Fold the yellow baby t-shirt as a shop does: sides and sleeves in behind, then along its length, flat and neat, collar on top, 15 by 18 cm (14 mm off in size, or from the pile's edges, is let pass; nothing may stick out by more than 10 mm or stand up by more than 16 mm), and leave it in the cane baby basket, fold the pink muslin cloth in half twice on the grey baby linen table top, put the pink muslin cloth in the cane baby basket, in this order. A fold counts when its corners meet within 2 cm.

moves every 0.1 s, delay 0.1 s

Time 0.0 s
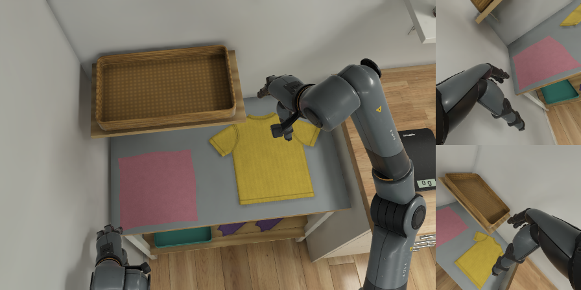C566 R533687352500600500463500593096t517487622i529606624m506607625r482607621e597701300 L431782290500600499537500407096t517513622i529394623m506393625r482393621e438799207

hold
R500498500 L500498500
R500494500e500494500 L500494500e500494500
R500488499e501488500 L500488500e500487499
R500482499e500482500 L500482499e500482499
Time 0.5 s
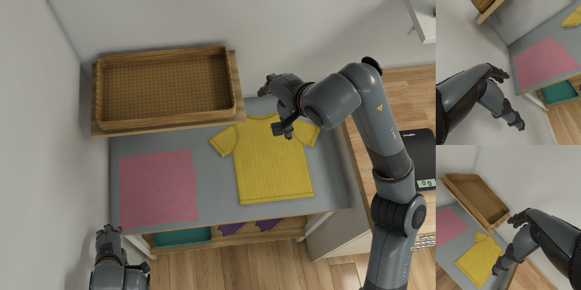C566 R533684352500600500463500593096t517487622i529606624m506607625r482607621e597698300 L431779290500600499537500407096t517513622i529394623m506393625r482393621e438796207

R501477500e498479499 L501478499e500480502
R500474500e497476498 L500474500e499478504
R500476500e498477499 L500475500e499477503
R500479500e500479500 L500478500e499479500
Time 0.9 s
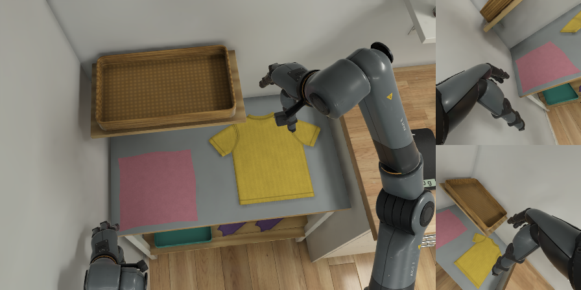C566 R533675352500600500463500593096t517487622i529606624m506607625r482607621e596691299 L431770290500600499537500407096t517513622i529394623m506393625r482393621e438789208

R500480500e500480500 L500480500e500480499
R500480500e500480500 L500480500e500480500
R500481499e501481501 L500481500e501481499
R500480499e501480501 L500481500e501480499
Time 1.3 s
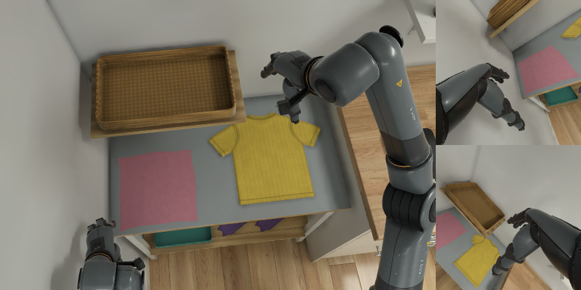C566 R533665352500600500463500593096t517487622i529606624m506607625r482607621e596679299 L431760290500600499537500407096t517513622i529394623m506393625r482393621e437778208

R501478500e500479500 L501479500e500479500
R501479500e500479500 L501479500e500479500
R500479500e500479500 L500479500e500479500
R500480500e501479500 L500480500e500479499
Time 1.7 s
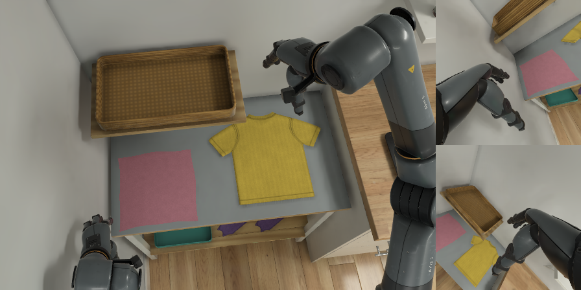C566 R533656352500600500463500593096t517487622i529606624m506607625r482607621e596672299 L431752290500600499537500407096t517513622i529394623m506393625r482393621e437771208

R500480500e501480500 L500480500e500480499
R500479500e500480500 L500479500e500480500
R500482500e501481501 L500481500e501481499
R500486500e505484503 L500486500e502483496
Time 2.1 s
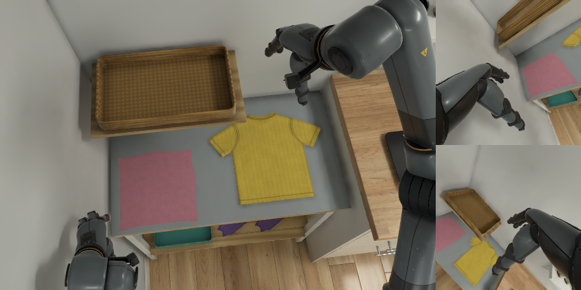C566 R533646352500600500463500593096t517487622i529606624m506607625r482607621e596661299 L431742290500600499537500407096t517513622i529394623m506393625r482393621e438759208

R500493500e504491502 L500493500e502490496
hold
hold
L500499500
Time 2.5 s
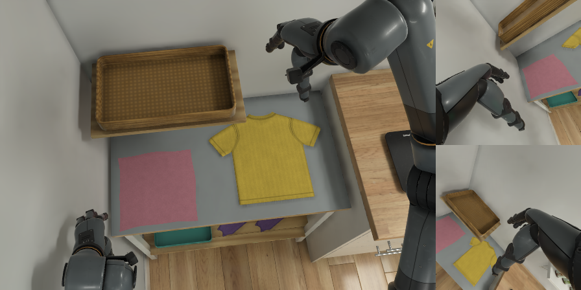C566 R533645352500600500463500593096t517487622i529606623m506607625r482607621e597659300 L431740290500600499537500407096t517513622i529394623m506393625r482393621e438757207

hold
hold
B500500498
B500500489
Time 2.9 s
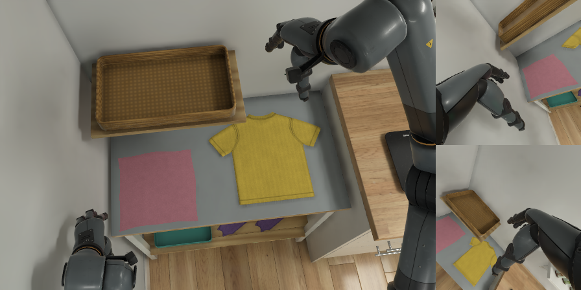C566 R533645352500600500463500593096t517487622i529606623m506607625r482607621e597659300 L431740290500600499537500407096t517513622i529394623m506393625r482393621e438757207

B500500476
R502499501 B500500462
R504499501 L503499501 B500500452
R504500500 L503499501 B500500442
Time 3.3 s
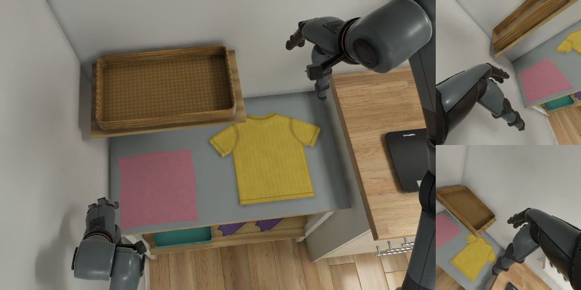C566 R545644353500600500471500596096t517487622i529606623m506607625r482607621e603659296 L438740300500600500529500404096t517513622i529394623m506393625r482393621e439757214

R503500499 B500500435
L501499500 B500500429
R501499499 B500500425
B500500424
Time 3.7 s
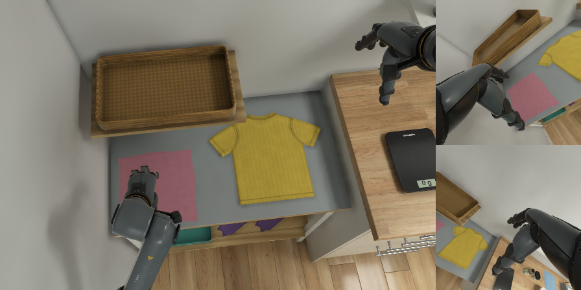C566 R577645350500600500491500600096t517487622i529606623m506607625r482607621e621659284 L461740320500600499509500400096t517513622i529394623m506393625r482393621e443757235

B500500425
B500500429
B500500435
B500500442
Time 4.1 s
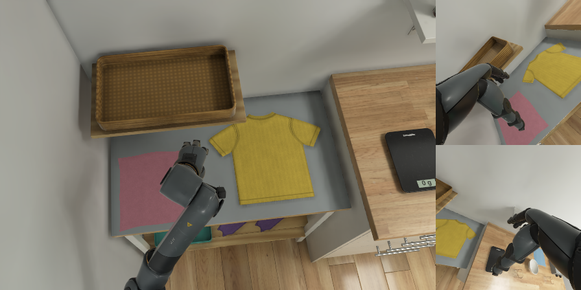C566 R610645340500600500514500599096t517487622i529606623m506607625r482607621e638659266 L490740337499600499487499401096t517513622i529394623m506393625r482393621e454757258

R498500500 B500500451
B500500463
R498500501 L498500500 B500500475
B500500488
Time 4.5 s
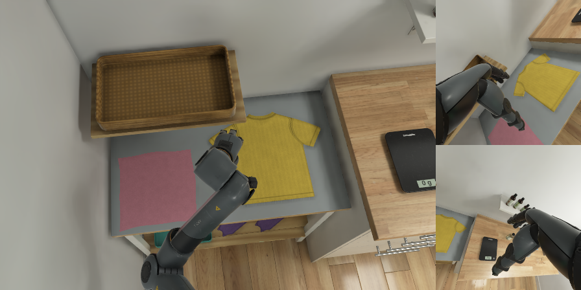C566 R630645330500600500528500596096t517487622i529606624m506607625r482607621e648659250 L511740344499600500472499404096t517513622i529394623m506393625r482393621e465757274

R497499501 L497501500
hold
L499500500
hold
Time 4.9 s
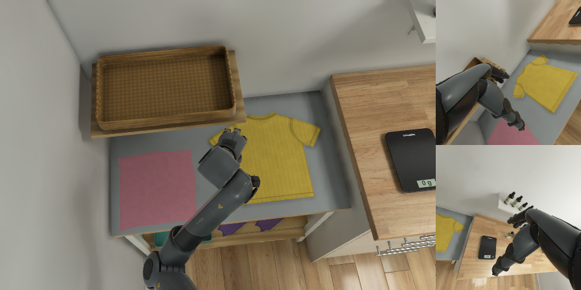C566 R630644330500600500528500596096t517487622i529606623m506607625r482607621e648659249 L511740344499600500472500404096t517513622i529394623m506393625r482393621e466757274

hold
hold
hold
hold
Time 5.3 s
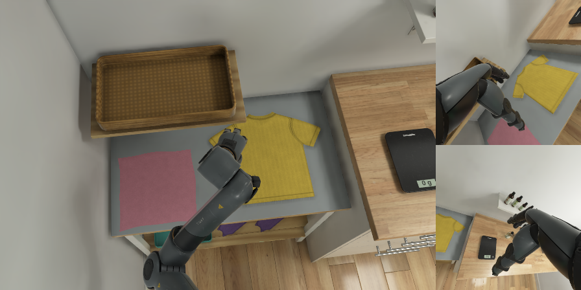C566 R630644330500600500528500596096t517487622i529606623m506607625r482607621e648659249 L511740344499600500472500404096t517513622i529394623m506393625r482393621e466757274

hold
Lm500508500r500502501
Lm500530495r502525501
Li500501500m500552475r505554485
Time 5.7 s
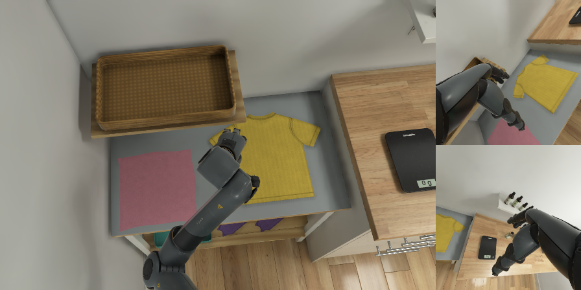C566 R630644330500600500528500596096t517487622i529606623m506607625r482607621e648659249 L511740344499600500472500404096t517513622i529394623m506399625r482395622e466757274

Lm500550455r504558459
Lm500528459r502536448
hold
hold
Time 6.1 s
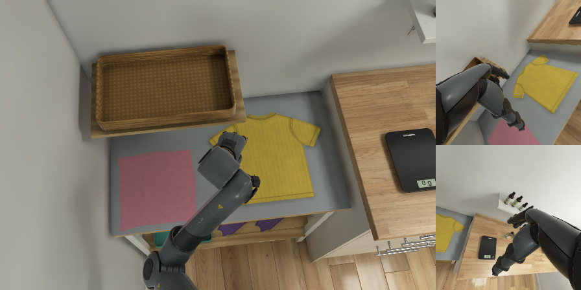C566 R630644330500600500528500596096t517487622i529606623m506607625r482607621e648659249 L511740344499600500472500404071t517513622i529395624m506455577r487460571e466757274

Lm500501498r500500496
Lr500500498
Rm500492500r500498500
Rm500470495r502475501
Rm500448475r505446485
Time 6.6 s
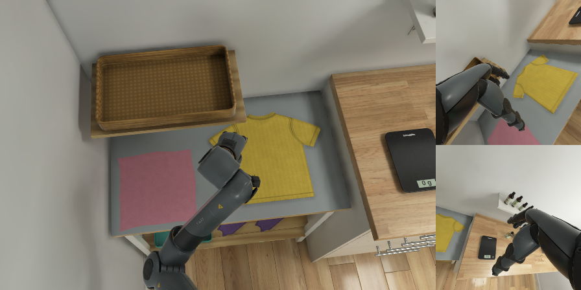C566 R630644330500600500528500596096t517487622i529606623m506601625r482604621e648659249 L511740344499600500472500404071t517513622i529395624m506456575r487460567e466757274

Ri500499500m500450455r504442459
Rm500472459r502464447
Rm500491477r500488467
hold
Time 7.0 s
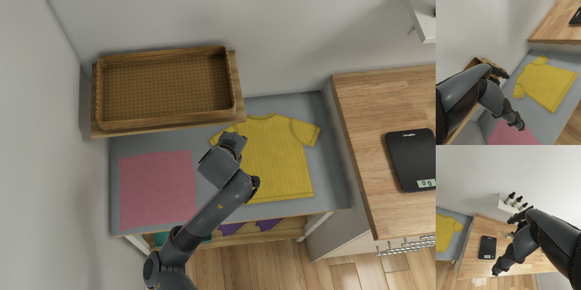C566 R630644330500600500528500596071t517487622i529605624m506546583r487541582e648659249 L511740344499600500472500404071t517513622i529395624m506456575r487460567e466757274

Rr500500495
hold
R498501501501499501500
R494503505502498503500
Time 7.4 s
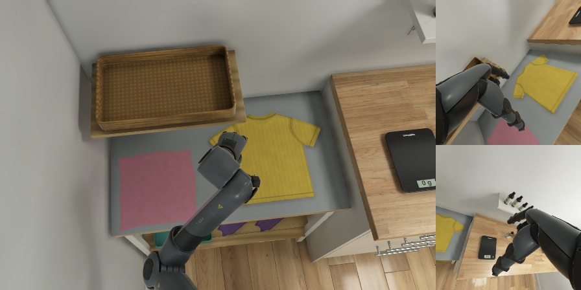C566 R630644330500600500528500596071t517487622i529605624m506544575r487540567e648659249 L511740344499600500472500404071t517513622i529395624m506456575r487460567e466757274

R489507509503497505500
R482510512504495509500
R475512515505494513500e507512504
R469514516506493517500e509515503
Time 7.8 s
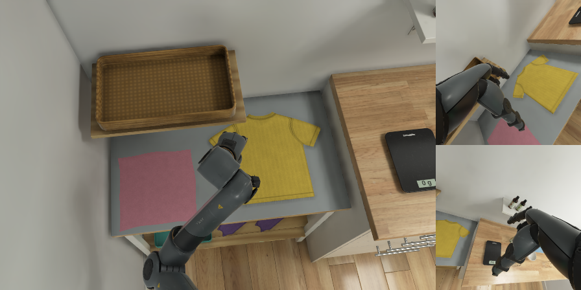C566 R624647333492600504524498597071t517487622i529605624m506544575r487540566e650662251 L511740344499600500472500404071t517513622i529395624m506456575r487460567e466757274

R463514514506492521500e511520504
R458512510506491526500e513525505
R455508506504491532500e514528504
R454504502501492538500e514531503
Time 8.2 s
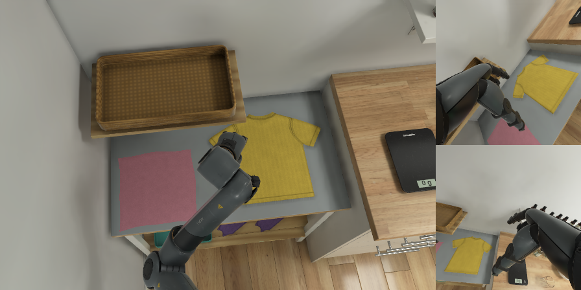C566 R604653340456589510512494599071t517487622i529605624m506544575r487540566e655673253 L511740344499600500472500404071t517513622i529395624m506456575r487460567e466757274

R457498496498493543500e515535502
R463490491494494548500e516538499
R474483488489495553500e517539495
R488478488484496556500e516542493
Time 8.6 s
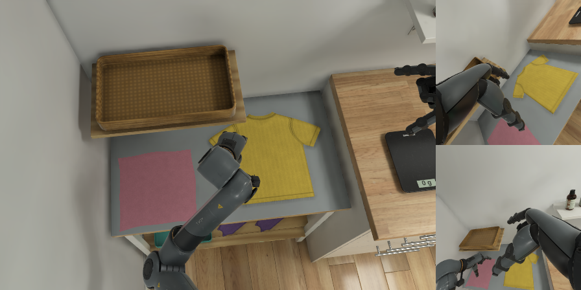C566 R586650338414552502504502600071t517487622i529605624m506544575r487540566e660684254 L511740344499600500472500404071t517513622i529395624m506456575r487460567e466757274

R503477491478497559500e514542491
R513482499471497560500e512543491
R518495509463496560500e507542492
R519513519456494559500e503540494
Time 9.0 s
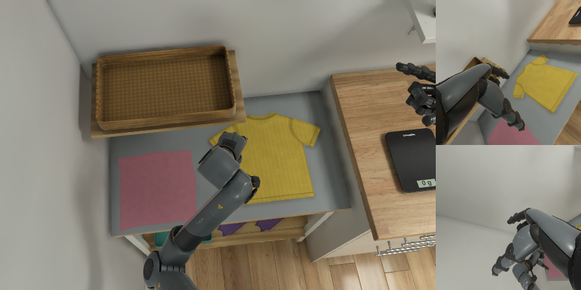C566 R587637335410456498481535592071t517487622i529605624m506544575r487540566e667706249 L511740344499600500472499404071t517513622i529395624m506456575r487460567e466757274

R518534529451494558500e500540494
R518556535447495556500
R518576536444497552500
R517592530444500549500
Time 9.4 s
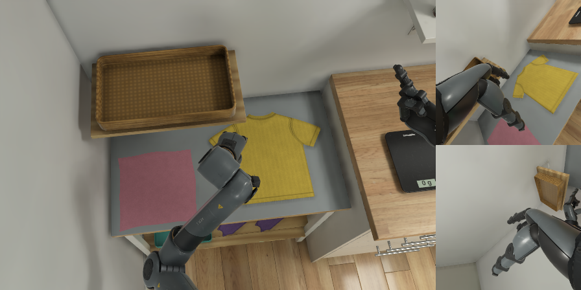C566 R596650348462416539439554557071t517487622i529605624m506544575r487540566e667719247 L511740344499600500472500404071t517513622i529395624m506456575r487460567e466757274

R514604520444503544500e498534484
R509610507445505539500
R503611493447506534500
R499605480451508530500e498523481
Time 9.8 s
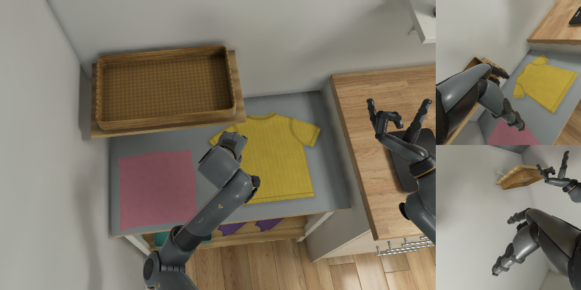C566 R604696359510467594407531521071t517487622i529605624m506544575r487540566e666733240 L511740344499600500472499404071t517513622i529395624m506456575r487460567e466757274

R495598470453508525500e497522481
R491587461457508520500e498517482
R490575456461507516500e499514484
R489562456465506513500e499512485
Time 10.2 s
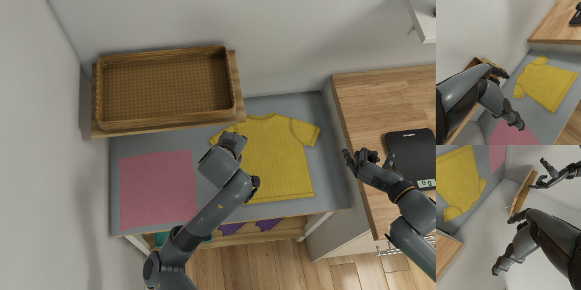C566 R602742346520541589402506520071t517487622i529605624m506544575r487540566e665743231 L511740344499600500472500404071t517513622i529395624m506456575r487460567e466757274

R490549459470505510500e499509488
R491537463476505508500e499507490
R493527470481504505500e499505492
R495518478486502503500e499503495
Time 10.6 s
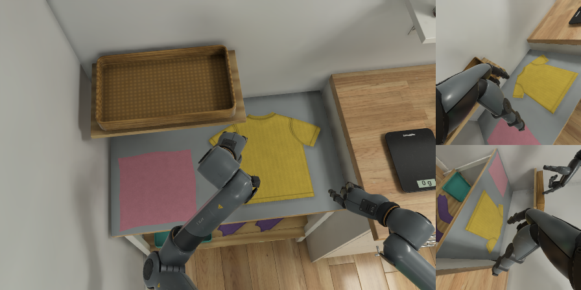C566 R598767327516579559404499527071t517487622i529605624m506544575r487540566e665748224 L511740344499600500472499404071t517513622i529395624m506456575r487460567e466757274

R497509487492501502500
R499504495
hold
hold
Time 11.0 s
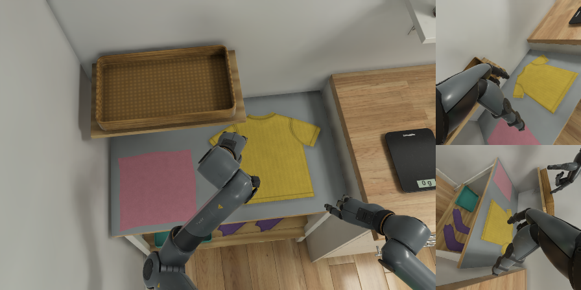C566 R596772319515587548405500530071t517487622i529605624m506544575r487540566e664749223 L511740344499600500472500404071t517513622i529395624m506456575r487460567e466757274

hold
L503504497500503500500t500498501i499506502e492498495
L506509493500506500500t500493502i499513502e486497491
L508511490500508500500t500489502i499515501e489501489
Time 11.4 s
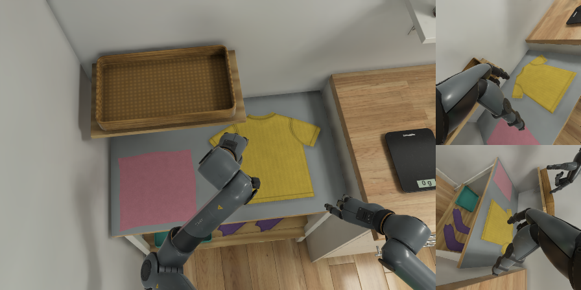C566 R596772320515587548404500530071t517487622i529605624m506544575r487540566e664749223 L512741343499600500469499405068t517512622i529399625m506456575r487460567e464756273

L509513490500509500500t500490501i499511500
L510514489500510500500t500488500i499509500
R500500500 L511516487500511500500t500490500i499511500
L513518486500513499500t500490500i499510500
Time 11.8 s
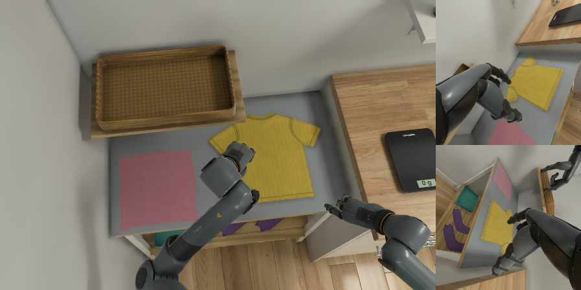C566 R596772320515587548404500530071t517487622i529605624m506544575r487540566e664749223 L516747338499600500456499410045t517497624i527415625m506456575r487460567e461758268

L513519485500513499500t500490500i499510500
L514520484500514500500t500491500i500505500
L515522484500515500500t500492500i500504500
L515523483500515500500t500503499i500503499
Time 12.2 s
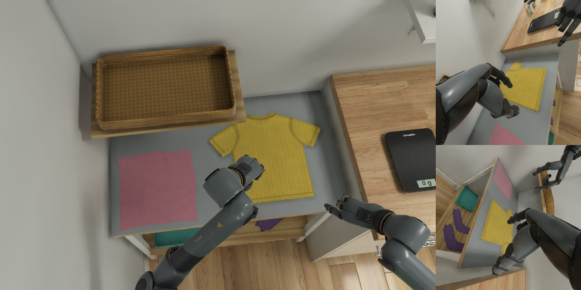C566 R596772320515587548404500530071t517487622i529605624m506544575r487540566e664749223 L522756331499600500438500422028t517485624i526426625m506456575r487460567e460761261

L516523482500516500500t500493499i499512497m500500498r500500499e504510483
L517523482500516500500t500499500i500501500m500499500r500500499e506510484
L517524482500516500500t500495500i500497501m500500501r500500501e502507486
L516525481499517500500m500500501r500500501
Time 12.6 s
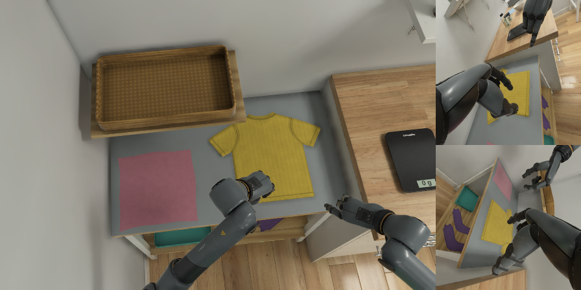C566 R596772320515587548404500530071t517487622i529605624m506544575r487540566e664749223 L529766324499600500421500439022t517482624i525432624m506456574r487460566e462765254

L516524482499517499500
L516523482500516499500
L516523482500516500500
L516522482500516500500
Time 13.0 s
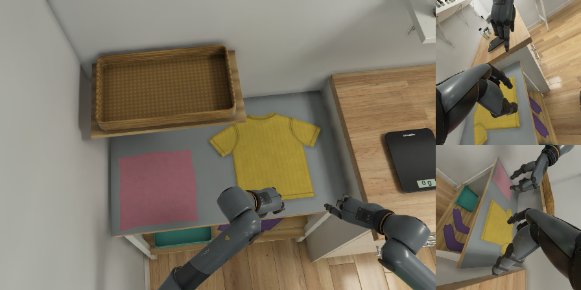C566 R596772320515587548404500530071t517487622i529605624m506544575r487540566e664749223 L537777315500600500408500461021t517480623i526428625m506456575r487460567e461766249

L515521484500515500500
L514521484500514500500
L513520485500513500500
L512518486500512500500
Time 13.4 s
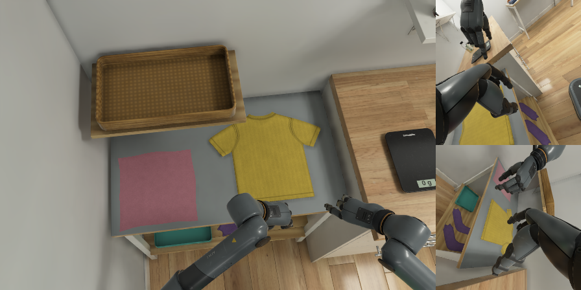C566 R596772320515587548404500530071t517487622i529605624m506544575r487540566e664749223 L543787308500600500401500483021t517480623i526428625m506456575r487460567e460766248

L512517487500512499500
L511516488500511499500
L510513489500509500500
L508511491500508500500
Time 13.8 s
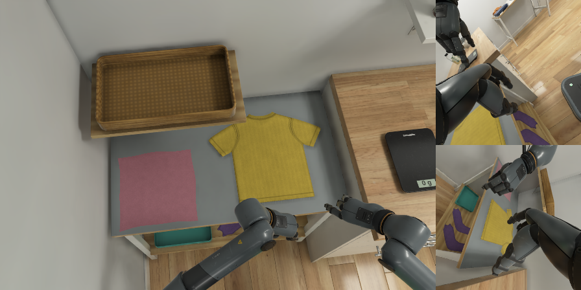C566 R596772320515587548404500530071t517487622i529605624m506544575r487540566e664749223 L548794303500600500400500501021t517480623i526428625m506456575r487460567e461767248

L507510493500507500500
L504506496500504500500
hold
hold
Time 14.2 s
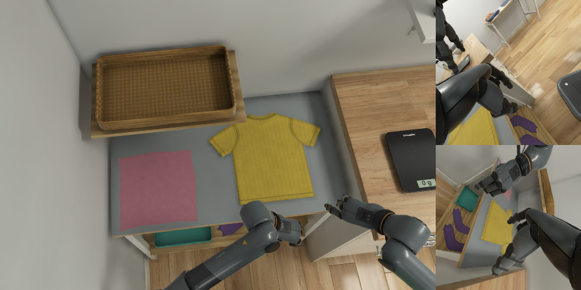C566 R596772320515587548404500530071t517487622i529605624m506544575r487540566e664749223 L551797300500600500400500509021t517480623i526428625m506456575r487460567e462767249

B501500501
B507500509
L500500500 B519500523
R500501503 B532501540
L499502505 B542502554
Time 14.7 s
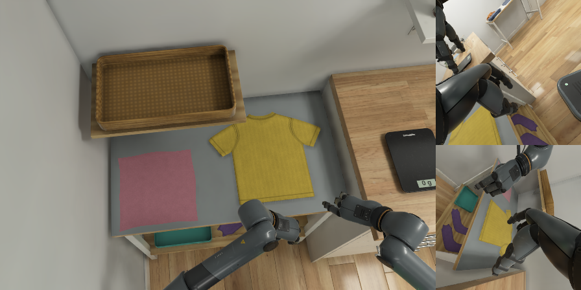C566 R594772323513586549404500527071t517487622i529605624m506544575r487540566e665749230 L549797302500600501400500506021t517480623i526428625m506456575r487460567e461767250

R498502506 B551503564
B556504567
R498500500500499500500 B556504568
B553503563
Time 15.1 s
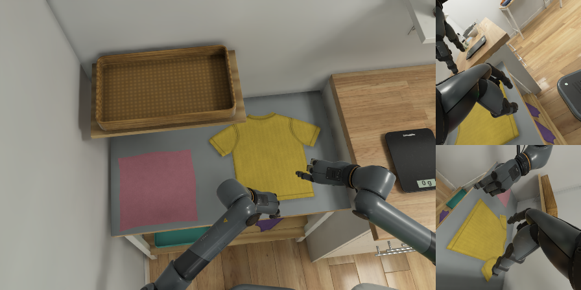C566 R574772352504587550400500508071t517487622i529605624m506544575r487540566e661749272 L534797323500600500401500487021t517480623i526428625m506456575r487460567e458767254

B548503556
B539502546
B527501532
R501498497 B514501514
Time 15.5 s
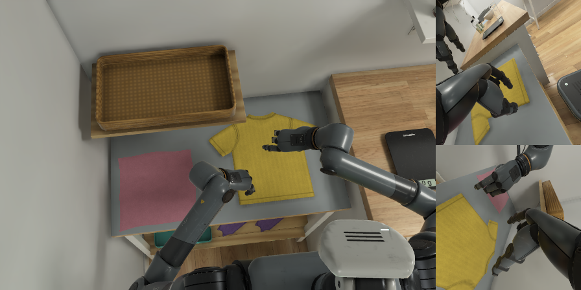C566 R550773375495587549401500490071t517487622i529605624m506544575r487540566e651749312 L516797339500600500405500470021t517480623i526428625m506456575r487460567e454767257

R503498496 L503498496
L503498496
hold
R500500501500501500500
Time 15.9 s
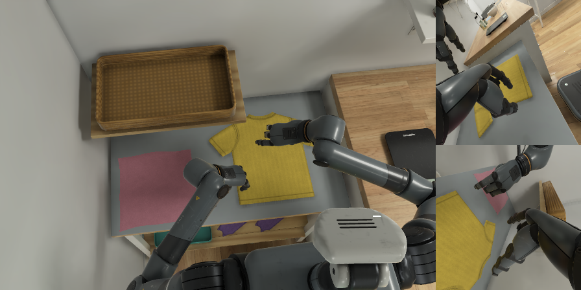C566 R547772377493586550401500487071t517487622i529605624m506544575r487540566e649749317 L514797341500600501405500468021t517480623i526428625m506456575r487460567e453767258

hold
hold
hold
hold
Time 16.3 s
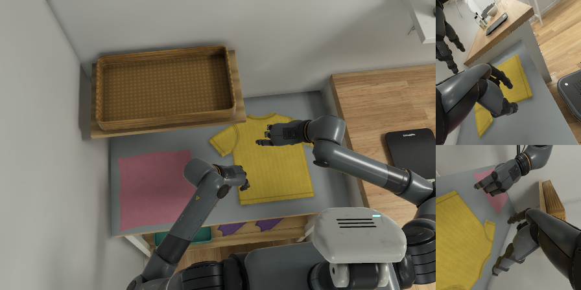C566 R547772378494587550401500488071t517487622i529605624m506544575r487540566e649749317 L513797342500600500405500467021t517480623i526428625m506456575r487460567e453767258

hold
R499501501i500499501 B500500500
R497504503t500506502i499489502 L499501500500497499500
R496508504500499501500t500511502i498484502 L499501500500494499500
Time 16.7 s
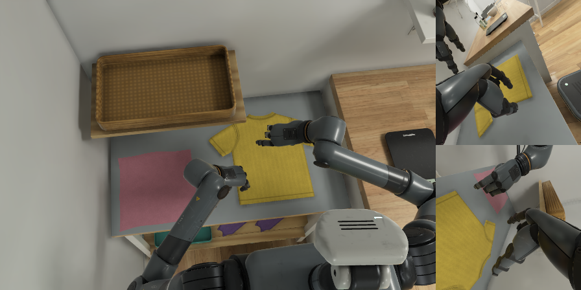C566 R547772378494587550401500488071t517487622i529605624m506544575r487540566e649749317 L513797341500600500405500467021t517480623i526428625m506456575r487460567e453767258

R494510504501498501500t500512501i499487500 L499501499500492499500
R493512505501499501500t500512500i499491499 L500502499499491498500
R491513506501499502500t500510500i499490500 L499503499499490498500
R491515507501498502500t500511500i499488500 L498503500500489498500
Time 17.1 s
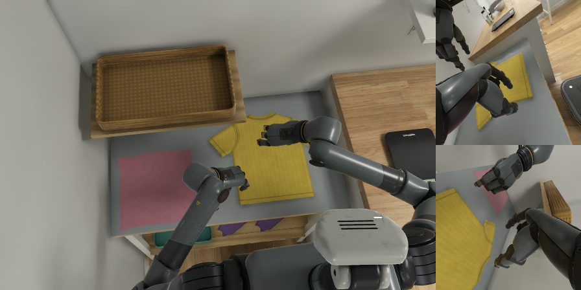C566 R544777380492586550401499486048t517501624i527587625m506544575r487540566e646750318 L513798341502600500410502457021t517480623i526428625m506456575r487460567e455768254

R490517508501498502500t500512500i499488500 L499504500500488498500
R489517508501498502500t500510500i500495500 L499505499499487498500
R487517508501498502500t500509500i500496500 L500505499499486498500
R486518508501498502500t500499499i500495499m500500499 L500505499500486498500
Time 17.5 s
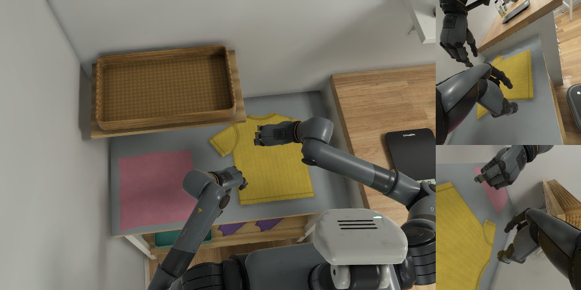C566 R540784383488585551401496483028t517515624i526574625m506544575r487540566e643753318 L513800341505600499419504441021t517480623i526428625m506456575r487460567e458769248

R485518508502497503500t501512498i499482496m500500497r500501498 L499506499500485497500
R485518508t500502500i500500501m500501500r500500501 L499507500499484497500
R484519508501498502500t500510499i499495499m500500499r500500499 L499508500499484497500
R483519508501497503500t499498501i501509502m500500501r500500501 L500508499500484497500e523505482
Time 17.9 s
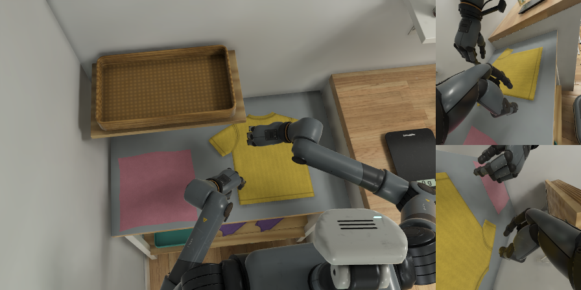C566 R533792387484584552402493480014t518523623i525564624m506544574r487540566e637756320 L513802341510600500436506424021t517480623i526428625m506456575r487460567e464771241

R483518509502497503500 L500509499500484498500e526505482
R484519508502497502500i501506501m500500501 L500509499499484498500
R484517507501496501500t500498500 L501509500499484497500
R482516507500495501500 L502509501498485496500
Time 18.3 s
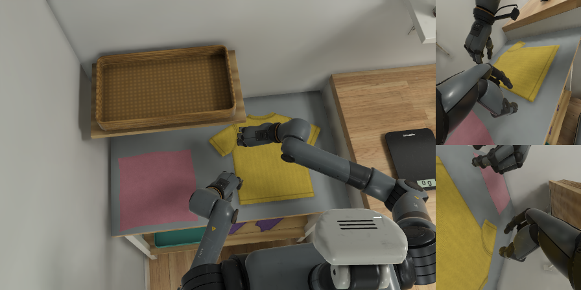C566 R525801391478582553404490475020t517522624i526572625m506544575r487540566e630758323 L512806341514599502457508410021t517480623i526428625m506456575r487460567e474773234

R482516507500494500500 L503509502498486496500
R482516506500494500500 L505510502497486497500
R482514506500494501500 L506511503497486497500e519501497
R484513505500494500500 L507510503498487497500e509500499
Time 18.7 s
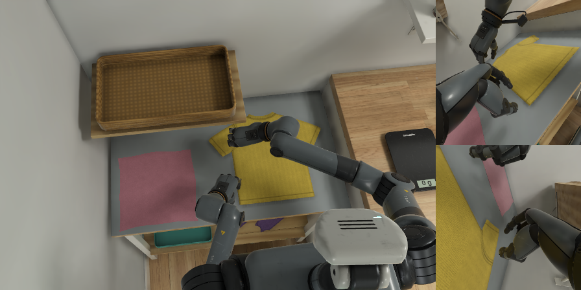C566 R516809394473582550407490466021t517521624i526572625m506544575r487540566e620756329 L514811342520598502482505402021t517480623i526428625m506456575r487460567e487774230

R484511504500495500500 L507510503498488497500e504501500
R484511503500496500500 L506510503498489498500e502501501
R486509503500496500500 L506509503499490498500e500501502
R488508503500496500500 L506508503499491498500e499501502
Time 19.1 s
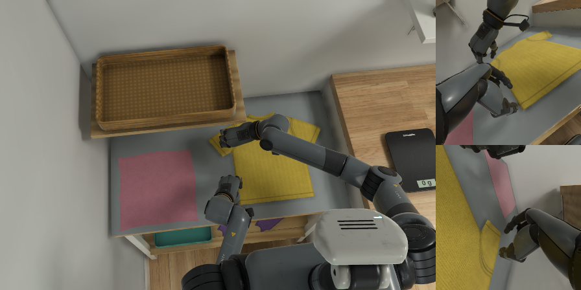C566 R509814396469582548409490460021t517521624i526572625m506544575r487540566e613754332 L517815343523597502498503400021t517480623i526428625m506456575r487460567e488774231

R489507503500497500500 L506507503499492498500e501501503
R491505503500497500500 L505505503499493498500e503501502
R495503501 L503503501
hold
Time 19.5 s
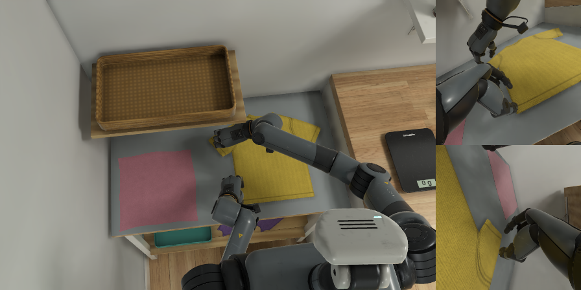C566 R504817397467582546412490454021t517521624i526572625m506544575r487540566e605753333 L520818344526597504511501401021t517480623i526428625m506456575r487460567e489775232

hold
hold
hold
R500502500 L499501500
R500503500 L499504500
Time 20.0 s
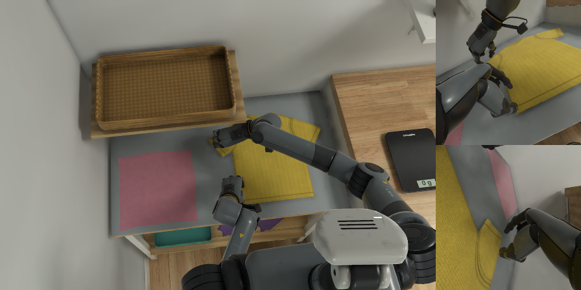C566 R504817397467582546412490454021t517521624i526572625m506544575r487540566e605753333 L520818344526597504511501401021t517480623i526428625m506456575r487460567e489775232

R500504500 L500505500
R500504500 L500505499
R500505500 L500504499
R500505500 L499505500
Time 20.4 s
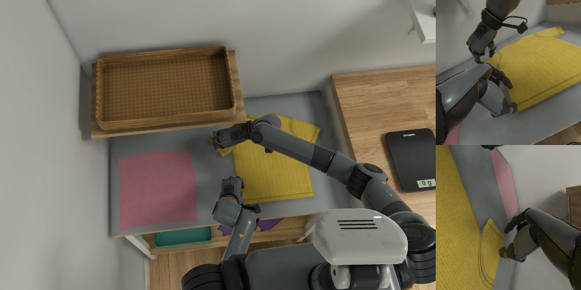C566 R504819397467582546412490454021t517521624i526572625m506544575r487540566e604754333 L520820344526597504511501401021t517480623i526428625m506456575r487460567e489775232

R499505499 L499505500
R499504499 L500505500
R500505500 L500505499
R501505500 L500504500
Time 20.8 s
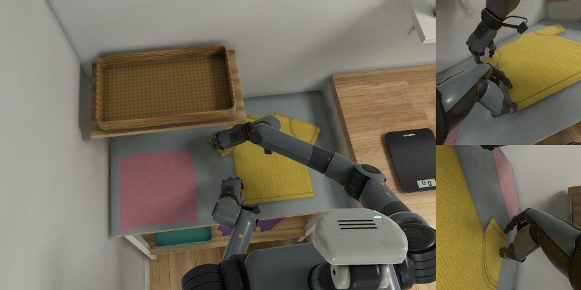C566 R504821397467582546412490454021t517521624i526572625m506544575r487540566e603754333 L519822344526597504511501401021t517480623i526428625m506456575r487460567e489775232

R500504500 L500505500
R499504500 L500505500
R500505500 L500505499
R500499500 L500500500
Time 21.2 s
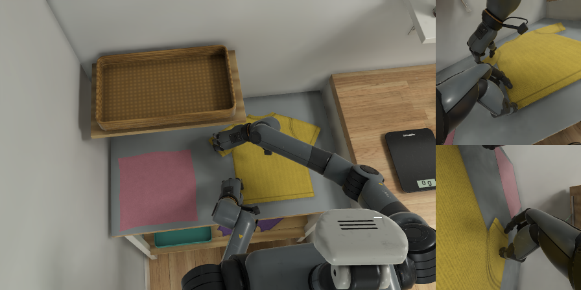C566 R504824397467582546412490454021t517521624i526572625m506544575r487540566e601755332 L519824344526597504511501401021t517480623i526428625m506456575r487460567e489775232

hold
hold
hold
hold
Lt499500501
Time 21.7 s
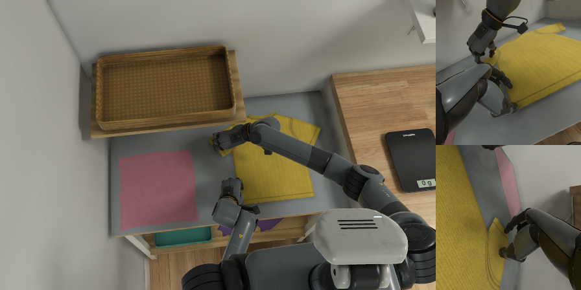C566 R504823397467582546412490454021t517521624i526572625m506544575r487540566e602754332 L519824344526597503511501401021t517480623i526428625m506456575r487460567e489775232

hold
R500501501 L500501499t499500500
R499502501 L500502499
L500503500
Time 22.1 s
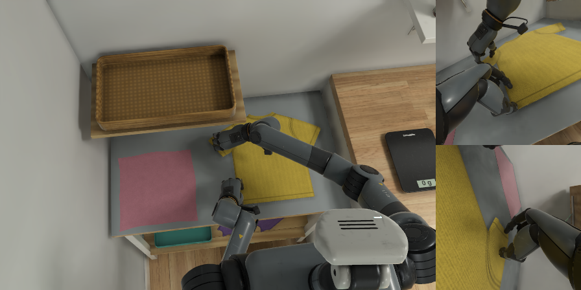C566 R504823397467582546412490455021t517521624i526572625m506544575r487540566e601754332 L519824344526597504511501401020t517479624i526428625m506456575r487460567e489775232

R499501501
R500502502
R500502502
R499502502
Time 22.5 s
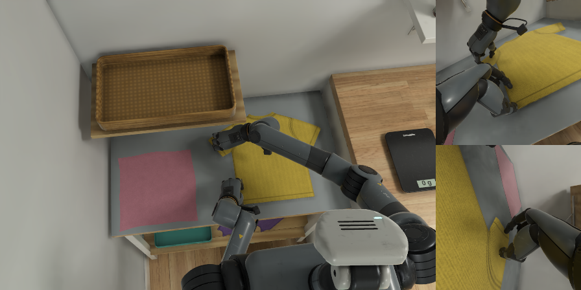C566 R503824397467582546412490454021t517521624i526572625m506544575r487540566e600754332 L519824344526597504511501401021t517479624i526428625m506456575r487460567e489775232

hold
Lt499501500
R500503501 L500503500
hold
hold
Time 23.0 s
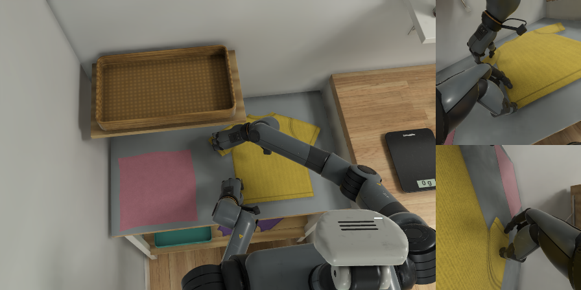C566 R503824398467582546412490454021t516521623i526572625m506544575r487540566e600754332 L520824344526597504511501401021t517479623i526428625m506456575r487460567e489775232

hold
Rt501503500i500496500 Lt500498501i500504500
R500503501501501499500t501505500i500494500 L500503502497500500500t500496500i500506500
R501503502501502498500 L500504503494501499500t500495500i499506500
R503504502t500505500i499494500 L500503504t500494500i499506500
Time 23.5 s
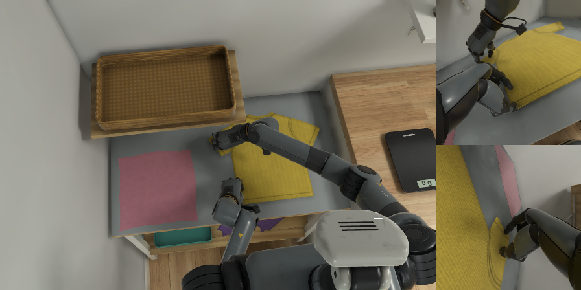C566 R503824398467582547411490455016t517524623i525569625m506544575r487540566e600754332 L520824344526597500511498401017t517477624i525433625m506456575r487460567e489775233

R503504502t500504500i499494500 L499502503i500506500
R504505502t500504500i499493499 L499502503t499495500i499507500
R505505502t500504500i499492499 L500503503t499495500i499507500
R505505502t500504500i499493499 L500503503t499494499i499507499
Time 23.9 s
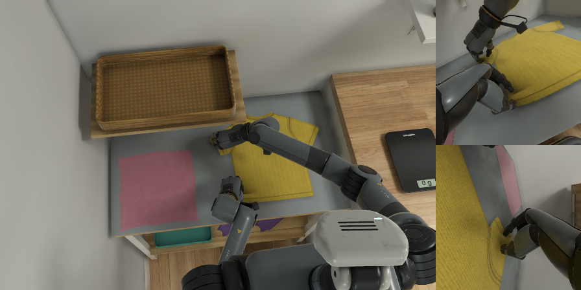C566 R504824398468582548411491456007t517530623i525562625m506544575r487540566e600754332 L520824345527596498510496401007t517472624i525441626m506456575r487460567e488776236

R504505503t500504500i500494500 L499503503t500494499i499508499
R504505503t500504500i500494500 L499502503t500494500i500507500
R504505503t500504500i500494500 L499502503i500506499
R504505502t500504500i500493499 L499503503t499496500i499506499
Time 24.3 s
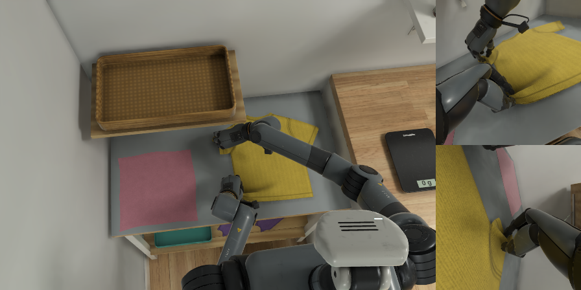C566 R505824399468582548411491456000t517534624i524557626m506544575r487540566e601754332 L519824346527596498510495401000t517467624i524447625m506456575r487460567e488776236

R504506502t500504500i499492499 Lt499494500
Rt500505500i500493498 Lt500496499i500501500
Rt500505500 Lt501481493i498517492m500500498r500500498
Rt500506500i500498500 Lt504467485i498531482m500500497r500500497
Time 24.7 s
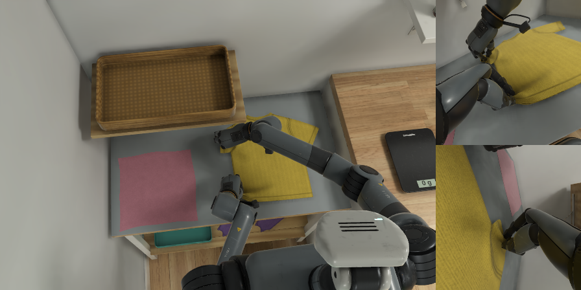C566 R505824399468582548411491456000t517537624i524553625m506544575r487540566e601754332 L519824346527596498510496401000t517464624i524450625m506456575r487460567e488776237

R503505501t500507499 Lt505460479i497538474m500500497r500500497
Rt501511496i499489496 Lm500500497r500500497
R501506501t504525489i498473487m500500497r500500498 L499503501m500500497r500500497
Rt506537480i497461476r500500497 Lt510473485i498523482m500500497r500500497
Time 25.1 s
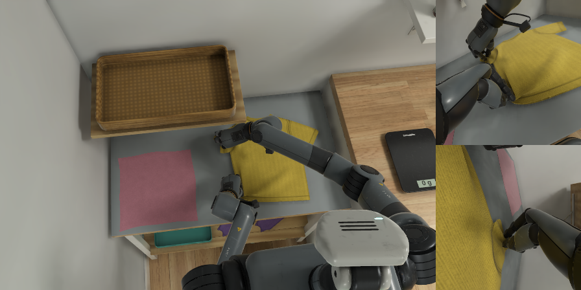C566 R505824399468582548411491456000t515541624i524553626m506544574r487540566e601754332 L519824347527596498510495401000t512447617i522468616m506455571r487460562e488777237

Rt507539478i496460473m500500497r500500497 Lt510478488i499518485m500500497r500500497
Rm500500497r500500497 Lr500500497
R502503501500500499500t512528483i498474480m500500497r500500497 Lt510478488m500500497
Rt510520489i499488491m500500497r500500497 Lr500499498
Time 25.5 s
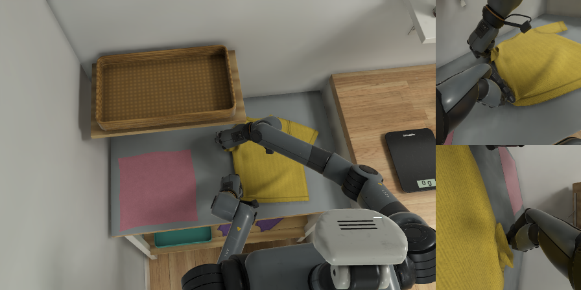C566 R506825399469582547411492456000t511555617i522532615m506547570r487541562e601754332 L519825347527596498510495401000t512446617i522468616m506454569r487460559e488777237

Rt510522487i499485489m500500497r500500497 Lt509480489m500500497
Ri499484487m500500497r500501497 Lm500500497r500499499
Rm500500497 Lr500499499
Ri499483486r500501498 Lr500499499
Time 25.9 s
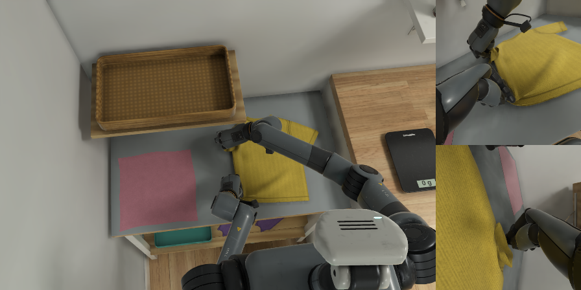C566 R506825399469582548411492456000t511557616i522532616m506549570r487541558e601754332 L519824347527596498510495401000t512444616i522468616m506453568r487458557e488777237

Rt510519489i499484487m500499498r500501498 Lr500499499
Rt509519489i499485488m500499499r500501499
Rt507512493i499492493m500498500r500500501 Lt506489494i499511492m500501499r500500501
Rt504491503i501513504r500499505 Lt505509503i501488504m500503502r500501505
Rt501470508i503533509m500497502r500500507 Lt502527507i503469508m500503506r500502507
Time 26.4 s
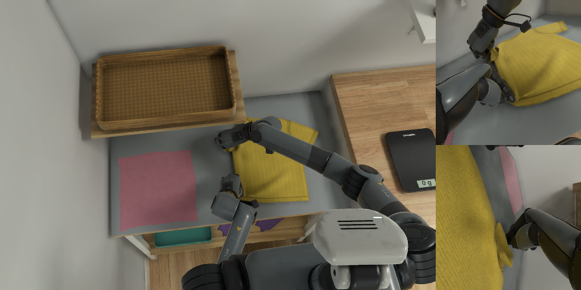C566 R506825399469582548411492456000t512557615i523535616m506548570r487542559e601754332 L519824347527596498510495401000t512445616i522465617m506453568r487458558e488776237

Rt503465508i503537508m500495505r500500507 Lt501529507i503466508m500502504r500501505
Ri503538507r500499505 Lt500529506i502472507m500501504r500501505
Rt504484502i503530502 Lt505523503i502479502r500501504
Ri502520500 L500502500499500500500t505517501i501486500
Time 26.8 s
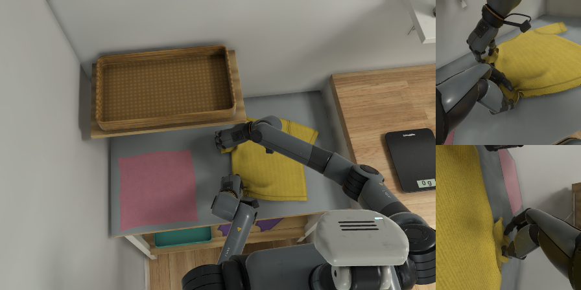C566 R506824399469582548411492456016t515525623i526571624m506544575r487541566e601754332 L519824347527596499510496401010t514472623i525435625m506456574r487460565e488776237

Rt502499499i500501500 Lt504513501i501488500m500500501r500500501
Rt502510497i499481498m500500498r500500498 Lt501502501
Rt502522494i497468493m500500497r500500497 Lt499496500
Rt503530489i497463487m500500497r500500497 Lt498494500i500499501
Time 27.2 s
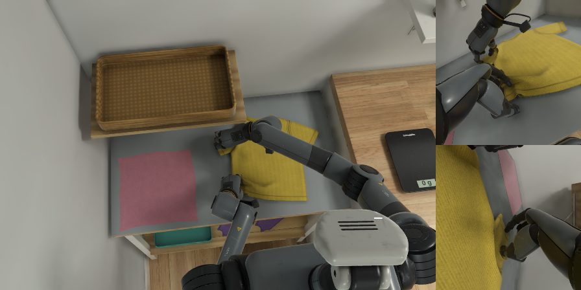C566 R506824399469582547411491456003t518533621i525562622m506544573r487541564e601754332 L519824347527596498510495401028t518483624i526422624m506456575r487460567e488777237

Rt502520493i498479492m500500497r500500497 Li500500501
Rt501508498i499492498m500500497r500500497 Li500501501
Rt501502501i500498501m500500497r500500497 Lt500499500i500501501
R500502501t501500501i500500501m500500497r500500497 Li500502501
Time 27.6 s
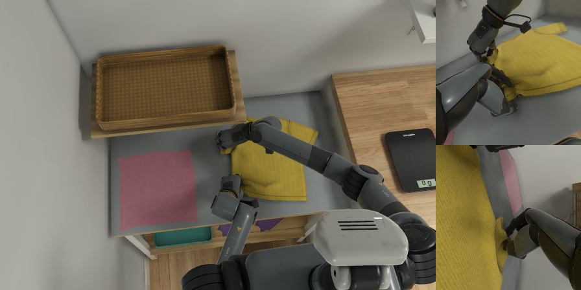C566 R506824399469582548411492456000t517538620i524554621m506544570r487541561e601754332 L519824347527596498510496401024t517480624i526424625m506456575r487460567e488777237

Rt500499501i500501501m500500497 Li500503500
Rt500498501i500502502m500500497r500501498
Rt500497501i500504502m500501498 Li500503499
Rt500497501m500501500r500501501
Ri500504502m500500502r500500502 Li500502500
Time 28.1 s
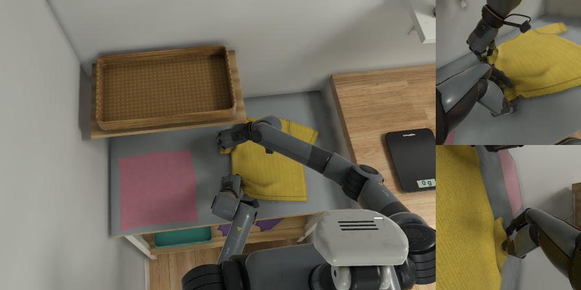C566 R506824399469582548411492456000t517535622i524554622m506544565r487541558e601754332 L519824347527596498510496401022t517480624i526426625m506456575r487460567e488777237

R499503500t500498501i500505502m500499504r500499503 Li500502500
R498503499r500499503 L500502498
Rm500500503r500500503 L500502497
R498503499m500500503r500500503
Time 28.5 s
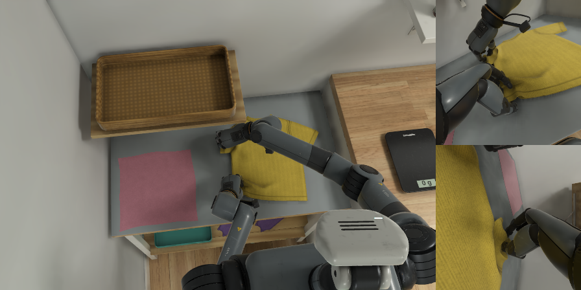C566 R506824399469582548411492456001t516532623i524555623m506543569r487541561e601754332 L520824347527596498510495401021t517479624i526428625m506456575r487460567e488776237

R497503498 L500502498
R497503498m500500502 L500502497
R497503499r500500501 L500502497
R498503499 L500501497
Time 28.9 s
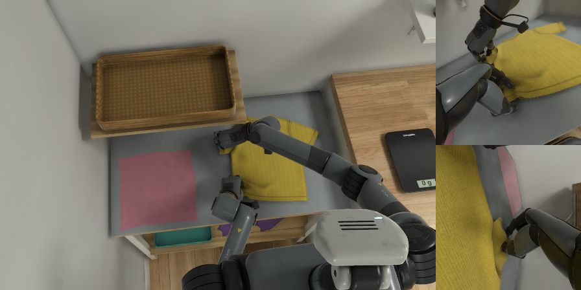C566 R505824399469582548411492456001t516532623i524556623m506543572r487541564e600754332 L520824346527596498510495401021t517479624i526428625m506456575r487460567e488776236

R498503499m500500501 L500501497
R498503498r500500501 L500502498
R498503498 L500501498
R498503499i500504502
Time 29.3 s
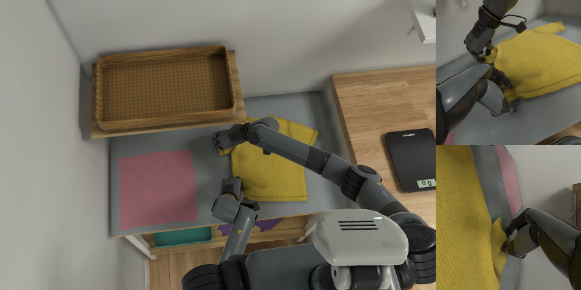C566 R503824398469582548411492456002t516532623i524556623m506543573r487541565e600754332 L520824345527596498510495401021t517479624i526428625m506456575r487460567e488776235

Rt500499500 Li500500499
hold
Rt501500500i500503501 Li500499500
L500501500
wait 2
R500502500 L499500501
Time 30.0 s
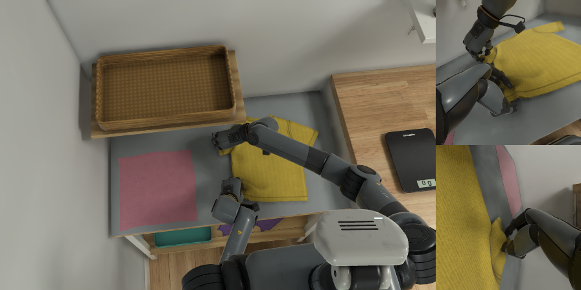C566 R503824398469582548411492456002t517531623i524556623m506543573r487541565e600754332 L520824344527596498510495401021t517479624i526428625m506456575r487460567e488776234

R500501500 L499499501
R500500500 L500498501
R500498500 L500496500
R500496500 L500495500
R500495500 L500496500
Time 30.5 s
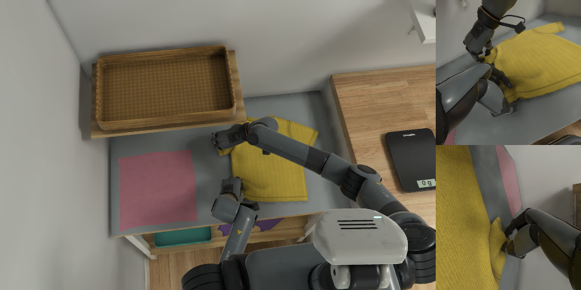C566 R503824398469582547411492456003t517531623i525559624m506543573r487541565e600754332 L519823344527596498510495401021t517479624i526428625m506456575r487460567e488776234

R500495500 L500495500
R500495500t499500500i500503500m500500502r500499501 L500495500
R500494500t500494500i501508500 L500496500
R500494500t500489500i501512500r500500501 L501496500
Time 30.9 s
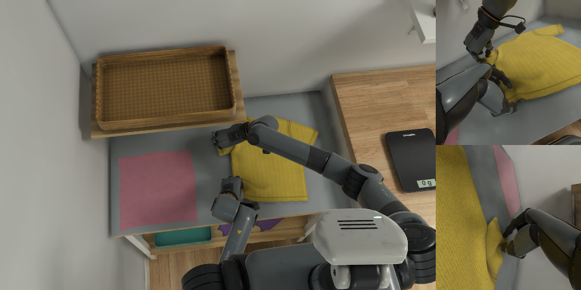C566 R503821398469582548411492456004t517531623i525561624m506543574r487540566e602754333 L519821344527596498510495401021t517479624i526428625m506456575r487460567e488776234

R500494500 L501495500
R500494500 L500495500
R501493500500501500500 L500495500500501501500
R501492499499504500500 L500495500
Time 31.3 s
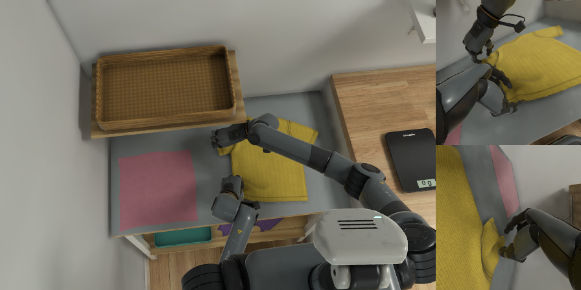C566 R503818398469582548411492456020t517521623i526572624m506543575r487540567e603753333 L520819344527596498510495401021t517479624i526428625m506456575r487460567e488776235

R505492497498507499500 L500495500501501502500
R510491495497510499500 L501495500502501502500
R517490493496512499500 L501495501501501502500
R523489491496513500500 L501495502501502503500
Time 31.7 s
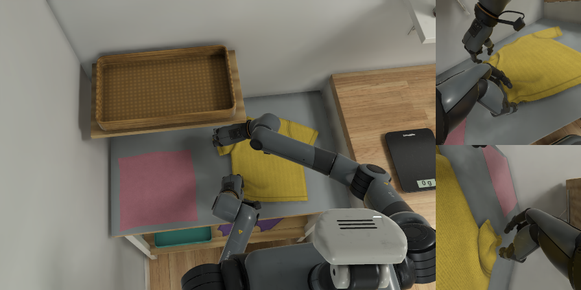C566 R506814397476584548406492468021t517521623i526572624m506543575r487540567e610756331 L520817344524597499508497400021t517479624i526428625m506456575r487460567e487776235

R528490489496513500500 L501495502502502503500
R531490487496513499500 L501495501502502503500
R533490485496513499500 L502496501501502503500
R534491485496513499500 L502496502501502504500
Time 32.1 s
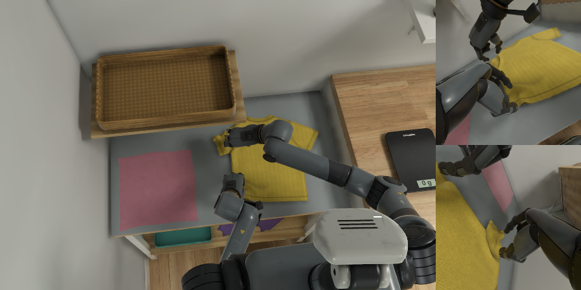C566 R518810392485587547401491485021t517521623i526572624m506543575r487540567e620760324 L520815345520598500506499400021t517479624i526428625m506456575r487460567e487776235

R533493486496513499500 L501497502501502503500
R531496486496514499500 L501497502502502503500
R528498486495515500500 L501498502501501503500
R524499486494515501500 L501499501500501503500
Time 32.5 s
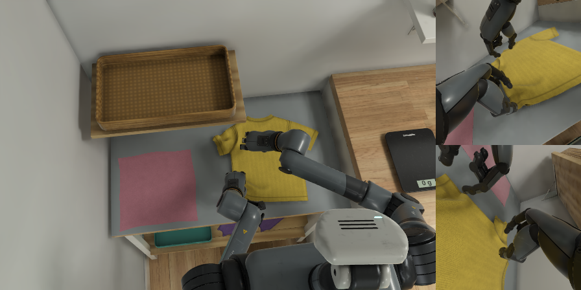C566 R533807386495590543401492507021t517521623i526572624m506543575r487540567e631765313 L520813346515599502503501400021t517479624i526428625m506456575r487460567e487776237

R522500487494515502500 L501499501500502502500
R522500487494516503500 L501498501500502502500
R521501487494516503500 L501498501500501502500
R520501487494515503500 L501499501500501502500
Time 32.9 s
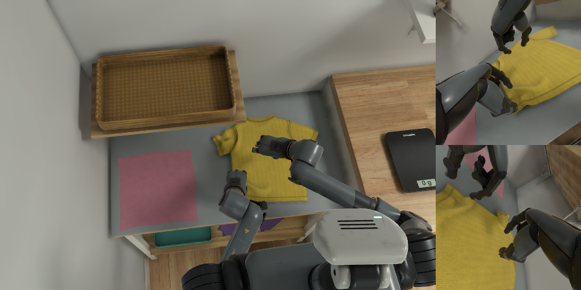C566 R544807379501594535405490531021t517521623i526572624m506543575r487540567e635769301 L521813347511599501500501400021t517479624i526428625m506456575r487460567e486777238

R520501487494515502500 L501499501500501502500
R519501488494515502500 L500499501500501502500
R518501488494515503500 L500499501500501502500
R518502487494514503500 L501499501500501502500
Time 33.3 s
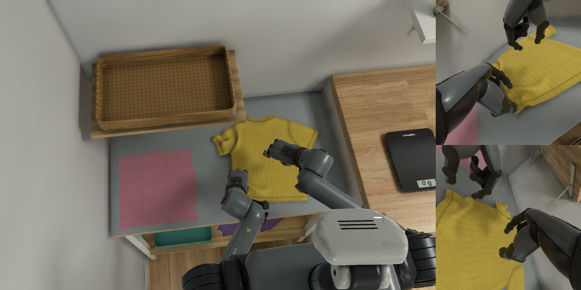C566 R553807373504596526416489553021t517521623i526572624m506543575r487540567e636772289 L521812347508600501499501400021t517479624i526428625m506456575r487460567e486777239

R517502488495513502500 L501499500500502502500
R517502489495513502500 L501500500500502502500
R515503489495513502500 L501500501500501502500
R514503489495513502500
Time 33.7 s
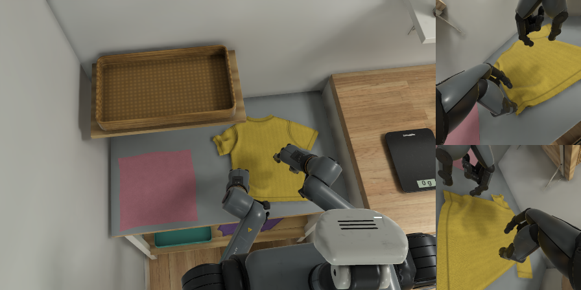C566 R561808367504598517429491570021t517521623i526572624m506543575r487540567e636773279 L521812347505600501497501400021t517479624i526428625m506456575r487460567e486777240

R513503489495512502500 L501499500500501501500
R513504489496511502500 L501499500500501502500
R512503490496510502500
R510504491496509502500 L500500501499501501500
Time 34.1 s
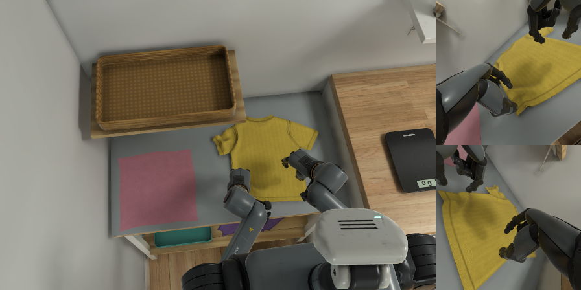C566 R567809362503600509444494583021t517521623i526572624m506543575r487540567e635774269 L521812347503600501495501400021t517479624i526428625m506456575r487460567e486777241

R509504491497509501500 L500500501499501501500
R509503492497508501500 L500500500500501501500
R508503493497507501500
R507504493497506501500 L501500500500500501500
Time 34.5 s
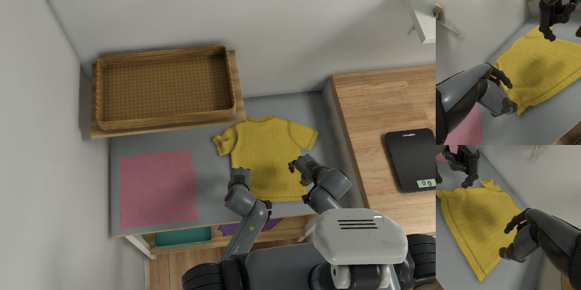C566 R572811358501600503457498590021t517521623i526572624m506543575r487540567e633774262 L521812348501600501494501400021t517479624i526428625m506456575r487460567e485778242

R505503495498504501500
hold
R500500500500501500500
hold
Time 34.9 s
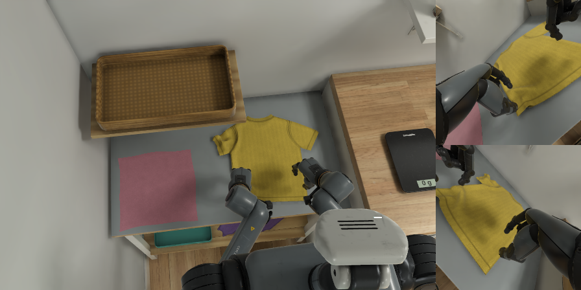C566 R573812356500600501462499592021t517521623i526572624m506543575r487540567e632774260 L522812348500600500494500400021t517479624i526428625m506456575r487460567e486778242

hold
Lt500502500i500497501m500500502
Lt500510501i501488502m500498515
Lt500522501i502478502m500484536
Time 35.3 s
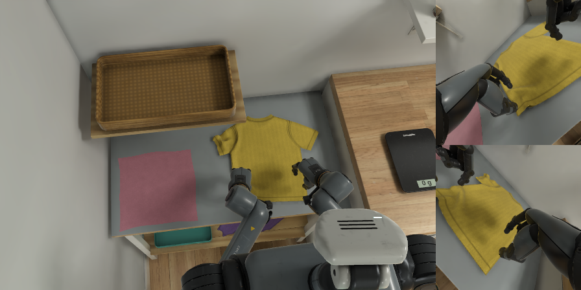C566 R573812356500600501462499593021t517521623i526572624m506543575r487540567e632774260 L522812348500600500494500400023t517480624i526426625m506456577r487460567e486778242

Lt500528498i502476499m500453544
Lt500523496i502480496m500442530
Lt500513497m500460511
Lm500479501
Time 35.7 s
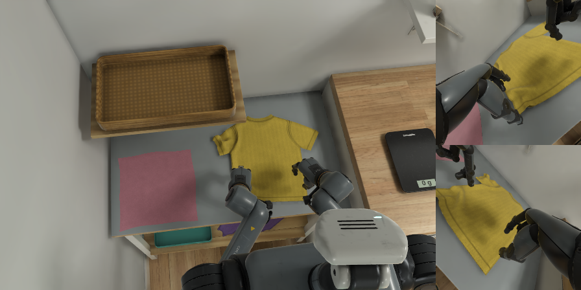C566 R573812356500600501462499593021t517521623i526572624m506543575r487540567e632774260 L522812348500600500494500400091t516510622i529399625m506405625r487460567e486778242

hold
hold
hold
Rt500498500i500503501m500500501
Rt500490502i501513502m500503515
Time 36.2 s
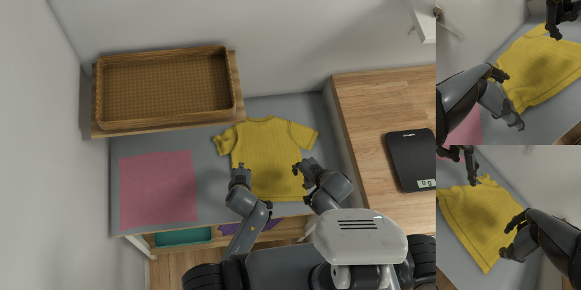C566 R573812356500600501462499593021t517521623i526572624m506543575r487540567e632774260 L522812348500600500494500400096t516513622i529397624m506393625r487460567e486778242

Rt500478501i502522501m500516535
Rt500473499i502524499m500547544
Rt500477497i502520497m500558531
Ri501512497m500540512
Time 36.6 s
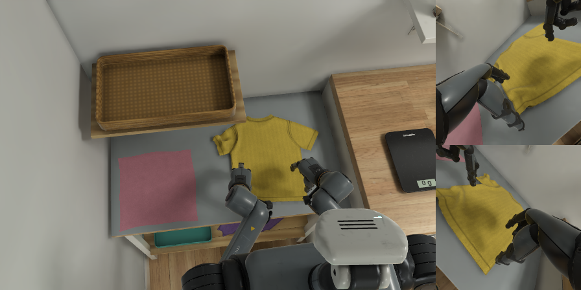C566 R573812356500600501462499593062t517500625i528594626m506562613r487540567e632774260 L522812348500600500494500400096t516513622i529397624m506393625r487460567e486778242

Rm500521500
Rm500508499
Ri500501500
hold
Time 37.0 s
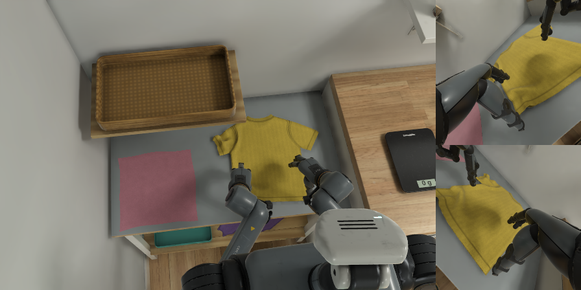C566 R573812356500600501462499593096t517487622i529606623m506606625r487540567e632774260 L522812348500600500494500400096t516513622i529397624m506393625r487460567e486778242

Rt500509502i499491502m500496500 Lt501497501i500502500m500503499
R500501498499500500500t500515502i499485502m500490500 L500501499499501500500t500491502i499507501m500509500
R501502496498500499500t500516501i499486501m500488500 L499502498498501501500t500489502i499510500m500511500
R501502495497500499500t500512500i499490500m500488500 L499502497497500501500t500487501i499506499m500512500
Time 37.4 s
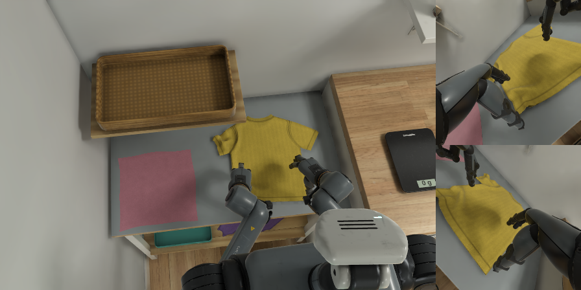C566 R573812355500600500462500593088t517495624i528597625m506602624r487540567e632774260 L522812348500600500493500400093t517509623i528403626m506397625r487460567e485778243

R501502495496501499500t500511499i499490499m500488500 L499502497496500500500t500489500i500503498m500512500
R502503494496501498500t500513500i499490500m500488500 L499503497496501500500t500490500i500505499m500512500
R502504494496501498500t500513500i499489500m500488500 L499503497495501500500t500490500i499509500m500512500
R502504493495501498500t500504500i499494500m500488500 L499504497495500500500t500490500i499510500m500512500
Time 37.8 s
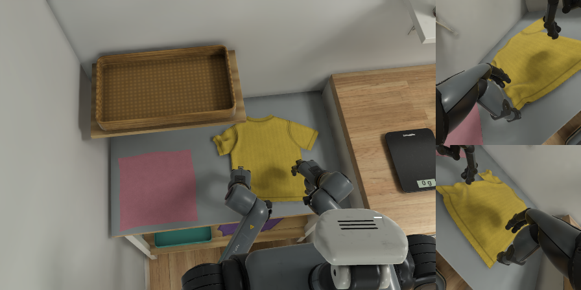C566 R574814352503600494463506593052t517514623i527581625m506584624r487540567e632774260 L521813346499600494492494401063t517493624i527412625m506415625r487460567e485778244

R502504492495501498500t500502500i500495500m500495500 L499504497495500501500t500491500i499510500m500507500
R502504492495501498500t500502500i500496500m500495500 L499504496495501501500t500491500i499509500m500505500
R502504492495501499500 L499503496495501500500t500498500m500503500
R502503493495501499500t500503500i500497500 L498503496495500500500t500497500
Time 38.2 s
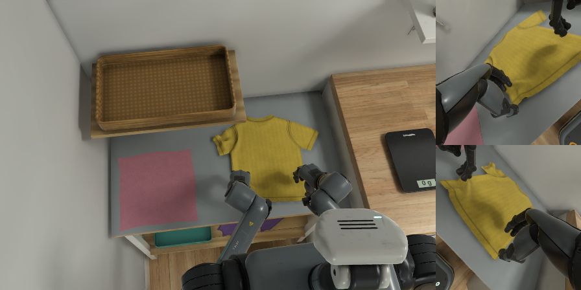C566 R575815349505599487465513593041t517518624i526575625m506576625r487540567e631774260 L521815344499599487492487401042t517483624i526424625m506424625r487460567e486778245

R502503493495501498500t501515497i499492498m500492498r500500498 L499503496495500501500t500497499i500503499m500503499
R502503494496501498500t500503500i500498500m500498500r500499500 L499503497495501501500t501489498i500506499m500506499r500500498
R502503495497501499500t500497500i500503500m500502500r500500501 L499503498496501500500t500499500i500500499m500500501r500500501
R501503495497501499500t499493501m500504501r500500501 L499503498497500500500i500498500m500498500r500500501
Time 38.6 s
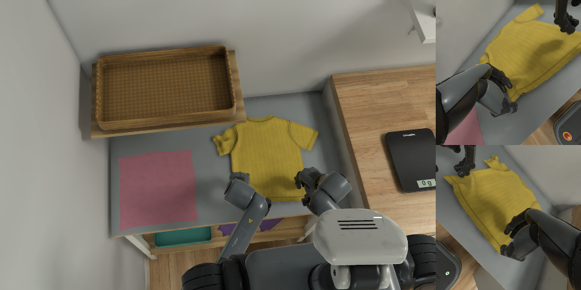C566 R576817346507598481467520592025t517528622i525568624m506569624r487540566e631774260 L520816342498598479491479403032t517477623i526429624m506429624r487460566e486779247

R501502496497501499500 L499502498498500500500m500497500
hold
hold
R500501500
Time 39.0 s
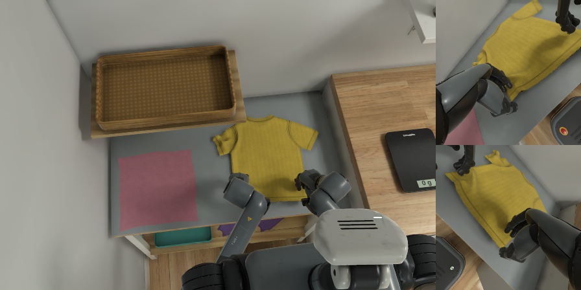C566 R576817344507597477468524592036t517521623i526573624m506573625r487540567e630774260 L520817341498597476491476403035t517479624i526427624m506427624r487460567e486779248

R500503500 L500503500
R500505499 L500505501
R500506499 L500506502
R500507500 L500506502
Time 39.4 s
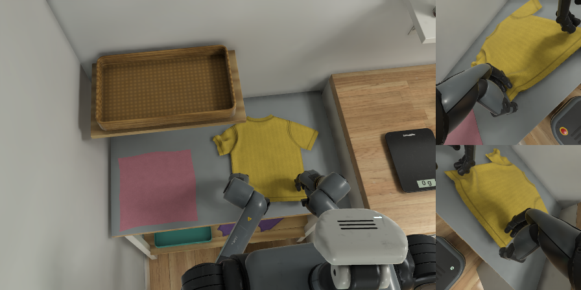C566 R576819344507597477468524592036t517521623i526573624m506573625r487540567e630774260 L520819342498597476491476403035t517479624i526427624m506427624r487460567e486779248

R500506500 L500506502
R500506500 L499505502
L499503501
L500501500
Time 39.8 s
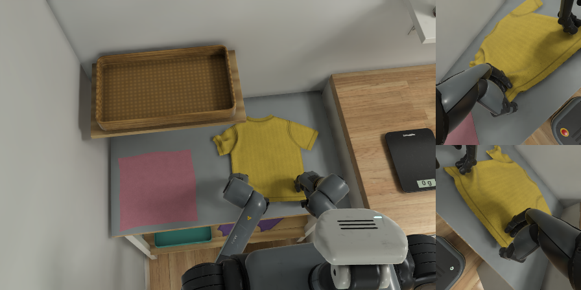C566 R576822344507597477468524592036t517521623i526573624m506573625r487540567e630774259 L520821343498597476491476403035t517479624i526427624m506427624r487460567e486779248

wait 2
R500500500
R500501499 L500501500
hold
R500501500 L500501500
R500502500 L500502500
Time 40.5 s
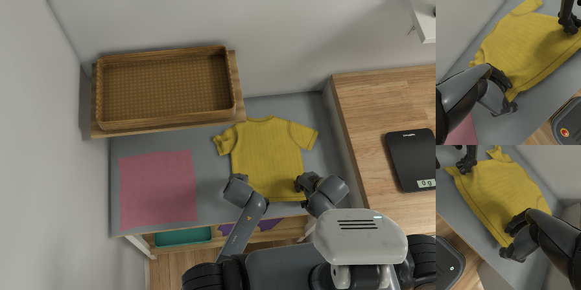C566 R576822344507597477468524592036t517521623i526573624m506573625r487540567e630774259 L520821343498597476491476403035t517479624i526427624m506427624r487460567e486779248

hold
R500501499 L500501499
R501501499 L500501499
L500501499
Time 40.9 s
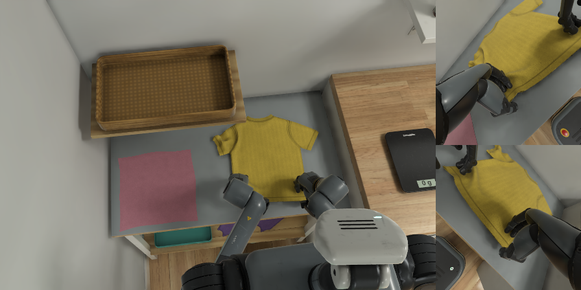C566 R576823344507597477468524592036t517521623i526573624m506573624r487540567e630774259 L520822343498597476491476403035t517479624i526427624m506427624r487460567e486779248

R500501500
L500501500
Ri500500501
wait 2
R501502499 L500501499i500499501
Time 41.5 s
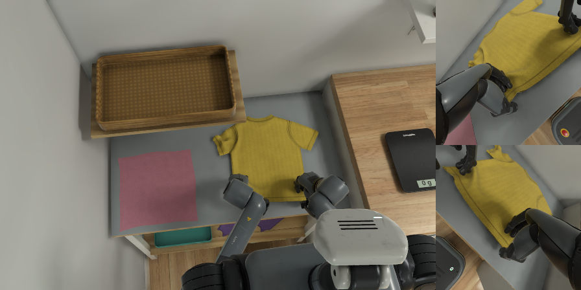C566 R576823344507597477468524592036t517521623i526572625m506573624r487540567e630774259 L520822342498597476491476403035t517479624i526428624m506427624r487460567e486779248

R501501497 L500501496
R502501496i500501500 L501501494
R502501495 L501501493i500499500
R502501494 L502501492
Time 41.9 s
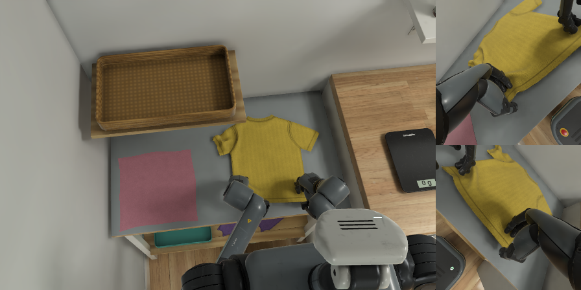C566 R577822343507597477468524592036t517521623i526573625m506573624r487540567e631774258 L520822341498597477491477403036t517479624i526427625m506427624r487460567e486779247

R502500494 L502500491
R502500494 L502500491
R502500493 L502500490
R503500492 L502500490
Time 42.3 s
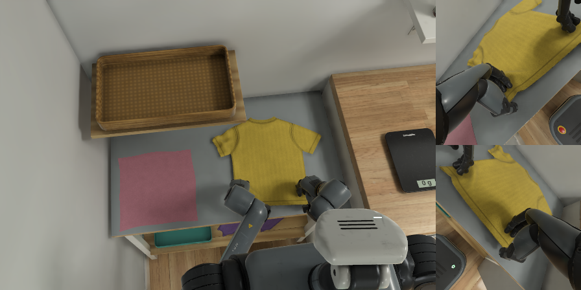C566 R578822340507597477468524592036t517521623i526573625m506573625r487540567e632773255 L521822337498597476491476403036t517479624i526427625m506427624r487460567e486778243

R503500492 L502499489
R502500492i500500499 L503499488
R502501492 L503500488
R503501492 L502500489i500501500
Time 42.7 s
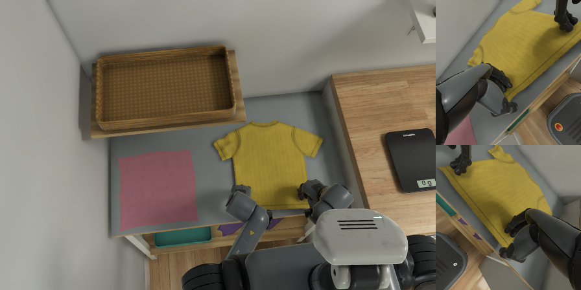C566 R579822337507597477468524592036t517521623i526573624m506573625r487540567e633771252 L522822332498597476491476403036t517479624i526426625m506427624r487460567e486777239

R503501491 L502501488
R503501491 L503501488
R503501492i500500501 L503501488
R503501492 L502502488
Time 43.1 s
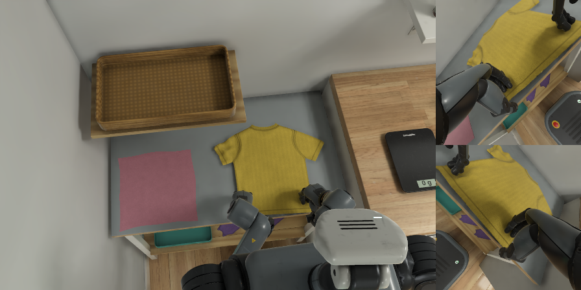C566 R580823333507597477468524592036t517521623i526573624m506573624r487540567e634769247 L523822326498597476491476403036t517479624i526427625m506427624r487460567e486775233

R503500492 L502502489
R503500493 L502502490
R502500494 L502501490
R502500494 L502500491i500499500
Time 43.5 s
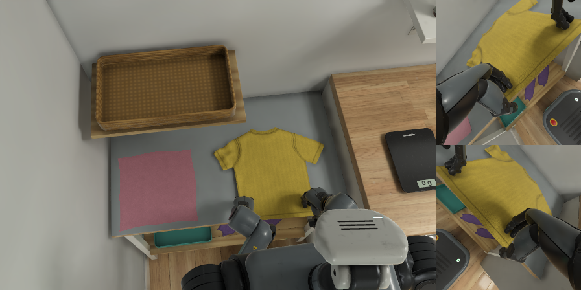C566 R581822330507597477468524592036t517521623i526573625m506573625r487540567e635767245 L524822322498597477491477403036t517479624i526428625m506427624r487460567e485774230

R502500495 L501500492499500501500
R502500496 L501500493
R502501496 L501500494
R501501497 L501500496
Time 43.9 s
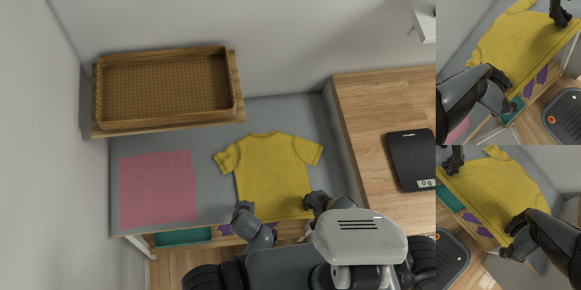C566 R582822327507597477468524592036t517521623i526573625m506573625r487540567e636766242 L524822319497597476491476403036t517479624i526427625m506427624r487460567e485772226

hold
Li500500499
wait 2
Li500500501
hold
Ri500500499 L500500500
hold
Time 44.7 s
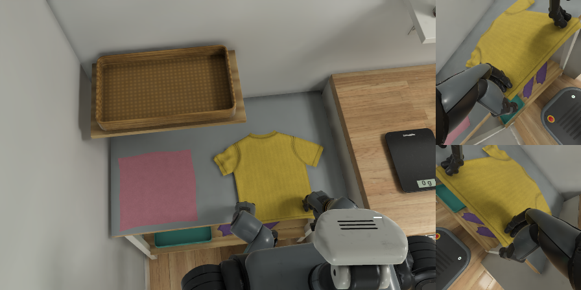C566 R582823327507597477468524592036t517521623i526573624m506573624r487540567e636766242 L525822318497597476491476403036t517479624i526427625m506427624r487460567e485772226

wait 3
R500496500i500500501 L500497500
R500493500 L500493500
R500490500 L500490500
R500489500 L500489500
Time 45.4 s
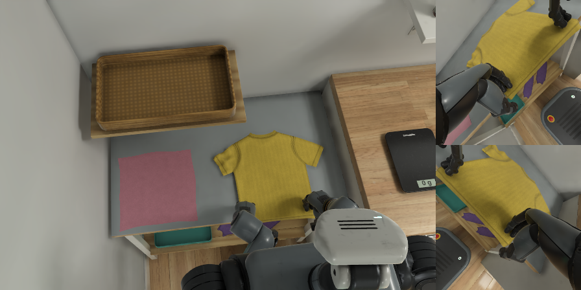C566 R582821327507597477468524592036t517521623i526573625m506573625r487540567e636765242 L524820318497597476491476403036t517479624i526427625m506427624r487460567e485772226

R500490500 L500490500
R500491500 L500492500
L500495500
hold
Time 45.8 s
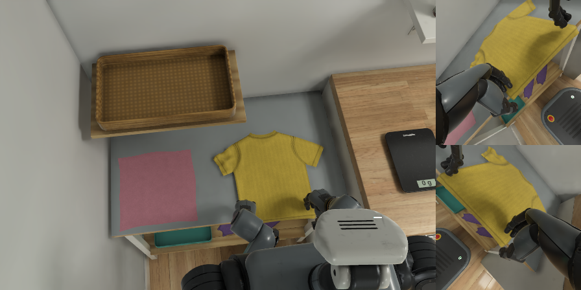C566 R582816327507597477468524592036t517521623i526573625m506573625r487540567e637765242 L524816318497597476491476403036t517479624i526427625m506427624r487460567e486772226

hold
hold
R500500501 L500500501
R499500503 L500500503 B498500500
R499500505 L499500505 B495500500
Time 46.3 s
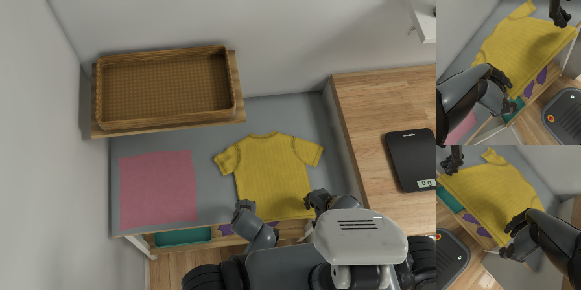C566 R582816327507597477468524592036t517521623i526573625m506573625r487540567e637766242 L524816318497597476491476403036t517479624i526427625m506427624r487460567e486772226

R499499506 L499500507 B493500500
R499499508 L499499508 B491500500
R499500511 L499499511 B488500500
R498500512 L498500513 B487500500
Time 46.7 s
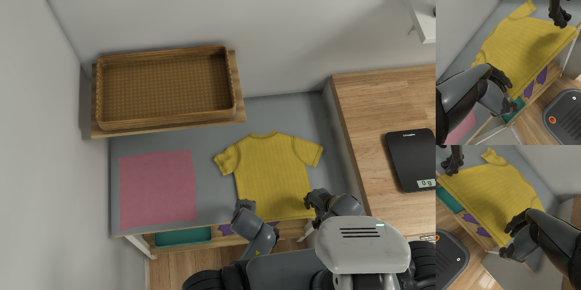C566 R582816327507597477468524592036t517521623i526573625m506573625r487540567e636768242 L525816319497597476491476403036t517479624i526427625m506427624r487460567e487774226

R498500513 L498500513 B487500500
R498500515 L498500514 B485500500
R498500515 L498500515 B485500500
R498499514 L498499514 B485500500
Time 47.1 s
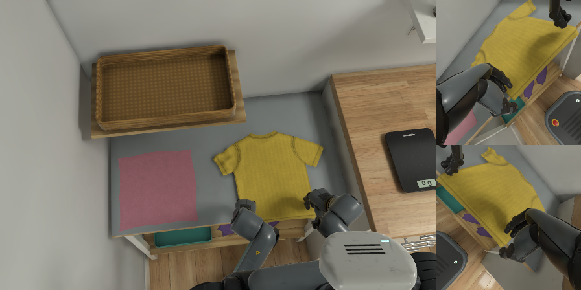C566 R582816327507597477468524592036t517521623i526573625m506573625r487540567e636770242 L524816318497597476491476403036t517479624i526427625m506427624r487460567e488776226

R498500514 L498499514 B485500500
R498500513 L498500513 B486500500
R498500512 L498500513 B488500500
R499500511 L498500511 B490500500
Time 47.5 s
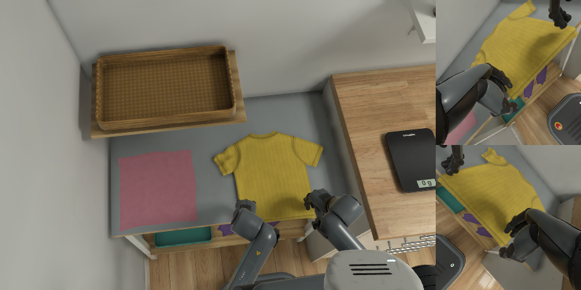C566 R582816327507597477468524592036t517521623i526573625m506573625r487540567e635773242 L524816318497597476491476403036t517479624i526427625m506427624r487460567e490778226

R499500509 L499500509 B491500500
R499500507 L500500507 B493500500
R499499504 L500500504 B495500500
hold
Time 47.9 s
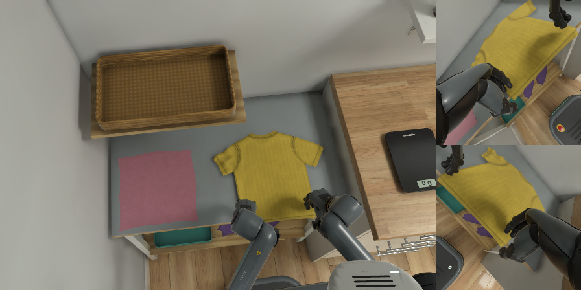C566 R582816327507597477468524592036t517521623i526573625m506573625r487540567e634774241 L525816318497597476491476403036t517479624i526427625m506427624r487460567e491779225

R500500501
hold
hold
hold
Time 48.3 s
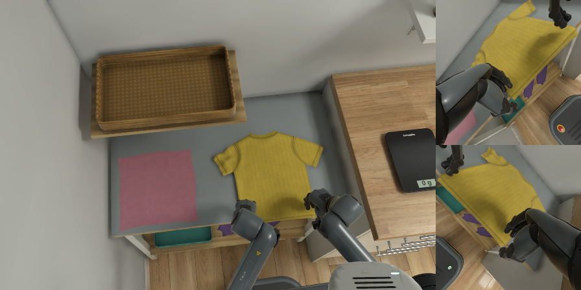C566 R582816327507597477468524592036t517521623i526573625m506573625r487540567e634774241 L525816318497597476491476403036t517479624i526427625m506427624r487460567e491779225

hold
R496498504501497500500t500501500i500499500m500499500 L500500499502501500500t500504500i500496500m500496500
R493497508502494500500 L500500499504502499500t500510500i501491500m500490500
R491496511503493500500 L500500498505502499500t500515500i501486500m500486500
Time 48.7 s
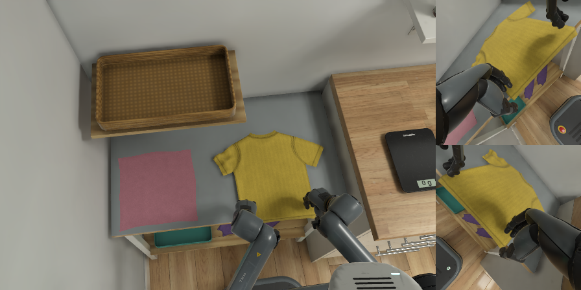C566 R581816328508597478466523591035t517521623i526572625m506573624r487540567e634774242 L525816318497598478490478403041t517481624i526424625m506424624r487460567e491778224

R489496511504492501500 L500500498506502499500t500516500i501485500m500485500
R488495512504491501500 L500500497507502498500
R487495514505490501500 L500500497508503498500
R485495515505489501500 L500500497508503499500
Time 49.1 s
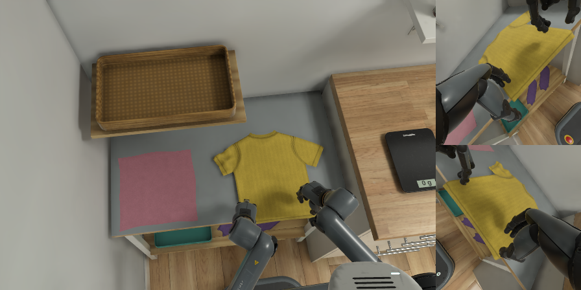C566 R576814334510598485454518587034t517521623i526572625m506572624r487540567e635775248 L525816317499599488487487402074t517498624i528408625m506408624r487460567e488777219

R483495515505488501500 L500500497509503498500
R482495516506487501500 L499501497509503498500
R481495516506487501500 L499501496510504498500
R480495516506486501500 L500501497511504498500
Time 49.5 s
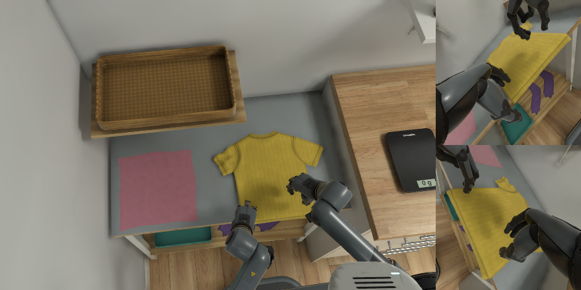C566 R569812341511599495438511578034t517521623i526572625m506572624r487540567e635775257 L525816317501600501481501402075t517499624i528408625m506407624r487460567e485774212

R478496517506485501500 L500501497511504498500
R477497517507485501500 L499501497511504498500
R477498517507485501500 L499501497511504497500
R476498517506484501500 L500502497511504497500
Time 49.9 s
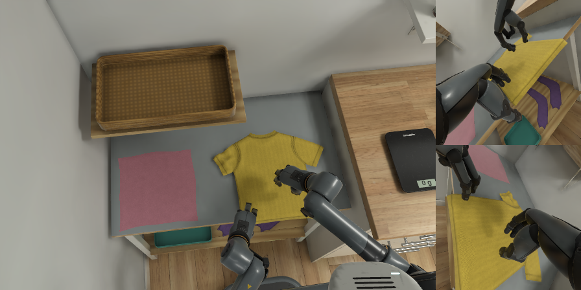C566 R559810349509599507422503562034t517521623i526572625m506572624r487540567e634774267 L525816316504598518476518405075t517499624i528408625m506407624r487460567e481770204

R474499517505484501500 L500502497512504498500
R473500516505484500500 L500502497512505498500
R472501516505483500500 L499502497512505497500
R470501515504483500500 L499503498512504497500
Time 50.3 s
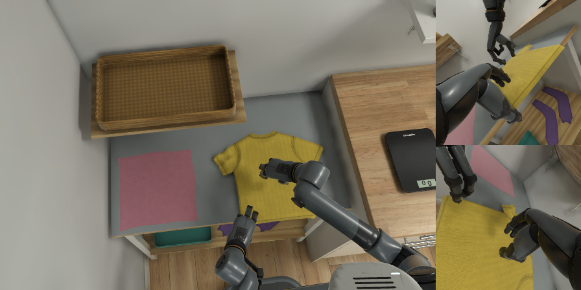C566 R547810357507598517409499541034t517521623i526572625m506572624r487540567e631772279 L525816315510593534470536412075t517499624i528408625m506407624r487460567e481765197

R469501514504483499500 L500503498511504498500
R469502514504483499500 L500504499511504498500
R470502513504484500500 L499506499511505497500
R471502512504484500500 L499509499511505497500
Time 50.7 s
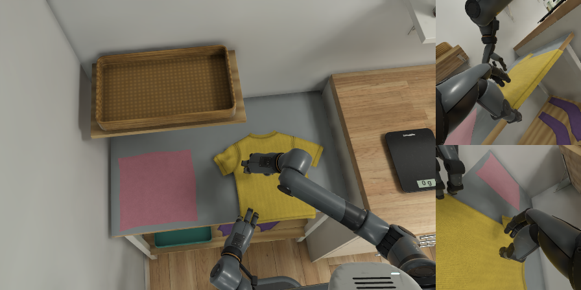C566 R533811364503597524401499515034t517521623i526572625m506572624r487540567e624768293 L525818315516586549466552421075t517499624i528408625m506407624r487460567e485763193

R472502511504484500500 L499511498511504496500
R474502510504485500500 L500512499510504497500
R476502509504486500500 L501512500509504497500
R478503508503487500500 L501511500509504497500
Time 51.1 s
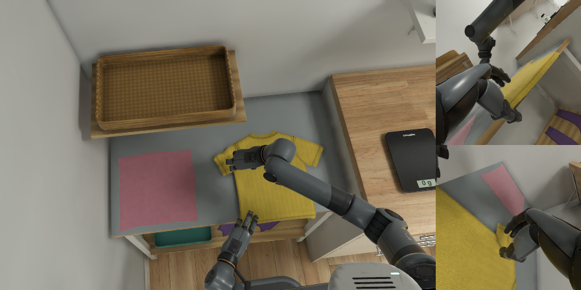C566 R521812369497596529400500492034t517521623i526572625m506572624r487540567e615763303 L525822315523576561464565433075t517499624i528408625m506407624r487460567e488764193

R479503508503487501500 L500511500509504498500
R482504507503488501500 L500510500508504498500
R483504506503489501500 L501508500507503498500
R485504506503490501500 L502506502506503498500
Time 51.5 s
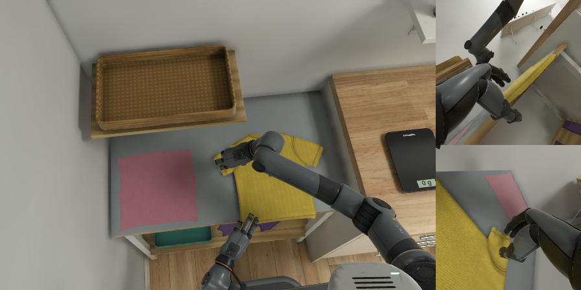C566 R512814372491594532404500472034t517521623i526572625m506572624r487540567e607758309 L526826315530566569463574445075t517499624i528408625m506407624r487460567e489767197

R487505505502491501500 L502506504505504498500
R489505504502492501500 L501505505505503499500
R490503503502494501500 L500504506504503499500
R494501502501497500500
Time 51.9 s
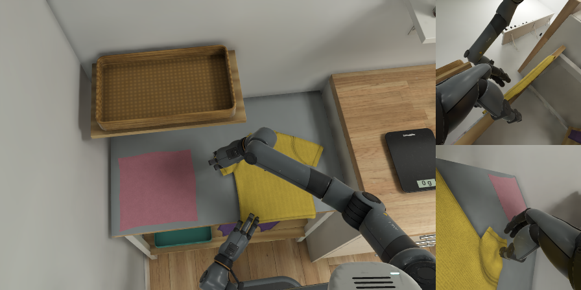C566 R506816374485593534409500460034t517521623i526572625m506572624r487540567e599754312 L526828317535559573462580453075t517499624i528408625m506407624r487460567e488770202

L501500501
hold
hold
R501500500
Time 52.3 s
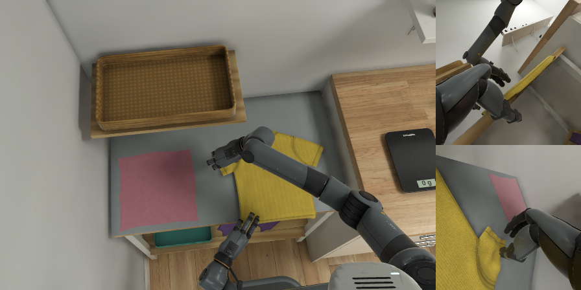C566 R505816375485593534409500458034t517521623i526572625m506572624r487540567e596753313 L527829318536559573462580454075t517499624i528408625m506407624r487460567e488771204

hold
L500500501
R500501500 L501500503
L502500505
R500501500 L502500505
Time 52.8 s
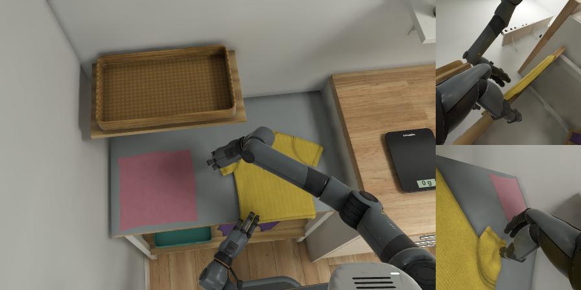C566 R505817375485593534409500458034t517521623i526572625m506572624r487540567e596753313 L527829319536559573462580454075t517499624i528408625m506407624r487460567e488771204

L502500505
R501501500 L502499505
R501502500 L502499505
L502499506
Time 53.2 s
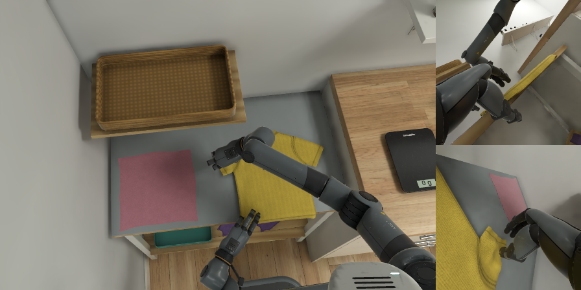C566 R505817375485593534409500458034t517521623i526572625m506572624r487540567e596753313 L528829320536559572462580454075t517499624i528408625m506407624r487460567e488772206

R500502500 L501499506
R500503500 L501498505
R500503500 L501497503
R500502500 L500496502
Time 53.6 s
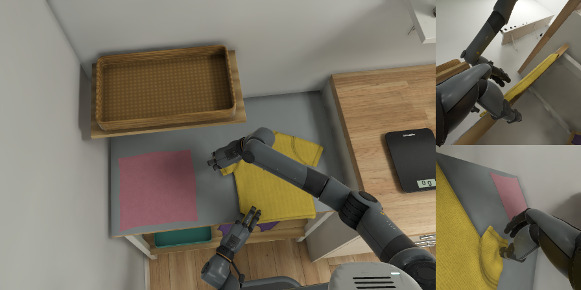C566 R505818375485593534409500458034t517521623i526572625m506572624r487540567e596753313 L528828323536559572462580454075t517499624i528408625m506407624r487460567e488772207

R501501500 L500495501
R501501500 L500495500
R501502500 L500495500
R500502500 L500494500
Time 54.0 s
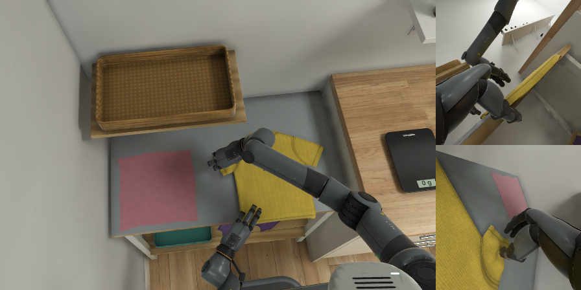C566 R505819375485593534409500458034t517521623i526572625m506572624r487540567e596753312 L528826324536559572462580454075t517499624i528408625m506407624r487460567e487772207

R500502500 L500494500
L500494500
R500501500 L500494500
R500502500 L500495499
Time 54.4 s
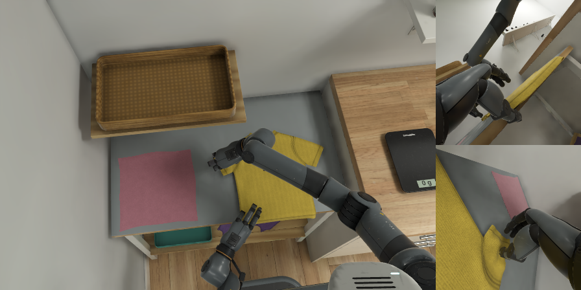C566 R505820375485593534409500458034t517521623i526572625m506572624r487540567e596753312 L528824324536559572462580454075t517499624i528408625m506407624r487460567e487772206

R500502500 L500495499
R500502500 L500494500
L500494500
R501501500 L500494500
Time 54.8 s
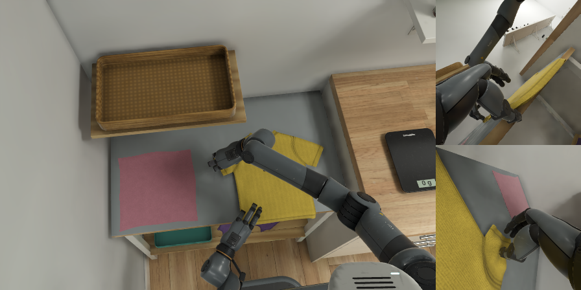C566 R505821375485593534409500458034t517521623i526572625m506572624r487540567e595753312 L528821323536559572462580454075t517499624i528408625m506407624r487460567e486771204

R501502500 L500494500
R501502501 L500494500
R500502501 L500494500
R500502500 L500494500
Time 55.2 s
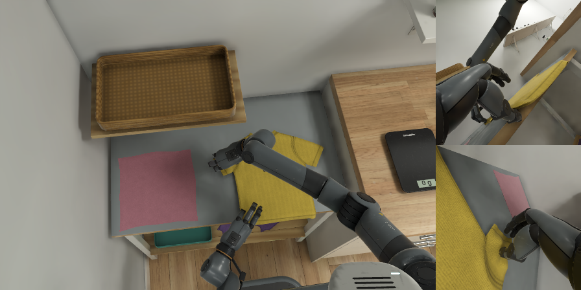C566 R506821375485593534409500458034t517521623i526572625m506572624r487540567e595753312 L528819323536559572462580454075t517499624i528408625m506407624r487460567e486770204

L500495501
R501501500 L500495501
R501502501 L500495501
L500495501
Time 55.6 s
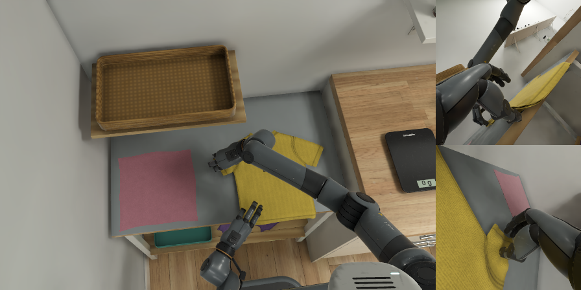C566 R506822375485593534409500458034t517521623i526572625m506572624r487540567e594753312 L528816324536559572462580454075t517499624i528408625m506407624r487460567e485770203

R500501500 L500496501
L500497501
hold
hold
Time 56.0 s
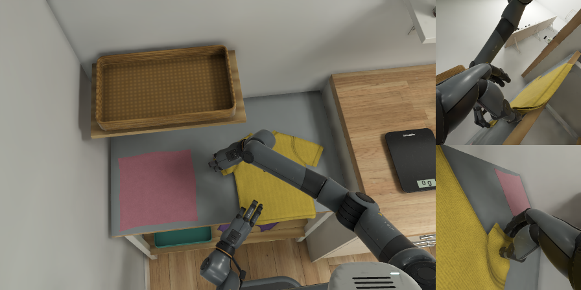C566 R506823375485593534409500458034t517521623i526572625m506572624r487540567e594753312 L528814324536559572462580454075t517499624i528408625m506407624r487460567e485770203

hold
Li500499500m500501500
L500501499t500496500i500503500m500505500
R500500500 L499502499
L499503498t500496500i500503500m500505500
L499502498t500496500i500503500m500505500
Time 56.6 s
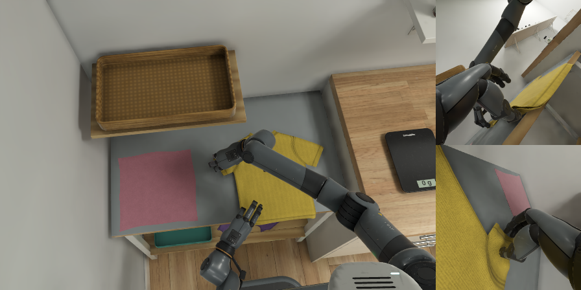C566 R506823375485593534409500458034t517521623i526572625m506572624r487540567e594753312 L528815324536559572462580454070t517497624i528410625m506411624r487460567e485770203

L499502499t500496500i500503500m500505500
L499502499t500496500i500504500m500505500
L499502499t500496500i500504500m500505500
L499503498t500496500i500504500m500505500
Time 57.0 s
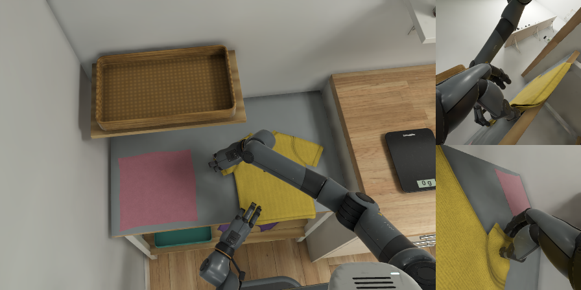C566 R506823375485593534409500458034t517521623i526572625m506572624r487540567e594753312 L528816323536559573462580454060t517492624i527414625m506417624r487460567e485770203

L499503498t500496500i500504500m500505500
L499502499t500496500i500504500m500505500
L499502499t500496500i500504500m500505500
L499502499t500496500i500505500m500505500
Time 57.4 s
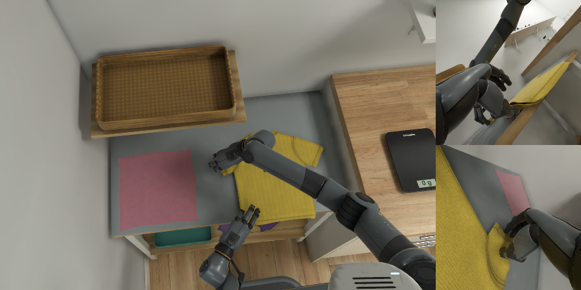C566 R506823375485593534409500458034t517521623i526572625m506572624r487540567e594753312 L527817323536559572462580454050t517488624i527419625m506424624r487460567e485769203

L499502499t500496500i500505500m500505500
L499502498t500496500i499506500m500505500
L499502498t500496500i499506500m500505500
L498503498t500495500i499506500m500505500
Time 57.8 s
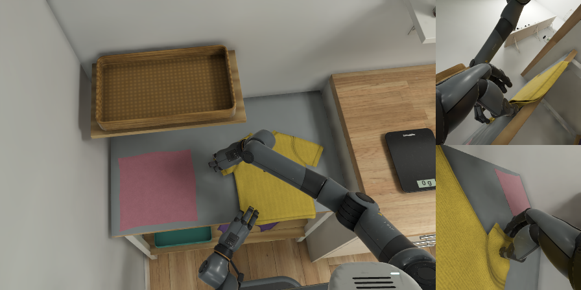C566 R506823375485593534409500458034t517521623i526572625m506572624r487540567e594753312 L527818322536559573462580454039t517483624i526425625m506430624r487460567e485769202

Lt500495500i499506500m500505500
L499502499t500495500i499506500m500505500
L499503499t500495500i499507500m500505500
L499503499t500495500i499507500m500505500
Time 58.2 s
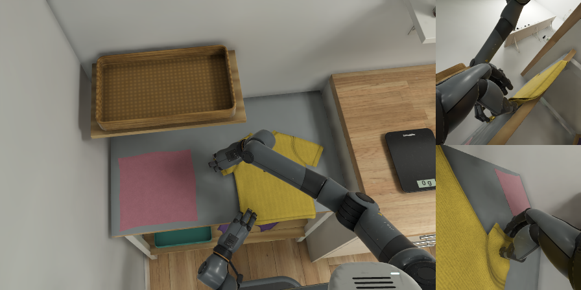C566 R506823375485593534409500458034t517521623i526572625m506572624r487540567e594753312 L526819322536559572462580454026t517477624i525433625m506437625r487460567e485769202

L499502499t500494500i499507500m500505500
L499502498t500494500i499507500m500505500
L499502498t500494500i499507500m500505500
Lt500494500i499507499m500505500
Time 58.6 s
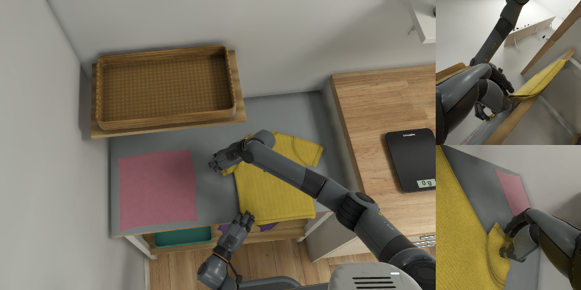C566 R506823375485593534409500458034t517521623i526572625m506572624r487540567e594753312 L525820321536559573462580454010t517470624i524443625m506444625r487460567e485769202

L500501499t500494500i499508499m500505500
Lt500494500i499506499m500505500
Lt500494500m500505500
L500500500t500492499
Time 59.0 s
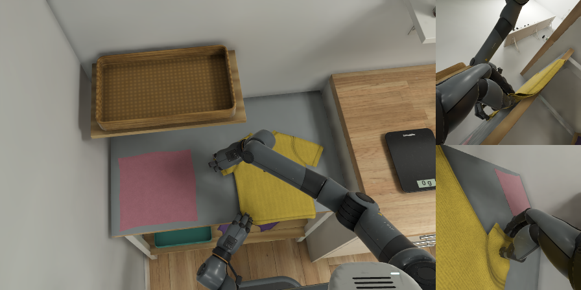C566 R506823375485593534409500458034t517521623i526572625m506572624r487540567e594753312 L525821321536559573462580454000t517465624i524449625m506449625r487460567e485769202

Lt500494498m500502499
Lt501489497i499506498m500505498r500500499
Lt501484495i499509497m500507496r500500497
Lt502481494i499510496m500508496
Lr500500497
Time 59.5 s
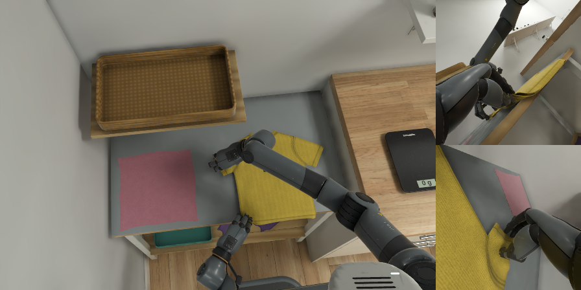C566 R506823375485593534409500458034t517521623i526572625m506572624r487540567e594753312 L525821321536559572462580454000t517464625i524449625m506451625r487460565e485769202

Lr500500497
Lr500500497
R500501500 Lr500500497
R500502500 Lr500500497
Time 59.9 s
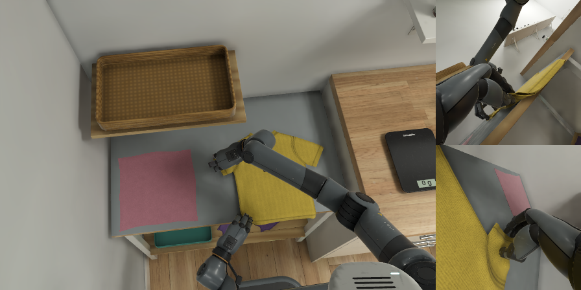C566 R506823375485593534409500458034t517521623i526572625m506572624r487540567e594753312 L525821321536559572462580454000t517463625i524448625m506451625r487460561e485769202

R500502500
R500502500 Lr500499498
R500502500 Lr500499498
R500503500
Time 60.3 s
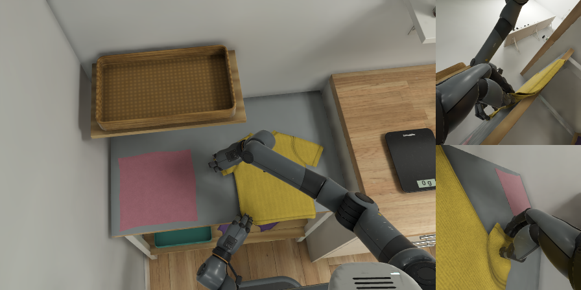C566 R506824375484593534409500458034t517521623i526572625m506572624r487540567e594753312 L525821321536559573462580454000t517463625i524448625m506451625r487459558e485769202

Lr500499499
Ri500501500
R501502500 Lr500498499
hold
Ri500501500
hold
Ri500501500
hold
R500502500500499500500t500502500i500499500m500497500
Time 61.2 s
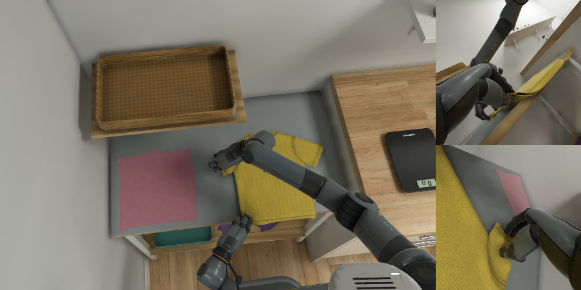C566 R506824375484593534409500458034t517521623i526572624m506572624r487540567e594753312 L525821321536559573462580454000t517463625i524448625m506451625r486457556e485769202

R502503501499499501500t500504500i500496500m500495500
R503503502499499503500t500504500m500495500
R504503502499499502500t500504500i500496500m500495500
R504502502t500504500i500496500m500495500
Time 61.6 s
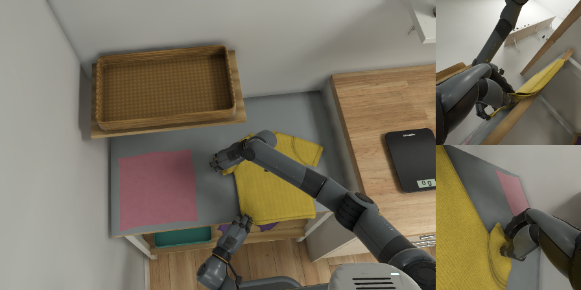C566 R506824376481593533410496457027t517525623i526570624m506567625r487540567e594753312 L525821321536559573462580454000t517463625i524448625m506451625r486457556e485769202

R504502501i500496500m500495500
R504503501t500503500i500495500m500495500
R504503501t500503500i500495500m500495500
R504503502t500504500i499495500m500495500
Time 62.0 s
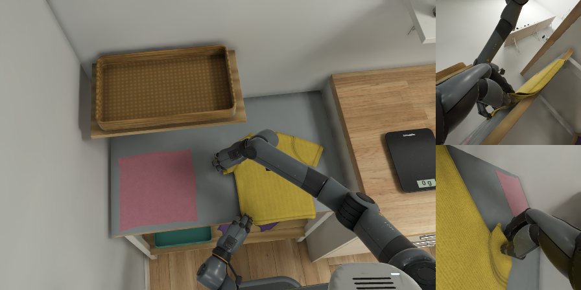C566 R507824376480593532410496457018t517529623i525566625m506561625r487540567e594753312 L525821321536559573462580454000t517463625i524448625m506451625r486457556e485769202

R504503502t500504500i499494500m500495500
R504503502t500504500i499494500m500495500
R504504502t500504500i499493499m500495500
Rt500504500i499493499m500495500
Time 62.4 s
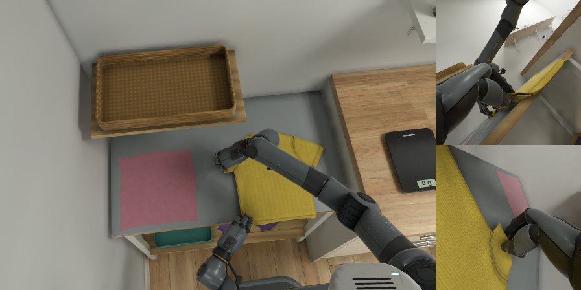C566 R508824377480593532410496457006t517534623i525560625m506554625r487540567e595753312 L525821321536559573462580454000t517463625i524448625m506451625r486457556e485769202

R503503501t500504500i499493499m500494500
Rt500504500i499494500
R502503500t500505500i499494500m500496499
Rt500507500i499494500
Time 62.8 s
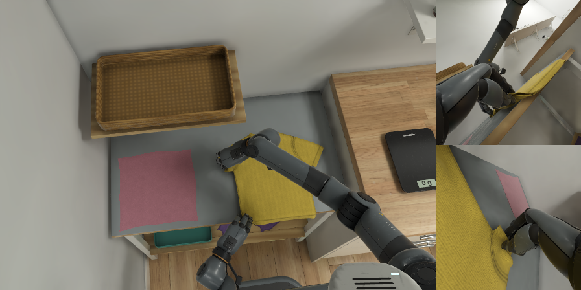C566 R509824377481593532410496457000t517536624i524555625m506550626r487540567e595753312 L525821321536559573462580454000t517463625i524448625m506451625r486457556e485769202

Rt500506499i499493498
R501504500t501509497m500495497
Rt502515495i499492497m500493496r500500497
Rt502520494i499491497m500492496
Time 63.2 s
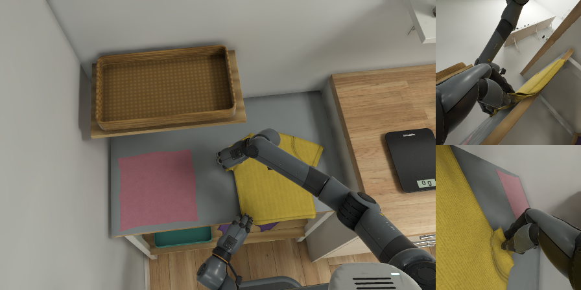C566 R509824377481593532410496457000t516535625i524551625m506549625r487540567e595753312 L525821321536559573462580454000t517463625i524448625m506451625r486457556e485769202

Rr500500497
Rr500500497
R501502500r500500497 L500500501500500501500
R501498500499501501500r500500497 L500498501501501505500
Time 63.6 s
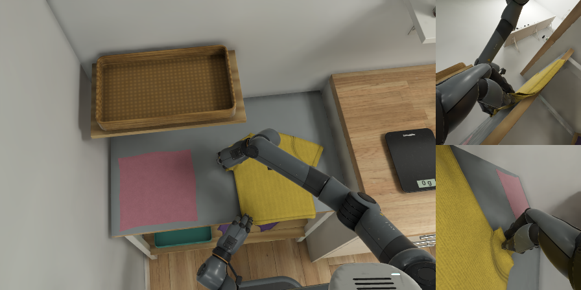C566 R509824377481593532410496457000t516536625i524551625m506549625r487540562e595753312 L525821321536559573462580454000t517463625i524448625m506451625r486457556e485769202

R502493500498503502500r500500497 L501497500501502508500
R503490500498504502500t502517494i499491497m500493496 L502496500500503510500
R503489500498504502500t502513496i499494498m500495497r500501498 L503495500500503511500
R504489501498504503500t501512497m500495498 L503496500500503511500
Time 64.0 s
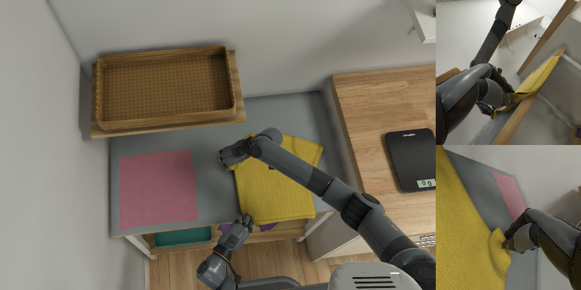C566 R510820377480593531408493462000t516536625i524551625m506549625r487541559e599755312 L526819321529563572448574456000t517463625i524448625m506451625r486457556e481768202

R505490501498504503500r500502499 L503497500500504510500
R506491501498504502500r500501500 L504496500501504510500
R506490501498504502500 L505496500501503510500
R508491501497504503500 L505497500500503510500
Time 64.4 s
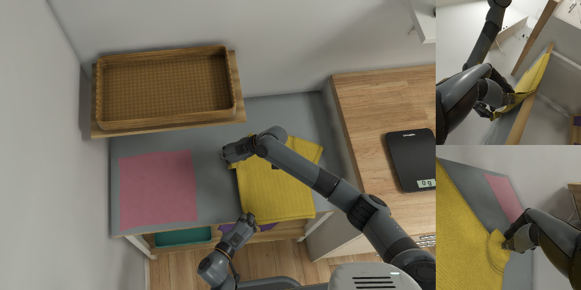C566 R512816377478593530406489467000t516536625i524551625m506549626r487542558e603756311 L527818321524566571437566459000t517463625i524448625m506451625r486457556e478767202

R509491501497504503500 L505496500500504510500
R510492502498504503500 L505497500500504511500
R510493501498504503500 L506497501500503511500
R510493501498504503500r500500501 L507498501500503510500
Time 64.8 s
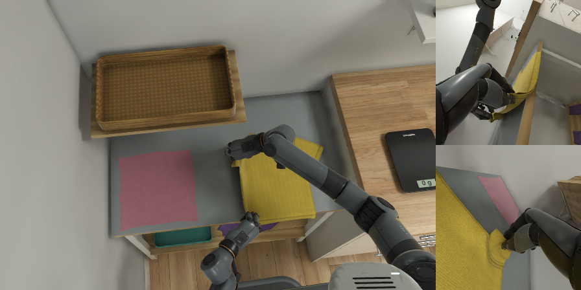C566 R516813378476593528405483474000t516536625i524551625m506549626r487542558e608757310 L529817321516570570425554463000t517463625i524448625m506452625r486457556e472766204

R511493502498504502500 L507498500500503510500
R512495502498504502500 L506498500501503510500
R512495502498504503500 L507498500501504510500
R512496502497504503500 L508499500500504511500
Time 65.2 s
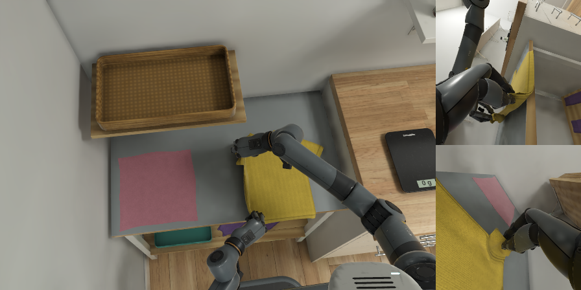C566 R521810379474593527404479481000t516536625i524551625m506549626r487542559e613759308 L532816321508571570416542467000t517463625i524448625m506452625r486457556e466766208

R513497502497504502500 L507499501500503511500
R513497502498504502500 L507499501500503510500
R512498501498503503500 L507500500500503509500
R508499501499502502500 L504500500500502506500
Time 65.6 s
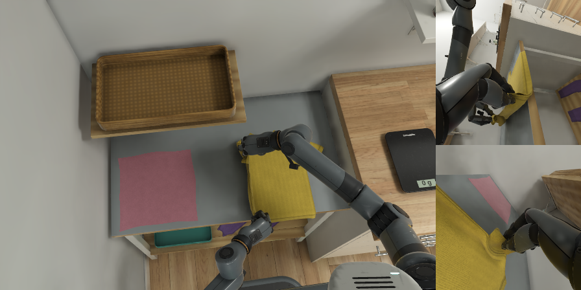C566 R527808379472593524404474488000t516536625i524551625m506549626r487542559e619760305 L535816321499571570408526472000t517463625i524448625m506452625r486457556e456764220

hold
hold
hold
hold
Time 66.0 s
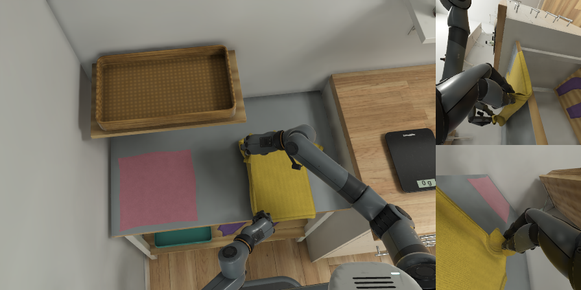C566 R528808380471593525404474489000t516536625i524551625m506549626r487542559e619760305 L535816321498572570407525473000t517463625i524448625m506452625r486457556e455764221

hold
R505499501498502501500 L505499500500502504500
R511498501497504503500 L508499499500504509500e483494531
R514499502498504503500 L508500500500504511500
R513501503498504503500 L507501501500503510500
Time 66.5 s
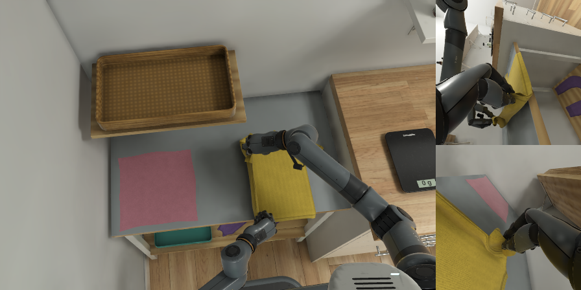C566 R530808380470593523404471492000t516536625i524551625m506549626r487542559e621761304 L537815321496571570405519476000t517463625i524448625m506452625r486457556e452762228

R512502502498504503500 L507502500500503510500
R513503501498504502500 L507502499500504511500
R513503501497504502500 L507501499500504511500
R511504502497504503500 L506502500500503510500
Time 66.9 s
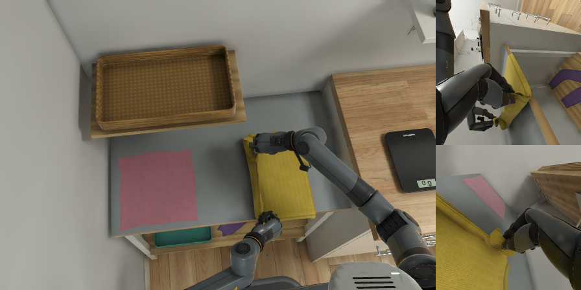C566 R536809381468592522405467500000t516536625i524551625m506549626r487542559e625762301 L540816321487569571402501481000t517463625i524448625m506452625r486457556e449762242

R511506502498504503500 L506502500500503510500
R511506502498504503500 L506503500500503511500
R509506501498504502500 L506503500500503511500
R509507501498504502500 L506503500500503510500
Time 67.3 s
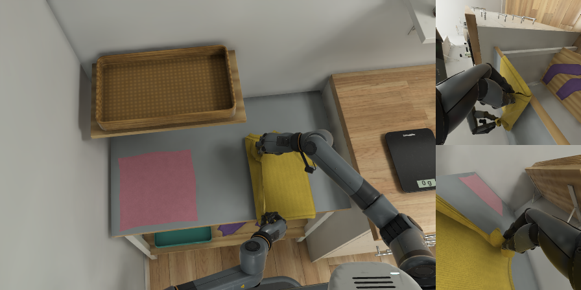C566 R541811381465591521407463507000t516536625i524551625m506549626r487542559e627764298 L543817321479566572402485486000t517463625i524448625m506452625r486457556e451763249

R509507502498504503500 L505503500500503510500
R507507502498504503500 L504503500500503510500
R506508500498504502500 L503503500500504511500
R506509500498504502500 L503503500500504511500
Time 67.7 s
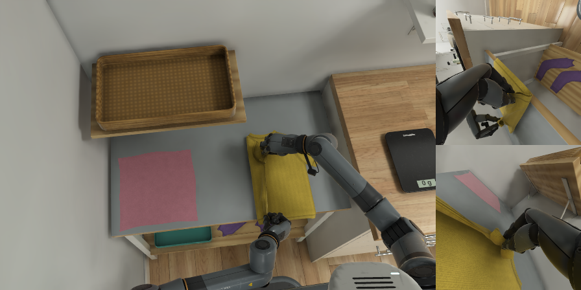C566 R544814382463591520409460513000t516536625i524551625m506549626r487542559e627765296 L544818321474563573405472490000t517463625i524448625m506452625r486457556e454764254

R504509501498504503500 L503504499500503510500
R503509501498504503500 L503504499500503510500
R502509500498504502500 L502504500500503510500
R502509500498504502500 L501504500500503510500
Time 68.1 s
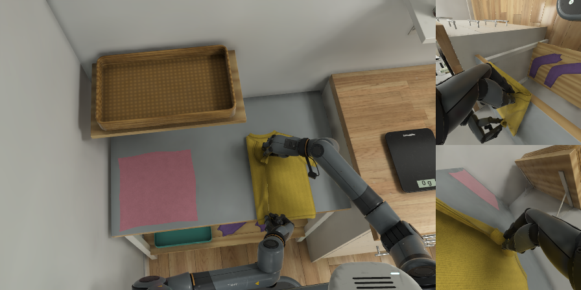C566 R546818382461590520412457520000t516536625i524551625m506549626r487542559e627766294 L545820321468558575410456495000t517463625i524448625m506452625r486457556e457765259

R501505501
R500501500499501500500 L500500500500500502500
hold
R500500500500500500500 L500500500
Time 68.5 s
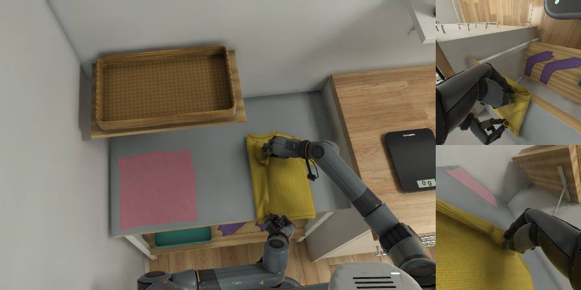C566 R546820382460590519413456524000t516536625i524551625m506549626r487542559e626767293 L545821321465554576414448498000t517463625i524448625m506452625r486457556e460766262

hold
hold
R499499500m500496497 L499499500t501483494m500507496
R497499500t502506498i500500499m500502499r500499502 L498499500t500490496i500505498m500501498r500501502
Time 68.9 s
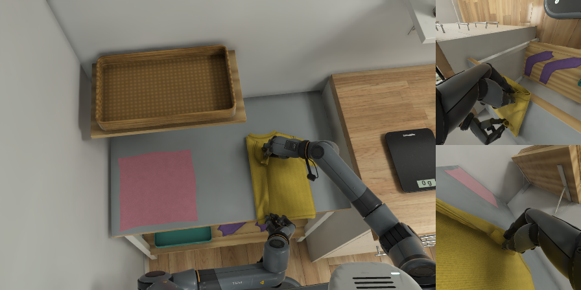C566 R546820382460590519413456524000t516536625i524551625m506549626r487542559e626767294 L545821321465554576415448497000t517463625i524448625m506452625r486457556e460766262

R496499500t501496498i501511501m500512499r500499505 L497499500t500502498i501493500m500490499r500501505
R497499500t501489499i501512500m500518500r500499506 L497498499t499510499i501486500m500482500r500503507
R498499501t501488499i502517499m500516500r500499505 L498498499t500512500i501486499m500483500r500501506
R497499501i501511499r500499503 L498498500m500490500r500501505
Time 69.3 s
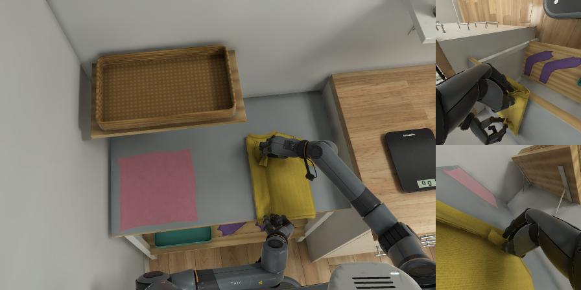C566 R545820382460590519413456524016t517530624i525561625m506563625r487541564e626767294 L544820321465554576414448497013t517468623i525439625m506438625r487459562e459765261

R497499500 L498499500t500503500m500497500r500500504
R497499500t500499500r500500501 L498499500
R497499500 L498499500
R498499500 L499499500e498497503
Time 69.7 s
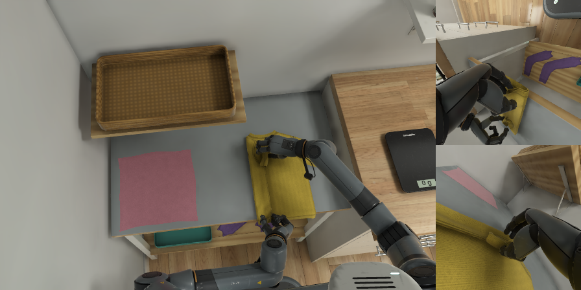C566 R544819383460590519413456524028t517524623i526569625m506569625r487540567e625767294 L543820321465554576414448497024t517473623i525433624m506432624r487459567e458765261

R499499500 L501499497
L503498495
L504498492
L504497490
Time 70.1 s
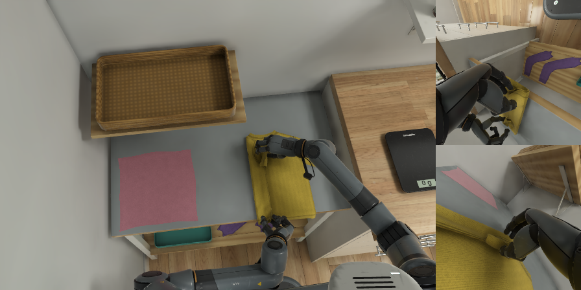C566 R543819383460590519413456524028t517524624i526569625m506569625r487540567e625767295 L544819320465554576414448497024t517473623i525433624m506433624r487459567e458765261

L504497489
L505497489
L505497489
L505497490
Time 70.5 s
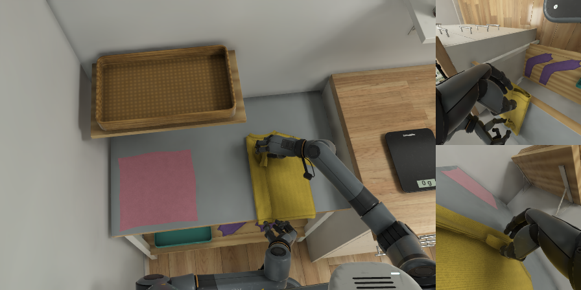C566 R543819383460590519413456524028t517524624i526569625m506569625r487540567e625767295 L546818315465555576414448497024t517473623i525433624m506433624r487459567e459766260

L504497492
L503498494
L501499496
hold
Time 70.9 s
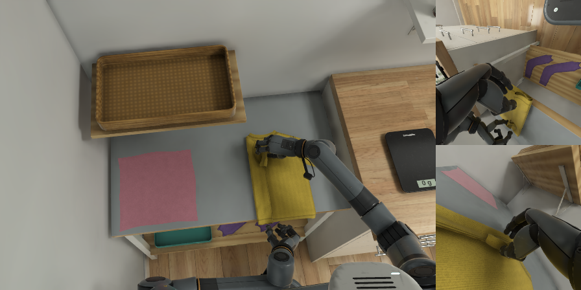C566 R543819383460590519413456524028t517524624i526569625m506569625r487540567e625767295 L547817312465554576414448497024t517473623i525433624m506433624r487459567e460767258

L500500500
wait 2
R499500500500500498500
R498501499500500496500
R497501499499500495500
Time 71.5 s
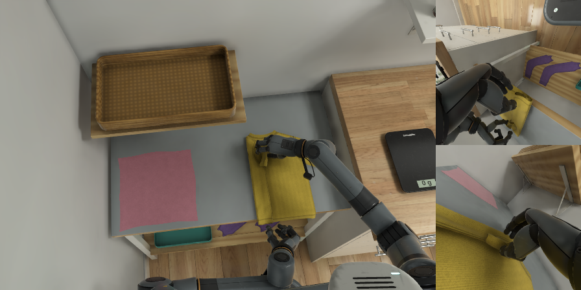C566 R543819383461590519413457524028t517524624i526569625m506569625r487540567e625767295 L547817312465554576414448497024t517473623i525433624m506433624r487459567e460767258

R497500499499500495500
R497500499499500494500
R498501499499500493500
R498501499499500493500
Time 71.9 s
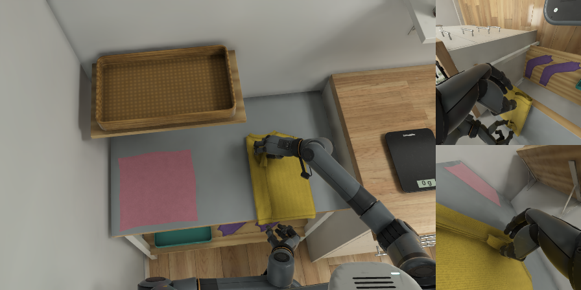C566 R542820382469593518410465525028t517524624i526569625m506569625r487540567e624766296 L547817312465554576414448497024t517473623i525433624m506433624r487459567e460767258

R498501499499500492500
R497501499499500491500
R498500500499500491500
R498500499499500491500
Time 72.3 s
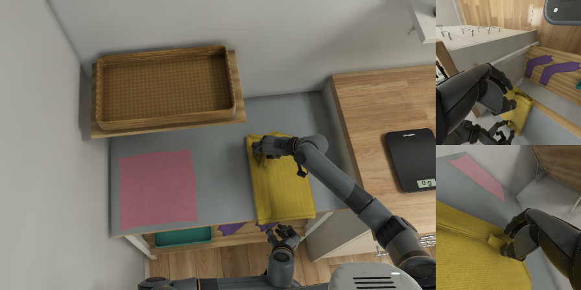C566 R542820382482597516406478525028t517524624i526569625m506569625r487540567e623764299 L547817312465554576414448497024t517473623i525433624m506433624r487459567e460767258

R498500499499501490500
R498501498499500490500
R499500499499500490500
R500500499499501490500
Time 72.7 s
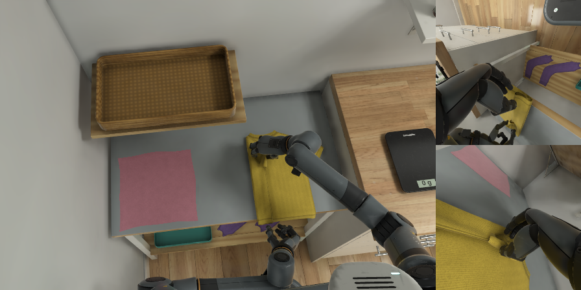C566 R541821381494599515404491526028t517524624i526569625m506569625r487540567e621763301 L547817312465554576414448497024t517473623i525433624m506433624r487459567e460767258

R501500499499502489500
R503499499498502490500
R505498499498503490500
R509499499498503490500
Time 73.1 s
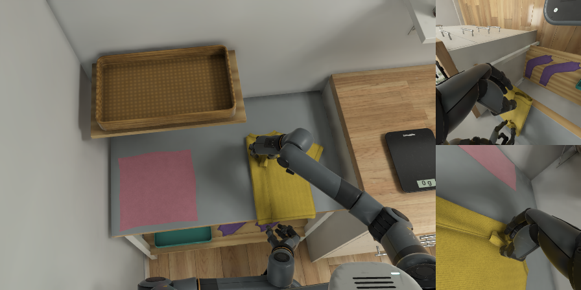C566 R543820381510599512404506528028t517524624i526569625m506569625r487540567e618762304 L547817312465554576414448497024t517473623i525433624m506433624r487459567e460767258

R511498500499503490500
R513499500499503491500
R515500499498503493500
R519500499498502495500
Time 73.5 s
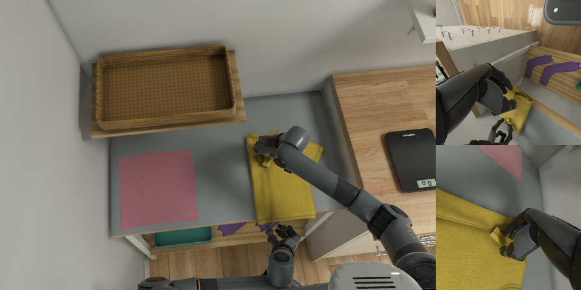C566 R548820381525596509408521532028t517524624i526569625m506569625r487540567e618760305 L547817312465554576414448497024t517473623i525433624m506433624r487459567e460767258

R524501499498502498500
R527501498498502499500
R526501497499502499500
R522499498499502500500
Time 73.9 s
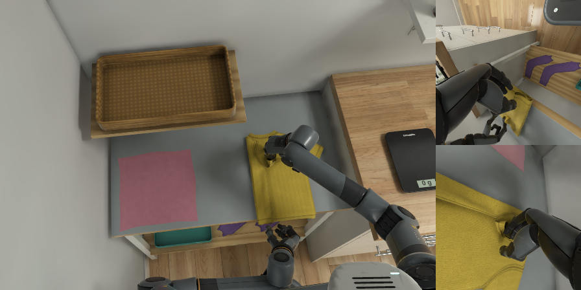C566 R559820380530595505410527535028t517524624i526569625m506569625r487540567e625760303 L547817312465554576414448497024t517473623i525433624m506433624r487459567e460767258

R518498498499502501500
R514493498500502502500
R512489498500502503500
R509487498500502503500
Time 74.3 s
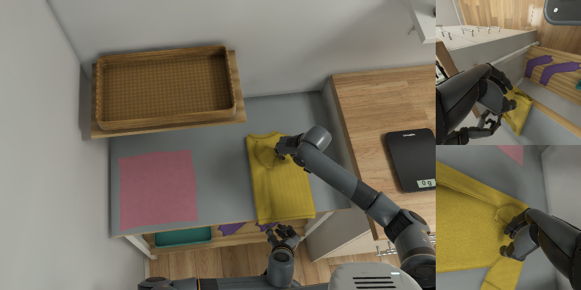C566 R566819379529596504411525537028t517524624i526569625m506569625r487540567e630761301 L547817312465554576414448497024t517473623i525433624m506433624r487459567e460767258

R508488498499502502500
R504493498
R501498499500500500500
hold
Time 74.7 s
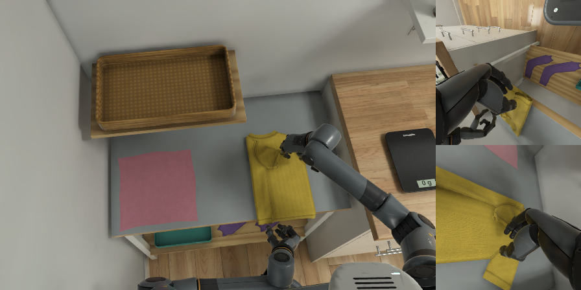C566 R570814378526597503411522539028t517524624i526569625m506569625r487540567e634760299 L547817312465554576414448497024t517473623i525433624m506433624r487459567e460767258

hold
hold
R504497496500502502500t500495500i500505500m500505500 L498498500499498499500t500505500i500495500m500495500
R507494492500504503500t500489500i501511500m500511500 L496496501499495497500
R509492489500506504500t500485500i501515500m500515500 L496494501498494497500
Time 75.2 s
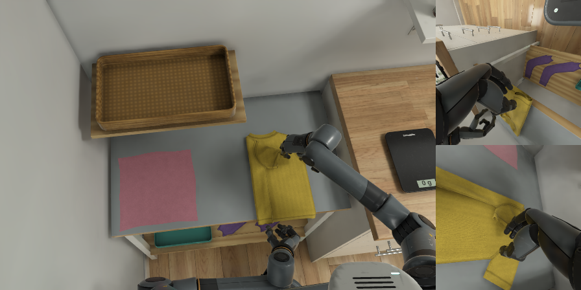C566 R570813377525597503411521540031t517523624i526571625m506570625r487540567e634760298 L547816312464555575414449497026t517474623i525431624m506431625r487459567e460767258

R510492488500506504500t500483500i502516500m500517500 L496494502498493497500m500499500
R511492487500506504500t500487500i501512500m500513500 L496494503498492496500
R511492486500507505500t500492500 L496494504498492496500
R511492485500508505500 L495493505498491496500
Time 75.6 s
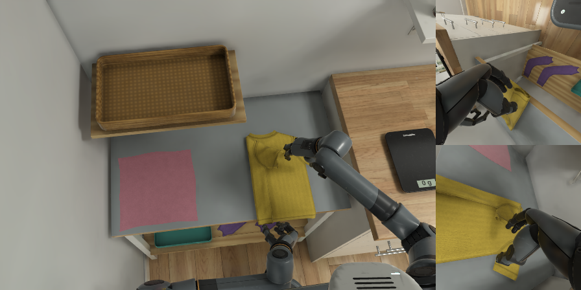C566 R574810372519598501414516548069t517504624i527590625m506590625r487540567e640762291 L545814312460559570412453489034t517478623i526428624m506428625r487459567e460767256

R512492484500508505500i500501500 L495493506497490496500
R511493483500509506500 L495492507497490495500
R511494482500509506500 L495492508498490495500
R511495481500509506500 L495493510497489495500
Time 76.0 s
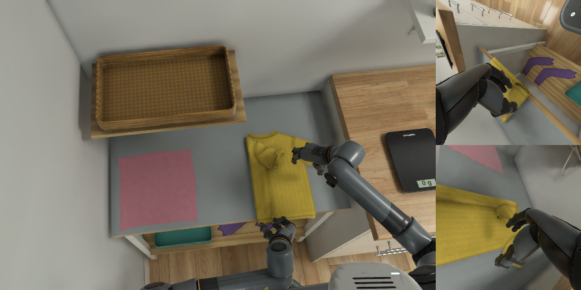C566 R579807365510599500420508559075t517501624i528592625m506592625r487540567e646764281 L543811315454565561412459478034t517478623i526428624m506428625r487459567e460768255

R510497480500510507500 L496494511497488494500
R509499480502509507500 L496494512497488494500
R508501477504507506500 L495494513497488494500
R506502474506505505500 L495494514497491494500
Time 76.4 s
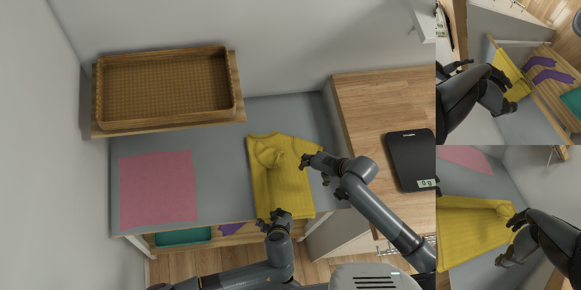C566 R583805356500600501429499570075t517501624i528592625m506592625r487540567e651765266 L540809319450572549414465464034t517478623i526428624m506428625r487459567e463770254

R504504472507504505500 L495495516497496494500
R502506470508504505500 L495496520497501493500
R501507468508505505500 L495496524497505492500
R499508468508505505500 L497495527497506492500
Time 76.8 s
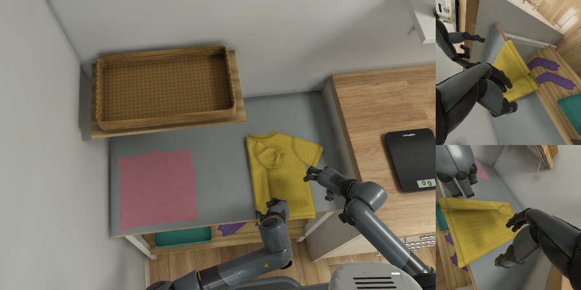C566 R585806344492599512435486574075t517501624i528592625m506592625r487540567e652765246 L538807327454579541413471459034t517478623i526428624m506428625r487459567e463769256

R498510469508504505500 L498495530498506492500e491489518
R497511471508504505500 L501496532498506492500
R497511474508505505500 L503497533497506492500
R497511479508505506500 L505497532497506492500
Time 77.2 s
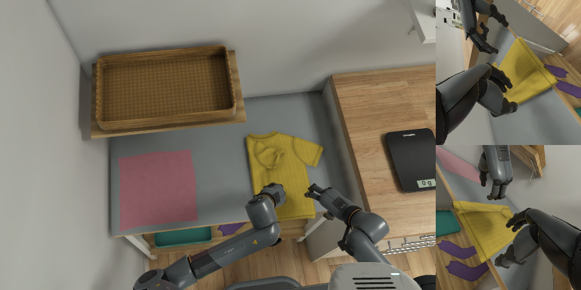C566 R584810331486596525441472576075t517501624i528592625m506592625r487540567e646762223 L538805340468585542407480469034t517478623i526428624m506428625r487459567e459765263

R498512483508504506500 L507497530498507492500
R498512489509503505500 L511498526499507493500
R499511495509502504500 L515500523499507494500
R500512498509500504500 L521501524500508496500
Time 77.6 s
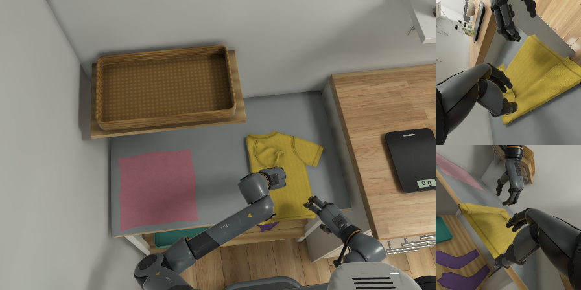C566 R583815324480589540449455574075t517501624i528592625m506592625r487540567e637758209 L543805354483590541402491480034t517478623i526428624m506428625r487459567e461760275

R500513499510498504500 L526503525502508497500
R500513500510497503500 L532505525502508497500
R500513500510498503500 L535505524502508497500
R500513500509498503500 L535505522502508497500
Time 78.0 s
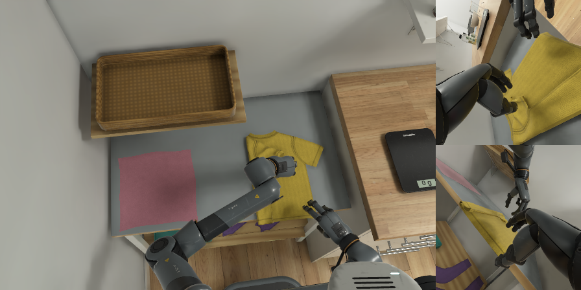C566 R582820323474582551450444566075t517501624i528592625m506592625r487540567e639758210 L554806364492590544401495491034t517478623i526428624m506428625r487459567e468759284

R499512500509498503500 L534506520502508497500
R499511501509498503500 L531506517502508498500
R500510500508498503500 L528506514501507498500
R500508501508498503500 L525506511501506498500
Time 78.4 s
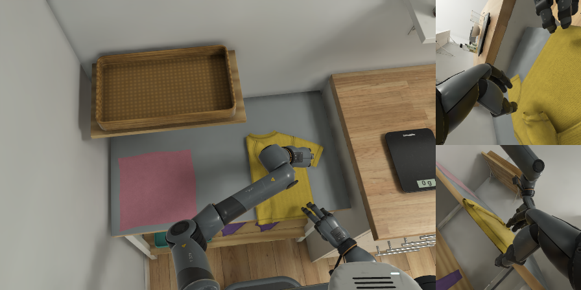C566 R582825324469573561451433556075t517501624i528592625m506592625r487540567e640760214 L569809373500589546400499503034t517478623i526428624m506428625r487459567e481755294

R499507501508498503500 L523506509502506499500
R499506501506498502500 L521505508502505500500
R499504501504498501500 L519505508501505500500
R499503502503498500500 L517506507501505500500
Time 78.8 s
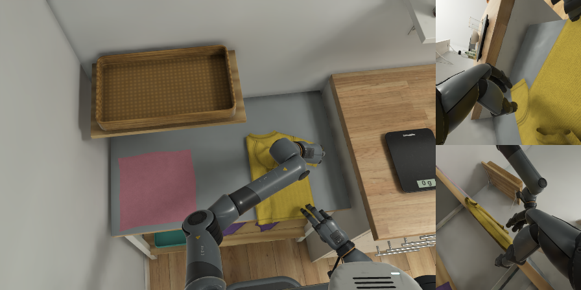C566 R581828325464564568452425546075t517501624i528592625m506592625r487540567e642763219 L580812378506588548401500512034t517478623i526428624m506428625r487459567e491752299

R499503503503498500500 L515506506501504500500
R498502503503499500500 L514505505501504500500
R498502502502499500500 L513504505501504499500
R498501503502499500500 L511504505501503499500
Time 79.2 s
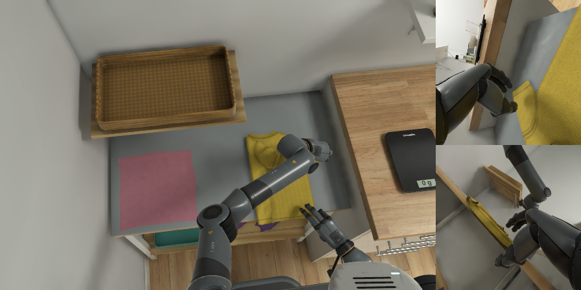C566 R581829326462560570452423541075t517501624i528592625m506592625r487540567e642764223 L588815381510587548402500519034t517478623i526428624m506428625r487459567e503748302

R499501502502499500500 L509504504500503500500
R500501501 L505502502
hold
hold
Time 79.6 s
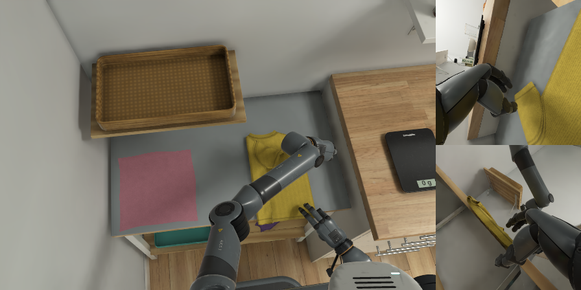C566 R580829327461559571451422538075t517501624i528592625m506592625r487540567e642765224 L591816382512587548403500523034t517478623i526428624m506428625r487459567e508746303

hold
hold
hold
R500500502 L500501500
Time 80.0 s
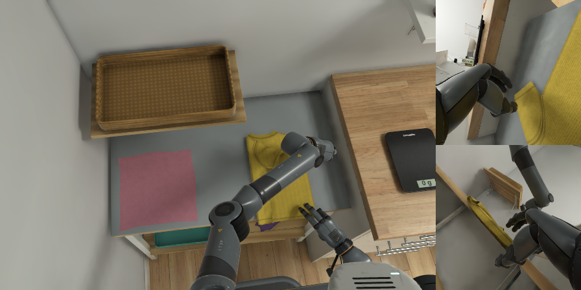C566 R580829327461559571451422538075t517501624i528592625m506592625r487540567e642765224 L591816382512587548403500523034t517478623i526428624m506428625r487459567e508747303

R499500504
R499499506 L500501500
R500499506 L500501500
R500499505 L500501500
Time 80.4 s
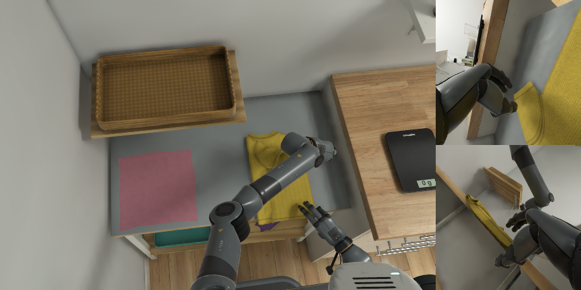C566 R580829329461559571451422538075t517501624i528592625m506592625r487540567e642765225 L591816382512587548403500523034t517478623i526428624m506428625r487459567e508747303

R500499504 L500502500
R500498504 L500502500
R500497503 L500502500
R499496501 Le499496503
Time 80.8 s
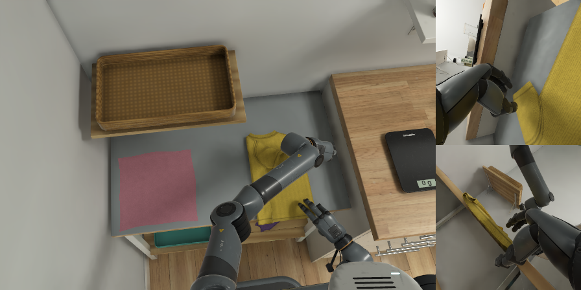C566 R580828331461559571451422538075t517501624i528592625m506592625r487540567e642766226 L591817382512587548403501523034t517478623i526428624m506428625r487459567e509747302

R499495500 L499501500
R500494500 L499501500
R500494500 L500502500
R500495499 L500502500
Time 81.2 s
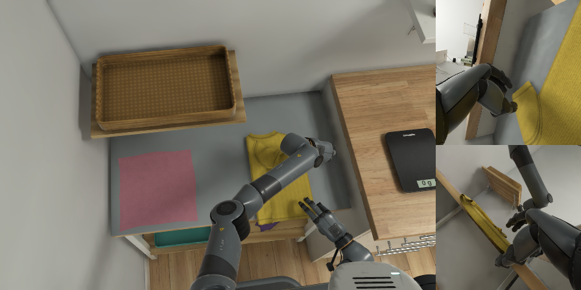C566 R580826331461559571451422539075t517501624i528592625m506592625r487540567e642765225 L590818382512587548403500523034t517478623i526428624m506428625r487459567e509746303

R500494500 L500502500
R500494500 Le499497502
R499494500 L500501500
R499494500 L499502500
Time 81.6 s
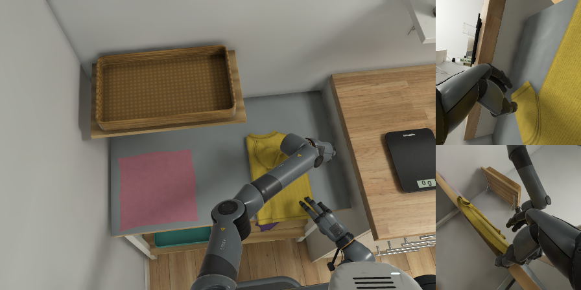C566 R580824331461559571451422539075t517501624i528592625m506592625r487540567e643765224 L590819382512587548403500523034t517478623i526428624m506428625r487459567e509745303

R500495500 L500502500e501497501
R500495499 L500502500e500496502
R499494500 L499502500e499497502
R499494500 Le499498502
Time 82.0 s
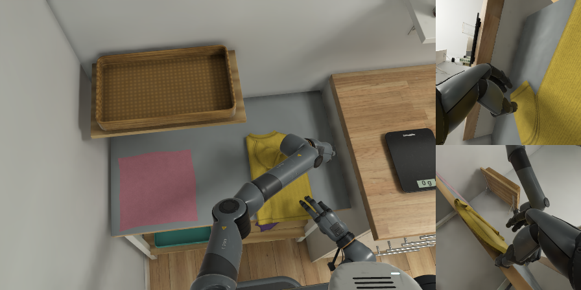C566 R580821331461559571451422539075t517501624i528592625m506592625r487540567e643764223 L590820382512587548403500523034t517478623i526428624m506428625r487459567e509744304

R499494500 L499501500
R499494500 L500502500
R499495500 L500502500e502496502
R499495500 L500502500e501495503
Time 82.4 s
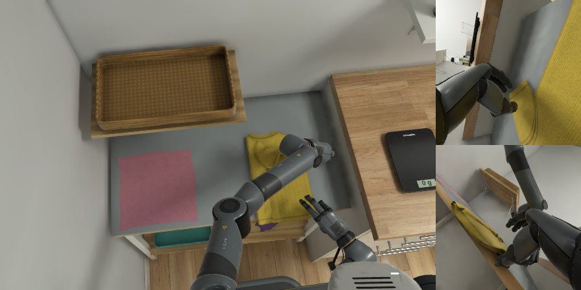C566 R579819331461559571451422539075t517501624i528592625m506592625r487540567e644763222 L590821382512587548403501523034t517478623i526428624m506428625r487459567e509744304

R498494500 L499501501501500500500e500496503
R498494500 L500501500e500498501
R498495500 L499501500e501497502
R499496501 L500502500e502497502
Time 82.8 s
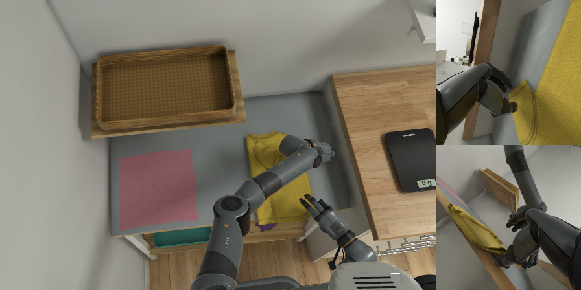C566 R579817331461559571451422539075t517501624i528592625m506592625r487540567e644762221 L590821383512587549403501523034t517478623i526428624m506428625r487459567e509742305

R499496501 Le502497502
R499497500 L500501500
hold
hold
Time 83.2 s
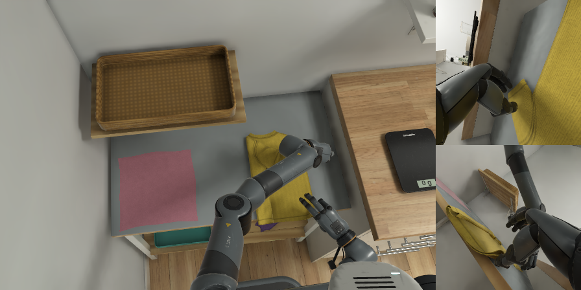C566 R578815331461559571451422539075t517501624i528592625m506592625r487540567e644762221 L590822383512587549403500523034t517478623i526428624m506428625r487459567e510741306

R500501500m500499500
R501502500t500504500i500496500m500495500
R501502499
R502502498t500504500i500496500m500495500
R502502498t500504500i500496500m500495500
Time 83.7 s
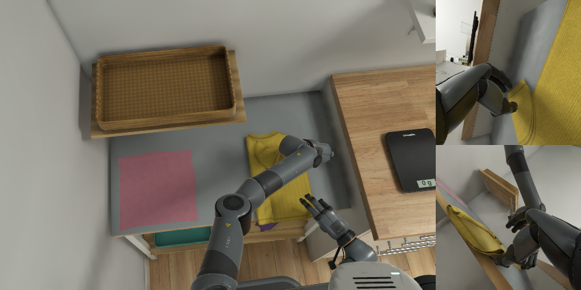C566 R579816331461559571451422538068t517504624i527589625m506588625r487540567e644762221 L590822383512587549403500523034t517478623i526428624m506428625r487459567e510741306

R501502499t500504500i500496500m500495500
R501503499t500504500i500496500m500495500
R501502499t500504500i500496500m500495500
R501502499t500504500i500496500m500494500
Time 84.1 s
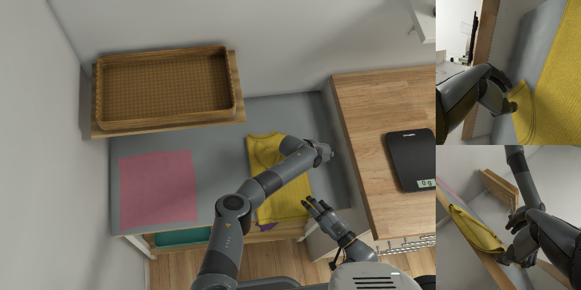C566 R579817330461559571451422538059t517508624i527584625m506583625r487540567e644762221 L590822383512587549403500523034t517478623i526428624m506428625r487459567e510741306

R502502499t500504500i500496500m500494500
R502502499t500504500i500495500m500494500
R501503499t500504500i500495500m500494500
R501503499t500504500i499495500m500494500
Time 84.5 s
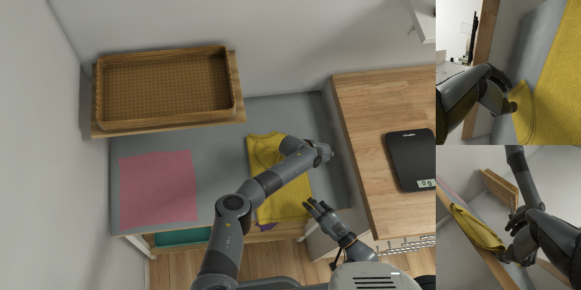C566 R580818330461559571451422538048t517513624i526579625m506575625r487540567e644762221 L590822383512587549403500523034t517478623i526428624m506428625r487459567e510741306

R501502499t500504500i499494500m500494500
R501502498t500505500i499494500m500494500
R501502498t500505500i499494500m500494500
R502502499t500505500i499494500m500494500
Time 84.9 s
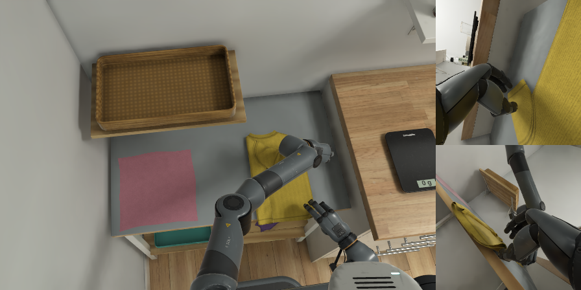C566 R580819329461559571451422538035t517518624i526572625m506567625r487540567e644762221 L590822383512587549403500523034t517478623i526428624m506428625r487459567e510741306

R502502499t500505500i499494500m500494500
R501502499t500505500i499494500m500494500
R501503499t500506500i499494500m500494500
R502503499t500506500i499493500m500494500
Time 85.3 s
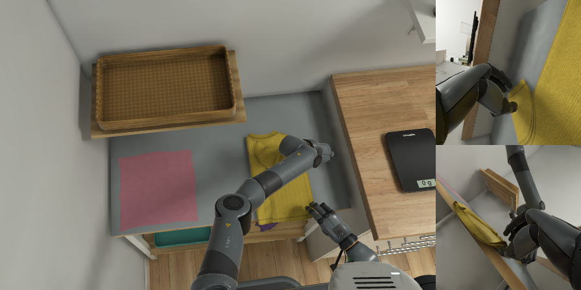C566 R581820329461559571451422538020t517525624i525563625m506559625r487540567e644762221 L590822383512587549403500523034t517478623i526428624m506428625r487459567e510741306

R502502499t500506499i499493499m500494499
R501502499t500506499i499493499m500493499
R501502498t500505500i499494500m500494500
Ri500495500m500495500
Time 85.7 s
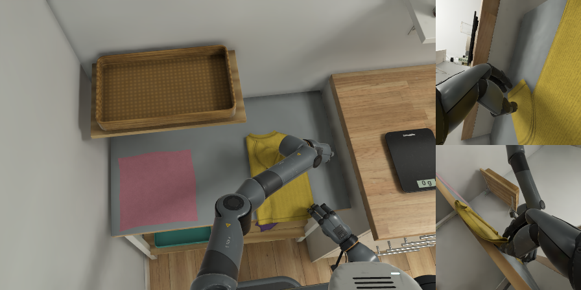C566 R582821328461559571451422538006t517531623i524556624m506552625r487540567e645762222 L590822383512587549403500523034t517478623i526428624m506428625r487459567e510741306

Rt500504501i499494500
Rt499505500i500495499
Rt500506500
Rt500508499
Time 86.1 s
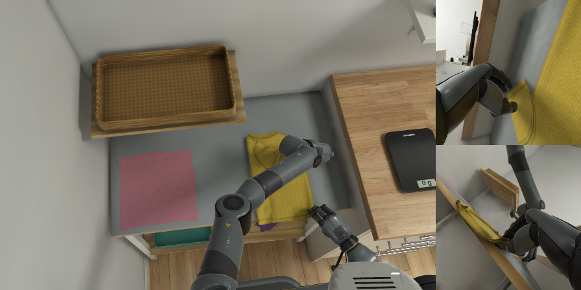C566 R582821328461559571451422538000t517535625i524550625m506548625r487540567e645762221 L590822383512587549403500523034t517478623i526428624m506428625r487459567e510741306

Rt500507498i500496499m500498499
R500500500t501512496i499493497m500495497r500500498
Rt501516494i499490496m500492495r500500497
Rt501517494r500500497
Rr500500497
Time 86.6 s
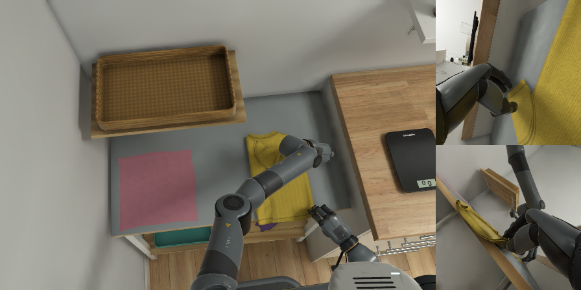C566 R582821328461559571451422538000t517536624i524551625m506548625r487540564e645762221 L590822383512587549403500523034t517478623i526428624m506428625r487459567e510741306

Rr500500497
Rr500500497 L500501500
Rr500500497 L500502500
Rr500500497 L500503500
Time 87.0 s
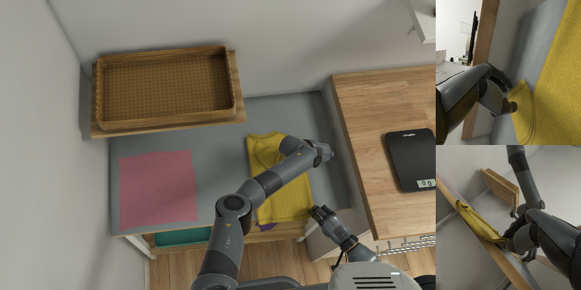C566 R582821328461559571451422538000t517536624i524551625m506548625r487540560e645762221 L590822383512587549403500523034t517478623i526428624m506428625r487459567e511741306

L500502500
Rr500501498 L500502500
L500502500
Rr500501499 L500502500
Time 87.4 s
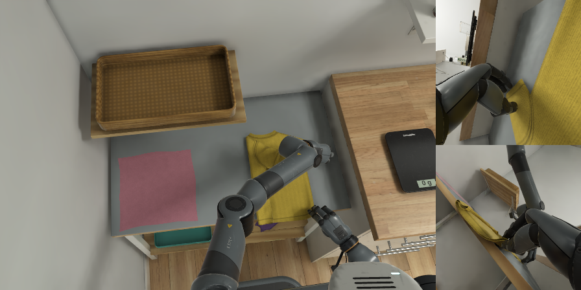C566 R582821328461559571451422538000t517537624i524551625m506548625r487541558e645762221 L590823383512587549403500523034t517478623i526428624m506428625r487459567e512741305

Rr500501499 L500502500
Rr500501499 L500502500
Rr500501499
Li500500501
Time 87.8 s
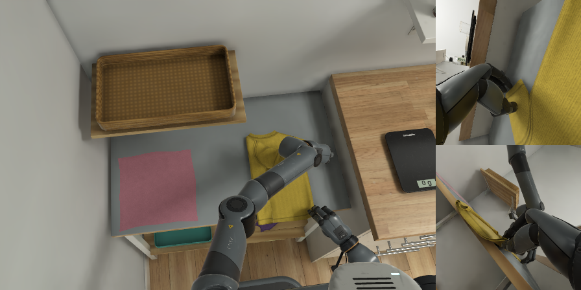C566 R582821328461559571451422538000t517537624i524551625m506548625r487542557e645762221 L590824383512586549403501523034t517478623i526428624m506428625r487459567e513742305

L499502500
Li500499501
Lt500499500i500501500m500502500
L498503501499501499500t500495500i499506500m500505500
L496503501499502497500m500505500
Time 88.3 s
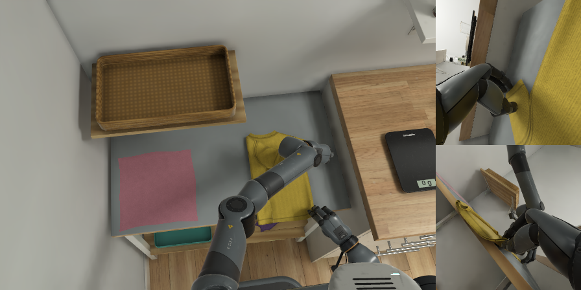C566 R582821328461559571451422538000t517537624i524551625m506548625r486543556e645762221 L590824383512586549403501523033t517478623i526429625m506428625r487459567e512742305

L495502501t500496500i499506500m500505500
L495502501t500496500i499507499m500505500
L496502501i499507499m500505500
L496502501t500497500i499506500m500505500
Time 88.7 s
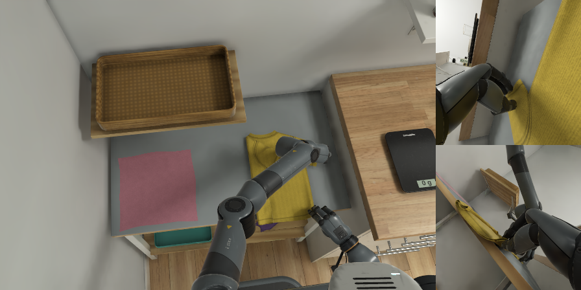C566 R582821328461559571451422538000t517537624i524551625m506548625r486543556e645762221 L589824383516586548403504524021t517473623i525435625m506435625r487459567e512742305

L496502501t500496500i500505500m500505500
L496502501t500496500i500505500m500505500
L496503501t500496500i499506500m500505500
L496503501t500496500i499506500m500505500
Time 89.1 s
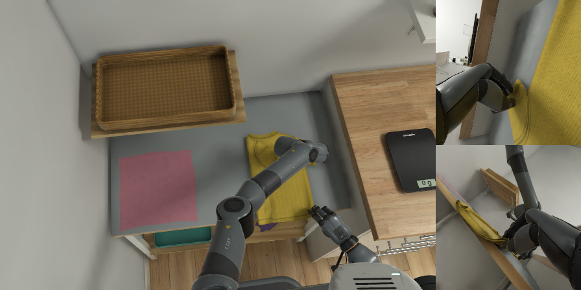C566 R582821328461559571451422538000t517537624i524551625m506548625r486543556e645762221 L588824383516586548403504524010t517468623i525441625m506441625r487459567e511742305

L495503501t500496500i499507499m500505500
Lt500496500i499508499m500505500
Lt500495500i499507499m500505500
L497502501t500495500m500505500
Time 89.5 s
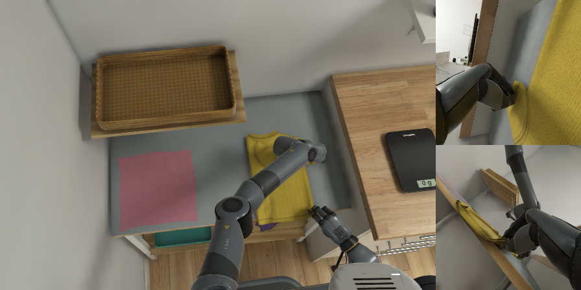C566 R582821328461559571451422538000t517537624i524551625m506548625r486543556e645762221 L588824383516586548403504524000t517464624i524448625m506448625r487459567e511742305

Lt500494500
L498502501t501493499
L499502500t501491499
L499502500t501492498i500503499m500503499r500500499
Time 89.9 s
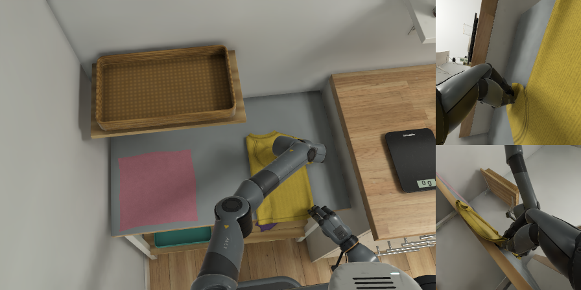C566 R582821328461559571451422538000t517537624i524551625m506548625r486543556e645762221 L587824383516587548403504524000t516462625i524451624m506452625r487459567e511742305

Lt502487496i500506498m500505497r500500497
Lt503483494i499508497m500508496
Lr500500497
Lm500507496r500500497
Lr500500497
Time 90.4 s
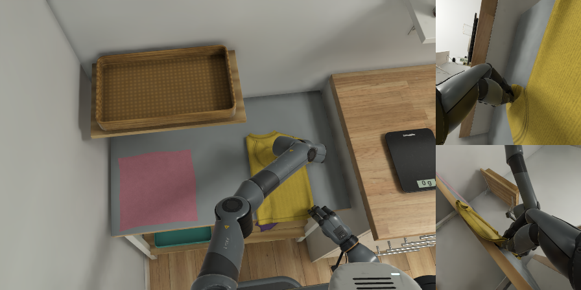C566 R582821328461559571451422538000t517537624i524551625m506548625r486543556e645762221 L587824383516586548403504524000t515459624i524452624m506452625r487459563e511743305

Lr500500497
Lr500500497
hold
Lr500499497
hold
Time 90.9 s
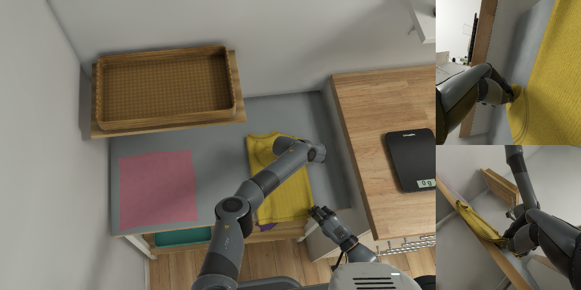C566 R582821328461559571451422538000t517537624i524551625m506548625r486543556e645762221 L587824383516586548403504524000t515459624i524452624m506453625r487459559e511743305

hold
Lr500499499
hold
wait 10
L498500500
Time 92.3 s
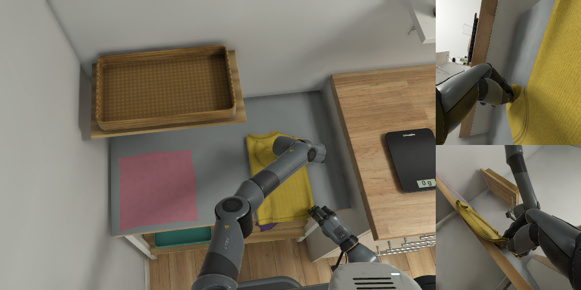C566 R582821328461559571451422538000t517537624i524551625m506548625r486543556e645762221 L587824383516586548403504524000t515459624i524452624m506453625r486457556e511743305

L498498500
L499495501t503486495i499507498m500506497
L499492500t502490497i500505499m500504498
L499491500t502491497i500504498m500503498r500500501
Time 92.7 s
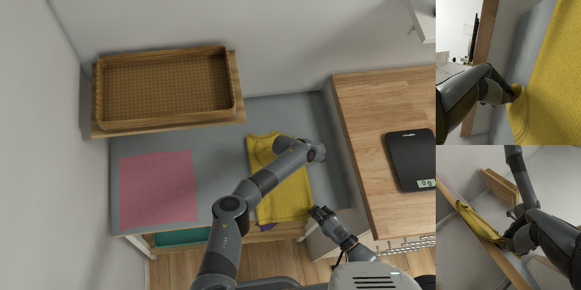C566 R582821328461559571451422538000t517537624i524551625m506548625r486543556e645762221 L587823384515587548403504524000t515459624i524452624m506452625r486457556e509742305

L499492500t502491497
L499494499t502490496i500505498m500504497
L499495500t502489496i499506498m500505497
L500497500t502487496i499507498m500506497
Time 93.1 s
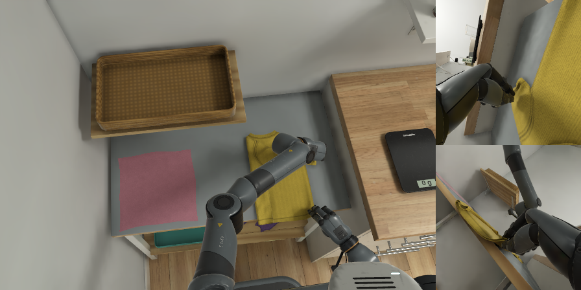C566 R582821328461559571451422538000t517537624i524551625m506548625r486543556e645762221 L586820383515587548403504524000t515459624i524450624m506452625r486457557e505741306

Lt501497499i500502499m500499499
Lt501498500i500498500m500497500r500501503
Lr500502506
Lr500502506
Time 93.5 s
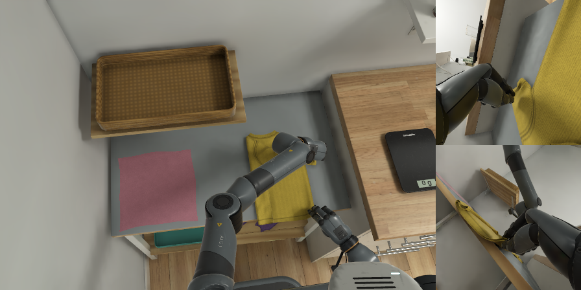C566 R582821328461559571451422538000t517537624i524551625m506548625r486543556e645762221 L586819383515587548403504524000t515461625i524451624m506449625r487459560e504741307

Lt501497499r500501505
Lr500500503
Lt501498499i500497501r500500502
Li500497500
Li500497500r500500501
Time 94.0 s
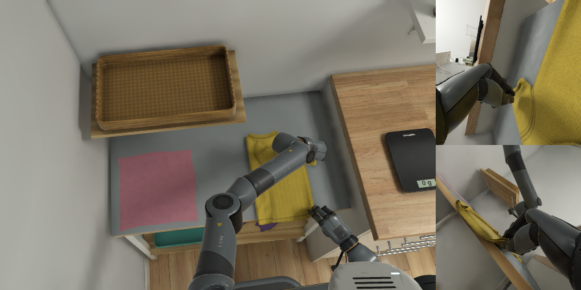C566 R582821328461559571451422538000t517537624i524551625m506548625r486543556e645762221 L586819383515587548403504524000t515461624i524450625m506449625r487460566e504741307

Lt501497499i500498500
hold
Li500497500
Li500497500
Li500497500
Li500497500
Li500497500r500500499
Li500497500
Li500497500
Li500497500
hold
Li500497500
Li500497500
Li500497500
Li500497500
Li500496500
Li500496500
Lt501498499i500496500
Li500497500m500501500
Lt501497499i500497500
Lt501496499i500497500m500501499
Li500497500r500500499
Li500497500
Li500497500
Li500497500
Li500497500r500500499
Li500497500
Li500497500
Li500497500
Li500496500
Lt501498499i500495501m500499500
Lt501506500i501488502m500492501r500500501
L500500500499500499500t500517500i502477502m500486500r500500502
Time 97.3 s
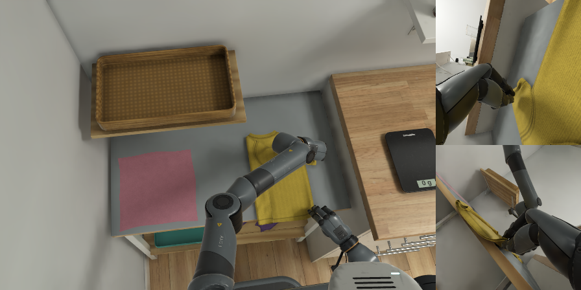C566 R582821328461559571451422538000t517537624i524551625m506548625r486543556e645762221 L586819383515587548403504524000t515461624i524451625m506449624r487460564e504741307

Lt501521500i502476501m500481500r500500503
L501500500i502483499m500484500
Lt501507500i501493498
L501500500499500499500
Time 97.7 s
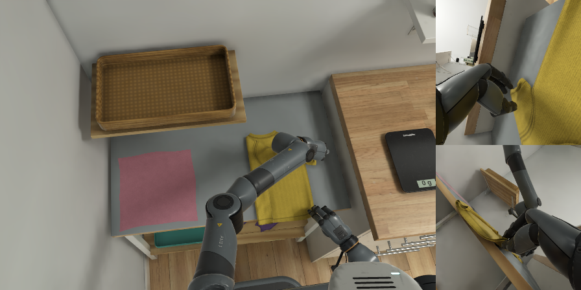C566 R582821328461559571451422538000t517537624i524551625m506548625r486543556e645762221 L586819383516587547403505524035t516480624i526427626m506430624r487460567e505741306

L501500499
L501500499t500499500
L500500500499499500500
L501500500499499499500t501499500i500501500
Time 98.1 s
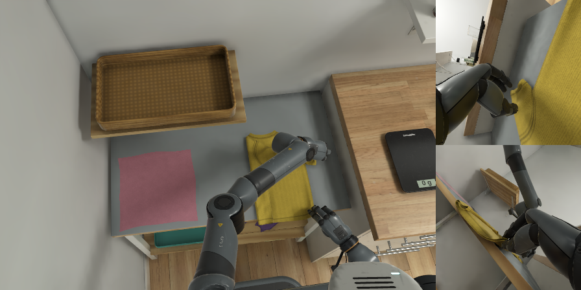C566 R582821328461559571451422538000t517537624i524551625m506548625r486543556e645762221 L587819383517587546403506524040t516482624i526425625m506426625r487460567e505741306

L501500500499500499500
hold
L501500500499500500500
hold
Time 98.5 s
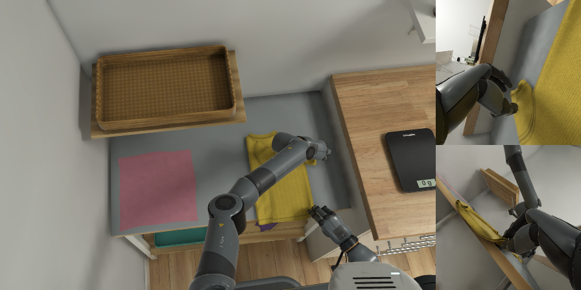C566 R582821328461559571451422538000t517537624i524551625m506548625r486543556e645762221 L587819383517588545403507524039t517481624i526426625m506426625r487460567e506741306

L500499500499499499500
L500499500
L500500500
hold
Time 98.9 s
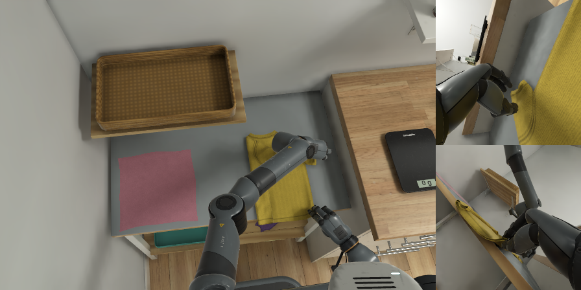C566 R582821328461559571451422538000t517537624i524551625m506548625r486543556e645762221 L587819383518588544403508523039t517481624i526426625m506426625r487460567e507741306

hold
hold
L500502500
L499505500
L499507500
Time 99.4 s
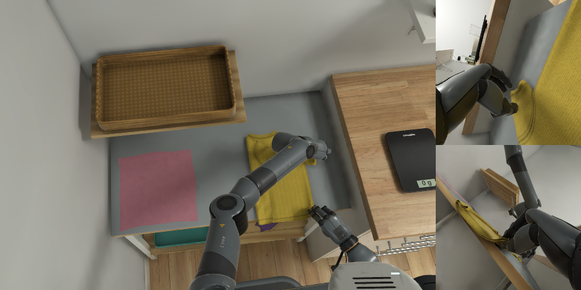C566 R582821328461559571451422538000t517537624i524551625m506548625r486543556e645762221 L587820383518588544403508523039t517481624i526426625m506426625r487460567e507742306

L499507501e509498500
L499506501e509496501
L499505501e508497500
hold
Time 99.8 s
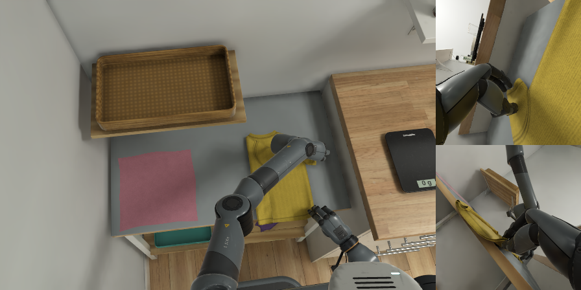C566 R582821328461559571451422538000t517537624i524551625m506548625r486543556e645762221 L587823384518588544403508523039t517481624i526426625m506426625r487460567e511741306

hold
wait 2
L500500500
L500501500
L500503500
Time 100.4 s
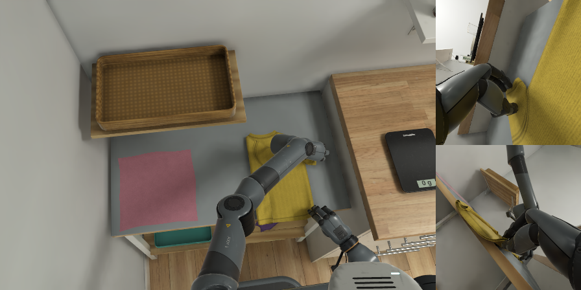C566 R582821328461559571451422538000t517537624i524551625m506548625r486543556e645762221 L587823384518588544403508523039t517481624i526426625m506426625r487460567e512741306

L500503500
L500503499
L500503500
L500503500
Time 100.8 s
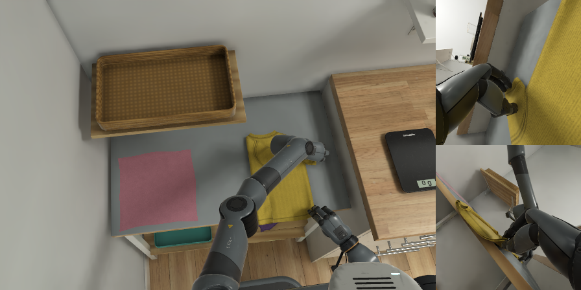C566 R582821328461559571451422538000t517537624i524551625m506548625r486543556e645762221 L587824384518588544403508523039t516481624i526426625m506426625r487460567e514741305

hold
Lt501499500
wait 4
Li500499500
Lt501497500i500503500m500503500
L498503500t501495500i500505500m500505500
Lm500505500
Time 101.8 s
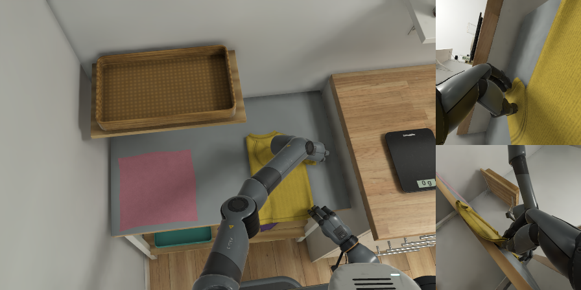C566 R582821328461559571451422538000t517537624i524551625m506548625r486543556e645762221 L587824384518588544403508523038t516481624i526426625m506427624r487460567e515741305

L496503501t501495500i499506500m500505500
Lt500496500i499507500m500505500
L496503501t500496500i499507499m500505500
L496504501t500496500i499508499m500505500
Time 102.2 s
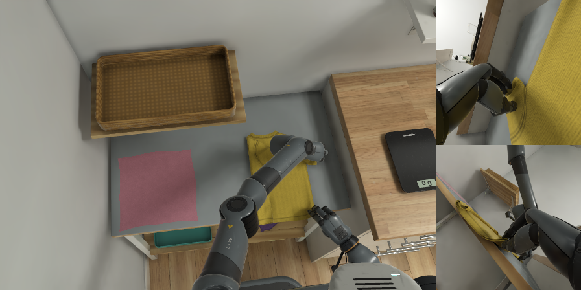C566 R582821328461559571451422538000t517537624i524551625m506548625r486543556e645762221 L587824384518588544403509523027t517475624i526430625m506433625r487460567e514741305

L495503501t500496500i499508499m500505500
L495503501t500496500m500505500
L495504501t500495500i499506500m500505500
L496504501t500495500i499506500m500505500
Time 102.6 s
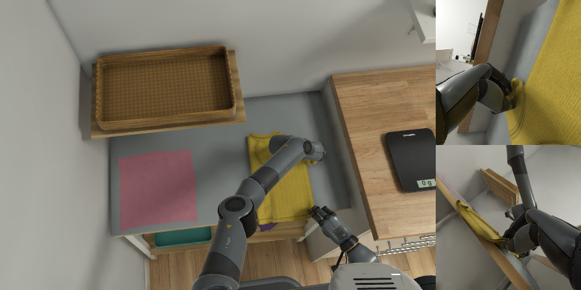C566 R582821328461559571451422538000t517537624i524551625m506548625r486543556e645762221 L586824384518588544403509523016t517471624i525437625m506440625r487460567e513741305

L495504501t500495500i499507500m500505500
Lt500495500i499509499m500505500
L496504501t500495500i499509499m500505500
L496504501t500494500i499510499m500506500
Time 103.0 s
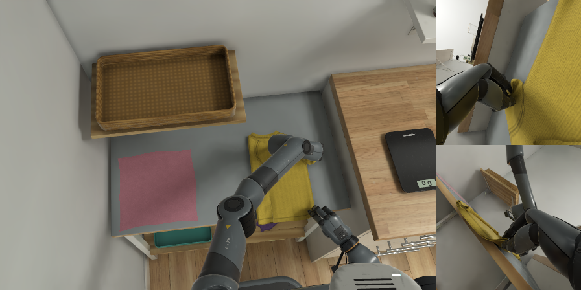C566 R582821328461559571451422538000t517537624i524551625m506548625r486543556e645762221 L585824384519588544403509523004t516465624i524442626m506447625r487460567e512741305

Lt500494500i499509498m500506500
L497504501t500493500i499508498
Lt501492499i500505498m500502499
Lt501491497i499508498m500503498r500500499
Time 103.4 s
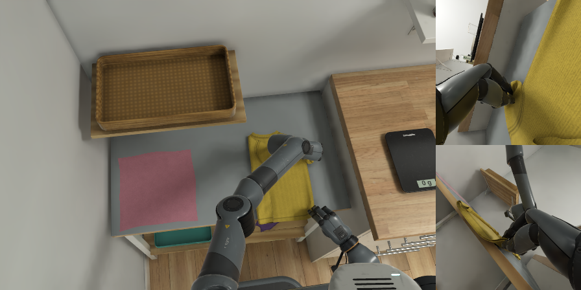C566 R582821328461559571451422538000t517537624i524551625m506548625r486543556e645762221 L585824384518588544403509523000t516462625i524446626m506452625r487460567e512741305

Lt502485495i499511497m500505497r500500497
Lt503481493i499512495m500507496
Lr500500497
Lr500500497
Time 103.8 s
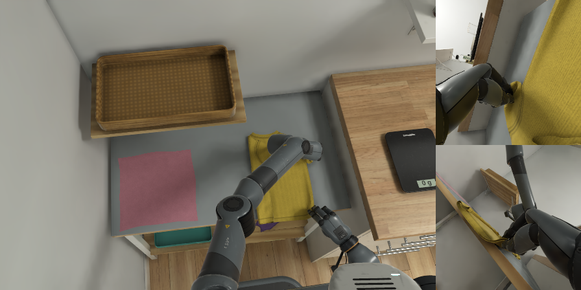C566 R582821328461559571451422538000t517537624i524551625m506548625r486543556e645762221 L584824384518588544403509523000t515461624i524447626m506453624r487460564e512741305

Lr500500497
Lr500500497
Lr500500497
hold
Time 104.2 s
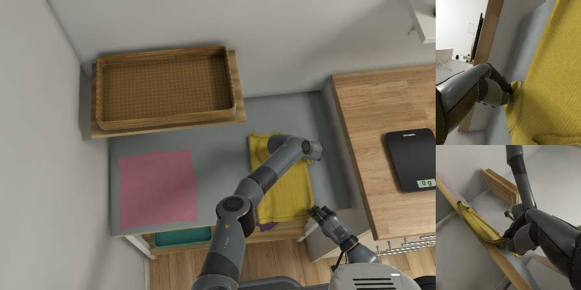C566 R582821328461559571451422538000t517537624i524551625m506548625r486543556e645762221 L584824384518588544403509523000t515460624i524446626m506453624r487459561e512741305

Lr500499498
Lr500499498
hold
R500500501500499499500 L498501501r500499499
R499498501501497495500 L498497501499498499500
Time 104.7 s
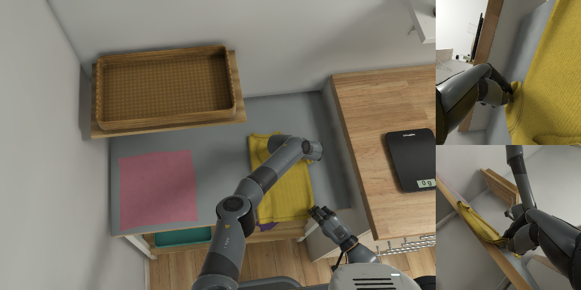C566 R582821328461559571451422538000t517537624i524551625m506548625r486543556e645762221 L584824384518588544403509523000t515460624i524446626m506453624r487458557e512741305

R498496500502496491500 L498493501498496498500r500499499
R498495499502497490500 L497491500498496497500t502487496i499511496m500504498
R497495499502497490500 L497489499499496497500t502491497i499509497m500502499
R497496499502496490500 L496490499499496497500r500500501
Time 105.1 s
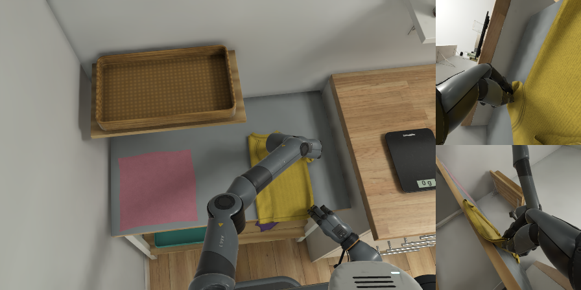C566 R582820328466562571439428534000t517537624i524551625m506548625r486543556e647760221 L583821385519589543402512517000t515460624i524446626m506454624r486457556e506741306

R496497499502496490500 L495491500498496497500
R496497499501496490500 L495492499498496497500r500501502
R495496499501496490500 L494491499498496497500
R495496499502496490500 L493491499498496497500
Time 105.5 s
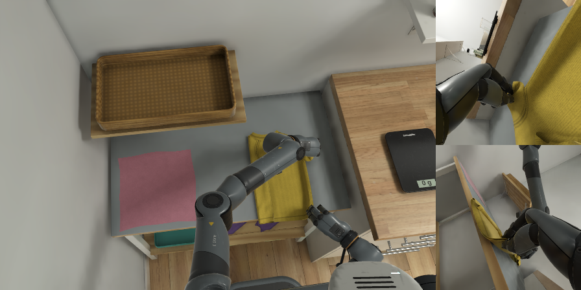C566 R580818328471565570427438528000t517537624i524551625m506548625r486543556e649759222 L581817384520589541402517511000t515460624i524446626m506453624r487458558e498741307

R494497499502496491500 L492492499498496497500
R494497499502496491500 L492493499498496497500
R494497499502496490500 L491493499498496497500e484493502
R494498499502496490500 L491493499498496497500
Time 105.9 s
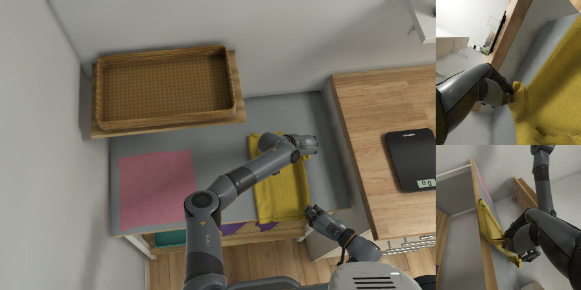C566 R577817327478567571416450520000t517537624i524551625m506548625r486543556e651758223 L577813384521589540402522503000t515460624i524447626m506453624r487458558e489738308

R493498498501496490500 L490494499498496497500
R492498498501496490500 L490495498498496498500
R494498499502497492500 L491496498499497498500
hold
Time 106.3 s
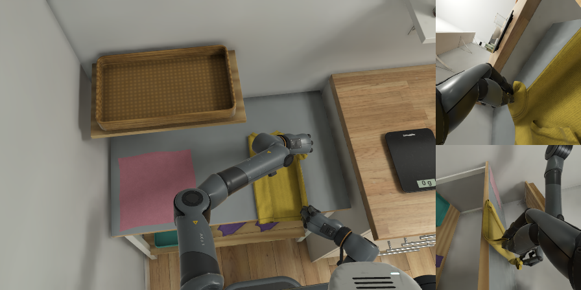C566 R575816327483568571409462515000t517537624i524551625m506548625r486543556e653758225 L574811383522590539403525497000t515460624i524447626m506453624r487458558e484736308

hold
hold
hold
hold
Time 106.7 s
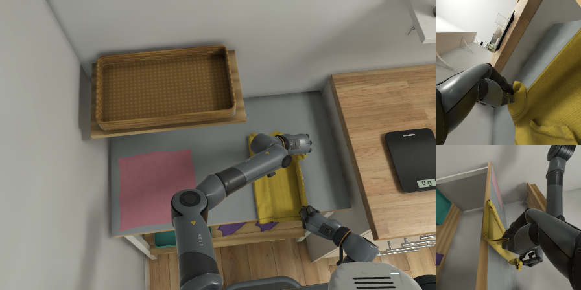C566 R575816327484568572408463514000t517537624i524551625m506548625r486543556e653758225 L573811383522589539403526497000t515460624i524447626m506453624r487458558e482736308

R497500499500499495500 L497497500499498498500
R494500498501497491500 L495494500498496497500
R493499498502496490500 L492495499498495497500
R493499498502496490500 L491497498498496497500
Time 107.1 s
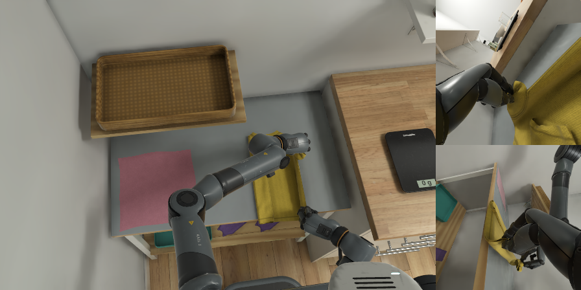C566 R573816326488568572405471511000t517537624i524551625m506548625r486543556e653758226 L572809383523589538404528492000t515460624i524447626m506453624r487458558e481736308

R493500498501496490500 L489499498498496497500
R493501498501496490500 L489499499498496497500
R493501498502496490500 L489500499498496497500
R492501498502496490500 L489501499498496497500
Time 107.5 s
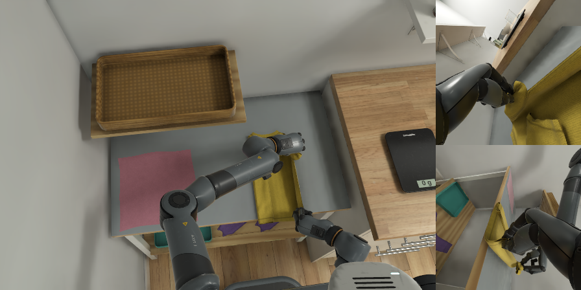C566 R570816326494568573401486505000t517537624i524551625m506548625r486543556e655758230 L567809382525590537406532485000t515460624i524447626m506453624r487458558e476735306

R492501498502496490500 L490501498498496497500
R493502499501496491500 L490501499498496497500
R494502498501496490500 L490503498498496498500e492508492
R494502498502496490500 L491504498498496498500e492511490
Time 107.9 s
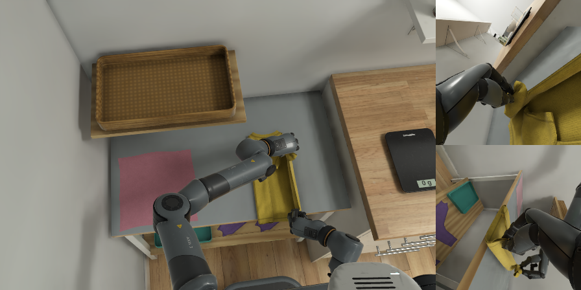C566 R567817325500566575400503498000t517537624i524551625m506548625r486543556e656760237 L562810381526590535409536478000t515460624i524447626m506453625r487458558e471736303

R494503499502497491500 L491504499498496497500
R494503499501497490500e497506510 L491505499499496497500
R494503498501496490500 L492505499499496497500
R495503499502496490500 L493506499498496497500
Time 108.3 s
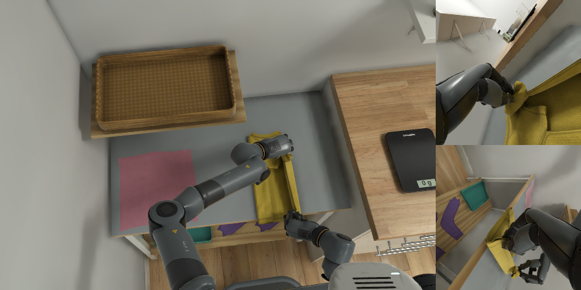C566 R565818324506564577402518493000t517537624i524551625m506548625r486543556e654762242 L558812381528589535412539471000t515460624i524447626m506453625r487458558e468740300

R496504499502496490500 L494506499498496497500
R496504499501496490500 L494506500498495498500
R496504499501496490500 L494507500498495498500
R497504499501496491500 L495507499498496497500
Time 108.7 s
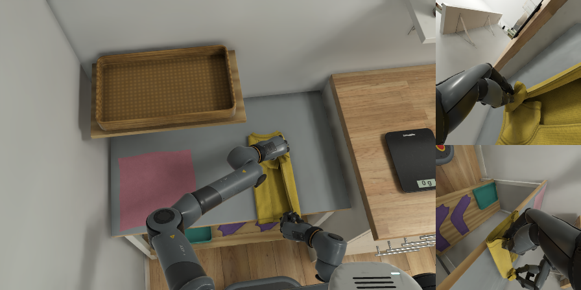C566 R563819324510561579406531488000t517537624i524551625m506548625r486543556e653764246 L556814381529590534416541465000t515460624i524447626m506453625r487458558e467743297

R498504499502496491500 L496507500499496497500
R498504499502496490500 L497508500499496497500
R498504499501496490500 L499508499498496497500
R499504499501497491500 L500506500498496498500
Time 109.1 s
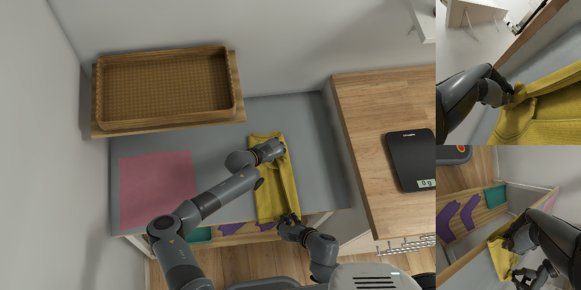C566 R562821324515556581413547483000t517537624i524551625m506548625r486543556e651766252 L554818380531589533421544458000t515460624i524447626m506453625r487458558e468749293

R500502500501498494500 L499505500
R500501500
L500500500
hold
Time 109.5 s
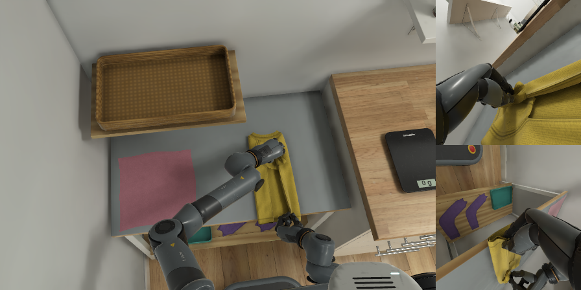C566 R562822324516555582416552482000t517537624i524551625m506548625r486543556e650767253 L554819380531589533422544456000t515460624i524447626m506453625r487458558e468751292

L500500500500500499500
hold
hold
hold
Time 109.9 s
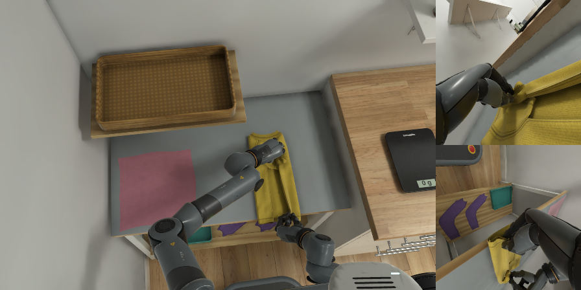C566 R562822324516555582416552482000t517537624i524551625m506548625r486543556e650767253 L554819381532589533422544456000t515460624i524447626m506453625r487458558e468750292

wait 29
L501500500
L502500501
L503500502
L504499502
L504499502
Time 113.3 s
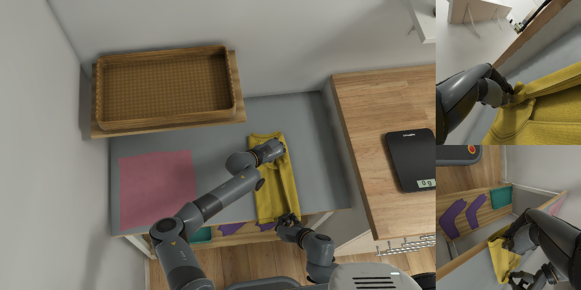C566 R562822324516555582416552482000t517537624i524551625m506548625r486543556e650767253 L555819381532589533422544456000t515460624i524447626m506453625r487458558e469750293

L503500502
L503500502
L503500502
L503500502
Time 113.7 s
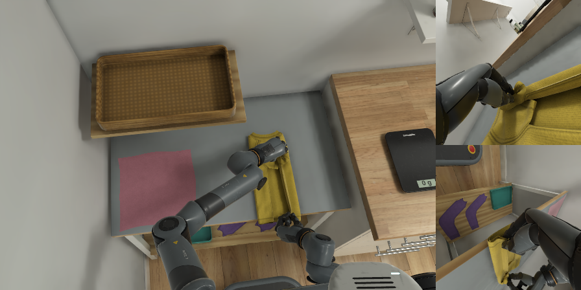C566 R562822324516555582416552482000t517537624i524551625m506548625r486543556e650767253 L557819382532589533422544456000t515460624i524447626m506453625r487458558e471750294

L503500501
hold
L500500500
hold
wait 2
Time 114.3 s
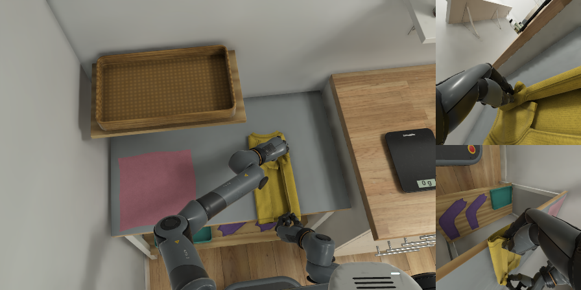C566 R562822324516555582416552482000t517537624i524551625m506548625r486543556e650767253 L558819382532589533422544456000t515460624i524447626m506453625r487458558e472750294

L500499500t502493498i499506498m500500499r500500501
L501499500t501503499i500496500m500490500r500501504
L501499501t501515500i501484500m500481501r500502506
Lt501519500i502481499m500478501r500501507
L501498501m500484500
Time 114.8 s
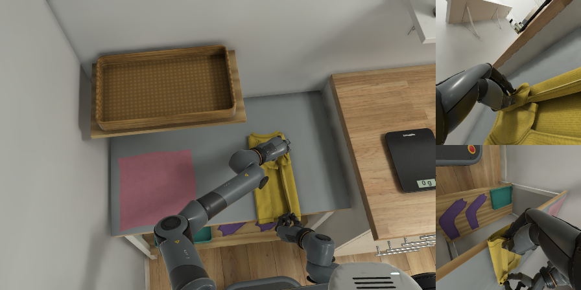C566 R562822324516555582416552482000t517537624i524551625m506548625r486543556e650767253 L558818383532589533422544456014t516469624i525437626m506439625r487460563e472751294

hold
L501499500
hold
L500499501
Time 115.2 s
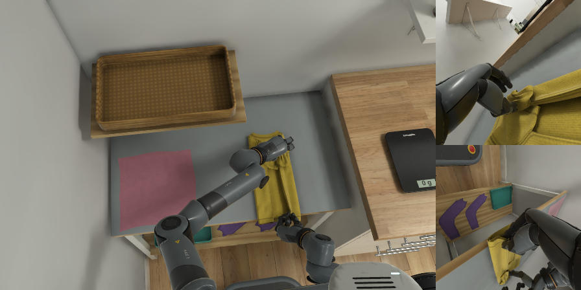C566 R562822324516555582416552482000t517537624i524551625m506548625r486543556e650767253 L558818383532589533422544456036t517479624i526427625m506427625r487460567e472751294

L501498501
hold
L501499500
hold
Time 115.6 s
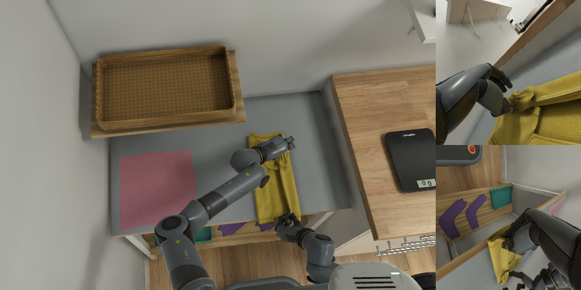C566 R562822324516555582416552482000t517537624i524551625m506548625r486543556e650767253 L559817383532589533422544456036t517480624i526427625m506427625r487460567e472751294

hold
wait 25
L502499500499500502500
L504498499499501503500
L505498499498501504500
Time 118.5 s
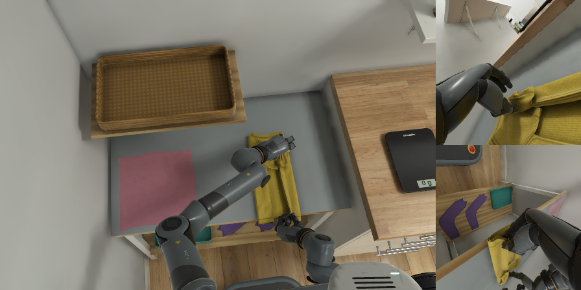C566 R562822324516555582416552482000t517537624i524551625m506548625r486543556e650767253 L559817383530590532421543456036t517480624i526427625m506427625r487460567e473751294

L505498500498501505500
L506499499498501505500
L506498499498501505500
L506498499498501506500
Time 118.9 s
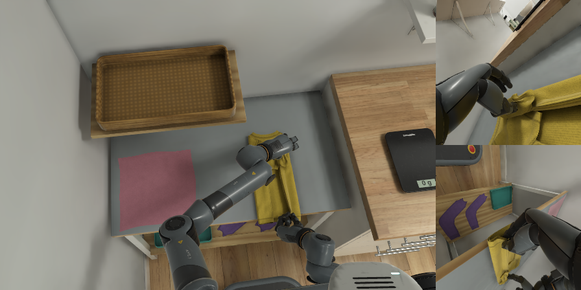C566 R562822324516555582416552482000t517537624i524551625m506548625r486543556e650767253 L561817383524593529417535456036t517480624i526427625m506427625r487460567e475752295

L506499500498501507500
L506499499497502507500
L506499498497502507500
L505499499497501508500
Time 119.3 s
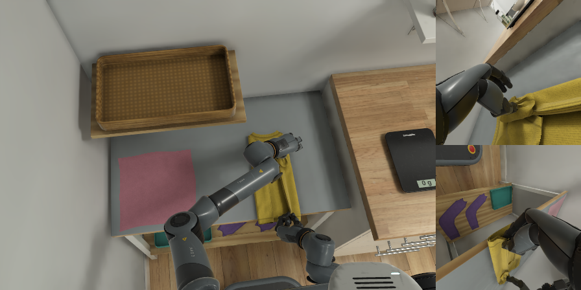C566 R562822324516555582416552482000t517537624i524551625m506548625r486543556e650767253 L564816382514596525413524457036t517480624i526427625m506427625r487460567e479750298

L504499498497501508500
L504500498496502508500
L503501498496501508500
L502502498496500508500
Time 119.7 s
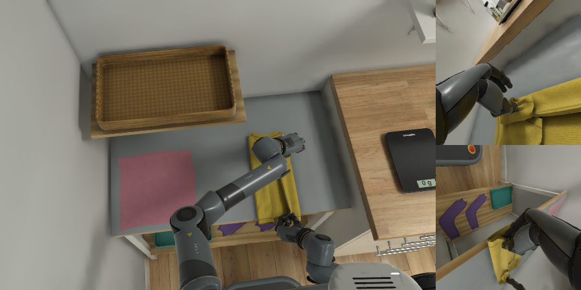C566 R562822324516555582416552482000t517537624i524551625m506548625r486543556e650767253 L565816381504598520410512458036t517480624i526427625m506427625r487460567e482748300

L502503498496500508500
L501504498495500509500
L502505497495500509500
L501504498496500508500
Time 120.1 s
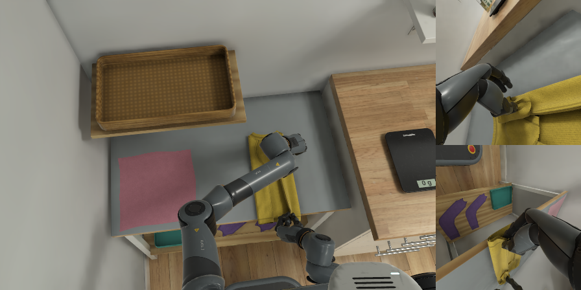C566 R562822324516555582416552482000t517537624i524551625m506548625r486543556e650767253 L565818380491599513410497457036t517480624i526427625m506427625r487460567e487746303

L500503499496500508500
L496501499496498508500
L493499498496496507500
L486499497497496507500
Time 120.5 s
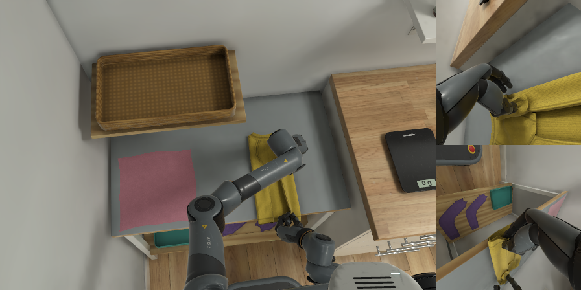C566 R562822324516555582416552482000t517537624i524551625m506548625r486543556e650767253 L563819379477597505412482456036t517480624i526427625m506427625r487460567e493743306

L483498497498496506500
L482499497498496505500
L483499496498496503500
L482500495498496502500
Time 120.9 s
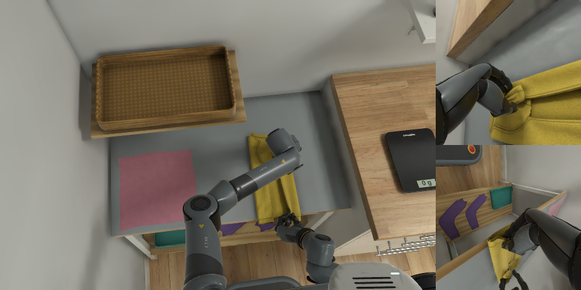C566 R562822324516555582416552482000t517537624i524551625m506548625r486543556e650767253 L556819378470596501416475452036t517480624i526427625m506427625r487460567e490742306

L483500495498497501500
L484500496499497500500
L485500496499497500500
L486499496499497501500
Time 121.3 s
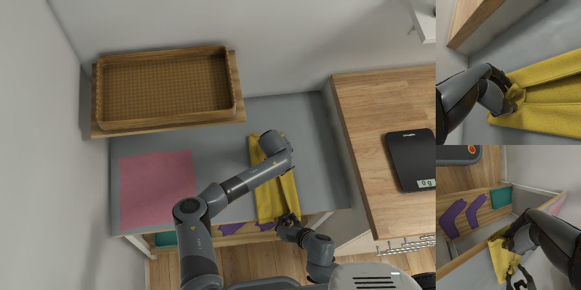C566 R562822324516555582416552482000t517537624i524551625m506548625r486543556e650767253 L549819376470595498419473448036t517480624i526427625m506427625r487460567e484743304

L488499497
L494500498
hold
hold
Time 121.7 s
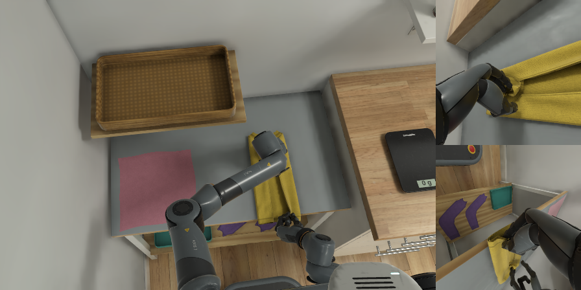C566 R562822324516555582416552482000t516537624i524551625m506548625r486543556e650767253 L545818375469595497420472446036t517480624i526427625m506427625r487460567e479743303

hold
L500500500
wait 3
R501499500t502515495m500493496 L498500499500499499500
R502498500t501508497i500497499m500500498r500499503 L496500498501499499500
R502498500t501497499i501509500m500511499r500497506 L494500498
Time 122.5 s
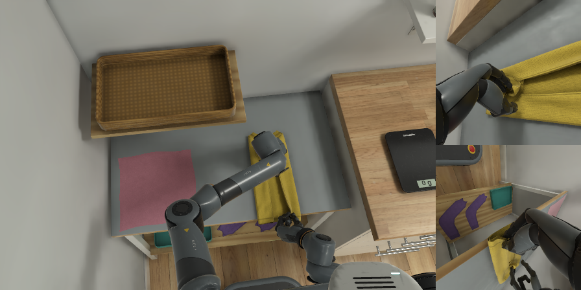C566 R562822324516555582416551482000t517537624i524551625m506549625r486543556e651767253 L544818374470595497421473446036t517480624i526427625m506427625r487460567e479743303

R502499500t500490500i501515501m500518500r500497507 L493500498502500499500
R503499500t500488500i502517500m500516500r500499507 L492500497502499499500
R503498501t500492500i501510499 L492501496502499499500
R502498501t500497500i500503499m500502500r500501503 L491501497503499499500
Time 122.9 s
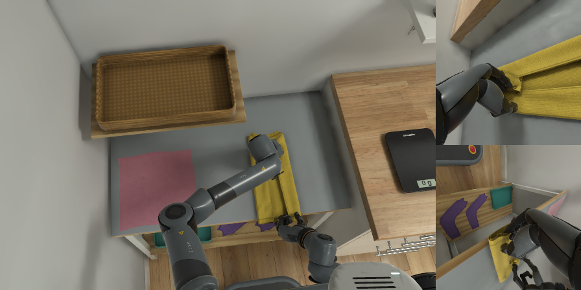C566 R564821324516555582416552482022t517528623i525566625m506566624r487540565e652766253 L541818373471596499421475444036t517480624i526427625m506427625r487460567e475744301

R502499500 L491500497503499499500e487499495
R501499500 L490500496502500499500
L489500495503499499500
R500499498 L489501495503499499500
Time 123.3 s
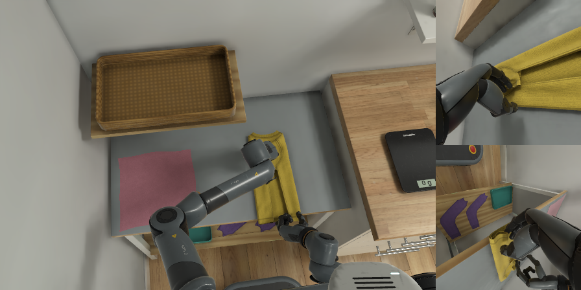C566 R564820324516555582416551482025t517526624i525567625m506567624r487540567e652765253 L537819371473596504421480442036t517480624i526427625m506427625r487460567e468744297

R500499496 L489501494503499499500
R500499494 L490500494503499498500
R500498494 L491500494504499498500
R499498493 L491500495503498499500
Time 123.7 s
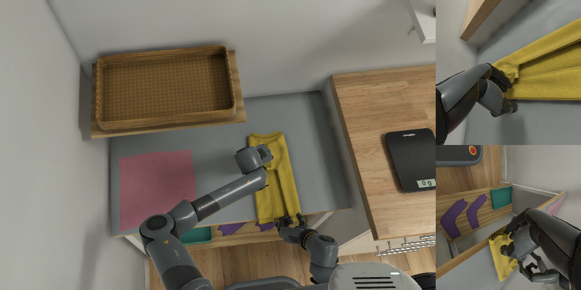C566 R564820323516555582416551482025t517526624i525567625m506567624r487540567e653765252 L533819369475596507421484440036t517480624i526427625m506427625r487460567e463745294

R499498492 L493499496502498499500
R499497492 L495497496501497498500
R500497491 L495495496501497499500
R500498491 L496495496502498499500
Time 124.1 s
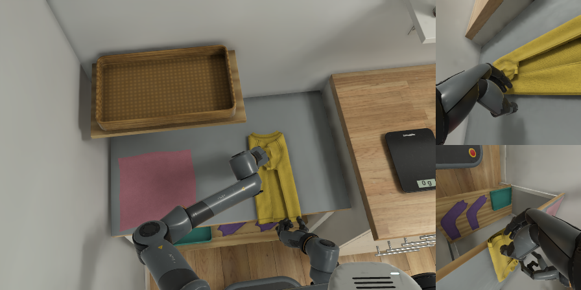C566 R564819319516555582416551482025t517526624i525567625m506567624r487540567e653765250 L530818368476597509424487437036t517480624i526427625m506427625r487460567e459746290

R499498492 L497495496502498499500
R499498493 L498495496501498499500
R499498494 L498495497501498499500
R500498495 L499495498501498499500
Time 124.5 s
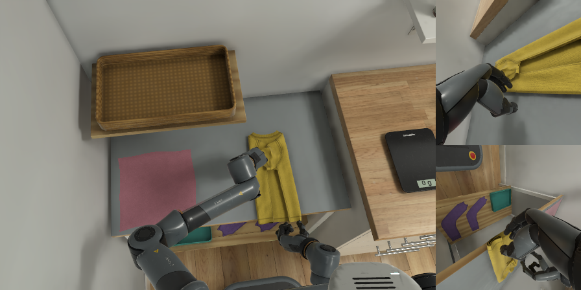C566 R564818316516555582416552482025t517526624i525567625m506567624r487540567e653764248 L529815366477597511425490434036t517480624i526427625m506427625r487460567e457747287

R500499496 L499496499
R500500497 L500498499
hold
L500500500
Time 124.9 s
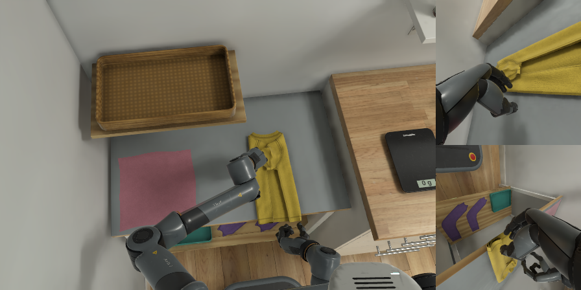C566 R564818314516555582416552482025t517526624i525567625m506567624r487540567e653764247 L528814365478597512426491433036t517480624i526427625m506427625r487460567e455747286

hold
R500499500t500498500i500502500m500503500 Lm500499500
R501497501499503502500t500494500i501506500m500507500 L499499500500499499500
R502496502498505503500 L498499499499498498500
R503495502497506504500 L497499499499497498500
R503494502497506504500 L497499499499497498500
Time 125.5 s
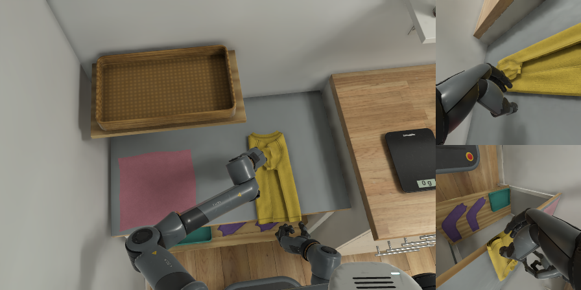C566 R564816315518557580414549485035t517521624i526573625m506573624r487540567e653764245 L528814365480597510427492432037t517480624i526427625m506426625r487460567e455747285

R503493503496507505500 L497499500499497498500
R504493504496508505500 L497499500499497497500
R504494504496508505500 L497499500499497497500
R503493505496509506500 L497499500499497497500
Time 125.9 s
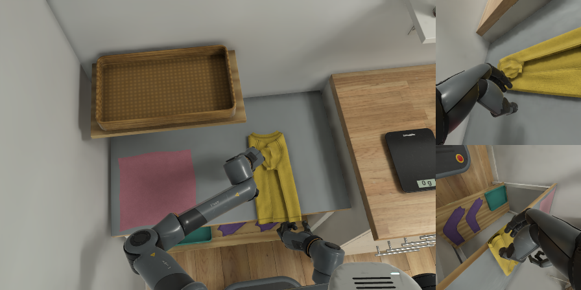C566 R566814316522563574409541493037t517520624i526573625m506574624r487540567e653764244 L527814365483598508431494428037t517480624i526427625m506426625r487460567e454747284

R503493506495510507500 L496498500499497497500
R504492507495510507500 L496498501499496497500
R504493508495510506500 L497499502499496497500
R504493509494511507500 L497499502499496497500
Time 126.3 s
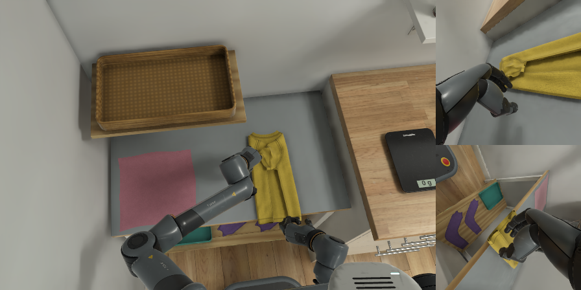C566 R568811318526571566405531504037t517520624i526573625m506574624r487540567e651765242 L525813365487599505434495425037t517480624i526427625m506426625r487460567e453748283

R504493509494512508500 L496499502498495496500
R504493510494512508500 L496499502498495496500
R504494511494512508500 L496499503499495496500
R503494513494512508500 L497499503499495496500
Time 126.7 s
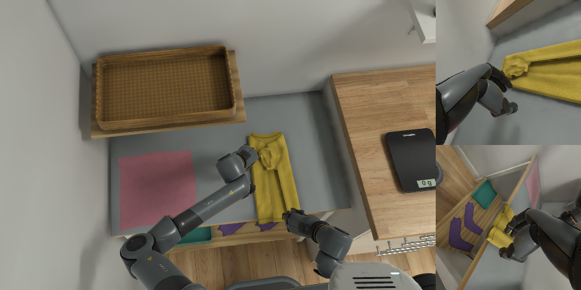C566 R569809322528579555404522517037t517520624i526573625m506574624r487540567e649766241 L524813366492600502439497421037t517480624i526427625m506426625r487460567e452748282

R504494514494512508500 L497500503498495496500
R504494515494513508500 L497499504498495496500
R504495515493514509500 L497499505498495496500
R504496516493514509500 L497499505499495496500
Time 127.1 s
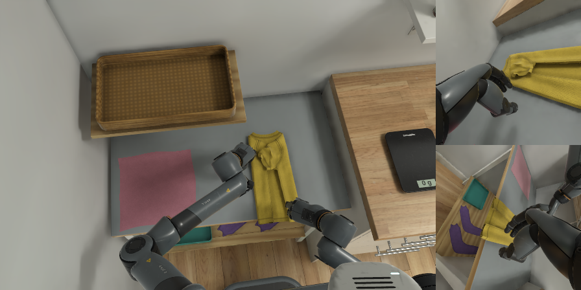C566 R571806328526588540407511536037t517520624i526573625m506574624r487540567e644770242 L523812368498600499446498416037t517480624i526427625m506426625r487460567e452749281

R504496517493514509500 L497499505499495496500
R503497518494514509500 L497500505498495496500
R504498518494514509500e483508504 L497500506498495495500
R504498519493513509500e483508506 L496500506498494495500
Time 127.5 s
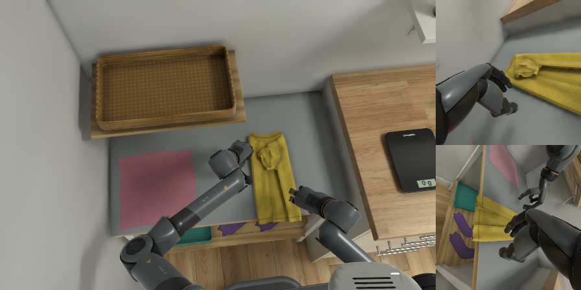C566 R573805334521594527415504552037t517520624i526573625m506574624r487540567e639772244 L522812370504600497452499412037t517480624i526427625m506426625r487460567e453749281

R504498520493513509500 L497500506499493496500
R503499522494513509500 L498501507500493496500
R502500527494512509500 L499500509500493495500
R501501532494511509500 L499500511500492495500
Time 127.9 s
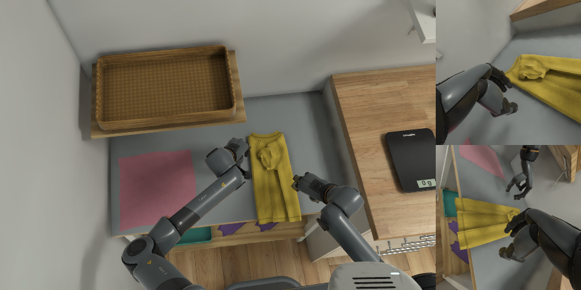C566 R574805343512598513427499569037t517520624i526573625m506574624r487540567e632776248 L521812372511599496461501408037t517480624i526427625m506426625r487460567e454751280

R500502537494511508500 L500501513501492496500
R499503539495511508500 L502501514501492496500
R498504540495511508500 L503501515501492496500
R497504540495511508500 L504502515501492496500
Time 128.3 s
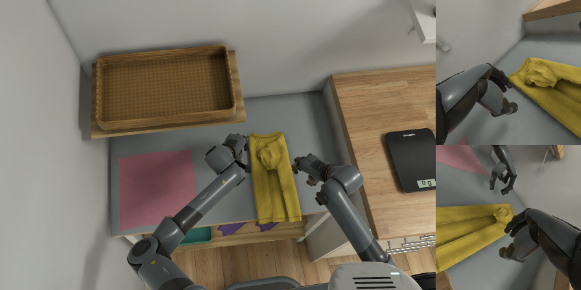C566 R574806358500600503440498580037t517520624i526573625m506574624r487540567e625778260 L521812378519598498473504404037t517480624i526427625m506426625r487460567e457753281

R496504539495511507500 L504501515501492496500
R495505537495510507500e490495531 L505501515501492496500
R494505534496510507500e497492530 L505501514501493496500
R494505530496510507500e494493525 L505501512500493496500
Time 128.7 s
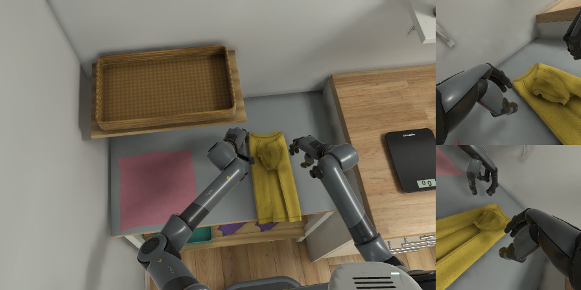C566 R571809377486599494456499590037t517520624i526573625m506574624r487540567e619776278 L523813386526597502486506401037t517480624i526427625m506426625r487460567e464757283

R493505526498508506500e491495519 L506501510500494497500
R492505522501506505500e496495515 L506502509500495498500
R492505519502505504500e501494513 L507502509501496498500
R493506518501505503500e498495512 L508503509501497499500
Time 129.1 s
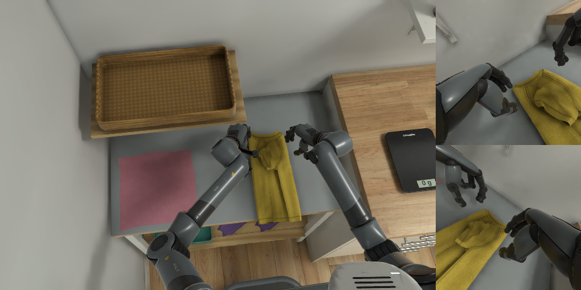C566 R568811387478597493466499594037t517520624i526573625m506574624r487540567e616774284 L526814390529595504494506400037t517480624i526427625m506426625r487460567e468758285

R493507517501505503500e494496511 L508504509500497499500
R493507516501505503500e496495510 L507504508500497499500
R493506514501505503500e500494510 L507503507500496499500
R493506512501504503500e498496508 L508502507500497499500
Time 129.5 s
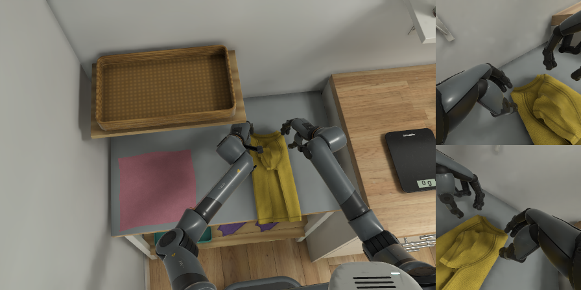C566 R564814396472596496474496596037t517520624i526573625m506574624r487540567e615771291 L529816395531595506500506400037t517480624i526427625m506426625r487460567e475759288

R494505511501503503500e494497506 L507502506500497499500
R494505510501503502500e492498505 L506503506
R493505509501504502500e494497505 L506503505500498499500
R494505507501503502500e498497505 L505503504500498499500
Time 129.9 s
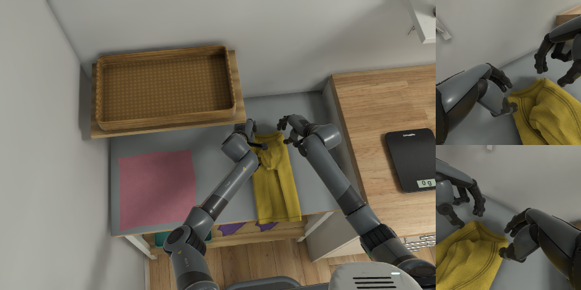C566 R561816400469595498478495597037t517520624i526573625m506574624r487540567e613770294 L532817397532594507503506400037t517480624i526427625m506426625r487460567e479759289

R497502504 L504501503
hold
hold
hold
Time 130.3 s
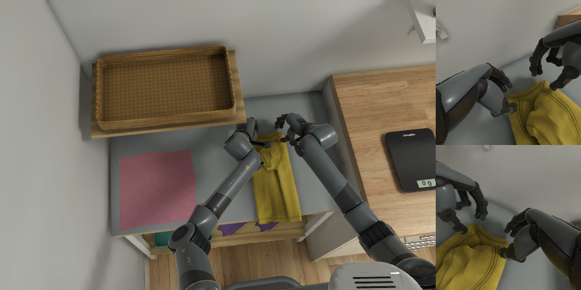C566 R560818402467594500481493598037t517520624i526573625m506574624r487540567e612769295 L534817399533594507505506400037t517480624i526427625m506426625r487460567e481759290

R500502500 L499502499
R500504500 L500504500
R500506500 L500506500
R500507500 L500507500
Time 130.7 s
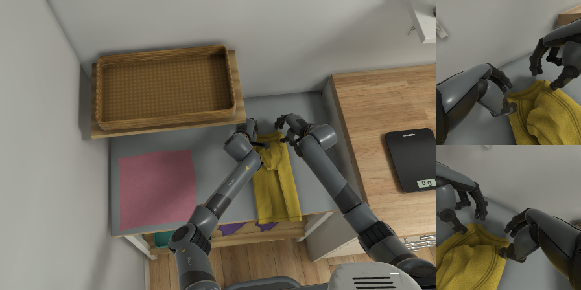C566 R560819402467594500481493598037t517520624i526573625m506574624r487540567e612769295 L534819399533594508505506400037t517480624i526427625m506426625r487460567e482759290

R500507500 L500508500
R500507500e503498502 L500507500
R500507500e504498502 L500506500
R501505500 L500505500
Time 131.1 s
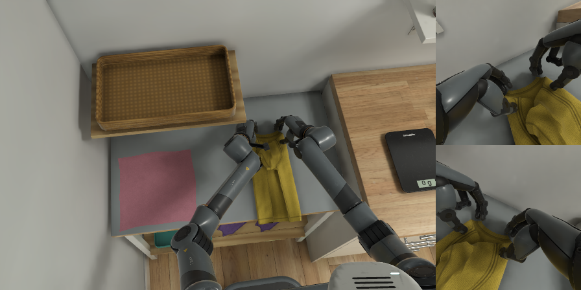C566 R560822402467594500481493598037t517520624i526573625m506574624r487540567e612768296 L534822399533594508505506400037t517480624i526427625m506426625r487460567e483759290

R500502500
hold
L500500499
hold
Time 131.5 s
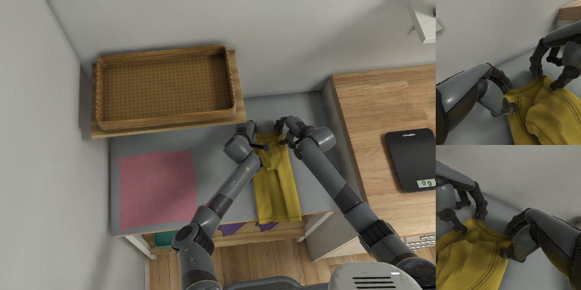C566 R560823402467594500481493598037t517520624i526573625m506574624r487540567e612768296 L534823399533594508505506400037t517480624i526427625m506426625r487460567e484759291

L500500500
hold
L501500500
R499502500 L501502500
R499503500 L501503500
R499503500 L501503500
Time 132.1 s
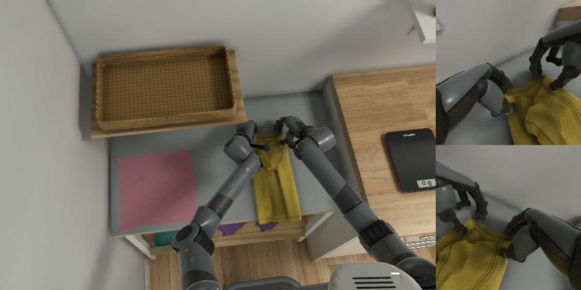C566 R559824402467594500481493598037t517520624i526573625m506574624r487540567e612768296 L534823399533594508505506400037t517480624i526427625m506426625r487460567e484759291

R499504500 L501503500
L501504500
hold
R499504500 Lt500501500
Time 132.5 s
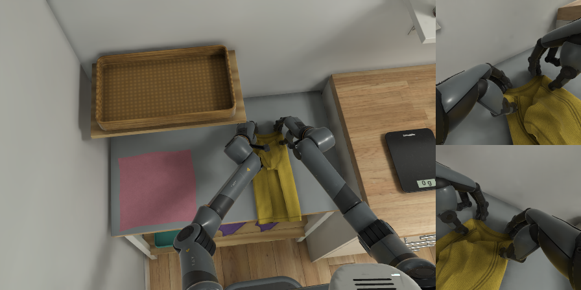C566 R559824402467594500481493598037t517520623i526573625m506574624r487540567e612768296 L534824399533594508505506400036t517479624i526427625m506426625r487460567e485759291

Rt500499500
hold
L500504501
hold
R500505500 L500504500t500501500
Rt500499501
hold
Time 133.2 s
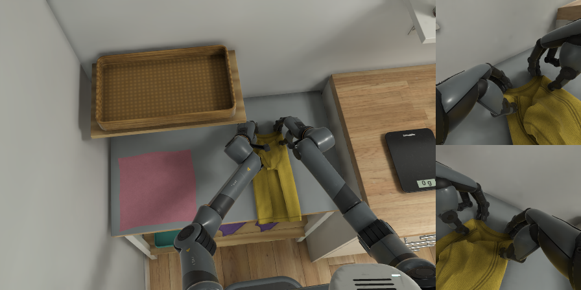C566 R559824402467594500481493598037t517520623i526573625m506574624r487540567e612768296 L535824399533594508505506400037t517480623i526427625m506426625r487460567e485759291

hold
R499505500
Rt500505500i500495500m500495500 L500505500t500496500i500505500m500505500
R500505499498500500500 L500505499498500500500
R500505498t500506500i500495500m500495500 L500505498t500496500i500505500m500505500
R500505498t499505500i500495500m500495500 L499505499t500496500i499505500m500505500
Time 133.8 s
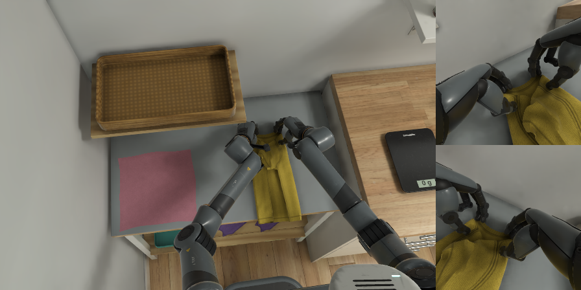C566 R559824402467594498481495598029t518524624i526569625m506569624r487540567e612768297 L535824398533594506505505400029t517477623i525431625m506431625r487460567e485759291

R501505497t499505500i500495500m500495500 L499504498i500505500m500505500
Rt499504500i500495500m500495500 L499505498t499497500i499506500m500505500
R501505498t499505500i500495500m500495500 L500505498t499496500i499506500m500505500
R500505498t499505500i500495500m500495500 L500505498i499506500m500505500
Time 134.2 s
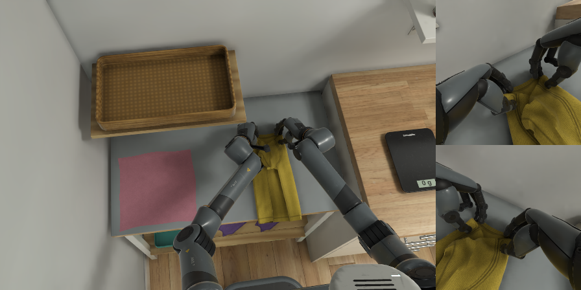C566 R559824401467594498481495598018t518529624i525563625m506564625r487540567e612768296 L535824397533594506505505400020t517473623i525438625m506436625r487460567e485759291

R501505498t499505500i500495500m500495500 L499505498t500496500i499506500m500505500
R501506498t499506500i500495500m500495500 L499505498t500496500i499506500m500506500
R501506498t499506500i499495500m500495500 L499506497t499496500i499506500m500506500
R501506497t499507499i499494500m500495500 L499506497t499496500i499507499m500506500
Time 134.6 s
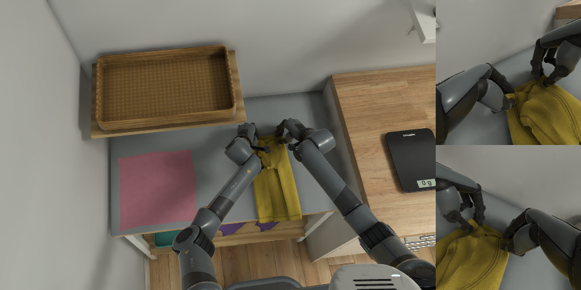C566 R559824400467594499481494598006t517535624i524556625m506558625r487540567e613769295 L535824396533594507505505400008t517468624i524446625m506443625r487460567e484760289

Rt499508499i499494500m500494500 L499506498t500495500i499507499m500506500
Rt500507499i499493499m500494499 Lt500495500m500506500
Rt500504499m500493499 Lt500494500m500506499
Rt500502499m500493499 Lt500498499m500507499
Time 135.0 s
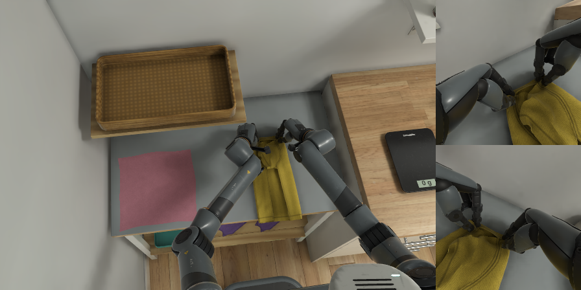C566 R559824400467594499481494598000t517537625i524552625m506554626r487540567e613769294 L535824396533594507505506400001t517467625i524451624m506447626r487460567e484760289

Ri500497499m500495499 Lt500492498i500504499m500504498r500500499
R501506498t500510497i500495498m500497497r500500499 L499506498t501486496i499506498m500506497r500500497
Rt501516496i499493498m500495497r500500497 Lt501482495i499508497m500507496
Rt502520494i499492497m500493496 Lr500500497
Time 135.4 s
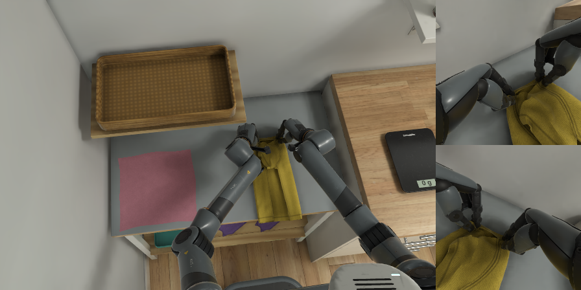C566 R559824400467594499481494598000t517536625i524550625m506553625r487540566e613769294 L535824396533594507505505400000t517466624i524451624m506449625r487460565e484760289

Rr500500497 Lr500500497
Rr500500497 Lr500500497
Rr500500497 Lr500500497
Rr500500497 Lr500500497
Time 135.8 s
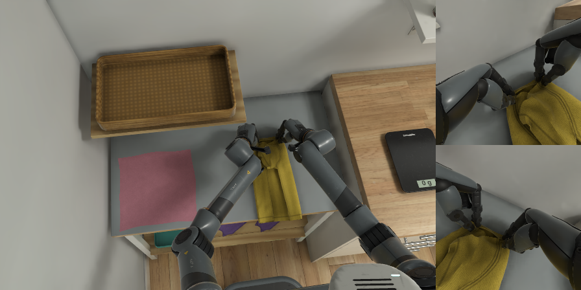C566 R559824399467594499481494598000t517538625i524552626m506553625r487540562e613769294 L535824396533594506505505400000t517465624i524451625m506449625r487460561e483760289

Rr500500497
Lr500499498
Rr500501498
Rr500501498 Lr500499499
Lr500499499
Rr500501499 Lr500499499
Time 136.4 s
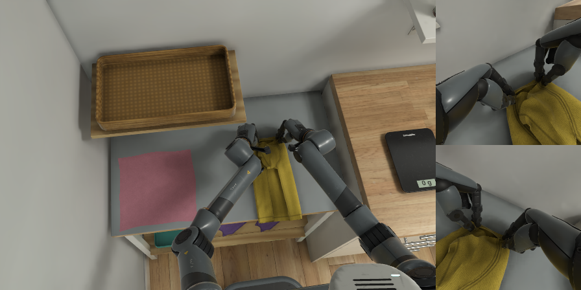C566 R559824399467594499481494598000t517538625i524552626m506553625r487541557e613769294 L535824396533594506505505400000t517465624i524451625m506449625r487458558e483760289

Lr500499499
Rr500501499
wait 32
R501504500 L498504500
R501498499500500500500 L498498499500500501500
R501490498502500500500 L499490498502500501500
R501484497503500500500 L500483497504500500500t501486495i499508497m500506497
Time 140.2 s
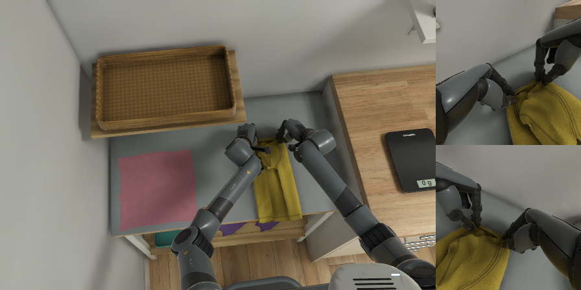C566 R559823399467594499481494598000t517538625i524552626m506553625r486543556e614770293 L535823396532594507505506400000t517465624i524451625m506449625r486457556e482761288

R501481494503500501500t501513495i499492497m500495497 L500481495504500500500t501490497i500506498m500504498
R501481493504500501500t501510497i499493498m500496498r500500501 L501482493503500500500t501491497i500505498m500503498r500500501
R501483493504500501500 L501483493503500500500
R501484492503500501500t501510497r500500502 L501484492503500500500
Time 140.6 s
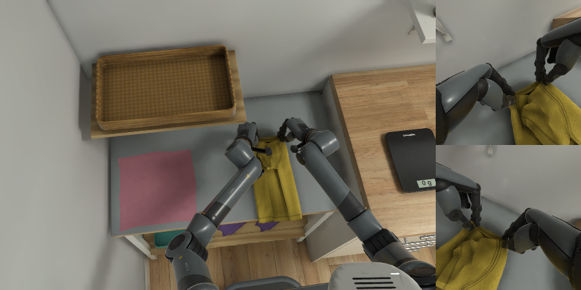C566 R560816397466594504481489598000t517538624i524552626m506553625r486543556e616771290 L535815394532594511505511401000t517466624i524451624m506449625r486457557e479762285

R501485490503500500500 L501484490503500500500r500501501
R501485489503500500500r500499501 L501484489503500500500m500503499
R500485487503500501500 L501485488504500500500
R501486486503500501500 L501487486504500501500
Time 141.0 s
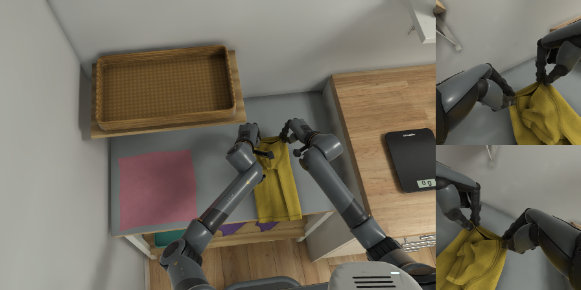C566 R560809394466593509481484597000t516537625i524552625m506553625r487542558e618773284 L535808390532593516505515401000t517466624i524452624m506449624r487458558e475764280

R502487486503500501500 L502487486503500501500t501489497
R502488485503500501500 L502488485503500500500t501490498e491503489
R501489484503500501500 L502489484503500500500
R501489483503499500500 L502489483503500500500t501489497
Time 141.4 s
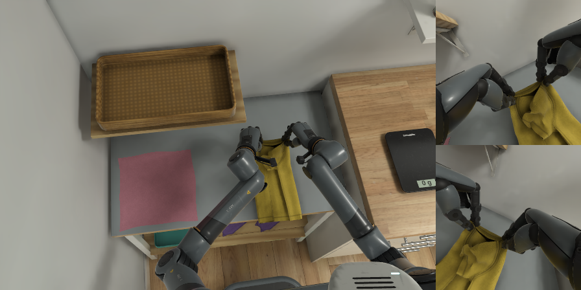C566 R561802387464592514482479596000t516537625i524551625m506553625r487542558e620776277 L536802384531592521505521402000t517466624i524452624m506449625r487458558e472766275

R502490482503499500500 L502491482503500500500t501490497
R503492482503500501500 L502492482503500500500
R502493483503500501500t501512497 L502493483503500500500
R501496489t501511497 L501496490
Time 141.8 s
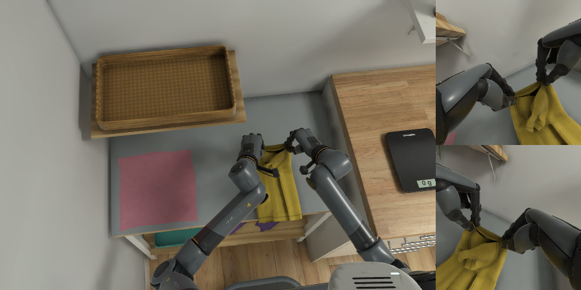C566 R562798380464591518481474595000t516537625i524551625m506553625r487542558e623777269 L537798376531591526505526404000t517466624i524452624m506449625r487458558e470769268

hold
hold
L500501501
hold
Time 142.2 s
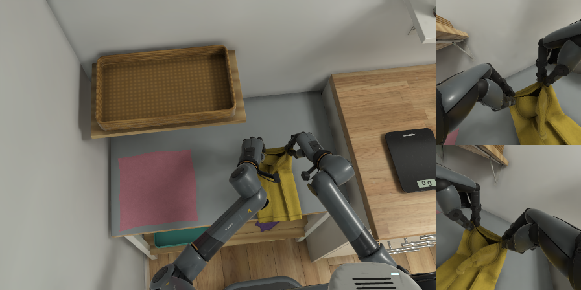C566 R562797377463591519481472594000t516537625i524552625m506553625r487542558e623778266 L537797374531591527505527404000t517466624i524452624m506449625r487458558e469770266

hold
L500499499
R500500499 L500500499
hold
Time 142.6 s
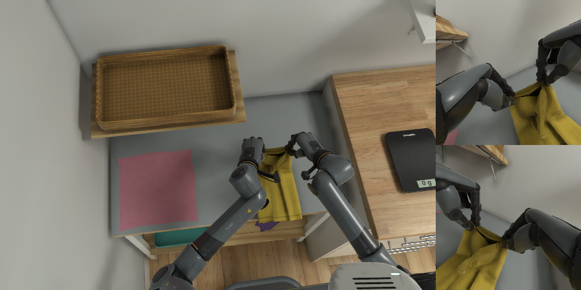C566 R562797377463591519481472594000t516537625i524552625m506553625r487542558e623778266 L537796374531591527505527404000t517466624i524452624m506449625r487458558e469769266

hold
hold
hold
hold
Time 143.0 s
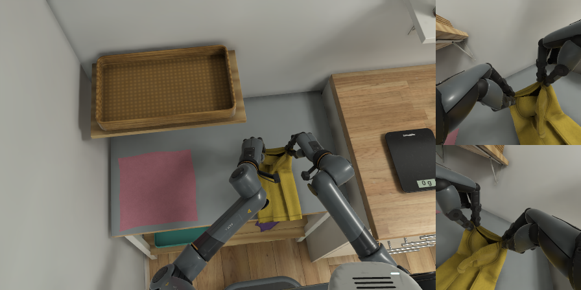C566 R562797377463591519481473594000t516537625i524552625m506553625r487542558e623778266 L537797373531591527505527404000t517466624i524452624m506449625r487458558e469770265

hold
hold
hold
hold
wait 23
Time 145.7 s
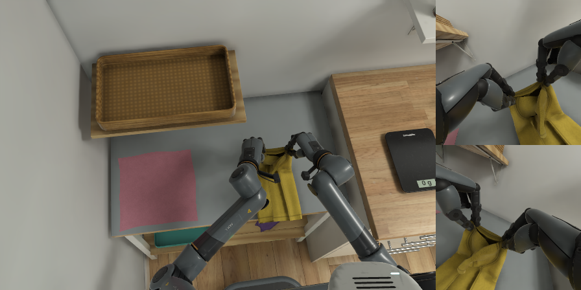C566 R562797377463591519481473594000t516537625i524551625m506553625r487542558e623778266 L537797373531591527505527404000t517466624i524452624m506449625r487458558e469770265

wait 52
R500495491502500501500 L502495491503501500500
R501491483504500501500 L503491482504501500500
R502492479505501501500 L503493478504500500500
R502496478504500501500 L502496478504500500500
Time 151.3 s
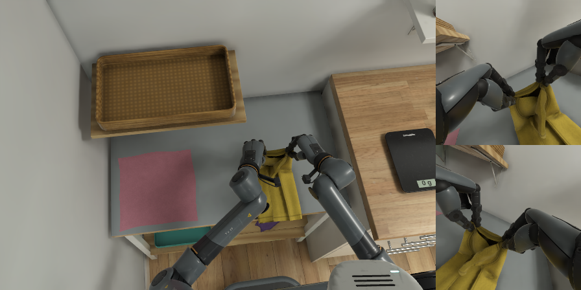C566 R562795374463590522482470593000t516537625i524551625m506553625r487542558e624778262 L538795370532590530504530405000t517466624i524452624m506449625r487458558e468771262

R502499480503500501500t502512496 L502499480504500500500
R502501481503500501500t502511497 L502501481503500501500e497502481
R502501480503500501500 L503502481503500501500
R502502480503500501500 L502502480503500500500
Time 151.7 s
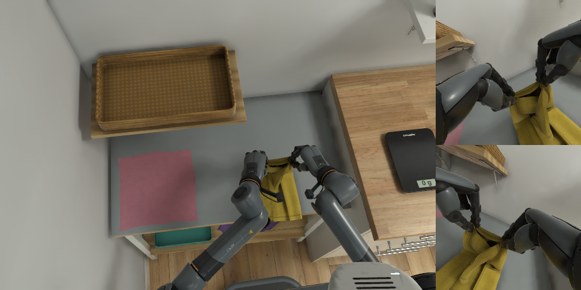C566 R563794363461588528483463591000t516537625i524551625m506552625r487542558e625778248 L539794360531588536504536407000t517466624i524452624m506449625r487458558e468773251

R502504480503500501500 L502503480503500500500
R502505481503500500500 L502505481504500500500
R502505482503500500500 L502506482504501500500
R502507483503500501500 L502507482503500500500
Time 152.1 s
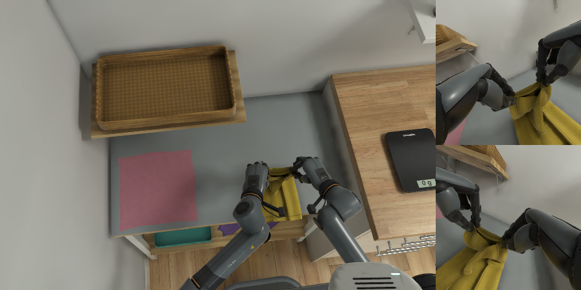C566 R564795356461586532483459590000t516537625i524551625m506552625r487542558e625777239 L539795352531586540504541409000t517466624i524452624m506449625r487458558e469774243

R502508483504500501500 L502508483503500500500
R502508483504500501500 L502509484503500500500
R502510484503500501500 L501511484503500500500e504500480
R502511486503500501500 L501511485503500500500
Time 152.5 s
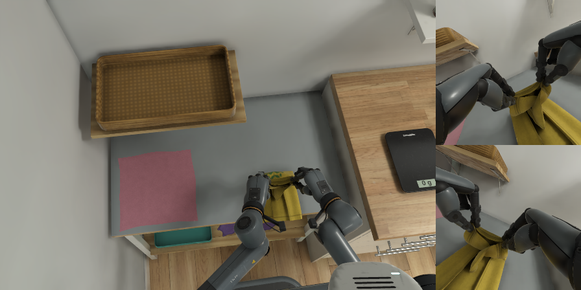C566 R565799347460584537483454587000t516537625i524551625m506552625r487542558e624773227 L540799344530584545504546411000t517466624i524452624m506449625r487458558e471774230

R501512487503500500500 L501512487504500500500
R501513488503500500500 L501512488504500500500
R502514489503500501500 L501513489503500500500
R501513490503500501500 L501513490503500500500
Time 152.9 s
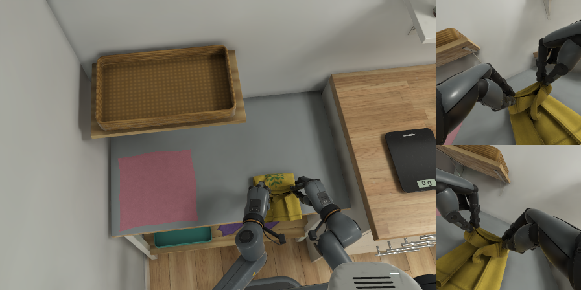C566 R565804342459582540483450585000t516537625i524551625m506552625r487542558e623771221 L541803339530582549504550414000t517466624i524452624m506449625r487458558e475775223

R501514491503500501500 L500514492503500500500
R501515492503500501500 L501515492504500500500e516499484
R501515494504501501500 L501515494504500500500e513499488
R501515496504501501500 L500516495503500500500e504499495
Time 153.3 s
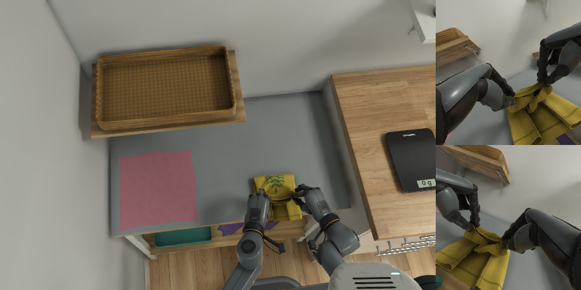C566 R566811338458579545484445582000t516537625i524551625m506552625r487542558e619769216 L541810335530579554504555417000t517466624i524452624m506449625r487458558e483774214

R500516497503500500500 L500516496503501500500e489500506
R500515498503500500500 L499515498503501500500
R500509500 L499509500502500500500t501489497
hold
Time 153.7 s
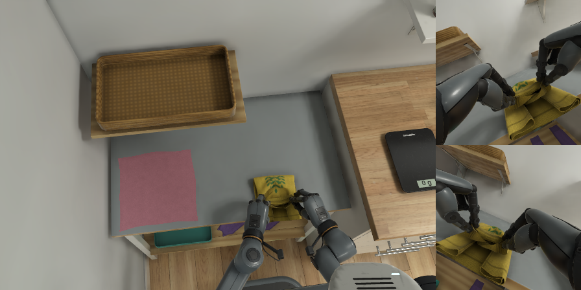C566 R566817337458576549485441579000t516537625i524551625m506552625r487542558e617769215 L541816334530576557504559419000t517466624i524452624m506449625r487458558e477774217

Lt501490497
hold
hold
hold
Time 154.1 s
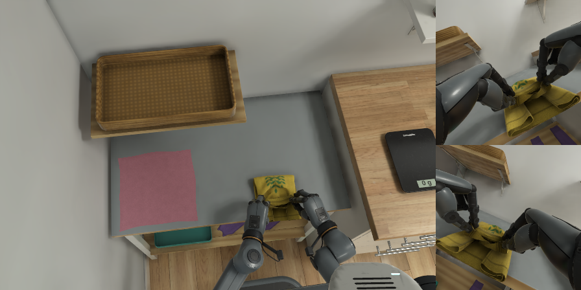C566 R566817337458576549485441579000t516537625i524551625m506552625r487542558e617769215 L541816333530576557504559419000t517466624i524452624m506449625r487458558e477774218

L500500501
R500501501 L500500501
hold
hold
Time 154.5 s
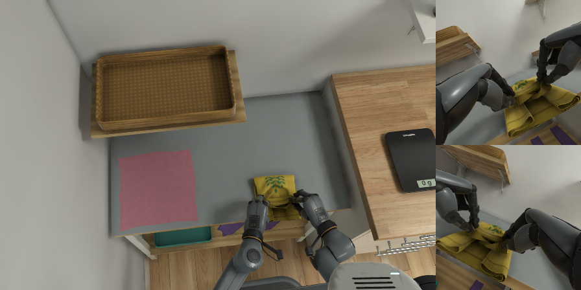C566 R566817337458576549485441579000t516537625i524551625m506552625r487542558e617769216 L541816334530576557504559419000t517466624i524452624m506449625r487458558e477774218

hold
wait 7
L500500501
hold
hold
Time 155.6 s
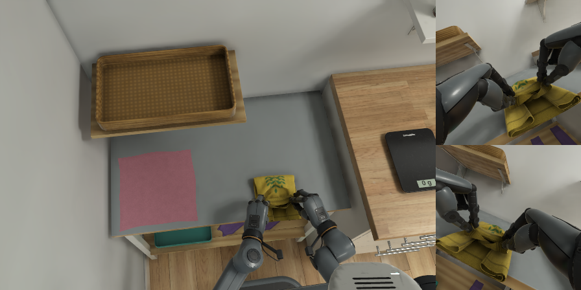C566 R566817337458576549485441579000t516537625i524551625m506552625r487542558e617769216 L541816334530576557504559419000t517466624i524452624m506449625r487458558e477774218

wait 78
R501500500 L499501500
R502501500 L498502500
R502502501 L497502500
R502502501
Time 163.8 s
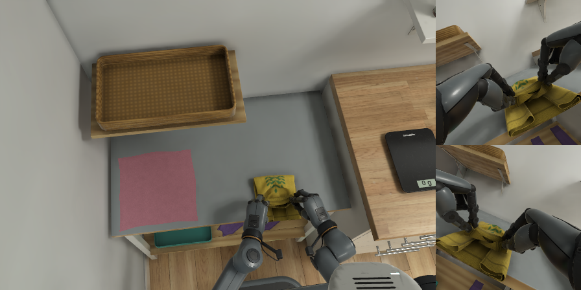C566 R566818337458576549485441579000t516537625i524551625m506552625r487542558e617769216 L541817334530576557504559419000t517466624i524452624m506449625r487458558e476774218

L499501500
hold
hold
hold
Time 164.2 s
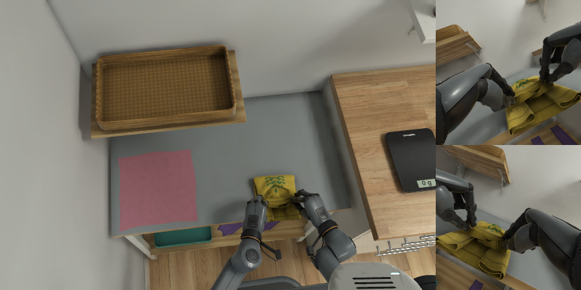C566 R567818337458576549485441579000t516537625i524551625m506552625r487542558e617769216 L540817334530576557504559419000t517466624i524452624m506449625r487458558e476774218

hold
R500500501 L500499501t501491498i500503499r500500501
R500499502t501503498i500502500m500503499r500500502 L500499502t501497499i500496501m500496500r500501503
R500499502t501491499i501514501m500514500r500499505 L500499502t500507499i501484501m500485500r500501505
R500498502t501484499i502520501m500519500r500498507 L500498502t500513499i502477500m500479499r500502507
R499498502t500484499i502518499m500517500r500499506 L500498502t500513500i502480499m500483500r500501506
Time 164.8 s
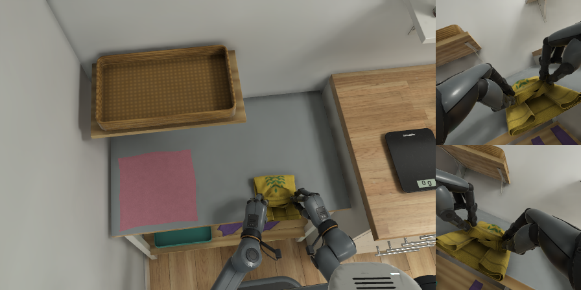C566 R567818338458576549485441579003t517536624i524554626m506558624r487541561e618770216 L540817334530576557504559419005t517467624i524447626m506443625r487459561e476774218

R499498502t500490500i501511499m500508500 L500498502
R499499502 L500498502
R500498502t500499500 L500499502
R500498502 L500499502
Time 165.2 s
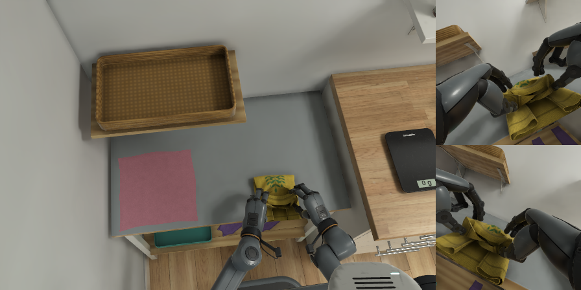C566 R566817339458576549485441579036t517520624i526573625m506573624r487540566e618770217 L540816336530576557504559419036t517479624i526427625m506427625r487460567e477774219

R500498502 L500498502
R499499502 L500498502
R499499502 L500499502
R500499502
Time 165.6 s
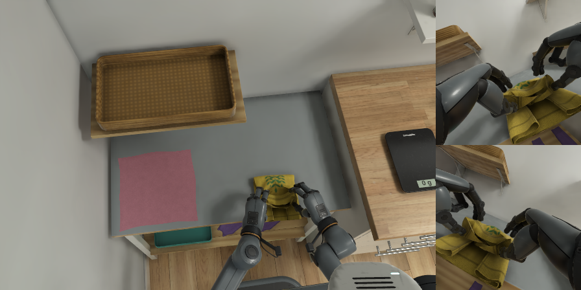C566 R566816340458576549485441579036t517521623i526573625m506573624r487540567e618770218 L540815336530576557504559419036t517480624i526427625m506427625r487460567e478775219

hold
hold
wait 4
R500500499
hold
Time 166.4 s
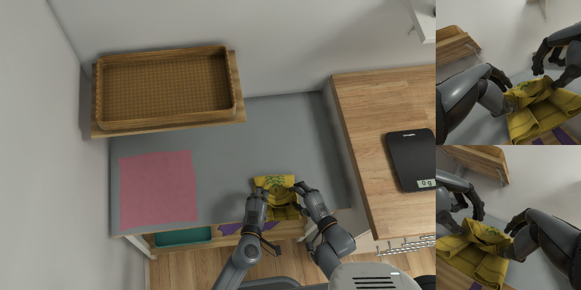C566 R566816340458576549485441579036t517521623i526573625m506573624r487540567e618770218 L540815337530576557504559419036t517480624i526427625m506427625r487460567e478775219

hold
hold
R500500503497499499500t500495500i501505499m500505500 L499499502496500500500t500505500i500495500m500495500e516502493
R500499505493499499500t500489500i501511499m500511500 L498498504493500500500t500510500i501490500m500490500e527503489
R500498505492499499500t500485500i501515500m500515500 L499496505493499500500t500515500i501485500m500485500e520502494
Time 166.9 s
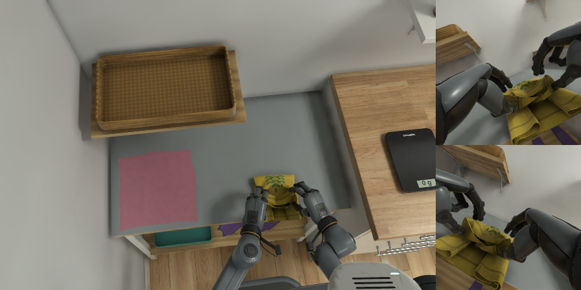C566 R566816340458578547484443580038t517520623i526574625m506574625r487540567e619771219 L540815337530578555504557418039t517481624i526426625m506425625r487460567e481775217

R500499504492499498500t500483500i502517500m500516500 L500498503493500500500t500517500i502483500m500484500e506501502
R500499503492500498500m500511500 L500500502492501500500m500488500
R499498502493500497500m500506500 L499500502492500501500
R499498501492499497500 L499499501492500501500
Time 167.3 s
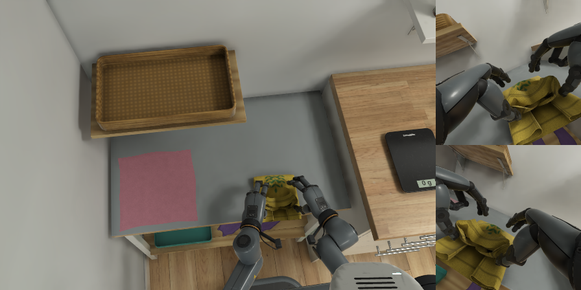C566 R567816342459584537482453587076t517501624i528593625m506593625r487540567e623772223 L540814338531583546504547412076t517499624i528406625m506407625r487460567e483776218

R501498500492499498500t500499500 L500499499491500501500
R502499498492500498500 L501499498491500501500
R501499497492500497500 L501499498491500501500
R499499498491499497500 L499499498490500501500
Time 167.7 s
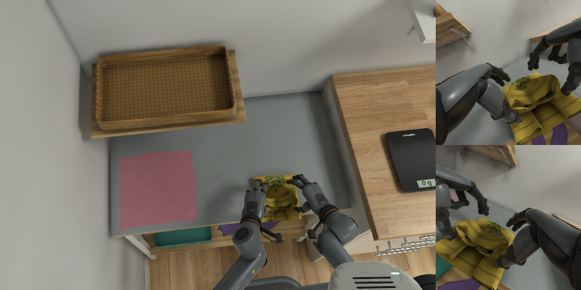C566 R567815341463589526481465592080t517498624i528595625m506595625r487540567e626772227 L539815338530589535503535407080t517501624i528405625m506405625r487460567e474775226

R499500498490499497500 L499500498490500501500
R501501498490500496500 L500501499490500501500
R501501498491500496500 L501500499490501501500
R500501498492499497500e507502514 L500501498491501501500
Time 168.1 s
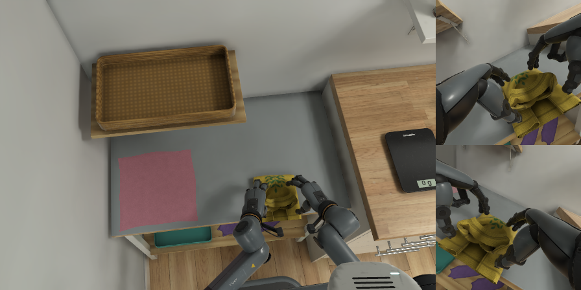C566 R567816340467594513479479595080t517498624i528595625m506595625r487540567e629773231 L539815336529594521503521402080t517501624i528405625m506405625r487460567e470774232

R500501499493499498500 L500501498492500501500
R501501500494500498500 L500500499494500501500
R500501500495500498500 L500500500495500500500
R500500498497500499500 L500501499497500500500
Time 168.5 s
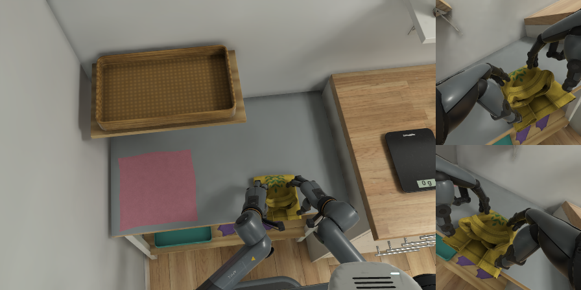C566 R567816339471596502478491597080t517498624i528595625m506595625r487540567e631774236 L539815335527596509502509400080t517501624i528405625m506405625r487460567e469774237

R500500496498500499500 L500500497498500500500
R501500493 L501500493498500500500
R501500491499500500500 L501500491
R501500489498500500500 L501501489499500500500
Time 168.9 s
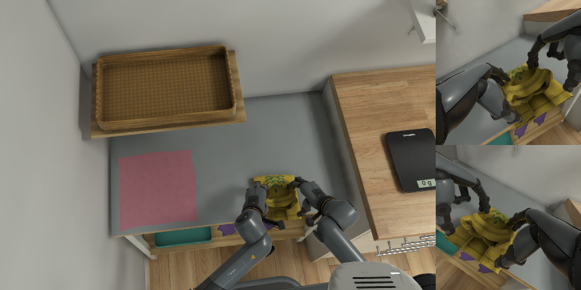C566 R568816337472596499478494597080t517498624i528595625m506595625r487540567e631774237 L540816334528596505502505400080t517501624i528405625m506405625r487460567e469774238

R501501488 L501501488
R501501488 L502501488499500500500
R502501489 L502501488
R502501489 L501501489
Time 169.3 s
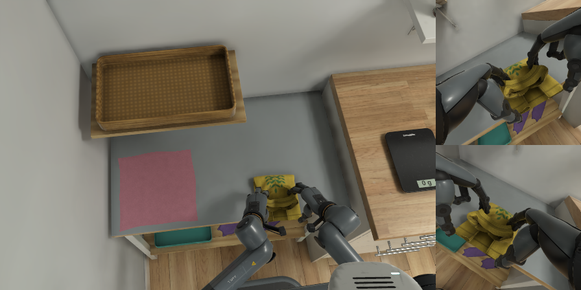C566 R568817332472596497478496597080t517498624i528595625m506595625r487540567e632772231 L540816328528596504502504400080t517501624i528405625m506405625r487460567e468774233

R501501490 L501501490
R501502490 L502501491
R501502490 L501502490
R501502490 L501502490
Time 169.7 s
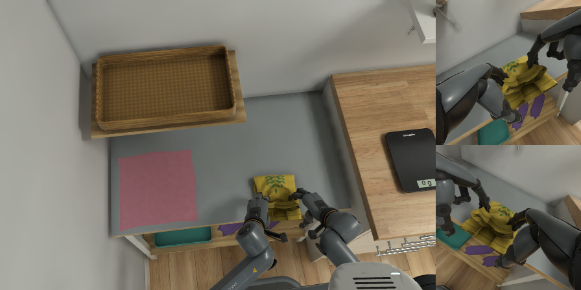C566 R569817328472596497478496597080t517498624i528595625m506595625r487540567e632771228 L541816324528596504502504400080t517501624i528405625m506405625r487460567e468773230

R501501490 L501502490
R502501490 L501502489e497498494
R502502491 L502501490
R501502490 L502501490
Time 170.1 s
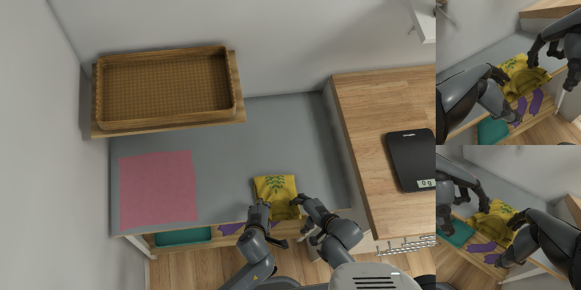C566 R570818323472596497478496597080t517498624i528595625m506595625r487540567e633769222 L541817319527596504502504400080t517501624i528405625m506405625r487460567e468772226

R501501491 L501502490
R501501494
hold
L500501500
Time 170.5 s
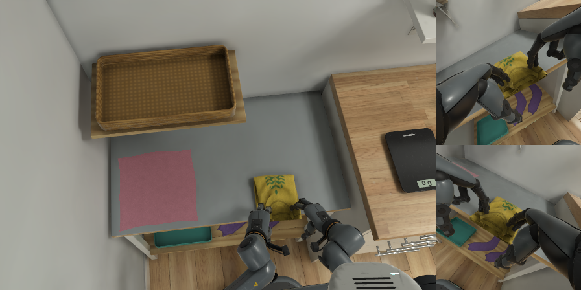C566 R570818319472596498478496597080t517498624i528595625m506595625r487540567e633767220 L542818316528596504502504400080t517501624i528405625m506405625r487460567e468772223

hold
hold
hold
hold
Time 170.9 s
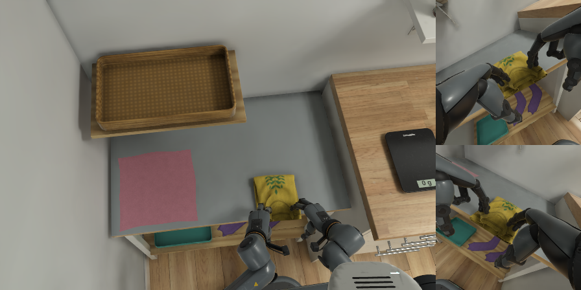C566 R570819320472596497478496597080t517498624i528595625m506595625r487540567e633767220 L542818316528596504502503400080t517501624i528405625m506405625r487460567e468772223

L501500499
hold
hold
hold
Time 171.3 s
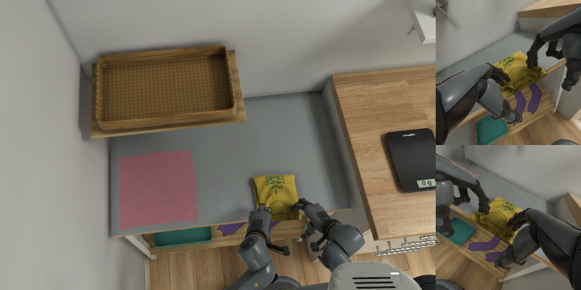C566 R570819320472596497478496597080t517498624i528595625m506595625r487540567e633767220 L542818315528596504502503400080t517501624i528405625m506405625r487460567e468772223

R500500499503499499500 L498500500503501502500
R501500499506497498500 L498500499506503504500
R501501499508496497500 L498500498507504505500
R501501500510496497500 L497500499509505505500
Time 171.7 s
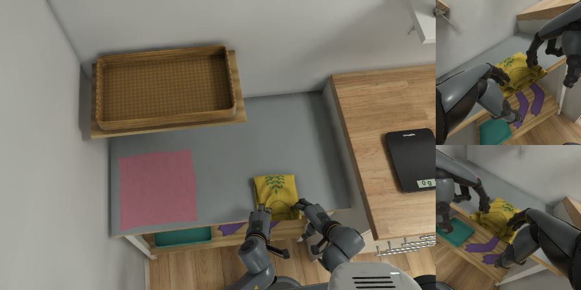C566 R570819320475597504474490596080t517498624i528595625m506595625r487540567e634766218 L541818315523597510498510401080t517501624i528405625m506405625r487460567e467771222

R501501501512495496500 L497501500511505506500
R501501501513495496500 L497501500511505507500
R501501501514494496500 L497502501512506508500
R502502501515494496500 L498502502513506508500
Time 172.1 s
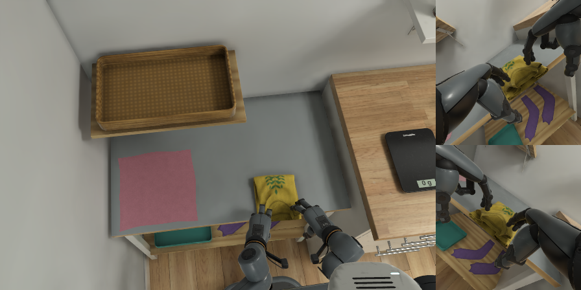C566 R571819320479596518466476591080t517498624i528595625m506595625r487540567e633764215 L540818316515596523489524404080t517501624i528405625m506405625r487460567e466770219

R501503502516496497500 L498503503514505506500e500497493
R500503502516497500500 L498503504515504503500
R500504504515498504500 L498504506516502500500
R500505507515499507500 L499506507517501498500
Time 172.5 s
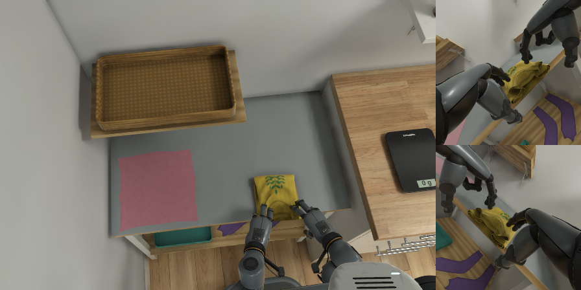C566 R571820322478588541460453579080t517498624i528595624m506595625r487540567e625762208 L538819319510588546480547414080t517501624i528405625m506405625r487460567e468769214

R499507509515500507500 L500508508516501496500
R499509509514501507500 L500510508514500496500
R498510508512501506500 L499510508513500496500
R498510506511500505500 L500510507512501497500
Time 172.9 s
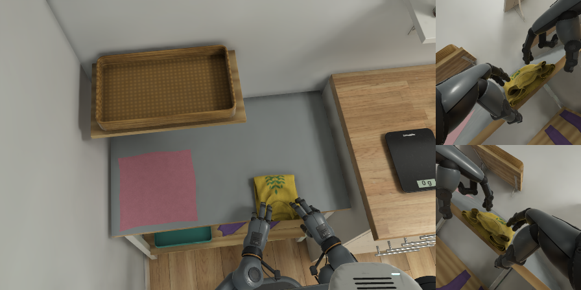C566 R570823326471577557465436568080t517498624i528595624m506595625r487540567e615764207 L539822322514577562483564425080t517501624i528405625m506405625r487460567e466769218

R499515504509500505500 L501515505510501497500
R501519503506501504500 L501519503507500498500
R500513502503500502500 L500512502504500499500
R500505501501500500500 L500503501
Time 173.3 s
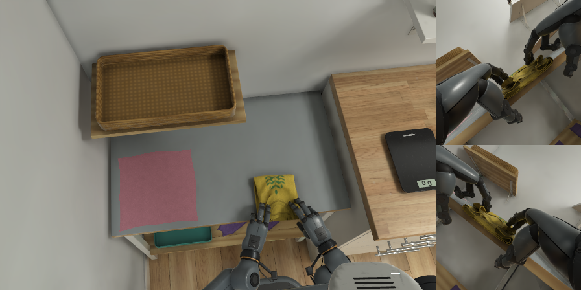C566 R570829328466567566470426560080t517498624i528595624m506595625r487540567e609767212 L539829324517567572485574435080t517501624i528405625m506405625r487460567e464771229

hold
L500500499
hold
R500502500 L500502500
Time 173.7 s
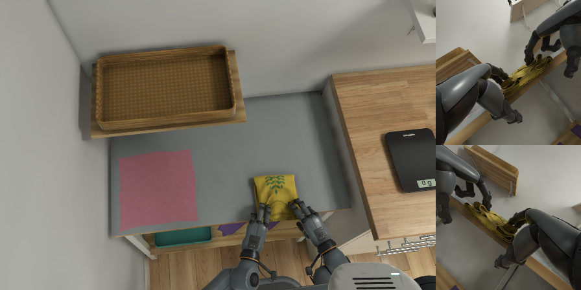C566 R570830328467567566470426560080t517498624i528595624m506595625r487540567e609768213 L539829324517567572485574435080t517501624i528405625m506405625r487460567e464771230

R500504500 L500504500
R500504500 L500505500
R500504500 L500505500
R500504500
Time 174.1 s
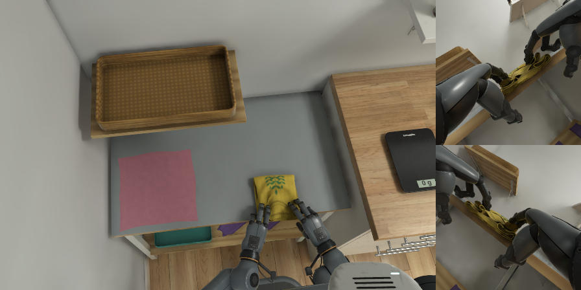C566 R570831328466567566470426560080t517498624i528595624m506595625r487540567e609768213 L539831324517567572485574435080t517501624i528405625m506405625r487460567e464771230

L500501500
R500502500 L500501500i500501500
hold
R500501499 L500501499
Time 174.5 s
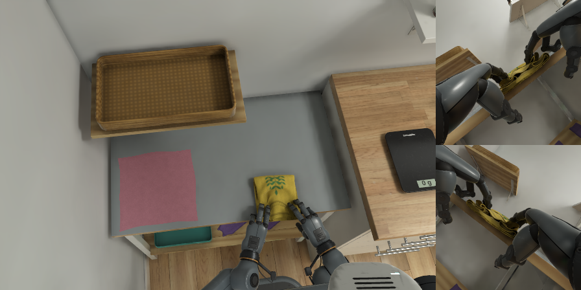C566 R569832328466567566470426560081t517498624i528595624m506596625r487540567e609769214 L539831324517567572485574435081t517501624i528404625m506404625r487460567e465772231

R501501497m500499500 L500501498
R501501496i500499501 L500501496i500502501
R501501495 L501500495
R500501494 L501501494
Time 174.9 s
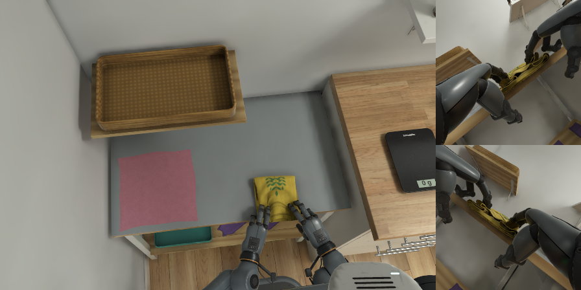C566 R570833326467567566470426560081t517498624i528596625m506596625r487540567e609768213 L539831322517567572485574435081t517501624i528404625m506404625r487460567e465772230

R500501494i500498500m500498500 L501501494i500503500m500501499
R501501495 L501501494
R501501495i500498500 L501501495
R501501495i500498500 L500501496m500501500
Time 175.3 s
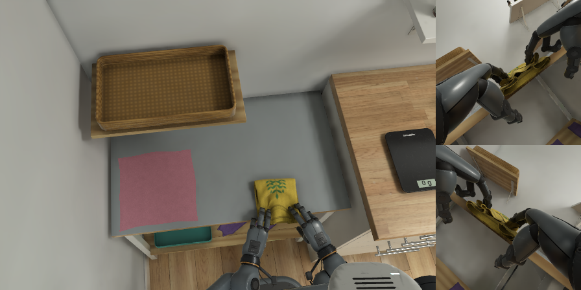C566 R570833324466567566470426560081t517498624i528596625m506596625r487540567e609767211 L539832320517567572485574435080t517501624i528404625m506405624r487460567e465771229

L500501497i500503500
R500501498 L500500498
Ri500498500m500497500
hold
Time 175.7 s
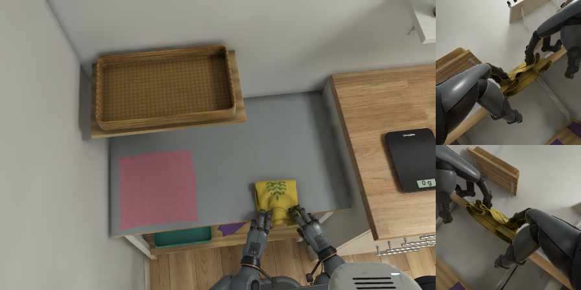C566 R570833323466567566470426560081t517498624i528595625m506596625r487540567e609767211 L539832319517567572485574435080t517501624i528405624m506405624r487460567e464771228

Ri500497500 Li500503501m500501501
hold
hold
Ri500498501
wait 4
R499496500501500501500 L501497500501500500500
R499491500502500501500e504498498 L503494500503500499500
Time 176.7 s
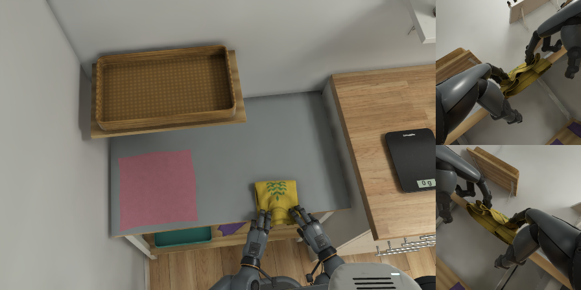C566 R570833323466567566470426560080t517498624i528595625m506595624r487540567e609766211 L539832319517567572485574435080t517501624i528405625m506405625r487460567e464771228

R498490500504500502500e506499499 L504493500504500499500
R497492500505500503500i500501500m500501500e504501501 L504493500505500499500i500500499m500499500
R496495501505500503500e502503504 L504495501506500498500i500498500
R496497502506500503500m500502500e501504506 L503498503506500498500
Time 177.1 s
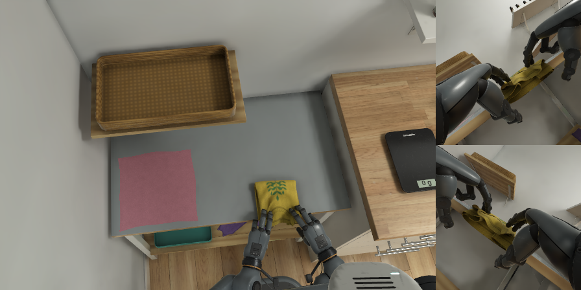C566 R569829323464561570473421555079t517498624i528594625m506594625r487540567e610766210 L541828319518561577486579440079t517501624i528408625m506405625r487460567e465772229

R496499503506500503500e502505508 L503499505507500499500
R496499504506500503500e503505509 L503498505507500499500
R497497506506500503500e504505509 L503497505506500498500
R498496506505500502500e504505508 L502495506505500498500
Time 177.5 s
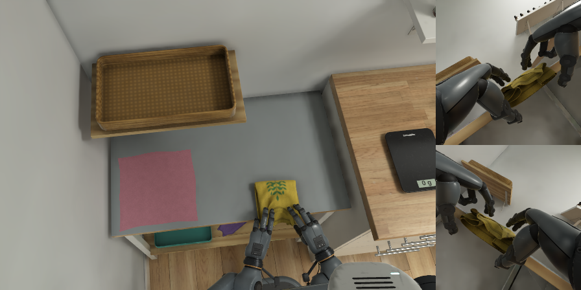C566 R567828325461553576476415547080t517498624i528594625m506595625r487540567e612769214 L542827321519553583488585449080t517501624i528405625m506405625r487460567e467773233

R497495506504500502500e504504506 L501494507504500499500
R498495505503500502500e504503505 L500495506503500500500
R499497504e503502503 L500497504502500500500
hold
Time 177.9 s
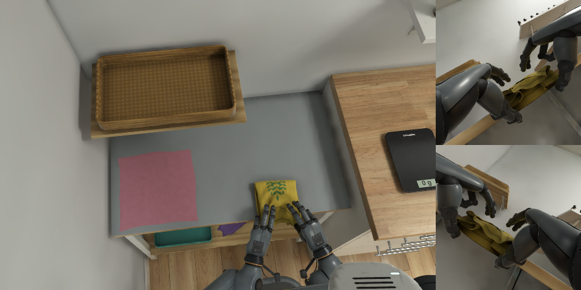C566 R566825327460547578479412542080t517498624i528594625m506595625r487540567e613770217 L543825324520548586489588454080t517501624i528405625m506405625r487460567e468774235

L500500500
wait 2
Rt500503500i500499499m500497500 Lt500498500i500501500m500502500
Rt500505500i500497499m500495500e504500502 L499500500500500499500t500495500i500503500m500504500
R500500500501500500500t500505500i500496500m500495500
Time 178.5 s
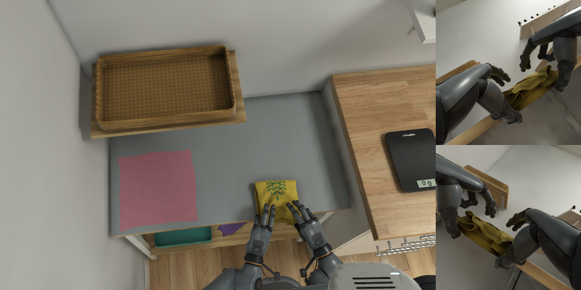C566 R566825327460547578479412542079t517499624i528594625m506594625r487540567e613770217 L543825324520547586489588454079t517501624i528406625m506405625r487460567e468774235

R500500500t500505500i499494500m500495500e506500502 Lt500496500i500503500m500504500
Rt500505500i499494500m500495500e507500501 Lt500496500i500503500m500505500
Rt500505500i500495500m500495500 Lt500496500
Rt500505500i499495500m500495500e506500501 L499500500t500496500i500503500m500505500
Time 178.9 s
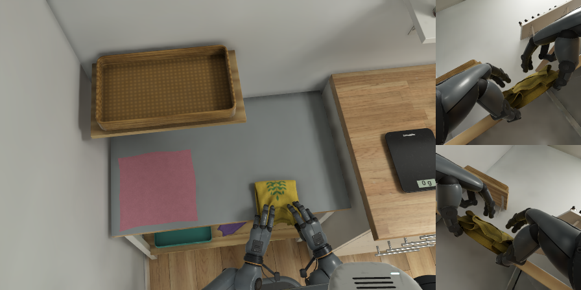C566 R566825327460547579479412541065t517506624i527587625m506588625r487540567e616770217 L542825324520547586490588454069t517495624i528410625m506411625r487460567e468774235

R500500500t500504500i499495500m500495500 Lt500496500i500503500m500505500
R501500500t500504500i500495500m500495500e507499502 L499499500t500496500m500505500
Rt500504500i500495500m500495500e508499502 Lt500496500i500503500m500505500
Rt500504500i500495500m500495500 Lt500496500i500503500m500506500
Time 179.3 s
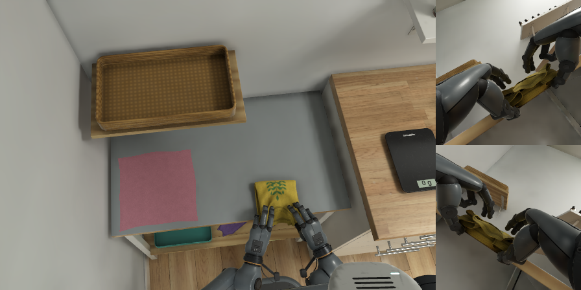C566 R566825327460546579479411541052t517511624i527580625m506580625r487540567e619770219 L542825324520547586490588454058t517490624i527413625m506418625r487460567e468773235

R501500499t500504500i500495500m500495500e506500500 L500500499t500496500i500503500m500506500
Rt500504500i500495500m500495500e508499500 L499500498t500496500i500504500m500506500
R501499499t500504500i500495500m500495500 Lt500496500m500506500
R501500498t500504500i500495500m500495500 L500500499t500496500i500504500m500506500
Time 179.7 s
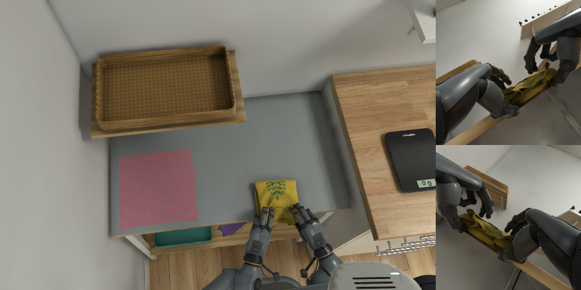C566 R567825327460546579479411541043t517515624i526574625m506575625r487540567e621770219 L542825324520547586490588454049t517486624i527417625m506424625r487460567e467774235

Rt500504500i500495500m500495500 L500500498t500496500i500505500m500506500
R500500499t500504500i500495500m500495500 Lt500496500m500506500
R501499499t500505500i500495500m500495500 L500500498t500496500i499506500m500506500
R501500498t500505500i500495500m500495500 Lt500496500i499506500m500506500
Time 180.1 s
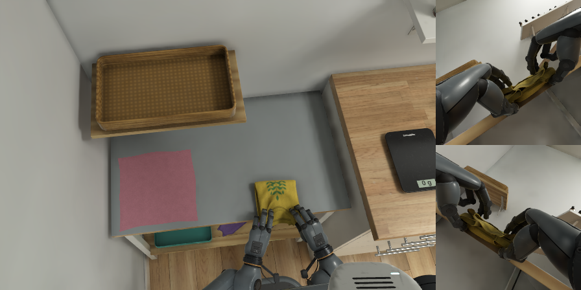C566 R567825327460546579479411541031t517520624i525567625m506568625r487540567e622770218 L542825323520547586490588454036t517481624i526423625m506433625r487460567e467773234

Rt500505500i500495500m500495500 L500500499t499496500i499507500m500506500
R500500499t499505500i500495500m500495500 L499499499t499495500i499507500m500506500
R501499499t499505500i500495500m500495500 L499499498t500495500i499507500m500507500
R501499498t500505500i500495500m500495500 Lt500495499i499507499m500507499
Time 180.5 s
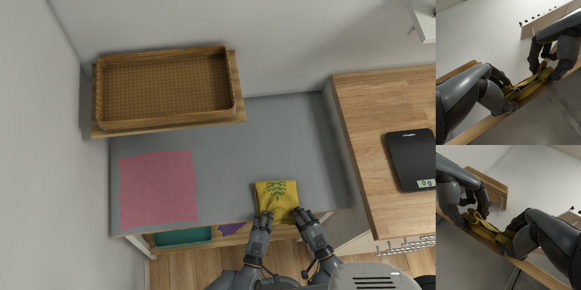C566 R567825326460546579479411541020t517526624i525562625m506562625r487540567e622770218 L542824322520547586490588454025t517477624i526431625m506439625r487460567e467773234

Rt500505500i499495500m500494500 L500500498t500495500i499507500m500507499
R501500499t500506500i499494500m500494500 Lt500495500i499506500m500507499
R501500499t500506500i499494500m500494500 L500500499t500495500i499506500m500507499
R501500499t500507499i499493499m500493499 L499500499t500493500i499507500m500508499
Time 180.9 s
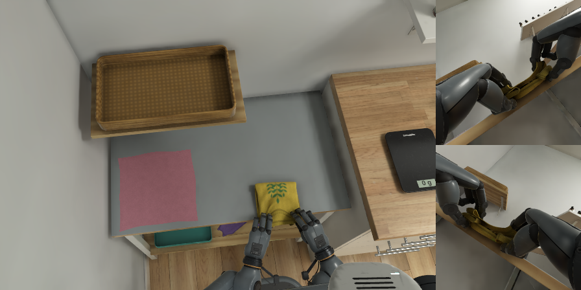C566 R567825325460546579479411541010t517530624i524557625m506557626r487540567e622769217 L542824322520547586490588454014t517472624i525439625m506445626r487460567e467773234

R500500499t500508499i499492498m500492498 L499500498t500493499i499507499m500503498
R501500498i500495498m500495497 Lt500492499i499508499
Rt501513496i499492497m500493496r500500498 L499501499t500497499i499509499
Rt502519494i499490496m500491495r500500497 Lt500496499i499507498
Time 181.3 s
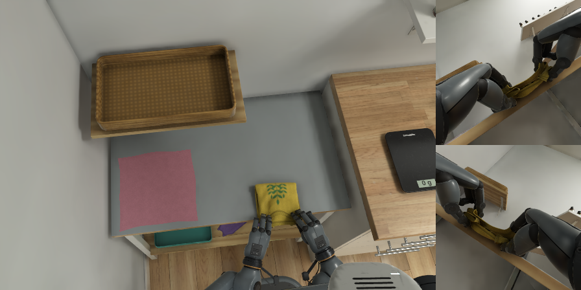C566 R568825325460546579479411541007t516531625i524554626m506554626r487540566e622769217 L541824321520547586490588454008t517469624i524444626m506446626r487460567e466773233

Rt502519494i499489496m500490495r500500497 Lt500490497m500507497r500500499
Rr500500497 L500500500t501484496i499507497m500509496r500500497
Rr500500497 Lt502480494i499508496m500510495
Rr500500497 Lr500500497
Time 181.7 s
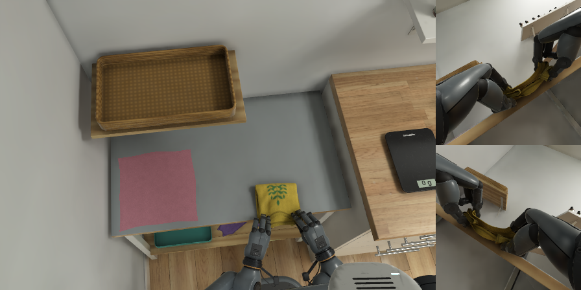C566 R568825325460546579479411541005t516532624i524554626m506554626r487540563e622769217 L541824321520547586490588454006t516470624i524447625m506447625r487460566e466773233

Rr500500497 Lm500509496r500500497
R500499500499500499500 L499500500t502481495r500500497
R500495500r500501497 L499496500r500500497
R501490500498500499500 L499491500498500501500m500510496r500500497
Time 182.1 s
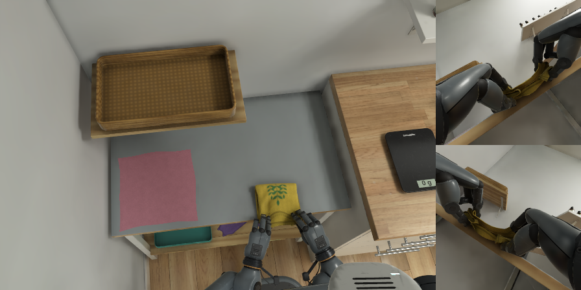C566 R568824325460547579478412542005t516532624i524554626m506553626r487540559e622769216 L541823321520547586490588454005t516470624i524448625m506448626r487460561e466773233

R500486501497500499500 L499487501497500501500t502480495i499509497
R500483502497500499500m500491496r500501499 L500484502498500501500t502480494m500510495r500499498
R500481503498501498500 L500482503497500501500t502479494
R500480504497501498500r500501499 L499480504496500501500r500499499
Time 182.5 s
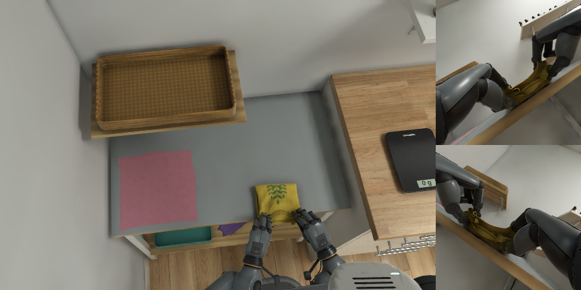C566 R568819325461551577477414545005t516532624i524554626m506553625r487542557e623766213 L541819321520550584489587452005t516469625i524448626m506449626r487460559e463771231

R500480505496500498500 L499479505496500502500r500499499
R499479506496500498500 L499479506496500502500r500499499
R499478509495500498500 L499478509495500501500r500499499
R498477512494500497500 L498478512494500501500r500499499
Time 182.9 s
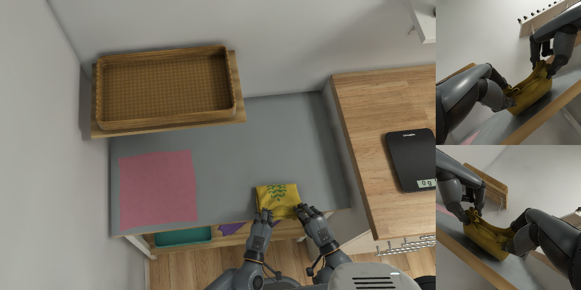C566 R567809328463557574474418551005t516532624i524554626m506552626r486543556e622763208 L541809324519557580487582445005t517469625i524447626m506449626r487458557e460768227

R498477515493500496500 L498478514493499502500e506500487
R498477517493500496500 L498477516492499502500e512503486
R498477518493499497500 L499477518492500502500e516506488
R497478519493500497500 L499477519493500502500
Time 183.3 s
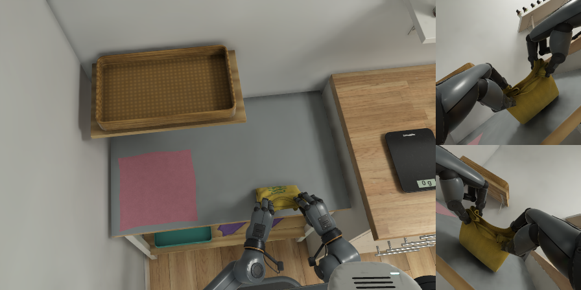C566 R567801333466565568471424558005t517532624i524554625m506552626r486543556e620764208 L540801330517565574485576437005t517469625i524447626m506449626r486457556e462769223

R497478519493500496500 L498478519493500502500
R497479518493500496500 L497478519493499502500
R497480518494500496500 L497479519493499502500
R498481518494500496500 L498480518493500502500
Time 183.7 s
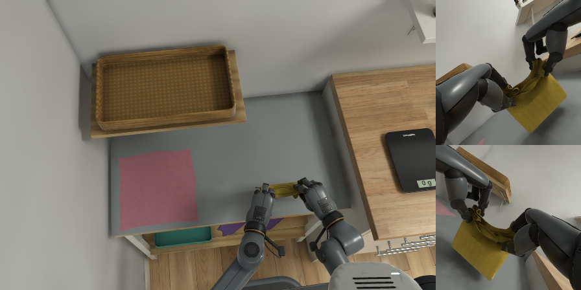C566 R565792341470574560467433566005t517532624i524554625m506552626r486543556e617768214 L539791338515573567483568429005t517469625i524447626m506449626r486457556e471773221

R498482518494500497500e502513526 L498483518493500502500
R497483517494499497500e509513531 L498484517493500502500
R498485516494499497500e512511532 L499485516494500502500
R498486515495500497500e514509533 L499486515494499502500
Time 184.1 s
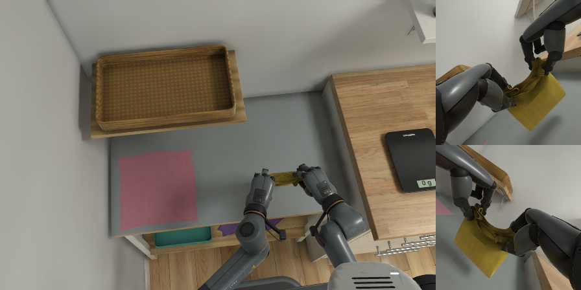C566 R564784349473581553463441572004t517532624i524554625m506552625r486543556e617774225 L538784345514580558481560422005t517469625i524448626m506449626r486457556e468773234

R498488514495500497500e514507532 L499487513494499501500
R498489513496500498500e508506529 L499488512495500501500
R499491512497500498500 L498490512496500501500
R499493509497500498500 L498493510497500501500
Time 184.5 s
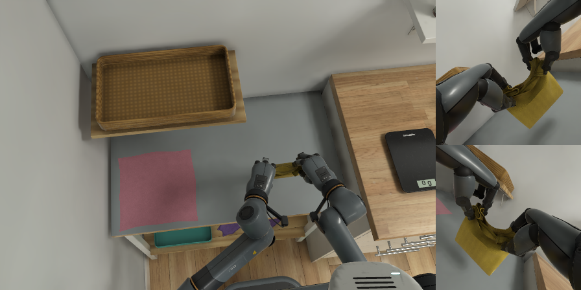C566 R564779355476585547461448576004t517532624i524553625m506552625r486543556e622777239 L538778351512585551481553417005t517469625i524448626m506449626r486457556e466773246

R499495505 L499495505
R500498501
hold
hold
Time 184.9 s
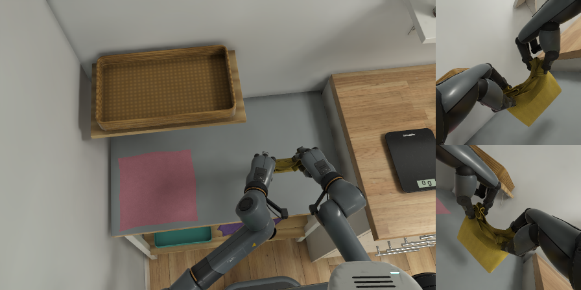C566 R563777358478587544461450577004t517532624i524553625m506552625r486543556e622778244 L538776354511586549480550416005t517469625i524448626m506449626r486457556e466772250

hold
hold
hold
R501494503 L500494503
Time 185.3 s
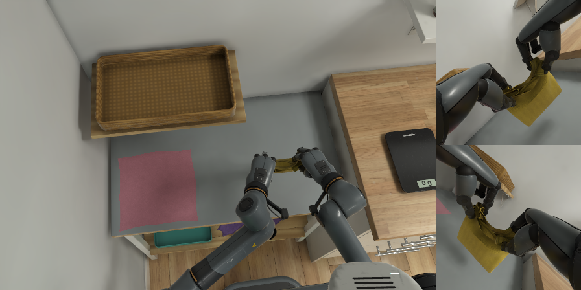C566 R563777358478587545461450577004t517532624i524553625m506552625r486543556e622778244 L538776354511586549480550416005t517469625i524448626m506449626r486457556e466772250

R501488506 L501488506
R502483509 L502484509
R502481511 L502481511
R502478513 L502477513
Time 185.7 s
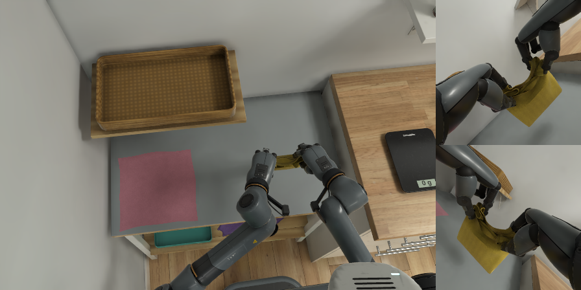C566 R564772360478587545461450577004t517532624i524553625m506552625r486543556e622779249 L538772356511586549480550416005t517469625i524448626m506449626r486457556e466772254

R503475513 L502475514
R503474514 L502474514
R503474514 L502474514
R503474514 L502474514e503490526
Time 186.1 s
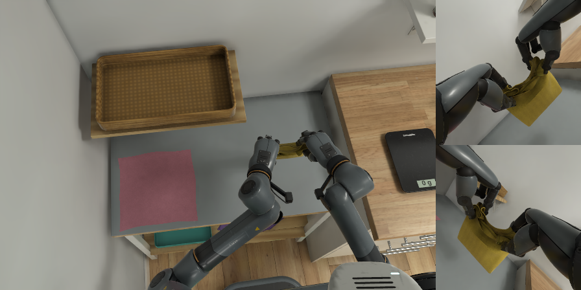C566 R565762366478587545461450577004t517532624i524553625m506552625r486543556e621779260 L539762362511586549480550416005t517470625i524448626m506449626r486457556e468770264

R502475513 L502474514
R502477513 L502476513
R502479511 L502480511
R502483509 L501483509
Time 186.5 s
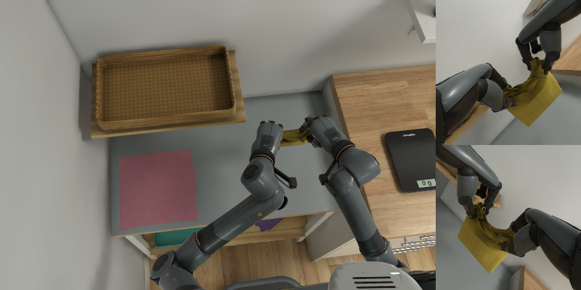C566 R566750373478587544461450578004t517532624i524553625m506552625r486543556e620776275 L540750369511586549480550416005t517470625i524448626m506449626r486457556e471765276

R502487507 L501486507
R501492504 L501492504
hold
hold
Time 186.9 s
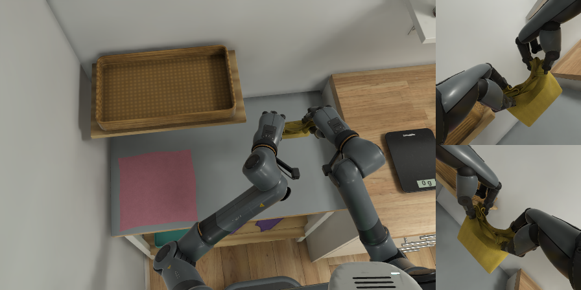C566 R566745376478587544461450578004t517532624i524553625m506552625r486543556e620775279 L541745372511587549480550416005t517470625i524448626m506449626r486457556e472763280

hold
hold
R500499500 L499499500
R500496500e500496500 L499496500e499495501
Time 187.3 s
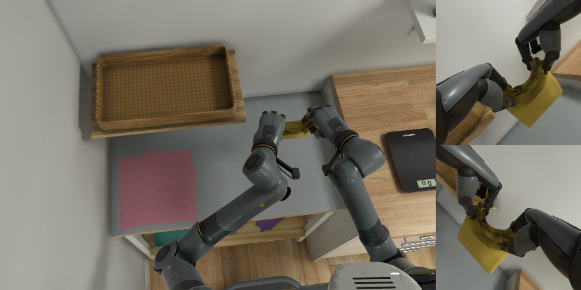C566 R566745376478587545461450578004t517532624i524553625m506552625r486543556e620775279 L541745372511586549480550416005t517470625i524448626m506449626r486457556e472763280

R500491500e500491499 L500491500e499490501
R501486499e500485499 L500486499e500485500
R501481499e500481500 L500481499e500481500
R500476499e500478502 L500476499e501478502
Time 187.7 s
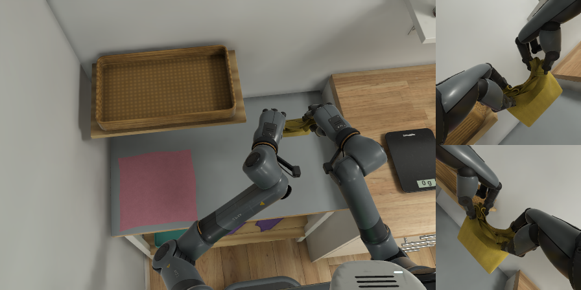C566 R566740376478587544461450578004t517532624i524553625m506552625r486543556e620769279 L541740372511586549480550416005t517470625i524448626m506449626r486457556e471757280

R500473500e500477505 L500473500e501477504
R500476500e500479503 L500475500e501478503
R500479500e500480501 L500479500e500480501
R500482500e500480499 L499482500e500481499
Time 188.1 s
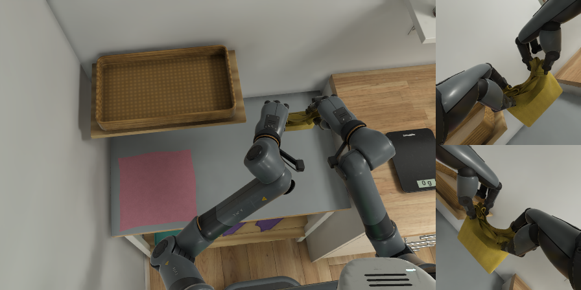C566 R566731376478587545461450577004t517532624i524553625m506552625r486543556e620762280 L541730372511586549480550416005t517470625i524448626m506449626r486457556e472750281

R501481500e500480499 L499481499e500480499
R501480500e500480500 L500480499e500479500
R500479499e500480501 L500479500e500479501
R500480500e501480500 L500480500e500480501
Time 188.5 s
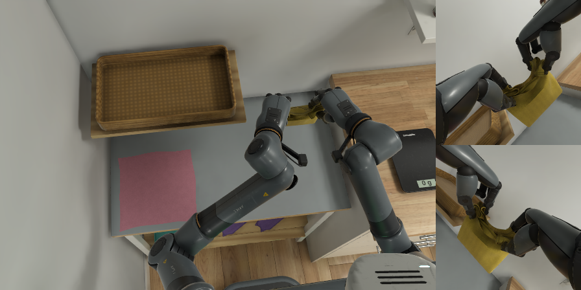C566 R566722376478587545461450577004t517532624i524553625m506552625r486543556e620753280 L541721372511586549480550416005t517470625i524448626m506449626r486457556e472741281

R500480500e501480500 L500480500e500480500
R500480500e500480500 L500480500e500480500
R500480500e500480500 L500480499e500480500
R501480500e500480500 L500480499e500480500
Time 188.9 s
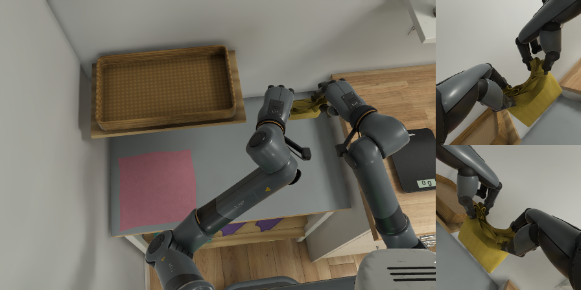C566 R566712376478587545461450578004t517532624i524553625m506552625r486543556e620742280 L541711372511586549480550416005t517470625i524448626m506449626r486457556e472730281

R501481499e500480499 L499481500e500480500
R500481499e500480499 L499481500e500480500
R500480500e500480500 L500481500e500480500
R500480500e500480500 L500481500e500480500
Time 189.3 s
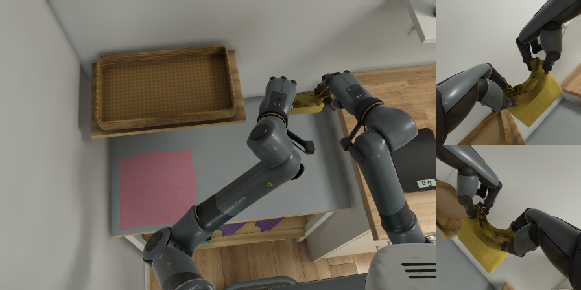C566 R566704376478587545461450578004t517532624i524553625m506552625r486543556e620735280 L541704372511586549480550416005t517470625i524448626m506449626r486457556e472723281

R500482500e500480499 L500482500e500480499
R500485500e501481496 L500485499e499481497
R500490500e501487496 L499490499e499487498
Re501494499 L499495500e500494500
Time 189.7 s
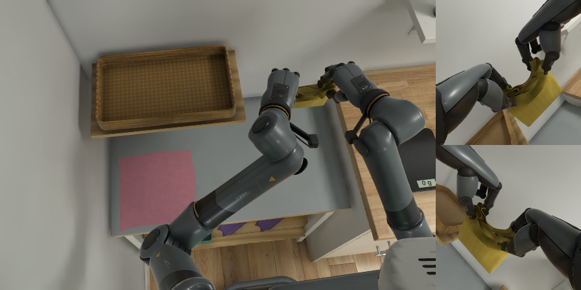C566 R566696376478587544461450578004t517532624i524553625m506552625r486543556e620727279 L541696372511586549480550416005t517470625i524448626m506449626r486457556e471715280

hold
hold
hold
hold
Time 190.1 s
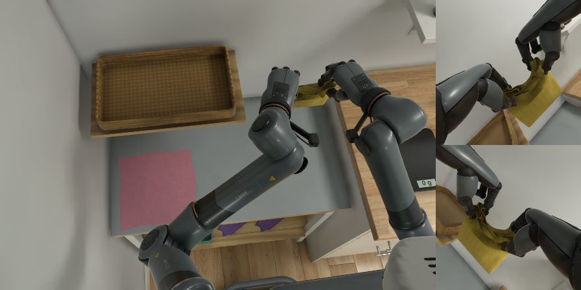C566 R566696376478587544461450578004t517532624i524553625m506552625r486543556e620725279 L541695372511586549480550416005t517470625i524448626m506449626r486457556e471713280

hold
B500500501
B504500509
B513500526
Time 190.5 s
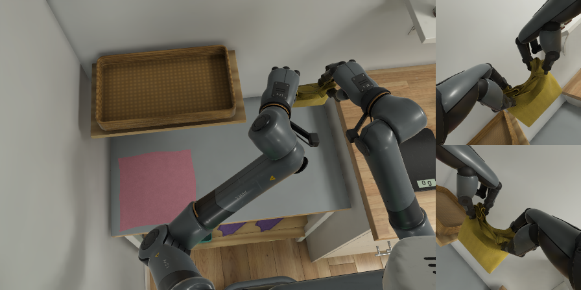C566 R566695376478587545461450577004t517532624i524553625m506552625r486543556e620725280 L540695372511586549480550416005t517470625i524448626m506449626r486457556e471713280

L498501502499499500500 B521501545
R496502505 L495502505 B525501556
B526501556
B524501548
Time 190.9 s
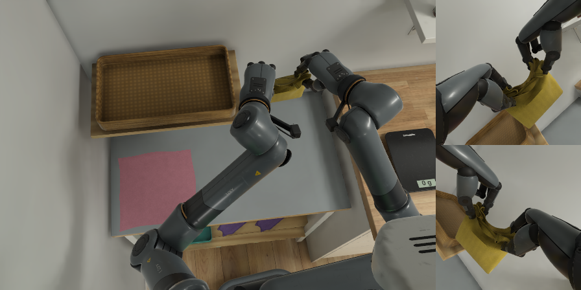C566 R548695383472587542453450572004t517532625i524553625m506552625r486543556e612725294 L523695377505587550491550414005t516470625i524448626m506449626r486457556e465713277

R500498497500499500500 B516501533
R504497495 L504497495 B507500513
R508496494 L507496494
L507497496
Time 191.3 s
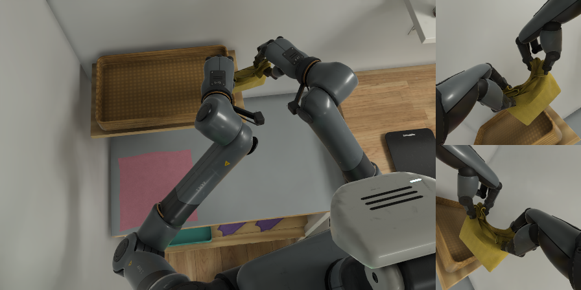C566 R528696390468587538444451567004t517532625i524553625m506552625r486543556e604725307 L504696381500587549500549413005t516470625i524448625m506449626r486457556e459713275

hold
hold
hold
hold
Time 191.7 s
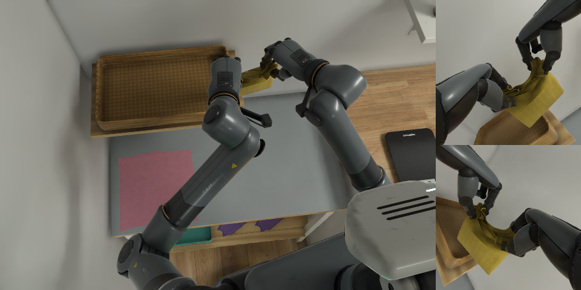C566 R532695389468587538445450567004t517532625i524553625m506552625r486543556e605725307 L507695380500587550499550413005t516470625i524448625m506449626r486457556e459713275

hold
hold
R502499499
hold
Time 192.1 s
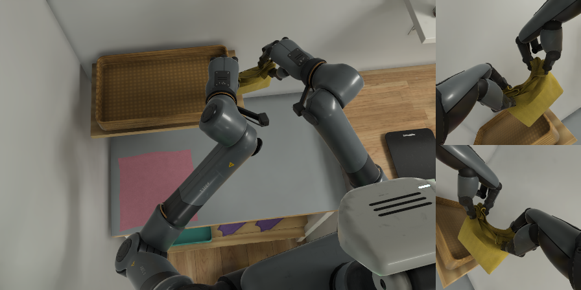C566 R531695389468587538445450567004t517532625i524553625m506552625r486543556e605725307 L506695380500587550500550413005t516470625i524448625m506449626r486457556e459713275

hold
hold
hold
hold
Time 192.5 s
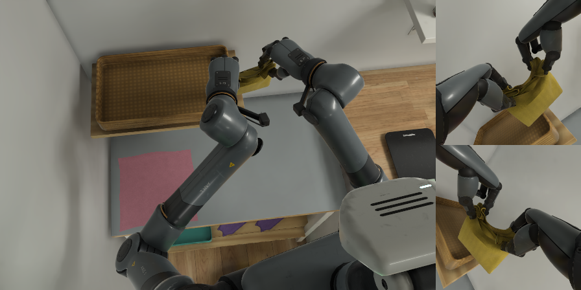C566 R531695389468587538445450567004t517532625i524553625m506552625r486543556e604725307 L506695380500587550500550413005t516470625i524448625m506449626r486457556e459713275

hold
hold
R500500500
hold
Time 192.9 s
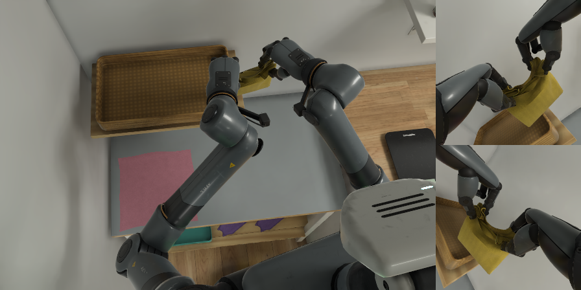C566 R531695389468587538445450567004t517532625i524553625m506552625r486543556e604725307 L507695380500587550500550413005t516470625i524448625m506449626r486457556e459713275

hold
hold
hold
R496500502500501500500 L495500503500501500500
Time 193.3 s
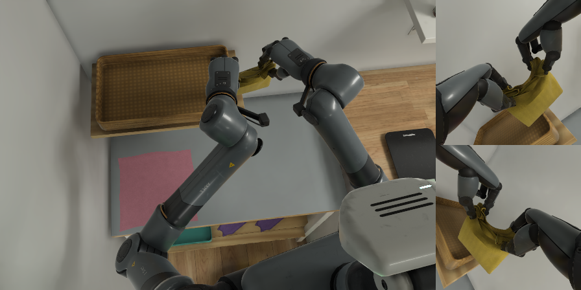C566 R531695389468587538445450567004t517532625i524553625m506552625r486543556e604725307 L506695380500587550500550413005t516470625i524448625m506449626r486457556e459713275

R490500505500502500500 L489500507500502500500
R484500507500502500500 L485499510500503500500
R483500509500503500500 L483499511500503500500
R482500510500504500500e493495513 L482500512500503500500
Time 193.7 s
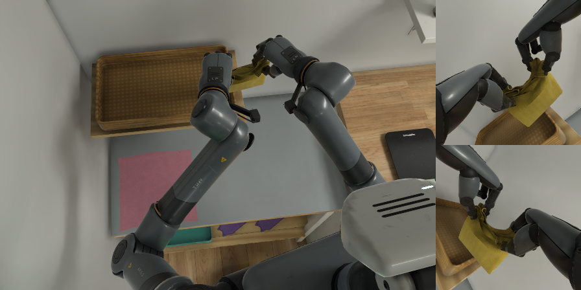C566 R526695392469587539447450569004t517532625i524553625m506552625r486543556e601725308 L502695383501587550496550413005t516470625i524448625m506449626r486457556e457712275

R481500510500504500500e497492518 L482500513500503500500
R481499512500504500500e492492516 L481499515500504500500
R481499513501504500500e486493513 L480499517500505500500
R478500514501504500500e488492516 L478499518501504499500
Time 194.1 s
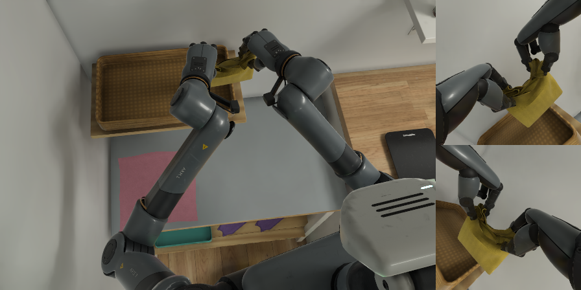C566 R518695397472587541451450572004t517532625i524553625m506552625r486543556e598722315 L494695390504587549491549414005t516470625i524448625m506449626r486457556e453708276

R477500515500505500500e490489520 L476499518501504499500
R478500517500506500500e487488518 L477499519500505500500
R479500518500505500500e488487518 L478499520500505500500
R480500518500505500500e491485520 L479499521500505500500
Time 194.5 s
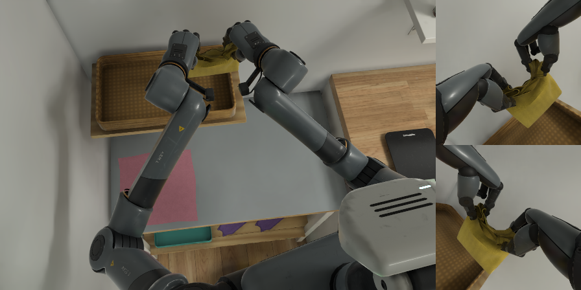C566 R508695404475587543457450575004t517532625i524553625m506552625r486543556e592717323 L484695398508587549486550414005t516470625i524448625m506449626r486457556e448703278

R481500519501504500500e488485517 L479499522500505500500
R481502522501502500500e484487512 L479501523
R479505523500501500500e487485514 L478503524501501500500
R480508523e493484516 L479507524
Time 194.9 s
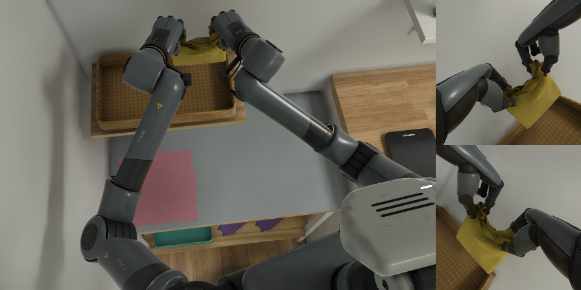C566 R499696413478587544461450577004t517532625i524553625m506552625r486543556e586711330 L474695409511587548481550415005t516470625i524448625m506449626r486457556e445696282

R484511522e494486513 L481510523
R489512518e494491507 L486512520500500500500
R493513513 L491513515
R496515508 L494514510
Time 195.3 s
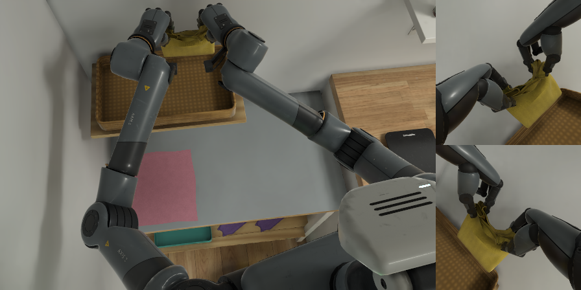C566 R492701422478587544461450577004t517532625i524553625m506552625r486543556e582705336 L467700418512587549480550416005t517470625i524448626m506449626r486457556e446691288

R498516505 L496516506
R499518503 L498518504
R500519502 L499519503
R501518502 L499519502
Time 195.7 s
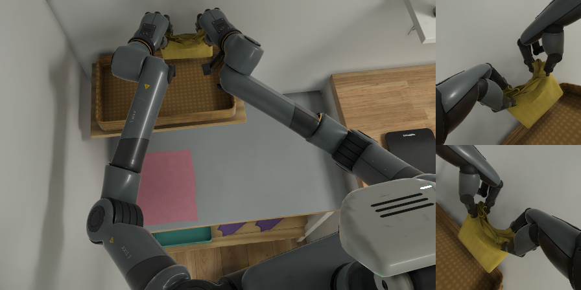C566 R491710425478587544461450577004t517532625i524553625m506552625r486543556e581706334 L465709422512587549481550416005t517470625i524448626m506449626r486457556e449692290

R501514502 L500516501
R501508501 L500509500
hold
L500499499
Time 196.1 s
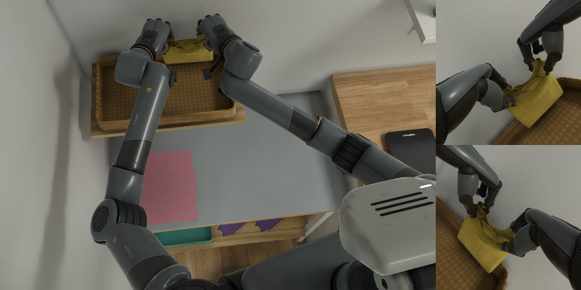C566 R491714426478587545461450577004t517532625i524553625m506552625r486543556e581707334 L465713422512586549481550416005t517470625i524448626m506449626r486457556e450694290

hold
R500500499
R500503500e504499502 L500503500
R500507500e506498503 L500506500
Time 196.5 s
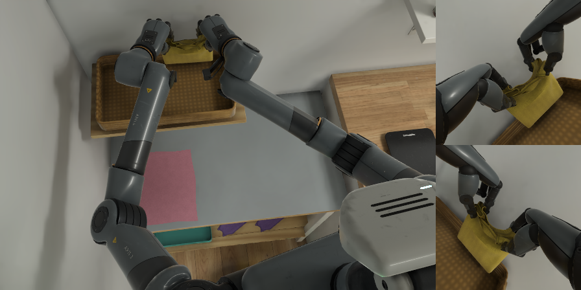C566 R491714425477587545461450577004t517532625i524553625m506552625r486543556e581707333 L465713422512586549481550416005t517470625i524448626m506449626r486457556e450694290

R501509499e506499502 L500509499
R501510499e505500501 L500510498
R501511498e503502500 L499511497
R500511497e502503497 L499511497500501501500
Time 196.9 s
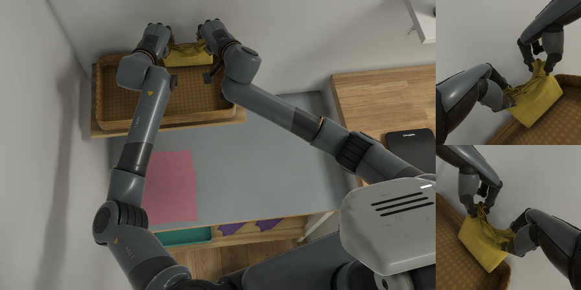C566 R491718425477587545461450577004t517532625i524553625m506552625r486543556e583706334 L465717421512586549481550416005t517470625i524448626m506449626r486457556e450695290

R500513496500500501500e502505495 L500513496
R501514494 L500513494
R502514492 L501514492
R502513491 L500513491
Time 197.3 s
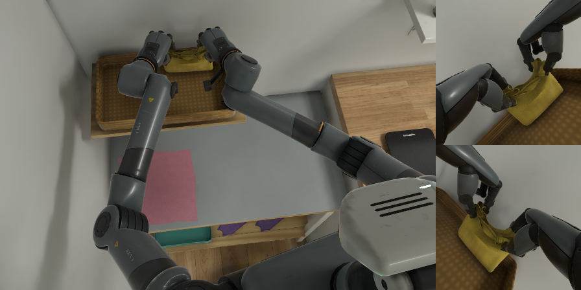C566 R491724423477586545461450577004t517532625i524553625m506552625r486543556e584708332 L466723419511587549480550416005t517470625i524448626m506449626r486457556e450697288

R501513490501500500500 L501513490501500500500
R501513489 L501513488
R502513488502500501500 L501513488502500499500
R502513487 L500512488
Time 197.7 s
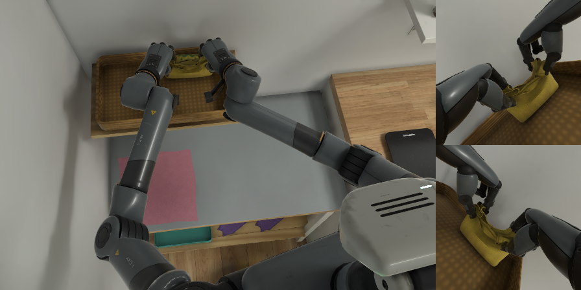C566 R492730418476586546461449576004t517532625i524553625m506552625r486543556e586712329 L466729415512586550480551417005t517470625i524448626m506449626r486457556e450701283

R502512487501500501500 L501512487501500500500
R502511488501501501500 L501512487501500500500
R502511489 L502511488501500500500
R502510489501500500500 L501510489501500500500
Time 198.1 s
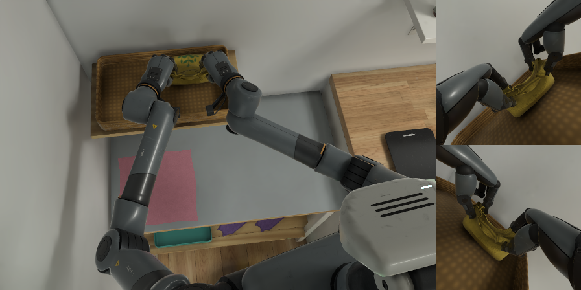C566 R492735412475584548463446576004t517532625i524553625m506552625r486543556e588717323 L467735409512585552480553418005t517470625i524448626m506449626r486457556e450707276

R502509489 L501509489
R501508489501500500500e506504494 L501508489501500500500
R501506490501500501500 L501506490
R502506491 L501506492501500500500
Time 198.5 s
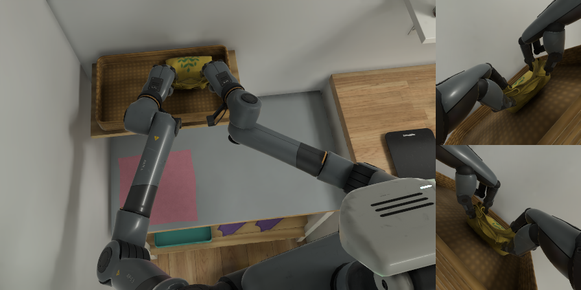C566 R493738408475583549463445575004t517532625i524553625m506552625r486543556e590719320 L467738404512584553481555418005t517470625i524448626m506449626r486457556e451709272

R502506493501500500500 L501506493
R501505494e506500501 L501504494
L500503496500500499500
hold
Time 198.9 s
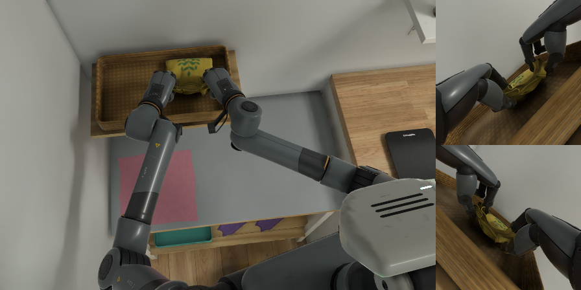C566 R493741405475583550463444574004t517532625i524553625m506552625r486543556e592720318 L467740401512583554481555419005t517470625i524448626m506449626r486457556e451711268

hold
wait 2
R501501499 L500500499
R501502497501500500500 L500502498501500500500
R501503496501500501500 L500503496502500500500
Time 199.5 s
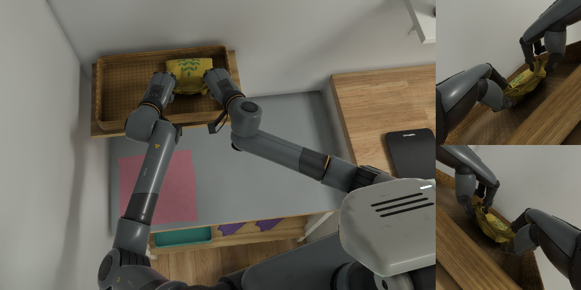C566 R493741405475583550463444574004t517532625i524553625m506552625r486543556e592720319 L467740401513583554481556419005t517470625i524448626m506449626r486457556e451711268

R501504496501499501500 L500504495
R501504496 L500504496501500500500
R501503496502500500500 L500504496502500500500
R501503497 L500503497
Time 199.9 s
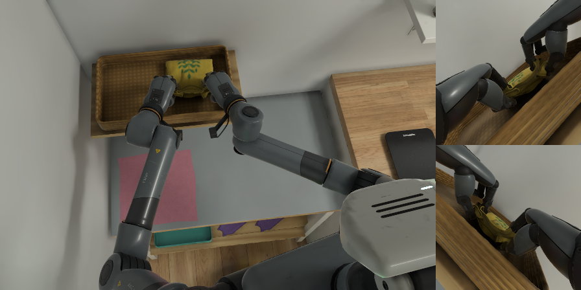C566 R494742403473582551463442573004t517532625i524553625m506552625r486543556e593721317 L468742399513582556481558421005t517470625i524448626m506449626r486457556e451712266

hold
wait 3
R500499501t501516495i499492497m500495496r500500501 L500500501t501482495i499507497m500506496r500500501
Rt501506498i500502500m500505499r500499505 L500499502t501493497i501494500m500496498r500501505
R500498502t500496499i501513500m500514499 L500498502t500503499i501487500m500485499r500500507
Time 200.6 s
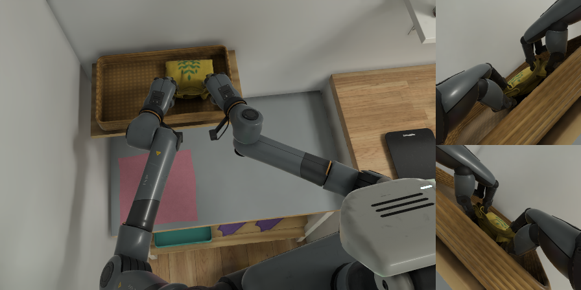C566 R494743403473581552463441572005t517532624i524553625m506552625r486543556e593721316 L468742399513581557481559421005t517470625i524447625m506449626r486457556e452713265

R500498502t500492500i501511499m500515500r500498507 L500498502t500507499i501484500m500484499r500502508
R500498502t500491500i501513499m500512500r500499507 L500498501t500509500i501487498m500486499r500502506
R501498501t500495500i501507499m500505500r500499505 L500498501t500505500i501494499m500494500
Ri500503500m500501500 L499498500t500501500i500499499m500499500
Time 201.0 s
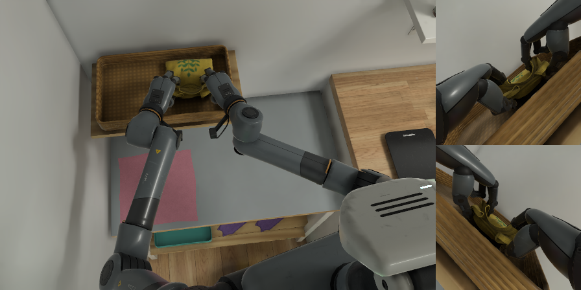C566 R494742403474581552463441572025t517526624i525566625m506568625r487540564e593721317 L468742400513581557481558421027t517475624i525431625m506432624r487460566e452713266

R502499499 L498498499i500501500
R503498499 L497498499
R505498499 L496498498
R506498498t500501500 L495497497
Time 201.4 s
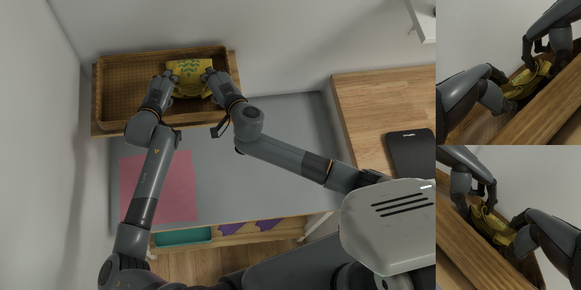C566 R494742403474581552463441572029t517524624i526570625m506569625r487540567e594721317 L467741400513581557481559421029t517476624i526431625m506431624r487460567e451712265

R508497497 L494497495
R508495497 L493496494
R507495496 L494495494
R506494496 L496494495
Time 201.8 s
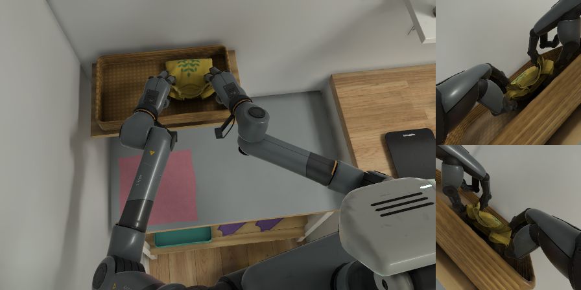C566 R498740402473581552463441572028t517525624i526569625m506569625r487540567e598722315 L464739398513581557481559421029t517476624i526431625m506431624r487460567e448711263

R505492496 L496493495
R504491496 L496490495
R504490495 L497489494
R504488494 L498488494
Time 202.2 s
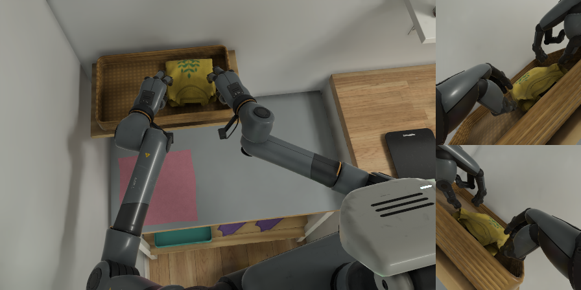C566 R500737401473581552463441572028t517525624i526569625m506569625r487540567e600722315 L462736396513581557481559421029t517476624i526431625m506431624r487460567e446710261

R503487494 L499488494
R502487495 L500487495
R501487496 L500487495
R501486496e503498504 L500486495
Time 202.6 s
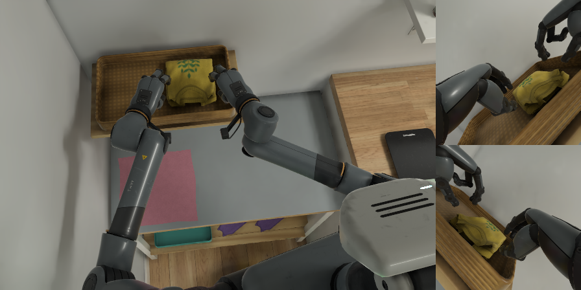C566 R501731398473581552463441572028t517525624i526569625m506569625r487540567e601722315 L462730393513581557481559421029t517476624i526431625m506431624r487460567e444709258

R501485495e503498505 L500485495
R501484495 L501484496
R501485496 L501484496
R500491498 L500490497
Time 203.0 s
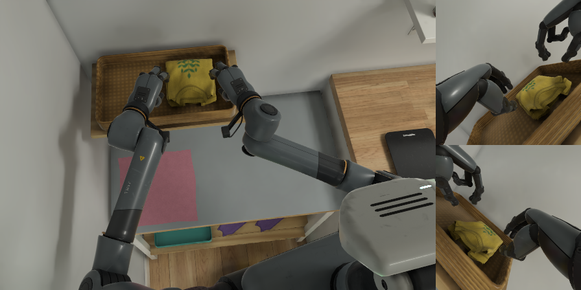C566 R502725396474581552463441572028t517525624i526569625m506569625r487540567e602721316 L462724391513581557481559421029t517476624i526431625m506431624r487460567e443708257

R500497499 L500497499
hold
hold
hold
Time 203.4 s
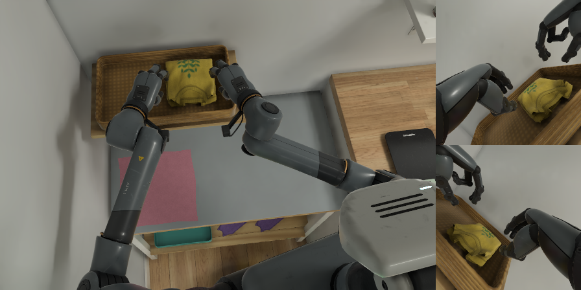C566 R502723396474581552463441572028t517525624i526569625m506569625r487540567e602721316 L462722390513581557481559421029t517476624i526431625m506431624r487460567e442708257

hold
hold
L501500501
hold
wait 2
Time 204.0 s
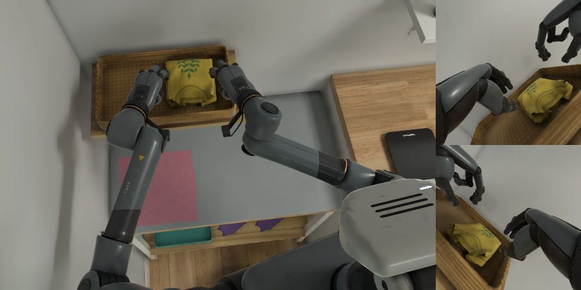C566 R502723396474581552463441572028t517525624i526569625m506569625r487540567e602721316 L462722391513581557481559421029t517476624i526431625m506431624r487460567e442708257

hold
R499499501498499499500t500505500i499494500m500495500 L501499500499501501500t500495500i500505500m500504500
R498500502497499498500 L501500502497501501500
R497500503496499498500t500505500i499494500m500495500 L502501504495501501500t500495500i500505500m500505500
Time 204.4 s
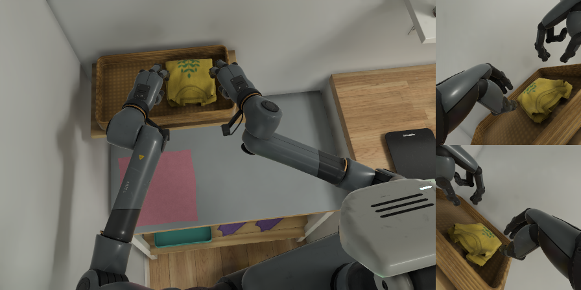C566 R501722396474583550462443573021t517528624i525565625m506566625r487540567e602720318 L462722391513582555480557420022t517472624i525434625m506434624r487460567e441707258

R497502504494499497500t500505500i499494500m500495500 L503502505493501501500t500496500i500505500m500505500
R496503505493498496500t500505500i499494500m500495500 L503502505492502502500t500496500i500505500m500505500
R496504505493498496500t500505500i499494500m500494500 L503503504492502502500t500496500i500505500m500505500
R496504504492498496500t500505500i499493500m500494500 L503504504492502502500t500496500i500505500m500505500
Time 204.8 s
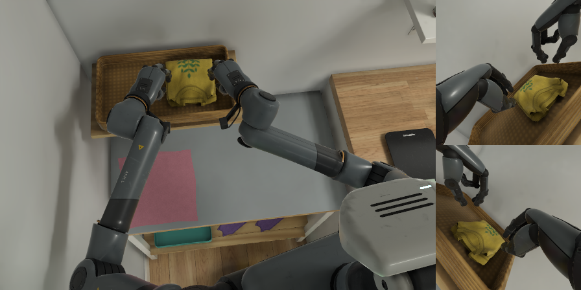C566 R500724397477588542458452577010t517533624i525559625m506560625r487540567e600719321 L463723393512588547477548415012t517468624i525439625m506439624r487460567e440704262

R495506503492498496500t500505500i499493500m500494500 L504506505491502503500t500496500i500505500m500505500
R494507504492498495500t500505500m500494500 L505507505491502503500t500495500i499505500m500505500
R494508504491498495500t500505500i500497499 L505509505490502502500t500495500i499505500m500505500
R494509504491498495500t500505498i500497498m500498498 L505510506490501503500t500495500m500504500
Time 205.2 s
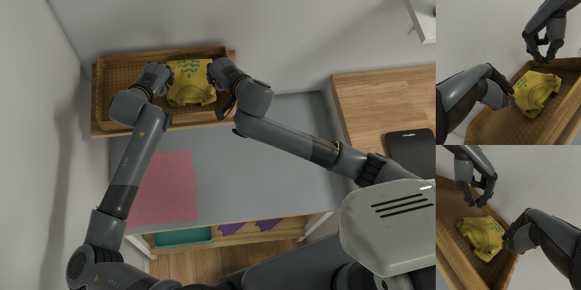C566 R498727399482594531453465581000t517539624i524552625m506553625r487540567e596716325 L465726394510594534473535411001t517463624i524445625m506445625r487460567e439700268

R494512504492498495500t501507497i500496498m500497498r500500498 L506511506491501503500t500499500m500501500
R494513503493499495500t500504498i500497499m500498499r500500497 L506513505492501503500t500495498i500504499m500503499r500500499
R495515502493499496500r500500497 L505515503492501502500t501490497i499506498m500505498r500500497
R497516502495499498500r500500497 L502517502495501502500t501487495i499508497m500506497
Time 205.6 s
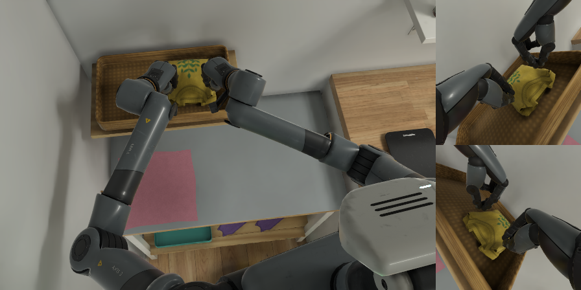C566 R495733400489598518449478583000t516541623i524552625m506551624r487540564e591713329 L467732396506598521470521407000t517459623i524448625m506449624r487460566e441697276

R499516501498500499500r500501498 L501516501498501501500t501495498i500504498m500501499r500500497
R499515500i500496499 L500516500499500500500t501498499i500503499m500499500r500500497
R500514500t501508498i499492498m500497499r500501499 L500514500m500500501r500500497
R500508500t502513496i499490497m500495498r500501498e502499501 L501508500t501495499i500504499m500501500r500499498
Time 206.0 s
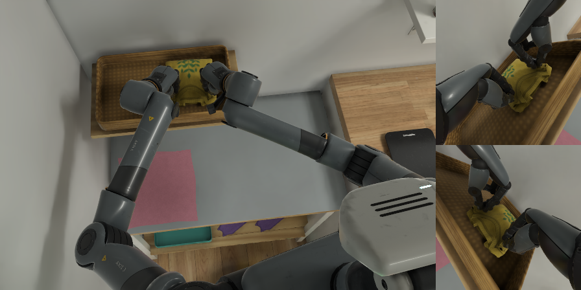C566 R494740400490598515448482584000t516541623i524552625m506551624r487541562e589713329 L467740397506598517469518406000t517459623i524448625m506449624r487460562e443697278

R501503500i499490496r500500497 Lt501490497i499507498m500504498
Rr500500497 Lt501487496i499508497m500505497r500499498
Rr500501497 Lr500499498
Lt502488496r500499497
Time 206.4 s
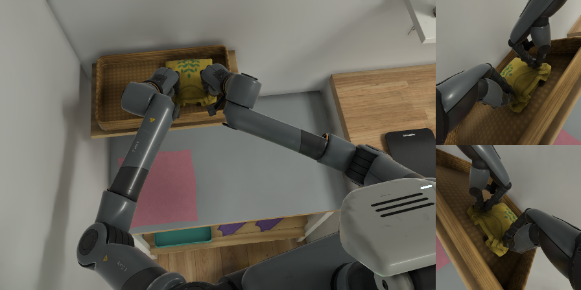C566 R495741400490598515448482584000t516541623i524550625m506549624r487541558e590712329 L468741397506598517469518407000t516458623i524449625m506450624r487459560e443698278

L499500500i499508497
Lr500499498
hold
Rr500500499
hold
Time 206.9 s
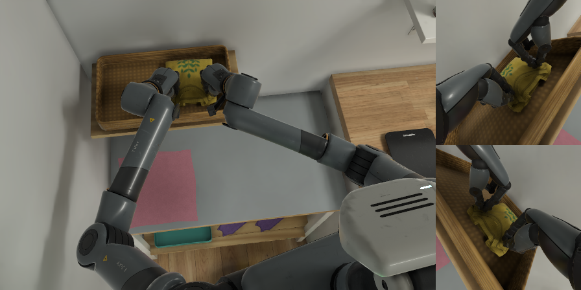C566 R495741401490598515448482584000t516542623i524550625m506549624r486543557e590712329 L467741397506598517469518406000t516457623i524448625m506450624r486457556e443698278

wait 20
R500502500 L500502500
R500504500 L500504500
R500505500 L500505500
R500503500 L500504500
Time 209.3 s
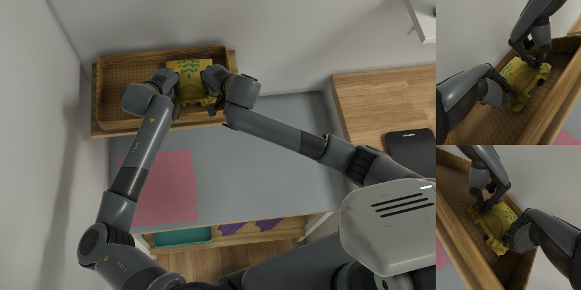C566 R495742401490598515448482584000t516542623i524550625m506549624r486542556e590713329 L467742397506598517469518406000t516457623i524448625m506450624r486457556e444698278

R500502500 L501503500
R500502500 L500502500
L500502500
L500502500
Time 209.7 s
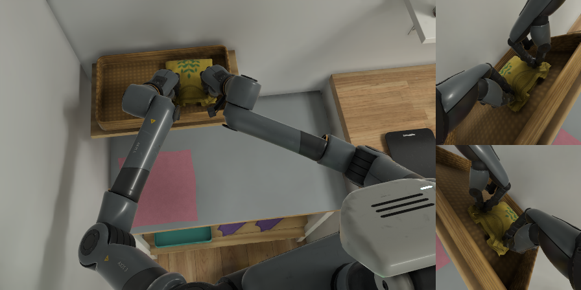C566 R495743401490598515448482584000t516542623i524550625m506549624r486542556e590713329 L468743397506598517469518407000t516457623i524448625m506450624r486457556e444699278

R500502500 L500502501
R500502501 L500502502
R500502503 L500502502
L499501503
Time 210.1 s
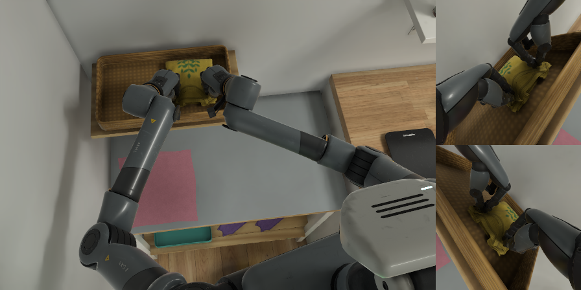C566 R495743401490598515448482584000t516542623i524550625m506549624r486542556e590713329 L468744397506598517469518407000t516457623i524448625m506451623r486457556e444699279

R499501504 L499501504
R499502504 L500502504
R499502504 L500502503
R500501503 L500502502
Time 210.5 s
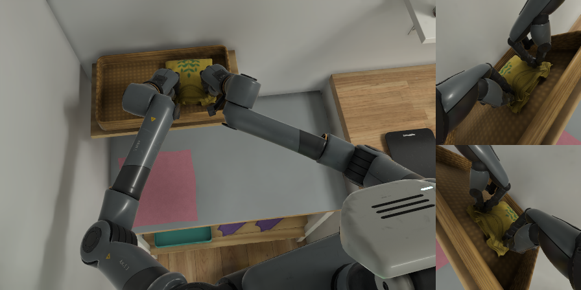C566 R494744402490598515448482584000t516542623i524550625m506549624r486542556e589712329 L467744398506598517469518407000t516457623i524448625m506451623r486457556e445698280

L500502502
hold
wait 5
R500496502 L500495501
R500490502 L500489502
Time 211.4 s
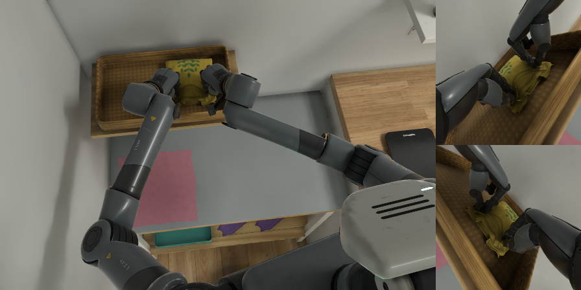C566 R495743402490598515448482584000t516542623i524550625m506549624r486542556e589712329 L467744398506598517469518407000t516457623i524448625m506451623r486457556e445698280

R499486503 L499486503
R499485504501500500500 L500484503501500500500
R500486505502500501500 L500485503502500500500
R500488508503500501500m500496498 L499487506503500499500
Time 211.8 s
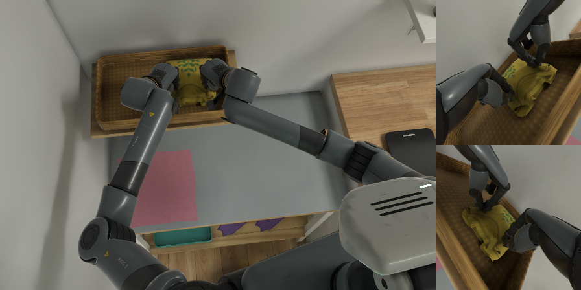C566 R494738404490598516448482584000t516542623i524550625m506549624r486542556e588711331 L467739400506598517469518407000t516457623i524448625m506451623r486457556e444697281

R499491515503500502500 L498490514503500499500
R498493522503500503500 L497492521504500499500t502491497i500506498m500503499
R496497525504500502500t502510497i500496498m500497499r500500501 L498495525505500498500
R495499525504500502500 L498499525504500498500t501494498i500505498m500502499
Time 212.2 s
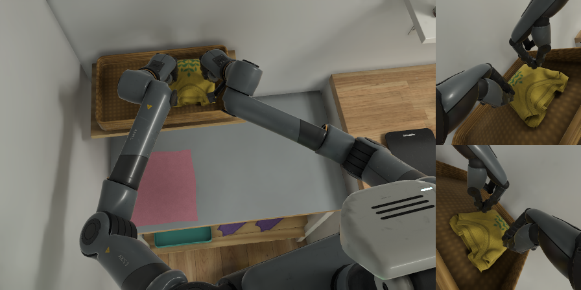C566 R494734411487597521449476583000t516542623i524550625m506549624r486542556e586708334 L466733407507597523470524408000t517457623i524448625m506450624r486457556e447694286

R494501523504500503500t502507498i500496498m500499499r500501500 L499501525504500499500t500499500i500502499m500499500r500500501
R494501521504500503500t501501499i500498499m500501499r500500501 L500501523504500499500t500499499r500501503
R495502517503500502500i500499499m500501500r500499503 L501502518504500499500r500502505
R497504512503500502500t501502499i500498499m500499500r500498504 L500504513504500500500t500497499m500501500
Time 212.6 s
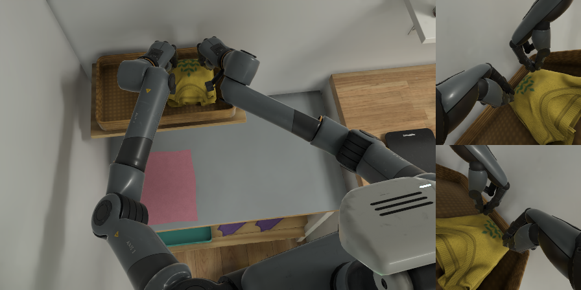C566 R491734421484595525450470581000t516542623i524552625m506551624r486543557e583705336 L466734417510596528470529409000t516459623i524448625m506449624r487458558e451692293

R499509508m500499500 L499508509503499500500
R499513505502500501500 L500512506
R500514502 L500515503501500500500
R500513501t501505498i499493498m500498499r500500501 L500513501m500501499
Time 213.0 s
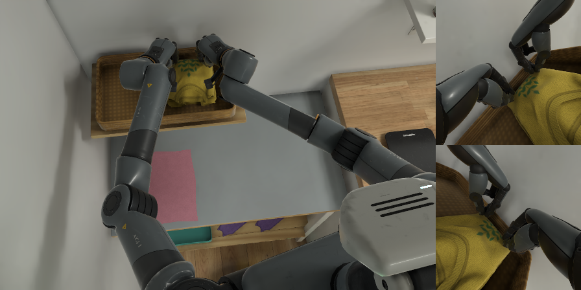C566 R490738425482594528450467580000t516541623i524552625m506551624r487541561e580704336 L466737421510594531471533410000t516459623i524448625m506450624r487459562e456691297

R500507500t501510497i499490497m500496498r500501500 L499508500t501495498i500505498m500502499
Rt502513496i499489497m500495498r500501498 Lt502490497i499508498m500504498r500500499
Rt502512496m500496498 Lt502487495i499509497m500505497r500499498
R501500500r500501497 L501499499r500500497
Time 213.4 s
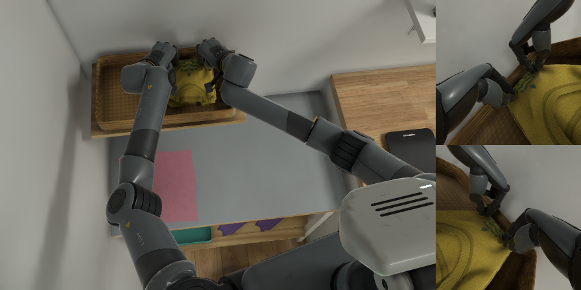C566 R490742425482594529450466580000t516542623i524551625m506549624r487542560e580705335 L466741422510594532470534411000t516458623i524448625m506450624r487459561e457692298

Rt503513496m500496498 Lt502488496r500499497
Rr500501498
Lr500499498
Rm500496498
hold
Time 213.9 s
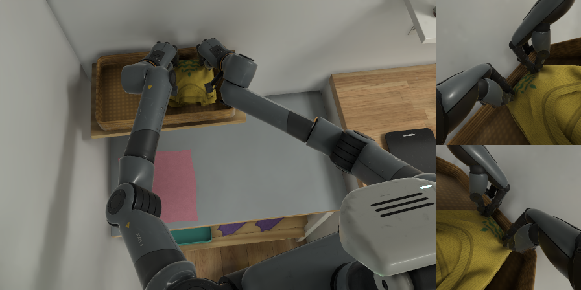C566 R490742425482594529450466580000t515541624i524549624m506549624r486543557e580705335 L466741422510594532470534411000t516457623i524448625m506451623r486458557e457692297

R501499501
hold
hold
Rt503514495
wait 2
R500501500 L500501500
R500504500 L500503500
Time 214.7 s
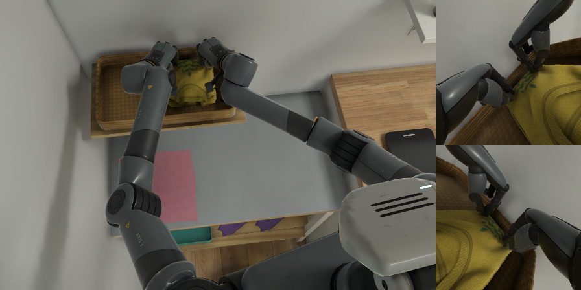C566 R490742425482594529450466580000t516541624i524549624m506549624r486543557e580705335 L466741422510594532470534411000t516457623i524448625m506451623r486458557e457692298

R500505500 L500504500
R500505500 L501505500500500499500
R500504500 L501504500
R500502500 L500503500500500500500
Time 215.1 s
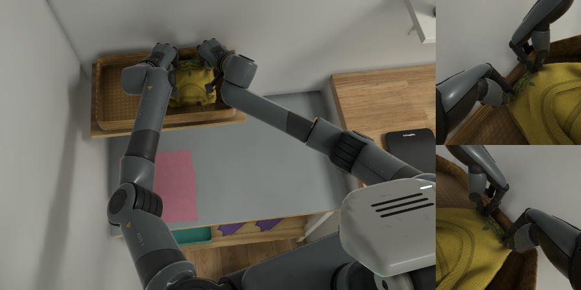C566 R490743425482594529450466580000t515541624i524549624m506549624r486543557e580705335 L466743422510594532471534411000t516457623i524448625m506451623r486458557e458692298

L499502501
R500501502 L500502502
R500502503 L500502503
R500502503 L499502503
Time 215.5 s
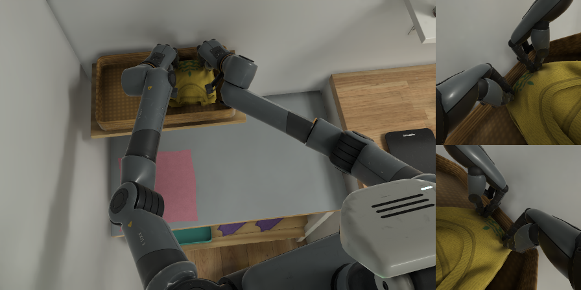C566 R490743426482594529450466580000t516541624i524549624m506549624r486543557e579705335 L466744422511594532471534411000t516457623i524448625m506451623r486458557e459692299

R499502504 L499502504
R499501505 L500502504
R499501505 L500502505
R500502505 L499502505
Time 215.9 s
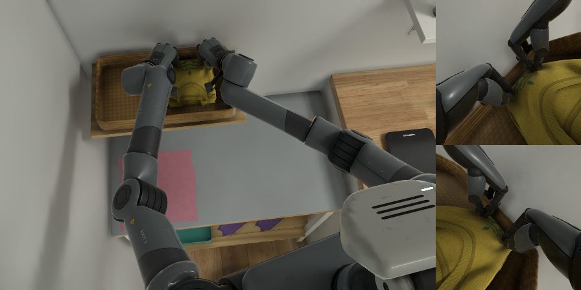C566 R490743427482594529450466580000t516541624i524549624m506549624r486543557e578704335 L466744423510594532471534411000t516457623i524448625m506451623r486458557e460691300

R500502504 L499502504
R500502504 L499502504
hold
hold
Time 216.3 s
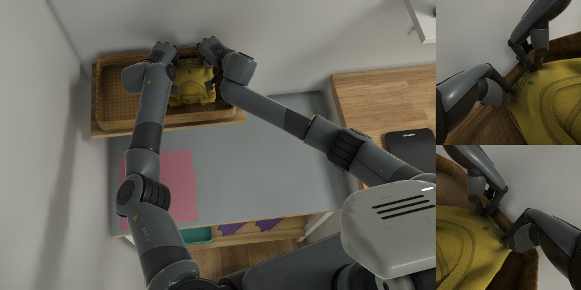C566 R490744428482594529450466580000t516541624i524549624m506549624r486543557e577703336 L466744424510594532471534411000t516457623i524448625m506451623r486458557e462689302

hold
hold
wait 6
R500494501e504498503 L500497501
R500485500e507497505 L500491501
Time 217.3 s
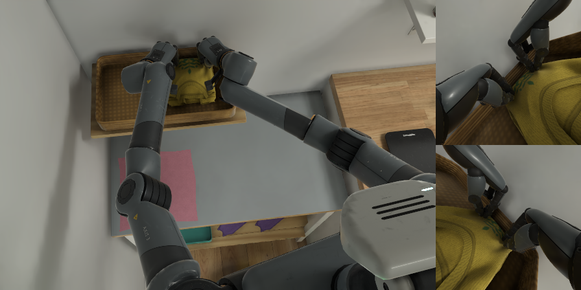C566 R490743428482594529450466580000t516541624i524549624m506549624r486543557e577703336 L466744425510594532471534411000t516457623i524448625m506451623r486458557e462689302

R500479498501500500500e508498504 L500487500
R501476494m500496498e510500502 L500484498
R504474487502500501500e514505500 L500482496
R508473481503500502500 L500481495
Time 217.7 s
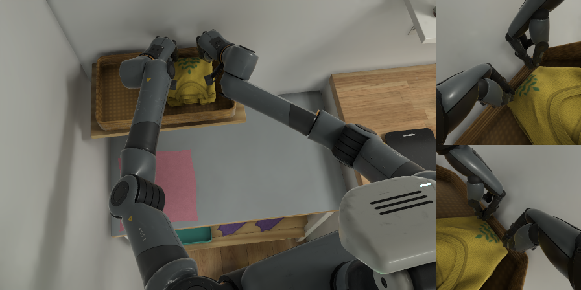C566 R491732426482593531451464579000t516541624i524549624m506549624r486543557e583703337 L465737424510594532471534411000t516457623i524448625m506451623r486458557e458689300

R513475475503500502500 L498481493502499499500
R516477471503500502500t501502500i500501500m500501501r500499502 L496482491503498499500
R517483468502500502500r500498505 L493483487503498499500t501492497i500505497m500503499r500500501
R517489467502500501500t501501500i500502500m500502501r500498506 L490483483503498499500
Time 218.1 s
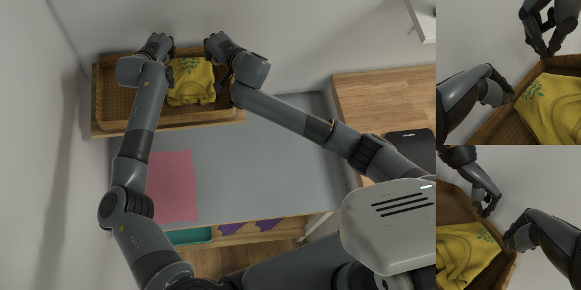C566 R497722414478591535452459578000t516540624i524550625m506550624r487542559e594710332 L464729420510593536473537411000t516457623i524448625m506451623r486458557e452691294

R518492467502500501500r500498506 L489486481503497499500t501494498i500505498m500502499r500499500
R518493466501500501500i500502500m500501500r500499504e524511484 L489488481503497499500t501498499i500503499m500501500r500499500
R520494467501500501500t501502499r500500503e525510484 L489490481503496499500i500503499m500501500r500501501
R520496468e523510482 L491491482503494499500t500498499m500500499r500502503
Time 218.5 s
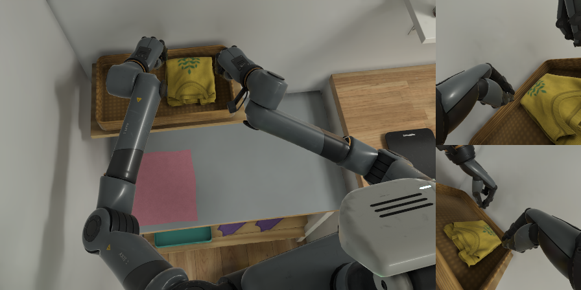C566 R504719401477590537453456577000t516540624i524550625m506551625r487540565e602714327 L459724413510591540477541412000t517458623i524448625m506450624r486457557e446694286

R520498469501500500500r500500501e522509481 L492492483503493499500m500500499
R519498470501500501500t501503499i500502500 L491493484503494500500i500502499r500500502
R517499472501500501500i500502500m500499500 L492496484502495500500m500501500r500500501
R516499475i500502500 L492497485501495499500r500500501
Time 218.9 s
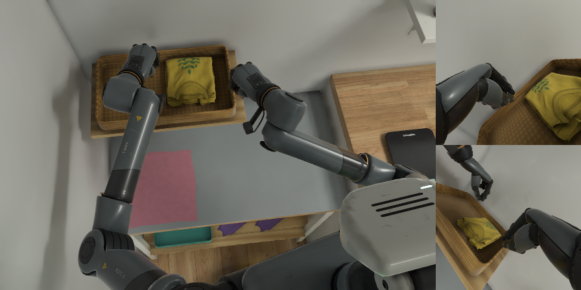C566 R513718388476589539453454576000t516540624i524550625m506551625r487540566e612718318 L455720406506589545486545412000t516458623i524447625m506449624r487459560e444700276

R514500478501500500500i500502500 L493498488501496499500
R512500483i500502500 L495499491501497500500
R507500490i500502500 L497499495501498500500
Ri500502500
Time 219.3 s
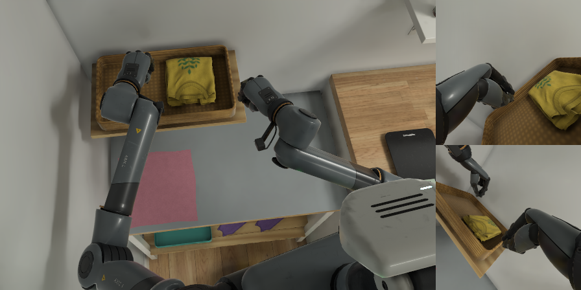C566 R519717379475588540454453575000t516539624i524550625m506550625r487540566e619721310 L452719401504588547492547412000t516458623i524447625m506450624r487459561e443703270

L500501500
hold
hold
hold
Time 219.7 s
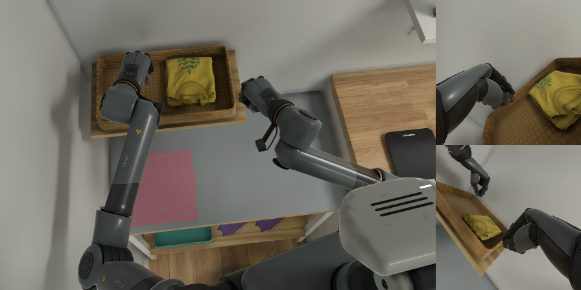C566 R518717379476588540454453575000t516539624i524550625m506550625r487540566e619721310 L452719401505588547492547412000t516458623i524447625m506450624r487459561e443704269

Ri500503500
R500500499i500503500
Rt500502499i500503500
hold
Rt501503499i500502500
Ri500502500m500500499r500500499
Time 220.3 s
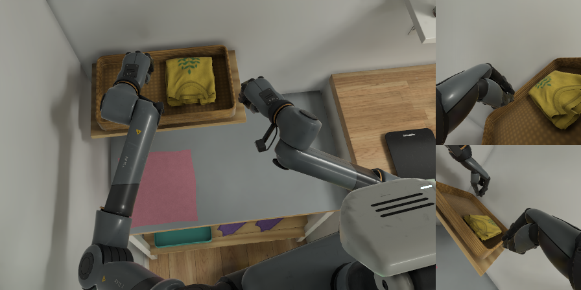C566 R518717378476588540454453575000t515539624i524550625m506550624r487540566e619721310 L452719401505588547492547412000t516458623i524447625m506450624r487459561e443704269

Rt501504499i500502500
Ri500502500r500500499
Ri500502500m500499500r500500499
Ri500502500r500500498
Ri500502500
Ri500502500
Ri500502500 Lt500498499
hold
Rt501503499
Ri500503500
Ri500503500
Ri500502500
Ri500502500
hold
hold
Ri500503500
Ri500503500
Ri500503500
Ri500503500
Ri500503500
Ri500503500
Ri500503500
Rt500503499i500503500
Ri500503500
Ri500503500
Ri500503500
Ri500503500
Ri500503500
Ri500502500
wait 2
Ri500503500
Ri500503500
Ri500503500
Ri500503500
Ri500503500
Ri500503500
Ri500503500
Rt501504499i500503500
Ri500503500
Ri500503500
Rt501503499i500503500
Ri500503500
Ri500503500
Ri500502500
Rt501504499i500502500r500501499 Lt501497500
hold
Rr500500499 Li500503499
Ri500503500 Lt500497499
Ri500503500
Ri500503500
Rt500503499i500503500
Ri500503500
Ri500503500
Rt501503499i500503500
R496500503t501500499i501508501m500502500r500500501 L503501499499500501500t500501499i500500499m500498500r500500501
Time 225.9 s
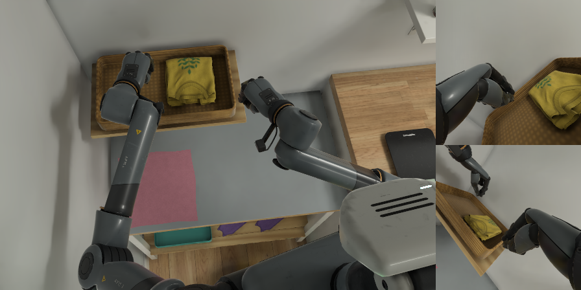C566 R518717378476588540454453575000t515540623i524550625m506550624r487541562e619721310 L452719401505588547492547412000t516458623i524447625m506450624r487459561e443704269

R490500509498500499500t500492500i501513501m500510500r500500503 L506502498498501501500t500509501i501492501m500490501r500501503
R484501513497501498500t500484500i501515500m500514500r500500504 L509504497496502500500t500516501i502483502m500483501r500501505
R481502516497501498500t500485500i502516500m500515500 L510505496495503500500t500516500i501485500m500485500r500501505
R479504517496501498500i501511499e478494520 L511506496495503501500t500510500m500491500r500500503
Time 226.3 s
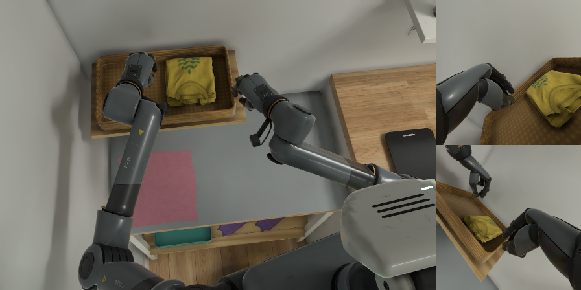C566 R515718382477590538453455576011t515532623i525560626m506559624r487541565e614720314 L455720400505590544490544411010t516466624i525439626m506440625r487460564e443703270

R479504518495501498500t501497500 L512507496495503501500t500504500i500498499
R480506517495501497500i500501499 L513509496494504501500
R481508517495501497500 L513511497493504501500
R482510515495501497500m500501500 L512513498493504501500
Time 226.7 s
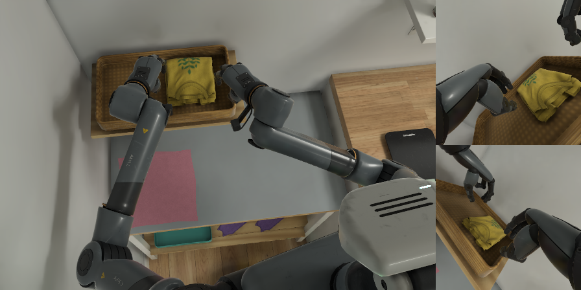C566 R505720389481593532453463580030t516523623i526570625m506568624r487541566e604717322 L460724398505593536485536408028t516476624i526431625m506431625r487460567e443702271

R483511514495501497500 L511513499493504501500
R486515512495501497500t501501500i500499500 L510513499493503501500
R488519511494501497500 L509515499493503502500
R490521508494501497500 L508515500494503502500
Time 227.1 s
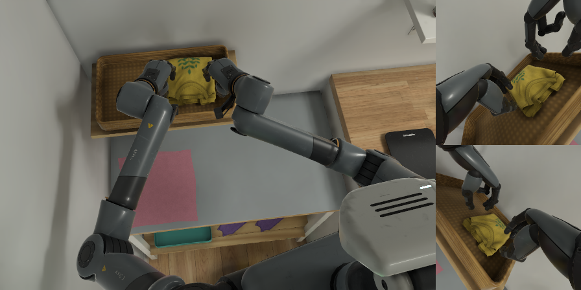C566 R498727396487597523453474584029t517524623i526570625m506569624r487541566e592714328 L465731396505597524479525405028t516476624i526431625m506431625r487460567e444700275

R493521507495501497500 L507514501495502501500
R495520505496500497500 L505512501496502501500
R496518504497500498500 L504510501496502501500
R497511502498500499500 L503506500
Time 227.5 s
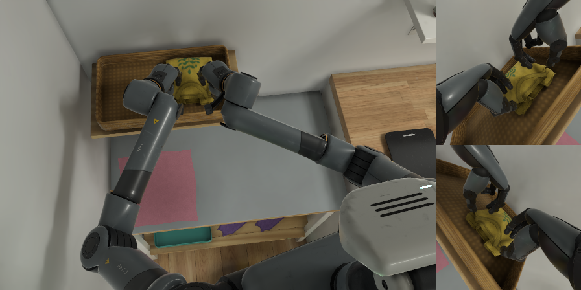C566 R495736399492598516452482586029t517524623i526569625m506569624r487541566e588713329 L468736397504598517475518405028t516476624i526431625m506431625r487460567e445700278

R499503500499500500500
L500500499
hold
R501500500
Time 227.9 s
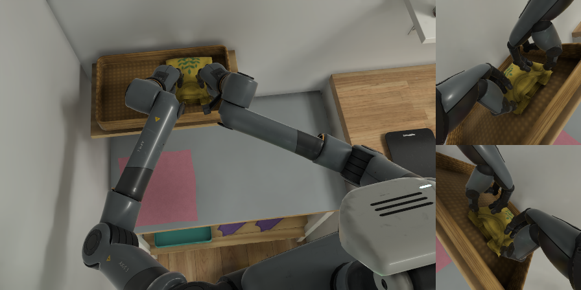C566 R494738399492599514452484586029t517524623i526569625m506569624r487541566e587712329 L469738396504599515474516405028t516476624i526431625m506431625r487460567e445700279

hold
hold
R501500501
L500500500
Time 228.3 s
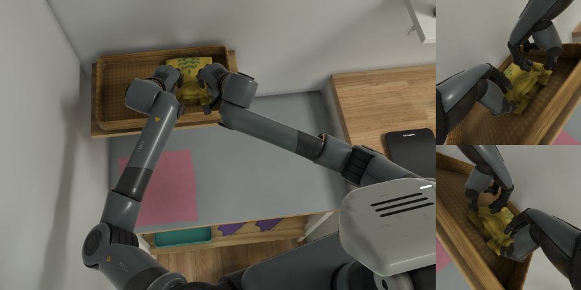C566 R494739399492599514452484586029t517524623i526569625m506569624r487541566e587712329 L468738396504599515474516405028t516476624i526431625m506431625r487460567e445700279

R500500500
L500500500
hold
R500501500 L500501500
R500505501 L500505500
R500509502 L500509500
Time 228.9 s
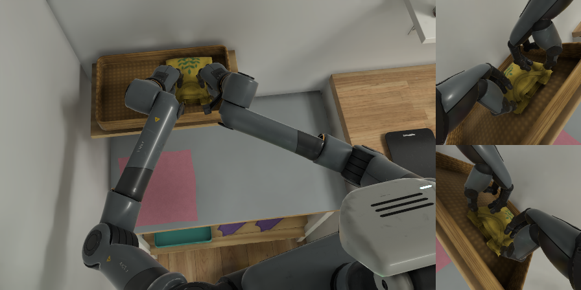C566 R494739399492599514452484586029t517524623i526569625m506569624r487541566e587712329 L468739397504599515474516405028t516476624i526431625m506431625r487460567e446700279

R500509501 L500509500
R500508500t500499500 L500508500
R500506500t500503500i500498500m500498500 L500507500
R500504500t501509499i500495499m500496499r500500497 L501505499
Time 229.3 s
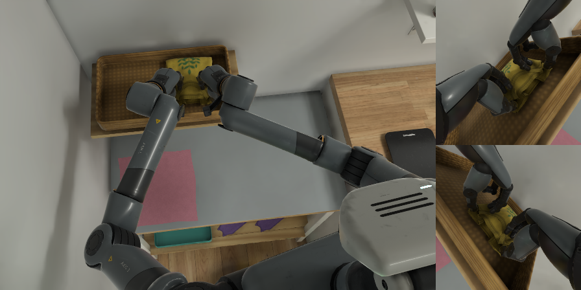C566 R494743400492599514452484586029t517524623i526569625m506569624r487541566e587713328 L468742397504599515474516405028t516476624i526431625m506431625r487460567e446701279

R500503499t501512498i500494499m500494499 L501503499
Rt500508498r500500497
R500501500t500502500r500500497 L500501500
Rt500498501 L500502500
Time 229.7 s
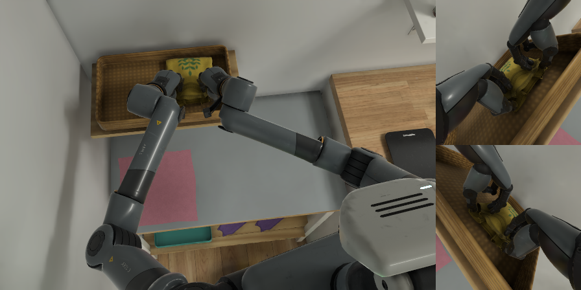C566 R494744400492599514452484586013t518534622i525564624m506564623r487541563e587713328 L468744396504599515474516405028t516476624i526431625m506431625r487460567e447701278

R500501500t500497501m500500501r500500497
Rt499497501i500500501r500501498 L500501500
Rr500501500 Lt501500500
Rr500500502
Rr500499503
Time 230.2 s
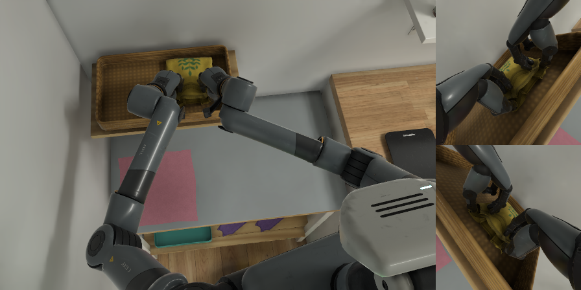C566 R494744400492599514452484586016t517531623i525564625m506564624r487542560e587713328 L468744396504599515474516405028t517475624i526431625m506431625r487460567e447702278

hold
Rr500500502
R501501500t500498501 Lt500504500i500496500m500496500
R502501499t500494501i500504500m500504500r500500502 L500501499t500511500i501489500m500491500
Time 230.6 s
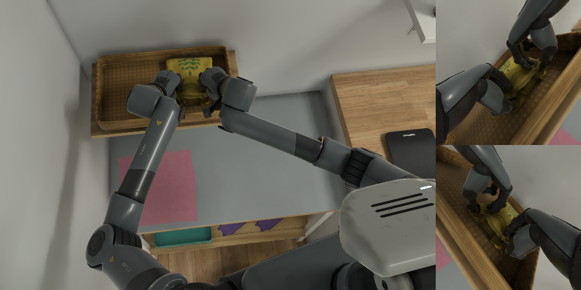C566 R494744400492599514452484586016t517531623i525563625m506564624r487541563e587713328 L468744396504599515474516405029t517476624i526430625m506430625r487460567e447702278

R502501498t500488500i501511500m500511500r500499503 L499501497t500512500i501488500
R502501497t500486500i501513500m500513500 L499501497t500510500i501495500
R501500497t500488500i501511500m500511500 L499500497t500504500
R501500498i501508500m500507500 L499500497t500499500i500502500
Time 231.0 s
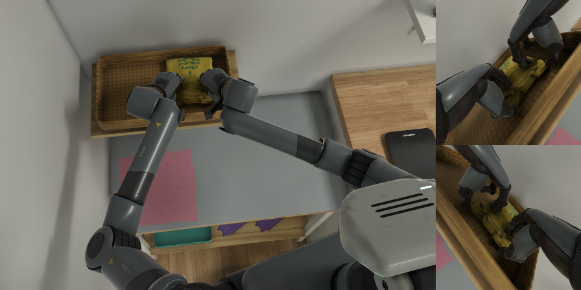C566 R495744398492599514452484586043t517518623i526576625m506577624r487540566e588714327 L468744395504599515474516405050t517488624i526421625m506422625r487460567e446702277

R502500498i500503500m500505500 L499501497t500497500
R502500497t500499500i500499500m500501500 L499502498
R501500497m500499500 L500502499t500498500
R501500498t500501500i500499500m500498500
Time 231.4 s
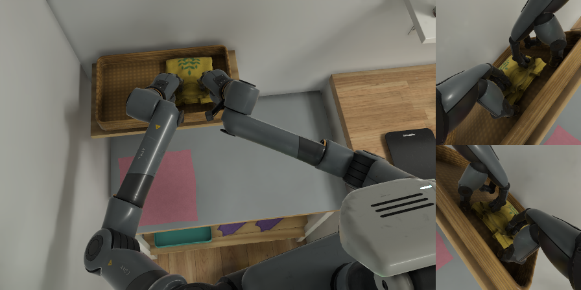C566 R495744397492599514452484586048t517515623i526579625m506580624r487540566e589714326 L468745394504599515474516405047t517486624i526422625m506422625r487460567e446702276

Rt500501500 L500502500
R500501500
R500501500 Lt500498500
R500501500
Rm500499500
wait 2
R500493500500498500500 L500494499500503500500
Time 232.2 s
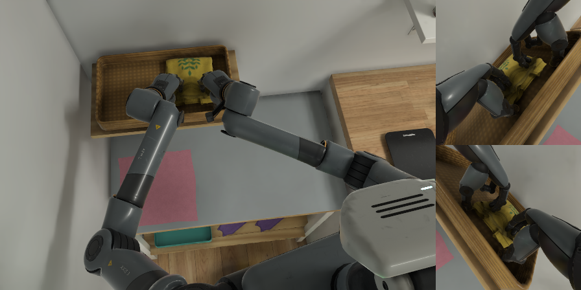C566 R496744397492599514452484586046t517516623i526578625m506579624r487540566e589715326 L468745394504599515474516405046t517485624i526422625m506422625r487460567e446702276

R500487500500495499500 L499486499500506500500
R501487499499492499500 L499485499500508500500t499500500
R501491498499490500500 L500490498500510500500t500501500
R501493499500488500500 L499493497500511500500
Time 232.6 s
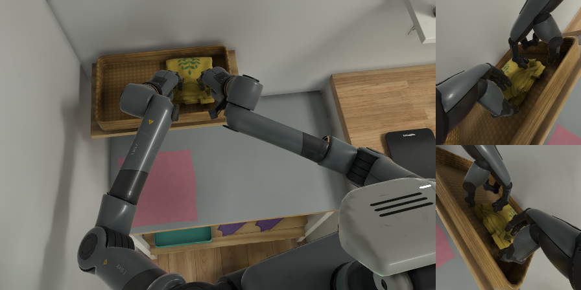C566 R496740397492599512444485582046t517516623i526578625m506578624r487540566e590714328 L468740394505599515465515408045t517484624i526422625m506422625r487460567e444699277

R502496498500488500500 L499495497499512500500
R502497498499488500500 L498496497499513500500
R502498498499488500500 L498497497499513500500
R502498498500488500500 L498498497499511500500
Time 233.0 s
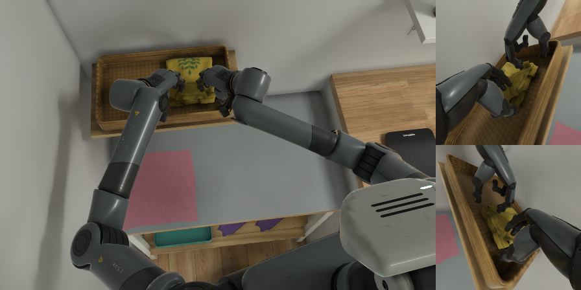C566 R496738396490599510430486570046t517516623i526578625m506578624r487540566e595712330 L467738392507599513448515416046t517484624i526422625m506422625r487460567e441695278

R502499497499489500500 L499499498500510500500
R502499498499491500500 L499499498500509500500
R502499499500494500500 L500499498499507500500
R502499499500497500500 L499500499499504500500
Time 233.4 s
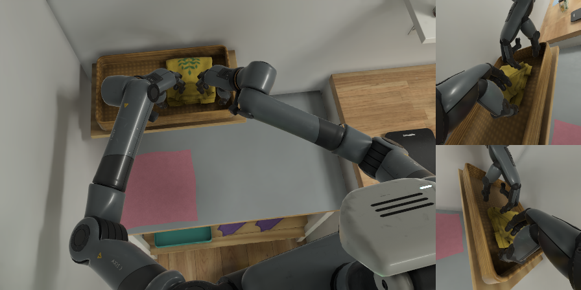C566 R497738395489599508420486558046t517516623i526578625m506578624r487540566e598709333 L466738391509599511436514425046t517484624i526422625m506422625r487460567e441693281

R500500499
L500500499
hold
hold
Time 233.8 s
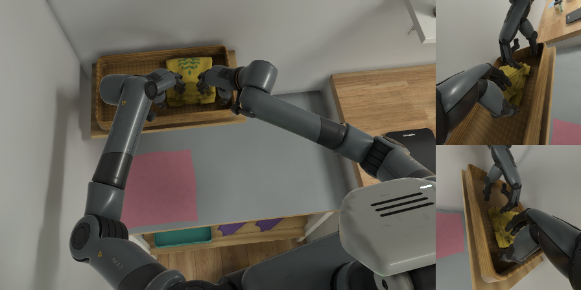C566 R497738395489599508419486558046t517516623i526578625m506578624r487540566e599709333 L466738391509599510435514426046t517484624i526422625m506422625r487460567e441692281

hold
hold
R500499500
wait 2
R500500499
hold
R501497499 L501499501500498500500t500495500i500505500m500505500
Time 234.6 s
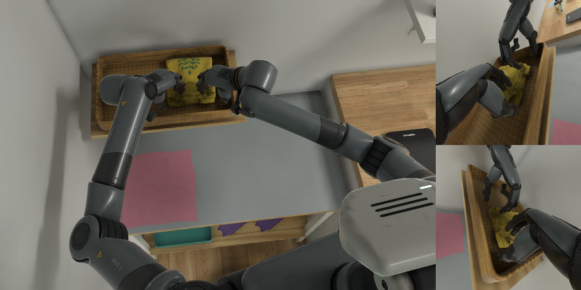C566 R497738395489599508419486558046t517516623i526578625m506578624r487540566e599709333 L466738391509599510435514426046t517484624i526422625m506422625r487460567e441692281

R502491499501501501500 L503497502500495500500
R503487498502503502500 L504496502500493500500t500495500i499505500m500505500
R505485497502504503500 L505496503500491500500t500499500i500501500m500501500
R506483496502504503500 L506496503500490500500t500495499i500503499m500503499r500500499
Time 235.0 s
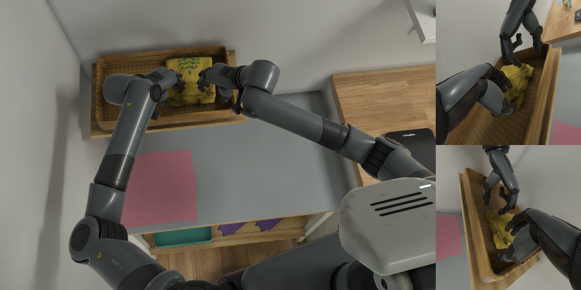C566 R498734394487599510421483560046t517516623i526578625m506578624r487540566e600710333 L467737392508599511441514420036t517479624i526428625m506428625r487460567e441693281

R508482495503504503500 L508495504500488500500t500500499i500501500m500501500r500500499
R509483493504504504500 L509496505500487501500t500496499i500503499m500503499
R511486492504505504500 L510498504499486501500t500500501i500500501m500500501r500500501
R513488490503506504500 L510498504499486500500t500497500i500501500m500501500r500501500
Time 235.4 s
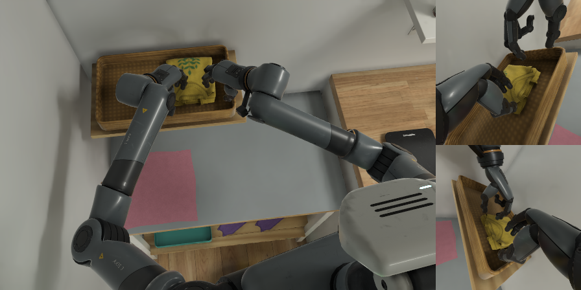C566 R501726392482597516427476563046t517516623i526578625m506578624r487540566e603712330 L471735394506599511457513411030t517477623i526430624m506430624r487460566e442694280

R516489488503506504500 L511499504500485500500t500492499i500504499m500504499r500500497
R518491486504506504500 L512500504500485501500t500501500i500499500m500499500r500499500
R519492485504506503500 L513501504500485501500r500500501
R518494485504506503500 L513501505500486500500r500500502
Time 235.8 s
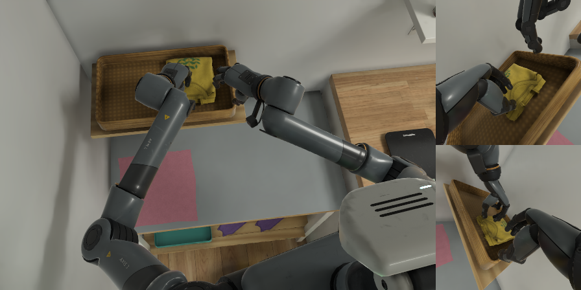C566 R510721386478594524436467569046t517516623i526578625m506578624r487540566e611717321 L476735396502599512481512402029t517475623i526430625m506430624r487460566e447699281

R516496486504506504500 L512502505499487500500
R514498487503505503500e514506482 L510504504499488500500
R512499489503504503500 L508504503500489500500
R510500490503503502500 L505508502500492500500
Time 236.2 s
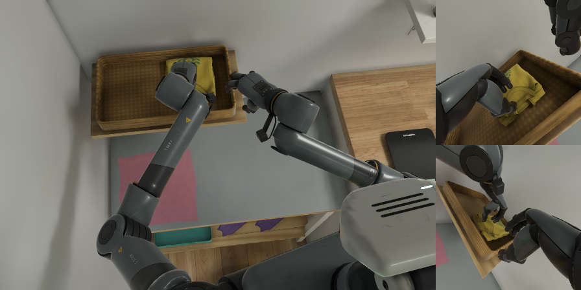C566 R516719381475592531442460572046t517516623i526578625m506578624r487540566e616720314 L480736398501599511498511401032t517477623i526429625m506429625r487460567e451702283

R508500491503502502500 L503515501
R505499494 L501515501
R502500497501501500500
L500501500
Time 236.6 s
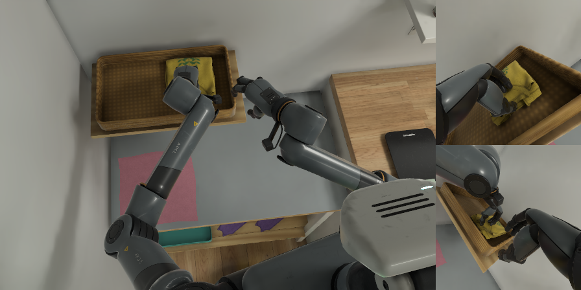C566 R519719378474590535446456572046t517516623i526578625m506578624r487540566e619721308 L482741398500599511503511401032t517477623i526429625m506429625r487460567e455704284

R500501500
hold
hold
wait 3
L500501500
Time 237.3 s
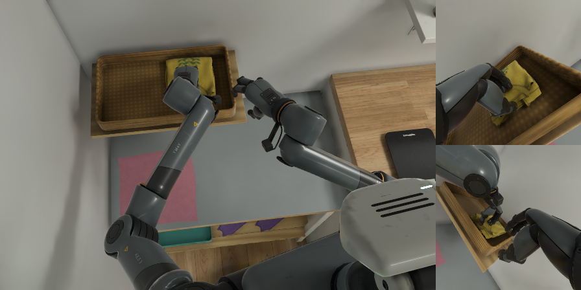C566 R519719377474590535446456572046t517516623i526578625m506578624r487540566e619722307 L482741398500599511503511401032t517477623i526429625m506429625r487460567e455704284

L500505500
L501508499
L500508499
L500507500
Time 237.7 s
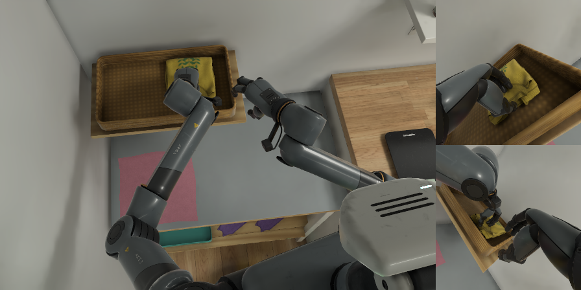C566 R519719378474590535446456572046t517516623i526578625m506578624r487540566e619722307 L482743398500599511503511401032t517477623i526429625m506429625r487460567e455705283

L500505500
L500504500
L500503500
Li500501500m500501500
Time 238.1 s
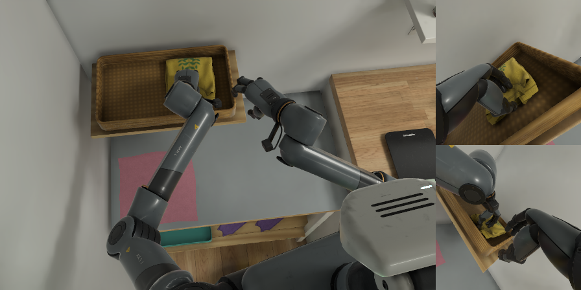C566 R519719377474590535446456572046t517516623i526578625m506578624r487540566e619722307 L482745398500599511503511401032t517477623i526429625m506429625r487460567e456706283

hold
L500502500
hold
hold
L500502499
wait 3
Li500502500m500501500
L500502501t500496500i499505500m500505500
L500502502
L500503503t500496500i499506500m500505500
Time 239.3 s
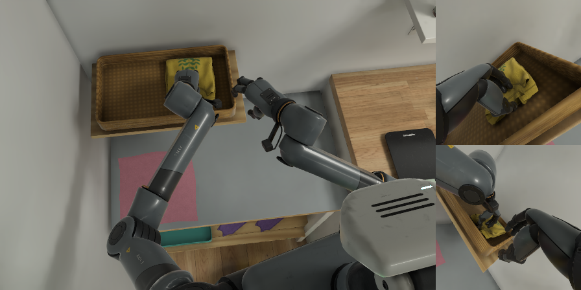C566 R519719377474590535446456572046t517516623i526578625m506578624r487540566e619722307 L482745399500599511503511401028t517475623i525431625m506432624r487460567e456706284

L499503503t500496500m500504500
L499502502
L500502502t500501500m500499500
L500503502t500496499i500505499m500502499r500500499
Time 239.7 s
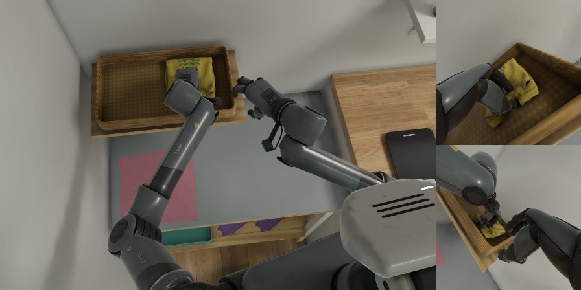C566 R519719377474590535446456572046t517516623i526578625m506578624r487540566e619722307 L482745400500599511503511401019t517472623i525435625m506436624r487460567e456705284

Lt501491498i499507498m500505499r500500497
L499502500t501488497i499507498m500505499
Lm500504499r500500497
Li500504499m500503499r500500497
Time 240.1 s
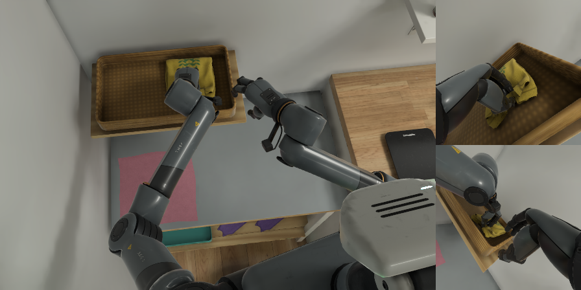C566 R519719377474590535446456572046t517516623i526578625m506578624r487540566e619722307 L482745400500599511503511401007t518464622i525441624m506440623r487460564e457705285

Lt500499500i500502500m500501500r500500497
Lt500502501i500501500m500499501r500500497
Lt500503501r500500497
Lt500503501i500501500r500499498
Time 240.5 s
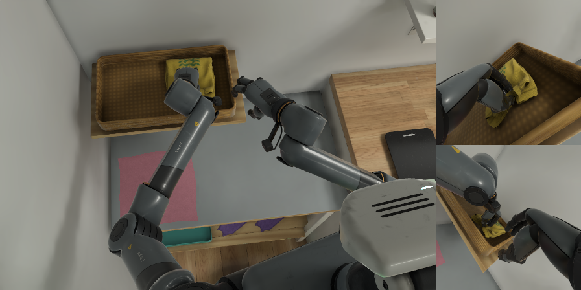C566 R519719377474590535446456572046t517516623i526578625m506578624r487540566e619722307 L482745400500599511503511401004t518462621i524442624m506442623r487460561e456705285

Lt499503502i500500501m500499501r500499500
Lt500499500i500502500m500501500r500499502
Lt500493498i500505499m500504499r500500501
Lt501490497i499506498m500505499r500499499
Lm500504499r500499497
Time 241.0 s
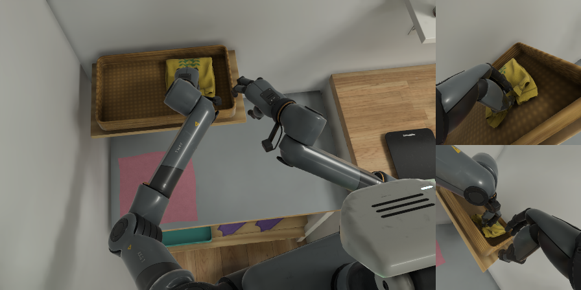C566 R519719377474590535446456572046t517516623i526578625m506578624r487540566e619722307 L482745400500599511503511401002t517462622i524444624m506444623r487459560e456705285

L500501500i500505498m500503499
L500498500t501493498m500503499
L500495499r500500499
L500493499i500505499m500503499
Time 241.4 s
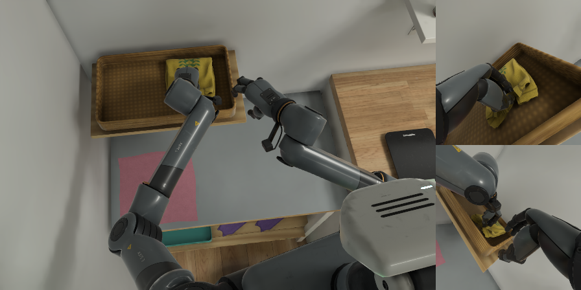C566 R519719377474590535446456572046t517516623i526578625m506578624r487540566e619722307 L482744400500599511503511401000t517461622i524444624m506445623r486458557e456705285

L500491500
L500490500i499506499m500503499
L500490499t501492498m500504499
L501490499i499506498
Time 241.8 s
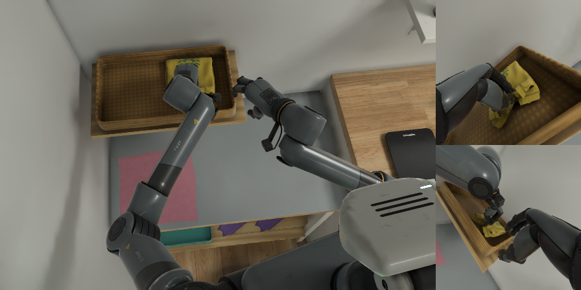C566 R519719378474590535446456572046t517516623i526578625m506578624r487540566e619722308 L481741400500599511503511401000t517461622i524445624m506446623r486458557e456704285

L501491500t501491497
L500493500i499507497m500504498
L499495500t501491497
hold
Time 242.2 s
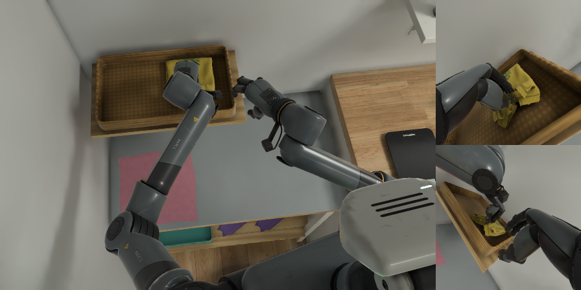C566 R519719378474590535446456572046t517516623i526578625m506578624r487540566e619722308 L482737400500599511503511401000t517461622i524445624m506446624r486458557e455703285

hold
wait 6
L500500499498500500500
L500500499495500500500
L500500500494500500500
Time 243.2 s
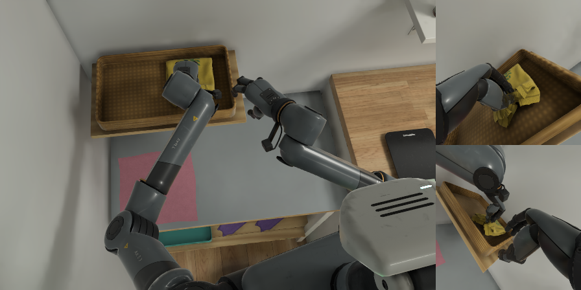C566 R519719377474590535446456572046t517516623i526578625m506578624r487540566e619722307 L481737400500600510503510401000t517461622i524445624m506446624r486458557e455703286

L500501501493500500500
L501501501492500500500
L500502500491499500500
L500503501490499500500
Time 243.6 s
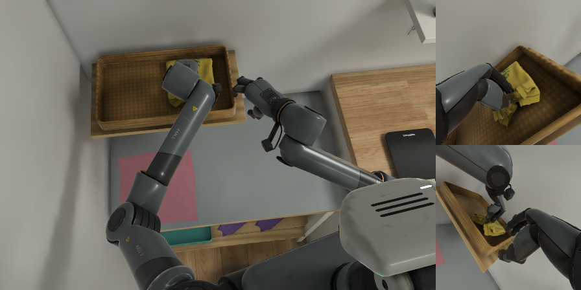C566 R519719378474590535446456572046t517516623i526578625m506578624r487540566e619722307 L481738400500600499503499400000t517461622i524445624m506446624r486458557e456700290

L500505502490500500500
L500508503492500500500
L499510504493500500500
L499510504493500500500
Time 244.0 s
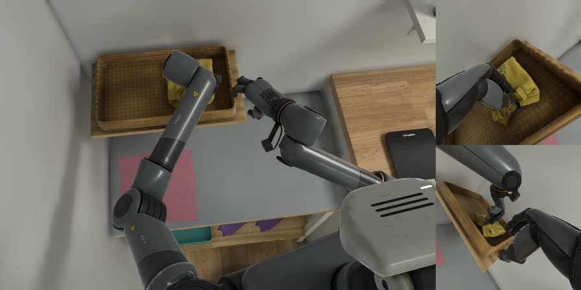C566 R519719378474590535446456572046t517516623i526578625m506578624r487540566e619722307 L481740400500599485504485401000t517461622i524445624m506446623r486458557e460696296

L499509503495500500500
L500505502
hold
L500500500500500500500
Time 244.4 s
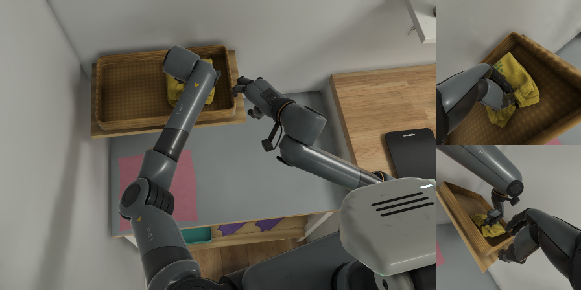C566 R519719378474590535446456572046t517516623i526578625m506578624r487540566e619722307 L481744401500597477504477403000t517461622i524446624m506447623r486458557e463693300

hold
L500501500
hold
hold
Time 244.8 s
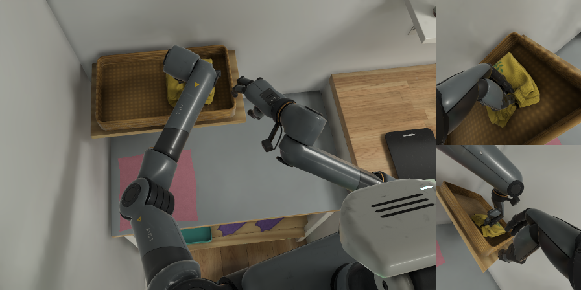C566 R519719377474590535446456572046t517516623i526578625m506578624r487540566e619722307 L481744401500597477504477403000t517461622i524446624m506447623r486458557e464693300

L500499499t501493498i500505499m500502499
L500499497t500501500i500497500m500496500r500501504
L499499497t500510501i501489500m500488501r500500507
L499498497t500513501i501487500m500486501r500502509
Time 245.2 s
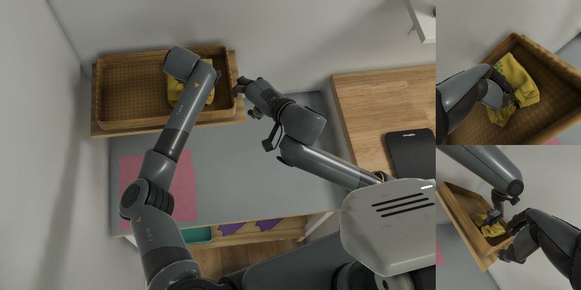C566 R519719377474590535446456572046t517516623i526578625m506578624r487540566e619722307 L481744401500597477504477403000t517461622i524445625m506445623r487458558e463693300

L500498497t500511501i501488500m500489501
L501498497m500492501
Li500498500
L500498498
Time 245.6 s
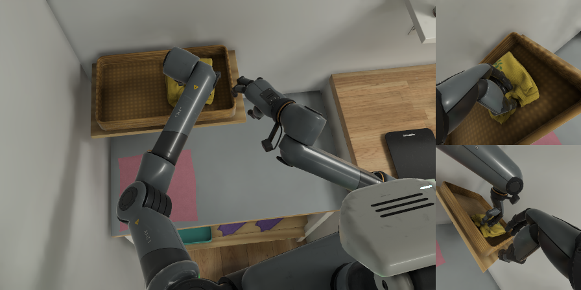C566 R519719377474590535446456572046t517516623i526578625m506578624r487540566e619722308 L481743399501597477504477403026t517474624i526431624m506431624r487460566e462694299

L498492498501500500500i500501500
L496485498503500500500m500500501
L493480498505500500500m500502500
L490478498507501500500m500503499
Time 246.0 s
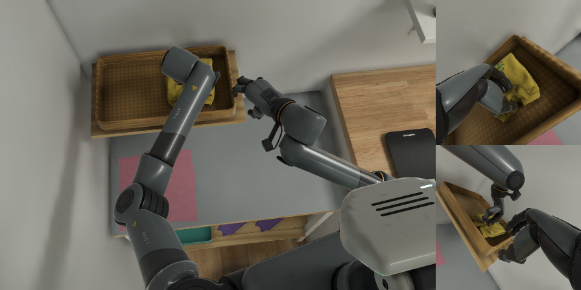C566 R519719378474590535446456572046t517516623i526578625m506578624r487540566e619722307 L480739399500598480504480402028t517475624i525432624m506429625r487460567e460694297

L487480497508502500500m500502499
L485483496508503499500
L481485497508505499500
L478488497509505500500e481500483
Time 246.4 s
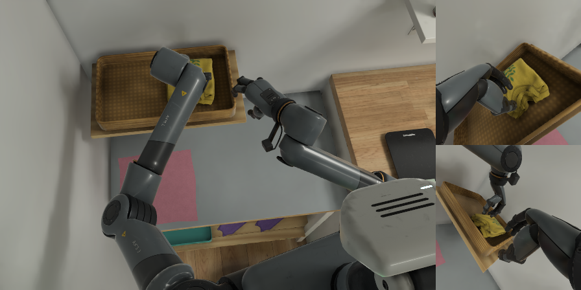C566 R519719377474590535446456572046t517516623i526578625m506578624r487540566e619722307 L474730398500600493500493400027t517475624i525432624m506431624r487460567e452696290

L476491496508504500500
L476493496507504500500
L479496497506504499500
L483498497505503500500
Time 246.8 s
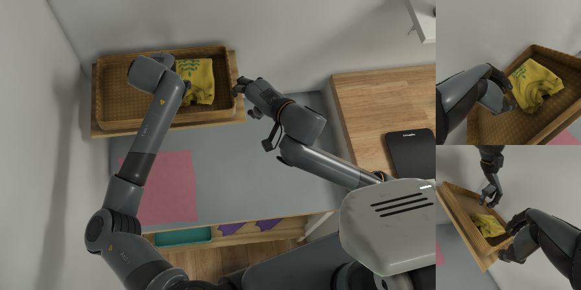C566 R519719377474590535446456572046t517516623i526578625m506578624r487540566e619722308 L465726397500600504494504400027t517475624i525432624m506431624r487460567e446696285

L491499498503501500500
hold
hold
hold
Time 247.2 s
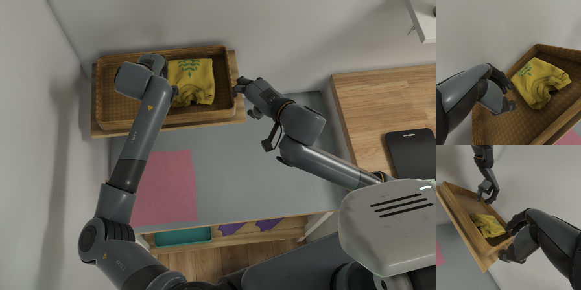C566 R519719377474590535446456572046t517516623i526578625m506578624r487540566e619722308 L460725396501600509491509401027t517475624i525432624m506431624r487460567e444696281

hold
R496500503499500500500t500505500i500495500m500496500 L501501500500501500500t500495500i500504500m500505500
R491500506498501499500 L502502499501502500500
R488501508498501498500i500495500m500496500 L504503499501503500500t500495500i500504500m500505500
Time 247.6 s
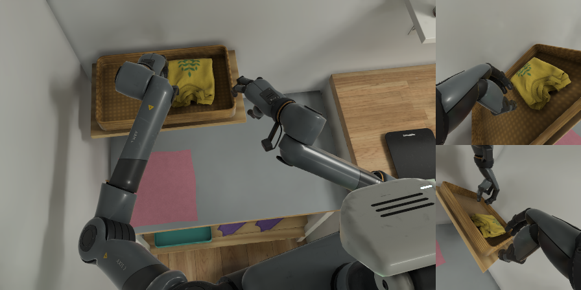C566 R518719378474590535446457572044t517517623i526577625m506577624r487540566e618722308 L460726396501600509491509401024t517473624i525433624m506433624r487460567e444696281

R486501509498501498500t500503500i500495500m500496500 L504504499501503500500t500496500i500504500m500505500
R486502510497501498500t500503500i500495500m500496500 L505505499501503499500t500496500i500504500m500505500
R485503510496501498500t500503500i500495500m500496500 L505505498501503499500t500496500i500504500m500505500
R484504511496501498500t500504500i500495500m500496500 L506505498502504500500t500495500i500504500m500505500
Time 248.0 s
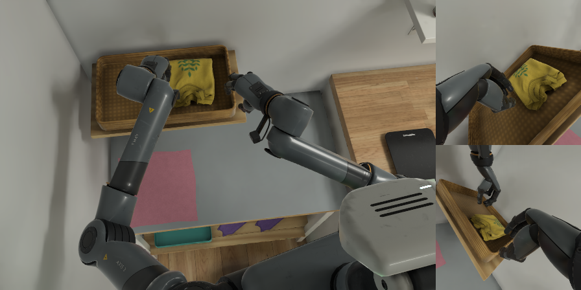C566 R513720382477592531446461575033t517522623i526570625m506571624r487540566e611721314 L462727396502599510486510401012t517468624i525438624m506440625r487460567e444697280

R483504512497501498500t500504500i500495500m500496500 L506506498502504500500t500495500i500504500m500505500
R483505513497502498500t500504500i500495500m500496500 L506507498501504500500t500495500i500504500m500505500
R483506512496502497500t500504500i500495500m500496500 L507507498501505500500t500495500i500504500m500505500
R484508512496501497500t500504500i500495500m500496500 L507507497502505499500t500496500i500504500m500503500
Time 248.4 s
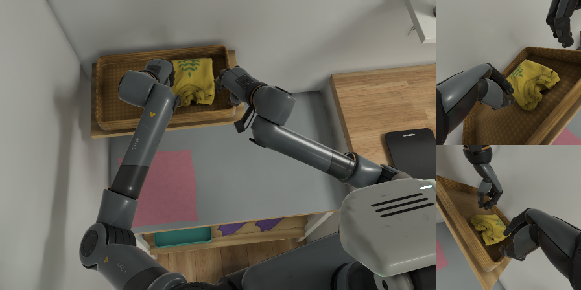C566 R504723388482595526446468578021t517527623i525563625m506566624r487540566e600719321 L465730395502599512480513403000t517461624i524444624m506447625r487460567e444699279

R484509513496501497500t500504500i499495500m500496500 L507507496502504499500i500505500
R484511513496502498500t500504500i499494500m500496500 L507507496502504500500t500496499i500502500m500502499
R484513512496502498500t500504500i499494500m500496500 L506508496502505500500t501492497i500503498m500504498r500500498
R486515511496502498500t500504500i499494500m500496500 L504508498501504499500t500493498i500502499m500503499r500500497
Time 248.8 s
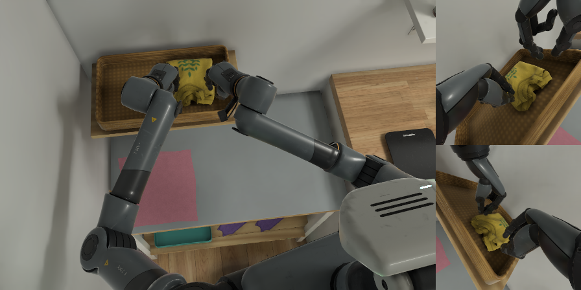C566 R497728393486597519447476581011t517531624i524557625m506561624r487540566e591716325 L468734394504599515473516405000t517459624i524447625m506449625r487460566e444701276

R489516509497502498500t500504500m500495500 L502508499501503499500t500496498m500501499r500500497
R493517505498501498500t500504500m500495500 L502509499t500496499m500501499r500500497
R497516502498500499500t499505500m500495500 L501510499500501500500r500499498
R500514500499500500500t499505500m500495500 L500510500
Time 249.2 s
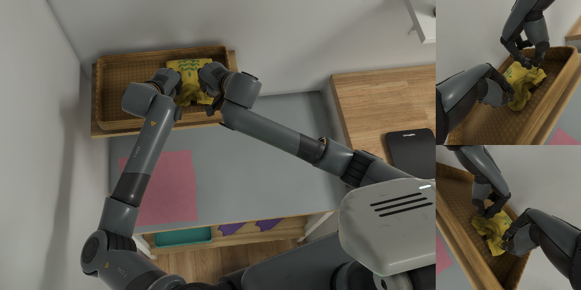C566 R493734396490598515448482583002t517536624i524552625m506556624r487540566e587714326 L469737393506598516469517406000t517458623i524446625m506449624r487460563e445702275

R501514500t500505500m500497500e503501499 L500509500i500502499
R500513500t501502499i500498499 L501508500m500503499
R500511500t501507498i499493498m500497499r500501499 L500507500t501491497i500504498m500505498
R500507499t501512496i499491497m500495497r500500497 Lt502487495i499507497m500507497r500499498
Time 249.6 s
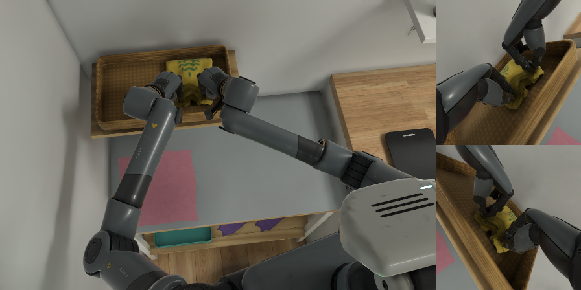C566 R493740397490598514448483584000t517540624i524552625m506551625r487540566e587715326 L470741393506599516469517407000t517458624i524446625m506449624r487459562e446702275

Rt501513495i499491497m500494497 L500501499m500507497r500500497
Rr500500497 Lr500500497
Rr500500497 L500500500r500499497
Ri499491497m500497498r500500497
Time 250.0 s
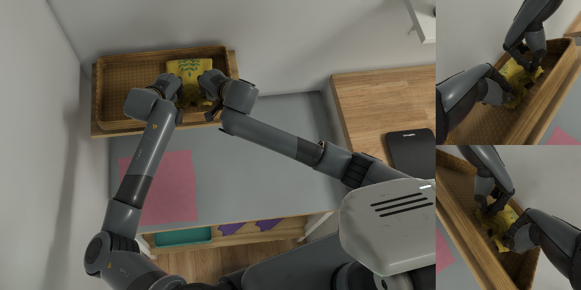C566 R493742396490598514448483584000t516541623i524550625m506548623r487540563e587715325 L469742393506599516469517407000t517456623i524447624m506451624r487459559e446703275

Rr500500497
R500502500r500500497 L500502500
R500505500r500501497 L500505500r500500499
R500506500 L500506500
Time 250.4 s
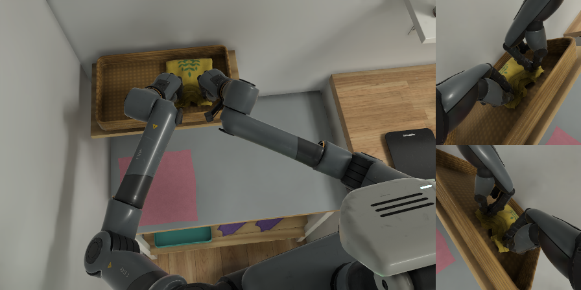C566 R493742396490598514448483584000t516541623i524550625m506548623r487540559e588715325 L469743393506599516469517407000t517456623i524447624m506451624r486457557e446703275

R500504500r500501499 L500505500
R500503500r500501499
Rr500501499 L500503500
Rr500501499
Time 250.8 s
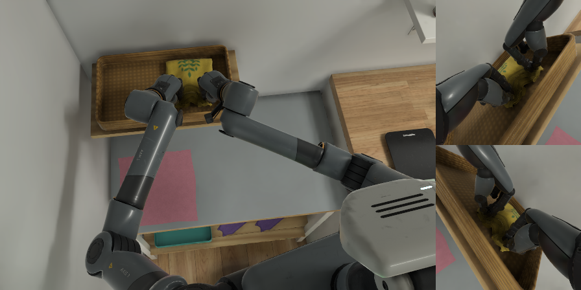C566 R493744396490598515448482584000t516541623i524550625m506548623r487542557e587715325 L469744393506598516469517407000t517456623i524447624m506451624r486458556e446703275

L500502500
R501502501 L499502500
R502502501 L498502500
R503501501 L497502499
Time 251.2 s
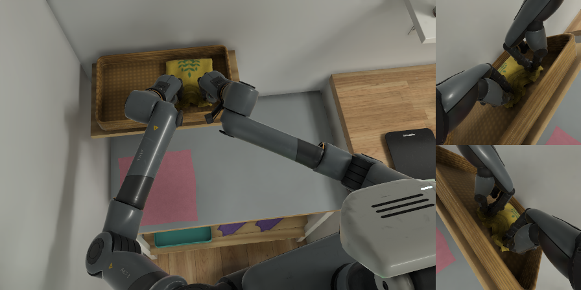C566 R493744396490598515448482584000t516542623i524550625m506548622r486542556e588715325 L469744393506598516469517407000t517456623i524447624m506452624r486458556e446703275

R504502501 L496502499
R504502501 L495503500
R504502501 L495503500
R504502501 L495502500
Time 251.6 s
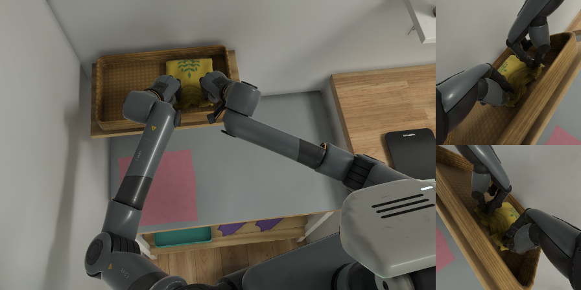C566 R495744396490598515448482583000t516542623i524550625m506548623r486543556e589716324 L468745393506598517469518407000t517456623i524446624m506452624r486458556e446703275

R504502502 L495502500
R504502502 L495502500
R503502501 L496502500
R502502501 L497502500
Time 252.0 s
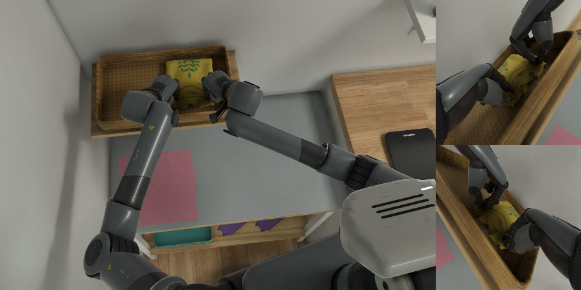C566 R496744396490598515448482583000t516542623i524550625m506548623r486543556e590716324 L467745393506598516469517407000t517456623i524446624m506452624r486458556e445703275

hold
hold
R501494502 L499497500
R501486502500501499500 L499491500
R500481502 L498486501
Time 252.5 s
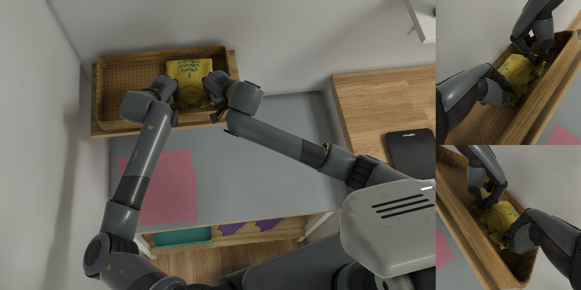C566 R496743397490598515448482584000t516542623i524550625m506548623r486543556e590716325 L466744393506599516469517407000t517456623i524446624m506452624r486458556e445702275

R500477500 L499482502500499500500
R503475497502499501500 L499480502501498500500
R508476493504499502500 L498480502502498500500
R514477485505498503500 L493480503503496500500
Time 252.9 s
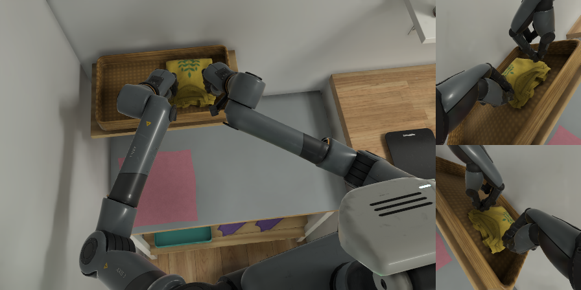C566 R497734397490598516448481583000t516542623i524550625m506548623r486543556e590715326 L466737393505598517470518406000t517456623i524446624m506452624r486458556e444701275

R519478478506498504500i500494497 L488480505504494499500i499506498m500503498
R521483476506498504500 L484483505505493499500
R521488475506498504500 L482485505505493499500
R519492476505499503500t502508498i500495498m500498500r500501499e526507483 L481488505505494499500
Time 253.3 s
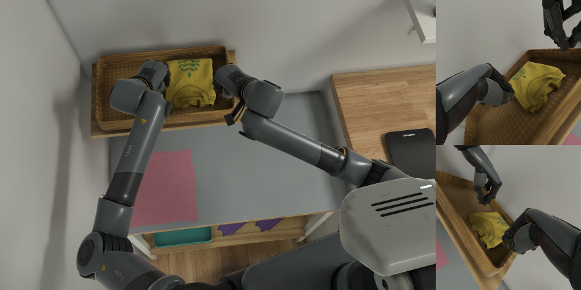C566 R504725389484596524447471580000t516542623i524551625m506548623r486542556e599719321 L461729396505597523478523405000t517455623i524446625m506452624r486458556e443700275

R518494478504499502500t501501500i500499499m500502501r500501500 L483491505505495499500t500497499i500503499m500499500r500499499
R518496479503499502500r500499502 L484493504504495499500t500499499i500502499r500500501
R516498481503500502500t500501499r500499504 L485494504504495499500m500499500r500501503
R514499483502500502500r500499504 L487496503504495500500i500502500r500501504
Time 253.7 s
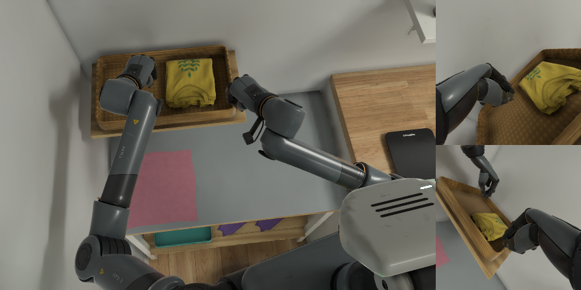C566 R512721379480593531447463577000t517542623i524552625m506550624r486543556e610722313 L453724398504595530487530406000t517456623i524446625m506450624r486457556e442700273

R511500486502499502500 L490497502503496500500i500501500r500501503
R506500492r500499501 L495499500
R502500498i500498500r500499501 L498500500
Lt500498499r500500501
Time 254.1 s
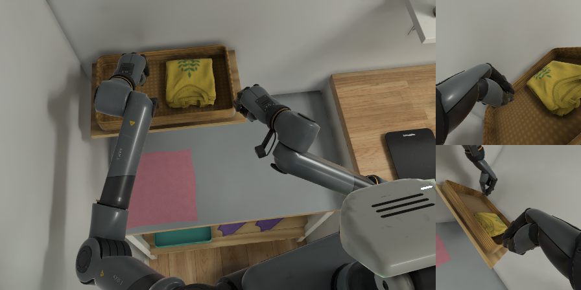C566 R517721373477591533448459575000t516541622i524552624m506550624r487542560e616723306 L449723399503594534492534406000t517457623i524445625m506450624r487459560e442701273

L500500501
hold
Ri500498499m500499500
L504500501
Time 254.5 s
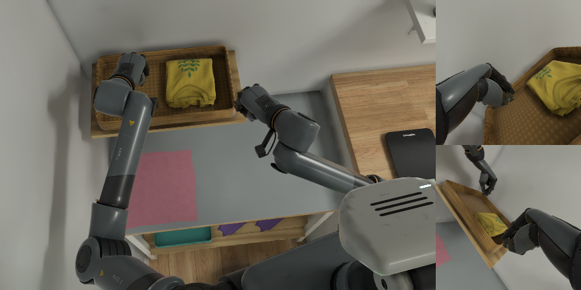C566 R517721374477591533448460575000t516541623i524552625m506550624r487541561e616723306 L448723399503594534492534406000t517457622i524445625m506450624r487459561e442701273

L509501505
L513502509500499500500
L516503511
L519503513501499500500
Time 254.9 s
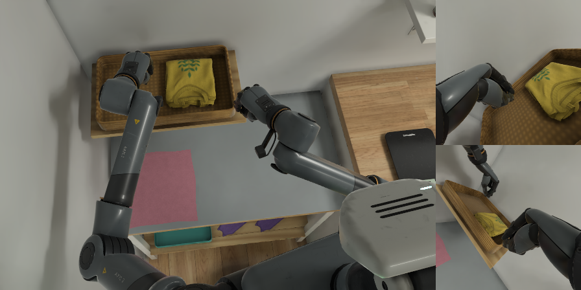C566 R517721373477591533448460575000t516541623i524552625m506549624r487541561e616723307 L452723401503594534493534406000t517457622i524445625m506450624r487459561e444701275

L521504515501498500500t500499499
L522507516501498500500
L522508517501498500500
L522509518501498500500m500499501
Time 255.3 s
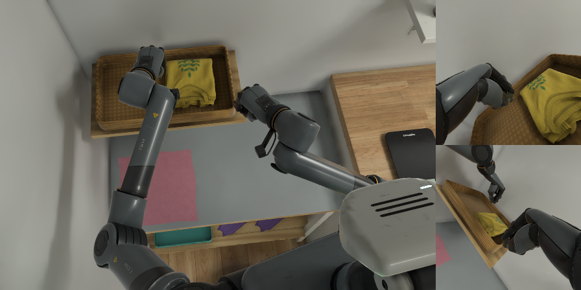C566 R517721373477591533448460575000t516541623i524552625m506549624r487541561e616723307 L461725408502594535495535406000t517457622i524445625m506450624r487459561e451703281

L522511518501498501500
L521511519t500498500
L521512519500499500500i500502499
L519513519
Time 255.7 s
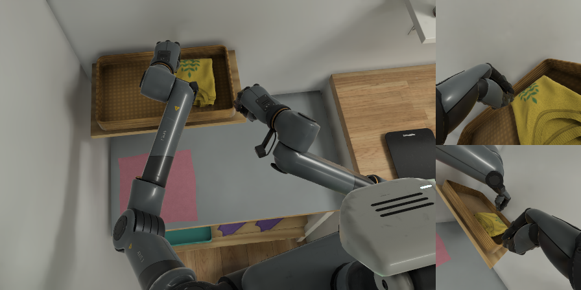C566 R517721373477591533448460575000t516541623i524552625m506549624r487541561e616723307 L470730416501593536497536407000t517457622i524445625m506450624r487459561e459704288

L516514518501499500500
L511515513
L506517507
L502518503
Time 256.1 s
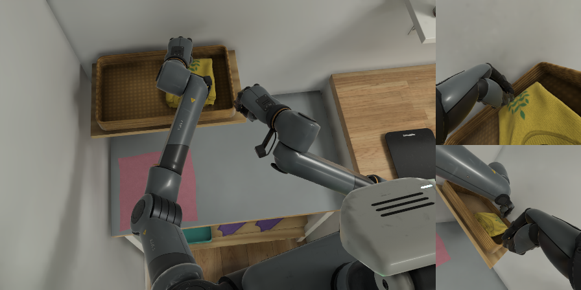C566 R517721374477591533448460575000t516541623i524552625m506549624r487541561e616723307 L477736424501593536498536407000t517457623i524446624m506450624r487459561e468702295

L500516501
L500512500t500496499i500503499m500502499
Lt501491497i500506498m500505498
Lt501488496i499507498m500506497r500500498
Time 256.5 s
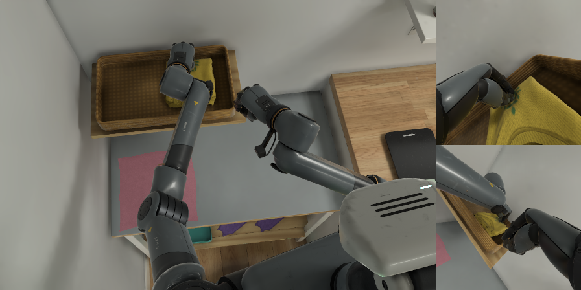C566 R517721373477591533448460575000t516541623i524552625m506549624r487541561e616723307 L478743425501593536498536407000t517457623i524446624m506450624r487459561e471703296

L500500500
Lr500499497
Lt501489496
L500502500r500499498
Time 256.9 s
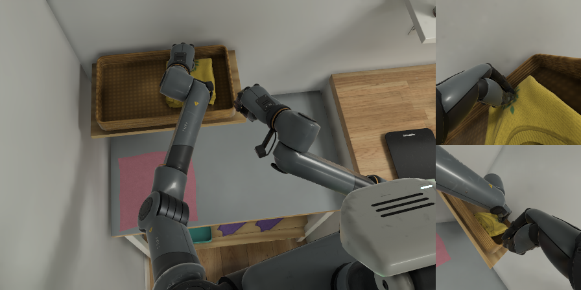C566 R517721373477591533448460575000t516541623i524552625m506549624r487541561e616723307 L478744425500593536498536407000t517455623i524446625m506451624r487458558e471703296

L500506500
L500507500
L500506500
hold
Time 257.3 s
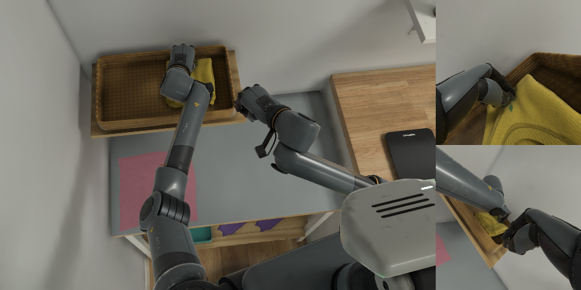C566 R517721373477591533448459575000t516541623i524552625m506549624r487541561e616723307 L478745425500593537498537407000t517455622i524446625m506451624r486457557e471703296

L500505500
L500506501
hold
L500506500
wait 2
Ri500498499
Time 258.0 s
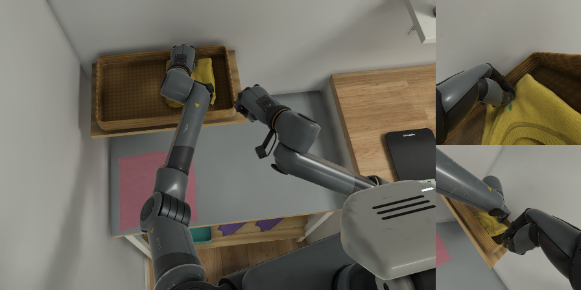C566 R517721373477591533448459575000t516541623i524552625m506549624r487541561e616723307 L478745425500593537498537407000t517454622i524445625m506451624r486457557e472703296

L499507500
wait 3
L499499501
L498492501
L497487501499500499500
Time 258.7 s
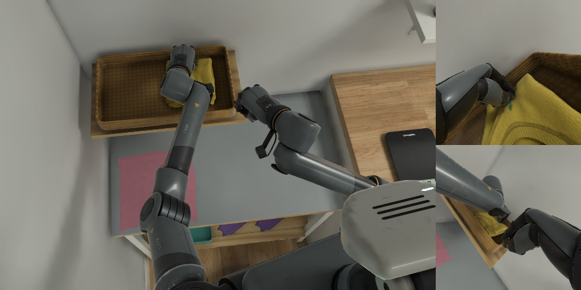C566 R517721373477591533448459575000t516541623i524552624m506549624r487541561e616723306 L478744425500593536498536407000t517454622i524445625m506451624r486457557e471703296

L494485500499500499500
L489488499499500500500
L485492498
L484496498
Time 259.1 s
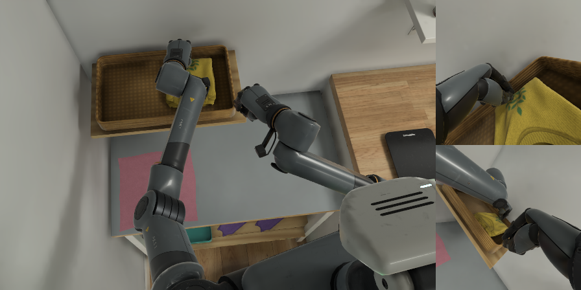C566 R517721374477591533448460575000t516541623i524552624m506549624r487541561e616723307 L475740425501594535498535406000t517455622i524445625m506451624r486457557e468701296

L484498499
L490499500t501492497m500503498
hold
Lt501491497
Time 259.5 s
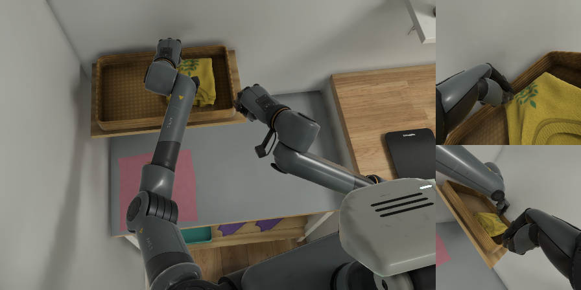C566 R517721374477591533448460575000t516541623i524552624m506549624r487541561e616723307 L468738424501594535498535406000t517455623i524445625m506451624r486457557e465700296

Rt501503500i500497499 Lt501493498i500506498m500502499r500500499
Lt500499500i500502499m500499500r500500499
Lt500500499r500501502
Rt500502499i500498499 L500501500i500502499r500501505
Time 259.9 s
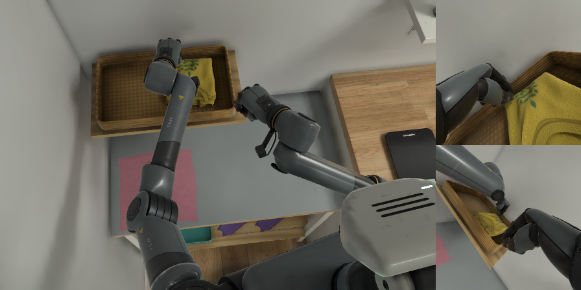C566 R517721373477591533448460575000t517541623i524552625m506549624r487541561e616723307 L469738424501594535498535406000t517455623i524445625m506450624r486457556e465700296

Lr500501505
hold
L500500500
hold
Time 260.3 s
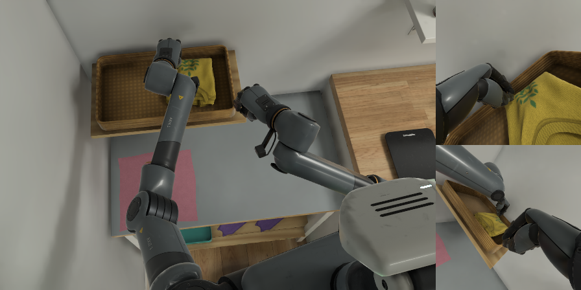C566 R517721373477591533448460575000t517541623i524552624m506549624r487541561e616723307 L469739424501594535498535406000t517456622i524445625m506450624r487459561e465700296

hold
R496500506 L500499500500501500500
R493501513 L500498499500502500500
R490501518500501499500 L500498500500503500500
R489501521 L500498500500504500500
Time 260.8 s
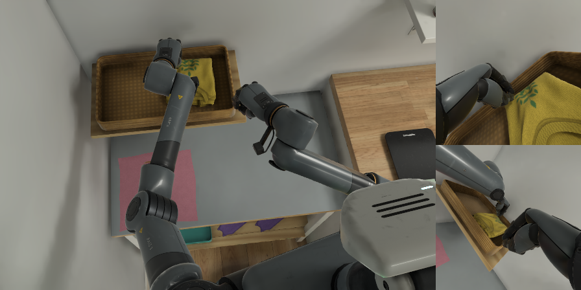C566 R515721376477591533448460575000t517541623i524552624m506549624r487541561e615723308 L469738424501594535497535406000t517456622i524445625m506450624r487459561e465700296

R488501524499501500500 L499497499501504500500
R487502525 L499497499501504500500
R486502527500501500500 L500497499500504500500
R486503529 L501497500500505500500
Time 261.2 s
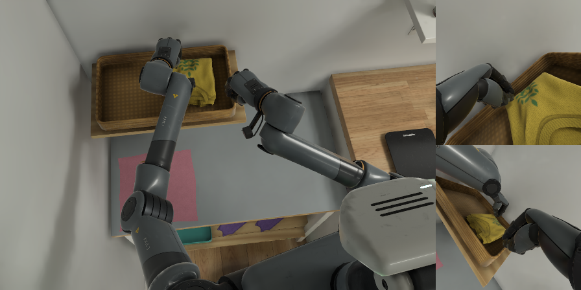C566 R510722386478592532449461576000t517541623i524552624m506549624r487541561e608721315 L469737424503593536491536407000t517456622i524445625m506450624r487459561e462699296

R486504530499501500500e485490520 L500498500500506500500
R486505531 L500499500500505500500
R487506532500501499500 L500500501500505500500
R487507533500501499500 L500500501500506500500
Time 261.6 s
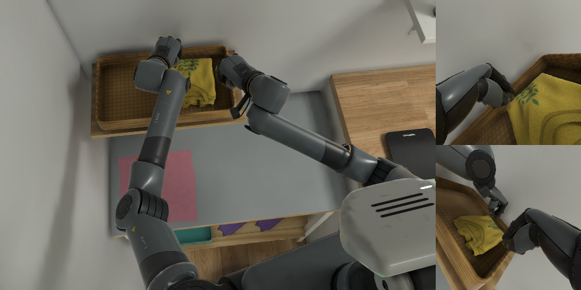C566 R504724400479593531449462578000t517541623i524552624m506549624r487541561e600717324 L469736424506593535484536408000t517456622i524445625m506450624r487459561e460696296

R486508534500501500500 L499500500500506500500
R487510535500502500500 L500502500500505500500
R487513534 L501501501500505500500
R489516532500502500500 L500502501500505500500
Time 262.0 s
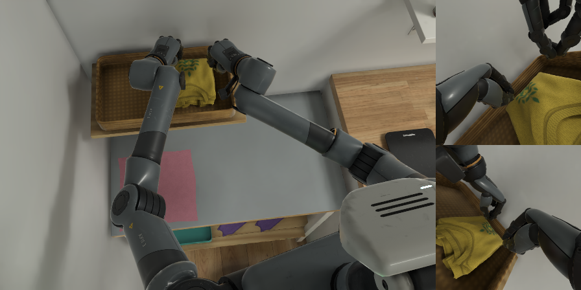C566 R498728415481593531450464579000t517541623i524552624m506549624r487541561e591711330 L469737424509593535476536410000t517456622i524445625m506450624r487459561e459693298

R492517526 L500505501
R494517518500501500500 L500507500
R497518510500501500500 L501509500
R499519503 L500511499
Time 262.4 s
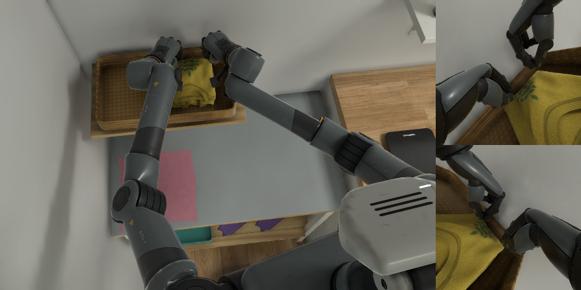C566 R494735427482594530452465580000t517541623i524552624m506549624r487541561e582706334 L469739425510593535472536411000t517456622i524445625m506450624r487459561e460692299

R500518501e501499501 L500510500m500501500
R500516500t500504499i499494499e504497504 L500510500t501494498i500505498m500504499
R501510501t501509497i499491498m500497498e503498503 Lt501489496i499507498m500506498r500500498
Rt502512496i499490497m500496498r500501498 Lr500500497
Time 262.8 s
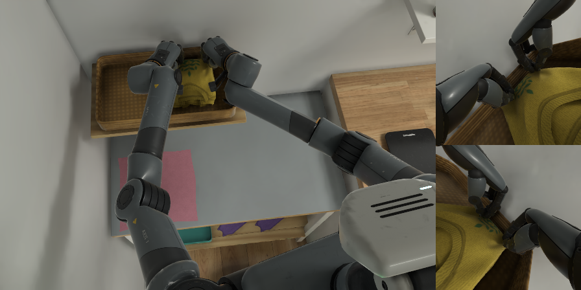C566 R493744428482593531452464580000t517542623i524552625m506549624r487541561e582705335 L469744425510593535472536411000t517456622i524446625m506451624r487459561e462692300

Lt501489496
Rr500501497 Li499507497r500499498
Lr500499498
Rr500501498
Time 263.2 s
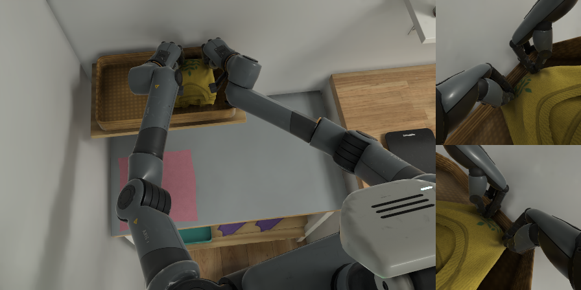C566 R493744428482593531452464580000t516543623i524551625m506549623r487542558e582705335 L469744425510593535472536411000t517455622i524446625m506452624r487458558e462692300

R500504500 L500503500
R500506500 L500506500
L500507500
R500505501
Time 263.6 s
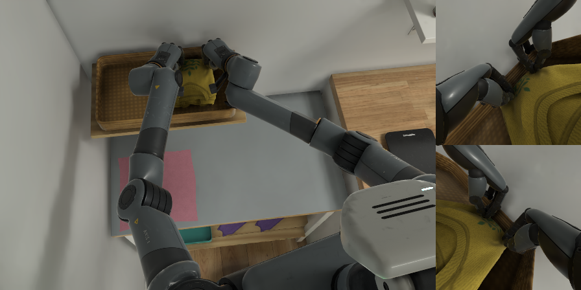C566 R493744427482593531452464580000t516543622i524552625m506549624r486543557e582705335 L469745424510593535472537411000t517455622i524446625m506452624r486458557e462692300

Ri499490496 L499505501m500505497
R500506501
L499506501
hold
R500506502
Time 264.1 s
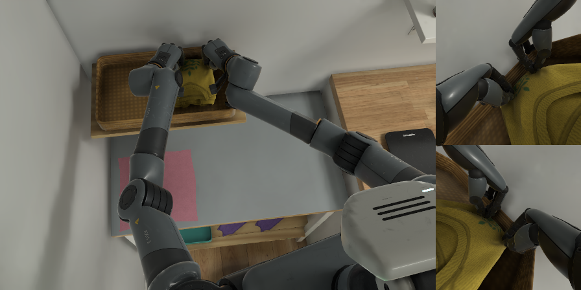C566 R494744427482593531452464580000t516544622i524552625m506549624r486543557e581705335 L469745424510593535472537411000t517454622i524446625m506451624r486458557e463692301

R500507502
L499507501
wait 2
R499502502 L499502501
R499497502 L499498501
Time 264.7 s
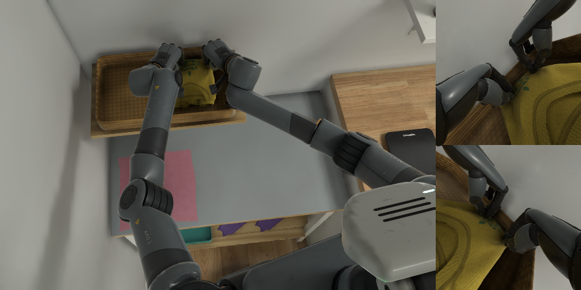C566 R494744427482593531452464580000t516544622i524552625m506550624r486543557e581705335 L469745424510593535472537411000t517454622i524446625m506451624r486458557e462692300

R498493502 L498494501499500500500
R497490501499500500500 L497490501499500500500
R494489500 L495489499499500499500
R491490500 L493489498
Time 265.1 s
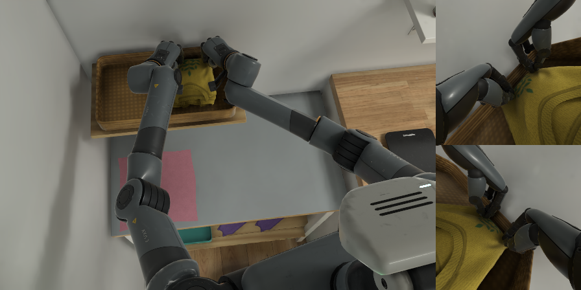C566 R493742428482594530452465580000t516543622i524552625m506549624r486543557e582705336 L469743425510594534472535411000t517455622i524445625m506451624r486458557e461692300

R486493501 L489492499
R483496501 L485495500
R488500501 L489500500
R494504501 L496504501
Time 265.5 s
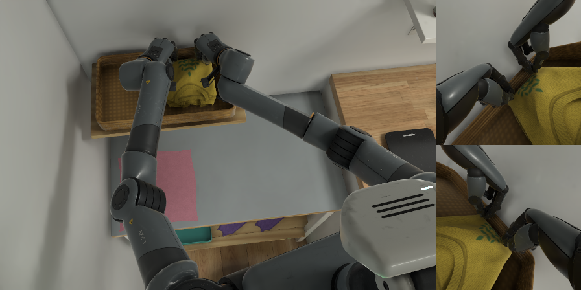C566 R487739428482594530452465580000t516543622i524552625m506549624r486543557e576702337 L464739424511594533473535411000t517455622i524445625m506451624r486458557e459690300

R499508501i499491497 L500508501m500504498
R501511500i499490497 L502511500
R502514500 L501513499m500505497
R501513500 L500512500
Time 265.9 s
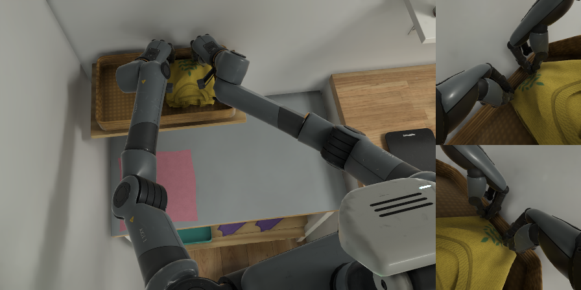C566 R486743429482594530452465580000t516543622i524551625m506549624r486543557e573701336 L463743424511594533472535411000t517455622i524445625m506451624r486458557e461690301

R500508499 L500507500m500505498
hold
hold
L499504501
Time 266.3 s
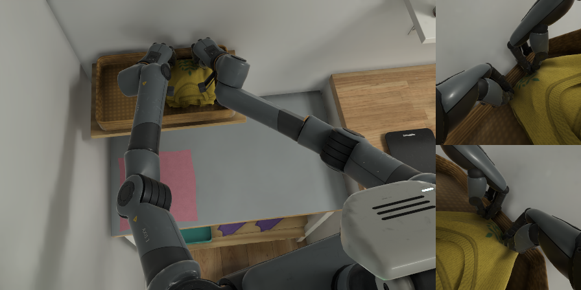C566 R486745428482593531452464580000t516545622i524552625m506550624r486543557e573702335 L463745424511593534473536411000t517454622i524445625m506452624r486458557e462690302

R500504501
hold
R500506501 L499506501
R500508501 L500508501
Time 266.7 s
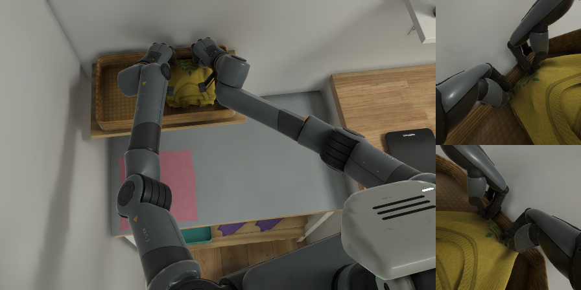C566 R486745428482593531452464580000t516545622i524552625m506550624r486543557e573702335 L463745424511593534472536411000t517454622i524445625m506452624r486458557e462690302

R500507501 Lt501491497
Rt502508497
L499507501
hold
hold
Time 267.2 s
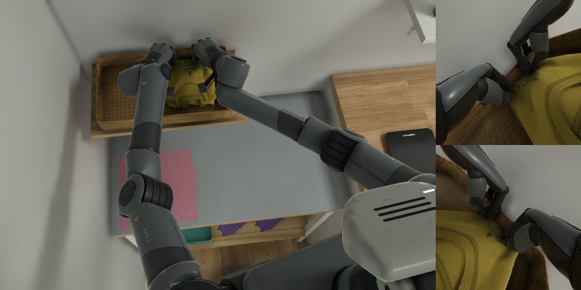C566 R486745428482593531452464580000t516545622i524552625m506550624r486543557e573702335 L463745424511593534472536411000t517453622i524444625m506452624r486458557e463690302

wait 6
R500498500 L499502501
R500489499 L499496500499499500500
R501481497e511499505 L499491499
R503476493e515500505 L500486497500499501500
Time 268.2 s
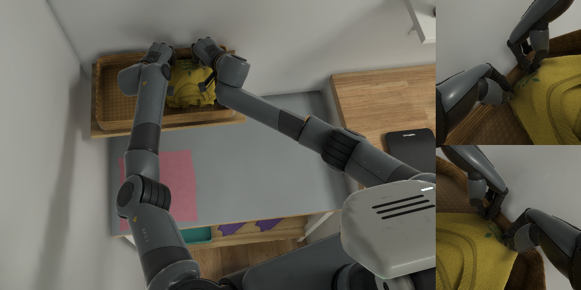C566 R486743428482594530452465580000t516544622i524552625m506550624r486543557e574702335 L463744424511594534473535410000t517453622i524445625m506452624r486458557e461690301

R507474485e519505502 L500482495500499501500
R512473479501499501500 L500482492500498500500
R516475473502498501500 L497481490501498500500
R520479469501498501500 L495483488501497500500
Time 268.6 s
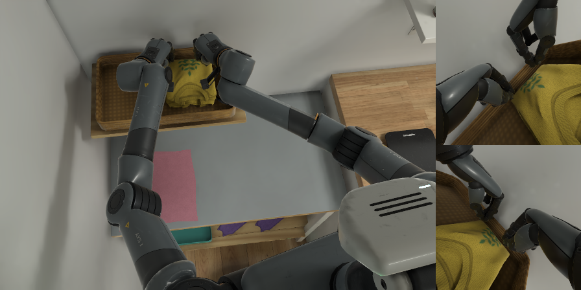C566 R490730421481593531452463580000t516544622i524552625m506549624r486543557e586706335 L462736422509594534475535410000t517453622i524445625m506452624r486458557e455693295

R521485467501498500500i499492497 L492484485501496500500
R521492466501498500500 L490486482501497499500t501493497i499507497m500502498
R521496465t501502499i500496498m500499499r500501498 L488488480500497499500
R521497465500499500500t500499500i500498499m500501500r500499500e527511484 L488490480500496500500t500499500i500505499m500499500r500499499
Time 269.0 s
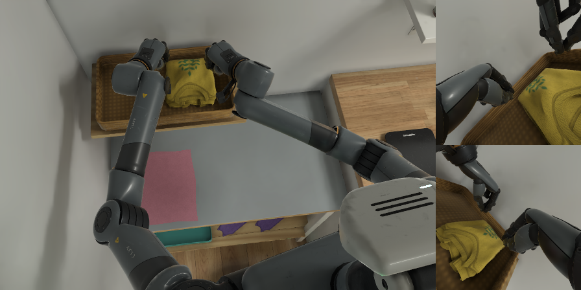C566 R498725408479592533450461577000t516544622i524552625m506549624r486543557e596712331 L459730416508593535479536409000t517453622i524445625m506452624r486458557e450696289

R521497465r500499502e527509484 L489492480500496500500t500501500i500503499m500499500r500500501
R521498466500499500500r500498504 L490494482500496500500m500499500r500501502
R520500467 L491496483500496500500i500503499m500499500r500501503
R518500469500499500500i500498499r500499502 L491497483500496500500r500501503
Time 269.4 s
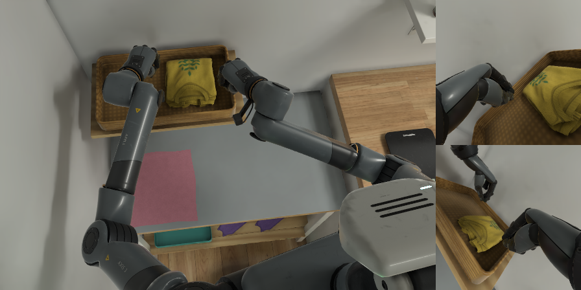C566 R508723391478592533449460576000t516543622i524553625m506550624r487542559e610717321 L454726406505593536486536408000t518455622i524444625m506451624r487458558e444699278

R517500471t500499500r500500502 L491498484500497500500
R516500473 L491498485500497500500
R514500477500499500500 L493499488
R511500482 L495500490500498500500t500501499
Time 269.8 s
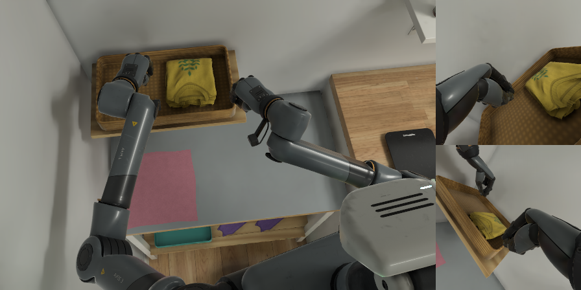C566 R515723378477592533449460576000t516542622i524553625m506550624r487541561e618720312 L449725400503593537490537407000t518455622i524444625m506451624r487459561e442701271

R506500490 L497500495i500502499
L499500499m500499501
Lm500498501
hold
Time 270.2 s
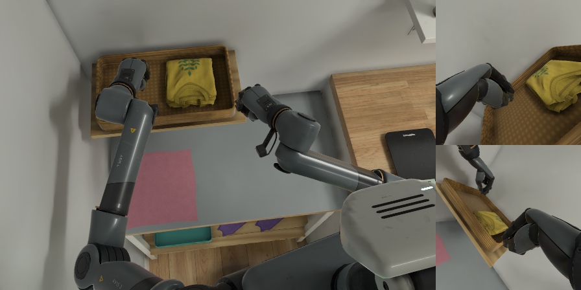C566 R518722374477591533448460575000t516542622i524553625m506550624r487541561e620720310 L449725397503593537492537407000t518456621i524444625m506451624r487459561e442702270

hold
hold
R507500498499501499500t500497500i500501500m500503501 L505500491t500505502i500497501m500494502r500500501
R513501497t499486502i501513502m500514503r500499502e510497497 L509500482499499500500t499525505i502478504m500479505r500501503
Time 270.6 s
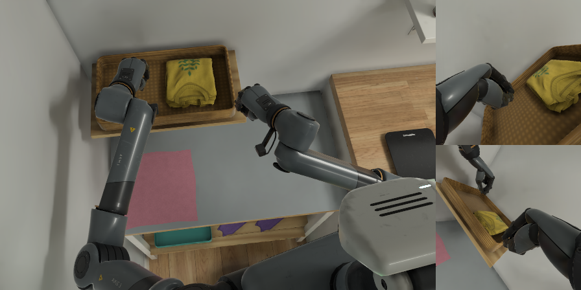C566 R517723375477592533448460576000t516542622i524553625m506550624r487541561e620720311 L448725398503593537492537407000t518456621i524444625m506450624r487459561e442702270

R516502495498502499500t499474501i502524501m500525502r500499505e513497495 L512500476499498500500t500546503i504458501m500453503r500501505
R518502495498503499500t500474501i502524500m500525500r500499505 L514500474500498500500t500548498i504458497m500455500r500501505
R520502495498503498500i502516499 L514500471500498500500i503474495m500472497
R522504495497503498500t501493500i501507499 L514500470499498500500m500486497
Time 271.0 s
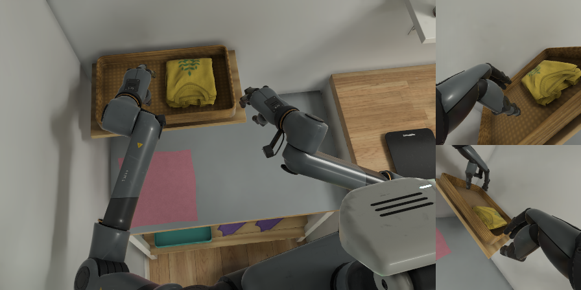C566 R525724373480593531450463579044t516517624i526577626m506576625r487540566e626719307 L454725387502593536494536407085t518503624i528401626m506403628r487460566e442707258

R524505496497503498500 L515501469499498500500m500494498
R525505498497504498500 L516501468499498500500
R526506500497504498500 L516501467499497500500i500499500m500500499
R527507501496504498500t500501500i500499499 L516501467498497500500
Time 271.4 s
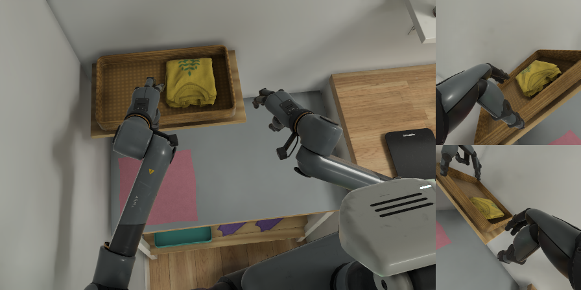C566 R535725371484595528453468582052t517513624i527581625m506580625r487540567e632718303 L460725374501593536497536407096t517512622i529397624m506394625r487460567e443710249

R529509502496505498500 L515502469498498499500
R530510503496505497500 L513505470497498500500
R529511504496505497500e517491491 L512515469494498500500
R529512504495505498500 L512525469493499500500
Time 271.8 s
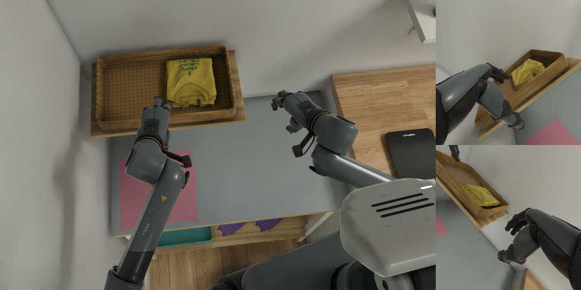C566 R548729372488597523458474587050t517513624i527580624m506580625r487540567e639715297 L466726360499594533501533406096t517512622i529396624m506395625r487460567e446713238

R528513505495505498500 L511535472492499500500
R528513506496505498500 L509541476492498500500
R527514506497504498500 L506542484492499499500
R525514506497503498500 L502540491493499499500
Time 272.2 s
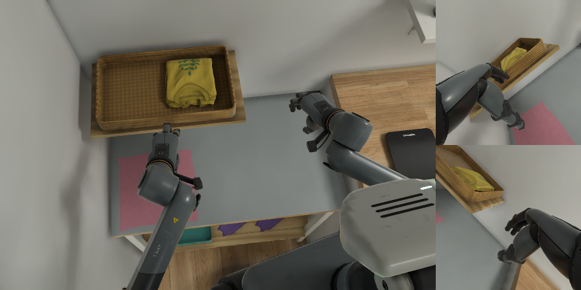C566 R561735374493598517464481591050t517514624i527580624m506580625r487540567e645711293 L471740347499597522504523403096t517512622i529396624m506395625r487460567e451715227

R524514507497503498500 L498537496493500500500
R523513507497503499500 L496535499493501500500
R521513506497502499500 L495532501493501500500
R519513505498502499500 L494530500494500500500e497499508
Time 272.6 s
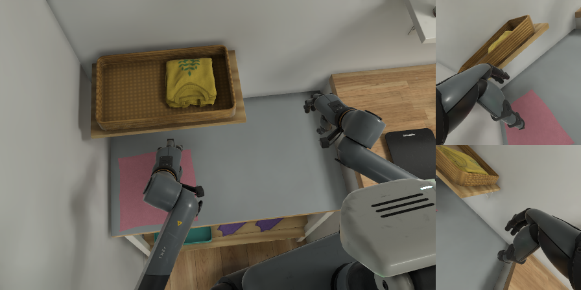C566 R573742377496599512468487594050t517514624i527580624m506580625r487540567e650708288 L470759344500599510504510401096t517512622i529396624m506395625r487460567e453716228

R517511505498502499500 L494527500495500500500
R515511504498502499500 L493525500495500499500
R513509504 L494523501496500499500
R510508503499501499500 L495519501497501500500
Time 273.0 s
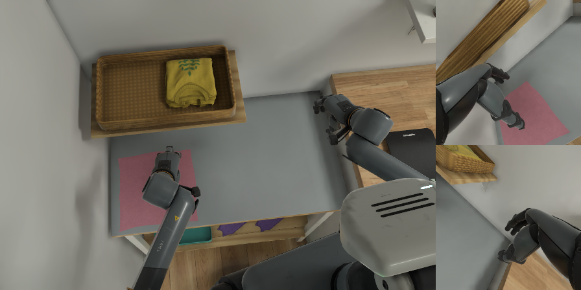C566 R580746378497600509470490595050t517514624i527580624m506580625r487540567e651706287 L468770344500600503504503400096t517512622i529396624m506395625r487460567e452716231

R506505502 L497511501
hold
hold
hold
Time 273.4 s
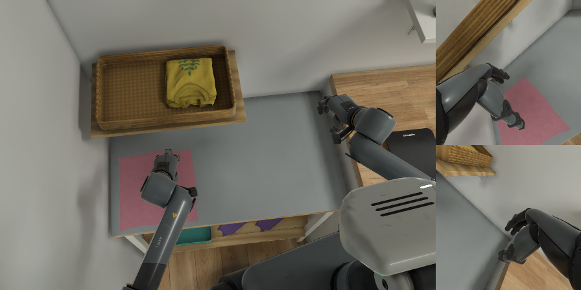C566 R582749380498600508471491595050t517514624i527580624m506580625r487540567e652706286 L466775344500600500503500400096t517512622i529396624m506395625r487460567e452716233

hold
hold
hold
hold
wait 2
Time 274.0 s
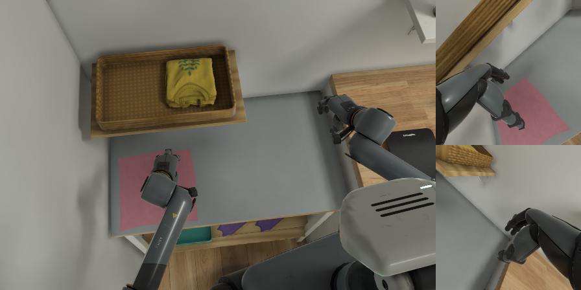C566 R582749379498600508471491595050t517514624i527580624m506580625r487540567e652706286 L467775344500600500503500400096t517512622i529396624m506395625r487460567e452716232

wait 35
R500503500e502501501 L500503500e500503500
R500508500e502507501 L500509500e500509500
R500515500e501515500 L500515500e500516500
R500520500e500520499 L500520500e500520500
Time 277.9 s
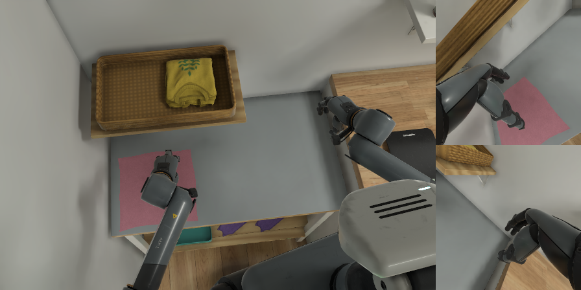C566 R582750379498600509471491595050t517514624i527580624m506580625r487540567e652707287 L466777344500600500503500400096t517512622i529396624m506395625r487460567e452718232

R500525500e499522499 L500525500e501522500
R500526500e499522499 L500526500e502522501
R500523500e499521499 L500522500e501521500
R500520499e500520500 L500520499e500520500
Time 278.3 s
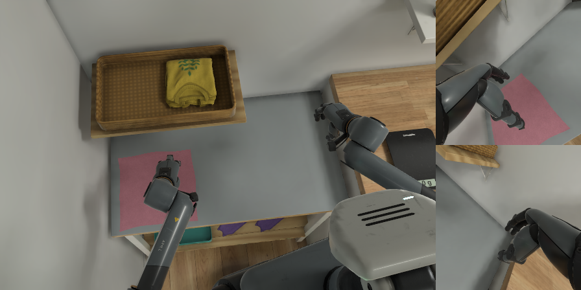C566 R582761379498600508471491595050t517514624i527580624m506580625r487540567e652716286 L466787344500600500503500400096t517512622i529396624m506395625r487460567e452728233

R500520499e500520500 L500520499e500521500
R500520500e500521500 L500520500e500521500
R500519500e500520500 L500519500e500520501
R500518500e500519500 L500518500e500519501
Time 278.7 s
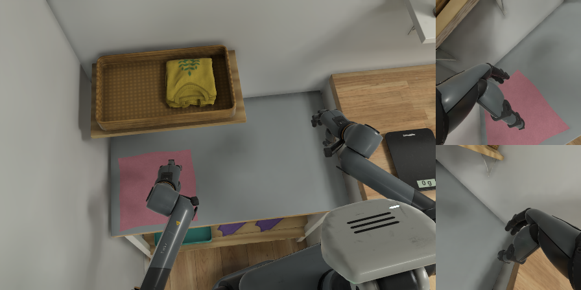C566 R582770379498600508471491595050t517514624i527580624m506580625r487540567e652726286 L466797344500600500503500400096t517512622i529396624m506395625r487460567e452737232

R500519500e500519500 L500519500e500519501
R500519500e500520500 L500519500e500520501
R500519500e500520500 L500519500e500520500
R500518500e500519501 L500518500e500520500
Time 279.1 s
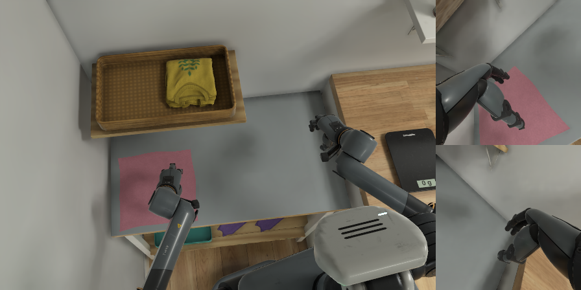C566 R582779379498600508471491595050t517514624i527580624m506580625r487540567e652734286 L466805344500600500503500400096t517512622i529396624m506395625r487460567e452745233

R500515500e501518501 L500515500e498519500
R500508500e502513501 L500509500e498513500
hold
R500500500
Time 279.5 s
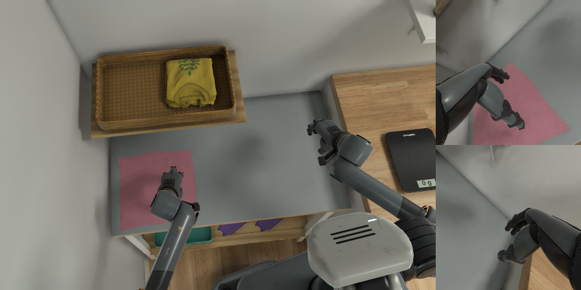C566 R582785379498600508471491595050t517514624i527580624m506580625r487540567e652742286 L467811344500600500503500400096t517512622i529396624m506395625r487460567e452753232

hold
hold
hold
hold
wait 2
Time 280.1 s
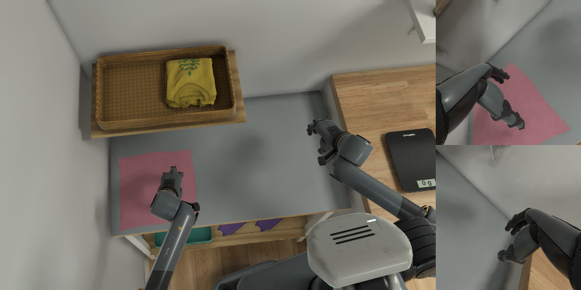C566 R582785379498600508471491595050t517514624i527580624m506580625r487540567e652742287 L466811344500600500503500400096t517512622i529396624m506395625r487460567e452753232

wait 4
L499502503
L497505506
L496508509
L496511510501499500500
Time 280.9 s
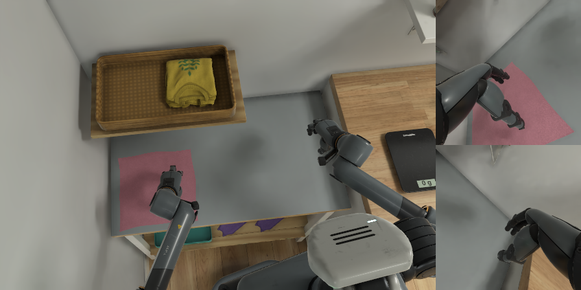C566 R582785379498600509471491595050t517514624i527580624m506580625r487540567e652742286 L465814346500600500503500400096t517512622i529396624m506395625r487460567e452754235

L496512510
L497513509
L497514508
L497513506501500500500
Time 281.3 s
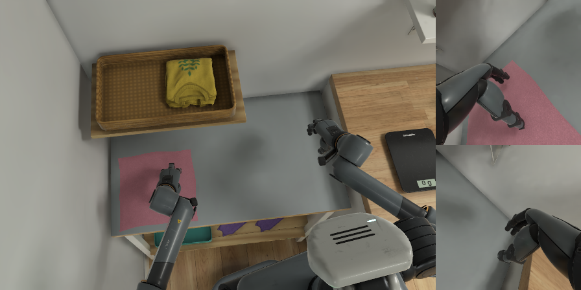C566 R582785379498600509471491595050t517514624i527580624m506580625r487540567e652742286 L464819350500600501503501400096t517512622i529396624m506395625r487460567e453755238

L498512504
L499509503
L499505501
hold
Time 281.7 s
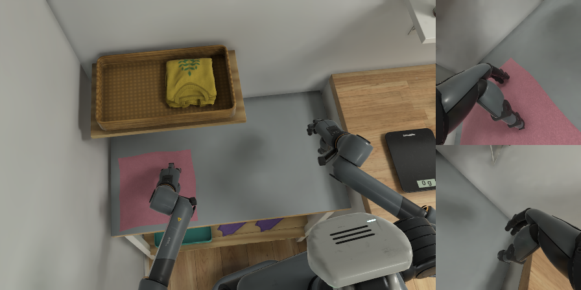C566 R582785379498600508471491595050t517514624i527580624m506580625r487540567e652742286 L463823352500600501503501400096t517512622i529396624m506395625r487460567e455756241

hold
L500500500
hold
L500501500
hold
L500502500
L500503500
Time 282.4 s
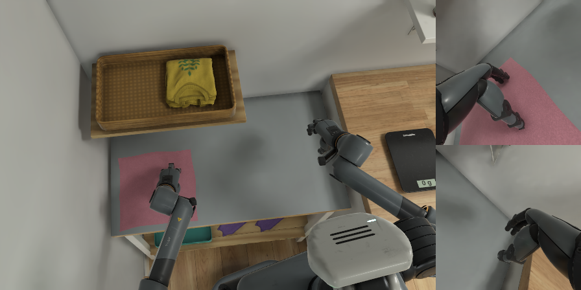C566 R582785379498600508471491595050t517514624i527580624m506580625r487540567e652742286 L463824352500600502504502400096t517512622i529396624m506395625r487460567e455756241

hold
L500502500
hold
Lt500499501
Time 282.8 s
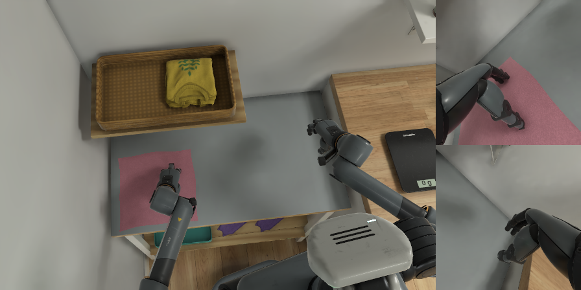C566 R582785379498600509471491595050t517514624i527580624m506580625r487540567e652742286 L463825352500600502503502400096t517512622i529396624m506395625r487460567e456756241

hold
Lt499499500
hold
hold
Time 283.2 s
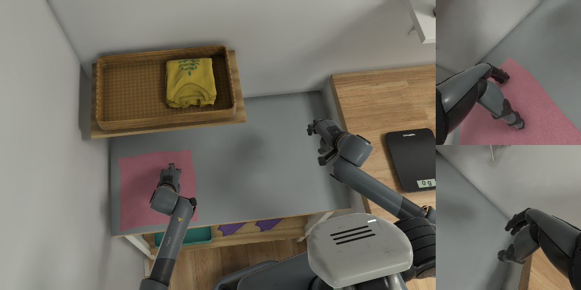C566 R582785379498600509471491595050t517514624i527580624m506580625r487540567e652742286 L463825352500600502504502400096t517511622i529396624m506395625r487460567e456756241

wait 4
Lt500499500
hold
L501502500t501498500
L506502500t501496501
L510502500
L514502501
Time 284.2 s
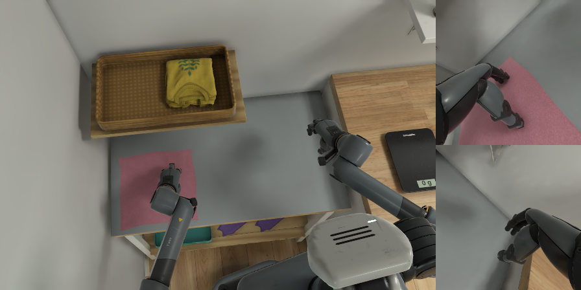C566 R582785379498600509471491595050t517514624i527580624m506580625r487540567e652742287 L465825352500600502503502400096t517509622i529396624m506395625r487460567e457757241

L516502501
L517503501
L520503501
L522502501
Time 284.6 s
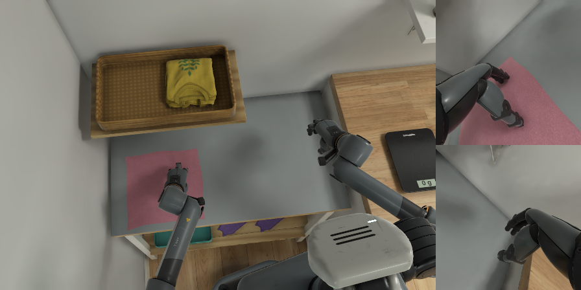C566 R582785379498600509471491595050t517514624i527580624m506580625r487540567e652742287 L470825353500600502503502400096t517508623i529396624m506394624r487460567e459758242

L523502501
L523503501m500501500
L524503501
L525502501t502499500
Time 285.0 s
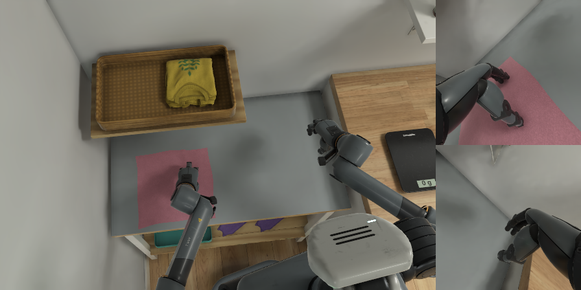C566 R582785379498600509471491595050t517514624i527580624m506580625r487540567e652742287 L481825354500600502503502400096t517508623i529396624m506395624r487460567e466761243

L526503501
L525503501
L524502501
L523503501
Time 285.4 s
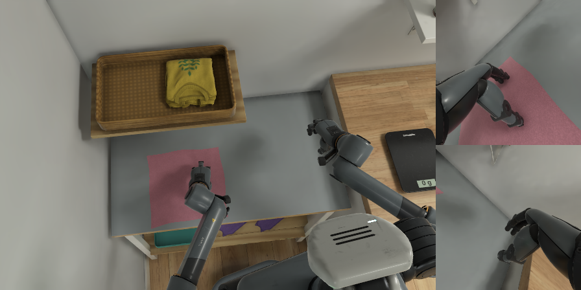C566 R582785379498600509471491595050t517514624i527580624m506580625r487540567e652742287 L490825354500600502504502400096t518507622i529396624m506395624r487460567e471763244

L523503501
L521502501
L519502501
L518503501m500501501
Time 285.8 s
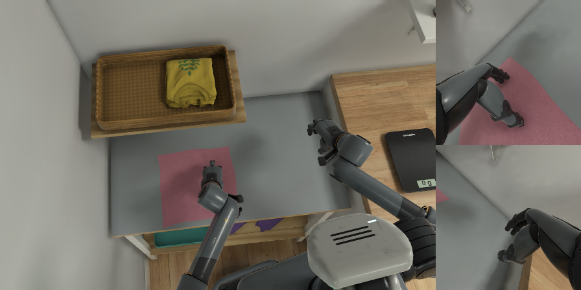C566 R582785379498600509471491595050t517514624i527580624m506580625r487540567e652742286 L500825355500600502504502400096t518508622i529396624m506395624r487460567e476765245

L516503500
L514503500
L510503500
Lt500498501
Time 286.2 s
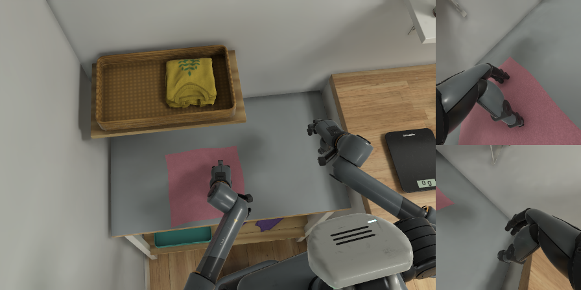C566 R582785379498600509471491595050t517514624i527580624m506580625r487540567e652742287 L507824355500600502504502400096t518508622i529396624m506394625r487460567e480765246

hold
Lt500499500m500502500
Lt500499500
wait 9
Lm500502501
hold
hold
L500503499
hold
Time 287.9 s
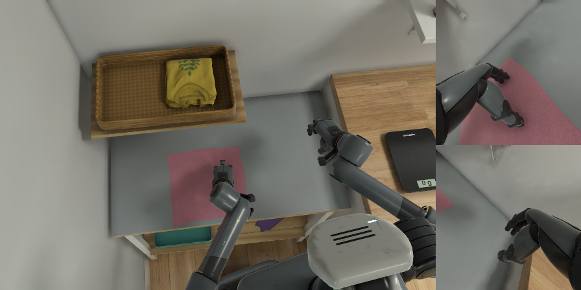C566 R582785379498600509471491595050t517514624i527580624m506580625r487540567e652742286 L508824356500600502504502400096t517508622i529396624m506395625r487460567e481765246

hold
Lt501499500
Lm500502500
hold
hold
Lt501498501
Lt501499501
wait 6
Lm500501501
hold
hold
Lt500499500
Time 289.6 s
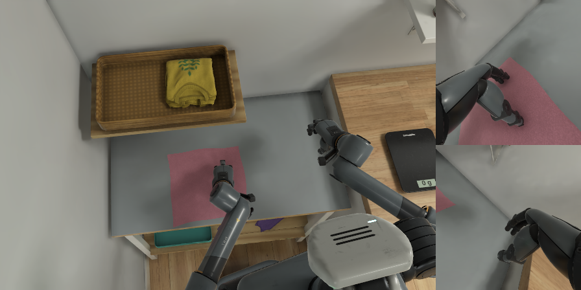C566 R582785379498600509471491595050t517514624i527580624m506580625r487540567e652742286 L508824356500600502504502400095t517507623i529396624m506395625r487460567e481765246

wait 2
Lm500500499
hold
L501503500
L505502500t501500500
L510502501
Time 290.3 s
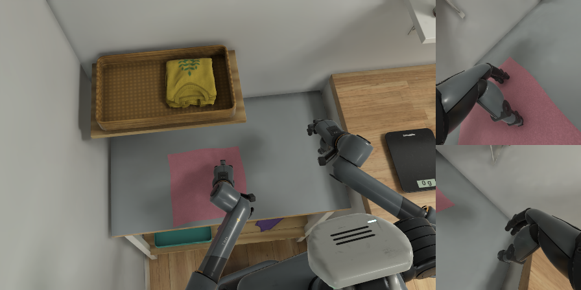C566 R582785379498600509471491595050t517514624i527580624m506580625r487540567e652742286 L508824355500600501504501400095t517506623i529396624m506395624r487460567e481765247

L513502501m500500501
L515502501
L517502501
L518502501
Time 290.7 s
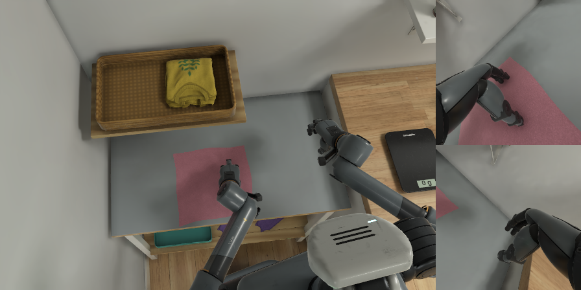C566 R582785379498600509471491595050t517514624i527580624m506580625r487540567e652742287 L514824356500600502504502400095t517507623i529396624m506394625r487460567e484766248

L520502501
L521502501t501500500m500501500
L522502500
L523502500
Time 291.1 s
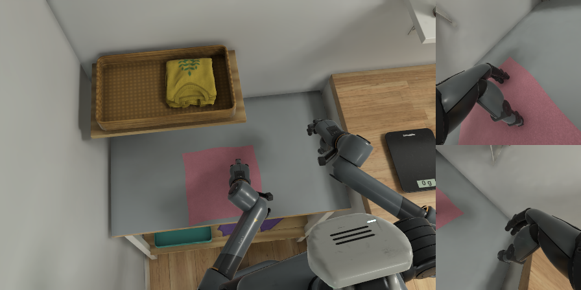C566 R582785379498600509471491595050t517514624i527580624m506580625r487540567e652742287 L523824357500600502504502400095t517507623i529396624m506395625r487460567e489766249

L524502500m500501500
L525502500
L525502499
L525502498
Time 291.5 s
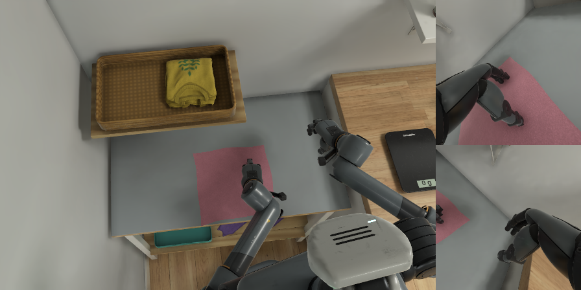C566 R582785379498600509471491595050t517514624i527580624m506580625r487540567e652742287 L535824357500600502504502400095t517507623i529396624m506395624r487460567e497766252

L524502498
L523502498
L522502498
L521502498
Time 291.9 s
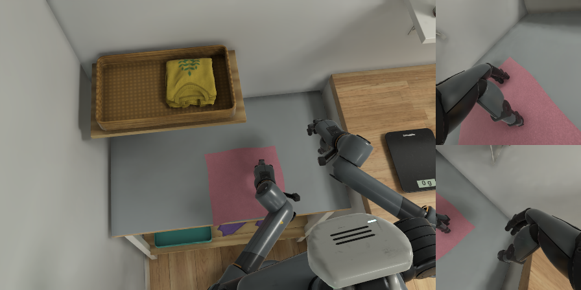C566 R582785379498600509471491595050t517514624i527580624m506580625r487540567e652742287 L545824356500600502504502400095t517507623i529396624m506395624r487460567e502765253

L520502498e504498507
L518502497e498499510
L515502497e496499510
L514502498e497498509
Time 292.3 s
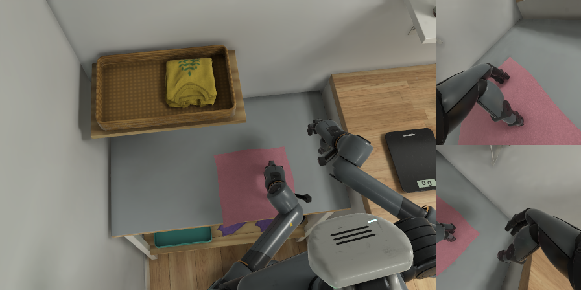C566 R583785379498600509471491595050t517514624i527580624m506580625r487540567e652742286 L552824355500600502504502400095t518507623i529396624m506395624r487460567e503765256

L512502498
L510502498e498499507
hold
Lm500500501
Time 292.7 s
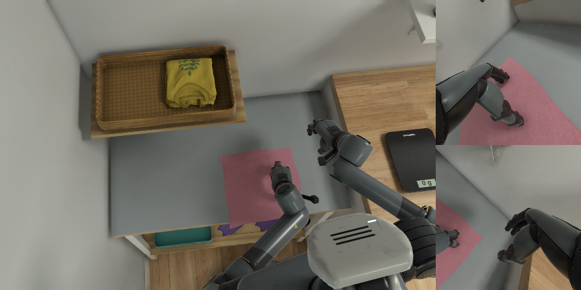C566 R583785379498600509471491595050t517514624i527580624m506580625r487540567e652742286 L557824354500600502504502400095t518507623i529396624m506395625r487460567e502764259

hold
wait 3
Lm500500499
hold
hold
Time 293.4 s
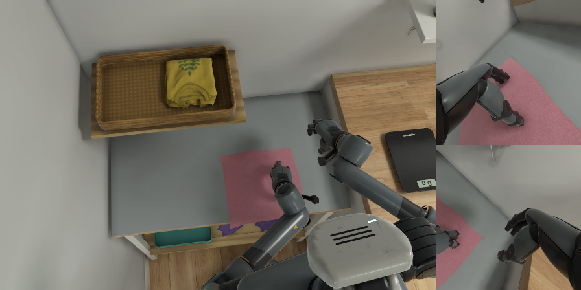C566 R582785379498600509471491595050t517514624i527580624m506580625r487540567e652742286 L557824354500600502504502400095t518507623i529396624m506395624r487460567e502764260

hold
hold
hold
hold
hold
Lm500500501
hold
hold
Lt500499500
hold
hold
hold
hold
Lm500501500
hold
hold
Lt499500500
Lm500501500
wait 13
Lt500499500
hold
hold
hold
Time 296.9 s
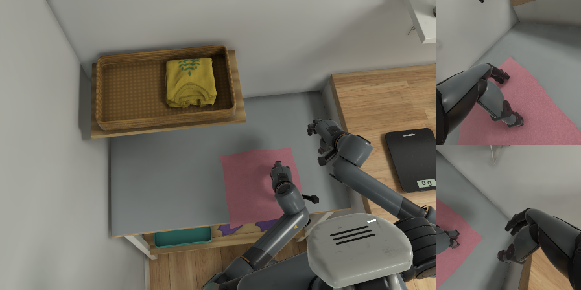C566 R582785379498600509471491595050t517514624i527580624m506580625r487540567e652742286 L557824354500600502504502400095t517507622i529396624m506395625r487460567e502764260

hold
hold
Lt501499501
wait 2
L500503498
L500503497500501500500
L500502495
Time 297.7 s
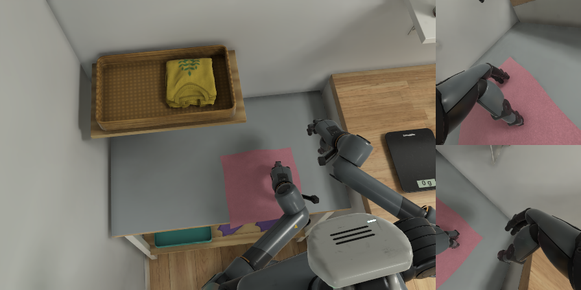C566 R582785379498600509471491595050t517514624i527580624m506580625r487540567e652742287 L557824354500600502503502400094t518506623i529396624m506395625r487460567e502764260

L500502495500501500500t500501499m500500499
L500503496
L500502496
Lm500500501
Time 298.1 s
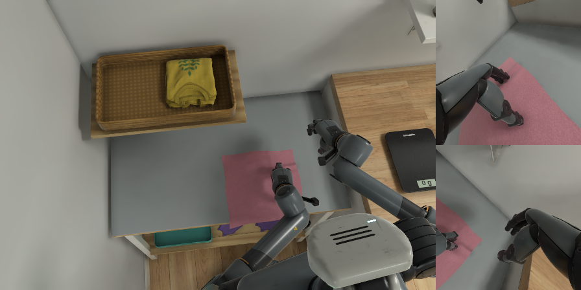C566 R582785379498600508471491595050t517514624i527580624m506580625r487540567e652742286 L557824352500600501502501400094t518506622i529396624m506395624r487460567e501764258

L499502499t500500501
Lt500499501
Lt500499500
Lt500500499
hold
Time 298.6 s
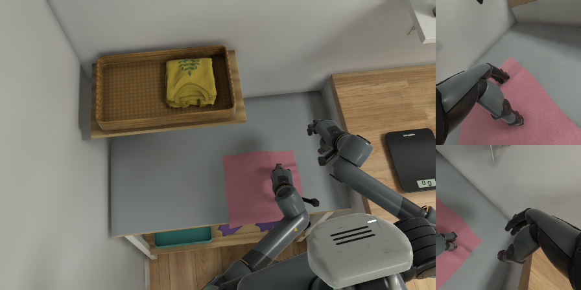C566 R582785379498600509471491595050t517514624i527580624m506580625r487540567e652742286 L557824352500600502502502400094t518506623i529396624m506395625r487460567e501764258

hold
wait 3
Lt500500501
Lt500495503i500503501m500502500
R500501499501502500500 L498496500t499487502i499509501m500507500e494500503
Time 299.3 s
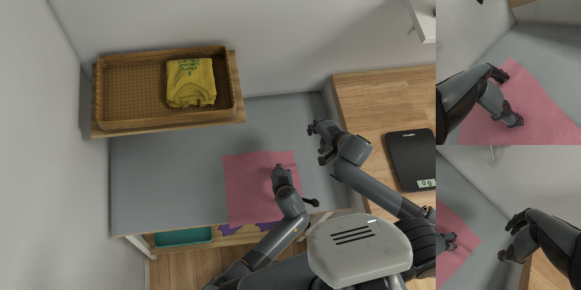C566 R582785379498600509471491595050t517514624i527580624m506580625r487540567e652742286 L557824352500600502502502400095t518507622i529396624m506395625r487460567e501764258

R500501498502504499500 L497490500t499486501i499513500m500512500e487500506
R499502498503504497500 L495488498501500499500t500491499i499510499m500512500e486501501
R499502497503505497500 L493490496503500498500t500493499i499509499m500512500
R500502496504506497500 L490490494504499498500t500497499i499511500m500512500
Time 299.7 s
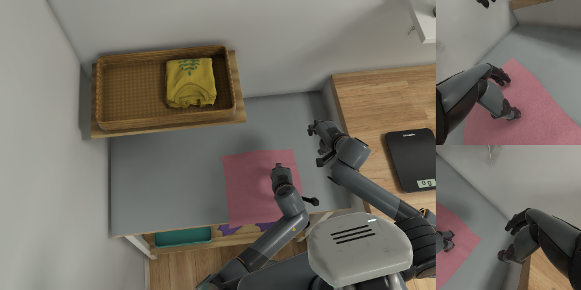C566 R582786379501599512476489596050t517514624i527580624m506580625r487540567e650745284 L556820352501600503502503400067t517493624i527410625m506408625r487460567e496765258

R500503494504506496500 L488489493504499497500t500495500i499506500m500510500
R499503494505507496500 L487489493505499497500i500505500m500505500
R498504493505507496500 L486491492505499497500t500497500i500502500m500501500
R499505492505508496500 L485492492506499497500t500501500i500501500m500501500
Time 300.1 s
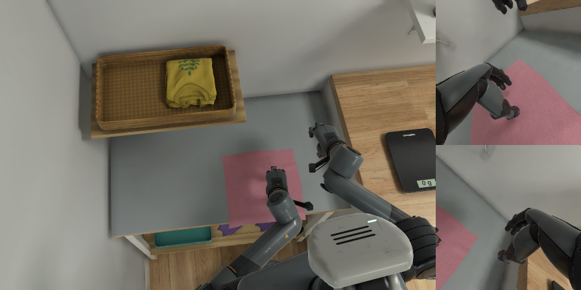C566 R583787377508598518485483597050t517514624i527580624m506580625r487540567e646749280 L551816349505599510504510401052t517487624i527419625m506419625r487460567e490766250

R499506492505508495500 L484495491506498498500t500498500i500501500m500502500
R498506490506509495500 L483497489507498500500t500499500m500501500
R499507489506509495500 L481498488508498501500t500499500
R498508488506509495500 L479498487508498502500e482497479
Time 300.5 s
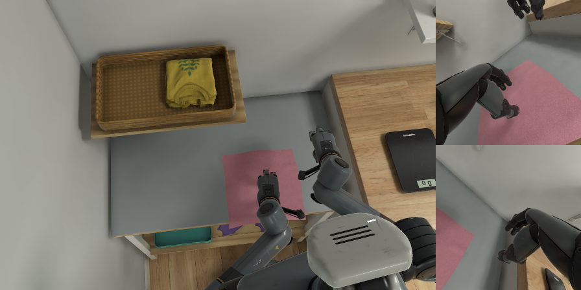C566 R582789373516596524495476597050t517514624i527580624m506580625r487540567e642752277 L544813345507598519506518402050t517486624i527420625m506420625r487460567e485766244

R498508488506510494500 L478498486509498503500e481496479
R497509486508507496500 L477499485509499503500
R496510484511502499500e504496487 L476499485509499503500
R496512480512499501500 L476499484510498503500
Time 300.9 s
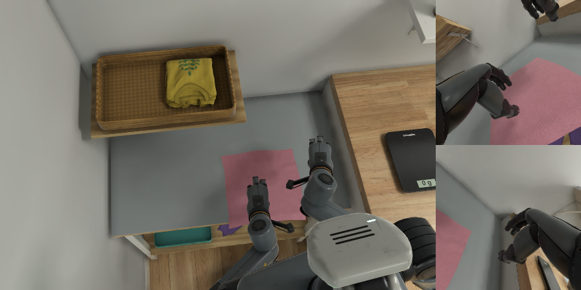C566 R582792368527591531505466594050t517514624i527580624m506580625r487540567e637755272 L535812340503595532508531405050t517486624i527420625m506420625r487460567e477765234

R495513477513497501500 L477500484510497503500
R492514475513497502500 L479501484510498503500
R490516474513497502500 L480501484510498503500
R489517473513496501500 L483501486510498503500
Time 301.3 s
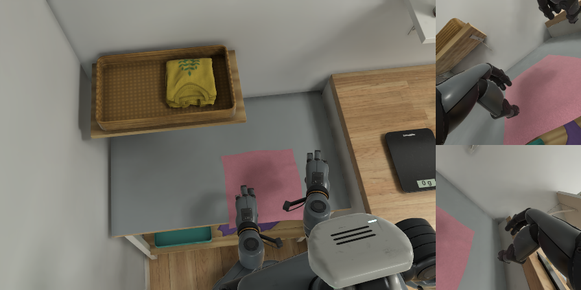C566 R578798357523582552503446584050t517514624i527580624m506580625r487540567e640752264 L523811332497588547509548412050t517486624i527420625m506420625r487460567e469760222

R490516472513496501500 L486502487510498503500
R491516471513497502500 L490502486510500502500
R493517472513497502500 L492503486510502501500
R494516473511496502500 L493505485510502500500
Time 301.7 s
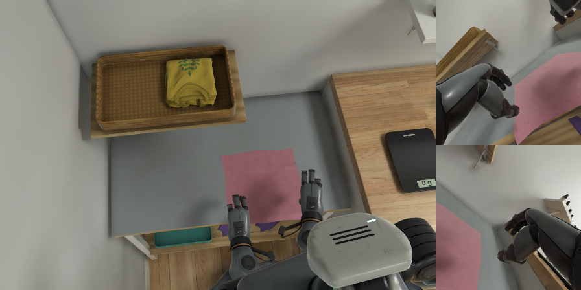C566 R574805345518570569500430572050t517514624i527580624m506580625r487540567e639752262 L518812326493579560508561421050t517486624i527420625m506420625r487460567e462756220

R496514475508494503500 L493506485509502500500
R498514476506493503500 L495507485508502501500
R501514477505492503500 L497507484509502501500
R502513478504491503500 L498508484509502501500
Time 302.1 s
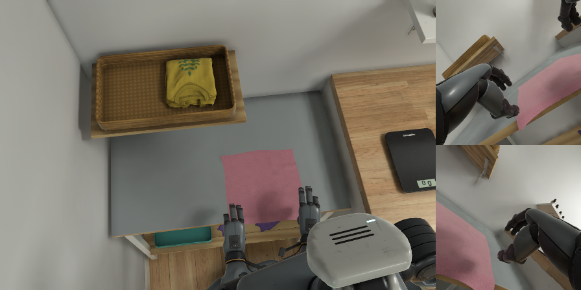C566 R572810335510562578497422563050t517514624i527580624m506580625r487540567e639751262 L515814321495571570505570429050t517486624i527420625m506420625r487460567e459755220

R501512478503491503500 L498509485508501500500
R501512479503491503500 L500509486507501500500
R502511480503492503500 L501508487506502501500
R502510482502493503500 L501508488505502501500
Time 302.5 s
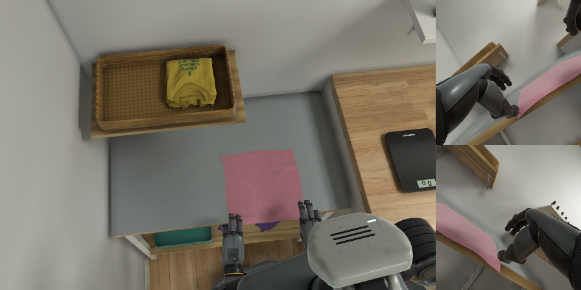C566 R572816324494557582492418557050t517514624i527580624m506580625r487540567e642750264 L515817313496561579503579439050t517486624i527420625m506420625r487460567e459755222

R502509484502494502500 L502507489505501500500
R502509484502494502500 L502506490505500500500
R502508487502495502500 L502506492504501500500
R502505492501497501500 L502504495503501500500
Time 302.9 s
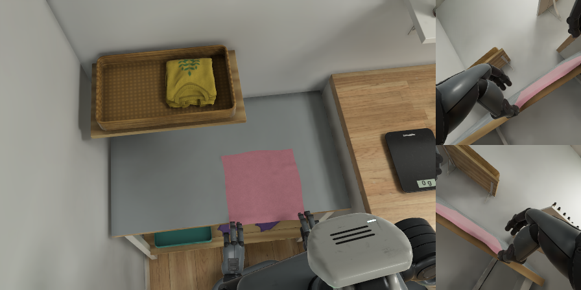C566 R572820317485554583490416553050t517514624i527580624m506580625r487540567e642750265 L516820309497555583502583445050t517486624i527420625m506420625r487460567e460756222

L501501498501500500500
L500500500
hold
hold
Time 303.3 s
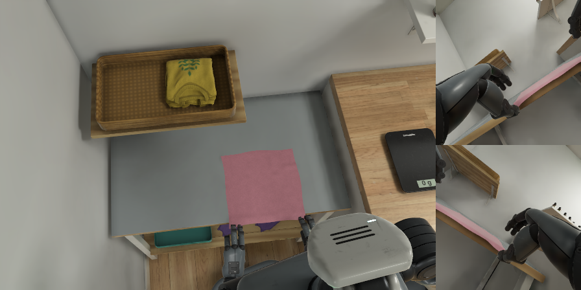C566 R573821315483553583489415552050t517514624i527580624m506580625r487540567e642751265 L516821308498553585501585447050t517486624i527420625m506420625r487460567e461757223

hold
R500503501501500500500 L500503501
R500506502 L500506502
R500507504 L501508504501500500500
R500508505501500500500 L501509505
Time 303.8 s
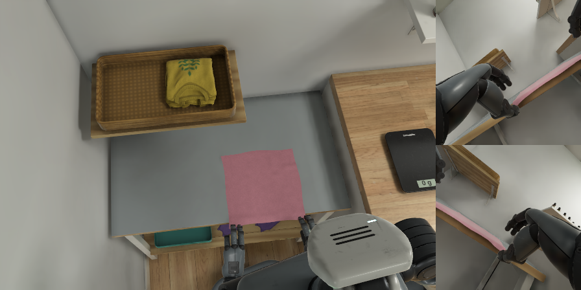C566 R573822316483553583489415552050t517514624i527580624m506580625r487540567e641751265 L516822308498553585501585447050t517486624i527420625m506420625r487460567e462757223

R500509506 L501509506501500500500
R500509507501500500500 L500508507
R500508509501500500500 L499508510501500500500
R499507510501500500500 L498507511
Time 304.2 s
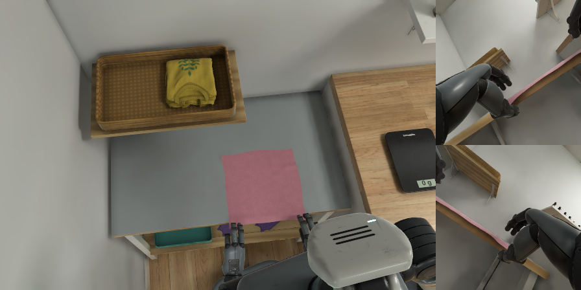C566 R573826319483551584490414550050t517514624i527580624m506580625r487540567e637754268 L517826311498551586501586449050t517486624i527420625m506420625r487460567e466760228

R498505511501500500500 L499505512501500500500
R498503512 L499504511
R499501511 L499501511
R499500510 L498500510
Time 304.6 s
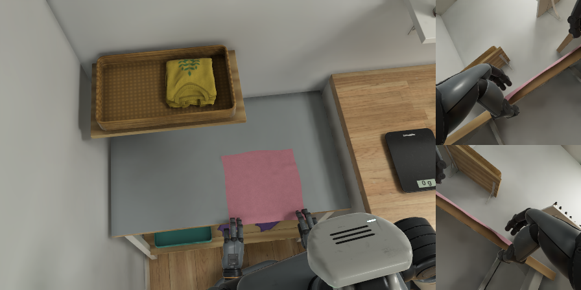C566 R572828324482550585490413549050t517514624i527580624m506580625r487540567e635756270 L516829316498550587501587450050t517486624i527420625m506420625r487460567e467761232

R499500508 L499500508
R499500506 L499500506
R500500504 L499500504
hold
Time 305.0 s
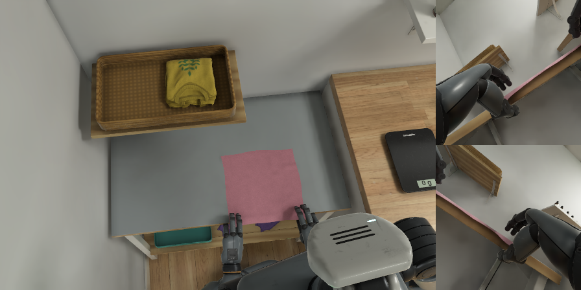C566 R572828327483550585490413549050t517514624i527580624m506580625r487540567e635756272 L515828320498550586501587450050t517486624i527420625m506420625r487460567e467761233

hold
hold
R500499499t500505500i500495500m500494499 L501499500501499500500t500495500i500505500m500505500
R500498499500500501500 L501498499
R500498499t500505500i500495500m500495500 Li500505500m500505500
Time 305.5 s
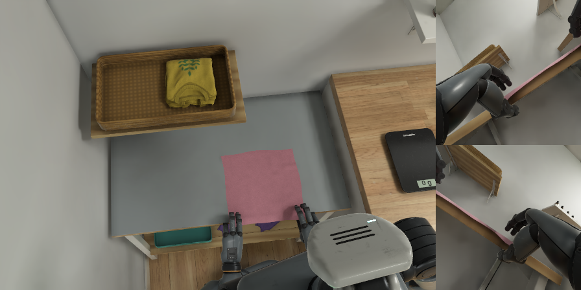C566 R572828327483550585490413549048t517515624i526579624m506579625r487540567e635756272 L515828320497550587502587450048t517485624i526422625m506421625r487460567e468762233

R501498499t500504500i500496500m500495500 L500498500t500496500i500505500m500505500
Rt500504500i500496500m500495500 L500498499t500496500i500505500m500505500
R500499499t500504500i500496500m500495500 Lt500496500i500505500m500505500
R500498498t500504500i500496500m500495500 L500499498t500496500i500505500m500505500
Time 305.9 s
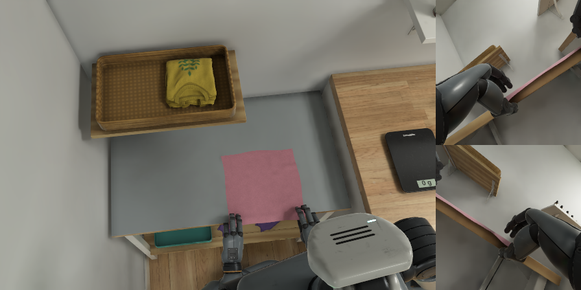C566 R572827327482550585490413549035t517520624i526573624m506571624r487540567e636756271 L516828320497550587502587451035t517480624i526428625m506428625r487460567e467761233

Rt500504500i500496500m500495500 L500498498t500496500i500505500m500505500
R500499498t500504500i500496500m500495500 L500498498t500496500i500505500m500505500
R500498498t500505500i500496500m500495500 Lt500496500i500505500m500505500
R501498498t500505500i500496500m500495500 L500499498t499495500i500505500m500505500
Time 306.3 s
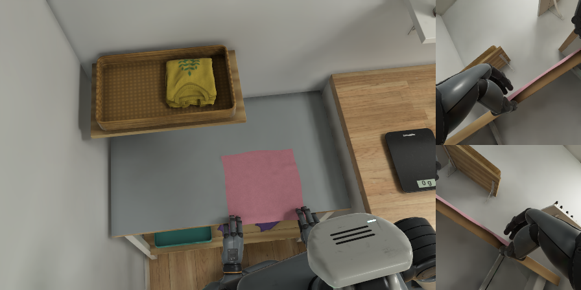C566 R572827326482550585490413549024t517526624i525567624m506564625r487540567e637755271 L516827319497549587502587451023t517475624i525435625m506435625r487460567e467761232

R501499499t500505500i500496500m500495500 L500498498t499495500i500505500m500505500
R500499499t500505500i500496500m500495500 Lt500495500i500505500m500505500
R500498498t500505500i500496500m500495500 L500499499t500495500i500505500m500506500
Rt500505500i500496500m500495500 L500499498t500495500i500505500m500506500
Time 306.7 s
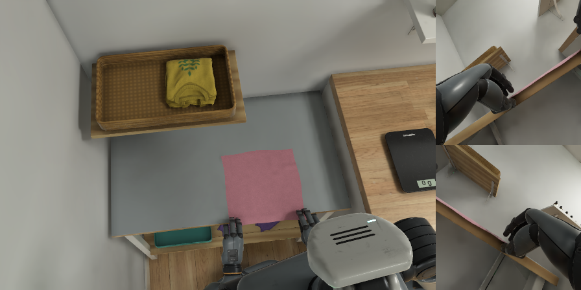C566 R572826326482550585490413549012t517532624i525562624m506558625r487540567e637755270 L516826318497550587502587451011t517469624i525442625m506442625r487460567e466761231

R501499499t500505500i500496500m500495500 L500498498t500495500i499505500m500506500
R500499499t500505500i500496500m500495500 Lt500495500i499506500m500506500
R500499499t500505500i500496500m500495500 L500499499t500495500i499506500m500506500
Rt500505500i500496500m500495500 Lt500494499i499506498
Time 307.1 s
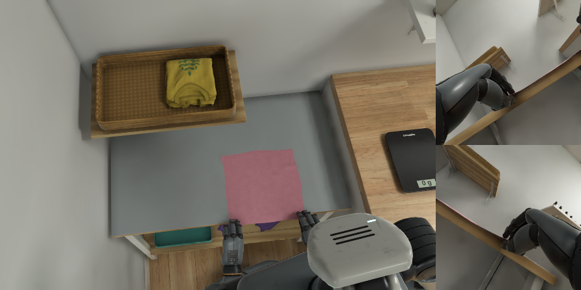C566 R572826325482550585490413549001t517537624i524558624m506552625r487540567e637754270 L516826318497549587502587451000t517464624i524446625m506448625r487460567e466761231

Rt500506499i500495500 Lt500492499m500504499
Rt500508499i499495500 L500501500t501492498i500504499m500505498
Rt500503499i499494499 Lt501486496i499506498m500507497r500499498
Rt500505499 Lt502481493i499509496m500508495r500500497
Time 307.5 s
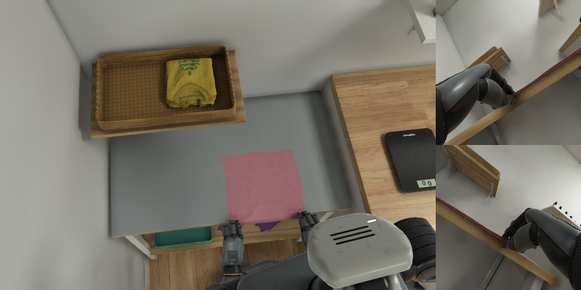C566 R572825325482550585490413549000t517538625i524554625m506550626r487540567e637754270 L516825317497549587502587451000t516465625i524450625m506450626r487460567e466761231

Rt501511497m500494497r500500499 Lt502481494i499510496m500508495r500500497
Rt502517495i499493497m500492496r500500497 Lr500500497
Rt502520494i499491497m500490495 Lr500500497
Rr500500497 L500500500499500500500r500500497
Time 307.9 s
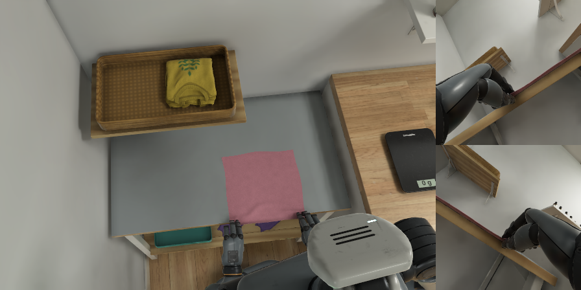C566 R572825325482550585490413549000t516538625i524553625m506550626r487540565e637754270 L516825317497549587502587451000t516463625i524448625m506451625r487460563e466761231

R500497500498500499500r500500497 L499498501497500500500r500500497
R500494501496500499500t502519493i499490496r500500497 L499495501496500500500r500500497
R500492501495499499500r500500497 L499493501495500500500
R501491501494500498500r500500497 L500492502494500500500r500499498
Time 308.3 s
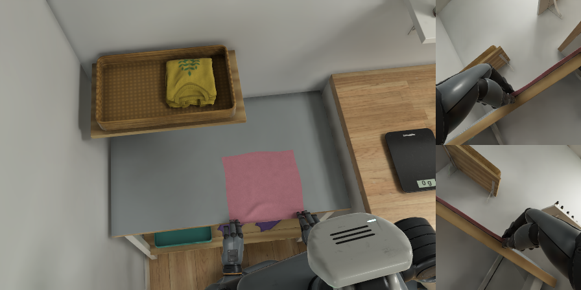C566 R572824325482553583489415552000t516539625i524553626m506550626r487540561e641752270 L516824318497553585502585447000t516462625i524448625m506451625r487460559e463759229

R501490502493500498500 L499490503493500500500
R500489503493500498500r500501498 L499489503492500499500r500499499
R500488504492500498500 L499489503491500499500r500499499
R500487504491500498500r500501499 L499487504491500500500r500499499
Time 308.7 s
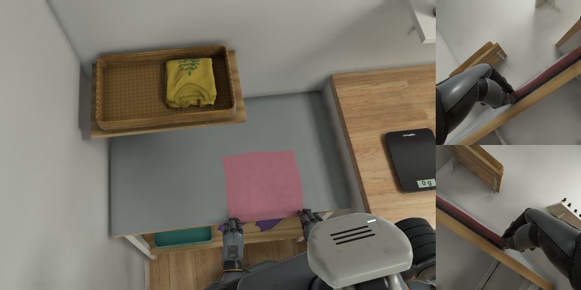C566 R572820326484561577487421560000t516539625i524553625m506550626r487540558e645748269 L516821318497561579502579439000t516462625i524448625m506451625r487459557e460757226

R500486504491500498500r500501499 L499486505491500500500
R499485506491500498500r500501499 L499485507491500500500r500499500
R499484509490500498500r500501499 L499484509490500500500
R499483511490500498500 L499483510489500499500
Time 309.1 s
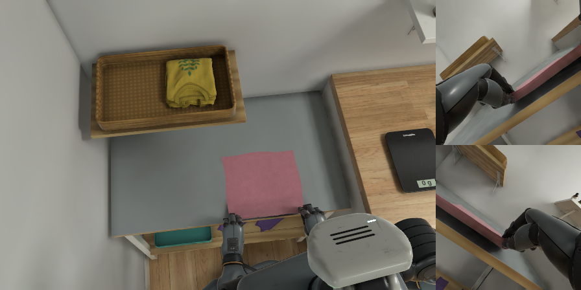C566 R572814328486572568485431571000t516539625i524553625m506550626r487542557e651742269 L515815321498572569502569428000t516462625i524448625m506451625r486457556e457754221

R499483511489500498500 L499484511489500499500
R499484512489500498500 L499484513489500500500
R499485515489500498500 L499484515488500500500
R498486516488499498500 L498485517488500500500
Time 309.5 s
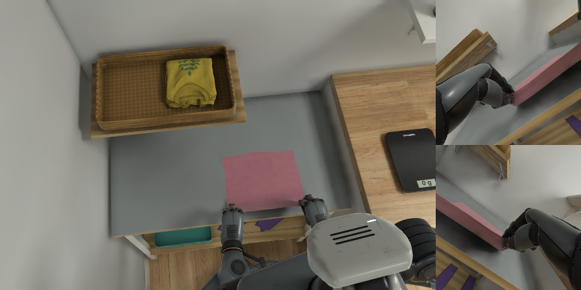C566 R572808333489583555483444581000t516539625i524553625m506550626r486543556e656737269 L515808325499583555503555417000t516462625i524448625m506451625r486457557e458753218

R498486518488499497500 L498486519488499500500
R498487520488500497500 L498487520488499500500
R497491521488500497500 L498491520487500500500
R497493521488500497500 L498494520487500500500
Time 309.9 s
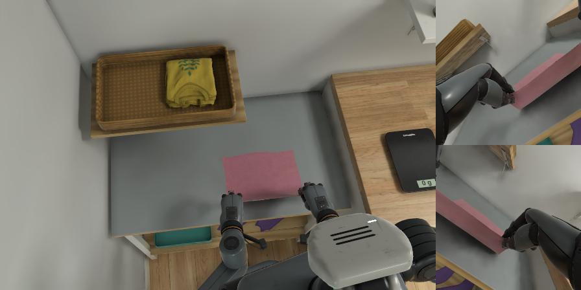C566 R571802340492592538481461590000t517539625i524553625m506550626r486543556e658735272 L514802333499592539504539408000t516462625i524448625m506451625r486457557e460756222

R498494521489500498500 L499495521487500500500
R498495521488500498500 L498495522487500500500
R498497521488500497500 L498496522488500500500
R497498522488500497500 L498497523488500500500
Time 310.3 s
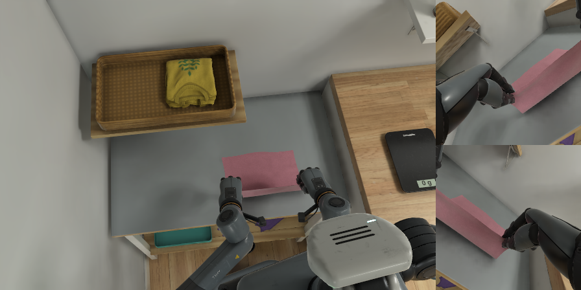C566 R570800349495598520479479596000t516539625i524553625m506550626r486543556e657736280 L513801342499598520503520402000t516462625i524448625m506451625r486457557e459758237

R497500523489500497500 L498500524488500500500
R497503525489500497500e492502532 L497503525489500499500e502497538
R497507525490500498500e491501532 L498506526490500499500
R497510525490500498500e489503528 L497509526490500500500
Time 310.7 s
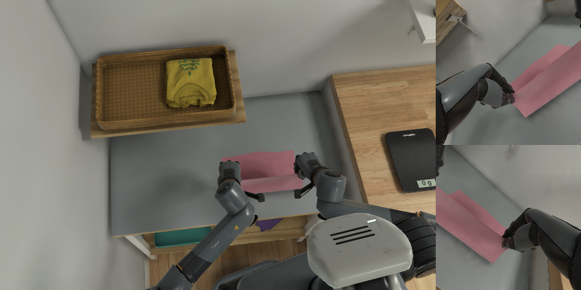C566 R569801360500600501479499598000t516539625i524553625m506550626r486543556e653738297 L512801353500600501503501400000t516462625i524448625m506451625r486457557e461758257

R498511524491500498500e488504524 L498510524491500500500
R498510522493500498500 L498510521492500500500
R498511519494500499500 L498512519494500500500
R498512518495500499500 L498513518496500500500
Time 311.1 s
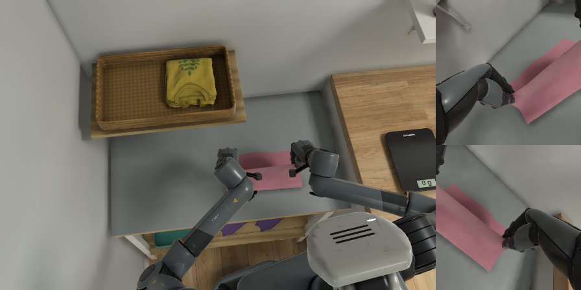C566 R568805369503599489479511597000t516539625i524553625m506550626r486543556e649739305 L511806362500599488503488401000t516462624i524448625m506451625r486457557e464756267

R498513516496500499500 L498513516496499500500
R498513514497500499500 L498513515496499500500
R499512513497500499500 L498512513497500499500
R499511511 L499511510498500499500
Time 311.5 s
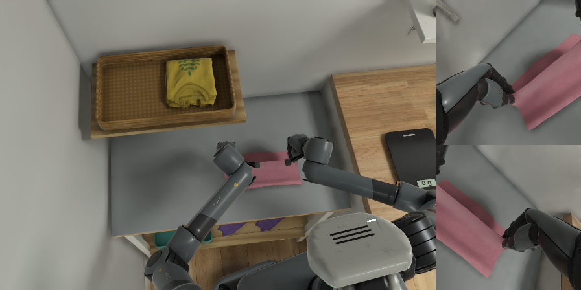C566 R567811376504598482479518596000t516539625i524553625m506550626r486543556e644742311 L511812369500598481503481402000t516462624i524448625m506451625r486457557e468754275

R499506506499501500500 L500506505
hold
L500499500
hold
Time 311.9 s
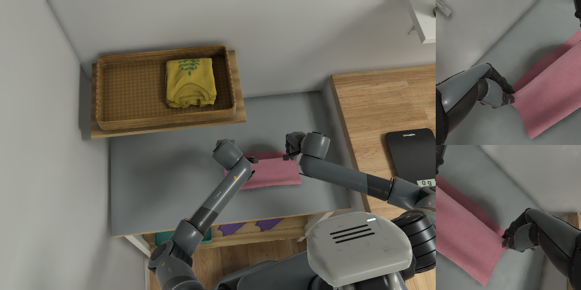C566 R567814379505598480480521596000t516539625i524553625m506550626r486543556e641743313 L511815372501598479503479402000t516462624i524448625m506451625r486457557e470753278

hold
hold
hold
hold
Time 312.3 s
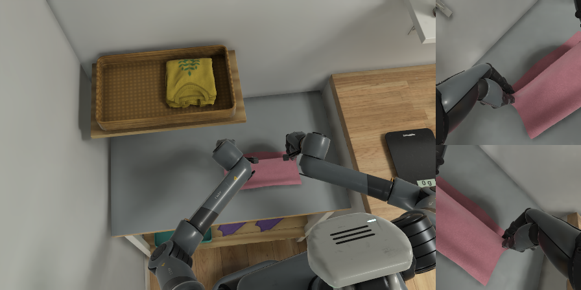C566 R567814379505598480480520596000t516539625i524553625m506550626r486543556e641743313 L511815372501598479503479402000t516462624i524448625m506451625r486457557e470753278

hold
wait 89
R500502502 L499502501
R500505503499499500500 L499504503
R500507504 L499506505499500501500
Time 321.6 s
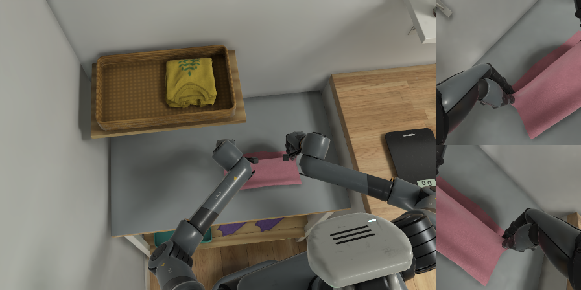C566 R567814379505598480480520596000t516539625i524553625m506550626r486543556e641743313 L510815372501598479503479402000t516462624i524449625m506451625r486457557e470753278

R500508505 L499508505
R500509506499500500500 L499509505
R501510505 L499508505
R500510505 L499508505
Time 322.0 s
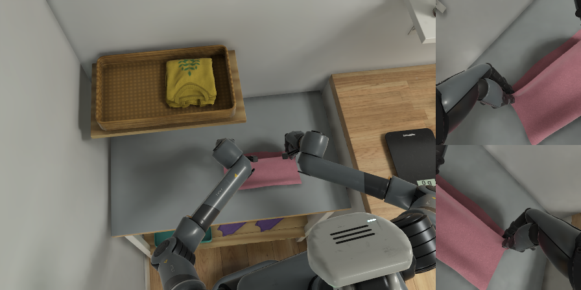C566 R567818381505598478479522595000t516539625i524553625m506550626r486543556e639744314 L510818374500598478503478403000t516462624i524449625m506451625r486457557e472753280

R499509504501500500500 L499508504501501500500
R500507503 L499507502
R500506502501500500500 L499506501501500500500
hold
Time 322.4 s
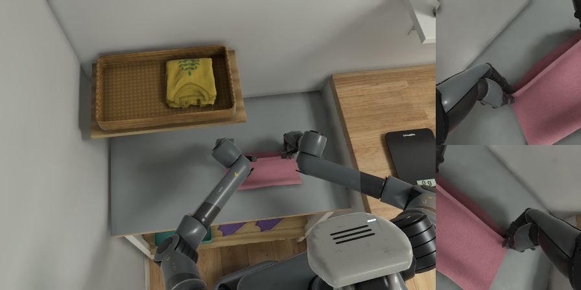C566 R566822383505598479479521595000t516539625i524553625m506550626r486543556e637745314 L510822376500598479503479402000t516462624i524449625m506451625r486457557e474752282

L500501500
hold
R501500500 L500500500
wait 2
R500500501505501502500t502518494i499492497m500492495 L499500500505500500500t502484494i499510496m500507496
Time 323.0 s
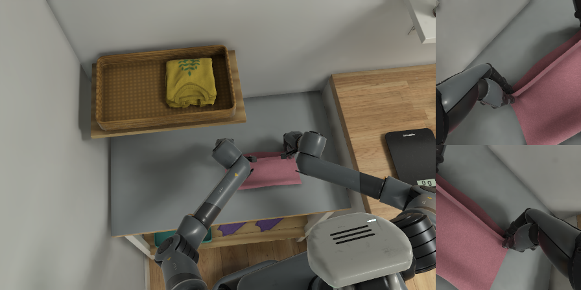C566 R566823384505598479479521596000t516539625i524553625m506550626r486543556e637745314 L510823376500598479503479402000t516462624i524449625m506451625r486457557e474752282

R500501502510502503500t501507497i500500499m500501497r500499503 L499500501510500500500t501494497i500501499m500498498r500501503
R499500501511501502500t500491499i501515501m500515499r500500506 L498500501510500500500t501508499i501487501m500484500r500503507
R500500501510500502500t500482499i501513499m500518499r500500507 L499500501510500500500t501516500i502482501m500480500r500501507
R500500501509500502500t500481500i502516499m500518500r500499506e504502491 L500500502509500500500t500517500i502482499m500481500r500500506
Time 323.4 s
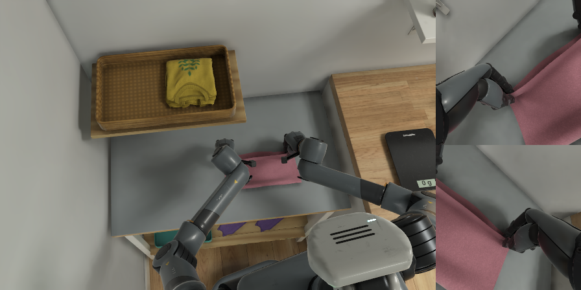C566 R566823385502600491480510598000t517540624i524557626m506555625r487542559e638747310 L509823377500599490503490401000t517462623i524446625m506446624r487459560e472754278

R499500502509500502500t500489500i501509499m500510500r500499504 L500500501509500500500m500490500r500501504
R499499502509500502500m500504500r500499503 L500499502509500500500t500504500
R499499501508500502500i500501500 L500500501508500500500t500501500
R500500501505500501500 L500500502505500500500
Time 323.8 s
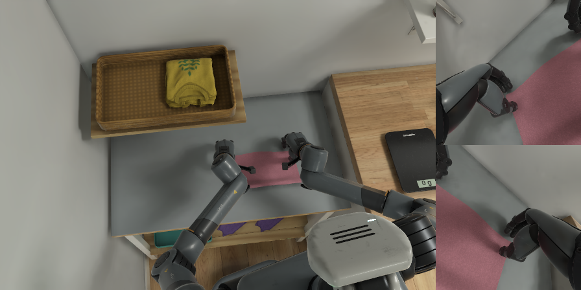C566 R566822386499600504480495598034t517522624i526572625m506572625r487541566e639749306 L509823378500600504503504400034t517479623i526428624m506428625r487460567e472757273

R500500503 L500500503
R499500504 L501499504501500500500
L500500503e499498503
R500500501 Le498498503
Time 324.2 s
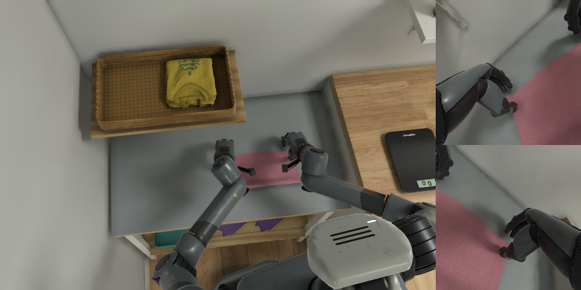C566 R566822387498600509480491598035t517521624i526572625m506572625r487541567e638750304 L510822380500600509503509400035t517479624i526428624m506428625r487460567e472757272

hold
hold
hold
hold
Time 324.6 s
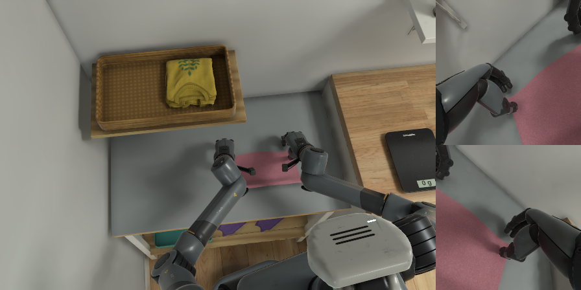C566 R566822387498600509480491598035t517521624i526572625m506572625r487541567e638750305 L509823380500600509503509400035t517479624i526428624m506428625r487460567e472757273

R500492501t500495500i500505500m500505500 L500493501t500506500i501494501m500494500
R499485501t500489500i501511500m500511500 L500485501t500508500i501492501m500492500
R498488499500498500500t500485500i501515500m500515500 L498483496502500500500
R497493497500496500500t500483500i502516500m500517500 L496484491504499501500
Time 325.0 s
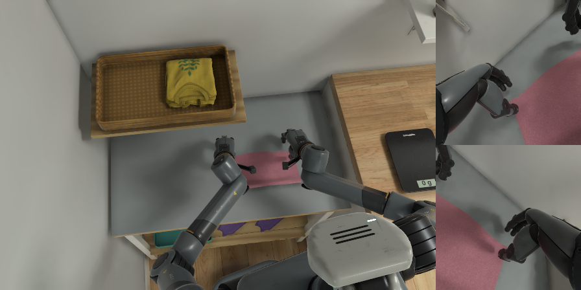C566 R566819388498600509480491598050t517514624i527580625m506580625r487541567e639749305 L509818380500600509503509400047t517485624i526421625m506421625r487460567e471756273

R495495495500495500500t500482500i501514500m500517500 L496484487505499501500
R495495495500495500500t500484499i501515500m500516500 L496483485506500501500
R494495494499495500500 L496482483507500501500
R494494494499494500500 L496482482507499500500
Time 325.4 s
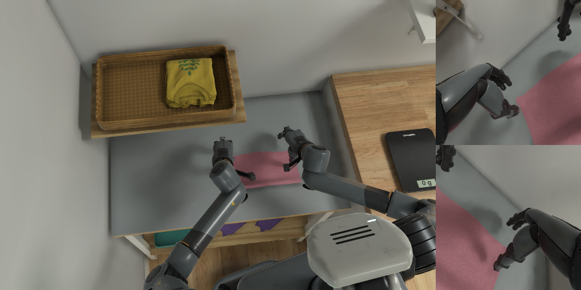C566 R564816386497600508473491596093t516492623i529601625m506602625r487541567e641747306 L507811374498598518504518402050t517486624i527420625m506420625r487460567e467758265

R493494494500493500500i500501500 L496483480507499500500
R493495493500493500500 L497485478508500501500e491502472
R493495493499492500500 L498490476509499501500e495502469
R493496494499492499500 L500496473510498500500e501503465
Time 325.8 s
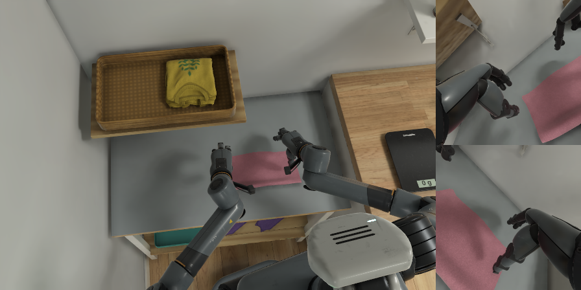C566 R560814382497600507461492592096t516490623i529604624m506604625r487541567e643744308 L506803364497595531505531405050t517486624i527420625m506420625r487460567e463760249

R492498494499492499500 L502500470510498500500e507504460
R491499493499491500500 L504502467510497499500e512504456
R492499494500490500500 L505504463511496498500e515501453
R492500494500490500500 L506505459511495498500e515497452
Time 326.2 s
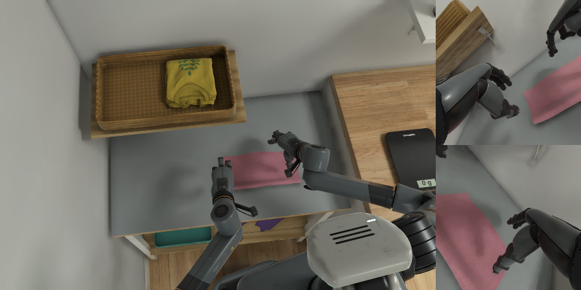C566 R557813380497600506450493587096t516490623i529604624m506604625r487541567e644742310 L507802353497590544509544411050t517486624i527420625m506420625r487460567e466761235

R491500495499491500500 L508506458511495498500e511494457
R491500495499491500500 L509508457511496498500e503490464
R492500495499490500500 L509509458511496498500e496489473
R492500495500490500500 L510509460511496498500
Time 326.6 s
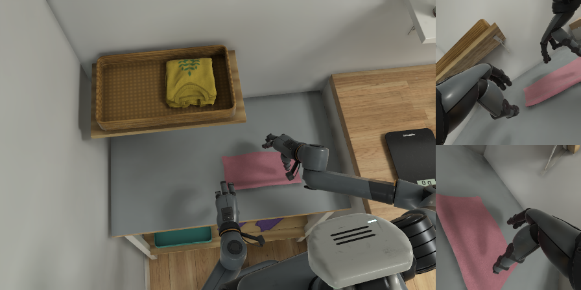C566 R552813377496600504437494577096t516490623i529604624m506604625r487541567e644739314 L510804332495580560518560422050t517486624i527420625m506420625r487460567e469757214

R491501495500490499500 L510509465512496498500
R491501495499490499500 L510509469512497498500
R492500496499490500500 L510509473509502500500
R493501495499491500500 L510508478506507502500
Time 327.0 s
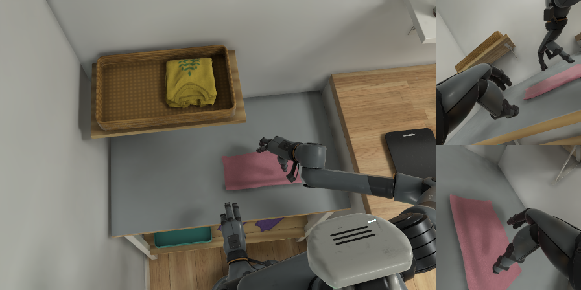C566 R549814375497600504425495566096t516490623i529604624m506604625r487541567e643736319 L515807319495569572521571433050t517486624i527420625m506420625r487460567e466754210

R492501495499491500500 L510509482505510502500
R492501496500491500500 L511510483505511503500
R492501496500491500500 L512510486505510503500
R493502495499492499500 L513510488505509503500
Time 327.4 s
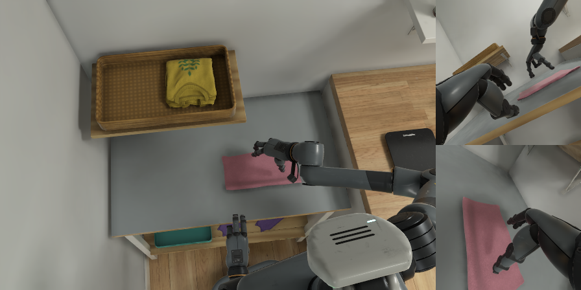C566 R545814373497600503418496557096t516490623i529604624m506604625r487541567e642734322 L519811312502564577509577436050t517486624i527420625m506420625r487460567e462753212

R494503496499492499500 L513511490505509502500
R495505496500493500500 L513510492504509502500
R495508496500493500500 L513510494503508502500
R494510496499494500500 L512509495503507502500
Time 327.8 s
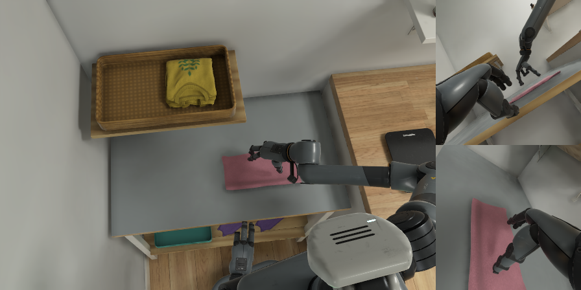C566 R543816371497600502412497547096t516490623i529604624m506604625r487541567e640732326 L526815308510558581498581442050t517486624i527420625m506420625r487460567e460754217

R495510497500495500500 L511508496503507502500
R496510497500495500500 L510508498503506502500
R496510497500495499500 L509507498503505502500
R496508498500496499500 L508506499502505501500
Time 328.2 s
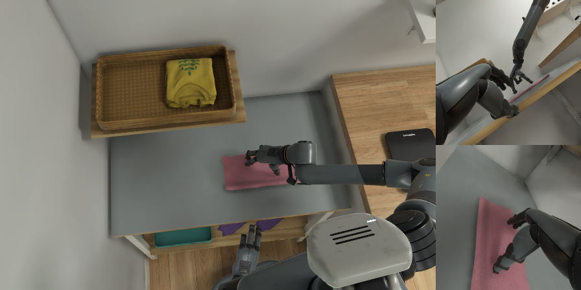C566 R540821370498600501408498538096t516490623i529604624m506604625r487541567e636732329 L531819306517554583490584447050t517486624i527420625m506420625r487460567e461757222

R498505498
hold
L500500500500500500500
hold
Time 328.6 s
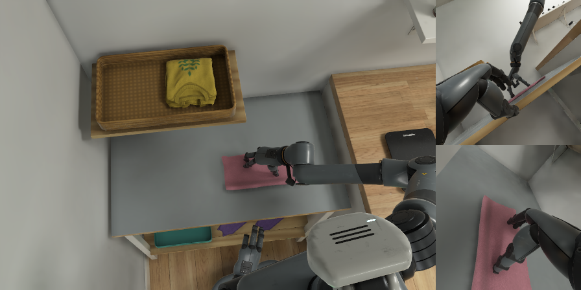C566 R540823370498600501407498536096t516490623i529604624m506604625r487541567e636733330 L532820306519553582488585448050t517486624i527420625m506420625r487460567e461757224

hold
R500501500 L500500500
R500502500
R500502500
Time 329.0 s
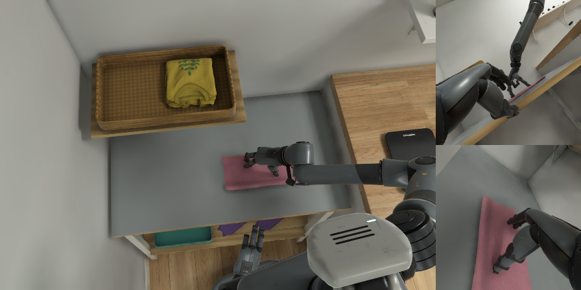C566 R540823369498600501407498537096t516490623i529604624m506604625r487541567e636733330 L533820306519553582488585448050t517486624i527420625m506420625r487460567e461757224

R500502500500499500500
R500502500
R500502500
R500502500
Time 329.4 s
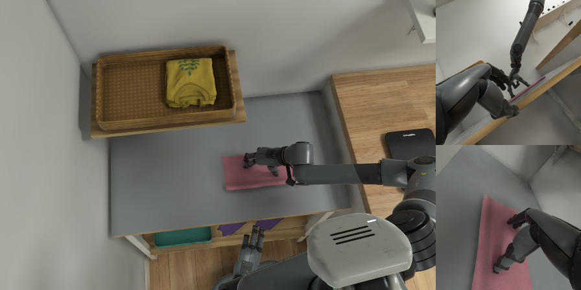C566 R540824370498600501407498536096t516490623i529604624m506604625r487541567e635733330 L533820306519553582488585448050t517486624i527420625m506420625r487460567e461757224

R500502500
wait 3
R500501500
R500502500t501500500
hold
Rt501500500
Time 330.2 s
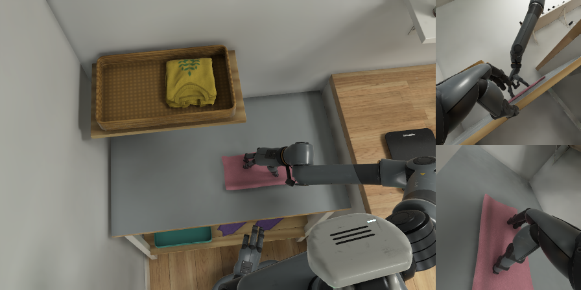C566 R540824370498600501407498536096t517490623i529604624m506604625r487541567e635733330 L533820306519553582488585448050t517486624i527420625m506420625r487460567e461757224

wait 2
R501502499500502500500
R501503499500504500500
R500502500499505500500t501501500
R500502500499506500500m500499499
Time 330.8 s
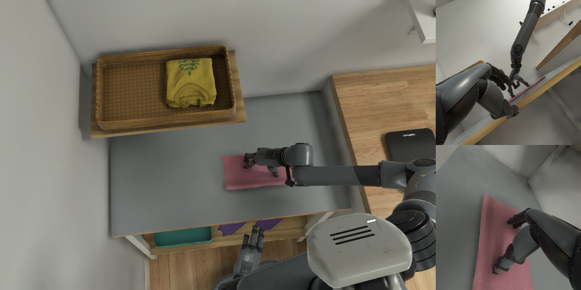C566 R540824370498600501408498539096t517489622i529604624m506605625r487541567e635735328 L533820306519553582488585448050t517486624i527420625m506420625r487460567e461757224

R500502500500507500500
R500502499500508500500m500499500
R500502499500508500500
R500502499500509500500t501502500
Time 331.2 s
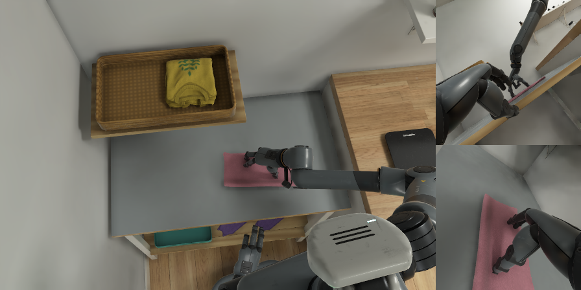C566 R540824369498600501413498549096t517489622i529604624m506604624r487541567e635740324 L533820306519553582488585448050t517486624i527420625m506420625r487460567e461757224

R501502499500510500500
R500503499500510500500m500499501
R500503499500511500500t500502500
R501502499500511500500t501504501
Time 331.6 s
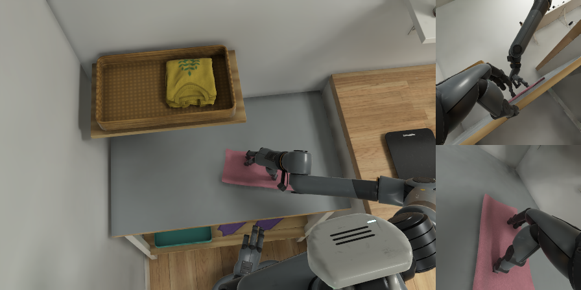C566 R540824369498600501420498560096t517491622i529604624m506605624r487541567e635745317 L533820306519553582488585448050t517486624i527420625m506420625r487460567e461757224

R501503499500512500500
R500503498500512500500m500498501
R501503497500512500500
R501503497500513500500m500498500
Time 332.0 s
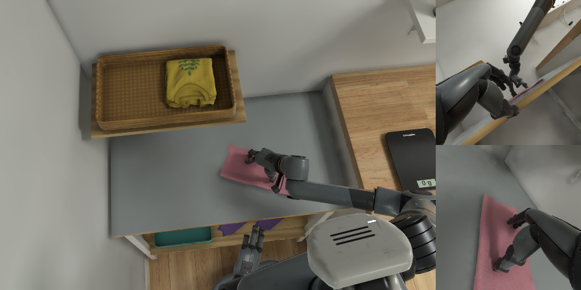C566 R540824369498600502430498572095t517493622i529604624m506605625r487541567e633749312 L533820306519553582488585448050t517486624i527420625m506420625r487460567e461757224

R500503497500514500500
R500502497500514500500
R501502496500513499500
R500503495500513500500
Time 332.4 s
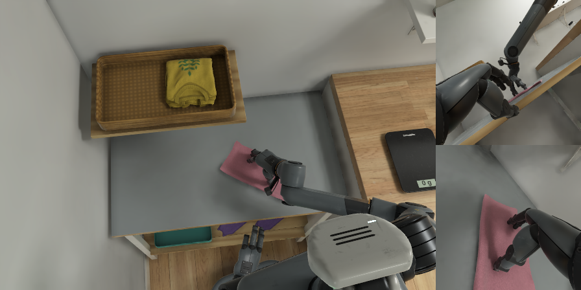C566 R540824368498600502446498584093t517494623i529604624m506603625r487541567e630754305 L533820306519553582488585448050t517486624i527420625m506420625r487460567e461757224

R500503497500511500500
hold
hold
hold
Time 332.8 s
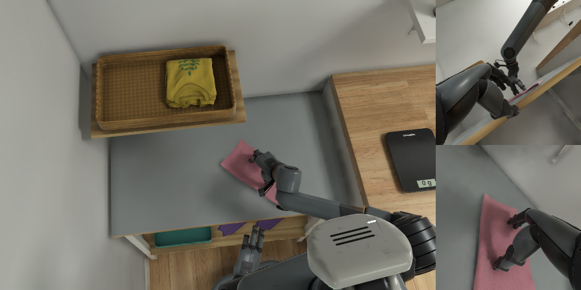C566 R540824366499600502458498591093t517494623i529604624m506604625r487541567e627758300 L533820306519553582488585448050t517486624i527420625m506420625r487460567e461757224

hold
R501502499
hold
hold
Rm500500501
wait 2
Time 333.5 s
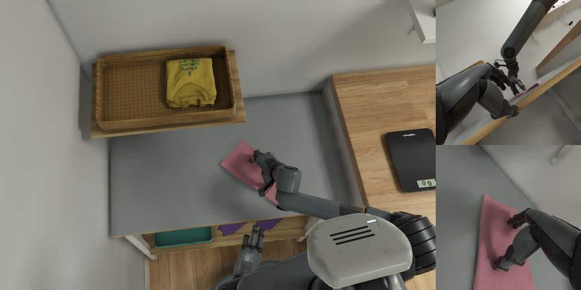C566 R540824366499600502458498591093t518494623i529604624m506604625r487541567e627758300 L533820306519553582488585448050t517486624i527420625m506420625r487460567e461757224

Rm500500499
hold
hold
hold
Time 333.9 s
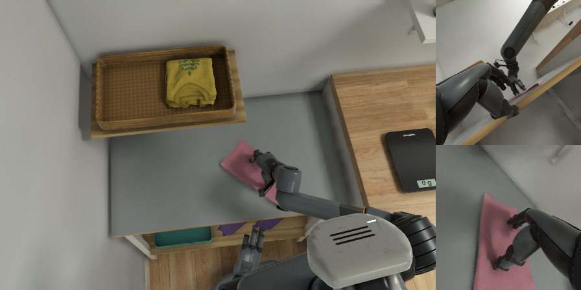C566 R540824366499600502458498591093t518494623i529604624m506604624r487541567e627758300 L533820306519553582488585448050t517486624i527420625m506420625r487460567e461757224

hold
Rm500500501
Rt500501500
Rt499500500
hold
hold
hold
Rt501500500
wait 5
Rm500500499
hold
hold
hold
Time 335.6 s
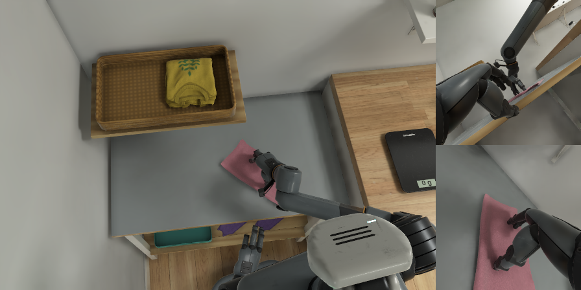C566 R540824366499600502458498591093t517494623i529604624m506604624r487541567e627758300 L533820306519553582488585448050t517486624i527420625m506420625r487460567e461757224

Rm500500501
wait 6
Rm500499500
R501503499500503500500
R501503497500508500500
R501502495500512499500
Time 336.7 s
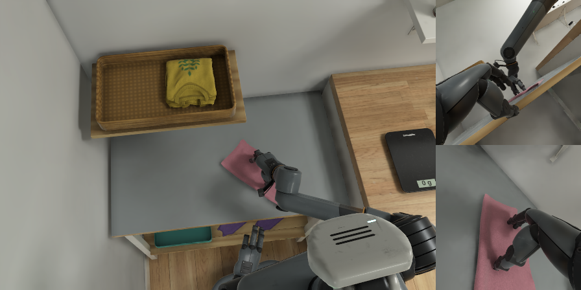C566 R540824366499600502463498593093t517494623i529604624m506604625r487541567e626759299 L533820306519553582488585448050t517486624i527420625m506420625r487460567e461757224

R501502494500514499500
R500502493500514500500
R500502492500513500500
R500503492500513500500
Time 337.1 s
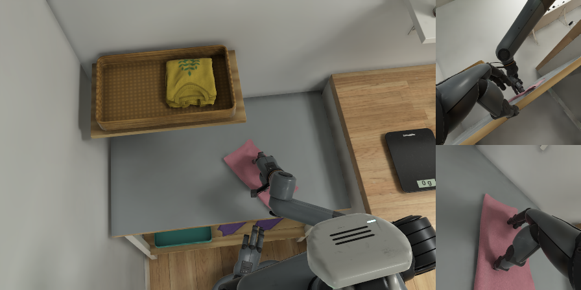C566 R540824363500600502480498598093t517494623i529604624m506604625r487541567e622761294 L533820306519553582488585448050t517486624i527420625m506420625r487460567e461757224

R500503493500513500500
R501502492500512500500
R501502492500512500500
R500503492500512499500
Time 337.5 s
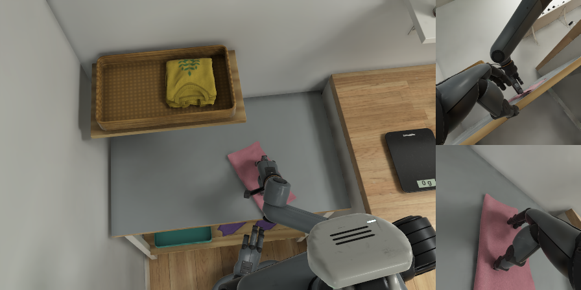C566 R540824360500600502498498600093t518494623i529604624m506604625r487541567e618764289 L533820306519553582488585448050t517486624i527420625m506420625r487460567e461757224

R501503492499511499500
R501502492499510500500
R501503492500510500500m500498500
R501503492500510500500
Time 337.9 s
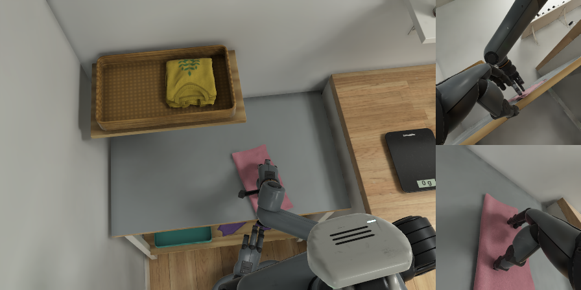C566 R540824357501600502516498599093t518494623i529604624m506605624r487541567e612765284 L533820306519553582488585448050t517486624i527420625m506420625r487460567e461757224

R500503491499509500500
R500503492500508499500
R500502493500507499500m500498501
R501503493499507500500
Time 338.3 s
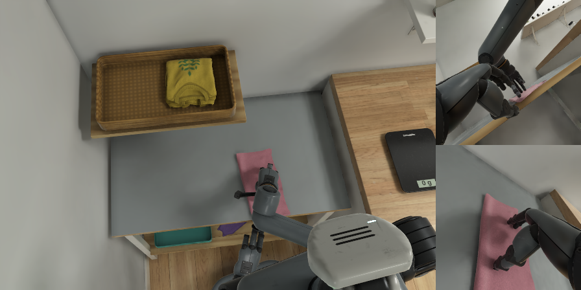C566 R540824354501600502527498596093t518494623i529604624m506604624r487541567e609766281 L533820306519553582488585448050t517486624i527420625m506420625r487460567e461757224

R501503493500506500500t499500500
R501503494500505500500
hold
hold
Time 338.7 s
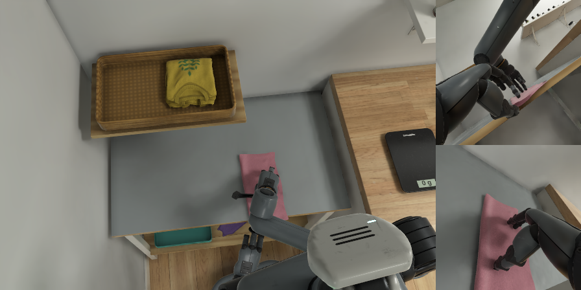C566 R540824351501600502535498594093t517495623i529604624m506604625r487541567e607766279 L533820306519553582488585448050t517486624i527420625m506420625r487460567e461757224

hold
Rt501500500
hold
hold
hold
hold
hold
hold
hold
hold
hold
hold
hold
hold
hold
Rt501500500
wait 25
R501502498
R501502497
R501503497
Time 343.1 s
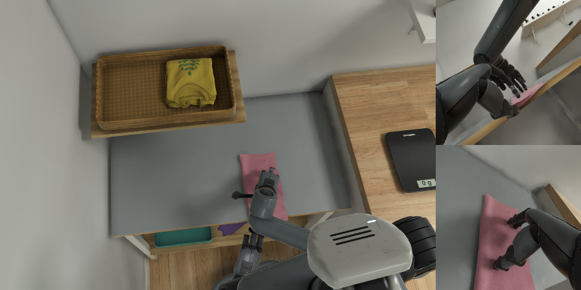C566 R540824351501600502535498594093t518495623i529604624m506604625r487541567e607766279 L533820306519553582488585448050t517486624i527420625m506420625r487460567e461757224

R501503496
R501502496
R500502497
hold
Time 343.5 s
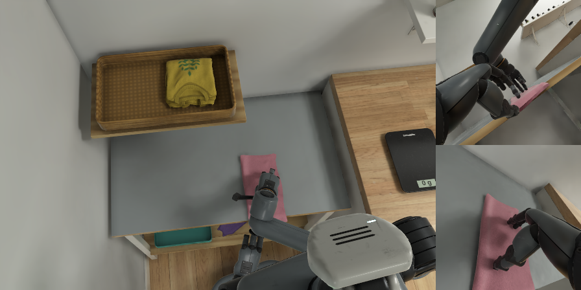C566 R540824350501600502535498594093t518495623i529604624m506604625r487541567e607766278 L533820306519553582488585448050t517486624i527420625m506420625r487460567e461757224

R500502499
Rt499500500
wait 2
R501495501t499502502i500499500m500498500e504499506
R503487503t499511502i499494501m500493500e507499506
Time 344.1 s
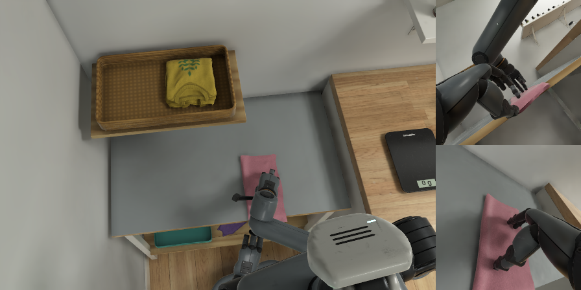C566 R540824349501600502535498594093t518495623i529603624m506604625r487541567e607766278 L533820306519553582488585448050t517486624i527420625m506420625r487460567e461757224

R507485503502499500500t500513500i499489500m500489500e510498501
R511487501504498500500t500506499i499489500m500488500
R513487500505497501500i499490500m500488500
R515486500506496501500t500502498i499489500m500488500
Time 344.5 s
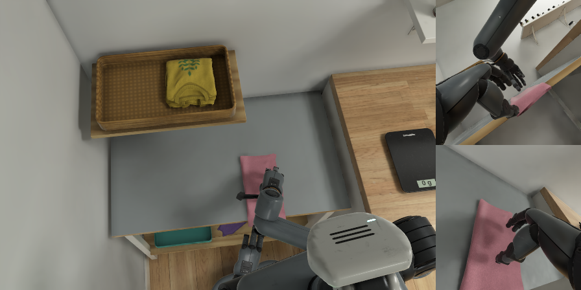C566 R544818351501600506533494594069t517505625i528591625m506591625r487541567e612765278 L533820306519553582488585448050t517486624i527420625m506420625r487460567e461757224

R518485500507496501500t500509500i499490500m500495500
R518485500508496502500t500504500i500497500m500495500
R519485500508496502500t500504500i500498500
R519485498509495501500t500503500
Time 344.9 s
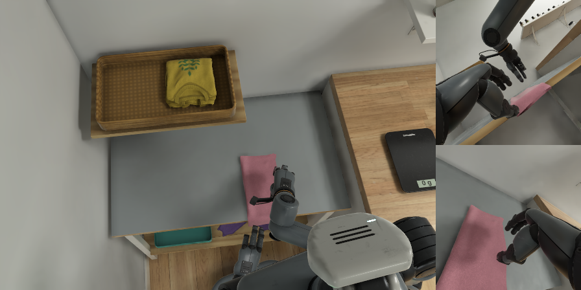C566 R551811351497599517527484595055t517510624i527581625m506582625r487541567e623762275 L533820306519553582488585448050t517486624i527420625m506420625r487460567e461757224

R518487496510495501500t500499500i500500499
R515490495510495502500t500505499i500497499m500497499r500500499
R512493493511494502500t500502500i500499500m500499500r500499500e526484496
R509497490511494501500t500504500i500498500m500498500e523485498
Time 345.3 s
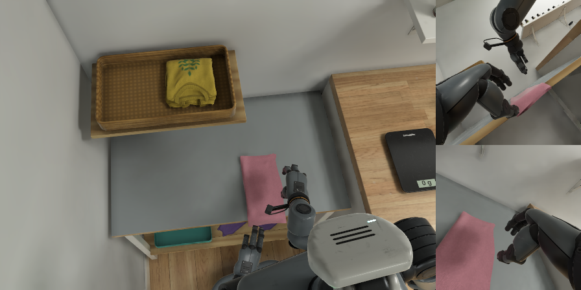C566 R559805350493595531520471594049t517514623i527579624m506579624r487541566e635756271 L533820306519553582488585448050t517486624i527420625m506420625r487460567e461757224

R507501488511494501500t500499500i500501500m500501500
R506503487512494501500i500501500
R506503486512494501500
R507504485512494502500
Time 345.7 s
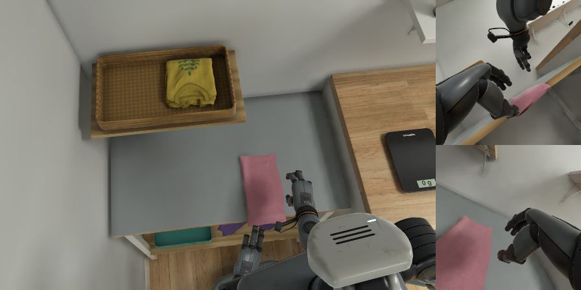C566 R562805344488587548510453587050t517513623i527580624m506580624r487540567e645749270 L533820306519553582488585448050t517486624i527420625m506420625r487460567e461757224

R507504484512494502500
R507505483512494501500
R508506484512494501500
R507506483512494501500
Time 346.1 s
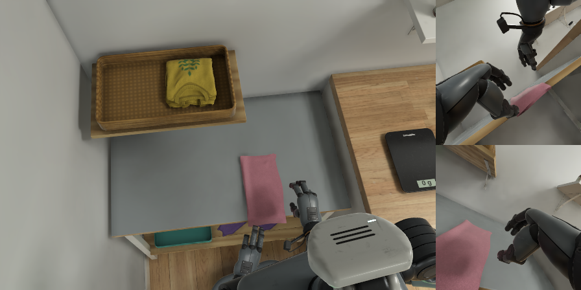C566 R565807337481576562503437578050t517513623i527580624m506580624r487540567e649745271 L533820306519553582488585448050t517486624i527420625m506420625r487460567e461757224

R507506483512494501500
R507507483511494501500
R505508483509493499500e502499511
R501508481507492497500e501500512
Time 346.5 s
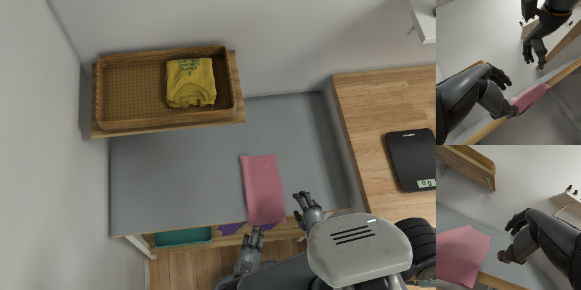C566 R567809330474565571498426567050t517513623i527580624m506580624r487540567e650744272 L533820306519553582488585448050t517486624i527420625m506420625r487460567e461757224

R498510481507492497500
R495511479506492497500
R492512479506493497500
R491512479505493497500
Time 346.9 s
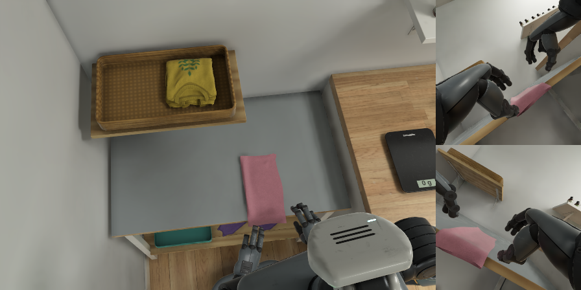C566 R565813321468559574487420558050t517513623i527580624m506580624r487540567e649745275 L533820306519553582488585448050t517486624i527420625m506420625r487460567e461757224

R491511480505493497500
R492510483504494498500
R492510484503495498500
R493508486503496498500
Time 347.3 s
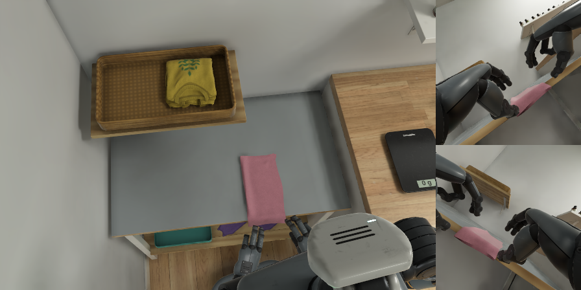C566 R561818313463555575478416550050t517513623i527580624m506580624r487540567e645749275 L533820306519553582488585448050t517486624i527420625m506420625r487460567e461757224

R496505492502498499500
hold
hold
hold
hold
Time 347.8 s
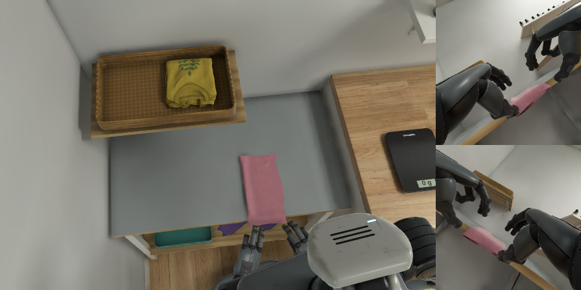C566 R560820310462553575476415548050t517513623i527580624m506580624r487540567e643751274 L533820306519553582488585448050t517486624i527420625m506420625r487460567e461757224

R499502501501500501500t500498500i500503500m500503500 L500503501501500500500t500502500i500498500m500498500
R498506502502500501500t500494500i501506500m500506500 L500507502502500500500t500506500i501494500m500494500
R497508503502500501500 L500510503503500499500
R498508504502500501500 L501511504503500499500
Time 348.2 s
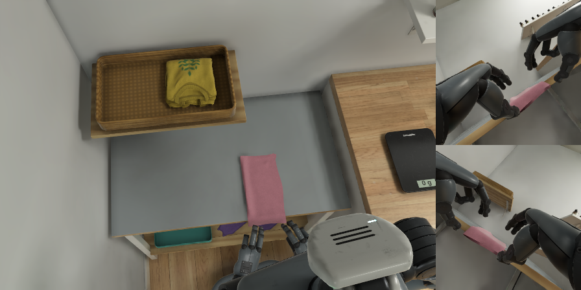C566 R559821310461552576477414546058t517510623i527584625m506584624r487540567e641752274 L533822307519551584488586450058t517490624i527416625m506416625r487460567e462758225

R497509505503500501500 L500511506503500499500
R497510506504500501500 L500510507503500500500
R497509508504500502500 L500510508503500500500
R496508508503500502500 L500509509504500499500
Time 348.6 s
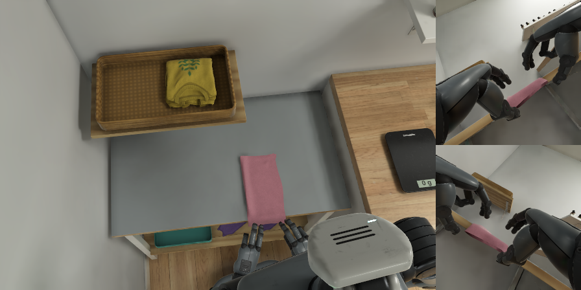C566 R558826313460546579479411541062t517508623i527586624m506585624r487540567e635757276 L533827310520546586489589455062t517492624i527414625m506414625r487460567e468761231

R496507510503500502500 L501508512504500499500
R496506512503500502500 L501507514504500499500
R497504513503500502500 L500506514503500499500
R497503512503500501500 L501504514503500499500
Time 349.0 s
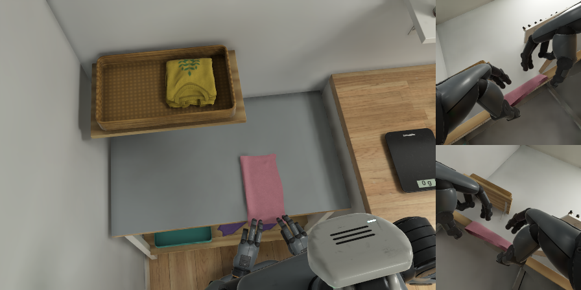C566 R556828318458541581482409537062t517508623i527586624m506585624r487540567e630759278 L533830315521541589491591460062t517492624i527414625m506414625r487460567e473763236

R497501512 L501501514
R497500512 L500500513e500500512
R498500510 L499500512
R497500509 L499499511
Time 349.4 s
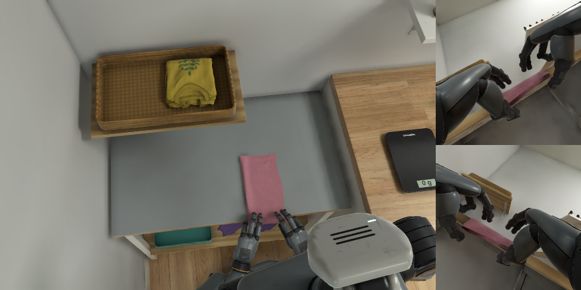C566 R555829323458539582482408535062t517508623i527586624m506585624r487540567e628760280 L533830321521539590491592462062t517492624i527414625m506414625r487460567e476765242

R498500508 L500499509
R499500506 L500498507
R500500503 L500499504
hold
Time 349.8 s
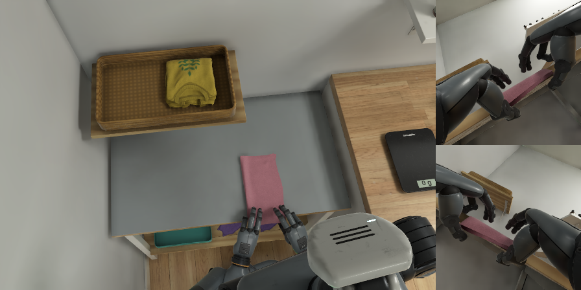C566 R554829326458539582482408535062t517508623i527586624m506585624r487540567e628760282 L533830324521539590491592462062t517492624i527414625m506414625r487460567e476764245

hold
hold
R499500501 L500500502
R499500502 L499499504
R499499502 L499499505
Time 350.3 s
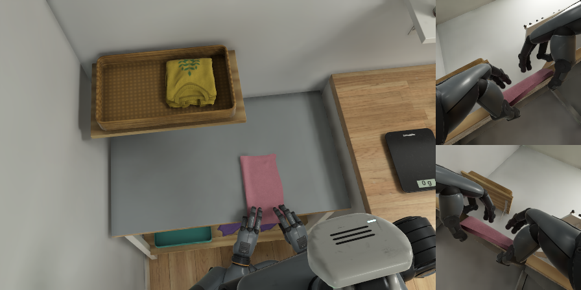C566 R554829327458539582482408535062t517508623i527586624m506585624r487540567e627760282 L533830325521539590491592462062t517492624i527414625m506414625r487460567e476764246

R500499502501501501500 L499499504
R500498501 L500498502
R499497501500500500500 L500497500
R500497500 L500497499
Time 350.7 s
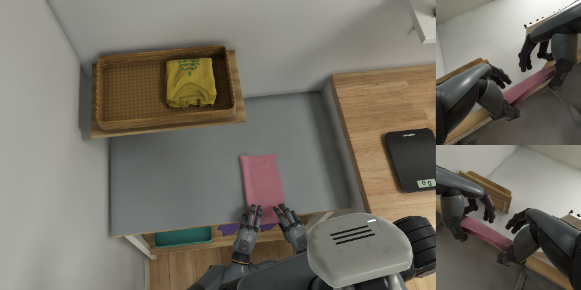C566 R554828327459538583483408535062t517508623i527586624m506585624r487540567e627761282 L533829326521539590491592462062t517492624i527414625m506414625r487460567e475764246

R500497500 L500497499
R500497499 L500497498
R500497499 L500498497
R501498498 L500498496
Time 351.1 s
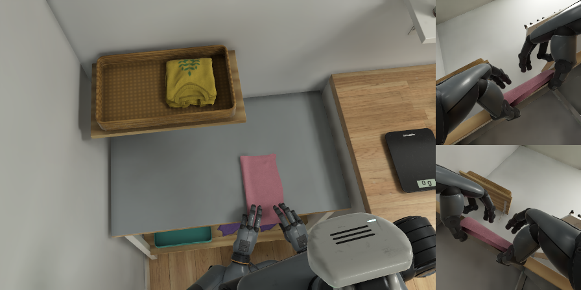C566 R554827327459539582483408535062t517508623i527586624m506585624r487540567e628760282 L533828326521539590491592462062t517492624i527414625m506414625r487460567e474764245

R501498497 L501498495
R500498497 L501498495
R500498498 L501498496
R500497498 L500498496
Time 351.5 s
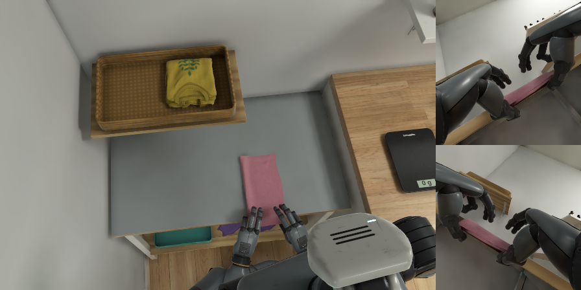C566 R554826326459539582483408535062t517507623i527586624m506585624r487540567e629760282 L533827324521539590491592462062t517492624i527414625m506414625r487460567e473764243

R500497498 L500497496
R500497498 L501497496
R500497499 L501496497
R500497499 L500496497
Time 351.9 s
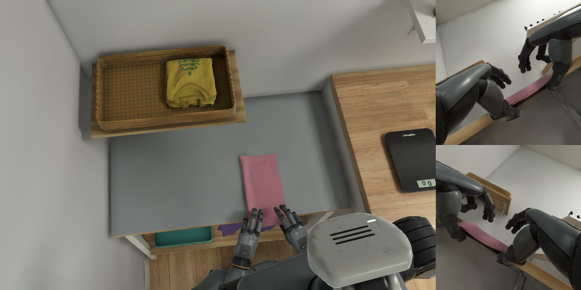C566 R554824325459539582483408535062t517507623i527586624m506585624r487540567e631759281 L533826322521539590491592462062t517492624i527414625m506414625r487460567e472763242

R500497498 L500495497
R501496498 L500495498
R501496499 L500495498
R500496500 L500495498
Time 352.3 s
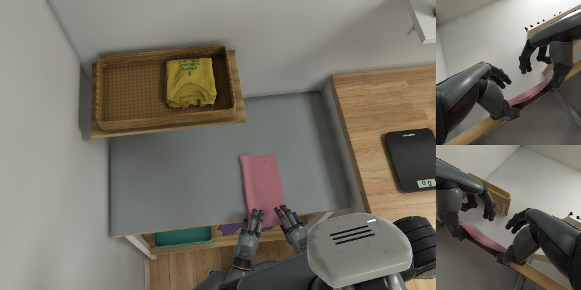C566 R554823325459539582483408535062t517507623i527586624m506585624r487540567e632758281 L533824321521539590491592462062t517492624i527414625m506414625r487460567e470763240

R500496499 L501495499
R500496499 L500495500
R500496500 L500495500
L500497499
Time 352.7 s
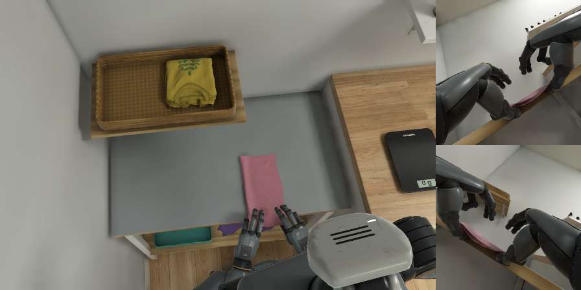C566 R554821324459539582483408535062t517507623i527586624m506585624r487540567e633758281 L533821321521539590491592462062t517492624i527414625m506414625r487460567e468762239

R500499500
hold
hold
R501501499t500505500i500497500m500497500 L500501500t500496500i500501500m500503500
R501502499499499499500t500507500i499494500m500495500 L500502500499501501500t500494500i500503500m500505500
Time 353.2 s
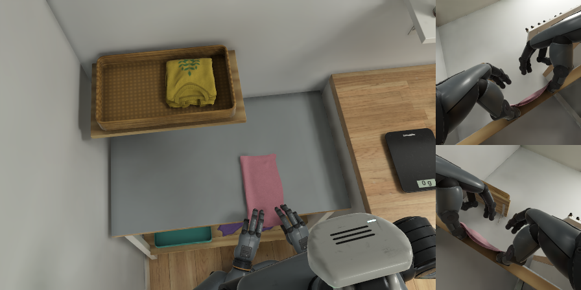C566 R554821324459539582483408535062t517507623i527586624m506585624r487540567e634757281 L533821320521539590491592462062t517492624i527414625m506414625r487460567e468762239

R501503499 L500502500t500494500m500505500
R501502499t500505500i500495500m500495500 L499502499t500495500i500503500m500505500
R500502499t500504500i500495500m500495500 L499502499t500496500i500503500m500505500
R500502499i500495500m500495500 L500502499t500497500i500504500m500505500
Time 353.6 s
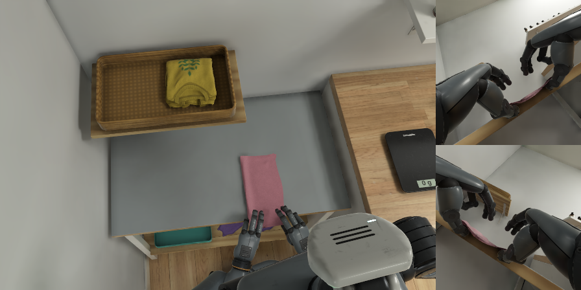C566 R555822324458540582482408535049t517514623i527579624m506580624r487540567e634757281 L533822320521540589490592461051t517486624i527417625m506419625r487460567e467762239

R501502499499500500500t500504500i500495500m500495500 L500502499499500500500t500497500i500504500m500506500
R501502499i500495500m500495500 L500502499t500497500i500505500m500506500
R501502499t500504500i500495500m500496500 L500502499t500496500i499506500m500506500
R500502499500500499500t500504500i500496500m500496500 L500502499499500500500t500496500i499507500m500506500
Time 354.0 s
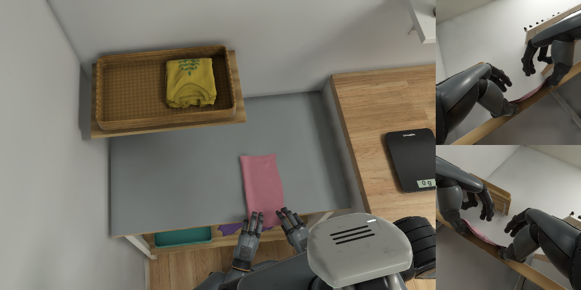C566 R555823324458541581482409536038t517519623i526573624m506573624r487540567e634757281 L533823320521541589490591460041t517482624i526422625m506427625r487460567e468762239

R500502499t500504500i500496500m500496500 L499502498t500496500i499507500m500506500
R500502499499500500500t500504500i500496500m500496500 L499502498t500496500i499507500m500506500
R501501499t500504500i500496500m500496500 L500502499t500496500i499507500m500506500
R501502499t500504500i500496500m500496500 L500502499499500500500t500496500i499507500m500506500
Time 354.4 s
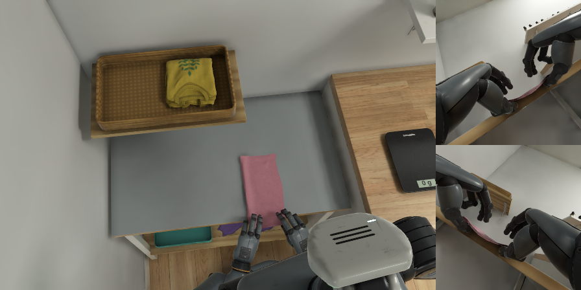C566 R555824323458541581481409537028t517523624i525568625m506568624r487540567e633758281 L533824319521542588490591460028t517477624i526431625m506434625r487460567e468762239

R501502499499501499500t500504500i500496500m500496500 L500502499t500496500i499508499m500506499
R500502499t500504500i500495500m500496500 L500502499t500495500i499508499m500506499
R500502499t500504500i500495500m500496500 L500502499t500495500i499507500m500505500
R500502499t500504500i500495500m500495500 L500502499499500501500t500495500i500505500m500504500
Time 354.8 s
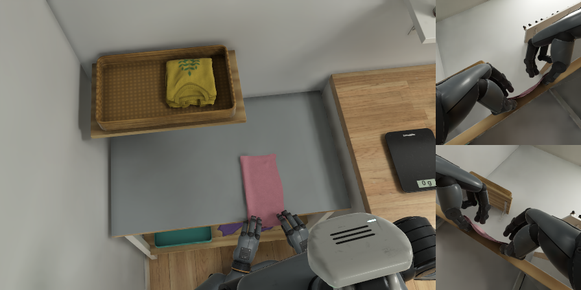C566 R556825322459543581481409538017t517528624i525562625m506563624r487540567e633758280 L533825319521542588490591459013t517472624i525442625m506443624r487460567e468762239

R501502499t499504500i500495500m500495500 L500501499t500495500i499506500m500505500
R501502499499500500500t499504500i500495500m500495500 L499501499t500495500i499506500m500505500
Rt500505500i500495500m500495500 L499502499t500495500i499506499m500505500
R500501499t500505500i499495500m500495500 L500502499499500500500t500494500i500505499m500505500
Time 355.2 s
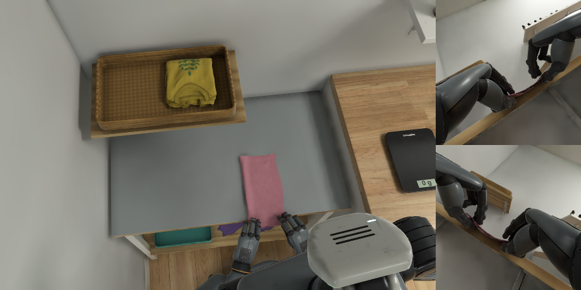C566 R556825322459543581481410538008t517533624i524556625m506557624r487540567e633758280 L533825318521543588489590458002t517466624i524447625m506448625r487460567e468762238

R500501499t500505500i499494500m500495500 Lt500494500
Rt500505500i499494499m500495500 Lt500493499
Rt500506500m500495500 Lm500503499
Rt500507500m500496500 Lt501489496i499506498m500506497r500499498
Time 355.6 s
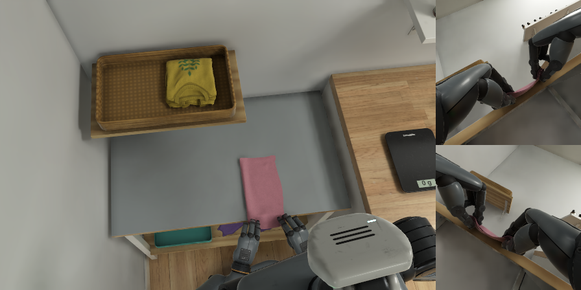C566 R556826322459543581481410539000t516537624i524551625m506551625r487540567e633758280 L533826318521544587489590457000t517464625i524449625m506451626r487460567e468762238

Rt501506498m500498499 Lt501484495i499509497m500508496r500500497
Rt502512496i499493497m500494497r500501499 Lt501483494i499510496r500500497
Rt502517494i499490496m500492496r500500497 Lt501488496i499507497m500505497r500500497
Rt502519494i499490496m500491496 Lt501490497i500506498r500500497
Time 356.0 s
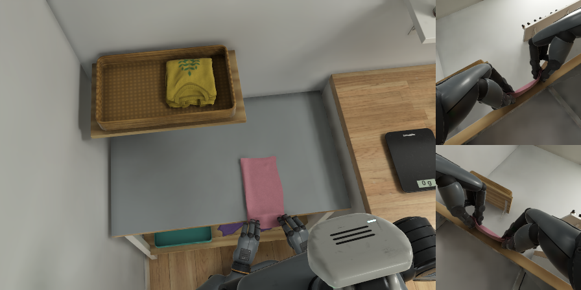C566 R556826322459543581481410539000t516537625i524551625m506550625r487540566e633758280 L533826318521544587489590457000t517464624i524449625m506452625r487460564e468762238

Rr500500497 Lr500499498
Rr500500497 L500500500
Rr500500497
R500499501498500499500r500500497 L500499500499500500500
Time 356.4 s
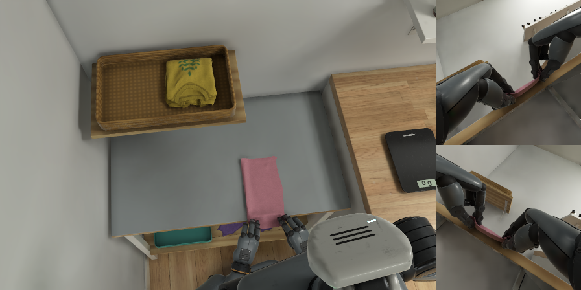C566 R556826322459543581481410539000t516538625i524551625m506549626r487540562e633758280 L533826318521544587489590457000t517464624i524450625m506452625r487459561e468762238

R500496501496500499500r500500497 L500496501497500499500t501488497
R500494501495500499500 L499494501495499499500t501487496i499507497r500500499
R500493500495499499500r500501498 L499492501495500500500t501486496m500506497r500499498
R500491501494500500500 L500491502494500499500t501485495i499508497
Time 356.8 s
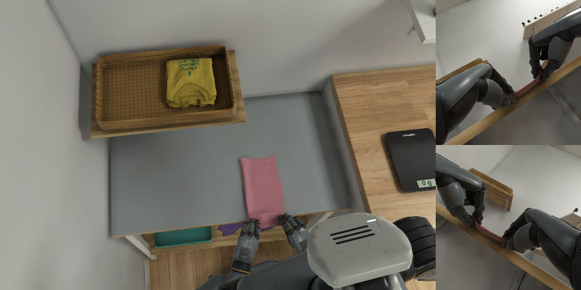C566 R556824322460549578479413544000t516538625i524551625m506549626r487540559e637755280 L533824318521549585490587452000t517463624i524449625m506452625r487459560e464761236

R500490502493500500500r500501499 L500491503493500499500t502485495m500507496r500499498
R500490503493500499500r500501499 L499490503493500499500t502484495i499509497m500508496
R500490503493500499500r500501499e514489497 L499489503492500499500t502483494r500500498
R500488503492500499500r500501499 L500488503491500499500
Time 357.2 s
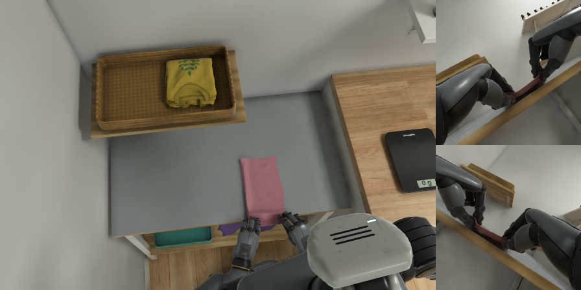C566 R556821323461556573479417552000t516538625i524551625m506549626r487541557e642752280 L532821319521556580491583445000t517463624i524449625m506452625r487458558e461759234

R500487504491500499500 L500488504491500499500i499509497
R499487505490500499500 L499487506491500499500r500499499e494495488
R499487507490500499500 L499486508490500498500
R499487508490500499500 L499486508490500498500
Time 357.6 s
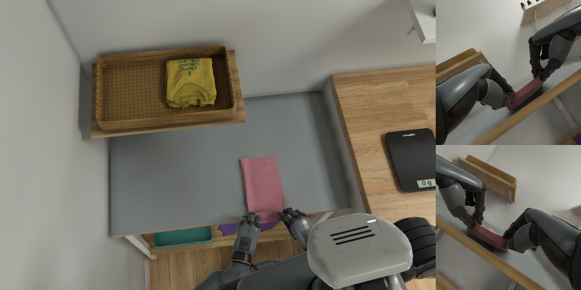C566 R555815325462568563477427565000t516538625i524551625m506549626r486542556e649746280 L532815321523568570492573432000t516463624i524450625m506452625r486457556e456755228

R499486509489500499500 L500486509490500499500
R499487510489500499500 L499488510489500499500
R499487511489500499500 L499488511488500499500
R499488513489500498500 L499487512489499499500
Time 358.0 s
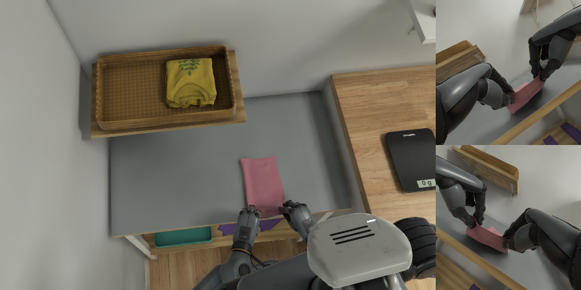C566 R555810328463577552476438575000t516538625i524551625m506549626r486542556e653742281 L532810325524577559494562422000t516463624i524450625m506452625r486457556e457755224

R499489513489500498500 L499487514489499498500
R498489515488500499500 L498488516489500498500
R498490516488500499500 L498490517489500499500
R498492517488500499500 L498492518488500499500
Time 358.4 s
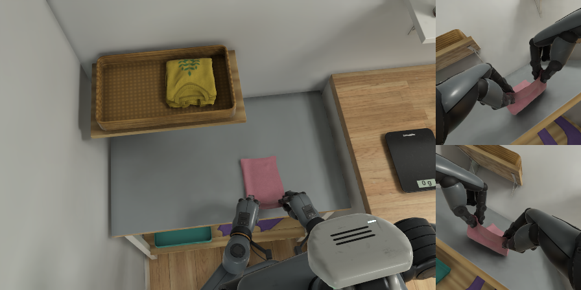C566 R555805334465586538475453584000t516538625i524551625m506549626r486542556e656738282 L531805330526585545495548412000t517463624i524450625m506452625r486457556e463757220

R498493518488500498500 L497495518487500499500
R498494518489500498500 L497496518487499499500
R498495519489500499500 L498495518488499499500
R498497519489500499500 L499496519488500499500
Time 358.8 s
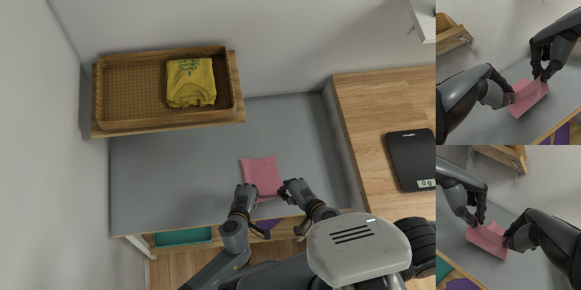C566 R554803341467592521474469591000t516538625i524551625m506549626r486542556e657736287 L530803338528592529496531405000t517463624i524450625m506452625r486457556e455756236

R498498519489500498500 L498497520488500499500
R498499519489500498500 L497499521489500499500
R497501519489500498500 L498501520489500499500
R498504519490500498500 L498503519490500499500e497490532
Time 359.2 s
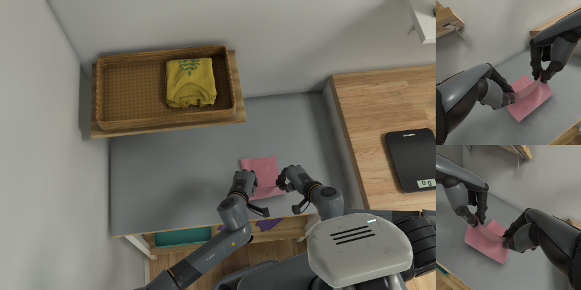C566 R553802350469595503473488596000t516538625i524551625m506549626r486542556e656733301 L530802347530595510496512401000t517463624i524450625m506452625r486457556e451752255

R499506519490501499500 L498505519490500499500e498490530
R499508519490501499500 L498507519491500498500e501492528
R498508519491500499500 L498507519492500498500
R498508518493500498500 L497508518492500499500
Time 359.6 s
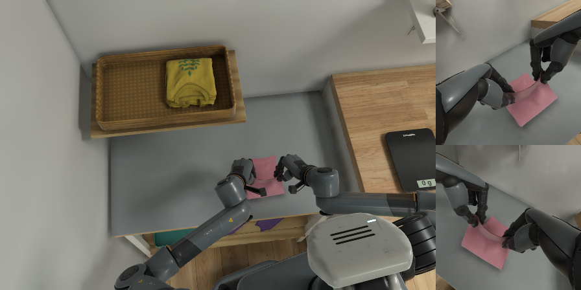C566 R552805358471595489474503596000t516539625i524551625m506549626r486542556e653731311 L529805355532595496496497400000t517463624i524449625m506452625r486457556e451749267

R498510517494500499500 L498510518493500500500
R499511516494500499500 L498511517495499500500
R499511515495500499500 L498511515495499499500
R498511513496500499500 L498511514495500499500
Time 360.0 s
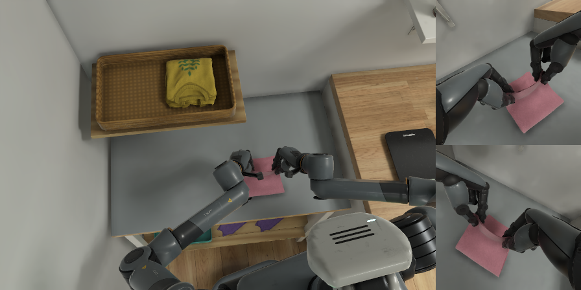C566 R551809364472594480474512596000t516539625i524551625m506549626r486542556e650731316 L528809361533594488496488401000t517463624i524449625m506452625r486457556e454747274

R499511512496500499500e491499513 L499510513496500500500
R500508510497500500500 L499508509498500500500
hold
hold
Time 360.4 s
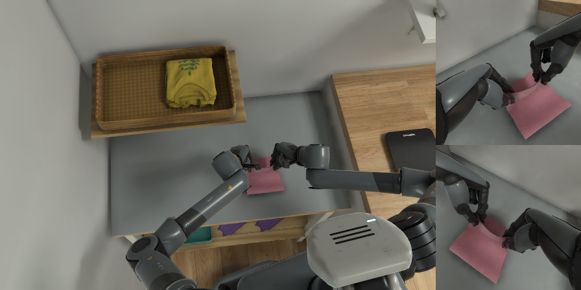C566 R551814370473593475474518595000t516539625i524551625m506549626r486542556e646730321 L528814367534592482496482402000t517463624i524449625m506452625r486457556e457746280

L500499499
R500500499
hold
hold
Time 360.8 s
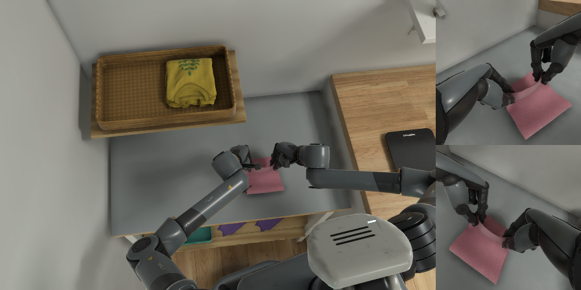C566 R551814369473593475474518595000t516539625i524551625m506549626r486542556e646731321 L528814367534592482496482402000t517463624i524449625m506452625r486457556e458746280

R499501500
R499501500
R500500500
hold
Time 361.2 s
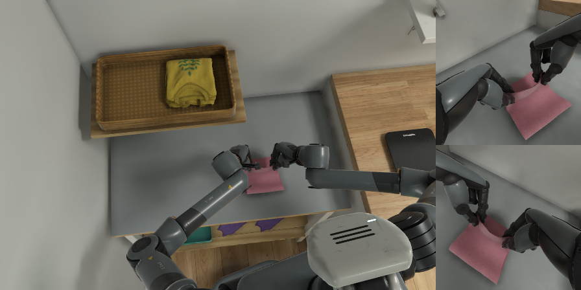C566 R551814370473593475474518595000t516539625i524551625m506549626r486542556e646731321 L528814367534592482496482402000t517463624i524449625m506452625r486457556e458746280

hold
R500501502499500500500 L500501502499500500500
R501502504 L500502504498500500500
R501503506498500500500 L500504506498500500500
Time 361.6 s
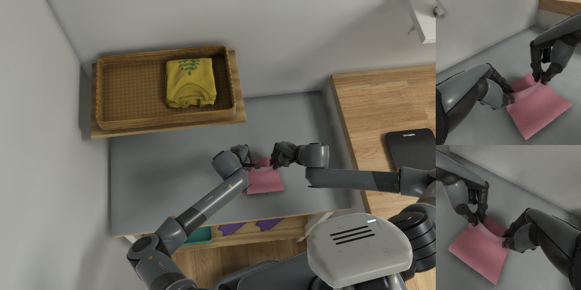C566 R551815371473593474474519595000t516539625i524551625m506549626r486542556e645731322 L528814368534592481496481402000t517463624i524449625m506452625r486457556e458745281

R501503507498501500500 L500505506498500500500
R501504507498501500500 L500505506497500500500
R500505507498500499500 L500506506497500500500
R500506506498500499500 L500507506498500500500
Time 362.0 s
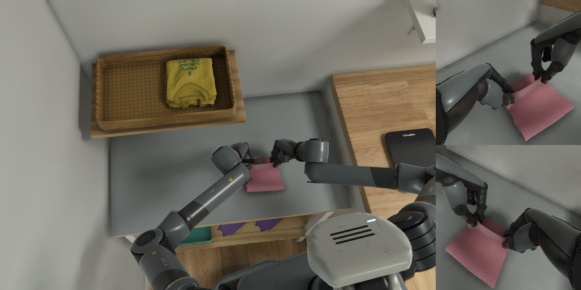C566 R551816373473592471474522594000t516539625i524551625m506549626r486542556e644730324 L528816370534591477496477403000t517463624i524449625m506452625r486457556e460745284

R500507505498500500500 L499507505
R500507504 L499506504499500500500
R500507503 L499506503
R499506502 L499506502
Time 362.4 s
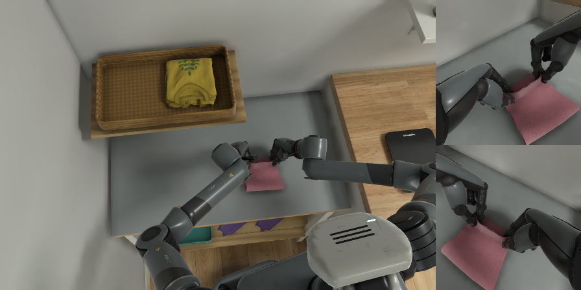C566 R551819375473591469474524594000t516539625i524551625m506549626r486542556e642731325 L527820372534591475496475403000t517463624i524449625m506452625r486457556e463744286

R499505502499500500500 L500505502
R500502501 L500503501
hold
hold
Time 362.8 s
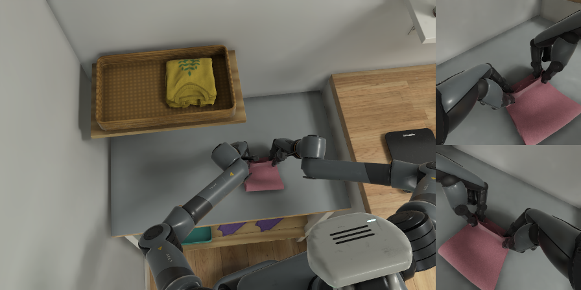C566 R551821376473591468474525593000t516539625i524551625m506549626r486542556e640732326 L527821373534591475496475403000t517463624i524449625m506452625r486457556e464745287

hold
L500500500499500500500
hold
hold
R500499500
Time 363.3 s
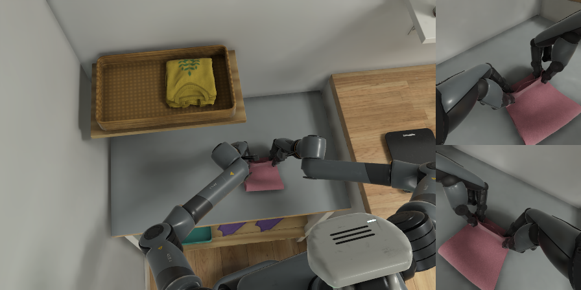C566 R551821376473591468474525593000t516539625i524551625m506549626r486542556e641732326 L527821373534591474496474403000t517463624i524449625m506452625r486457556e465745288

hold
hold
hold
R500500501505500500500t502514495i499492497m500495496r500500501 L499499500506500500500t501487496i499506498m500504497r500501501
R501500501510500501500t501501498i500505500m500507499r500499504 L499498500511500501500t501499498i501492501m500492499r500502504
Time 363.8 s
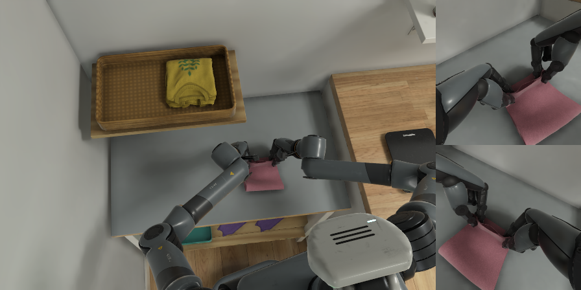C566 R551821376473591468474525593000t516539625i524551625m506549626r486542556e641732326 L527821373534591474496474403000t517463624i524449625m506452625r486457556e465745288

R500500499512500501500t501485499i502519501m500518500r500499505 L500498499512500501500t500514499i502481500m500480500r500500506
R499499500512501502500t501480500i502521500m500521500r500498507 L501499499511500501500t500519500i502477500m500477501r500502508
R500500501512501502500t500482500i502517499m500518499r500499507 L501500501511500501500m500481500r500501507
R499500502511500501500m500510499 L500500502512500501500i501491499r500501504
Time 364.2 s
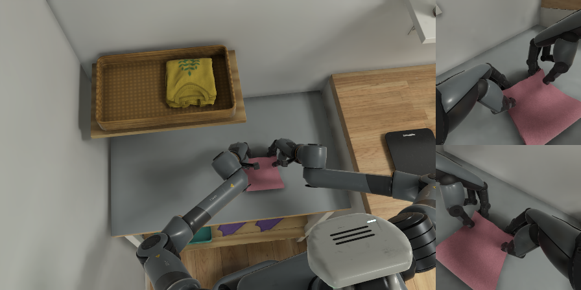C566 R551821377471594484474509596022t517527624i525567626m506565625r487541562e642737319 L527821373532594490496491401023t517473623i525434626m506434625r487459563e463748281

R499499502511500501500 L500499501512500501500m500497499
R499499501512500502500 L501499501511500501500
R499499501511500502500e498513481 L501499501510500501500
R499499501508500501500 L500499501509500501500
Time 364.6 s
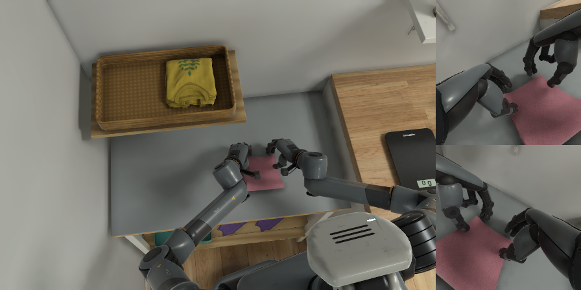C566 R551820378470595501474491596040t517519623i526575625m506575624r487540567e642744309 L527820375531595506496508400040t517481624i526425625m506425624r487459567e465753274

R499499502505500501500 L500500503
R499500503 L500501503
R499501504 L500500504
R499500504 L500500504
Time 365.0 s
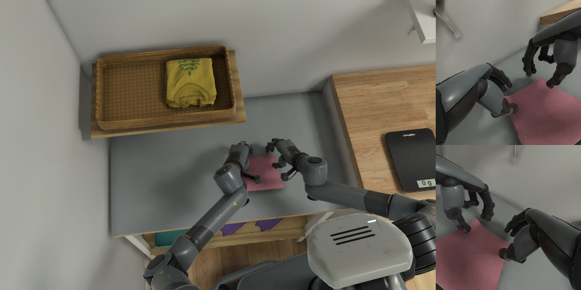C566 R550820379468595508474483595040t517519623i526575625m506575624r487540567e641747306 L527820376530594514496516401040t517482624i526425625m506425624r487459567e467756271

hold
hold
R500500500
hold
hold
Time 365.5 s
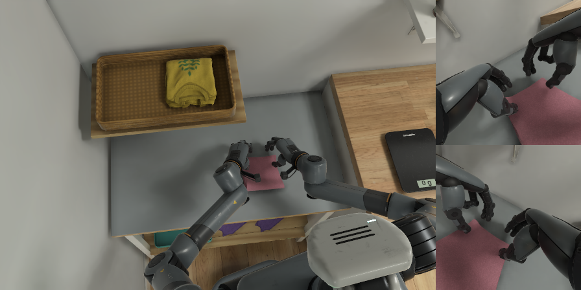C566 R550820380468595508474483595040t517519623i526575625m506575624r487540567e641747306 L527820377530594514496516401040t517482624i526425625m506425624r487459567e468756272

R500491501t500504500i500497500m500498500 L500491501t500502500i500498500m500498501e494496503
R500483501t500506500i500495500m500495500 L499483501501500500500t500507500i501493500m500492501e490494503
R500486500500500499500 L495484498501499501500t500511500i501490500m500489500
R500493498t500504500i500495500m500495500 L492490495501497502500i501492500
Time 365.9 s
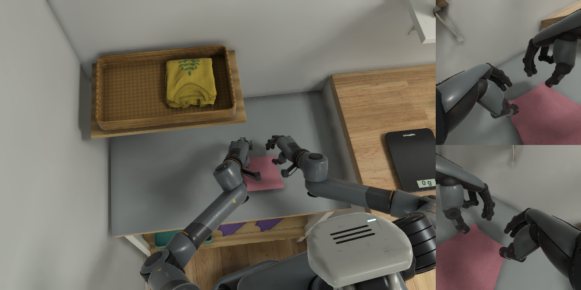C566 R550815381469595508474483595031t517523623i526571625m506571624r487540567e643744308 L527815377529594515496517402053t517488624i527418625m506418625r487459567e464754272

R501495497500500499500t500504500i500495500m500495500 L489492492502496503500
R501495497499500499500i500495500m500495500 L488491491503496504500
R501495496499500498500t500504500i500495500m500495500 L487490489503495504500
R501494496t500504500i500495500m500495500 L487490488503494504500
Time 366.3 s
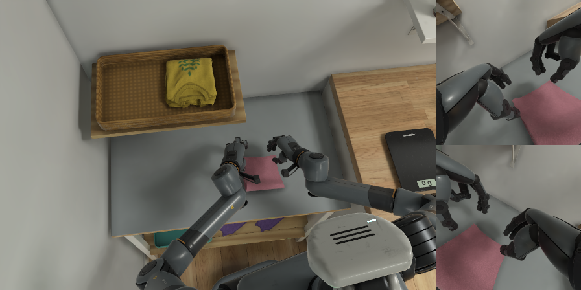C566 R551813380470595508474484595022t517527624i525565625m506566624r487540567e644743309 L522811374524595520501520402062t517493624i527415625m506414624r487459567e463755267

R501494496500500498500t500504500i500495500m500495500 L487490486503494505500
R501495496499500498500t500504500i500495500m500495500 L487490485503494505500
R501495495499500498500t500504500i500495500m500495500 L489491484503494505500
R501495495499500497500t500504500i500495500m500495500 L491493483504493506500
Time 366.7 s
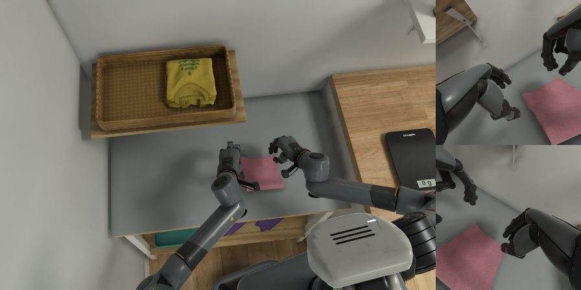C566 R551811378473596507474486595011t517532624i525559625m506559625r487540567e645741309 L516807368515595526509525404062t517493624i527414625m506414624r487459567e461757258

R501496496t500504500i499495500m500495500 L493496482505493506500e502505479
R500497496499500498500t500504500i499495500m500495500 L495498481505494506500
R500498496499500497500t500505500m500496500 L497501479507495506500
R499499496499499496500t500505500 L499502476509497506500
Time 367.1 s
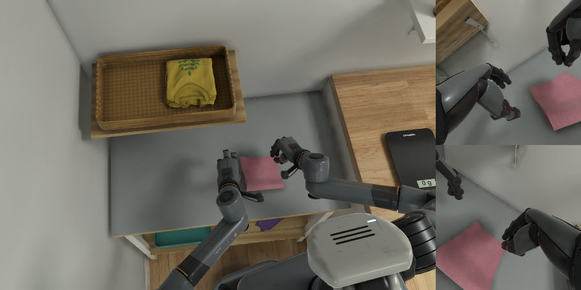C566 R551809376477597506473488596000t517537624i524553625m506553625r487540567e646740310 L512805360503594535516534407062t517493624i527414625m506414624r487459567e462760249

R496500494499498495500t500505500 L501503472509498506500
R494499494500499495500t500503499i500497499m500498499r500500499 L503503469510498506500e503500472
R493499494499499495500t501508497i500495498m500496498r500500498 L505504467510497506500e502498474
R492500493499498495500t501506497r500500497 L507505466510497506500e502498477
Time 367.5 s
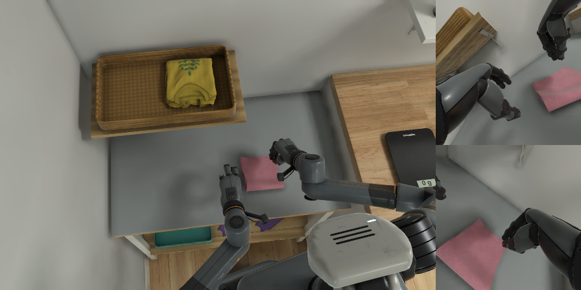C566 R549809373484599504471492595000t517541623i524552625m506550624r487541566e644739313 L513805346492587549516550415062t517493624i527414625m506414624r487459567e465760233

R492500494499498496500t501503499i500497499m500499500r500500497 L508506466510498506500
R492500494499499496500r500500497 L508507467509498506500
R492500494499499496500r500500497 L509506468509498505500
R493500495499499496500r500501498 L508506469510499504500
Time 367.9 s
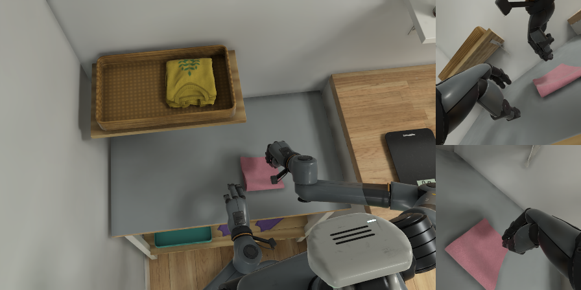C566 R546809371490599503468494595000t517540623i524552625m506550624r487541562e642741315 L516807333484578560514562423062t517493624i527414625m506414624r487459567e465760227

R494501496500500497500 L507508472510501502500
R494503496500500497500 L507511473509503501500
R495505497499500497500 L507512475508503500500
R495505497499500498500 L507513476508503500500
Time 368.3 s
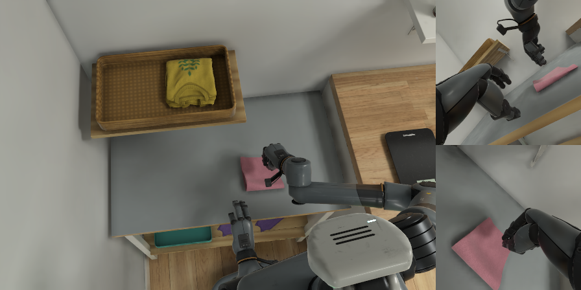C566 R544810369495600502468496595000t517540623i524552625m506550624r487541561e639742316 L519810321483568571511573433062t517493624i527414625m506414624r487459567e464758223

R495506497499500498500 L507514476508503500500
R496506497 L507515478507503500500
R496507497500500499500 L506515480506503500500
R497507498500500498500e495502503 L506514481506503500500
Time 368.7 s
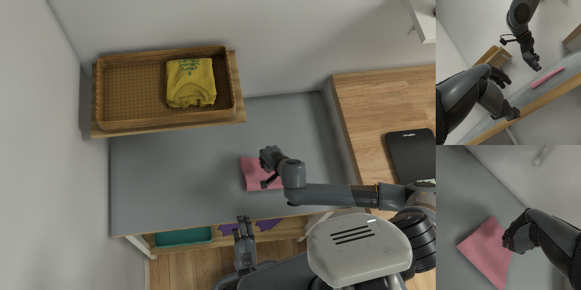C566 R542813367497600501468498595000t517540623i524552625m506550624r487541561e636744317 L522816311486559579508581441062t517493624i527414625m506414624r487459567e465759223

R497506498 L506513482506502500500
R497506498499500499500 L505512485505501500500
R497505499499500499500 L505511487504501500500
R498504499 L504510488504502500500
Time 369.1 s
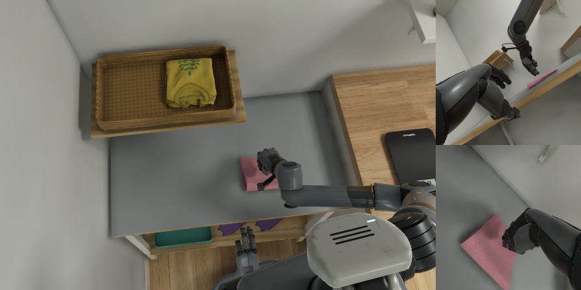C566 R541816367499600500468500595000t517540623i524552625m506550624r487541561e634746318 L525821304489552585506585448062t517493624i527414625m506414624r487459567e469760224

R499503499 L502506493
hold
hold
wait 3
L499500500
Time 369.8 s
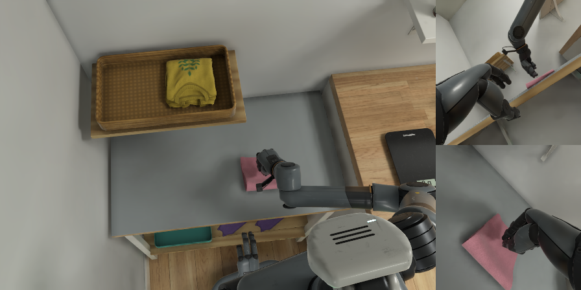C566 R540817366500600500468500595000t517540623i524552625m506550624r487541561e633746318 L526823301490550586506587451062t517493624i527414625m506414624r487459567e471761224

hold
hold
hold
R500503500
R500507500
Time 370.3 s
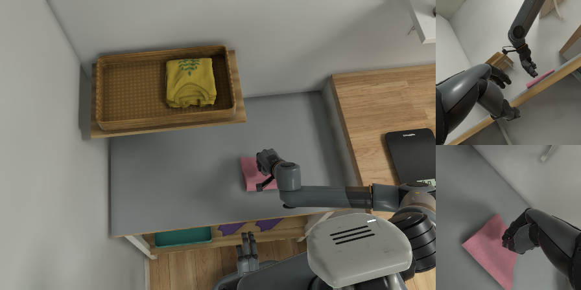C566 R540817366500600500468500595000t517540623i524552625m506550624r487541561e633746318 L525823301490550586506587451062t517493624i527414625m506414624r487459567e471761224

R500509500500500499500
R500510500
R500510501
R500508500
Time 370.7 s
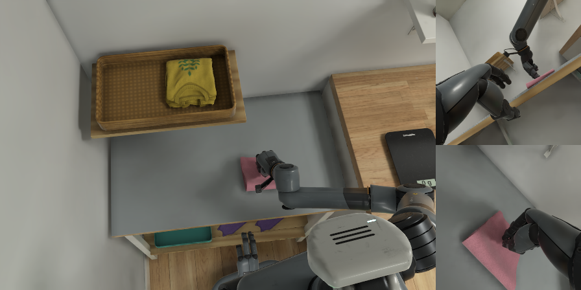C566 R541821366501600500468500595000t517540623i524552625m506550624r487541561e631748317 L525823301490550586506587451062t517493624i527414625m506414624r487459567e471761224

R500504500
hold
R500500500
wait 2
R500501500
R500502500
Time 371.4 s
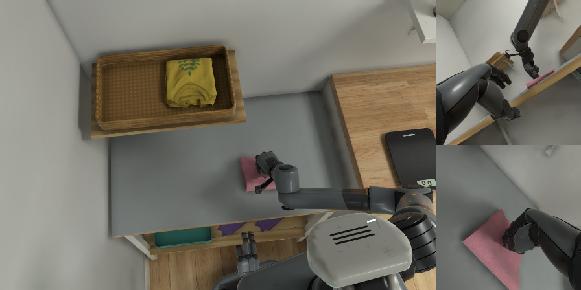C566 R541823367501600500468500595000t517540623i524552625m506550624r487541561e631748316 L525823301490550586506587451062t517493624i527414625m506414624r487459567e471761224

R500502500
R500502500
R500502500
R500502500t501508497i499493498m500496498
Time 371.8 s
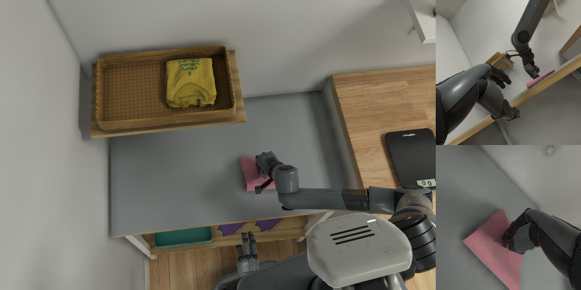C566 R540824367501600500468500595000t517540623i524552625m506550624r487541561e630749316 L525823301490550586506587451062t517493624i527414625m506414624r487459567e471761224

R500502500t501513495i499491497m500494497r500500499
Rr500501497
Rt502512496
Rr500501498
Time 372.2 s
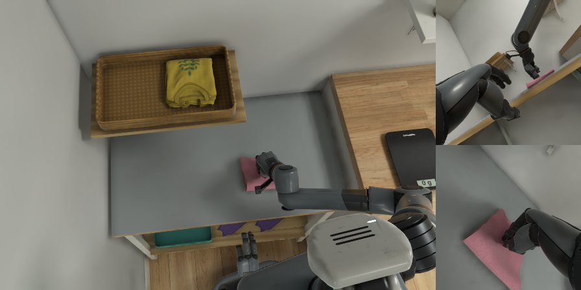C566 R540824367501600500468500595000t516541623i524550625m506548623r487542559e630749316 L525823301490550586506587451062t517493624i527414625m506414624r487459567e471761224

R500502499r500500498
hold
Rr500500499
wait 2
R499502496
R497502493
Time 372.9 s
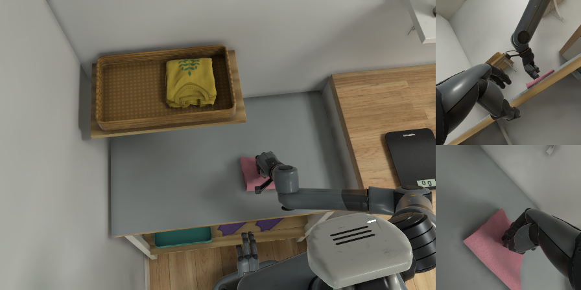C566 R540824367501600500468500595000t516541623i524550625m506548623r486543556e630749316 L525823301490550586506587451062t517493624i527414625m506414624r487459567e471761224

R496502490
R496502488
R495502486
R494503485
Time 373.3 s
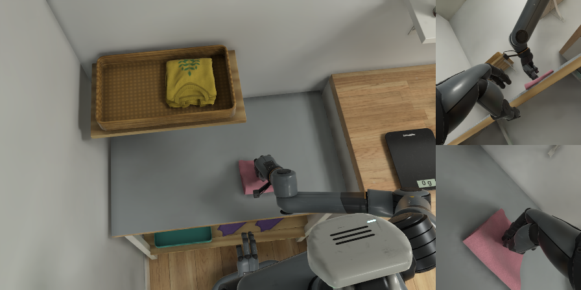C566 R538824362501600500468500595000t516541623i524550625m506548623r486543556e629750314 L525823301490550586506587451062t517493624i527414625m506414624r487459567e471761224

R493503483
R493502482
R493503482
R492503481
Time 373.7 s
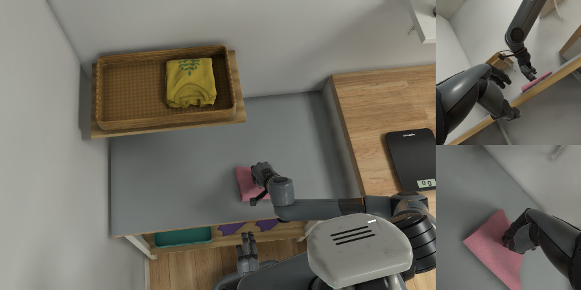C566 R536824356500600500468500595000t516541623i524550625m506548623r486543556e628752312 L525823301490550586506587451062t517493624i527414625m506414624r487459567e471761224

R492502480
R492502480
R492503480
R492502481
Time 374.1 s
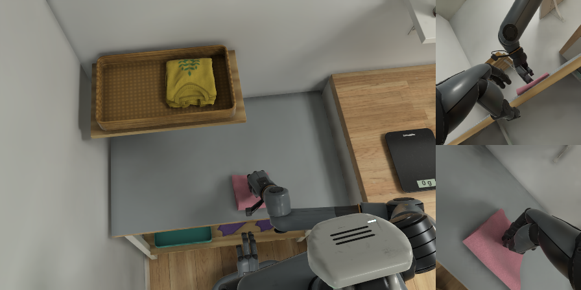C566 R532824348500600500468500595000t516541623i524550625m506548623r486543556e627755309 L525823301490550586506587451062t517493624i527414625m506414624r487459567e471761224

R493502481
R493502482
R493502483
R493502485
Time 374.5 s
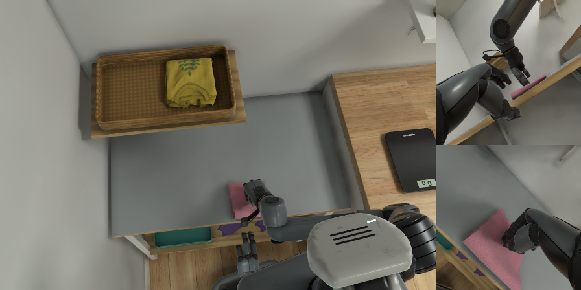C566 R529824341500600500468500595000t516541623i524550625m506548623r486543556e624757306 L525823301490550586506587451062t517493624i527414625m506414624r487459567e471761224

R495503487
R495503487
R496502488
R497502491
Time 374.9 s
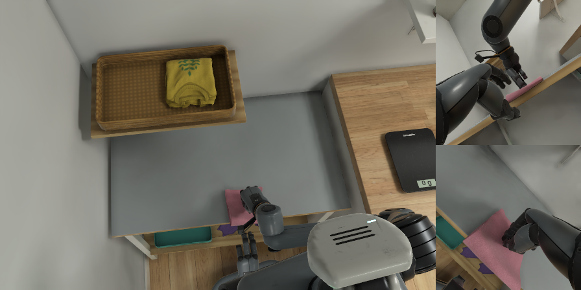C566 R526824334500600500468500595000t516541623i524550625m506548623r486543556e622759303 L525823301490550586506587451062t517493624i527414625m506414624r487459567e471761224

R498502495
hold
hold
hold
R501494500t502508497i500495498m500499499r500500501
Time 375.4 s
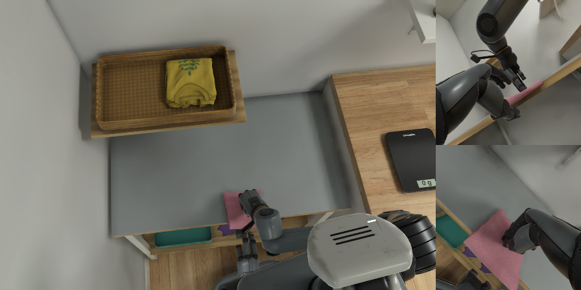C566 R525824333500600500468500595000t516541623i524550625m506548623r486543556e622759302 L525823301490550586506587451062t517493624i527414625m506414624r487459567e471761224

R501486501t501494500i501509501m500512501r500499504
R503485504t500478501i502521501m500523502r500500507 L500500501
R507488506501500500500t500473501i503528501m500525502r500498508 L501501502
R510488508i502516499m500520500r500498506 L501501503
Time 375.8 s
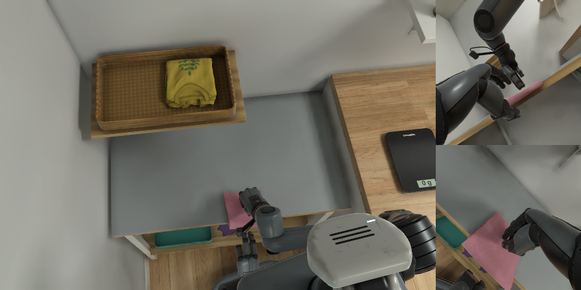C566 R526819333501600500468500595009t517534623i525559626m506560625r487542561e623759303 L525823301490550586506587451062t517493624i527414625m506414624r487459567e471761224

R512487510501501500500i501510498 L501501503
R514486512i500504499e514491506 L500501504501499500500
R515485513501501501500e515489506 L500501506
R517485514501502501500e517489504 L501501507
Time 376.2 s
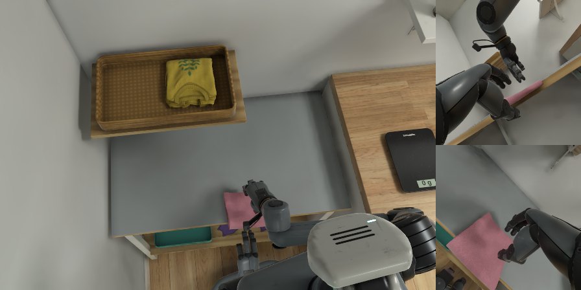C566 R532813339500600502469498595049t517514624i526579625m506580625r487540566e630755305 L526824303489549587506587452062t517493624i527414625m506414624r487459567e473762226

R520485514i500501500 L501502507
R521486514501501500500 L501502508
R522487515502501500500 L501502509
R524488515502501500500 L500502510501500500500
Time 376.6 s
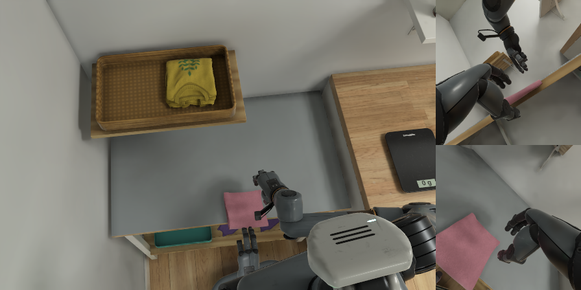C566 R540806345499600503471497596050t517514624i527580625m506580625r487540566e638749305 L526824307489549587506587452062t517493624i527414625m506414624r487459567e474763228

R525489515502501501500 L501503512
R525489516e522479502 L501503514
R526490516501501500500e521478503 L501503514501500501500
R525491515502501500500e519479500 L500501514
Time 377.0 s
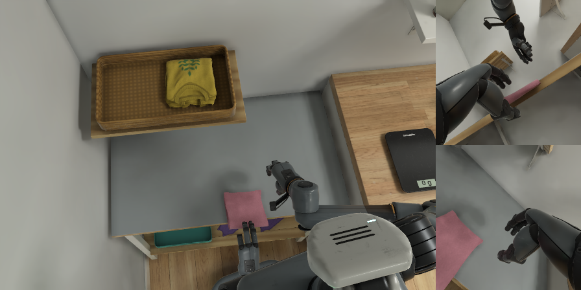C566 R550802351498600506472494596050t517514624i527580625m506580625r487540566e646743305 L526826312489548587506588453062t517493624i527414625m506414624r487459567e475764231

R525492514502501500500e518479498 L500500513
R524492513e517478498 L500500512
R522494512501501501500e515479498 L500500510
R520496511e513481498 L499500509
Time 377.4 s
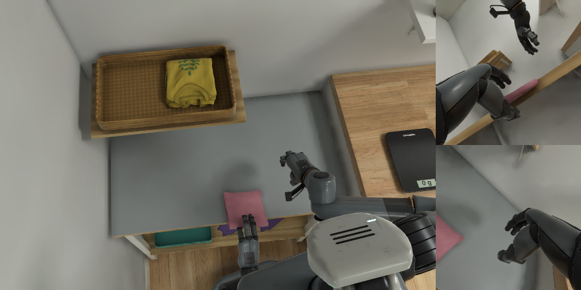C566 R561798357498600508473492596050t517514624i527580625m506580625r487540566e654733305 L526826317489547588505588453062t517493624i527414625m506414624r487459567e477764235

R519497509501501500500e511483498 L499500508
R516497508 L499500507
R513498507501500500500 L499500506
R508500504501500500500
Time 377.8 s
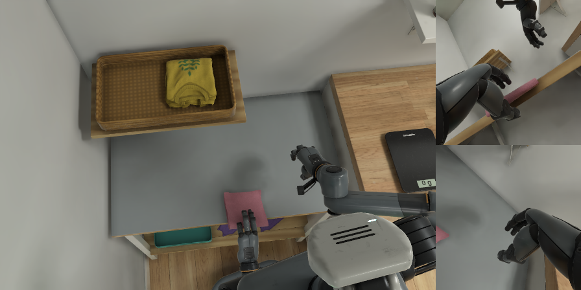C566 R569796362497600509474491596050t517514624i527580625m506580625r487540566e659725304 L526826321489547588505588453062t517493624i527414625m506414624r487459567e477765237

R503500501 L500500501
hold
hold
L500499499t500497500i500502500m500503500
L500498499500500499500t500495500i500504500m500505500
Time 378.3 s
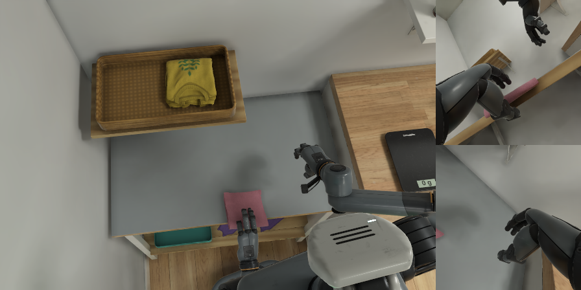C566 R572796363497599510474490596050t517514624i527580625m506580625r487540566e660723304 L526826322489547588505588453062t517493624i527414625m506414624r487459567e477765237

L500498498i500504500m500505500
L500498498t500496500i500504500m500505500
L500498498t500496500i500505500m500505500
Lt500496500i500505500m500505500
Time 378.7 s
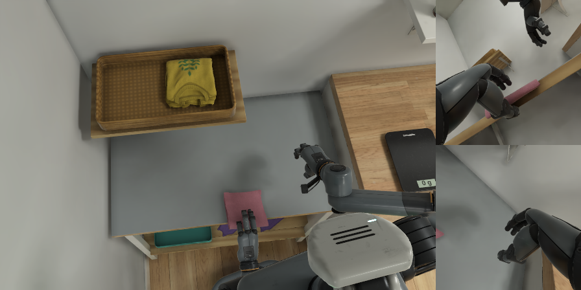C566 R572796363497599510474490596050t517514624i527580625m506580625r487540566e660723304 L526825321489547588506588453051t517487624i527419625m506420625r487459567e476764236

L501498499t500496500i500505500m500505500
L501498499t500496500i499505500m500505500
L500498498t500496500i499506500m500505500
L500498498t500496500i499506500m500505500
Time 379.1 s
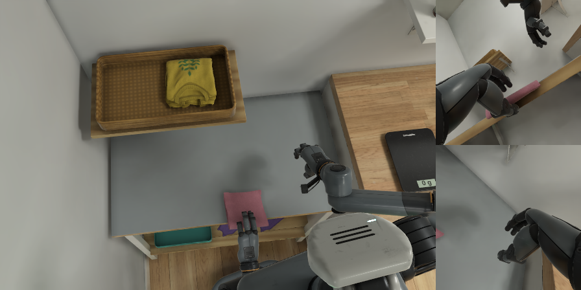C566 R572796363497599510474490596050t517514624i527580625m506580625r487540566e660723304 L526824321489547588506588453040t517483624i526426625m506427625r487459567e476764236

Lt500495500i499506500m500505500
L500499499t500495500i499506500m500505500
L500498498t500495500i499506500m500505500
L500498498t500494500i499506500m500505500
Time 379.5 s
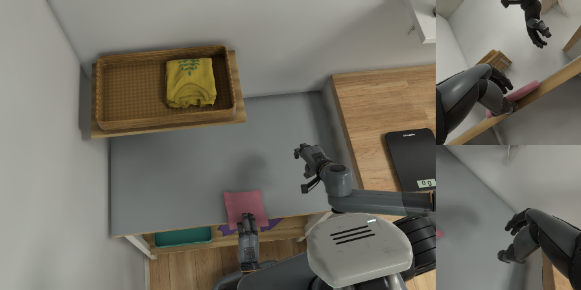C566 R572796363497599510474490596050t517514624i527580625m506580625r487540566e660723304 L526824320489547588506588453029t517478624i525433625m506433625r487459567e476764235

L500498499t500494500i499507500m500505500
L500498500t500494500i499507500m500505500
Lt500494500i499507500m500505500
L500499500t500494500i499507500m500505500
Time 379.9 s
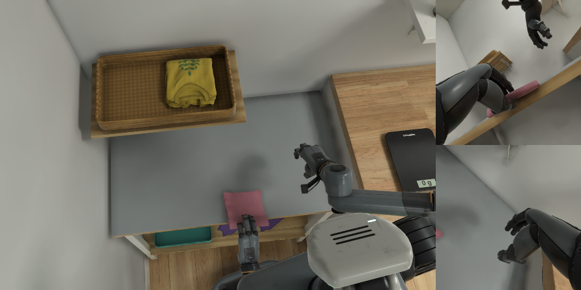C566 R572796363497599510474490596050t517514624i527580625m506580625r487540566e660723304 L526823320489547588506588453014t517471624i525441625m506439625r487459567e475764235

L500500499t500494500i499507499m500505500
L500501499t500494500i499507498m500505500
L500502499t500494500m500505500
L500503499t500493499m500506500
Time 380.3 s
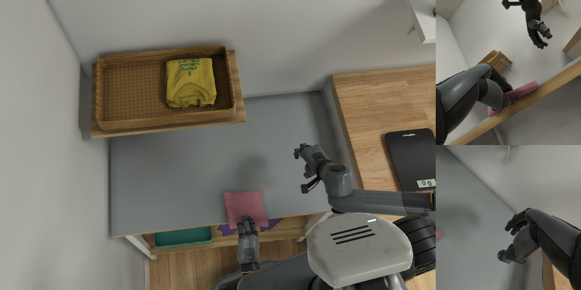C566 R572796363497599510474490596050t517514624i527580625m506580625r487540566e660723304 L526823320489547588506588453001t517465624i524449625m506445625r487459567e475764235

L500502499t500496499m500506499
L500501499t501492498i500503499m500503498
Lt501487496i499506498m500504497r500500498
Lt502482494i499509497m500506496r500500497
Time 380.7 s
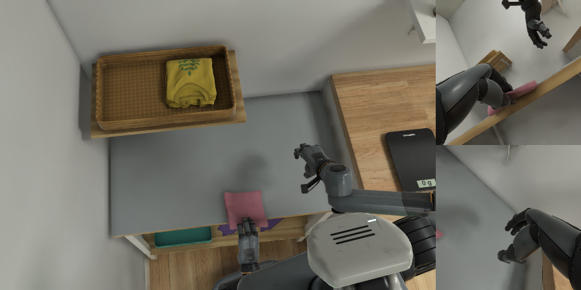C566 R572796363497599510474490596050t517514624i527580625m506580625r487540566e660723304 L526824319489547588506588453000t516464625i524448625m506449625r487459567e475764235

Lt502481494r500500497
Lr500500497
Lr500500497
Lr500500497
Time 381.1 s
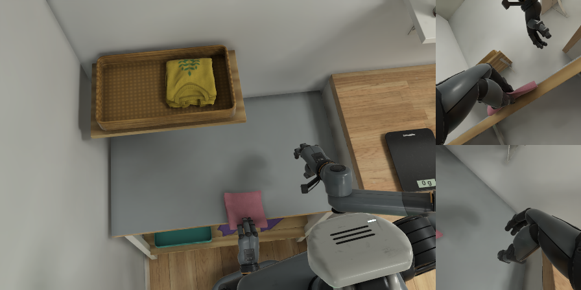C566 R572796363497599510474490596050t517514624i527580625m506580625r487540566e660723304 L526824319489547588506588453000t516463625i524448625m506448625r487459562e475764235

Lr500500497
hold
L500497501499500500500r500499497
L500493502497501500500
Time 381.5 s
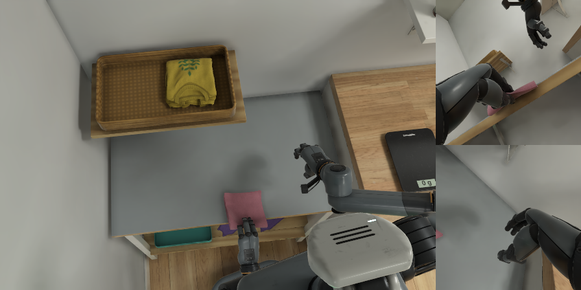C566 R572796363497599510474490596050t517514624i527580625m506580625r487540566e660723304 L526824319489547588506588453000t516463625i524448625m506448625r487459559e475764235

L500489503495501499500
L500486504494500499500r500499499
L499484505493500500500
L499483507493500500500
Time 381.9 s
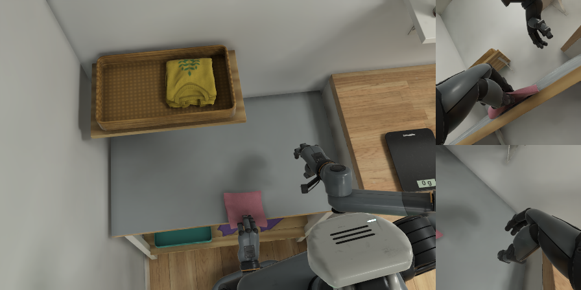C566 R572796363497599510474490596050t517514624i527580625m506580625r487540566e660723304 L526819321490554583507584446000t516463625i524448625m506448625r487458557e469762231

L498480509493500499500
L498478510492500499500
L497477511493500499500
L495475513494500499500
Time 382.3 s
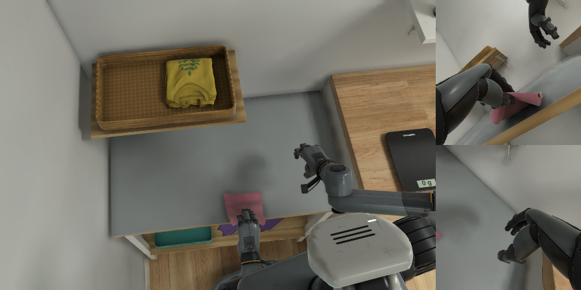C566 R572796363497599510474490596050t517514624i527580625m506580625r487540566e660723304 L525810325491564576507577436000t516463625i524448625m506448625r486458557e465759227

L495474515493500499500
L494474517493500499500
L494475518494500499500
L493476519495500499500
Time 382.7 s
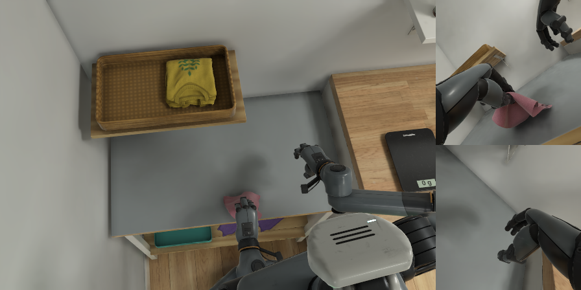C566 R572796363497599510474490596050t517514624i527580625m506580625r487540566e660723304 L523801330492571570508570429000t516463625i524448625m506448625r486458557e463758225

L493478518495500500500
L493480518496500500500
L493482517497500500500
L492483517497500500500
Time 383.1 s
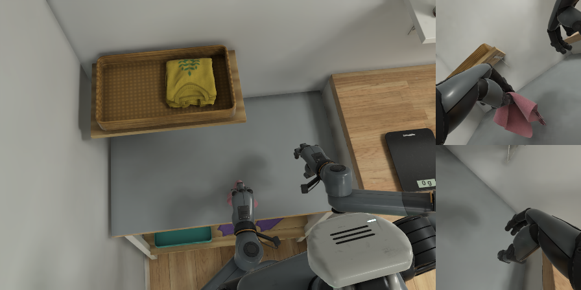C566 R572796363497599510474490596050t517514624i527580625m506580625r487540566e660723304 L520791338493577564508564424000t516463625i524448625m506448625r486458557e463758226

L492485516497500499500
L493487514497500499500
L494489512498499500500
L495490511498499500500
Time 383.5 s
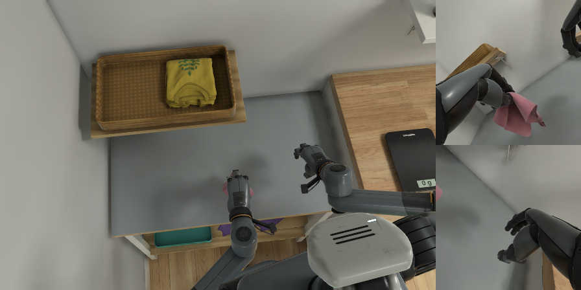C566 R572796363497599510474490596050t517514624i527580625m506580625r487540566e660723304 L517785345494580560509560421000t516463625i524448625m506448625r486458557e464759229

L497494507
hold
L499499500
hold
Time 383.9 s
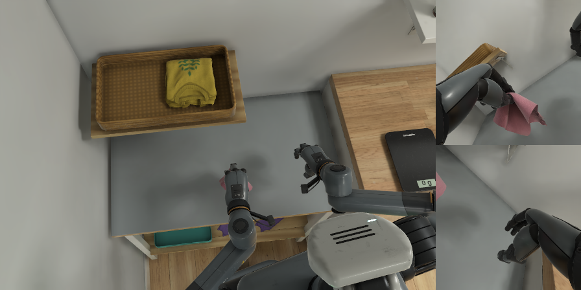C566 R572796363497599510474490596050t517514624i527580625m506580625r487540566e660723304 L515782348493581558509559420000t516463625i524448625m506448625r486458557e464760232

hold
hold
hold
hold
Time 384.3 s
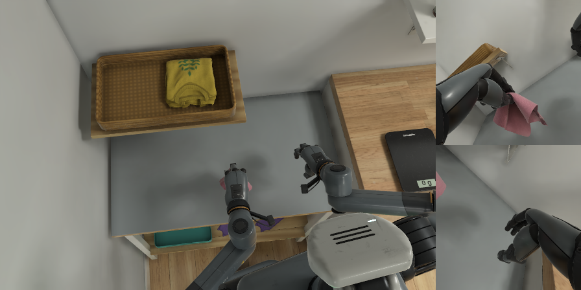C566 R572796363497599510474490596050t517514624i527580625m506580625r487540566e660723304 L515782348493581559509559420000t516463625i524448625m506448625r486458557e464760232

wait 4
R500498500 L500498500e497497503
R500493500e500493501 L500493500e497493503
R500487500e500487501 L500487500e499487501
R500481500e500481500 L501481500e500482500
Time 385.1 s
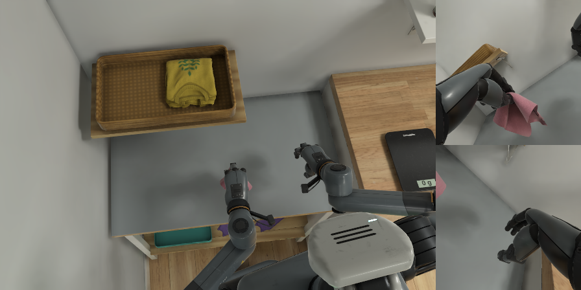C566 R572795363497599510474490596050t517514624i527580625m506580625r487540566e660722304 L515781348493581559509559420000t516463625i524448625m506448625r486458557e463758232

R500476500e501478500 L501476499e500479500
R500474500e501477501 L500475499e500479500
R500477500e500478500 L500478500e500480500
R500480500e500480500 L500480500e500480500
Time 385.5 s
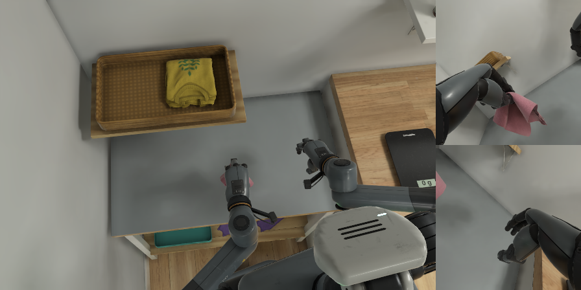C566 R572785363497599510474490596050t517514624i527580625m506580625r487540566e660713304 L515771348493581559509559420000t516463625i524448625m506448625r486458557e463750232

R500481500e500481500 L500480500e500480500
R500480499e500480500 L500480500e500480500
R500480499e500480500 L500480500e500480500
R500481500e500481500 L500481500e500480500
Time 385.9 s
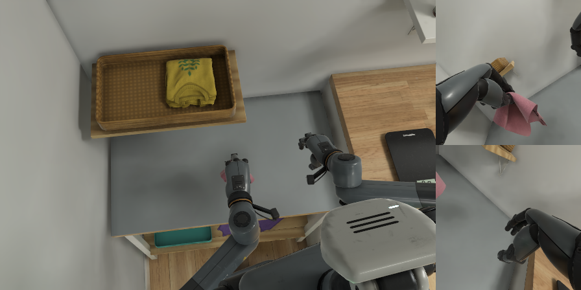C566 R572776363497599510474490596050t517514624i527580625m506580625r487540566e660703304 L515762348493581559509559420000t516463625i524448625m506448625r486458557e463741232

R500481500e500481500 L500480500e500480500
R500480500e500480500 L500480500e500480499
R500480500e500480500 L500480500e500480499
R500481500e500481500 L500481500e500480500
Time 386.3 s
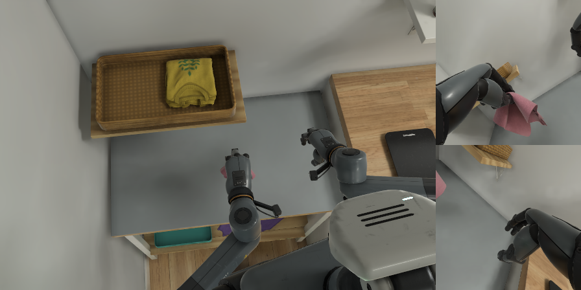C566 R572767363497599510474490596050t517514624i527580625m506580625r487540566e660695304 L515753348493581559509559420000t516463625i524448625m506448625r486458557e463732232

R500483500e499483500 L500484500e500480500
R500488500e498486499 L500489500e500482499
Re498494500
hold
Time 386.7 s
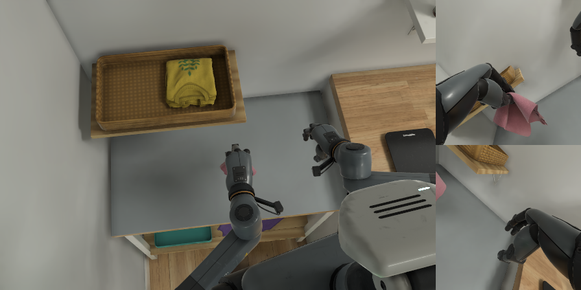C566 R572759363498599510474490596050t517514624i527580625m506580625r487540566e660687304 L515746348493581559509559420000t516463625i524448625m506448625r486458557e463723232

hold
hold
hold
hold
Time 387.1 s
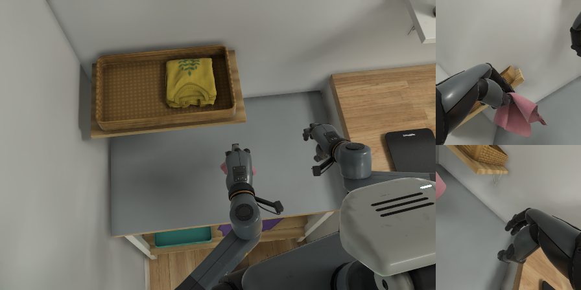C566 R572760363497599510474490596050t517514624i527580625m506580625r487540566e660687304 L515746348493581559509559420000t516463625i524448625m506448625r486458557e463723232

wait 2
L500499500
hold
L497496500499500500500
L493490502497499500500
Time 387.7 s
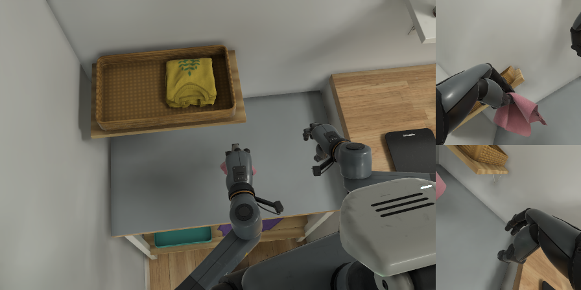C566 R572760363497599510474490596050t517514624i527580625m506580625r487540566e660687304 L515746348493581558509559420000t516463625i524448625m506448625r486458557e463723232

L491486503496499499500
L489484503496499499500
L487482504496498500500
L486481504496497500500
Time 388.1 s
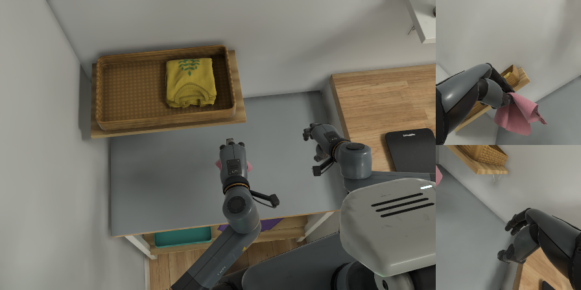C566 R572760363497599510474490596050t517514624i527580625m506580625r487540566e660687304 L510739350493585553512553416000t516463625i524448625m506448625r486458557e461722234

L485480505495497499500
L484479505494498499500e491497513
L483477505494498499500e490495515
L482477505494497499500e492496516
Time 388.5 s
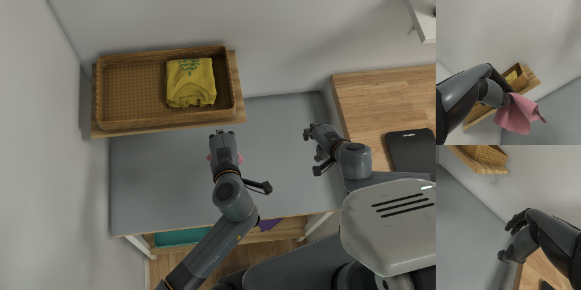C566 R572760363497599510474490596050t517514624i527580625m506580625r487540566e660687304 L504731351492588546515547413000t516463625i524448625m506448625r486458557e459722237

L480476506493497499500
L478474507493497499500
L478473507493498499500
L477473506494498499500
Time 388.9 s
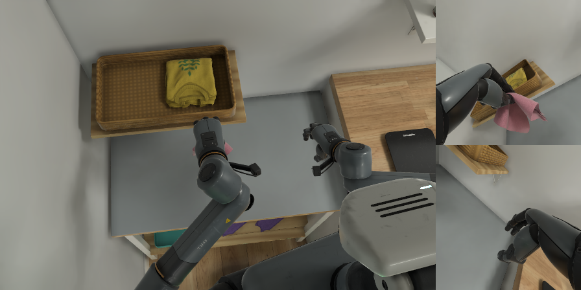C566 R572760363497599510474490596050t517514624i527580625m506580625r487540566e660687304 L495720354493593537519538409000t516463625i524448625m506448625r486458557e456720245

L474472505495498500500
L471468505496499500500
L470467505496500499500
L469468505497500499500e485486515
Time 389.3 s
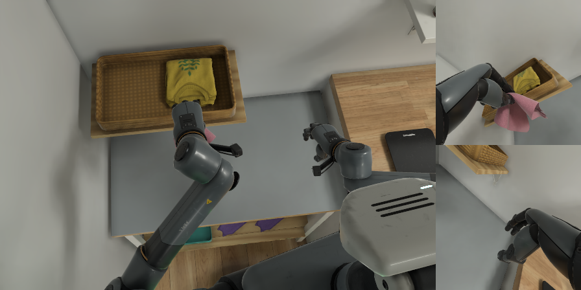C566 R572760363497599510474490596050t517514624i527580625m506580625r487540566e660687304 L483708356493595530521530407000t516463625i524448625m506448625r486458557e451716253

L470471506497500499500
L471476508497500500500
L473484512497500500500
L475491517497500499500
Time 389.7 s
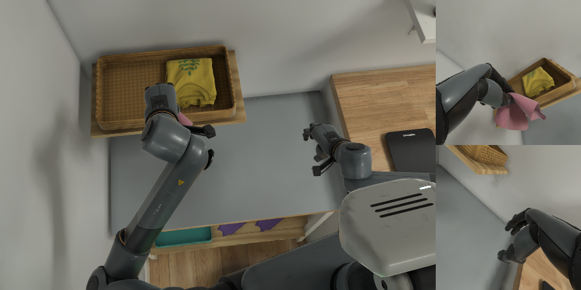C566 R572760363497599510474490596050t517514624i527580625m506580625r487540566e660687304 L470696359494597525521526406000t516463625i524448625m506448625r486458557e446711259

L476496522497501499500
L476499527496502500500
L476500530497502500500
L477500533497502500500
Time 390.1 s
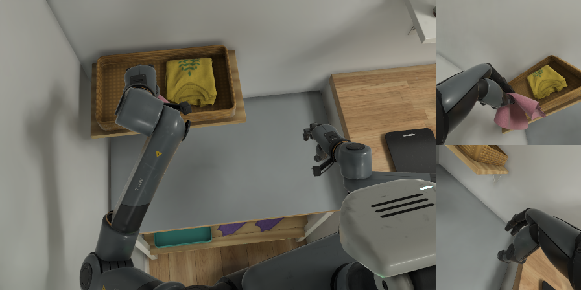C566 R572760363497599510474490596050t517514624i527580625m506580625r487540566e660687304 L459695370496598519519519404000t516463625i524448625m506448625r486458557e443706266

L478499534497502499500
L479499534498502499500
L480500532498502500500
L482501529497502500500
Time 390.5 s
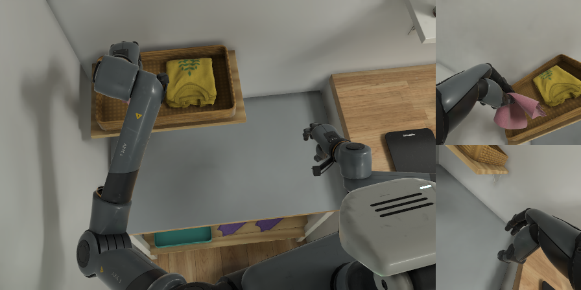C566 R572760363497599510474490596050t517514624i527580625m506580625r487540566e660687304 L449695385498599514516514402000t516463625i524448625m506448625r486458557e443698277

L483504527497501500500
L484507527497501500500
L485510526497501500500
L487512524497501500500
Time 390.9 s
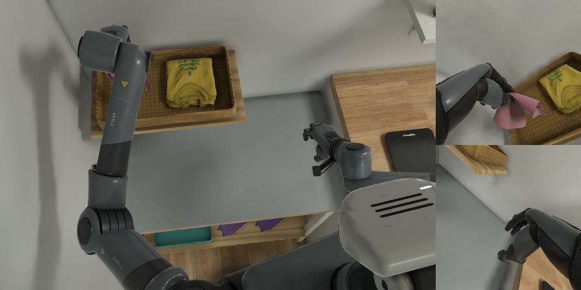C566 R572760363497599510474490596050t517514624i527580625m506580625r487540566e660687304 L441698398499600508514508401000t516463625i524448625m506448625r486458557e445689289

L489514521497501500500
L491513518497501500500
L494513515498501500500
L496514513498500501500
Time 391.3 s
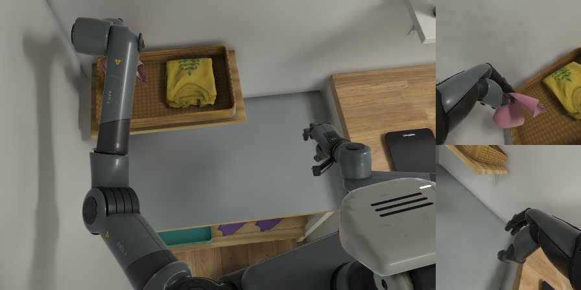C566 R572760363497599510474490596050t517514624i527580625m506580625r487540566e660687304 L437703405500600503512503401000t516463625i524448625m506448625r486458557e448684295

L497515511498500501500
L498514509498500500500
L499511505
L500504502
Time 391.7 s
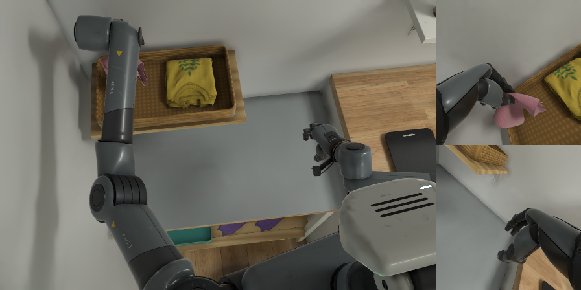C566 R572760363497599510474490596050t517514624i527580625m506580625r487540566e660687304 L436709410500600499512499401000t516463625i524448625m506448625r486458557e451681300

hold
hold
hold
hold
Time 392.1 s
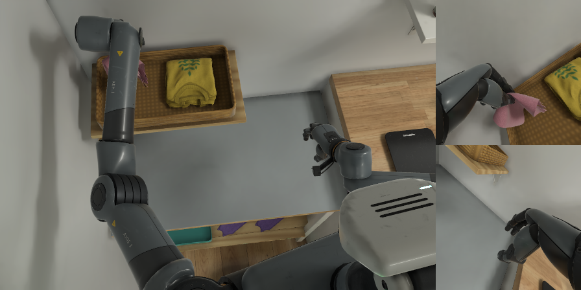C566 R572760363497599510474490596050t517514624i527580625m506580625r487540566e660687304 L436709410500600500512500401000t516463625i524448625m506448625r486458557e452681300

hold
hold
hold
hold
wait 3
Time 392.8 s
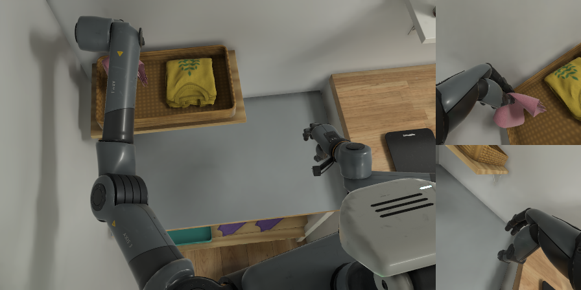C566 R572760363497599510474490596050t517514624i527580625m506580625r487540566e660687304 L436709410500600500512500401000t516463625i524448625m506448625r486458557e452681300

hold
L499501502501500500500
L499501504503500500500
L499502506504500500500
L499503507505500501500
L499503508506500501500
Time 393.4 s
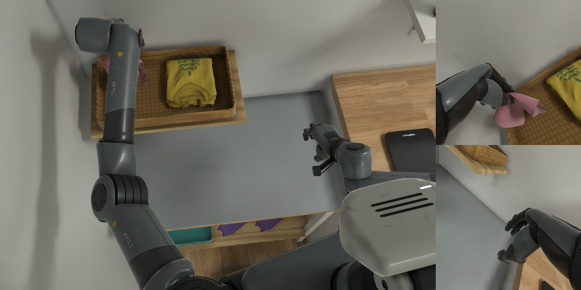C566 R572760363497599510474490596050t517514624i527580625m506580625r487540566e660687304 L435710412500600503512503401000t516463625i524448625m506448625r486458557e452681300

L499504508507500501500
L499504507507500501500
L500505507506500500500
L499505506506500500500
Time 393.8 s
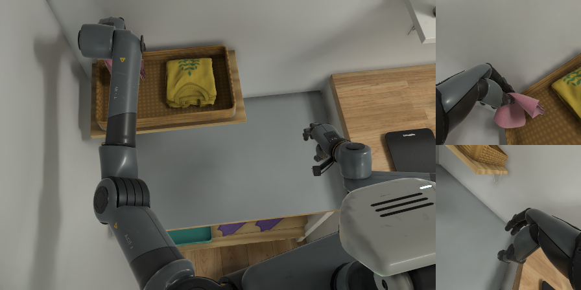C566 R572760363497599510474490596050t517514624i527580625m506580625r487540566e660687304 L435712416498599514512514402000t516463625i524448625m506448625r486458557e453684299

L499505505506500501500
L500505504505500501500
L500505503503500500500
L500502502
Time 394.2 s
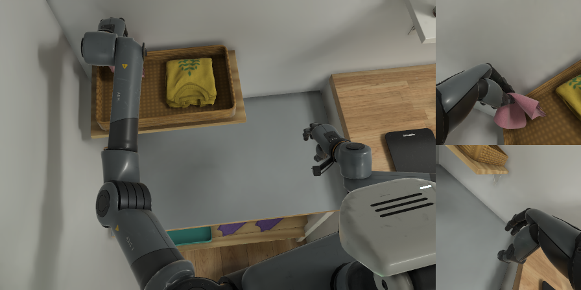C566 R572760363497599510474490596050t517514624i527580625m506580625r487540566e660687304 L435714419498598522511522403000t516463625i524448625m506448625r486458557e453687298

L500500501501500500500
L500499500
hold
hold
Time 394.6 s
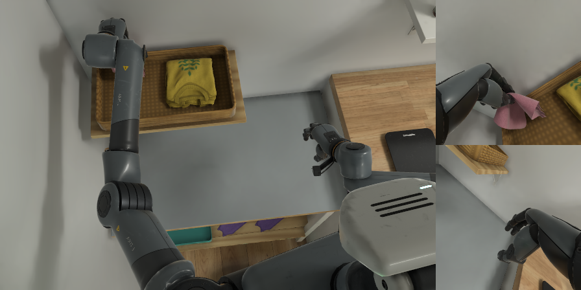C566 R572760363497599510474490596050t517514624i527580625m506580625r487540566e660687304 L435715419498597523511523403000t516463625i524448625m506448625r486458557e453687298

hold
hold
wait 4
L500503500
L500507499
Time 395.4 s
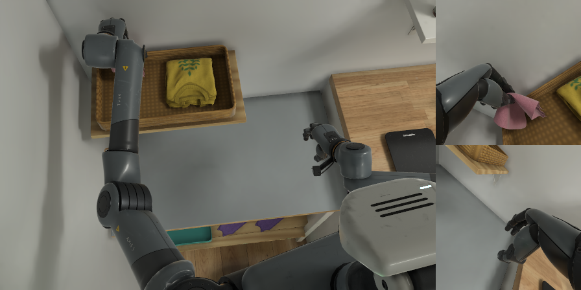C566 R572760363497599510474490596050t517514624i527580625m506580625r487540566e660687304 L435715419498597523511523403000t516463625i524448625m506448625r486458557e453687298

L500508498499500501500
L500507498
L500506496500500500500
L501504494501500500500
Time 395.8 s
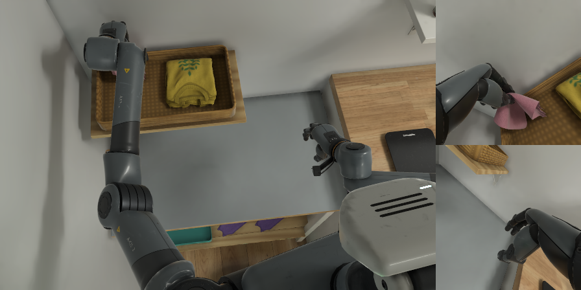C566 R572760363497599510474490596050t517514624i527580625m506580625r487540566e660687304 L435718418497598522511522403000t516463625i524448625m506448625r486458557e454688298

L501503492
L501503491501500500500
L501504491501500500500
L501505491501500500500
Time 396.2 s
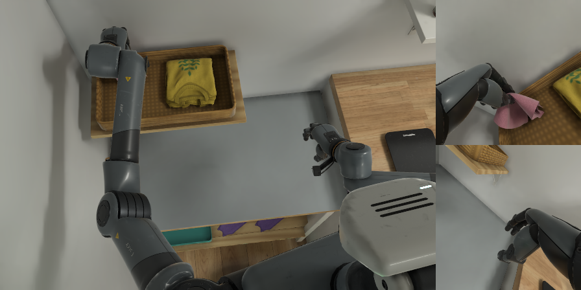C566 R572760363497599510474490596050t517514624i527580625m506580625r487540566e660687304 L435719415497597524511524404000t516463625i524448625m506448625r486458557e452693293

L501505492502500500500
L501506492
L500507492501500500500
L500506492502500500500
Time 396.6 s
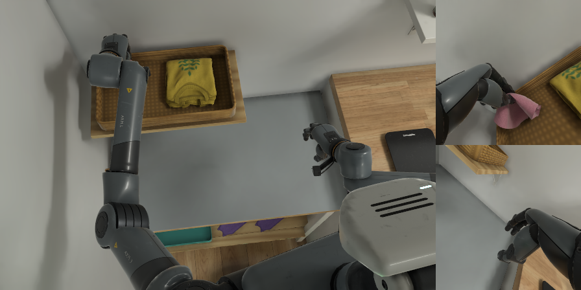C566 R572760363497599510474490596050t517514624i527580625m506580625r487540566e660687304 L436722412497597525511526404000t516463625i524448625m506448625r486458557e451696289

L501506492502500500500
L501506492502500500500
L501506493502500500500
L501507493502500500500
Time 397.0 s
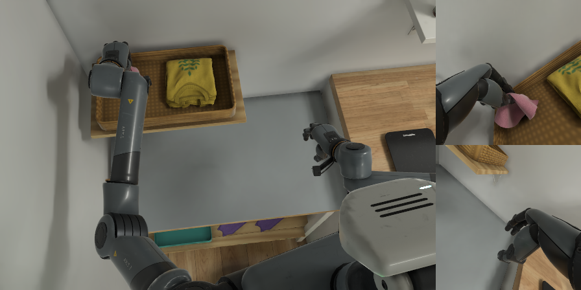C566 R572760363497599510474490596050t517514624i527580625m506580625r487540566e660687304 L436724408496596528511529405000t516463625i524448625m506448625r486458557e450700284

L501506493502500500500
L501506493502500500500
hold
hold
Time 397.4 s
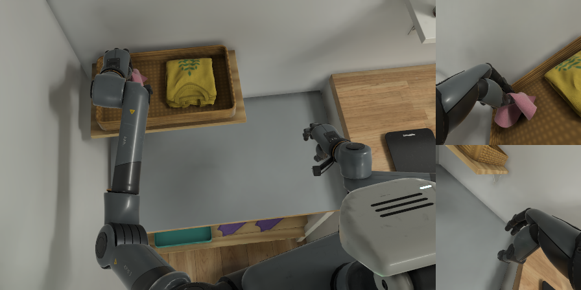C566 R572760363497599510474490596050t517514624i527580625m506580625r487540566e660687304 L436727405496595531511532406000t516463625i524448625m506448625r486458557e450704280

hold
hold
hold
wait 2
L500502497501500501500
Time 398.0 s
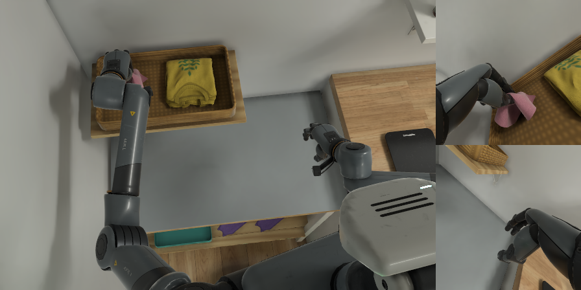C566 R572760363497599510474490596050t517514624i527580625m506580625r487540566e660687304 L436727405496595532511532406000t516463625i524448625m506448625r486458557e450704280

L501504495502500501500
L501505494503500500500
L501505493503500500500
L501507491503500500500
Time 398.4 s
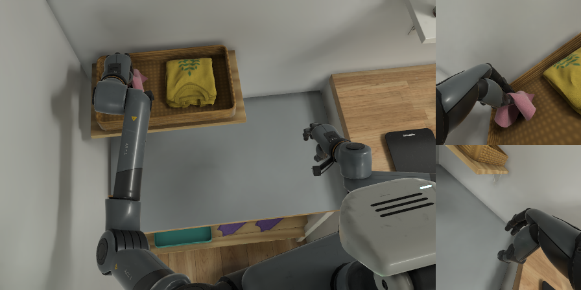C566 R572760363497599510474490596050t517514624i527580625m506580625r487540566e660687304 L436729404496594534511535407000t516463625i524448625m506448625r486458557e450706277

L501508491503500500500
L501508491503500501500e499506487
L501509490503500501500
L501509490
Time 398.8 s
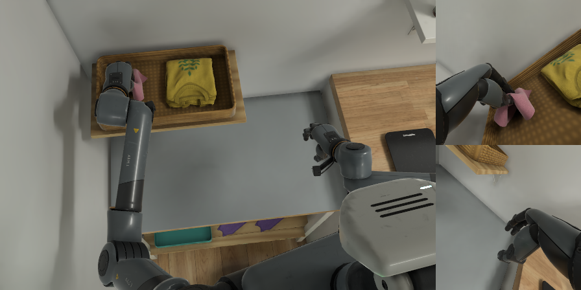C566 R572760363497599510474490596050t517514624i527580625m506580625r487540566e660687304 L437732400495592538511539408000t516463625i524448625m506448625r486458557e451709272

L501510490502500500500
L501509490
L501510490501500500500
L501509492
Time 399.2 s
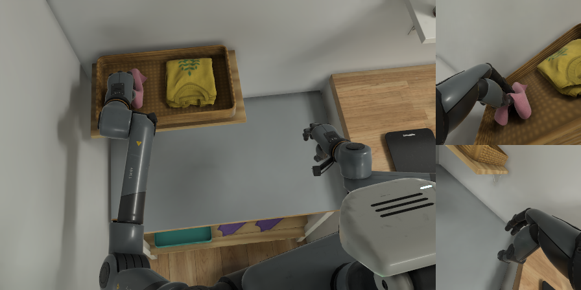C566 R572760363497599510474490596050t517514624i527580625m506580625r487540566e660687304 L437736395495591541511542410000t516463625i524448625m506448625r486458557e452713265

L501509492501500500500
L500508493
L500508494
L501506496
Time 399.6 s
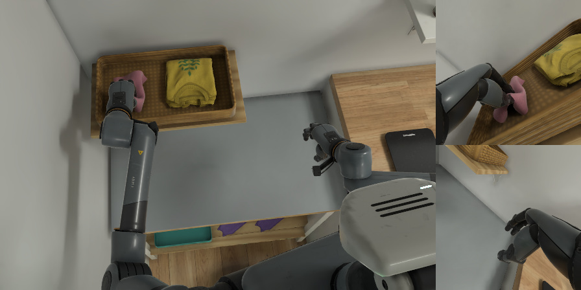C566 R572760363497599510474490596050t517514624i527580625m506580625r487540566e660687304 L438740392494590543511543410000t516463625i524448625m506448625r486458557e452715262

L501505496
hold
hold
L500500500
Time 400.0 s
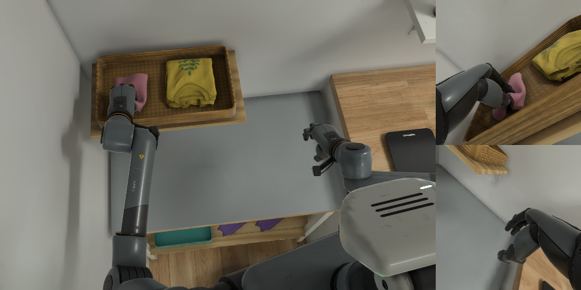C566 R572760363497599510474490596050t517514624i527580625m506580625r487540566e660687304 L438742390495590543511543410000t516463625i524448625m506448625r486458557e453715260

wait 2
L500497500501500500500
L500493500503500500500
L501490501504500500500
L501489501505500501500
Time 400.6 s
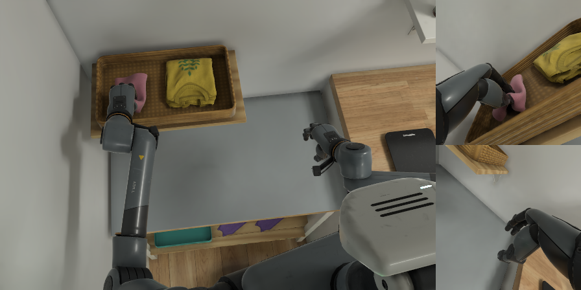C566 R572760363497599510474490596050t517514624i527580625m506580625r487540566e660687304 L438739391495589546511546412000t516463625i524448625m506448625r486458557e453716260

L500490500505500501500
L501491500506500500500
L501491500506500500500
L501492499506500501500
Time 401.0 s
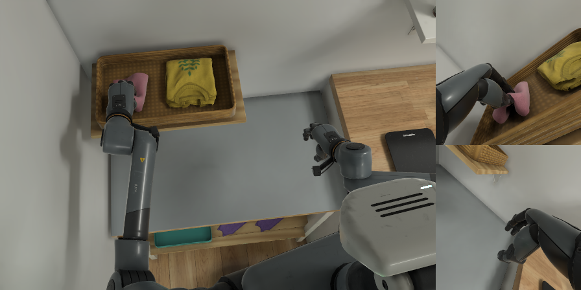C566 R572760363497599510474490596050t517514624i527580625m506580625r487540566e660687304 L438735391494584553510554416000t516463625i524448625m506448625r486458557e455717258

L501493499507500501500
L501495500507500501500
L501496500506500501500
L500497500505500501500
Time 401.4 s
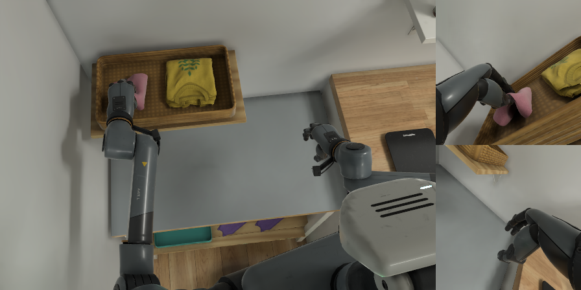C566 R572760363497599510474490596050t517514624i527580625m506580625r487540566e660687304 L439732391493579561509561421000t516463625i524448625m506448625r486458557e457719257

L500498500504500500500
L501500500503500500500
hold
L500500499
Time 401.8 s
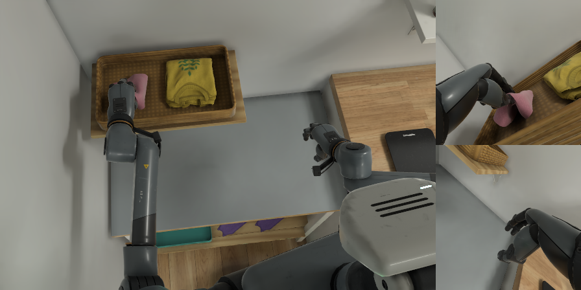C566 R572760363497599510474490596050t517514624i527580625m506580625r487540566e660687304 L439731391492576565509565425000t516463625i524448625m506448625r486458557e459720256

hold
hold
hold
L499495504498500500500
L499491507496500500500
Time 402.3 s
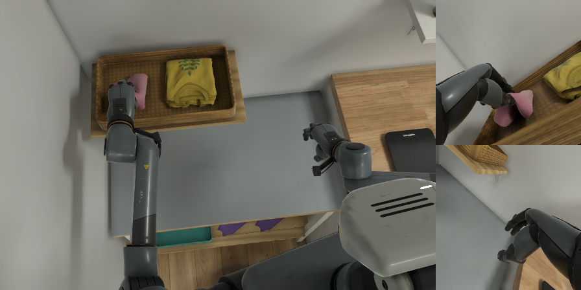C566 R572760363497599510474490596050t517514624i527580625m506580625r487540566e660687304 L439731392492577564509564424000t516463625i524448625m506448625r486458557e459720257

L499489508494500499500
L499488509493500499500
L498486509492500499500
L498485509491500499500
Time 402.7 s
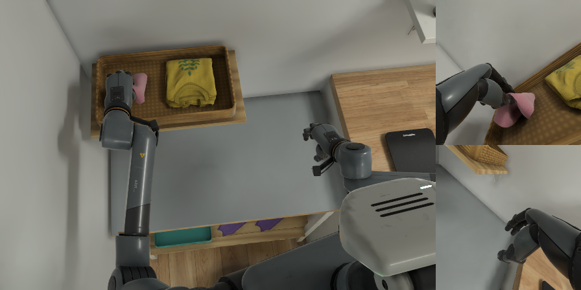C566 R572760363497599510474490596050t517514624i527580625m506580625r487540566e660687304 L438727395493582557510557419000t516463625i524448625m506448625r486458557e455717261

L498484508490500499500
L499484506490501498500
L499484506489501498500
L498483505488500499500
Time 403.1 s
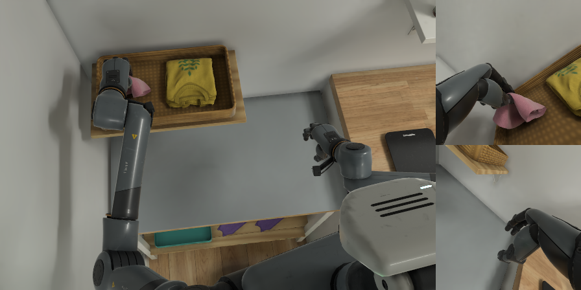C566 R572760363497599510474490596050t517514624i527580625m506580625r487540566e660687304 L438720398495590544510544411000t516463625i524448625m506448625r486458557e449709268

L499482504488500499500
L499483504488500499500
L500485504488500499500
L500488503488500498500
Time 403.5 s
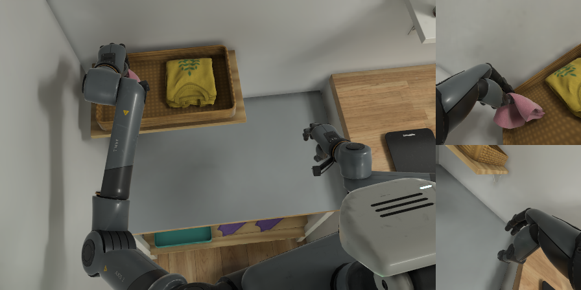C566 R572760363497599510474490596050t517514624i527580625m506580625r487540566e660687304 L437713399497596527511527404000t515463625i524448625m506448625r486458557e445700277

L499492502488500498500
L499496501488500499500
L500499499489500499500
L501500496489500499500
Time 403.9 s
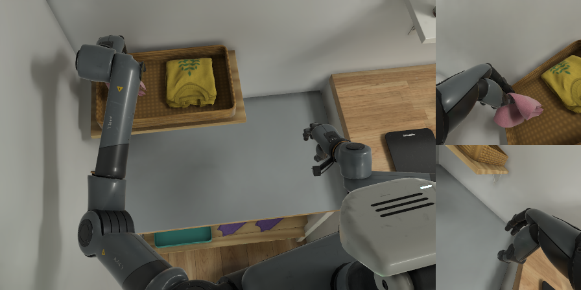C566 R572760363497599510474490596050t517514624i527580625m506580625r487540566e660687304 L437711399499600507511507401000t515463625i524448625m506448625r486458557e444691287

L501500494490500499500
L501500494491500499500
L502502493492500499500
L501502493493500499500
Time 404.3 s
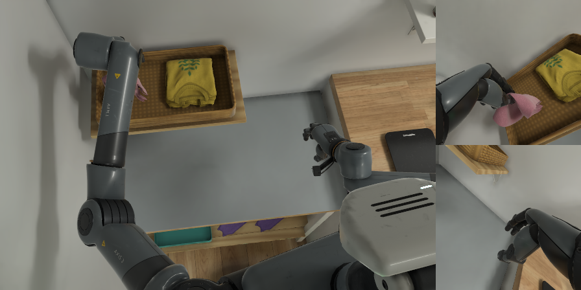C566 R572760363497599510474490596050t517514624i527580625m506580625r487540566e660687304 L437711397501600494512494401000t515463625i524448625m506448625r486458557e445688290

L501502494494500499500
L501502495495500500500
L500501497496500500500
L500500499
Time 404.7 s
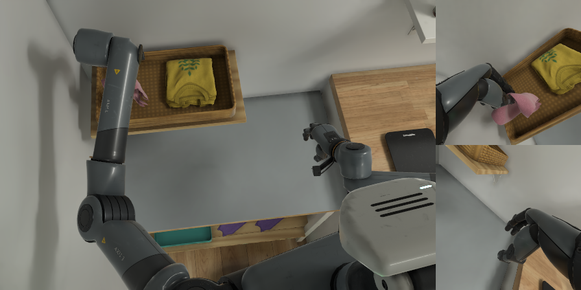C566 R572760363497599510474490596050t517514624i527580625m506580625r487540566e660687304 L438712394502599485511485402000t515463625i524448625m506448625r486458557e445686291

hold
hold
hold
hold
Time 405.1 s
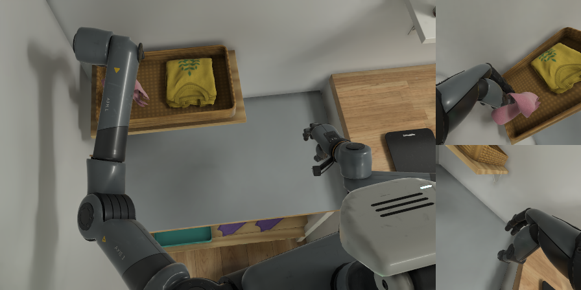C566 R572760363497599510474490596050t517514624i527580625m506580625r487540566e660687304 L438712394502599484511484402000t515463625i524448625m506448625r486458557e445685292

hold
hold
hold
hold
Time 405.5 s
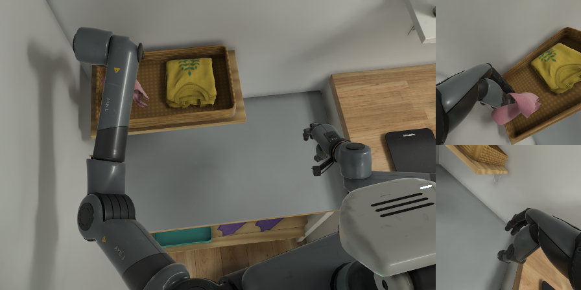C566 R572760363497599510474490596050t517514624i527580625m506580625r487540566e660687304 L438712394502599484511484402000t515463625i524448625m506448625r486458557e445686292

hold
hold
hold
hold
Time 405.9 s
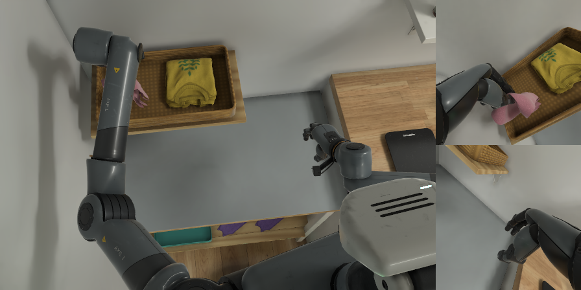C566 R572760363497599510474490596050t517514624i527580625m506580625r487540566e660687304 L438712394502599484511484402000t515463625i524448625m506448625r486458557e445686292

hold
hold
hold
L500502495
L501505490
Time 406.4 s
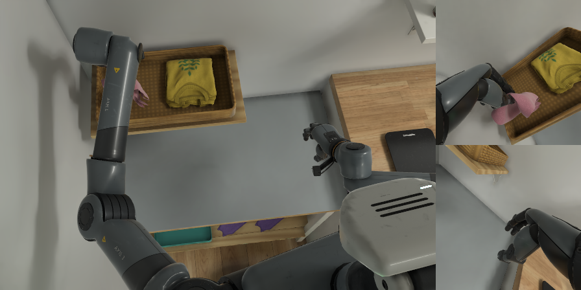C566 R572760363497599510474490596050t517514624i527580625m506580625r487540566e660687304 L438712394502599484511484402000t515463625i524448625m506448625r486458557e445686292

L501506489
L501506491499500500500
L500507494
R500500500 L500507497
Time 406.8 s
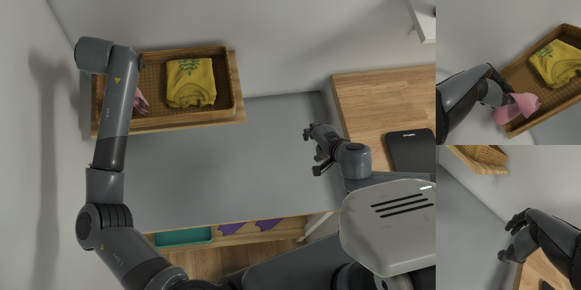C566 R572760363497599510474490596050t517514624i527580625m506580625r487540566e660687304 L438715389502599484512484402000t515463625i524448625m506448625r486458557e444689288

L500508500
L500509501
L500509502
L500507503
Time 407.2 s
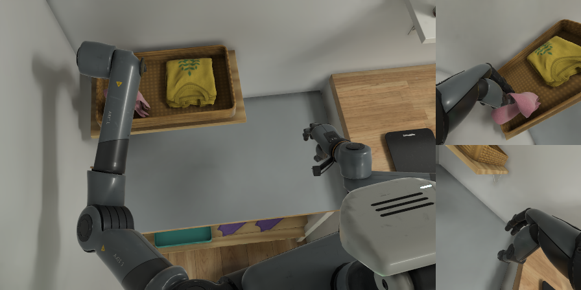C566 R572760363497599510474490596050t517514624i527580625m506580625r487540566e660687304 L438719389502599483512483402000t515463625i524448625m506448625r486458557e444690287

L499506504
L499505506
L499505508
L499504510
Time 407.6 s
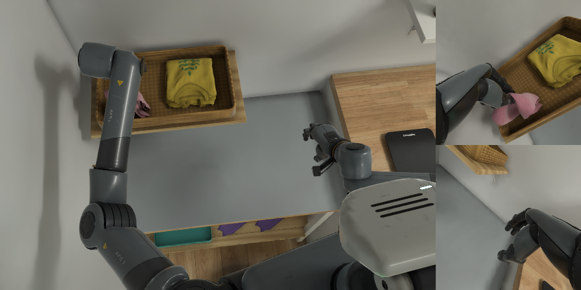C566 R572760363497599510474490596050t517514624i527580625m506580625r487540566e660687304 L438722392502599483511483402000t515463625i524448625m506448625r486458557e446690289

L499505510
L499505509
L499506508501500500500
L499505508
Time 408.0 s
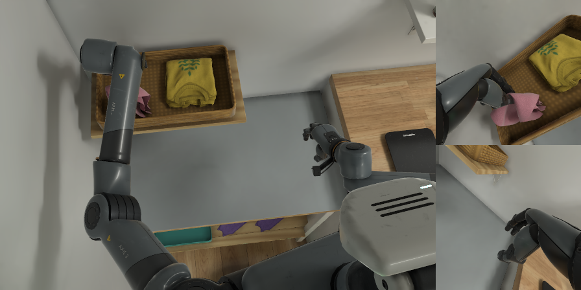C566 R572760363497599510474490596050t517514624i527580625m506580625r487540566e660687304 L437724396502599484511484402000t515463625i524448625m506448625r486458557e448688293

L499506508
L499507509501500500500
L499507509502500500500
L499506508
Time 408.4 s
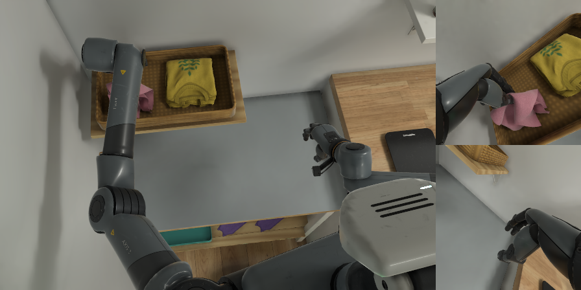C566 R572760363497599510474490596050t517514624i527580625m506580625r487540566e660687304 L437727400502599485511485402000t515463625i524448625m506448625r486458557e450687295

L499506507502500501500
L499506507
L499507506502500500500
L500506506
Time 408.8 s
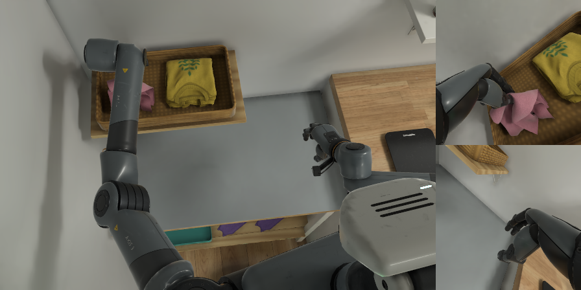C566 R572760363497599510474490596050t517514624i527580625m506580625r487540566e660687304 L436730403502599487511487401000t515463625i524448625m506448625r486458557e453686298

L500505503
L500501501
hold
hold
hold
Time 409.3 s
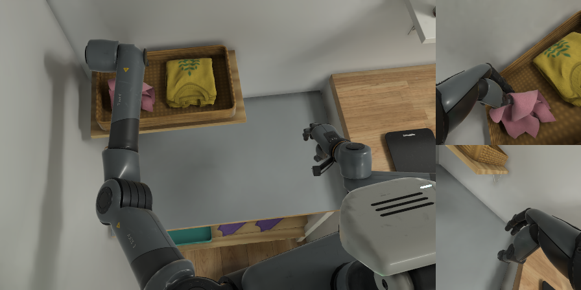C566 R572760363497599510474490596050t517514624i527580625m506580625r487540566e660687304 L436731404502599488511488401000t515463625i524448625m506448625r486458557e453686299

hold
hold
hold
hold
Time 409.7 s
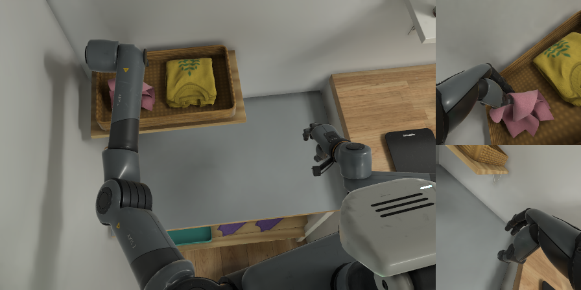C566 R572760363497599510474490596050t517514624i527580625m506580625r487540566e660687304 L436731404502599488511488401000t515463625i524448625m506448625r486458557e453686299

hold
hold
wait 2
L500501502
L500502504501500500500
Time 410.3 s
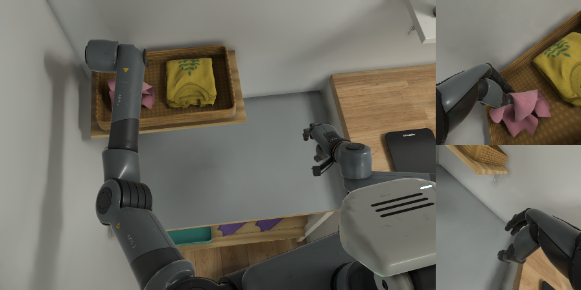C566 R572760363497599510474490596050t517514624i527580625m506580625r487540566e660687304 L436731404502599488511488401000t515463625i524448625m506448625r486458557e453686299

L500503505
L499504506
L499505507501499501500
L500505507
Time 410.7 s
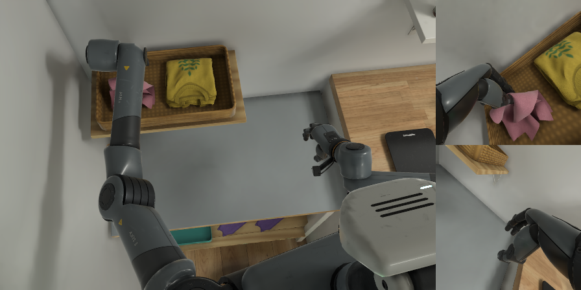C566 R572760363497599510474490596050t517514624i527580625m506580625r487540566e660687304 L436733406502599489511489401000t515463625i524448625m506448625r486458557e455684301

L500506507
L499506508501500500500
L499507507502500500500
L499507506503500501500
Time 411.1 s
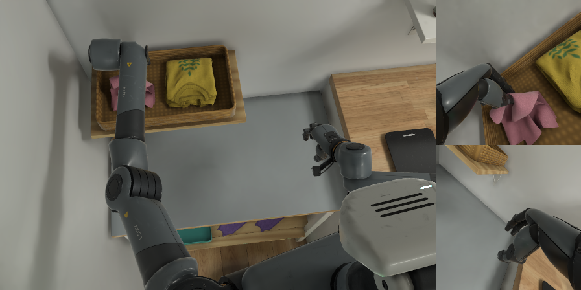C566 R572760363497599510474490596050t517514624i527580625m506580625r487540566e660687304 L436735410501599490512490401000t515463625i524448625m506448625r486458557e459682305

L500508505503500501500
L500507505503500500500
L500507505502500500500
L500506504502500501500
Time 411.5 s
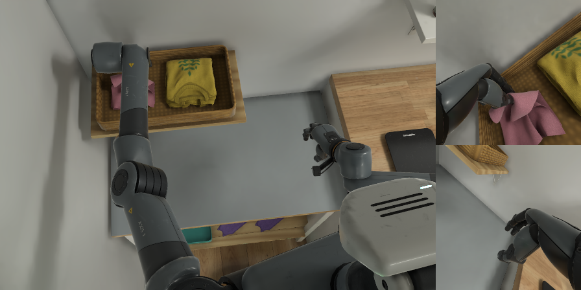C566 R572760363497599510474490596050t517514624i527580625m506580625r487540566e660687304 L435739413501600494512494401000t515463625i524448625m506448625r486458557e462680307

L500506503502500501500
L499505502502500500500
hold
hold
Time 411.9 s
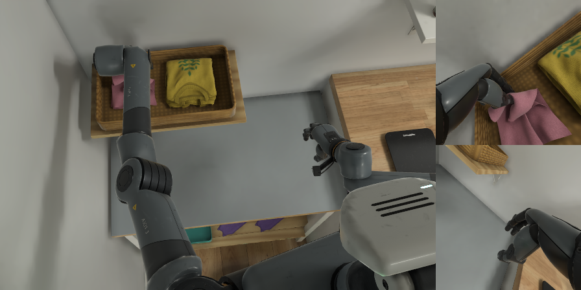C566 R572760363497599510474490596050t517514624i527580625m506580625r487540566e660687304 L435741414500600497512497401000t515463625i524448625m506448625r486458557e463680307

L500500500
hold
R500500500
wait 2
L500494497
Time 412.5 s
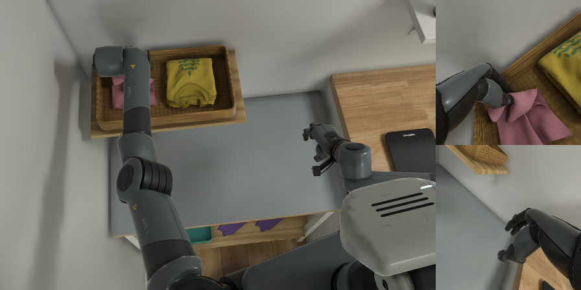C566 R572760363497599510474490596050t517514624i527580625m506580625r487540566e660687304 L435742414500600497512497401000t515463625i524448625m506448625r486458557e464680308

L500488494
L500486491
L500484490
L501482490
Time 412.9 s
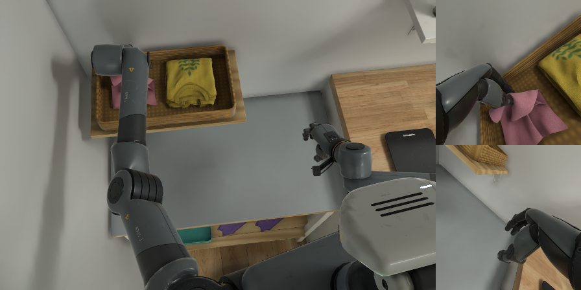C566 R571760363497599510474490596050t517514624i527580625m506580625r487540566e660687304 L436736411500600497512497401000t515463625i524448625m506448625r486458557e457686301

L501481490
L502480490
L502478490501500500500e486502488
L501475490502500500500
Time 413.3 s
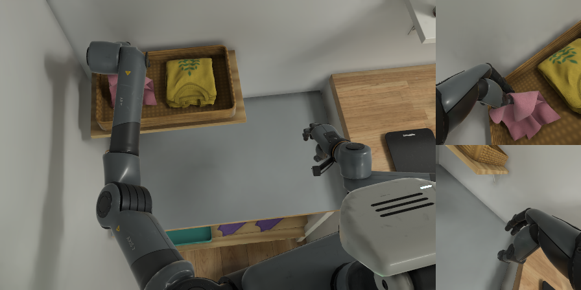C566 R572760363497599510474490596050t517514624i527580625m506580625r487540566e660687304 L436728407500600498512498401000t515463625i524448625m506448625r486458557e453688297

L502474489503501500500
L502472489504500500500
L503473488504500500500
L504472487504500500500
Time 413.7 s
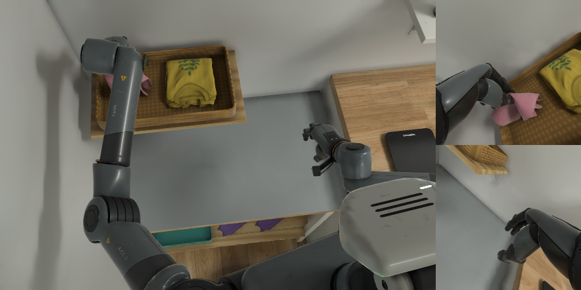C566 R571760363497599510474490596050t517514624i527580625m506580625r487540566e660687304 L437716403499600503512504401000t515463625i524448625m506448625r486458557e447689291

L507473486504500500500
L510472483504499500500
L513471480505498501500
L516474478505498501500
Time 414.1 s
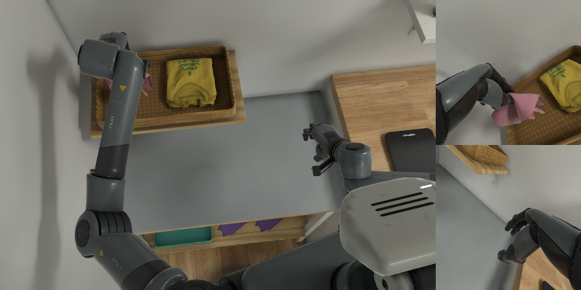C566 R572760363497599510474490596050t517514624i527580625m506580625r487540566e660687304 L441702395498599512514512402000t515463625i524448625m506448625r486458557e442692283

L519479476504499500500
L520487474503499500500
L520496472503498500500
L521500469502498500500
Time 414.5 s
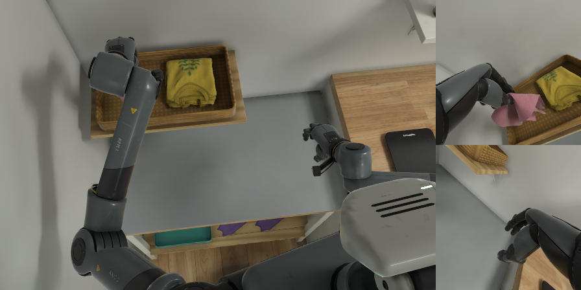C566 R572760363497599510474490596050t517514624i527580625m506580625r487540566e660687304 L449696385497598518516518403000t515463625i524448625m506448625r486458557e441696277

L523501466502498500500
L524501464502497501500
L524501465501497501500
L525501468501498500500
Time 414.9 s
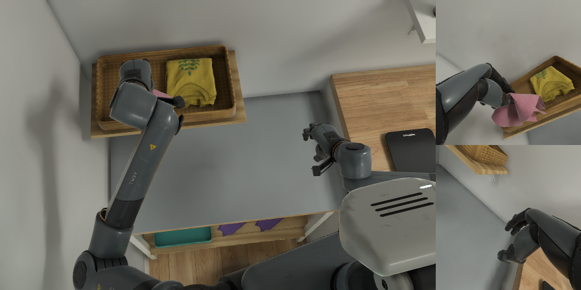C566 R571760363497599510474490596050t517514624i527580625m506580625r487540566e660687304 L459695370495598522519522404000t515463625i524448625m506448625r486458557e441703267

L525502473501498500500e501508484
L524505479502499500500
L524509484502500500500
L526515489502500501500
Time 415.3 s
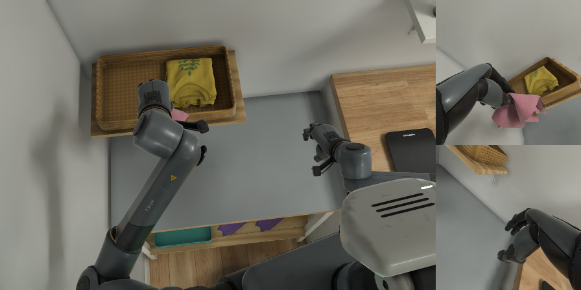C566 R572760363497599510474490596050t517514624i527580625m506580625r487540566e660687304 L469697359494597525522526406000t515463625i524448625m506448625r486458557e442707259

L528522492503500501500
L530527494503500501500
L530530495503500501500
L528531496503500500500
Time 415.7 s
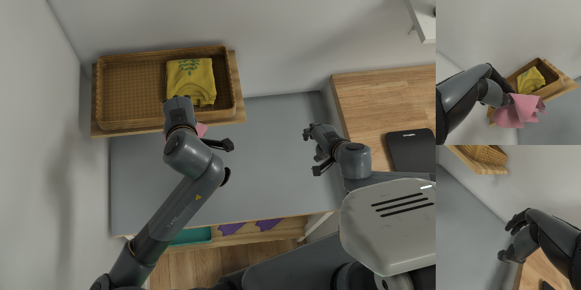C566 R572760363497599510474490596050t517514624i527580625m506580625r487540566e660687304 L482706356493595529521530407000t515463625i524448625m506448625r486458557e446712254

L526530496503501500500
L525527496503501500500
L522525497503502501500
L521524497503503501500e506505491
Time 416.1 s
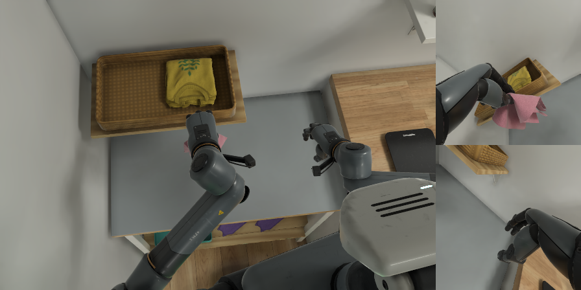C566 R572760363497599510474490596050t517514624i527580625m506580625r487540566e660687304 L494720354492594534520535409000t515463625i524448625m506448625r486458557e453718248

L520523497503503500500e505504491
L519522498503502500500e507505491
L517521498503502500500e507505492
L517521498503502500500e506505493
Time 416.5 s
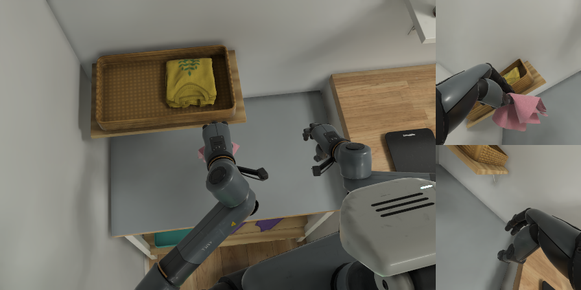C566 R572760363497599510474490596050t517514624i527580625m506580625r487540566e660687304 L503730353493592539516540410000t515463625i524448625m506448625r486458557e456720245

L516520498503502500500
L514518499503502500500
L513518500503502501500
L512517500502502501500
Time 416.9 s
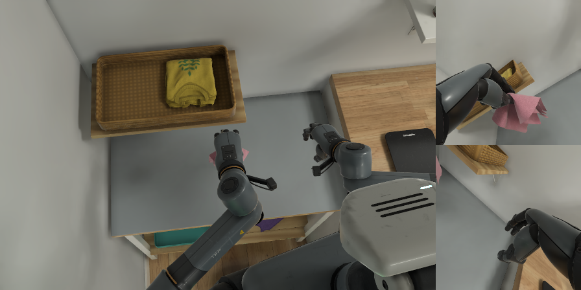C566 R572760363497599510474490596050t517514624i527580625m506580625r487540566e660687304 L509737353494590543514543411000t515463625i524448625m506448625r486458557e458721243

L511515500502502500500
L510514500502502500500
L508512500502502500500
L505507500
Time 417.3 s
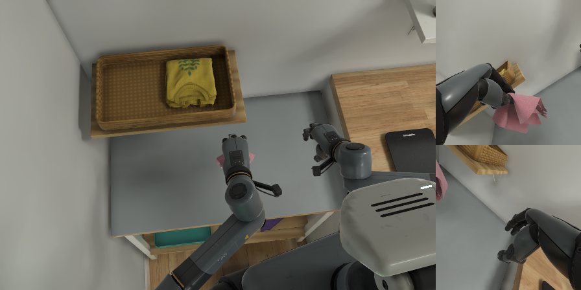C566 R572760363497599510474490596050t517514624i527580625m506580625r487540566e660687304 L514744353494589546511546412000t515463625i524448625m506448625r486458557e461723242

hold
hold
hold
hold
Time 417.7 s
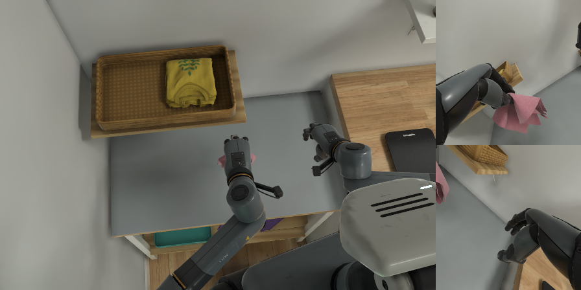C566 R572760363497599510474490596050t517514624i527580625m506580625r487540566e660687304 L515745353495588546510547412000t515463625i524448625m506448625r486458557e462723242

hold
hold
hold
R500501500 L500501500
R500504500e500504500 L500505500e499504501
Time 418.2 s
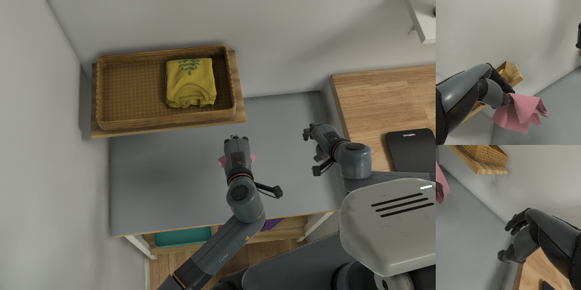C566 R572760363497599510474490596050t517514624i527580625m506580625r487540566e660687304 L515745353495588546510547412000t515463625i524448625m506448625r486458557e462723242

R500510500e500511500 L500510499e498510501
R500517500e500517500 L499516500e499517501
R500522500e499521500 L500522500e500521500
R500526500e499525499 L500527500e501522499
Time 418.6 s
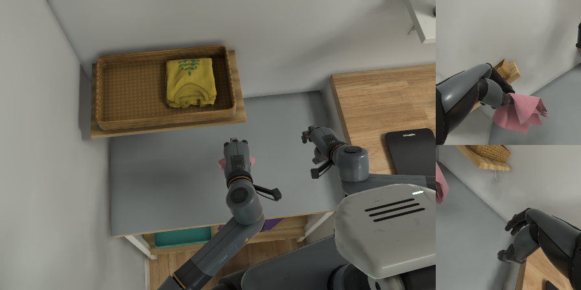C566 R572766363498599510474490596050t517514624i527580625m506580625r487540566e660691304 L515751353495588546510547412000t515463625i524448625m506448625r486458557e461727242

R500525500e499524499 L500525500e501521499
R500522499e499522500 L500522500e501521500
R500520500e500520500 L500520500e500520500
R500520500e500520500 L499520500e500520500
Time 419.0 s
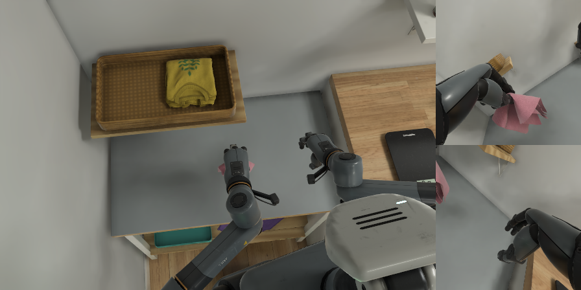C566 R572777363497599510474490596050t517514624i527580625m506580625r487540566e660704304 L515763353495588546510547412000t515463625i524448625m506448625r486458557e461739242

R500519500e500520500 L499520500e500520500
R500519500e500520500 L500519500e500520500
R500520500e500520500 L500520499e500520500
R500520500e500520501 L500520499e500520500
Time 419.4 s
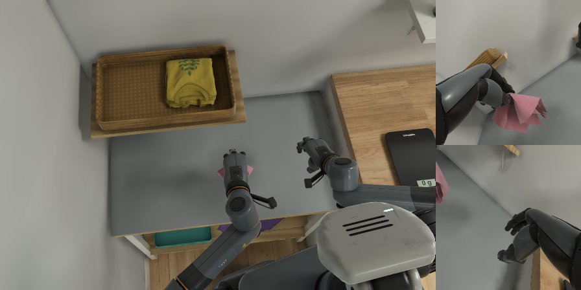C566 R572785363497599510474490596050t517514624i527580625m506580625r487540566e660711304 L515771353495588546510547412000t515463625i524448625m506448625r486458557e461746241

R500519500e500520501 L500519500e500520501
R500520500e500520500 L500519500e500520501
R500517500e500519501 L500517500e500520501
R500512499e501514501 L500512500e500518502
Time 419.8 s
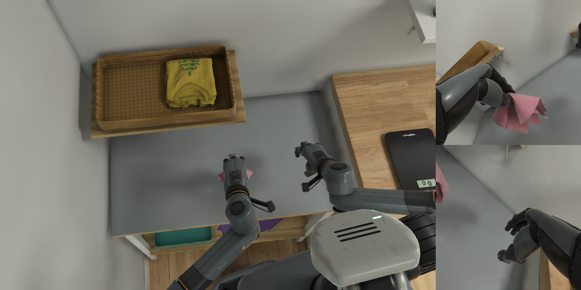C566 R572794363497599510474490596050t517514624i527580625m506580625r487540566e660720304 L515779353495588546510547412000t515463625i524448625m506448625r486458557e461755242

hold
hold
R500500500
hold
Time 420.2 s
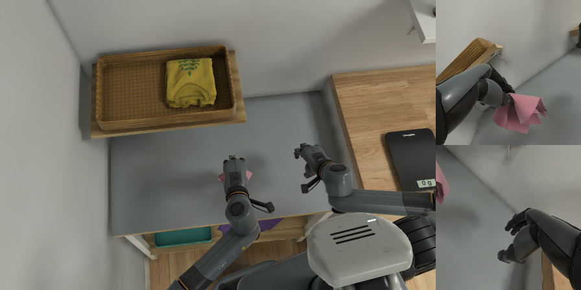C566 R572796363497599510474490596050t517514624i527580625m506580625r487540566e660723304 L515781353495588546510547412000t515463625i524448625m506448625r486458557e461759242

L500501500
hold
hold
hold
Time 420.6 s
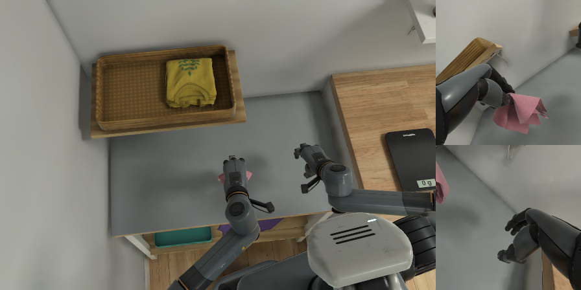C566 R572796363497599510474490596050t517514624i527580625m506580625r487540566e660723304 L515781353495588546510547412000t515463625i524448625m506448625r486458557e461759242

hold
hold
hold
hold
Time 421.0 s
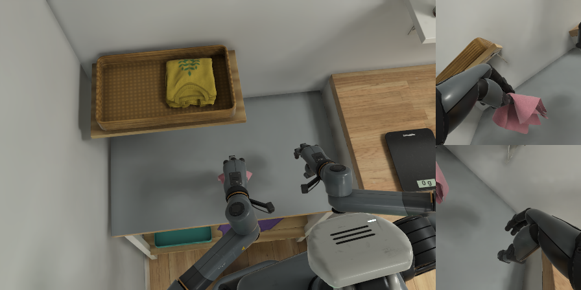C566 R572796363497599510474490596050t517514624i527580625m506580625r487540566e660723304 L515781353495588546510547412000t515463625i524448625m506448625r486458557e461759242

hold
L502502508499500500500
L504504516498500500500
L505506524497500500500
L505507528496500499500
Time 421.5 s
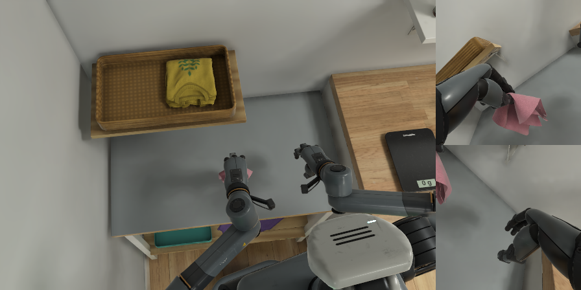C566 R572796363497599510474490596050t517514624i527580625m506580625r487540566e660723304 L515782357495589545510545412000t515463625i524448625m506448625r486458557e463760245

L506508532496500499500
L507508534496500500500e512499534
L507508535496500500500e512496535
L507508534496500499500e513495533
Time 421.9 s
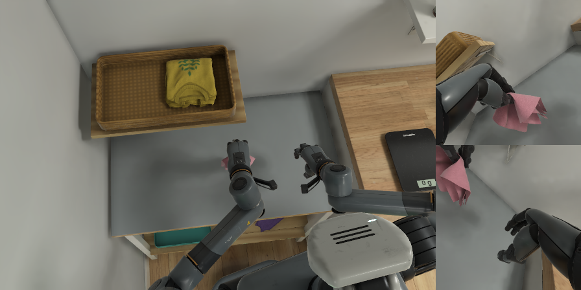C566 R572796363497599510474490596050t517514624i527580625m506580625r487540566e660723304 L518786370495592539511540409000t515463625i524448625m506448625r486458557e468760259

L507507532497500499500e513494529
L506507529498500500500e513494526
L504506524499500500500e510493522
L503504519e504492519
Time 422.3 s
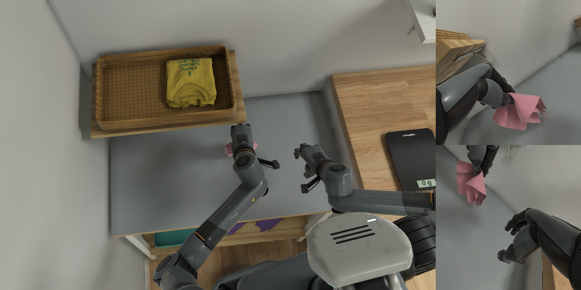C566 R572796363497599510474490596050t517514624i527580625m506580625r487540566e660723304 L522790386495594534511534407000t515463625i524448625m506448625r486458557e475757274

L502502510500500500500e500494512
L500501502
hold
hold
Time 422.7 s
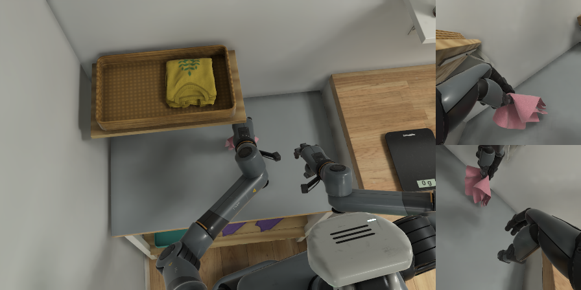C566 R572796363497599510474490596050t517514624i527580625m506580625r487540566e660723304 L522791390495594534511534407000t515463625i524448625m506448625r486458557e475755277

hold
hold
hold
L500504499500500499500
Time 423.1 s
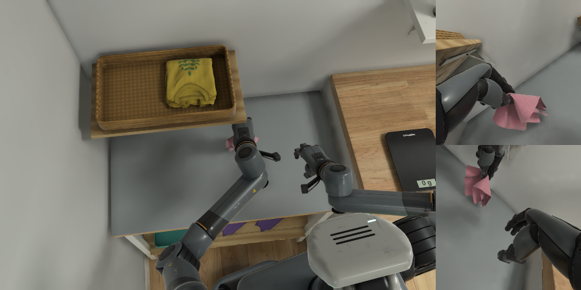C566 R572796363497599510474490596050t517514624i527580625m506580625r487540566e660723304 L522791390495594534511534407000t515463625i524448625m506448625r486458557e475755277

L500508498
L500509497
L500508496
L500507494
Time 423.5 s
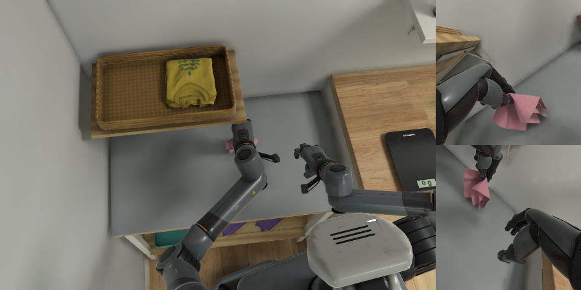C566 R572796363497599510474490596050t517514624i527580625m506580625r487540566e660723304 L522794389496594534511534407000t515463625i524448625m506448625r486458557e475756276

L500507492
L499506490
L499506487501500500500
L499506486
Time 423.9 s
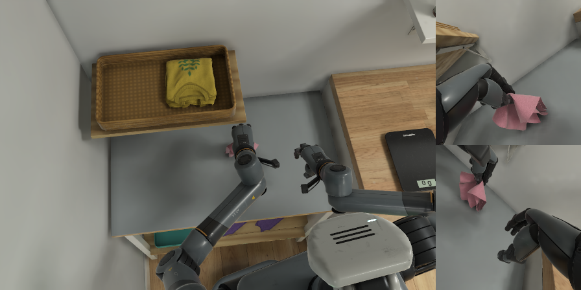C566 R572796363497599510474490596050t517514624i527580625m506580625r487540566e660723304 L522797385496594534511534407000t515463625i524448625m506448625r486458557e474758272

L499506486501500500500
L499506486501500500500
L500506486502500500500
L500506485
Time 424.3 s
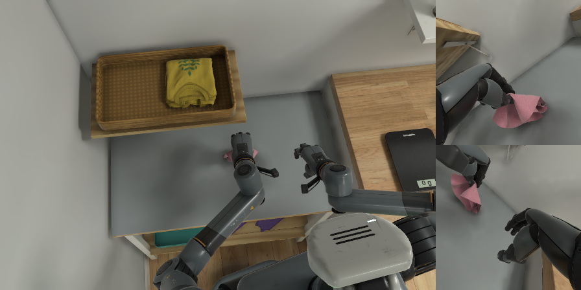C566 R572796363497599510474490596050t517514624i527580625m506580625r487540566e660723304 L522799380496593536511536407000t515463625i524448625m506448625r486458557e473759267

L500506485501500500500e494502488
L499506484502500501500e494502488
L500506484e496502487
L500506484501500500500
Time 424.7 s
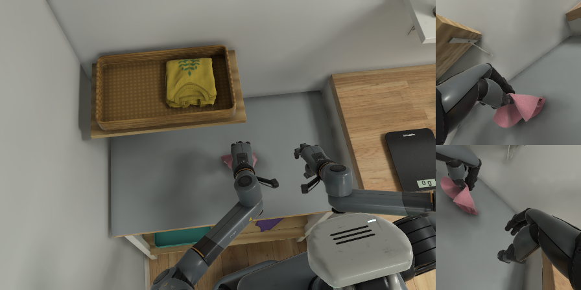C566 R572796363497599510474490596050t517514624i527580625m506580625r487540566e660723304 L522802373496592538511538408000t515463625i524448625m506448625r486458557e471761262

L500506484502500500500
L500506484502500500500
L500505483502500500500
L501505483502500500500
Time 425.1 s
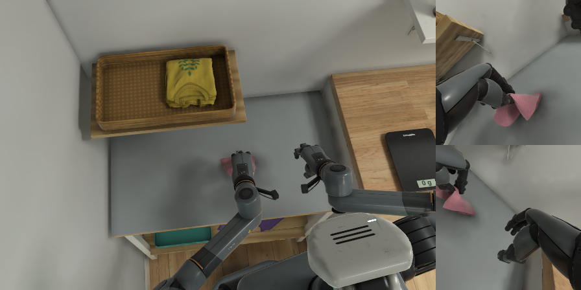C566 R572796363497599510474490596050t517514624i527580625m506580625r487540566e660723304 L522805366496591540511541409000t515463625i524448625m506448625r486458557e470761255

L501505484502500501500
L500503490
L500501497501500500500
hold
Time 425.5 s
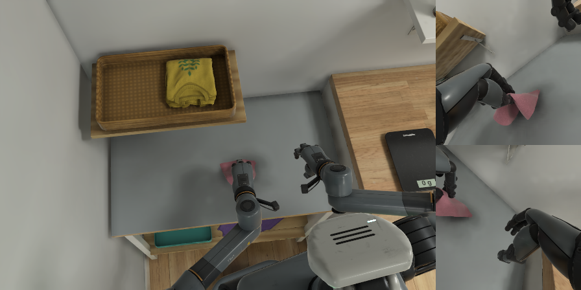C566 R572796363497599510474490596050t517514624i527580625m506580625r487540566e660723304 L522806359495590543511543411000t515463625i524448625m506448625r486458557e469762250

hold
L500500500
hold
hold
L500501496
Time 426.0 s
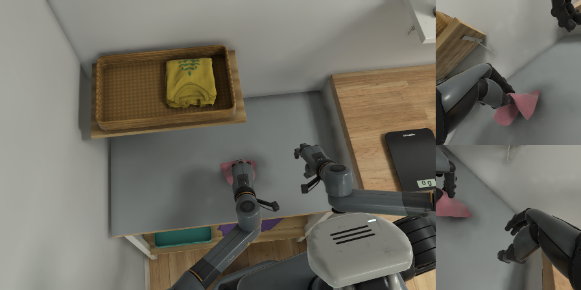C566 R572796363497599510474490596050t517514624i527580625m506580625r487540566e660723304 L522806359495590544511544411000t515463625i524448625m506448625r486458557e469762249

L501502492501500500500
L501503490502500500500
L501504489503500501500e496499493
L501504487503500501500
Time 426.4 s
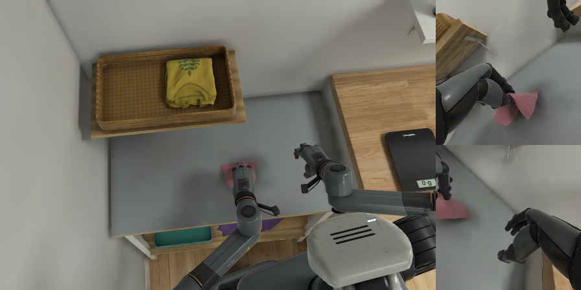C566 R572796363497599510474490596050t517514624i527580625m506580625r487540566e660723304 L522807356495589546511546412000t515463625i524448625m506448625r486458557e468762246

L501505486503500500500
L502505485503500500500
L502505484503500501500
L502506483504500501500
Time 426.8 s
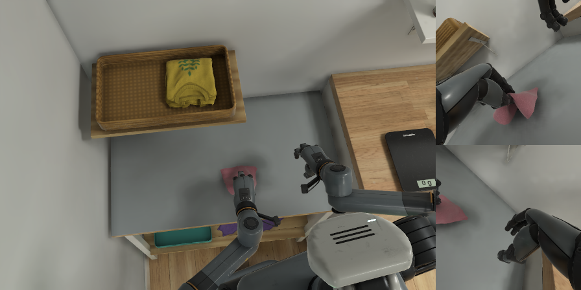C566 R572796363497599510474490596050t517514624i527580625m506580625r487540566e660723304 L523809350494587549511550414000t515463625i524448625m506448625r486458557e467762243

L502506482505500500500
L502507481505500500500
L502507480506500501500
L502507479507500501500
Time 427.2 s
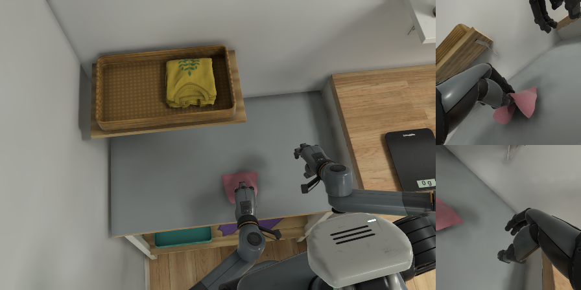C566 R572796363497599510474490596050t517514624i527580625m506580625r487540566e660723304 L524812341493582557510557419000t515463625i524448625m506448625r486458557e466761237

L502508479507500501500
L502509481507500501500
L502508483507500501500
L502507484507500501500
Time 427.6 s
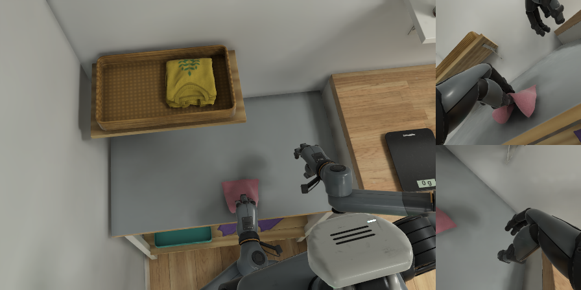C566 R572796363497599510474490596050t517514624i527580625m506580625r487540566e660723304 L525815332492575566509566426000t515463625i524448625m506448625r486458557e465761234

L502507486507500501500
L502507488507500501500
L501507489507500501500
L501507489506500501500
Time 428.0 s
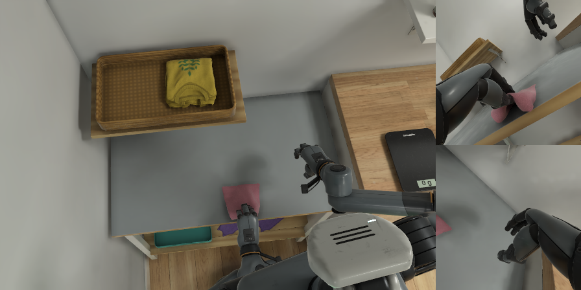C566 R572796363497599510474490596050t517514624i527580625m506580625r487540566e660723304 L526817328491568573508573432000t515463625i524448625m506448625r486458557e466761234

L501507490506500501500
L501506491506500500500
L501506492506500500500
L501506493505500501500
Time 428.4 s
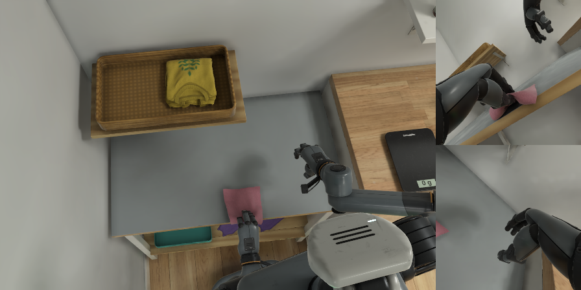C566 R572796363497599510474490596050t517514624i527580625m506580625r487540566e660723304 L526820323490561579508579440000t515463625i524448625m506448625r486458557e468762234

L500505494504500501500
L500505495504500501500
L501504495504500500500
L501504496503500500500
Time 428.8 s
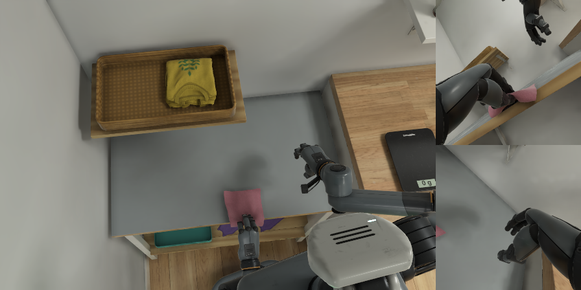C566 R572796363497599510474490596050t517514624i527580625m506580625r487540566e660723304 L526822321490555583507584446000t515463625i524448625m506448625r486458557e470763235

L501503497503500501500
L500502498
hold
hold
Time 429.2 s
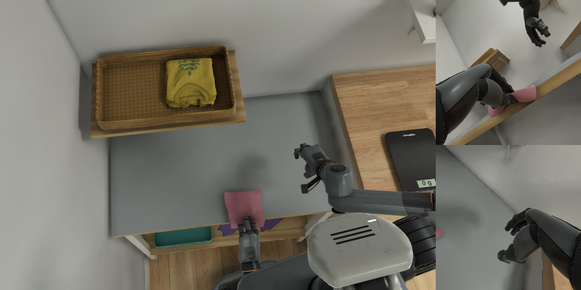C566 R572796363497599510474490596050t517514624i527580625m506580625r487540566e660723304 L527823320489552585506586449000t515463625i524448625m506448625r486458557e472763236

hold
R499501498501501501500t500495500i500505500m500506500 L500500501500501499500t502487496i500506498m500503498r500500501
R497502496503503501500t500494500i501506500 Lt501504499i501488502m500488501r500501504
R497503494504504502500 L499499501501500500500t501523500i503473501m500472501r500500507
R497503493504503502500 Lt501531500i503468500m500469500r500502508
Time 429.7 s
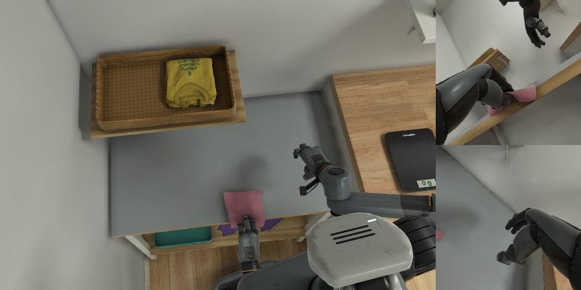C566 R571797361496599514478486596060t516508624i527585625m506585625r487540566e659726301 L527823320490551585506586449016t516468624i525436627m506435626r487458561e472763236

R496504492504504502500 L500500500i502481498m500478499r500501506
R496504492505504502500 L501502499501500500500i501490498r500501503
R496504491505504503500 L501503498
R496505490505505503500 L500502499501500500500
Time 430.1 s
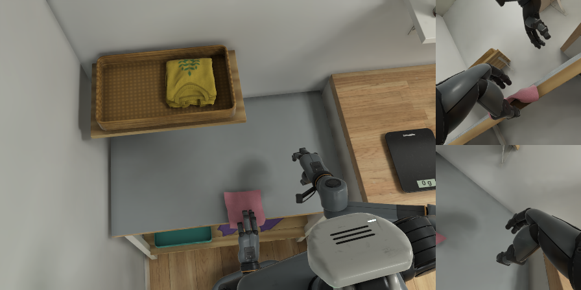C566 R569798359494598520483479596062t516508624i527586625m506586625r487540566e658730298 L527824320490550586506586450061t517492624i527415625m506414625r487460566e473763237

R496505490506506503500 L499502499501500500500
R496505489506506503500 L500502500501500500500
R495505487506505503500 L500502501
R496505487507505503500 L500502502501500500500
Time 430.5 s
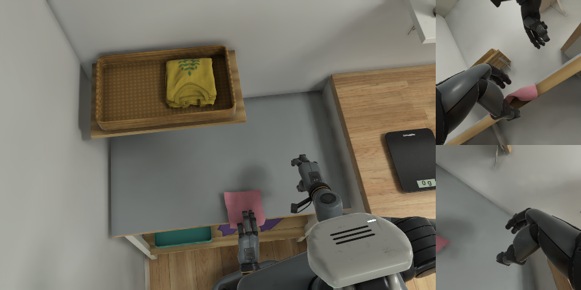C566 R567800353491595530493469595062t516508624i527586625m506586625r487540566e655738289 L527825320490549586506587451063t517493624i527414625m506414625r487460566e474764237

R496505486508503503500 L500502502
R496505485509500502500e497505492 L500502501501500500500
R497505484509497500500 L499503501501500501500
R497505484509496499500
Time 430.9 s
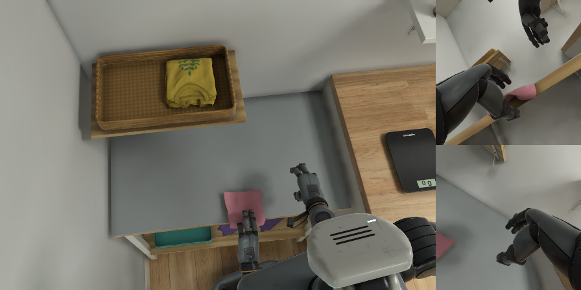C566 R565802348489590541496458591062t516508624i527586625m506586625r487540566e654740286 L527826320490548587506588452063t517493624i527414625m506414625r487460566e475764238

R498505483509495500500 L500502501501500500500
R498505481510495500500 L500503501
R499505481510495499500 L500502501501500500500
R499504481510495499500 L500502501
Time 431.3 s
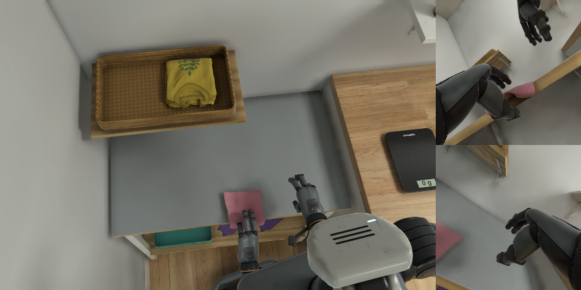C566 R564804340487583553489445583062t516508624i527586625m506586625r487540566e654741283 L527826321490547588506588454063t517493624i527414625m506414625r487460566e476765239

R498505481510494500500 L500502501501500500500
R498506481510494500500 L500502501
R498506481510495500500 L499501501
R497506482510495500500 L498500500
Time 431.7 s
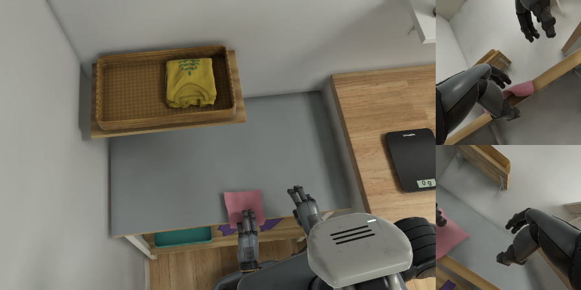C566 R563806332482574565482433572062t516508624i527586625m506586625r487540566e653741281 L526827321490546588506589455063t517493624i527414625m506414625r487460566e477765240

R495507482510495500500 L496500500
R494508483509494500500 L494500499500501500500
R495512484506493502500 L493500499
R495516484504493504500 L492500499500502500500
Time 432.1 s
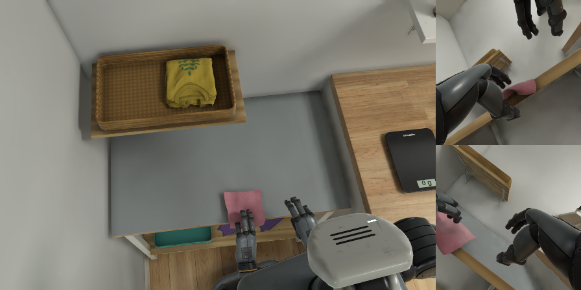C566 R561809324476564573476423560062t516508624i527586625m506586625r487540566e650745280 L525827321491546589505589455063t517493624i527414625m506414625r487460566e476765240

R493518485504493505500 L491500500
R492520485504492505500 L490500499500502500500
R492520488503493505500 L490500499
R491519489502493505500 L490500499500502500500
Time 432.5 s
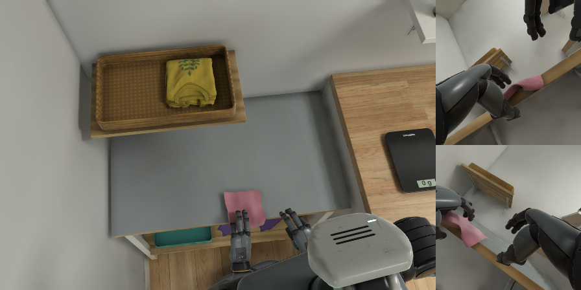C566 R558817317463557573476418552062t516508624i527586625m506586625r487540566e645749281 L521827321493546589504589454063t517493624i527414625m506414625r487460566e472764240

R490517492503493504500 L490500499
R489514494503494502500 L492500499501501500500
R488511496504495501500 L493500499501501500500
R487510497504495500500 L494500499500501500500
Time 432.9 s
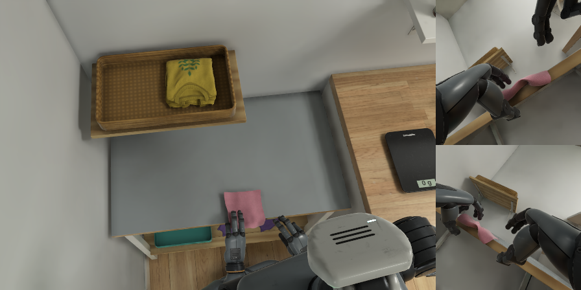C566 R552824314452550572476414544062t516508624i527586625m506586625r487540566e637756283 L516827320495545589503589455063t517493624i527414625m506414625r487460566e468762240

R487508499504495500500 L496500499
R487507500503495500500 L497500500500501500500
R488506500503496500500
R490504501502496500500
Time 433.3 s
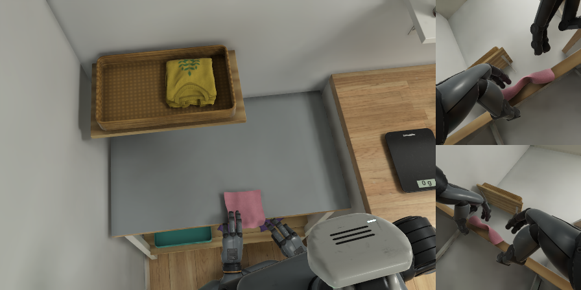C566 R546827313447546571473411537062t516508624i527586625m506586625r487540566e630759285 L515827320496545589503589455063t517493624i527414625m506414625r487460566e467762240

R494502501501498500500
hold
hold
hold
R497501503500499500500
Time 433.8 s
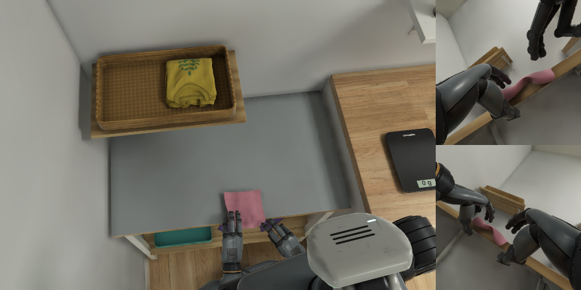C566 R544828314446545571473411536062t516508624i527586625m506586625r487540566e629759286 L515827320496545589503589455063t517493624i527414625m506414625r487460566e467762240

R495502507500498500500
R494502509 L500500501500501501500
R494502508500499500500
R494501508500498500500 L500500500500501500500
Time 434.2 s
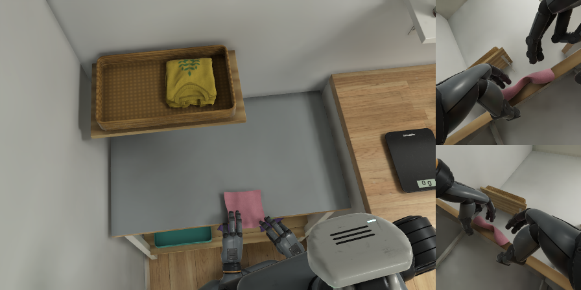C566 R543829316444545570472411535062t516508624i527586625m506586625r487540566e628760287 L515827320497545589502589455063t517493624i527414625m506414625r487460566e466762240

R494501507 L500500500500501500500
R495501507500498499500 L499500501500501500500
R495500508 L499500501500501500500
R495499508
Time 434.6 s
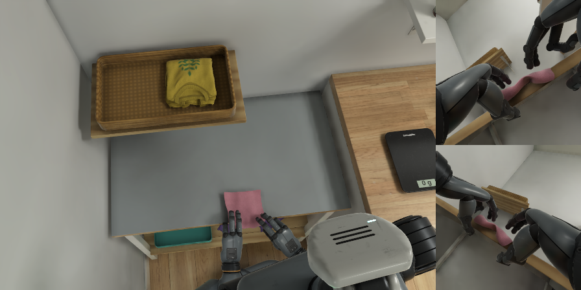C566 R540829320443545568470411534062t516508624i527586625m506586625r487540566e626760291 L515827321498545589501589455063t517493624i527414625m506414625r487460566e466761240

R494500507
R495500507
R495499507
R495499507 L500500501
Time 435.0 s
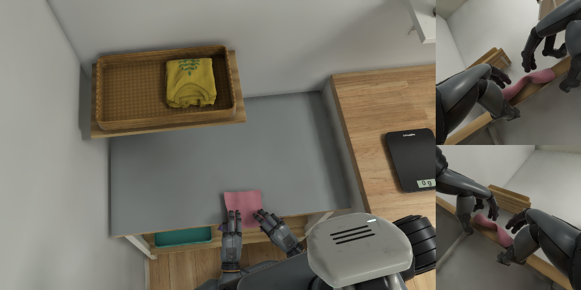C566 R538829323443546568470411534062t516508624i527586625m506586625r487540566e625760292 L515827321498545589501589455063t517493624i527414625m506414625r487460566e466761240

R496499506
R498500504 L500499501
R499499502
R500497501 L500499500
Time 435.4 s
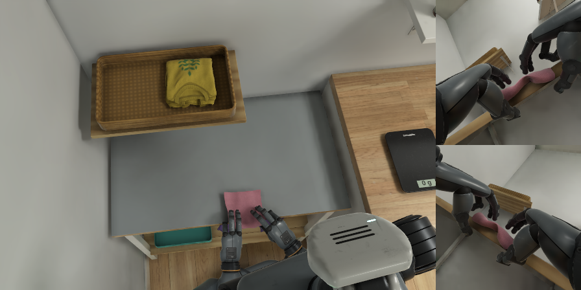C566 R536829325443546568470411534062t516508624i527586625m506586625r487540566e624761293 L515827321498545589501589455063t517493624i527414625m506414625r487460566e466761241

R500496500 L500498500
R500496500 L500497501
R500496499 L500497500
R500496498 L500497500
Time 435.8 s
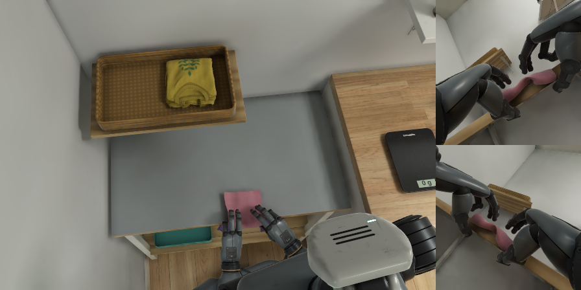C566 R536827325443546568470411534062t516508624i527586625m506586625r487540566e626760293 L515826321498545589501589455063t517493624i527414625m506414625r487460566e465761240

R500496497 L500497499
R501497497 L500496499
R501496497 L500496499
R500495497 L500496500
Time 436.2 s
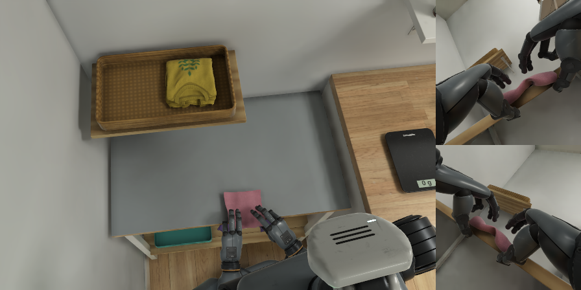C566 R536826324443546568470411534062t516508624i527586625m506586625r487540566e627759293 L515825321498545589501589455063t517493624i527414625m506414625r487460566e463760240

R500495498 L501496500
R500495498 L500496499
R500495498 L500496499
R500495499 L500496499
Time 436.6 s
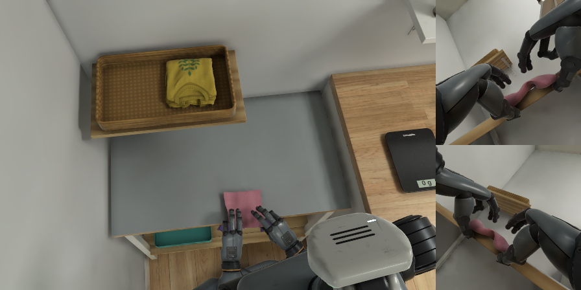C566 R536823323443546568470411534062t516508624i527586625m506586625r487540566e629758293 L515823321498545589501589455063t517493624i527414625m506414625r487460566e462760239

R500495499 L500496499
R500495500 L500496500
R500495500 L500496500
L500497500
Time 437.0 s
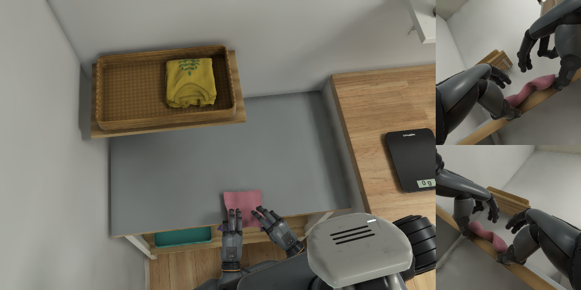C566 R536821323443546568470411534062t516508624i527586625m506586625r487540566e630758293 L515821320498545589501589455063t517493624i527414625m506414625r487460566e461759238

hold
hold
hold
R500499500499500501500t500505500i500495500m500495500 L500501500t500496500i500504500m500505500
L499501499500501500500
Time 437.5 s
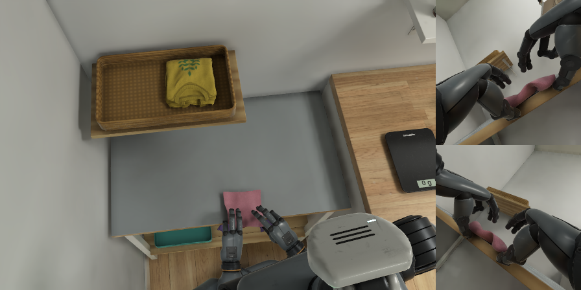C566 R536821323442546568471411535060t517509624i527585625m506585625r487540566e631758293 L515821320498545589501589455061t517492624i527415625m506415625r487460566e461759238

R499501499t500505500i500495500m500495500 L499501499t500496500i500504500m500505500
Rt500504500i500495500m500495500 L500501499t500496500i500504500m500505500
R499501498t500504500i500495500m500495500 L500501499i500505500m500505500
Rt500504500i500495500m500495500 L500501498t500497500i500505500m500505500
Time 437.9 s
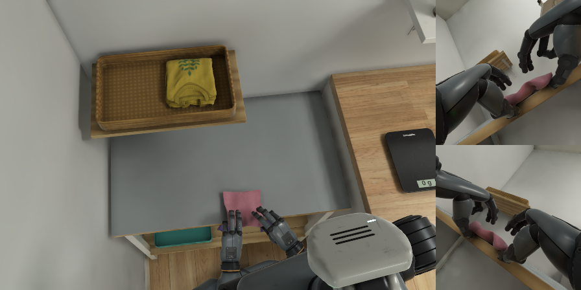C566 R536821323442546568471411535048t517514624i526579625m506578625r487540566e631758293 L515821320499545589500589455051t517487624i527420625m506421625r487460566e461759238

R500501499t500504500i500495500m500495500 L500501498t500496500i499506500m500505500
R500501499t500504500i500495500m500495500 L500501498t500496500i499506500m500505500
R500501499t500504500i500495500m500495500 L500501499t500496500i499506500m500505500
R501501499t500504500i500495500m500495500 L500501499t500495500i499506500m500505500
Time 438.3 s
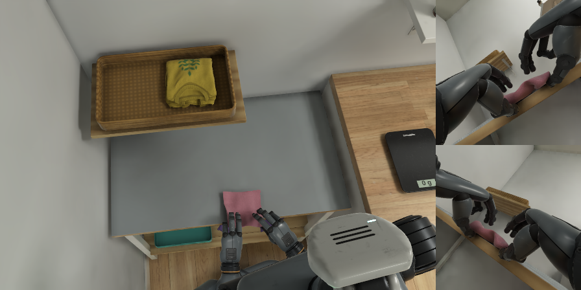C566 R536821322442546568471411535037t517519624i526572625m506572625r487540566e630758293 L515822319499545589500589455040t517483624i526427625m506427625r487460566e461759238

R501501499t500505500i500495500m500495500 L500501499t500495500i499506500m500505500
R501501499t500505500i500495500m500495500 L500501499t500495500i499507500m500505500
R501501499t500505500i500495500m500495500 L500501499t500494500i499507500m500505500
Rt500505500i500495500m500495500 Lt500494500i499507500m500505500
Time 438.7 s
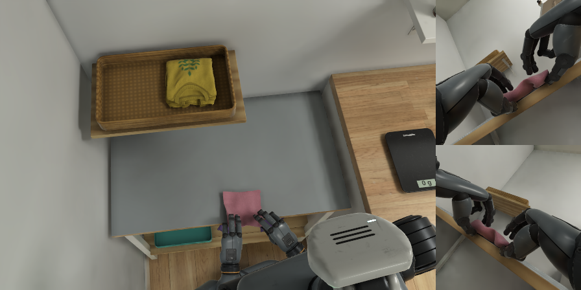C566 R536822322442546568471411535025t517524624i525566625m506566625r487540566e630758292 L515822319499545589500589455027t517478624i525435625m506434625r487460566e461759238

R500501500t500505500i500495500m500495500 L500501500t500494500i499507500m500505500
R501502500t500505500i500495500m500495500 L500501500t500494500i499507500m500505500
Rt500505500i500495500m500495500 L500501499t500494500i499507500m500505500
R501501499t500506500i499495500m500495500 L500501499t500494500i499508499m500506500
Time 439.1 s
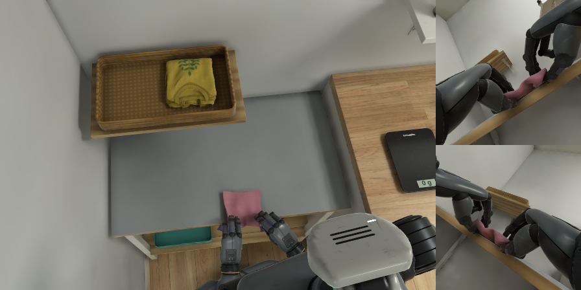C566 R537822322442546568471411535013t517530624i525560625m506559625r487540566e630758292 L515823319499545589500589455012t517470624i524444626m506440625r487460566e461759238

R501502499t500506500i499494500m500495500 L500502499t500494499i499508498m500506499
R501503499t500506500i499494500m500494500 L500503499t500493499m500506499
R501503499t500506500i499494500m500494500 L500503498m500505500
R501502499t500506500i499494499m500494500 L500502499t500498499m500505500
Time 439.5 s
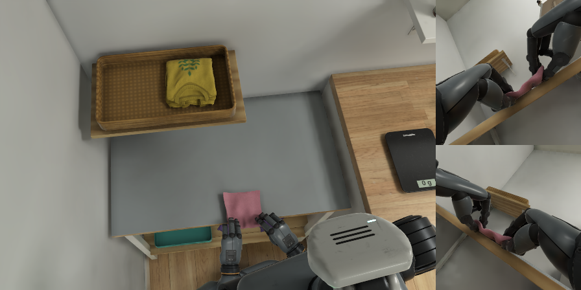C566 R537823321442546568471411535001t517536624i524554625m506553625r487540566e629758292 L515824318499545589500589455001t516466624i524450625m506447625r487460566e462760238

Rt500508499 L500502499i500501500m500505500
R500501500t501509497i500495498m500495497 Lt501494498i500502499m500502498
R500501500t501515495i499492497m500492496r500501498 Lt501488497i500505498m500503497r500500498
Rt502520493i499489496m500490494r500500497 Lt502483495i499507497m500504496r500500497
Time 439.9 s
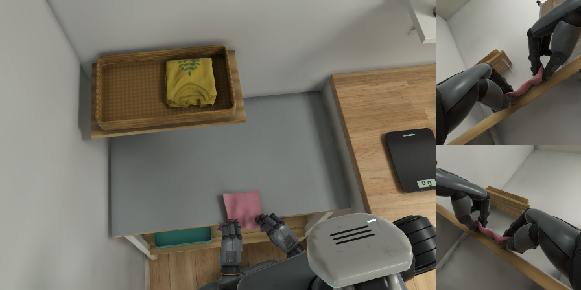C566 R537824321442546568471411535000t516536625i524552625m506552626r487540566e629759292 L515824318499545589500589455000t516465624i524449625m506449624r487460566e463760238

Rr500500497 Li499508497m500505497r500500497
Rm500490495r500500497 Lr500500497
Rr500500497 Lr500500497
Rr500500497 Lr500500497
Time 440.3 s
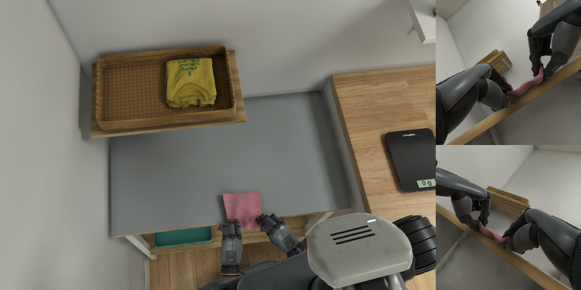C566 R537824321442546568471411535000t516536625i524551625m506550625r487540562e629759292 L515824318499545589500589455000t516464624i524448625m506449624r487460562e463760238

Rr500500497 Lr500500497
hold
R501499500r500501498 L499499500499500500500r500499498
R501498501499500500500r500501498 L498498500498500499500r500499498
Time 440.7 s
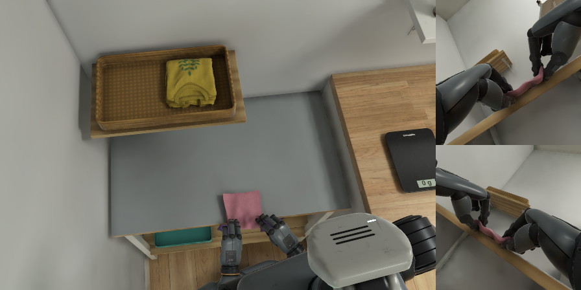C566 R537824321442546568471411535000t516536625i524551625m506550625r487541559e629759292 L515824318499546589500589454000t516464624i524448625m506449624r487459559e462760238

R501496501498500500500 L498496500497500499500
R501494501497500500500r500501499 L498494500r500499499
R502493502497500499500 L498492502497500500500
R502491504497500499500r500501499 L498490503496499499500r500499499
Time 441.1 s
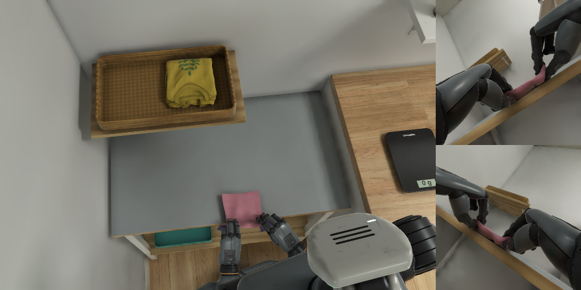C566 R538822321442548566471412538000t516536625i524551625m506549625r487542557e631757292 L514822318499549587501587451000t516464624i524448625m506449624r487458557e460758237

R502487505496500500500 L498487504496500499500
R503484507495500500500 L499484506495500500500
R502479510494500499500 L500479510494500500500
R502475513493500499500 L500475513493500499500
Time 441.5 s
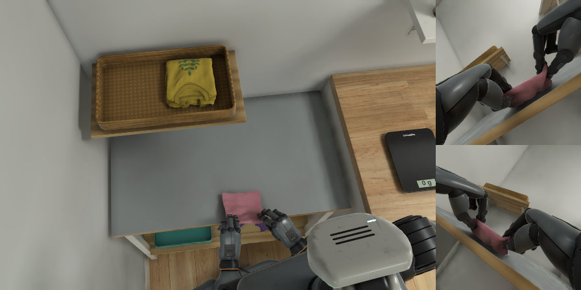C566 R538815325443554562470416545000t516536625i524551625m506549625r486542556e639752295 L514815321500557582502582443000t516464624i524448625m506449624r486457556e453754234

R503474515494499499500 L501474515494499499500
R503474517495499499500 L502474516495499500500
R504474518495499500500 L502474517495499500500
R505474519495498500500 L503474518496498499500e495497503
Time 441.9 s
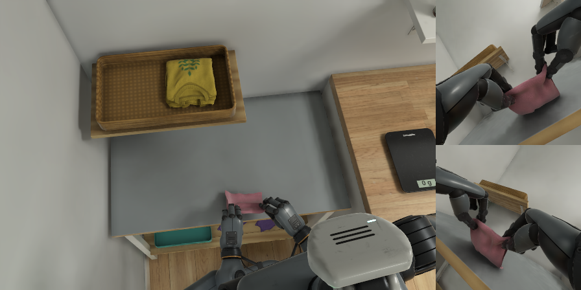C566 R539803332443560556468421552000t516536625i524551625m506549625r486542556e647744299 L515804328499564577504577436000t516464624i524448625m506449624r486457556e449751233

R505475521496498499500 L504475518496498499500
R505476522496499499500 L504475520496499500500
R506476521497499500500 L505476520497498500500
R507477521498498500500 L505477519498498499500
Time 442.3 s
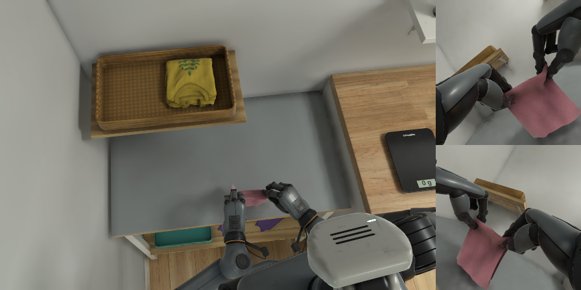C566 R541793340442564550466425556000t516537625i524551625m506549625r486542556e653735304 L517793336498568573506573432000t516464624i524448625m506449624r486457556e450752235

R507479520498498500500 L506479517498498499500
R507480520 L506480518498498500500
R508482519499499500500 L506482517
R507483518499498500500 L506483516499498500500
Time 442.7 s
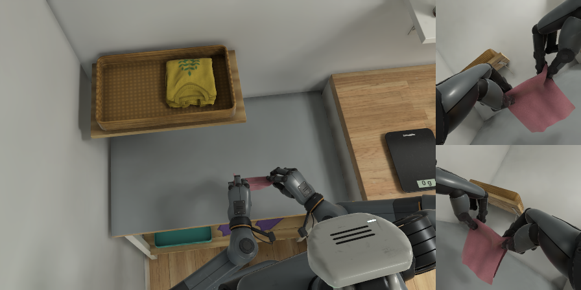C566 R544784349441566547464426557000t516537625i524551625m506549625r486542556e657726308 L519785344497570571508571430000t516464624i524448625m506449624r486457556e453755238

R507485517499498500500 L506485515
R507487515499499500500 L506487514499499500500
R506489513 L505489512499499500500
R505491511499499500500 L504491509499499500500
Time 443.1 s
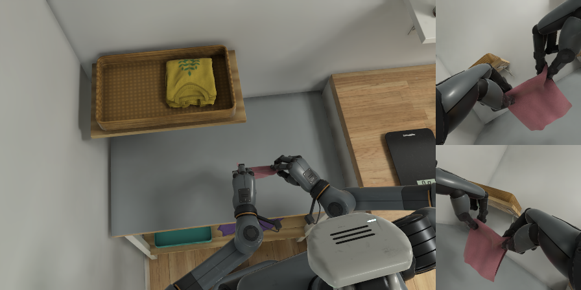C566 R547779355440566545463427558000t516537625i524551625m506549625r486542556e659719311 L522779350496572570510570429000t516464624i524448625m506449624r486457556e457757242

R503495507 L502494505
R501498502 L500498502500499500500
hold
hold
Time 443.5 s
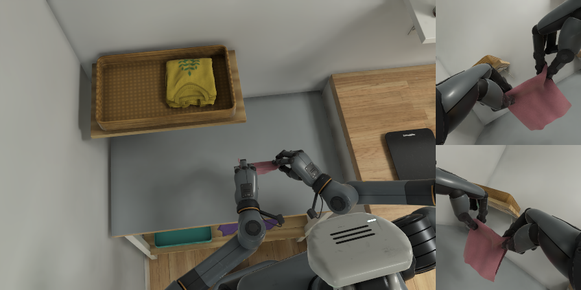C566 R547777357440567544462428558000t516537625i524551625m506549625r486542556e659717312 L523778351495572569510569429000t516464624i524448625m506449624r486457556e458758243

hold
hold
hold
hold
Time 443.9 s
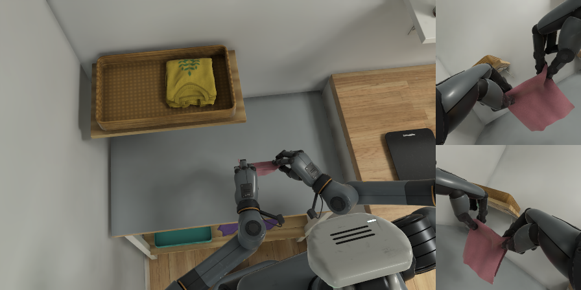C566 R547777357440567544462428558000t516537625i524551625m506549625r486542556e659717312 L523778351495572569510569429000t516464624i524448625m506449624r486457556e458758243

hold
hold
hold
hold
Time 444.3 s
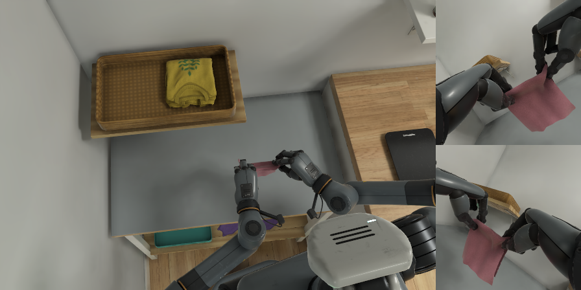C566 R547777357440567544462428558000t516537625i524551625m506549625r486542556e659717312 L523778351495572569510569429000t516464624i524448625m506449624r486457556e458758243

hold
hold
R501498500 L500498500e497496503
R501493500e500492500 L500492500e497491503
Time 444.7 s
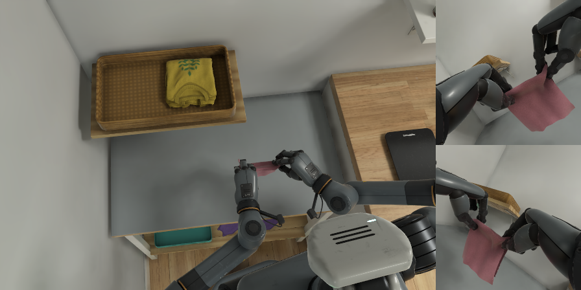C566 R547777357440567544462428558000t516537625i524551625m506549625r486542556e659717312 L523778351495572569510569429000t516464624i524448625m506449624r486457556e458758243

R500486500e500486500 L499486500e499485500
R500480500e500480500 L499481499e500481499
R501476500e501476500 L499476499e500479499
R501475500e501476500 L500475499e500479500
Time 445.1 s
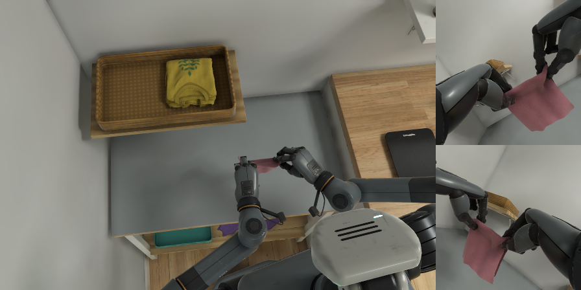C566 R547768357440567544462428558000t516537625i524551625m506549625r486542556e659708312 L523769351495572569510569429000t516464624i524448625m506449624r486457556e458750244

R500476500e501477500 L500476500e500479500
R500478500e500479500 L499479500e500479500
R500479500e500479500 L499480500e500479500
R501480500e500479500 L499481500e500479500
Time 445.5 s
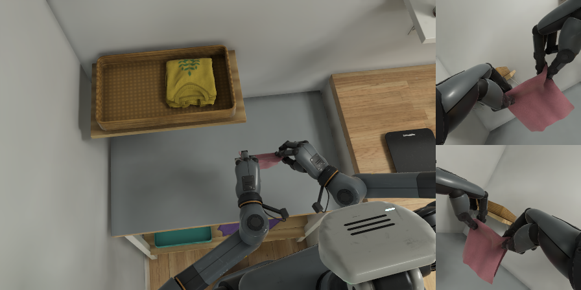C566 R547759357440567544462428558000t516537625i524551625m506549625r486542556e660701312 L523760351495572569510569429000t516464624i524448625m506449624r486457556e458743244

R501480500e500480500 L500481500e500479500
R500479500e500479500 L500479500e500479500
R500480500e500480500 L499480500e500479499
R500479500e500479500 L499480500e499479499
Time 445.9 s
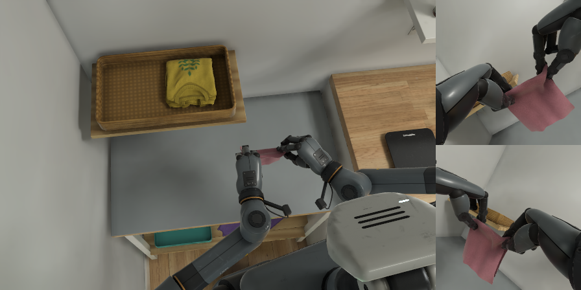C566 R547750357440567544462428558000t516537625i524551625m506549625r486542556e660692312 L523751351495572569510569429000t516464624i524448625m506449624r486457556e458733244

R501480500e500479500 L500480499e499479500
R501482500e500480500 L500482499e499479500
R500486499e499484500 L499486500e500480500
R500492499e499491500 L499493500e500488500
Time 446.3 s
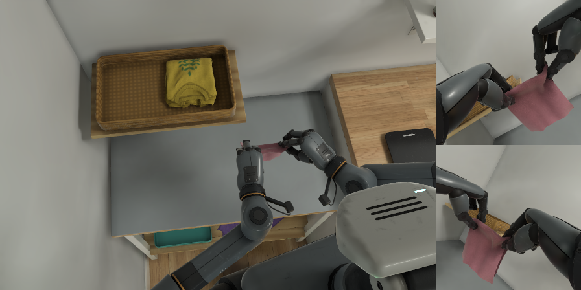C566 R547741357440567544462428558000t516537625i524551625m506549625r486542556e659681312 L523742351495572569510569429000t516464624i524448625m506449624r486457556e458722244

Re500497500
hold
hold
hold
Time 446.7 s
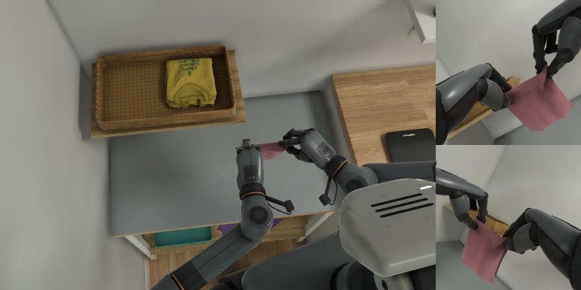C566 R547741357440567544462428558000t516537625i524551625m506549625r486542556e659681312 L523741351495572569510569429000t516464624i524448625m506449624r486457556e458721244

hold
hold
hold
hold
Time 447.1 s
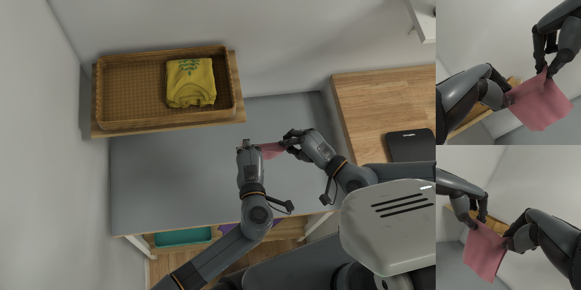C566 R547741357440567544462428558000t516537625i524551625m506549625r486542556e659681312 L523741351495572569510569429000t516464624i524448625m506449624r486457556e458721244

hold
hold
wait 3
R500499501 L499498500
R498494501500500499500 L498494501499500500500
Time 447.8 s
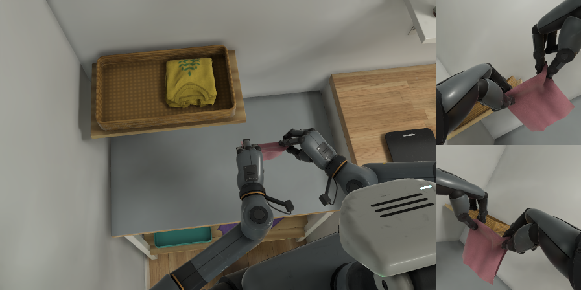C566 R547741357440567544462428558000t516537625i524551625m506549625r486542556e659681312 L523741351495572569510569429000t516464624i524448625m506449624r486457556e458721244

R495489502499499499500 L497489501
R493486503498499499500 L495486501499499500500
R492485503498499499500 L494484502498498499500
R491484503498499500500 L493483503498498499500
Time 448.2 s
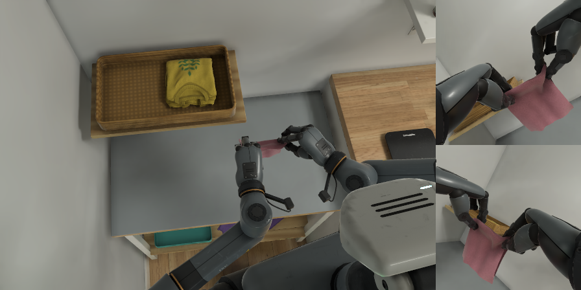C566 R545737358440568542461429559000t516537625i524551625m506549625r486542556e659679313 L521737352495573568511568428000t516464624i524448625m506449624r486457556e457721244

R491483504498499500500 L492482503498499500500
R491481505498498499500 L491481503498499500500
R490481506498498499500 L490481504498498499500e496497505
R488481506497498500500 L489480504497498499500e496496506
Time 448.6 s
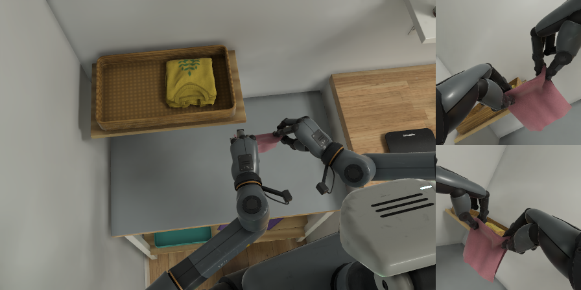C566 R541729360440570539459432560000t516537625i524551625m506549625r486542556e659677314 L518729353494575565513566426000t516464623i524448625m506449624r486457556e457721245

R487481507497498500500 L488480505497498500500e496497506
R486480508497499499500 L487480505497498500500e496497507
R485480508497499499500 L486479506497498499500e496497508
R484480508497498499500 L485479507497498499500e496497509
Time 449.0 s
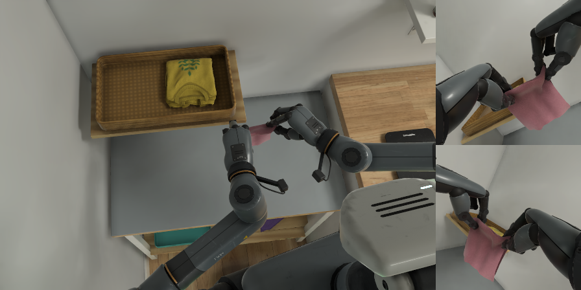C566 R536721363440572534457435562000t516537625i524551625m506549625r486542556e658675318 L512721355493578562516562423000t516464623i524448625m506449624r486457556e455719247

R483480509497498499500 L483480508497497499500e496496510
R481480510495498498500 L482479509495497499500e495495513
R480480512493498497500 L481478509493498498500e495494516
R478479513492498497500 L479478511492498497500e495494518
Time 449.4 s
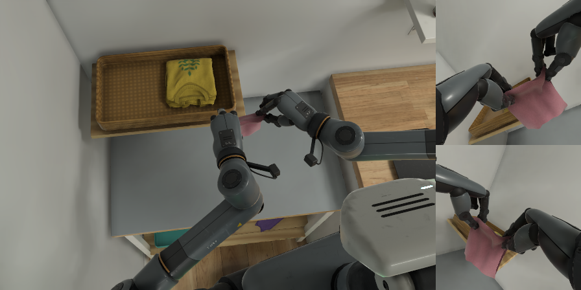C566 R527711367441576526453441566000t516537625i524551625m506548625r486542556e652671327 L504711359492583555520556419000t516464623i524448625m506449624r486457556e452716254

R477477514492498497500 L477477512492498497500e495492521
R476478515492499497500 L476477513492498497500e494490522
R475480515491499497500 L475479513491498497500
R474483516491498497500 L474482514491498497500
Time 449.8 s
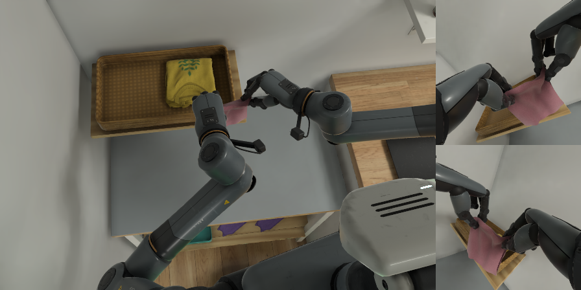C566 R518703373443581516449450570000t516537625i524551625m506548625r486542556e646665336 L495703363495589546524546414000t516464623i524448625m506449624r486457556e450714261

R473487516492498497500 L473486515492498498500
R473492516494499498500 L472491515494498498500
R473496516495500498500 L472495515496499498500
R472498515498502499500e471499516 L471498515
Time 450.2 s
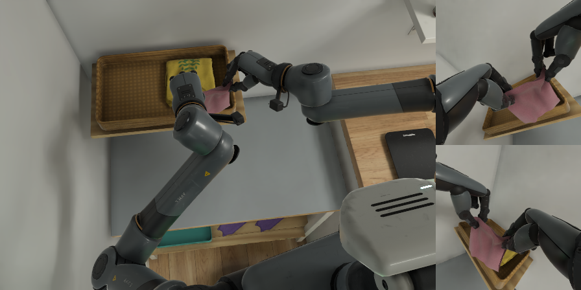C566 R506698379446584505445461574000t516537625i524551625m506548625r486542556e634659346 L484697369497594534528534410000t516464623i524448625m506449624r486457556e448709268

R471500514e471504514 L469500514500502501500
R470501513501502501500e471508512 L469501514501502501500
R469501513502503501500e468510511 L468501514502502500500
R469502514 L468501515502502500500
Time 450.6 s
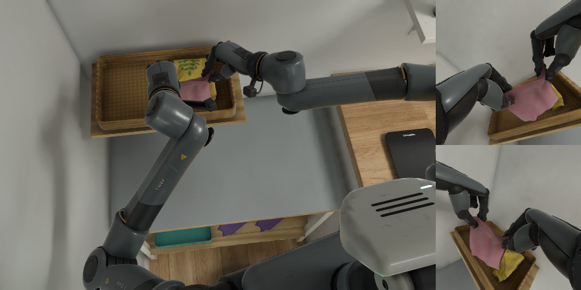C566 R491697387447585505447463576000t516537625i524551625m506548625r486542556e617661353 L469697377498594533526533409000t516464623i524448625m506449624r486457556e444705267

R470503515501502500500 L468502515501502500500
R471503514501503500500 L470502516501502500500
R473503514502503501500 L471502516502502501500
R474503514 L472502516
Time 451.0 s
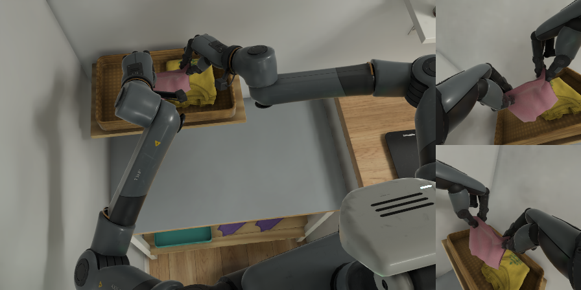C566 R477699393447585508450461577000t516537625i524551625m506548625r486542556e603664356 L455698384499594534523534409000t516464623i524448625m506449624r486457556e441702268

R475503514501502501500 L474503516501501500500
R478503515501503501500e474503500 L477503516501502500500
R480504515502503501500 L478503516502502501500
R481504514502503501500 L480504516502502501500
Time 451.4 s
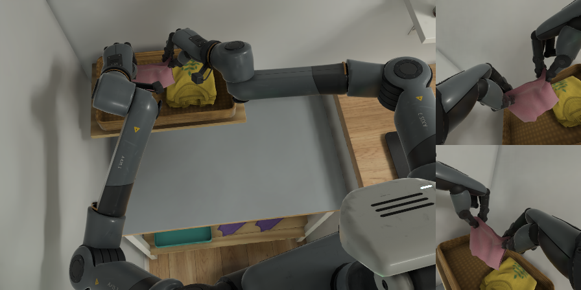C566 R468700399447584510452460578000t516537625i524551625m506548625r486542556e594665356 L445699391500593536521535409000t516464623i524448625m506449624r486457556e440699270

R483505513502503501500 L482504515503503500500
R485506513503504501500 L484506515503503500500
R486508513503504501500 L485508515503504501500
R488509512503504501500 L486509515503504501500
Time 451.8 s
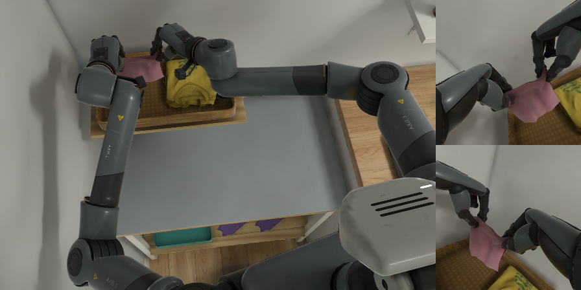C566 R460702405447583515456457579000t516537625i524551625m506548625r486542556e584669355 L437702398501592539517538409000t516464623i524448625m506449624r486457556e439697273

R489511511503504501500 L487510514503503501500
R489511511503504501500 L489509513503503500500
R490509510503503501500 L489510512503503500500
R492509509503503500500 L490509512503503501500
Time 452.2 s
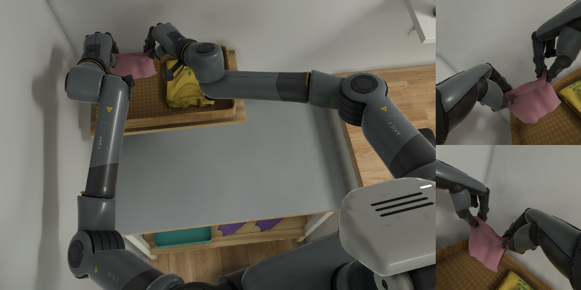C566 R454707411447582522461453579000t516537625i524551625m506548625r486542556e573675350 L430707405502590543511542410000t516464623i524448625m506449624r486457556e440695277

R493509509502503500500 L492509511502503501500
R493508509502503501500e484503493 L493508510502502500500
R494507507502502501500e486503493 L494507509502502500500
R497504504 L496504505
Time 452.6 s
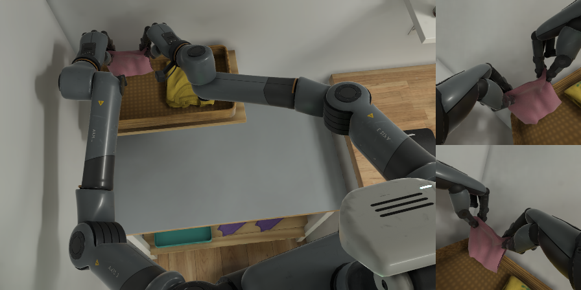C566 R451711415448581526464451580000t516537625i524551625m506548625r486542556e567676348 L427710410504589545507545411000t516464623i524448625m506449624r486457556e441693280

hold
hold
hold
hold
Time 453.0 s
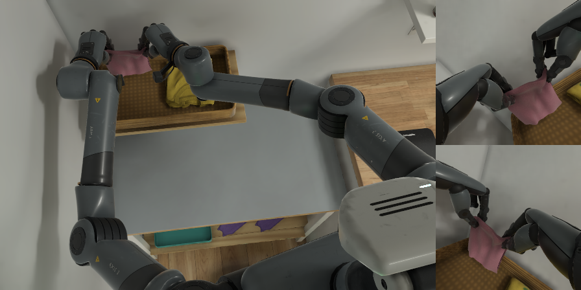C566 R450712416447581527465450579000t516537625i524551625m506548625r486542556e565677347 L426711411504589546506546411000t516464623i524448625m506449624r486457556e441692281

hold
L501500500
hold
hold
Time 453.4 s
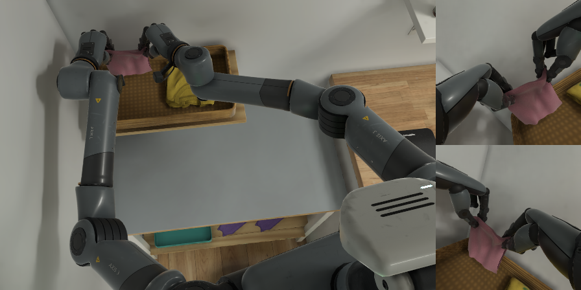C566 R450712416447580528465450579000t516537625i524551625m506548625r486542556e565677347 L426711411504589546506546411000t516464623i524448625m506449624r486457556e441692281

hold
hold
R499502505 L499503505
R498504510501501500500 L498506511
R498506510 L499507512501500500500
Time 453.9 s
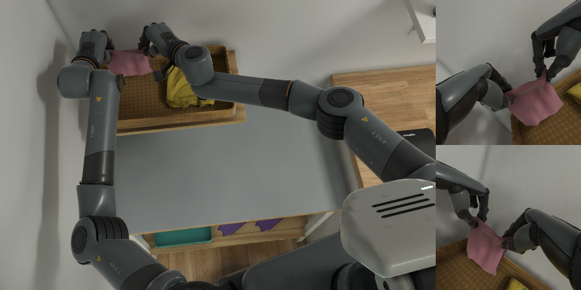C566 R450713417448580528465450579000t516537625i524551625m506548625r486542556e564677346 L426712412504589546506546411000t516464623i524448625m506449624r486457556e442692282

R499506509 L499507510
R500506506 L500508507
R500506503501500501500 L500506504501500501500
R500507501 L500507501
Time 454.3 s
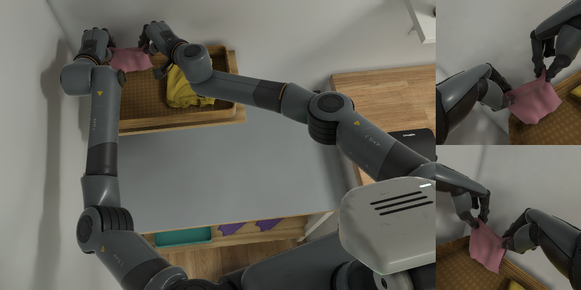C566 R449716421448580529466449579000t516537625i524551625m506548625r486542556e560678343 L425716417504588547506546412000t516464623i524448625m506449624r486457556e444691286

R500508499 L500508499
R501508498 L500509498
R500508497 L500509497
R500508497 L501508497
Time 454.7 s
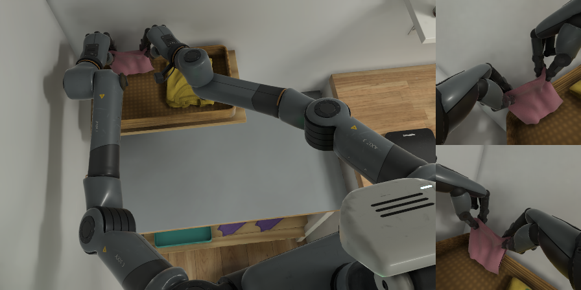C566 R449719420447580529466449579000t516537625i524551625m506548625r486542556e558681341 L425720416503588547506547412000t516464623i524448625m506449624r486457556e445692286

R501507495 L501506496
R501506493 L501506493
R502505493 L501505491
R501505491 L501505491
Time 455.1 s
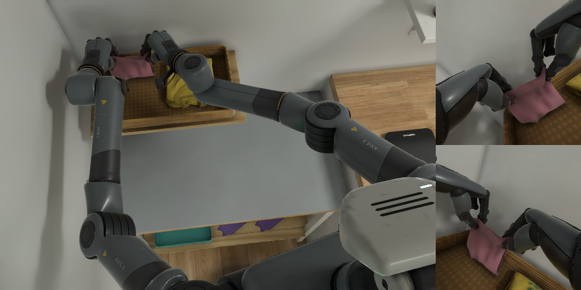C566 R449722418447580529466449579000t516537625i524551625m506548625r486542556e559683340 L426723414503588547506547412000t516464623i524448625m506449624r486457556e445694284

R502506491 L501506491
R501506491 L501506492
R501506492 L501507492
R501507492 L501506492
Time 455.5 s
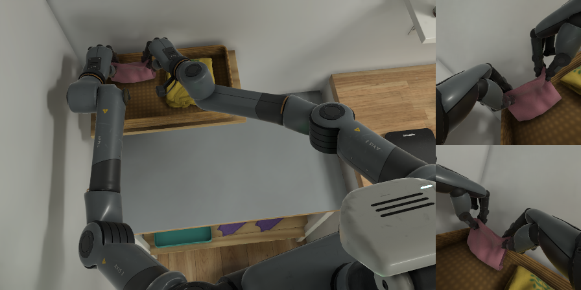C566 R450725414447580529466449579000t516537625i524551625m506548625r486542556e562685341 L426725410503588547506547412000t516464623i524448625m506449624r486457556e444697280

R501507492501500500500e505503502 L501507491501500500500
R501507491e505503502 L501506492
R501507492 L501507492
R501507492 L501506492
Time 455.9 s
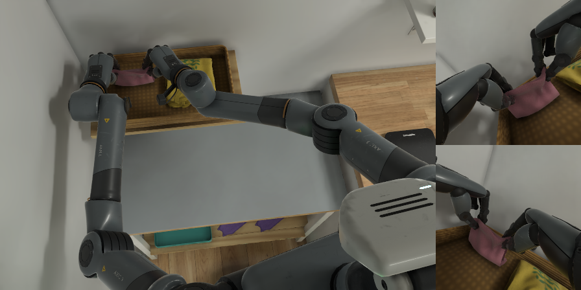C566 R450728411447579530466448578000t516537625i524551625m506548625r486542556e564687341 L426728407503588548506548412000t516464623i524448625m506449624r486457556e444700276

R502507492501499500500 L501508492501500500500
L501504496
R500501499500500500500
hold
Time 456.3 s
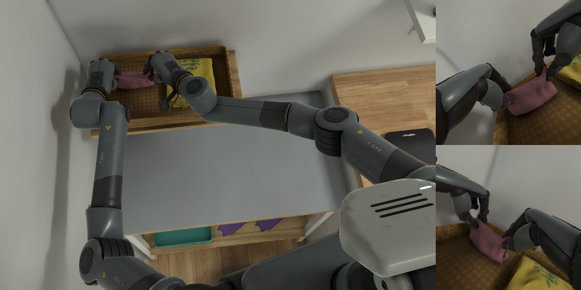C566 R451730408447579531466447578000t516537625i524551625m506548625r486542556e566689341 L427730404503587549506549413000t516464623i524448625m506449624r486457556e444702273

hold
hold
L500500499
R501501498 L501501498
R501503497 L501503497
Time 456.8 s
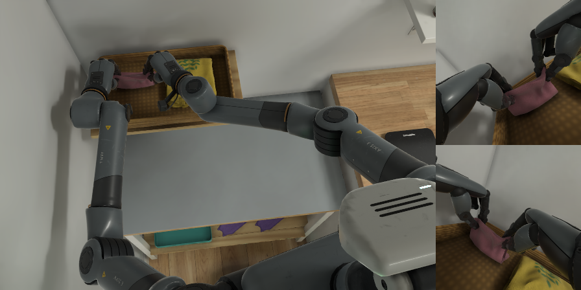C566 R450730408447579531466447578000t516537625i524551625m506548625r486542556e565689341 L427731404503587549506549413000t516464623i524448625m506449624r486457556e444702273

R501504496 L501504496499500500500
R501504496499500500500 L500504496
R501504496 L500504496
R501504497 L501504496
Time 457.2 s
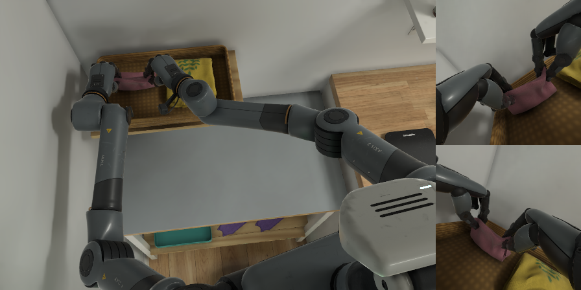C566 R451732407447579530466448578000t516537625i524551625m506548625r486542556e566690341 L427732403503588548506548412000t516464623i524448625m506449624r486457556e444703272

R500504496 L501503496
R500504496 L500503496
R501504496 L500504496499500499500
R501504496 L500504495
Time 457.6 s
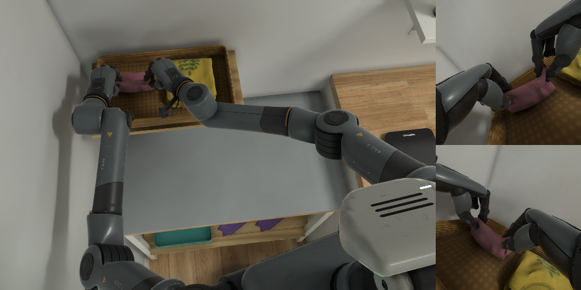C566 R451734405447579530466448578000t516537625i524551625m506548625r486542556e566691340 L427734401503588548506548412000t516464623i524448625m506449624r486457556e444704270

R501504496499500500500 L501504495
R501503496 L501504496
R501503496 L501503497
R501504496 L501503496
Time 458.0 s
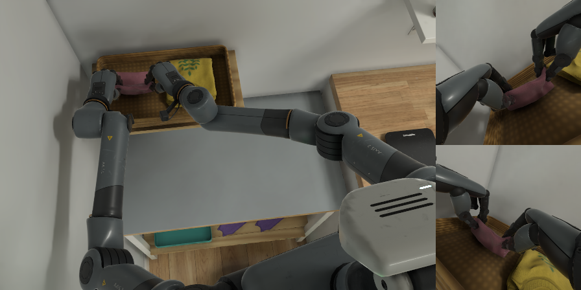C566 R451736403447580529466448579000t516537625i524551625m506548625r486542556e567693340 L428736399504588547506547412000t516464623i524448625m506449624r486457556e444705268

R500504496 L500503496499500500500
R500504496499500500500 L500503496
R501504496 L501504496
R501503496 L501504495499500500500
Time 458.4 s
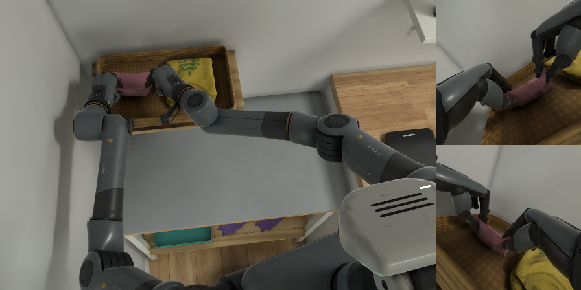C566 R451738401447580529466449579000t516537625i524551625m506548625r486542556e567693339 L428738397504588547506546412000t516464623i524448625m506449624r486457556e443705267

R501503496499500500500 L501503496
R501503496 L500503496
R501503496 L500504496499500500500
R500504496499500500500 L501504496
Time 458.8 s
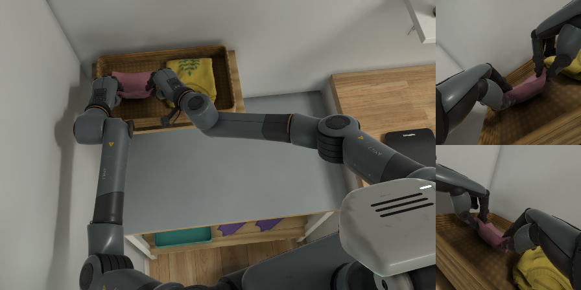C566 R452739399447580528466450579000t516537625i524551625m506548625r486542556e568695339 L428739395504589546506545411000t516464623i524448625m506449624r486457556e443706265

R500504496 L501503496
R501503495 L501503496499500500500
R501503495499500499500 L500503495
R501504496 L501503495
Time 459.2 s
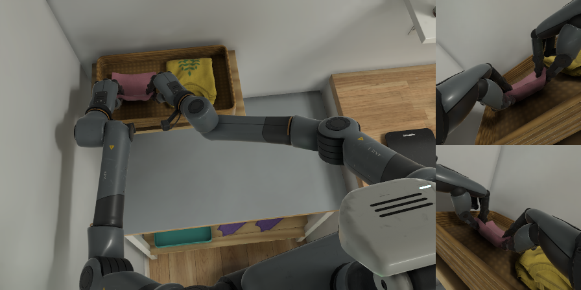C566 R452741398447581527466451580000t516537625i524551625m506548625r486542556e569695338 L428741394504589545506544411000t516464623i524448625m506449624r486457556e443707264

R501503496 L501503496
L500502498499500500500
hold
hold
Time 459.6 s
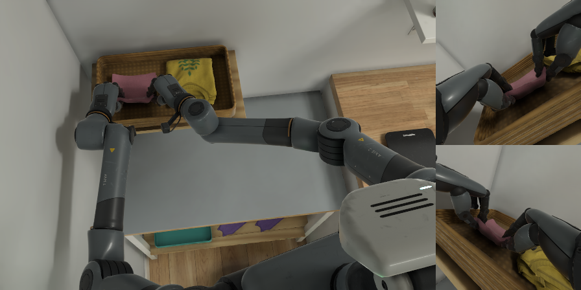C566 R452742396448581526465451580000t516537625i524551625m506548625r486542556e569696338 L428742392504590544506544410000t516464623i524448625m506449624r486457556e443707262

hold
R500500499 L500500499
R500500497499500500500 L501500497
R500501495e502498502 L501500495
R501501494499500501500 L501500494
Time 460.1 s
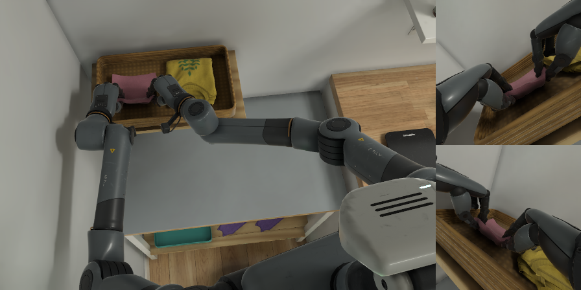C566 R452742396448581526465452581000t516537625i524551625m506548625r486542556e569696338 L428742392504590544506543410000t516464623i524448625m506449624r486457556e443707262

R501500494 L501501495499501499500
R501501495499499500500 L501501495
L500500497
R501500499 L500501498
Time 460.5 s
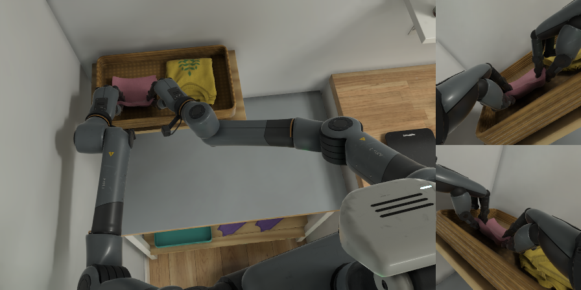C566 R452742393447581524465453581000t516537625i524551625m506548625r486542556e570696339 L429742389505590543506543410000t516464623i524448625m506449624r486457556e443707260

R501500499
hold
R500500500
R500499501t502517494i499492497m500495497r500500501 L500499501t502487496i499507497m500504498r500500501
R499498502t501506497i500502500m500505499r500499504 L500498502t501496498i500498499m500495500r500501504
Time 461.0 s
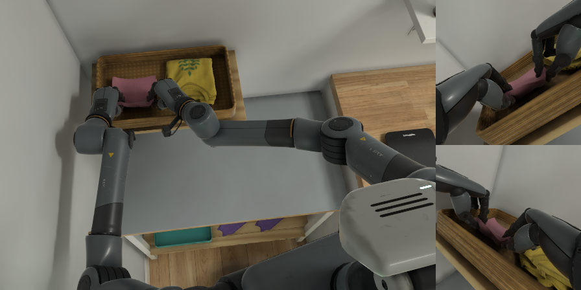C566 R452742393447581524465453581000t516537625i524551625m506548625r486542556e571696339 L429742389505590543506543410000t516464623i524448625m506449624r486457556e442707260

R499498502t501493499i501513501m500517500r500498508 L500498502t501508500i501487500m500485501r500500506
R499497501t501487499i502518501m500520500r500500507 L500498501t500513501i502483500m500482501r500502508
R499497500t500486500i502517500m500516501r500500506 L501497500t500513501i501485500r500502507
R499497499t500492500i501510498m500507500r500499503 L501497500t500507500i501493500
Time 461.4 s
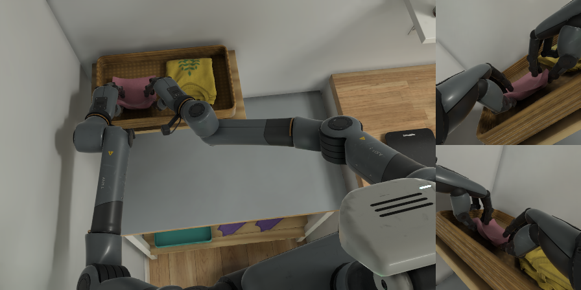C566 R452742394447581524465453581020t517528624i525564626m506566624r487541564e570696339 L429742390505590543506543410023t517472624i525434625m506433625r487459564e442707260

R500496498i500503499r500499502 L500497499
R500495498 L500495499
R500494499 L501494498
R499493498 L501493498
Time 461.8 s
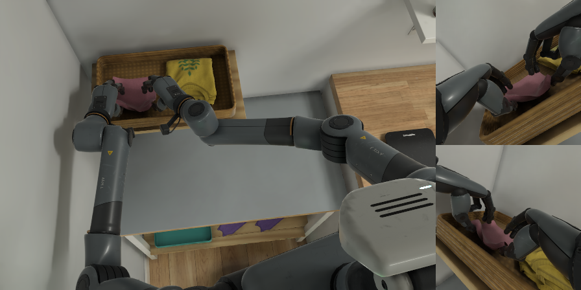C566 R451739393447581524465453581030t517523624i526570625m506570625r487540567e571695340 L429739389505590543506543410030t517477623i526430625m506430625r487460567e442707260

R500493497 L501493497
R500493495 L501493496
R501493495 L500493496
R501493495 L500492496
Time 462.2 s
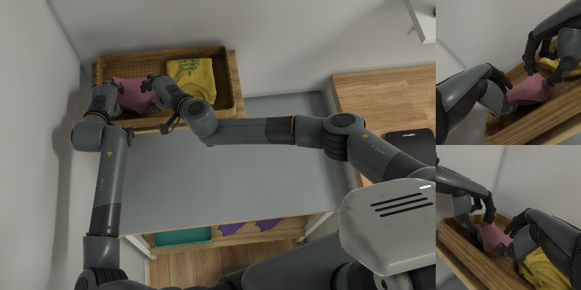C566 R451737392447581524465453581030t517523624i526570625m506570624r487540567e571695340 L429737388505590543506543410030t517477623i526430625m506430625r487460567e441706258

R501493496 L501492496
R500493496 L501493496
R500493497 L501493496
R501492497 L500493496
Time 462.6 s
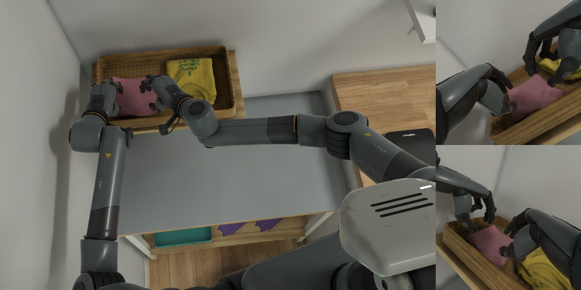C566 R452734390447581524465453581030t517523624i526570625m506570624r487540567e573694341 L429734386505590543506543410030t517477623i526430625m506430625r487460567e441706257

R501494497 L500494497e496496497
R500497498 Le497497498
hold
hold
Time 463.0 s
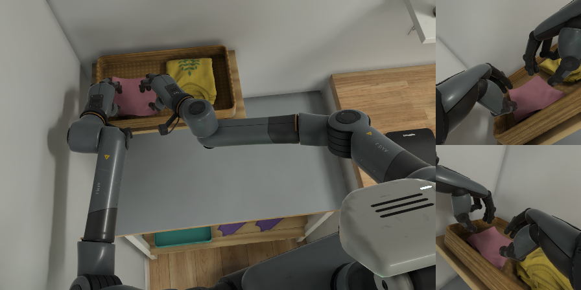C566 R452732389447581524465453581030t517523624i526570625m506570624r487540567e574694342 L429732385505590543506543410030t517477623i526430625m506430625r487460567e439705255

hold
R502496500501500497500t500496500i500504500m500505500e501492505 L501496499501499501500t500504500i500496500m500496500
R504492499502499495500t500490500i501510500m500510500 L502492498502499501500t500510500i501490500m500490500
R506489497503499494500t500486500i501514500m500514500 L504491497502499501500t500515500i501485500m500485500
R508489496504499493500t500483500i502516500m500516500 L504490496502499502500t500517500i502483500m500483500
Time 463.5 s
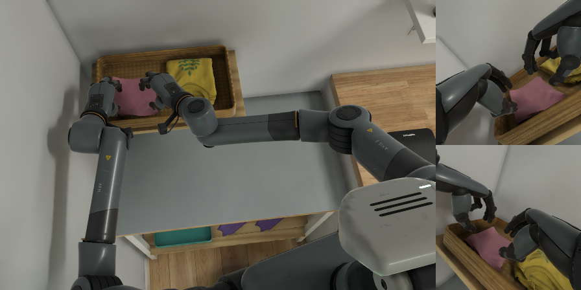C566 R453729389451583526462453580044t517517624i526577625m506577625r487540567e575690344 L430730385503589545506544411044t517483624i526423625m506423625r487460567e440706254

R509487496505498491500t500483500i502517500m500517500 L505489495503499502500t500518500i502483500m500483500
R511487495505498490500t500483500i502517500m500517500 L506488494504499502500t500517500i502484500m500483500
R513487494505498490500t500484498i501515498m500516500 L507489493504499502500t500516498i501489499m500484499
R515489493505498489500 L508490492504499503500i501492498
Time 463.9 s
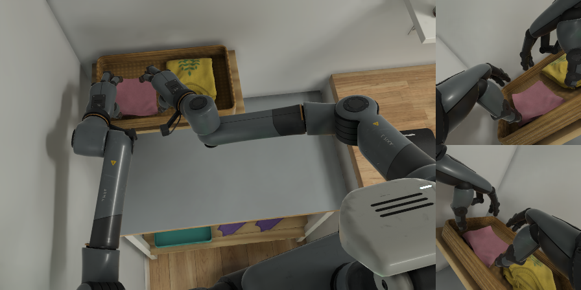C566 R458724387462587531454453575089t517495624i528600625m506599625r487540567e578685348 L432724383500587549506549413090t517506624i528400625m506400625r487460567e442709250

R517491491505498490500 L509492491503499502500
R519493490505499493500e513490507 L509494489503500502500m500499500
R522496490504502497500e517495505 L510495488503500501500
R525497488502503500500 L512497486503501500500i500499500
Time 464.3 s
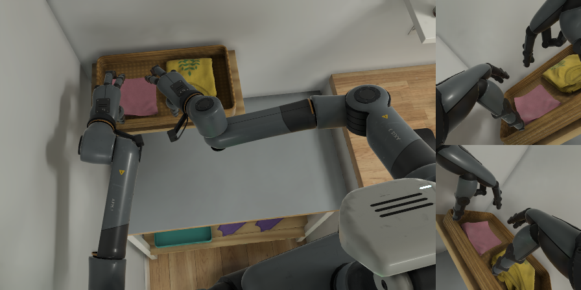C566 R465721384471589536447454571096t517488622i529606623m506606625r487540567e582681351 L435721379497585553505553415096t517513622i529394623m506393624r487460567e444711247

R528498486502503501500 L514497484
R530498485502504501500 L515496482502501500500
R531498483502504501500 L516497481502501500500
R532498482502503502500e525502499 L516498480502501500500
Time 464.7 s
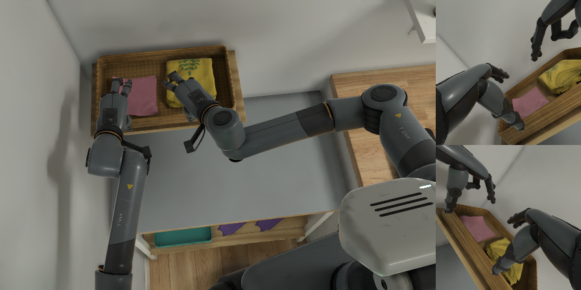C566 R477719378472587541451450572096t517487622i529606623m506607625r487540567e593683351 L441720372497583556504556417096t517513622i529393623m506393624r487460567e447714239

R533499482502503502500 L516499479502501500500
R532499482502503501500 L516499479502501500500
R531500482502503501500 L516499480502502500500
R530500483502503501500 L515499480
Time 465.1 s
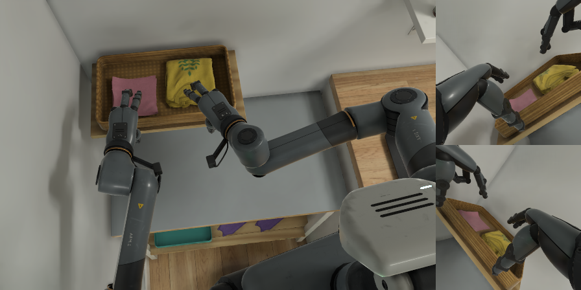C566 R491718370472585545456447572096t517487622i529606623m506607625r487540567e604685350 L448719363498581559503559419096t517513622i529393623m506393624r487460567e452716230

R528500484502503501500e521501495 L514500481501501500500
R526501485e519498496 L513500483502501500500
R523501487501502500500 L511501486
R519500489501502500500 L509501488
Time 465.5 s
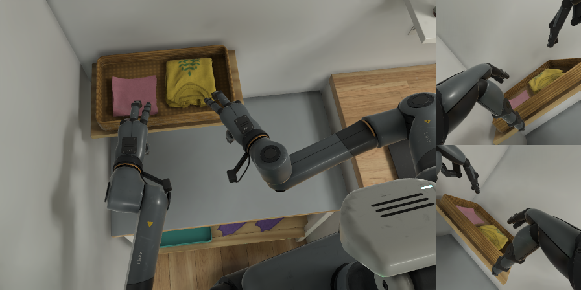C566 R504718363472583549459444572096t517487622i529606623m506607625r487540567e614685348 L454718355499579561502561421096t517513622i529393623m506393624r487460567e456717221

R510500494 L506500493
R503500498 L502500498500500500500
hold
R499501501 L499501501
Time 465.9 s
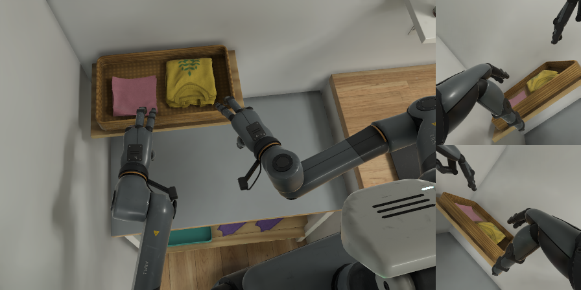C566 R509718360473582550461443572096t517487622i529606623m506607625r487540567e618686346 L457718352499579561501561421096t517513622i529393623m506393624r487460567e459717217

hold
hold
hold
hold
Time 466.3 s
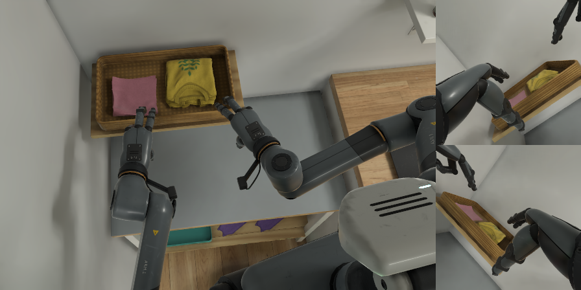C566 R509718360473582550460443572096t517487622i529606623m506607625r487540567e618686346 L457718352499579561501561421096t517513622i529393623m506393624r487460567e459717217

hold
hold
hold
hold
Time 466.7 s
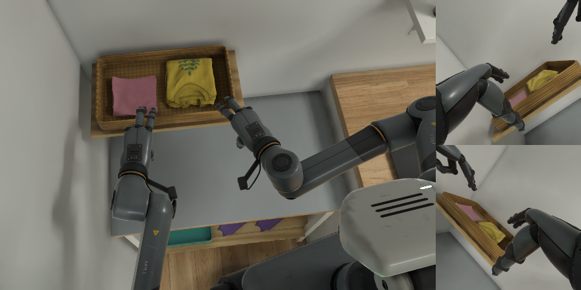C566 R509718360473582550460443572096t517487622i529606623m506607625r487540567e618686346 L457718352499579561501561421096t517513622i529393623m506393624r487460567e459717217

hold
hold
hold
hold
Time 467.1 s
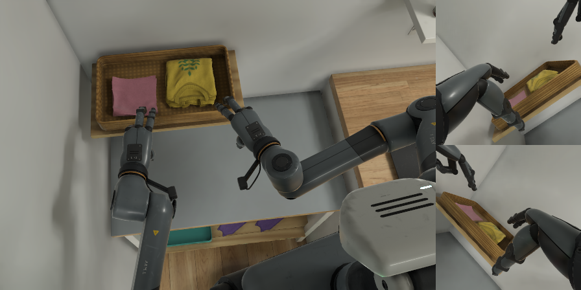C566 R509718360473582550460443572096t517487622i529606623m506607625r487540567e618686346 L457718352499579561501561421096t517513622i529393623m506393624r487460567e459717217

done
